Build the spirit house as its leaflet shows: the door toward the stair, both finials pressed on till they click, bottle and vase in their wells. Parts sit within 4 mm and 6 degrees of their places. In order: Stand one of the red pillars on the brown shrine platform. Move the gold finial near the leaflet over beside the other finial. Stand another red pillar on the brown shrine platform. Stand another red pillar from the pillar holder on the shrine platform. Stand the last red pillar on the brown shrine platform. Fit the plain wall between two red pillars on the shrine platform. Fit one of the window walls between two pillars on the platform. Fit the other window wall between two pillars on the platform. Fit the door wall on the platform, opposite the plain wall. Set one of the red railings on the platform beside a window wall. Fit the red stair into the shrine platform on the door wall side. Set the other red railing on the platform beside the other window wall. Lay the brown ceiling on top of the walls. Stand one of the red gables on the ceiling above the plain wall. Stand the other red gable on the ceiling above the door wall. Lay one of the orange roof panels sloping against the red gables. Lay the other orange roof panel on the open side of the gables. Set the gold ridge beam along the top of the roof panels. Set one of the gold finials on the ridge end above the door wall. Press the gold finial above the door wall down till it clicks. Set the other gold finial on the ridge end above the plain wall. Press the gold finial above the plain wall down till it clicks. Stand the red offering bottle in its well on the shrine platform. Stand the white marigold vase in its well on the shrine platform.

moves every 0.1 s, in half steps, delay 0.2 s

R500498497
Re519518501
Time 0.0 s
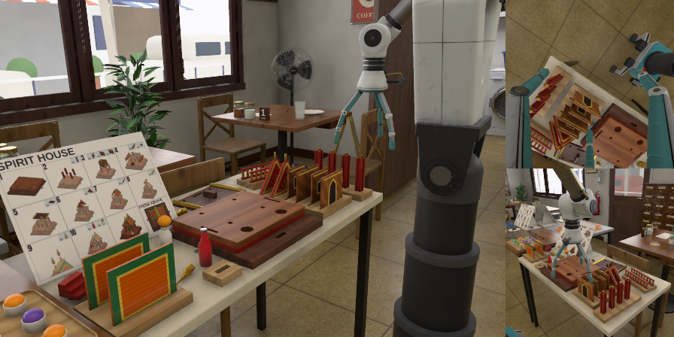C516 R586576566500600500443500418175t500404700i583548700m417548700e644439547

Re536538502
Re552556501
R501498496e557568500
Re557568497
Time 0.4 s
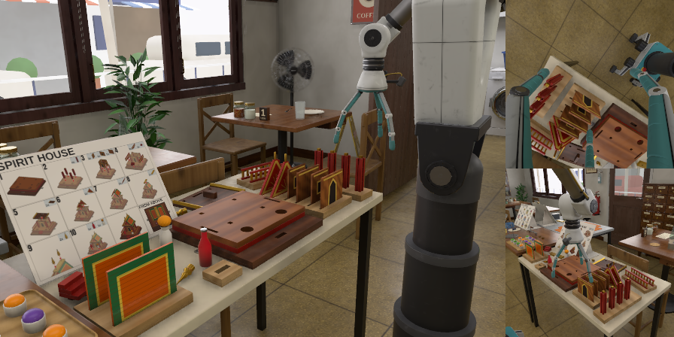C516 R586576566500600500443500418175t500404700i583548700m417548700e648442547

Re552568496
Re545564496
Re537560497
Re532556496
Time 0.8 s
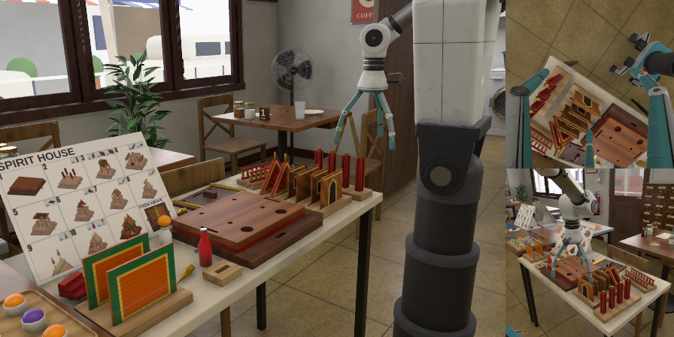C516 R586576566500600500443499418175t500404700i583548700m417548700e657453546

Re528552496
Re526548495
hold
hold
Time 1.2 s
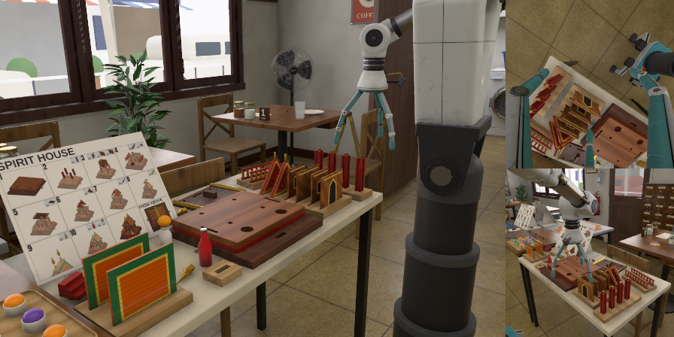C516 R586576566500600500443500418175t500404700i583548700m417548700e662462546

hold
hold
R472492512507500510500
R444488529513500519500
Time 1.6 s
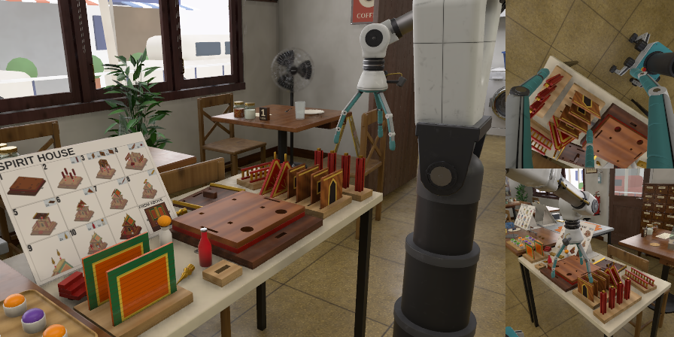C516 R586576566500600500443500418175t500404700i583548700m417548700e663464545

R414488543520500530500
R399494553527500535500
R389498557529500538500
R386502560530500540500
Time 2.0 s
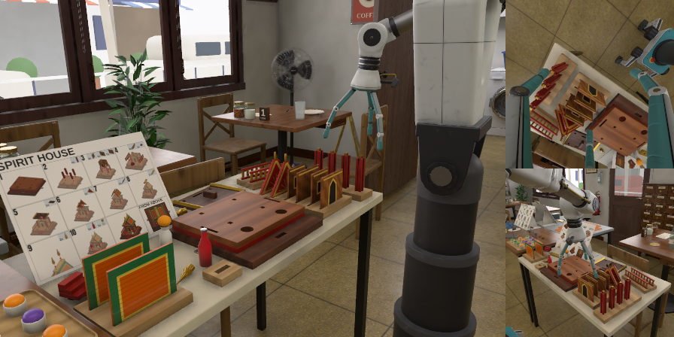C516 R574575573487599509443500418175t500404700i583548700m417548700e662467547

R385504559528500540500
R387508559528500540500
R397512553526500536500
R411514544524500532500
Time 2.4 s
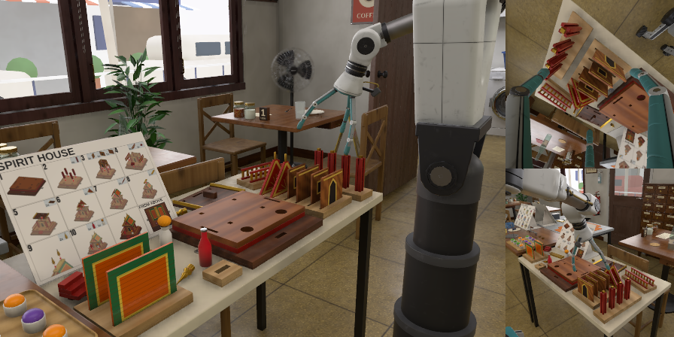C516 R554576584466591524443500418175t500404700i583548700m417548700e659476550

R441510526516500522500
R469504512
hold
hold
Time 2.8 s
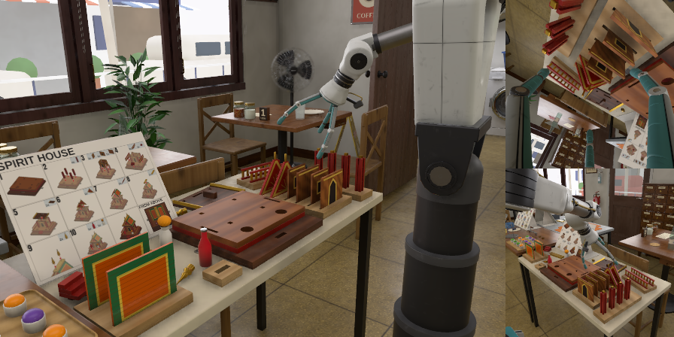C516 R541578591453582532443500418175t500404700i583548700m417548700e656484552

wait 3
R501496496
R500496493
hold
hold
R501496496
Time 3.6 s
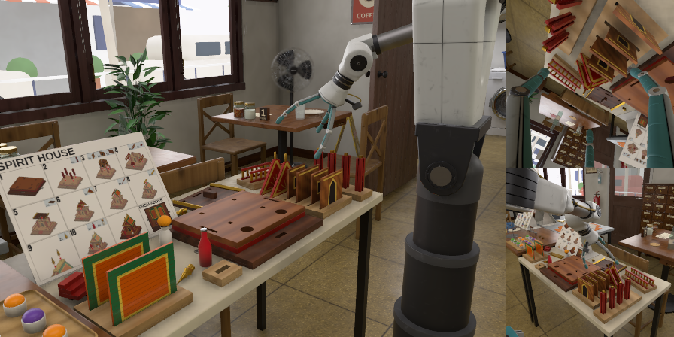C516 R541577591453582533443500418175t500404700i583548700m417548700e656484552

hold
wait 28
R477492481
R451486462
R424486442
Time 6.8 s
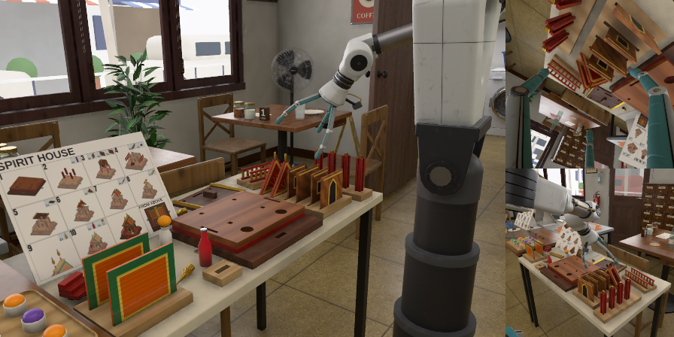C516 R541577591453582533443500418175t500404700i583548700m417548700e656484552

R408488433
R403494426
R397496424502500501500
R397500424
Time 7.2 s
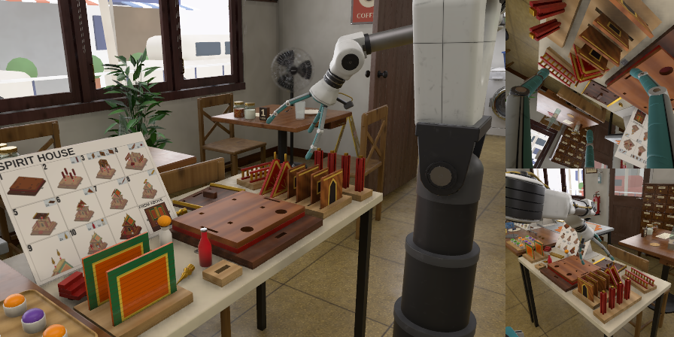C516 R529576583453582532443500418175t500404700i583548700m417548700e648497555

R400502424
R409504431
R424508442e427556501
R451506462
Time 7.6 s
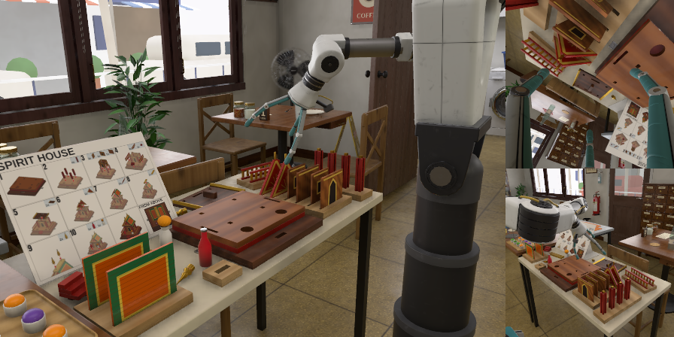C516 R512576571453582533443500418175t500404700i583548700m417548700e633512556

R475502479
hold
hold
hold
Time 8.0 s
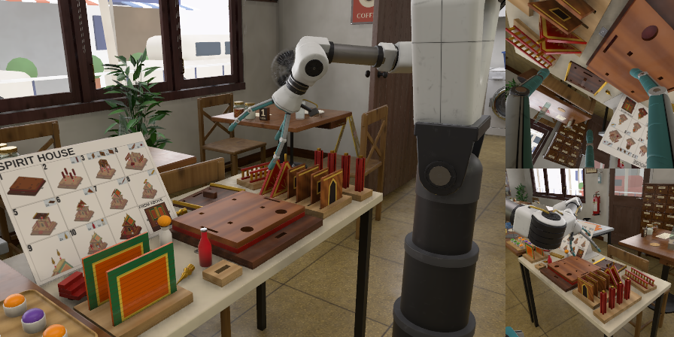C516 R504577565453582533443500418175t500404700i583548700m417548700e626517556

R501484498
R501470498
R500470497
R501480496
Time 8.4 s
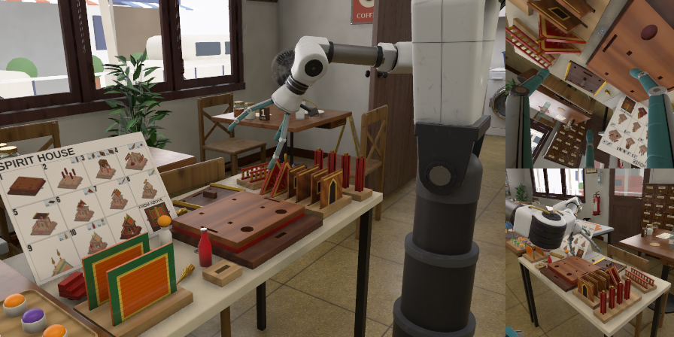C516 R504576565453582533443500418175t500404700i583548700m417548700e626516556

hold
hold
hold
B500500499
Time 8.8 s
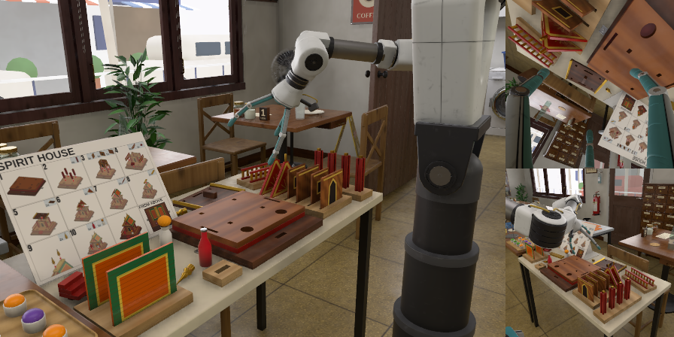C516 R504574565453582533443500418175t500404700i583548700m417548700e626516557

B502496491
B506490475
B510483457
B513478442
B514474433
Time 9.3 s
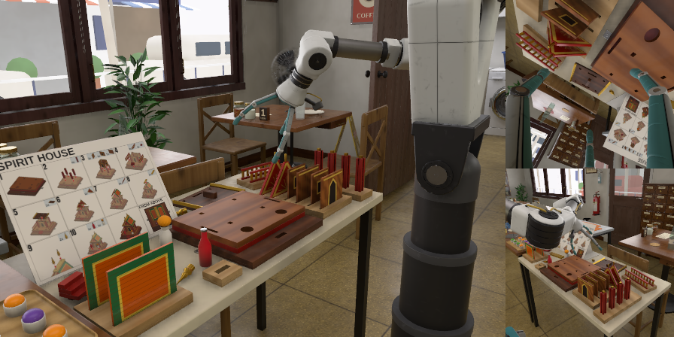C516 R516573576456582537436501423175t500404700i583548700m417548700e635515558

B515473430
B514474433
B513478441
B510483454
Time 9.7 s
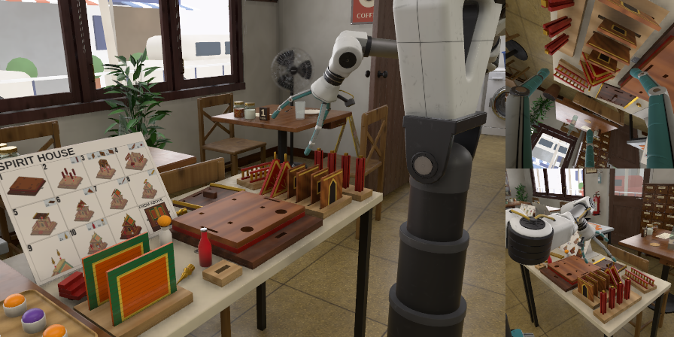C516 R546574597462582544424500435175t500404700i583548700m417548700e662515557

B506490472
hold
hold
hold
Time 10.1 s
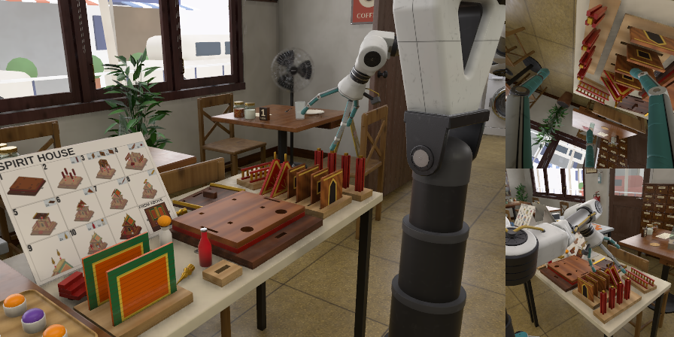C516 R562574605466582547419500442175t500404700i583548700m417548700e673516555

hold
hold
hold
R501500498e508510493 B500500500
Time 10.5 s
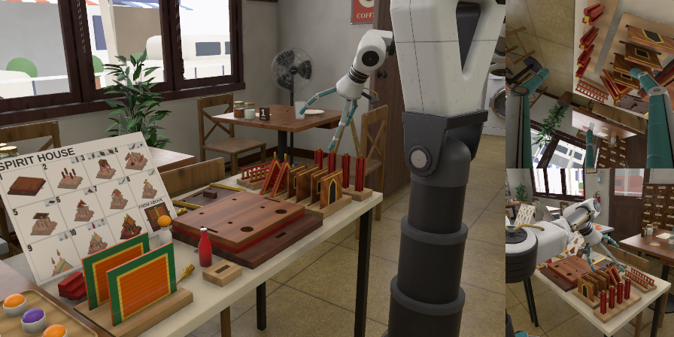C516 R560573604467582547419500442175t500404700i583548700m417548700e672516555

R500512497e502546484
R496528495e496586472
R498538496e493612465
R500536497e490614463
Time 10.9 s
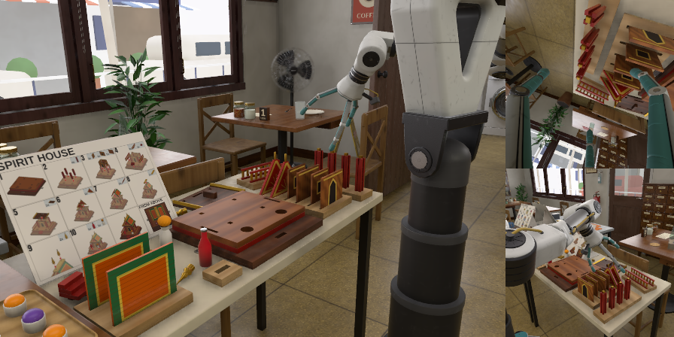C516 R561575604467582547419500442175t500404700i583548700m417548700e672522553

Re488594466
hold
hold
hold
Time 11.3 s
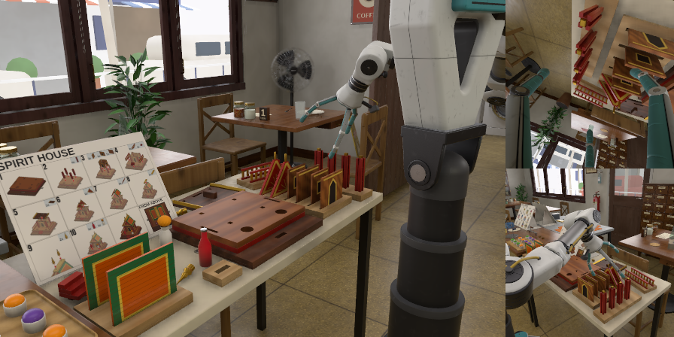C516 R561580604466582547419500442175t500404700i583548700m417548700e670538548

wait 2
R498498496
R496500492500496500500
R489500487499492502500
R486500482496488502500
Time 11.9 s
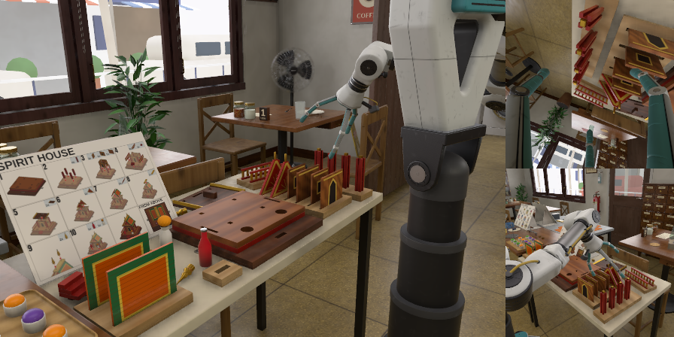C516 R560580604466582547419500441175t500404700i583548700m417548700e669539548

R481498476495486504500
R475498469494482505500e512488501
R470498463492478507500e513484502
R466496458491472508500e516480505
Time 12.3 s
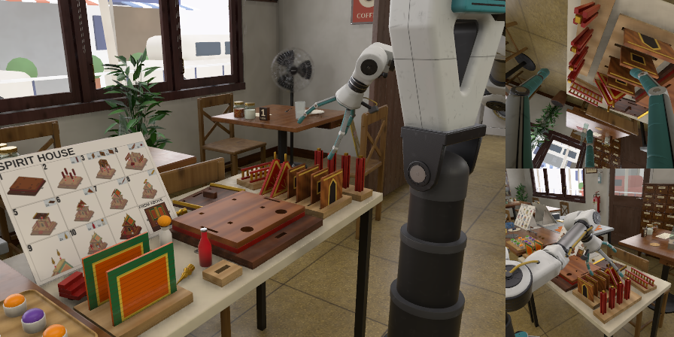C516 R557581600462582542423497436175t500404700i583548700m417548700e670539548

R463494453490470510500e518480503
R461490449489468515500e518478503
R459486445490466517500e520476503
R459480445489466519500e520476503
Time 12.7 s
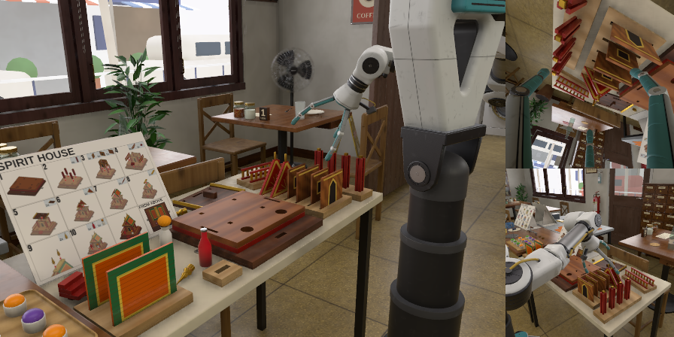C516 R550580592450582529437489423175t500404700i583548700m417548700e671536549

R459472445489466522500e520474503
R457464446488468526500e520472503
R458456452488470531500e523468502
R461448462488474533500e526468502
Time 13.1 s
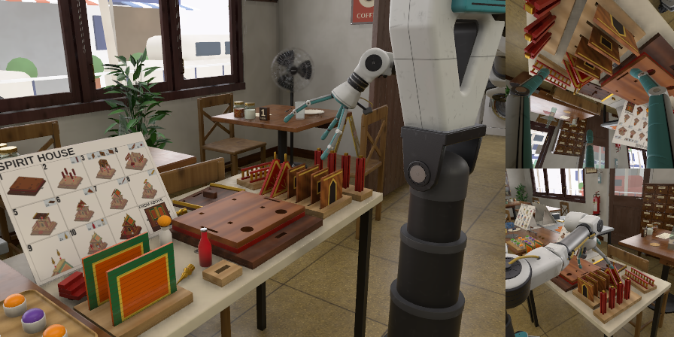C516 R542575582436576514454477414175t500404700i583548700m417548700e673532550

R465440474490480537500e527466500
R467432488492486538500e527466500
R470426503492492541500e526466499
R473420520492500541500e526466499
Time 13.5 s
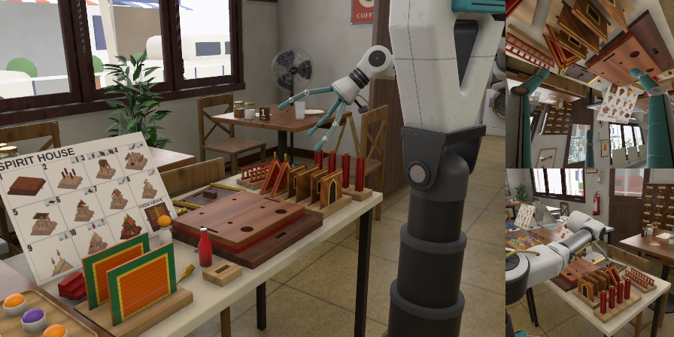C516 R536567577423564502468466412175t500404700i583548700m417548700e677526551

R479418539491510543500e525468496
R484416555486520542500e522470497
R490418567482528541500e521474495
R496420579476536539500e518478496
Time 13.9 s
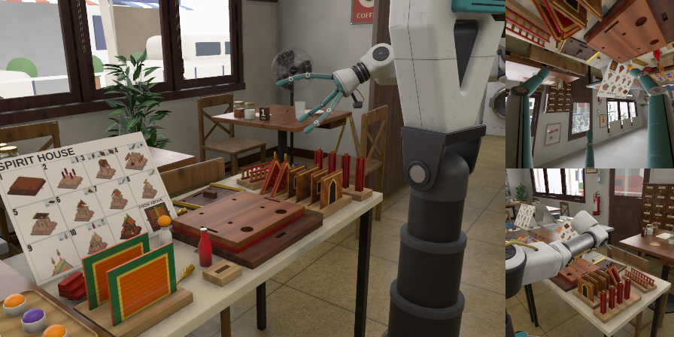C516 R532552583411545502475454415175t500404700i583548700m417548700e680520551

R501430587467544538500e514486495
R505440591458548536500e511488495
R508458590449552532500e507494498
R514480589440556528500e503498500
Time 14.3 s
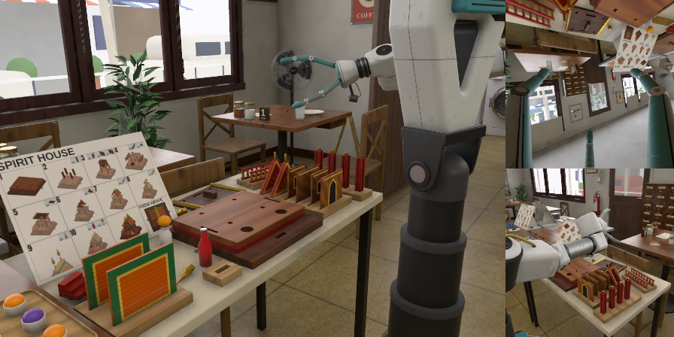C516 R531539598405526516470435430175t500404700i583548700m417548700e682516551

R521504587432560525500e501502498
R527526585427562521500e497504500
R535554585419566515500e496504502
R543584586414572509500e486504509
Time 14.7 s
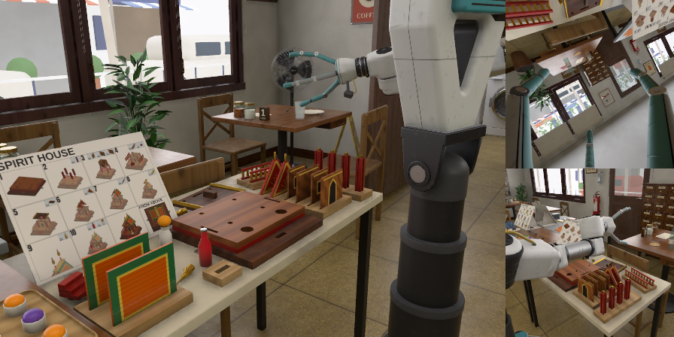C516 R535537614409521536466412466175t500404700i583548700m417548700e682515551

R545592578417572501500e475504517
R546590569422572495500e468502524
R546584559426570486500
R541576545435562474500
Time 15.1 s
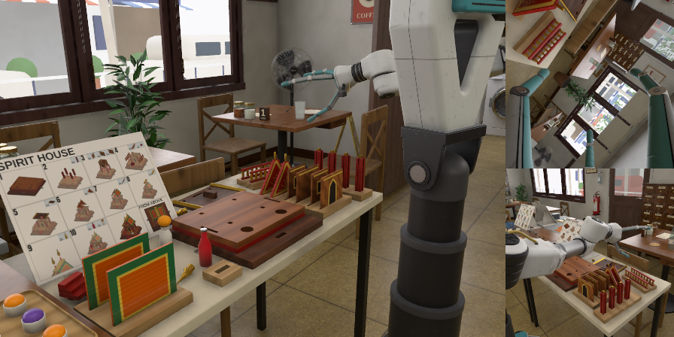C516 R543552629427540555468409524175t500404700i583548700m417548700e679515554

R538566533448546457500
R532556521463520438500
R526544512478490429500e420486545
R519532504488466429500e428488537
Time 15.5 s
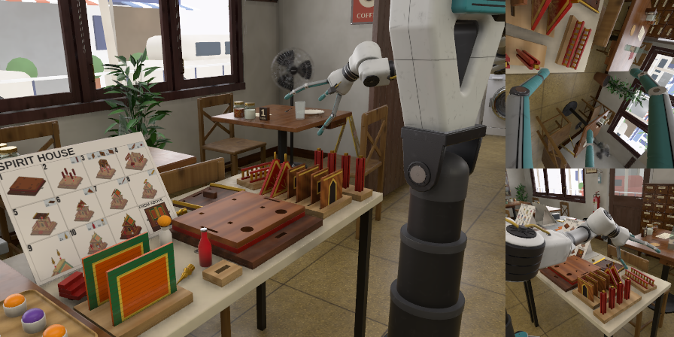C516 R553568637457573553460432561175t500404700i583548700m417548700e669514561

R514524501493452435500e439490529
R511518498495444442500e447488525
R508514499496440448500e452488522
R507510498495438452500e457488518
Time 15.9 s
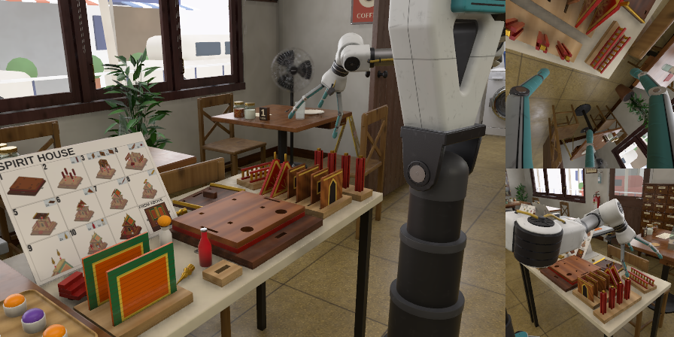C516 R556573637473586543429452551175t500404700i583548700m417548700e658512566

R504506495495438456500e458486516
R503504492494438461500
R503502490492438464500
R501500488491438468500
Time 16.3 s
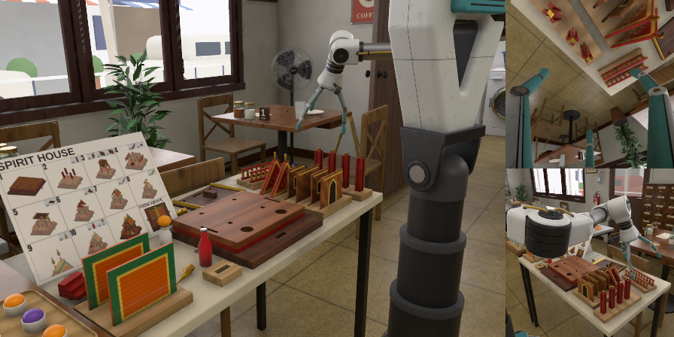C516 R558575636483593532406475522175t500404700i583548700m417548700e651510569

R499496487490438473500
R501494486489440475500
R499490484489444477500
R497488483488446479500
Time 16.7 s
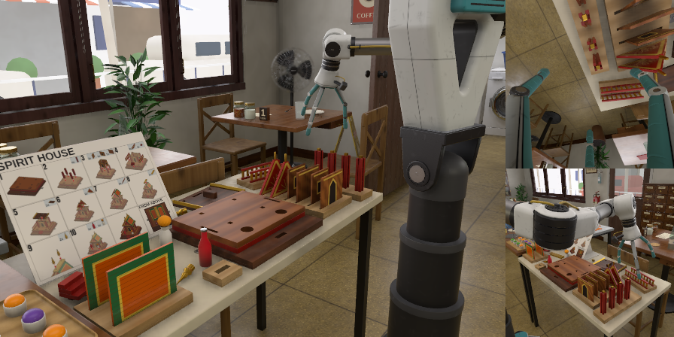C516 R558576633490597521401493485175t500404700i583548700m417548700e646508571

R497488483487448483500
R496488482488450486500
R497488483489454487500
R497488483490458490500
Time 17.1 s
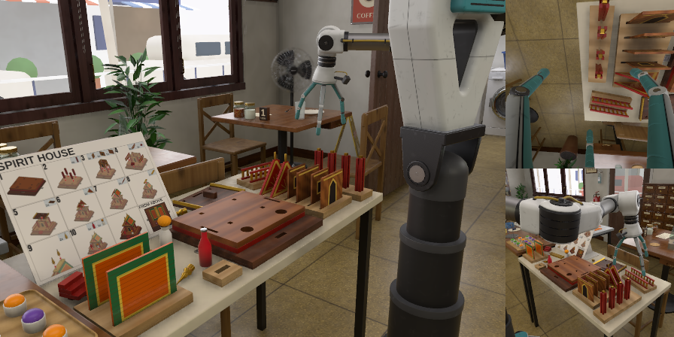C516 R558575631494599512408500460175t500404700i583548700m417548700e641505573

R497486483490462490500
R498486486490464493500
R498488486492468494500
R497490488494472495500
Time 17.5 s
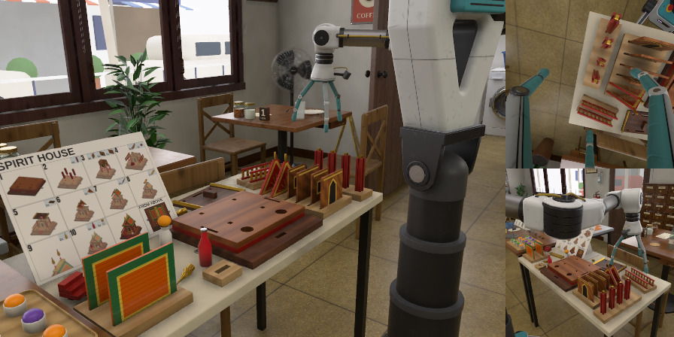C516 R558573628498600505422501438175t500404700i583548700m417548700e637504573

R497490488494476495500
R497490490495480496500
R497490490495486496500
R499492494497490498500
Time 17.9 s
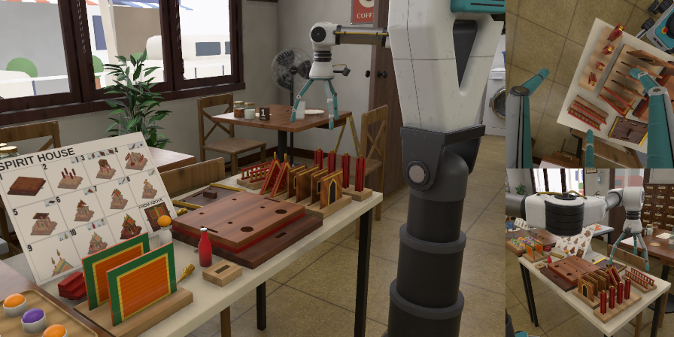C516 R558572627499600502430501429175t500404700i583548700m417548700e635503574

R499494494
hold
hold
hold
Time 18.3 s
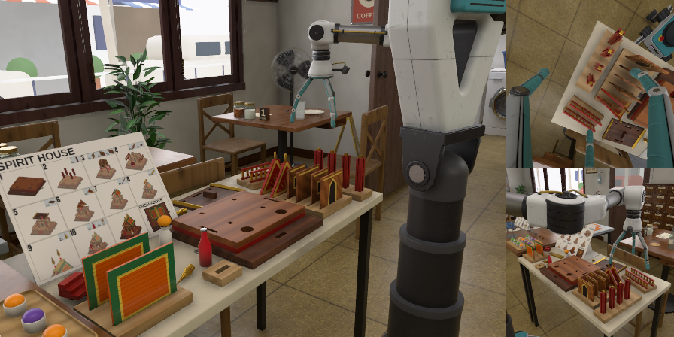C516 R558571626500600500433500426175t500404700i583548700m417548700e634502574

R500514497t500504500i497498500m503498500
R500534497t500509500i492495500m508495500
R500564497499500502500t500512500i490494500m510494500
R500582497t500511500i490495500m510495500
R500588497t500511500i490495500m510495500
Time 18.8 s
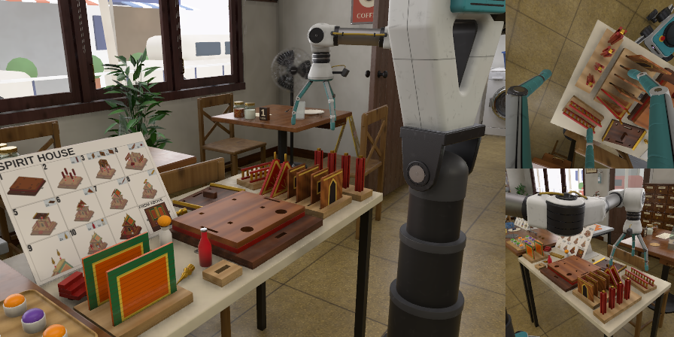C516 R558576626500600500433500426161t500413700i575543700m425543700e634504574

R500578497502500501500t500511500i490495500m510495500
R500552497t500511500i491494500m509494500
Rt500511500i491494500m509494500
Rt500511500i490494500m509494500
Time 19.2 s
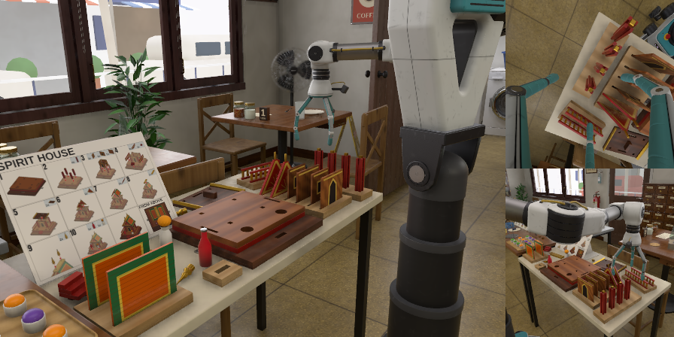C516 R558590626499600499433499426133t500427700i563537700m437537700e633510572

Rt500511500i490495500m510494500
Rt500511500i490494500m510495500
Rt500511500i490494500m510494500
Rt500511500i490494500m510494500
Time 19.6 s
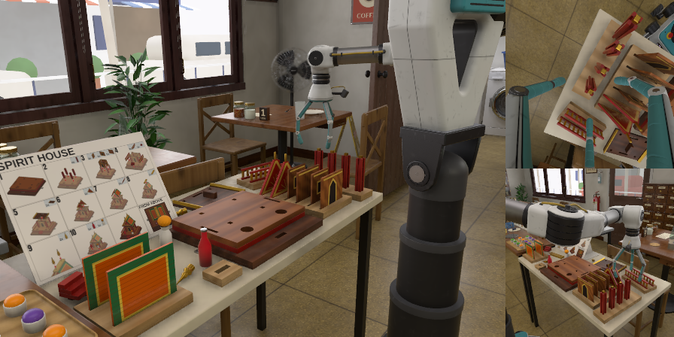C516 R558591626499600500433499426101t500443700i550529700m450529700e633511572

Rt500512500i490494500m510494500
Rt500512500i490494500m510494500
Rt500512500i490494500m511494500
Rt500512500i489494500m511494500
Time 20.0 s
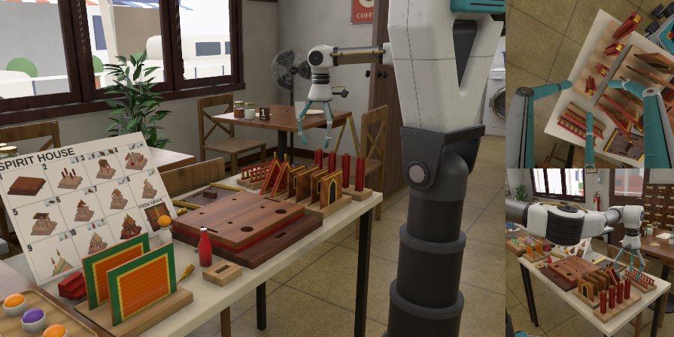C516 R558591626499600500433499426076t500457700i539522700m461522700e633511572

Rt500512500i489494500m511494500
Rt500502499i498499499m502499499
Rt500510498i488493497m512493497
Rt500503500i498499500m502499500
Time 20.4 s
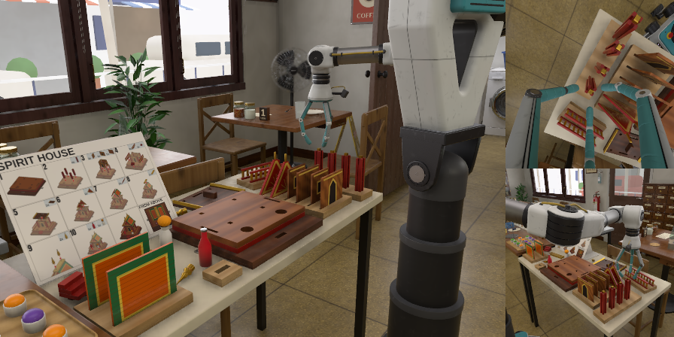C516 R558591626499600500433499426049t500470700i527516700m473516700e633511572

Ri497498501m503498501
R500500497t500505499i494497499m506496499
R500518497t500499500i499500500m501500500e492502501
R500540497501500498500t500499500
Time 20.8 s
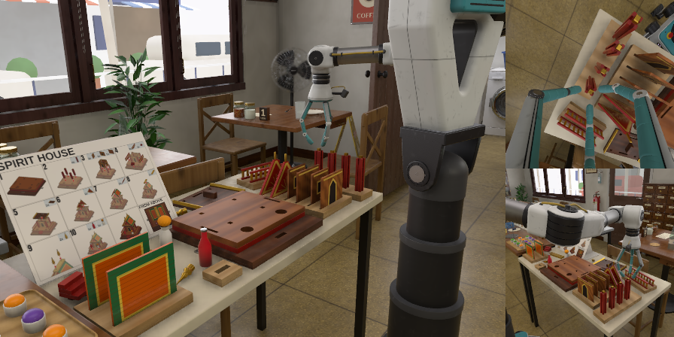C516 R558591626499600500433499426033t500477699i520512698m480511698e633511572

R500554497i504502501
R501556496m498501501
R501538496
R501520496
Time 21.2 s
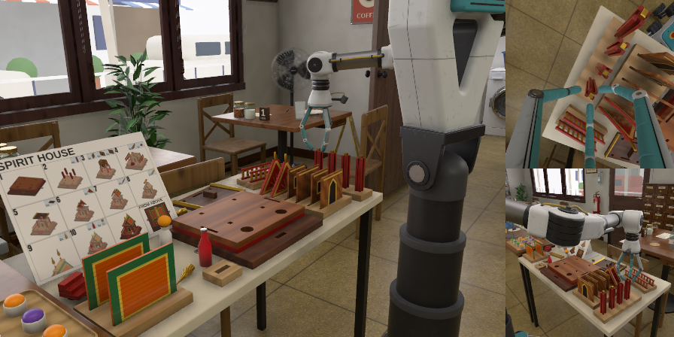C516 R558598626500600500433500426039t500474699i522513699m478513699e632513572

hold
hold
hold
Rt500501501i499499501m502498500
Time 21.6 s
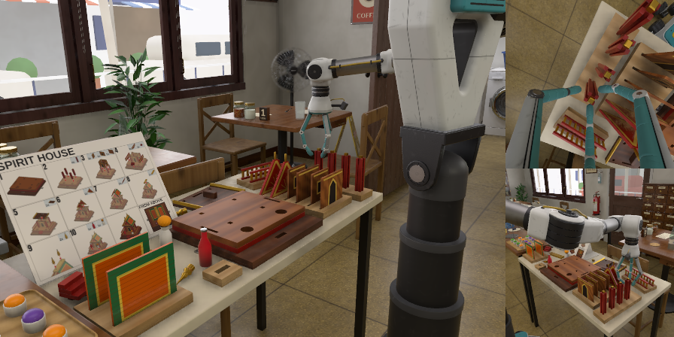C516 R558601626500600500433500426040t500474699i523513699m477513700e631514572

Rt500507501i494496501m507496500
Rt500512500i490494500m511494500
Rt500508500i493496500m506497500
Rt500508498i490495497m510494497
Rt500513494i480489491m520489491
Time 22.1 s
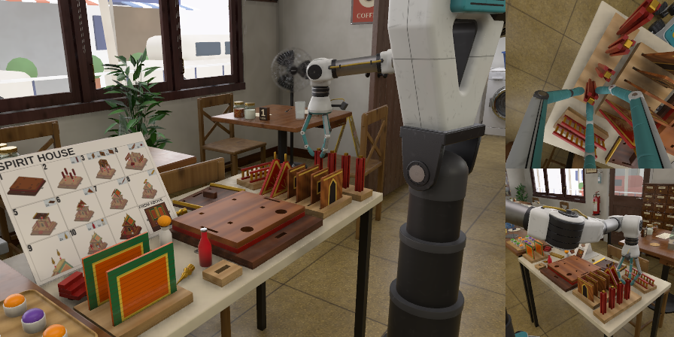C516 R558601626500600500433500426022t500484700i517509700m484509700e631514572

Rt500522490i469483485m531483485
Rt500522490i468483484m533483484
R500494497i467484485m533483484
R500474497
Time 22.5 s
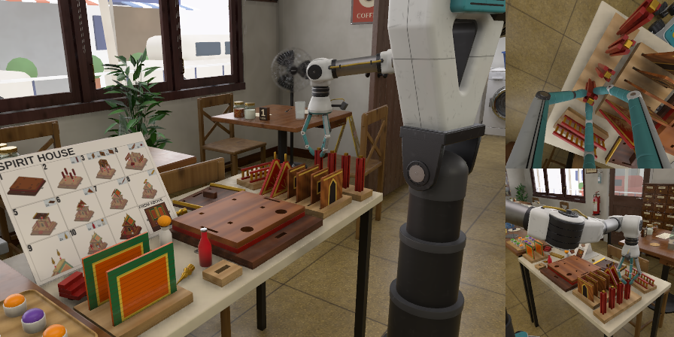C516 R558601626500600500433500426010t500492695i513504697m488505698e631514572

R500446497
R496408495
R491380488
R476366475
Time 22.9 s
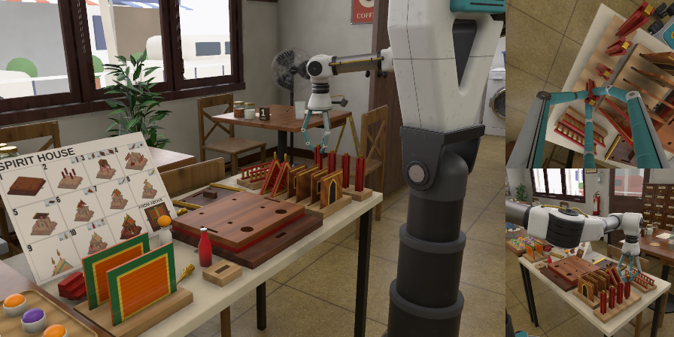C516 R558595626500600500433500426010t500492695i512504698m488504698e633512572

R463364463498498499500e489446512
R444376444
R428392430
R411418415497498500500
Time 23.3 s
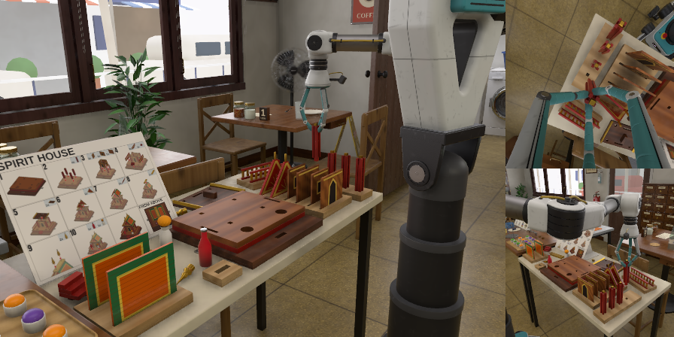C516 R553574622500600500434500425010t500492695i512504698m488504698e632504574

R401440405
R394462400
R392478396e428498497
R391486395497498500500e422496495
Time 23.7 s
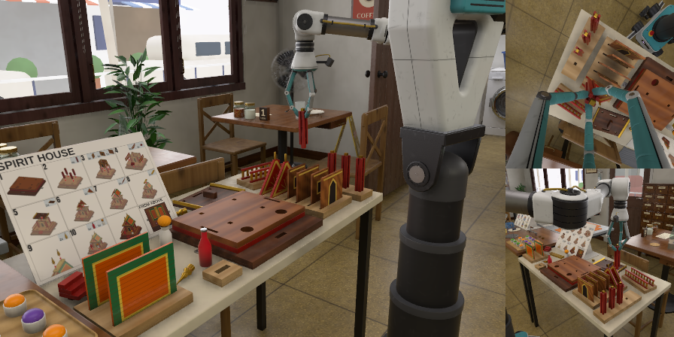C516 R538563608500600499434499425010t500492695i512504698m488504698e623501575

R391490395
R391490395498498503500
R391492395
R391492395498498503500
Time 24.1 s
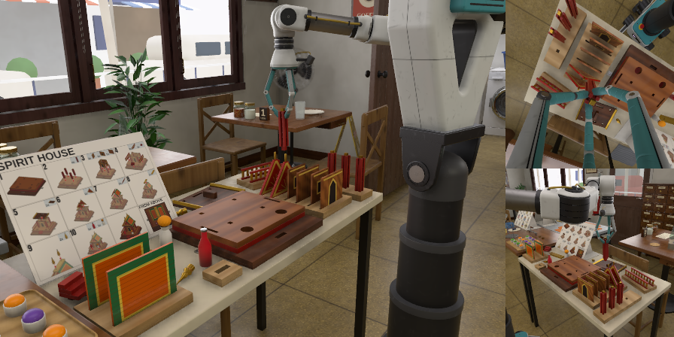C516 R520561591499600498435498424010t500492695i512504698m488504698e609500573

R391492395
R391492395
R391490395499500502500e400494464
R392492394498498503500e401492459
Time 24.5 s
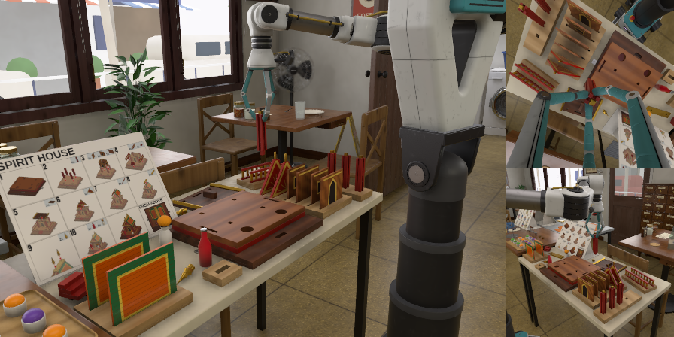C516 R499560572498600497435497424010t500492695i512504698m488504698e593501569

R391494395
R391502395
R392514396
R398538403500500503500
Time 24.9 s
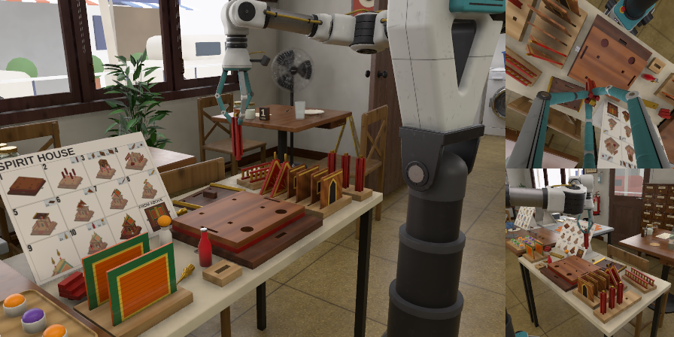C516 R481560555498600496436495423010t500492695i512504698m488504698e577500562

R407562410
R424592424
R441612442500498503500e450550443
R461624462e469554455
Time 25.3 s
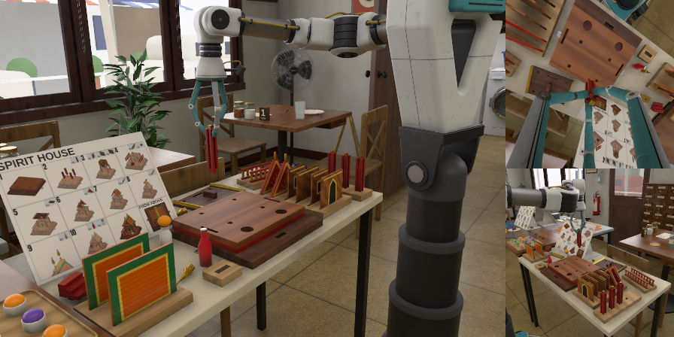C516 R467571542497600496436495423010t500492695i512504698m488504698e562504550

R478622476e482556464
R489590487e486542475
R496550492
hold
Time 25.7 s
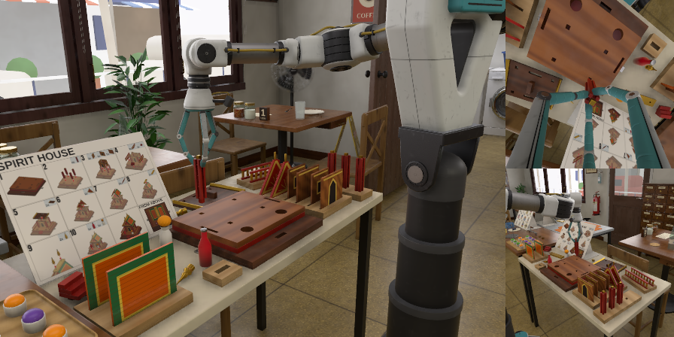C516 R463588538497600496437495423010t500492695i512504698m488504698e557512544

hold
hold
R501498498
hold
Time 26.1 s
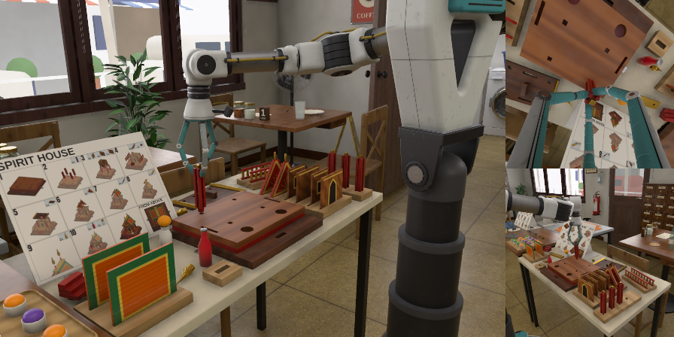C516 R462590538496600496437494423010t500492695i512504698m488504698e557513543

hold
R501498498
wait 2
R502500497500504500500
R502502497500508500500
R502506497
R501508498
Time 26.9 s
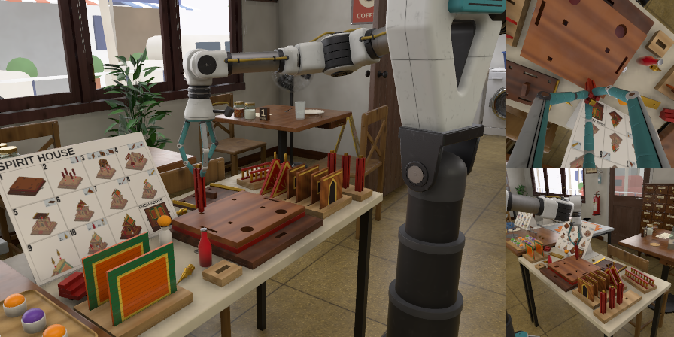C516 R463590538496600496436494423010t500492695i512504698m488504698e558514544

R500512497
R500514497
R501516496
R500516497
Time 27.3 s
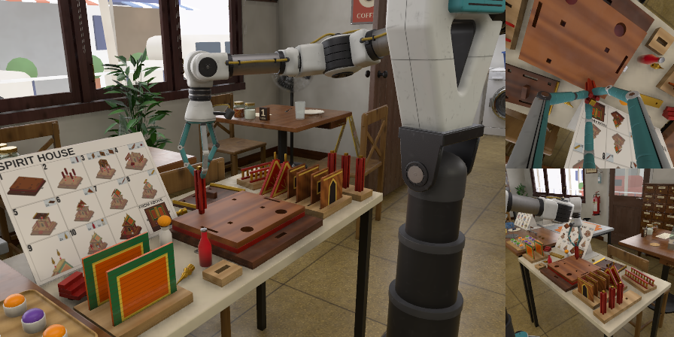C516 R463592538496600496434494425010t500492695i512504698m488504698e558515543

R500512497
hold
hold
hold
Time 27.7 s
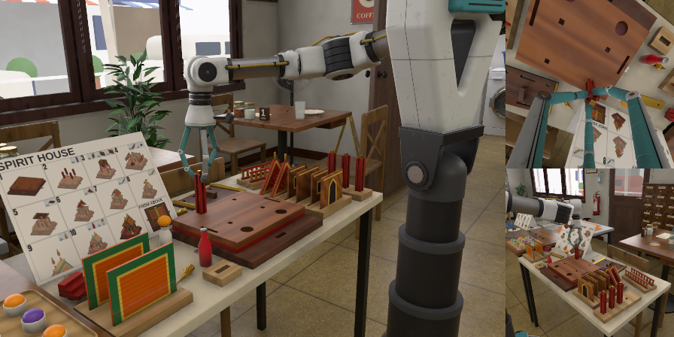C516 R463595538496600496434494425010t500492695i512504698m488504698e558516543

Ri470486486m530485486
Rt500509497i479491491m521490491
Rt500494502i495500498m504500498
Rt500485504i507507502m492507501
Rt500483504i509509502m491508502
Ri509509502m491509502
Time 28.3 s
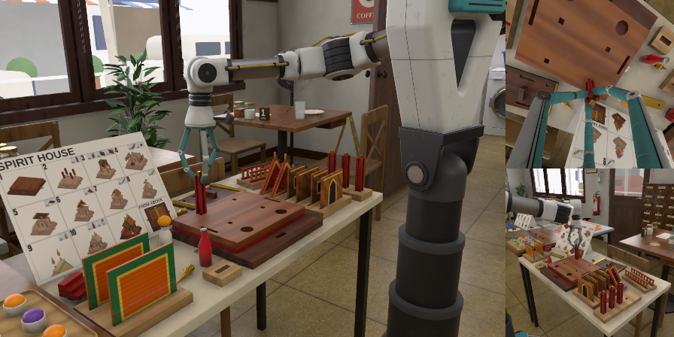C516 R463595538496600496434494425017t500486697i514505698m486506698e558516543

Rt500496501i505504501m495504501
Ri501500500m499500500
R500496497t500501500i499499500m501499500
R501480498
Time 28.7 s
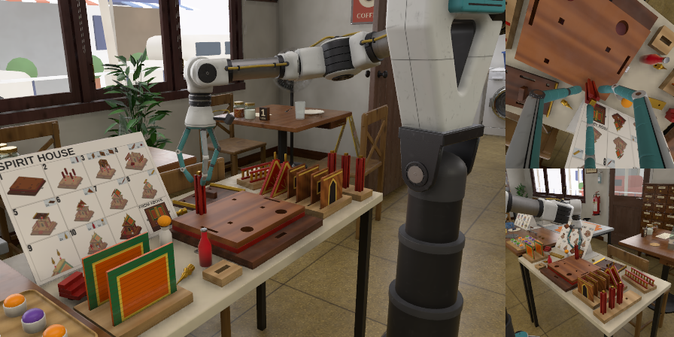C516 R463595538496600496434494425039t500475700i522513700m478513700e558516543

R501462498
R503450500
R503450500
R501466498
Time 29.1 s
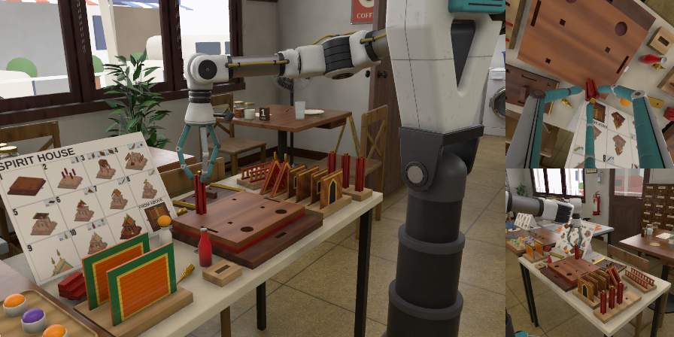C516 R463590538496600496434494425037t500475700i521512700m479513700e558514544

hold
R501492496
hold
hold
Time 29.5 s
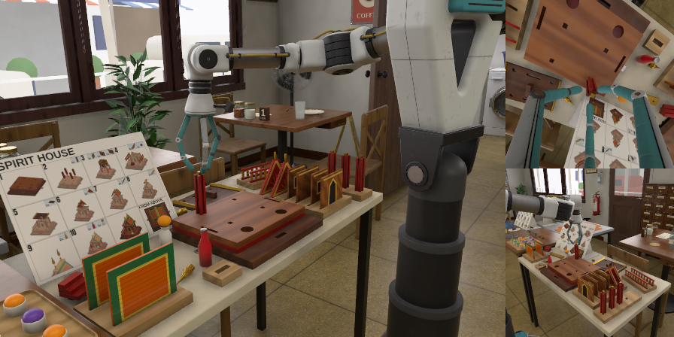C516 R463587538496600496434494425037t500475700i521512700m479513700e558513545

hold
R500482497t500501500i499499500m501499500
R500468497t500508498i491494497m510494497
R498456499t500503500i498499500m502499500
R501456498t500505499i494497499m506497499
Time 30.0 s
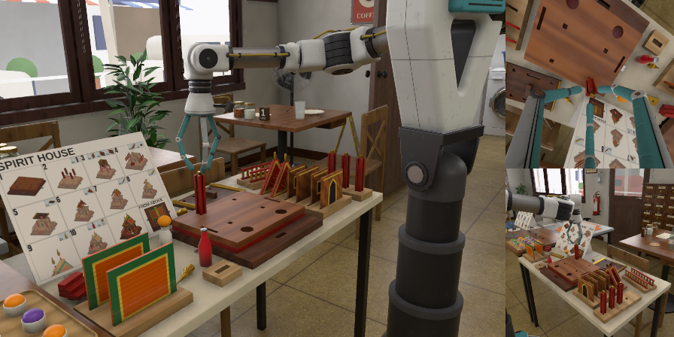C516 R463586538496600496434494425035t500476700i521512700m479512700e558512545

R501468498t500512496i486492495m514492495
Rt500503499i497498499m503498499
Rt500496502i505503502m495503502
Ri510506504
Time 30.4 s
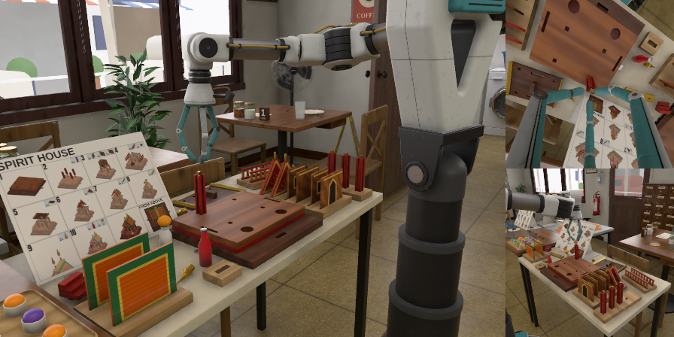C516 R463579538496600496434494425006t500489696i507504695m493504695e558509546

hold
Rt500499500
B504501504
B516503515
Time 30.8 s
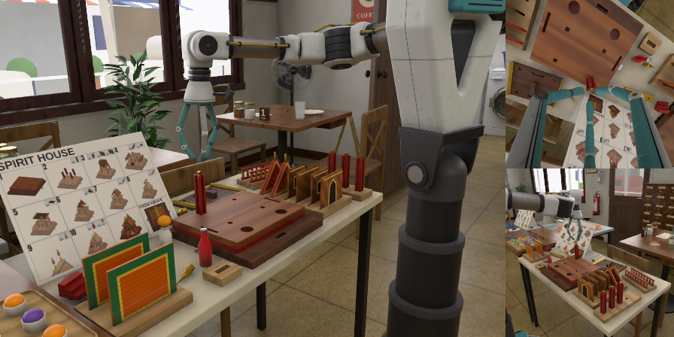C516 R463579538496600496434494425027t500480700i517510699m483510700e558509546

B532506530
B545509543
B550511548
B548511546
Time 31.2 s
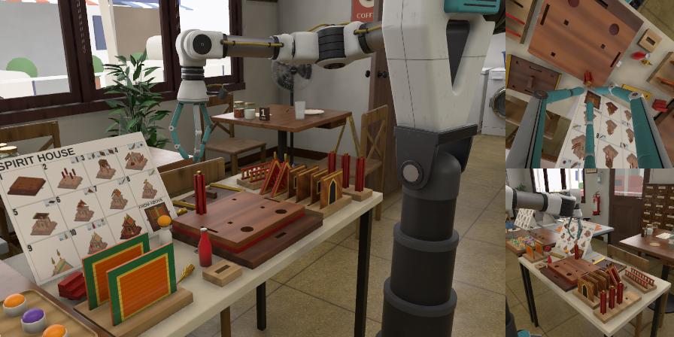C516 R453579537496600496439494421027t500480700i517510699m483510700e542509551

B538508536
R505496494500500500500 B522504521
hold
hold
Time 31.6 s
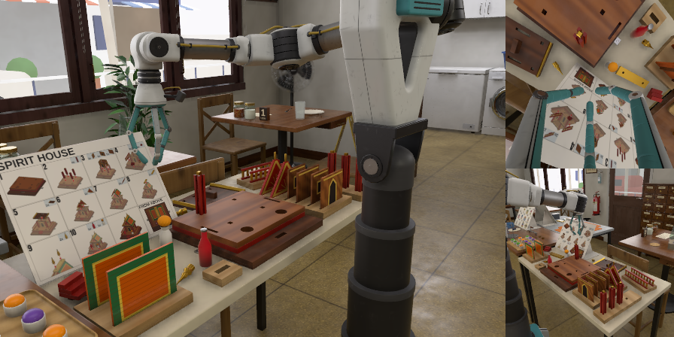C516 R428580532497600495448495415027t500480700i517510699m483510700e520509556

R507494500
hold
hold
hold
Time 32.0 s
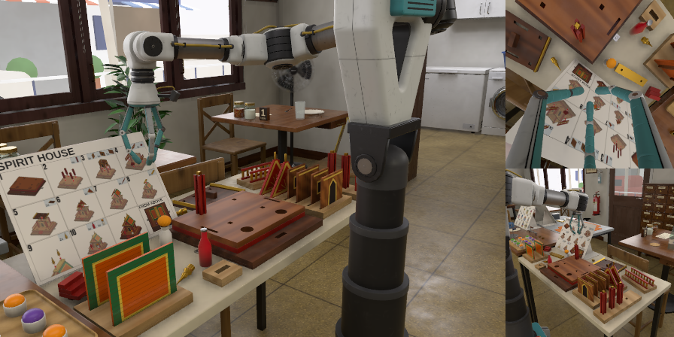C516 R428579533497600495448494415027t500480700i517510699m483510700e520509557

R502498497500502500500
R503496502500514500500
R506496509498526499500
R507496515496538499500
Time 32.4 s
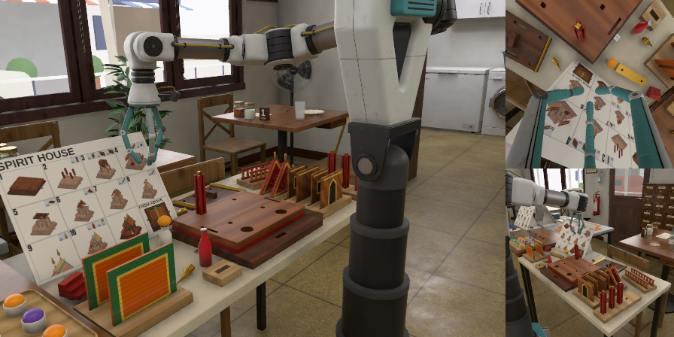C516 R428579532497600495448494415027t500480700i517510699m483510700e520509557

R508498516496546499500
R510500517494548498500
R510502517495550496500
R509502519495550496500
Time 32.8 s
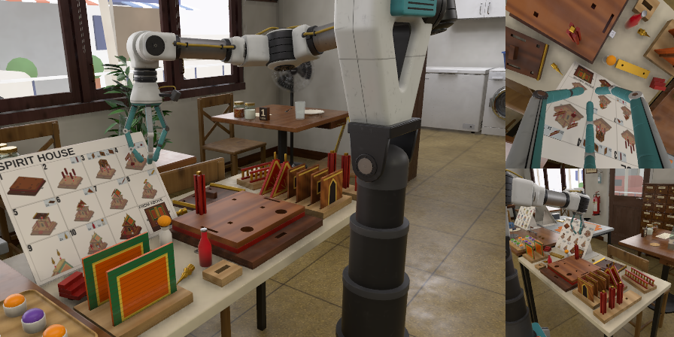C516 R429579535496600493431493428027t500480700i517510699m483510700e522511559

R509504519495550496500
R509504519495550496500
R510504517494550498500
R510504517494550498500e512508514
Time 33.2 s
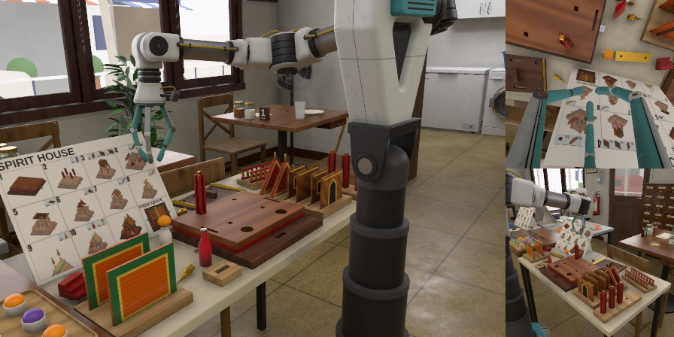C516 R430580539496600491412492453027t500480700i517510699m483510700e524513561

R510504517494550498500
R509502519495550496500
R510504517495550496500
R509504519495550496500
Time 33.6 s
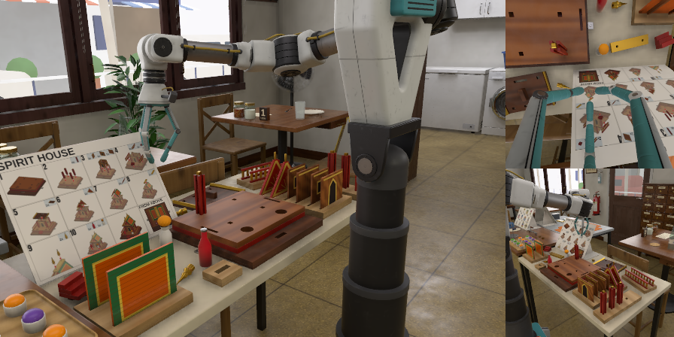C516 R432581542494599489402492480027t500480700i517510699m483510700e527515563

R510506517495548496500
R510506517495548496500
R510506517495548496500
R509504519495550496500
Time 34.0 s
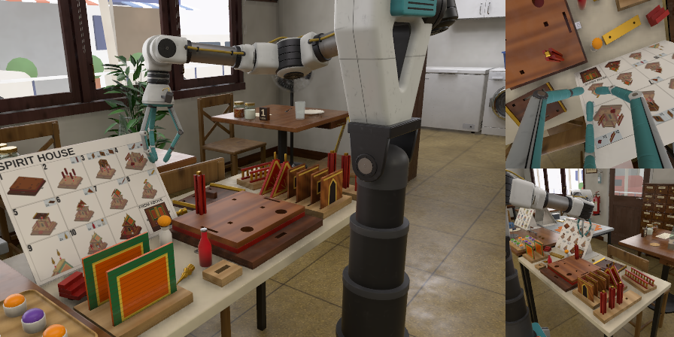C516 R433582545493599488401494508027t500480700i517510699m483510700e530517565

R509504519494550495500
R510504517494550495500
R510506517494550495500
R510506517494548495500e515508511
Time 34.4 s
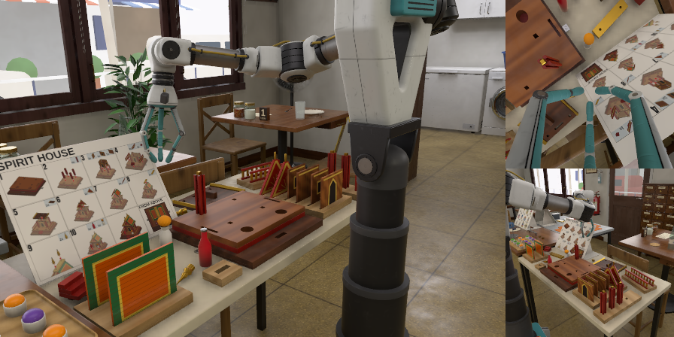C516 R435583549492599487407497536027t500480700i517510699m483510700e532520566

R509506519494548495500
R509504519492548494500
R509504519492550494500
R510506517492550494500
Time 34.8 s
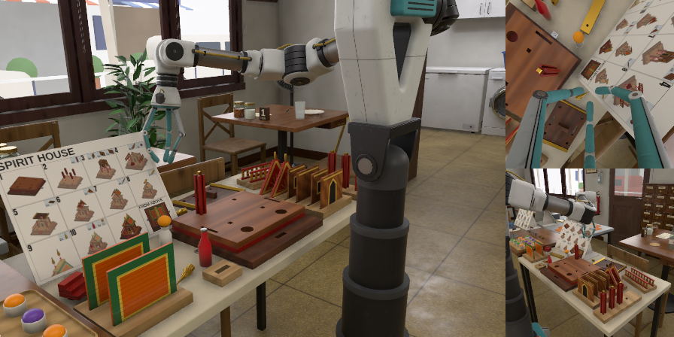C516 R436584552491598485420502560027t500480700i517510699m483510700e534521568

R510508517492550494500
R510506517493548492500
R509508519493548492500
R509510519493548492500
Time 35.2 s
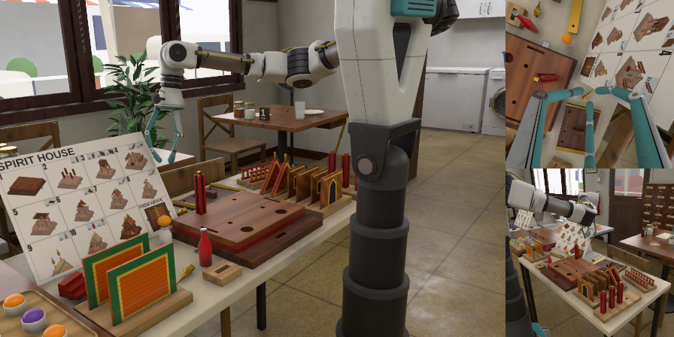C516 R437585555490598483440508580027t500480700i517510699m483510700e537524569

R509512519493550492500
R510512517493550492500
R510514517492548491500
R510518517490548493500e512510504
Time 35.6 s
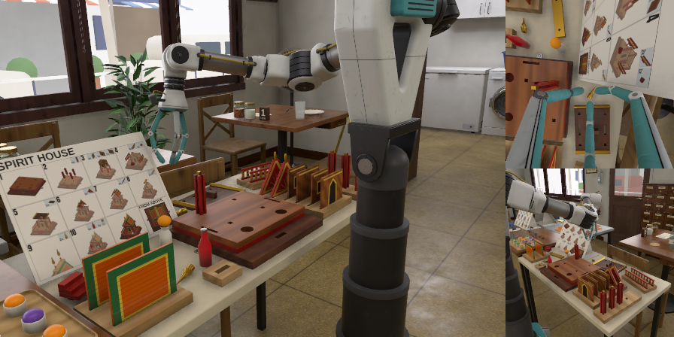C516 R439587558490598482462513592027t500480700i517510699m483510700e538526569

R509520519490548493500
R510524520493548492500
R510528517493548492500
R510534517492548491500
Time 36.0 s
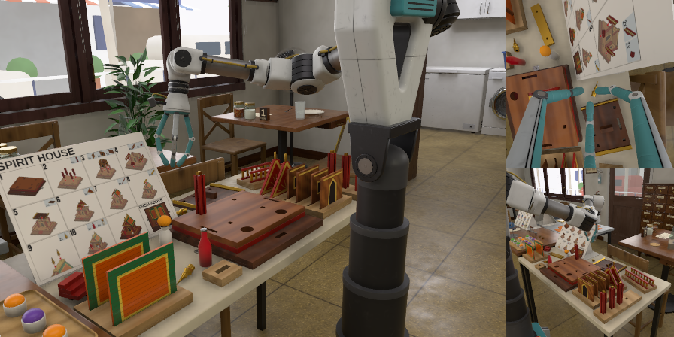C516 R440591562488597479492520598027t500480700i517510699m483510700e540528569

R510538517492550491500
R509546519492550491500
R510558517492548491500
R510576517492548491500
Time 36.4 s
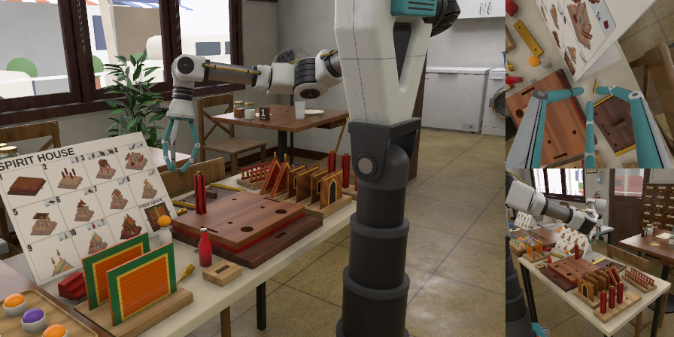C516 R442597565487597478521524595027t500480700i517510699m483510700e542532568

R508596516493544492500
R506612512495536494500
R504614508495524496500e491528468
R503582502498514499500
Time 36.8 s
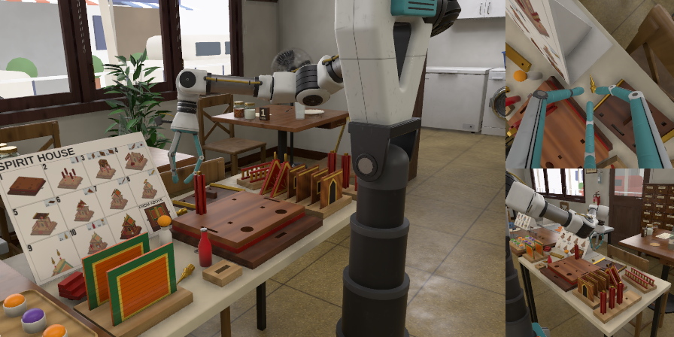C516 R443609568486596477543527586027t500480700i517510699m483510700e543538565

R503546500
hold
hold
hold
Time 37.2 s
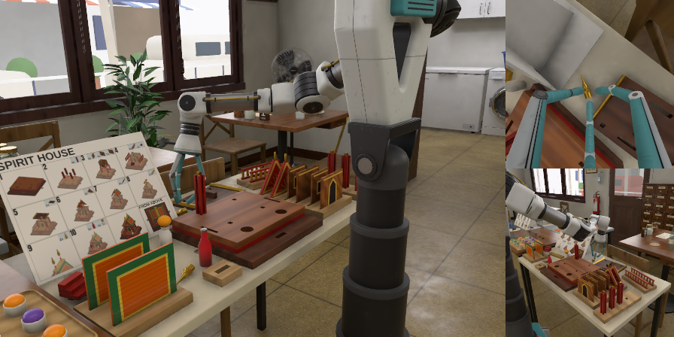C516 R443622569485596476550528582027t500480700i517510699m483510700e542540562

hold
R501510498
R501522498
R501532498500498500500
R500530497
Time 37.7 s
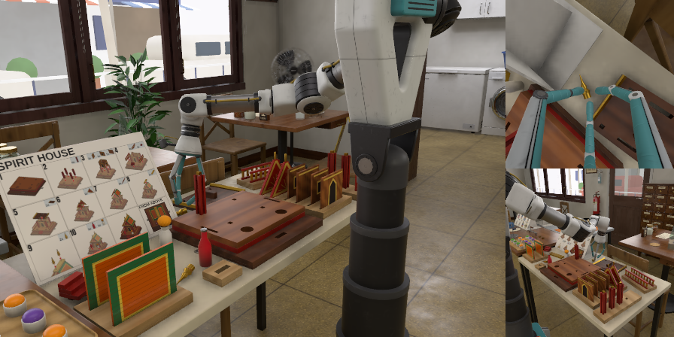C516 R443625569485596476550528582027t500480700i517510699m483510700e542541561

R503520492
R506510485
R507502480
R508500479
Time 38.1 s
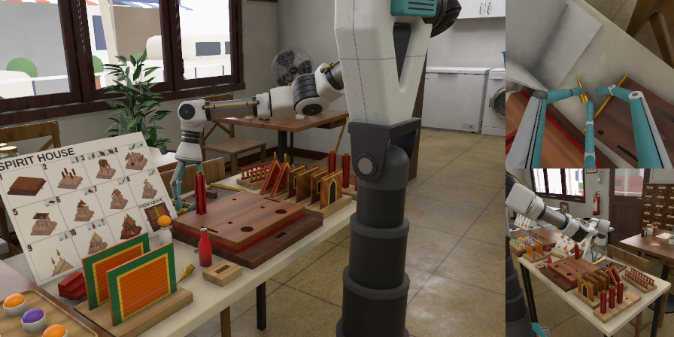C516 R443628568485596476549528582027t500480699i517510699m483510700e541542560

R505500476501500498500t500501500
R504502478
R502502477
R501502478
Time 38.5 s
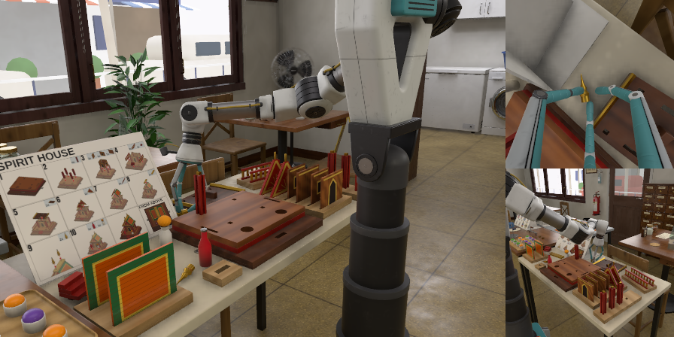C516 R444628565486596477549527583027t500480700i517510699m483511700e543544560

R501496478m500499500
R500488483
R499466487
R500450493
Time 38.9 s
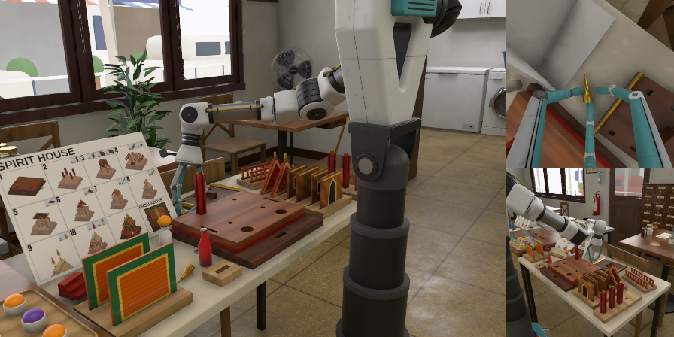C516 R444628562486596477549527583027t500480700i517510699m482510700e544545559

R501454496
R501472498
hold
R500494497
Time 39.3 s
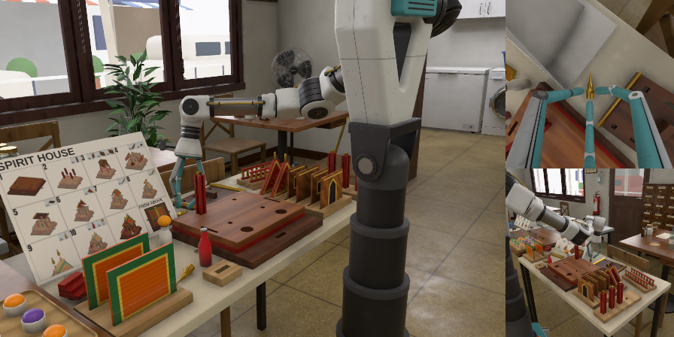C516 R444622562486596477549527583027t500480700i517510699m482510700e545544561

hold
hold
R500498497502492504500t500495500i504502500m497502500
R498498496506484509500e508498509
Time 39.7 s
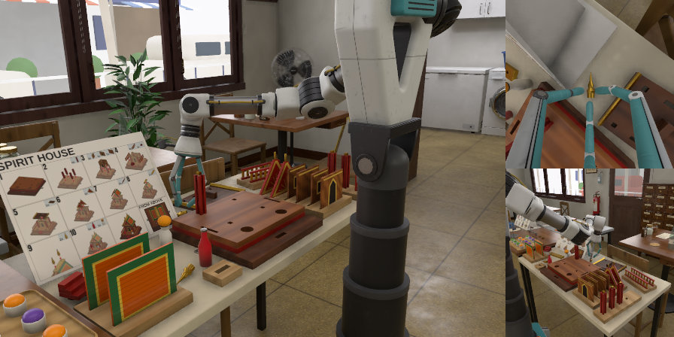C516 R444621562486596477549527583027t500480700i517510699m482510700e545544561

R499500494509474514500
R500498493513468517500
R500500493516464519500
R499498492516460519500
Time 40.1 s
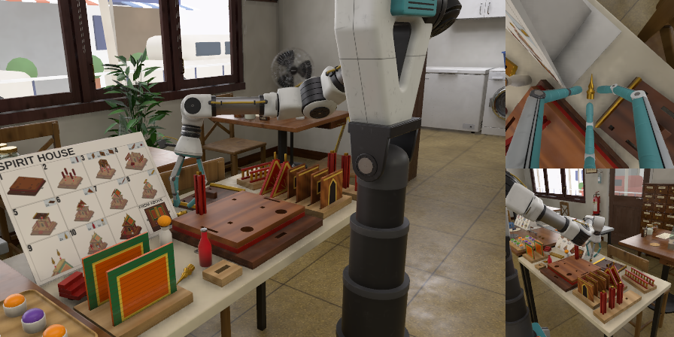C516 R444622561482596479535526590035t500475700i521512699m479512700e548544563

R498500493517460520500
R498498493519460519500
R498498493519460519500
R498498493521460518500
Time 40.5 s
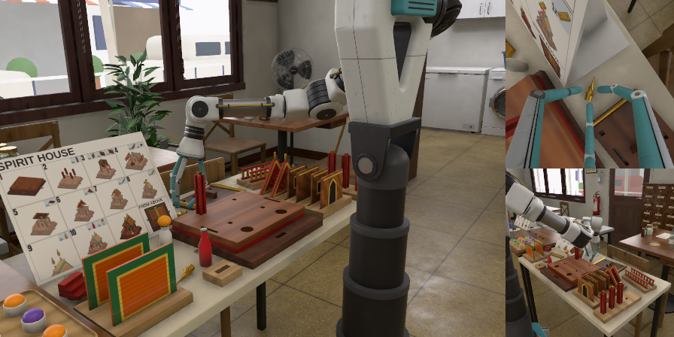C516 R443622561476596483514520597036t500475700i521512699m479512700e552546565

R499500492521458518500
R498500493521460518500e523500517
R499500492521460515500
R498498493523460517500
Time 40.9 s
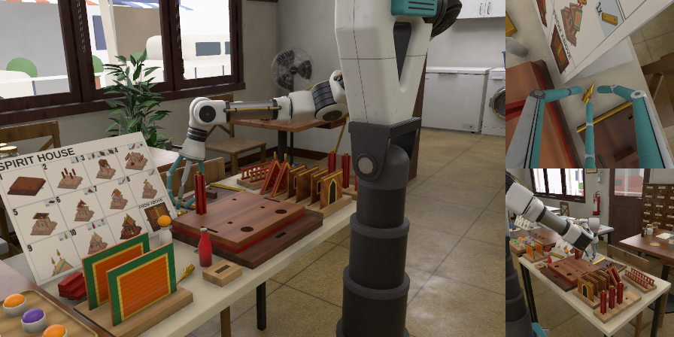C516 R442622560469594489487507599036t500475700i521512699m479512700e556547567

R498500493524460515500
R498500493524460515500
R499500492522462514500
R498500493522464514500
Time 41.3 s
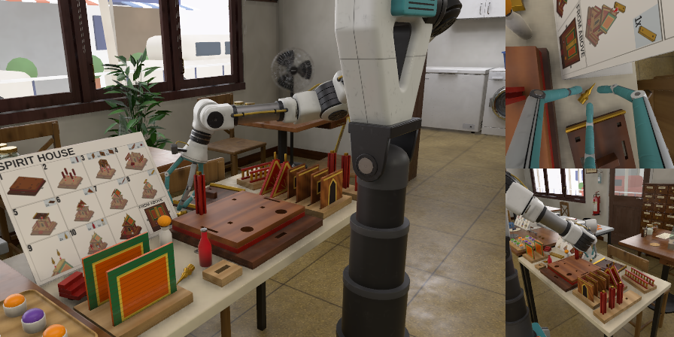C516 R441622560464593493467494594036t500475700i521512699m479512700e559547569

R499500494519470511500
R499498494516478509500
hold
R500498497506494502500
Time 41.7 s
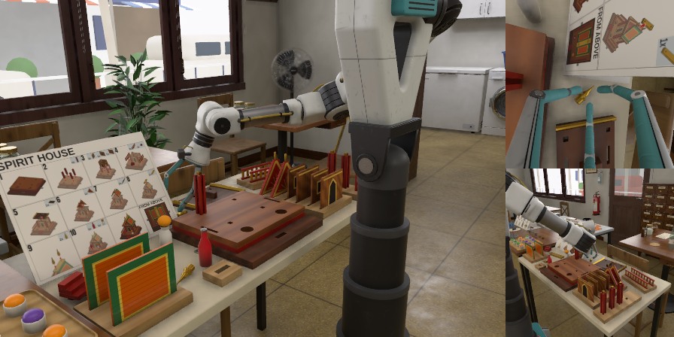C516 R441622560458591497452481586036t500475700i521512699m479512700e562547570

hold
hold
R500498497500500500500
hold
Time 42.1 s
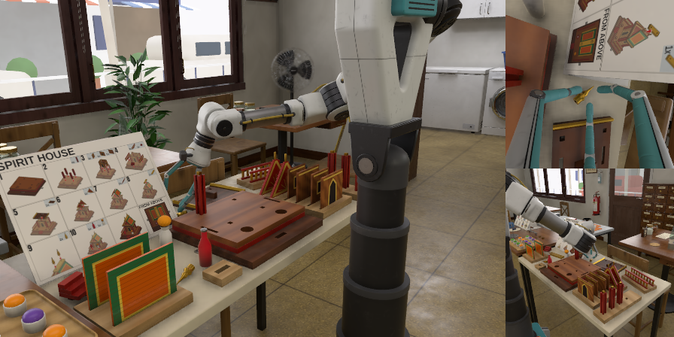C516 R441622560458591498450479584036t500475700i521512699m479512700e562547570

R500502497
R501510498
R501518498
R501524498
R498526499
R498526499
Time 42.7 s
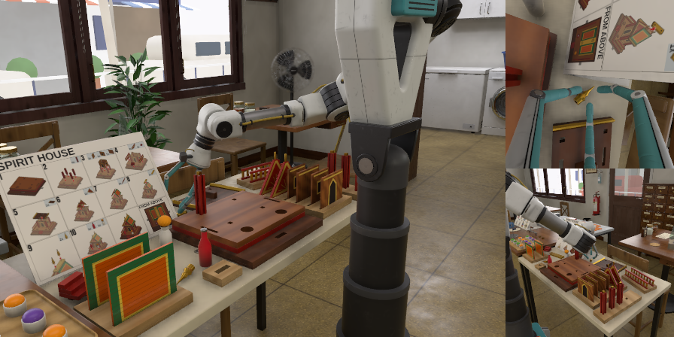C516 R441624560458591497450479584036t500475700i521512699m479512700e562548569

R500522497
hold
hold
hold
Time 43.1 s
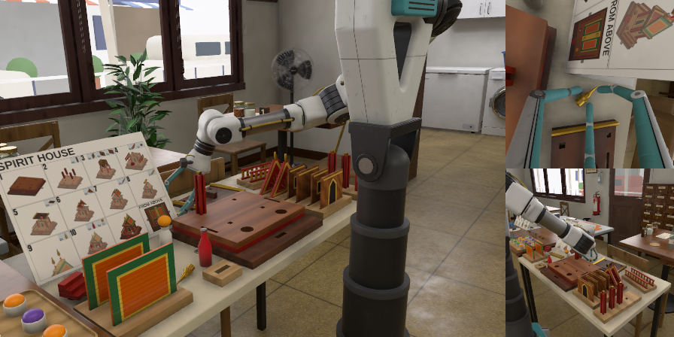C516 R441628560458591497450479584036t500475700i521512699m479512700e562549568

Rt500502500i498499500m509495500
Rt500506502m506496502
hold
hold
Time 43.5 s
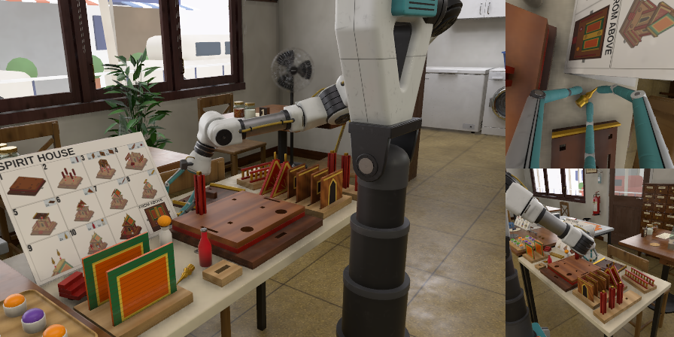C516 R441629560458591497450479584028t500478700i519511699m485509700e562549568

hold
Rm502499500
Rm503498500
hold
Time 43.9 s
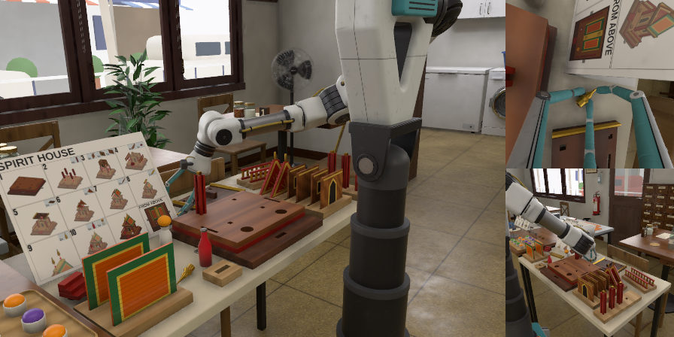C516 R441629560458591497450479584025t500482701i519511699m486508702e562549568

hold
hold
R500492500e500492507
R500482500m501500501e500488510
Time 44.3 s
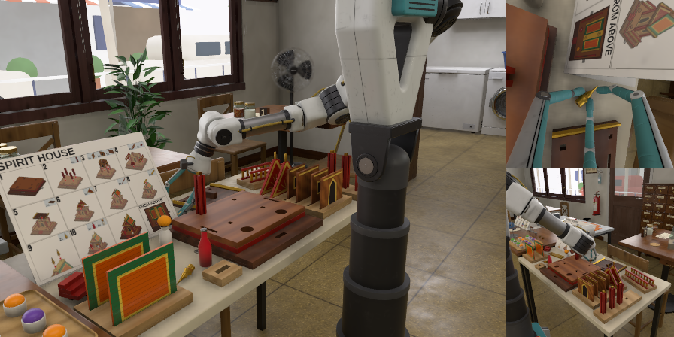C516 R441629560458591497450479584023t500482701i519511699m489506702e562549568

R500464500e501484516
R500450497e503482517
R500438497
R500436497
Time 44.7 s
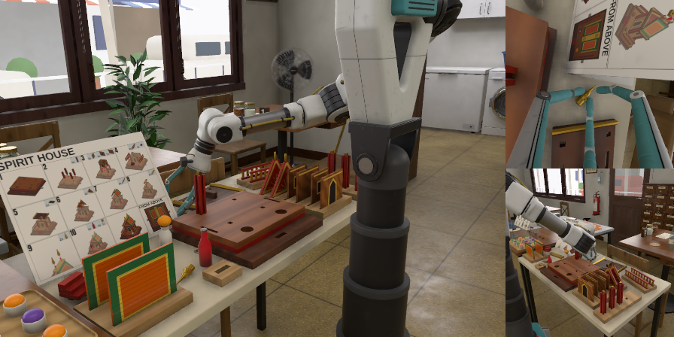C516 R441623560457590497450479584022t500482701i519511699m489506702e562547570

R500452497
hold
hold
hold
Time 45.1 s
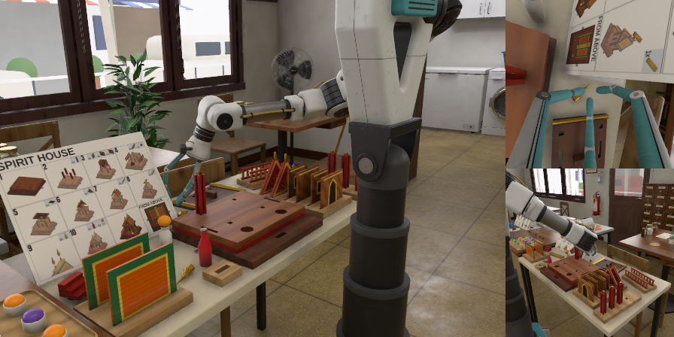C516 R441616560458590498450479584022t500482701i519511699m489506702e562545572

hold
Rt500499498i497499500m494503497
R501500498t500494498i502501500m490506497
R501508498
R501520498
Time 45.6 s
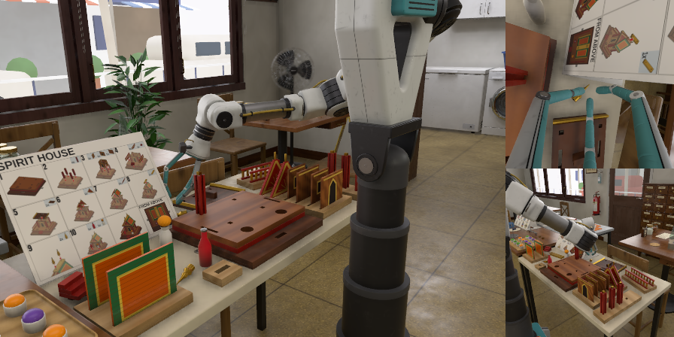C516 R441616560458591497450479584026t500480700i518510699m485509700e562545572

R500528497m498501500
R500530497500502500500
R500520497
hold
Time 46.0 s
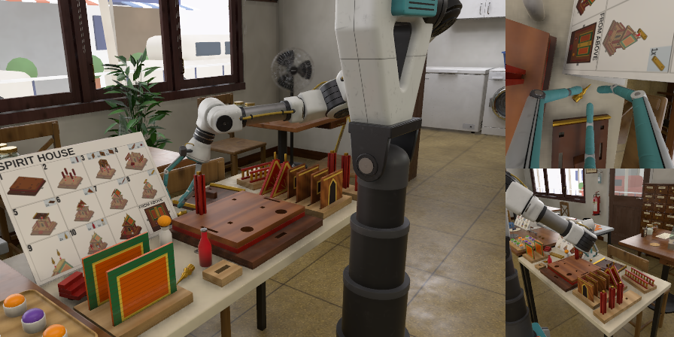C516 R441621560458591497450479584035t500476699i521512699m479512700e562546571

hold
hold
R500508497500496500500
R500516497500492500500
R500524497501490498500
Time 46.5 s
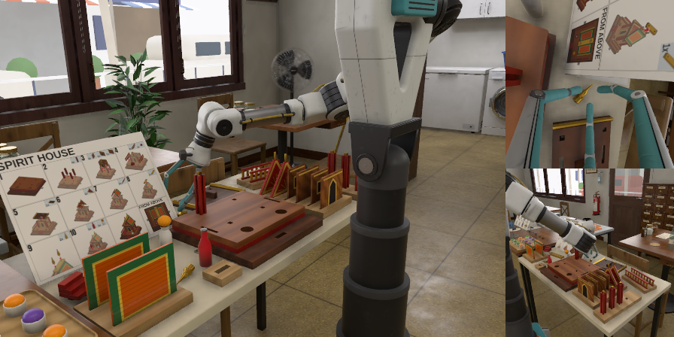C516 R441622560458591498450479584035t500476699i521512699m479512700e562547570

R500524497501490498500
R502526497503490500500
R501524496502490501500
hold
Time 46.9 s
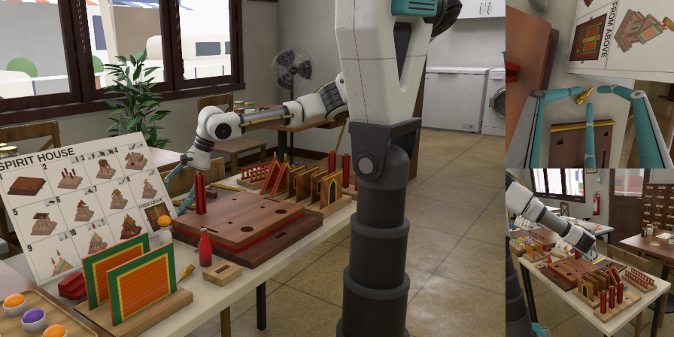C516 R441626560458591496446479581035t500476699i521512699m479512700e561547570

R500506497
hold
hold
hold
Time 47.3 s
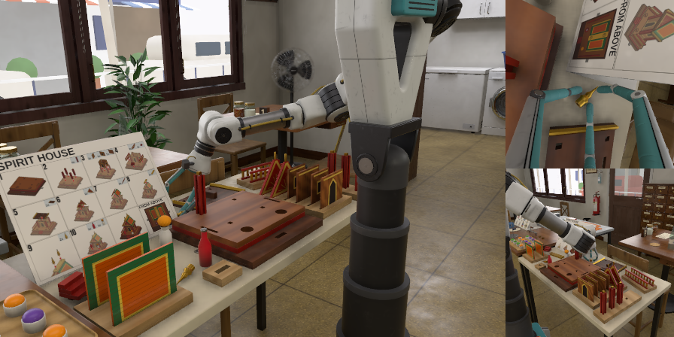C516 R441629560458591495443478579035t500476699i521512699m479512700e562548569

Rt500507501i498499500m508495501
hold
Rt500508501m508495500
Rt500510499m508496499
hold
Rt500507499m505497499
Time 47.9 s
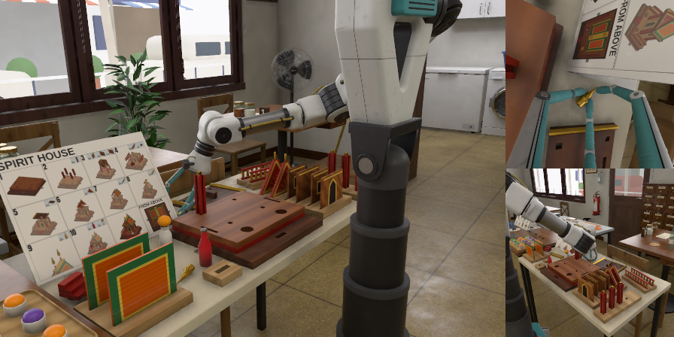C516 R441629560458591495443478580020t500486700i519511699m488507700e562548569

Rt500509498m507493498
Rt500511498m509489497
Rt500513497m510486496
Rm510483494
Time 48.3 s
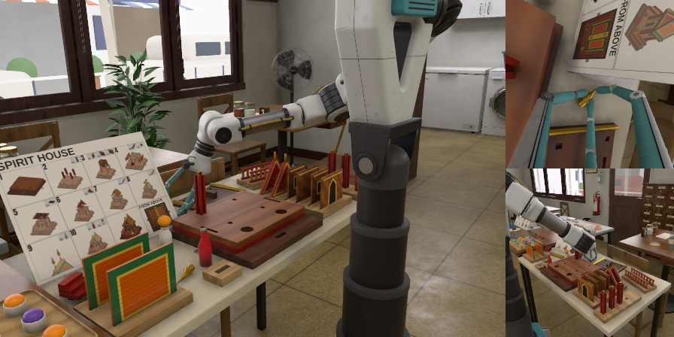C516 R441629560458591495443478580017t500490700i519511699m490509701e562548569

Rt500513495m509481494
Rt500511495
hold
hold
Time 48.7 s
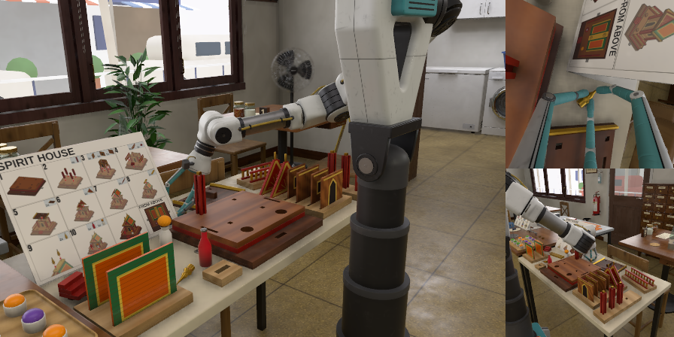C516 R441629560458591495443478580017t500491700i519511699m488508702e562548569

R500490497
R500480497
R500464497e501482516
R501452498
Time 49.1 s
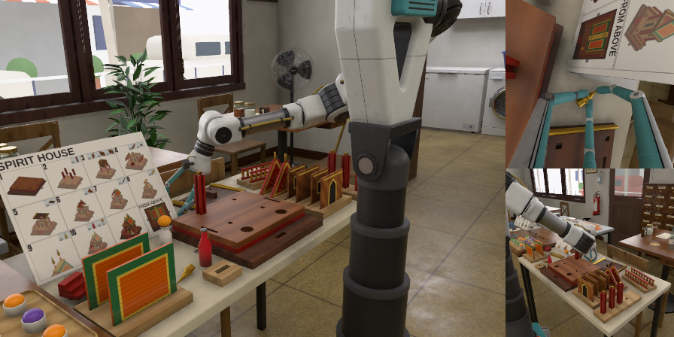C516 R441627560458591495443478579018t500491700i519511699m486506702e562548569

R501440498
R501438498
R500452497
hold
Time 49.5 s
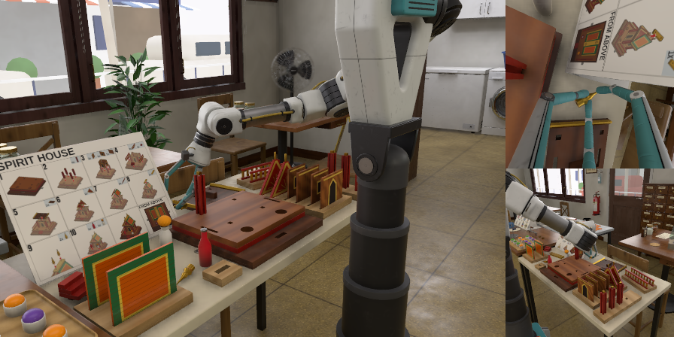C516 R441618560458591495443478580018t500492699i519511699m485505702e562544572

hold
hold
hold
R500466497
R500432497
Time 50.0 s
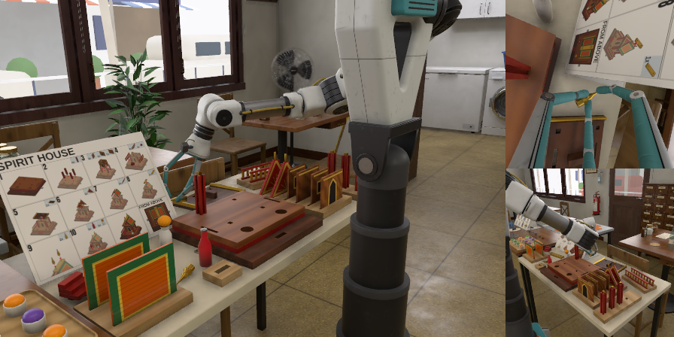C516 R441616560458591495443478580018t500492699i519511699m485505702e562543573

R500392500e498458530
R501374496501498498500e495448534
R502370484502490497500e486442532
R502380464504480495500e478444523
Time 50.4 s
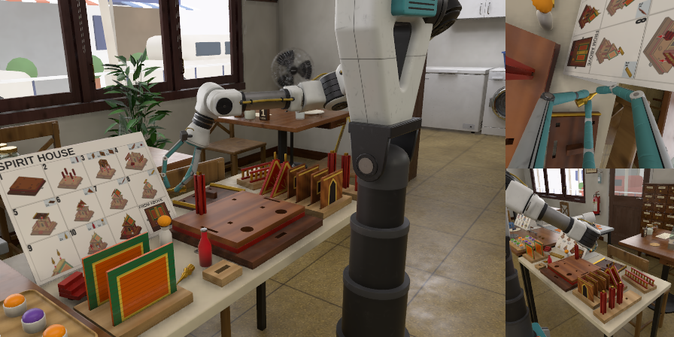C516 R441603560458591495443478579018t500492699i519511699m485505702e562538577

R505412446508468493500e472452514
R505448432509460492500
R506484425512454491500
R505506422512452491500
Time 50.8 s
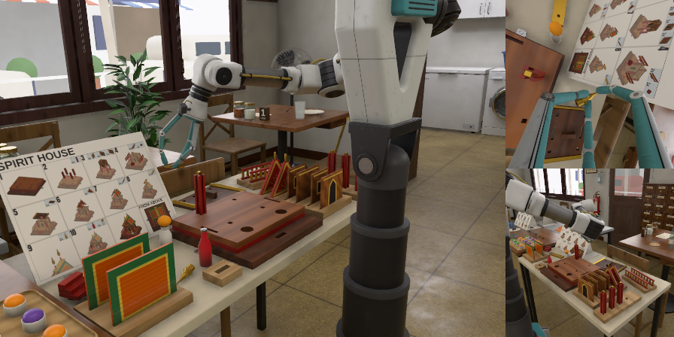C516 R442587551462592492430477567018t500492699i519511699m485505702e558530580

R507518423509452492500
R507522423508452493500
R507524423508452493500
R505524422506452495500
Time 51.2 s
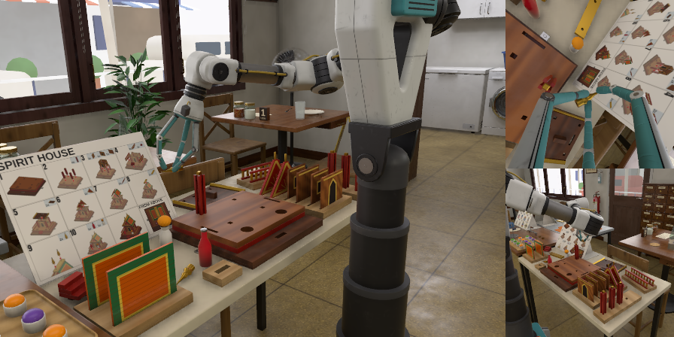C516 R443589540468594488415478547018t500492699i519511699m485505702e553529578

R505524422506452495500
R505524422505452496500
R507522423504452495500
R507522423502450497500e467494478
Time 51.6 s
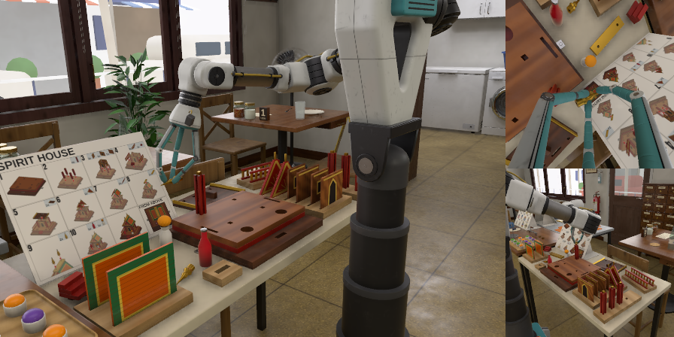C516 R444593528475595484405479522018t500492699i519511699m485505702e547529574

R507522423502450497500
R507524423502450497500
R507524423501452498500
R505526422501452498500
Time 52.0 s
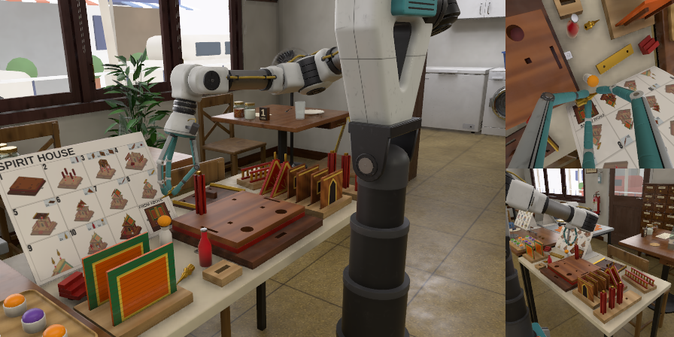C516 R446598514483596479402481490018t500492699i519511699m485505702e541528570

R505524422498452499500
R507526423498452499500
R507524423497452500500
R507528423496452502500
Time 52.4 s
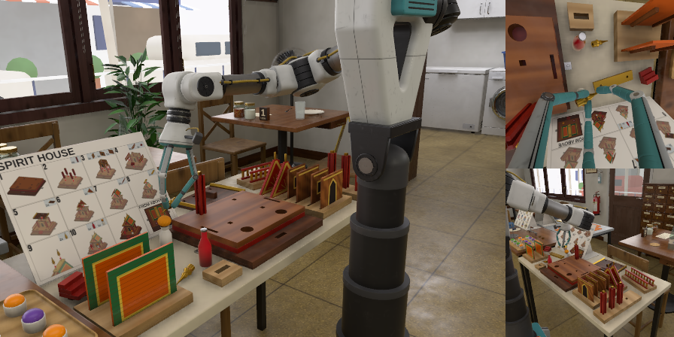C516 R447602503489596475407481468018t500492699i519511699m485505702e536529564

R507536423496450502500
R507548423496452502500
R505570429496456502500
R505592439496462502500e479532445
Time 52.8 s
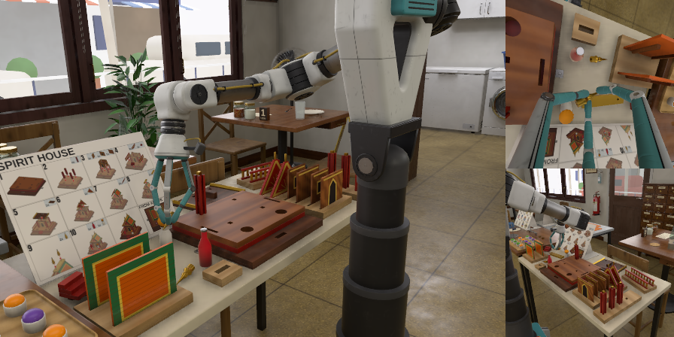C516 R449609489497596471422479441018t500492699i519511699m484505702e531531557

R504596458496474502500e488534452
R502586477e494530464
R501564488
R501546496
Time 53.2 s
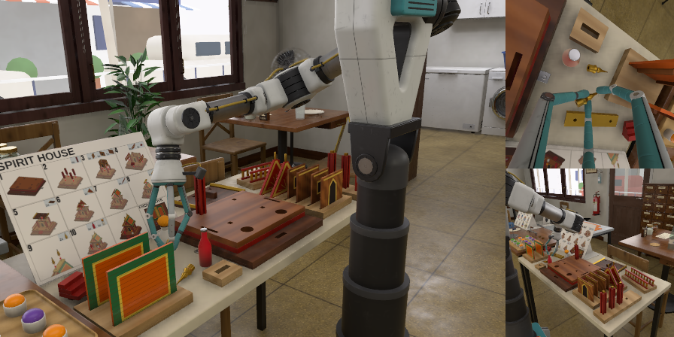C516 R449622482501595468431478431018t500492699i519511699m484505702e528536549

R501526498
R501512498
hold
hold
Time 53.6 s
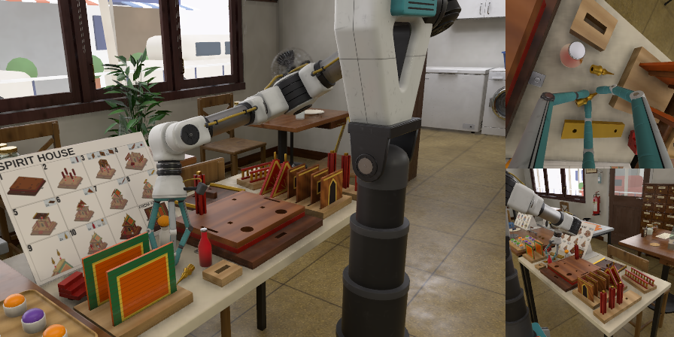C516 R450629482501595468431477431018t500492699i519511699m484505702e528539547

hold
Rt500494498m493504500
Rt500495498m491505500
Rt500495498m491505500
Rt500490500m491505500
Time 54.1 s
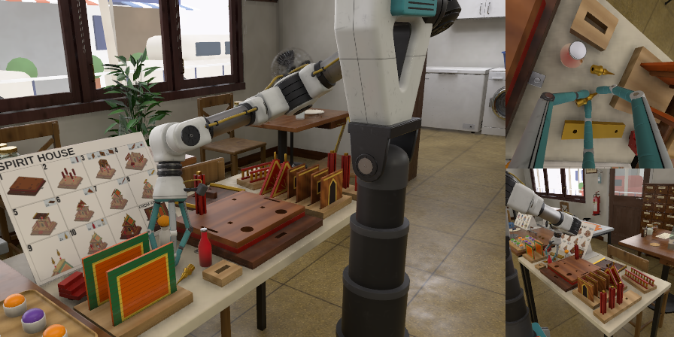C516 R450629482500595468431477431021t500490698i519511699m482506702e529539547

Rt500490502m495503501
R500500497t500493502m500500502
Rm506496502
Rm506496502
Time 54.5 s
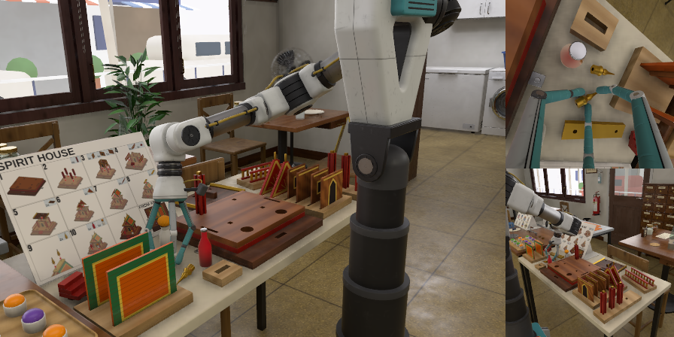C516 R450629482500595468431477431034t500479698i519511699m475511702e529539547

Rt500501500m508495501
R502502497501498498500m508493499
Rm507493497
Rm502495497
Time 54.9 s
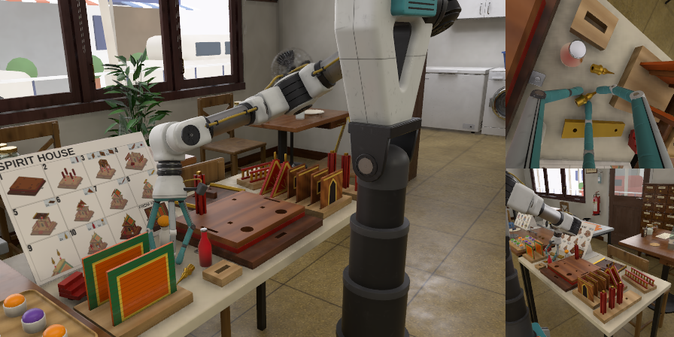C516 R449628482500595468431477431028t500479699i519511699m483507704e529539547

Rm494500498
Rm493504500
Rt500499501m495507500
hold
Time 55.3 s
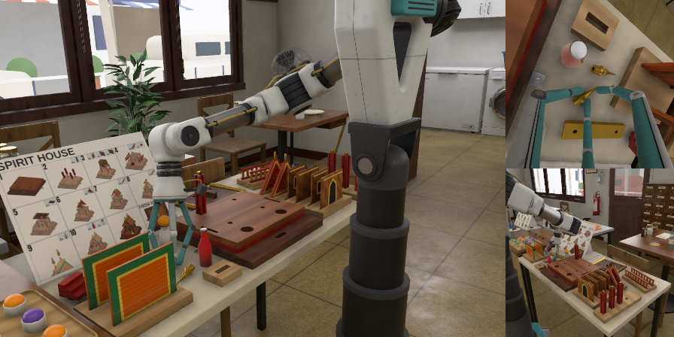C516 R450629482501595469432478430027t500479699i519511699m483503701e528539547

Rm500505498
Rt500496500i503502500m498505498
hold
Rt500495500
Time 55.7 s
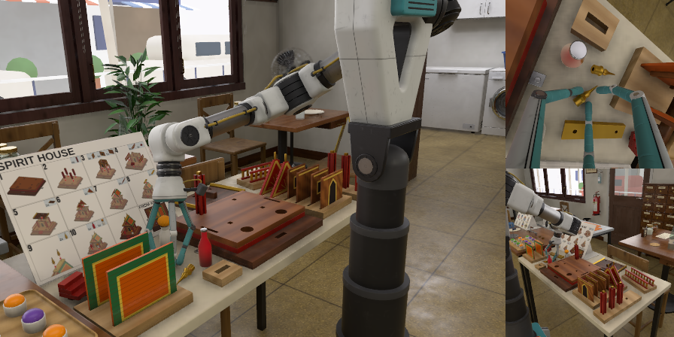C516 R450629482501595469432478430032t500478700i519511699m481510699e528539547

hold
hold
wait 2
R503482500t500497500i501501500m499500500
R504462501
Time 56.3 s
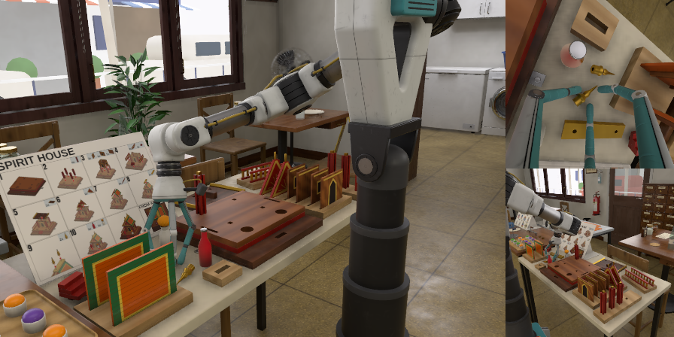C516 R450629482501595469432478430038t500474699i522513699m479513699e528539547

R503432502t500499500
R503410500t500501500
R500388500t500502500
R500376497
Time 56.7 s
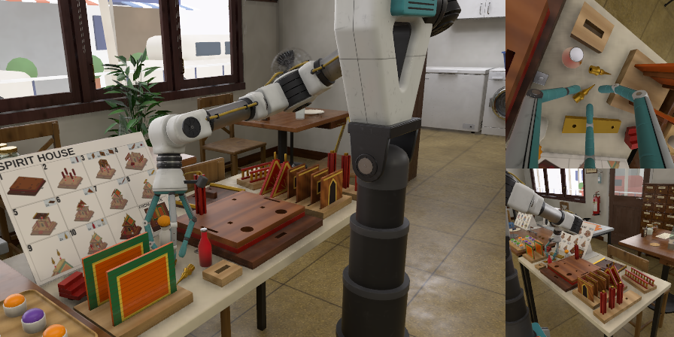C516 R450620483501595469432478430041t500472699i523514699m478513699e528536550

R500382497e489446529
R501400498
R501436498
hold
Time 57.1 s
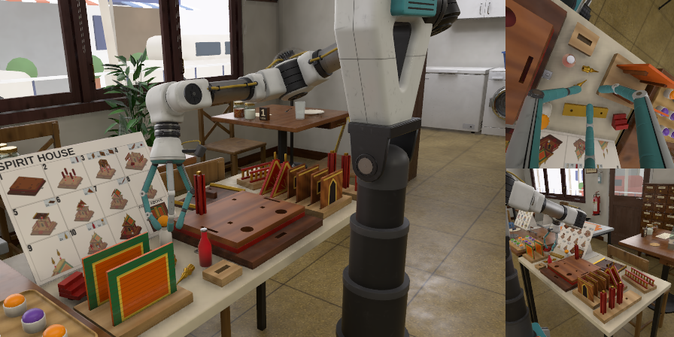C516 R450601483500595469432478430040t500474699i523514699m478513699e527528555

R500488497
hold
hold
hold
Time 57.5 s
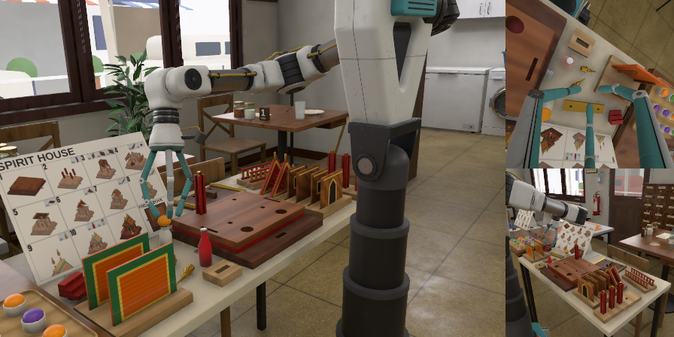C516 R450597483501595469432478430040t500474699i523514699m478513699e526526556

B496499496
B484497485
B467496469
B454495457
B449495452
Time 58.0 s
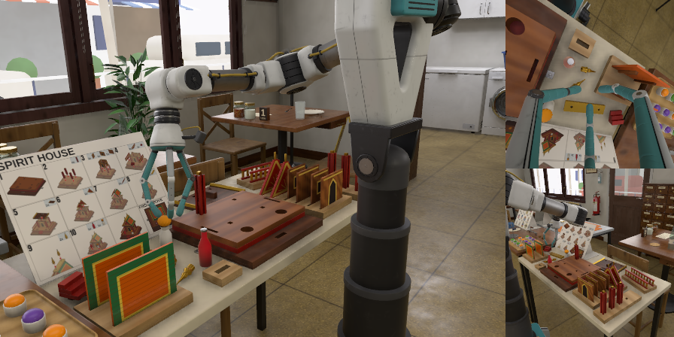C516 R455598484500595469429478433040t500474699i523514699m478513699e535526554

B453495456
B464496466
B481498482
hold
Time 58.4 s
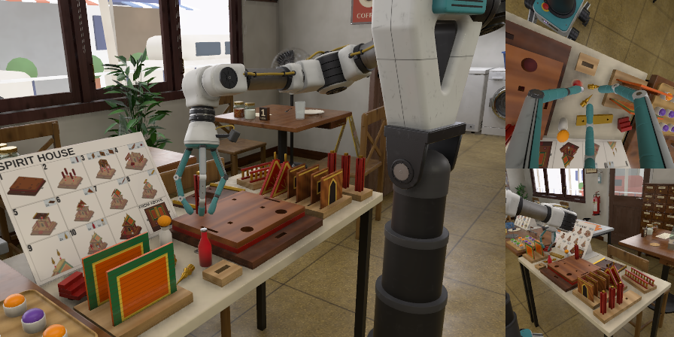C516 R473597485496595469422478442040t500474699i523514699m478513699e561526545

hold
hold
hold
hold
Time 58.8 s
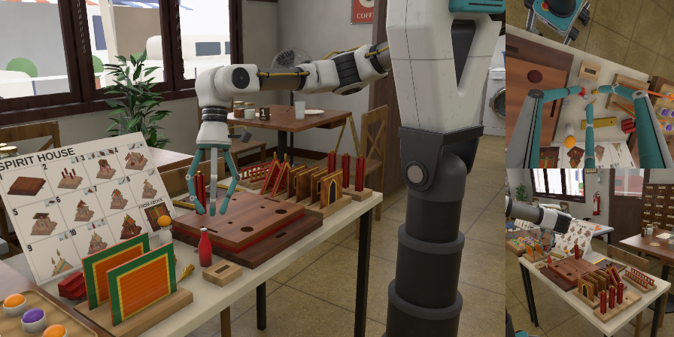C516 R474598485496595469421478443040t500474699i523514699m478513699e562526543

hold
hold
hold
hold
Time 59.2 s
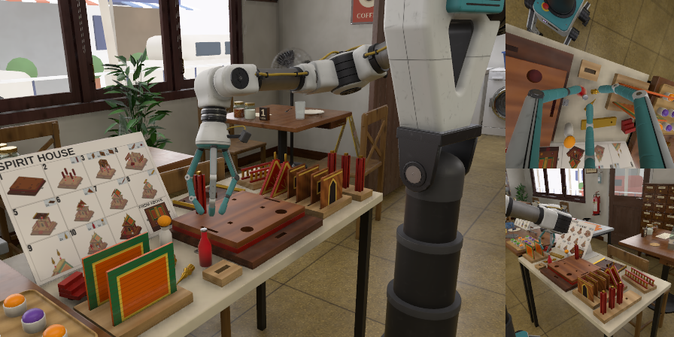C516 R475597485496595469421478443040t500474699i523514699m478513699e562526544

Re503516492
R500500497e509552474
Re514580458
Re511582454
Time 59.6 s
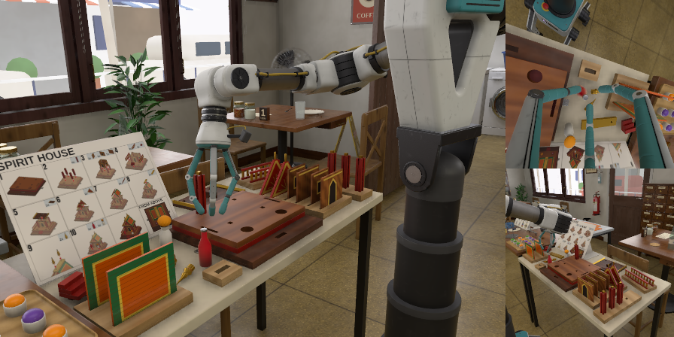C516 R475597485496595469421478443040t500474699i523514699m478513699e563528543

hold
hold
hold
hold
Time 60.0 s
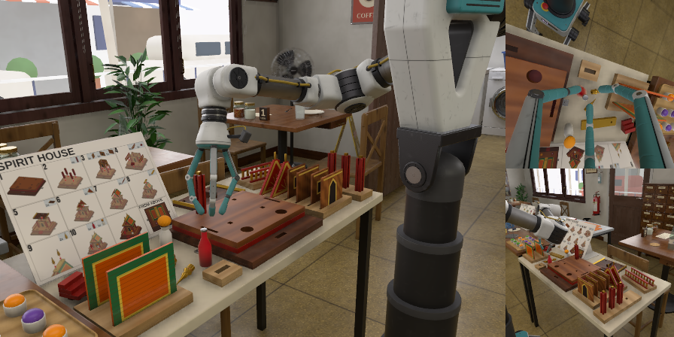C516 R475597485496595469421478443040t500474699i523514699m478513699e564538537

R521492525503498500500
R543486556504498501500
R565482590507498500500
R576484606507496500500
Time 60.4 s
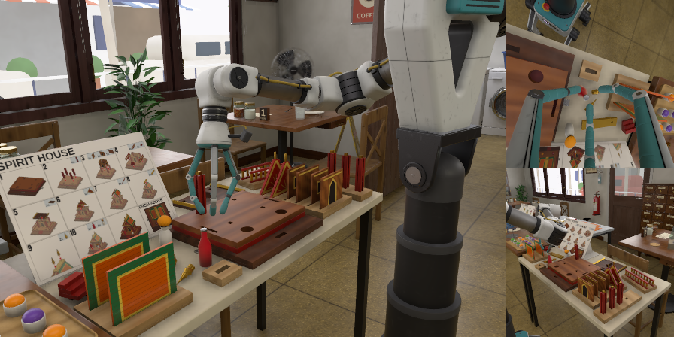C516 R478596490496595470421479442040t500474699i523514699m478513699e567538540

R582486612508496499500
R585488614508494499500
R585490614508496499500
R585490614508496499500
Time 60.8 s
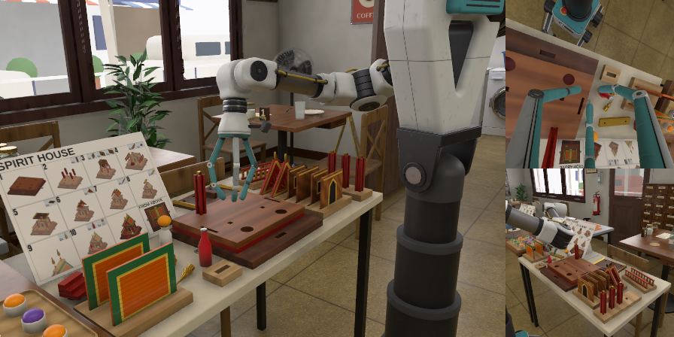C516 R492594509496597475423481439040t500474699i523514699m478513699e581537551

R585492614508496499500
R583492613508494499500
R582492615508494499500
R582492615508494499500
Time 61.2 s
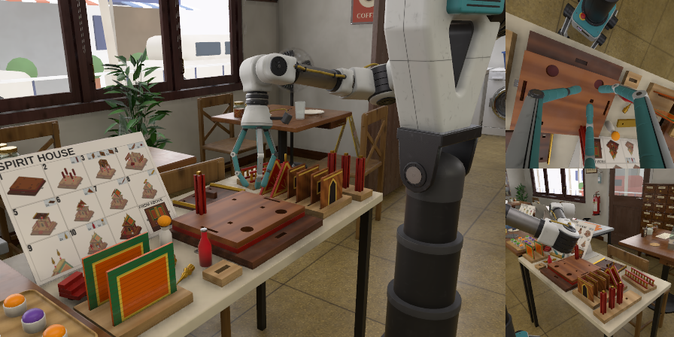C516 R506593529496598479424484437040t500474699i523514699m478513699e596534560

R585492614508496499500
R585492614510496497500
R585492614510496497500
R583492613510496497500
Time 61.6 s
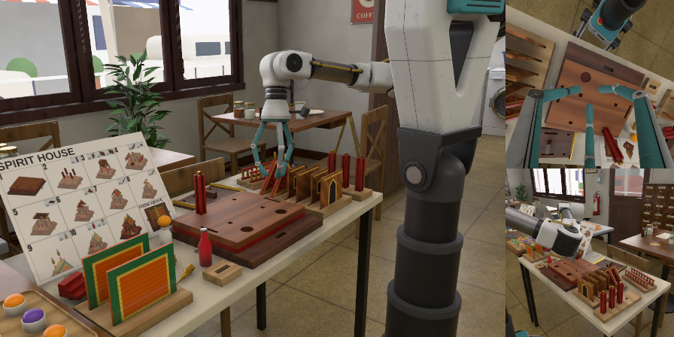C516 R520593548497599483426487434040t500474699i523514699m478513699e611530565

R583492613510496500500
R582490615510494500500
R584490616510494500500
R584490616508496499500
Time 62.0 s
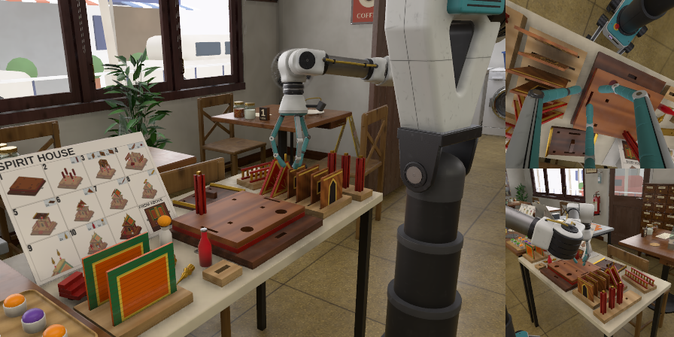C516 R532592565498599488427490432040t500474699i523514699m478513699e625526568

R585492614508496499500e568468505
R585492614508496499500e564466504
R585492614510496497500
R583492613510496497500
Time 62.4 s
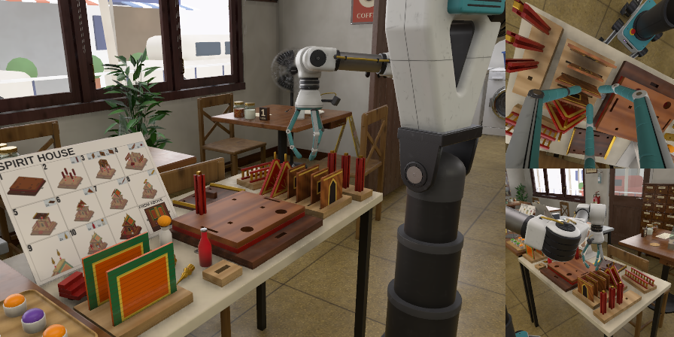C516 R547591587499600492429494429040t500474699i523514699m478513699e636521569

R583494613510496497500
R582494612510496500500
R578498604510496500500
R567500591508496499500
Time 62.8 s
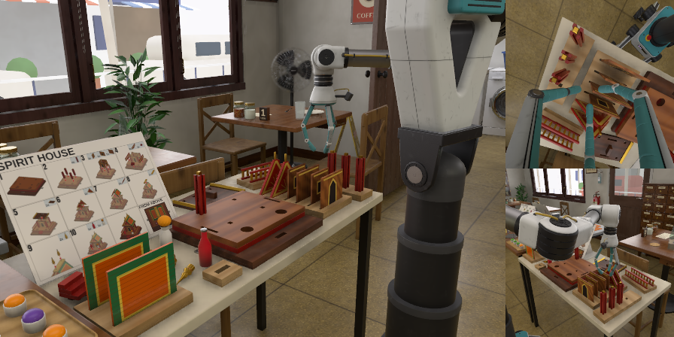C516 R561590607500600497431498428040t500474699i523514699m478513699e644517569

R543502559
R522500528
hold
hold
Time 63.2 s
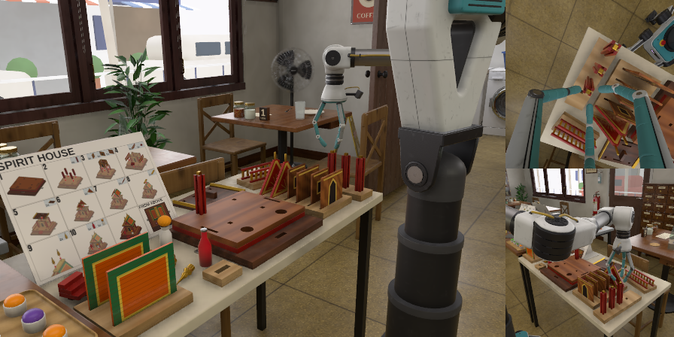C516 R568591617500600499432500427040t500474699i523514699m478513699e647515569

hold
R500498497
R500510497502498501500
R497532498
R497552498
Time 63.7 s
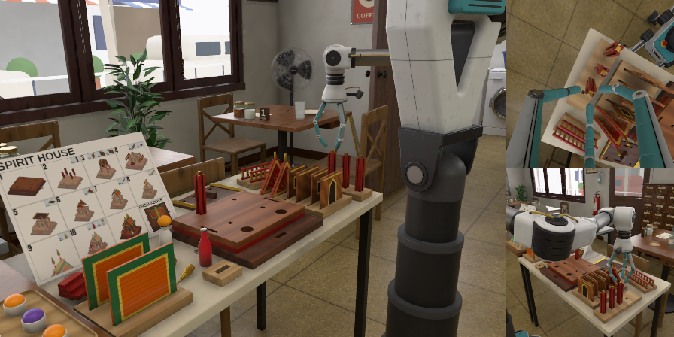C516 R568591617500600500432500427040t500474699i523514699m478513699e647515569

R497558498500498500500
R497546498
R500528497
hold
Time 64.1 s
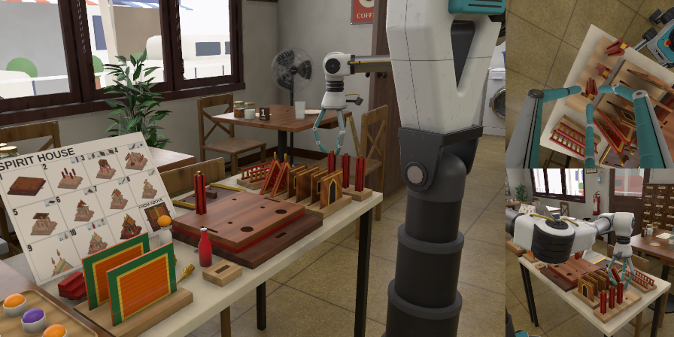C516 R568600617500600500433500426040t500474699i523514699m478513699e646519568

R500500497
hold
hold
hold
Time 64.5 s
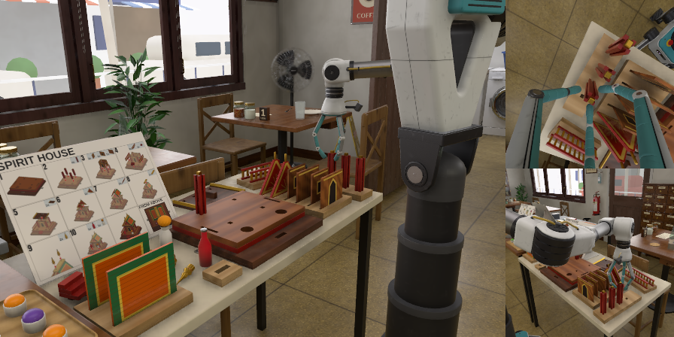C516 R568601617500600500433500426040t500474699i523514699m478513699e646520568

hold
R500496497
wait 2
Rt500505500i495497500m504498500
Rt500511500i491494500m509495500
Rt500511500i490494500m510495500
Rt500502499i497498499m503499499
Rt500507497i487493495m512493495
Rt500516493i476487489m524487489
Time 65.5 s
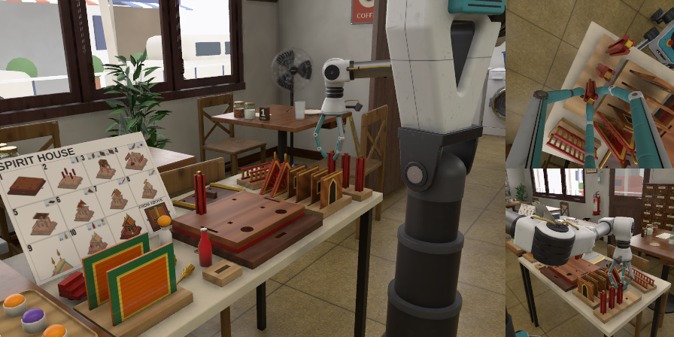C516 R568601617500600500433500426022t500484699i516508700m484509700e646520568

Rt500524490i467482484m532482484
Rm532484485
R500484497t500519493
R500460497m528487487e504480505
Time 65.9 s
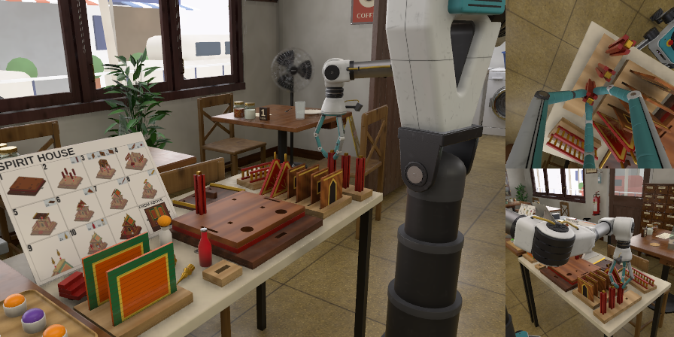C516 R568601617500600500433500426013t500490696i514505698m486505697e646520568

R496426495
R494394491t500515494
R487376478
R473368465
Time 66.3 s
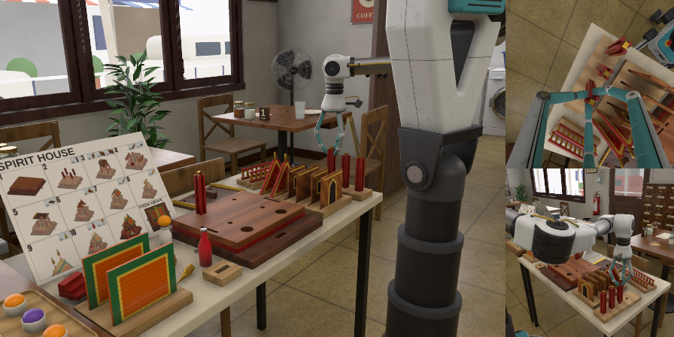C516 R568595617500600500433500426010t500492695i512504697m488504697e647516569

R454378444
R438398425498498499500
R423426409
R414454397497498500500e452494512
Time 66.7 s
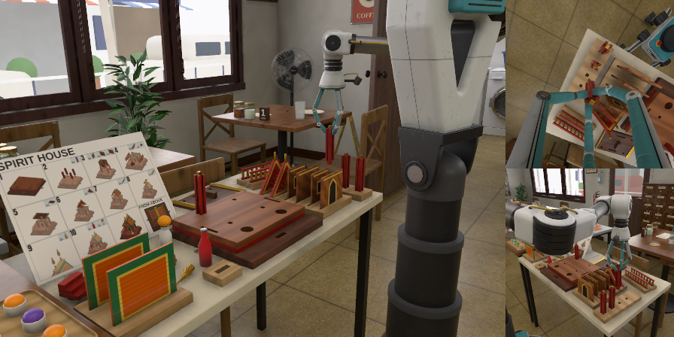C516 R563575611499600501433500426010t500492695i512504697m488504697e645510571

R409480391
R406498389499498502500
R404510387
R404516387498498503500
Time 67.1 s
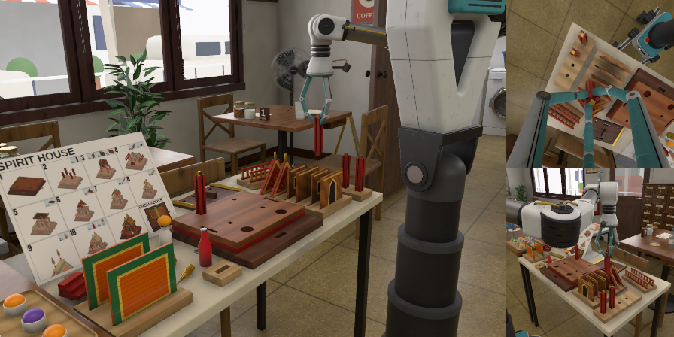C516 R547568593499600500434499425010t500492695i512504697m488504697e636510573

R404516387
R406516389496498502500
R406516389
R406516389
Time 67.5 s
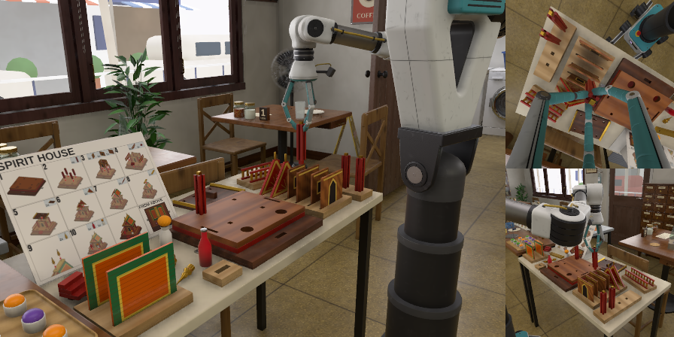C516 R532570575498600499435498424010t500492695i512504697m488504697e623515572

R406518389499498502500
R406518389498498503500e407518479
R406518389
R406516389
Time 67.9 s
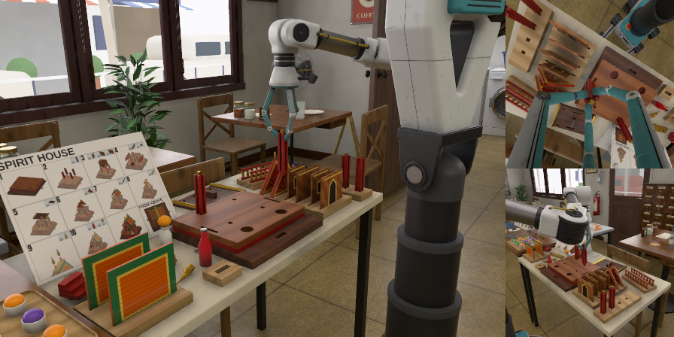C516 R516574557498600498436497424010t500492695i512504697m488504697e607519570

R406518389
R407522387499498502500
R407528390498498503500
R409538391
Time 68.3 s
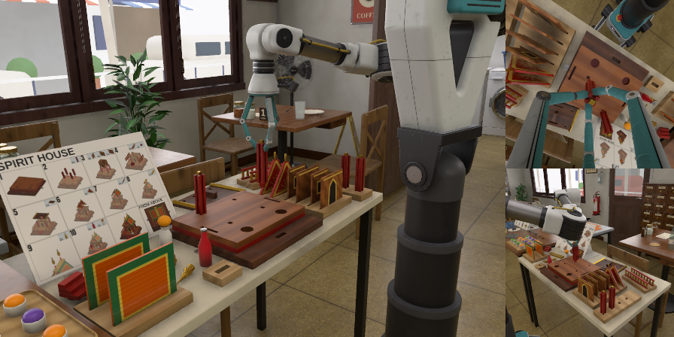C516 R502577542497600497436496423010t500492695i512504697m488504697e590521564

R419550404
R434564422
R455560447
R477540471
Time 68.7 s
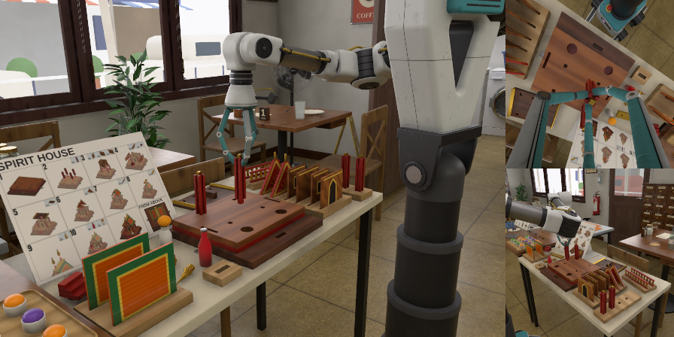C516 R488583525497600496437495423010t500492695i512504697m488504697e575525554

hold
hold
hold
hold
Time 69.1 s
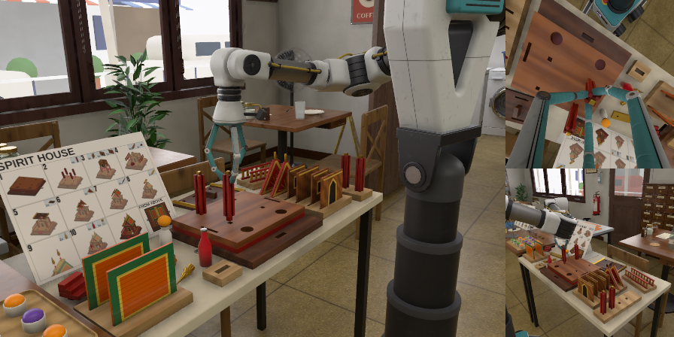C516 R484590520496600496436494423010t500492695i512504697m488504697e573528552

hold
hold
R500500497
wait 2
R501502498500502500500
R503504500500504500500
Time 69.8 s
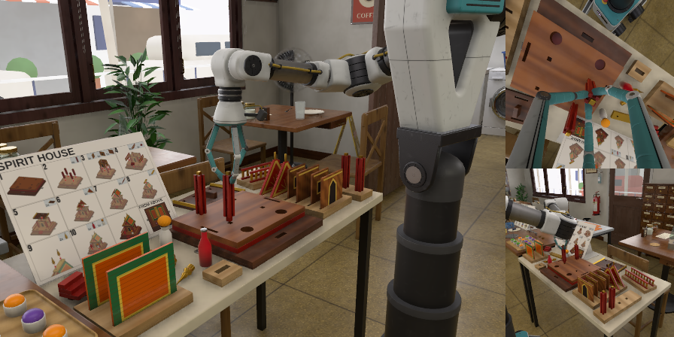C516 R484590520496600496437494423010t500492695i512504697m488504697e573528552

R504508501
R503510500
R501512498
R500516497
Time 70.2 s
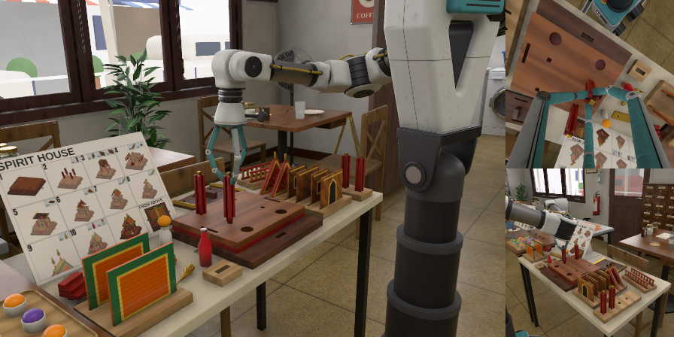C516 R484591521496600496435494424010t500492695i512504697m488504697e574529552

R500518497
R500518497
hold
hold
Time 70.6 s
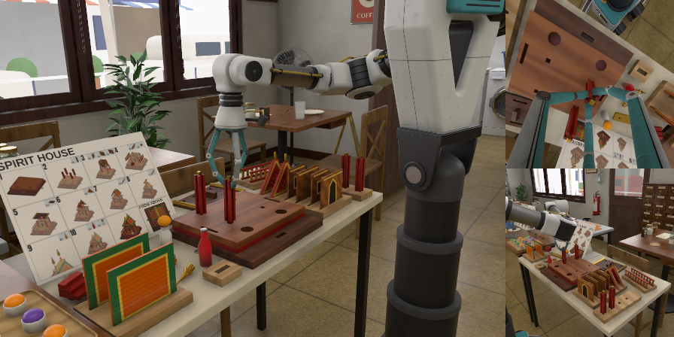C516 R484594521496600496435494424010t500492695i512504697m488504697e574530551

hold
Ri472487486
Rt500507498i480492492m519492492
Rt500493502i497502499m503501499
Rt500483504i509508502m491508502
Rt500481504i511510502m489510502
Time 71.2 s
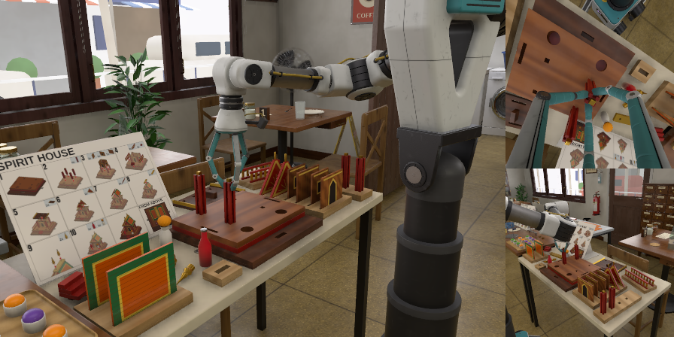C516 R484595521496600496435494424011t500491695i513504697m487504697e574530551

Rt500487503i511510503m489509503
Rt500496501i505504501m495504501
Ri501500500m499500500
R500494497t500501500m501499500
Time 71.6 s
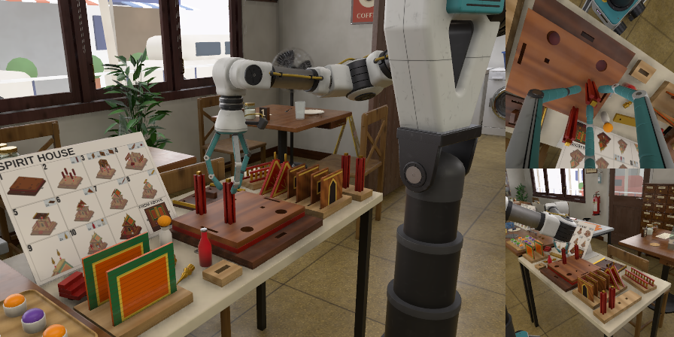C516 R484595521496600496435494424043t500472700i524515700m476514700e574531551

R501468498i499499500m501499500
R508442503
R533436529
R563452556501502498500
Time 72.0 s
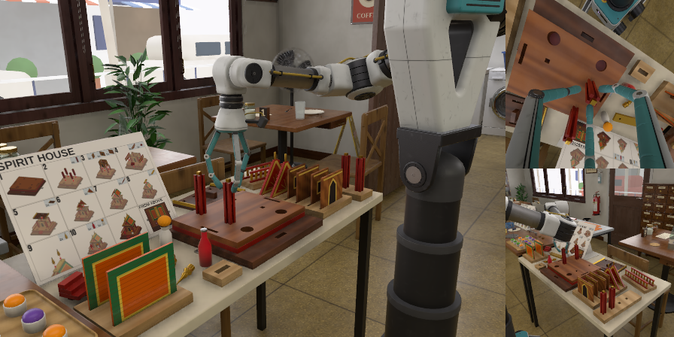C516 R484592521496600496435494424041t500473700i523513700m477513699e574529552

R591476582
R603490593501502498500e606488558
R606498595
R606500595502500497500
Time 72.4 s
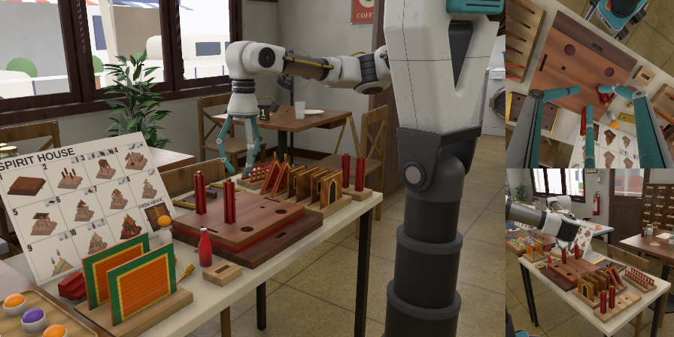C516 R499586534496600496434495425041t500473700i523513700m477513699e587527560

R606502595
R605504597502502497500
R605504597
R606504595
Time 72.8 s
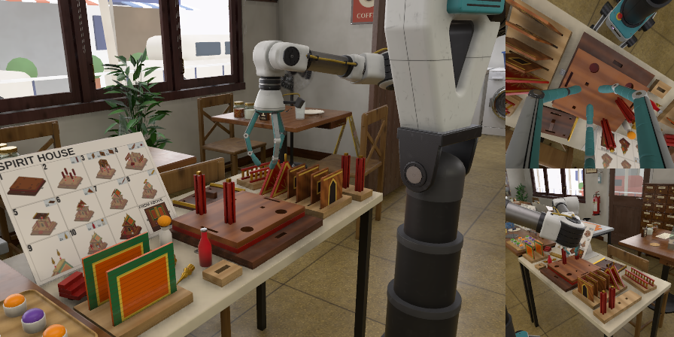C516 R514586548497600497434496425041t500473700i523513700m477513699e606525567

R608502596502500497500
R608502596
R607502598
R605504597501502498500
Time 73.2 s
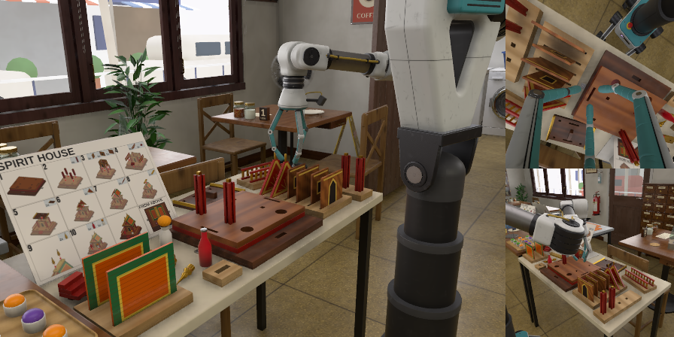C516 R532587565498600498434497425041t500473700i523513700m477513699e625522570

R606504595
R606502595502502497500
R606502595e589468491
R608502596e583468489
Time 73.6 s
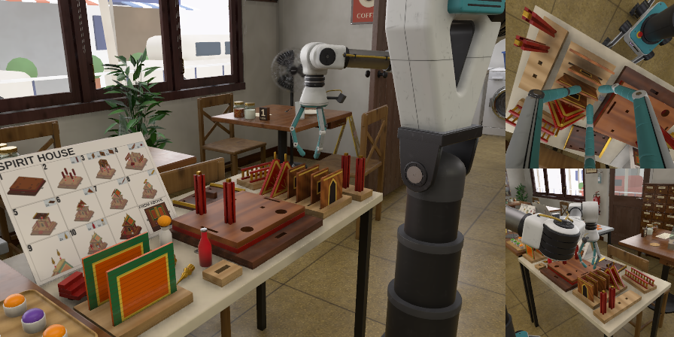C516 R551588583498600499433498426041t500473700i523513700m477513699e641519569

R607504598e577468487
R605506597503502500500
R597508588
R584510574504502498500
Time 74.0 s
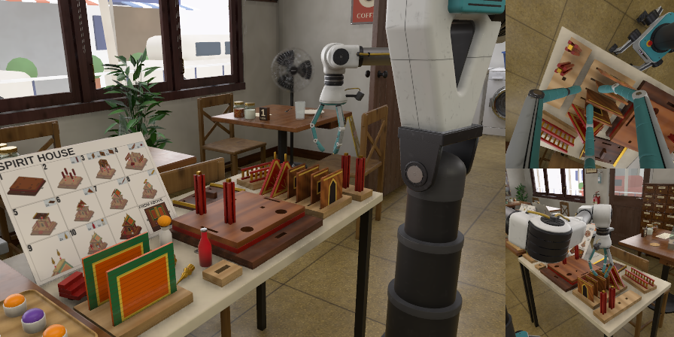C516 R569590599499600499433499426041t500473700i523513700m477513699e654514567

R556508549
hold
hold
hold
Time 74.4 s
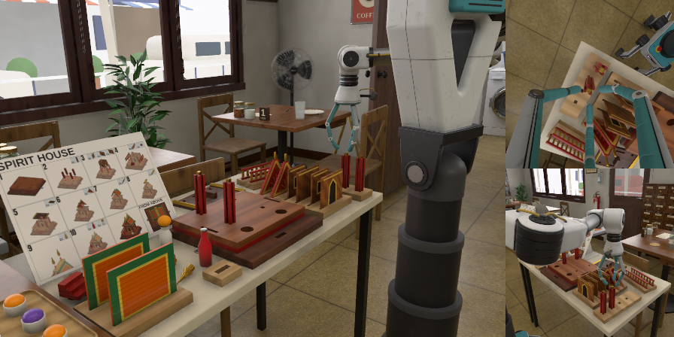C516 R578591608500600500432500426041t500473700i523513700m477513699e660512565

hold
R500520497500498500500
R500540497
R501556496498498499500
R500552497
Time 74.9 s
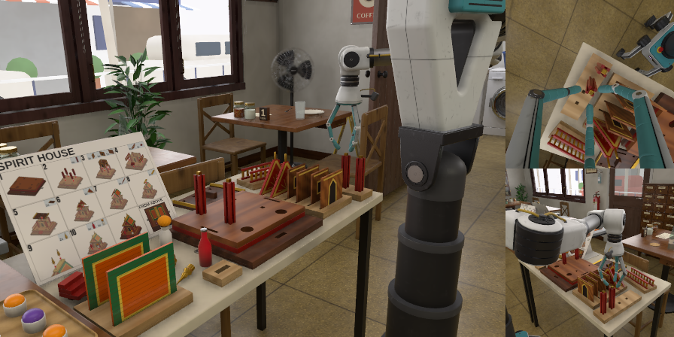C516 R578593608500600500433500426041t500473700i523513700m477513699e660513565

R498534496
R498516496
hold
hold
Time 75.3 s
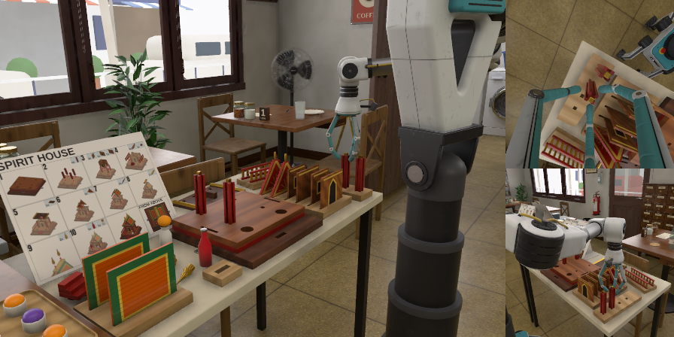C516 R578601608500600500433500426041t500473700i523513700m477513699e658516565

hold
Rt500503500i497498500m502499500
Rt500509500i492495500m507496500
Rt500512500i489494500m510494500
Rt500511500i491495500m510494500
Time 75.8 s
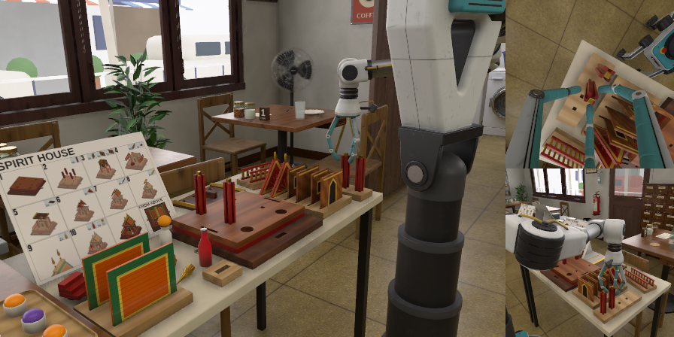C516 R578601608500600500433500426030t500479700i518510700m481511700e658516565

Rt500506498i492495497m508496497
Rt500512494i481490491m518491492
R501494498t500512494i479489490m520490491
R500474497t500516494i475488489m524487490
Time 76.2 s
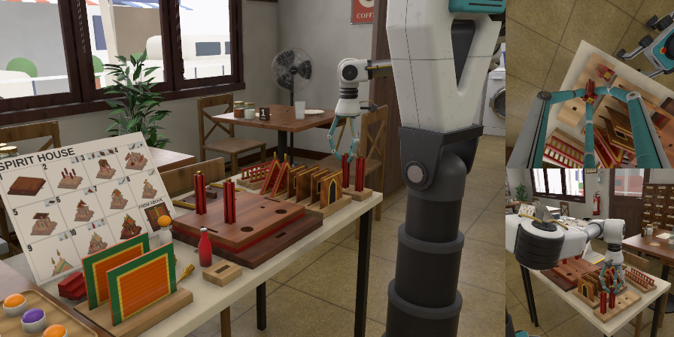C516 R578601608500600500433500426018t500487698i514507699m485507699e658516565

R498446496t500520492i469484485m531484486
R489412492502504501500i468484485m532484485
R477390488502510501500i467484484
R455382477500520500500t500519492i468483484e480466517
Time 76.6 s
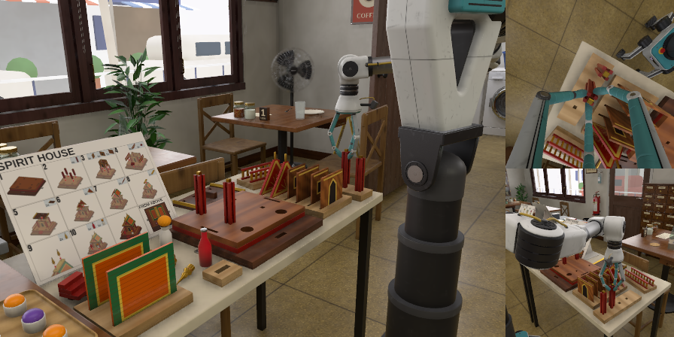C516 R578595608500600500433500426015t500489697i514506699m485506698e659514565

R435388467500530500500
R415408457500538500500
R402430451500544500500
R399452446500546500500
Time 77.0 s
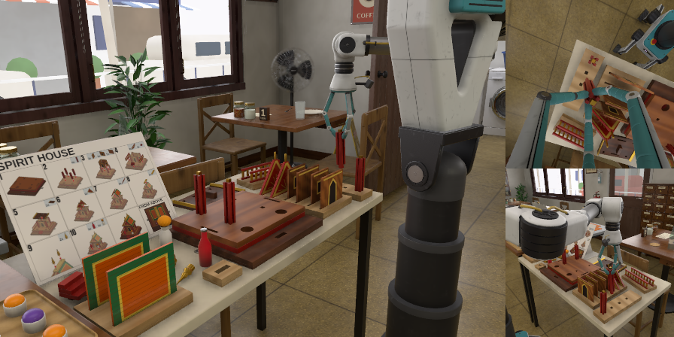C516 R569577604499600501423500436010t500493695i512504698m487504697e654509568

R397466447502548501500
R397478447500548503500
R397484447500550503500
R397490447500548503500
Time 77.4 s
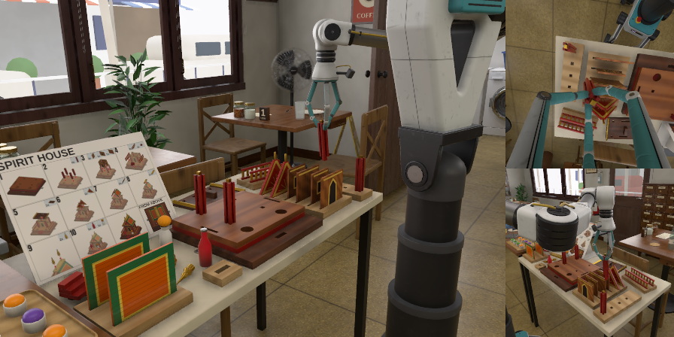C516 R550570594499600501407500462010t500493695i512504698m487504697e641511572

R397490447500548503500e414508506
R397490447500548503500
R397490447500548503500
R397492447500548503500
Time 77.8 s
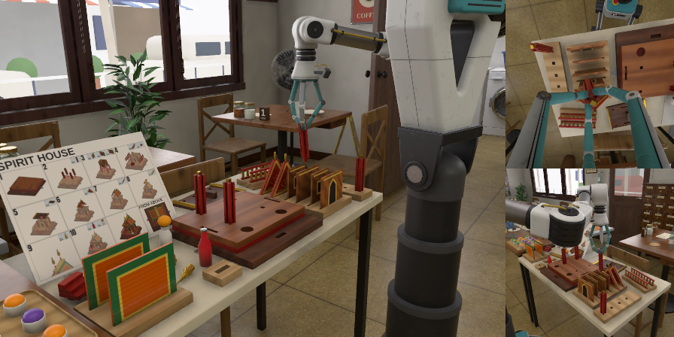C516 R535569587498600501401499485010t500493695i512504698m487504697e626513573

R397492447500548503500
R397492447500548503500
R399492448502548504500
R399498446501548506500
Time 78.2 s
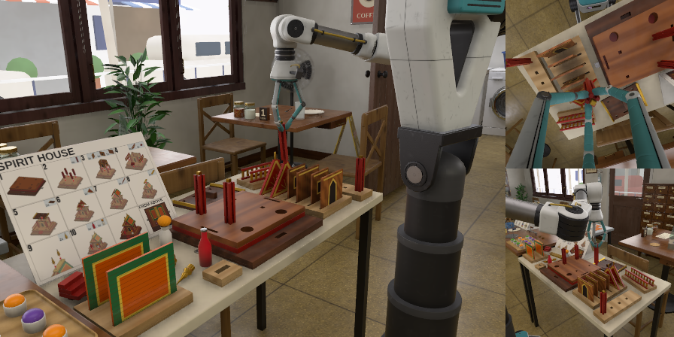C516 R517568578498600502401497516010t500493695i512504698m487504697e610514571

R397504447501548506500
R397516447499550504500
R399530448500548503500
R405556450500546503500
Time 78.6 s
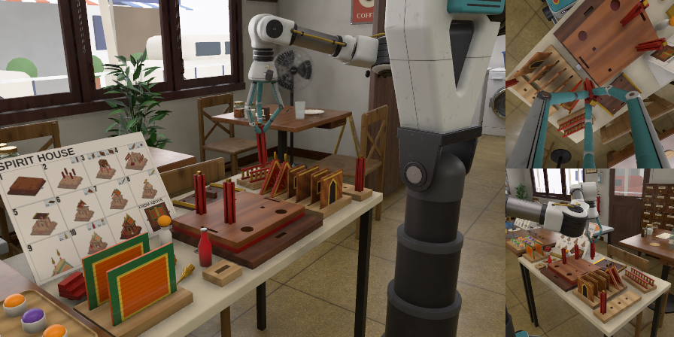C516 R502569571496600503408495539010t500493695i512504698m487504697e594516567

R416578456500540503500e429532455
R439598465500530503500e452540460
R459600478500518503500t500514495i474487488m524488488e474540468
R482576487500510503500t500513496i477487489m522488490
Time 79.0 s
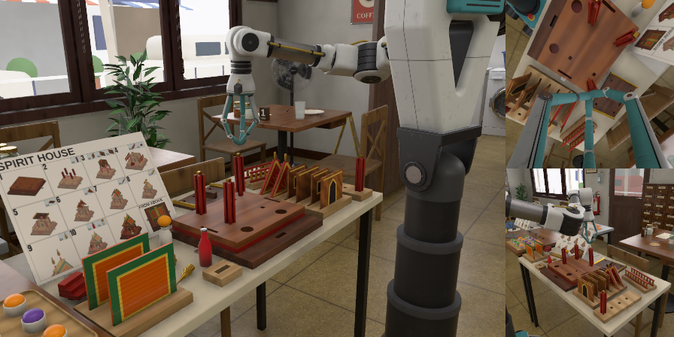C516 R486582564496600503421495561000t500497693i505502695m495502695e581521560

Rt500489506i506504504m494504504
R498512496t500492504i500500501m500501502
R500500497t500502500i489495496m511495496
Rt500497502i504503502m496503502
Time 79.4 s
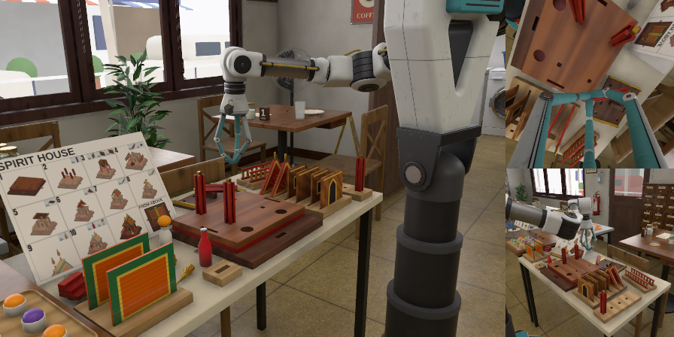C516 R485590563496600503423495564004t500491698i507503698m493503698e580525557

hold
hold
hold
R500498497
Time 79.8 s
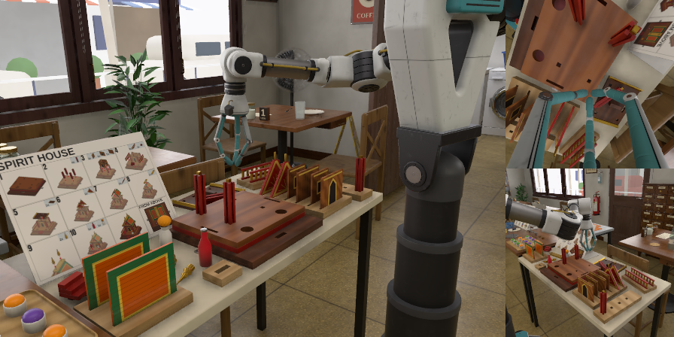C516 R485590563495600503423494563011t500488700i510506699m490506699e580525557

hold
B501500500
B509502500
B524506501
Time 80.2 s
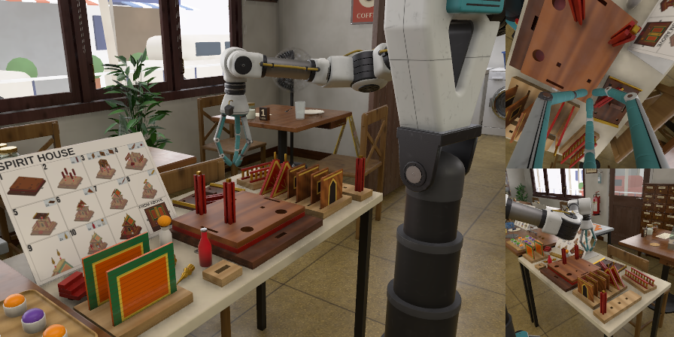C516 R485590563495600503423494563012t500488700i510506700m489506700e580526557

B540510502
B549512502
B549512502
B541510502
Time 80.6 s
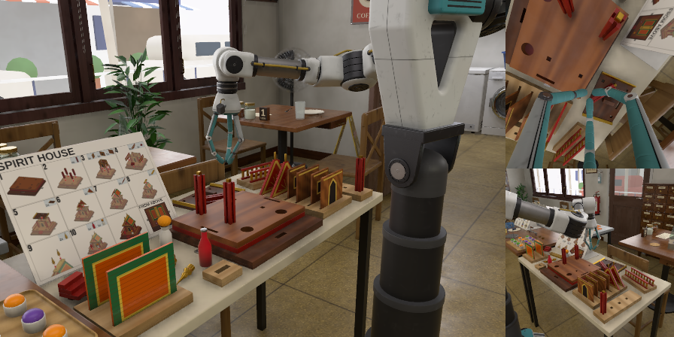C516 R471591574495600503423494563012t500488700i510506700m489506700e568525566

B526506501
hold
hold
hold
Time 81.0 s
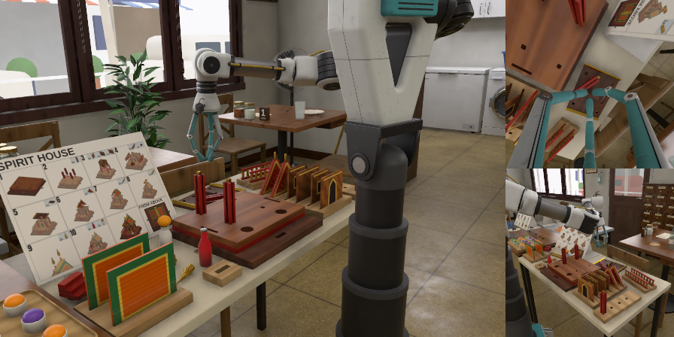C516 R463591579496600503422495563012t500488700i510506700m489506700e559526574

hold
hold
hold
hold
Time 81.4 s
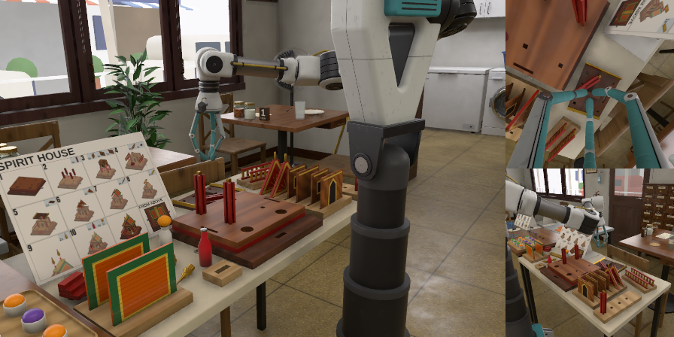C516 R465590580495600503423494563012t500488700i510506700m489506700e560526574

hold
hold
R500494497500488500500t500498500i502501500m499501500
R500492497501474498500t500492500i507504500m494504500
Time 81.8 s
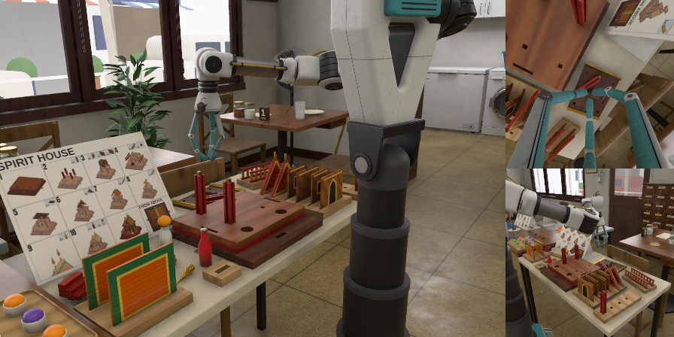C516 R464590579495600503422494563012t500488700i510506700m489506700e559525574

R498492499501460498500t500487500i511506500m489506500
R497494498502454497500t500487500i512507500m488507500
R497496498501452498500
R497498498501452498500
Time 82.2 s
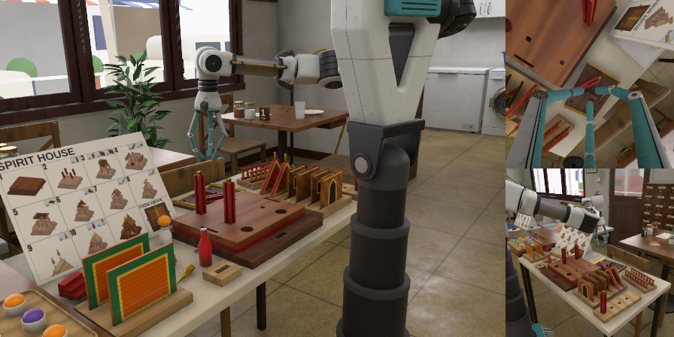C516 R464589579496600503412495548035t500475700i520512700m480512700e559524575

R496498499501450498500t500499500
R496500499501450498500
R496500499502450497500
R498500499502452497500
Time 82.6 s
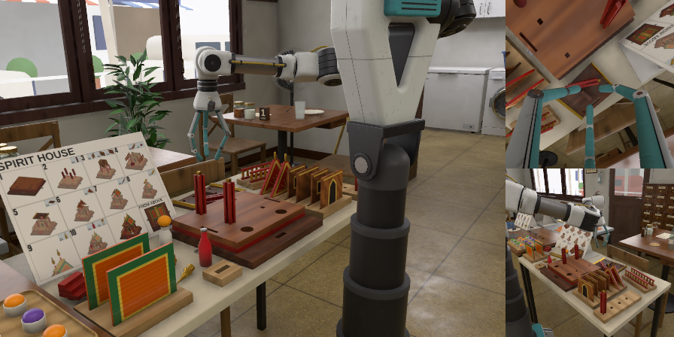C516 R464589579496600503403495522044t500472700i524514700m476514700e559522575

R498500499502452497500
R498500499501452498500
R497500498501450498500
R497500498501450498500e495484504
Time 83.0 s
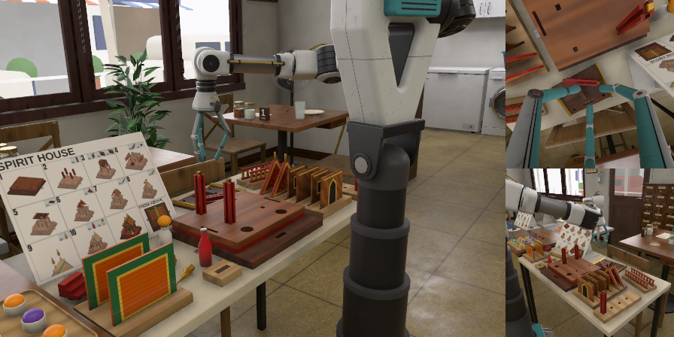C516 R463590580497600503400497494044t500472700i524514700m476514700e558520575

R496500499501450498500
R497500500501452498500
R498500499501452498500
R498500499501452498500
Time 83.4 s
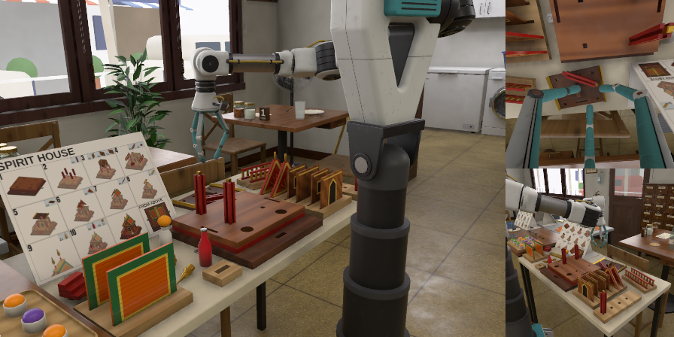C516 R463590580497600502407498463044t500472700i524514700m476514700e557518576

R497502498501450498500
R496502499501450498500
R497502498501450498500
R497502498501452498500
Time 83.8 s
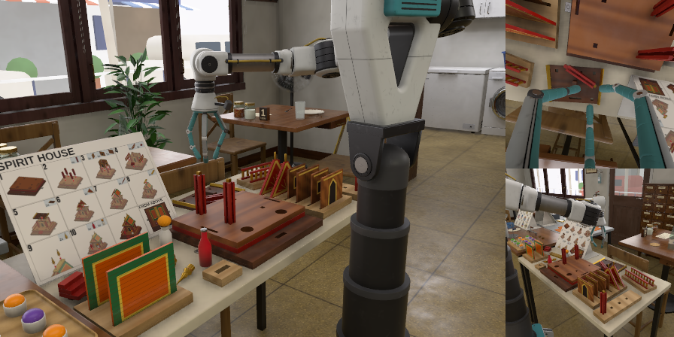C516 R462591580497600502419499442044t500472700i524514700m476514700e557517576

R498502499501452498500
R497502500501452498500
R497504500501450498500
R496504499501450498500
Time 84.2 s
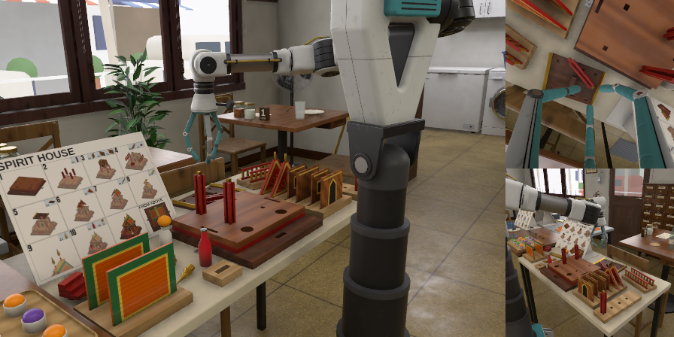C516 R462592580498600501438500422044t500472700i524514700m476514700e556516576

R497506498501450498500
R497508498500452497500e492490497
R497510498500452497500e492490497
R497512498498452499500
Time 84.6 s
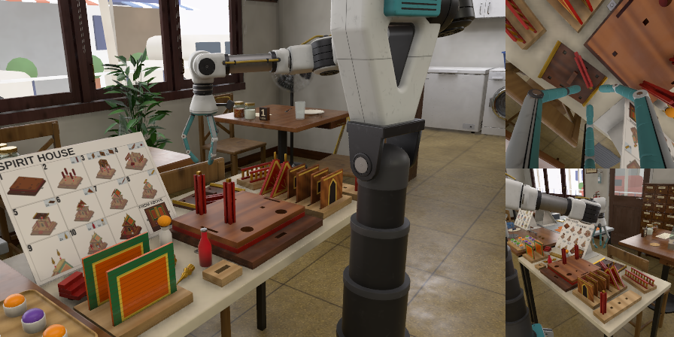C516 R462593581499600501465500406044t500472700i524514700m476514700e555515575

R497514498500450500500
R497516498500450500500
R498520499501450498500
R498524499501452498500
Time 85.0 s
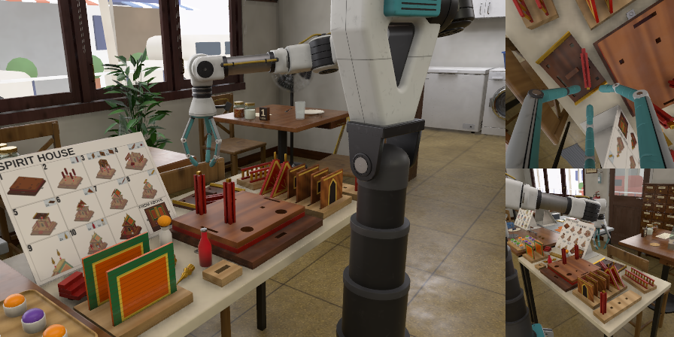C516 R461595581499600500489500401044t500472700i524514700m476514700e554514575

R497530498501452498500
R497536498500452500500
R496546499500450500500
R497560498500452500500
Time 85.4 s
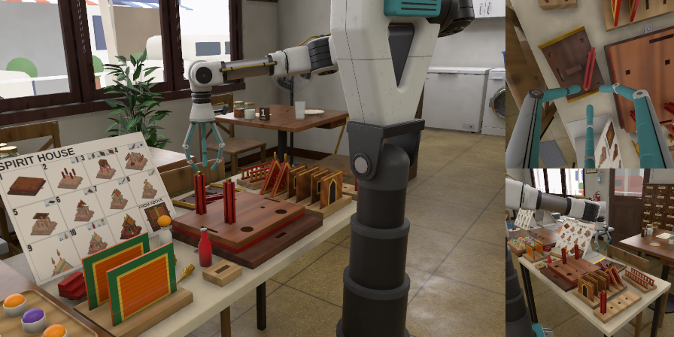C516 R461600581500600500517500401044t500472700i524514700m476514700e552515574

R497580500500458500500
R498590499501468498500
R500572497
hold
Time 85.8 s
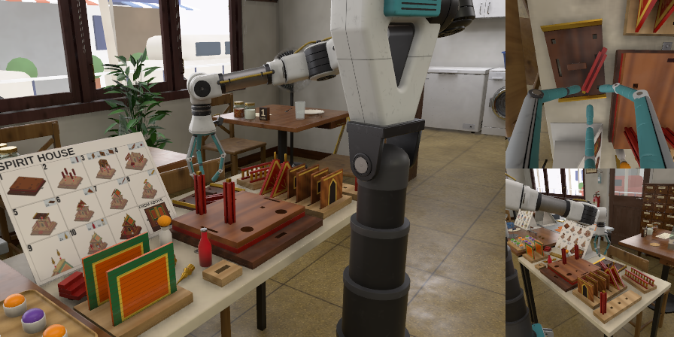C516 R460612581500600500541500409044t500472700i525514700m476514700e550520570

R501512498502498501500
hold
hold
hold
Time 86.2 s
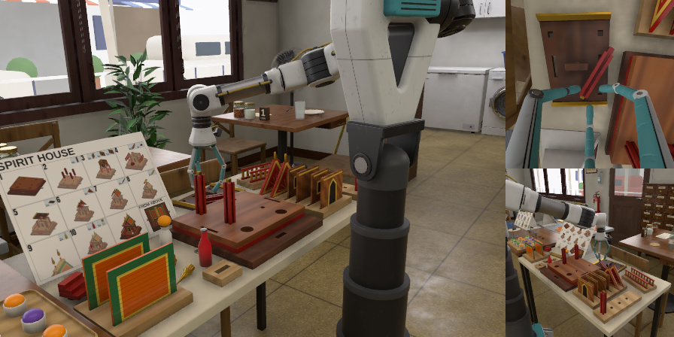C516 R460617581500600500544500410044t500472700i525514700m476514700e549523568

R500518497e493502492
R500536497
R498548496
R498546496
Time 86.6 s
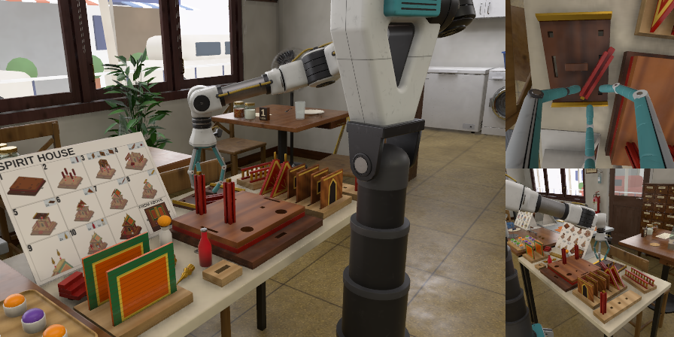C516 R460620581500600500544500410044t500472700i525514700m476514700e549523568

R500532497
hold
hold
hold
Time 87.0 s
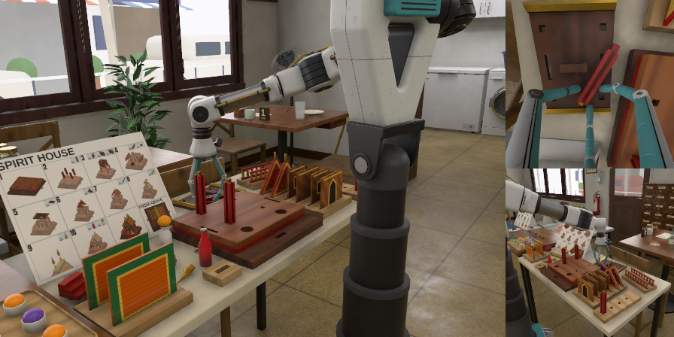C516 R460626581500600500544500410044t500472700i524514700m476514700e547526565

hold
Rt500506500i495497500m505497500
Rt500512500i490494500m510494500
Rt500512500i489494500m510494500
Rt500505498i494497498m506497498
Rt500512495i485490493m515490493
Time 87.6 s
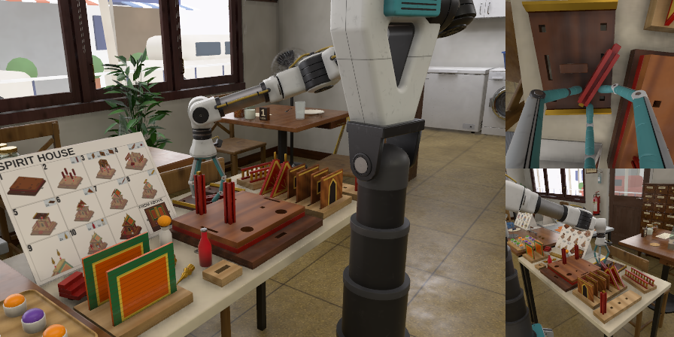C516 R460626581500600500544500410027t500480700i517511700m483511700e547526565

Rt500522491i474484487m526484487
R501492496t500525490i472482486m527482486
R501482496t500526490i479482489m520482489
R500466497t500526490i485481491m515481491
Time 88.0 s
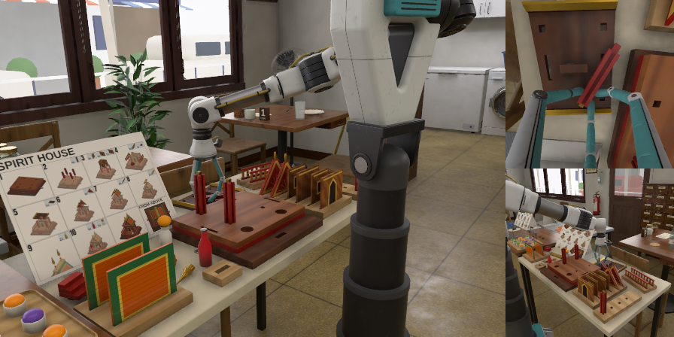C516 R460626581500600500544500410014t500482698i505510696m495510696e547526565

R501450498t500524491i485479490m515479490
R501442498i481482489m519482489
R501440498
R500450497
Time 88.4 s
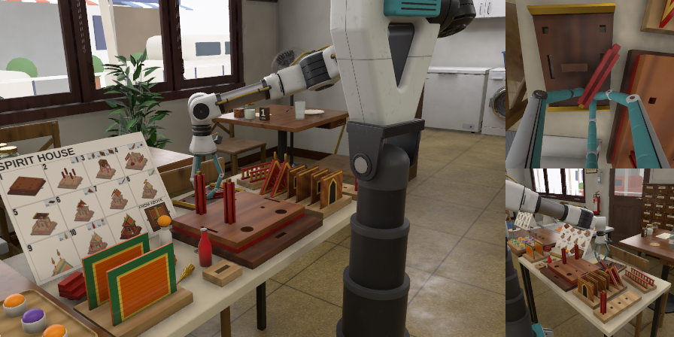C516 R460620581500600500544500410013t500482698i504509696m495510695e549523568

hold
hold
hold
hold
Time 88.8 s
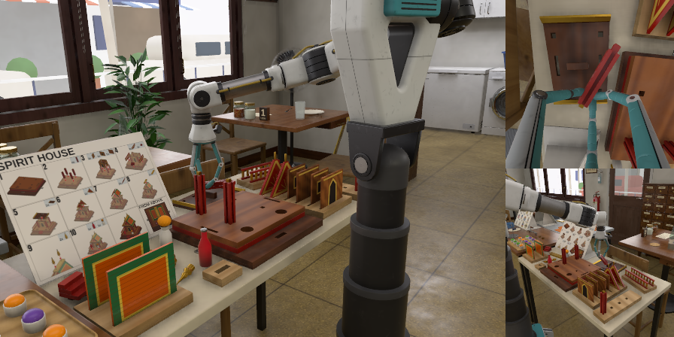C516 R460614581500600500544500410013t500482698i504510696m496510695e550521570

R508470493504506508500
R514446488509514514500
R523436482515522523500
R528444478519526529500e588494552
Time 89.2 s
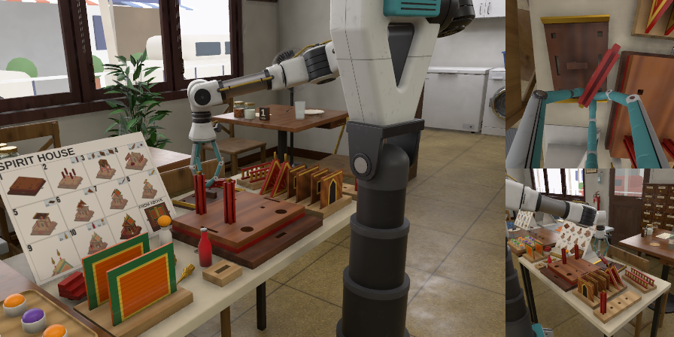C516 R461609581495600503540505408013t500482698i504510696m496510695e554520573

R528456476518528533500
R529464474517528535500
R527470473516530536500
R527476473516528536500
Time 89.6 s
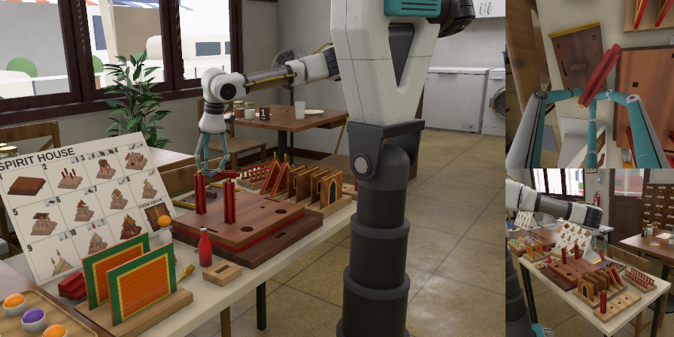C516 R464602579481597514525519405013t500482698i504510696m496510695e568520581

R527480473516528536500
R526482475516528536500
R527484473514528538500
R526486475513528539500
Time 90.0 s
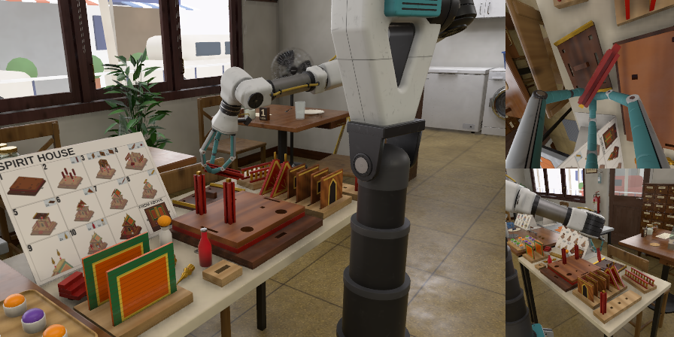C516 R467598576465590527504531405013t500482698i504510696m496510695e580526582

R526486475515526541500
R526488475515526541500
R526490475512524541500
R526490475510522544500
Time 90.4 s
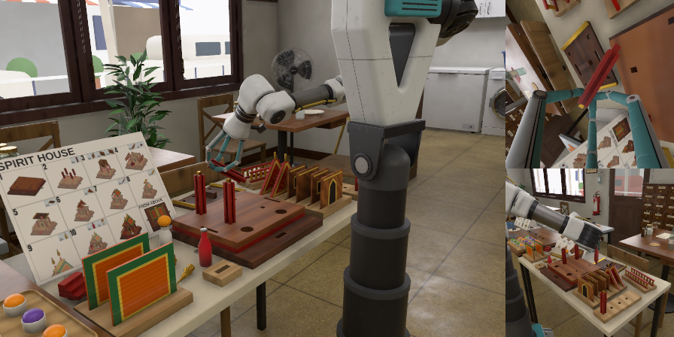C516 R471596573451577540482536409013t500482698i504510696m496510695e589536579

R527492477507518545500
R525492476509516546500
R525494476507516548500
R525494476507516548500
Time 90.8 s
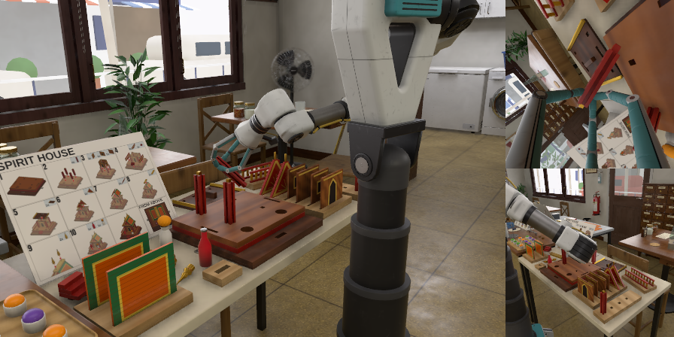C516 R474593570439562550463534413013t500482698i504510696m496510695e599545574

R525496476505516548500
R524496478506514546500
R524498478505512548500e543536462
R524498478506512549500e537532463
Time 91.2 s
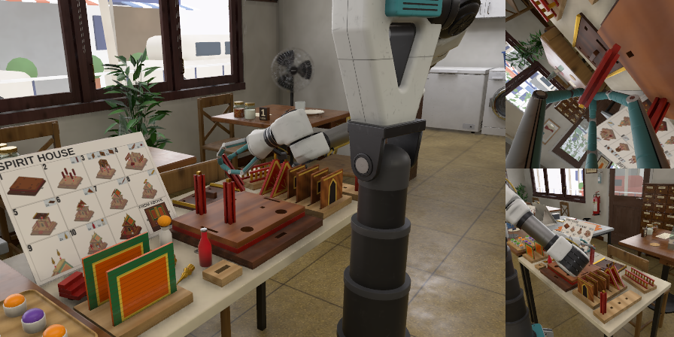C516 R478592567430543557448524418013t500482698i504510696m496510695e607554567

R524500478506510549500
R521504478505510548500
R520512480504508545500
R516518482503506540500
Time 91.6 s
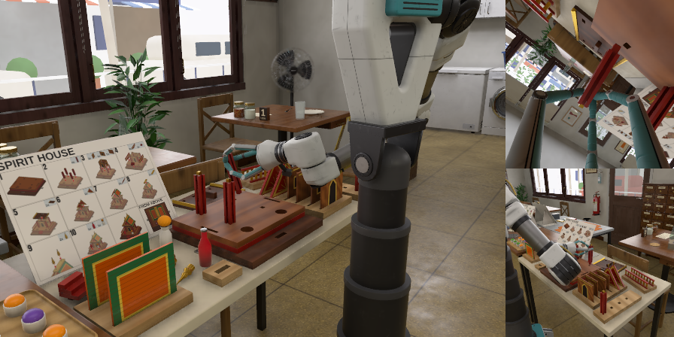C516 R482590564425519564437509423013t500482698i504510696m496510695e612559561

R511516485503502527500
hold
hold
hold
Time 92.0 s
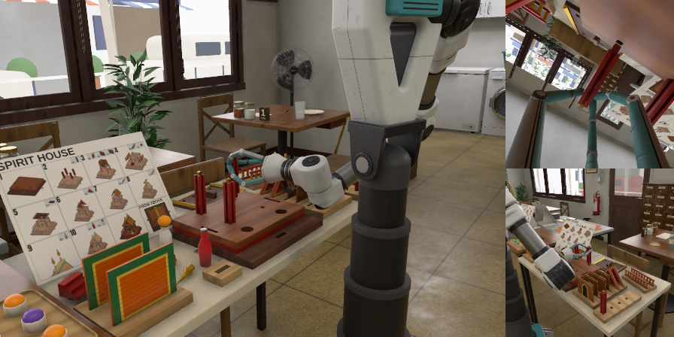C516 R484592562424507565435500424013t500482698i504510696m496510695e613563557

Ri482481488m518481489
hold
R501500498502502501500
R501504498504502505500
R501504498505502506500
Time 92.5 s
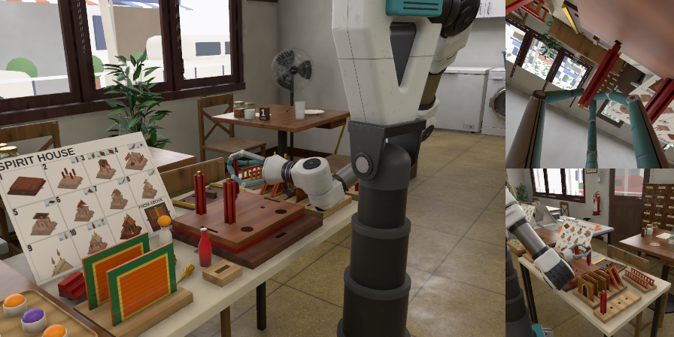C516 R484592562424507565435500424013t500482698i504510696m496510695e613563557

hold
R500500497
hold
hold
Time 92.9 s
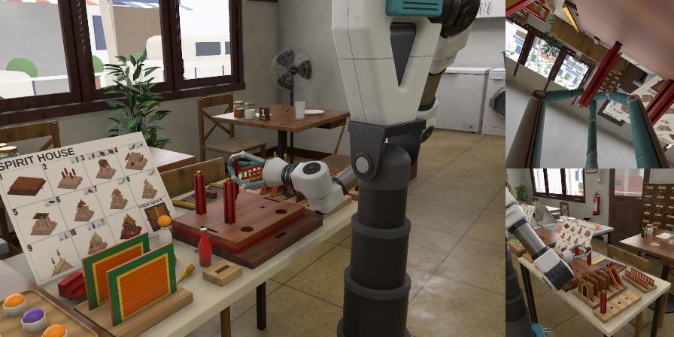C516 R484593563425503566434500425013t500482698i504510696m496510695e613564556

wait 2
R498500496500498500500
R497502498
R497504498
R500510497
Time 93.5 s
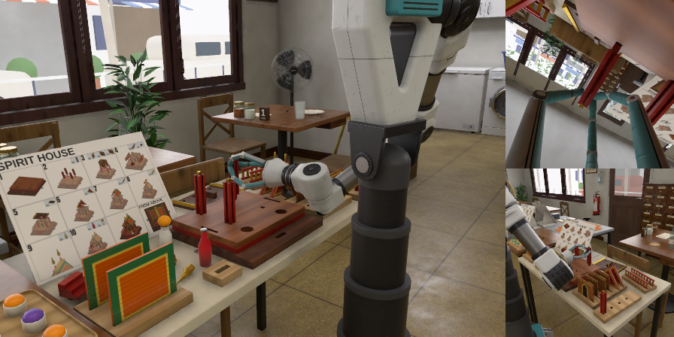C516 R484593563424503565435500424013t500482698i504510696m496510695e613564556

R500514497
R500518497
R500516497
R500512497
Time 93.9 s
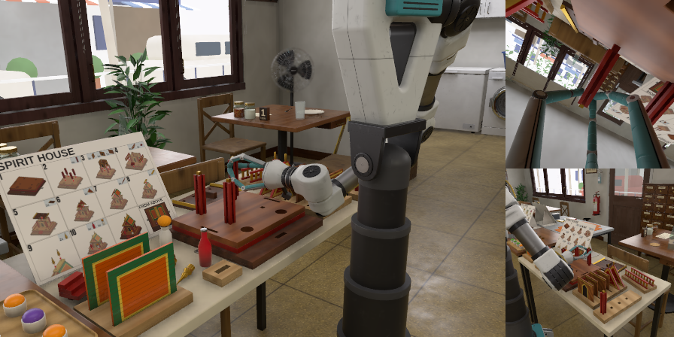C516 R484595563424503565435500424013t500482698i504510696m496510695e612564555

hold
hold
hold
Rt500518494i486486492m514486493
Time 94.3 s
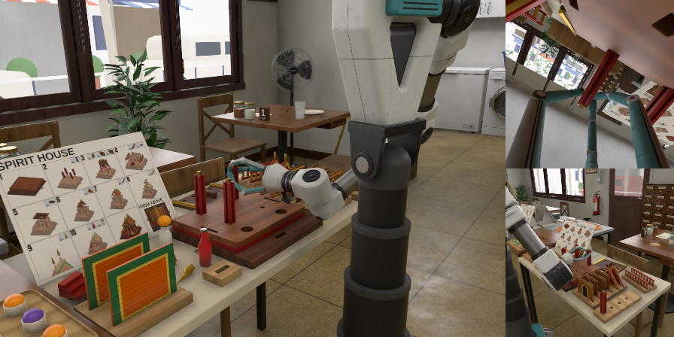C516 R484597563424503565435500424013t500482698i504510696m496510695e612564555

Rt500506498i495495498m505495498
Rt500499500i501500500m499500500
Rt500499500i501501500m499501500
Rt500499500i502501500m498501500
Rt500498500i502501500m498501500
Rt500494500i508503501m492503501
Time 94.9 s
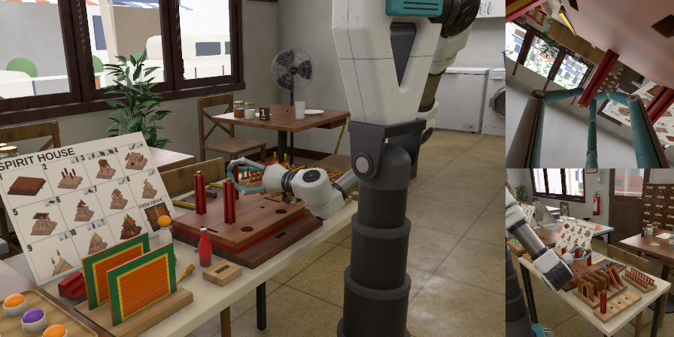C516 R484597563424503565435500424018t500480698i506511696m494511696e612564555

Rt500489501i515504502m486504502
Rt500492501i515503503m486503503
Rt500497501i511501502m489501502
R502496494i506500501
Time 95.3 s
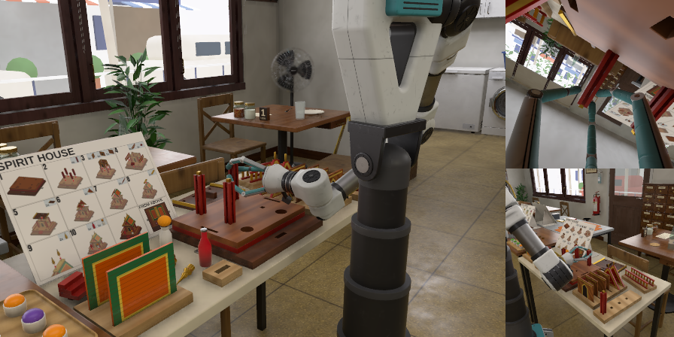C516 R484597563424504565435500424042t500470699i521515699m479515698e612564555

R516490482m497500501e510498503
R530478470m498500501e520496503
R528444468e526490509
R517410480e524484515
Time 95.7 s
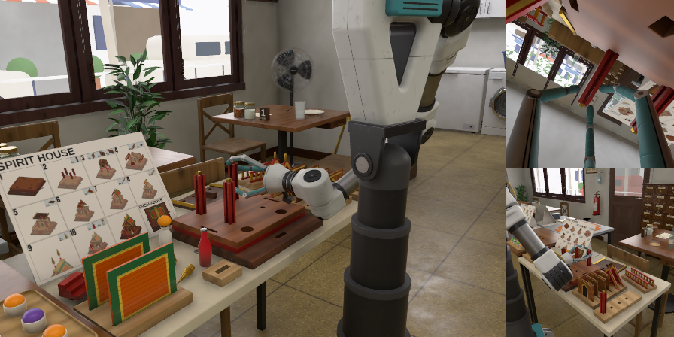C516 R486596560424504565435500424046t500471699i525515699m475515700e613564555

R506396492e517480520
R500406497e511482518
R500438497e506488512
hold
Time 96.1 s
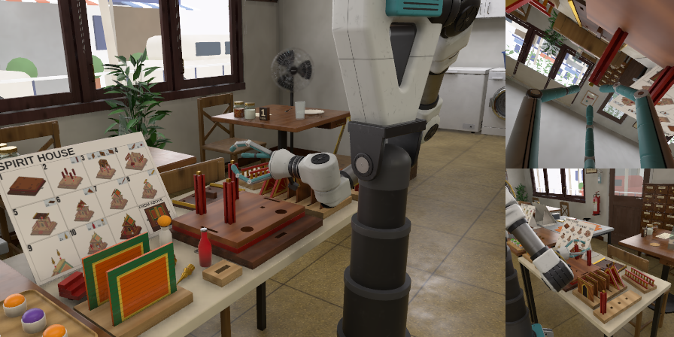C516 R488582559424504565435500424046t500471699i525515699m475515700e617562558

hold
R500496497
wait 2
B496499500
B484496499
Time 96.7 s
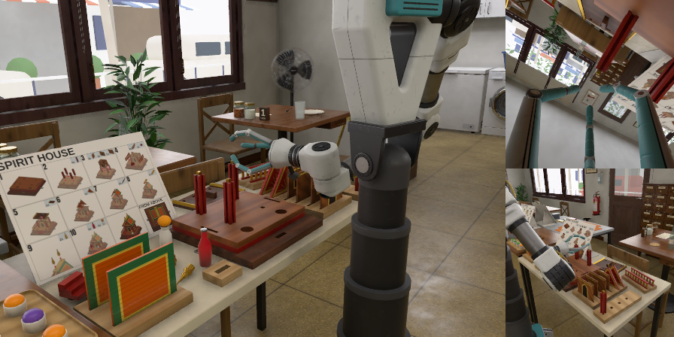C516 R488578559424504565435500424046t500471699i525515699m475515700e617561558

B468491499
B455487498
B450485498
B452487498
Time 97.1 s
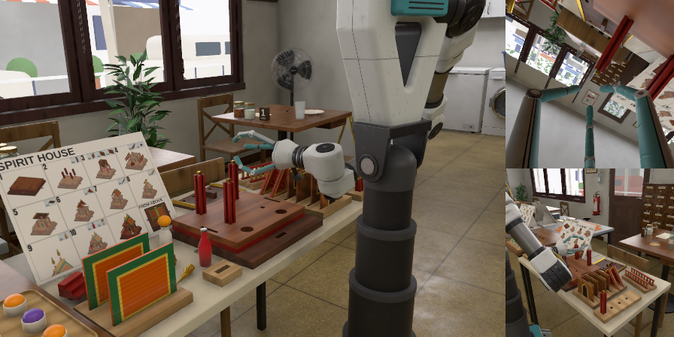C516 R494578553424504565435500424046t500471699i525515699m475515700e626561551

B462490498
B478495499
hold
hold
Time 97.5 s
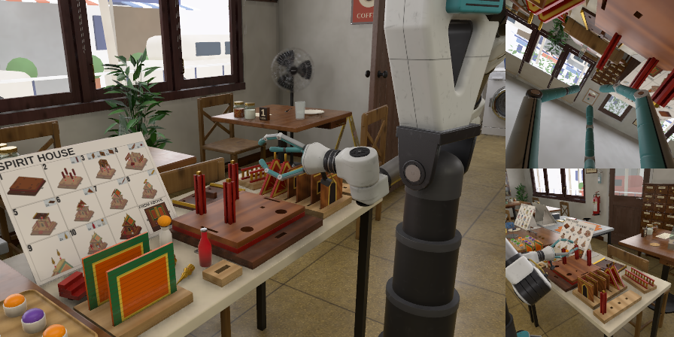C516 R511578542425503566434499425046t500471699i525515699m475515700e639561541

hold
hold
hold
hold
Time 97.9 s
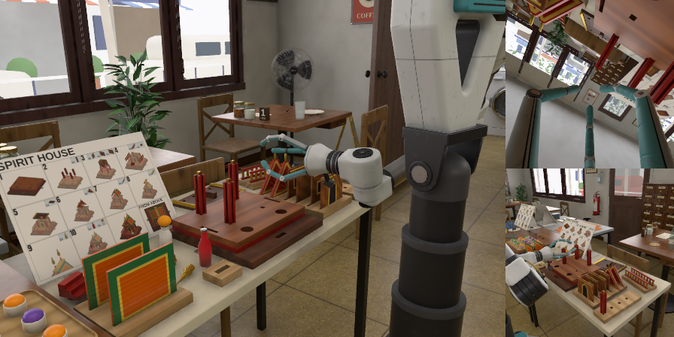C516 R509578542425504566434500425046t500471699i525515699m475515700e638561540

hold
hold
hold
R503498500498500499500
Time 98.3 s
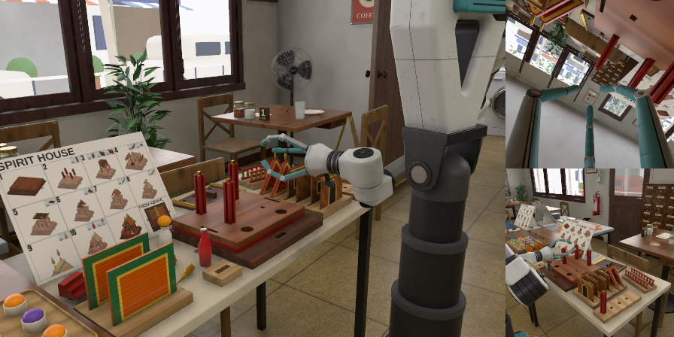C516 R510578542425503566434500425046t500471699i525515699m475515700e639561541

R522494514492500491500
R545490533483500480500
R568488550474500471500
R581490559470500466500e593424546
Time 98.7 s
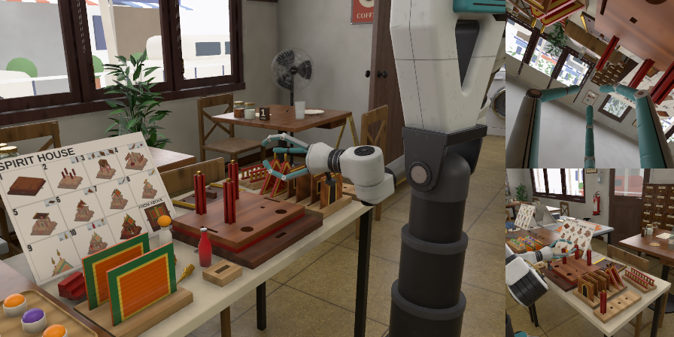C516 R514578545425512565434499425046t500471699i525515699m475515700e643559542

R585496563467500464500e593412546
R587498564467500461500e590400546
R587500564466500462500e586394538
R586500565466502462500
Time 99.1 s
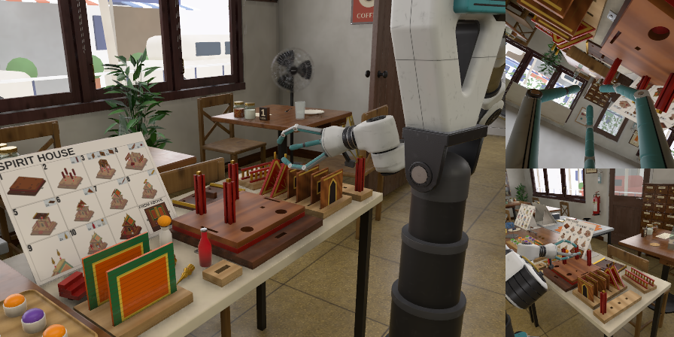C516 R529580556430539560434499425046t500471699i525515699m475515700e657546549

R584502564466502462500
R583502566467502461500
R583502566467500461500
R585504567465500460500
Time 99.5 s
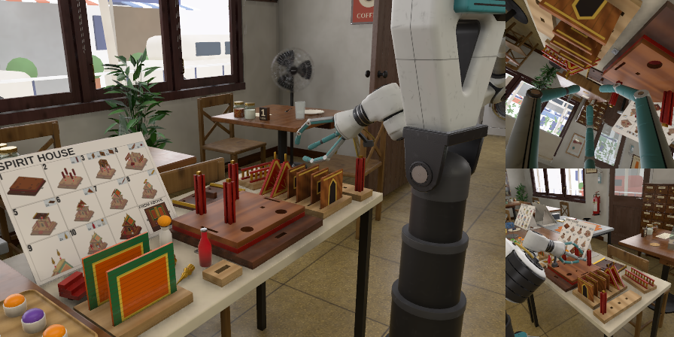C516 R543582566442563551434499425046t500471699i525515699m475515700e670529554

R585504567464502461500
R585506567464502461500
R585506567464502461500
R585506567465502460500
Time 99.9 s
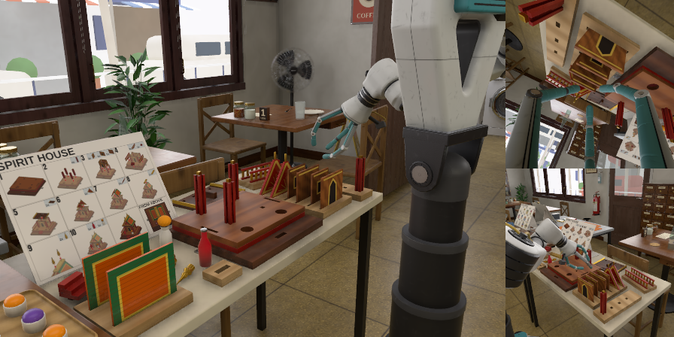C516 R558585577458583537433499426046t500471699i525515699m475515700e678513556

R582506568465502460500
R580508566465502460500
R580510566465502460500e480468520
R580512566466500462500
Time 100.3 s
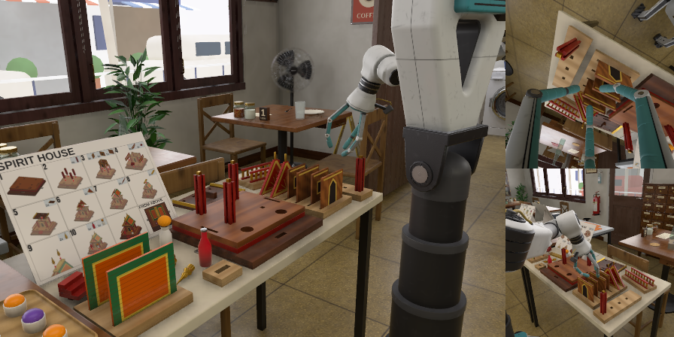C516 R573587588478595520432500427046t500471699i525515699m475515700e679505557

R574514562469500465500
R564516552472500470500
R544510532481502479500
hold
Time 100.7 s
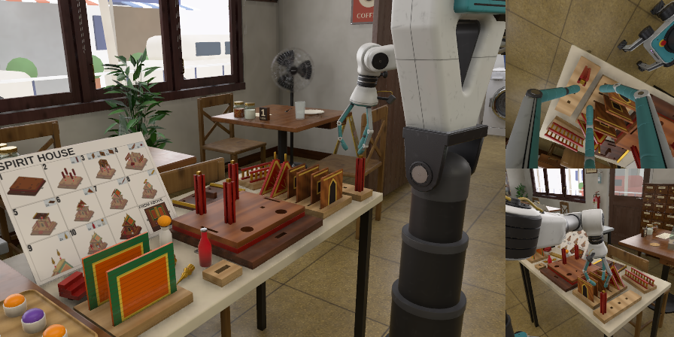C516 R587591597496600503432499427046t500471699i525515699m475515700e674502561

hold
R501498498500500497500
R500498497
hold
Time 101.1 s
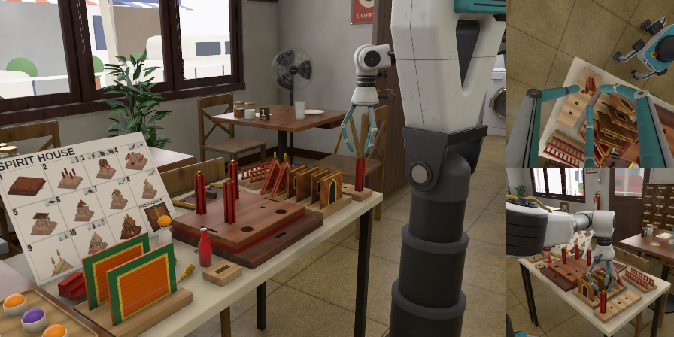C516 R589591598499600500432499427046t500471699i525515699m475515700e672502562

hold
R498520499501498498500m502499499
R498542499501496498500t500506499i492495499m509495498
R496558499501494498500t500502500i499499500m502499500
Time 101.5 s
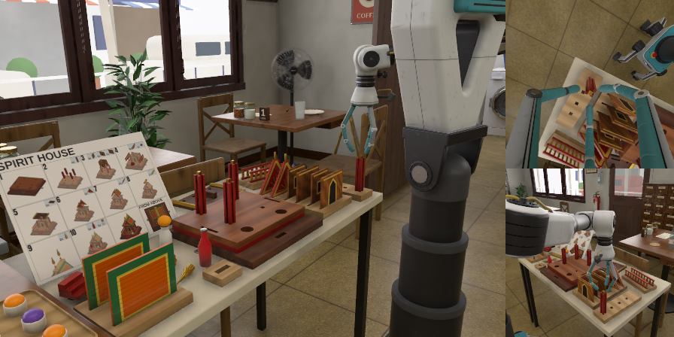C516 R589591598500600500432500427046t500471699i525515699m475514700e672502562

R498554499t500504499i495497499m505497499
R500536497t500499501i502501501m497502501
hold
R500504497
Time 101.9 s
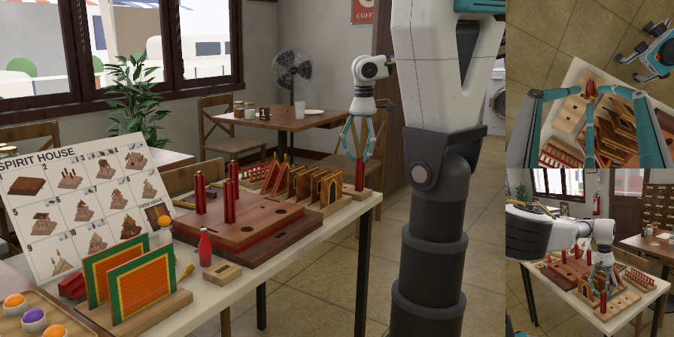C516 R588600598501600500434500425035t500475699i521512698m480511699e670506563

hold
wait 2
Rt500506500i495497500m504497500
Rt500512500i490494500m509495500
Rt500512500i490494500m510494500
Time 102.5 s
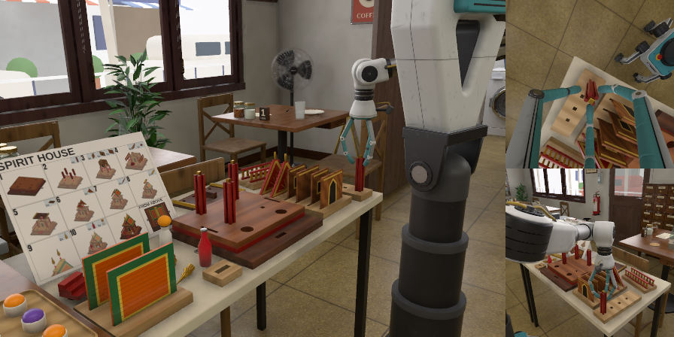C516 R588601599500600500434501425039t500474700i522513699m477513699e670506563

Rt500503499i497498499m503498499
Rt500508496i488494495m512493495
Rt500515493i477488489m523488490
R500484497t500522491i469484485m531484486
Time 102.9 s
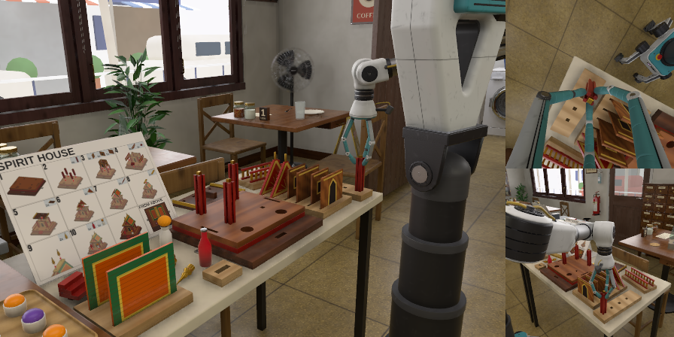C516 R588601598500600500434500425022t500484699i516508700m483508699e670506563

R500462497i468483485m532484485
R495430494500504500500i468484485m532484485
R487400488500508500500t500516493m529486486
R469384478500516500500
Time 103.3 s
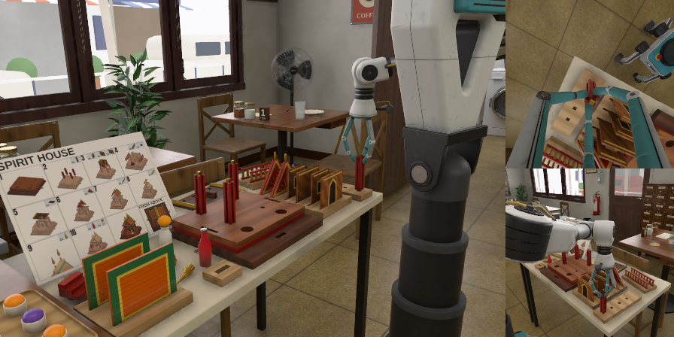C516 R588598599500600500434500425010t500492695i512504697m488504697e671505563

R449384465502526501500e482468514
R431400452502536501500
R419420445502542501500
R412442441500546500500
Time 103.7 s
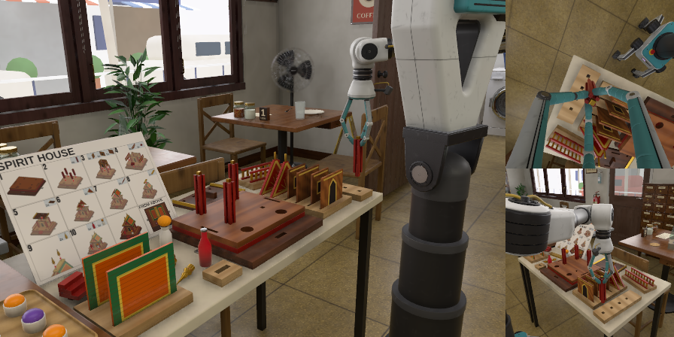C516 R582579594500600501425500434010t500492695i512504697m488504697e669500564

R411458439499548502500
R409472438499548502500
R411482439500548503500
R411488439500548503500
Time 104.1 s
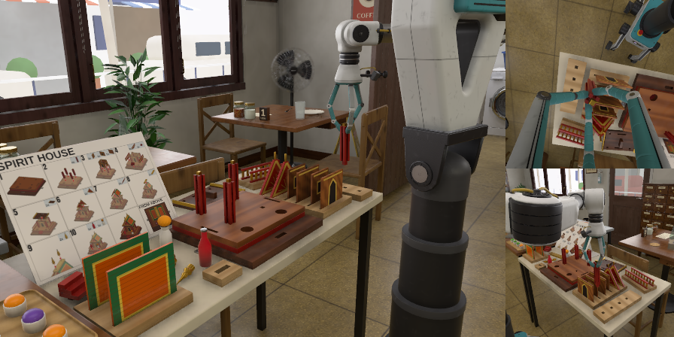C516 R569572586499600501412500453010t500492695i512504697m488504697e658500569

R411490439500548503500e424508519
R412492438500548503500
R412492438500548503500
R410492437500548503500
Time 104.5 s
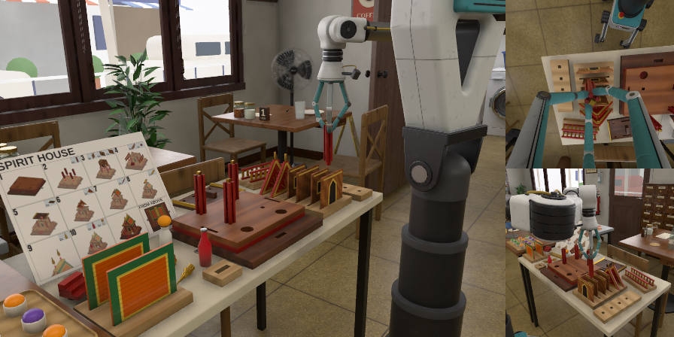C516 R554570577499600502402499479010t500492695i512504697m488504697e645502573

R409490438499548504500
R411492439499548504500
R411492439499548504500
R411496439500548503500e408510497
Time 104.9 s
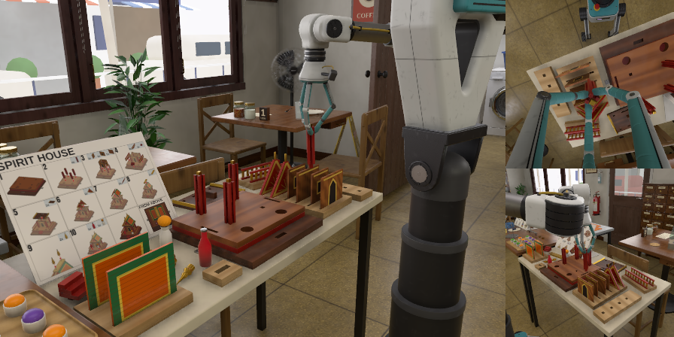C516 R540569567498600502400498506010t500493695i512504697m488504697e630504574

R409502438500548503500e408508494
R411512439500548503500
R411522439499548504500
R415542440499546504500
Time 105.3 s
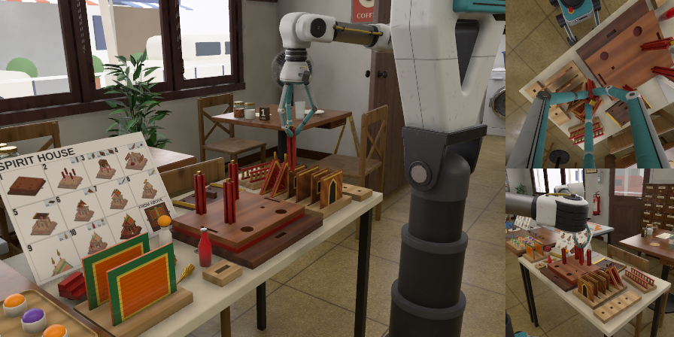C516 R525569558497600503406496533010t500493695i512504697m488504697e614506573

R420566444499544504500
R433590453500536503500
R453604466500526503500
R474590481
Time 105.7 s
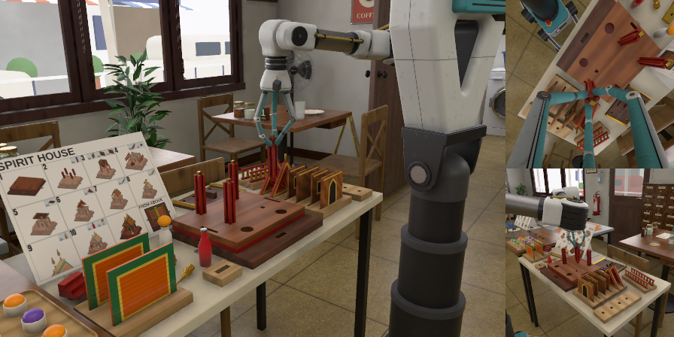C516 R511577549496600503417495556010t500493695i512504697m488504697e600513569

R490556490
hold
hold
hold
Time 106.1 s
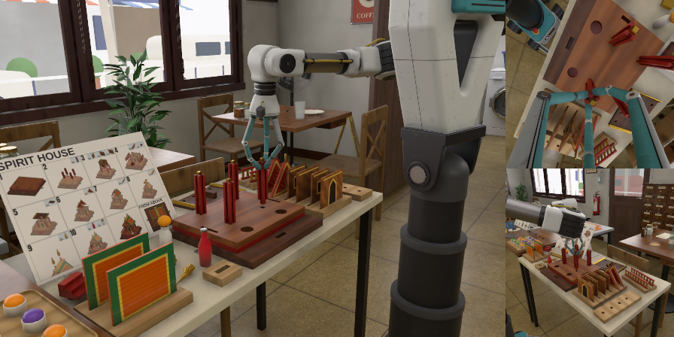C516 R506590546496600504423495563010t500493695i512504697m488504697e598519566

hold
R498502496502502501500
R498506496
R498512496500504500500
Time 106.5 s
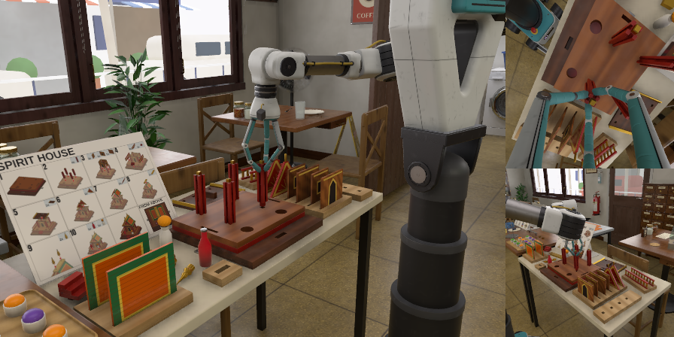C516 R506591546496600504423494563010t500493695i512504697m488504697e598520566

R500514497
R500518497
R500516497
R500512497
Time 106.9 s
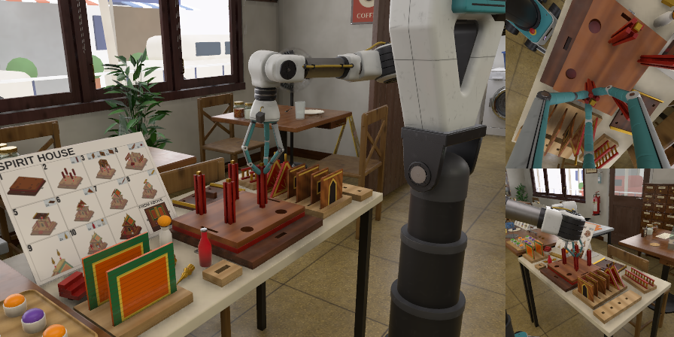C516 R506593546496600504424494564009t500493695i512504697m488504697e598521566

hold
hold
hold
hold
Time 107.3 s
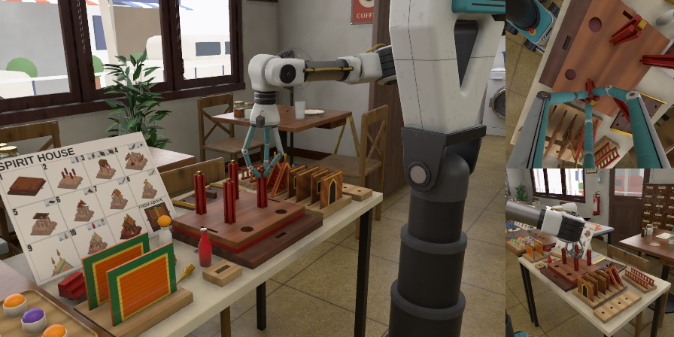C516 R506595546496600504424494564010t500492695i512504697m488504697e598522565

Rt500513495i474487488m525488488
Rt500501500i487495495m512496495
Rt500488504i503504501m497505501
Rt500484504i509508502m492508502
Rt500483504i510509502m491509502
Rt500493501i509507502m492507502
Ri502502500m497502500
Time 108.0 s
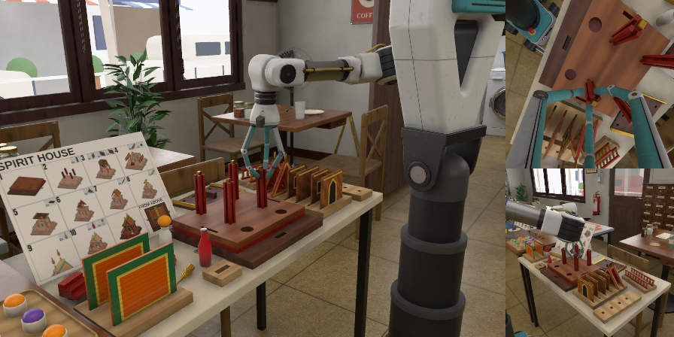C516 R506595546496600504424494564036t500475700i521512699m479512699e598522565

Ri499500500m500499500
R501482496t500501500i498499500m502498500
R502450494i499499500e500472510
R516432512
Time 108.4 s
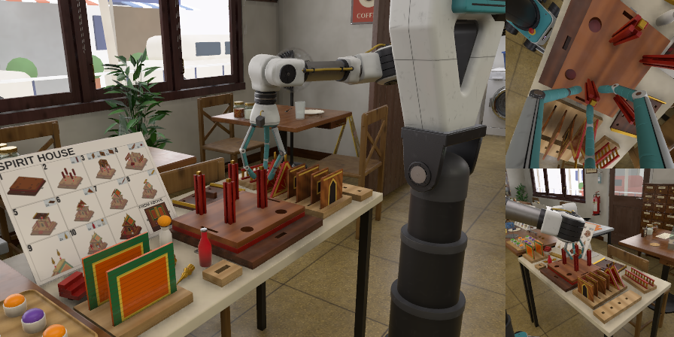C516 R506594545496600504424494564037t500475700i521513700m478512700e598522565

R542436541500500497500
R568462572
R586492595498500496500
R595516604497500498500
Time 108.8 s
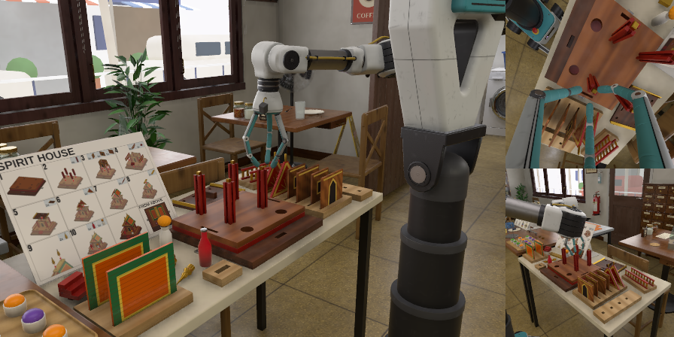C516 R513585553496600504424495564036t500476700i521512700m479512700e603516569

R596530605495500496500e601494514
R596536605e597494509
R595540604498500496500e588494505
R589542598498500496500e579498501
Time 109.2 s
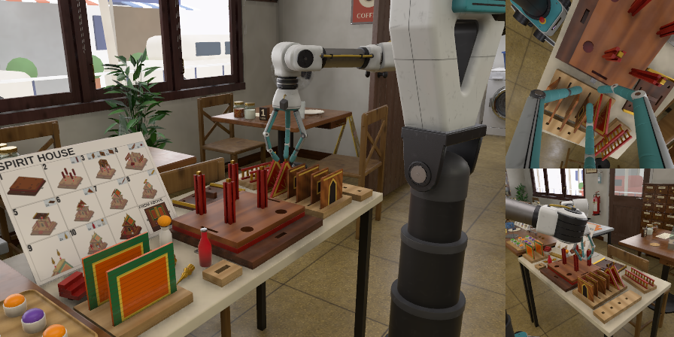C516 R527589568498600502424497564036t500476700i521512700m479512700e620515572

R581542589e566500498
R562532568
R536518539
R514506515
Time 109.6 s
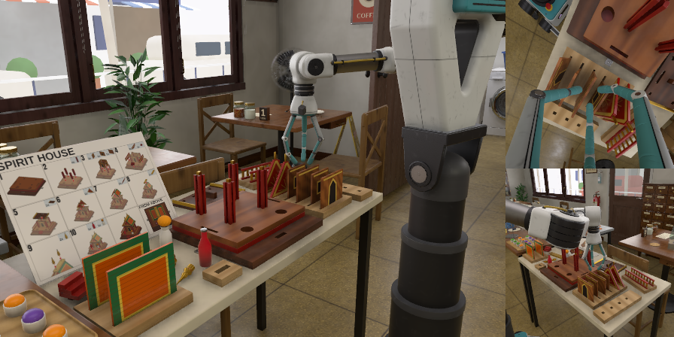C516 R542597584499600500424499564036t500476700i521512700m479512700e632515572

R502500501
hold
hold
R500514497500498497500t500502500i498499500m502499500
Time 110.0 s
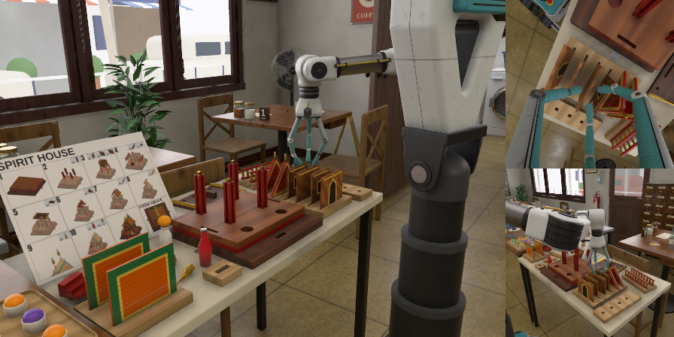C516 R543597586499600500424499564036t500476700i521512700m479512700e633515571

R500530497t500505499i495497499m506497498
R498540496t500502500i498499500m501499500
R498538496
R500526497
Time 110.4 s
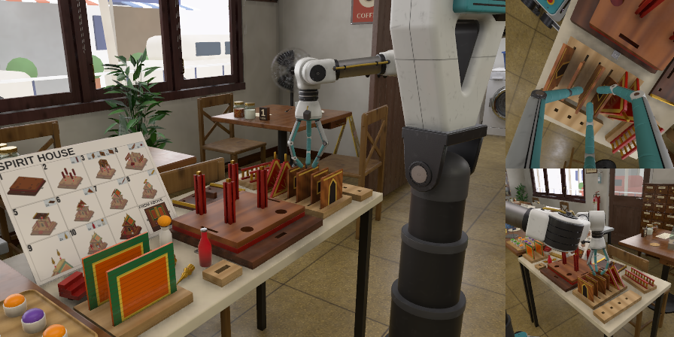C516 R543601586501600500423501564028t500479699i518511699m483510699e632517571

Rt500499500
hold
R500498497
hold
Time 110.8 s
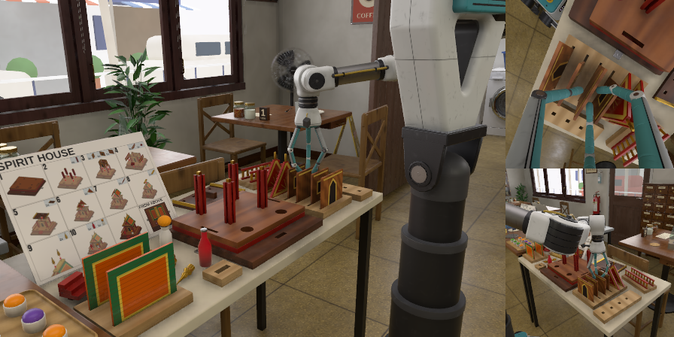C516 R543605586501600500423500564032t500478699i519511699m481511700e632518570

hold
Rt500505500i496497500m505497500
hold
Rt500505500i496497500m505497500
Rt500505500i496498500m505497500
Rt500505500i496498500m505497500
Rt500505500i496498500m505497500
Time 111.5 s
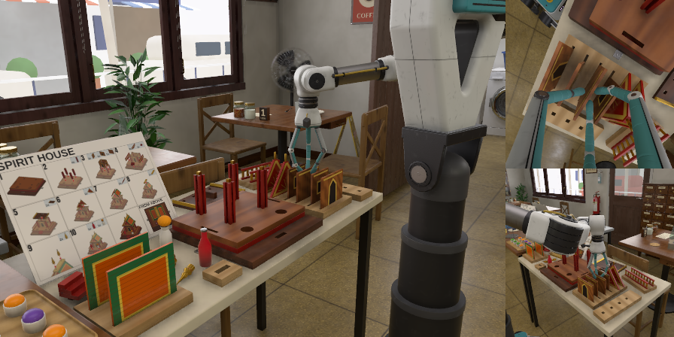C516 R542605586500600500423500564021t500483699i515508699m486508700e632518571

Rt500505500i496498500m505497500
Rt500505500i496498500m505497500
Rt500500499i496498500m501500500
Rt500499500i496497500
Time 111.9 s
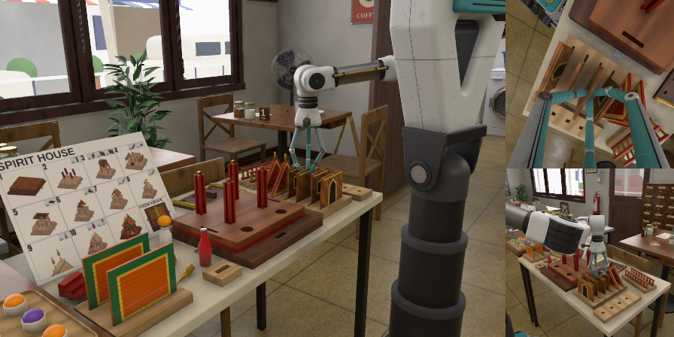C516 R543605586500600500423500564009t500489700i510506700m491505700e632518571

Ri495497500
Rt500501500i499499500m502498499
Rt500512495i489493494m515491493
Rt500522491i478486487m526484487
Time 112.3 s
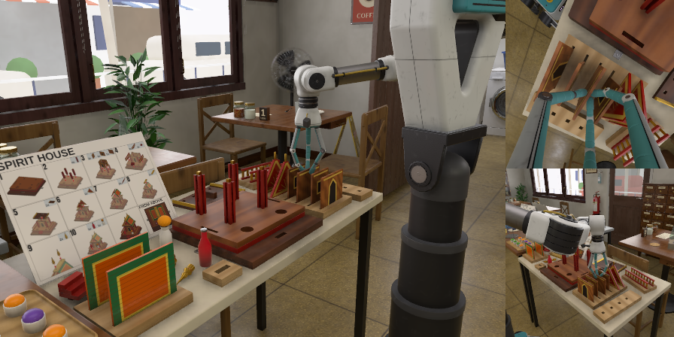C516 R542605586500600500423500564007t500487700i506504700m492505700e632518571

Rt500528487i469481481m532481482
Ri470481482m529481483
R500484497t500525489i470481482m530481482
R500464497i470481482
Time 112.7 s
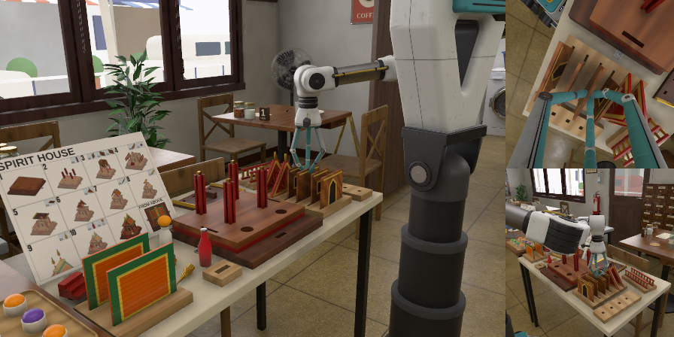C516 R543605586500600500423500564000t500491698i504504698m497504698e632518571

R495432496
R490404493
R475384487e485452514
R458378476e467448515
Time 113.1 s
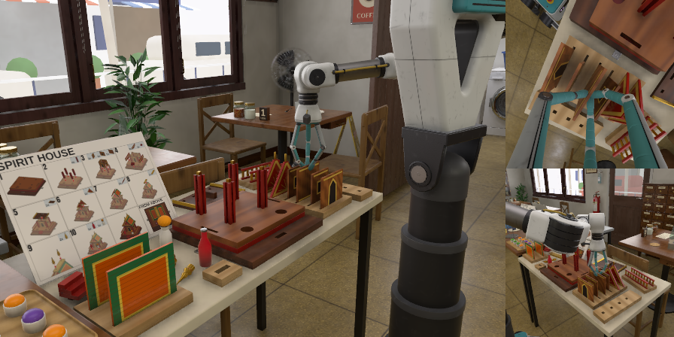C516 R542599586500600500423500564000t500491698i504504698m497504698e632515571

R436384466
R418394457
R403410449
R393426444
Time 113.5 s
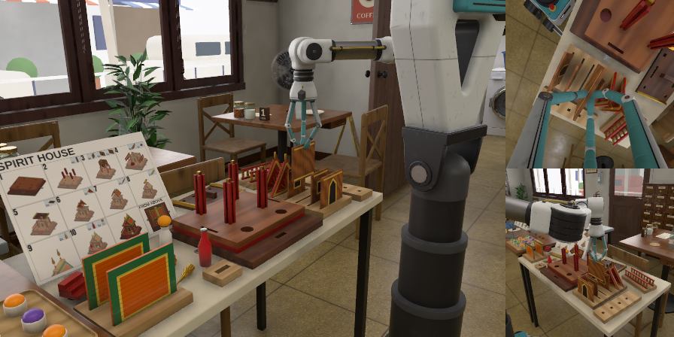C516 R535580582500600500423500564000t500491698i504504698m497504698e625507574

R386440439
R382450438
R380456437e383476476
R378460436500500503500e382474471
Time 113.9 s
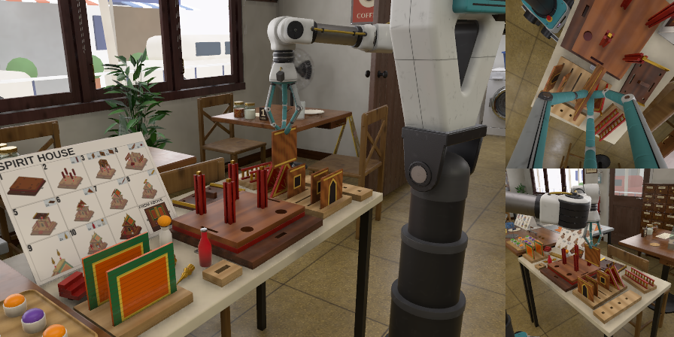C516 R518568574501600500423500564000t500491698i504504698m497504698e606504572

R378462436
R378464436
R378472436
R377478435
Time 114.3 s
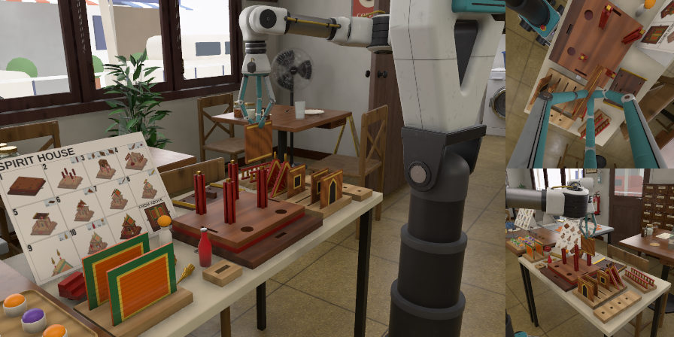C516 R498562564500600500423500564000t500491698i504504698m497504698e587500567

R389498438
R406524449
R436534463
R465528480
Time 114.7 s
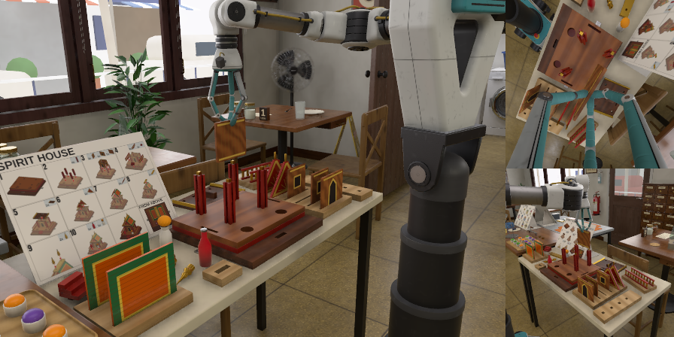C516 R478560554500600500423500564000t500491698i504504698m497504698e568498556

hold
hold
R501498498502498501500
hold
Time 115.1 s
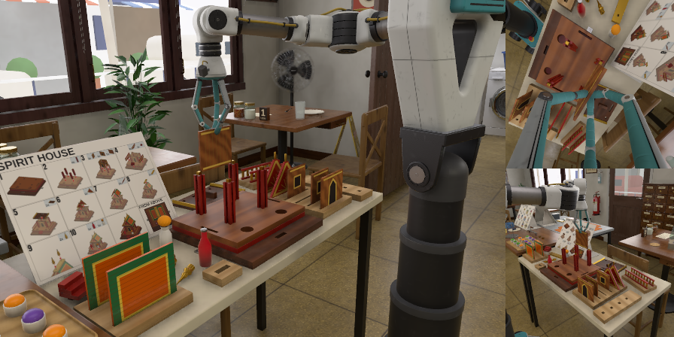C516 R472564551500600500423500564000t500491698i504504698m497504698e564500553

hold
R500500497500502500500
R500502500
R500504500500504500500
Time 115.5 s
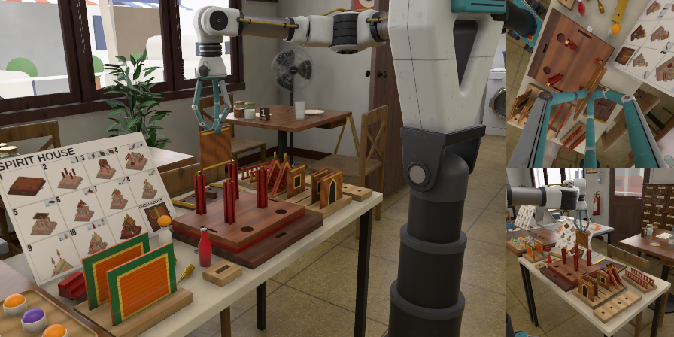C516 R472564551500600501422499563000t500491698i504504698m497504698e565500553

R500508500
R500512497e498500499
R500516497
hold
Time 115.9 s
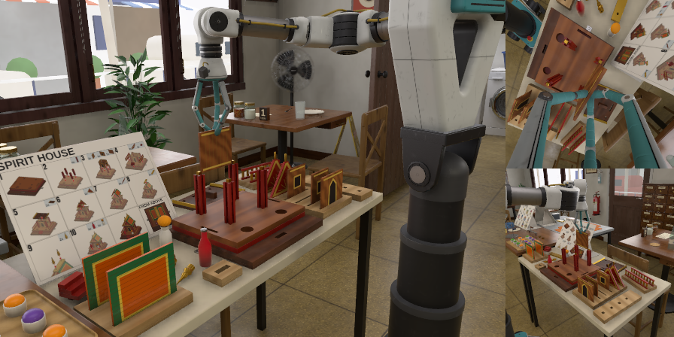C516 R472566551500600500424499565000t500491698i504504698m497504698e565500553

R500506497
hold
hold
hold
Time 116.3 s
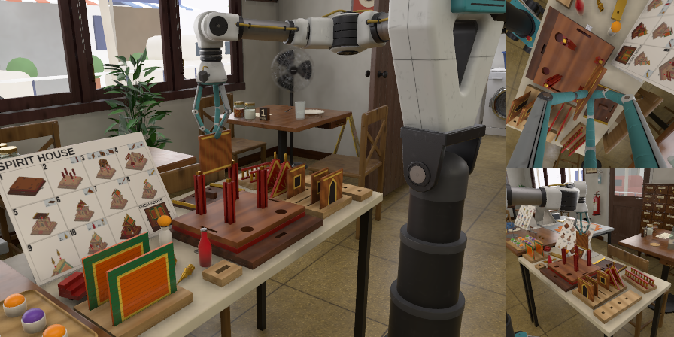C516 R472567551500600500424499565000t500491698i504504698m497504698e565501553

R500524493503500500500
R502554491504500501500
R502584491
R501598496
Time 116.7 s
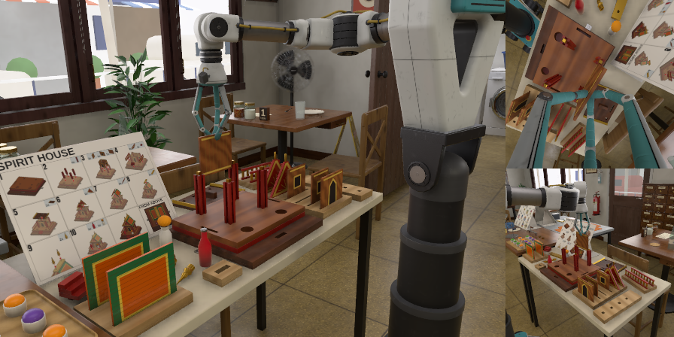C516 R472572551500600502424499565000t500491698i504504698m497504698e565502553

R500600497
R500596497
R501576496e499536487
R501552496e497522490
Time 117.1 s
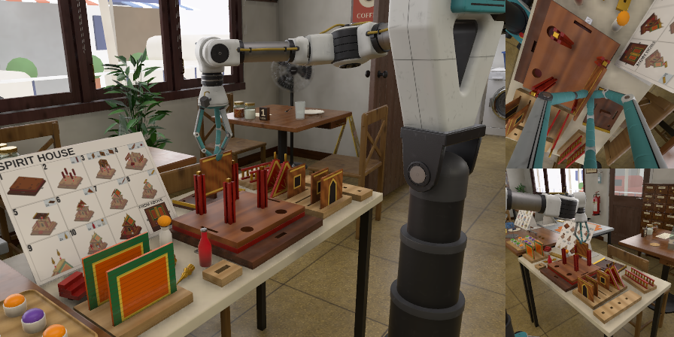C516 R472587551500600502424498565000t500491698i504504698m497504698e565511551

R500528497
R500512497502500501500
R500502497
hold
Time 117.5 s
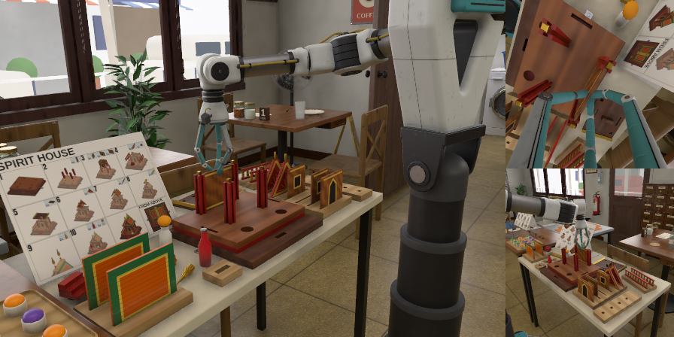C516 R472594551499600502424498565000t500491698i504504698m497504698e565514550

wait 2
Rt500512495i484490492m516490492
Rt500499500i500500501m500500501
Ri501500500m499500500
Rt500499500i501501500m499501500
Rt500499500i501501499m499501499
Rt500498500i502501500m498501500
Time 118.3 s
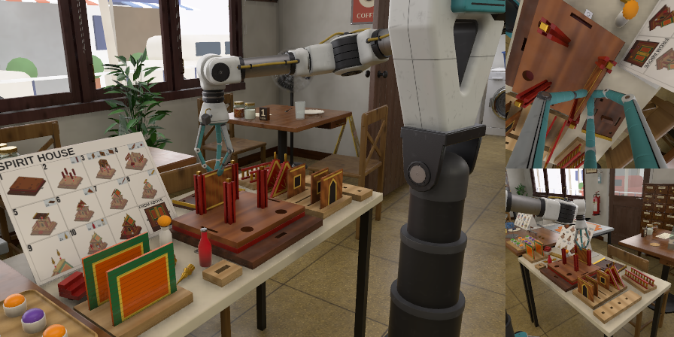C516 R472594551499600503424498565006t500488698i506505699m495505699e565514550

Rt500490500i510505500m490505500
Rt500488501i512505501m488505501
Rt500492501m489504501
Rt500499501
R501482498i502501500
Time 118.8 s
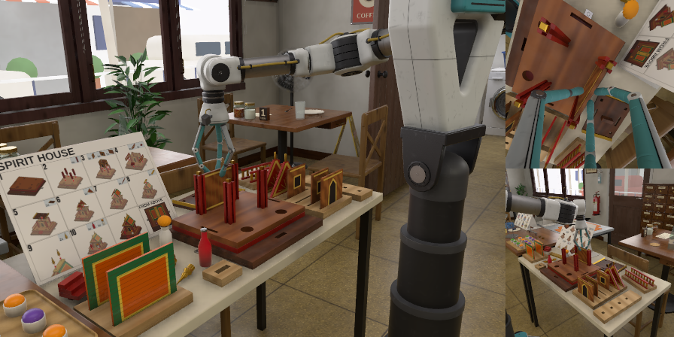C516 R472594551499600503424498565029t500477699i517510699m483510699e565514550

R506454499t500501500m499501500
R525436513
R559440538
R591458562498500499500e586482565
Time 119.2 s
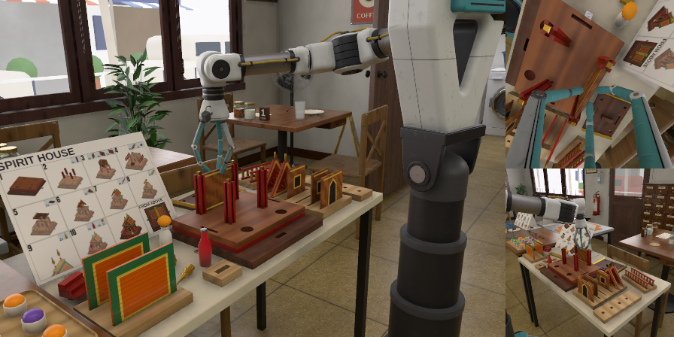C516 R473589551499600503424497565031t500478699i519511700m481511700e566512552

R610478573
R616490578
R618500576498498499500
R618504576
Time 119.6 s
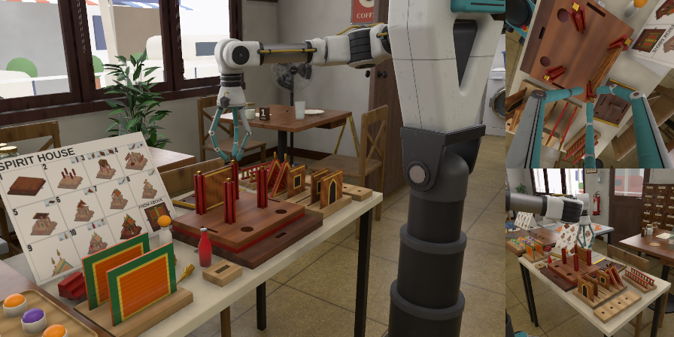C516 R489584562499600502424498565032t500478699i519511700m481511700e582510563

R615508577e608498539
R615510577497500498500
R615512577
R615518577
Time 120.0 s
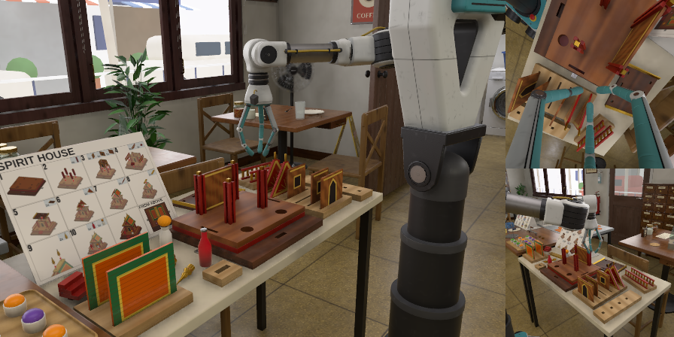C516 R508585575499600502423498564032t500478699i519511700m481511700e601510570

R613528576
R602542567
R583558553e565512503
R554556535e541516498
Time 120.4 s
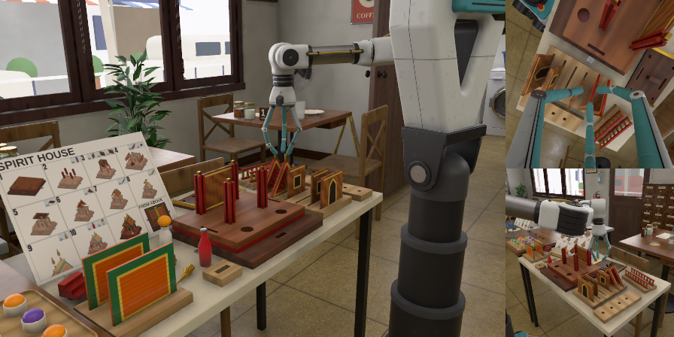C516 R527590588499600500423499564032t500478699i519511700m481511700e618512572

R529536518e518510499
hold
hold
hold
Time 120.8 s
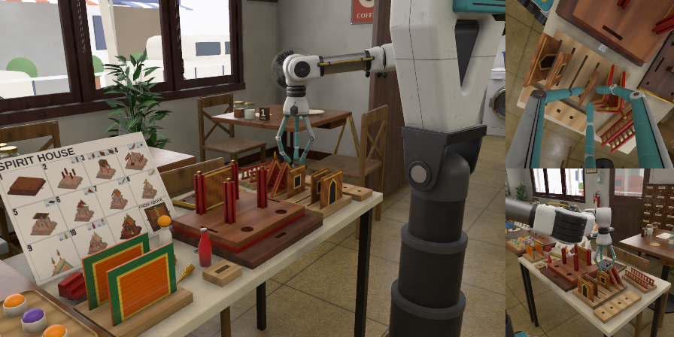C516 R534597593500600500423500564032t500478699i519511700m481511700e623513572

R500514497500498500500
R500530497
R501540496
R501538496
R501526496
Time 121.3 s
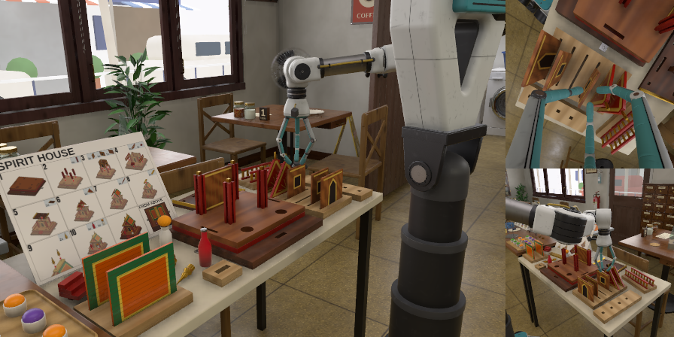C516 R534600593500600500423500563032t500478699i519511700m481511700e623515572

hold
hold
hold
hold
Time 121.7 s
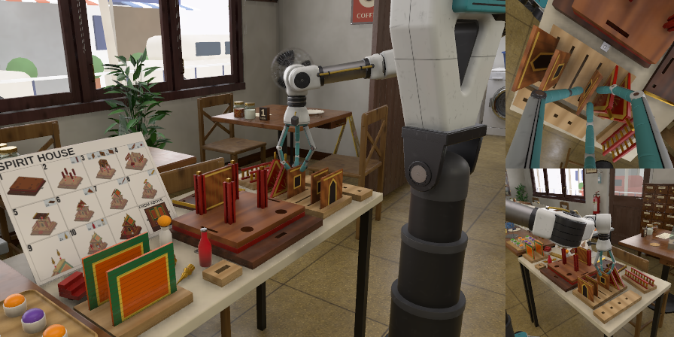C516 R534605593500600500423500563032t500478699i519511700m481511700e623517571

Rt500504500i496497500m504497500
hold
Rt500504500i496497500m504497500
Rt500504500i495498500m504498500
Rt500504500i495498500m504498500
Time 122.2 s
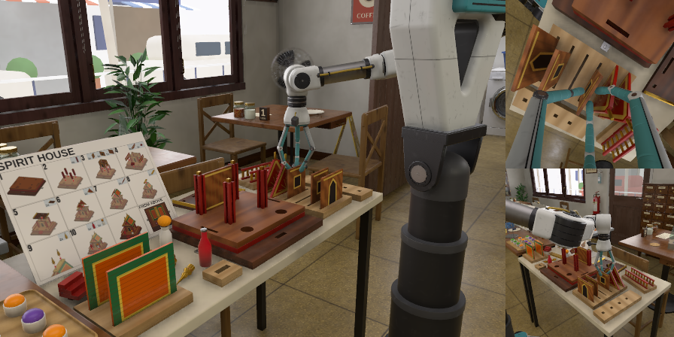C516 R534605593500600500423500563022t500482699i515508699m485508699e623517571

Rt500504500i495498500m504498500
Rt500504500i496497500m504497500
Rt500504500i496497500m504497500
Rt500504500i496497500m504498500
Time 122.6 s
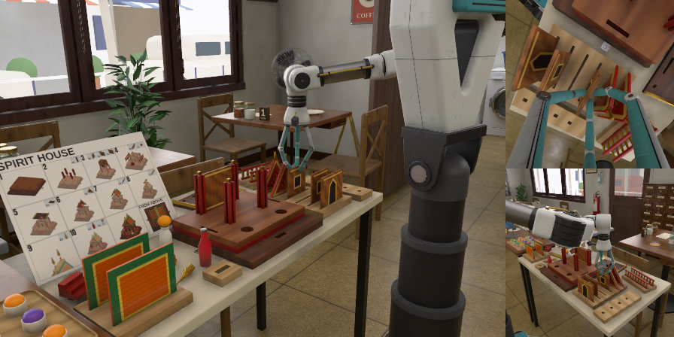C516 R534605593500600500423500563012t500487699i510506700m489506700e623517571

Rt500499500i495497500m505498500
Rt500499500i495497500m500500499
Rt500502499i498498499m501499499
Rt500513496i488492493m512492494
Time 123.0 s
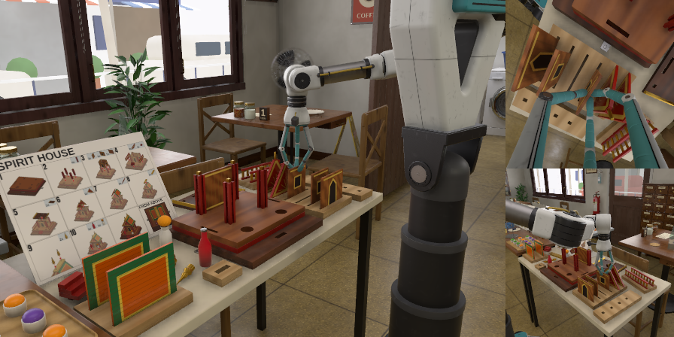C516 R534605593500600500423500563006t500487700i506504700m494504700e623517571

Rt500523491i476485486m525485488
Rt500528488i468480481m532481482
hold
R500486497
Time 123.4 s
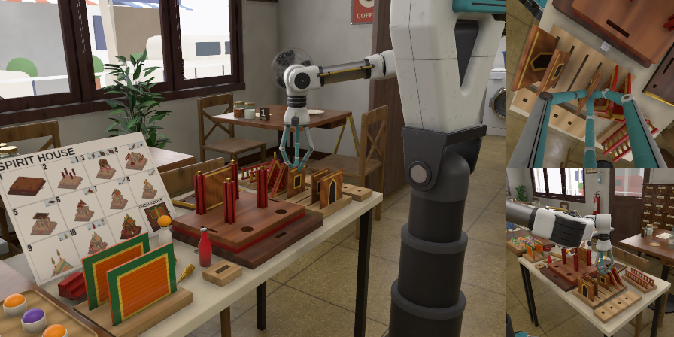C516 R534605593500600500423500563001t500490698i503503699m496503698e623517571

R500464497i470481482
R498430496
R495398494500498500500
R486376485500492500500e497444515
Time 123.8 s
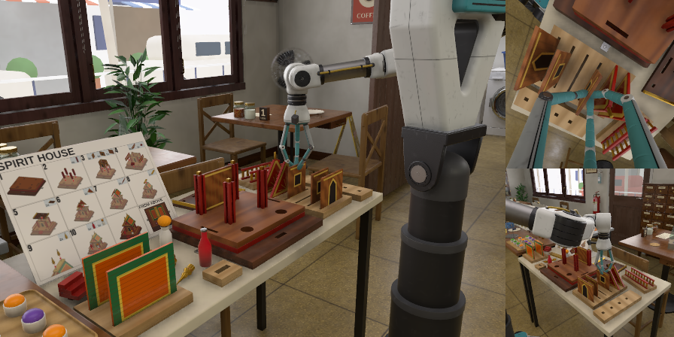C516 R534601593500600500423500563000t500490698i503503699m496503698e623515572

R477366473498484499500e487436515
R464368461500474497500
R450380446500464497500
R441400435500458500500
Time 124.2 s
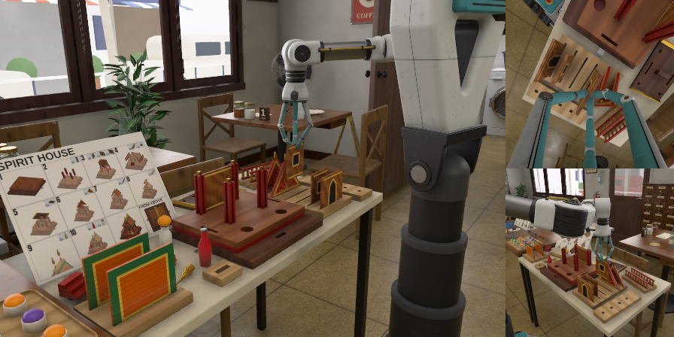C516 R531580590499600500418500558000t500491698i503503699m496503698e622506574

R436420428500454500500
R434438427500452500500
R433454426498450499500
R431468425498450499500
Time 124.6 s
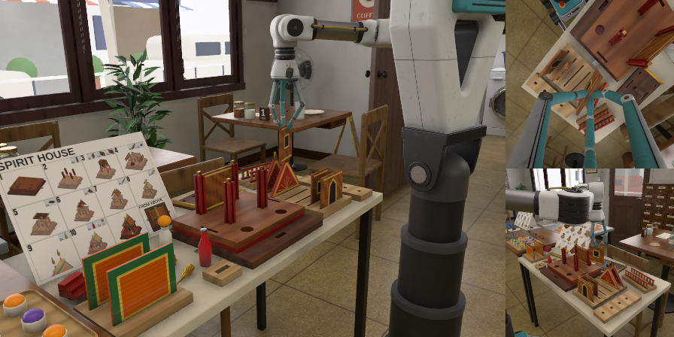C516 R520565578500600500405500532000t500491698i503503699m496503698e613500574

R431476425500450500500
R433480426499450502500e433486486
R433482426499452502500
R433484426499452502500
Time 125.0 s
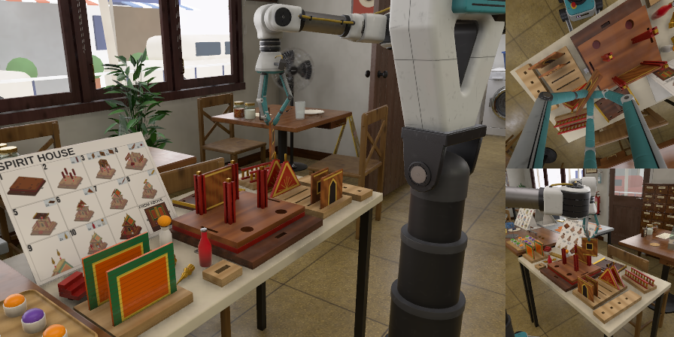C516 R510562568500600500400500508000t500491698i503503699m496503698e601498572

R433484426500452500500
R433484426502450501500
R433484426502450501500
R434486424500450503500
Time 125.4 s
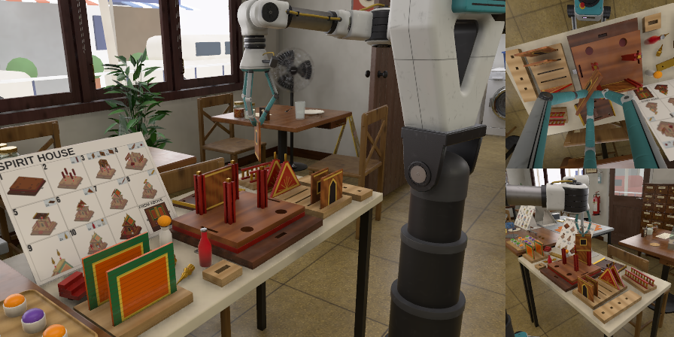C516 R499559556500600499402500480000t500491698i503503699m496503698e590496568

R434486424499452502500
R433488426499452502500
R431492425500450500500e431488459
R431498425502450501500
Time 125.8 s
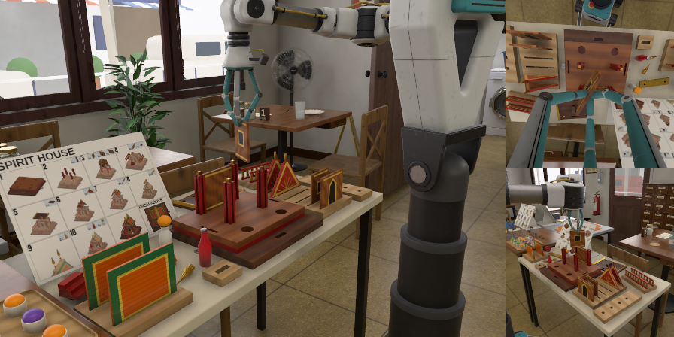C516 R488557544499600499411499454000t500491698i503503699m496503698e578495563

R431504425502450501500
R438518429500454503500
R446538438500460503500
R461542454499472502500
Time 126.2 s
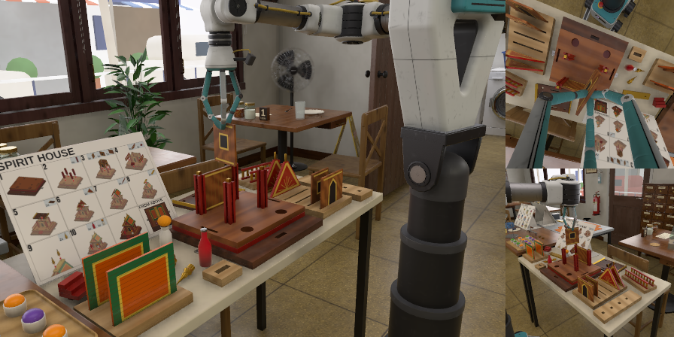C516 R476559531499600499430499429000t500491698i503504699m496503698e566494555

R479530475
R491512488500494500500
hold
hold
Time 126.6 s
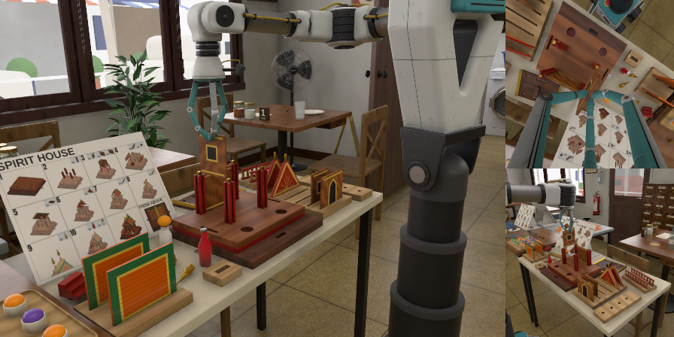C516 R472564527499600498437498423000t500491698i503503699m496503698e562497551

hold
R500500500
R499504502500498500500
R499506502
R497510500
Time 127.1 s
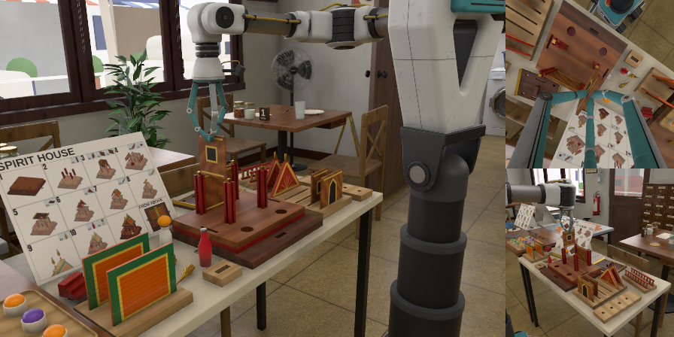C516 R472564528499600499437498422000t500491698i503503699m496503698e562497551

R498512499
R500516497
R500512497
hold
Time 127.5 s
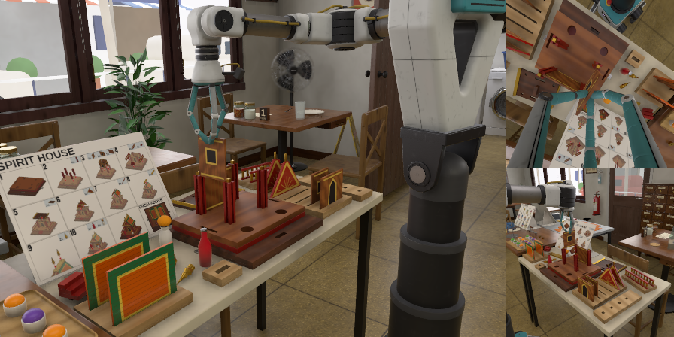C516 R472566528499600498438498422000t500491698i503503699m496503698e562498551

hold
hold
R502526494502500501500
R503554492503500502500
R503584492e507542498
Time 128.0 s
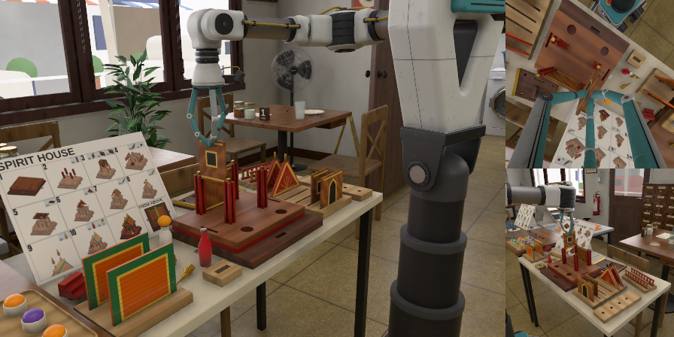C516 R472568528499600499438498422000t500491698i503503699m496503698e562499551

R501598496e505546494
R500600497
R500596497
R500576497
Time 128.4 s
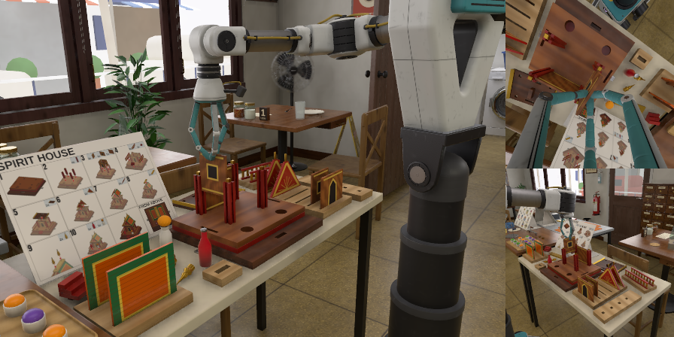C516 R472581527499600500438499422000t500491698i503504699m496504698e562506550

R500554497
hold
R500510497
R501502496
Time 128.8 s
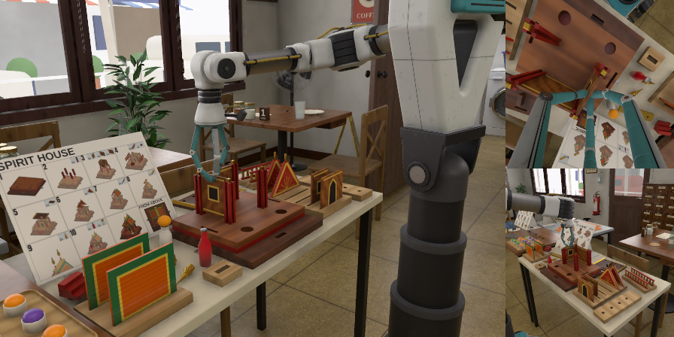C516 R472594528499600500438499422000t500491698i503504699m496504698e562512548

hold
hold
hold
R500498497t500513495i484490492m516490492
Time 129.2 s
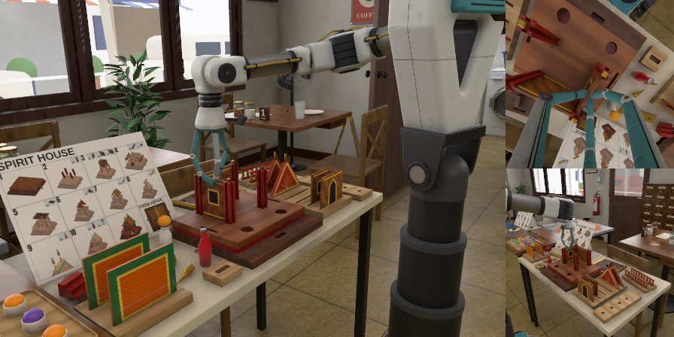C516 R472594527498600500438499422001t500490698i504504699m496504698e563512548

Rt500499500i500500501m500500501
Ri501500500m499500500
Rt500499500i501501500m499501500
Rt500499500i501501499m499501499
Rt500498499i502501499m498501499
Rt500491500i510505500m491504500
Rt500488501i513506501m488505501
Rt500492501i511505501m490505501
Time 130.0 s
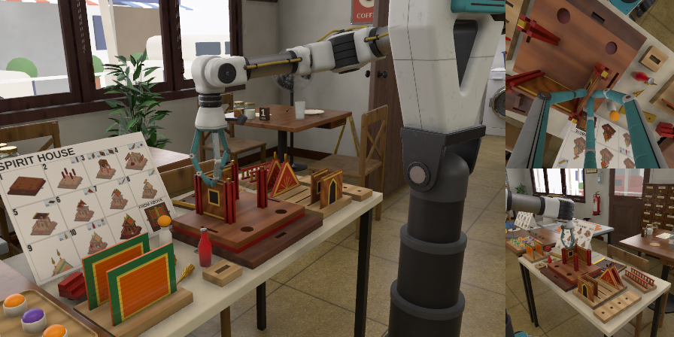C516 R472594527498600500438499422008t500487698i506506699m493506698e563512548

Rt500498501
Rm498501500
Ri501500500
R501480498
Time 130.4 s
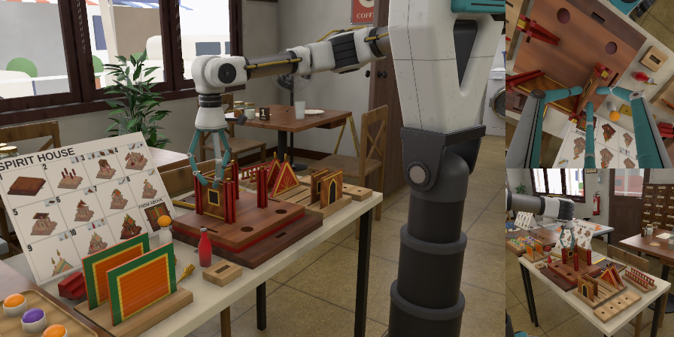C516 R472594527498600500438499422031t500477700i519511700m482511699e563512548

R504448501500498500500
R522426511500490500500
R547426527502474501500
R571444542503460500500e568466560
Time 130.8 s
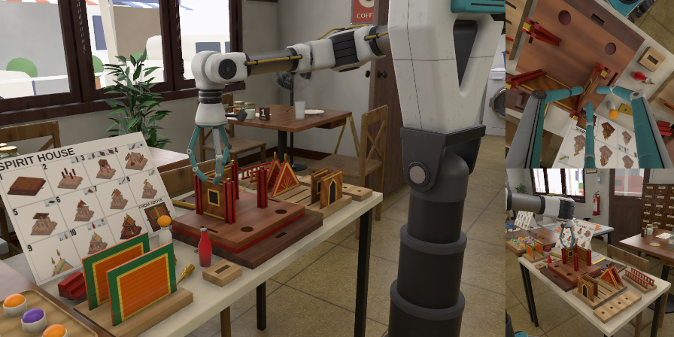C516 R473588528498600500439499421032t500478700i519511700m481511699e564510550

R587468551501452498500e577474561
R591484555501450498500e582482558
R591498555500450497500e584490551
R590504553501450498500
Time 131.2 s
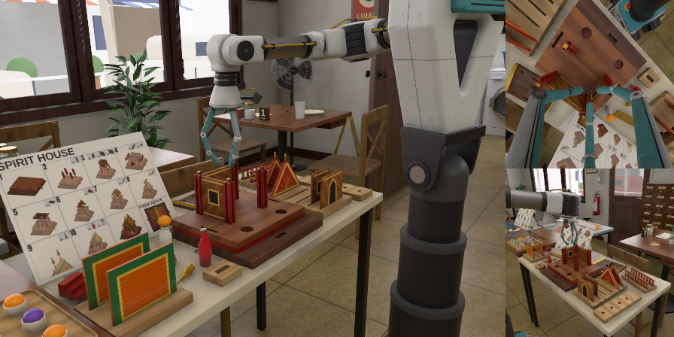C516 R487581537498600500462499407032t500478700i519511700m481511699e576505560

R590510553501450498500
R590512553501450498500
R590514553500450497500
R589516555500450497500
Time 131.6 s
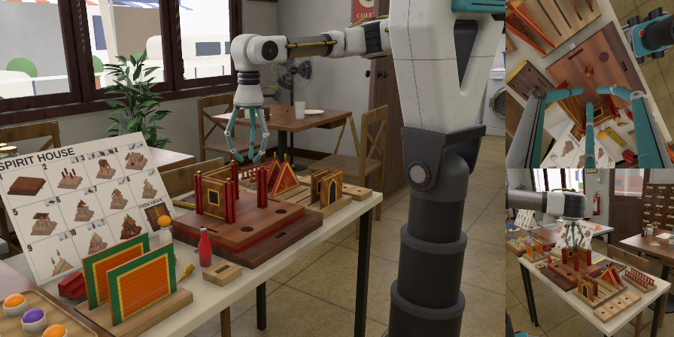C516 R502583546498600500490500400032t500478700i519511700m481511699e591504568

R589516555501448498500
R589516555501448498500
R590514553501448498500e590490519
R590514553501450498500e593488516
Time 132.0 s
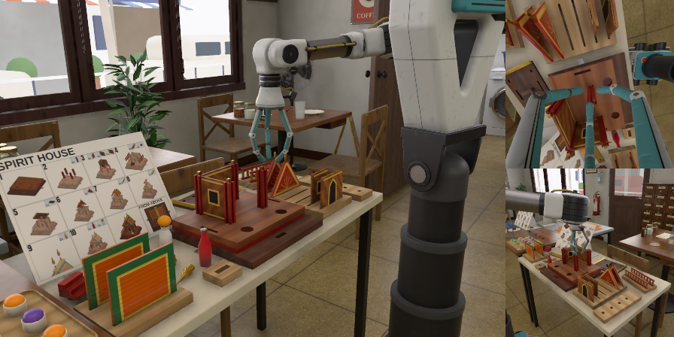C516 R515585555499600500516500401032t500478700i519511700m481511699e606504572

R590514553501450498500
R591516555501450498500
R590516553500450500500
R590520553500450500500
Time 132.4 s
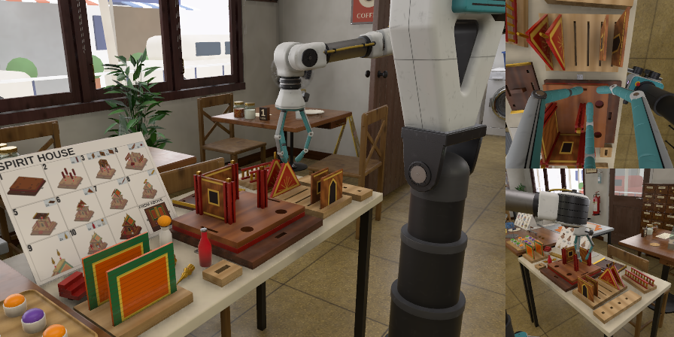C516 R530588564499600500543501410032t500478700i519511700m481511699e621503574

R590524553501450498500
R584530551501452498500
R576538546501456498500
R557536534500466500500
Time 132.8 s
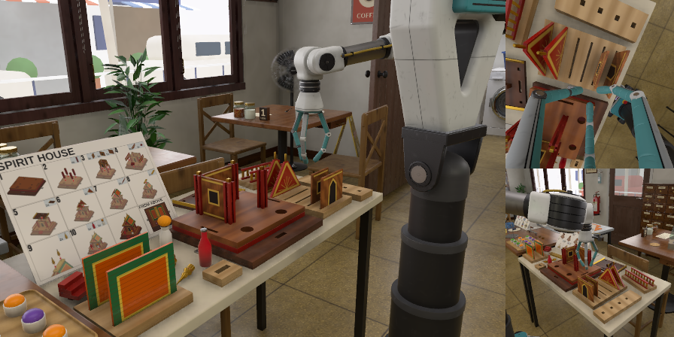C516 R546593574499600500569501428032t500478700i519511700m481511699e635502574

R534526518
R515510506
R503500500501498498500
hold
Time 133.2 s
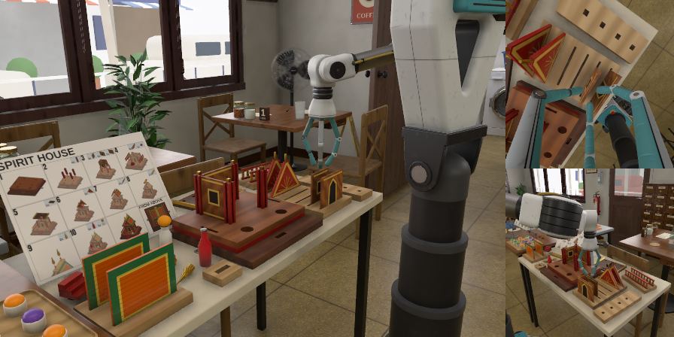C516 R552597578499600500577500436032t500478700i519511700m481511699e642503573

hold
R497514498
R497528498e493508500
R497540498
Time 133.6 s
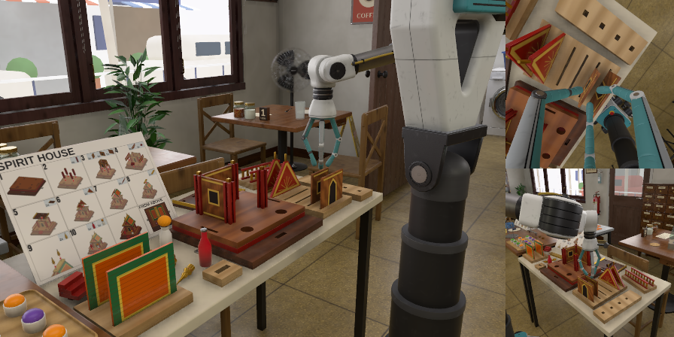C516 R552598578500600500577500436032t500478700i519511700m481511699e641504573

R498538499
R500526497
hold
R500502497500500500500
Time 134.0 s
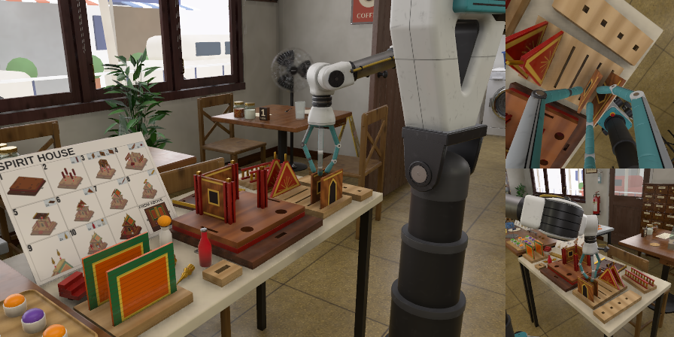C516 R552604578500600500577500436032t500478700i519511700m481511699e640506573

hold
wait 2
Rt500505500i495497500m503498501
hold
Rt500506500m504498500
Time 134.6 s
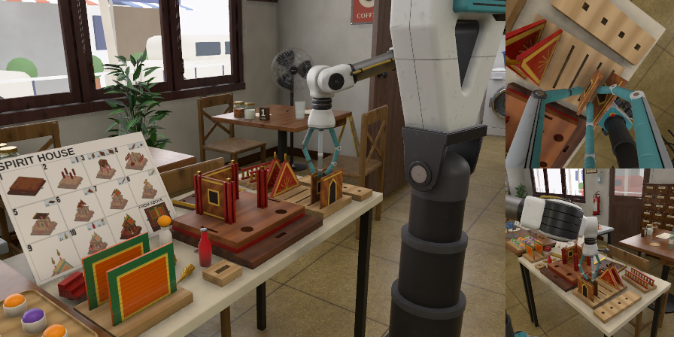C516 R552605578500600500577500436030t500479700i519511700m482511699e639506573

Rt500506500i495497500m505497500
Rt500505500i495497500m505497500
Rt500506500i495497500m504497500
Rt500505500i495497500m505497500
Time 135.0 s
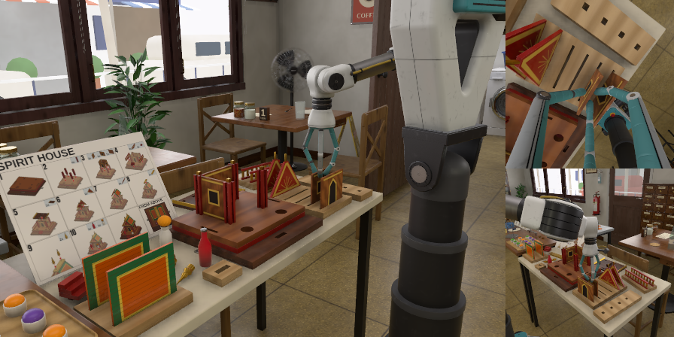C516 R552605578500600500577500436013t500487700i511506700m488507700e639506573

Rt500506500i495497500m505497500
Rt500500499i495497500m501500500
Rt500507497i493495496m507495496
Rt500518492i482487490m519488490
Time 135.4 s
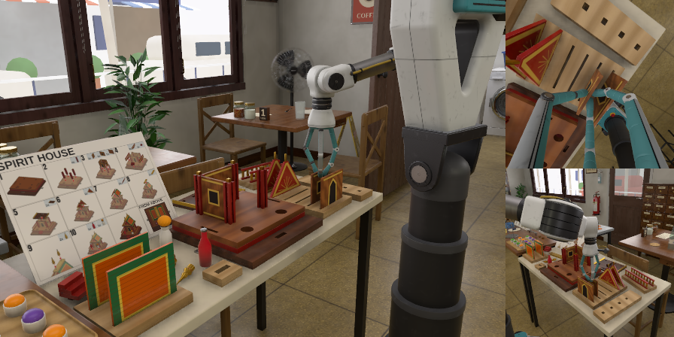C516 R552605578500600500577500436008t500490700i507506701m491506700e639506573

Rt500528488i472482483m529481484
R500484497500502500500t500529487i473480483m528481484
R498464496t500527488i471481482m529481483
R486444492500512500500
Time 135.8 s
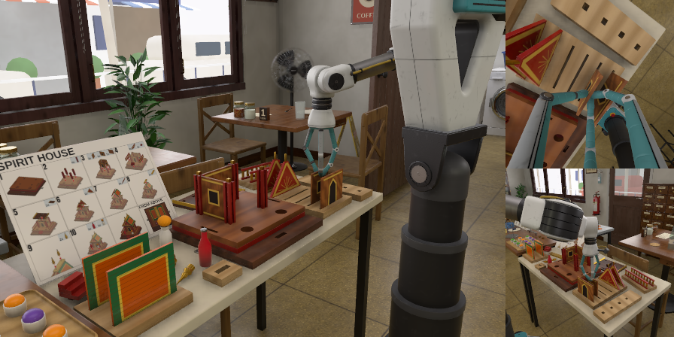C516 R552604578500600500577500436001t500492698i503505698m496505698e640506573

R467438484500524500500m528481484
R451442476500538500500
R438446472500546500500
R434448472500550500500
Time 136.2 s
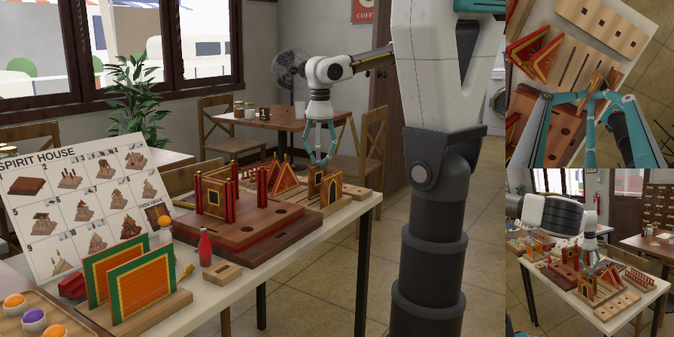C516 R547595576500600500567500426001t500492698i503505698m496505698e637503574

R432452470500550500500
R432452470498550499500e442486505
R432454470498552499500e440484503
R434452472500552500500
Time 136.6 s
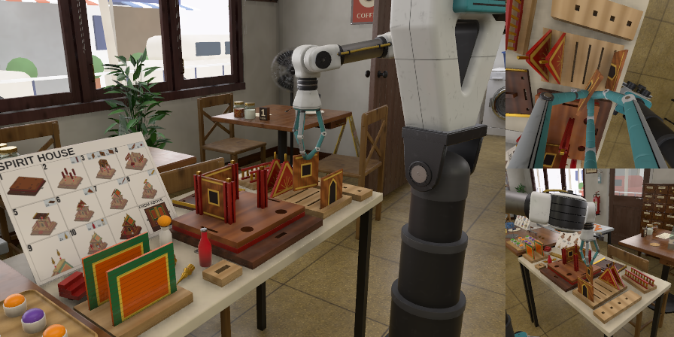C516 R537588572500600499547500412001t500492698i503505698m496505698e628502575

R434452469500552500500
R435452470500550500500
R434452472500550500500
R432454470500550500500
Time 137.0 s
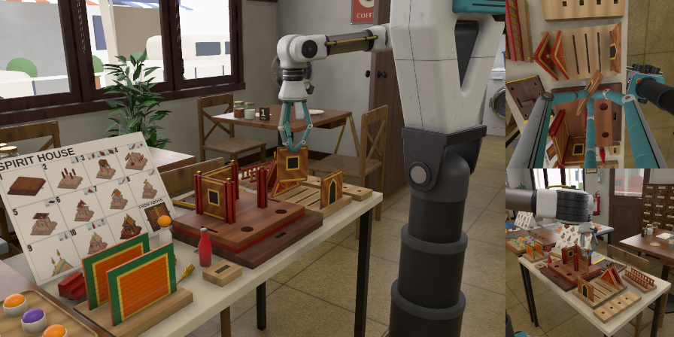C516 R525580567500600499515499401001t500492698i503505698m496505698e618499575

R435454470500552500500
R434454469500552500500
R434452472500552500500
R432454470500552500500
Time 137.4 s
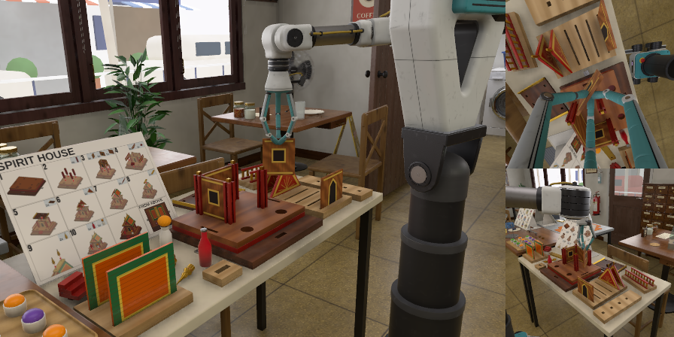C516 R516573563500600499490499401001t500492698i503505698m496505698e607497573

R432454470500552500500e439474485
R435456470500550500500e436474483
R435458470500550500500
R438470469500548500500
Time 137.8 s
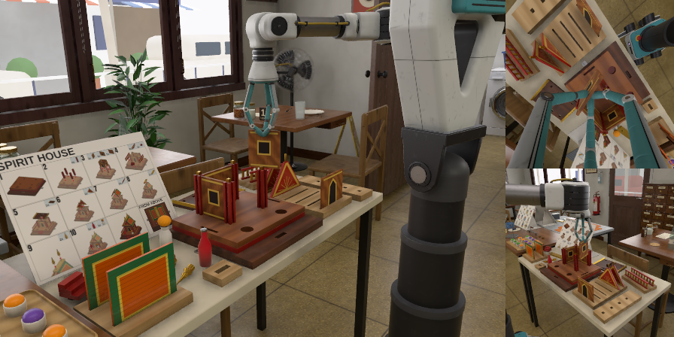C516 R505566559500600499461499408001t500492698i503505698m496505698e596493571

R443488476500544500500
R457500481500534500500
hold
R490502493
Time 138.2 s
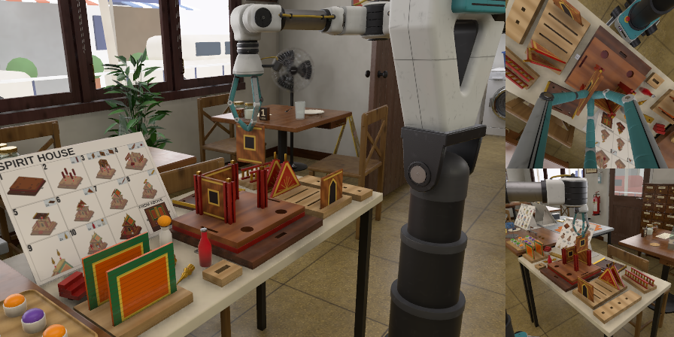C516 R495564555500600499438499422001t500492698i503505698m496505698e587492567

hold
hold
hold
R503500500502498501500
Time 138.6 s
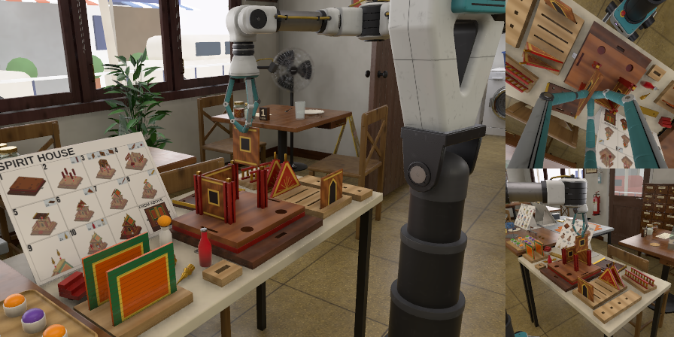C516 R494564555499600499436499423001t500492698i503505698m496505698e586493567

R504502501
R504504501500496500500
R503504500500498500500
R501504498
R500506497
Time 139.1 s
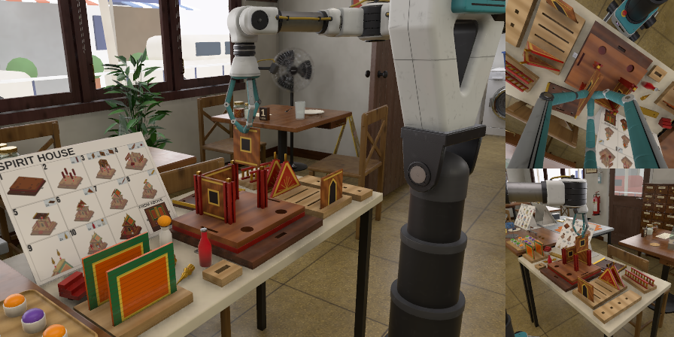C516 R495565555499600499438499422001t500492698i503505698m496505698e586493567

R501510496
R501514496
R500512497
R500506497
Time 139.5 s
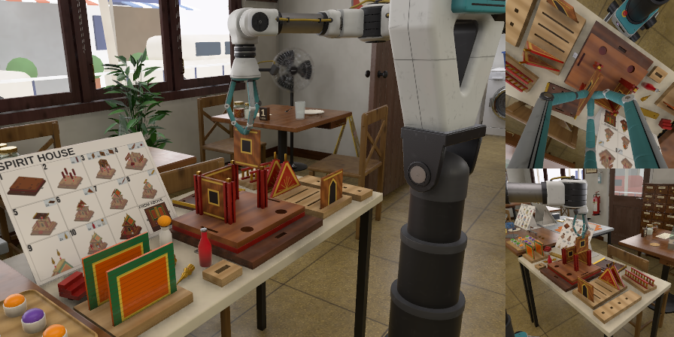C516 R495566555499600499438499422001t500492698i503505698m496505698e587494567

hold
hold
R498524493501500498500
R496554492502500497500
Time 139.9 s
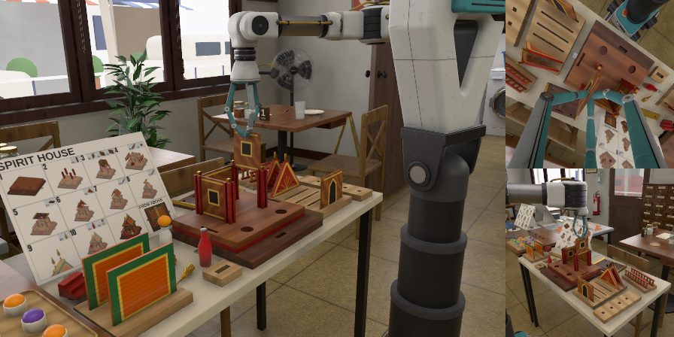C516 R495568555499600499438499422001t500492698i503505698m496505698e587495567

R496584492
R496598495502500497500
R500600497e493548490
R501596498
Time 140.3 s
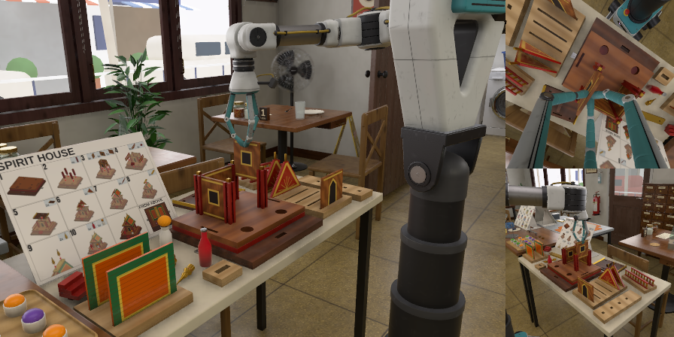C516 R494581555501600500438501422001t500492698i503505698m496505698e585500566

R500574497
R501554496
hold
R501512496
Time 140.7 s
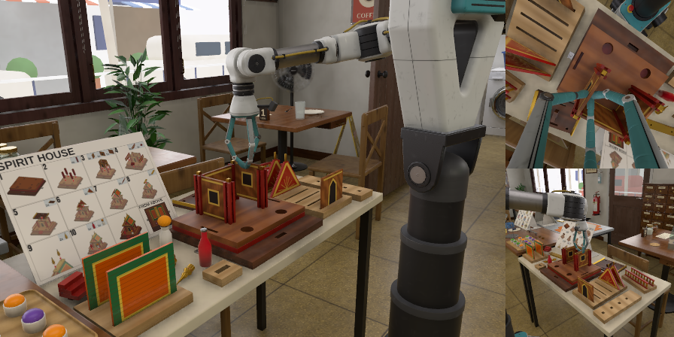C516 R494592555501600500438501422001t500492698i503505698m496505698e584507564

hold
hold
hold
Rt500520492i479485489m522486489
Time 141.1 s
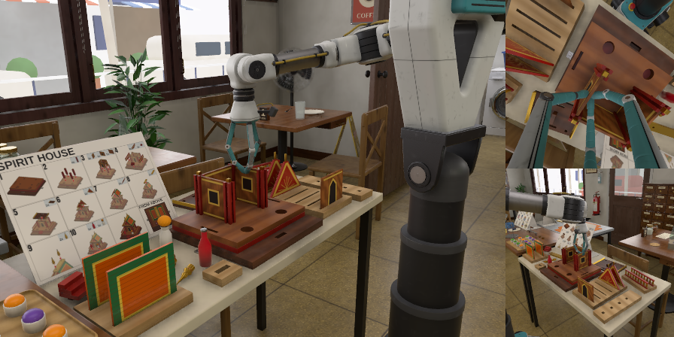C516 R494594555501600500438501422004t500490699i504506698m495506698e584508564

Rt500507498i493495497m508495497
Rt500499500i501500500m499500500
Rt500499500i501501500m499500500
Rt500499500i501501500m498501500
Rt500499500i501501500m498501500
Rt500494500i506503500m495502500
Rt500487500i513505501m489505501
Rt500489500
Rt500495501i508502501m492503501
Ri503500500
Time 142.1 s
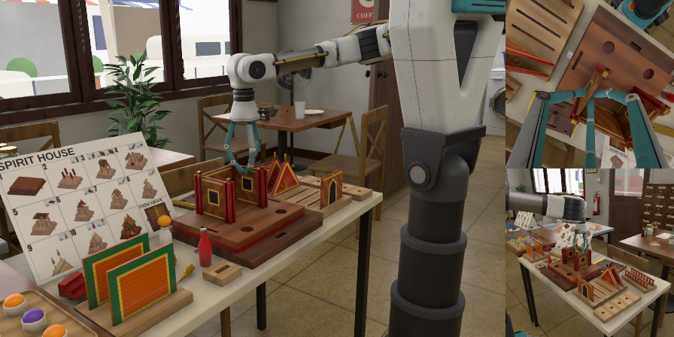C516 R494594555501600500438501422028t500478699i516511699m484511699e584508564

hold
R501494498i501500500
R504468498500504500500
R512444501500508500500
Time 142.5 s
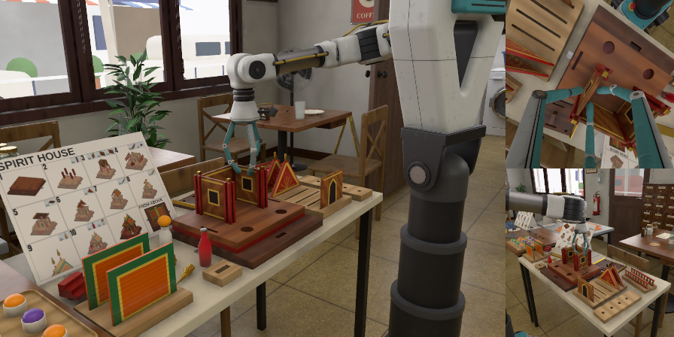C516 R494594555501600500438501422031t500478700i519511699m481511699e584508564

R531442505500522500500
R552460511500536500500
R565482516500546500500
R571492518500550500500e573496526
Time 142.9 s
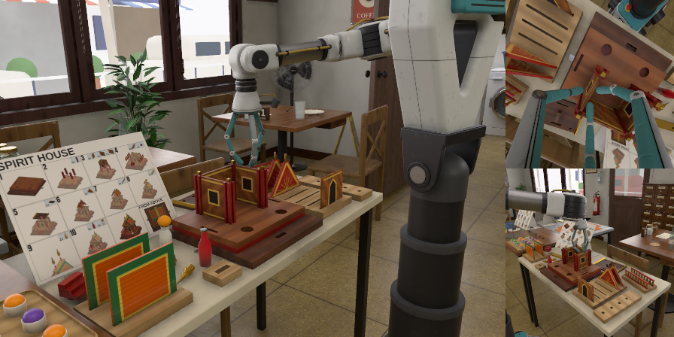C516 R500586556501600500428501431031t500478700i519511699m481511699e589505567

R573502516500550500500
R573504516500550500500
R573508516500550500500
R573508516500552500500
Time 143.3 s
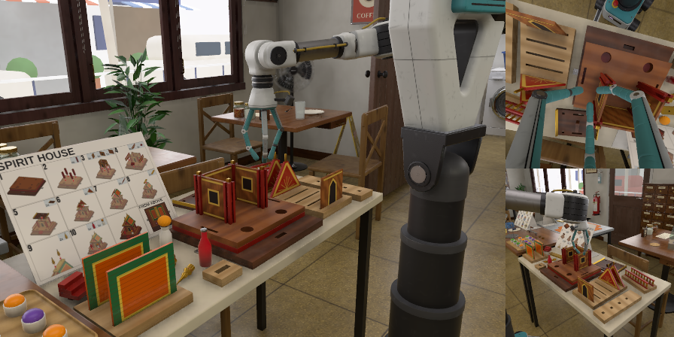C516 R511586559500600500411500454031t500478700i519511699m481511699e600505571

R573510516500552500500
R573512516501552498500
R573512516501550498500
R573512516500550500500
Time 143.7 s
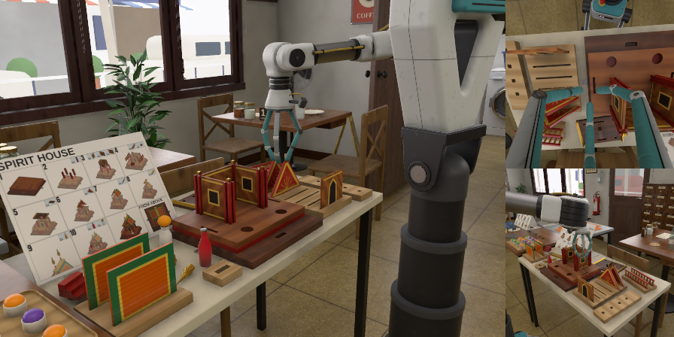C516 R522588562500600500402500478031t500478700i519511699m481511699e613507573

R573512516500550500500
R573512516500550500500e573502502
R571514515498550499500
R571514515500552500500
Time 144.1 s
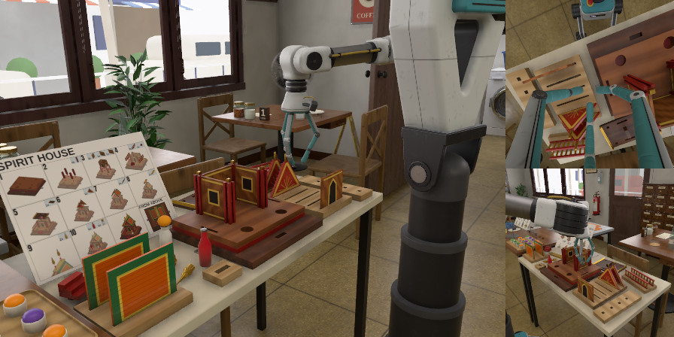C516 R534590565500600500400500506031t500478700i519511699m481511699e625508573

R571514515500552500500
R573514516500552500500
R573514516500550500500
R570516516500550500500
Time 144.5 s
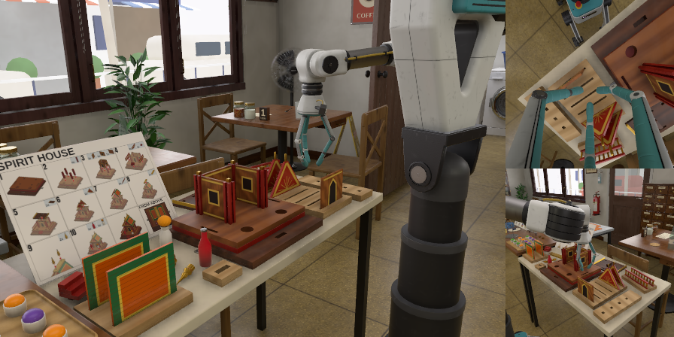C516 R546593568500600500406500535031t500478700i519511699m481511699e637509573

R565516516500546500500
R558518513500540500500
R540512507500528500500
hold
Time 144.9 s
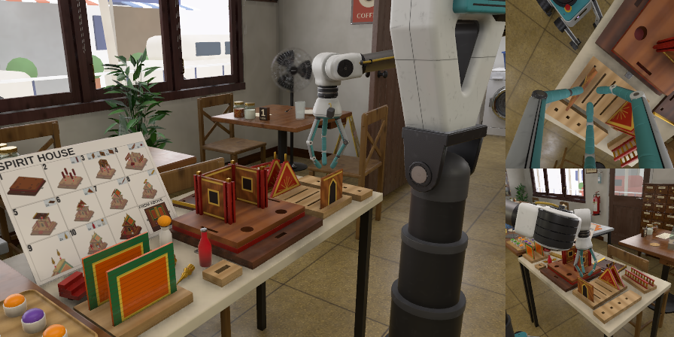C516 R557596571500600500419500559031t500478700i519511699m481511699e648510570

hold
hold
hold
R500514497
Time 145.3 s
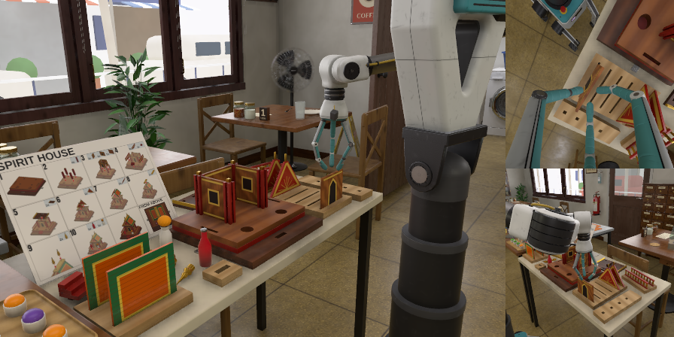C516 R559597572500600500423500564031t500478700i519511699m481511699e650510570

R500530497500500497500
R500542497
R500540497e494512498
R500528497
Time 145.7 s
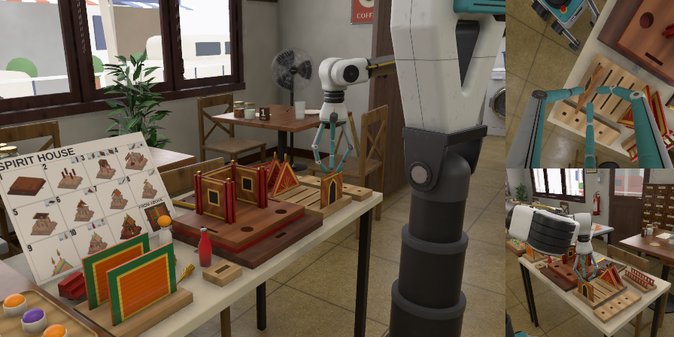C516 R559602572501600499423501564031t500478700i519511699m481511699e649512570

hold
hold
hold
hold
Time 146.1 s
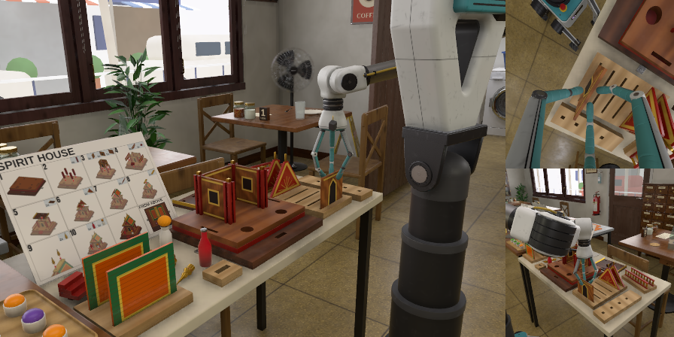C516 R559605572501600500423501564031t500478700i519511699m481511699e648513569

Rt500506500i496497500m504497500
hold
Rt500506500m504497500
Rt500506500i496498500m504498500
Rt500506500i496498500m504498500
Rt500506500i496498500m504498500
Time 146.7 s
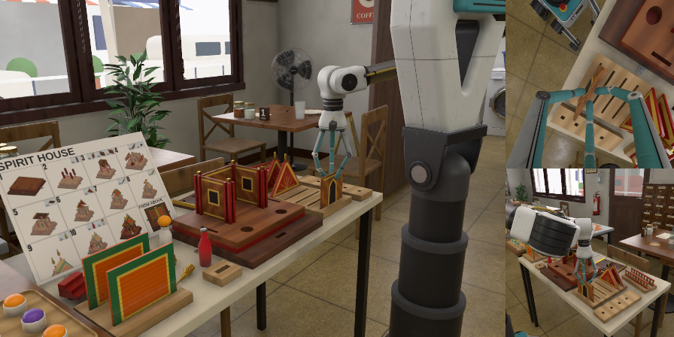C516 R559605572501600500423501564020t500485700i515508699m485508699e648513569

Rt500506500i496498500m504498500
Rt500501499i496497500m504497500
Ri500499500m504497500
Rt500500499i501500500m505496500
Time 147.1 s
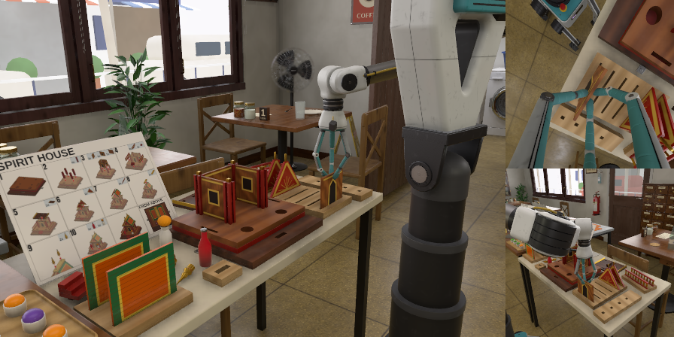C516 R559605572501600500423501564011t500491700i511507700m489507700e648513569

Rm501499500
Rt500511496i487492495m511492495
Rt500521491i474485487m523485487
Rt500528487i467480482m532480481
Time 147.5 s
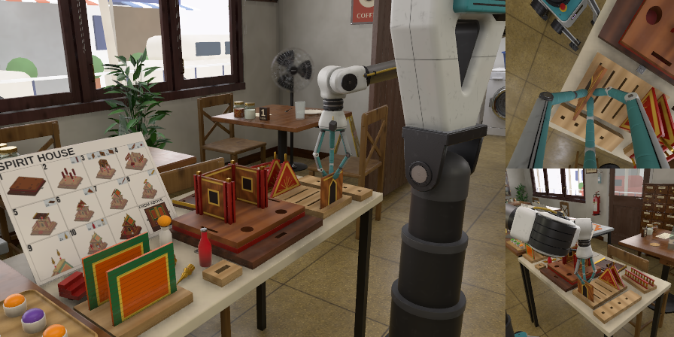C516 R559605572501600500423501564007t500490699i509506699m493505700e648513569

R500484497i474481485m528480483
R500462497i475481486
R487436491t500525489m527479483
R465416477i472481484m528481483
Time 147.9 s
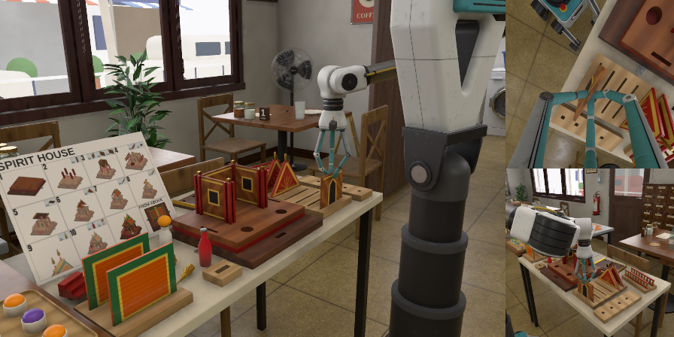C516 R559603572501600500423501564001t500492698i504505697m497505698e649512570

R437410461
R412412448e423476520
R396420439500500500500e401478519
R391426432
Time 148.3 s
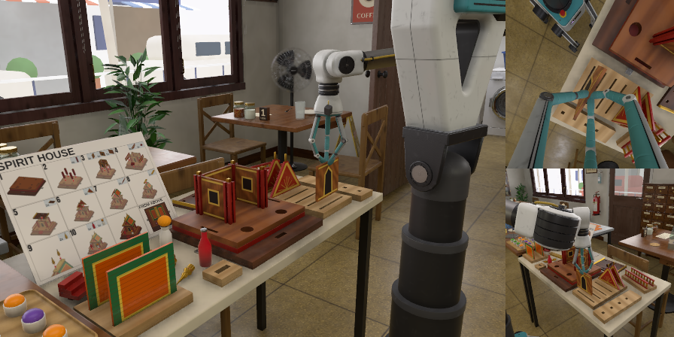C516 R549588566501600500423501564000t500492698i503505697m496505698e642508572

R388428430
R388428430502500501500
R386428432
R388430430
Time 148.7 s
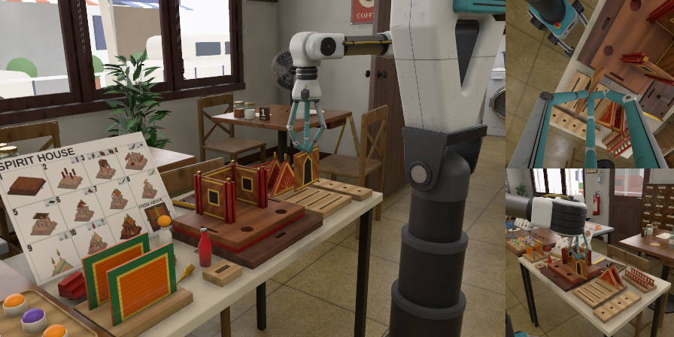C516 R533578557500600500423500564000t500492698i503505697m496505698e623505574

R386430432e379466486
R388430430
R386432432500498503500
R386438429
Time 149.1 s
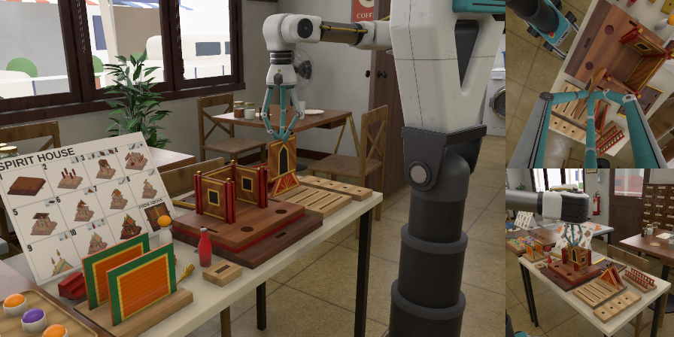C516 R513566545500600500423500564000t500492698i503505697m496505698e602500572

R394462435
R414504445
R441530462
hold
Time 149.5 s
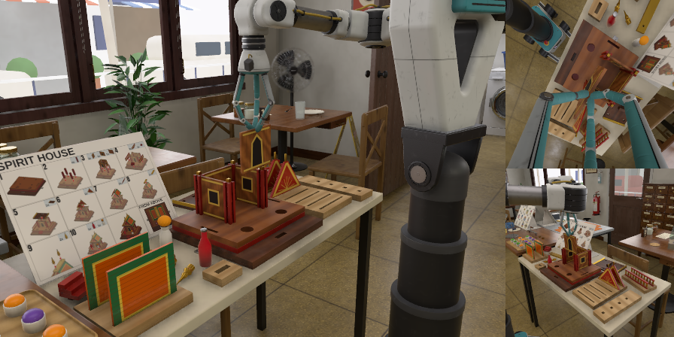C516 R497560535500600500422499563000t500492698i503505697m496505698e584497566

hold
R498502496502500501500
hold
hold
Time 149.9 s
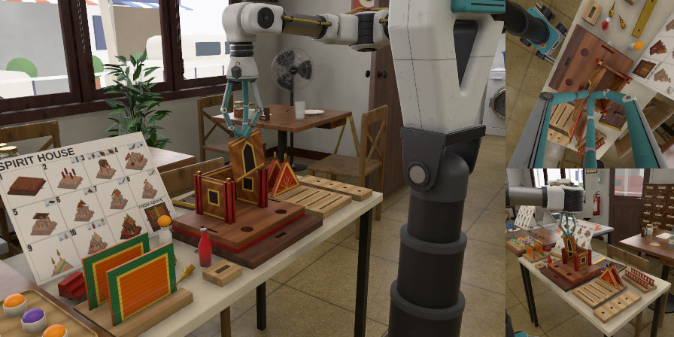C516 R494564533499600501423499563000t500492698i503505697m496505698e580499564

R500494497
R500488497499500502500
R501482498495500504500
R503482500491500508500
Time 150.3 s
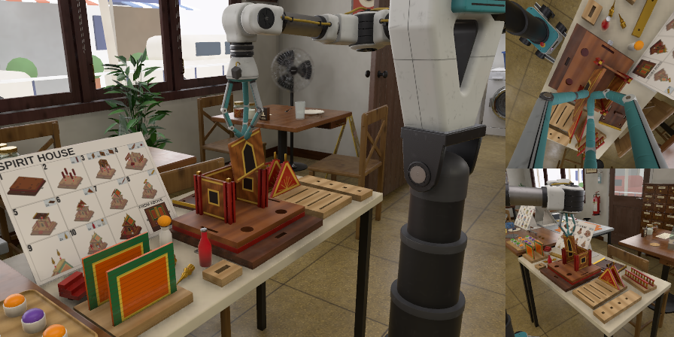C516 R493564533499600501422499563000t500492698i503505697m496505698e580499564

R504484501485498514500
R506488502481498516500
R506490502481496516500
R503490502483498513500
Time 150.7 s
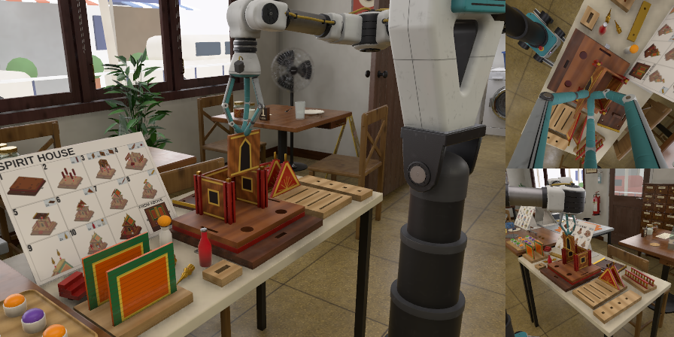C516 R494561533493600494422499563000t500492698i503505697m496505698e585500566

R501494498488498509500
hold
hold
hold
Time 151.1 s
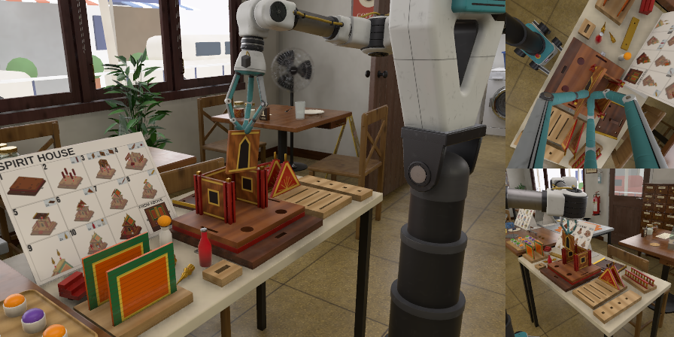C516 R494560533488598486422499562000t500492698i503505697m496505698e590503568

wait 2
R498496496505500496500
R498496496509500492500
R496496495514502488500
R496498492515502486500
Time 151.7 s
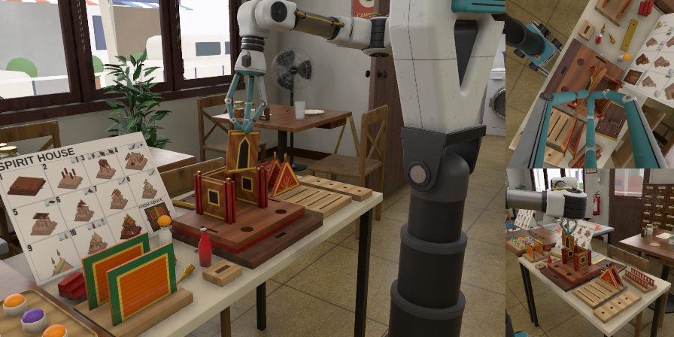C516 R494560533489599488421499562000t500492698i503505697m496505698e589502567

R498500493515502486500e467474488
R496498495513502489500
hold
R498498496505500496500
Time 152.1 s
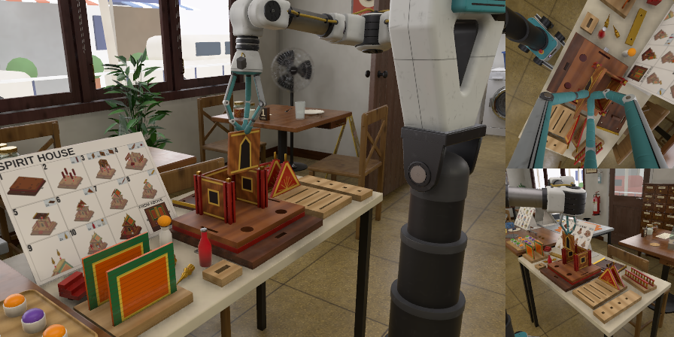C516 R494560533496600496422500563000t500492698i503505697m496505698e583498565

hold
hold
R501498498500500500500
hold
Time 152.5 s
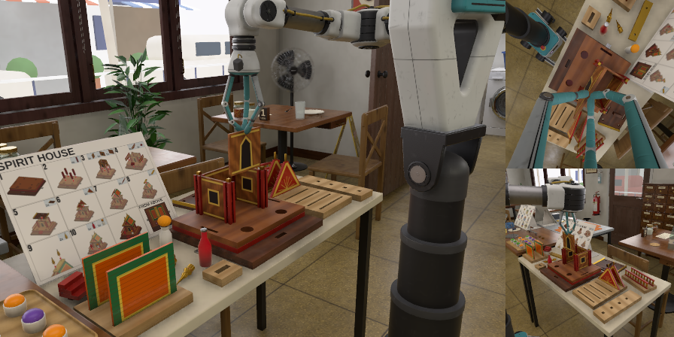C516 R494560533498600498422500563000t500492698i503505697m496505698e582497565

R502502497
R502512494
R502518494
R501518496
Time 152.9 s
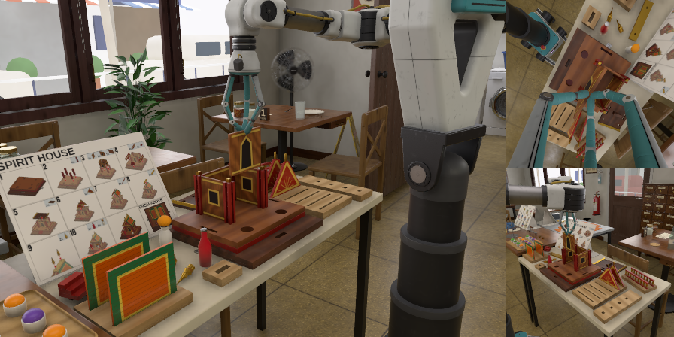C516 R494561533498600497422500563000t500492698i503505697m496505698e582498565

R501516496
R501516496
R501516496
R500510497
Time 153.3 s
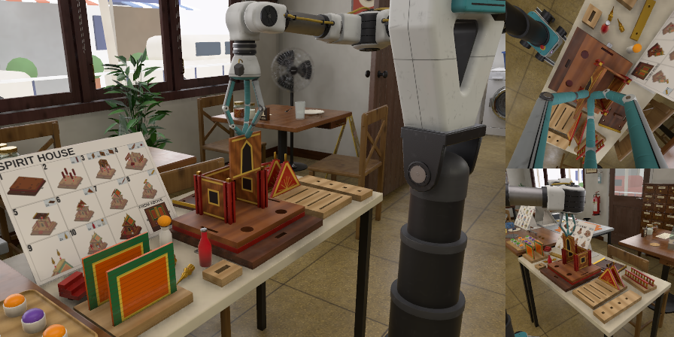C516 R494564533498600498422500563000t500492698i503505697m496505698e582499565

hold
hold
hold
R497524498500502497500
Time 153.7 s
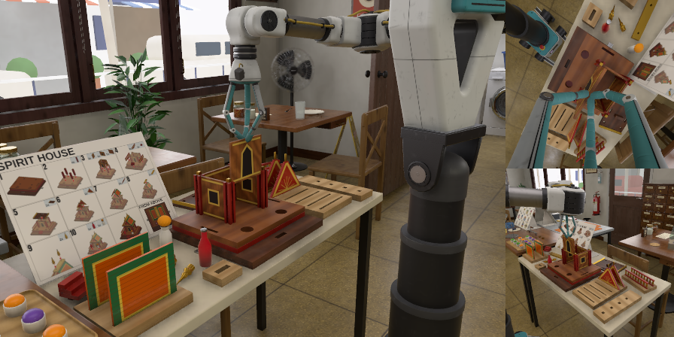C516 R494566533498600497422500563000t500492698i503505697m496505698e582500565

R497554498
R497584498
R500598497
R500600497
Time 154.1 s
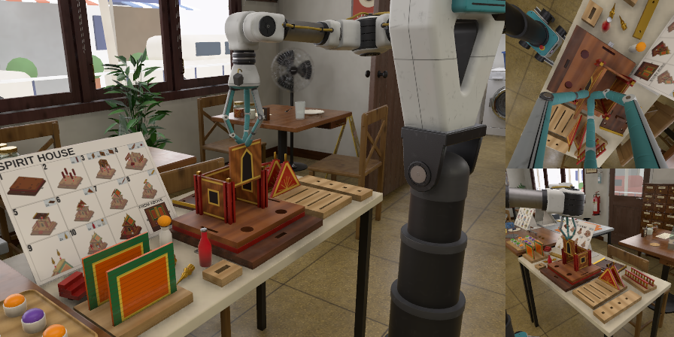C516 R494575533499600497423501563000t500492698i503505697m496505698e582504564

R501596496
R498576496
R500554497e504522495
R500528497
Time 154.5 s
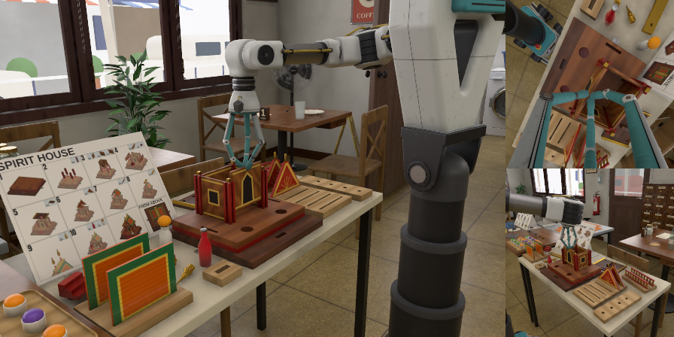C516 R494589533499600497423501563000t500492698i503505697m496505698e582513562

hold
hold
hold
hold
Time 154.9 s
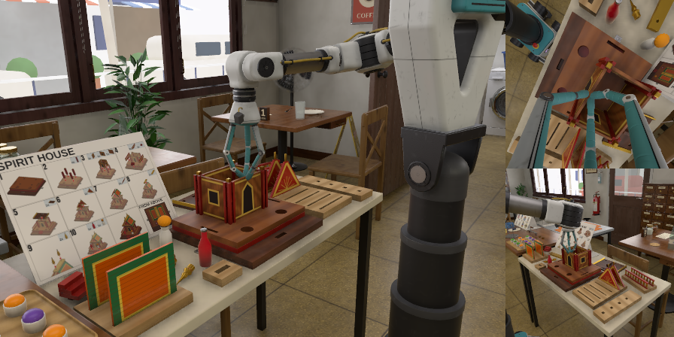C516 R494592533499600497423501563004t500490699i504506698m495506699e582514562

R500500497t500513495i486490493m515490492
Rt500500501i500500501m500500501
Rt500499500i501500500m499500500
Rt500499500i501501500m499501500
Rt500499499i501500499m499500499
Rt500498499i502501499m498501499
Rt500490500i509503501m491504500
Rt500486501i513505502m487505501
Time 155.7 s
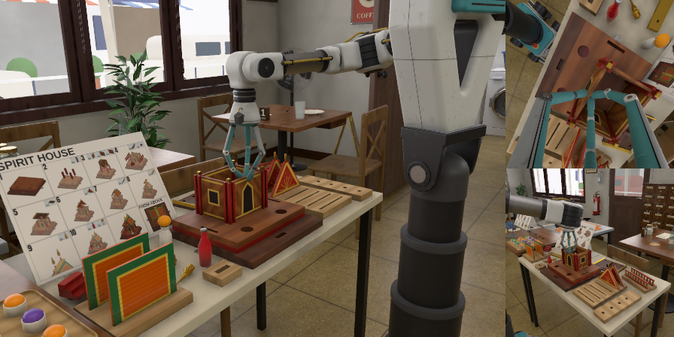C516 R494592533499600497423501563007t500489698i506507697m493507698e583514562

Rt500490501i512504502
Rt500497501
hold
Rm499500500
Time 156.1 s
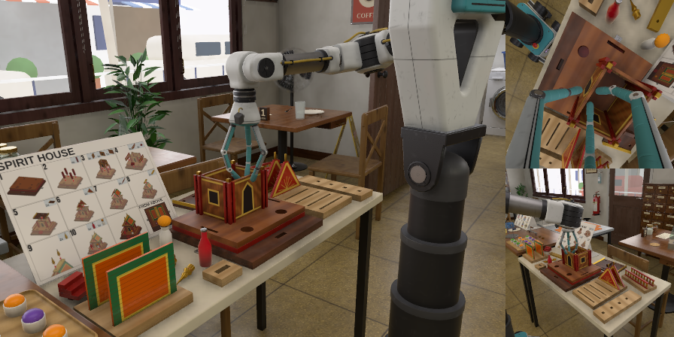C516 R494592533499600497423501563033t500477700i519511699m481512699e583514562

R500486497m499500500
R500462497
R498440499
R498432499i501500500
R501444498
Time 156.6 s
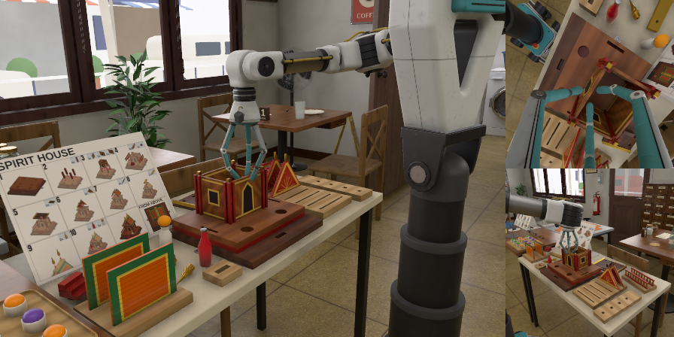C516 R494588533499600497423501563033t500477700i519511699m480512699e583512562

R500464497
hold
hold
hold
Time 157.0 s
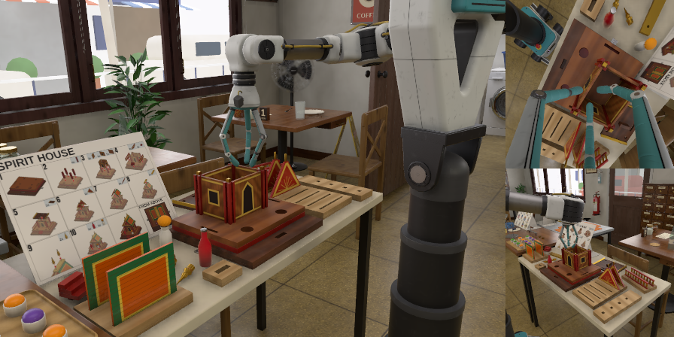C516 R494581533499600497423501563033t500477700i520511699m480512699e582508563

B500500501
B501500509
B504501525
B507501542
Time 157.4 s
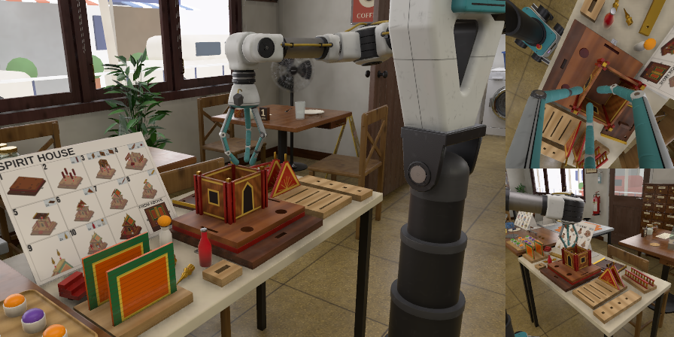C516 R492581532499600497422501562033t500477700i520511699m480512699e581508563

B509502557
B511502566
B511502570
B511502569
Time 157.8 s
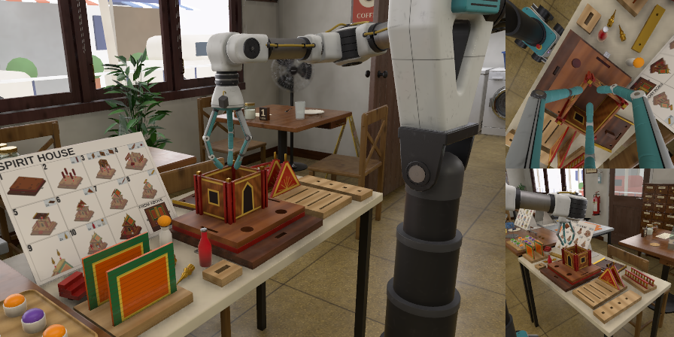C516 R476581518499600497413501549033t500477700i520511699m480512699e561508563

B510502562
B508501550
B505500533
B502500515
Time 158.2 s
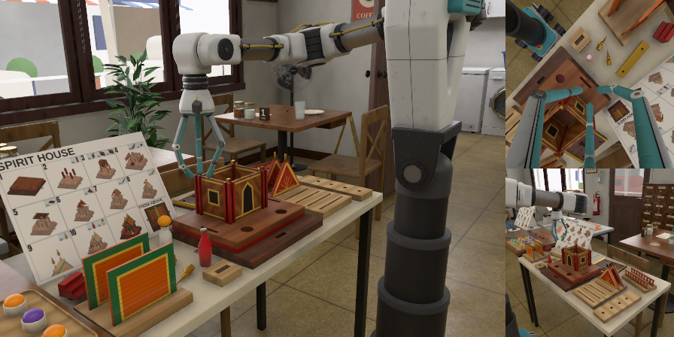C516 R464581503500600497406501535033t500477700i520511699m480512699e538508559

hold
hold
hold
hold
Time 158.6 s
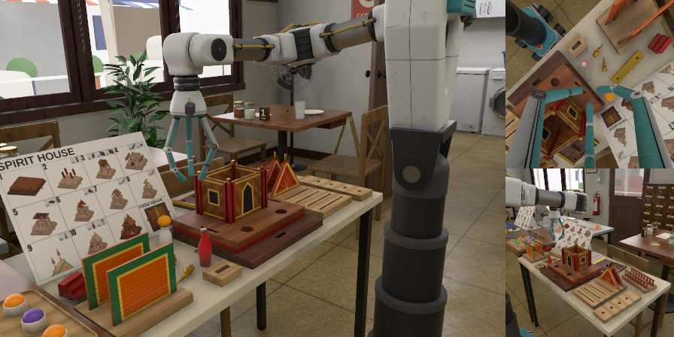C516 R463581500500600497405501532033t500477700i520511699m480512699e535508559

hold
hold
R511484525500504500500
R523472557500506500500
R536472596500512500500
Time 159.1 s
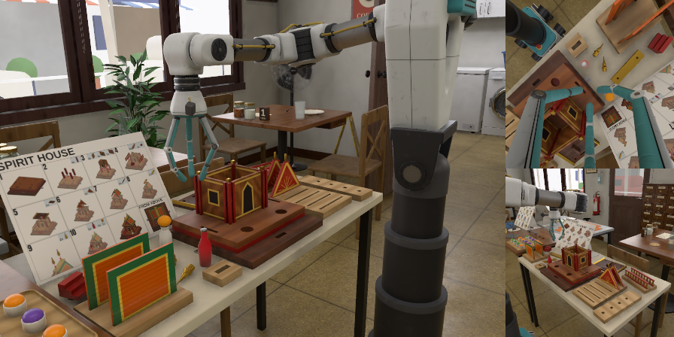C516 R463581500500600497406501533033t500477700i520511699m480512699e535508559

R545484618500514500500
R549500630501514498500
R550508631501514498500e586492565
R550514631503514500500
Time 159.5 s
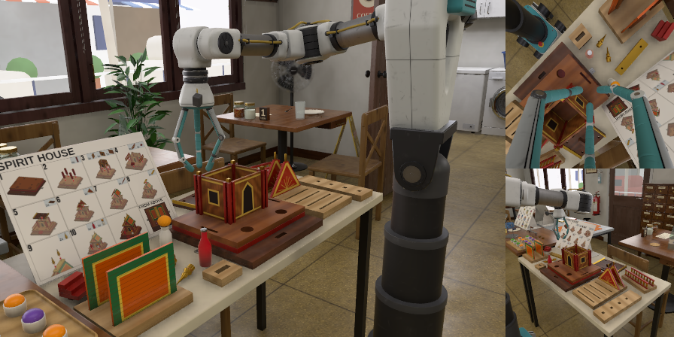C516 R468578515499600497408501538033t500477700i520511699m480512699e547507570

R550514631503516500500
R550516631503516500500
R550516631501516498500
R550518631501516498500
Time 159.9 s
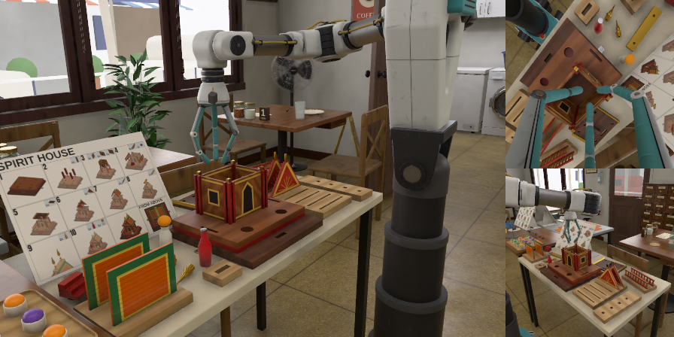C516 R476580537499600498411501546033t500477700i520511699m480512699e561506579

R550516631501516498500e582494533
R550516631503516500500e576492528
R550516631503514500500e569492524
R549516633503514500500e567496520
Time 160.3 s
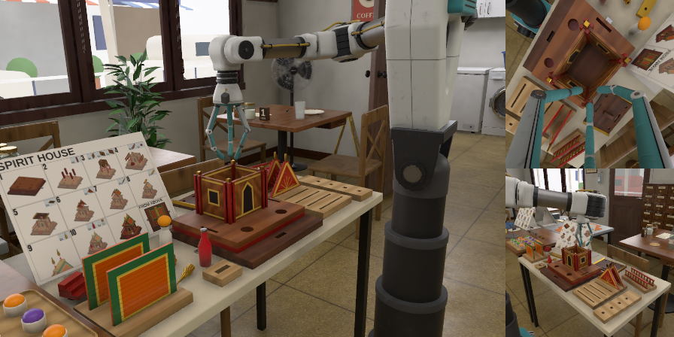C516 R485583562500600498416501555033t500477700i520511699m480512699e575506585

R549516633503514500500e563496516
R549516633502516501500e555498513
R550516631503516500500e547498510
R550516631503516500500e541498508
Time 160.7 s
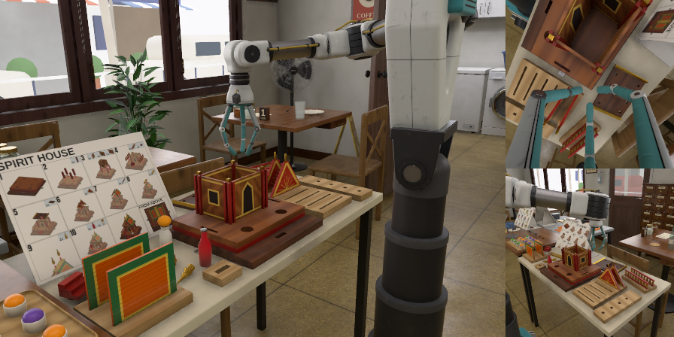C516 R492586582500600499420501561033t500477700i520511699m480512699e585505588

R550518631503516500500e532496506
R550518631503516500500
R550520631502514501500
R550524628502514501500
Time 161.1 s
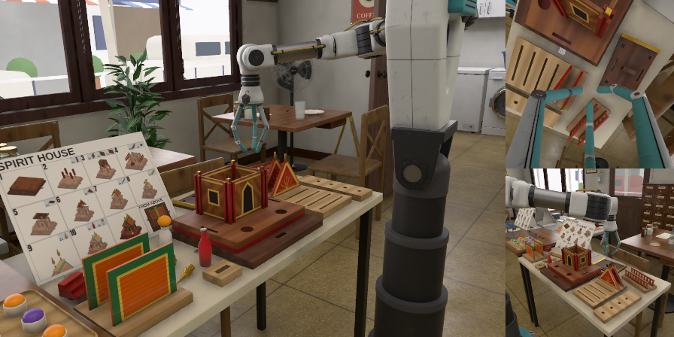C516 R500590604500600499426501568033t500477700i520511699m480512699e591504589

R548534627502514501500
R546550620503514500500
R541566610503514500500
R533582584
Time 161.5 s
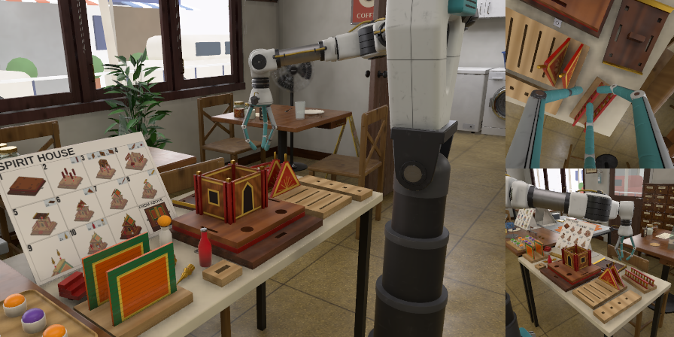C516 R509596628499600499433500574033t500477700i520511699m480512699e592506589

R525586558503508500500
R514566528
R507536510
hold
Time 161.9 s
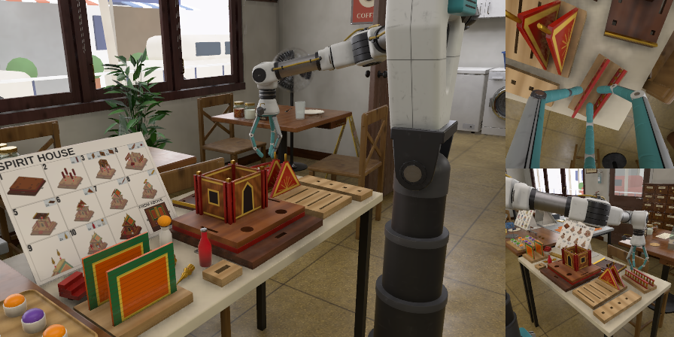C516 R513608639500600499436501577033t500477700i520511699m480512699e586512587

hold
hold
hold
hold
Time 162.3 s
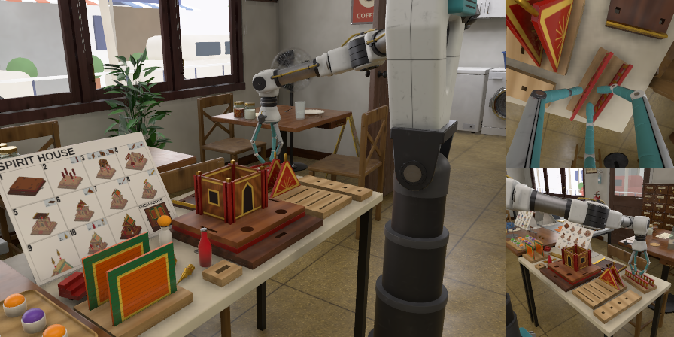C516 R514611641500600500437500578033t500477700i520511699m480512699e586513586

R501494496
Re494494498
hold
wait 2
R501496496
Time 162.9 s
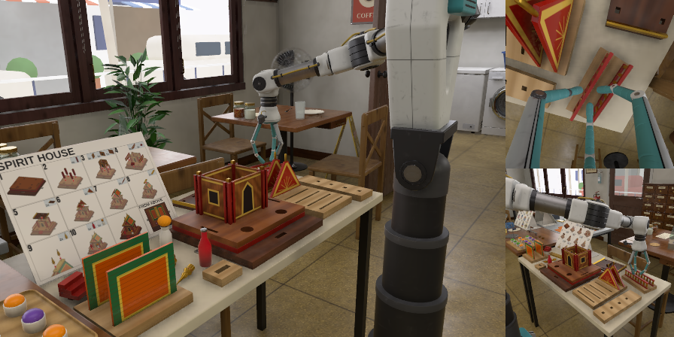C516 R514611640500600500437500578033t500477700i520511699m480512699e586512587

hold
R501498496
R501510496
R501524496500498503500
R501532496
R501532496
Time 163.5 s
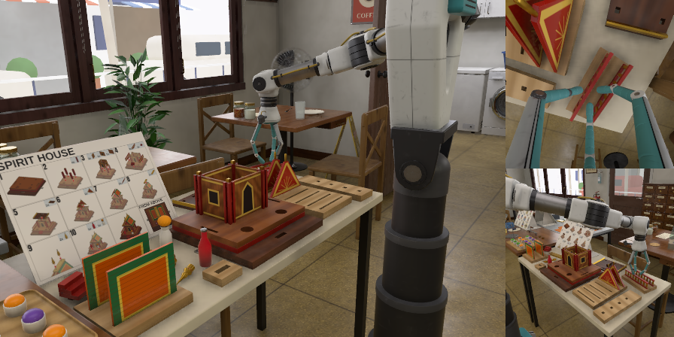C516 R514613640499600500437500577033t500477700i520511699m480512699e585513586

R501520496
hold
hold
hold
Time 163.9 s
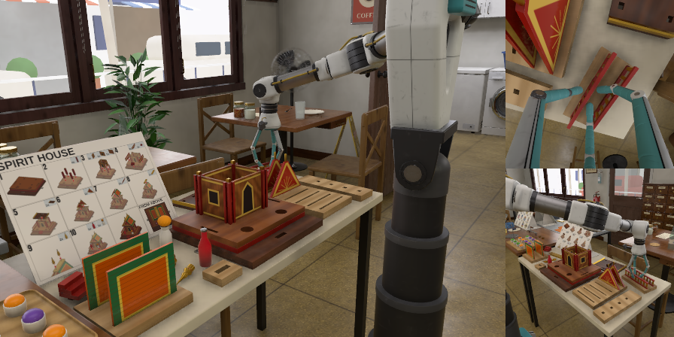C516 R514617640499600500436499577033t500477700i520511699m480512699e584515585

Rt500503500i498499500m502499500
Rt500505500i496498500m504498500
Rt500505500
Rt500505500i496498500m504498500
Rt500505500i496498500m504498500
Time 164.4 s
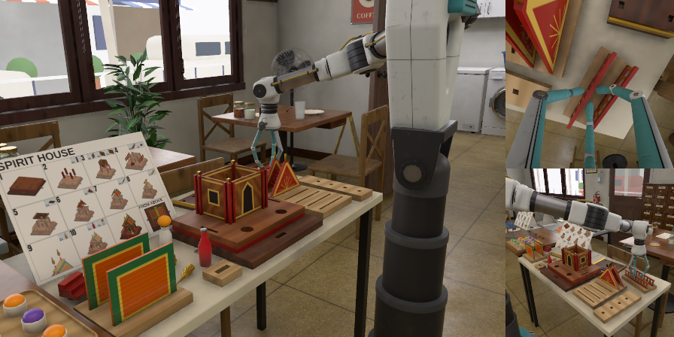C516 R514617640499600500436499577026t500482700i517510699m483510699e584515585

Rt500505500i496498500m504498500
Rt500505500i496498500m504498500
Rt500505500i496498500m504498500
Rt500505500i496498500m504497500
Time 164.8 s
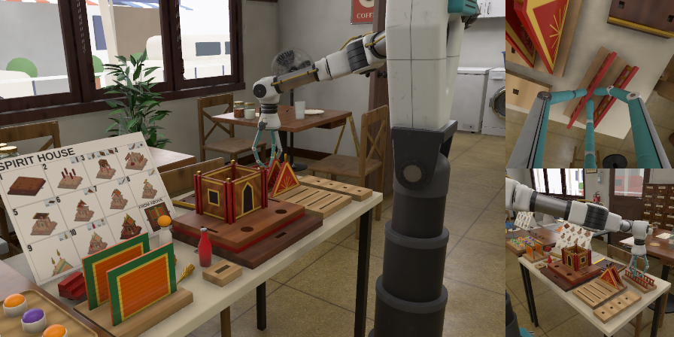C516 R514617640499600500436499577014t500488700i512507699m488507699e584515585

Rt500500499i496497500m500499500
Rt500499499i496496500
Ri495496500
Rt500506498i495496498m505496498
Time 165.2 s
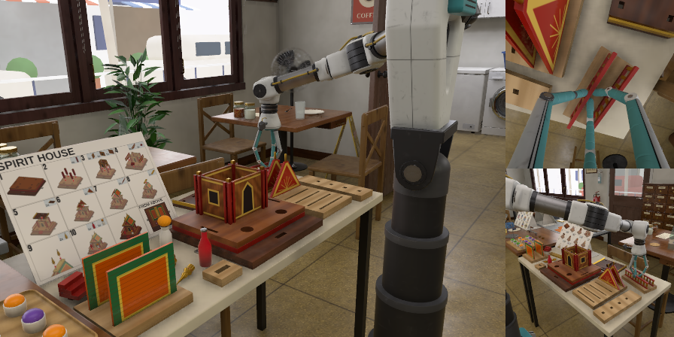C516 R514617640499600500436499577012t500487700i509506700m489507700e584515585

Rt500517494i484490492m518489492
Rt500526489i474483484m529483485
Rt500528488i472480483m528482485
R502494497i474480484m525481486
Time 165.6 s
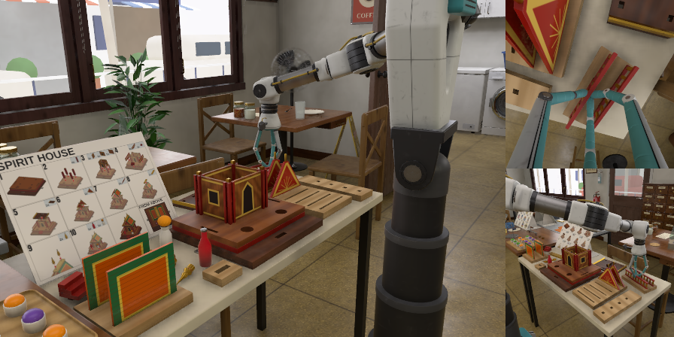C516 R514617640499600500436499577003t500490699i504505698m495505697e584515585

R502474497
R502450497t500526489i475479485m524480486
R500416497i476479485
R501392496
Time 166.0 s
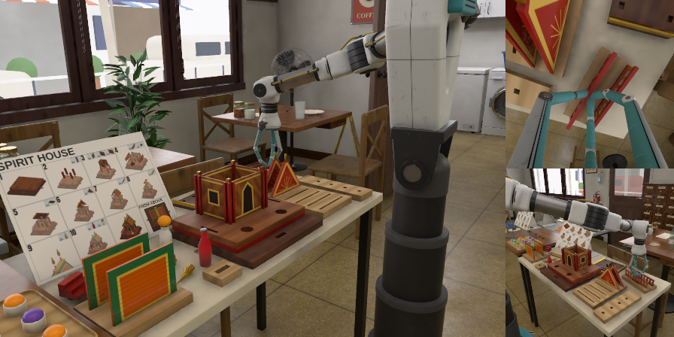C516 R514614640499600500436499577002t500490698i503505698m496505697e586514586

R501372496e523448517
R501362496i477478485m523480486e518442516
R502358497e515440513
R501362496i477477485m522479487
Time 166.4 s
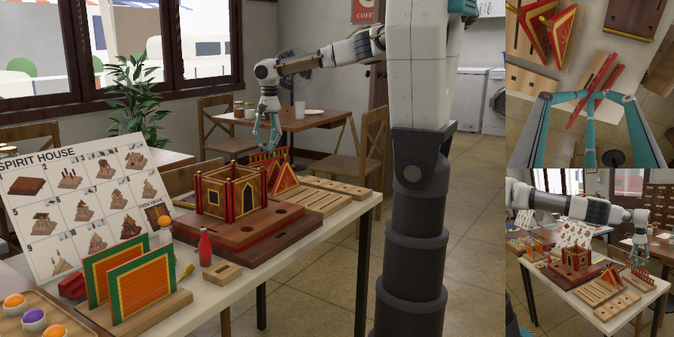C516 R514596640499600501436499577002t500490698i503505698m495504697e591506589

R501376496
R501398496
R502434497i478477485
R501464496
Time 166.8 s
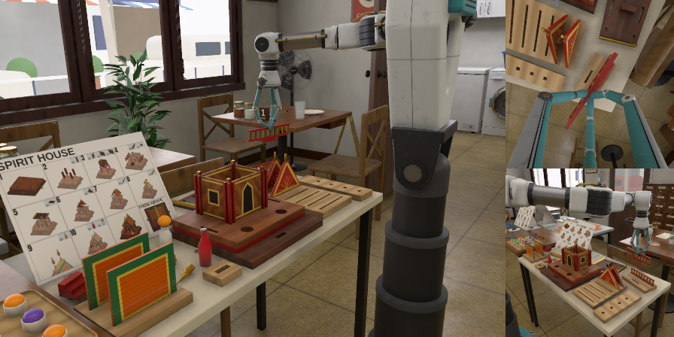C516 R514576640499600500436499577002t500490698i503504698m495504697e594498590

hold
Rt500527488i479477486m521479487
hold
hold
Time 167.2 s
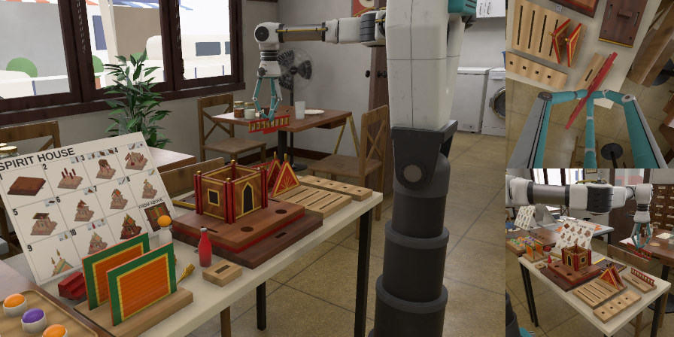C516 R514571640499600500436499577002t500489698i503504698m495504697e594496591

B499503500
Rt500528488i480477486m520479488 B494512500
B487524499
B481537498
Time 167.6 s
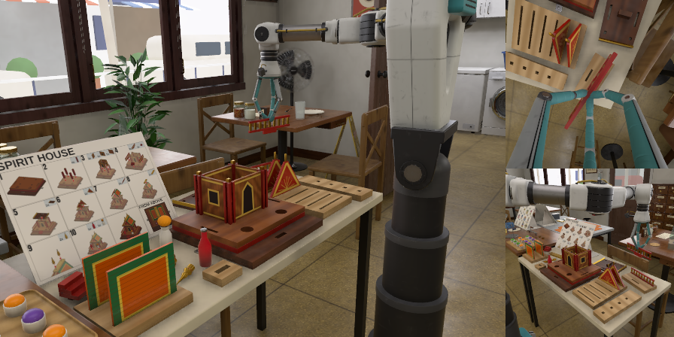C516 R514572639499600499436500577002t500489699i503503698m495503697e593496589

Ri481477487m519479488 B476548498
R495490486 B473555498
B471558498
Ri482477487m518479488 B471556498
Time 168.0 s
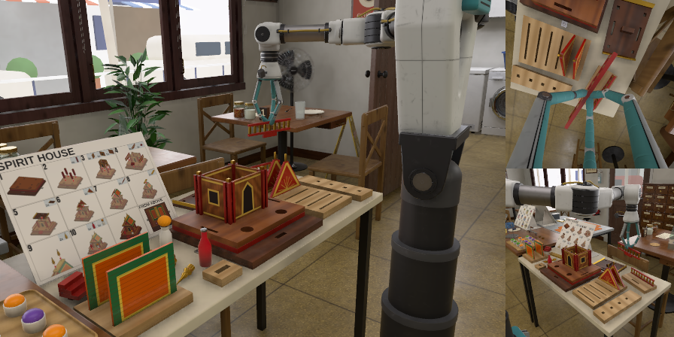C516 R512572619499600500437499577002t500488699i503503698m495503697e592496569

B473551498
B477543498
Ri483476487 B482534498
B488522499
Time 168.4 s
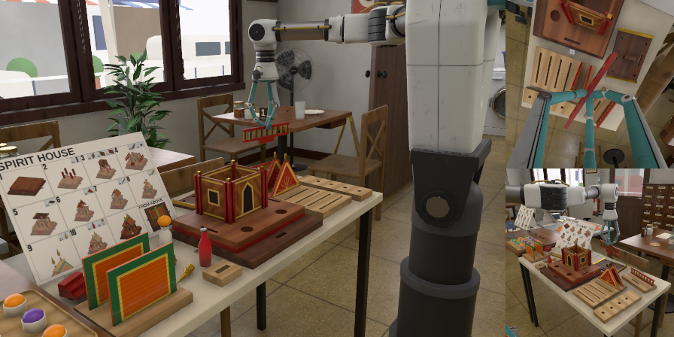C516 R510571593499600501437499578002t500488699i503503698m495503697e589496545

Rm517479489
hold
Rt500530487i484476488m516479489
hold
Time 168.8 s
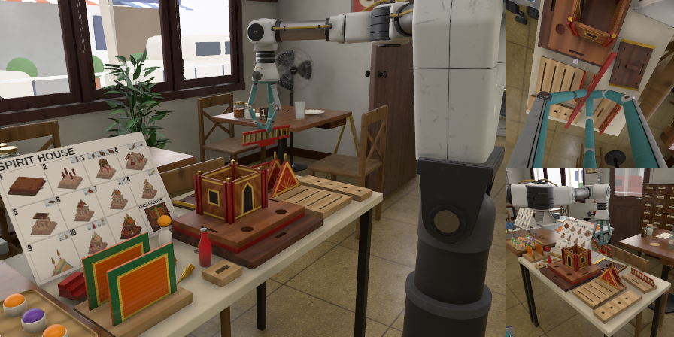C516 R510571589499600500437499578002t500488699i503502698m495502697e589497539

hold
hold
hold
Ri485476488m515479490
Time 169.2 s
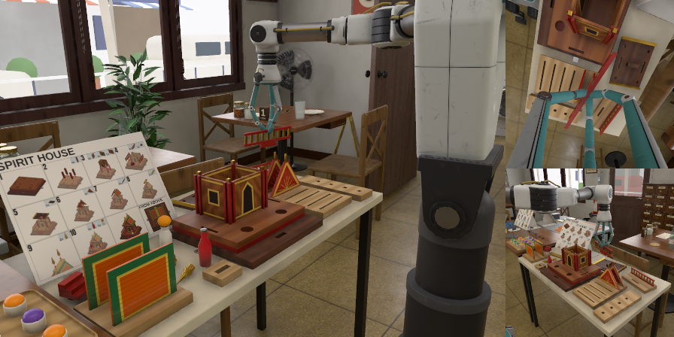C516 R510572590499600500437499578002t500488699i503502698m495502697e589496539

hold
hold
R500496493500502500500m514478490
R488490472500512500500
R476486445500526500500
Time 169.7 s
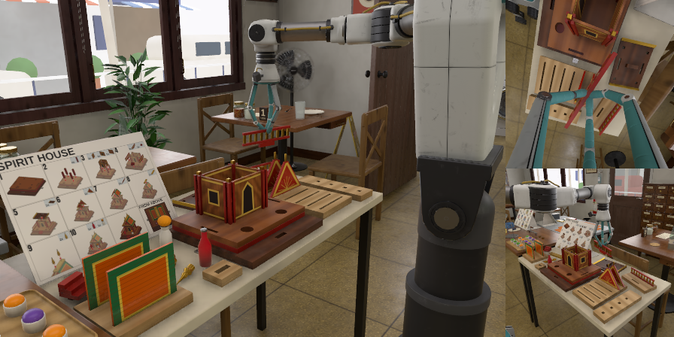C516 R510571589499600500437499578002t500488699i503502698m495502697e589496539

R461486417500538500500
R455492402500546500500i486477489
R451496395500550500500
R449500393498552499500e482506497
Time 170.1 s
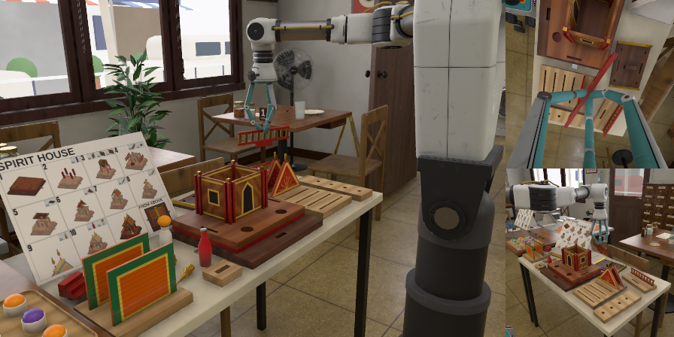C516 R506570581499600500449499586002t500488699i503502698m495502697e589497539

R448500392498552499500e478502496
R449502393498552499500
R449500393500550500500
R450502392499550502500
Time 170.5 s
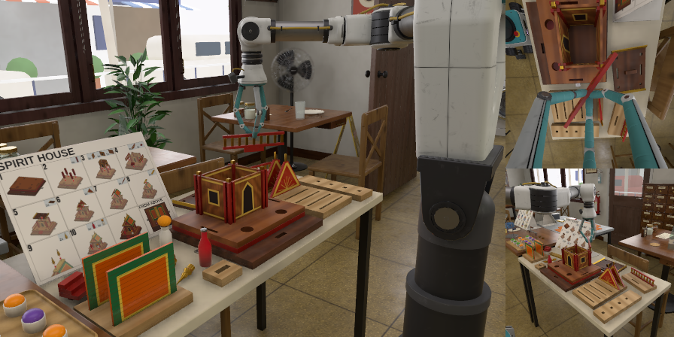C516 R497570564500600500476500597002t500488699i503502698m495502697e586498538

R450502392499552502500
R450502392497552500500
R449502393498552499500
R449502393498552499500e448510487
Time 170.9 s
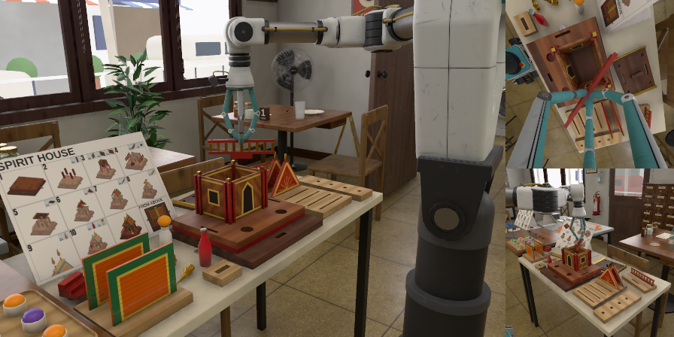C516 R488571545499600500508500600002t500488699i503502698m495502697e580500537

R449502393500552500500e446508485
R449502393500552500500
R449510393500550500500
R451524395500550500500
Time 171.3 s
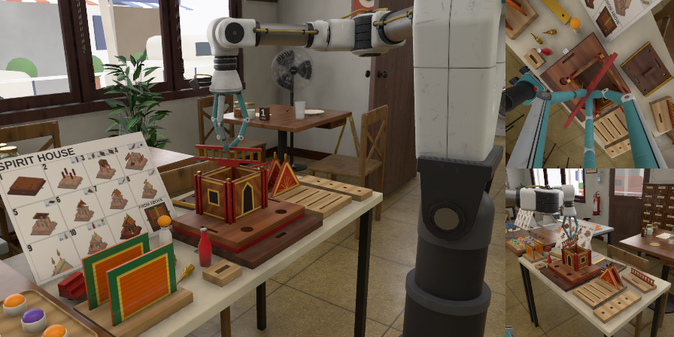C516 R479572528500600500537500593002t500488699i503502698m495502697e571501535

R457558406500544500500
R464590424500536500500
R478622452500524500500e475562474
R489634475e487560478
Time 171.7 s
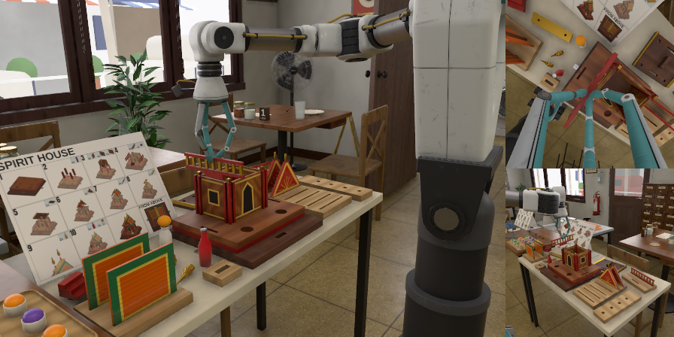C516 R473578514500600500557500582002t500488699i503502698m495502697e562507530

R497626490
R501606496
R502568497
Rt500531486i487477489
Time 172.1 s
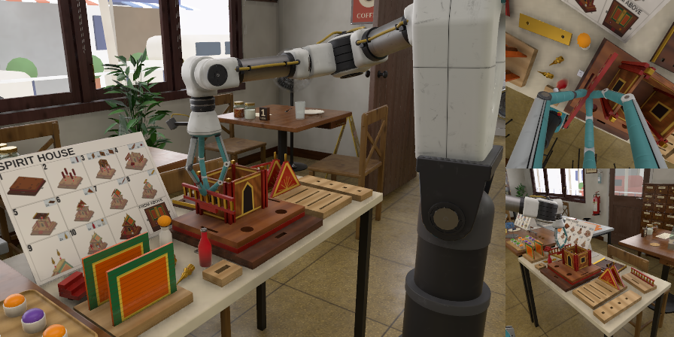C516 R470599510501600500564500577002t500488699i503502698m495502697e560516527

hold
hold
hold
R500500500496496505500
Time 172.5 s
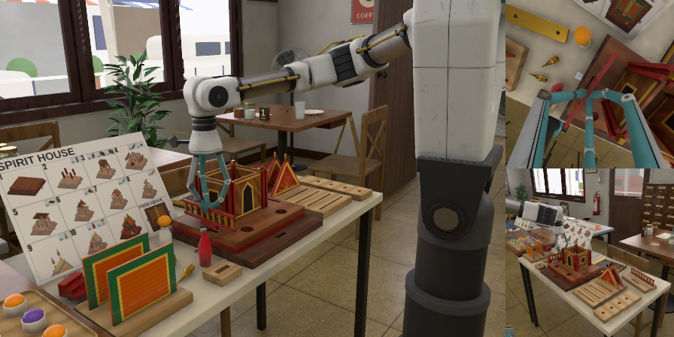C516 R470605510500600500564500577002t500488699i503502698m495502697e560519526

R500500503492494507500
R502502504491492508500
R502500504491492508500
R502500501494494505500
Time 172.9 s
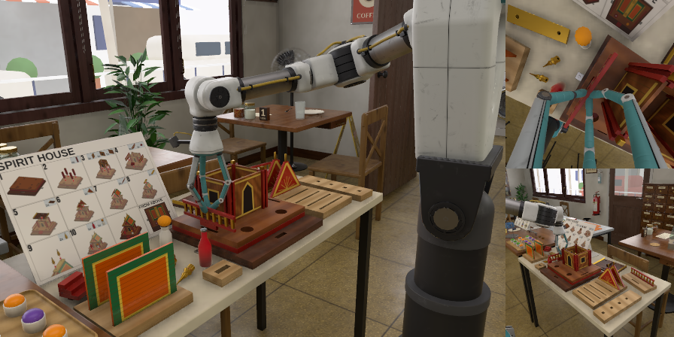C516 R470606510497600497562504579002t500488699i503502698m495502697e562519527

hold
hold
hold
R500502497
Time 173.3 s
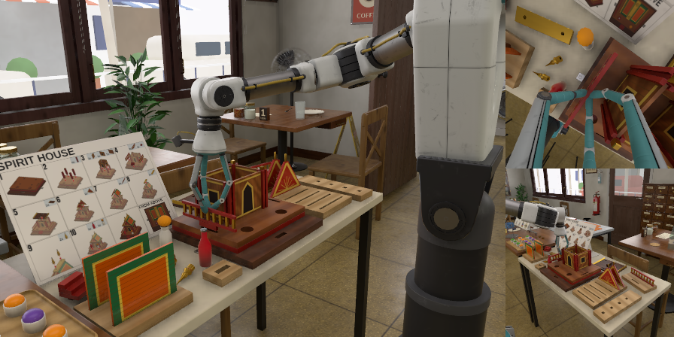C516 R470606511495600494559508580002t500488699i503502698m495502697e564519527

R501506496
R501512496
R502516497
R501518498
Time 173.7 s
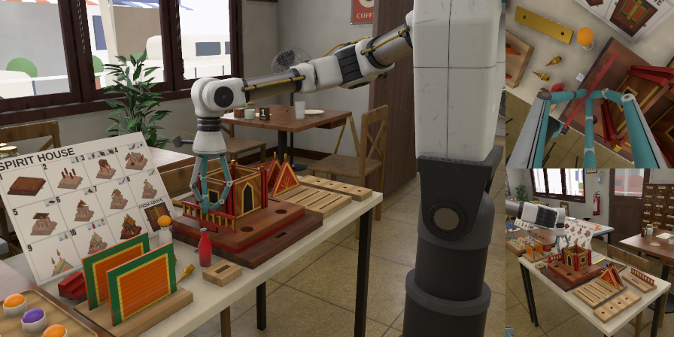C516 R470607510495600494559508580002t500488699i503502698m495502697e564520527

R501520498
R500518500
R498510499
hold
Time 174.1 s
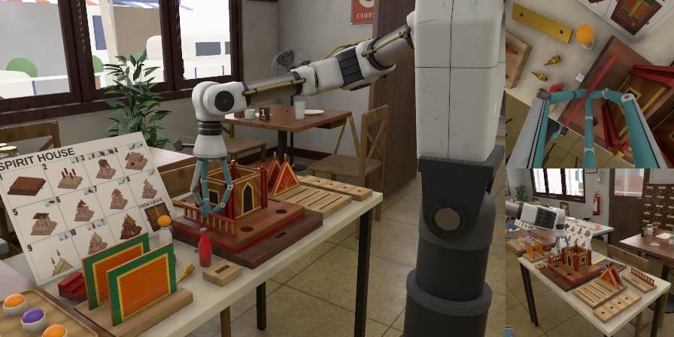C516 R470611510495600494559508580002t500488699i503502697m494502697e564521526

Ri488478491
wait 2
Rt500517494i493490496m508490496
Rt500499500i500500499m500500501
Ri501500500m499500500
Rt500498500i502500500m499500500
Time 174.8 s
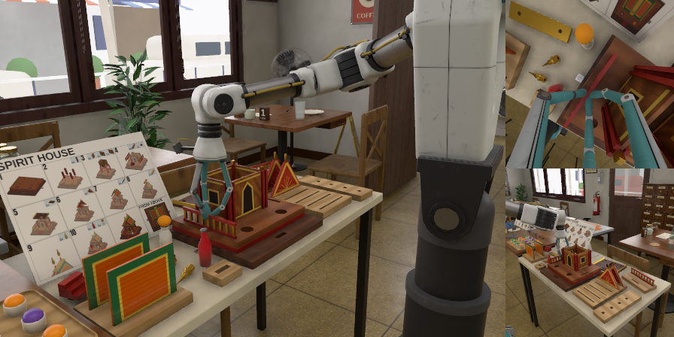C516 R470610510495600494559508580004t500487699i503503698m494502698e564522526

Rt500499500i502500500m498500499
Rt500498500i503501500m498501500
Rt500492500i513507501m489506501
Rt500491500i513507501m489507501
Rt500494500m491506501
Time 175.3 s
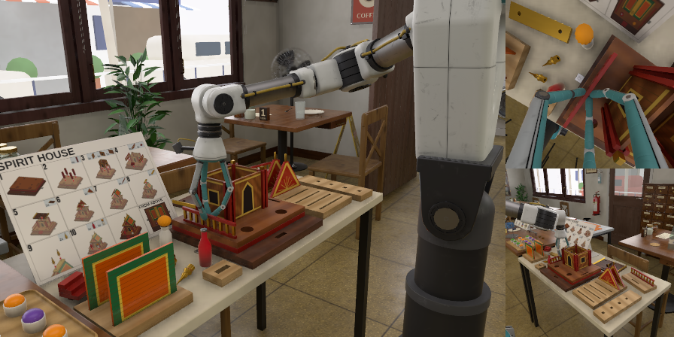C516 R470610511495600494559508580010t500483699i506504698m491504698e564522526

Rt500500501
R498484493i502501501
R488458486502498501500t500502500e492480504
R468446466505494506500m500501501e478478499
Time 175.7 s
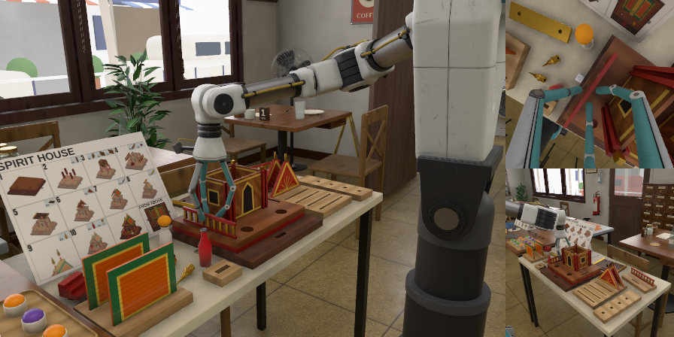C516 R470610511495600494559508580032t500476700i518511699m481510699e564521526

R438452439508492513500e458488486
R414474415511488518500e441506469
R395490403513488519500e424514454
R393502399515486521500e419520445
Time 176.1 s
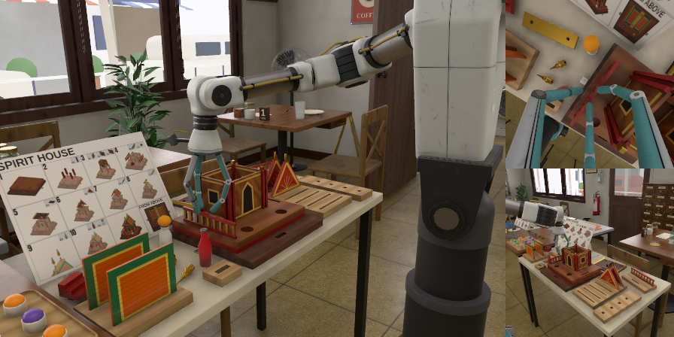C516 R464603505491600496557508582032t500478699i520512700m481511700e558519525

R391508398515486521500e419520438
R393512399515486521500e421522432
R393514399515486521500e420520426
R394516400517486520500
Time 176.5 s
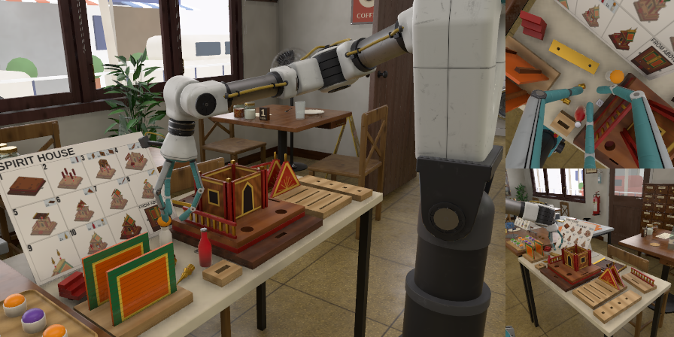C516 R446604490481598503549507587032t500478699i520512700m481511700e544522515

R393518399517486520500
R394524400517488520500e425522403
R396534402516488522500e430524396
R408548413516490519500
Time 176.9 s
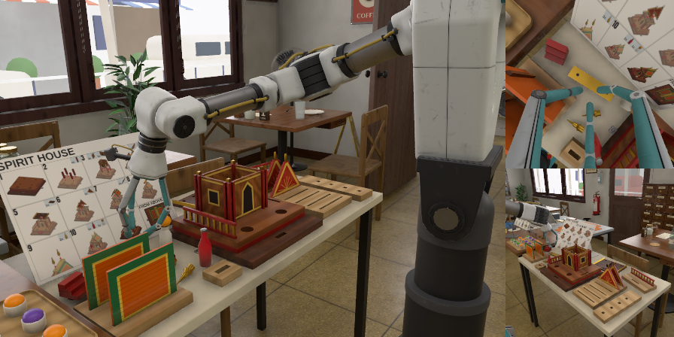C516 R427607474470595510542504591032t500478699i520512700m481511700e531526500

R426564428514490515500
R449560451509494512500
R475540474
R490516490
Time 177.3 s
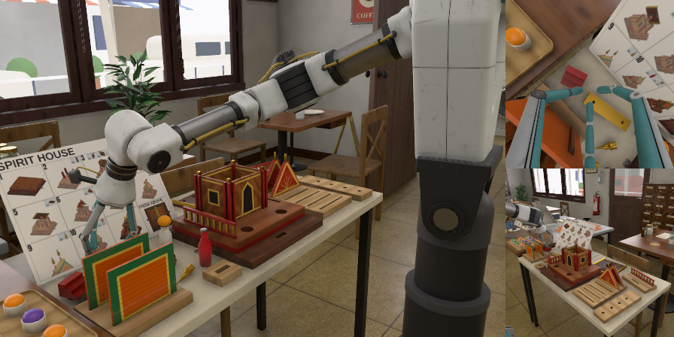C516 R412615461461591515536500593032t500478699i520512700m481511700e522530484

hold
hold
hold
hold
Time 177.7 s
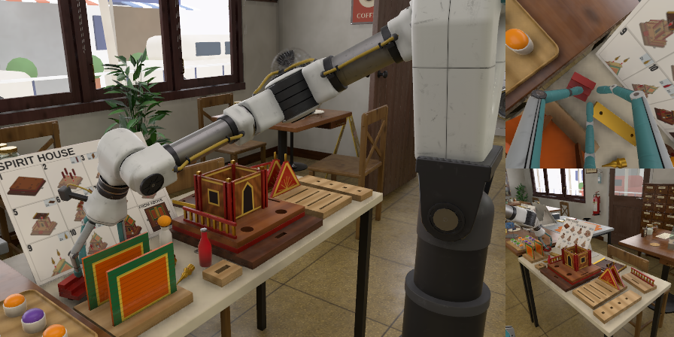C516 R409618459459590516535500594032t500478699i520512700m481511700e522532481

hold
R501500498
R501502498
hold
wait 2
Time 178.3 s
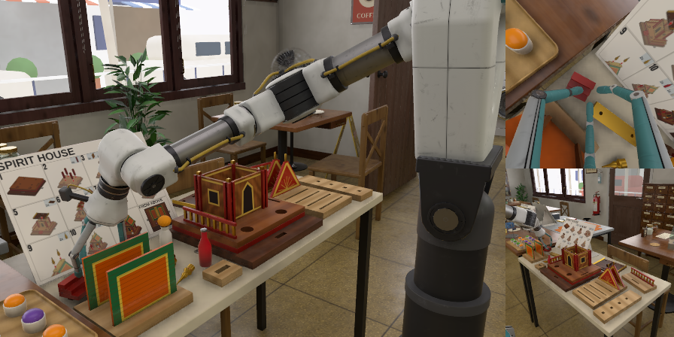C516 R409619459459590516535500594032t500478699i520512700m481511700e522532481

Rt500489500
Rt500482503
Rt500482503
Rt500482502
Rt500483501
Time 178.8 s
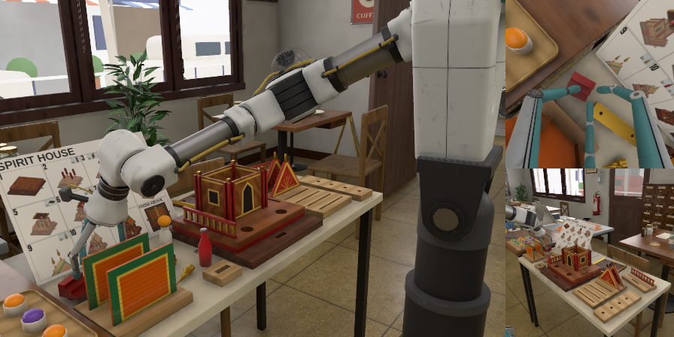C516 R409619459459590516535500594041t500464701i520512700m481511700e522532481

Rt500485500
Rt500487499
Rt500489498
Rt500490498
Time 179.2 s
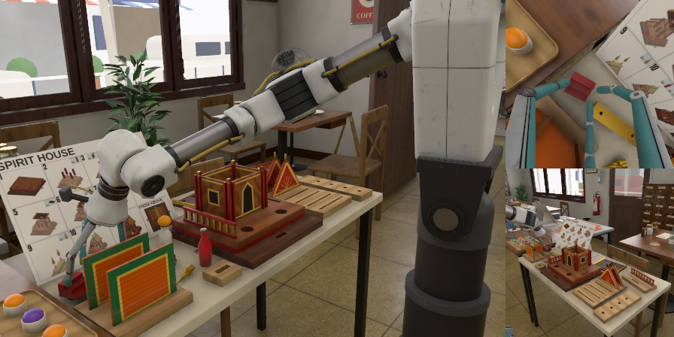C516 R409619459459590516535500594055t500443703i520512700m481511700e522532481

Rt500493498
hold
hold
R496514502500498500500
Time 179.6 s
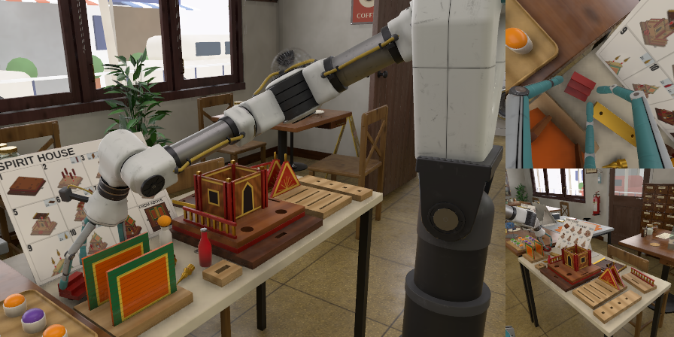C516 R409619459459590516535500594063t500432700i520512700m481511700e522532481

R488528506
R484540508500498497500
R484538505
R489524502
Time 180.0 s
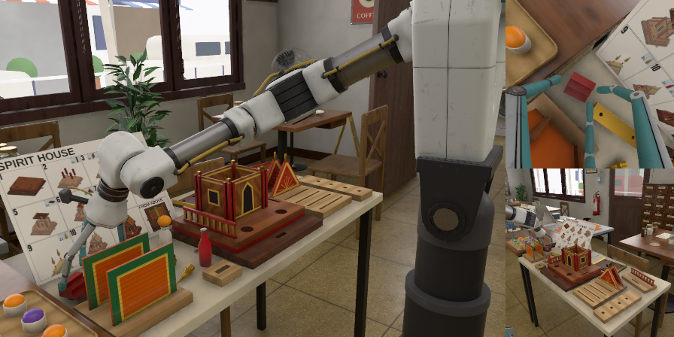C516 R408623460459590515535500594063t500431700i520512700m481511700e521533478

R496512499
hold
hold
hold
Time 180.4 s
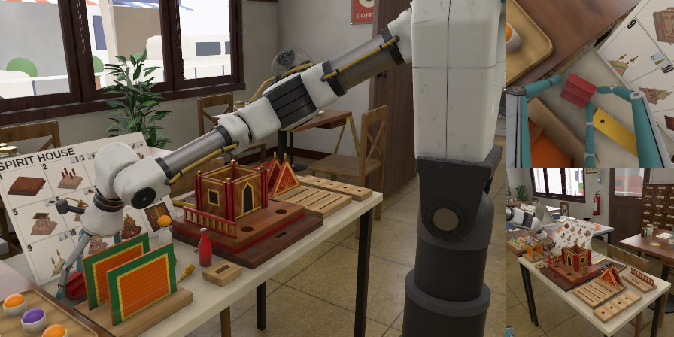C516 R406626461460590515534500594063t500431700i520512700m481511700e520534475

Rt500513500i491495500m509495500
Ri492495500
Ri491495500m509495500
Rt500504500i493496500m506496500
Rt500506500i491494499m509493499
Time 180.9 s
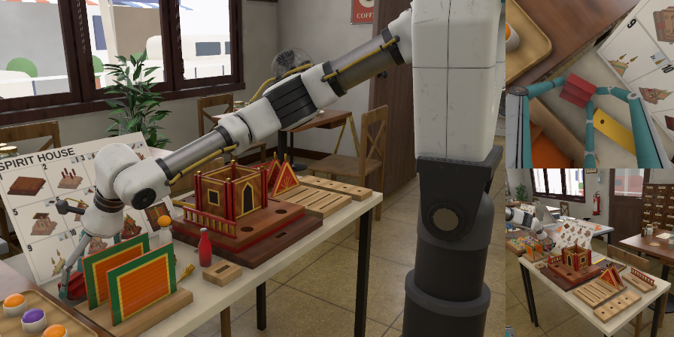C516 R406626461459590515534500594046t500441700i513508700m488508700e520534475

Rt500509499i491492498m510491497
Rt500512499i490491497m510489496
Rt500514499i493490496m507488495
Rt500517499i495490495m504489495
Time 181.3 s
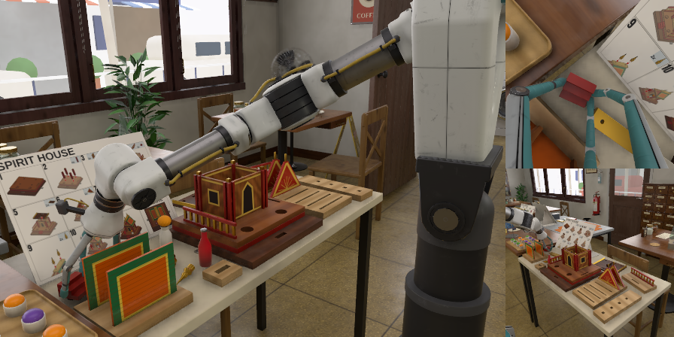C516 R406626461459590515534500594037t500441699i506505700m494506700e520534475

Ri499490496m500489496
hold
hold
hold
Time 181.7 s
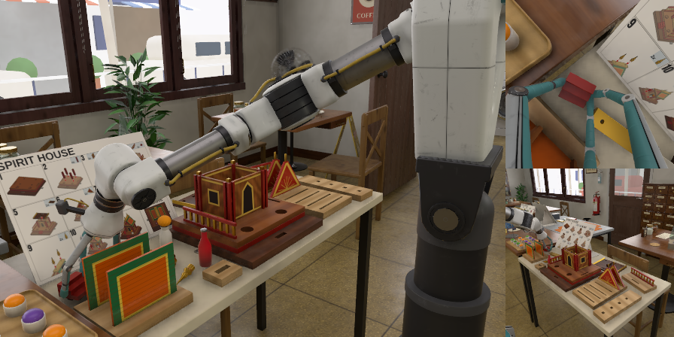C516 R406626461459590515534500594037t500441699i506505699m493505699e520534475

R501474498e496484512
R501448498e495474526
R501414498e496460542
R500390497e497452545
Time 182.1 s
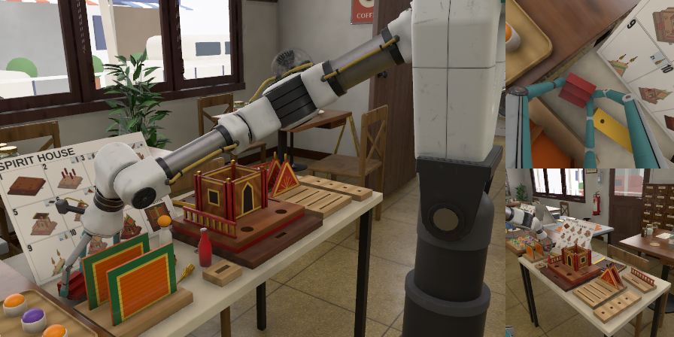C516 R406624461459590515534500594037t500441699i506505699m493505699e520533477

R500374497e494444545
R500366497e494440542
R501364498e493440537
R502364497e492436531
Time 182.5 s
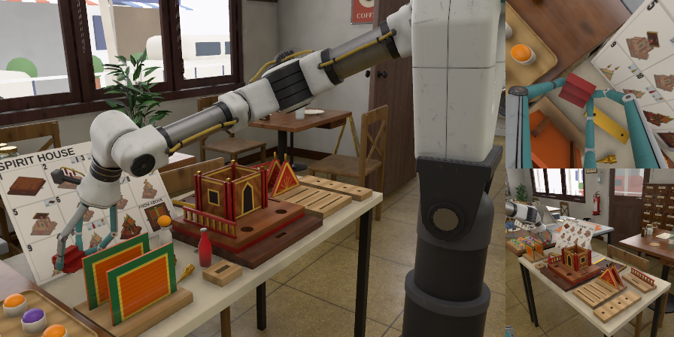C516 R406602461459590515534500594037t500441699i506505699m493505699e520525485

R500362497e491434526
R501366496e490436520
R501382496e489442515
R502404497e493454510
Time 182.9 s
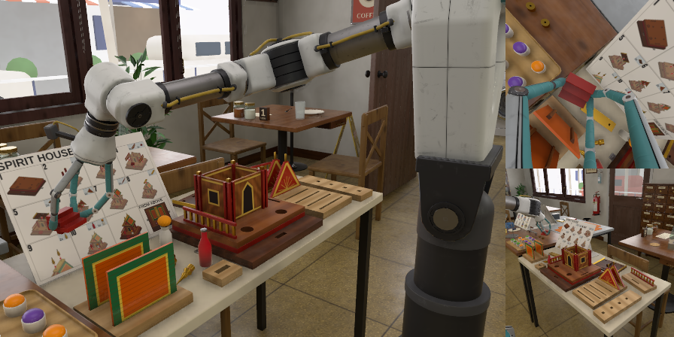C516 R406580461459590515534500594037t500441699i506505699m493505699e519514490

R501438498e494466505
Re497484500
hold
hold
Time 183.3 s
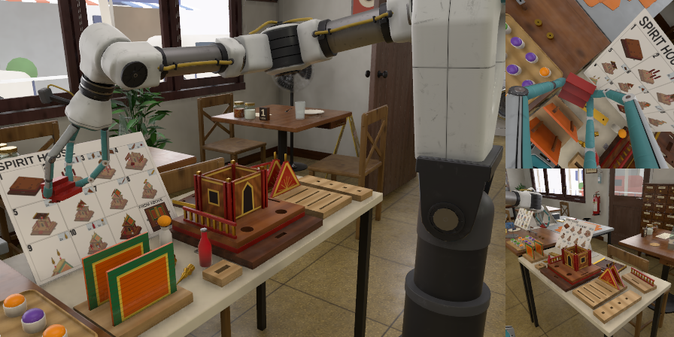C516 R406571461459590515534500594037t500441699i506505699m493505699e518508492

hold
hold
B501498500
B503492500
B507483500
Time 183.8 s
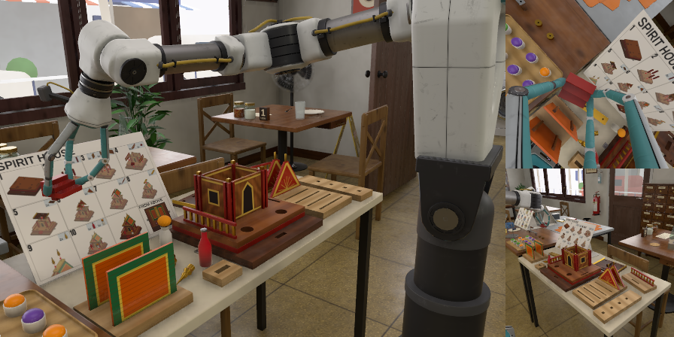C516 R406571461459590515534500594037t500441699i506505699m493505699e518508492

B510472501
B514462501
B517454501
B520447501
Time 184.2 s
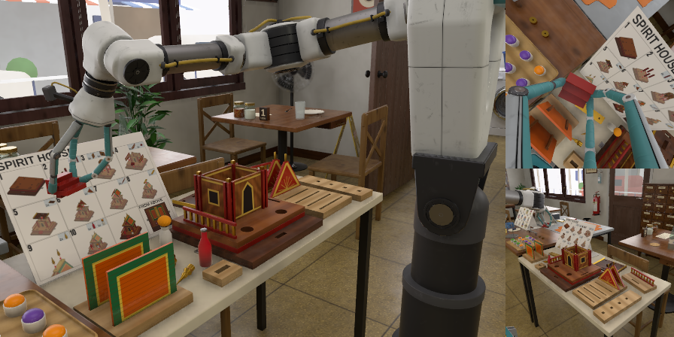C516 R409571472460590516534499594037t500441699i506505699m493505699e521508503

B522442501
B523437501
B525434501
B525432501
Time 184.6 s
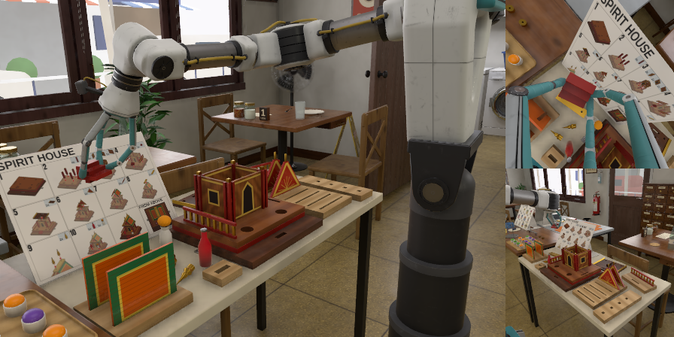C516 R415571495459590515534500594037t500441699i506505699m493505699e527508527

B526432501
B525433501
B525436501
B523440501
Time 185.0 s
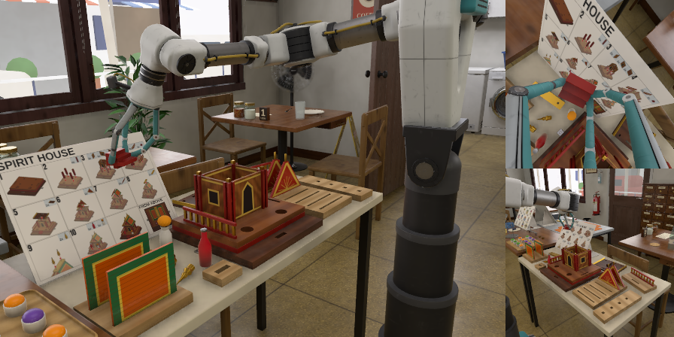C516 R422571523459590515534500594037t500441699i506505699m493505699e533508554

B521445501
B518451501
B515459501
B512468501
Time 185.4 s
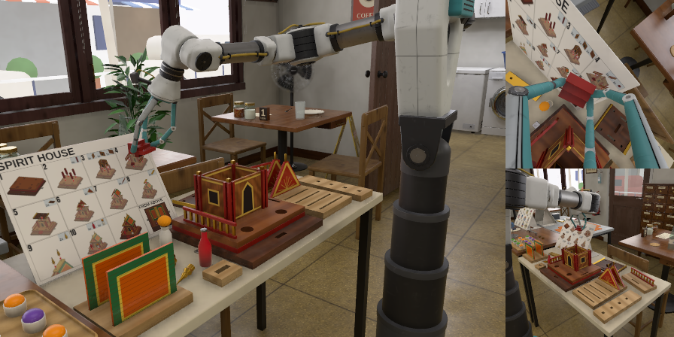C516 R427571547459590514533500594037t500441699i506505699m493505699e538508578

B508477501
B505487500
hold
hold
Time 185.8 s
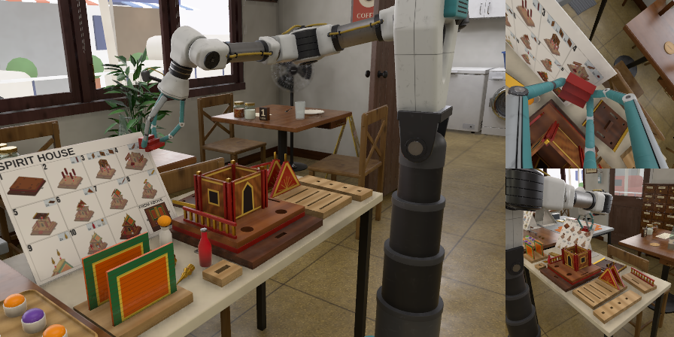C516 R430571557459590514533500594037t500441699i506505699m493505699e540508587

hold
hold
hold
hold
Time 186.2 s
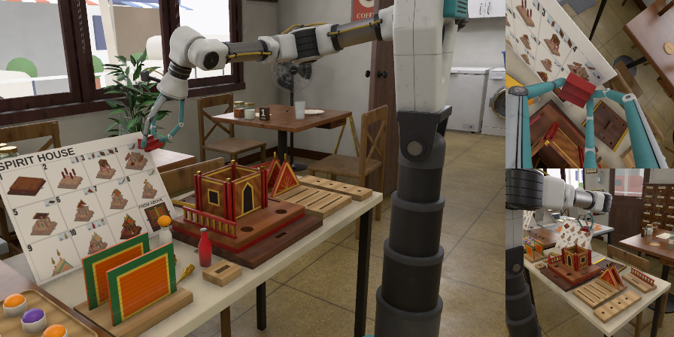C516 R429571556459590515533499594037t500441699i506505699m493505699e540508588

hold
hold
hold
hold
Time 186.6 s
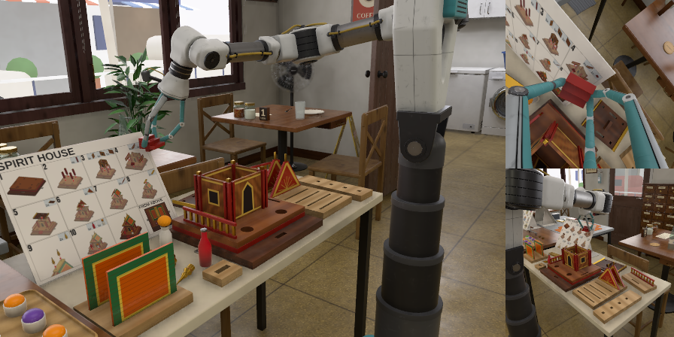C516 R430571557459590515533500594037t500441699i506505699m493505699e541508589

B500502499
B498506497
B497509496
B498507497
hold
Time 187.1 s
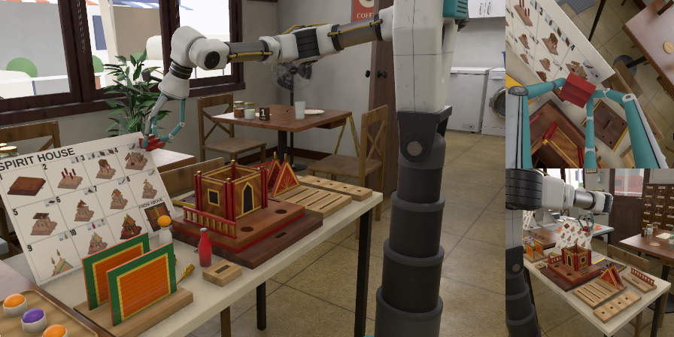C516 R430571557459590515534500594037t500441699i506505699m493505699e541508587

hold
hold
hold
hold
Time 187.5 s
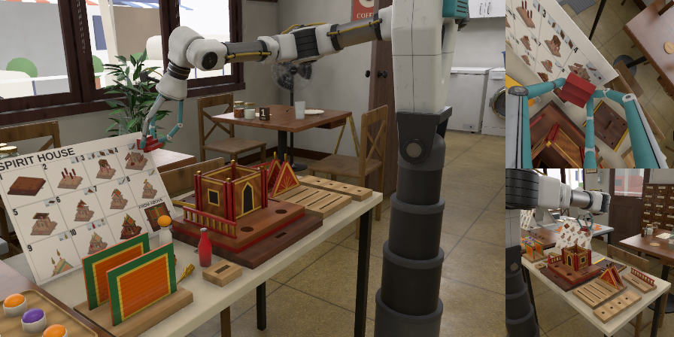C516 R429571556459590515534500594037t500441699i506505699m493505699e541508587

hold
hold
Re499510494
R497496490502498501500e504596454
R497494490e510678385
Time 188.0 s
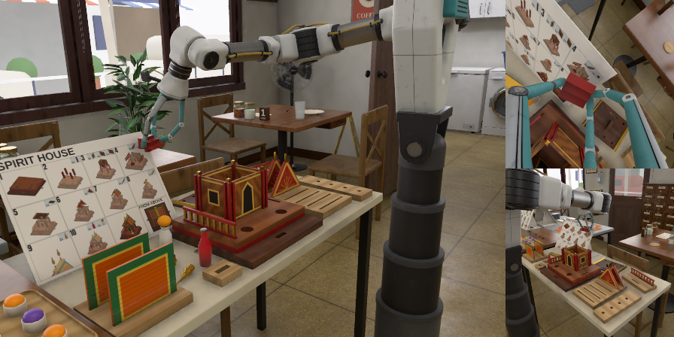C516 R429571556459590515534500594037t500441699i506505699m493505699e541508587

R501500496500500500500e512710318
R507508508e511654329
R512514511502506497500e507580389
R510510507
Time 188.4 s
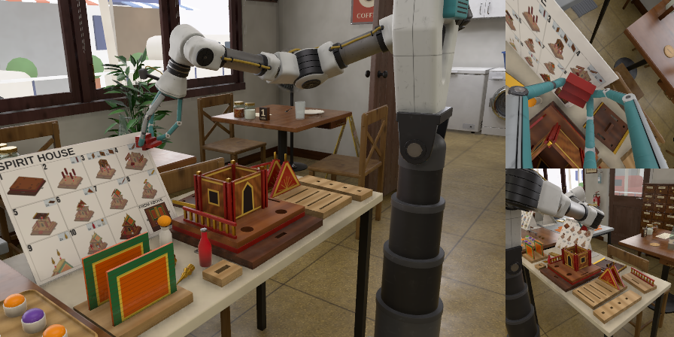C516 R428569554458590513532501595037t500441699i506505699m493505699e542535565

hold
hold
hold
Re499492512
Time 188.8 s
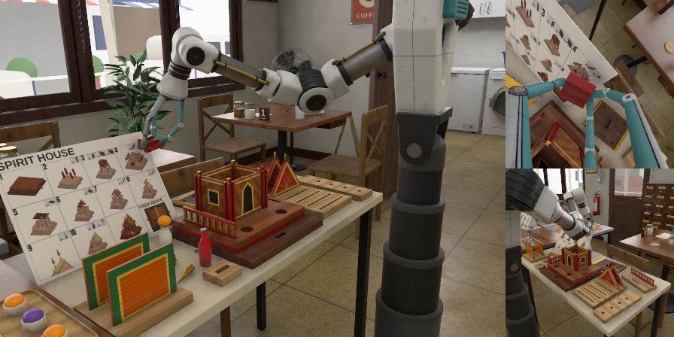C516 R429571556460590515534500594037t500441699i506505699m493505699e543539559

Re499478539
R501496498e500462567
Re499446583
Re496434586
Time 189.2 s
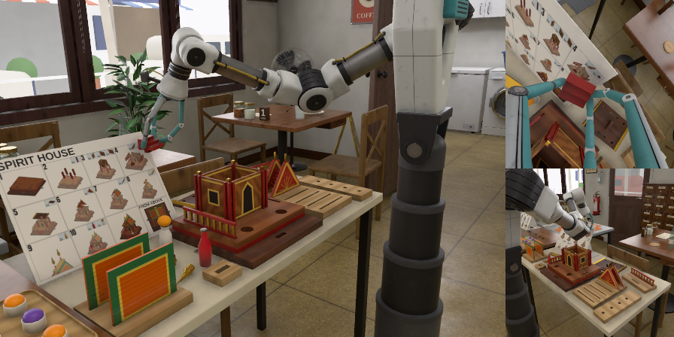C516 R429571555459590516534499594037t500441699i506505699m493505699e543537564

Re496422584
Re494416575
Re493408567
Re493402557
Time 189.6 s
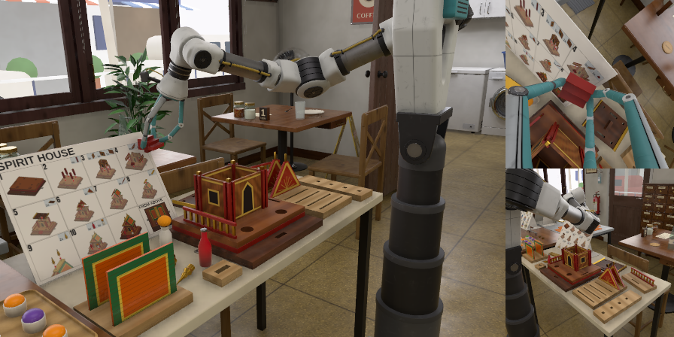C516 R429571556459590516534499594037t500441699i506505699m493505699e542525578

Re493398547
Re491392536
Re491388526
Re489396515
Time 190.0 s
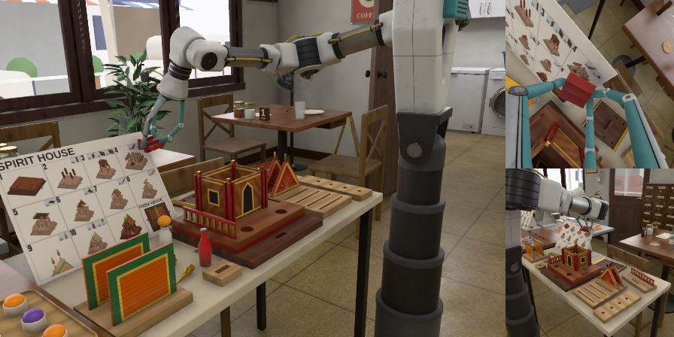C516 R429571556459590516534499594037t500441699i506505699m493505699e541509586

hold
hold
hold
hold
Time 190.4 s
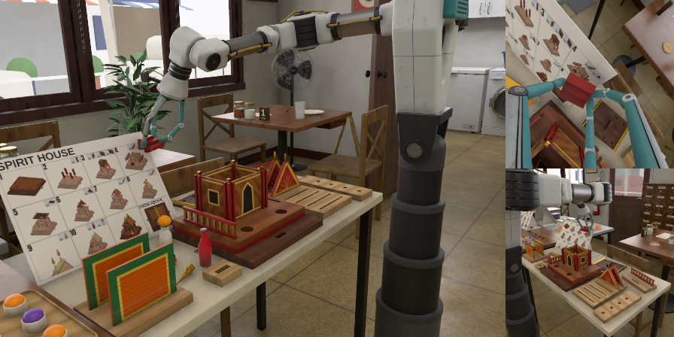C516 R429571556459590516534499594037t500441699i506505699m493505699e539496588

hold
R500496493500498500500e506562492
R498494489e513666455
R498492493499498502500e519744393
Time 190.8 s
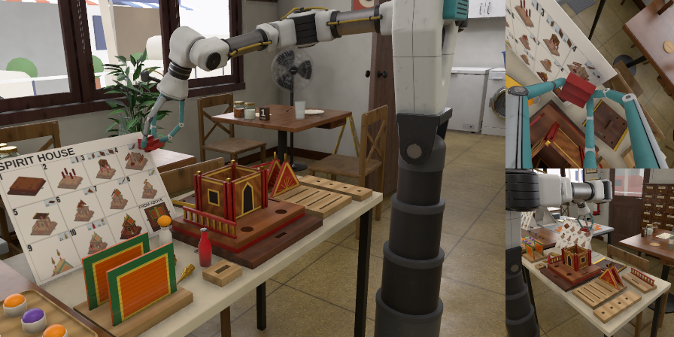C516 R429570555459590515533499594037t500441699i506505699m493505699e540497588

R504498505500502500500e519732355
R509506514e514650379
hold
hold
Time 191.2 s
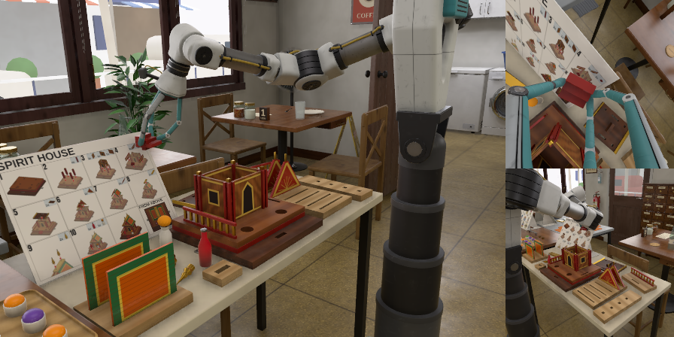C516 R429570555459590513533501594037t500441699i506505699m493505699e542531571

hold
R501498498
hold
B500502501
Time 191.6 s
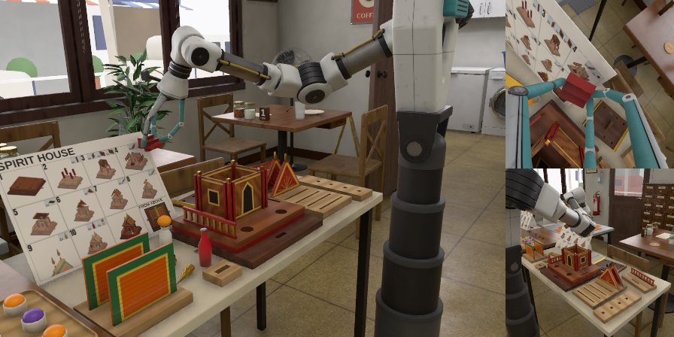C516 R429570556459590515534500594037t500441699i506505699m493505699e543534568

B500504503
B500505503
hold
hold
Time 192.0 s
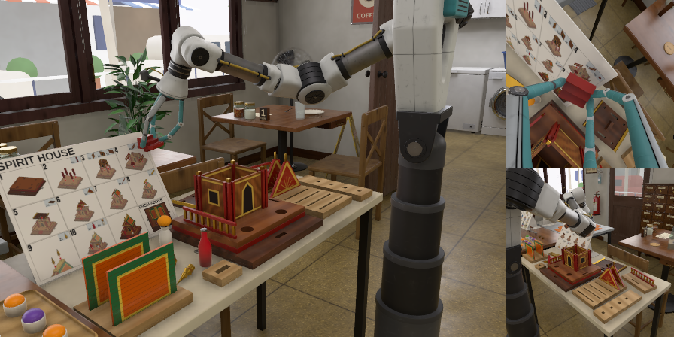C516 R429570554459590515533500594037t500441699i506505699m493505699e542534567

hold
hold
hold
hold
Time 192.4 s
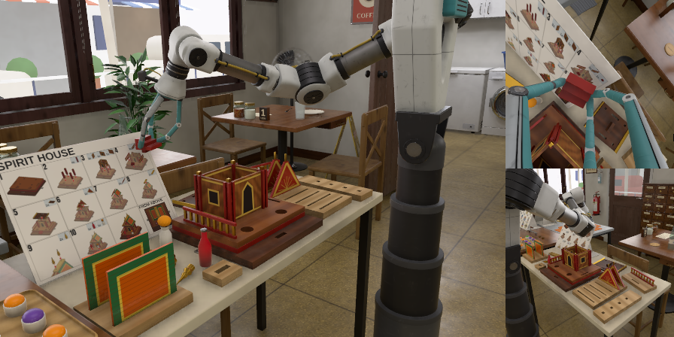C516 R428570553459590515533500594037t500441699i506505699m493505699e542534566

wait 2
Re497476528
Re495454554
R501496498e494432572
Re492420571
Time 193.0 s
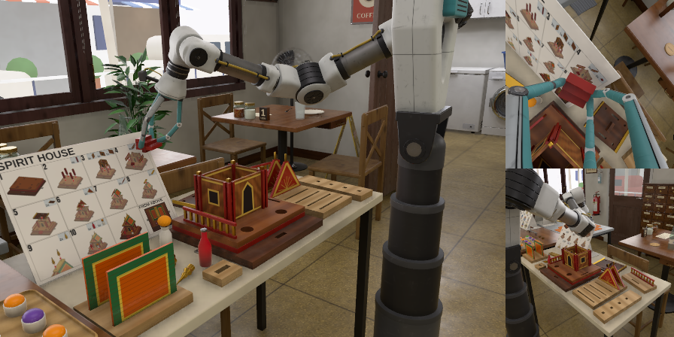C516 R428570553459590515533500594037t500441699i506505699m493505699e541532570

Re493414564
Re493408557
Re492402548
Re492398538
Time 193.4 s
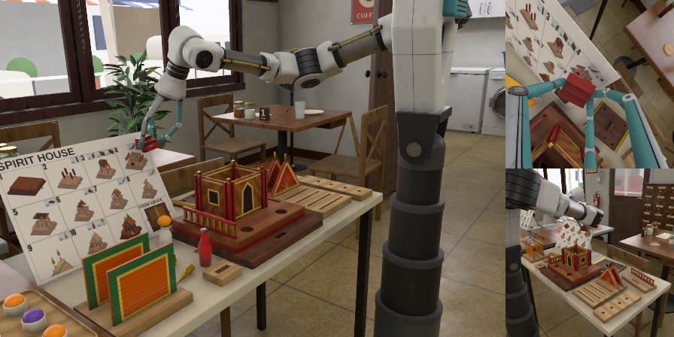C516 R428570553459590515533499594037t500441699i506505699m493505699e540518581

Re490396527
Re491396518
Re493416510
hold
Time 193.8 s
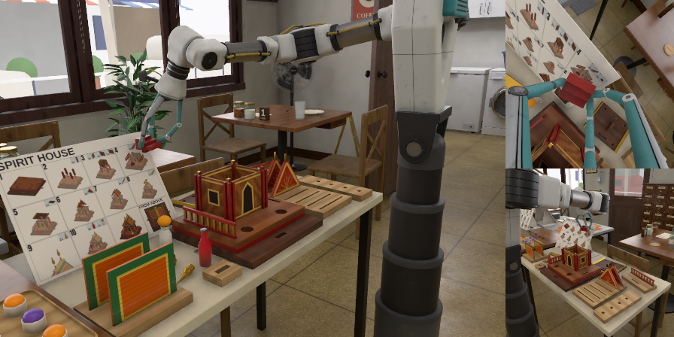C516 R428570553459590515533499594037t500441699i506505699m493505699e539502586

R501498498
hold
hold
hold
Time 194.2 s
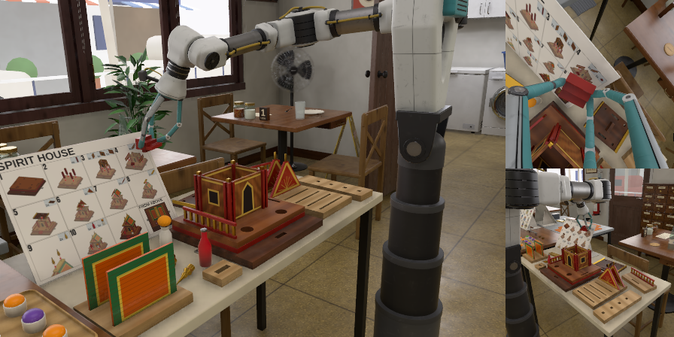C516 R428570554459590515533500594037t500441699i506505699m493505699e538495587

R522496491507486498500
R546494481514472495500e515486526
R578492471518460493500e527474545
R603490461520456493500e534470552
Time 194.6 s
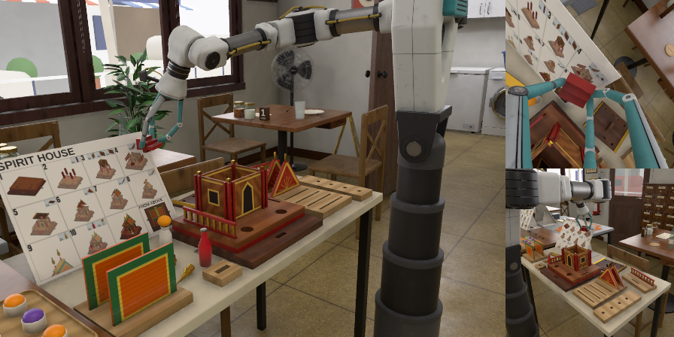C516 R432570552459590515525495597037t500441699i506505699m493505699e539494589

R616490456520456493500e535470550
R615490455520456493500e531472542
R593492464519456491500
R567494472522452491500
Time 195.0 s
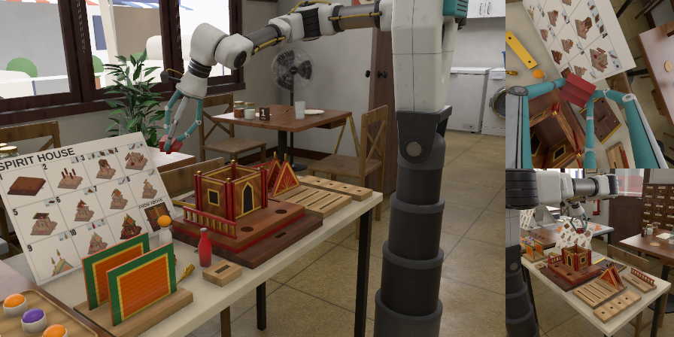C516 R450569546458590515500483599037t500441699i506505699m493505699e545489597

R539496484532430486500
R516498492545404483500
R504496495554382480500e494440488
R501498496557374477500
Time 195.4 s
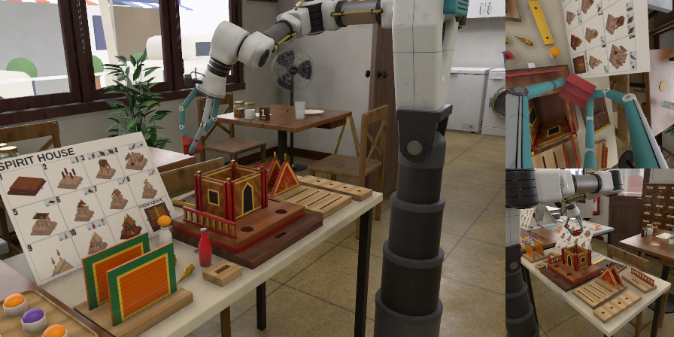C516 R457568544458590515467470589037t500441699i506505699m493505699e547485599

R501496498559372477500e493430480
R502498497559370477500
R501498498558370478500e495440479
R500498497558370478500
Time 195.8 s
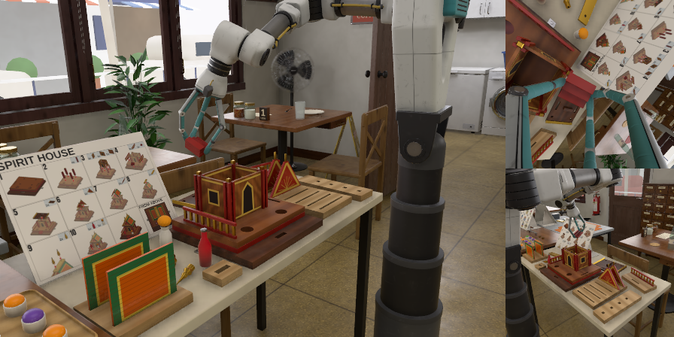C516 R457568543459590515416456532037t500441699i506505699m493505699e546474596

R500498497558370478500e496442475
R501498496560370479500
R501498498560370479500
R502496497560370479500e497450470
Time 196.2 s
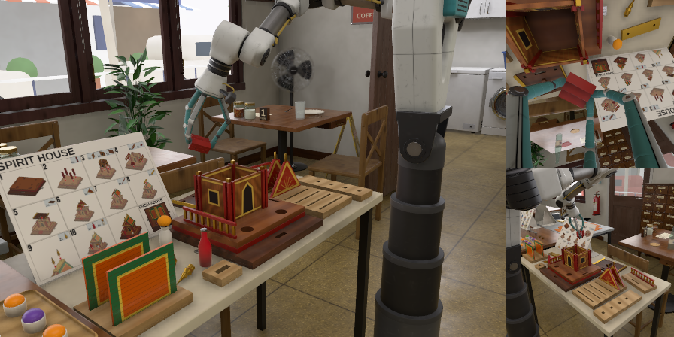C516 R457568543459590515421473445037t500441699i506505699m493505699e545465592

R501498498558370478500
R502498497559370477500e496448462
R501498496558370478500
R500496497560370479500e496468472
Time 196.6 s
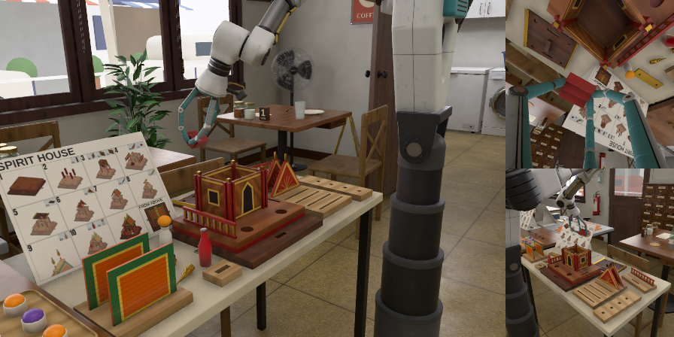C516 R457568543459590514479506402037t500441699i506505699m493505699e544457587

R500496497560370479500e498484486
R501498498560370479500
R501498498560370479500e500498497
R501498498560370479500e500498497
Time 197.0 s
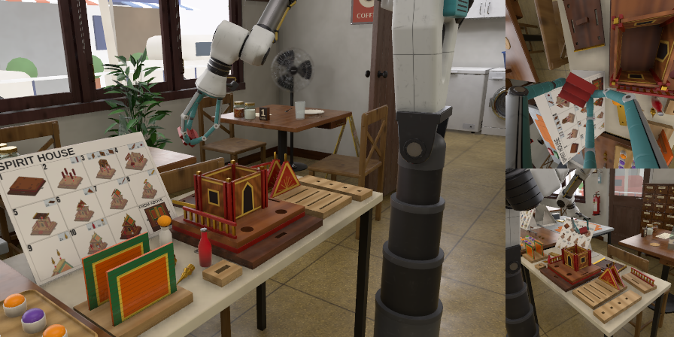C516 R457568543459590514542533415037t500441699i506505699m493505699e544452584

R501498496560370479500e501506506
R502498497560370479500e500500500
R501498496557378480500e500510507
R502498497550390482500
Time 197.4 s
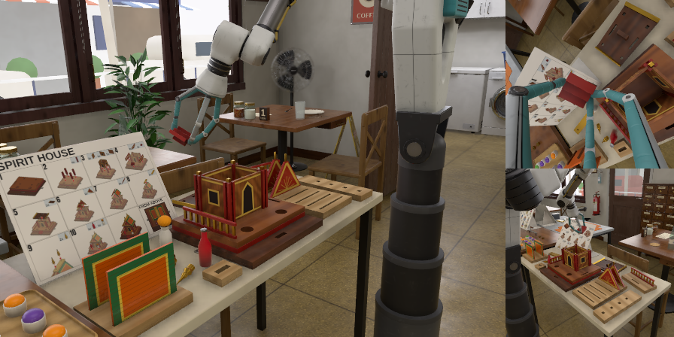C516 R457568544459590515588543479037t500441699i506505699m493505699e544452583

R501498496534426488500
R501498498519460494500
hold
hold
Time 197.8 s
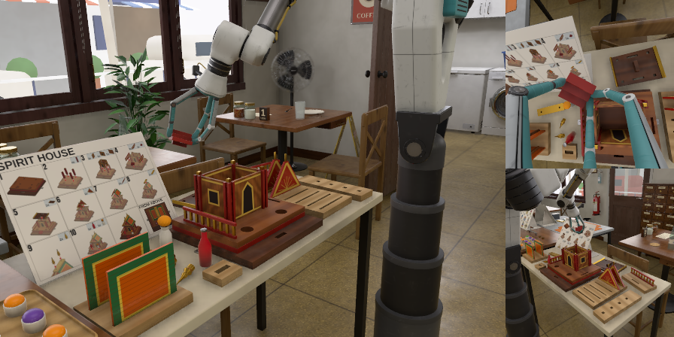C516 R457568543459590515588534534037t500441699i506505699m493505699e544452583

R500498497
hold
R517500490501496498500
R548504478507490498500
R580510465512484494500
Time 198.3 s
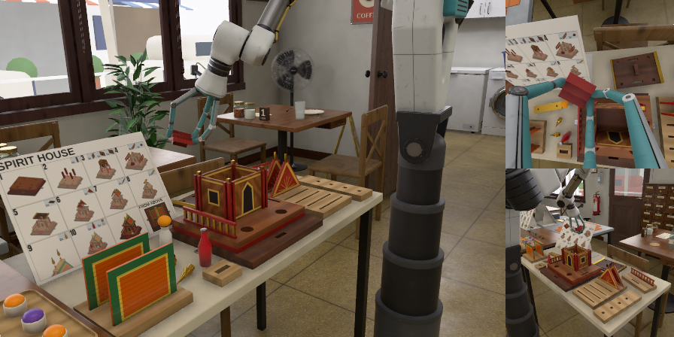C516 R458569543459590515587534535037t500441699i506505699m493505699e544451583

R605520455516478495500
R617528449518476493500
R623534451519476491500
R624536449517476490500
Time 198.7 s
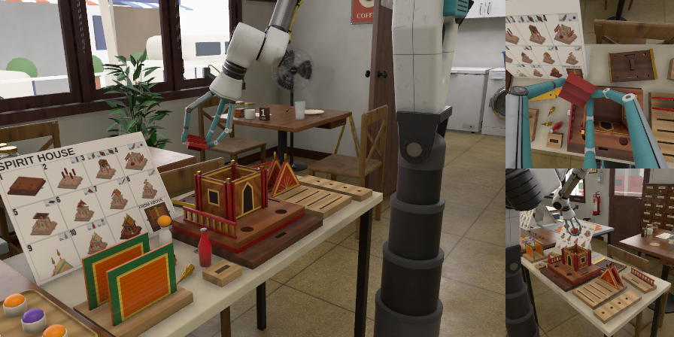C516 R474572537460590518583528548037t500441699i506505699m493505699e544449582

R624538449518476489500
R622542448518476489500
R621548450518476489500
R615556451517476490500e462554467
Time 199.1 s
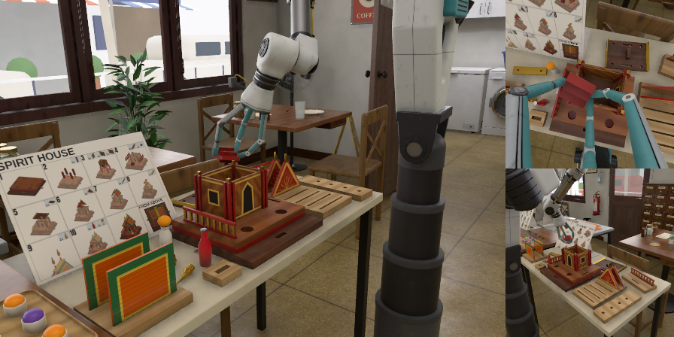C516 R492578530462590521578519560037t500441699i506505699m493505699e542449577

R610568454516478492500e457596488
R600582459514480491500e458646506
R589596463512482491500e466676520
R572608469510486493500e481702523
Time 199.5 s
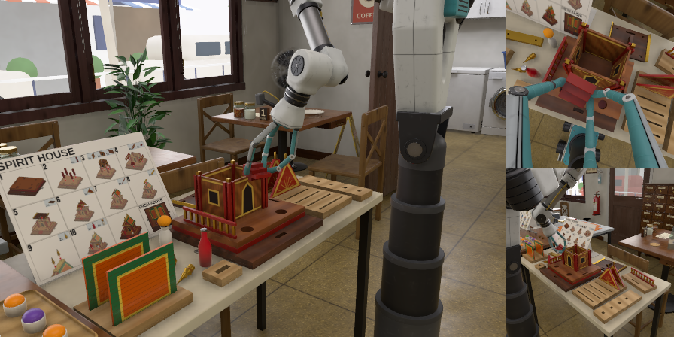C516 R510588523463590525570509571037t500441699i506505699m493505699e535462573

R557618473508488496500e500714527
R541622481507492498500e522714531
R528622486e537694527
R518600493e539646521
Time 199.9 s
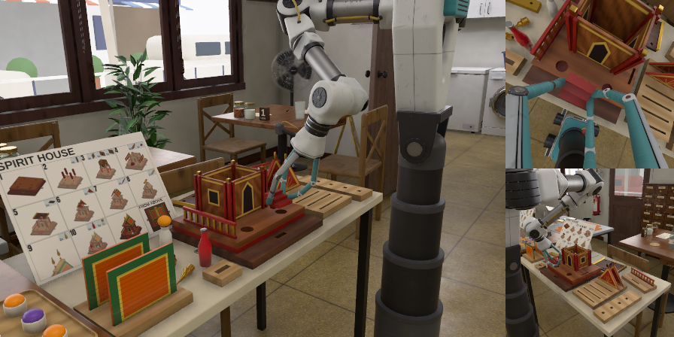C516 R521607519465590527565503576037t500441699i506505699m493505699e533495577

R510562497e528584513
R505526496500498500500e514536508
Re505508504
R500500497
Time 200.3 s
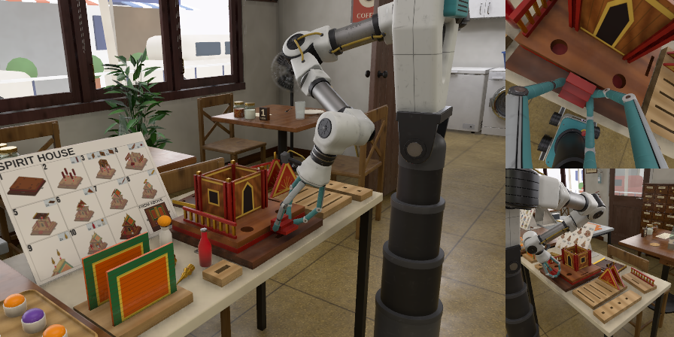C516 R523620518465590527564502577037t500441699i506505699m493505699e538514579

hold
hold
R493502502e507506510
R490504507e514514518
R491506506e519522521
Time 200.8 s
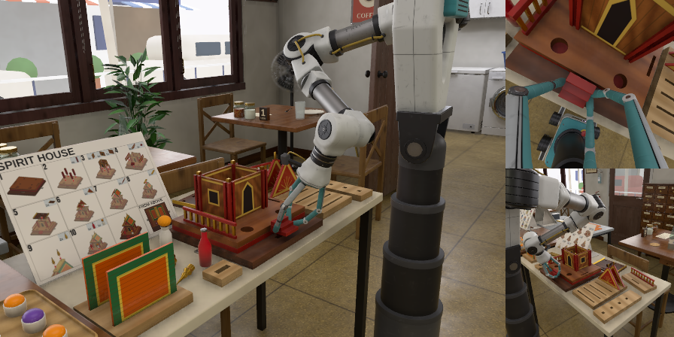C516 R523620518465590527564502577037t500441699i506505699m493505699e538514579

R495506504e520526520
R498504499e519528514
R500506497e519530514
R500508497e519530511
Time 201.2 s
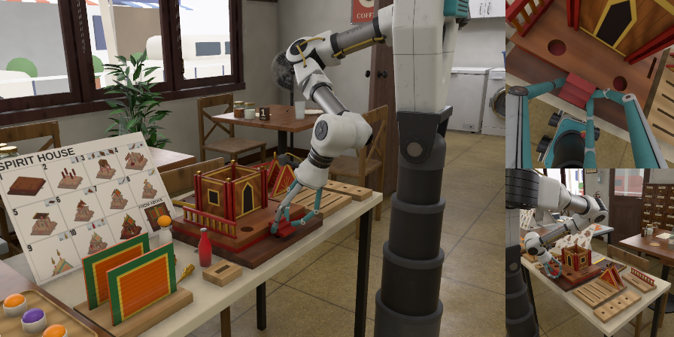C516 R521621519465590527564502577037t500441699i506505699m493505699e541518582

R501510498e519530511
R501512498e515524506
R500514497
hold
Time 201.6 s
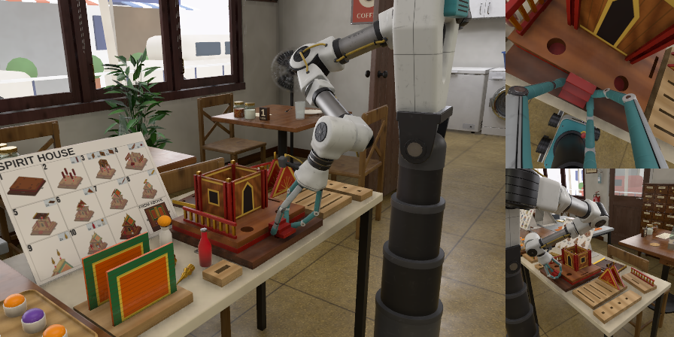C516 R521623519465590527564502577037t500441699i506505699m493505699e544523584

hold
hold
Rt500486500i507504500m493504500
Rt500481498i507504499m493504499
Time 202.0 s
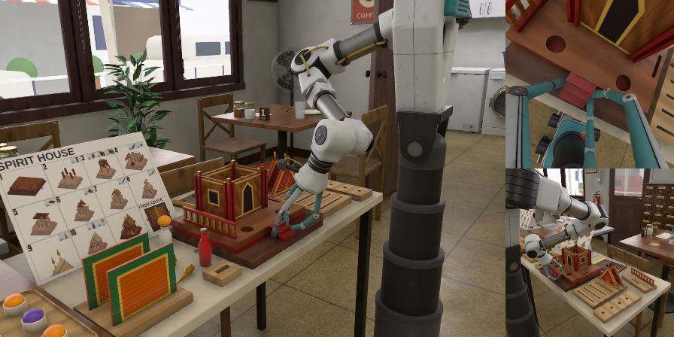C516 R521624519465590527564502577037t500441699i506505699m493505699e545524584

Ri507504499m493504499
Rt500490499i505503500m492505500
R501500498t500501501i501501501m492505501
Rt500505501i499500501m493504503
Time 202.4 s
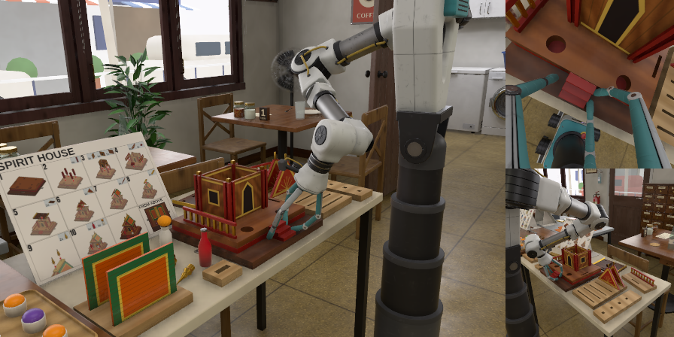C516 R521624519465590527564502577060t500422697i513509698m487509697e545524584

Ri497498502m497501503
Rm502497502
Ri499499500m505495502
Rm505494502
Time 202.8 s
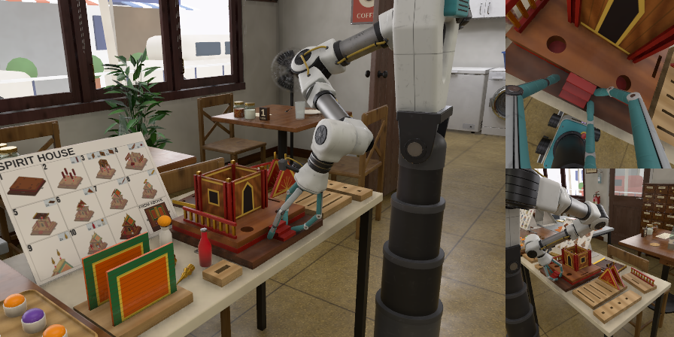C516 R521624519465590527564502577056t500427698i511508700m487509698e544524584

hold
Rm498499502
Rm493502501
Rm493503499
R502492497m493503499
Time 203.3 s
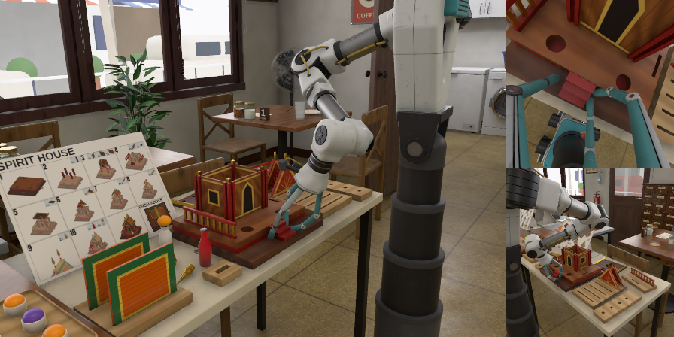C516 R522624519465590527564502577051t500427698i511508699m492505700e545524584

R509476494m493503498
R515462493m492504499
R516454492t500502501i501500500m499501500
R513462492i502500500m502499502
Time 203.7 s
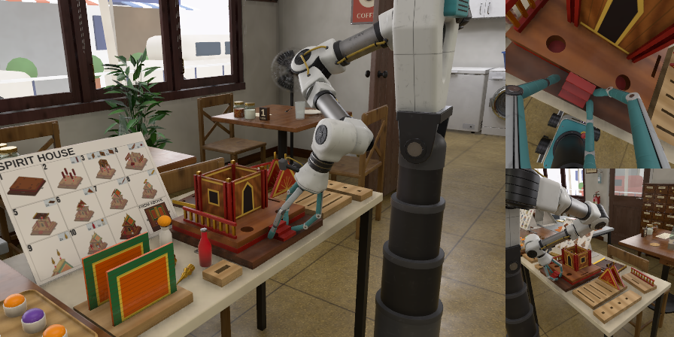C516 R522622519465590527564502577057t500427698i511508699m484509697e544523584

Rt500503501m504498502
R504488495
hold
hold
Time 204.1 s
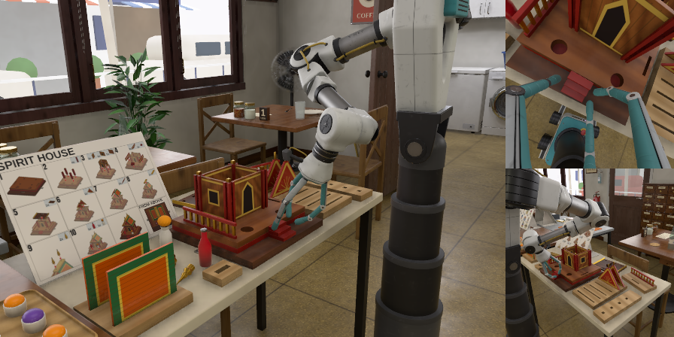C516 R524617518465590527564502577055t500430699i513508699m486508699e544521584

hold
R500462500t500504500i507504500m493504500
R499426504499502502500t500509500
R498388516497506500500t500513500e503442540
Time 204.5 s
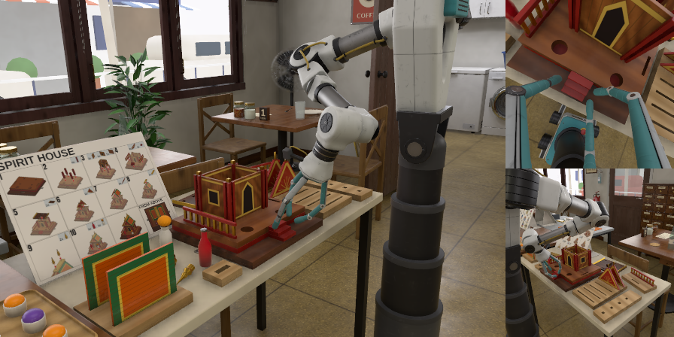C516 R524614519465590527564502577058t500433699i516510699m483510699e543521584

R498376530494512501500t500513500
R493376554490520500500t500513500
R490388575486528502500t500512500
R487416585486532502500t500512500
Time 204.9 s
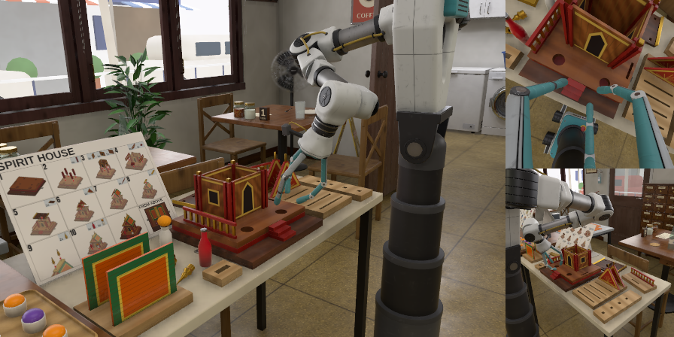C516 R523597523466590526568505573054t500447699i520512699m479512699e545510593

R488442581486530502500t500512500e595508597
R488462578487530501500t500512500e623588585
R488476591484532501500t500512500e641600581
R488484608483538500500t500512500e641562578
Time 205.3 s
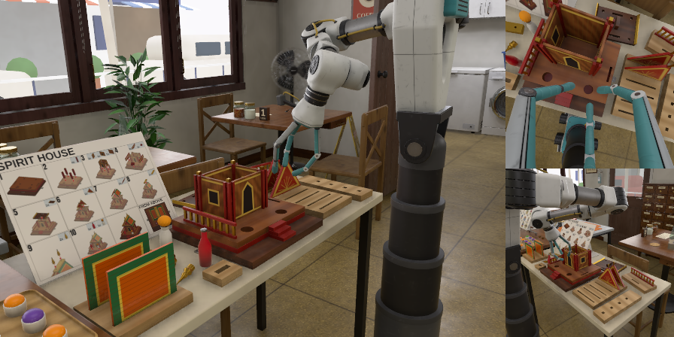C516 R521586536469592523579511560043t500463699i520512699m479512699e559508609

R484490620482542501500t500501500i498498500m503498500
R483496621482544501500t500507498i487492496m514492496
R481500620483544500500t500503500i501500500m500500501
R481500620483546500500t500508499i495497499m505497498
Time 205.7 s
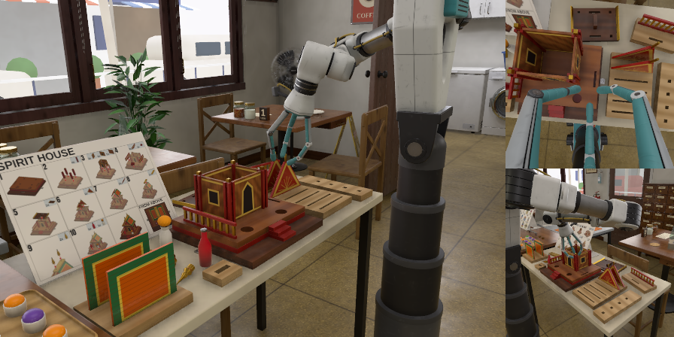C516 R519584555474595519590517539032t500471699i516510698m483510699e581515621

R481500620483546500500t500501502i508505503m492505502
R483500619483546500500t500500501
R484500620484546498500
R484500620485546497500i502501500
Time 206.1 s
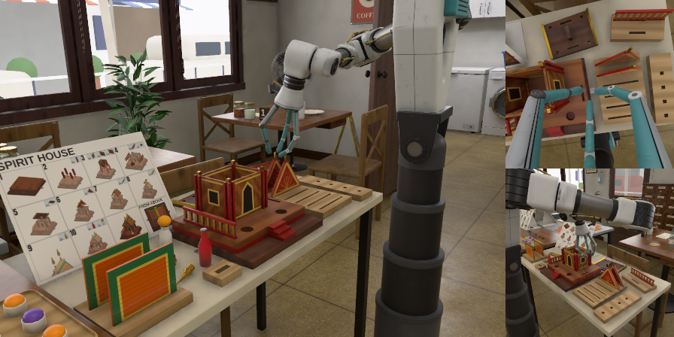C516 R516585577480597515598519510032t500477700i519511700m481511699e596512628

R481500620485546497500
R481500620487546498500
R483500621487546498500
R483500621488546496500
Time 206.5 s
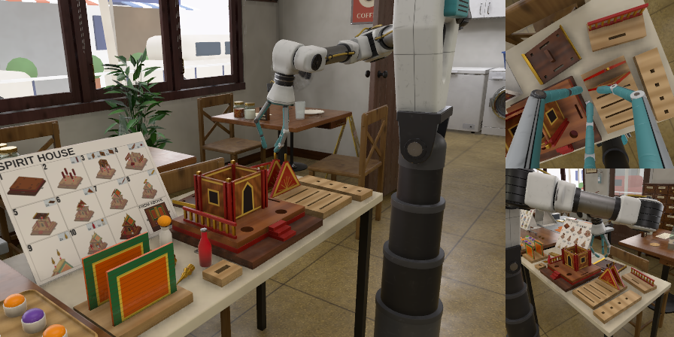C516 R514585594485598511598517486034t500477700i520512699m480512699e605508630

R483500621489546495500
R481502620489546495500
R481504620489548495500
R481510620490548493500
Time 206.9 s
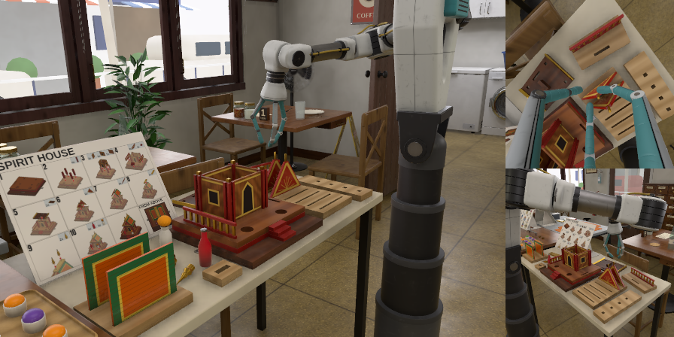C516 R512586614490599507591512460034t500477700i520512699m480512699e607507631

R483522619490548493500
R483538619493546492500
R484562610493542492500
R486584597495538494500e447530481
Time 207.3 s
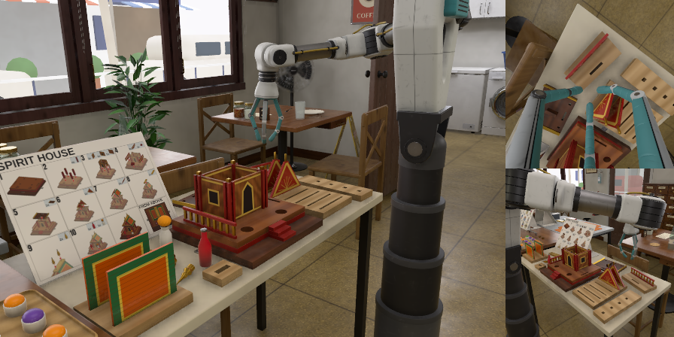C516 R509590634496600503577505436034t500477700i520512699m480512699e603507630

R491600570496528495500e454536479
R495606544500518497500e462542477
R499578519e477534483
R501542506502504501500
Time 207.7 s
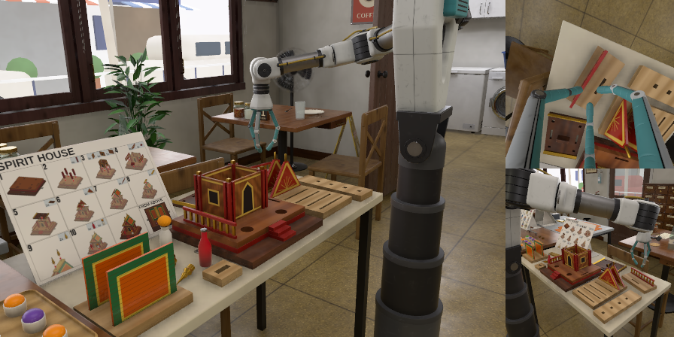C516 R507605648500600499564499424034t500477700i520512699m480512699e595512627

hold
R501500498
hold
hold
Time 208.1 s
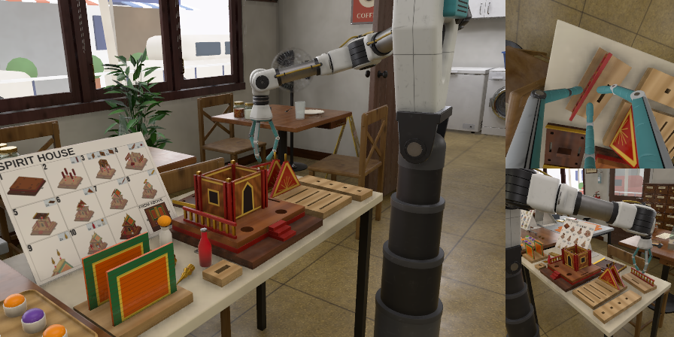C516 R507611649500600500563500422034t500477700i520512699m480512699e594515626

R498512496
R496524495503500500500
R496534495
R498532496
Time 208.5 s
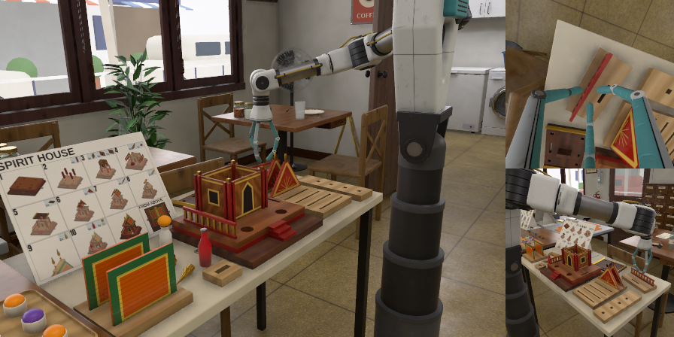C516 R507612649500600500563500422034t500477700i520512699m480512699e593516626

R500522497
hold
hold
hold
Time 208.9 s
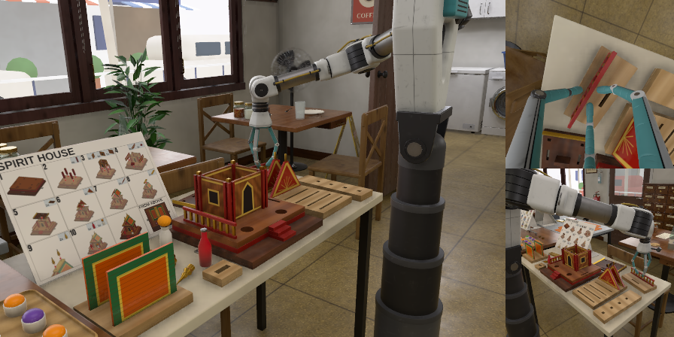C516 R506617649500600501563501422034t500477700i520512699m480512699e592518625

hold
hold
hold
R502496497
R502494497
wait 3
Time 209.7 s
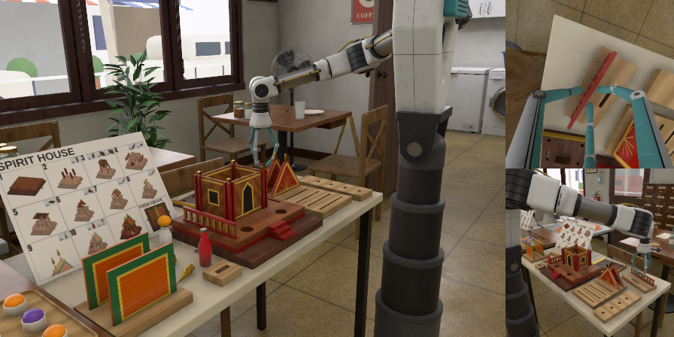C516 R507617649500600501563501422034t500477700i520512699m480512699e592518625

hold
Rt500505500i496497500m504497500
hold
Rt500505500i496498500m504497500
Rt500505500i496498500m504498500
Rt500505500i496498500m504498500
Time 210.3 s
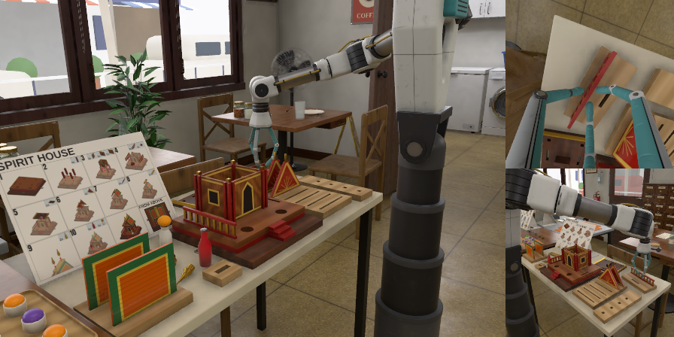C516 R507617649500600501563501422025t500481700i517509699m483509699e592518625

Rt500505500i496498500m504498500
Rt500505500i496498500m504498500
Rt500505500i496498500m504498500
Rt500501500i496497500m504497500
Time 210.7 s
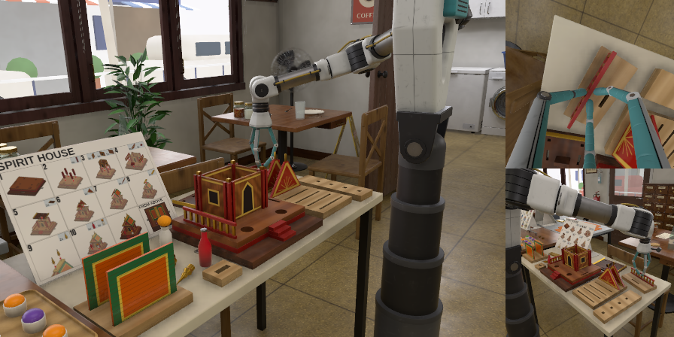C516 R507617649500600501563501422014t500487700i512507699m488507700e592518625

Ri500499500m505497500
Rm505496499
Rm505496499
Rm505496499
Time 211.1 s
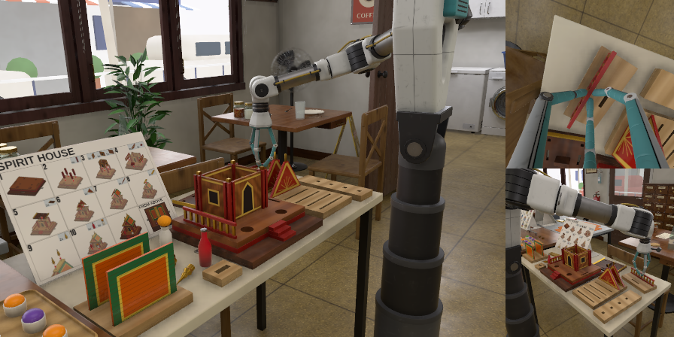C516 R507617649500600501563501422010t500487700i510506700m492506700e592518625

Ri501500500
Rt500508497i493496497m507495497
Rt500518493i480489491m518488490
Rt500527488i469482484m529481482
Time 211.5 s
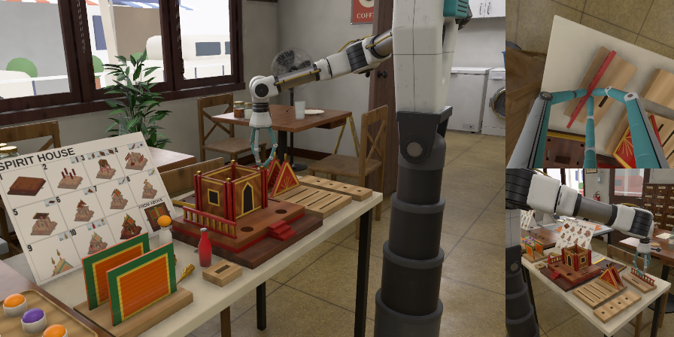C516 R506617649500600501563501422009t500487700i511506700m495505700e592518625

Rt500528487i471482484m530479481
R500484497i473482485
R500458497t500526489i471482484
R499424494m528478482
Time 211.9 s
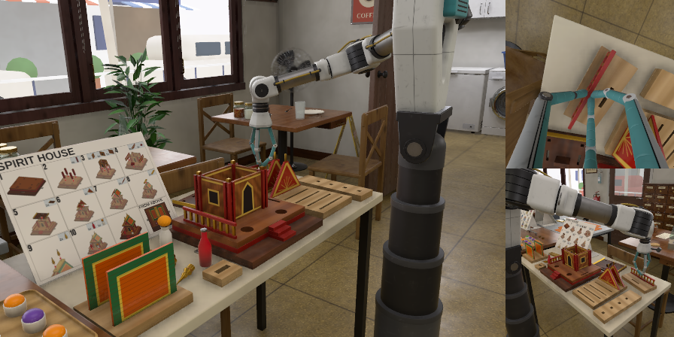C516 R507617649500600501563501422002t500490698i505505698m498505698e592518625

R501390488500504500500
R503368472498510499500e522444521
R504360454498518499500
R505368432498528499500
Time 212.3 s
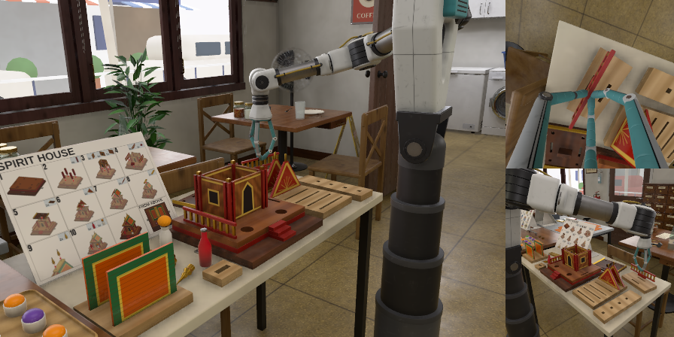C516 R506602648500600501562501421002t500490698i505505698m498505698e596512627

R506386410500538500500
R508410394500546500500
R508434387498550499500
R508454384498550499500
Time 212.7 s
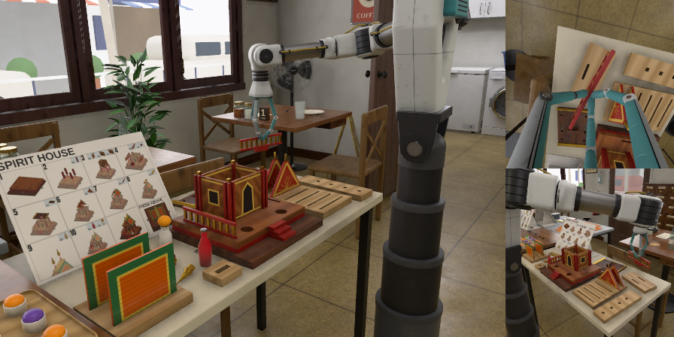C516 R507585637499600501549501413002t500490698i505505698m498505698e600505630

R507470382498550499500
R507480382498552499500e490502497
R507486382498552499500e488504496
R509488383498552499500e482506494
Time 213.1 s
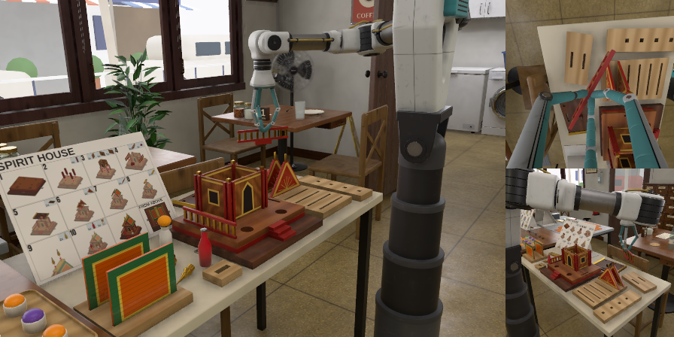C516 R509577617500600501519501402002t500490698i505505698m498505698e599505630

R509490383498552499500e480510493
R509492383500552500500
R507492382500552500500m528477482
R507500382500552500500
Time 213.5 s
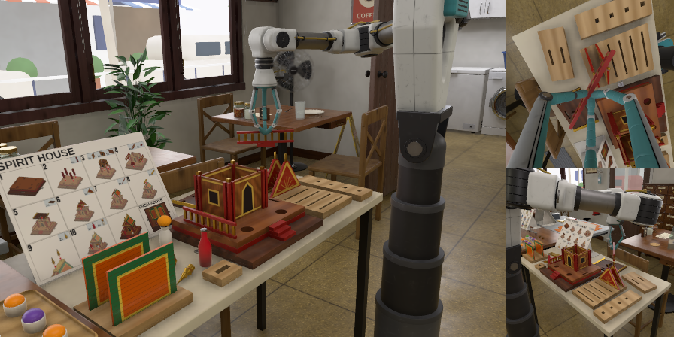C516 R510576598500600501489501401002t500490698i505505698m498505698e596506629

R507508382499552502500
R509526383497552500500
R508548384497550500500
R506574393498546499500
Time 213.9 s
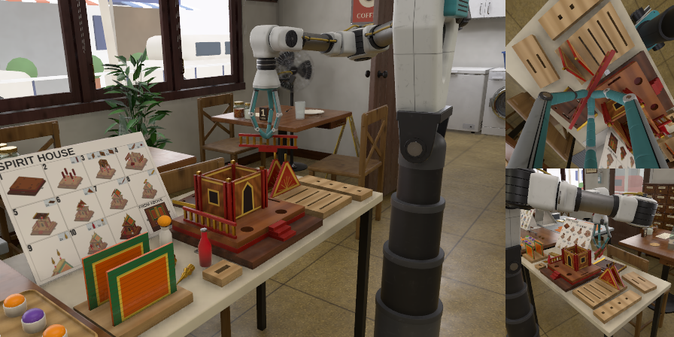C516 R511577579500600501461501408002t500490698i505505697m498505698e589510626

R506602410500540500500
R505620432500530500500
R505628456499520502500
R503606475e507550480
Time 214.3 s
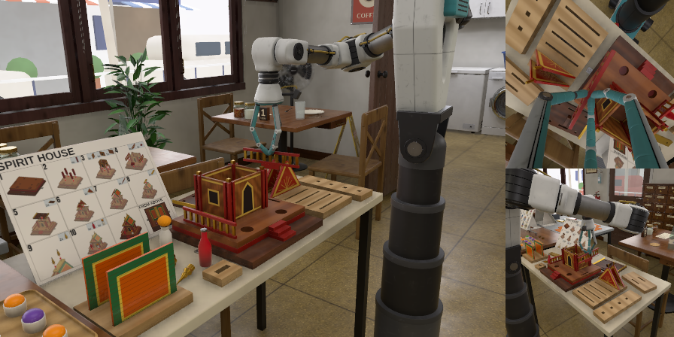C516 R512592564500600501440501420002t500490698i505505697m498505698e583521620

R503566490m527476482
hold
R501506496
hold
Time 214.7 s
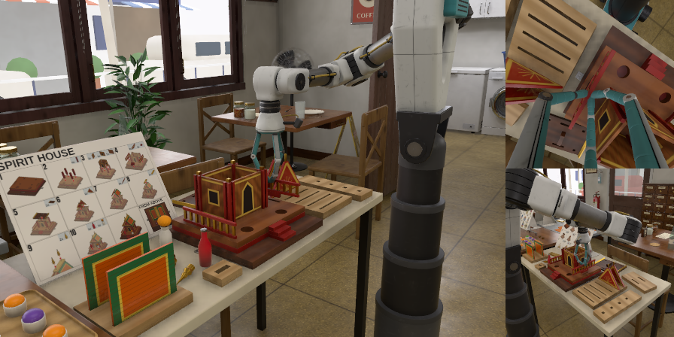C516 R512605561500600500437500423002t500490698i505505697m497505698e584528617

hold
R501500498500504500500
R500502500500508500500
R500506500
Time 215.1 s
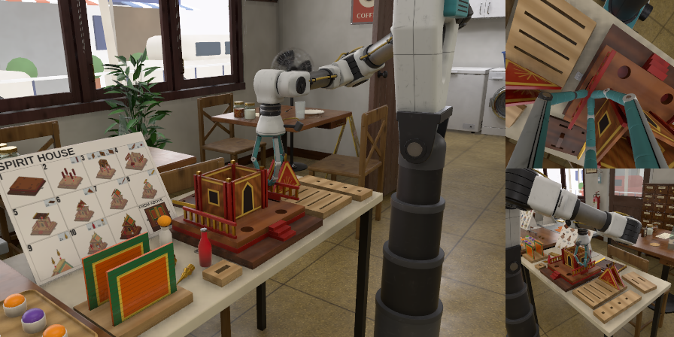C516 R512606561500600500436500423002t500490698i505505697m497505698e584528617

R500508500
R501512498503502500500
R500514497
R500516497
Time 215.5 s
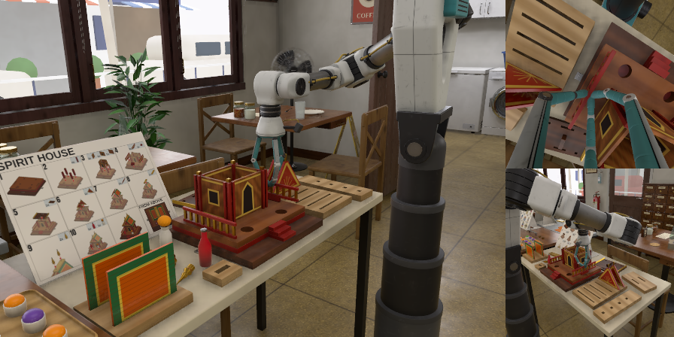C516 R512608561500600500434500425002t500490698i505505697m497505698e585529617

R500516497500500500500
R501512498
hold
hold
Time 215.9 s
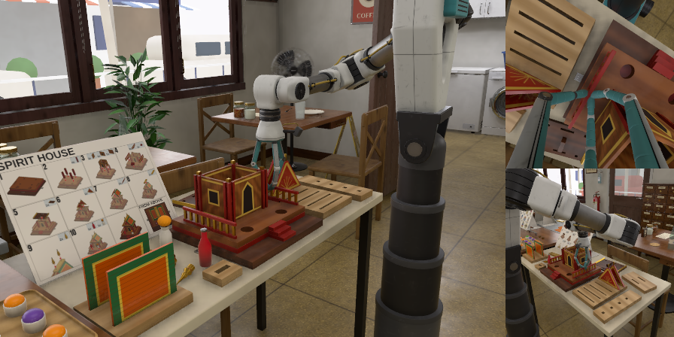C516 R512610561500600500434500425002t500490698i505505697m497505698e584530616

hold
Rt500513495i485491493m514487492
Rt500500499i500500501m500500501
Rt500499500i501500500m499500500
Rt500499500i501501500m499501500
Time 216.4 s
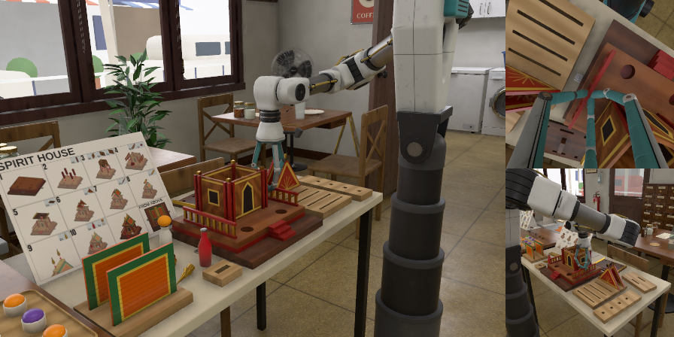C516 R512610561500600500434500425003t500489698i505505698m497505699e585530616

Rt500499500i501501499m499500499
Rt500498500i502501500m498501500
Rt500491500i508504500m487505500
Rt500485501i514506501m480509500
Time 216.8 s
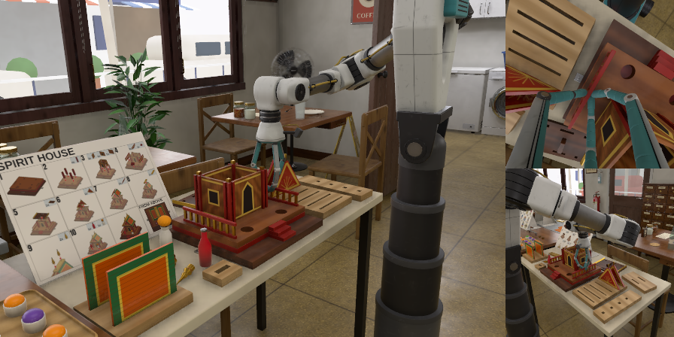C516 R512610561500600500434500425008t500487699i507506698m495506699e585530616

Rt500485501i516507501m482508500
R501498496t500492500i511505501m490504500
Rt500498500
hold
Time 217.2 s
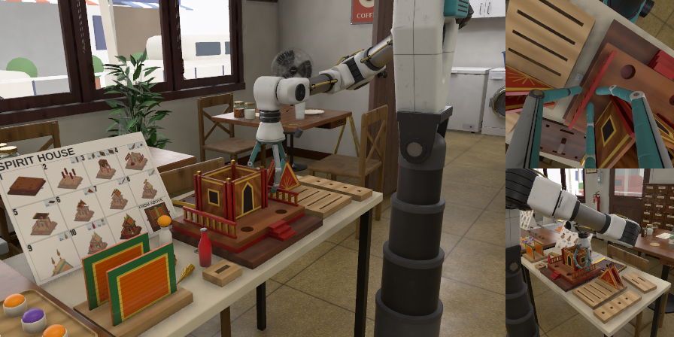C516 R512610561500600500434500425045t500470699i523514699m475515699e585530616

R498482499
R496454499
R478430513
R452422532500496500500i501500500
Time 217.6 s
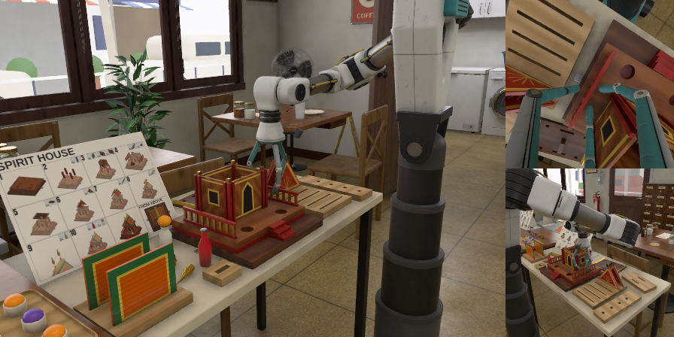C516 R512608561500600500434500425046t500470699i525514699m475515699e584529616

R423434550500494500500
R404450563500492500500
R394468571500490500500
R391480574500490500500
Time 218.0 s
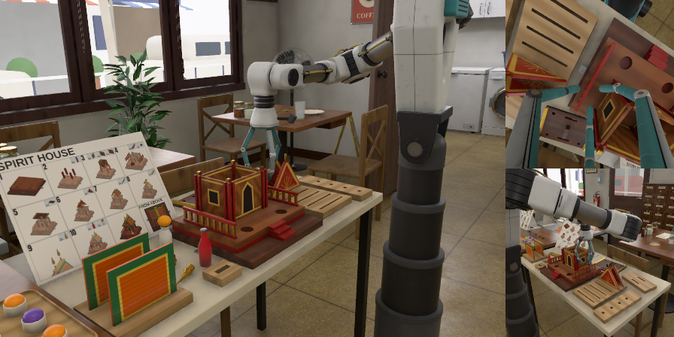C516 R502598568500600500436500423046t500471699i525514699m475515699e579523617

R390492576500490500500
R388502574502490501500e435476467
R390514573502490501500
R392530572503492502500
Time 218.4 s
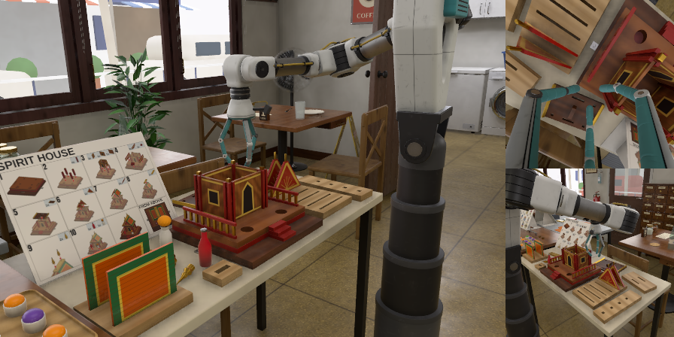C516 R484596581501600499440500420046t500471699i525514699m475515699e569519613

R404552566502492501500
R419576557502494501500
R438594544502494501500
R460604528
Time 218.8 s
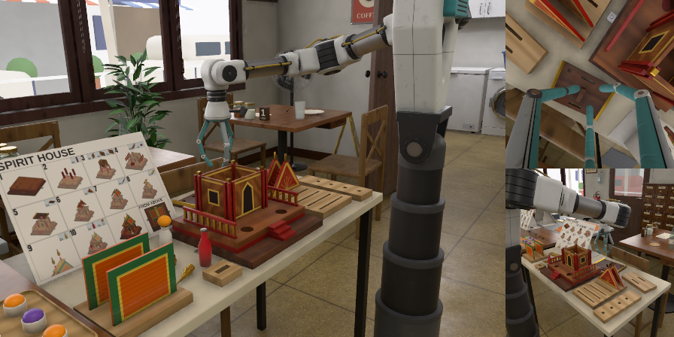C516 R467603592501600499444500417046t500471699i525514699m475515699e557518603

R479590515
R492556504
R499524502
R501504498
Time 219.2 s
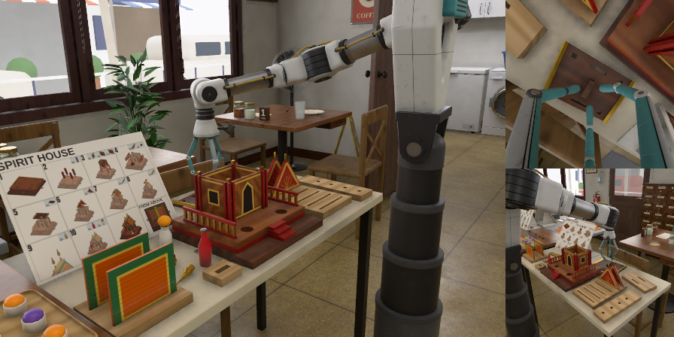C516 R462617596501600499446500416046t500471699i525514699m475515699e551524593

hold
R502498497502500501500
hold
hold
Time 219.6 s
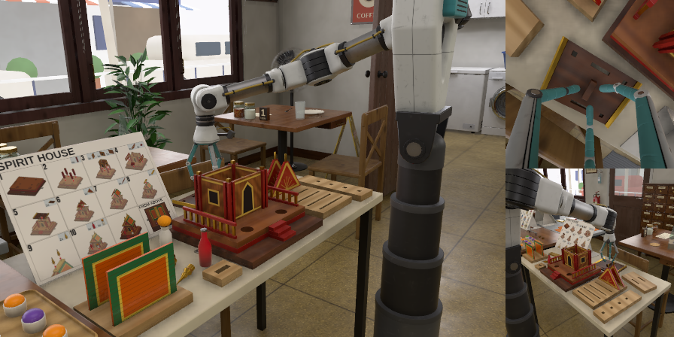C516 R462619597500600500446500416046t500471699i525514699m475515699e551524593

R499514494
R499532494499498502500
R498542493
R501540496
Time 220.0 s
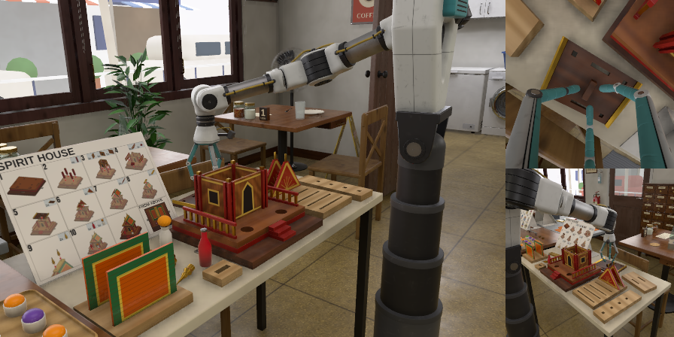C516 R461621596500600500446500416046t500471699i525514699m475515699e551525592

R501526496
hold
hold
hold
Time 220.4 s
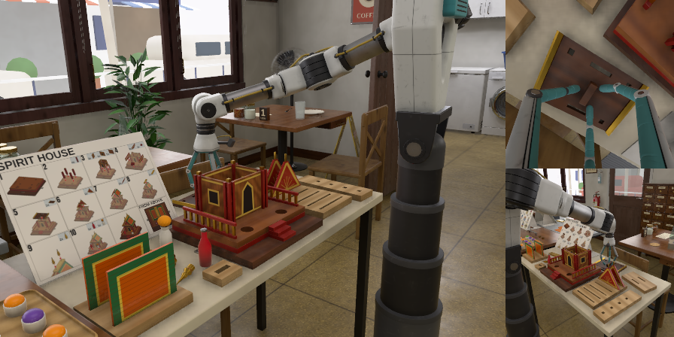C516 R461626596500600500446500416046t500471699i525514699m475515699e550528589

hold
Rt500505500i496498500m504498500
R501498498t500511500i491495500m509495500
Rt500512500i490495500m510494500
Rt500512500i490495500m509494500
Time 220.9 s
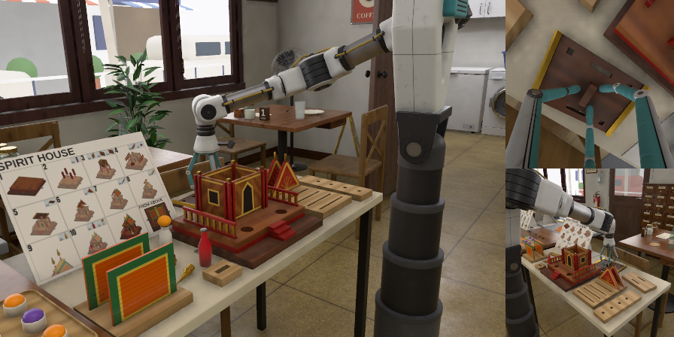C516 R461627596499600500446500416037t500476699i522512699m478513699e550528589

Rt500501500i495497500m505497500
Rt500507497i491494497m509495497
Rt500519492i479487490m522487490
Rt500531487i468480482m533480482
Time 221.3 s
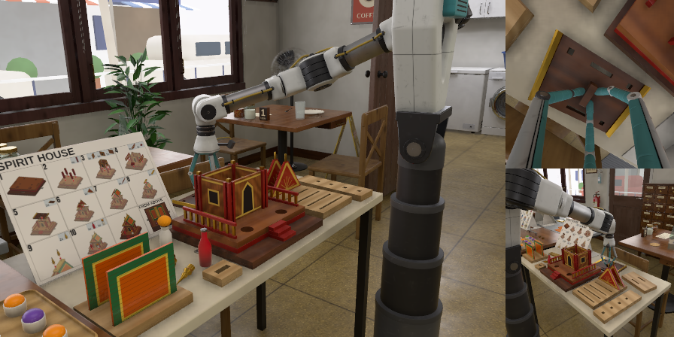C516 R461627596499600500446500416017t500483699i511508698m489508698e550528589

R502480497t500531487i474480485m526480485e498486509
R502448497t500533486i478478486m522478486
R502410497i478477487m520477487
R502380497t500531488i479476487m520476487
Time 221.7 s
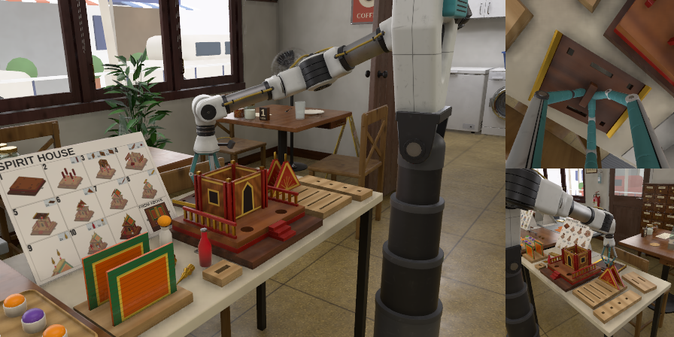C516 R461623596499600500446500416009t500485698i504507696m496507696e551526591

R505364489
R508356479500502500500t500531487i481476487m519476487
R516360462e514442542
R522366447498504499500i482476487m518475487
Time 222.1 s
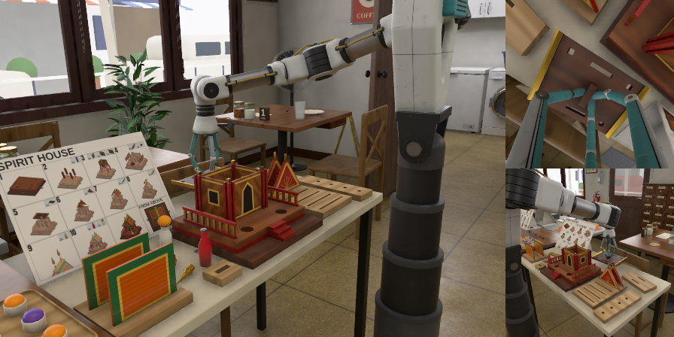C516 R462605595499600500446500416008t500484698i504507696m496506696e554518600

R529380427498504499500
R536396407498506499500t500533487i483476488m517475488
R543418390498506499500
R546436380498508499500t500533486i484475488m516475488
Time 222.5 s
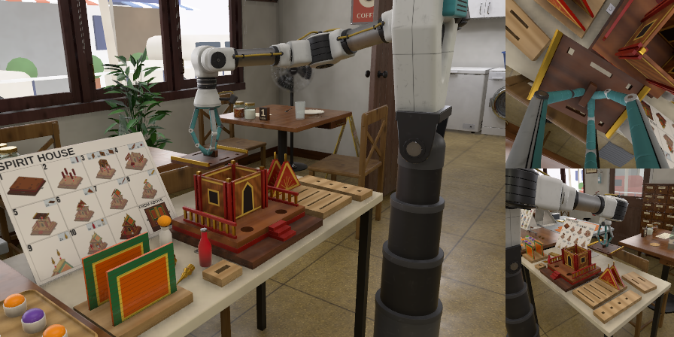C516 R466583583499600500444499417008t500484698i504506696m496506696e557511605

R549456372497508500500e500500500
R551470369497508500500i485475488m514474488e493504492
R551482366497508500500e489510487
R552494365498508499500i487475489m513474489e485516479
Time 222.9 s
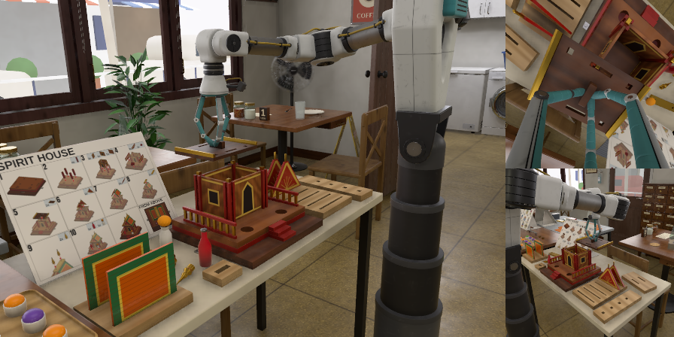C516 R473577565498600499441498420008t500483698i504506696m496506696e557510606

R548512377498506499500
R540536398498506499500i488474489m512474489
R526542430
R514532461i489474490m510473490
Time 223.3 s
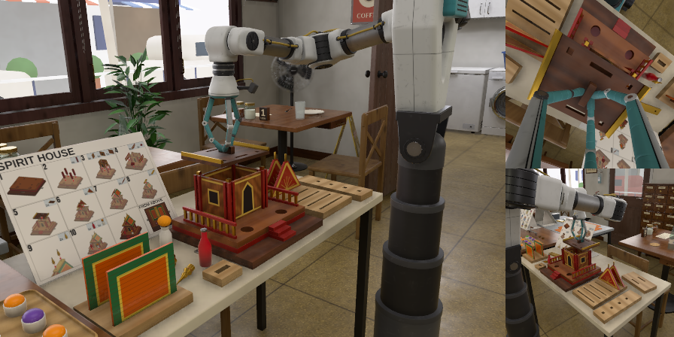C516 R482579543498600499437498422008t500483699i505505696m496505696e554514602

hold
hold
hold
Rt500535485i490474490
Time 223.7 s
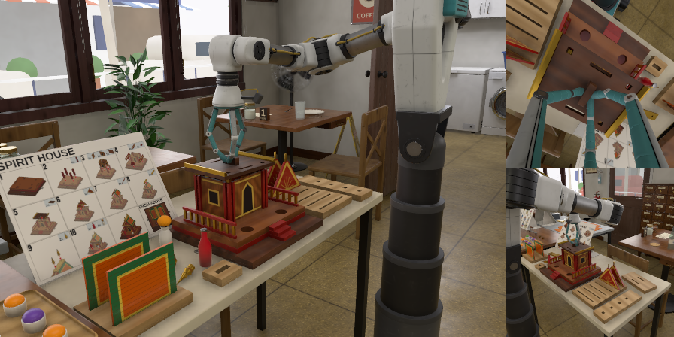C516 R483582540498600498437497423008t500482699i504505696m495504696e554517600

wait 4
R501498498
hold
hold
R500496497504500498500
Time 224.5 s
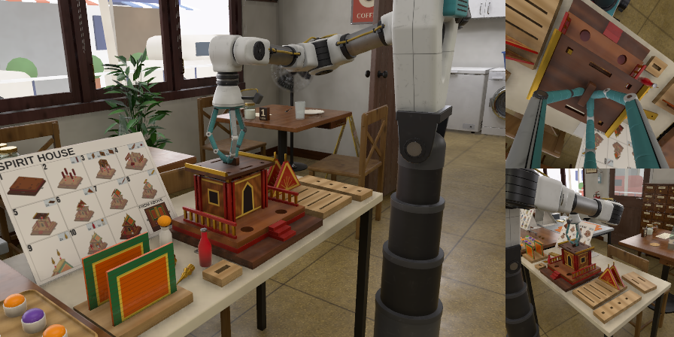C516 R483582540498600498437497423008t500482699i505504696m495504696e554517601

R498496496505500496500t500536484i490475490m509475490
hold
R498498496504498498500
hold
hold
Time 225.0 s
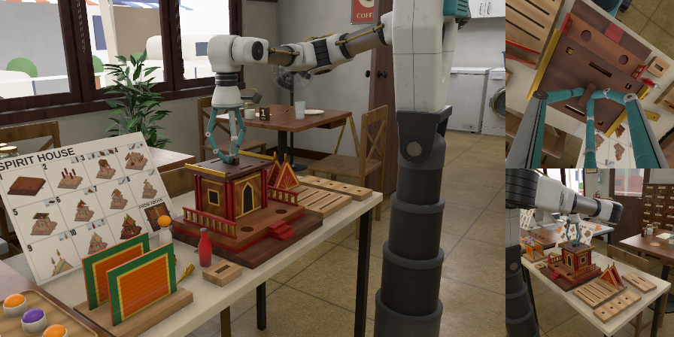C516 R482582540500600500437500423008t500482698i505504696m495504696e553516599

hold
R501502496
R501506496
R501514496
R501516496
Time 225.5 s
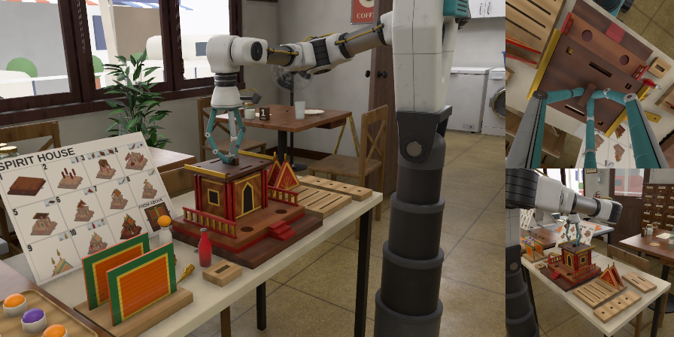C516 R482583541500600501437500422008t500482698i505504696m495504696e552516599

R502512497
hold
R501500498
hold
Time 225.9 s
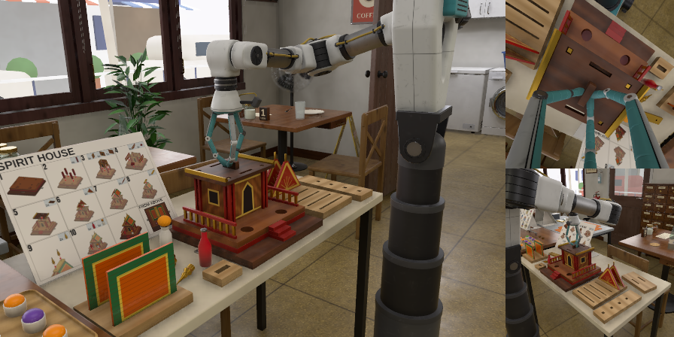C516 R482586540500600501437500422008t500482698i505504696m495504696e553518599

hold
Rt500519493i493490496m507491496
Rt500500501i499500500m500500501
Rt500499500i501500500m499500500
Rt500498500i501500500m498500500
Rt500498499i502500499m498500499
Rt500498500i503500500m497500500
Rt500491500i515507501m486506501
Rt500491501i519508503m483508503
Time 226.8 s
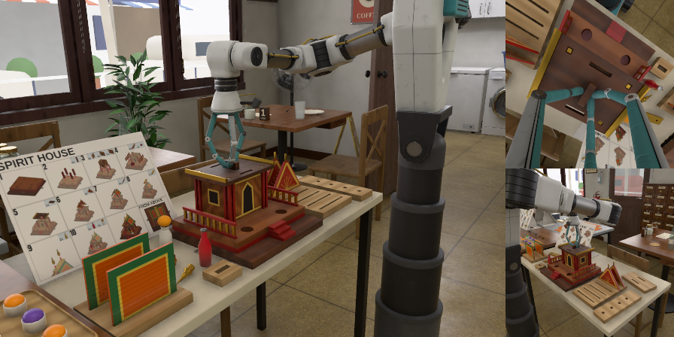C516 R482586540500600501437501422014t500478698i506506696m493506696e553518599

Rt500495500i514506502m487506502
Rt500501501i505502502
R501484498500498500500m499500501
R505456504500496500500
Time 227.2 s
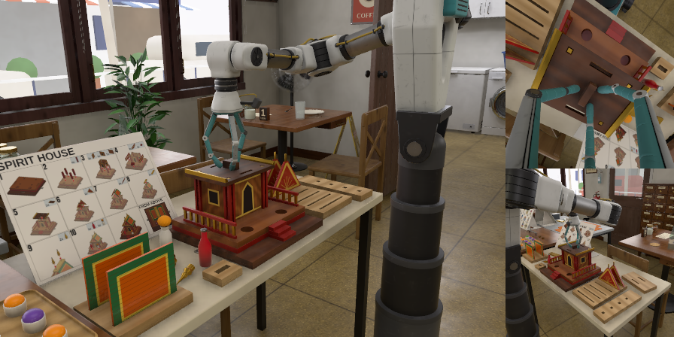C516 R482586540500600501437501422043t500471699i524514699m477513699e553518599

R511442518500486500500
R523448539500472500500
R533470556500460500500
R539486568500452500500
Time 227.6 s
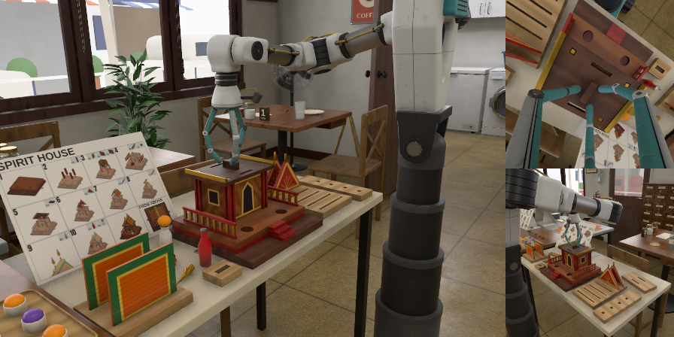C516 R483580542500600501440500420042t500472700i523513700m477513700e554514602

R541498570500450500500m499500500
R541504570501450498500
R541506570501450498500
R541508570501450498500
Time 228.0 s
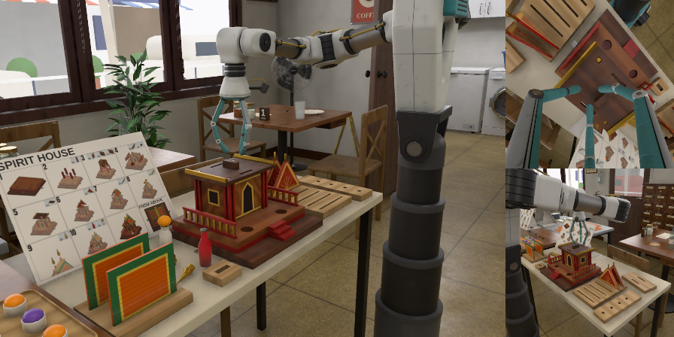C516 R490578555499600500467500406042t500472700i523513700m476513700e563512611

R541510570500450500500
R541512570500450500500
R541512570500450500500
R541512570501450498500
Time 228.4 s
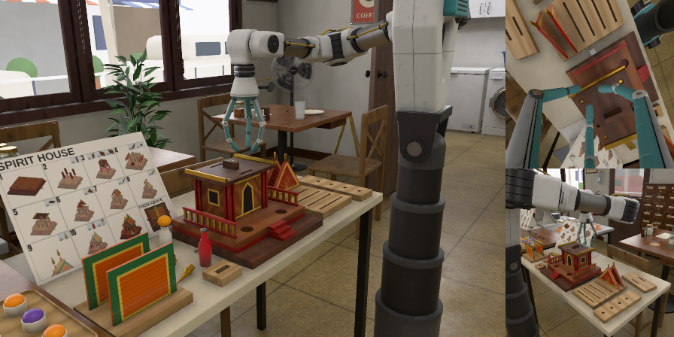C516 R496579565499600500491500400042t500472700i523513700m476513700e573511618

R541512570501450498500
R541512570501450498500e562484533
R540512571500450500500
R540512571500450500500
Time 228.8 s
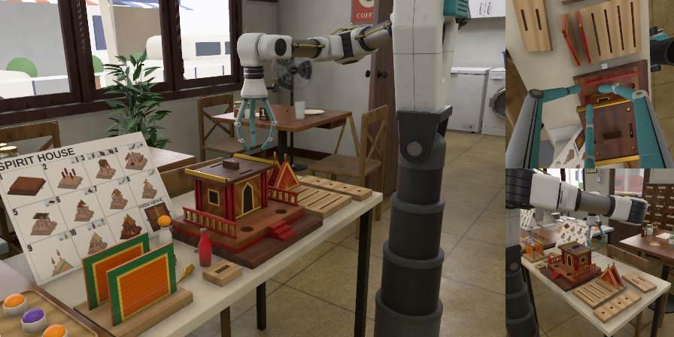C516 R503582578500600500523500403042t500472700i523513700m476513700e583509624

R540510571500450500500
R541512570500450500500
R541514570500450500500
R541514570500450500500
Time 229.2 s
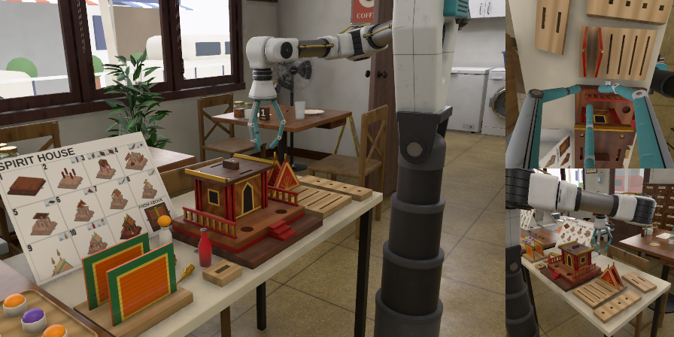C516 R509584589500600500546500411042t500472700i523513700m476513700e594507628

R539516568501452498500
R535516563501456498500
R527516547502466501500
hold
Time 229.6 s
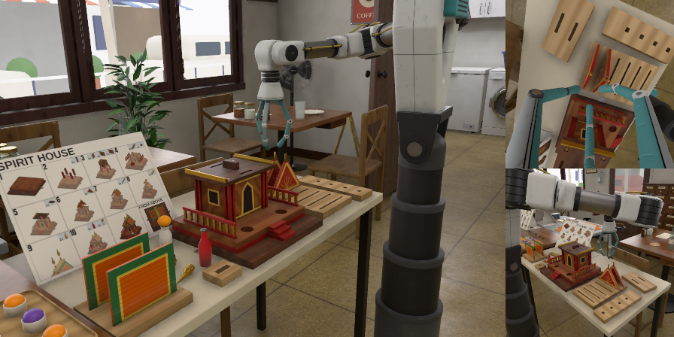C516 R516587602500600500571500430042t500472700i523513700m476513700e603506631

hold
hold
hold
hold
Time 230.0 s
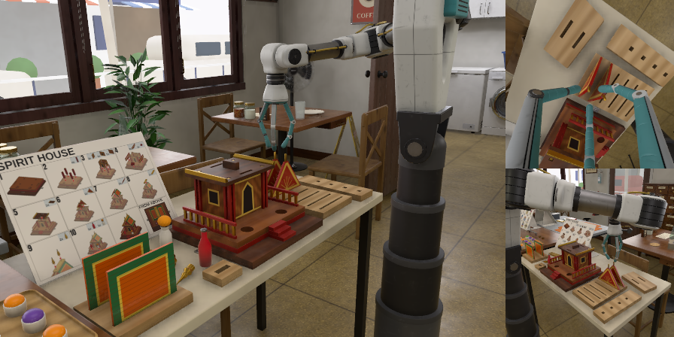C516 R518588606499600500577501436042t500472700i523513700m476513700e606506631

hold
R501518498501500498500t500502500i499499500m502499500
R500540497t500508498i491495497m510495497
R502564497t500503500i498499500m502499500
R500572497t500506498i493496498m507496498e498526493
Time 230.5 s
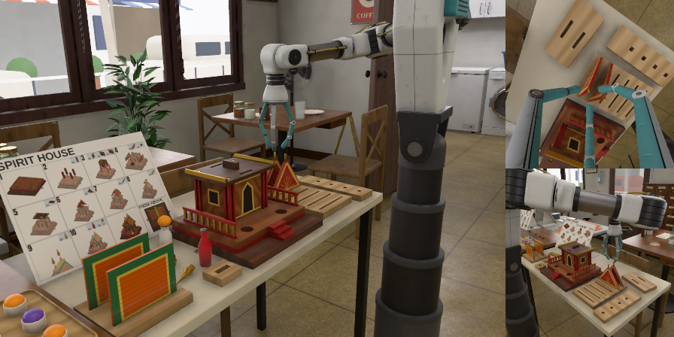C516 R518592606500600500577500436031t500477699i519511698m481511698e606507631

R502568497t500499501i503501502m497502502
R501554498500500500500i502501501
R502534497m497502501
Rt500499500i501501500
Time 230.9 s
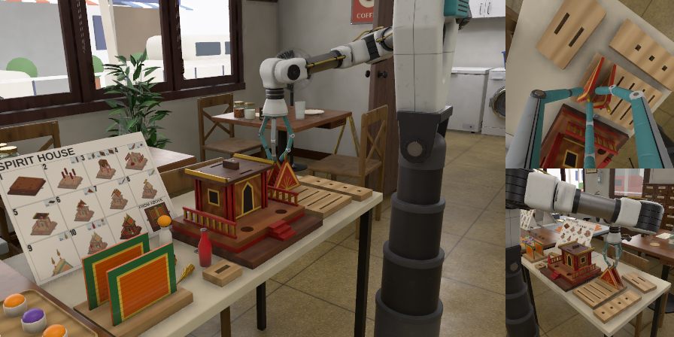C516 R518602606500600500577500436032t500477699i519511699m481511700e605512630

hold
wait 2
Rt500502500i498499500m502499500
Rt500505500i496498500m504498500
hold
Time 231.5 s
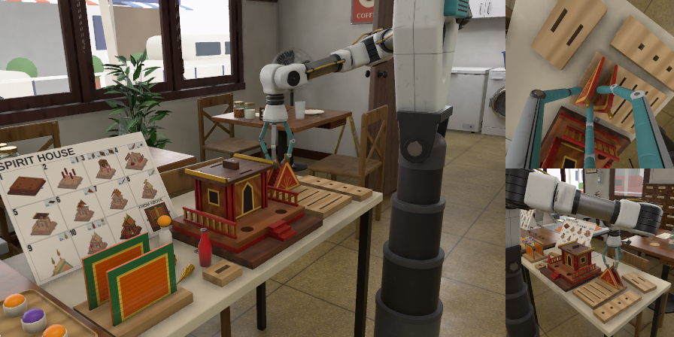C516 R518605606501600500577500436034t500477699i520512699m480512699e604512629

Rt500505500i496498500m504498500
Rt500505500i496497500m504497500
Ri496497500m504497500
Rt500505500i496497500m504498500
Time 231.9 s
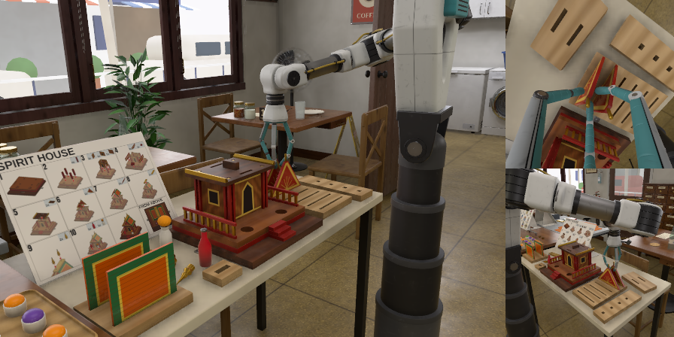C516 R518605606500600500577500436023t500483699i516509699m484509699e604512629

Rt500504500i496498500m504498500
Rt500505500i496498500m504498500
Rt500499500i495497500m504497500
Rt500499500i495497500m500499500
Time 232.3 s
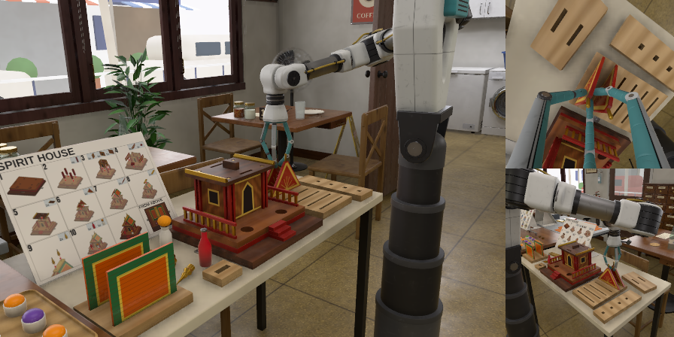C516 R518604606500600500577500436013t500488700i511507700m489507700e604512629

Ri495496500m499500500
Ri495496500
Rt500505498i494496497m506496498
Rt500516494i482489490m519489491
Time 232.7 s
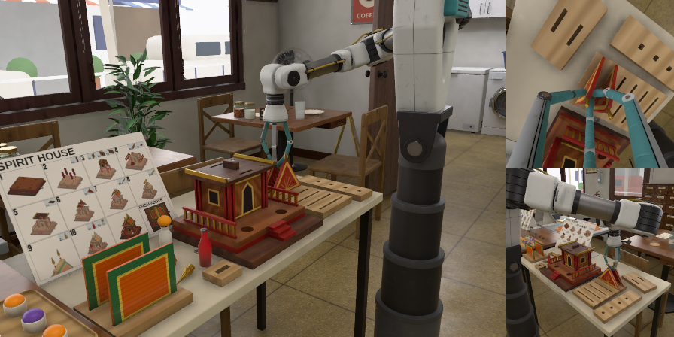C516 R518604606500600500577500436010t500486700i507505700m490506700e605512629

Rt500525489i472482483m530483484
R500494497t500528488i470480481m530482483
R500472497i471480482m530482483
R500444497t500525489
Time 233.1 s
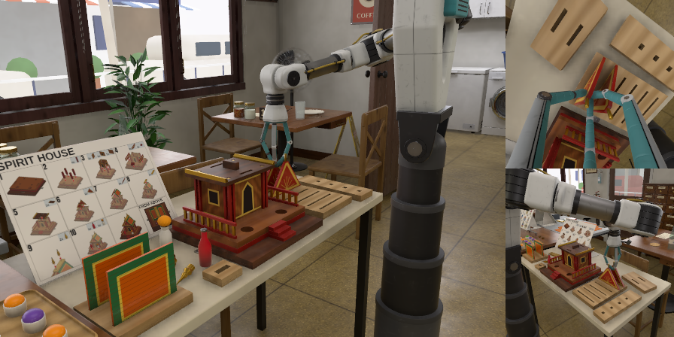C516 R518605606500600500577500436002t500489698i503504698m495504698e605512629

R500408497
R499382494i470480482
R495366489
R489360482t500525490
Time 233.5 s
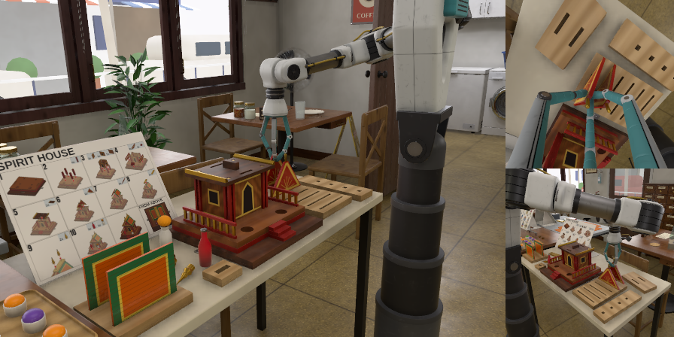C516 R518596606500600500577500436002t500489698i502504698m495504698e605508631

R475366467e466444502
R462374450e448446497
R446392431e427452488
R435410416
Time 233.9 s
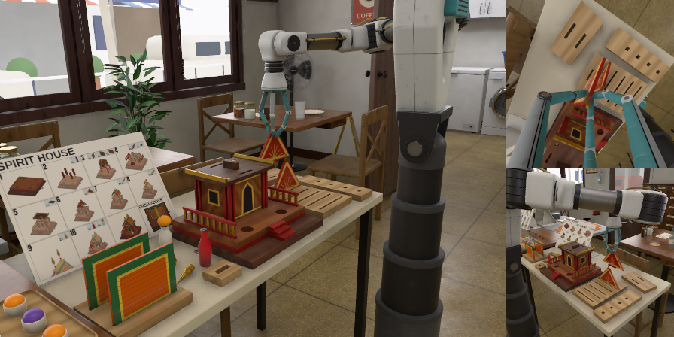C516 R515571602500600500577500436002t500489698i502504698m495504698e601499631

R425436403
R419456394
R416474389
R412486386
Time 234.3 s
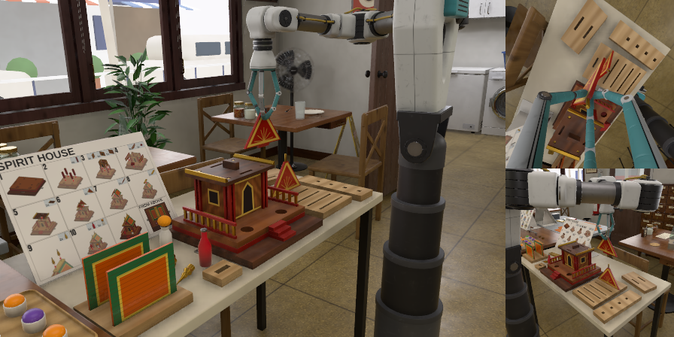C516 R505560590500600500577500436002t500489698i502504698m495504698e585494627

R412494386
R412500386e394496432
R414504387
R416508389
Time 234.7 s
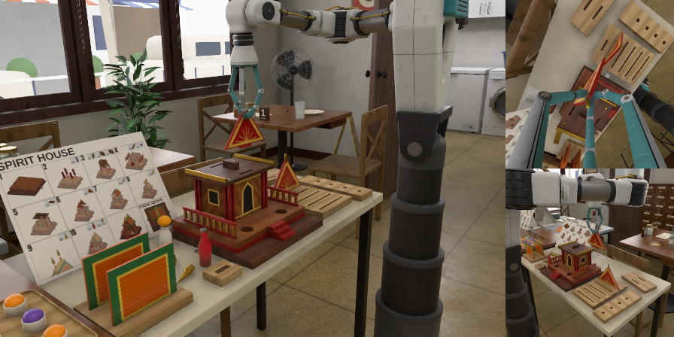C516 R491558572501600500577499436002t500489698i502504698m495504698e566494617

R424518400
R438528415
R461526444
R481514471
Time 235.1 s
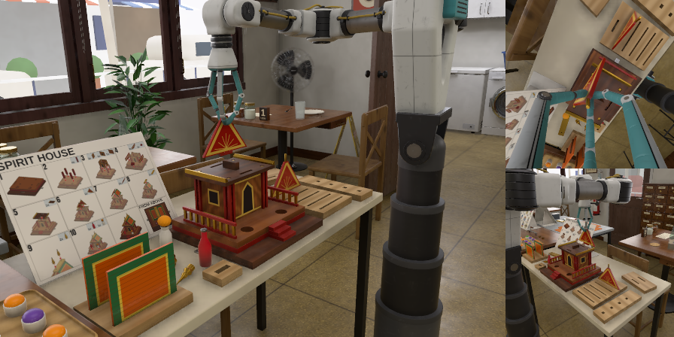C516 R477560555501600500577499436002t500489698i502504698m495504698e551494604

hold
hold
hold
R503500500499492502500
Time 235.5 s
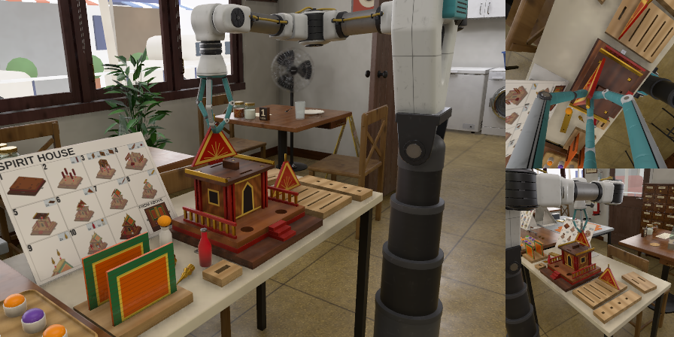C516 R473563550501600500577499436002t500489698i502504698m495504698e549496601

R506504499500488500500
R507504500500488500500
hold
hold
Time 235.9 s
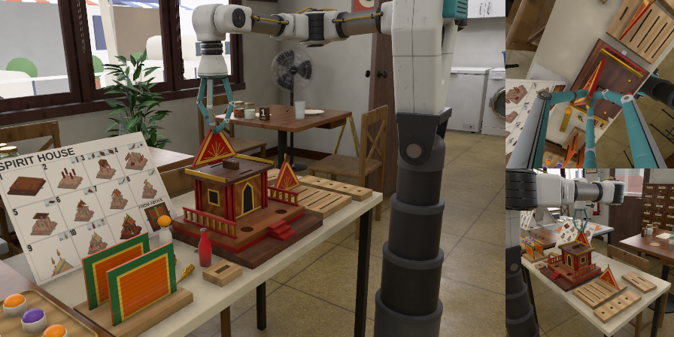C516 R474563550500600500580499440002t500489698i502504698m495504698e549496602

hold
R499498494
R499500494
R499502494
R501506496
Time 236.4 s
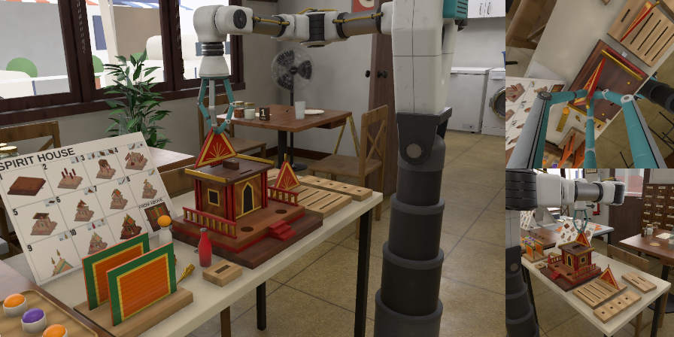C516 R474564550501600500581499441002t500489698i502504698m495504698e549496602

R501512496
R501516496
R501514496
hold
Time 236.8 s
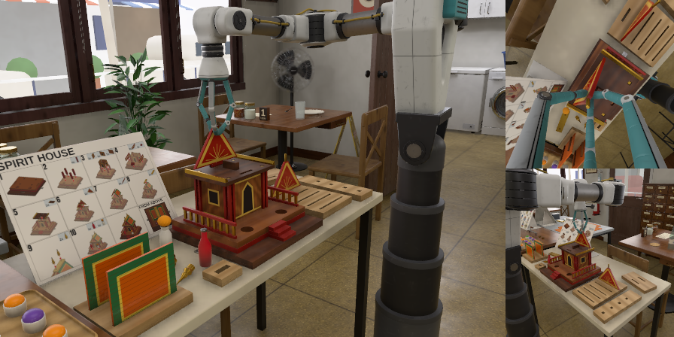C516 R474565550501600500581499441002t500489698i502504698m495504698e549497602

hold
hold
Rt500513495i485490492m515491493
Rt500499500i500500501m500500501
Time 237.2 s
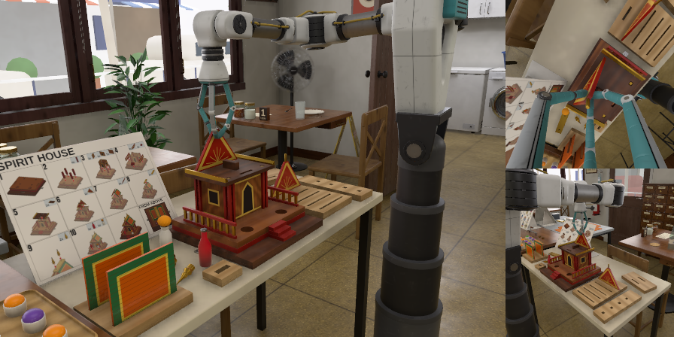C516 R474567550500600500581499441006t500487698i504505699m493505699e549498602

Ri501500500m499500500
Rt500499500i501501500m499501500
Rt500499500i501501499m499501499
Rt500498500i502501500m498501500
Rt500490500i512505500m491504500
Rt500488501i515506501m489505501
Rt500492501m490505501
Rt500499501
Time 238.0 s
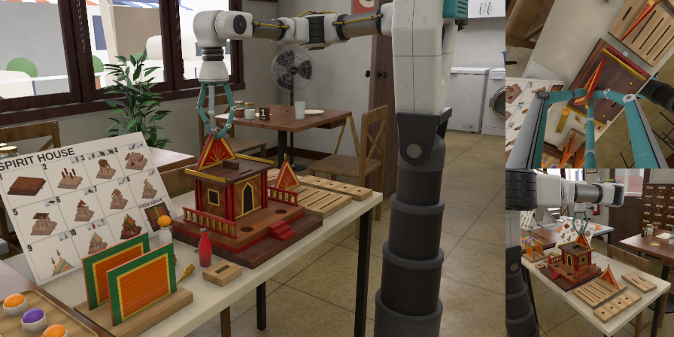C516 R474567550501600500581499441019t500480698i511508699m488508698e550498602

R501482498i502500500
R500452497
R504424501m499500500
R511406505e504450508
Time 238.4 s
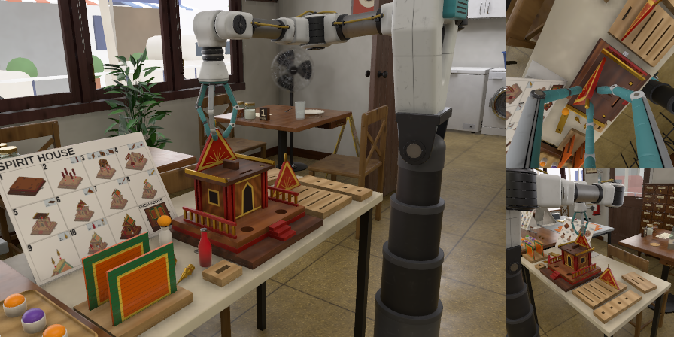C516 R474566550501600500581499441033t500476700i520512700m481512699e549497602

R531426525500502500500e524460528
R557466551e554482555
R582516575500504500500e582514575
R593544586e597528581
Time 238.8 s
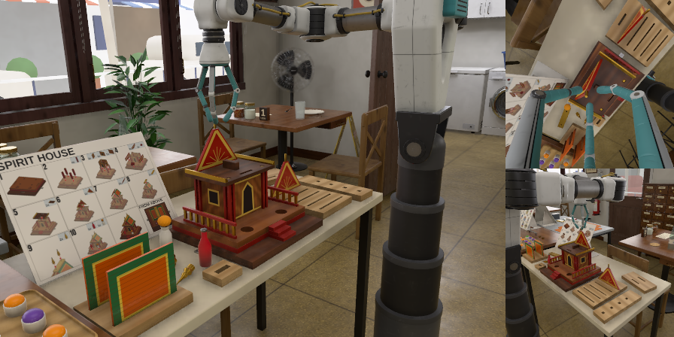C516 R476553552500600500580500441034t500477700i520512700m480511699e553490606

R596558585
R596564583501502498500
R592568580501504498500
R592568580
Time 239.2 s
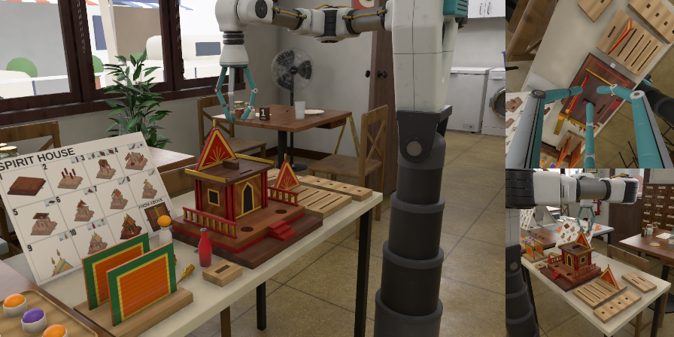C516 R491560566499600500580500439034t500477700i520512700m480511699e569495619

R591568582
R591568582500502500500
R591570582500504500500
R590570581
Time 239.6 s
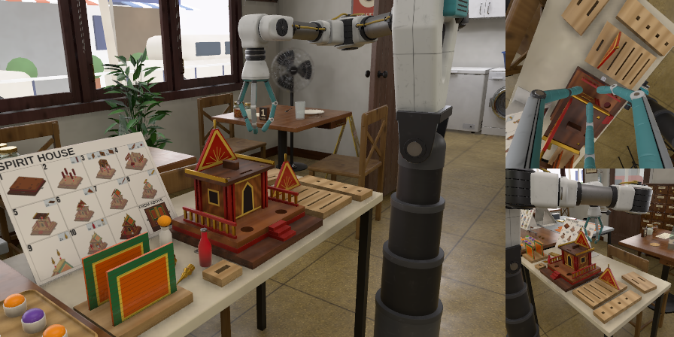C516 R506571580500600500578500438034t500477700i520512700m480511699e588501627

R586568575e614516524
R578566567e601512517
R558550550502502501500e575506510
R533530529
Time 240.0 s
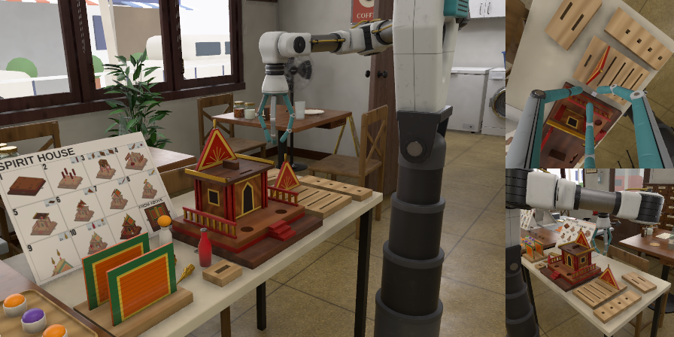C516 R520583593500600500577500437034t500477700i520512700m480511699e606505631

R515510511
hold
R501500496501500498500
hold
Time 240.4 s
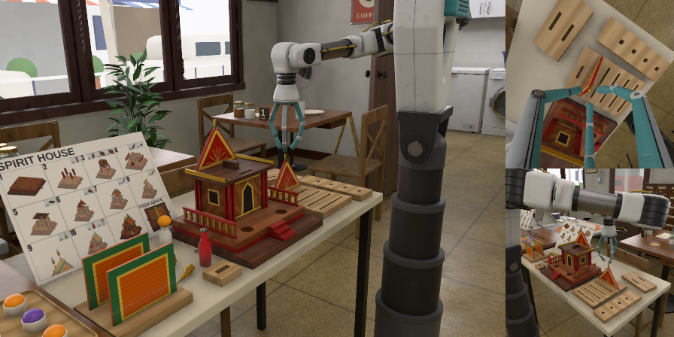C516 R526588599499600500577501436034t500477700i520512700m480511699e611505632

R500498497
R500500497
R501518498
R502540497
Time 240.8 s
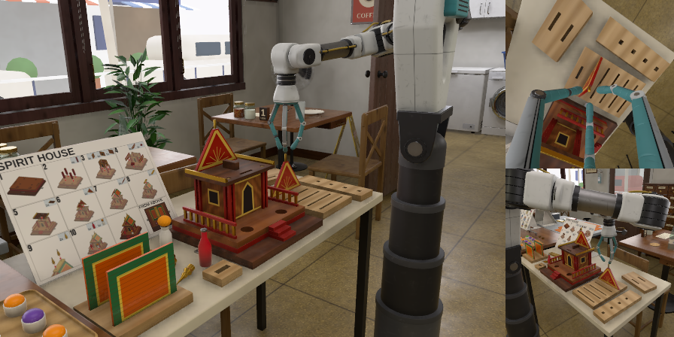C516 R526588599500600500577500436034t500477700i520512700m480511699e611505632

R502562497
R502572497
R502568497500502500500
R501556496
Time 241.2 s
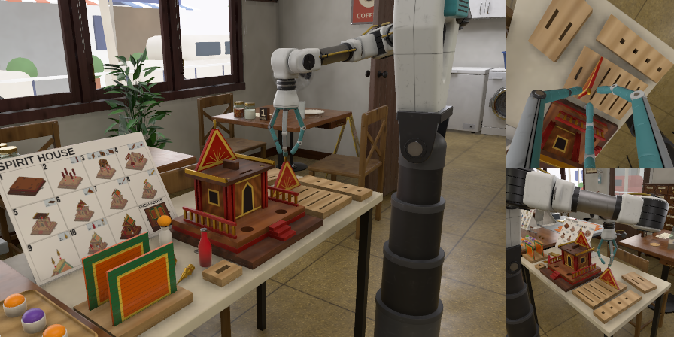C516 R526595599500600500577500436034t500477700i520512700m480511699e611509631

R500536497
R500516497500500500500
hold
hold
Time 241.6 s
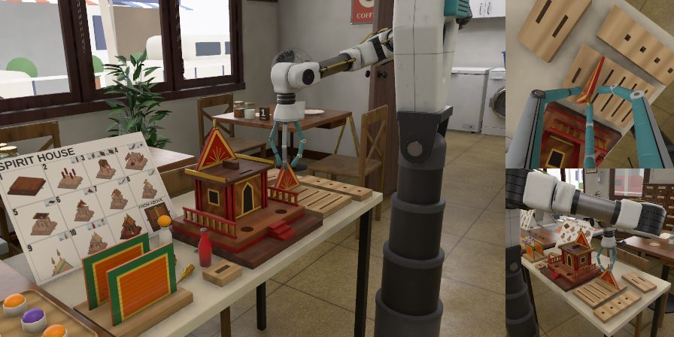C516 R526605599500600500577500436034t500477700i520512700m480511699e610513630

hold
Rt500505500i496497500m504498500
hold
Rt500505500i496497500
Rt500505500i495498500m504498500
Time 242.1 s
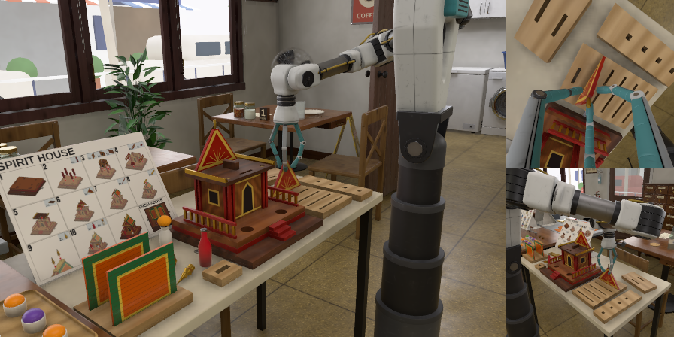C516 R526605599500600500577500436025t500481700i516509700m483510699e610513630

Rt500505500i495498500
Rt500505500i495498500m503498500
Rt500505500i496497500m503498500
Rt500505500i496497500m503498500
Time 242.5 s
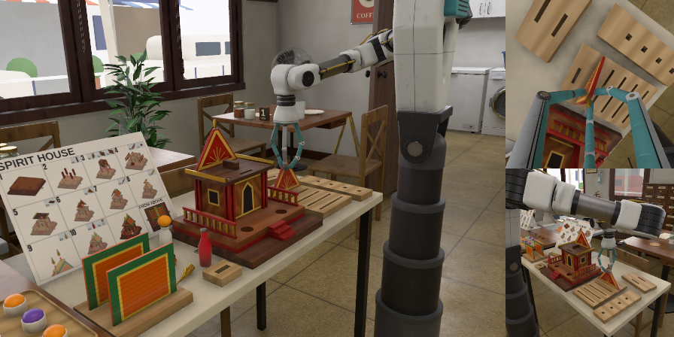C516 R526605599500600500577500436016t500486700i512507700m486508699e610513630

Rt500501500i500499500m503498501
Rm504498500
Rm504497500
Rm505497499
Rm505497500
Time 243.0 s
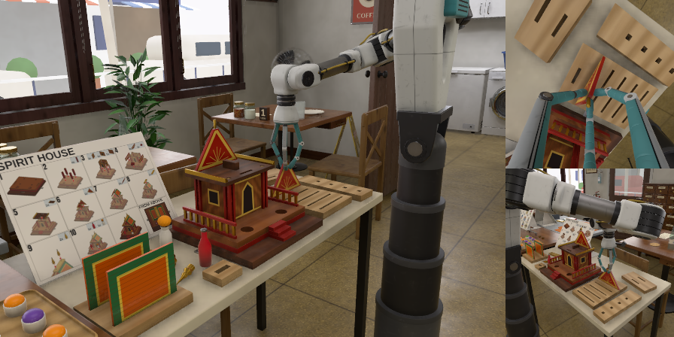C516 R526604599500600500577500436012t500487700i511506700m490506700e610513630

Rm505496500
Rm505496500
Rt500506498i493496498m506495497
Rt500517494i481489492m518488490
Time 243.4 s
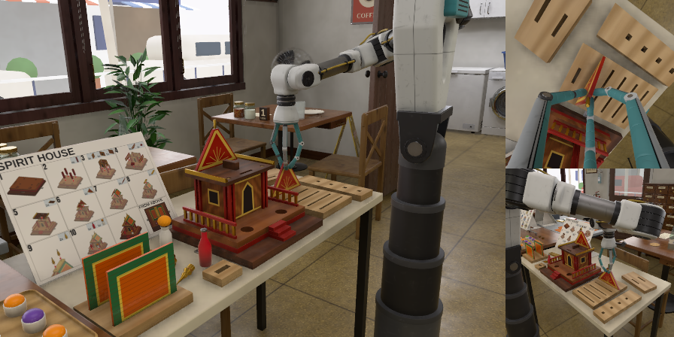C516 R526604599500600500577500436009t500487700i511506700m494505701e610513630

Rt500526488i470483484m529481482
R501484498t500529487i471482483m530479481
R500456497i470482483
R500420497
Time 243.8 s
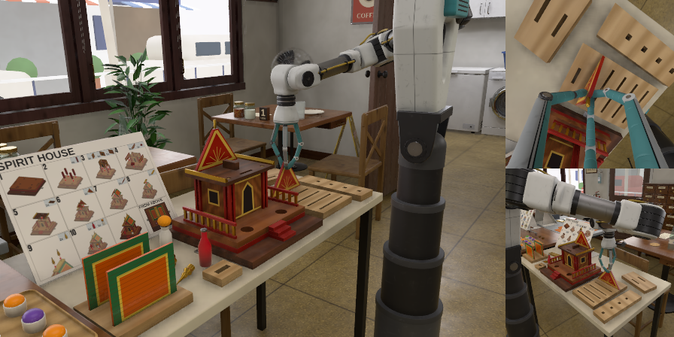C516 R526605599500600500577500436002t500489699i505504698m498505699e610512630

R499388494
R497368490
R494356481e495438511
R486358468e480440507
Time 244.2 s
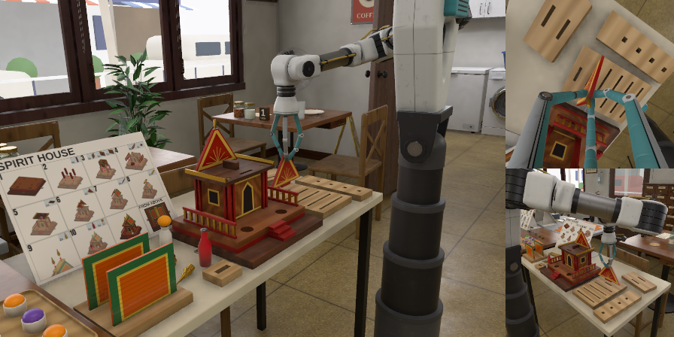C516 R526592599500600500577500436002t500490698i505505698m498505699e611506632

R478364449e460440503
R466378425
R455396405
R448420388
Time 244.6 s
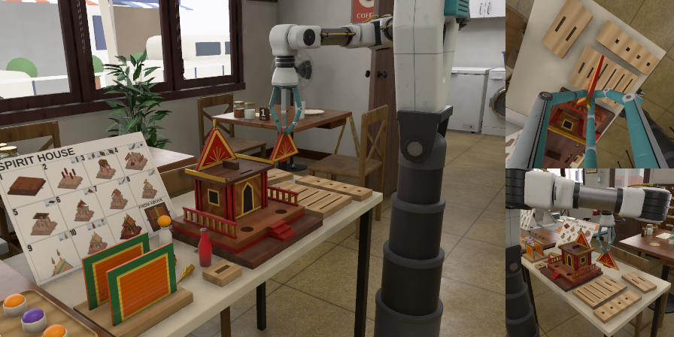C516 R524570594500600500577500436002t500490698i505505698m498505699e605497632

R442442376m528477482
R440462369
R437476367e383488454
R438484365
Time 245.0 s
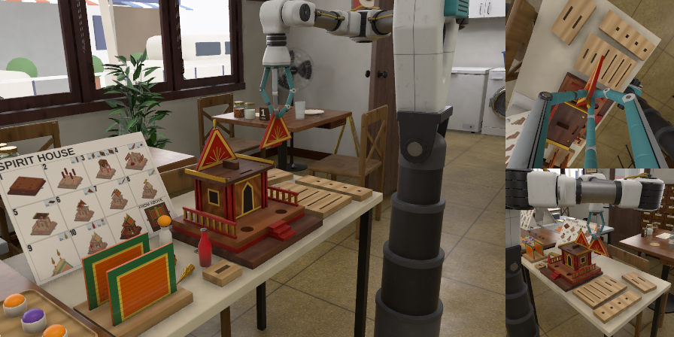C516 R515557576500600500577500436002t500490698i505505698m498505699e586493628

R438490365499498502500
R438496365
R438506365
R444524377
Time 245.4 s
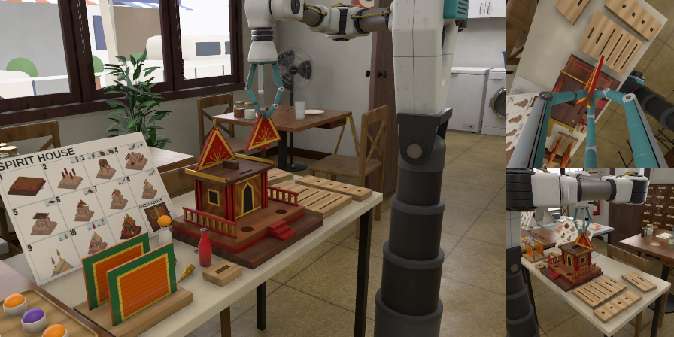C516 R505555555500600500577500436002t500490698i505505698m498505699e566491617

R454546397
R469548428
R484534461
R495514484
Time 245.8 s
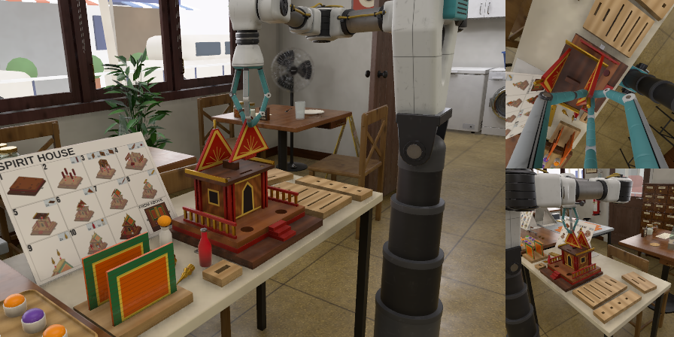C516 R496559536500600500577500436002t500490698i505505698m498505699e552495605

hold
hold
R504502495500504500500
R505506494500508500500m528476482
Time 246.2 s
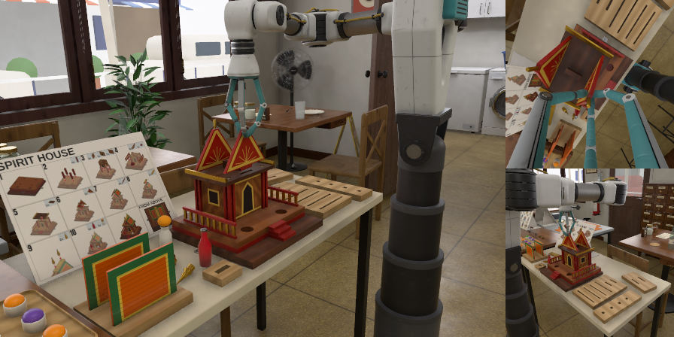C516 R494562533500600500577500436002t500490698i505505698m498505699e551496604

R505510494500510500500
R504510495
R502514497
R500518497
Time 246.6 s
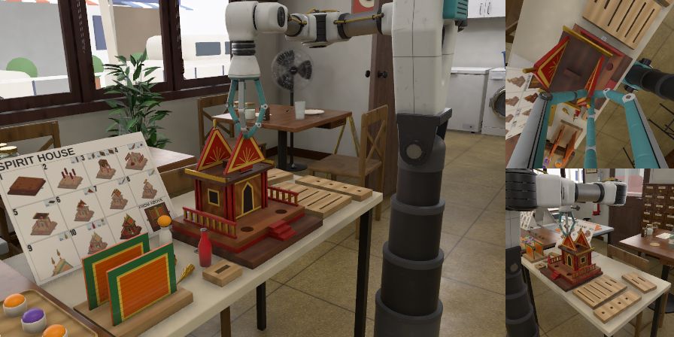C516 R495564532500600500574500433002t500490698i505504698m498505699e552497604

R500514497
hold
hold
hold
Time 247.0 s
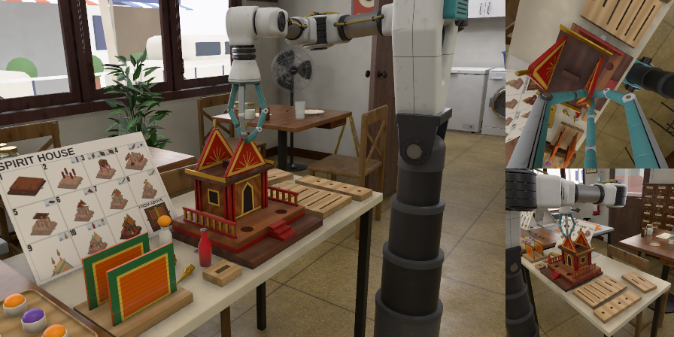C516 R495566532500600500574500433002t500490698i505504698m498505699e552499604

Rt500514495i485490493m514487492
Rt500499500i500500501m500500501
Ri501500500m499500500
Rt500499500i501501500m499501500
Rt500499499i501501499m499501499
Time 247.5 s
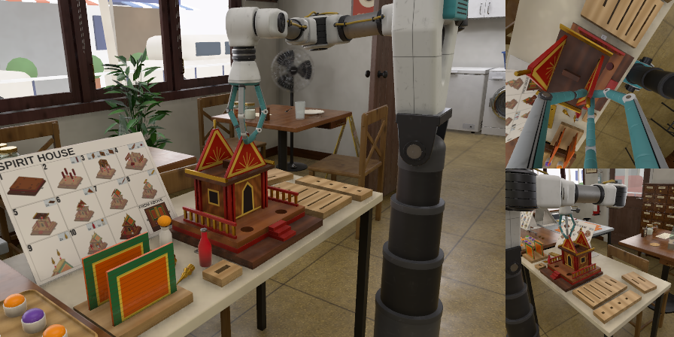C516 R495566532500600500574500433006t500487699i507506699m496506700e552499604

Rt500498499i502501499m498501499
Rt500491500i508504500m487505500
Rt500489501i510505501m484506500
Rt500493501i509504501m488504500
Rt500499501i505502501m495501500
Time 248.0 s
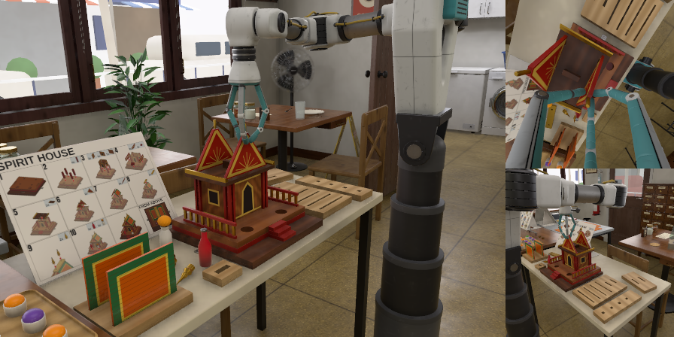C516 R495566532500600500574500433024t500479699i514509699m485510699e552499604

R501488496
R501468496t500501500
R500442497i501500500
R501424498
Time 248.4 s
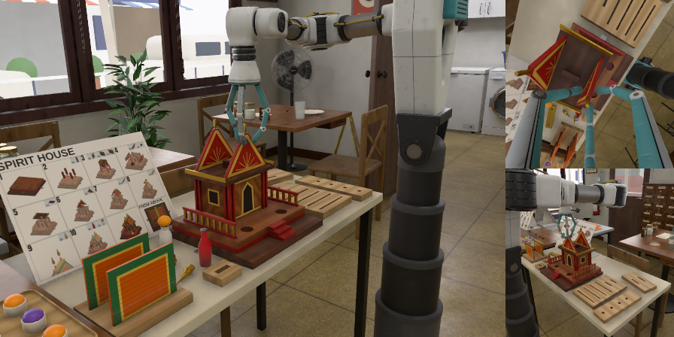C516 R495565532500600499574500433032t500478700i519511699m480511699e552498604

R501420498
R502426497
R501444496
R501466496
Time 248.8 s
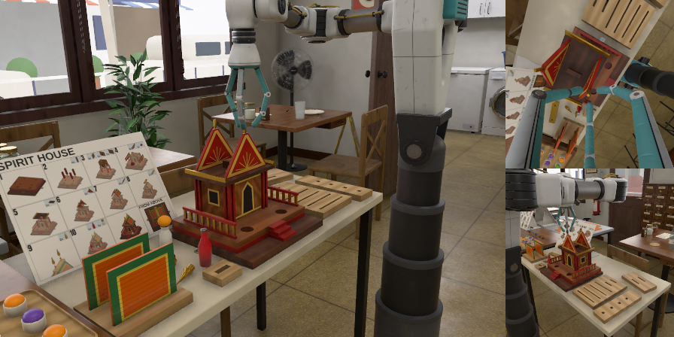C516 R495553532499600499574500433032t500478699i519511699m480511699e551492604

hold
hold
hold
hold
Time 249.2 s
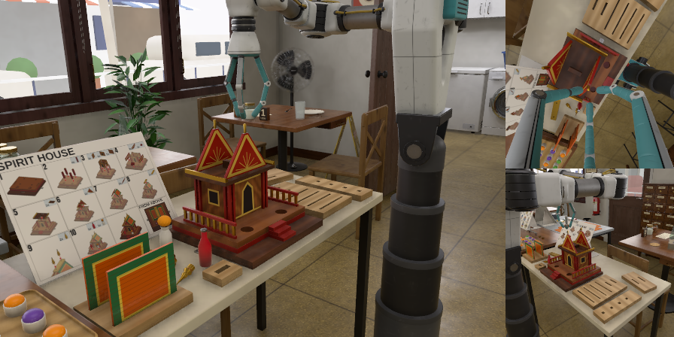C516 R495549532500600499574500433032t500478699i519511699m480511699e551489604

R500496497e498528496
R500494497e496548492
Re495560489
hold
R501498498
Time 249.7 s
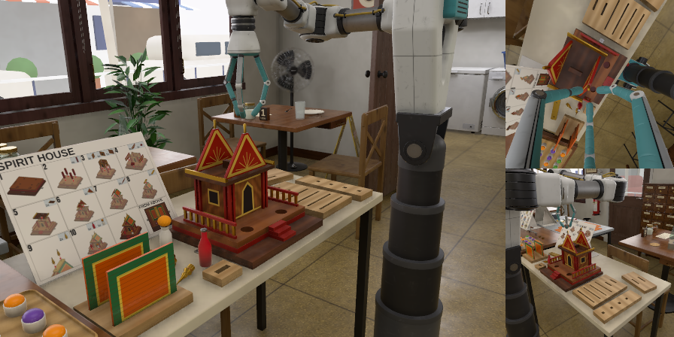C516 R495548532500600499574500433032t500478699i519511699m480511699e550495603

hold
hold
B500501500
B498506499
B496514497
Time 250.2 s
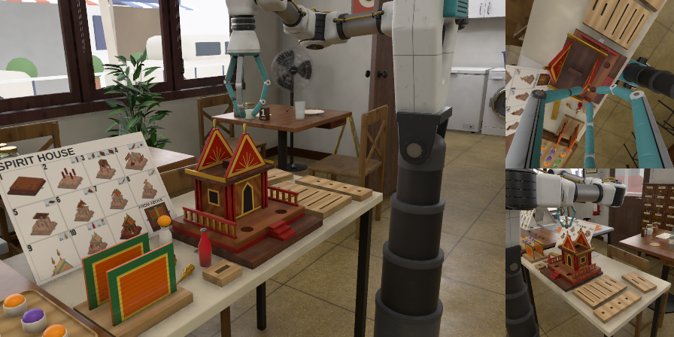C516 R495548532500600499574500433032t500478699i519511699m480511699e550497602

B493524495
B491533493
B488541492
B487548490
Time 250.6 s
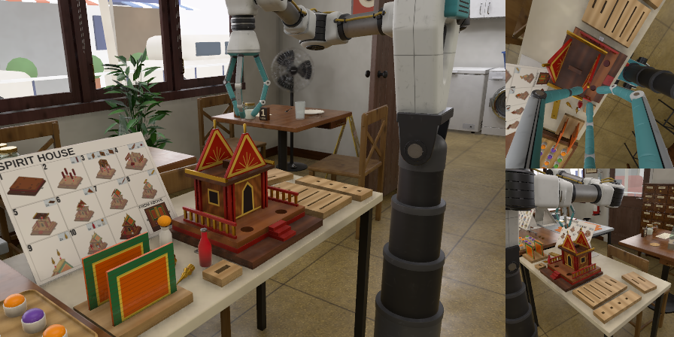C516 R493548526500600499573500432032t500478699i519511699m480511699e548497593

B485554489
B483559488
B482564487
B481568486
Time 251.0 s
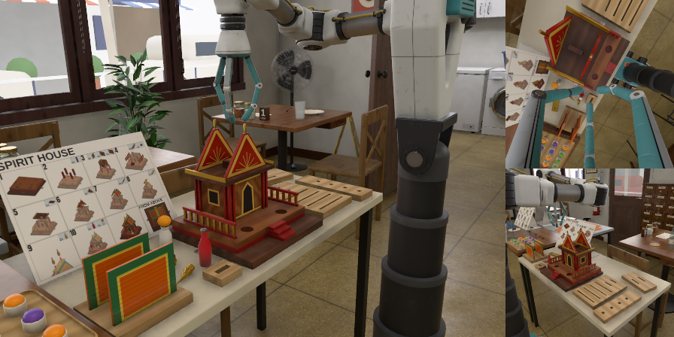C516 R487548510500600500572500430032t500478699i519511699m480511699e543497574

B480570486
B480572486
B480572485
B480571485
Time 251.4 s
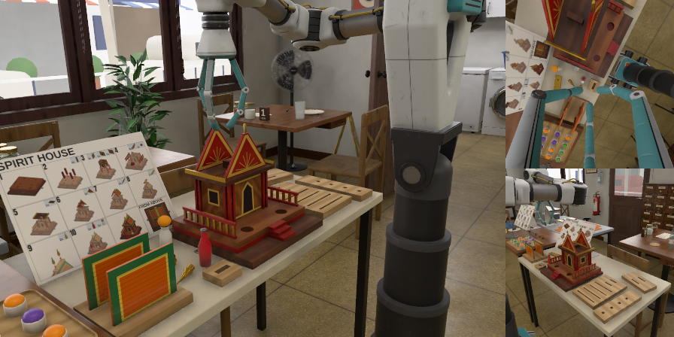C516 R477548483500600500568500427032t500478699i519511699m480511699e537497548

B481569486
B482566487
B483562487
B484556489
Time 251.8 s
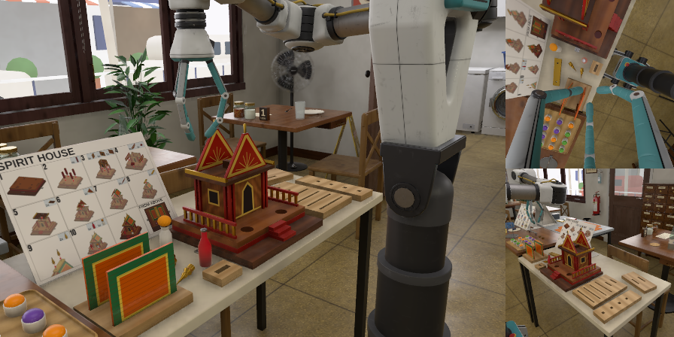C516 R468548463500600500566500425032t500478699i519511699m480511699e531497523

B486550490
B488543491
B490535493
B492526495
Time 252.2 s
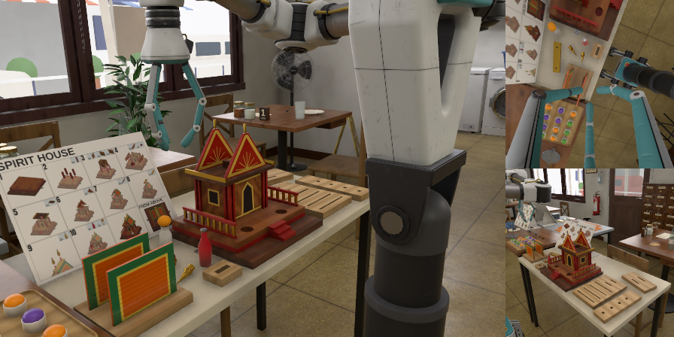C516 R460548445500600500563500423032t500478699i519511699m480511699e525497505

B495518496
B498509498
hold
hold
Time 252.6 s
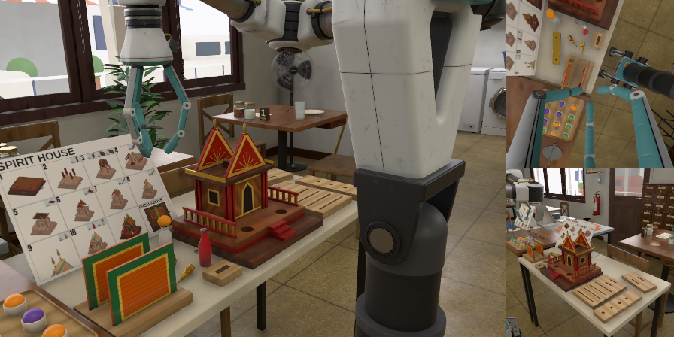C516 R456548437500600500562500422032t500478699i519511699m480511699e523497498

hold
hold
hold
R496498495500514500500e502480504
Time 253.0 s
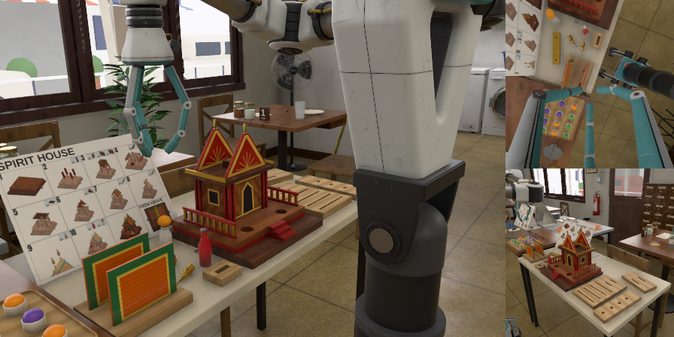C516 R456548438500600499562500422032t500478699i519511699m480511699e522497498

R495496494500528500500e500460503
R495496494500540500500e506438509
R495498494500546500500e502446504
R494502495500550500500e503464502
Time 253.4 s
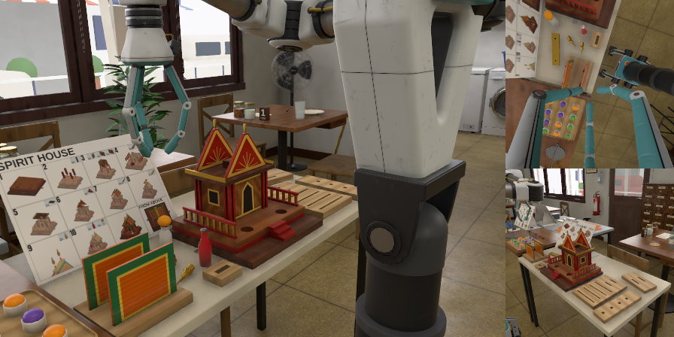C516 R456548437500600500553500415032t500478699i519511699m480511699e522492498

R494502495500552500500e500484500
R494504495500552500500
R494508495500552500500
R492504497500552500500
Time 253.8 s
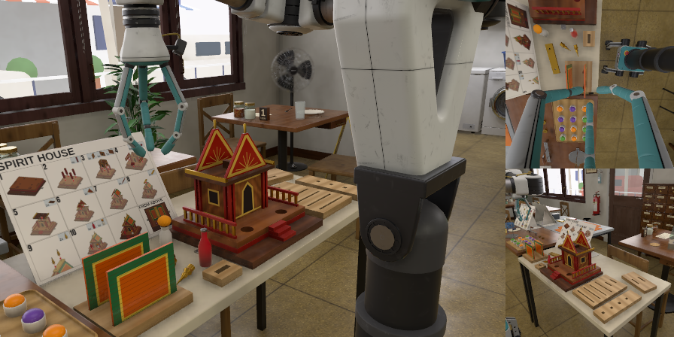C516 R455549437500600500530500405032t500478699i519511699m480511699e522487498

R492504497500550500500
R494506495500550500500
R494508495500550500500
R495508494500552500500
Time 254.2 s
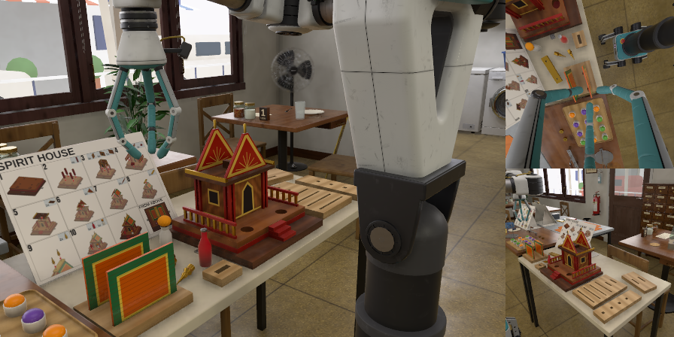C516 R453550437500600500498500400032t500478699i519511699m480511699e522488498

R495508494500552500500
R495506494500552500500
R494506495500550500500
R492506494500550500500
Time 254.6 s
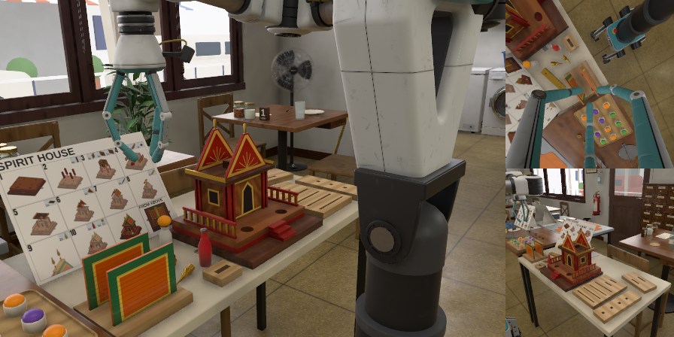C516 R453551437500600500472500404032t500478699i519511699m480511699e521489497

R492508494500550500500
R494508495500552500500
R494508495500552500500e498500499
R494508495500552500500
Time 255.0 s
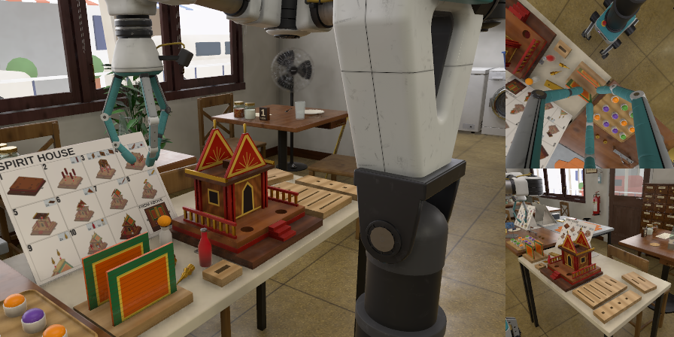C516 R451553436500600500443500418032t500478699i519511699m480511699e520490497

R494508495500550500500
R494508495500550500500
R494508495500550500500
R494508495500552500500
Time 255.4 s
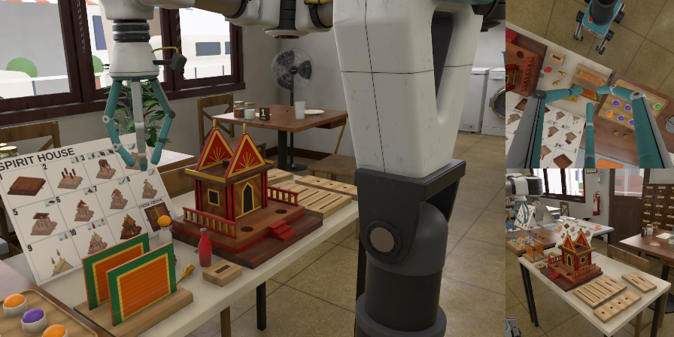C516 R450555436500600499422499438032t500478699i519511699m480511699e519490496

R494510495501552498500
R494512495501552498500
R494514495500550500500
R494514495500550500500
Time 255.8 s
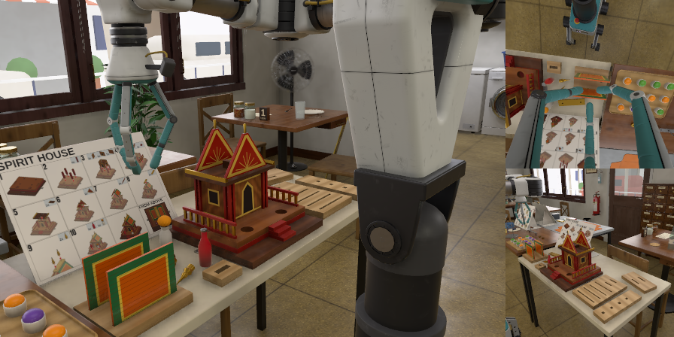C516 R449556436500600500408500460032t500478699i519511699m480511699e518491495

R494516495502550501500
R494518495502552501500
R494522495500552500500
R494526495500552500500e500510500
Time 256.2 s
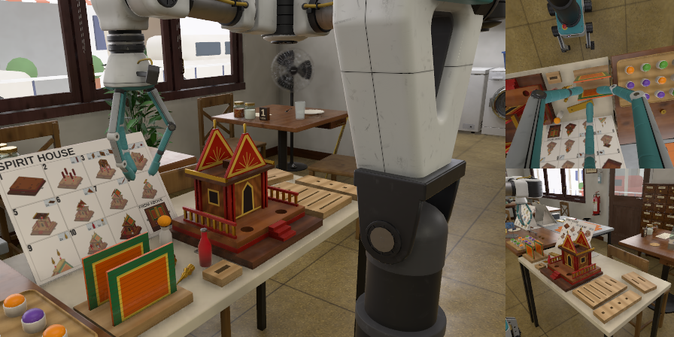C516 R448559436500600500400500491032t500478699i519511699m480511699e518493495

R494530495500550500500e498516496
R494536495500550500500e498518496
R494540495500550500500
R494550495500552500500
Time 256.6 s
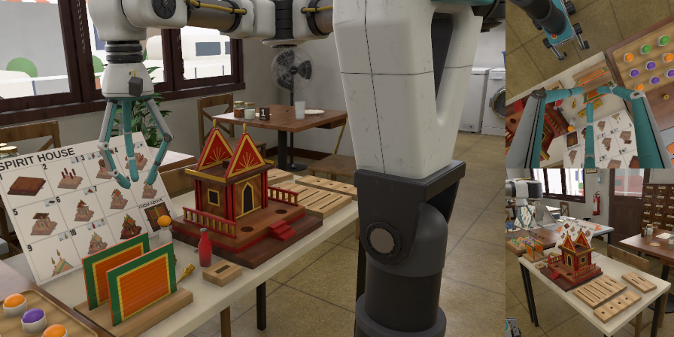C516 R447563435500600500401500517032t500478699i519511699m480511699e517495494

R494560495502552501500
R494580495502550501500
R494598495502548501500
R495616496500538500500e508582486
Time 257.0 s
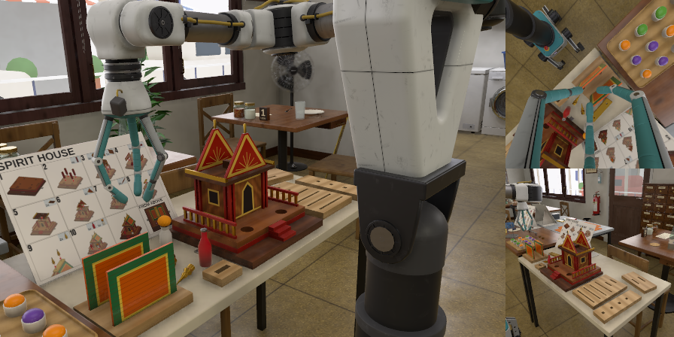C516 R446572435500600500411500545032t500478699i519511699m480511699e517501493

R498616496499526502500
R500586497
R500546497
R500514497502502501500
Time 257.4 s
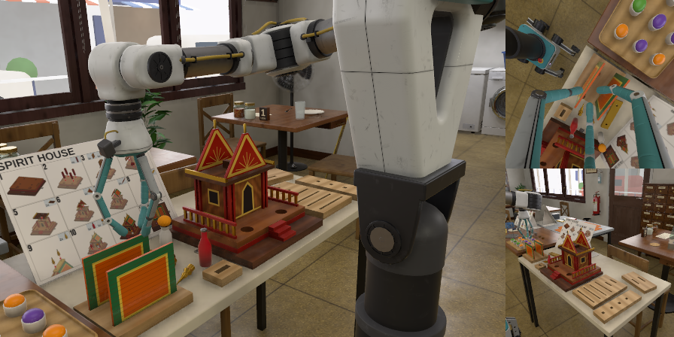C516 R445590435501600500422501562032t500478699i519511699m480511699e518513490

hold
hold
hold
R502514501
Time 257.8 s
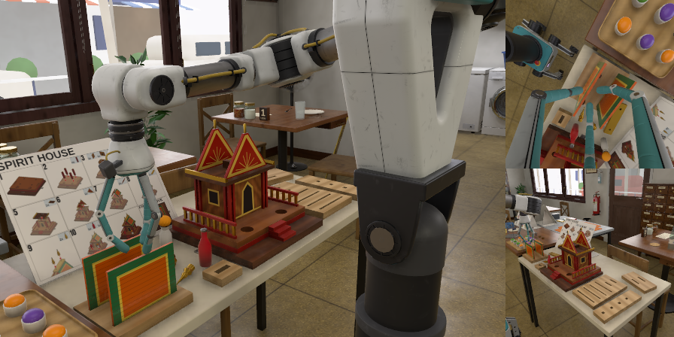C516 R445594435500600500423500564032t500478699i519511699m480511699e518515490

R503528502
R503538502
R503536500
R501524498
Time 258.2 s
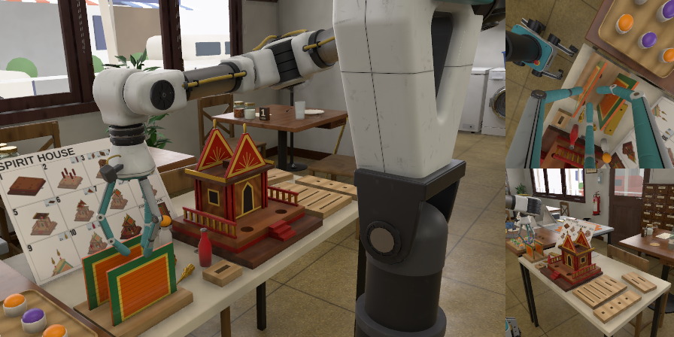C516 R445597435500600500423500564032t500478699i519511699m480511699e519516490

hold
hold
hold
hold
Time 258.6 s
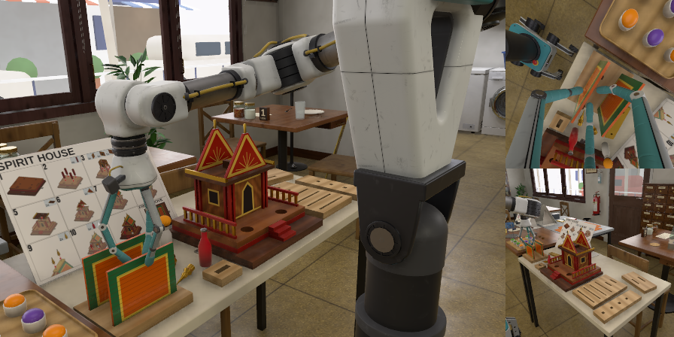C516 R445601436500600500423500563032t500478699i519511699m480511699e519518489

Rt500505500i496498500m504498500
hold
Rt500505500i496498500
Rt500505500i496497500m503498500
Rt500505500i496497500m503498500
Rt500505500i496498500m503498500
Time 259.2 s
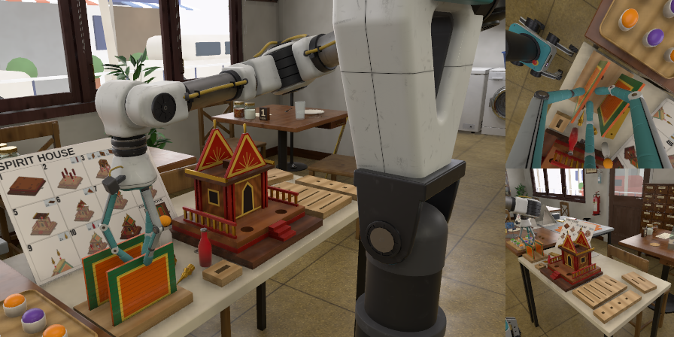C516 R445601436500600500423500564023t500483699i515509699m484509699e519518489

Rt500505500i496498500m503498500
Rt500505500i496498500m503498500
Rt500505500i496497500m503498500
Rt500499500i501500500m504498500
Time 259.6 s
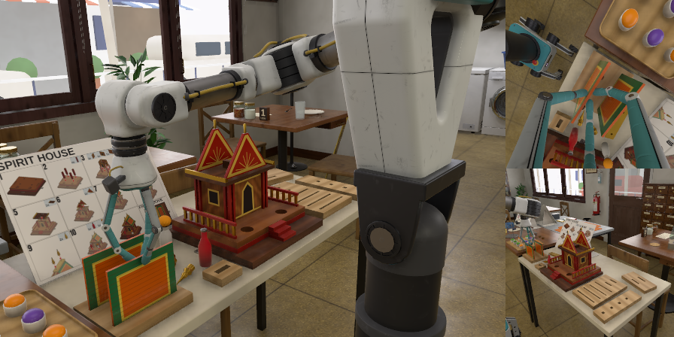C516 R445601436500600500423500564012t500489700i511507700m488507699e519518489

hold
Rm504497500
Rm504497500
Rm504497500
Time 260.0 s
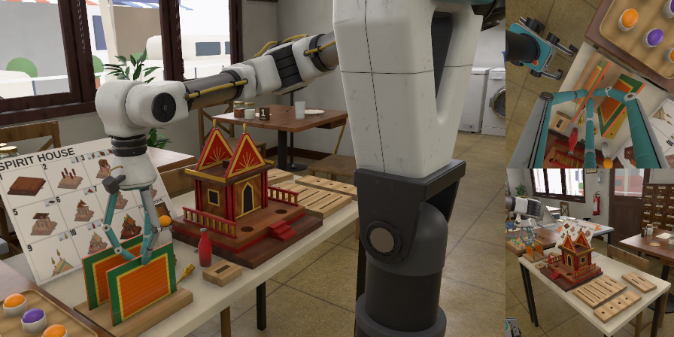C516 R445601436500600500423500564011t500488700i511507700m491506700e519518489

Rm505497500
Rt500502499i499499499m502498499
Rt500513495i485491494m515491493
Rt500525490i471483486m527483484
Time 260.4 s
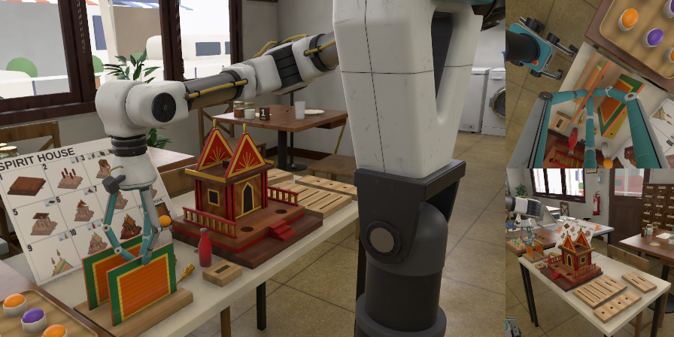C516 R445601436500600500423500564008t500488700i510506699m495504700e519518489

Rt500532485i465479480m535477477
Rt500530486i467480480
R501486496
R500462497
R503428502500502500500m534477478
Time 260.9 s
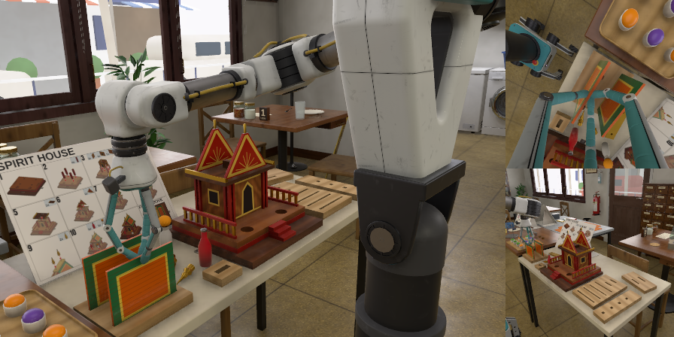C516 R445601436500600500423500564000t500492698i505504697m498504698e519518489

R506398512499506502500
R513380529496514502500e525444541
R519376551492524504500e544442555
R527386575489532505500e566446566
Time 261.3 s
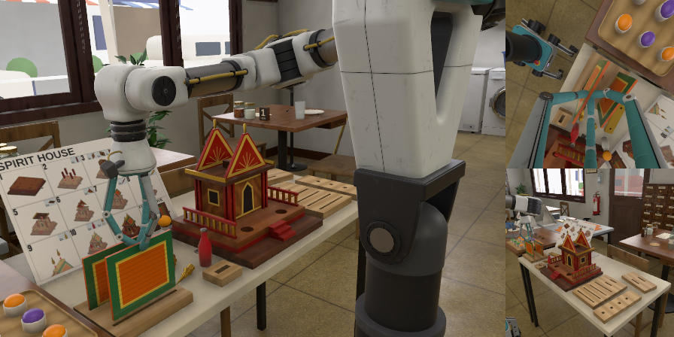C516 R446590437499600500424500565000t500492698i505504697m498504698e520512493

R534402592485540507500
R537422602485544507500
R539440606485546507500
R539456606484548505500
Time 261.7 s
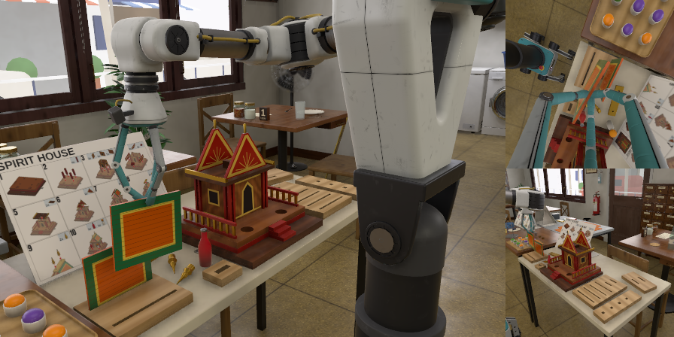C516 R451570451494600493440502580000t500492698i505504697m498504698e533505504

R538466607482548504500
R538472607482548504500
R538472607482546504500
R539474606480546503500
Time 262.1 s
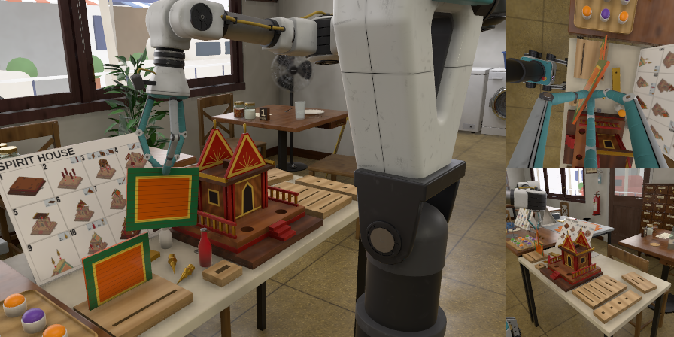C516 R457564468488598485463509592000t500492698i505504697m498504698e550504512

R541474607480546500500e592490523
R539476606480544500500e590488519
R538474607478544499500
R539476606478544499500
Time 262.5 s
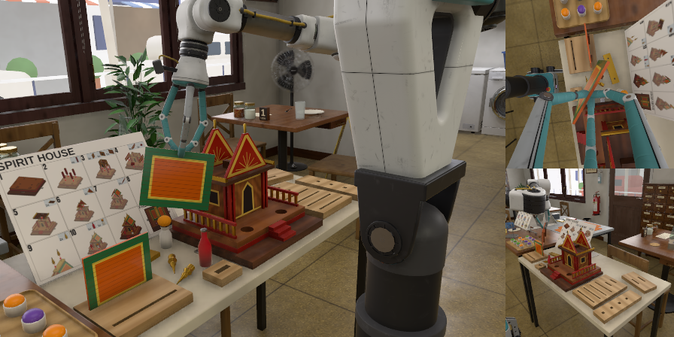C516 R463560486482596478488520597000t500492698i505504697m498504698e565503516

R538474607477544498500
R539476606477544498500
R538474607475544497500
R539478606475544497500
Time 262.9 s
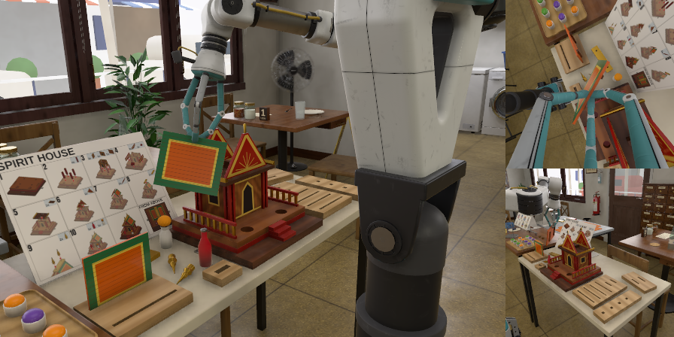C516 R468557501477593472509531595000t500492698i505504697m498504698e576502518

R538480607474544495500
R539488606474542495500
R539494606473542493500
R538512597475538494500e507498500
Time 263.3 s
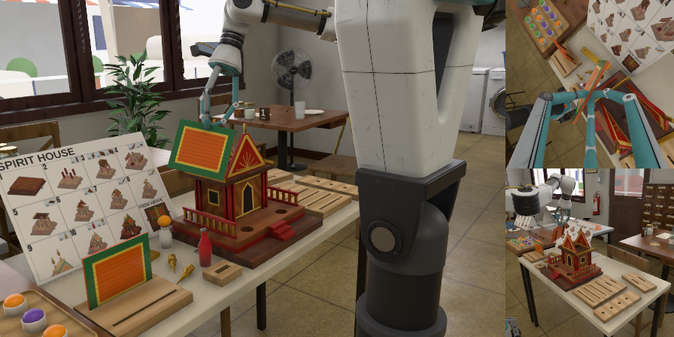C516 R474553519471589465532544584000t500492698i505504697m498504698e583501518

R530532584479532495500
R523540559485524497500
R514530532492514497500
hold
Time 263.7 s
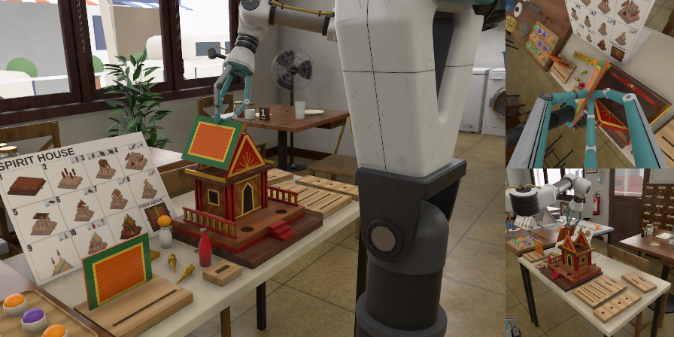C516 R480557536466584458551554567000t500492698i505504697m498504698e583501518

hold
hold
hold
hold
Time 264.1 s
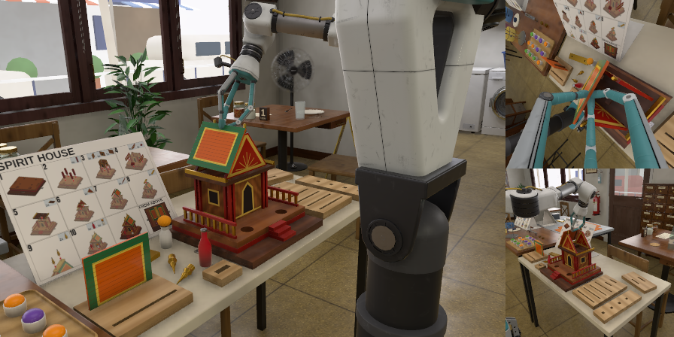C516 R480559537465584458553554565000t500492698i505504697m498504698e583502518

R500494497
hold
R501494496
hold
hold
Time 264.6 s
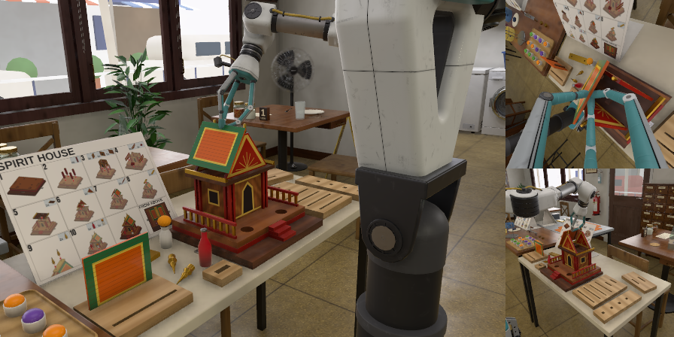C516 R480558537465584458553554565000t500492698i505504697m498504698e583502518

hold
R503498492500504500500
R505500489500508500500
R505504489500510500500
R504508491
R501512496
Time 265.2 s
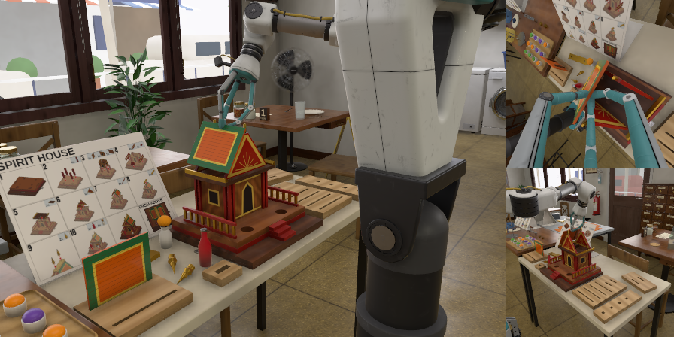C516 R481559537464584459555554563000t500492698i505504697m498504698e586502518

R500516497
R500518497
R501518496
R501512496
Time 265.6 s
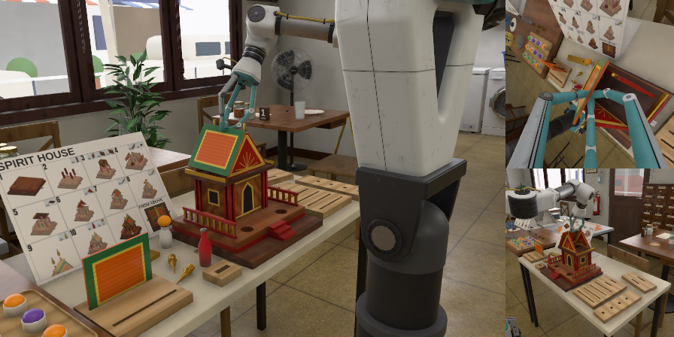C516 R481562537463584460556554562000t500492698i505504697m498504698e586503517

hold
hold
hold
hold
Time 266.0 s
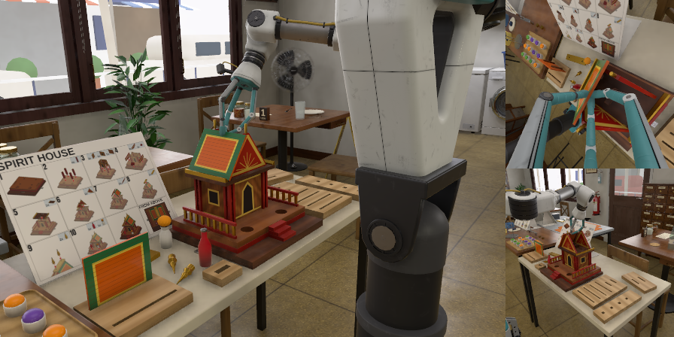C516 R481563536463584460556554562000t500492698i505504697m498504698e586504517

Rt500515494i483489492m518488491
Rt500501500i500500501m500500501
Rt500499500i501500500m499500500
Rt500499500i501500500m499500500
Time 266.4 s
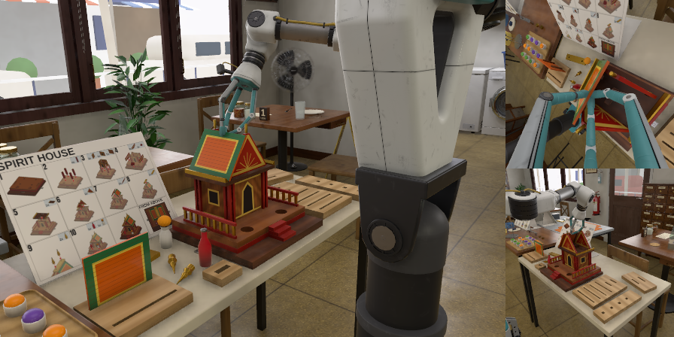C516 R481564536463584460556554562001t500491698i505504698m498505699e586504517

Rt500499499i501500499m499500499
Rt500498499i502501499m498501499
Rt500490500i508504500m487506499
R500498497t500489501i509504501m484506500
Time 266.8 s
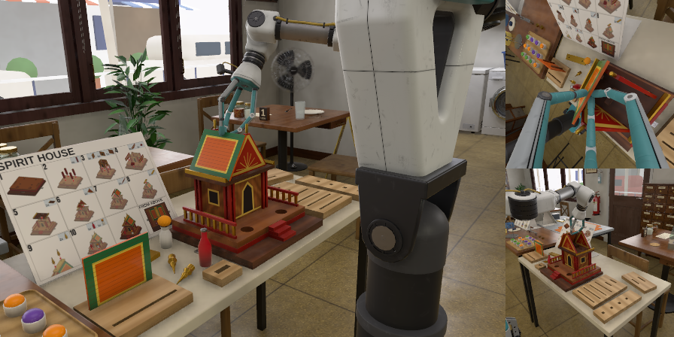C516 R481564536463584460556554562008t500488698i508506697m495507699e586504517

Rt500493502m489503501
Rt500500501i504501501
R500496497502500497500i502500501
R500494500508500493500t500501500
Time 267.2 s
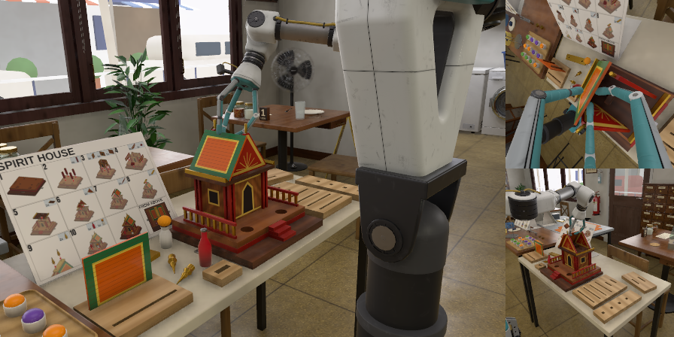C516 R481564537463584460556554562028t500479700i517510699m482511699e586504517

R500492503517500487500
R501488506524500481500
R501476506529500477500
R501456506531500475500
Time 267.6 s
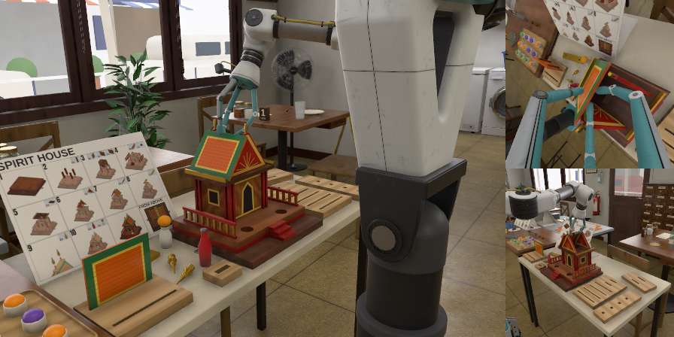C516 R481563538470590467560544567029t500480700i518510699m482511699e585503518

R499440502529500477500
R498436496525500479500
R498448493519500484500
R499468494
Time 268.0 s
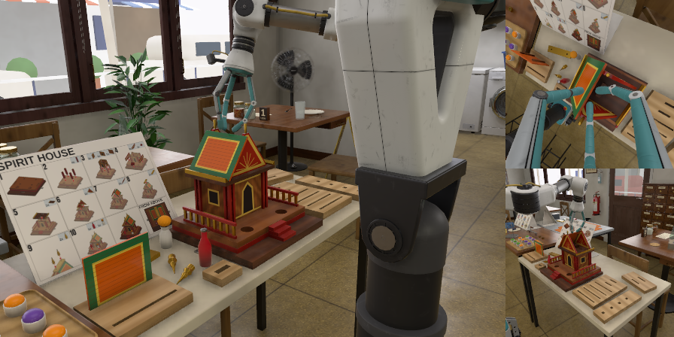C516 R482555540482597482564526572028t500480700i518510699m482511699e581498518

R500484497
hold
hold
hold
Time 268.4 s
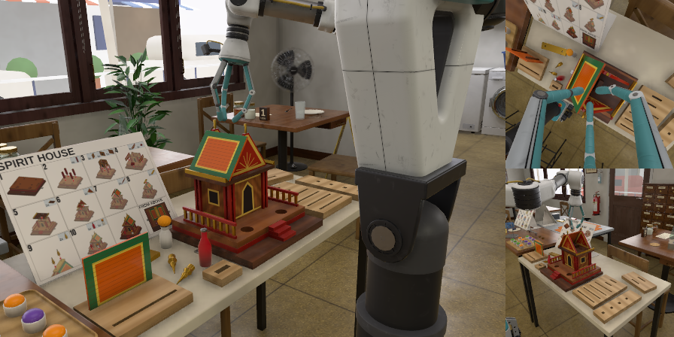C516 R482553540484598485565522573028t500480700i518510699m482511699e579496518

R487502471503488500500t500498500i502501500m499500500e493498500
R471508444507474500500e483500500
R456518418509462502500e471506499
R447528407510456503500
R444534400510454503500
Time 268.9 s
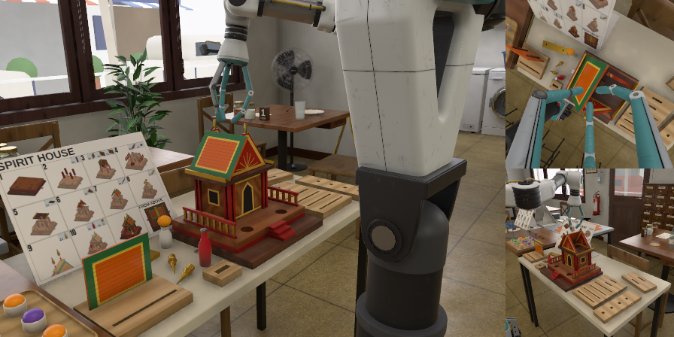C516 R480554535485598486559520578031t500478700i519511699m481511699e577495518

R444538397512452501500
R444540397512450501500
R444540397509450502500
R443540399509452502500e442520487
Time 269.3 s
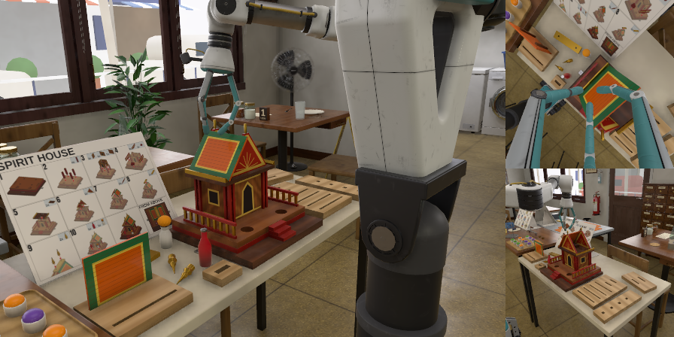C516 R470560518488599489533514593032t500478700i520511700m481511699e569499517

R443542399509452502500e439518485
R444542397510452500500
R444542397508452499500
R446540398508452499500
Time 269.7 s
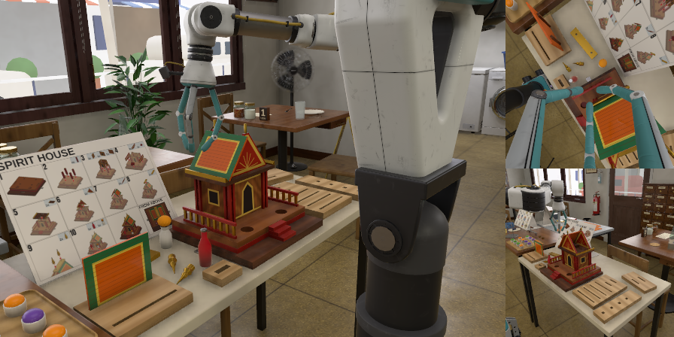C516 R460568502491599491506509599032t500478700i520511699m481511699e558502515

R444540400507452500500
R444540400507450500500
R443542399507450500500e424516464
R444542397508450499500
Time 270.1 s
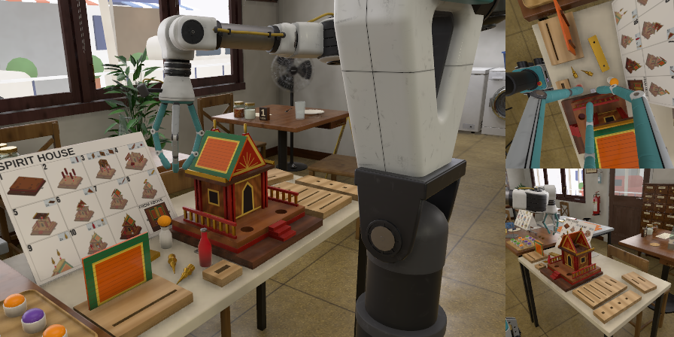C516 R452575486494600493479505598032t500478700i520511699m481511699e546506510

R444542397507452498500
R444540397507452498500
R444542397506452499500
R444544400506450499500
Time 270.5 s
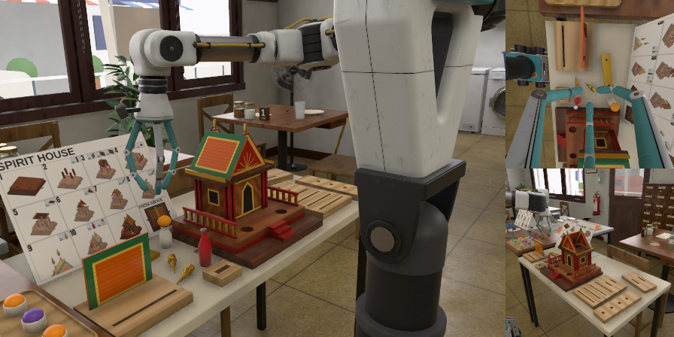C516 R444581472496600496456502590032t500478700i520511700m481511699e532508502

R446544401506452499500e421514435
R449544408505456496500
R456540418504462498500
R471528444503474500500
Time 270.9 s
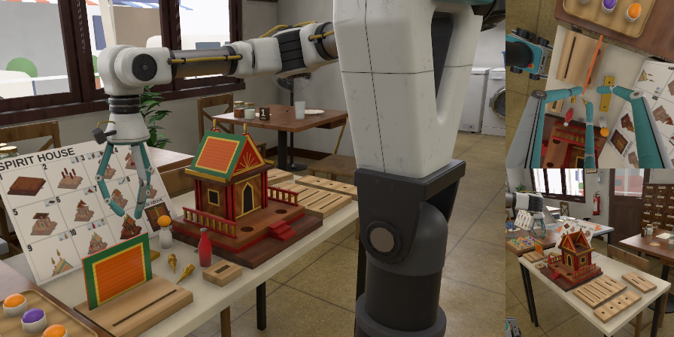C516 R434589454499600498430501572032t500478700i520511699m481511699e518511492

R485514469
hold
hold
hold
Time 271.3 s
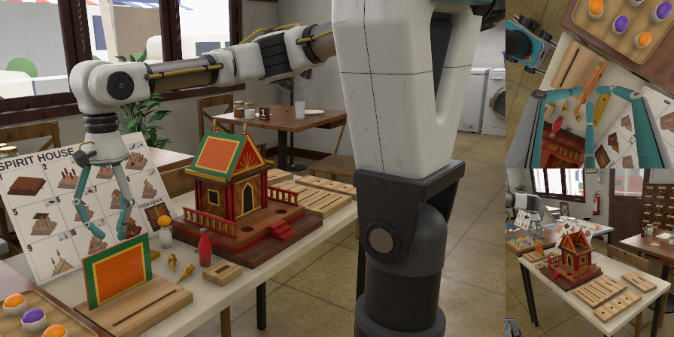C516 R430593447500600499423500564032t500478700i520511699m481511699e513512486

R501498498
hold
R501498498
R501500498
hold
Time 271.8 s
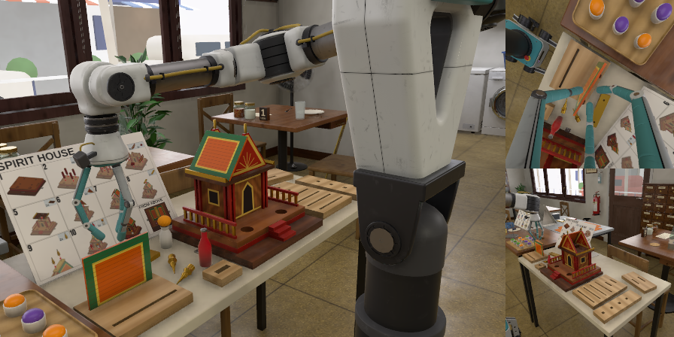C516 R430593448499600499423500564032t500478700i520511700m481511699e514512486

hold
R503514500501500498500
R502530501
R503542500
R500540500
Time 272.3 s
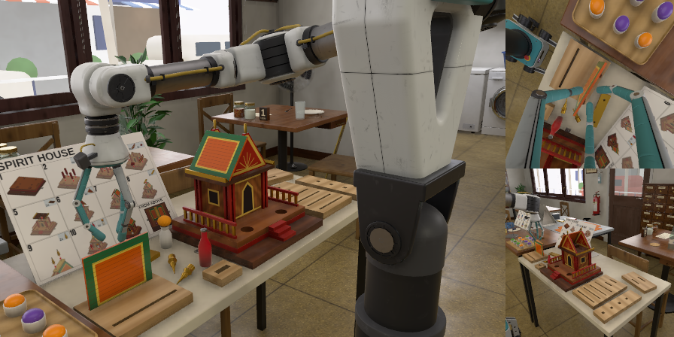C516 R430595448500600499423500564032t500478700i520511700m481511699e514513486

R501526498
hold
hold
hold
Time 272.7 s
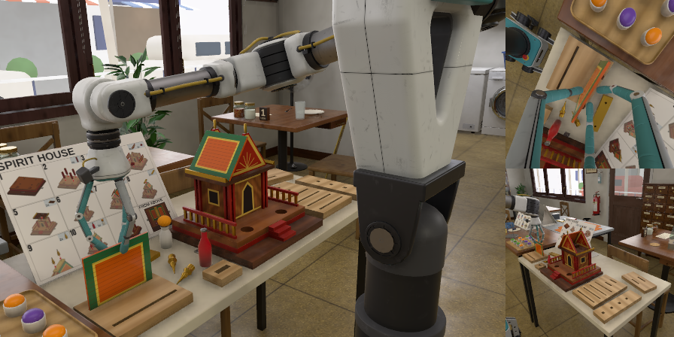C516 R430601448500600499423500564032t500478700i520511700m481511699e514516485

R500498497
hold
Rt500505500i496498500m504498500
hold
Rt500505500i496498500m504498500
Rt500505500i496498500m504498500
Rt500505500i496498500m504498500
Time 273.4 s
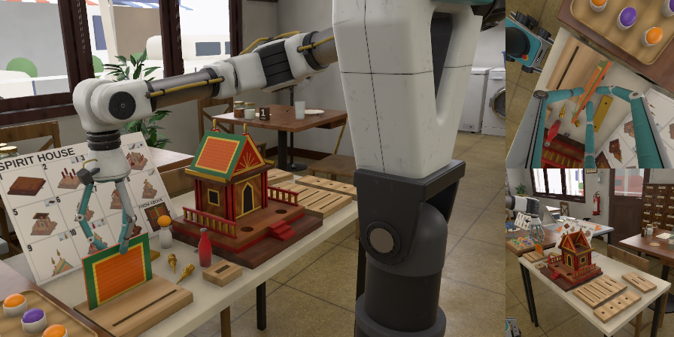C516 R430601448500600500423500564024t500482700i516509699m484509699e514516485

Rt500505500i496497500m504498500
Rt500505500i496497500m504498500
Rt500505500i496497500m504497500
Rt500501500i496498500m504497500
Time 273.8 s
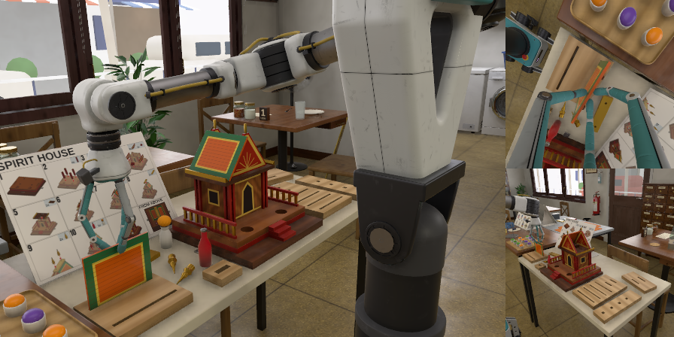C516 R430601448500600500423500564013t500488700i512507699m489507699e514516485

Ri500500499m504497500
Ri501500500m505497500
Rm505496500
Rt500502499m502498499
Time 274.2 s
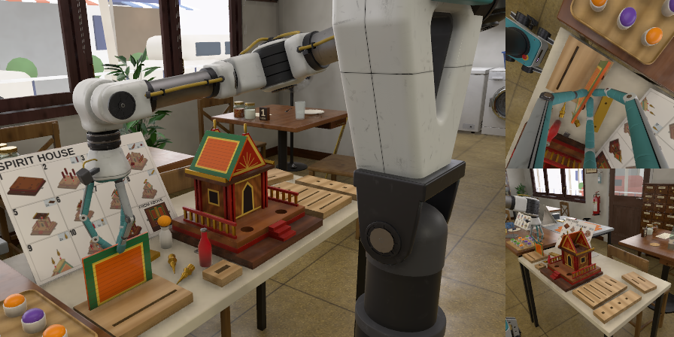C516 R430601448500600500423500564009t500489700i509506699m492505700e514516485

Rt500513495i485492494m514490493
Rt500525489i471484485m528483483
Rt500532485i464479479m536477477
R500486497
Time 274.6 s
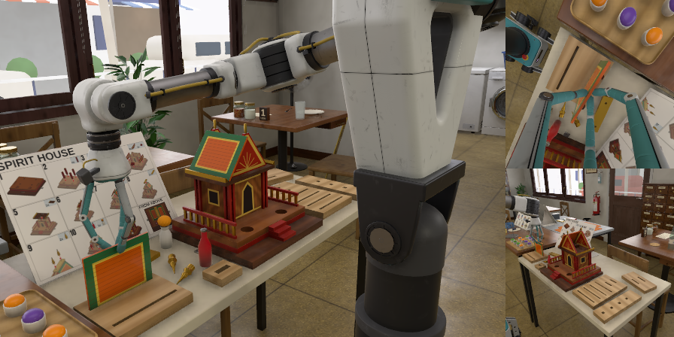C516 R430601448500600500423500564003t500490699i506505698m496504699e514516485

R500464497
R501430498503498500500e495458511
R503398502
R507374510503494500500
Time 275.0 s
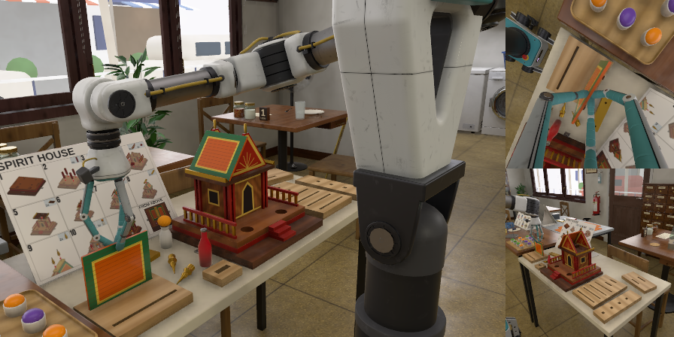C516 R430598448500600500423500564000t500492698i505505697m497505699e514514486

R515362521502490497500
R522362534505482494500
R530366547506476492500
R537378562508468489500e522422531
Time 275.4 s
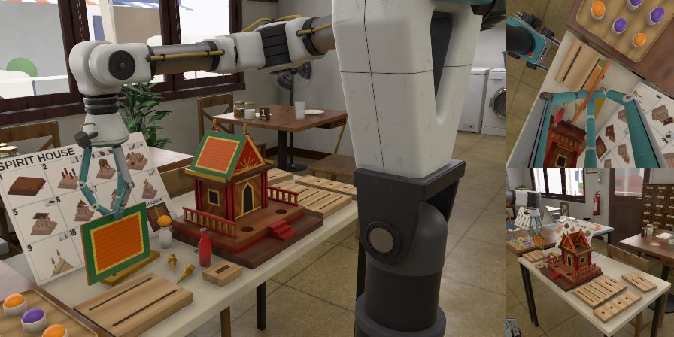C516 R432576452501600502420500559000t500492698i505505697m498505699e515503490

R544390575509462487500
R551404587511458485500
R554418592511456485500
R557432594509454484500
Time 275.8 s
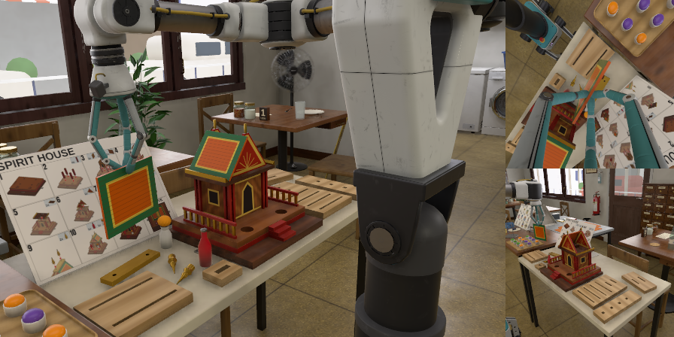C516 R438559462505600506411502545000t500492698i505505697m498505699e519491496

R557442594509454482500
R557448594509454482500e548400525
R555448595509454482500e546384519
R556448596507454480500e547386514
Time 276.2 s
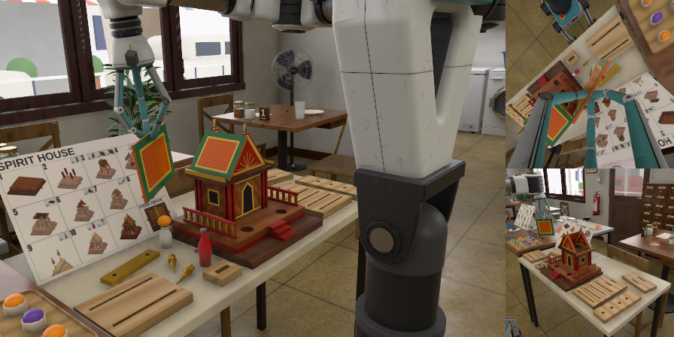C516 R449548480512598514402509518000t500492698i505505697m498505699e526483501

R557448594505456479500e547428514
R556450596507456478500e543434509
R556450596507456478500e544440508
R557450594505456476500e545434503
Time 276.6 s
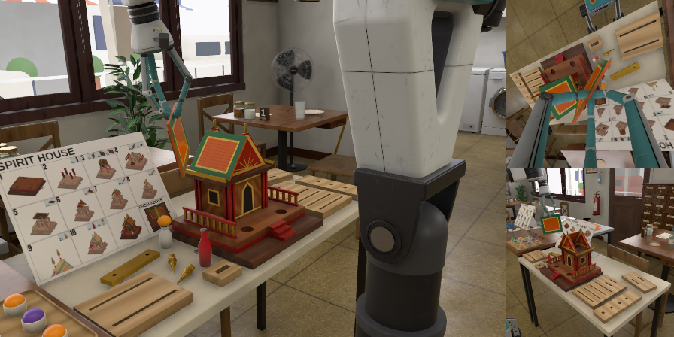C516 R457540495517596521402518496000t500492698i505505697m498505699e535467504

R557450591503456475500e544448505
R556450596503456475500e542446501
R555452595502456474500e537454500
R556456596502458474500e538466503
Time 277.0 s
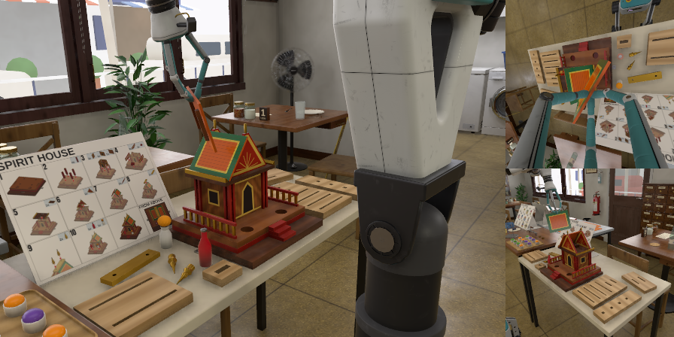C516 R467532511523593528409531472000t500492698i505505697m498505699e542457505

R557464594500458473500e536484509
R557484594501458471500e534502515
R557510594501458471500e533516519
R552544585500462473500e526530522
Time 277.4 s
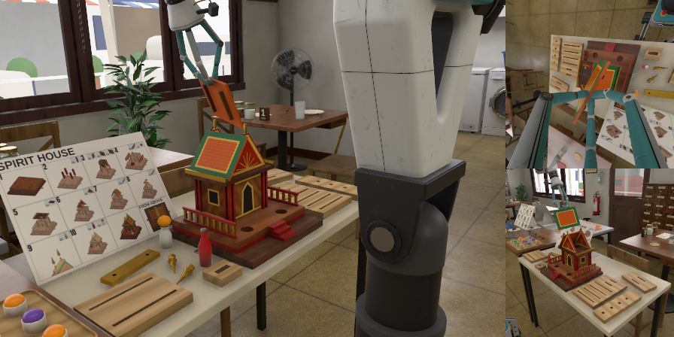C516 R478526530530589535426545450000t500492698i505505697m498505699e548452506

R544580572499468477500e518546523
R532610551500478483500e506558522
R520630530501486488500e500566520
R511630513e491566516
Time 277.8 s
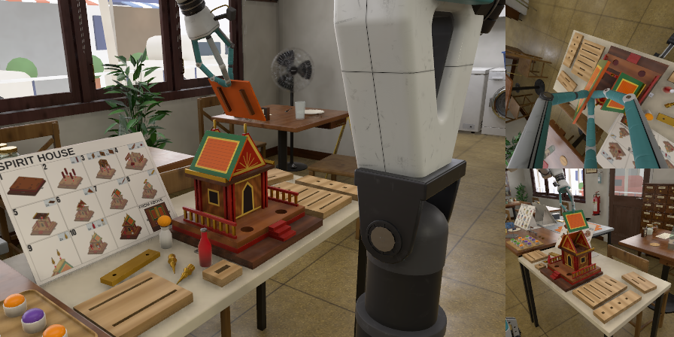C516 R485534543534585540442552438000t500492698i505505697m498505699e552458509

R503616502501496498500e491572516
R500584497
R501546496
hold
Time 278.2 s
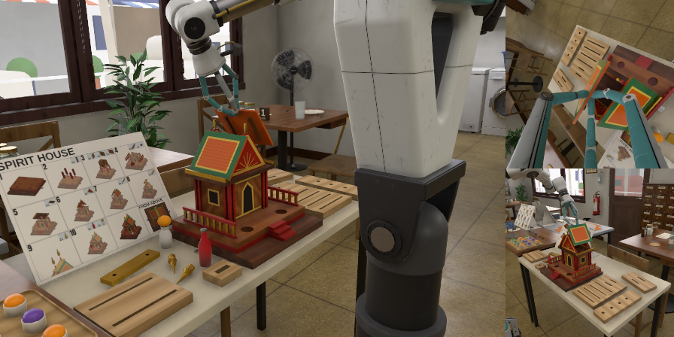C516 R487556546535584542447555435000t500492698i505505697m498505699e550469511

hold
hold
hold
hold
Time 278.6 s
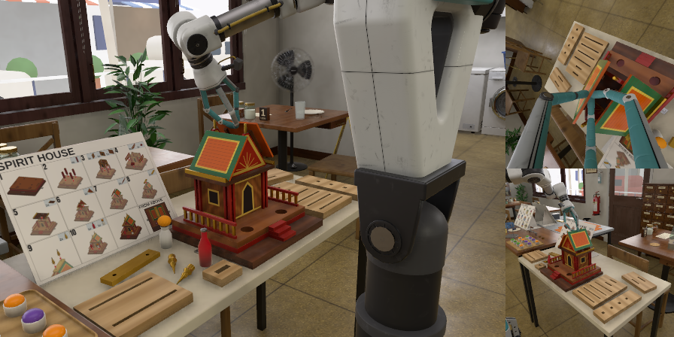C516 R487559546535584542447555435000t500492698i505505697m498505699e550470512

hold
hold
R499496494
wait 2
R497498500500502500500
R494500505500506500500
R494502505
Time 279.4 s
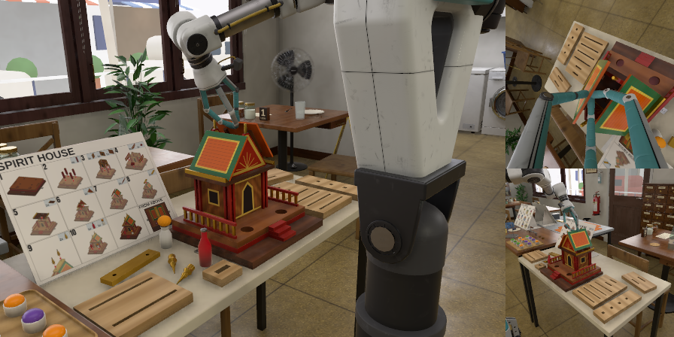C516 R487558546535584542447555435000t500492698i505505697m498505699e550470512

R496502502
R500502497
R501502496
R501508496
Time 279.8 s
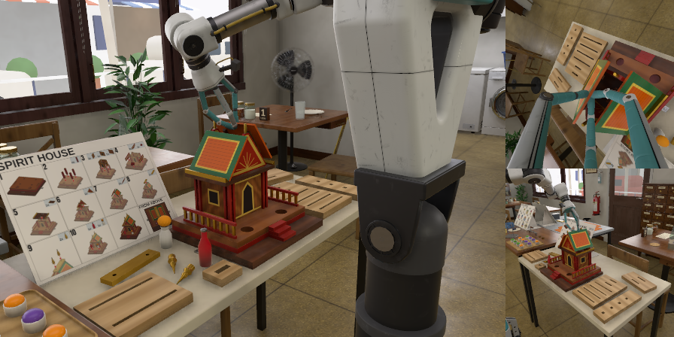C516 R486559547536584541445554436000t500492698i505505697m498505699e548471511

R500514497
R500518497
R501518498
R502512497
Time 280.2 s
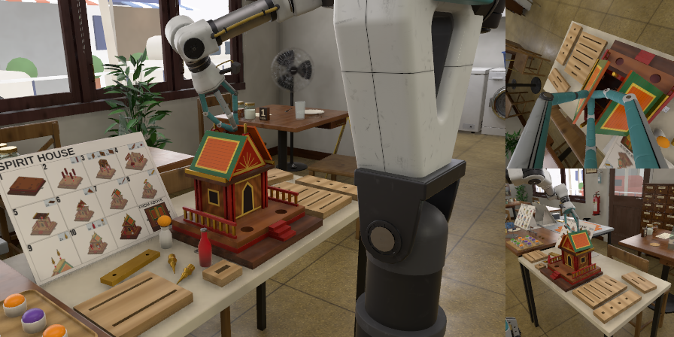C516 R486562547536584541445554436000t500492698i505505697m498505699e548473512

hold
R500500497
R500498497
hold
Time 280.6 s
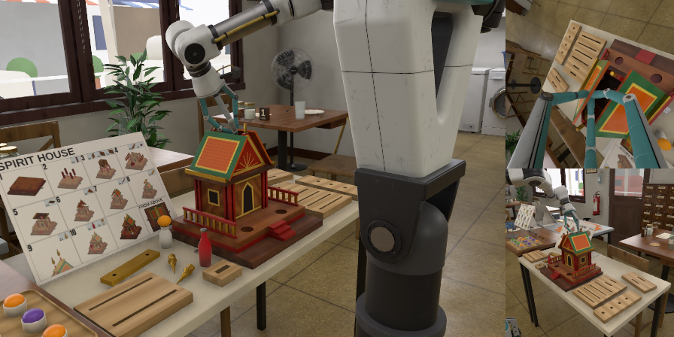C516 R486564547536584541445554436000t500492698i505505697m498505699e548474512

Rt500529487
Rt500515495i483489492m518488491
Rt500500499i500500501m500500501
Rt500499500i501500500m499500500
Rt500499500i501501500m499501500
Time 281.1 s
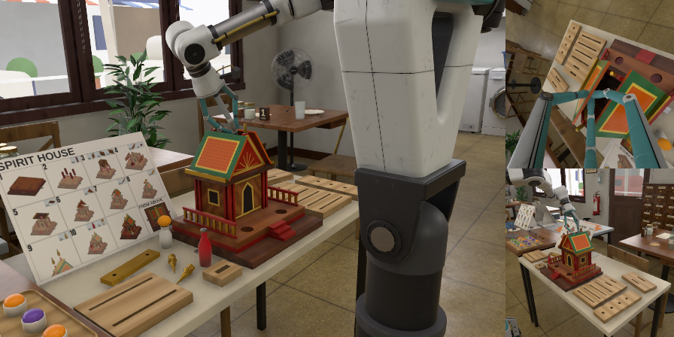C516 R486564547536584541445555436002t500491698i505505698m497505699e548474512

Rt500499500i501500499m499501499
Rt500498499i502501499m498501499
Rt500490500i508503500m488505499
Rt500490501i510504501m487505500
Rt500494502m490503501
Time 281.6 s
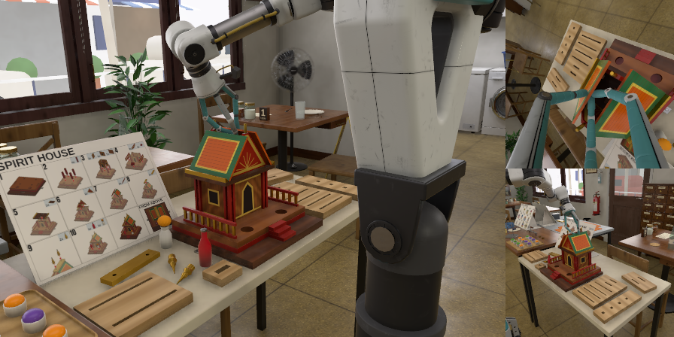C516 R486564547536584541445555436012t500486698i509507698m493508698e548474512

Rt500499501i504501501m496500501
R501496496498500503500
R500494493492500507500
R501492488485500514500
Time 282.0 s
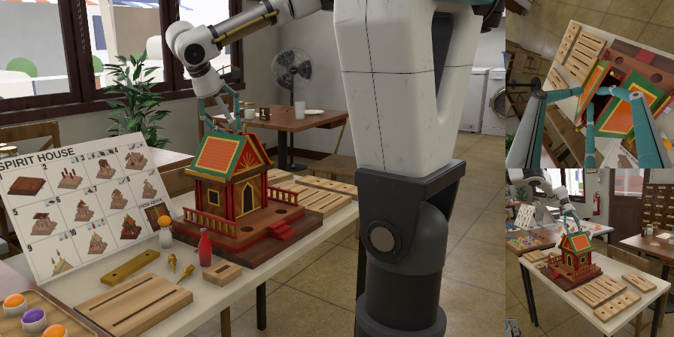C516 R486564547536584541445555436028t500480700i517511699m483511699e548474512

R499488484476500519500
R497476483472500524500
R499456487469500525500
R500440493472500524500e559478511
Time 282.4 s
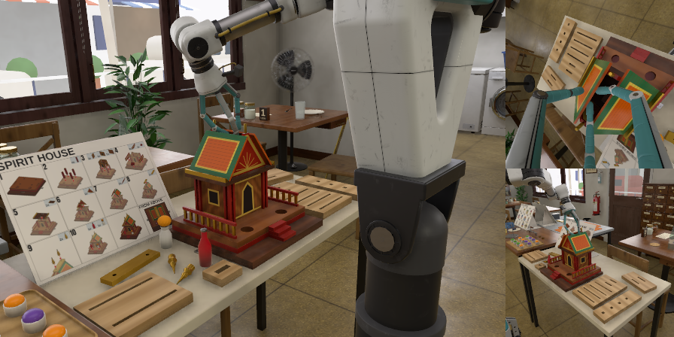C516 R486563545529590533442544432028t500480700i517510699m482511699e555473514

R502436497475500521500
R501446498481500516500
hold
R500484497
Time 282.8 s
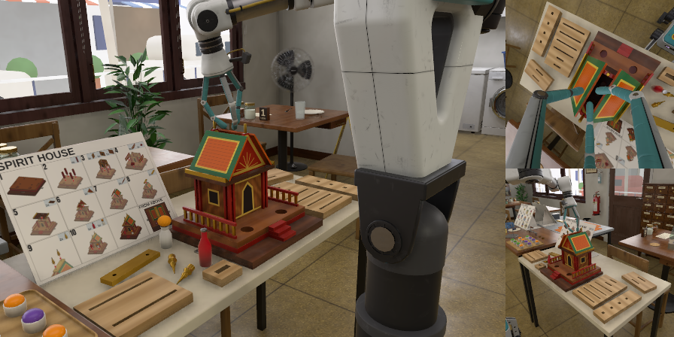C516 R485554543516597518437524426028t500480700i517510699m482510699e564470515

hold
hold
R481504479500512503500t500494500i505503500m495503500
R462512460501524506500t500488500i510506500m490505500
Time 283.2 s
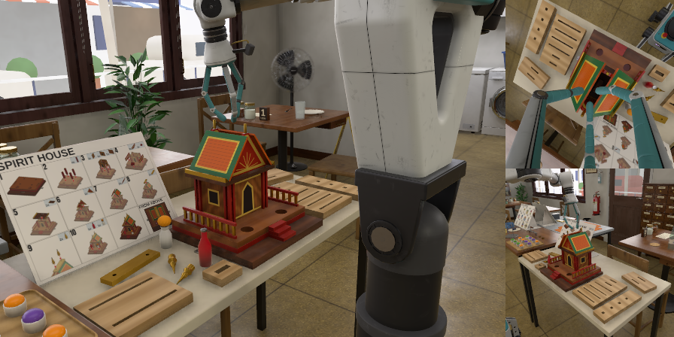C516 R485553543514598516436521426028t500480700i517510699m482510699e564469515

R442524440500536510500t500484500i514508500m486508500
R432534430500544510500t500486500i513507500m487507500e445516490
R426540426502546511500m492505500e438518487
R426544426502548511500e439520485
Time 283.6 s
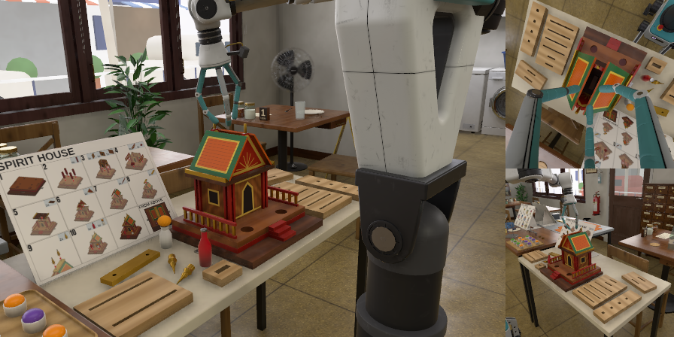C516 R479555537513598514426519435055t500466700i529517699m471517700e558471514

R424546424501548513500e437522484
R427548424499548512500
R427548424499548512500
R427548424499548512500
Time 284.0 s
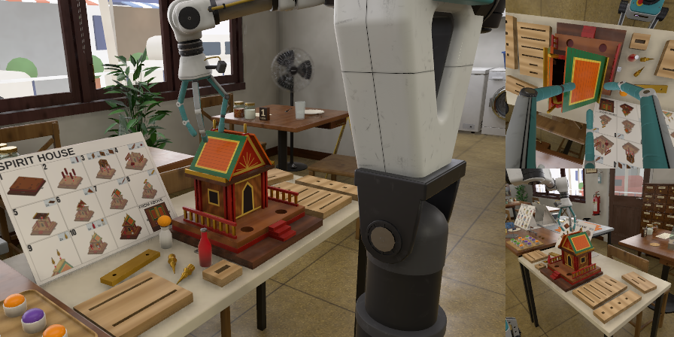C516 R465564524510599511409514461067t500460700i534520699m465520699e548474512

R426548426499548512500
R426548426498548509500e435534470
R426548426498548509500e433530466
R426548426497548508500e431532462
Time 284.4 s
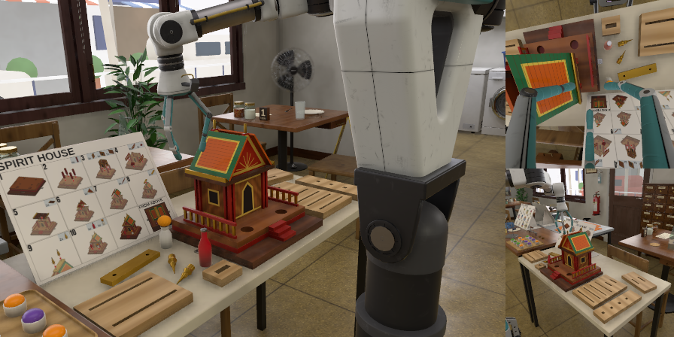C516 R454571513507599508402509483067t500460700i534520699m465520699e537479508

R426552426498548509500e434536459
R427560424497548508500
R428574425497548508500
R429586428497546508500
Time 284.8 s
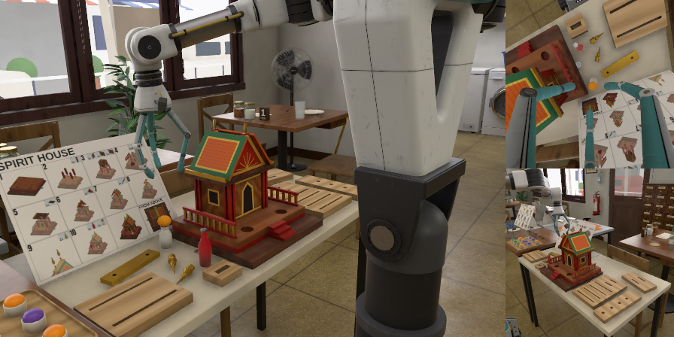C516 R440581500505600505401504514067t500460700i534520699m465520699e525484501

R436600436497542508500
R443612443497536508500e444578441
R455624452498530506500e452582440
R464630464499524504500e460586436
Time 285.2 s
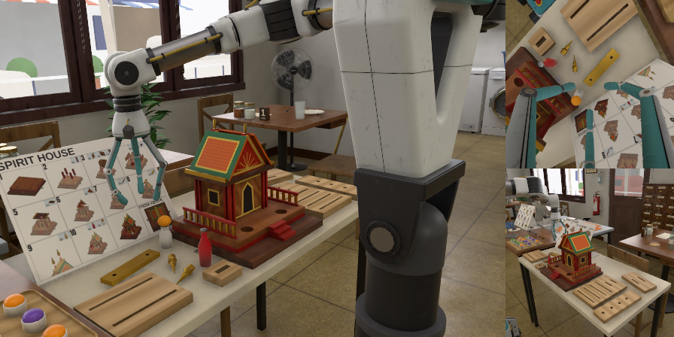C516 R429597489502600501408502538067t500460700i534520699m465520699e515496492

R477630473499516504500e463590438
R486618482
R494582491500504503500
R498542496
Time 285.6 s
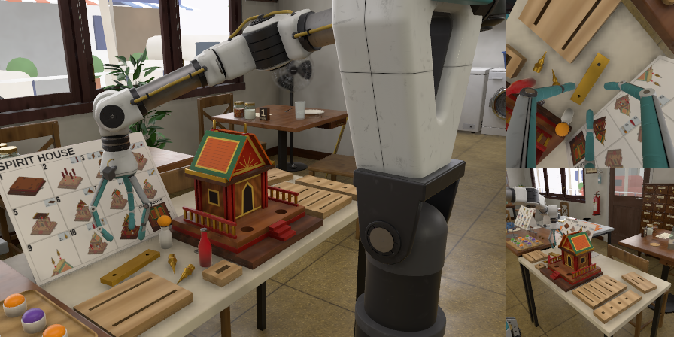C516 R424616484501600500412501548067t500460700i534520699m465520699e508510481

R501512498
hold
hold
hold
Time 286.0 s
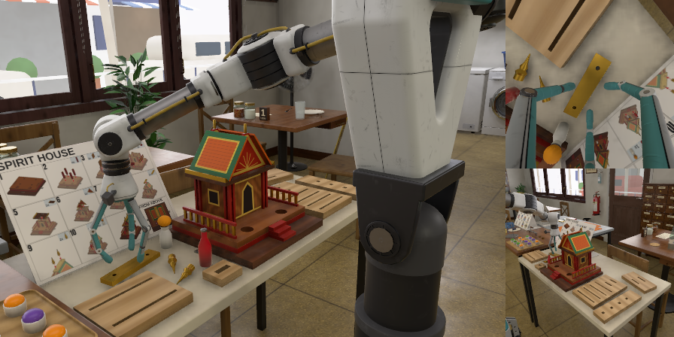C516 R423624484500600500413500549067t500460700i534520699m465520699e508514479

R502512497
R502526497
R504536495
R502532497
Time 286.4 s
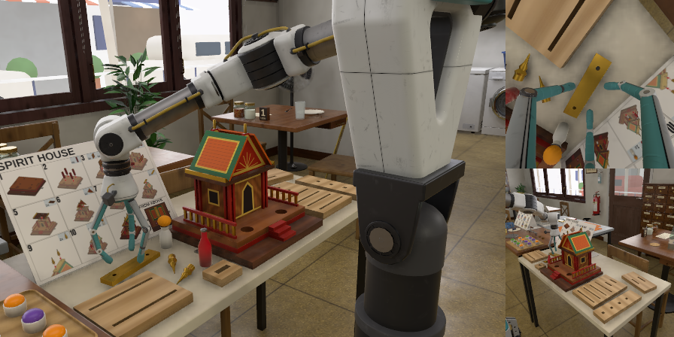C516 R423626484500600500413500549067t500460700i534520699m465520699e508515478

R502520497
R501508498502500501500
hold
R501500498
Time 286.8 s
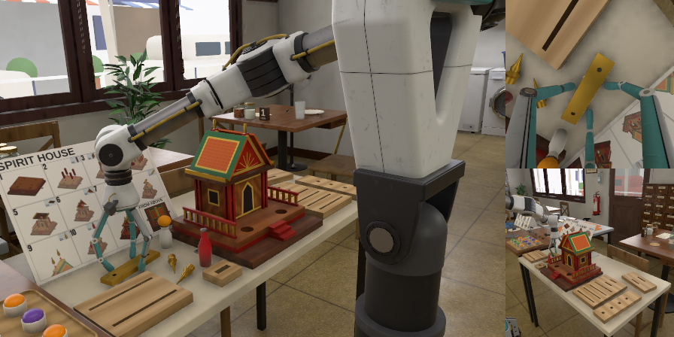C516 R424630484500600500413500549067t500460700i534520699m465520699e507518476

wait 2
Rt500505500i496498500m504498500
hold
Rt500505500
Rt500505500i496498500m504498500
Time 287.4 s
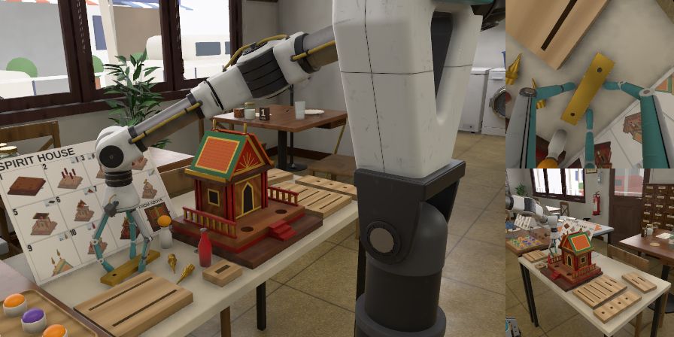C516 R424630484500600500413500549062t500463700i532518699m467519699e507518476

Rt500505500i496498500m504497500
Rt500505500i496498500m504497500
Rt500505500i496498500m504497500
Rt500505500i496498500m504498500
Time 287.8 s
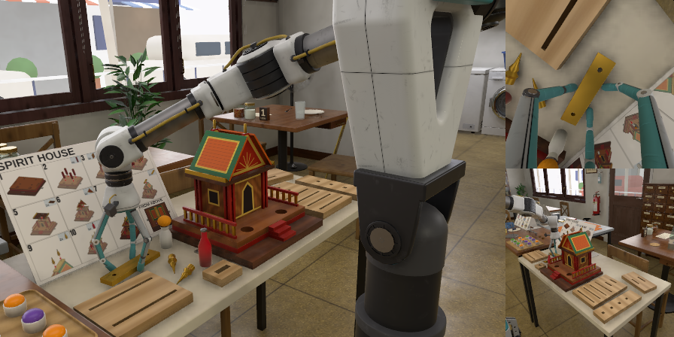C516 R424630484500600500413500549054t500466700i529517699m471517699e507518476

Rt500501500i496497500m504498500
Ri501500500m505497500
hold
Rm504497500
Rt500505499i495496499m506496499
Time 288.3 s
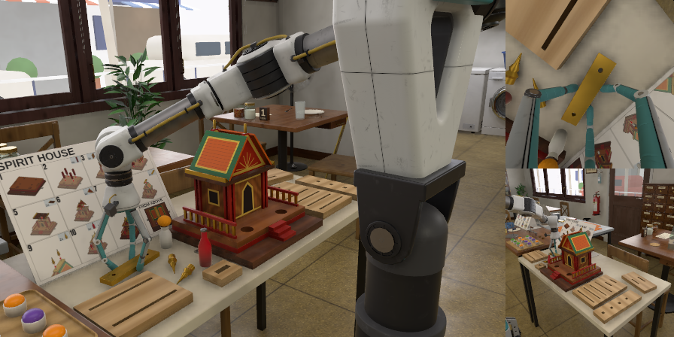C516 R423630484500600501413500549050t500467700i527516699m475515700e507518476

Rt500516496i481488495m519489494
Rt500527492i469482489m530482488
Rt500530491i470480488m530479487
R501482498t500534489i481479490m519478490
R501450498500498500500t500531491i494478495m506477495
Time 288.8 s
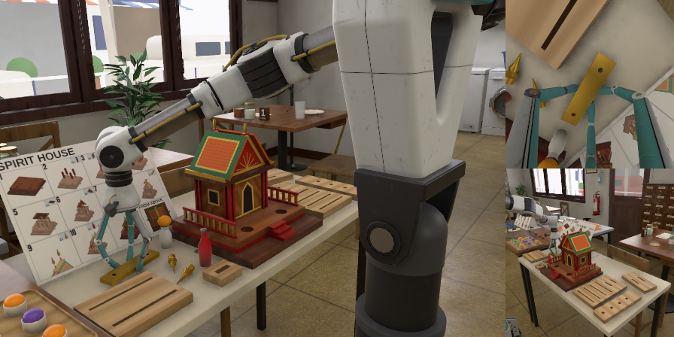C516 R424630484500600500413500549027t500468699i506513695m495513694e507518476

R504410501500496500500i496477495m504475495e517438547
R511380505500494500500t500532490i497476495m503474495e525418561
R519366514500488500500m502474494e532410565
R529364521500482500500i498476495m500474495e539412566
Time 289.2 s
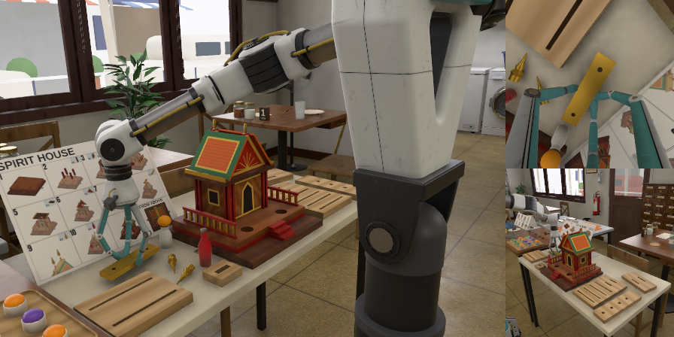C516 R424622484500600501412499548027t500468699i506512695m496512695e510510483

R538368530500476497500i499477495m499474495e545418560
R546374539500470497500i501477496m498474495e553422559
R555382547500464497500t500535490i502477496m497474495e557430557
R560390554500458497500i503476496m497475496e564434554
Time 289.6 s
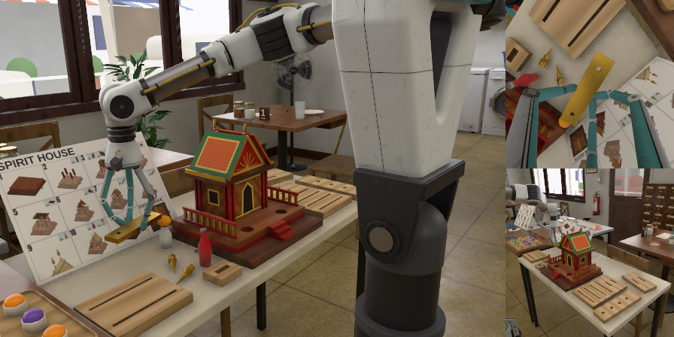C516 R428601488499600501408499538026t500466699i506510695m495510695e517496494

R566400558502454497500
R568412560502452497500
R569422561501452496500
R568428562500452497500e569464538
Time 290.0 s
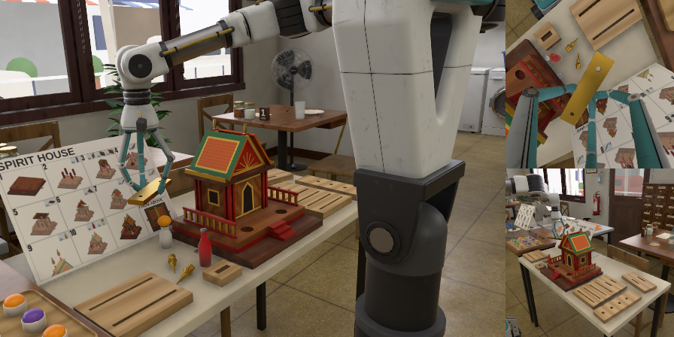C516 R438583498500600502401500516025t500465699i507509695m495509695e529485503

R570432564501452496500e570464534
R570434564502452497500e569466531
R571434562501454496500e567468527
R569434561501454496500e567474524
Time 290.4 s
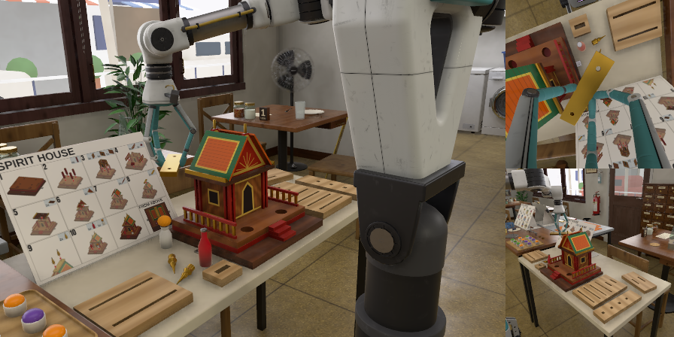C516 R450572508501600502401501488026t500465699i507509695m495509695e541479509

R568434562501454496500e565470520
R569436561500452497500
R568436562500452497500
R569440561500452497500t500537489i503477496
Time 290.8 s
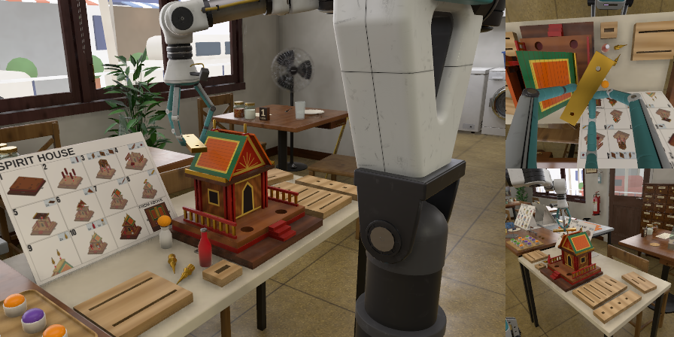C516 R461561519502600503407503463026t500465699i507509695m495509695e553474513

R568444562501452496500
R568452562501452496500
R565472557501456496500e551492508
R558498550502462497500e546506509
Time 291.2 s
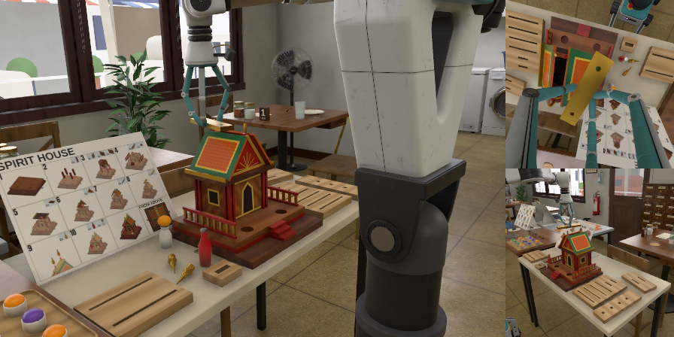C516 R474551531502600503423504436026t500465699i507509695m495510696e563471516

R541514535501472498500e532510506
R523516519501484498500
hold
R501500498501498498500
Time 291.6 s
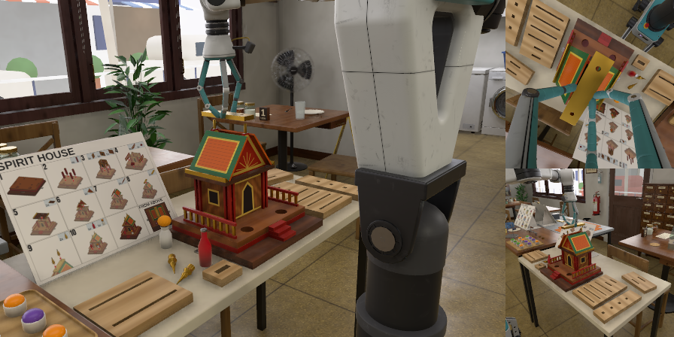C516 R481552538502600504435505424026t500465699i507509695m495510696e570472517

hold
hold
R498498496
R498500496500502500500
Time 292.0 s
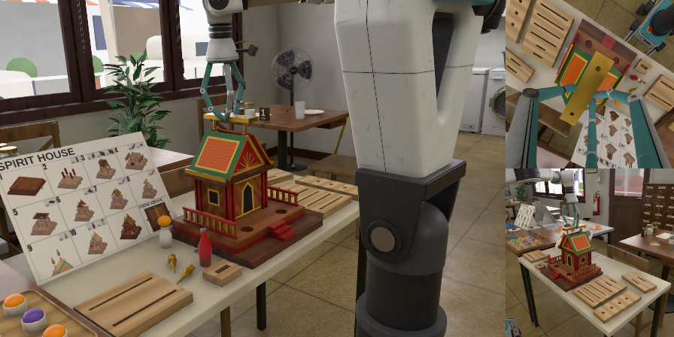C516 R482552539503600504437505423026t500465699i507509695m495510696e570472517

R498502496
R498506496t500537488m496476496
R500510497
R500512497
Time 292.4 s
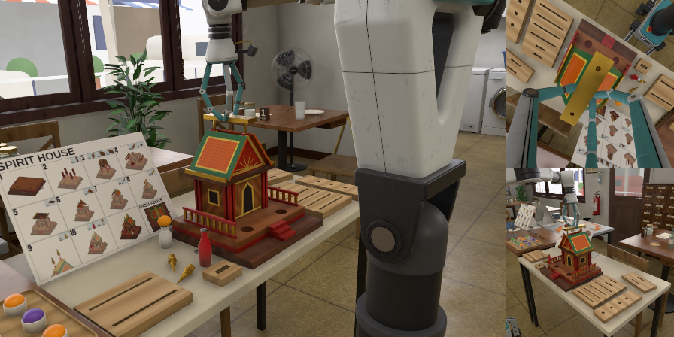C516 R482553539503600504436505423026t500465699i507509695m495510696e569472517

hold
R500504497
hold
hold
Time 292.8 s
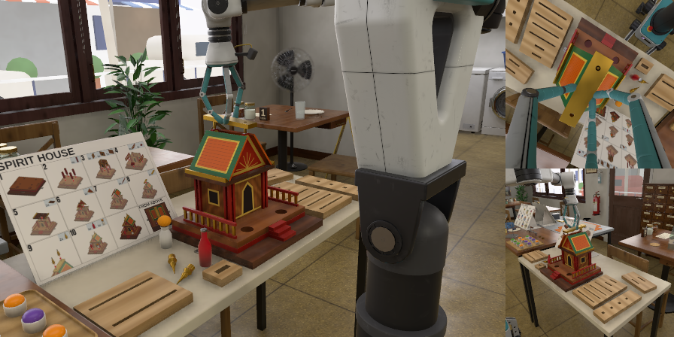C516 R481555539503600504436505423026t500465699i508509696m495509695e569473517

hold
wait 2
R501482496
R501470496
R501468496
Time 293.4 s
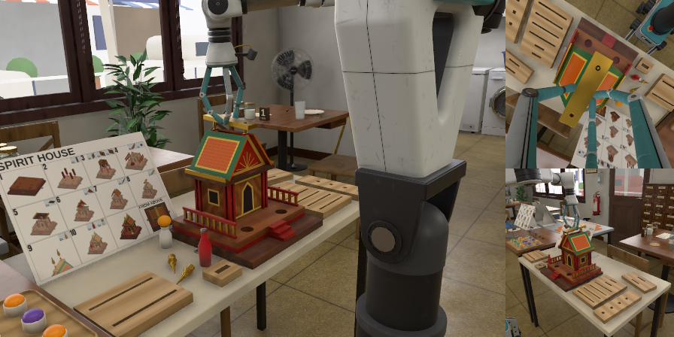C516 R481554539503600504436505423026t500465699i507509696m495509696e569473517

hold
hold
R500494497
hold
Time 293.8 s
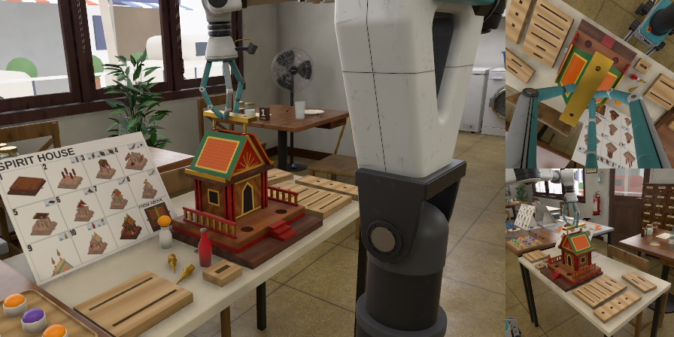C516 R482551539503600504436505423026t500465699i507509696m495509696e569472517

hold
R500502497500502500500
R500508497
R500512497
R500512497
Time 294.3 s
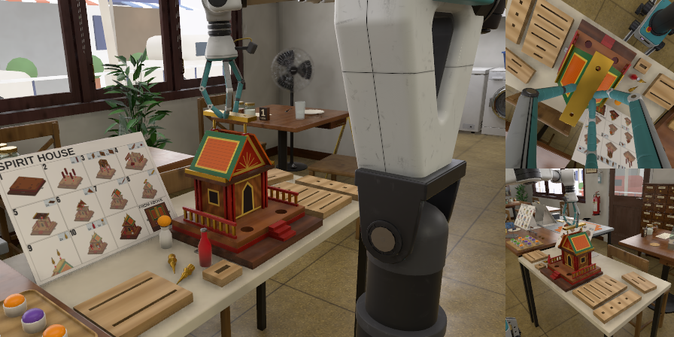C516 R481551539503600504436505423026t500465699i507509696m495509696e569472517

R500512497
R501512496
R501510496
hold
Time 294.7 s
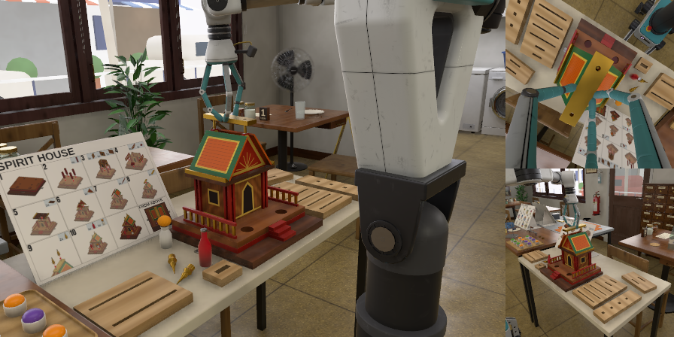C516 R481554539503600504435505424026t500465699i507509696m495509696e569473517

hold
hold
hold
R501502498
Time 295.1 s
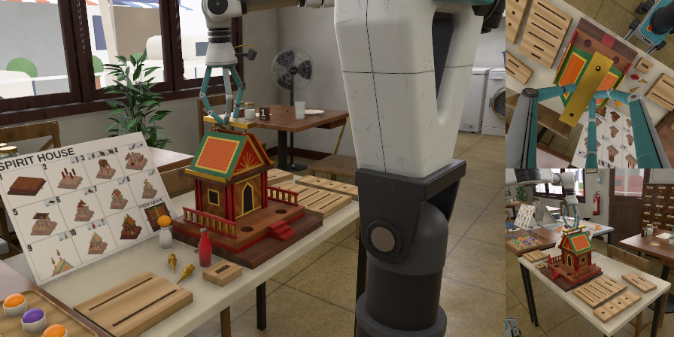C516 R481555539503600504435505424026t500465699i507509696m495509696e569474517

R501510498
R501514498
R500516497
R500516497
R499516494e500504500
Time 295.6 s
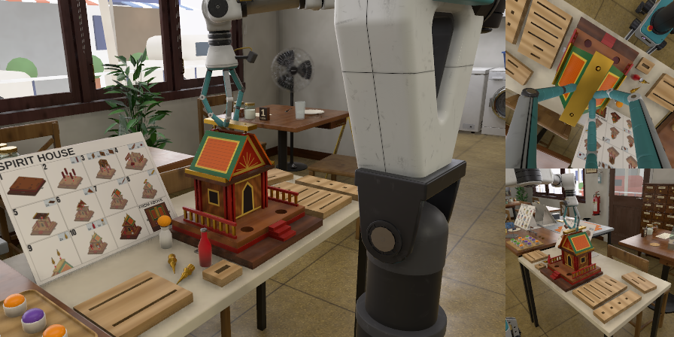C516 R481558539503600504435505424026t500465699i507509696m495509696e569475517

hold
R501504496
hold
hold
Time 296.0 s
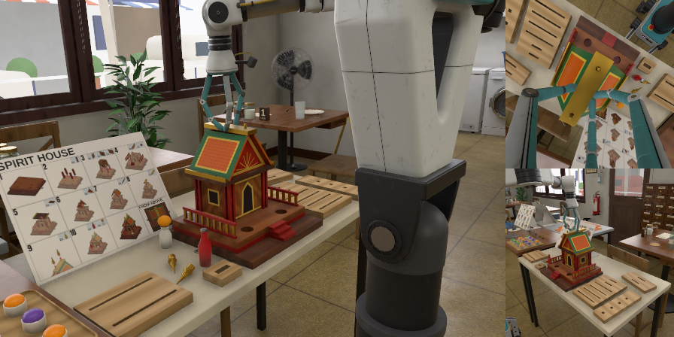C516 R481560539503600504436505424026t500465699i507509696m494509696e569475517

Rt500519496i499493499m501492499
Rt500499500i500500501m501500500
Ri501500500m499500500
Rt500498500i502500500m498500500
Rt500499500i503500500m497500500
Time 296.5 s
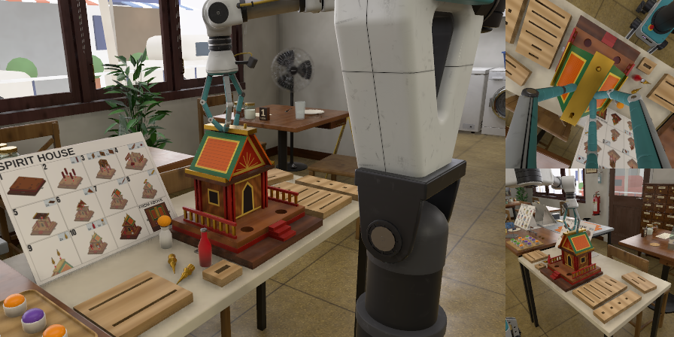C516 R481560539503600504435505424029t500463699i507511696m495511696e569475517

Rt500498500i504501500m496501500
Rt500491500i517506502m483506502
Rt500489500i522509502m476509503
Rt500493501i519507503m479507503
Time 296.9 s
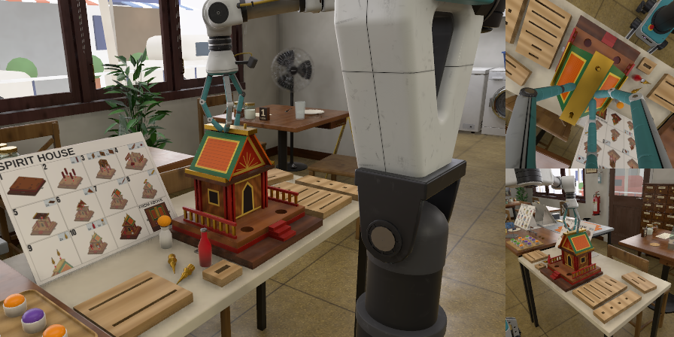C516 R481560539503600504435505424038t500459699i513512697m489512696e569475517

Rt500500501i511504501m488504501
R498480493t500504500m495501501
R493450485502502501500t500505499i502500500
R478440459503508502500t500504500
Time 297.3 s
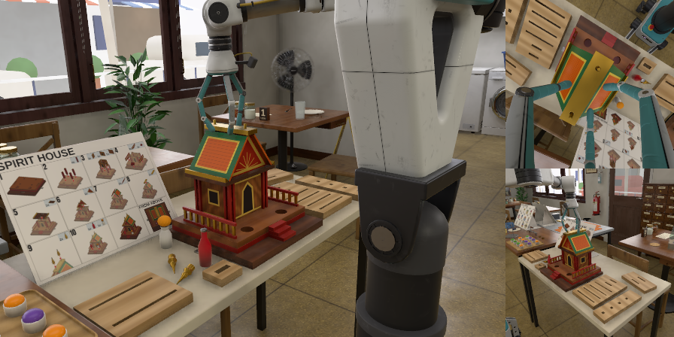C516 R482560539503600504435505424069t500454700i533520699m468520699e569475517

R460458423506516505500t500504500
R443498391508522506500t500504501e466488492
R435530378510524507500t500503500
R433550374510526507500
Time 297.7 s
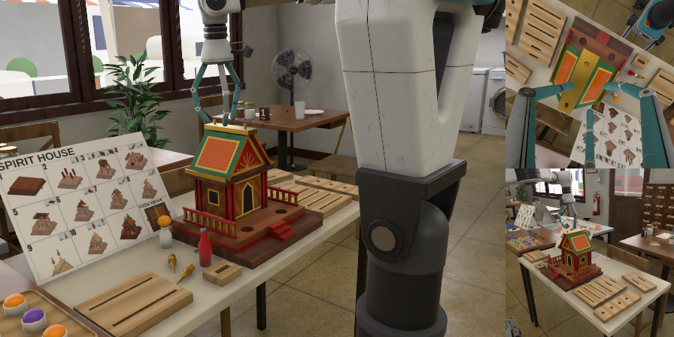C516 R476553530501600507430506429067t500459700i534519699m466520700e566472516

R435562376508526506500
R437568377507524508500e429526485
R439574381507524508500e423528480
R442582386507522508500
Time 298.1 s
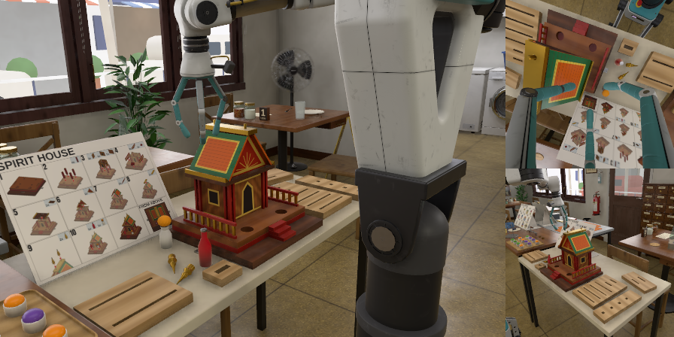C516 R464564508499599512419506441066t500461700i534519699m466520700e555474514

R446592394507522508500
R451604405506518509500
R457616416504516508500
R465626430504514508500e441576472
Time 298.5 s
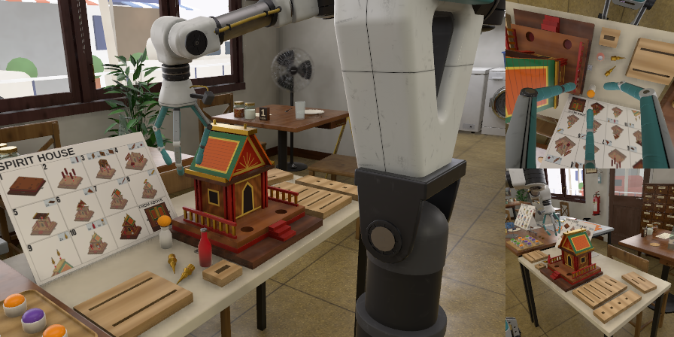C516 R455579492497599517413505451066t500461700i534519699m466520700e542481510

R473634445504510505500e445580470
R480640460502508504500e455586470
R487644473e468590472
R493636485500502503500e479586475
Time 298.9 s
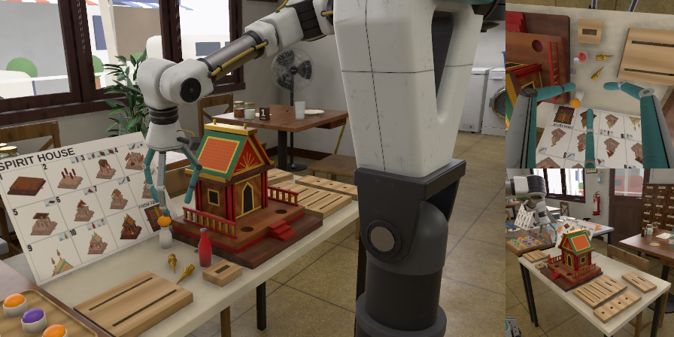C516 R450602483496598518410504457066t500461700i534519699m466520700e532494505

R499620492
R501588496
R500550497
hold
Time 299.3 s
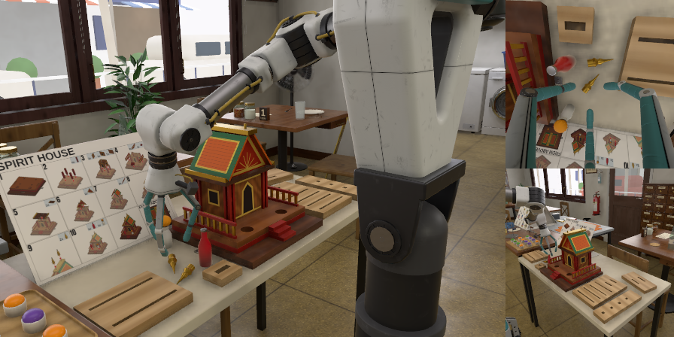C516 R449621482496598518410504458066t500461700i534519699m466520700e528506501

hold
hold
R503504500t500503500i498499501m502498500
R503512500t500509500i493496501m507495500
R503518500t500512500i490494500m510494500
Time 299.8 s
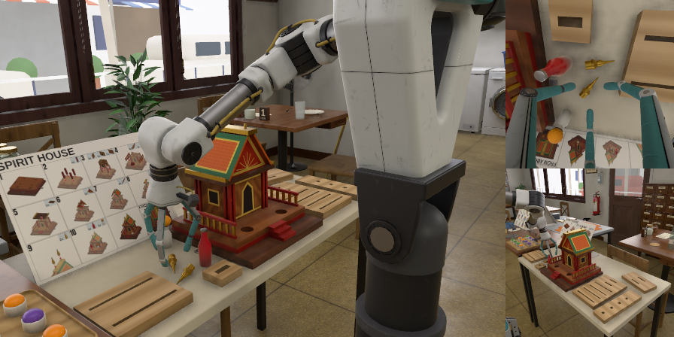C516 R449622482495598518410503457065t500461700i534519699m467520700e528508500

R503520500t500512500i489494500m511494500
R502520501t500506500i494497500m506497500
R502520501t500505498i493496498m506496498
R499520502t500502500i498499500m502499500
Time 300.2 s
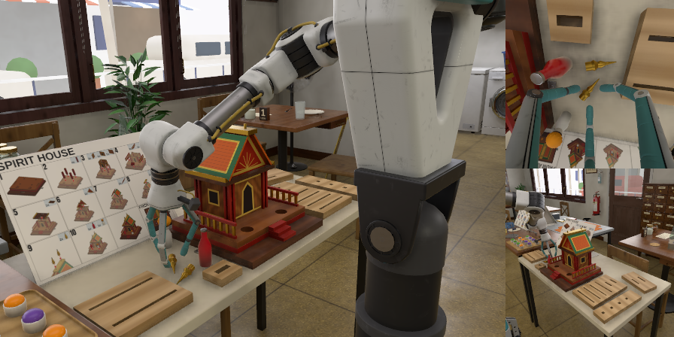C516 R450626483495598518410504457038t500475700i522513700m478513700e528511500

R499520502t500501500i498499500m502499500
Rt500504500i495497499m506497499
R500506500502500501500t500503500i498499500m502499500
Rt500503499i496498499m504498499
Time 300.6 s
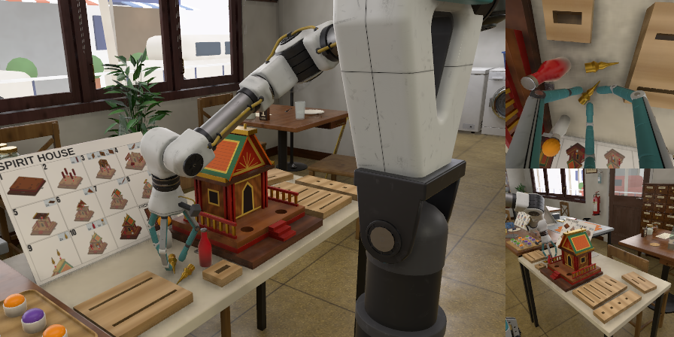C516 R450629483495598518410503457033t500477699i520511699m480511699e528513499

Rt500500501i501501501m498501501
hold
hold
Ri502501501
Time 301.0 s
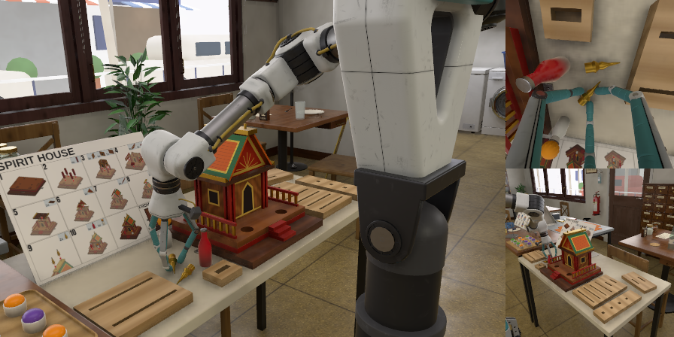C516 R449629484495598519410503457026t500480699i516510699m483510699e528513499

hold
R501500498
Ri503501501
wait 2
Rt500503501i497498501m504498500
hold
Rt500504500i498497501m504498500
Rt500505500i498497501m502498500
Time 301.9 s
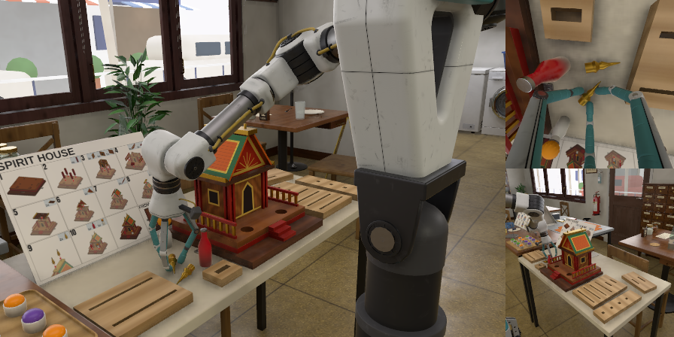C516 R450629483494598519410503457023t500482701i514509699m485509699e528513499

Rt500506499i498497501m503497500
Rm504496500
Rt500507498m504495499
Rt500507498i500498500m504494498
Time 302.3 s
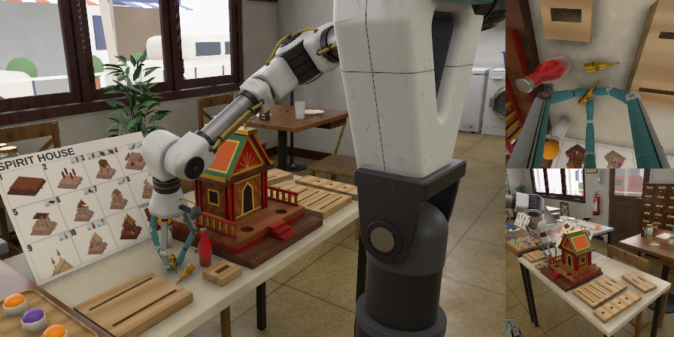C516 R450629483494598519410503457019t500485701i512507700m485509700e528513499

Rt500508498
Rm503493498
hold
hold
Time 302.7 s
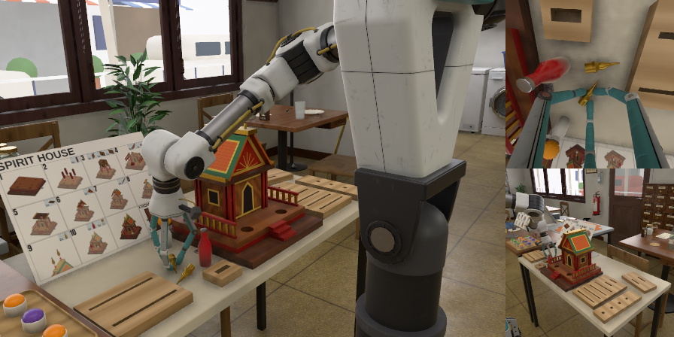C516 R450629483494598519410503457018t500486701i512507700m486509700e528513499

R500468500
R500432500e505456516
R500390500499500502500t500506499m502498499e514430528
R503368500498502503500t500507498e521416533
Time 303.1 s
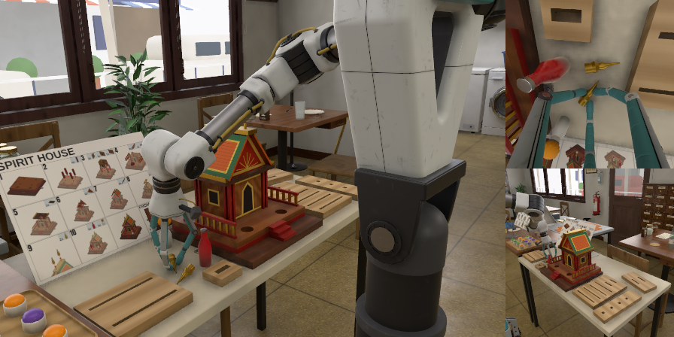C516 R450628484495598519410503457018t500486701i512507700m485509700e529511500

R512356507492506507500t500508498
R518354516487510511500t500508498
R529360528480514517500t500508498m501497499
R536370536473518523500t500508497i500498500
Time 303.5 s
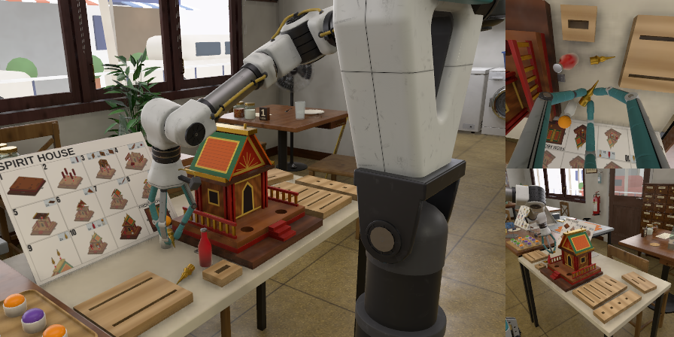C516 R451604485491598516409498460018t500487701i513508701m485511700e535497507

R540386540468522526500e637460553
R542402544467524528500e641472544
R542418544465524527500e637480533
R542430544465524527500
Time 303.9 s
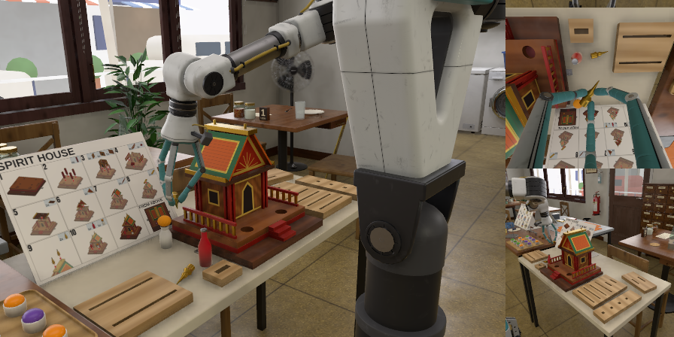C516 R456584490478598502406480472018t500489700i513509701m485512700e556490515

R541438542464524526500
R542446544464522526500
R544452542462522524500
R542456544462522524500
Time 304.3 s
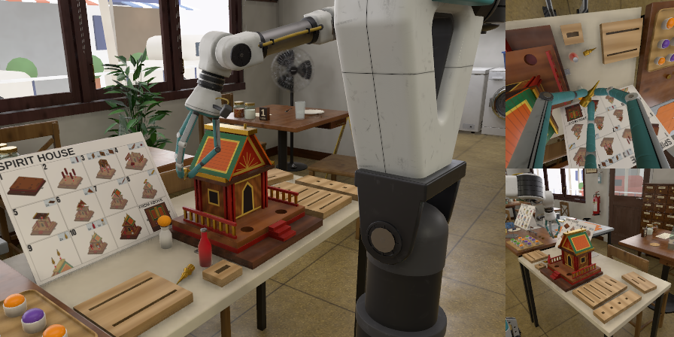C516 R462574497463592487408462491018t500489700i513509701m485512700e578489519

R541460542461522526500
R541464542461522523500
R541466542459520522500
R541466542457518521500
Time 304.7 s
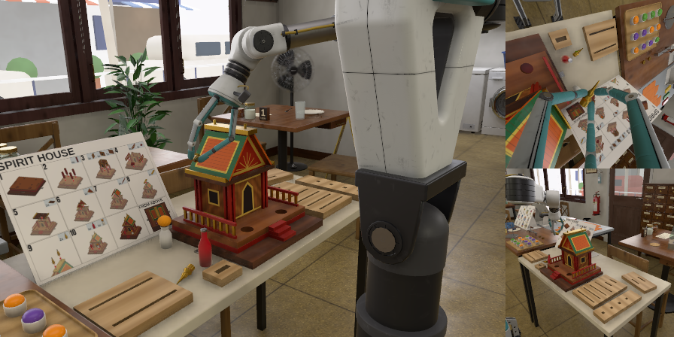C516 R468566503448581473414450511018t500489700i513509701m485512700e596491518

R541466542456516520500
R541468542457516518500
R541468542455514517500
R539468541454512516500e533514489
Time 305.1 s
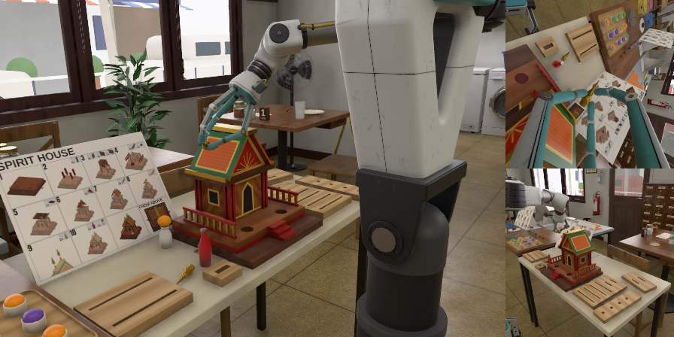C516 R473561509438569463422446530018t500489700i513509701m485512700e607494515

R539468541452510515500e520514493
R538468540452508515500
R538468540452506515500
R538470540452506515500
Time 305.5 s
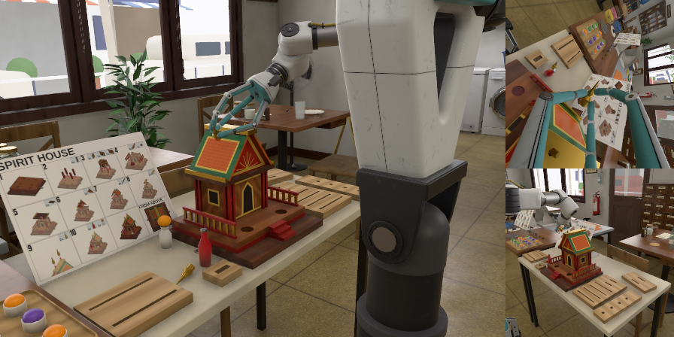C516 R479555516430552452429450549018t500489700i513509701m485512700e612496514

R538472540452506515500e495544496
R538474540451504513500e492554494
R539478538451504513500e488564493
R539482538451502513500e480566493
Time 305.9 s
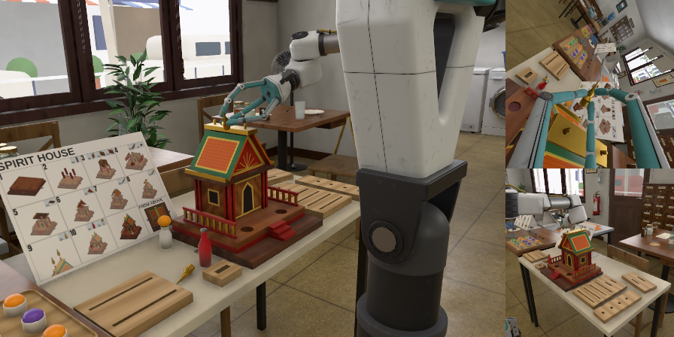C516 R486549523424529442435461566018t500489700i513509701m485512700e612501513

R537488537451502513500e473572493
R536494536452500512500e469578488
R532512534456500510500e461584486
R528526526461500509500e455580487
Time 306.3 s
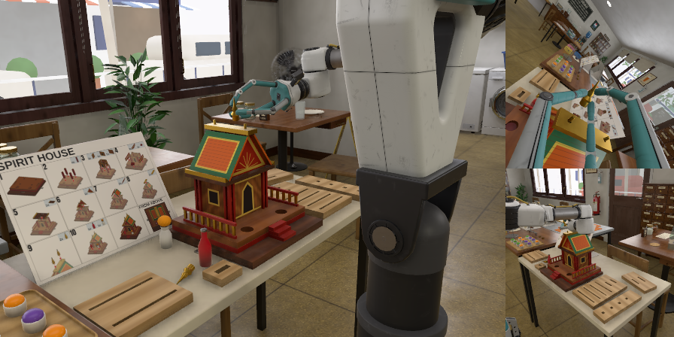C516 R491545529422510438438475575018t500489700i513509701m485512700e609512512

R518526516475500507500e463558490
R509516504486500505500
hold
R501498496
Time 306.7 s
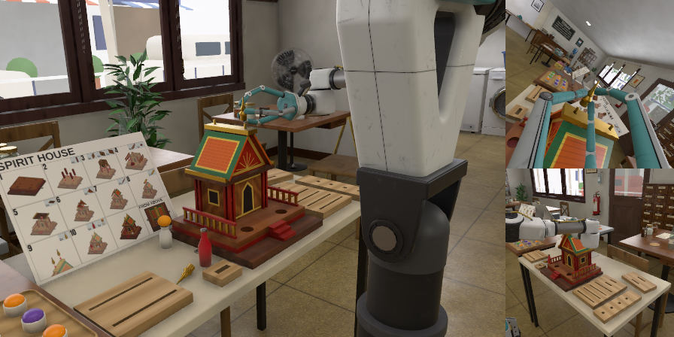C516 R495548534422493438439488578018t500489700i513509701m485512700e604522510

hold
hold
R501498496497500498500
R502498494494500495500
R502500494492500494500e495512496
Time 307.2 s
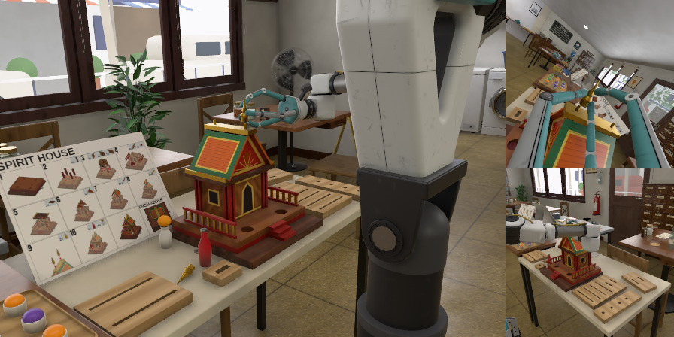C516 R495548534422492438439488578018t500489700i513509701m485512700e604522509

R502500494492500494500e498516493
hold
R499498494497500498500
hold
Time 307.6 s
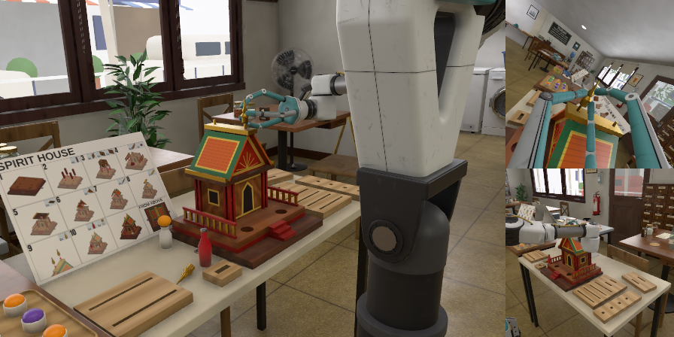C516 R496549534422492438439494579018t500489700i513509701m485512700e605524509

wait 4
R501496496
hold
hold
R500500493
R500506493
R499508494e489518495
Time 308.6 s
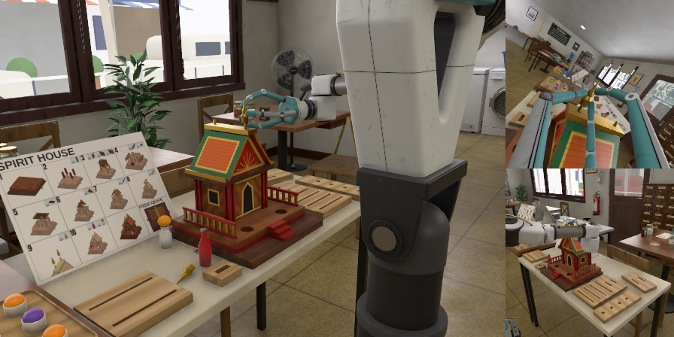C516 R496549534422492438439494579018t500489700i513509701m485512700e605524509

R501508496e488522493
hold
hold
hold
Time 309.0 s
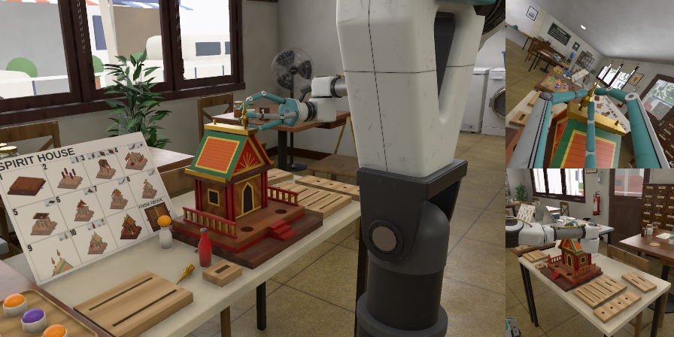C516 R495550534422492438439494579018t500489700i513509701m485512700e604527508

hold
Rt500497499i504499499m494497499
Ri505498499
Ri505497499
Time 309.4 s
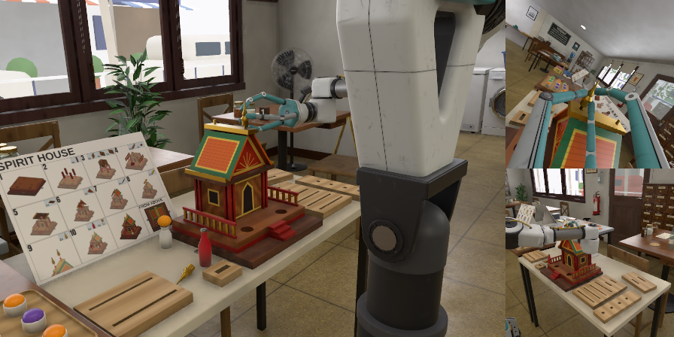C516 R496551534422492438439494579019t500488699i514509701m485512700e604527508

Rt500497499i502500499m493497500
Rt500497499i499501499m492498500
Rt500496500i498502500m492498501
Rt500493501i498501500m491500502
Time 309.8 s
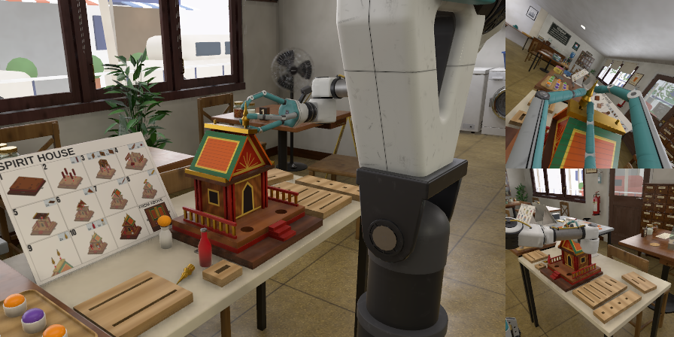C516 R496550534422492439439494579024t500483698i517508699m483510699e604527508

Rt500493501
Rt500495501
hold
hold
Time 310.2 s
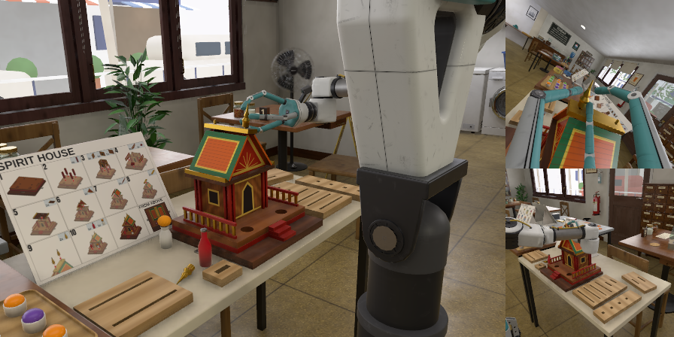C516 R496550534422492439439494579030t500476699i516509700m481511699e604527508

R505502504
R512502511500500497500
R517498517507500490500e494502501
R520490517513500482500e512492501
R519480511522500474500m496500501e526480502
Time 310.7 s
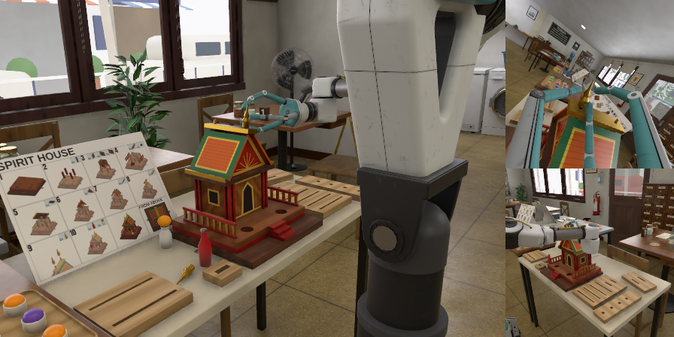C516 R497551535421494438439495579032t500475700i516509700m477510700e604527508

R517474507528500466500m497500500
R514468505530500462500
R510466503531500461500m499500500
R506468499531500461500
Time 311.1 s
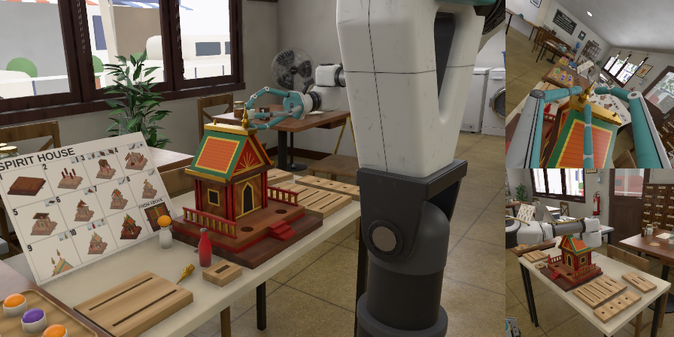C516 R500550538422511439438494578035t500475700i516509700m473510701e610521508

R501468496531500461500
R494470491531500461500
R491470488530500462500
R489472487530500462500
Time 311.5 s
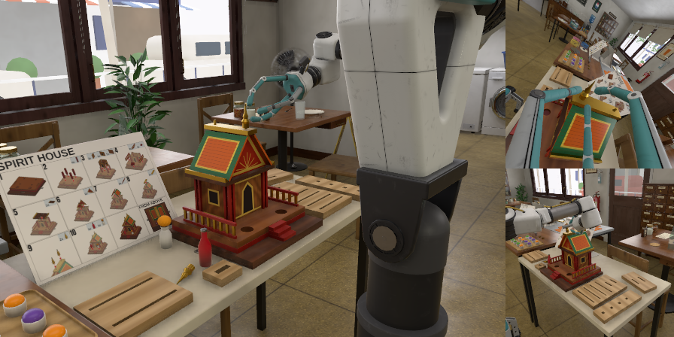C516 R501547538428539443436495577035t500475700i516509700m473510701e614512510

R488472486531500461500
R486476485531500461500
R485476484531500461500
R485478484531500461500
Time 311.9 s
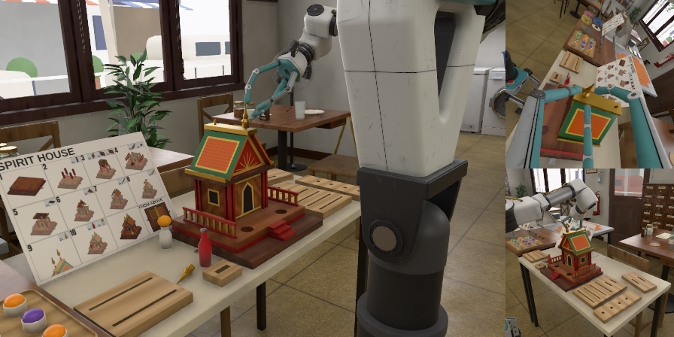C516 R500544537439562451435496576035t500475700i516509700m473510701e613507512

R483478483531500461500
R483480483531500461500
R483482480530500462500e450470518
R483484480530500462500
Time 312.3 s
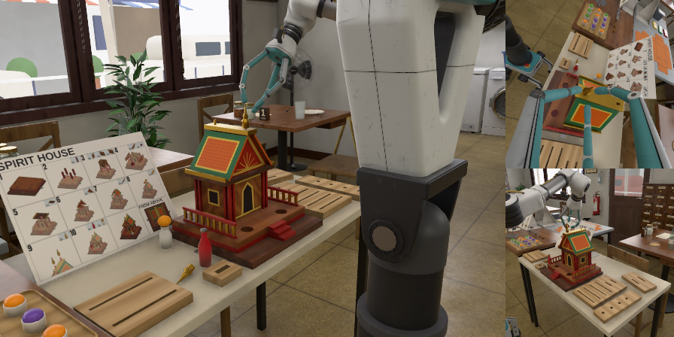C516 R499543536455582464434497575035t500475700i516509700m473510701e606504514

R480486480531500461500
R480488480531500461500
R478490479531500461500
R478490479532500464500e426476510
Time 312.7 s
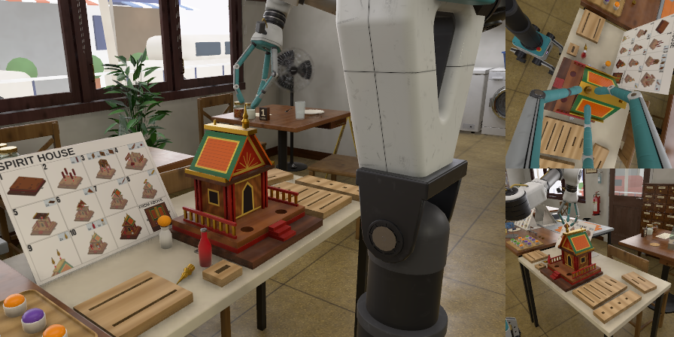C516 R497542534477595481434499575035t500475700i516509700m473510701e595500517

R481496479530500465500e432466508
R485512484523500472500e456464505
R493530490516500482500
R499532494
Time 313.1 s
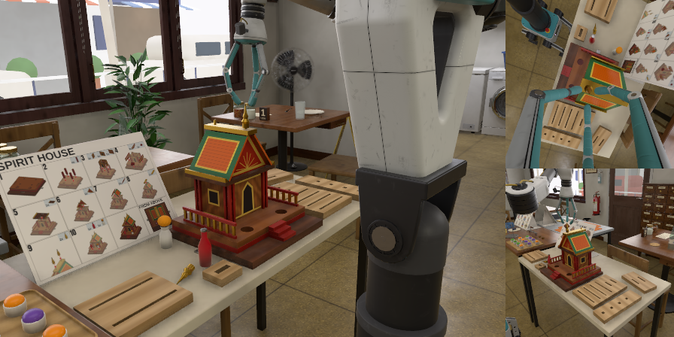C516 R495541533494600495434500575035t500475700i516509700m473510701e584495518

hold
hold
hold
hold
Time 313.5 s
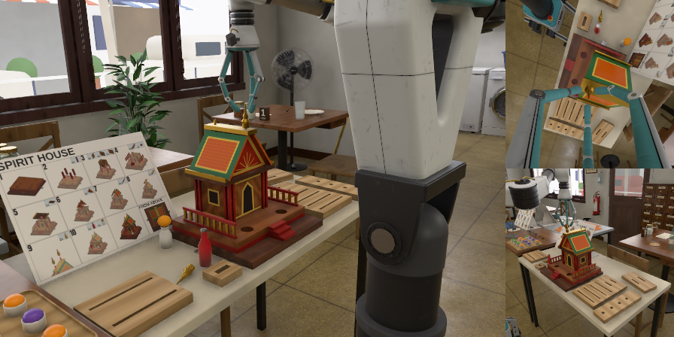C516 R495546533500600500434500575035t500475700i516509700m473510701e583495519

R498508496t500503500i499500500m508501499
R501520496t500505500m509500499
R501530496t500505500m509500499
R502530497t500505500m506498500
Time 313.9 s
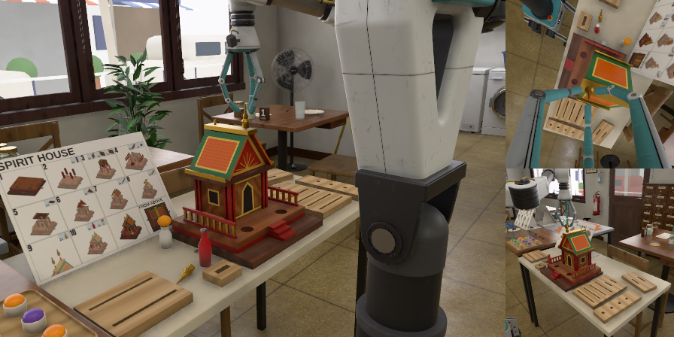C516 R494547532500600500434500575030t500478700i515509700m479511700e583495519

R502522497t500503499i496498499m505498499
Rt500508498i490494497m510494497
Rt500501500i501500500m501499500
Rt500499501i504502501
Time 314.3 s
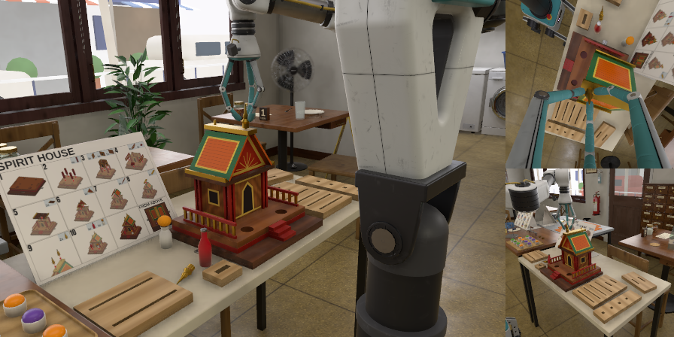C516 R495552532500600500434500575013t500486698i510505698m489507698e584497518

Rt500496502i506504502m496503502
Rt500498501
Rt500505500i496498500m505497500
Rt500507500
Ri495497500
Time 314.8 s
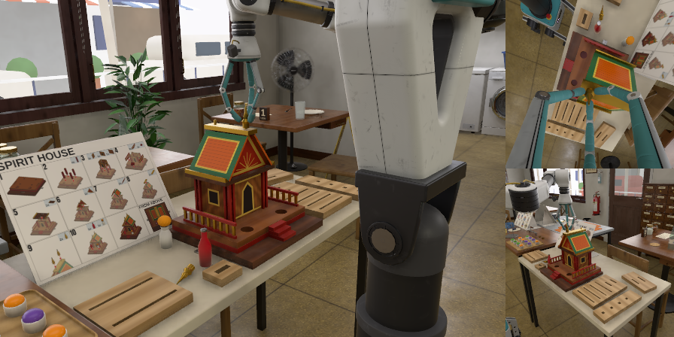C516 R495552532500600500434500575022t500483700i515509700m485509700e584497518

Rt500501500i495497500m501499500
Rt500508497i491494496m510494496
hold
R500498497t500510497i491495496m511494496
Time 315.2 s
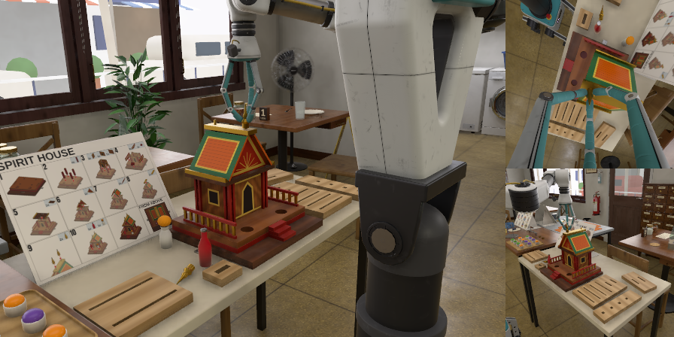C516 R495552532500600500434500575013t500487700i511507700m488507700e584497518

R497498498
hold
R496498499t500507497m510493496
R498500499
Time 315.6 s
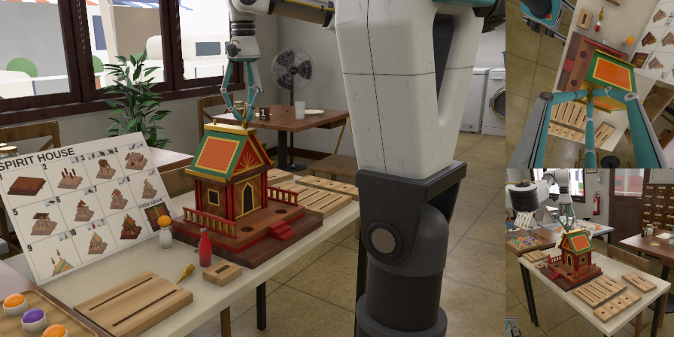C516 R495552533500600500434500575010t500490699i510506699m490507700e584497518

R498504499
R500508497
R500514497t500507498
R501518496
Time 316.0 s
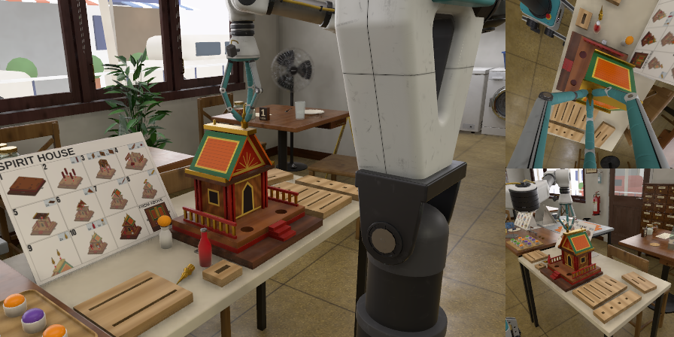C516 R494552533500600500434500575010t500490699i510506699m490506699e583497518

R501522496
R501524496
R500522497
R500516497m510494497
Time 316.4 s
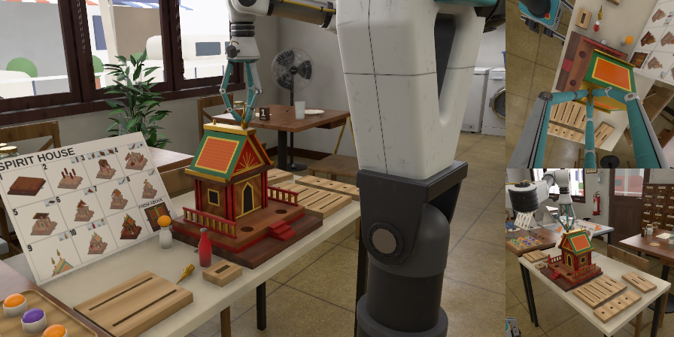C516 R494552533499600501434499575010t500490699i510506699m490506699e583498518

R500506497
R501498498
R501490496
R501486496
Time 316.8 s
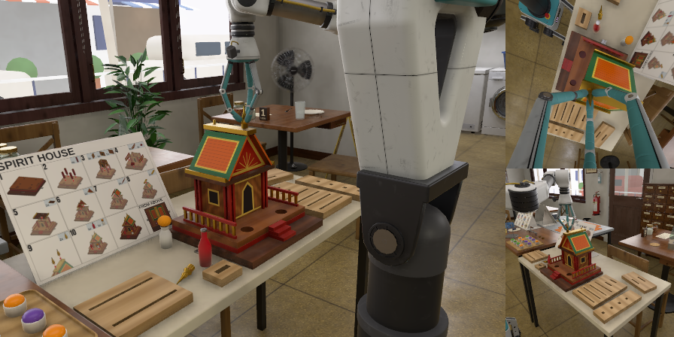C516 R494552533500600500434499575010t500490699i510506699m490506699e583498518

hold
Rt500508498i491494497m511493496
Rt500509497i489493496m512493495
Rt500510497i488493495m513492495
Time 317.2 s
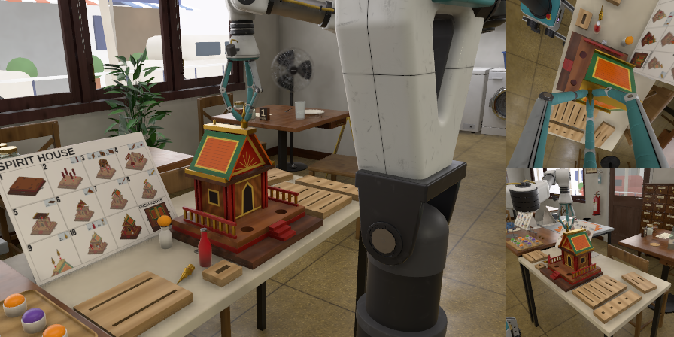C516 R494551533500600500434500575009t500490699i510506699m490506700e583497518

Rt500511496i486492494m514491494
Rt500512495i485491493m516490493
Rt500513495i484490493m517489493
R501492496t500514495i482490492m519489492
Rt500515494i481489491m520488491
Rt500516494i480488490m521487490
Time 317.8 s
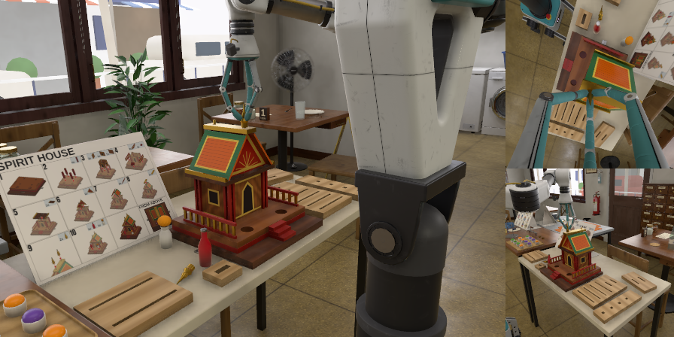C516 R494551533500600500434500575008t500491699i509506699m491506700e583497518

Rt500517493i478487489m523486489
Rt500518493i477486489m524485489
hold
Rt500516494i480488491m522487490
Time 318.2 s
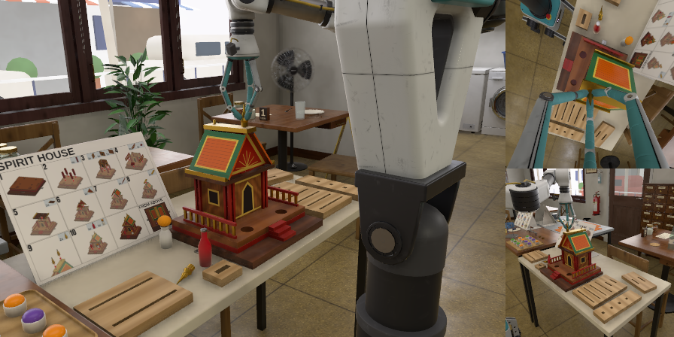C516 R494551533500600500434500575008t500491699i509506699m491506700e583497518

Rt500513495i483490492m518489492
R500498497t500508497i489494495m512493495
R500502497t500502499i497498499m503498499
R500506497t500499500i501500500m499500500
R501506496t500499500i501501500m499501500
R501504496t500499500i502501500m498501500
Rt500498500i502501500m498501500
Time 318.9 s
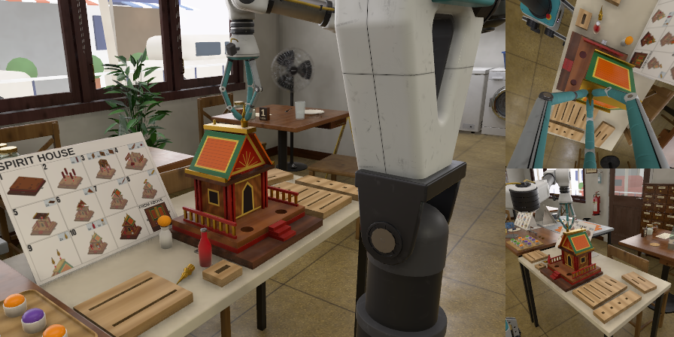C516 R494551533500600500434500575012t500489699i511507699m489507700e583497518

R500498497t500493500i506503500m494503500
R500490497t500490500i507504500m492504500
R500474497i506503500
R501444496m497502500e496472502
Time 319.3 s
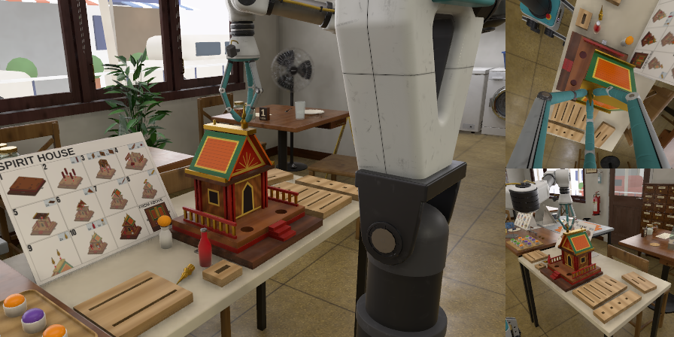C516 R494552533500600500434500575021t500484699i514509699m485509700e583497518

R497420490e490450503
R488410476501496498500i501500500
R474428451502490497500e478430503
R458476425505482496500e466454500
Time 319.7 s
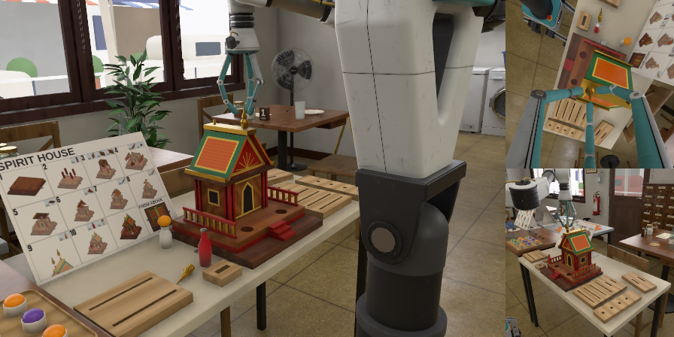C516 R494541532500600500433500575031t500478699i519511699m481512700e582491519

R447524407508476496500e454482499
R442562396508474496500
R442580396506474495500
R443586399506476495500
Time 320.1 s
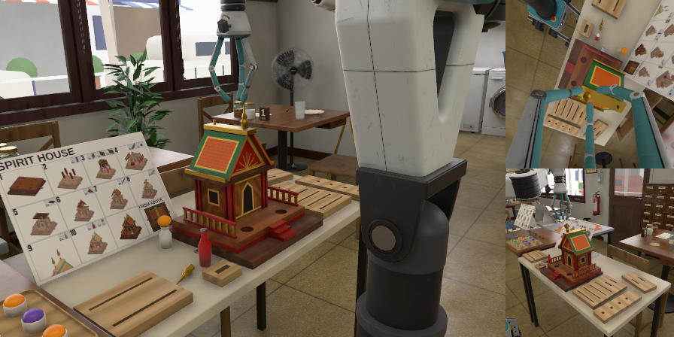C516 R486542519502600504425499566032t500478699i519511700m481512700e575487519

R444590400506476495500
R444590400505476496500
R444590400505476496500e427540481
R446590401505476496500
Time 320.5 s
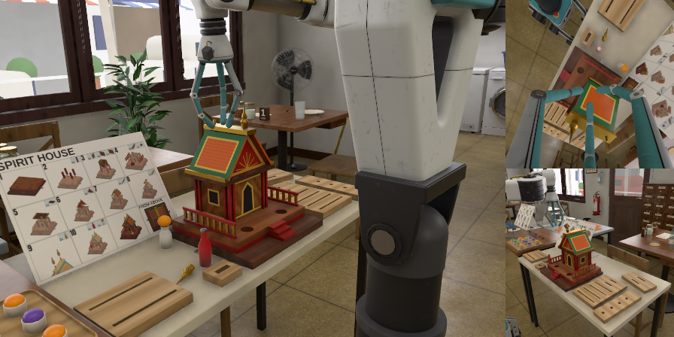C516 R477556504505600508417499555032t500478699i519511700m481512700e563493517

R447592404506478495500
R448598405505478494500
R451602412505478494500
R454606417504480495500
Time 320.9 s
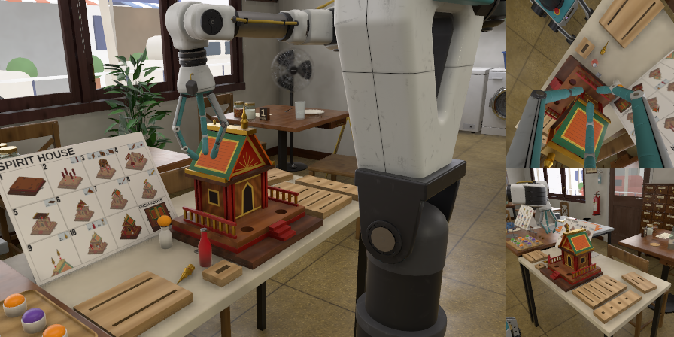C516 R469570490506599511411500546032t500478699i519511700m481512700e549500512

R460614426505482496500e436556458
R466620435504484498500
R470626446504486498500
R478632456503490500500
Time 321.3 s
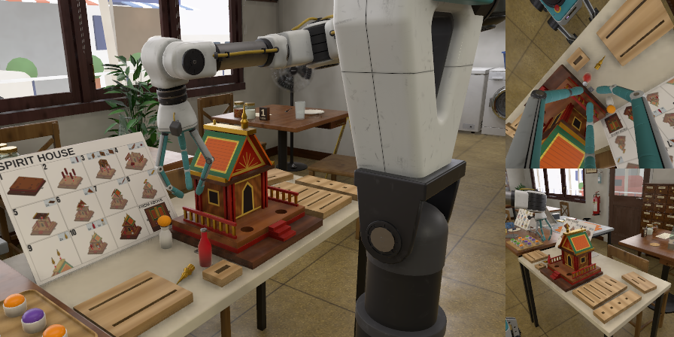C516 R462588478509599515407503535032t500478699i519511700m481512700e537510505

R483632465503492500500e479580457
R488630476
R495614484
R497576490
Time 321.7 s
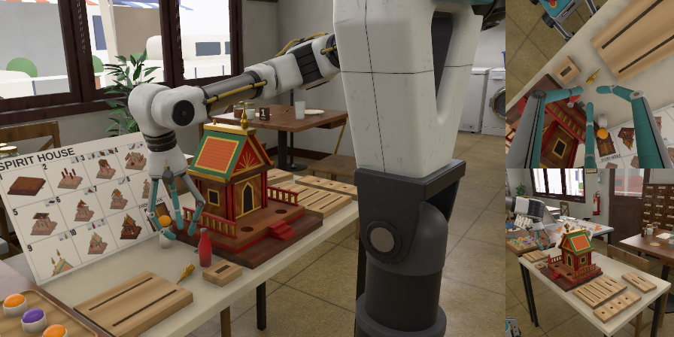C516 R458612470509598517405504530032t500478699i519511700m481512700e532522498

hold
hold
hold
hold
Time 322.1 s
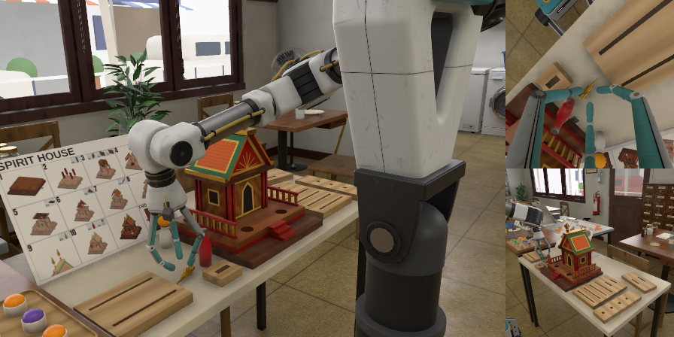C516 R457622470509598517404504529032t500478699i519511700m481512700e532527495

hold
hold
R500498500
hold
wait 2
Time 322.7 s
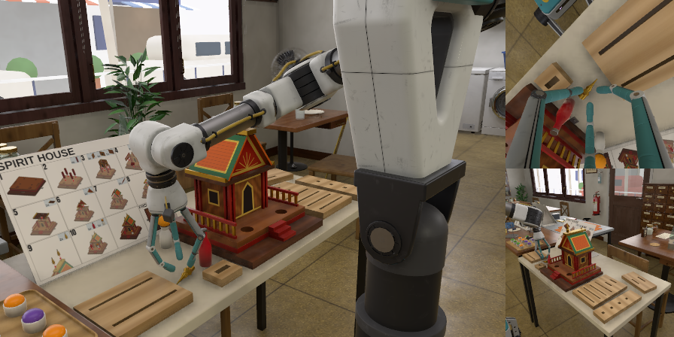C516 R457622470508598517404503529032t500478699i519511700m481512700e532527495

R504516501500498500500i499500500m502499500
R506532505t500502500i496498499m504497499
R510544507t500506498i491495497m509494497
R507540508t500501500i498499499m502498499
R505526504i502501501m497502501
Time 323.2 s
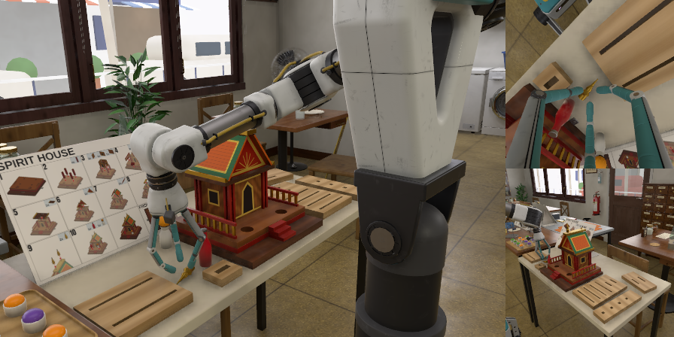C516 R458625470508598517404503529027t500479699i517510699m483510699e533529495

R503514500m495503502
hold
hold
Rt500503501m504498500
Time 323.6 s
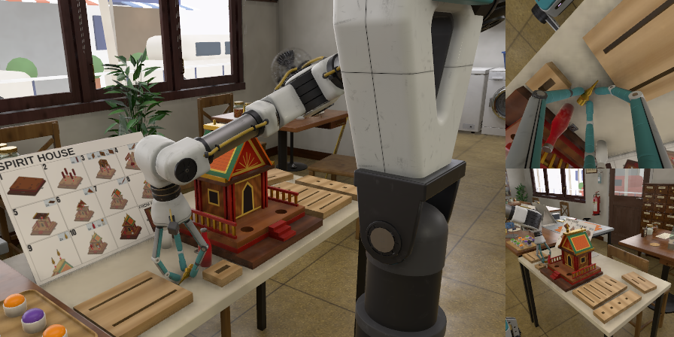C516 R459629471508598517404503528026t500480699i516509699m483510700e533531494

Ri497499501
hold
Rt500504501i497499501
R501500498501500498500t500503501i497499501m502498499
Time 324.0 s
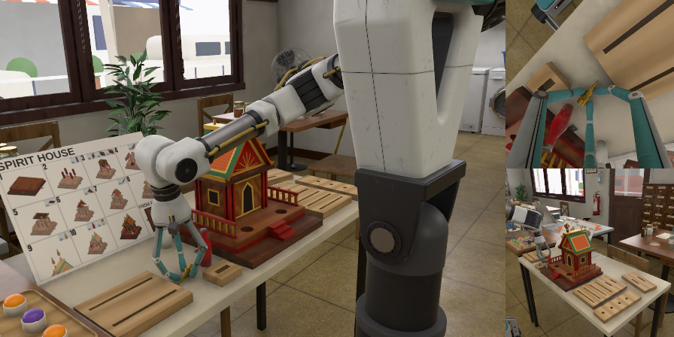C516 R459629471508598517404503528021t500482700i514508699m486509700e533531494

Ri498499501m503497499
Rt500505500m504496499
Rt500507498i501499501m505495498
Rt500508497i504500500m505495498
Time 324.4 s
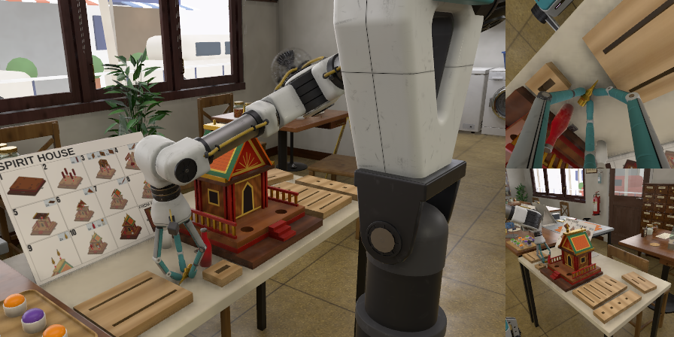C516 R459629471509598517404503528018t500483702i511507700m486509700e533531494

Rt500508498i506501501m505494498
hold
hold
hold
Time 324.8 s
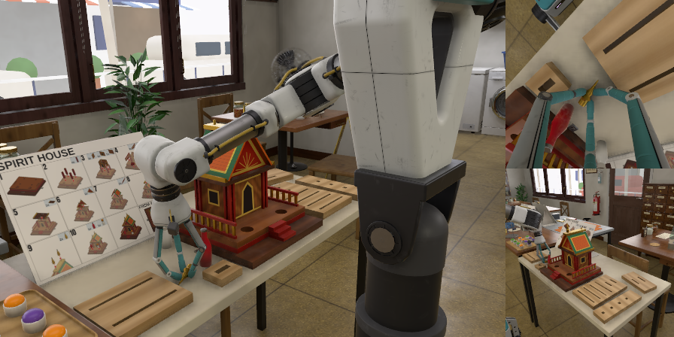C516 R459630471509598517404504528017t500485701i512507699m487509700e533531494

R500466497
R500430497e502464521
R499386502499500502500t500507498i499500500e507444535
R502364504498502503500t500508497e513436539
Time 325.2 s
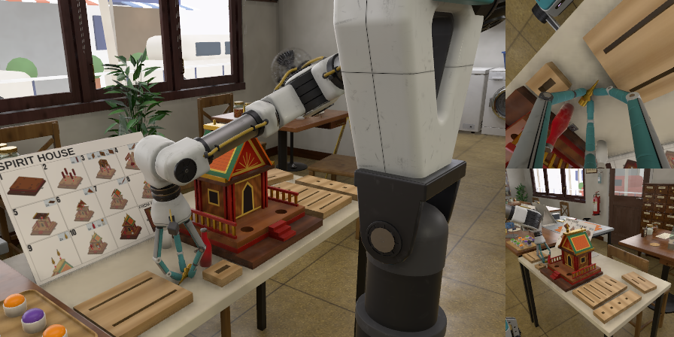C516 R459628471509598517404504528020t500486701i516508700m486510700e533529495

R503352512497504508500e526430546
R509350522495506514500t500508497
R513354537490508520500t500508497i498498498m504494498
R516360549484512528500
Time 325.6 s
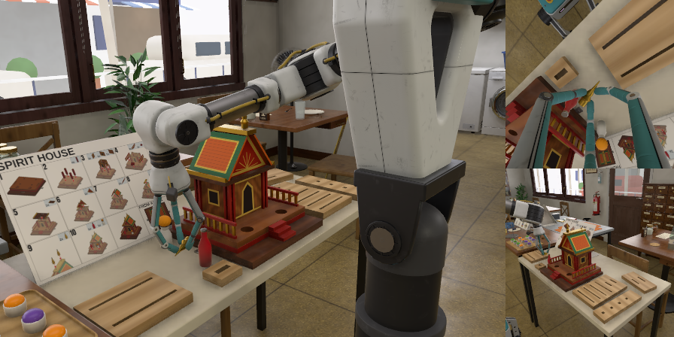C516 R459603473505599515405500530019t500487701i514509700m486510700e537518502

R519370561482514534500
R522384568479516539500
R523400574478518541500
R523414574478518541500e644478534
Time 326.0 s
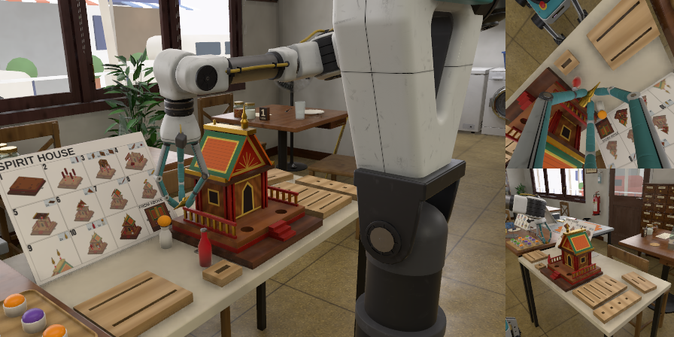C516 R460584481490599508407488536019t500488700i514509699m485511700e554511512

R523426574476518542500
R521434573476516542500
R521442573475516541500
R521446573473516540500
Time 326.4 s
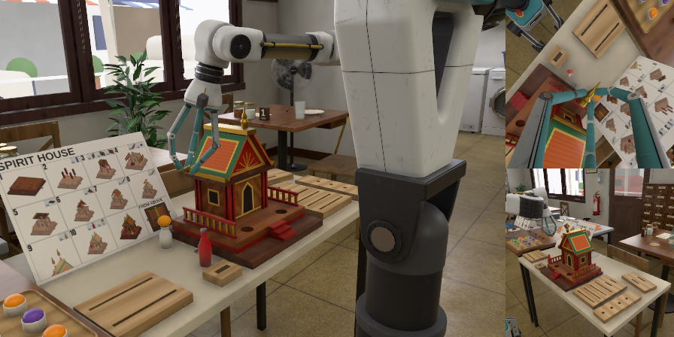C516 R462570492468595497416473548019t500488700i514509699m485511700e578508517

R521450573472516539500
R521450573469514539500
R521450573469514539500
R520452571469512539500
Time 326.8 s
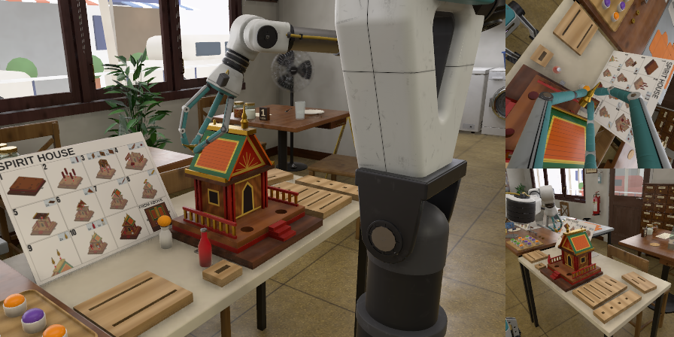C516 R465561504447584487428464560019t500488700i514509699m485511700e597507516

R518452573467512538500
R518452573467512538500
R518452573466510537500
R518452573466510537500
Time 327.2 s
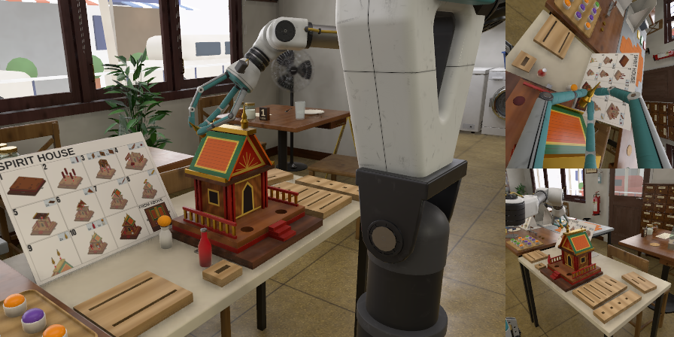C516 R467552515429567478441462571019t500488700i514509699m485511700e609506513

R517454572466508537500
R517456572464506536500
R517460572463504537500
R516464569461502536500e482538497
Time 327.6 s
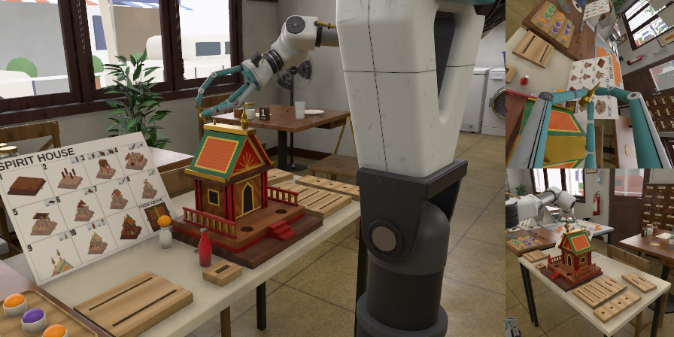C516 R469543529415543470454466582019t500488700i514509699m485511700e614507511

R516474569461502536500e474550495
R515484568461502536500e459570492
R515506568461502536500e441596486
R512530565464500536500e422612478
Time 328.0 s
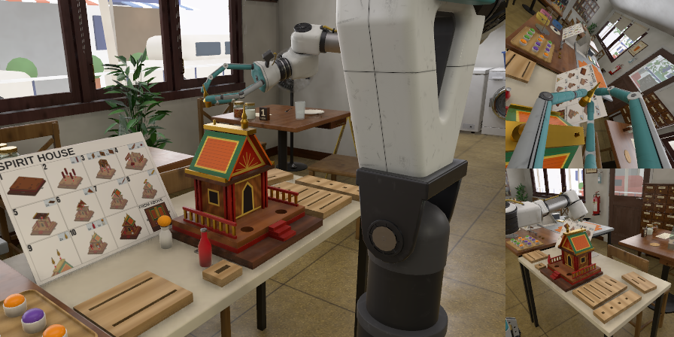C516 R471537539409521465461475589019t500488700i514509699m485511700e611514510

R511566553470500528500e412616471
R507588535477500521500e412602471
R505576514e437568478
Re464534488
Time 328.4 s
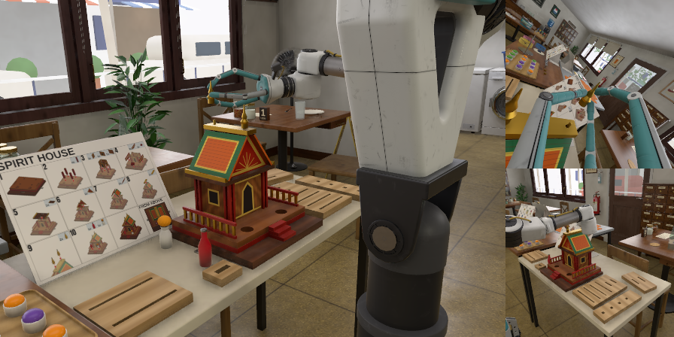C516 R473543551407496464464487593019t500488700i514509699m485511700e598532506

R502512497
hold
hold
hold
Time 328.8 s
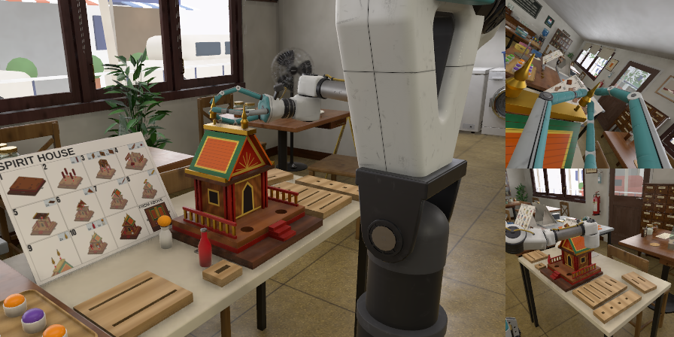C516 R473549552407493464465489593019t500488700i514509699m485511700e595536505

R501494496504500495500
R503492492505500489500
R506490492508500486500
R506492492505500486500
R505494494504500491500
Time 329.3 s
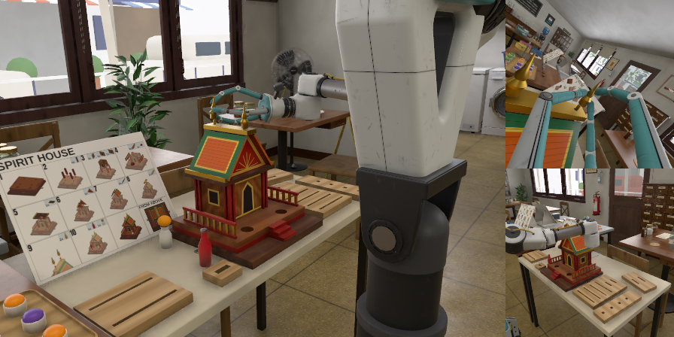C516 R474548552407496464464488593019t500488700i514509699m485511700e597535505

hold
hold
hold
R498498496
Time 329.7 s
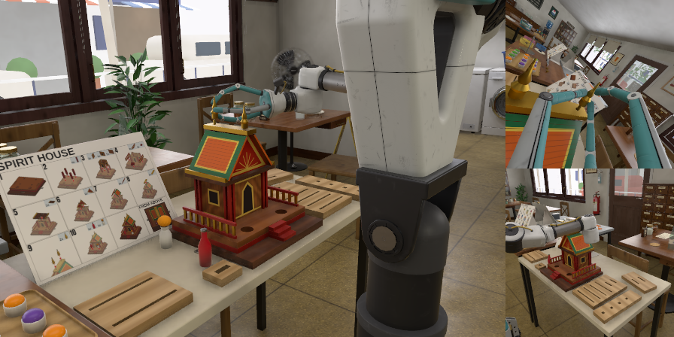C516 R474548551407502464464488592019t500488700i514509699m485511700e599533506

hold
R498502496
R499506494
R501510496
R501510496
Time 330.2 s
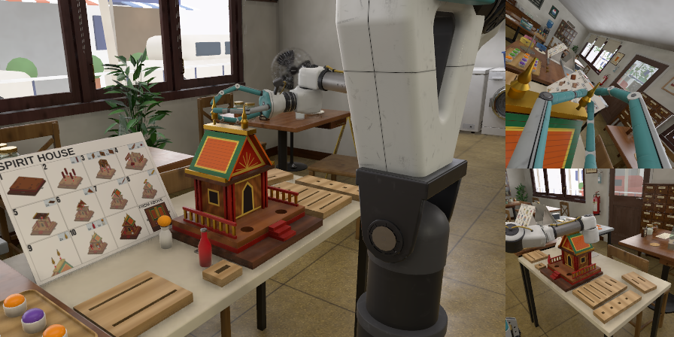C516 R474549551407502464464488592019t500488700i514509699m485511700e598533506

R501510496
R501510496
hold
hold
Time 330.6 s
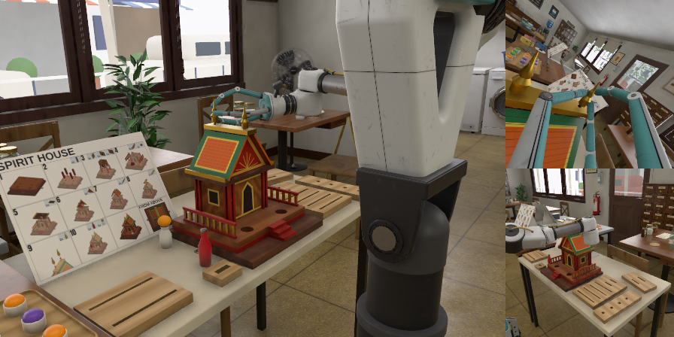C516 R474551551407502464464488592019t500488700i514509699m485511700e598534505

hold
hold
Rt500497499i500500501m495498499
Ri500500501m494497499
Ri500500499
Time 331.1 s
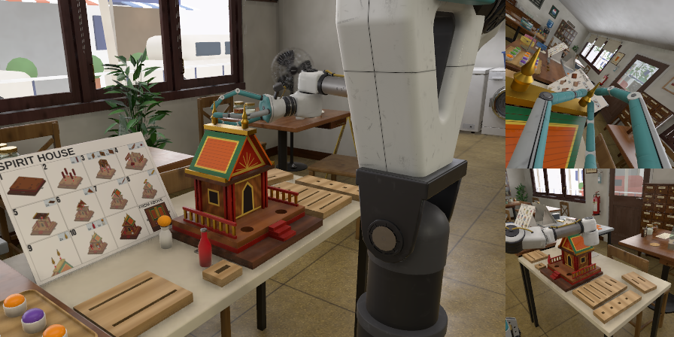C516 R474552551407502464464488592021t500486700i514509699m483510700e598534505

Rt500497499i500500499m496497499
Rt500497499m498498500
Rt500495500m499499500
Rt500493501m501500501
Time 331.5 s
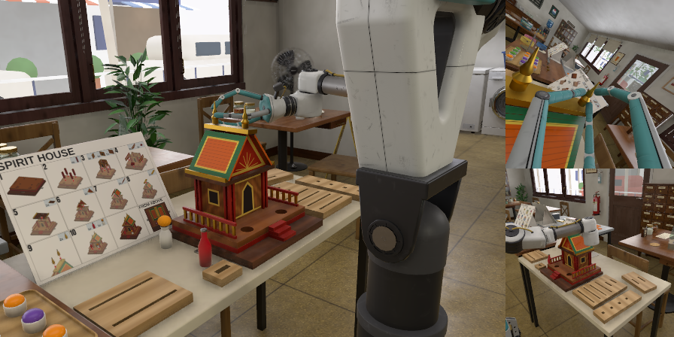C516 R474552551407502464464488592024t500482698i514509699m481509699e598534505

Rt500493501m503500501
Rt500495501m504500501
Rm503501501
Rm501501500
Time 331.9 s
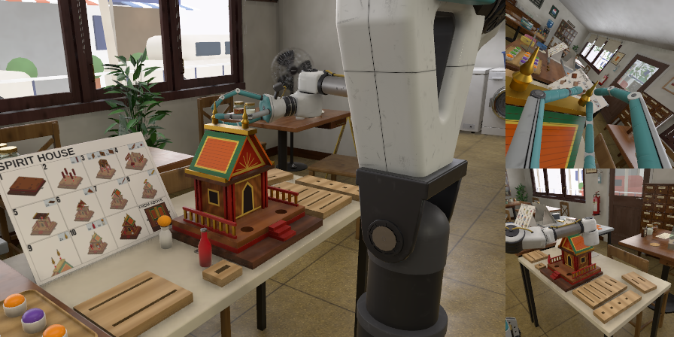C516 R474552551407502464464488592027t500475700i514509699m484510700e598534505

Rm499500499
Rm498500499
Rt500501500i501500501m498500500
hold
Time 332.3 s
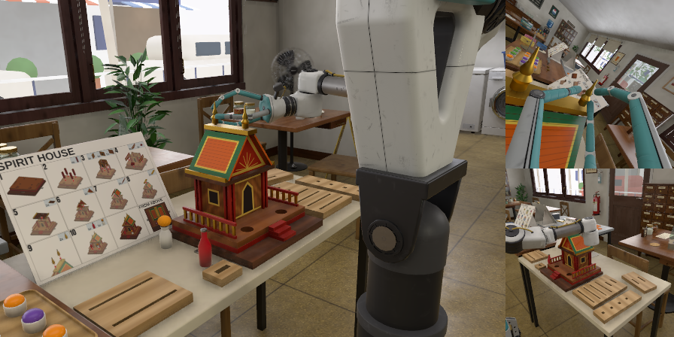C516 R474552551407502464464488592028t500474700i514509699m484510699e598534505

hold
R508496503i501500500
R517494510501500498500
R525486513505500486500
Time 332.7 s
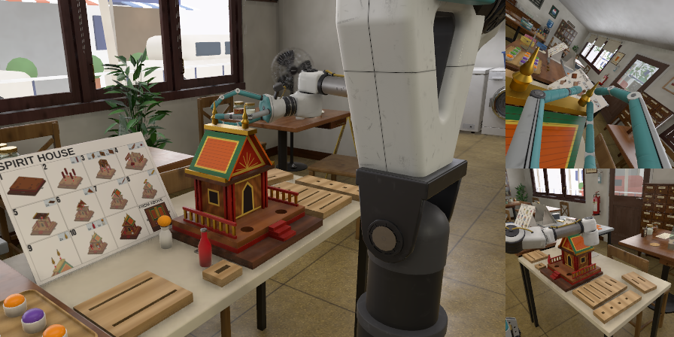C516 R474552551407502464464488592029t500475700i515509700m483510700e598534505

R527476510511500475500
R524462505514500463500
R519456501516500457500
R514452501519500454500
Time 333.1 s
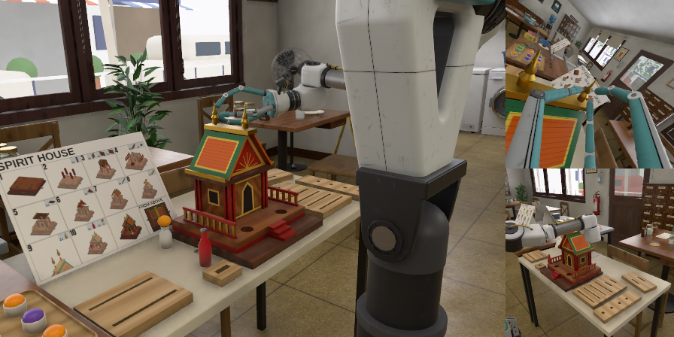C516 R479550554408517464462488592029t500475700i515509699m483510700e602529507

R508452499520500453500
R501458496520500453500
R494464491518500451500
R488470489518500451500
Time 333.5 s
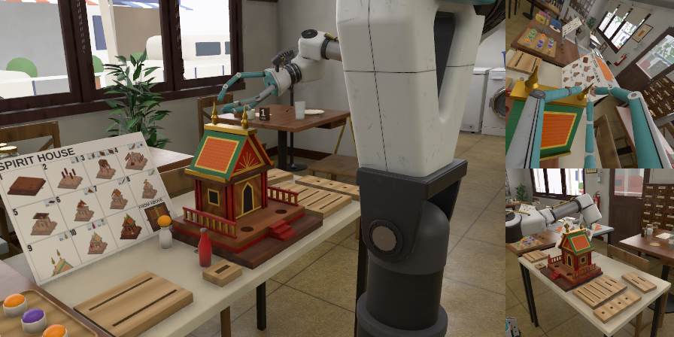C516 R480545554416543467459489590029t500475700i515509699m483510700e606517511

R485472489520500453500
R483474490520500453500e453454520
R483474490520502453500
R481476489521502451500
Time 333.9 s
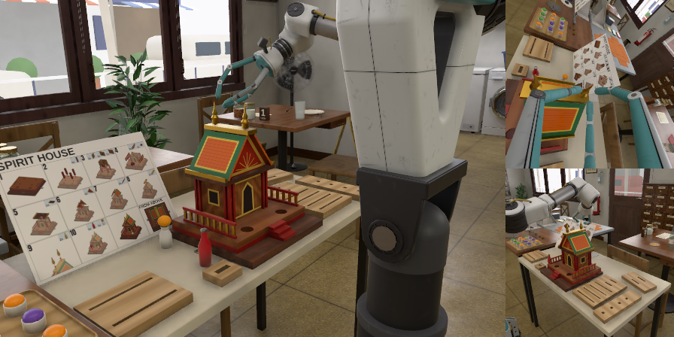C516 R479542553431567473456491589029t500475700i515509699m483510700e600510514

R479478487521500451500
R478480486519500450500
R476482485518500451500
R476484485518500451500
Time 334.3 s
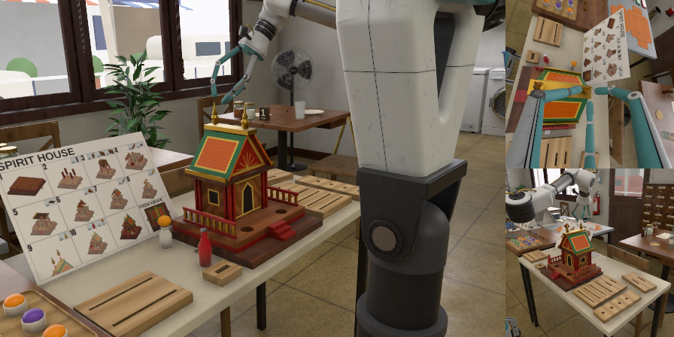C516 R478541553449584480454493589029t500475700i515509699m483510700e589503517

R476484485520500453500
R475486487520500453500
R473490485520500453500
R473494485520500453500
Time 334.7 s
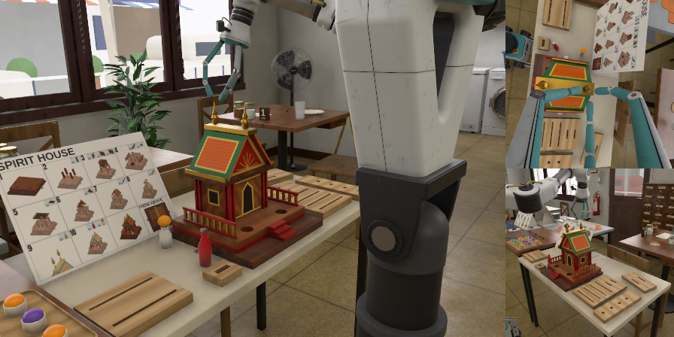C516 R475540551474596489453497588029t500475700i515509699m483510700e572497518

R476500485519500457500e406456483
R485522489512500469500e442466487
R495542494
R502542497
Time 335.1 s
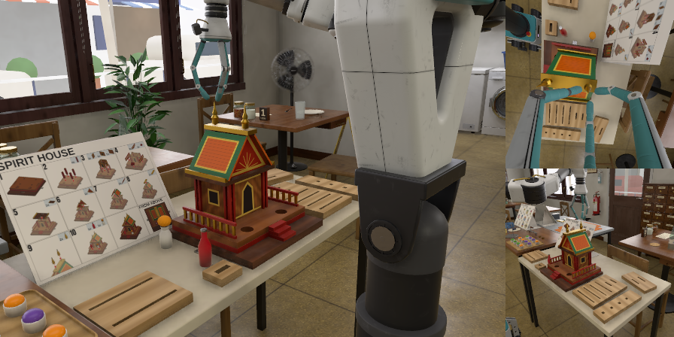C516 R473541550499600499452500588029t500475700i515509699m483510700e557490516

hold
R501506498502500501500
R499500494
R499498494
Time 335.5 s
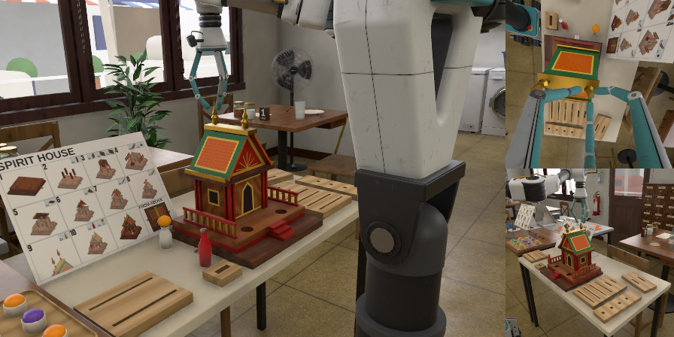C516 R473546551500600500453500588029t500475700i515509699m483510700e557491516

hold
R501504496t500506500m502498500
R502514494
R503524492t500506500
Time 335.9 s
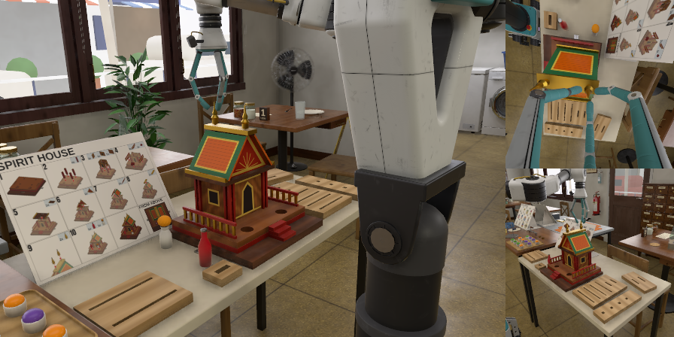C516 R473546551500600500453500588028t500477700i515509699m483510700e557491516

R503530492t500503499i495497499m505497499
R502526494t500501500i500499500m501500500
Rm499501500
hold
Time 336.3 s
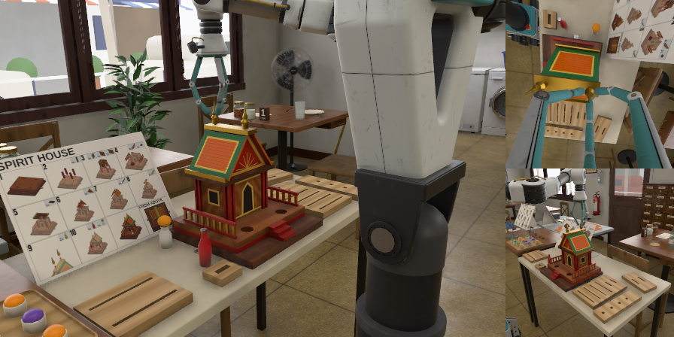C516 R473551550500600500452500588018t500483699i513508699m487507699e558494516

R501498496
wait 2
Rt500503500i498499500m503498500
Rt500506500i496498500m504497500
Ri496498500m504497500
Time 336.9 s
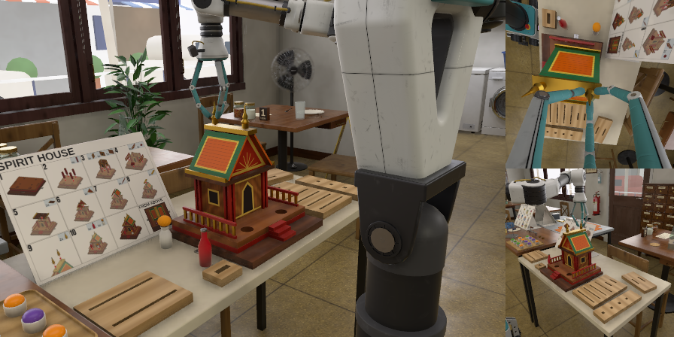C516 R473552550500600500453500588022t500482700i515508699m485509700e558494516

Rt500506500i496498500m505497500
Rt500501500i496498500m501500500
Rt500505498i494497498m507496498
Rt500507497i491495496m510494496
R500498497t500509497i491495496m511494496
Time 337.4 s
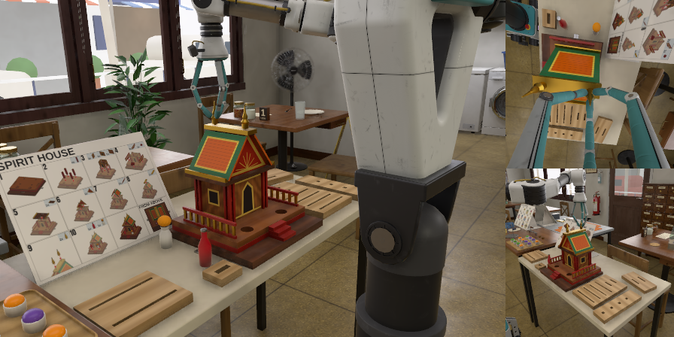C516 R473552550500600500453500588011t500489699i511506700m489506700e558494516

Rt500507498
R498498499
R498500499i491495497m510494496
R498502499
R500506497
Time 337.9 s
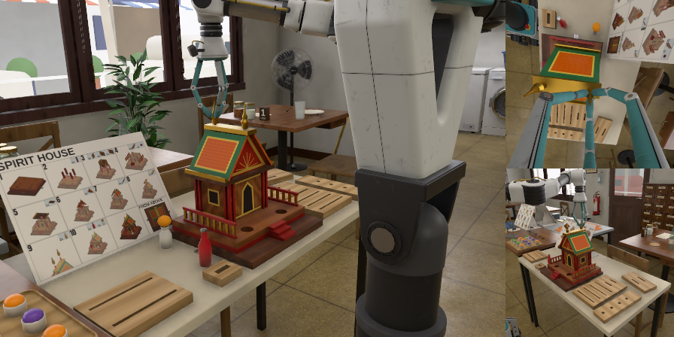C516 R473552550500600500453500588010t500490699i510506699m490506700e558494516

R500512497
R500516497
R500520497
R501524498
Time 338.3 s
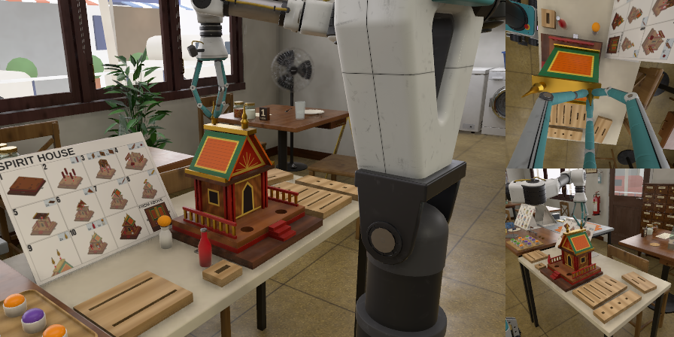C516 R473552550499600500453499588010t500490699i510506699m490506699e558494516

hold
R502520497
R502512497
R502502497
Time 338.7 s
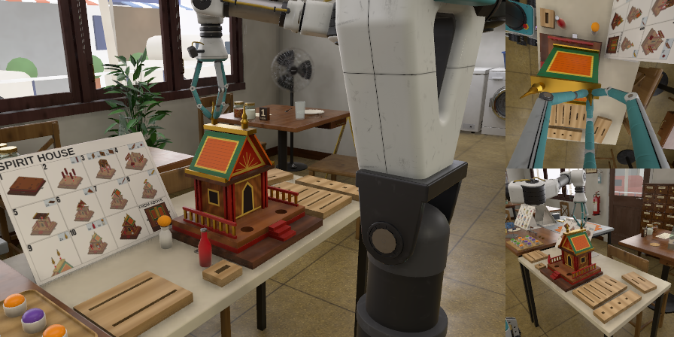C516 R473552550499600501453499588010t500490699i510506699m489506699e558495516

R501494498
R500488497
R501486496
hold
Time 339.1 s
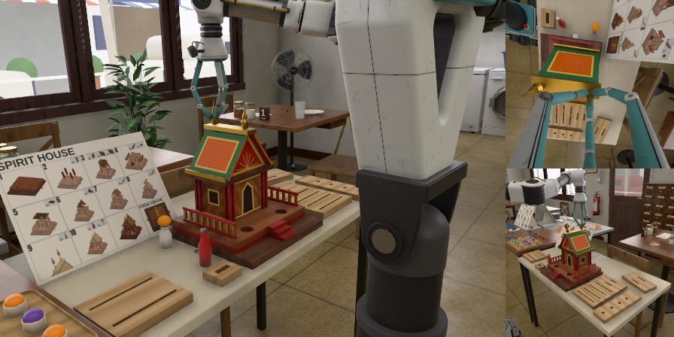C516 R473552550500600500453500588010t500490699i510506699m490506699e557495515

Rt500508497i490495496
Rt500509497i489494496m511494496
Rt500510496i487493495m513493495
Rt500511496i486492494m514492494
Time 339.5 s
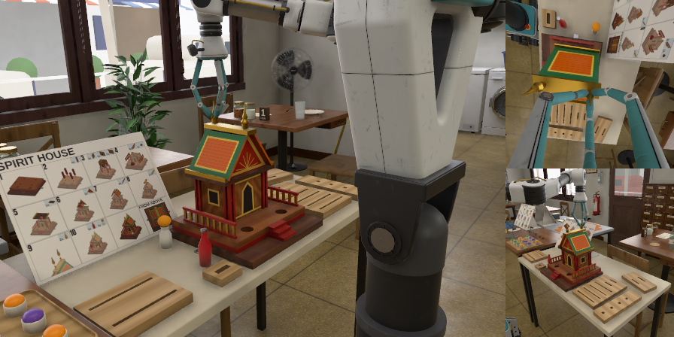C516 R473551550500600500453500588009t500490699i510506699m490506699e558494516

Rt500512496i485491494m516491494
Rt500513496i483490493m517490493
Rt500514495i482490492m518489492
Rt500515494i481489491m520488491
Ri479488490m521487490
Rt500517493i478487489m522487489
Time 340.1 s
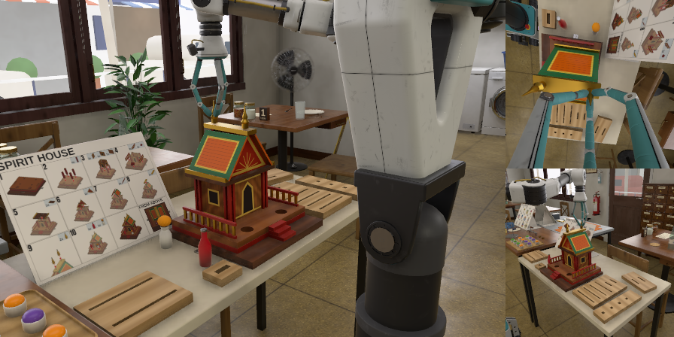C516 R473551550500600500453500588008t500491699i509506699m490506699e558494516

Rt500514495i481489492m519489492
R501500496t500505498i493496497m507496497
R501504496t500499500i501500500m499500500
R501506496t500499500i501501500m499501500
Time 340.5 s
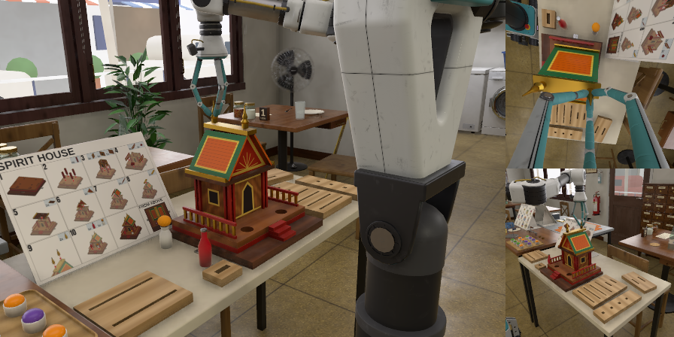C516 R473551550500600500453500588008t500491699i509506699m490506699e558494516

Rt500498500i502501500m498501500
Rt500498500i502501500m498501500
R500498497t500494500i505503500m496502500
R500484497t500489500i509505500m491505500
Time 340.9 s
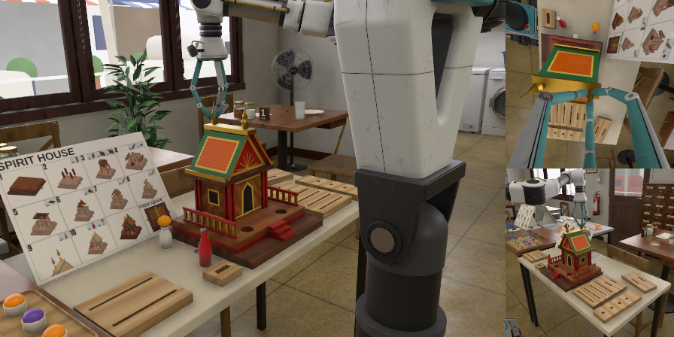C516 R473552550500600500453500588013t500488699i512507699m488507699e558495516

R500466497t500484500i513507500m488507500
R501434496t500484500i513508500m487508500
R502412491i509505500m491505500e488458499
R500414463e504452501
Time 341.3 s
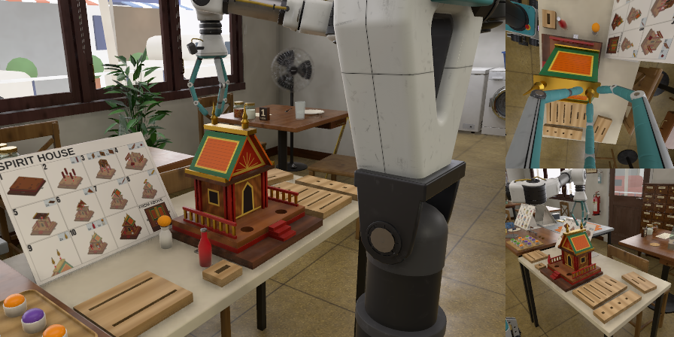C516 R473546550500600500453500588048t500469699i526515699m474515700e557493516

R497434426503500500500e519454504
R496480393504500501500e534480508
R498522374506500502500e536508509
R497554369
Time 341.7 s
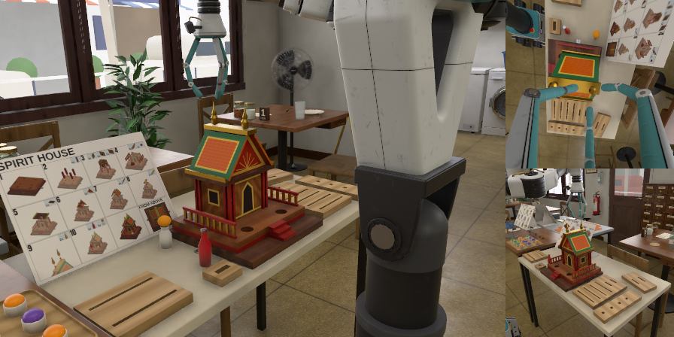C516 R472537539499600502453498588054t500467699i529516699m471517700e559486516

R496570370503500502500
R495576372503500502500
R495580372503500502500
R496582373503500502500
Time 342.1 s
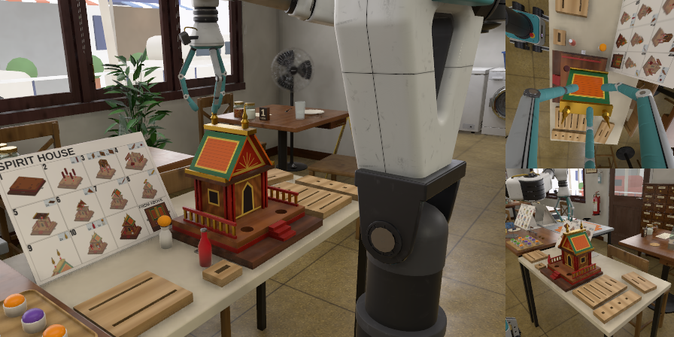C516 R472548519498600505453494588054t500467699i529516699m471517700e563491517

R497586379502500504500
R497596386502498504500e493550492
R497604396503498502500
R496614408503498502500
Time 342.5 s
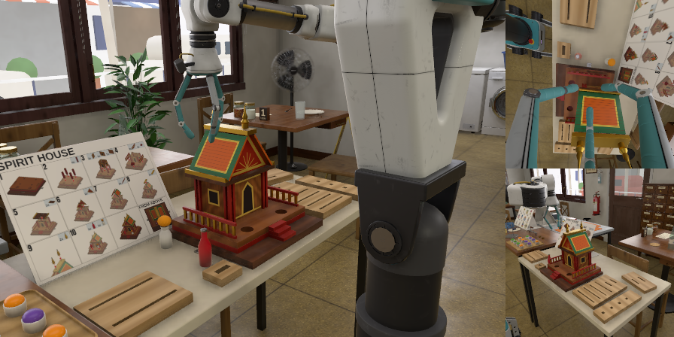C516 R471563500496600507452492588054t500467699i529516699m471517700e562499516

R496622420
R498630434
R501634448502500501500
R502634464
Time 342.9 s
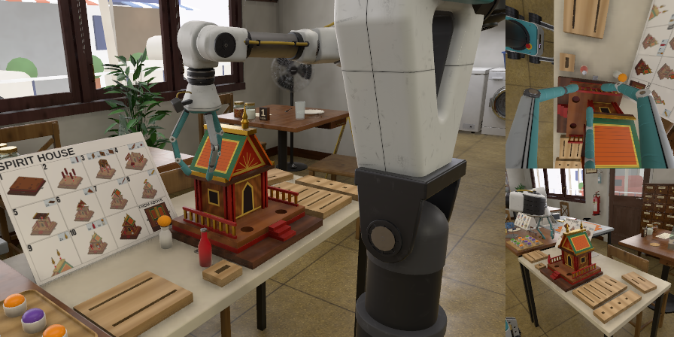C516 R470581489496600509452490587054t500467699i529516699m471517700e559510513

R501626476
R499590487
R500550493
R500514497500500503500
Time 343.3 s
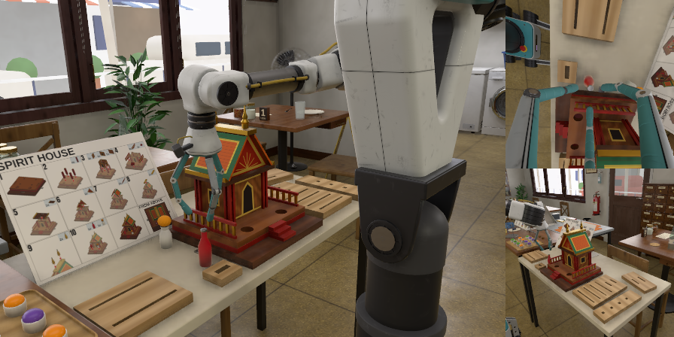C516 R470602484496600509452490587054t500467699i529516699m471517700e558521510

R500502497
hold
hold
R500522500
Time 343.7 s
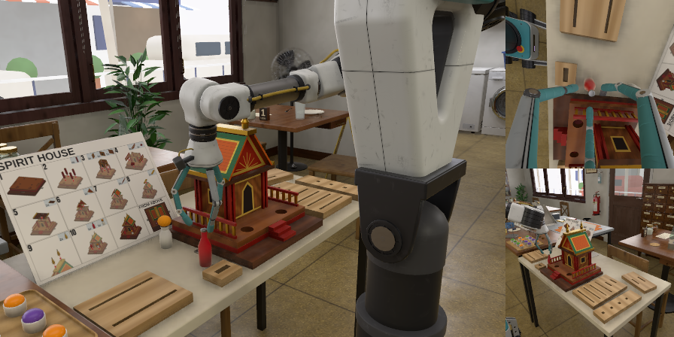C516 R470604484495599509452490587054t500467699i529516699m471517700e559522509

R499548502
R499574504
R497582508
R497576508
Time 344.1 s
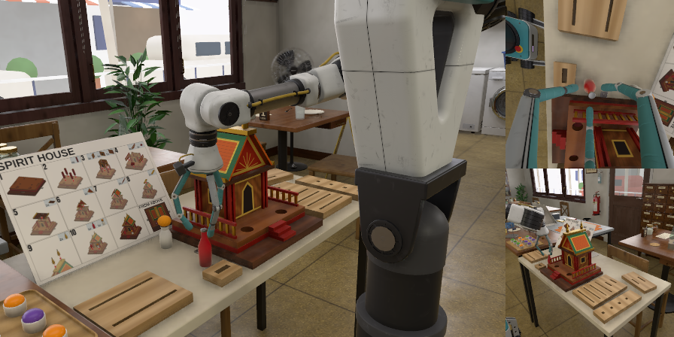C516 R470610485495599509452490587054t500467699i529516699m471517700e559525508

R498564506
R499540502
hold
R500504497
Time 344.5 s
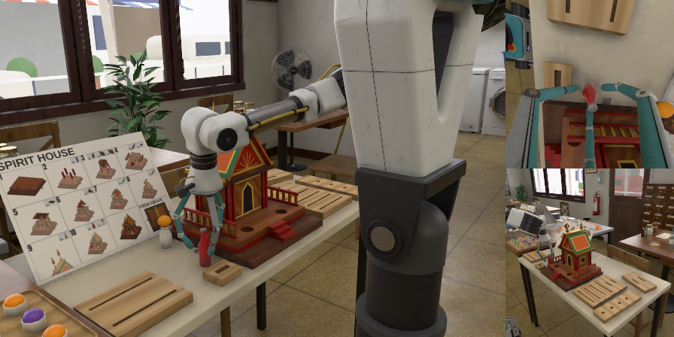C516 R470622486495599509452490587054t500467699i529516699m471517700e559531506

hold
hold
hold
Rt500505500i495497500m505497500
Rt500510500i490495500m510494500
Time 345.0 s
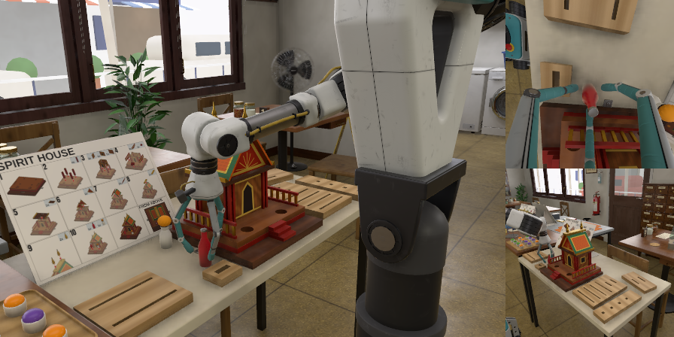C516 R470623486495599509452490587054t500467699i529516699m471517700e559531505

Rt500511500i490494500m511494500
Rt500511500i491495500m509495500
Rt500505499i493496498m507496498
Rt500511496i485491494m515491494
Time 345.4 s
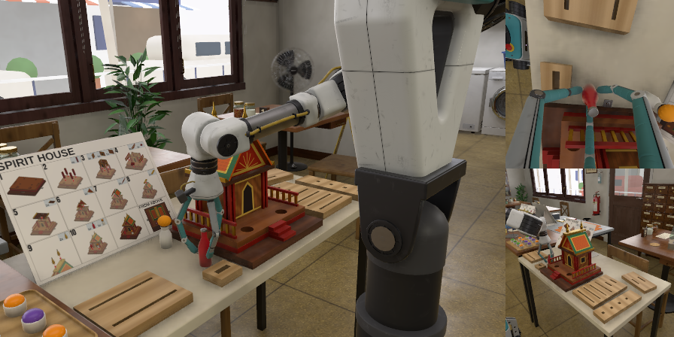C516 R470623486495599509452490587030t500479699i519511700m482511700e559531505

Rt500518493i476486489m524486489
Rt500519493i475486489m525486489
R500482497i476486490m524487490
R501452498
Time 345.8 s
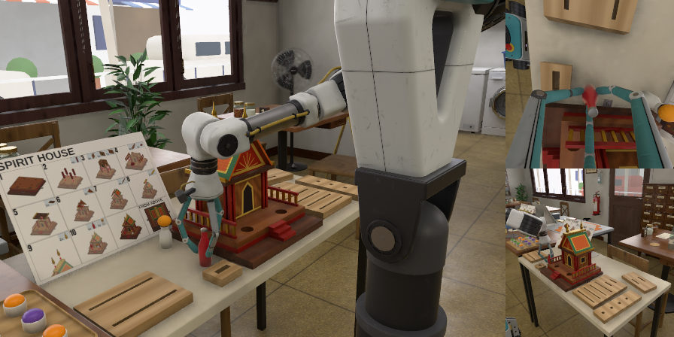C516 R470623486495599509452490587026t500481698i517510699m483509699e559531505

R503418500500498500500e508460523
R508390503500496500500e512446528
R515376511500494500500e519438531
R523372519500490500500e531434532
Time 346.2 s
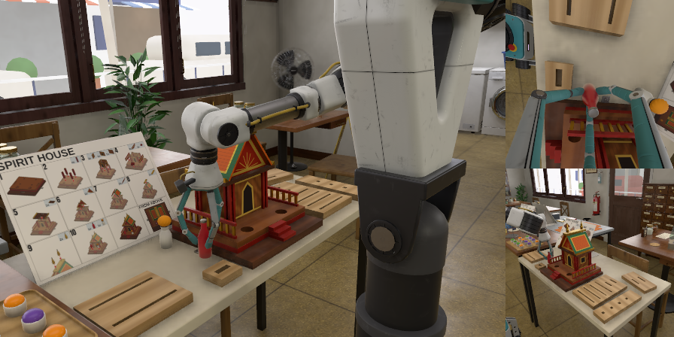C516 R470610486494599509451489587026t500481698i517510699m483510699e560526508

R540386534501482498500
R561410549501474498500
R579444565500468497500
R589482575498464499500
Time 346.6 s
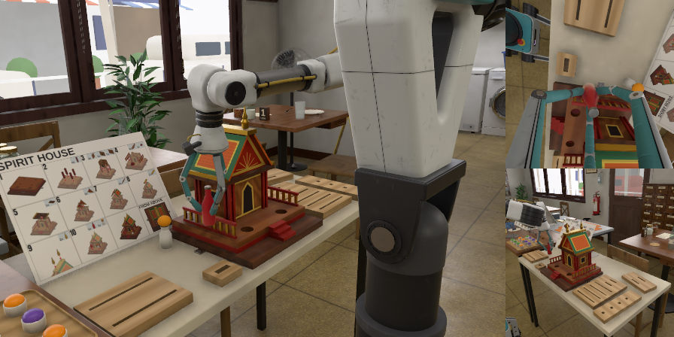C516 R477593492493599509442489581026t500481698i517510699m483510699e567516513

R586520575498462499500
R579558568500466500500
R561580552501472498500e572508496
R541592532501482498500e543520492
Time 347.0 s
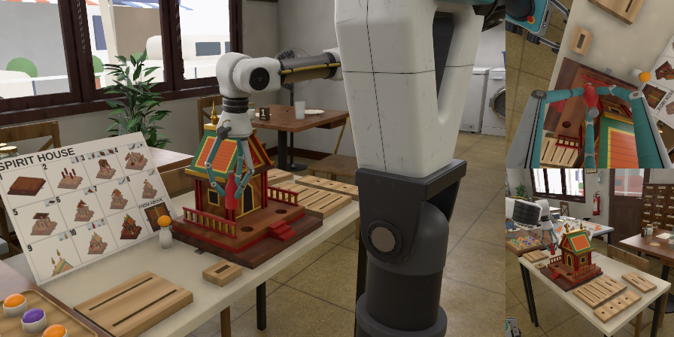C516 R489595504492599507429490569026t500481698i517510699m483510699e584513516

R521578518e520520493
R509550504
hold
hold
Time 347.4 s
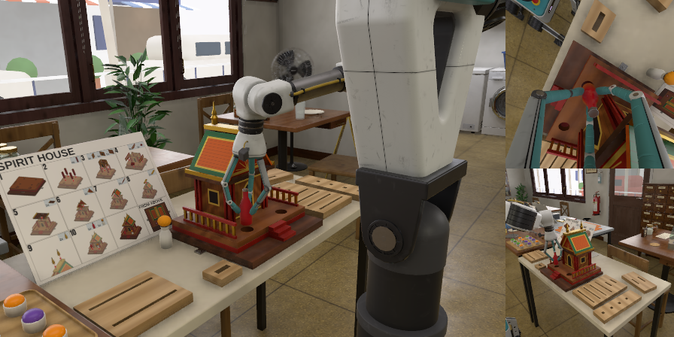C516 R495609508492600506423490563026t500481698i517510699m483510699e589516514

R500498497502500501500
hold
hold
R500500497t500517495i476485490m525487490
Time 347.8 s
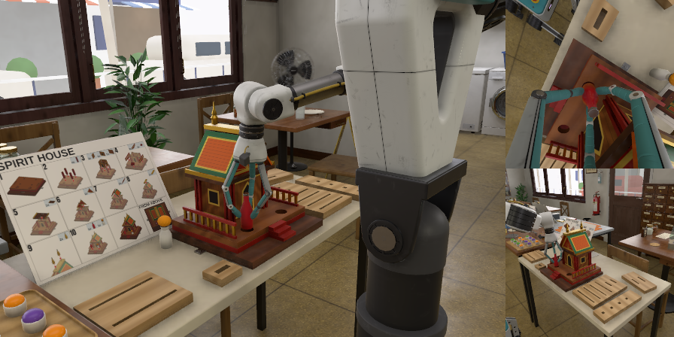C516 R495609508492599507423490563026t500481698i517510699m483510699e589516514

R501504498
R501506498
R501508498
R500512497
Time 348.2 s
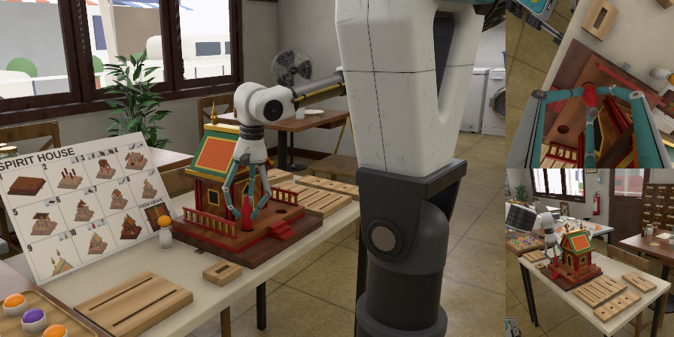C516 R495610508492599507423489563026t500481698i517510699m484510699e589517514

R500516497
R500520497
R501520496
R501514496
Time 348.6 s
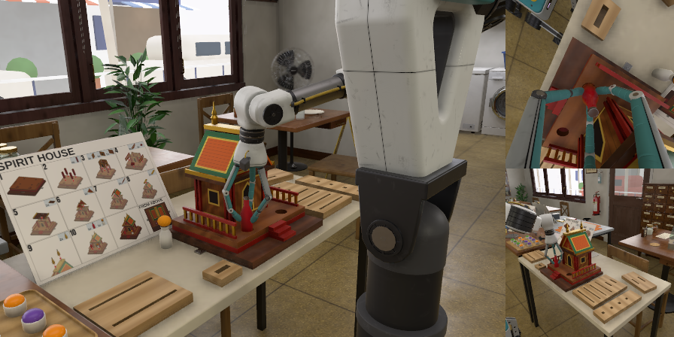C516 R495613508492599507423489563026t500481698i517510699m484510699e589518514

hold
hold
hold
Rt500509498i487493496m513493496
Rt500499500i500500501m500500501
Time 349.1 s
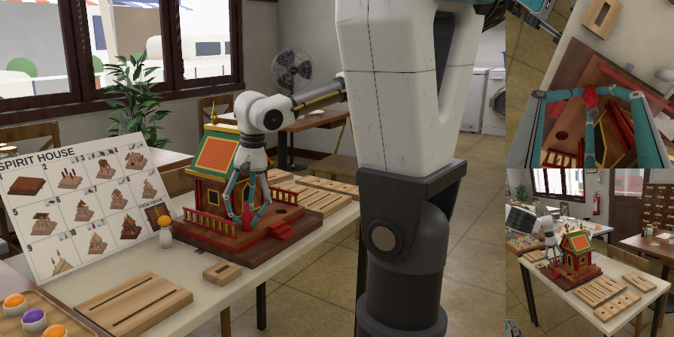C516 R495614508492599507423489563029t500480698i518511699m482510699e588519513

Ri501500500m499500500
Rt500498500i501500500m499501500
Rt500498500i501501499m499501499
Rt500498500i502501500m498501500
Rt500491501i509505500m492505500
Rt500490501m491505501
Ri507504500m492504500
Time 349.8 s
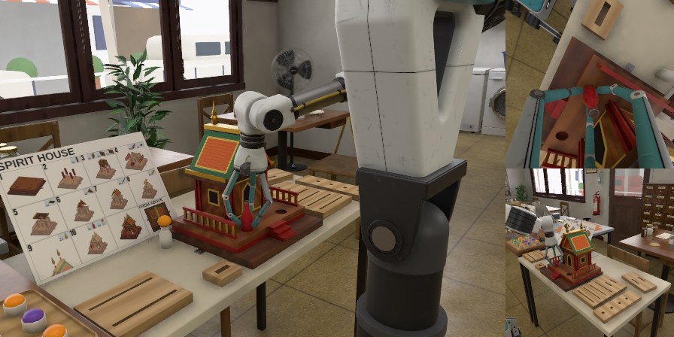C516 R495615508492599507423489563036t500476698i522512699m479512699e588519513

Rm496502500
Rt500499500
Rt500499500
R501480496
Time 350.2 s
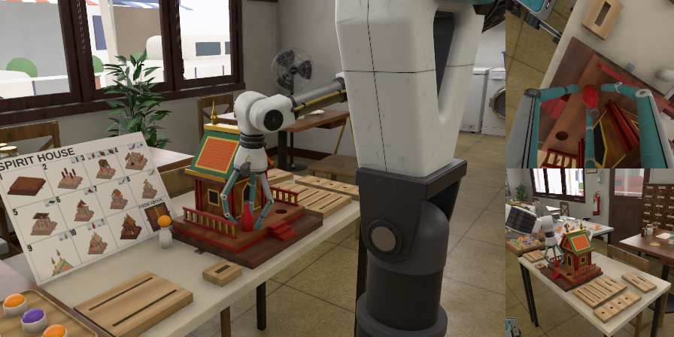C516 R495615508492599507423489563053t500467699i529516699m471517699e588519513

R504450495
R506416492
R507394490e521452513
R491396471
R461418442500498500500
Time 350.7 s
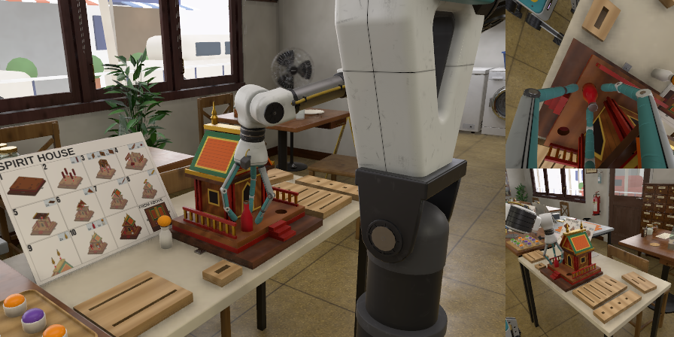C516 R495607508492599507423489563053t500467699i529516699m471517699e591515515

R430448409498496499500
R412476391
R402494386500496500500e384524489
R398506388500496500500e377526482
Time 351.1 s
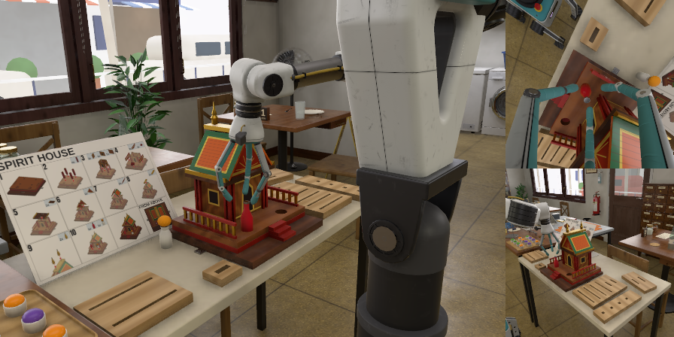C516 R489594499491599507423489562054t500467699i529516699m471517699e581513515

R393512416500494500500e379522476
R382516461e387516472
R381518517500494500500e406506473
R390516566e427498478
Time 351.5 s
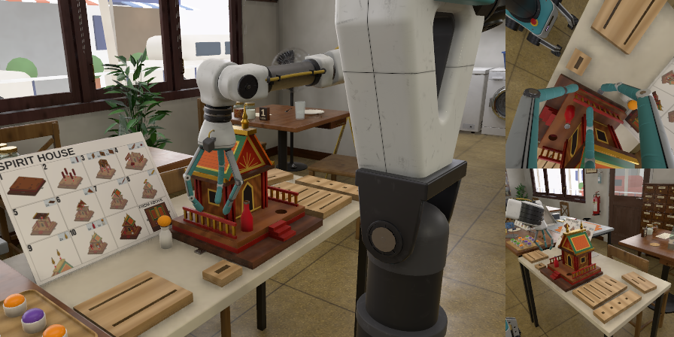C516 R470596482492599506421490560054t500467699i529516699m471517699e560517512

R403516598500496503500e443494483
R413518615500496503500e450494483
R421526611e448498479
R432536596
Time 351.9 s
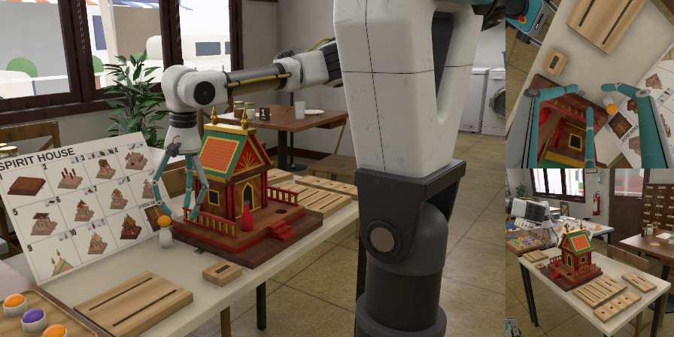C516 R454599493492600506420490559054t500467699i529516699m471517699e548516508

R449536569502498501500
R472524539
hold
hold
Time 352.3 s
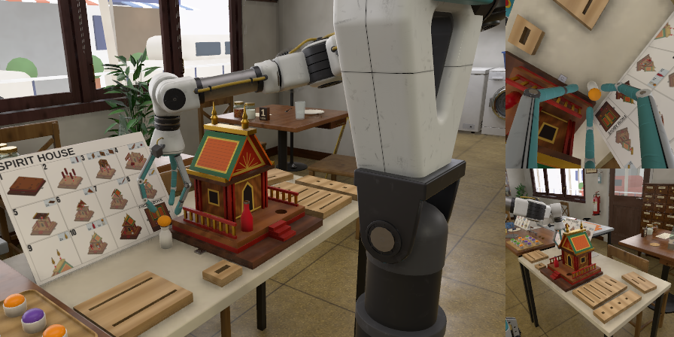C516 R443605509492600505419491557054t500467699i529516699m471517699e540517504

hold
R501498498502500501500
R500502497
R498524499
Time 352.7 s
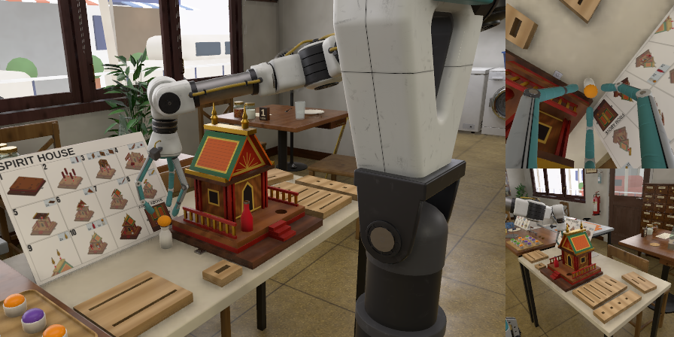C516 R442605509491599506419490557054t500467699i529516699m471517699e540517504

R497548500
R495574504
R495586506
R495580506
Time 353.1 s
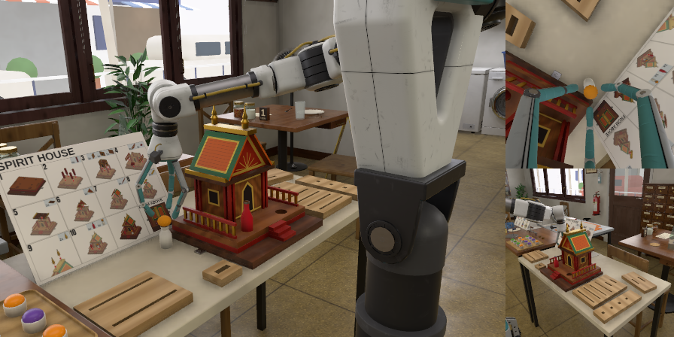C516 R442610510491599506419489557054t500467699i529516699m471517699e539521502

R495566504502500501500
R496540502
hold
R501504498
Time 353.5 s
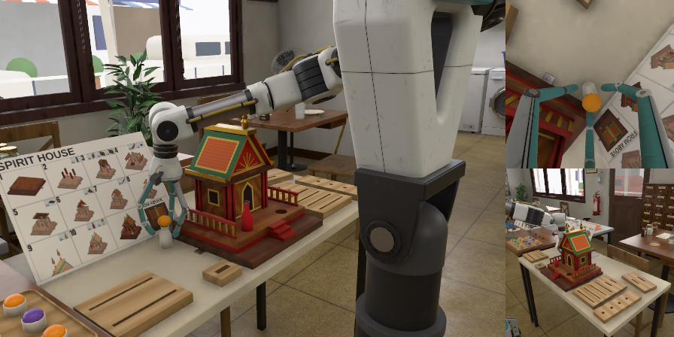C516 R441623511491599506419489557054t500467699i529516699m471517699e536526498

hold
hold
R500498497
Rt500505500i496498500m504497500
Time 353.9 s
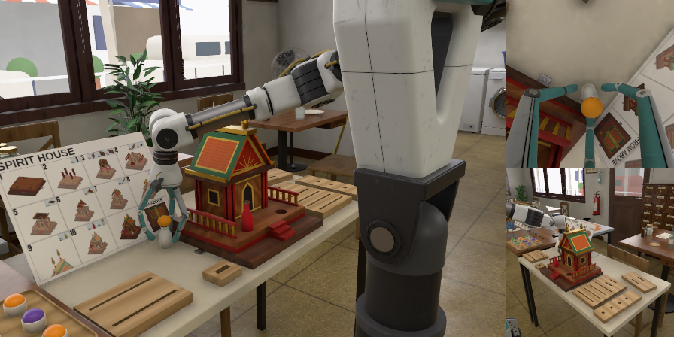C516 R441624511491599506419489557054t500467699i529516699m471517699e536527498

Rt500511500i491495500m509495500
Rt500511500i490494500m510494500
Rt500511500i490494500m510494500
Rt500503499i496498499m504498499
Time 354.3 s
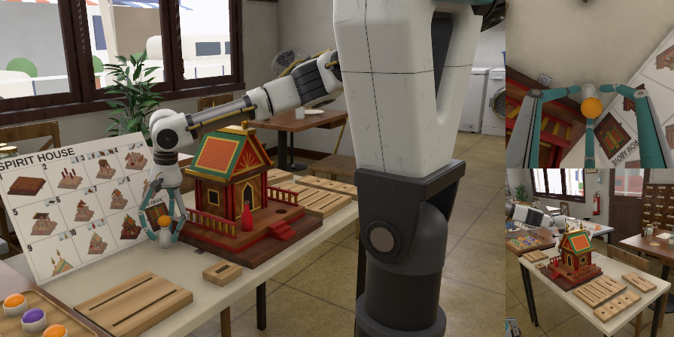C516 R441624511491599506419489557033t500478699i520511699m480511699e536527498

Rt500509497i489494496m511494496
Rt500515494i481489492m519489492
Rt500517495i478487492m522487492
R502478497t500517495m522487492e500486507
R502448497i478487492m522487491e507470518
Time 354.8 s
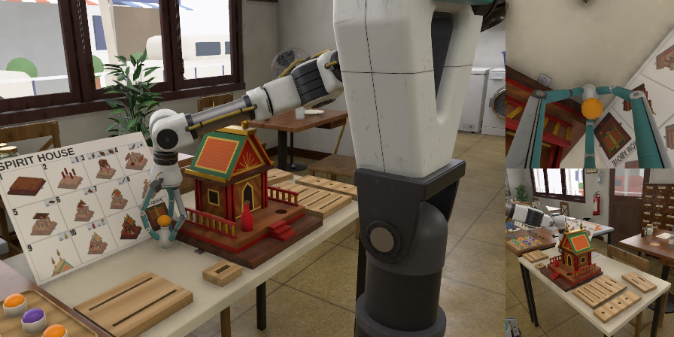C516 R441624511491599506419489557027t500481698i517510698m483510699e536527498

R508410496i478487491m523487491
R516384492t500517495
R531372485i477487490m524486490
R547372477t500518494
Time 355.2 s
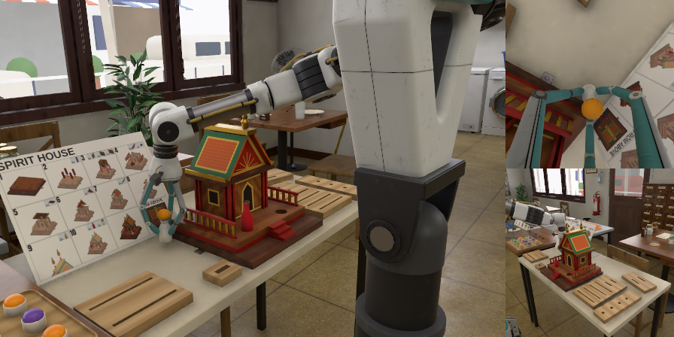C516 R442616511491599507419489557026t500481698i517510699m483510699e539521502

R566382471i476486490e567448547
R586398464500502497500
R604418457
R615442451498504499500
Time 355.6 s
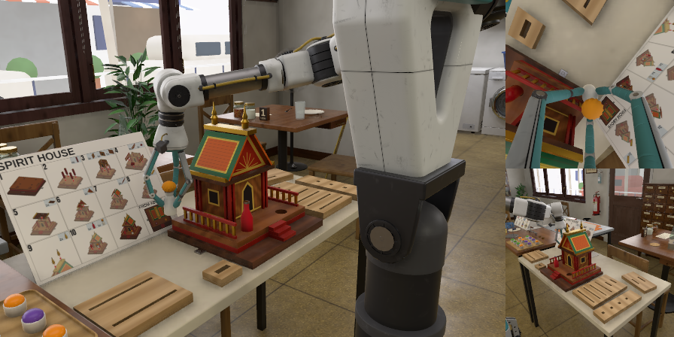C516 R451594507490599507419488557026t500481698i517510698m483510699e550513510

R625460451
R632474455498504499500e614486524
R633478471
R633480491500504497500
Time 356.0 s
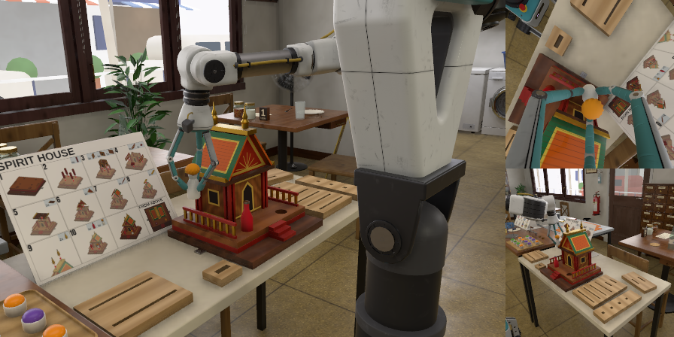C516 R468587501490599507420488558026t500481698i517510698m483510699e567510515

R630480519
R623480545498504499500
R610482573498504499500
R596484593
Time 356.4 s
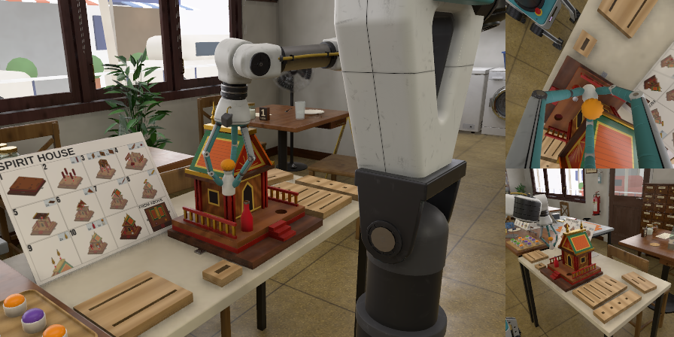C516 R492583501491599507421488560026t500481698i517510698m483510699e588507517

R582490607
R574502612500502497500e579472486
R568522610501504498500
R562548602
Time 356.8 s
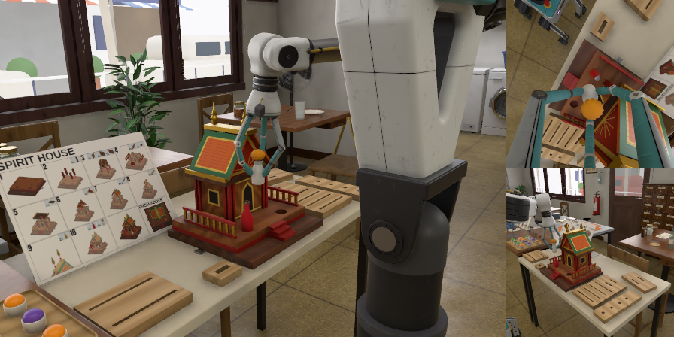C516 R506582516491599506422489561026t500481698i517510698m483510699e605503515

R552578585
R540602567
R529616546
R517618527
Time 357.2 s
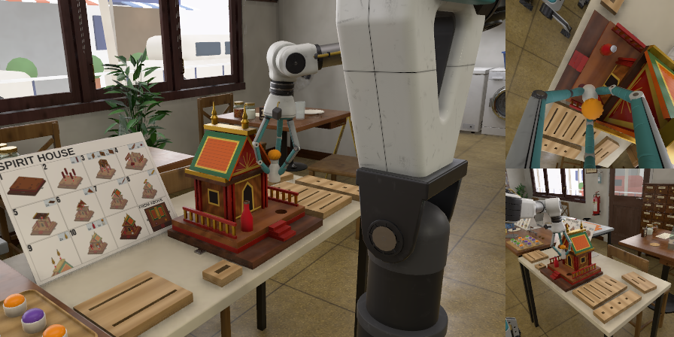C516 R515590532491599506423489563026t500481698i517510698m483510699e611503513

R509598512
R503560502
hold
hold
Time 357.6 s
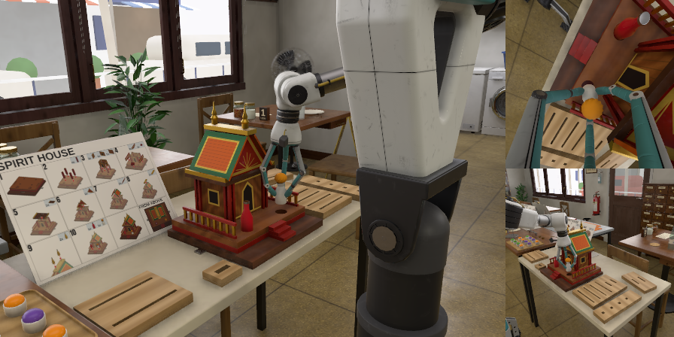C516 R518609537492599506423490563026t500481698i517510698m483510699e609509512

hold
hold
R501498496
R501502496
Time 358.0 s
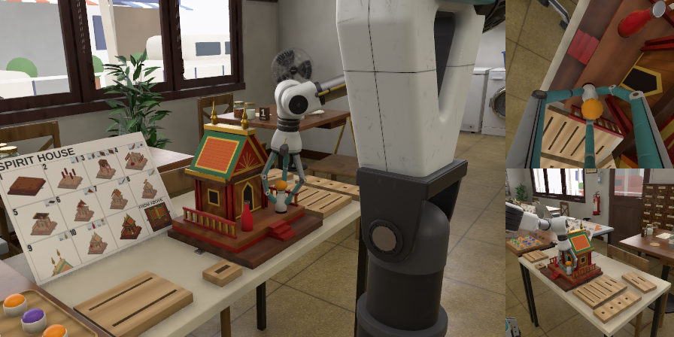C516 R518611537492599507423489563026t500481698i517510698m483510699e609510512

R501504496
R501508496
R500512497
R501516496e496498502
R500520497e494504501
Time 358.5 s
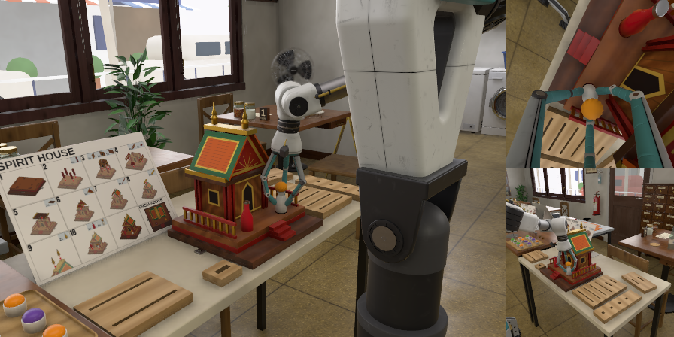C516 R518612537492599507423489563026t500481698i517510698m483510699e609510512

R500518497e494504501
R500512497
Rt500517495i476487491m525486490
hold
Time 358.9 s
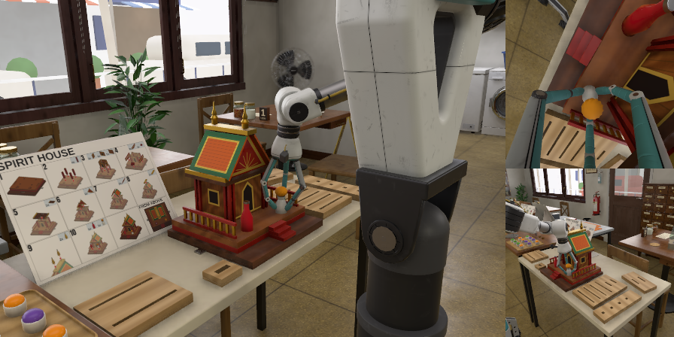C516 R518616537492599507423489563026t500481698i517510698m483510699e608511512

hold
R500498497t500513496i482490493m519489493
Rt500504499i494496498m507496498
Rt500499500i501500500m499500500
Rt500499500i501501500m499501500
Rt500498500i501501500m499501500
Rt500498500i502501500m499501500
Rt500495500i505502500m496502500
Rt500495500i505502500m495502500
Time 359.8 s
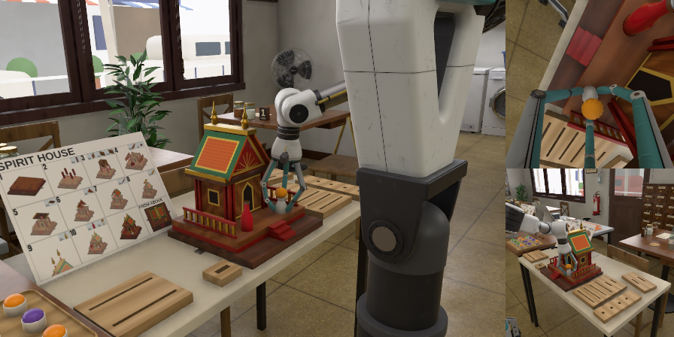C516 R518616537492599507423489563033t500478698i520512699m480512699e608511512

Rt500496501
Rt500498501i502501501
R501492496t500498501
R504468495m500501500
R505438494
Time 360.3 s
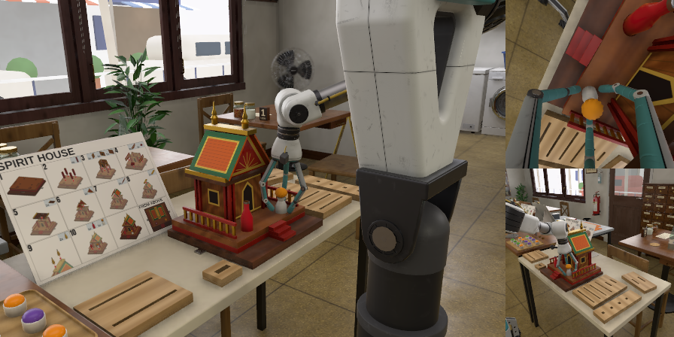C516 R518616537492599507423489563043t500473699i524514699m476513699e608511512

R508410493
R508394489
R507380488
R501372481498502499500
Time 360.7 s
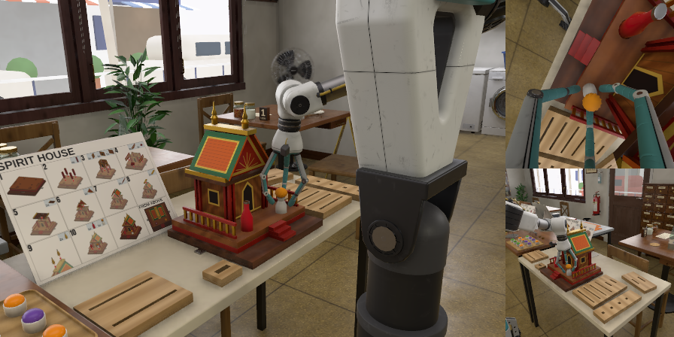C516 R519605536491599507423488563044t500472700i525514700m476514699e612507512

R496368468495502496500
R494372451495500494500e501458506
R488382429493500490500
R485396412491500488500
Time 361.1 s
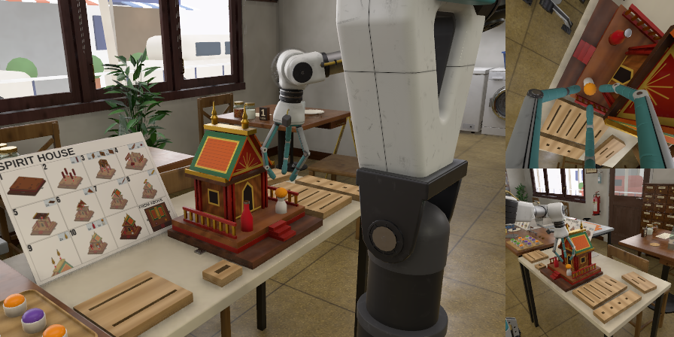C516 R519584532492600506423490563044t500472700i525514700m476514699e615500512

R484418407491500488500
R487438413493500490500
R492462440493500492500
hold
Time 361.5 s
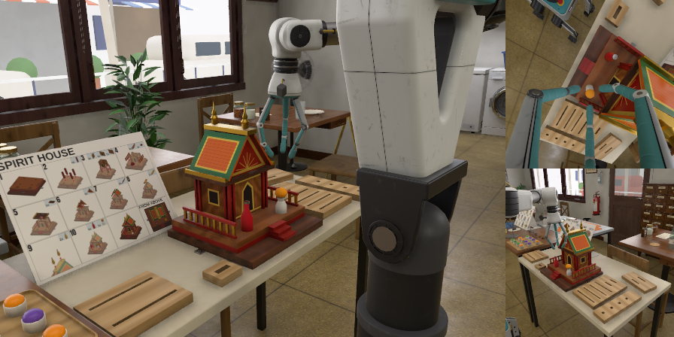C516 R518571520497600502423496563044t500472700i525514700m476514699e611496514

hold
hold
hold
hold
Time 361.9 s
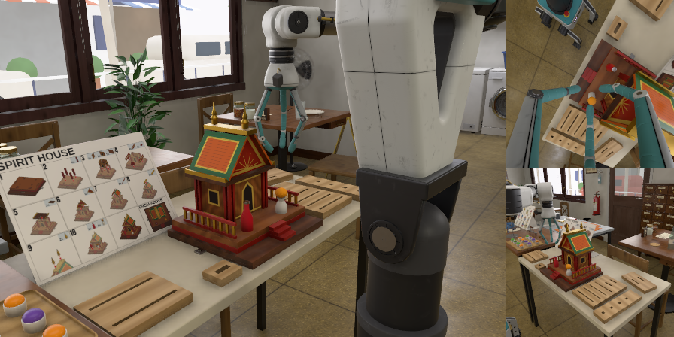C516 R517567514500600500423500564044t500472700i525514700m476514699e609496514

hold
hold
hold
hold
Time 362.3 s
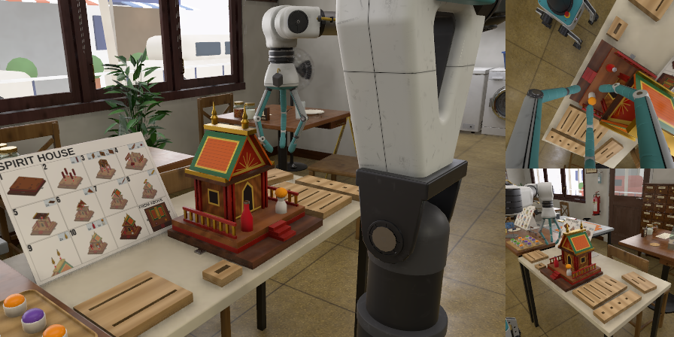C516 R517567514500600500423500564044t500472700i525514700m476514699e609496515

hold
hold
hold
hold
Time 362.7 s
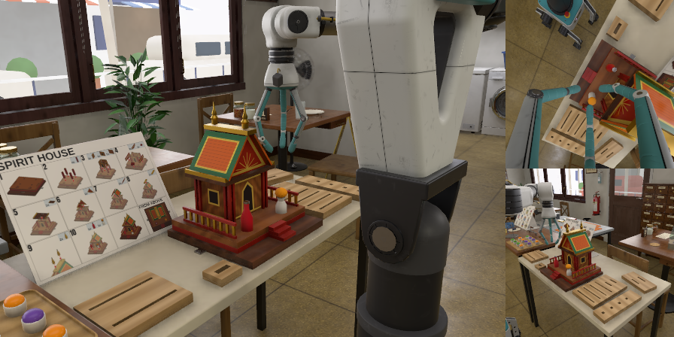C516 R517567514500600500423500564044t500472700i525514700m476514699e609496515

done
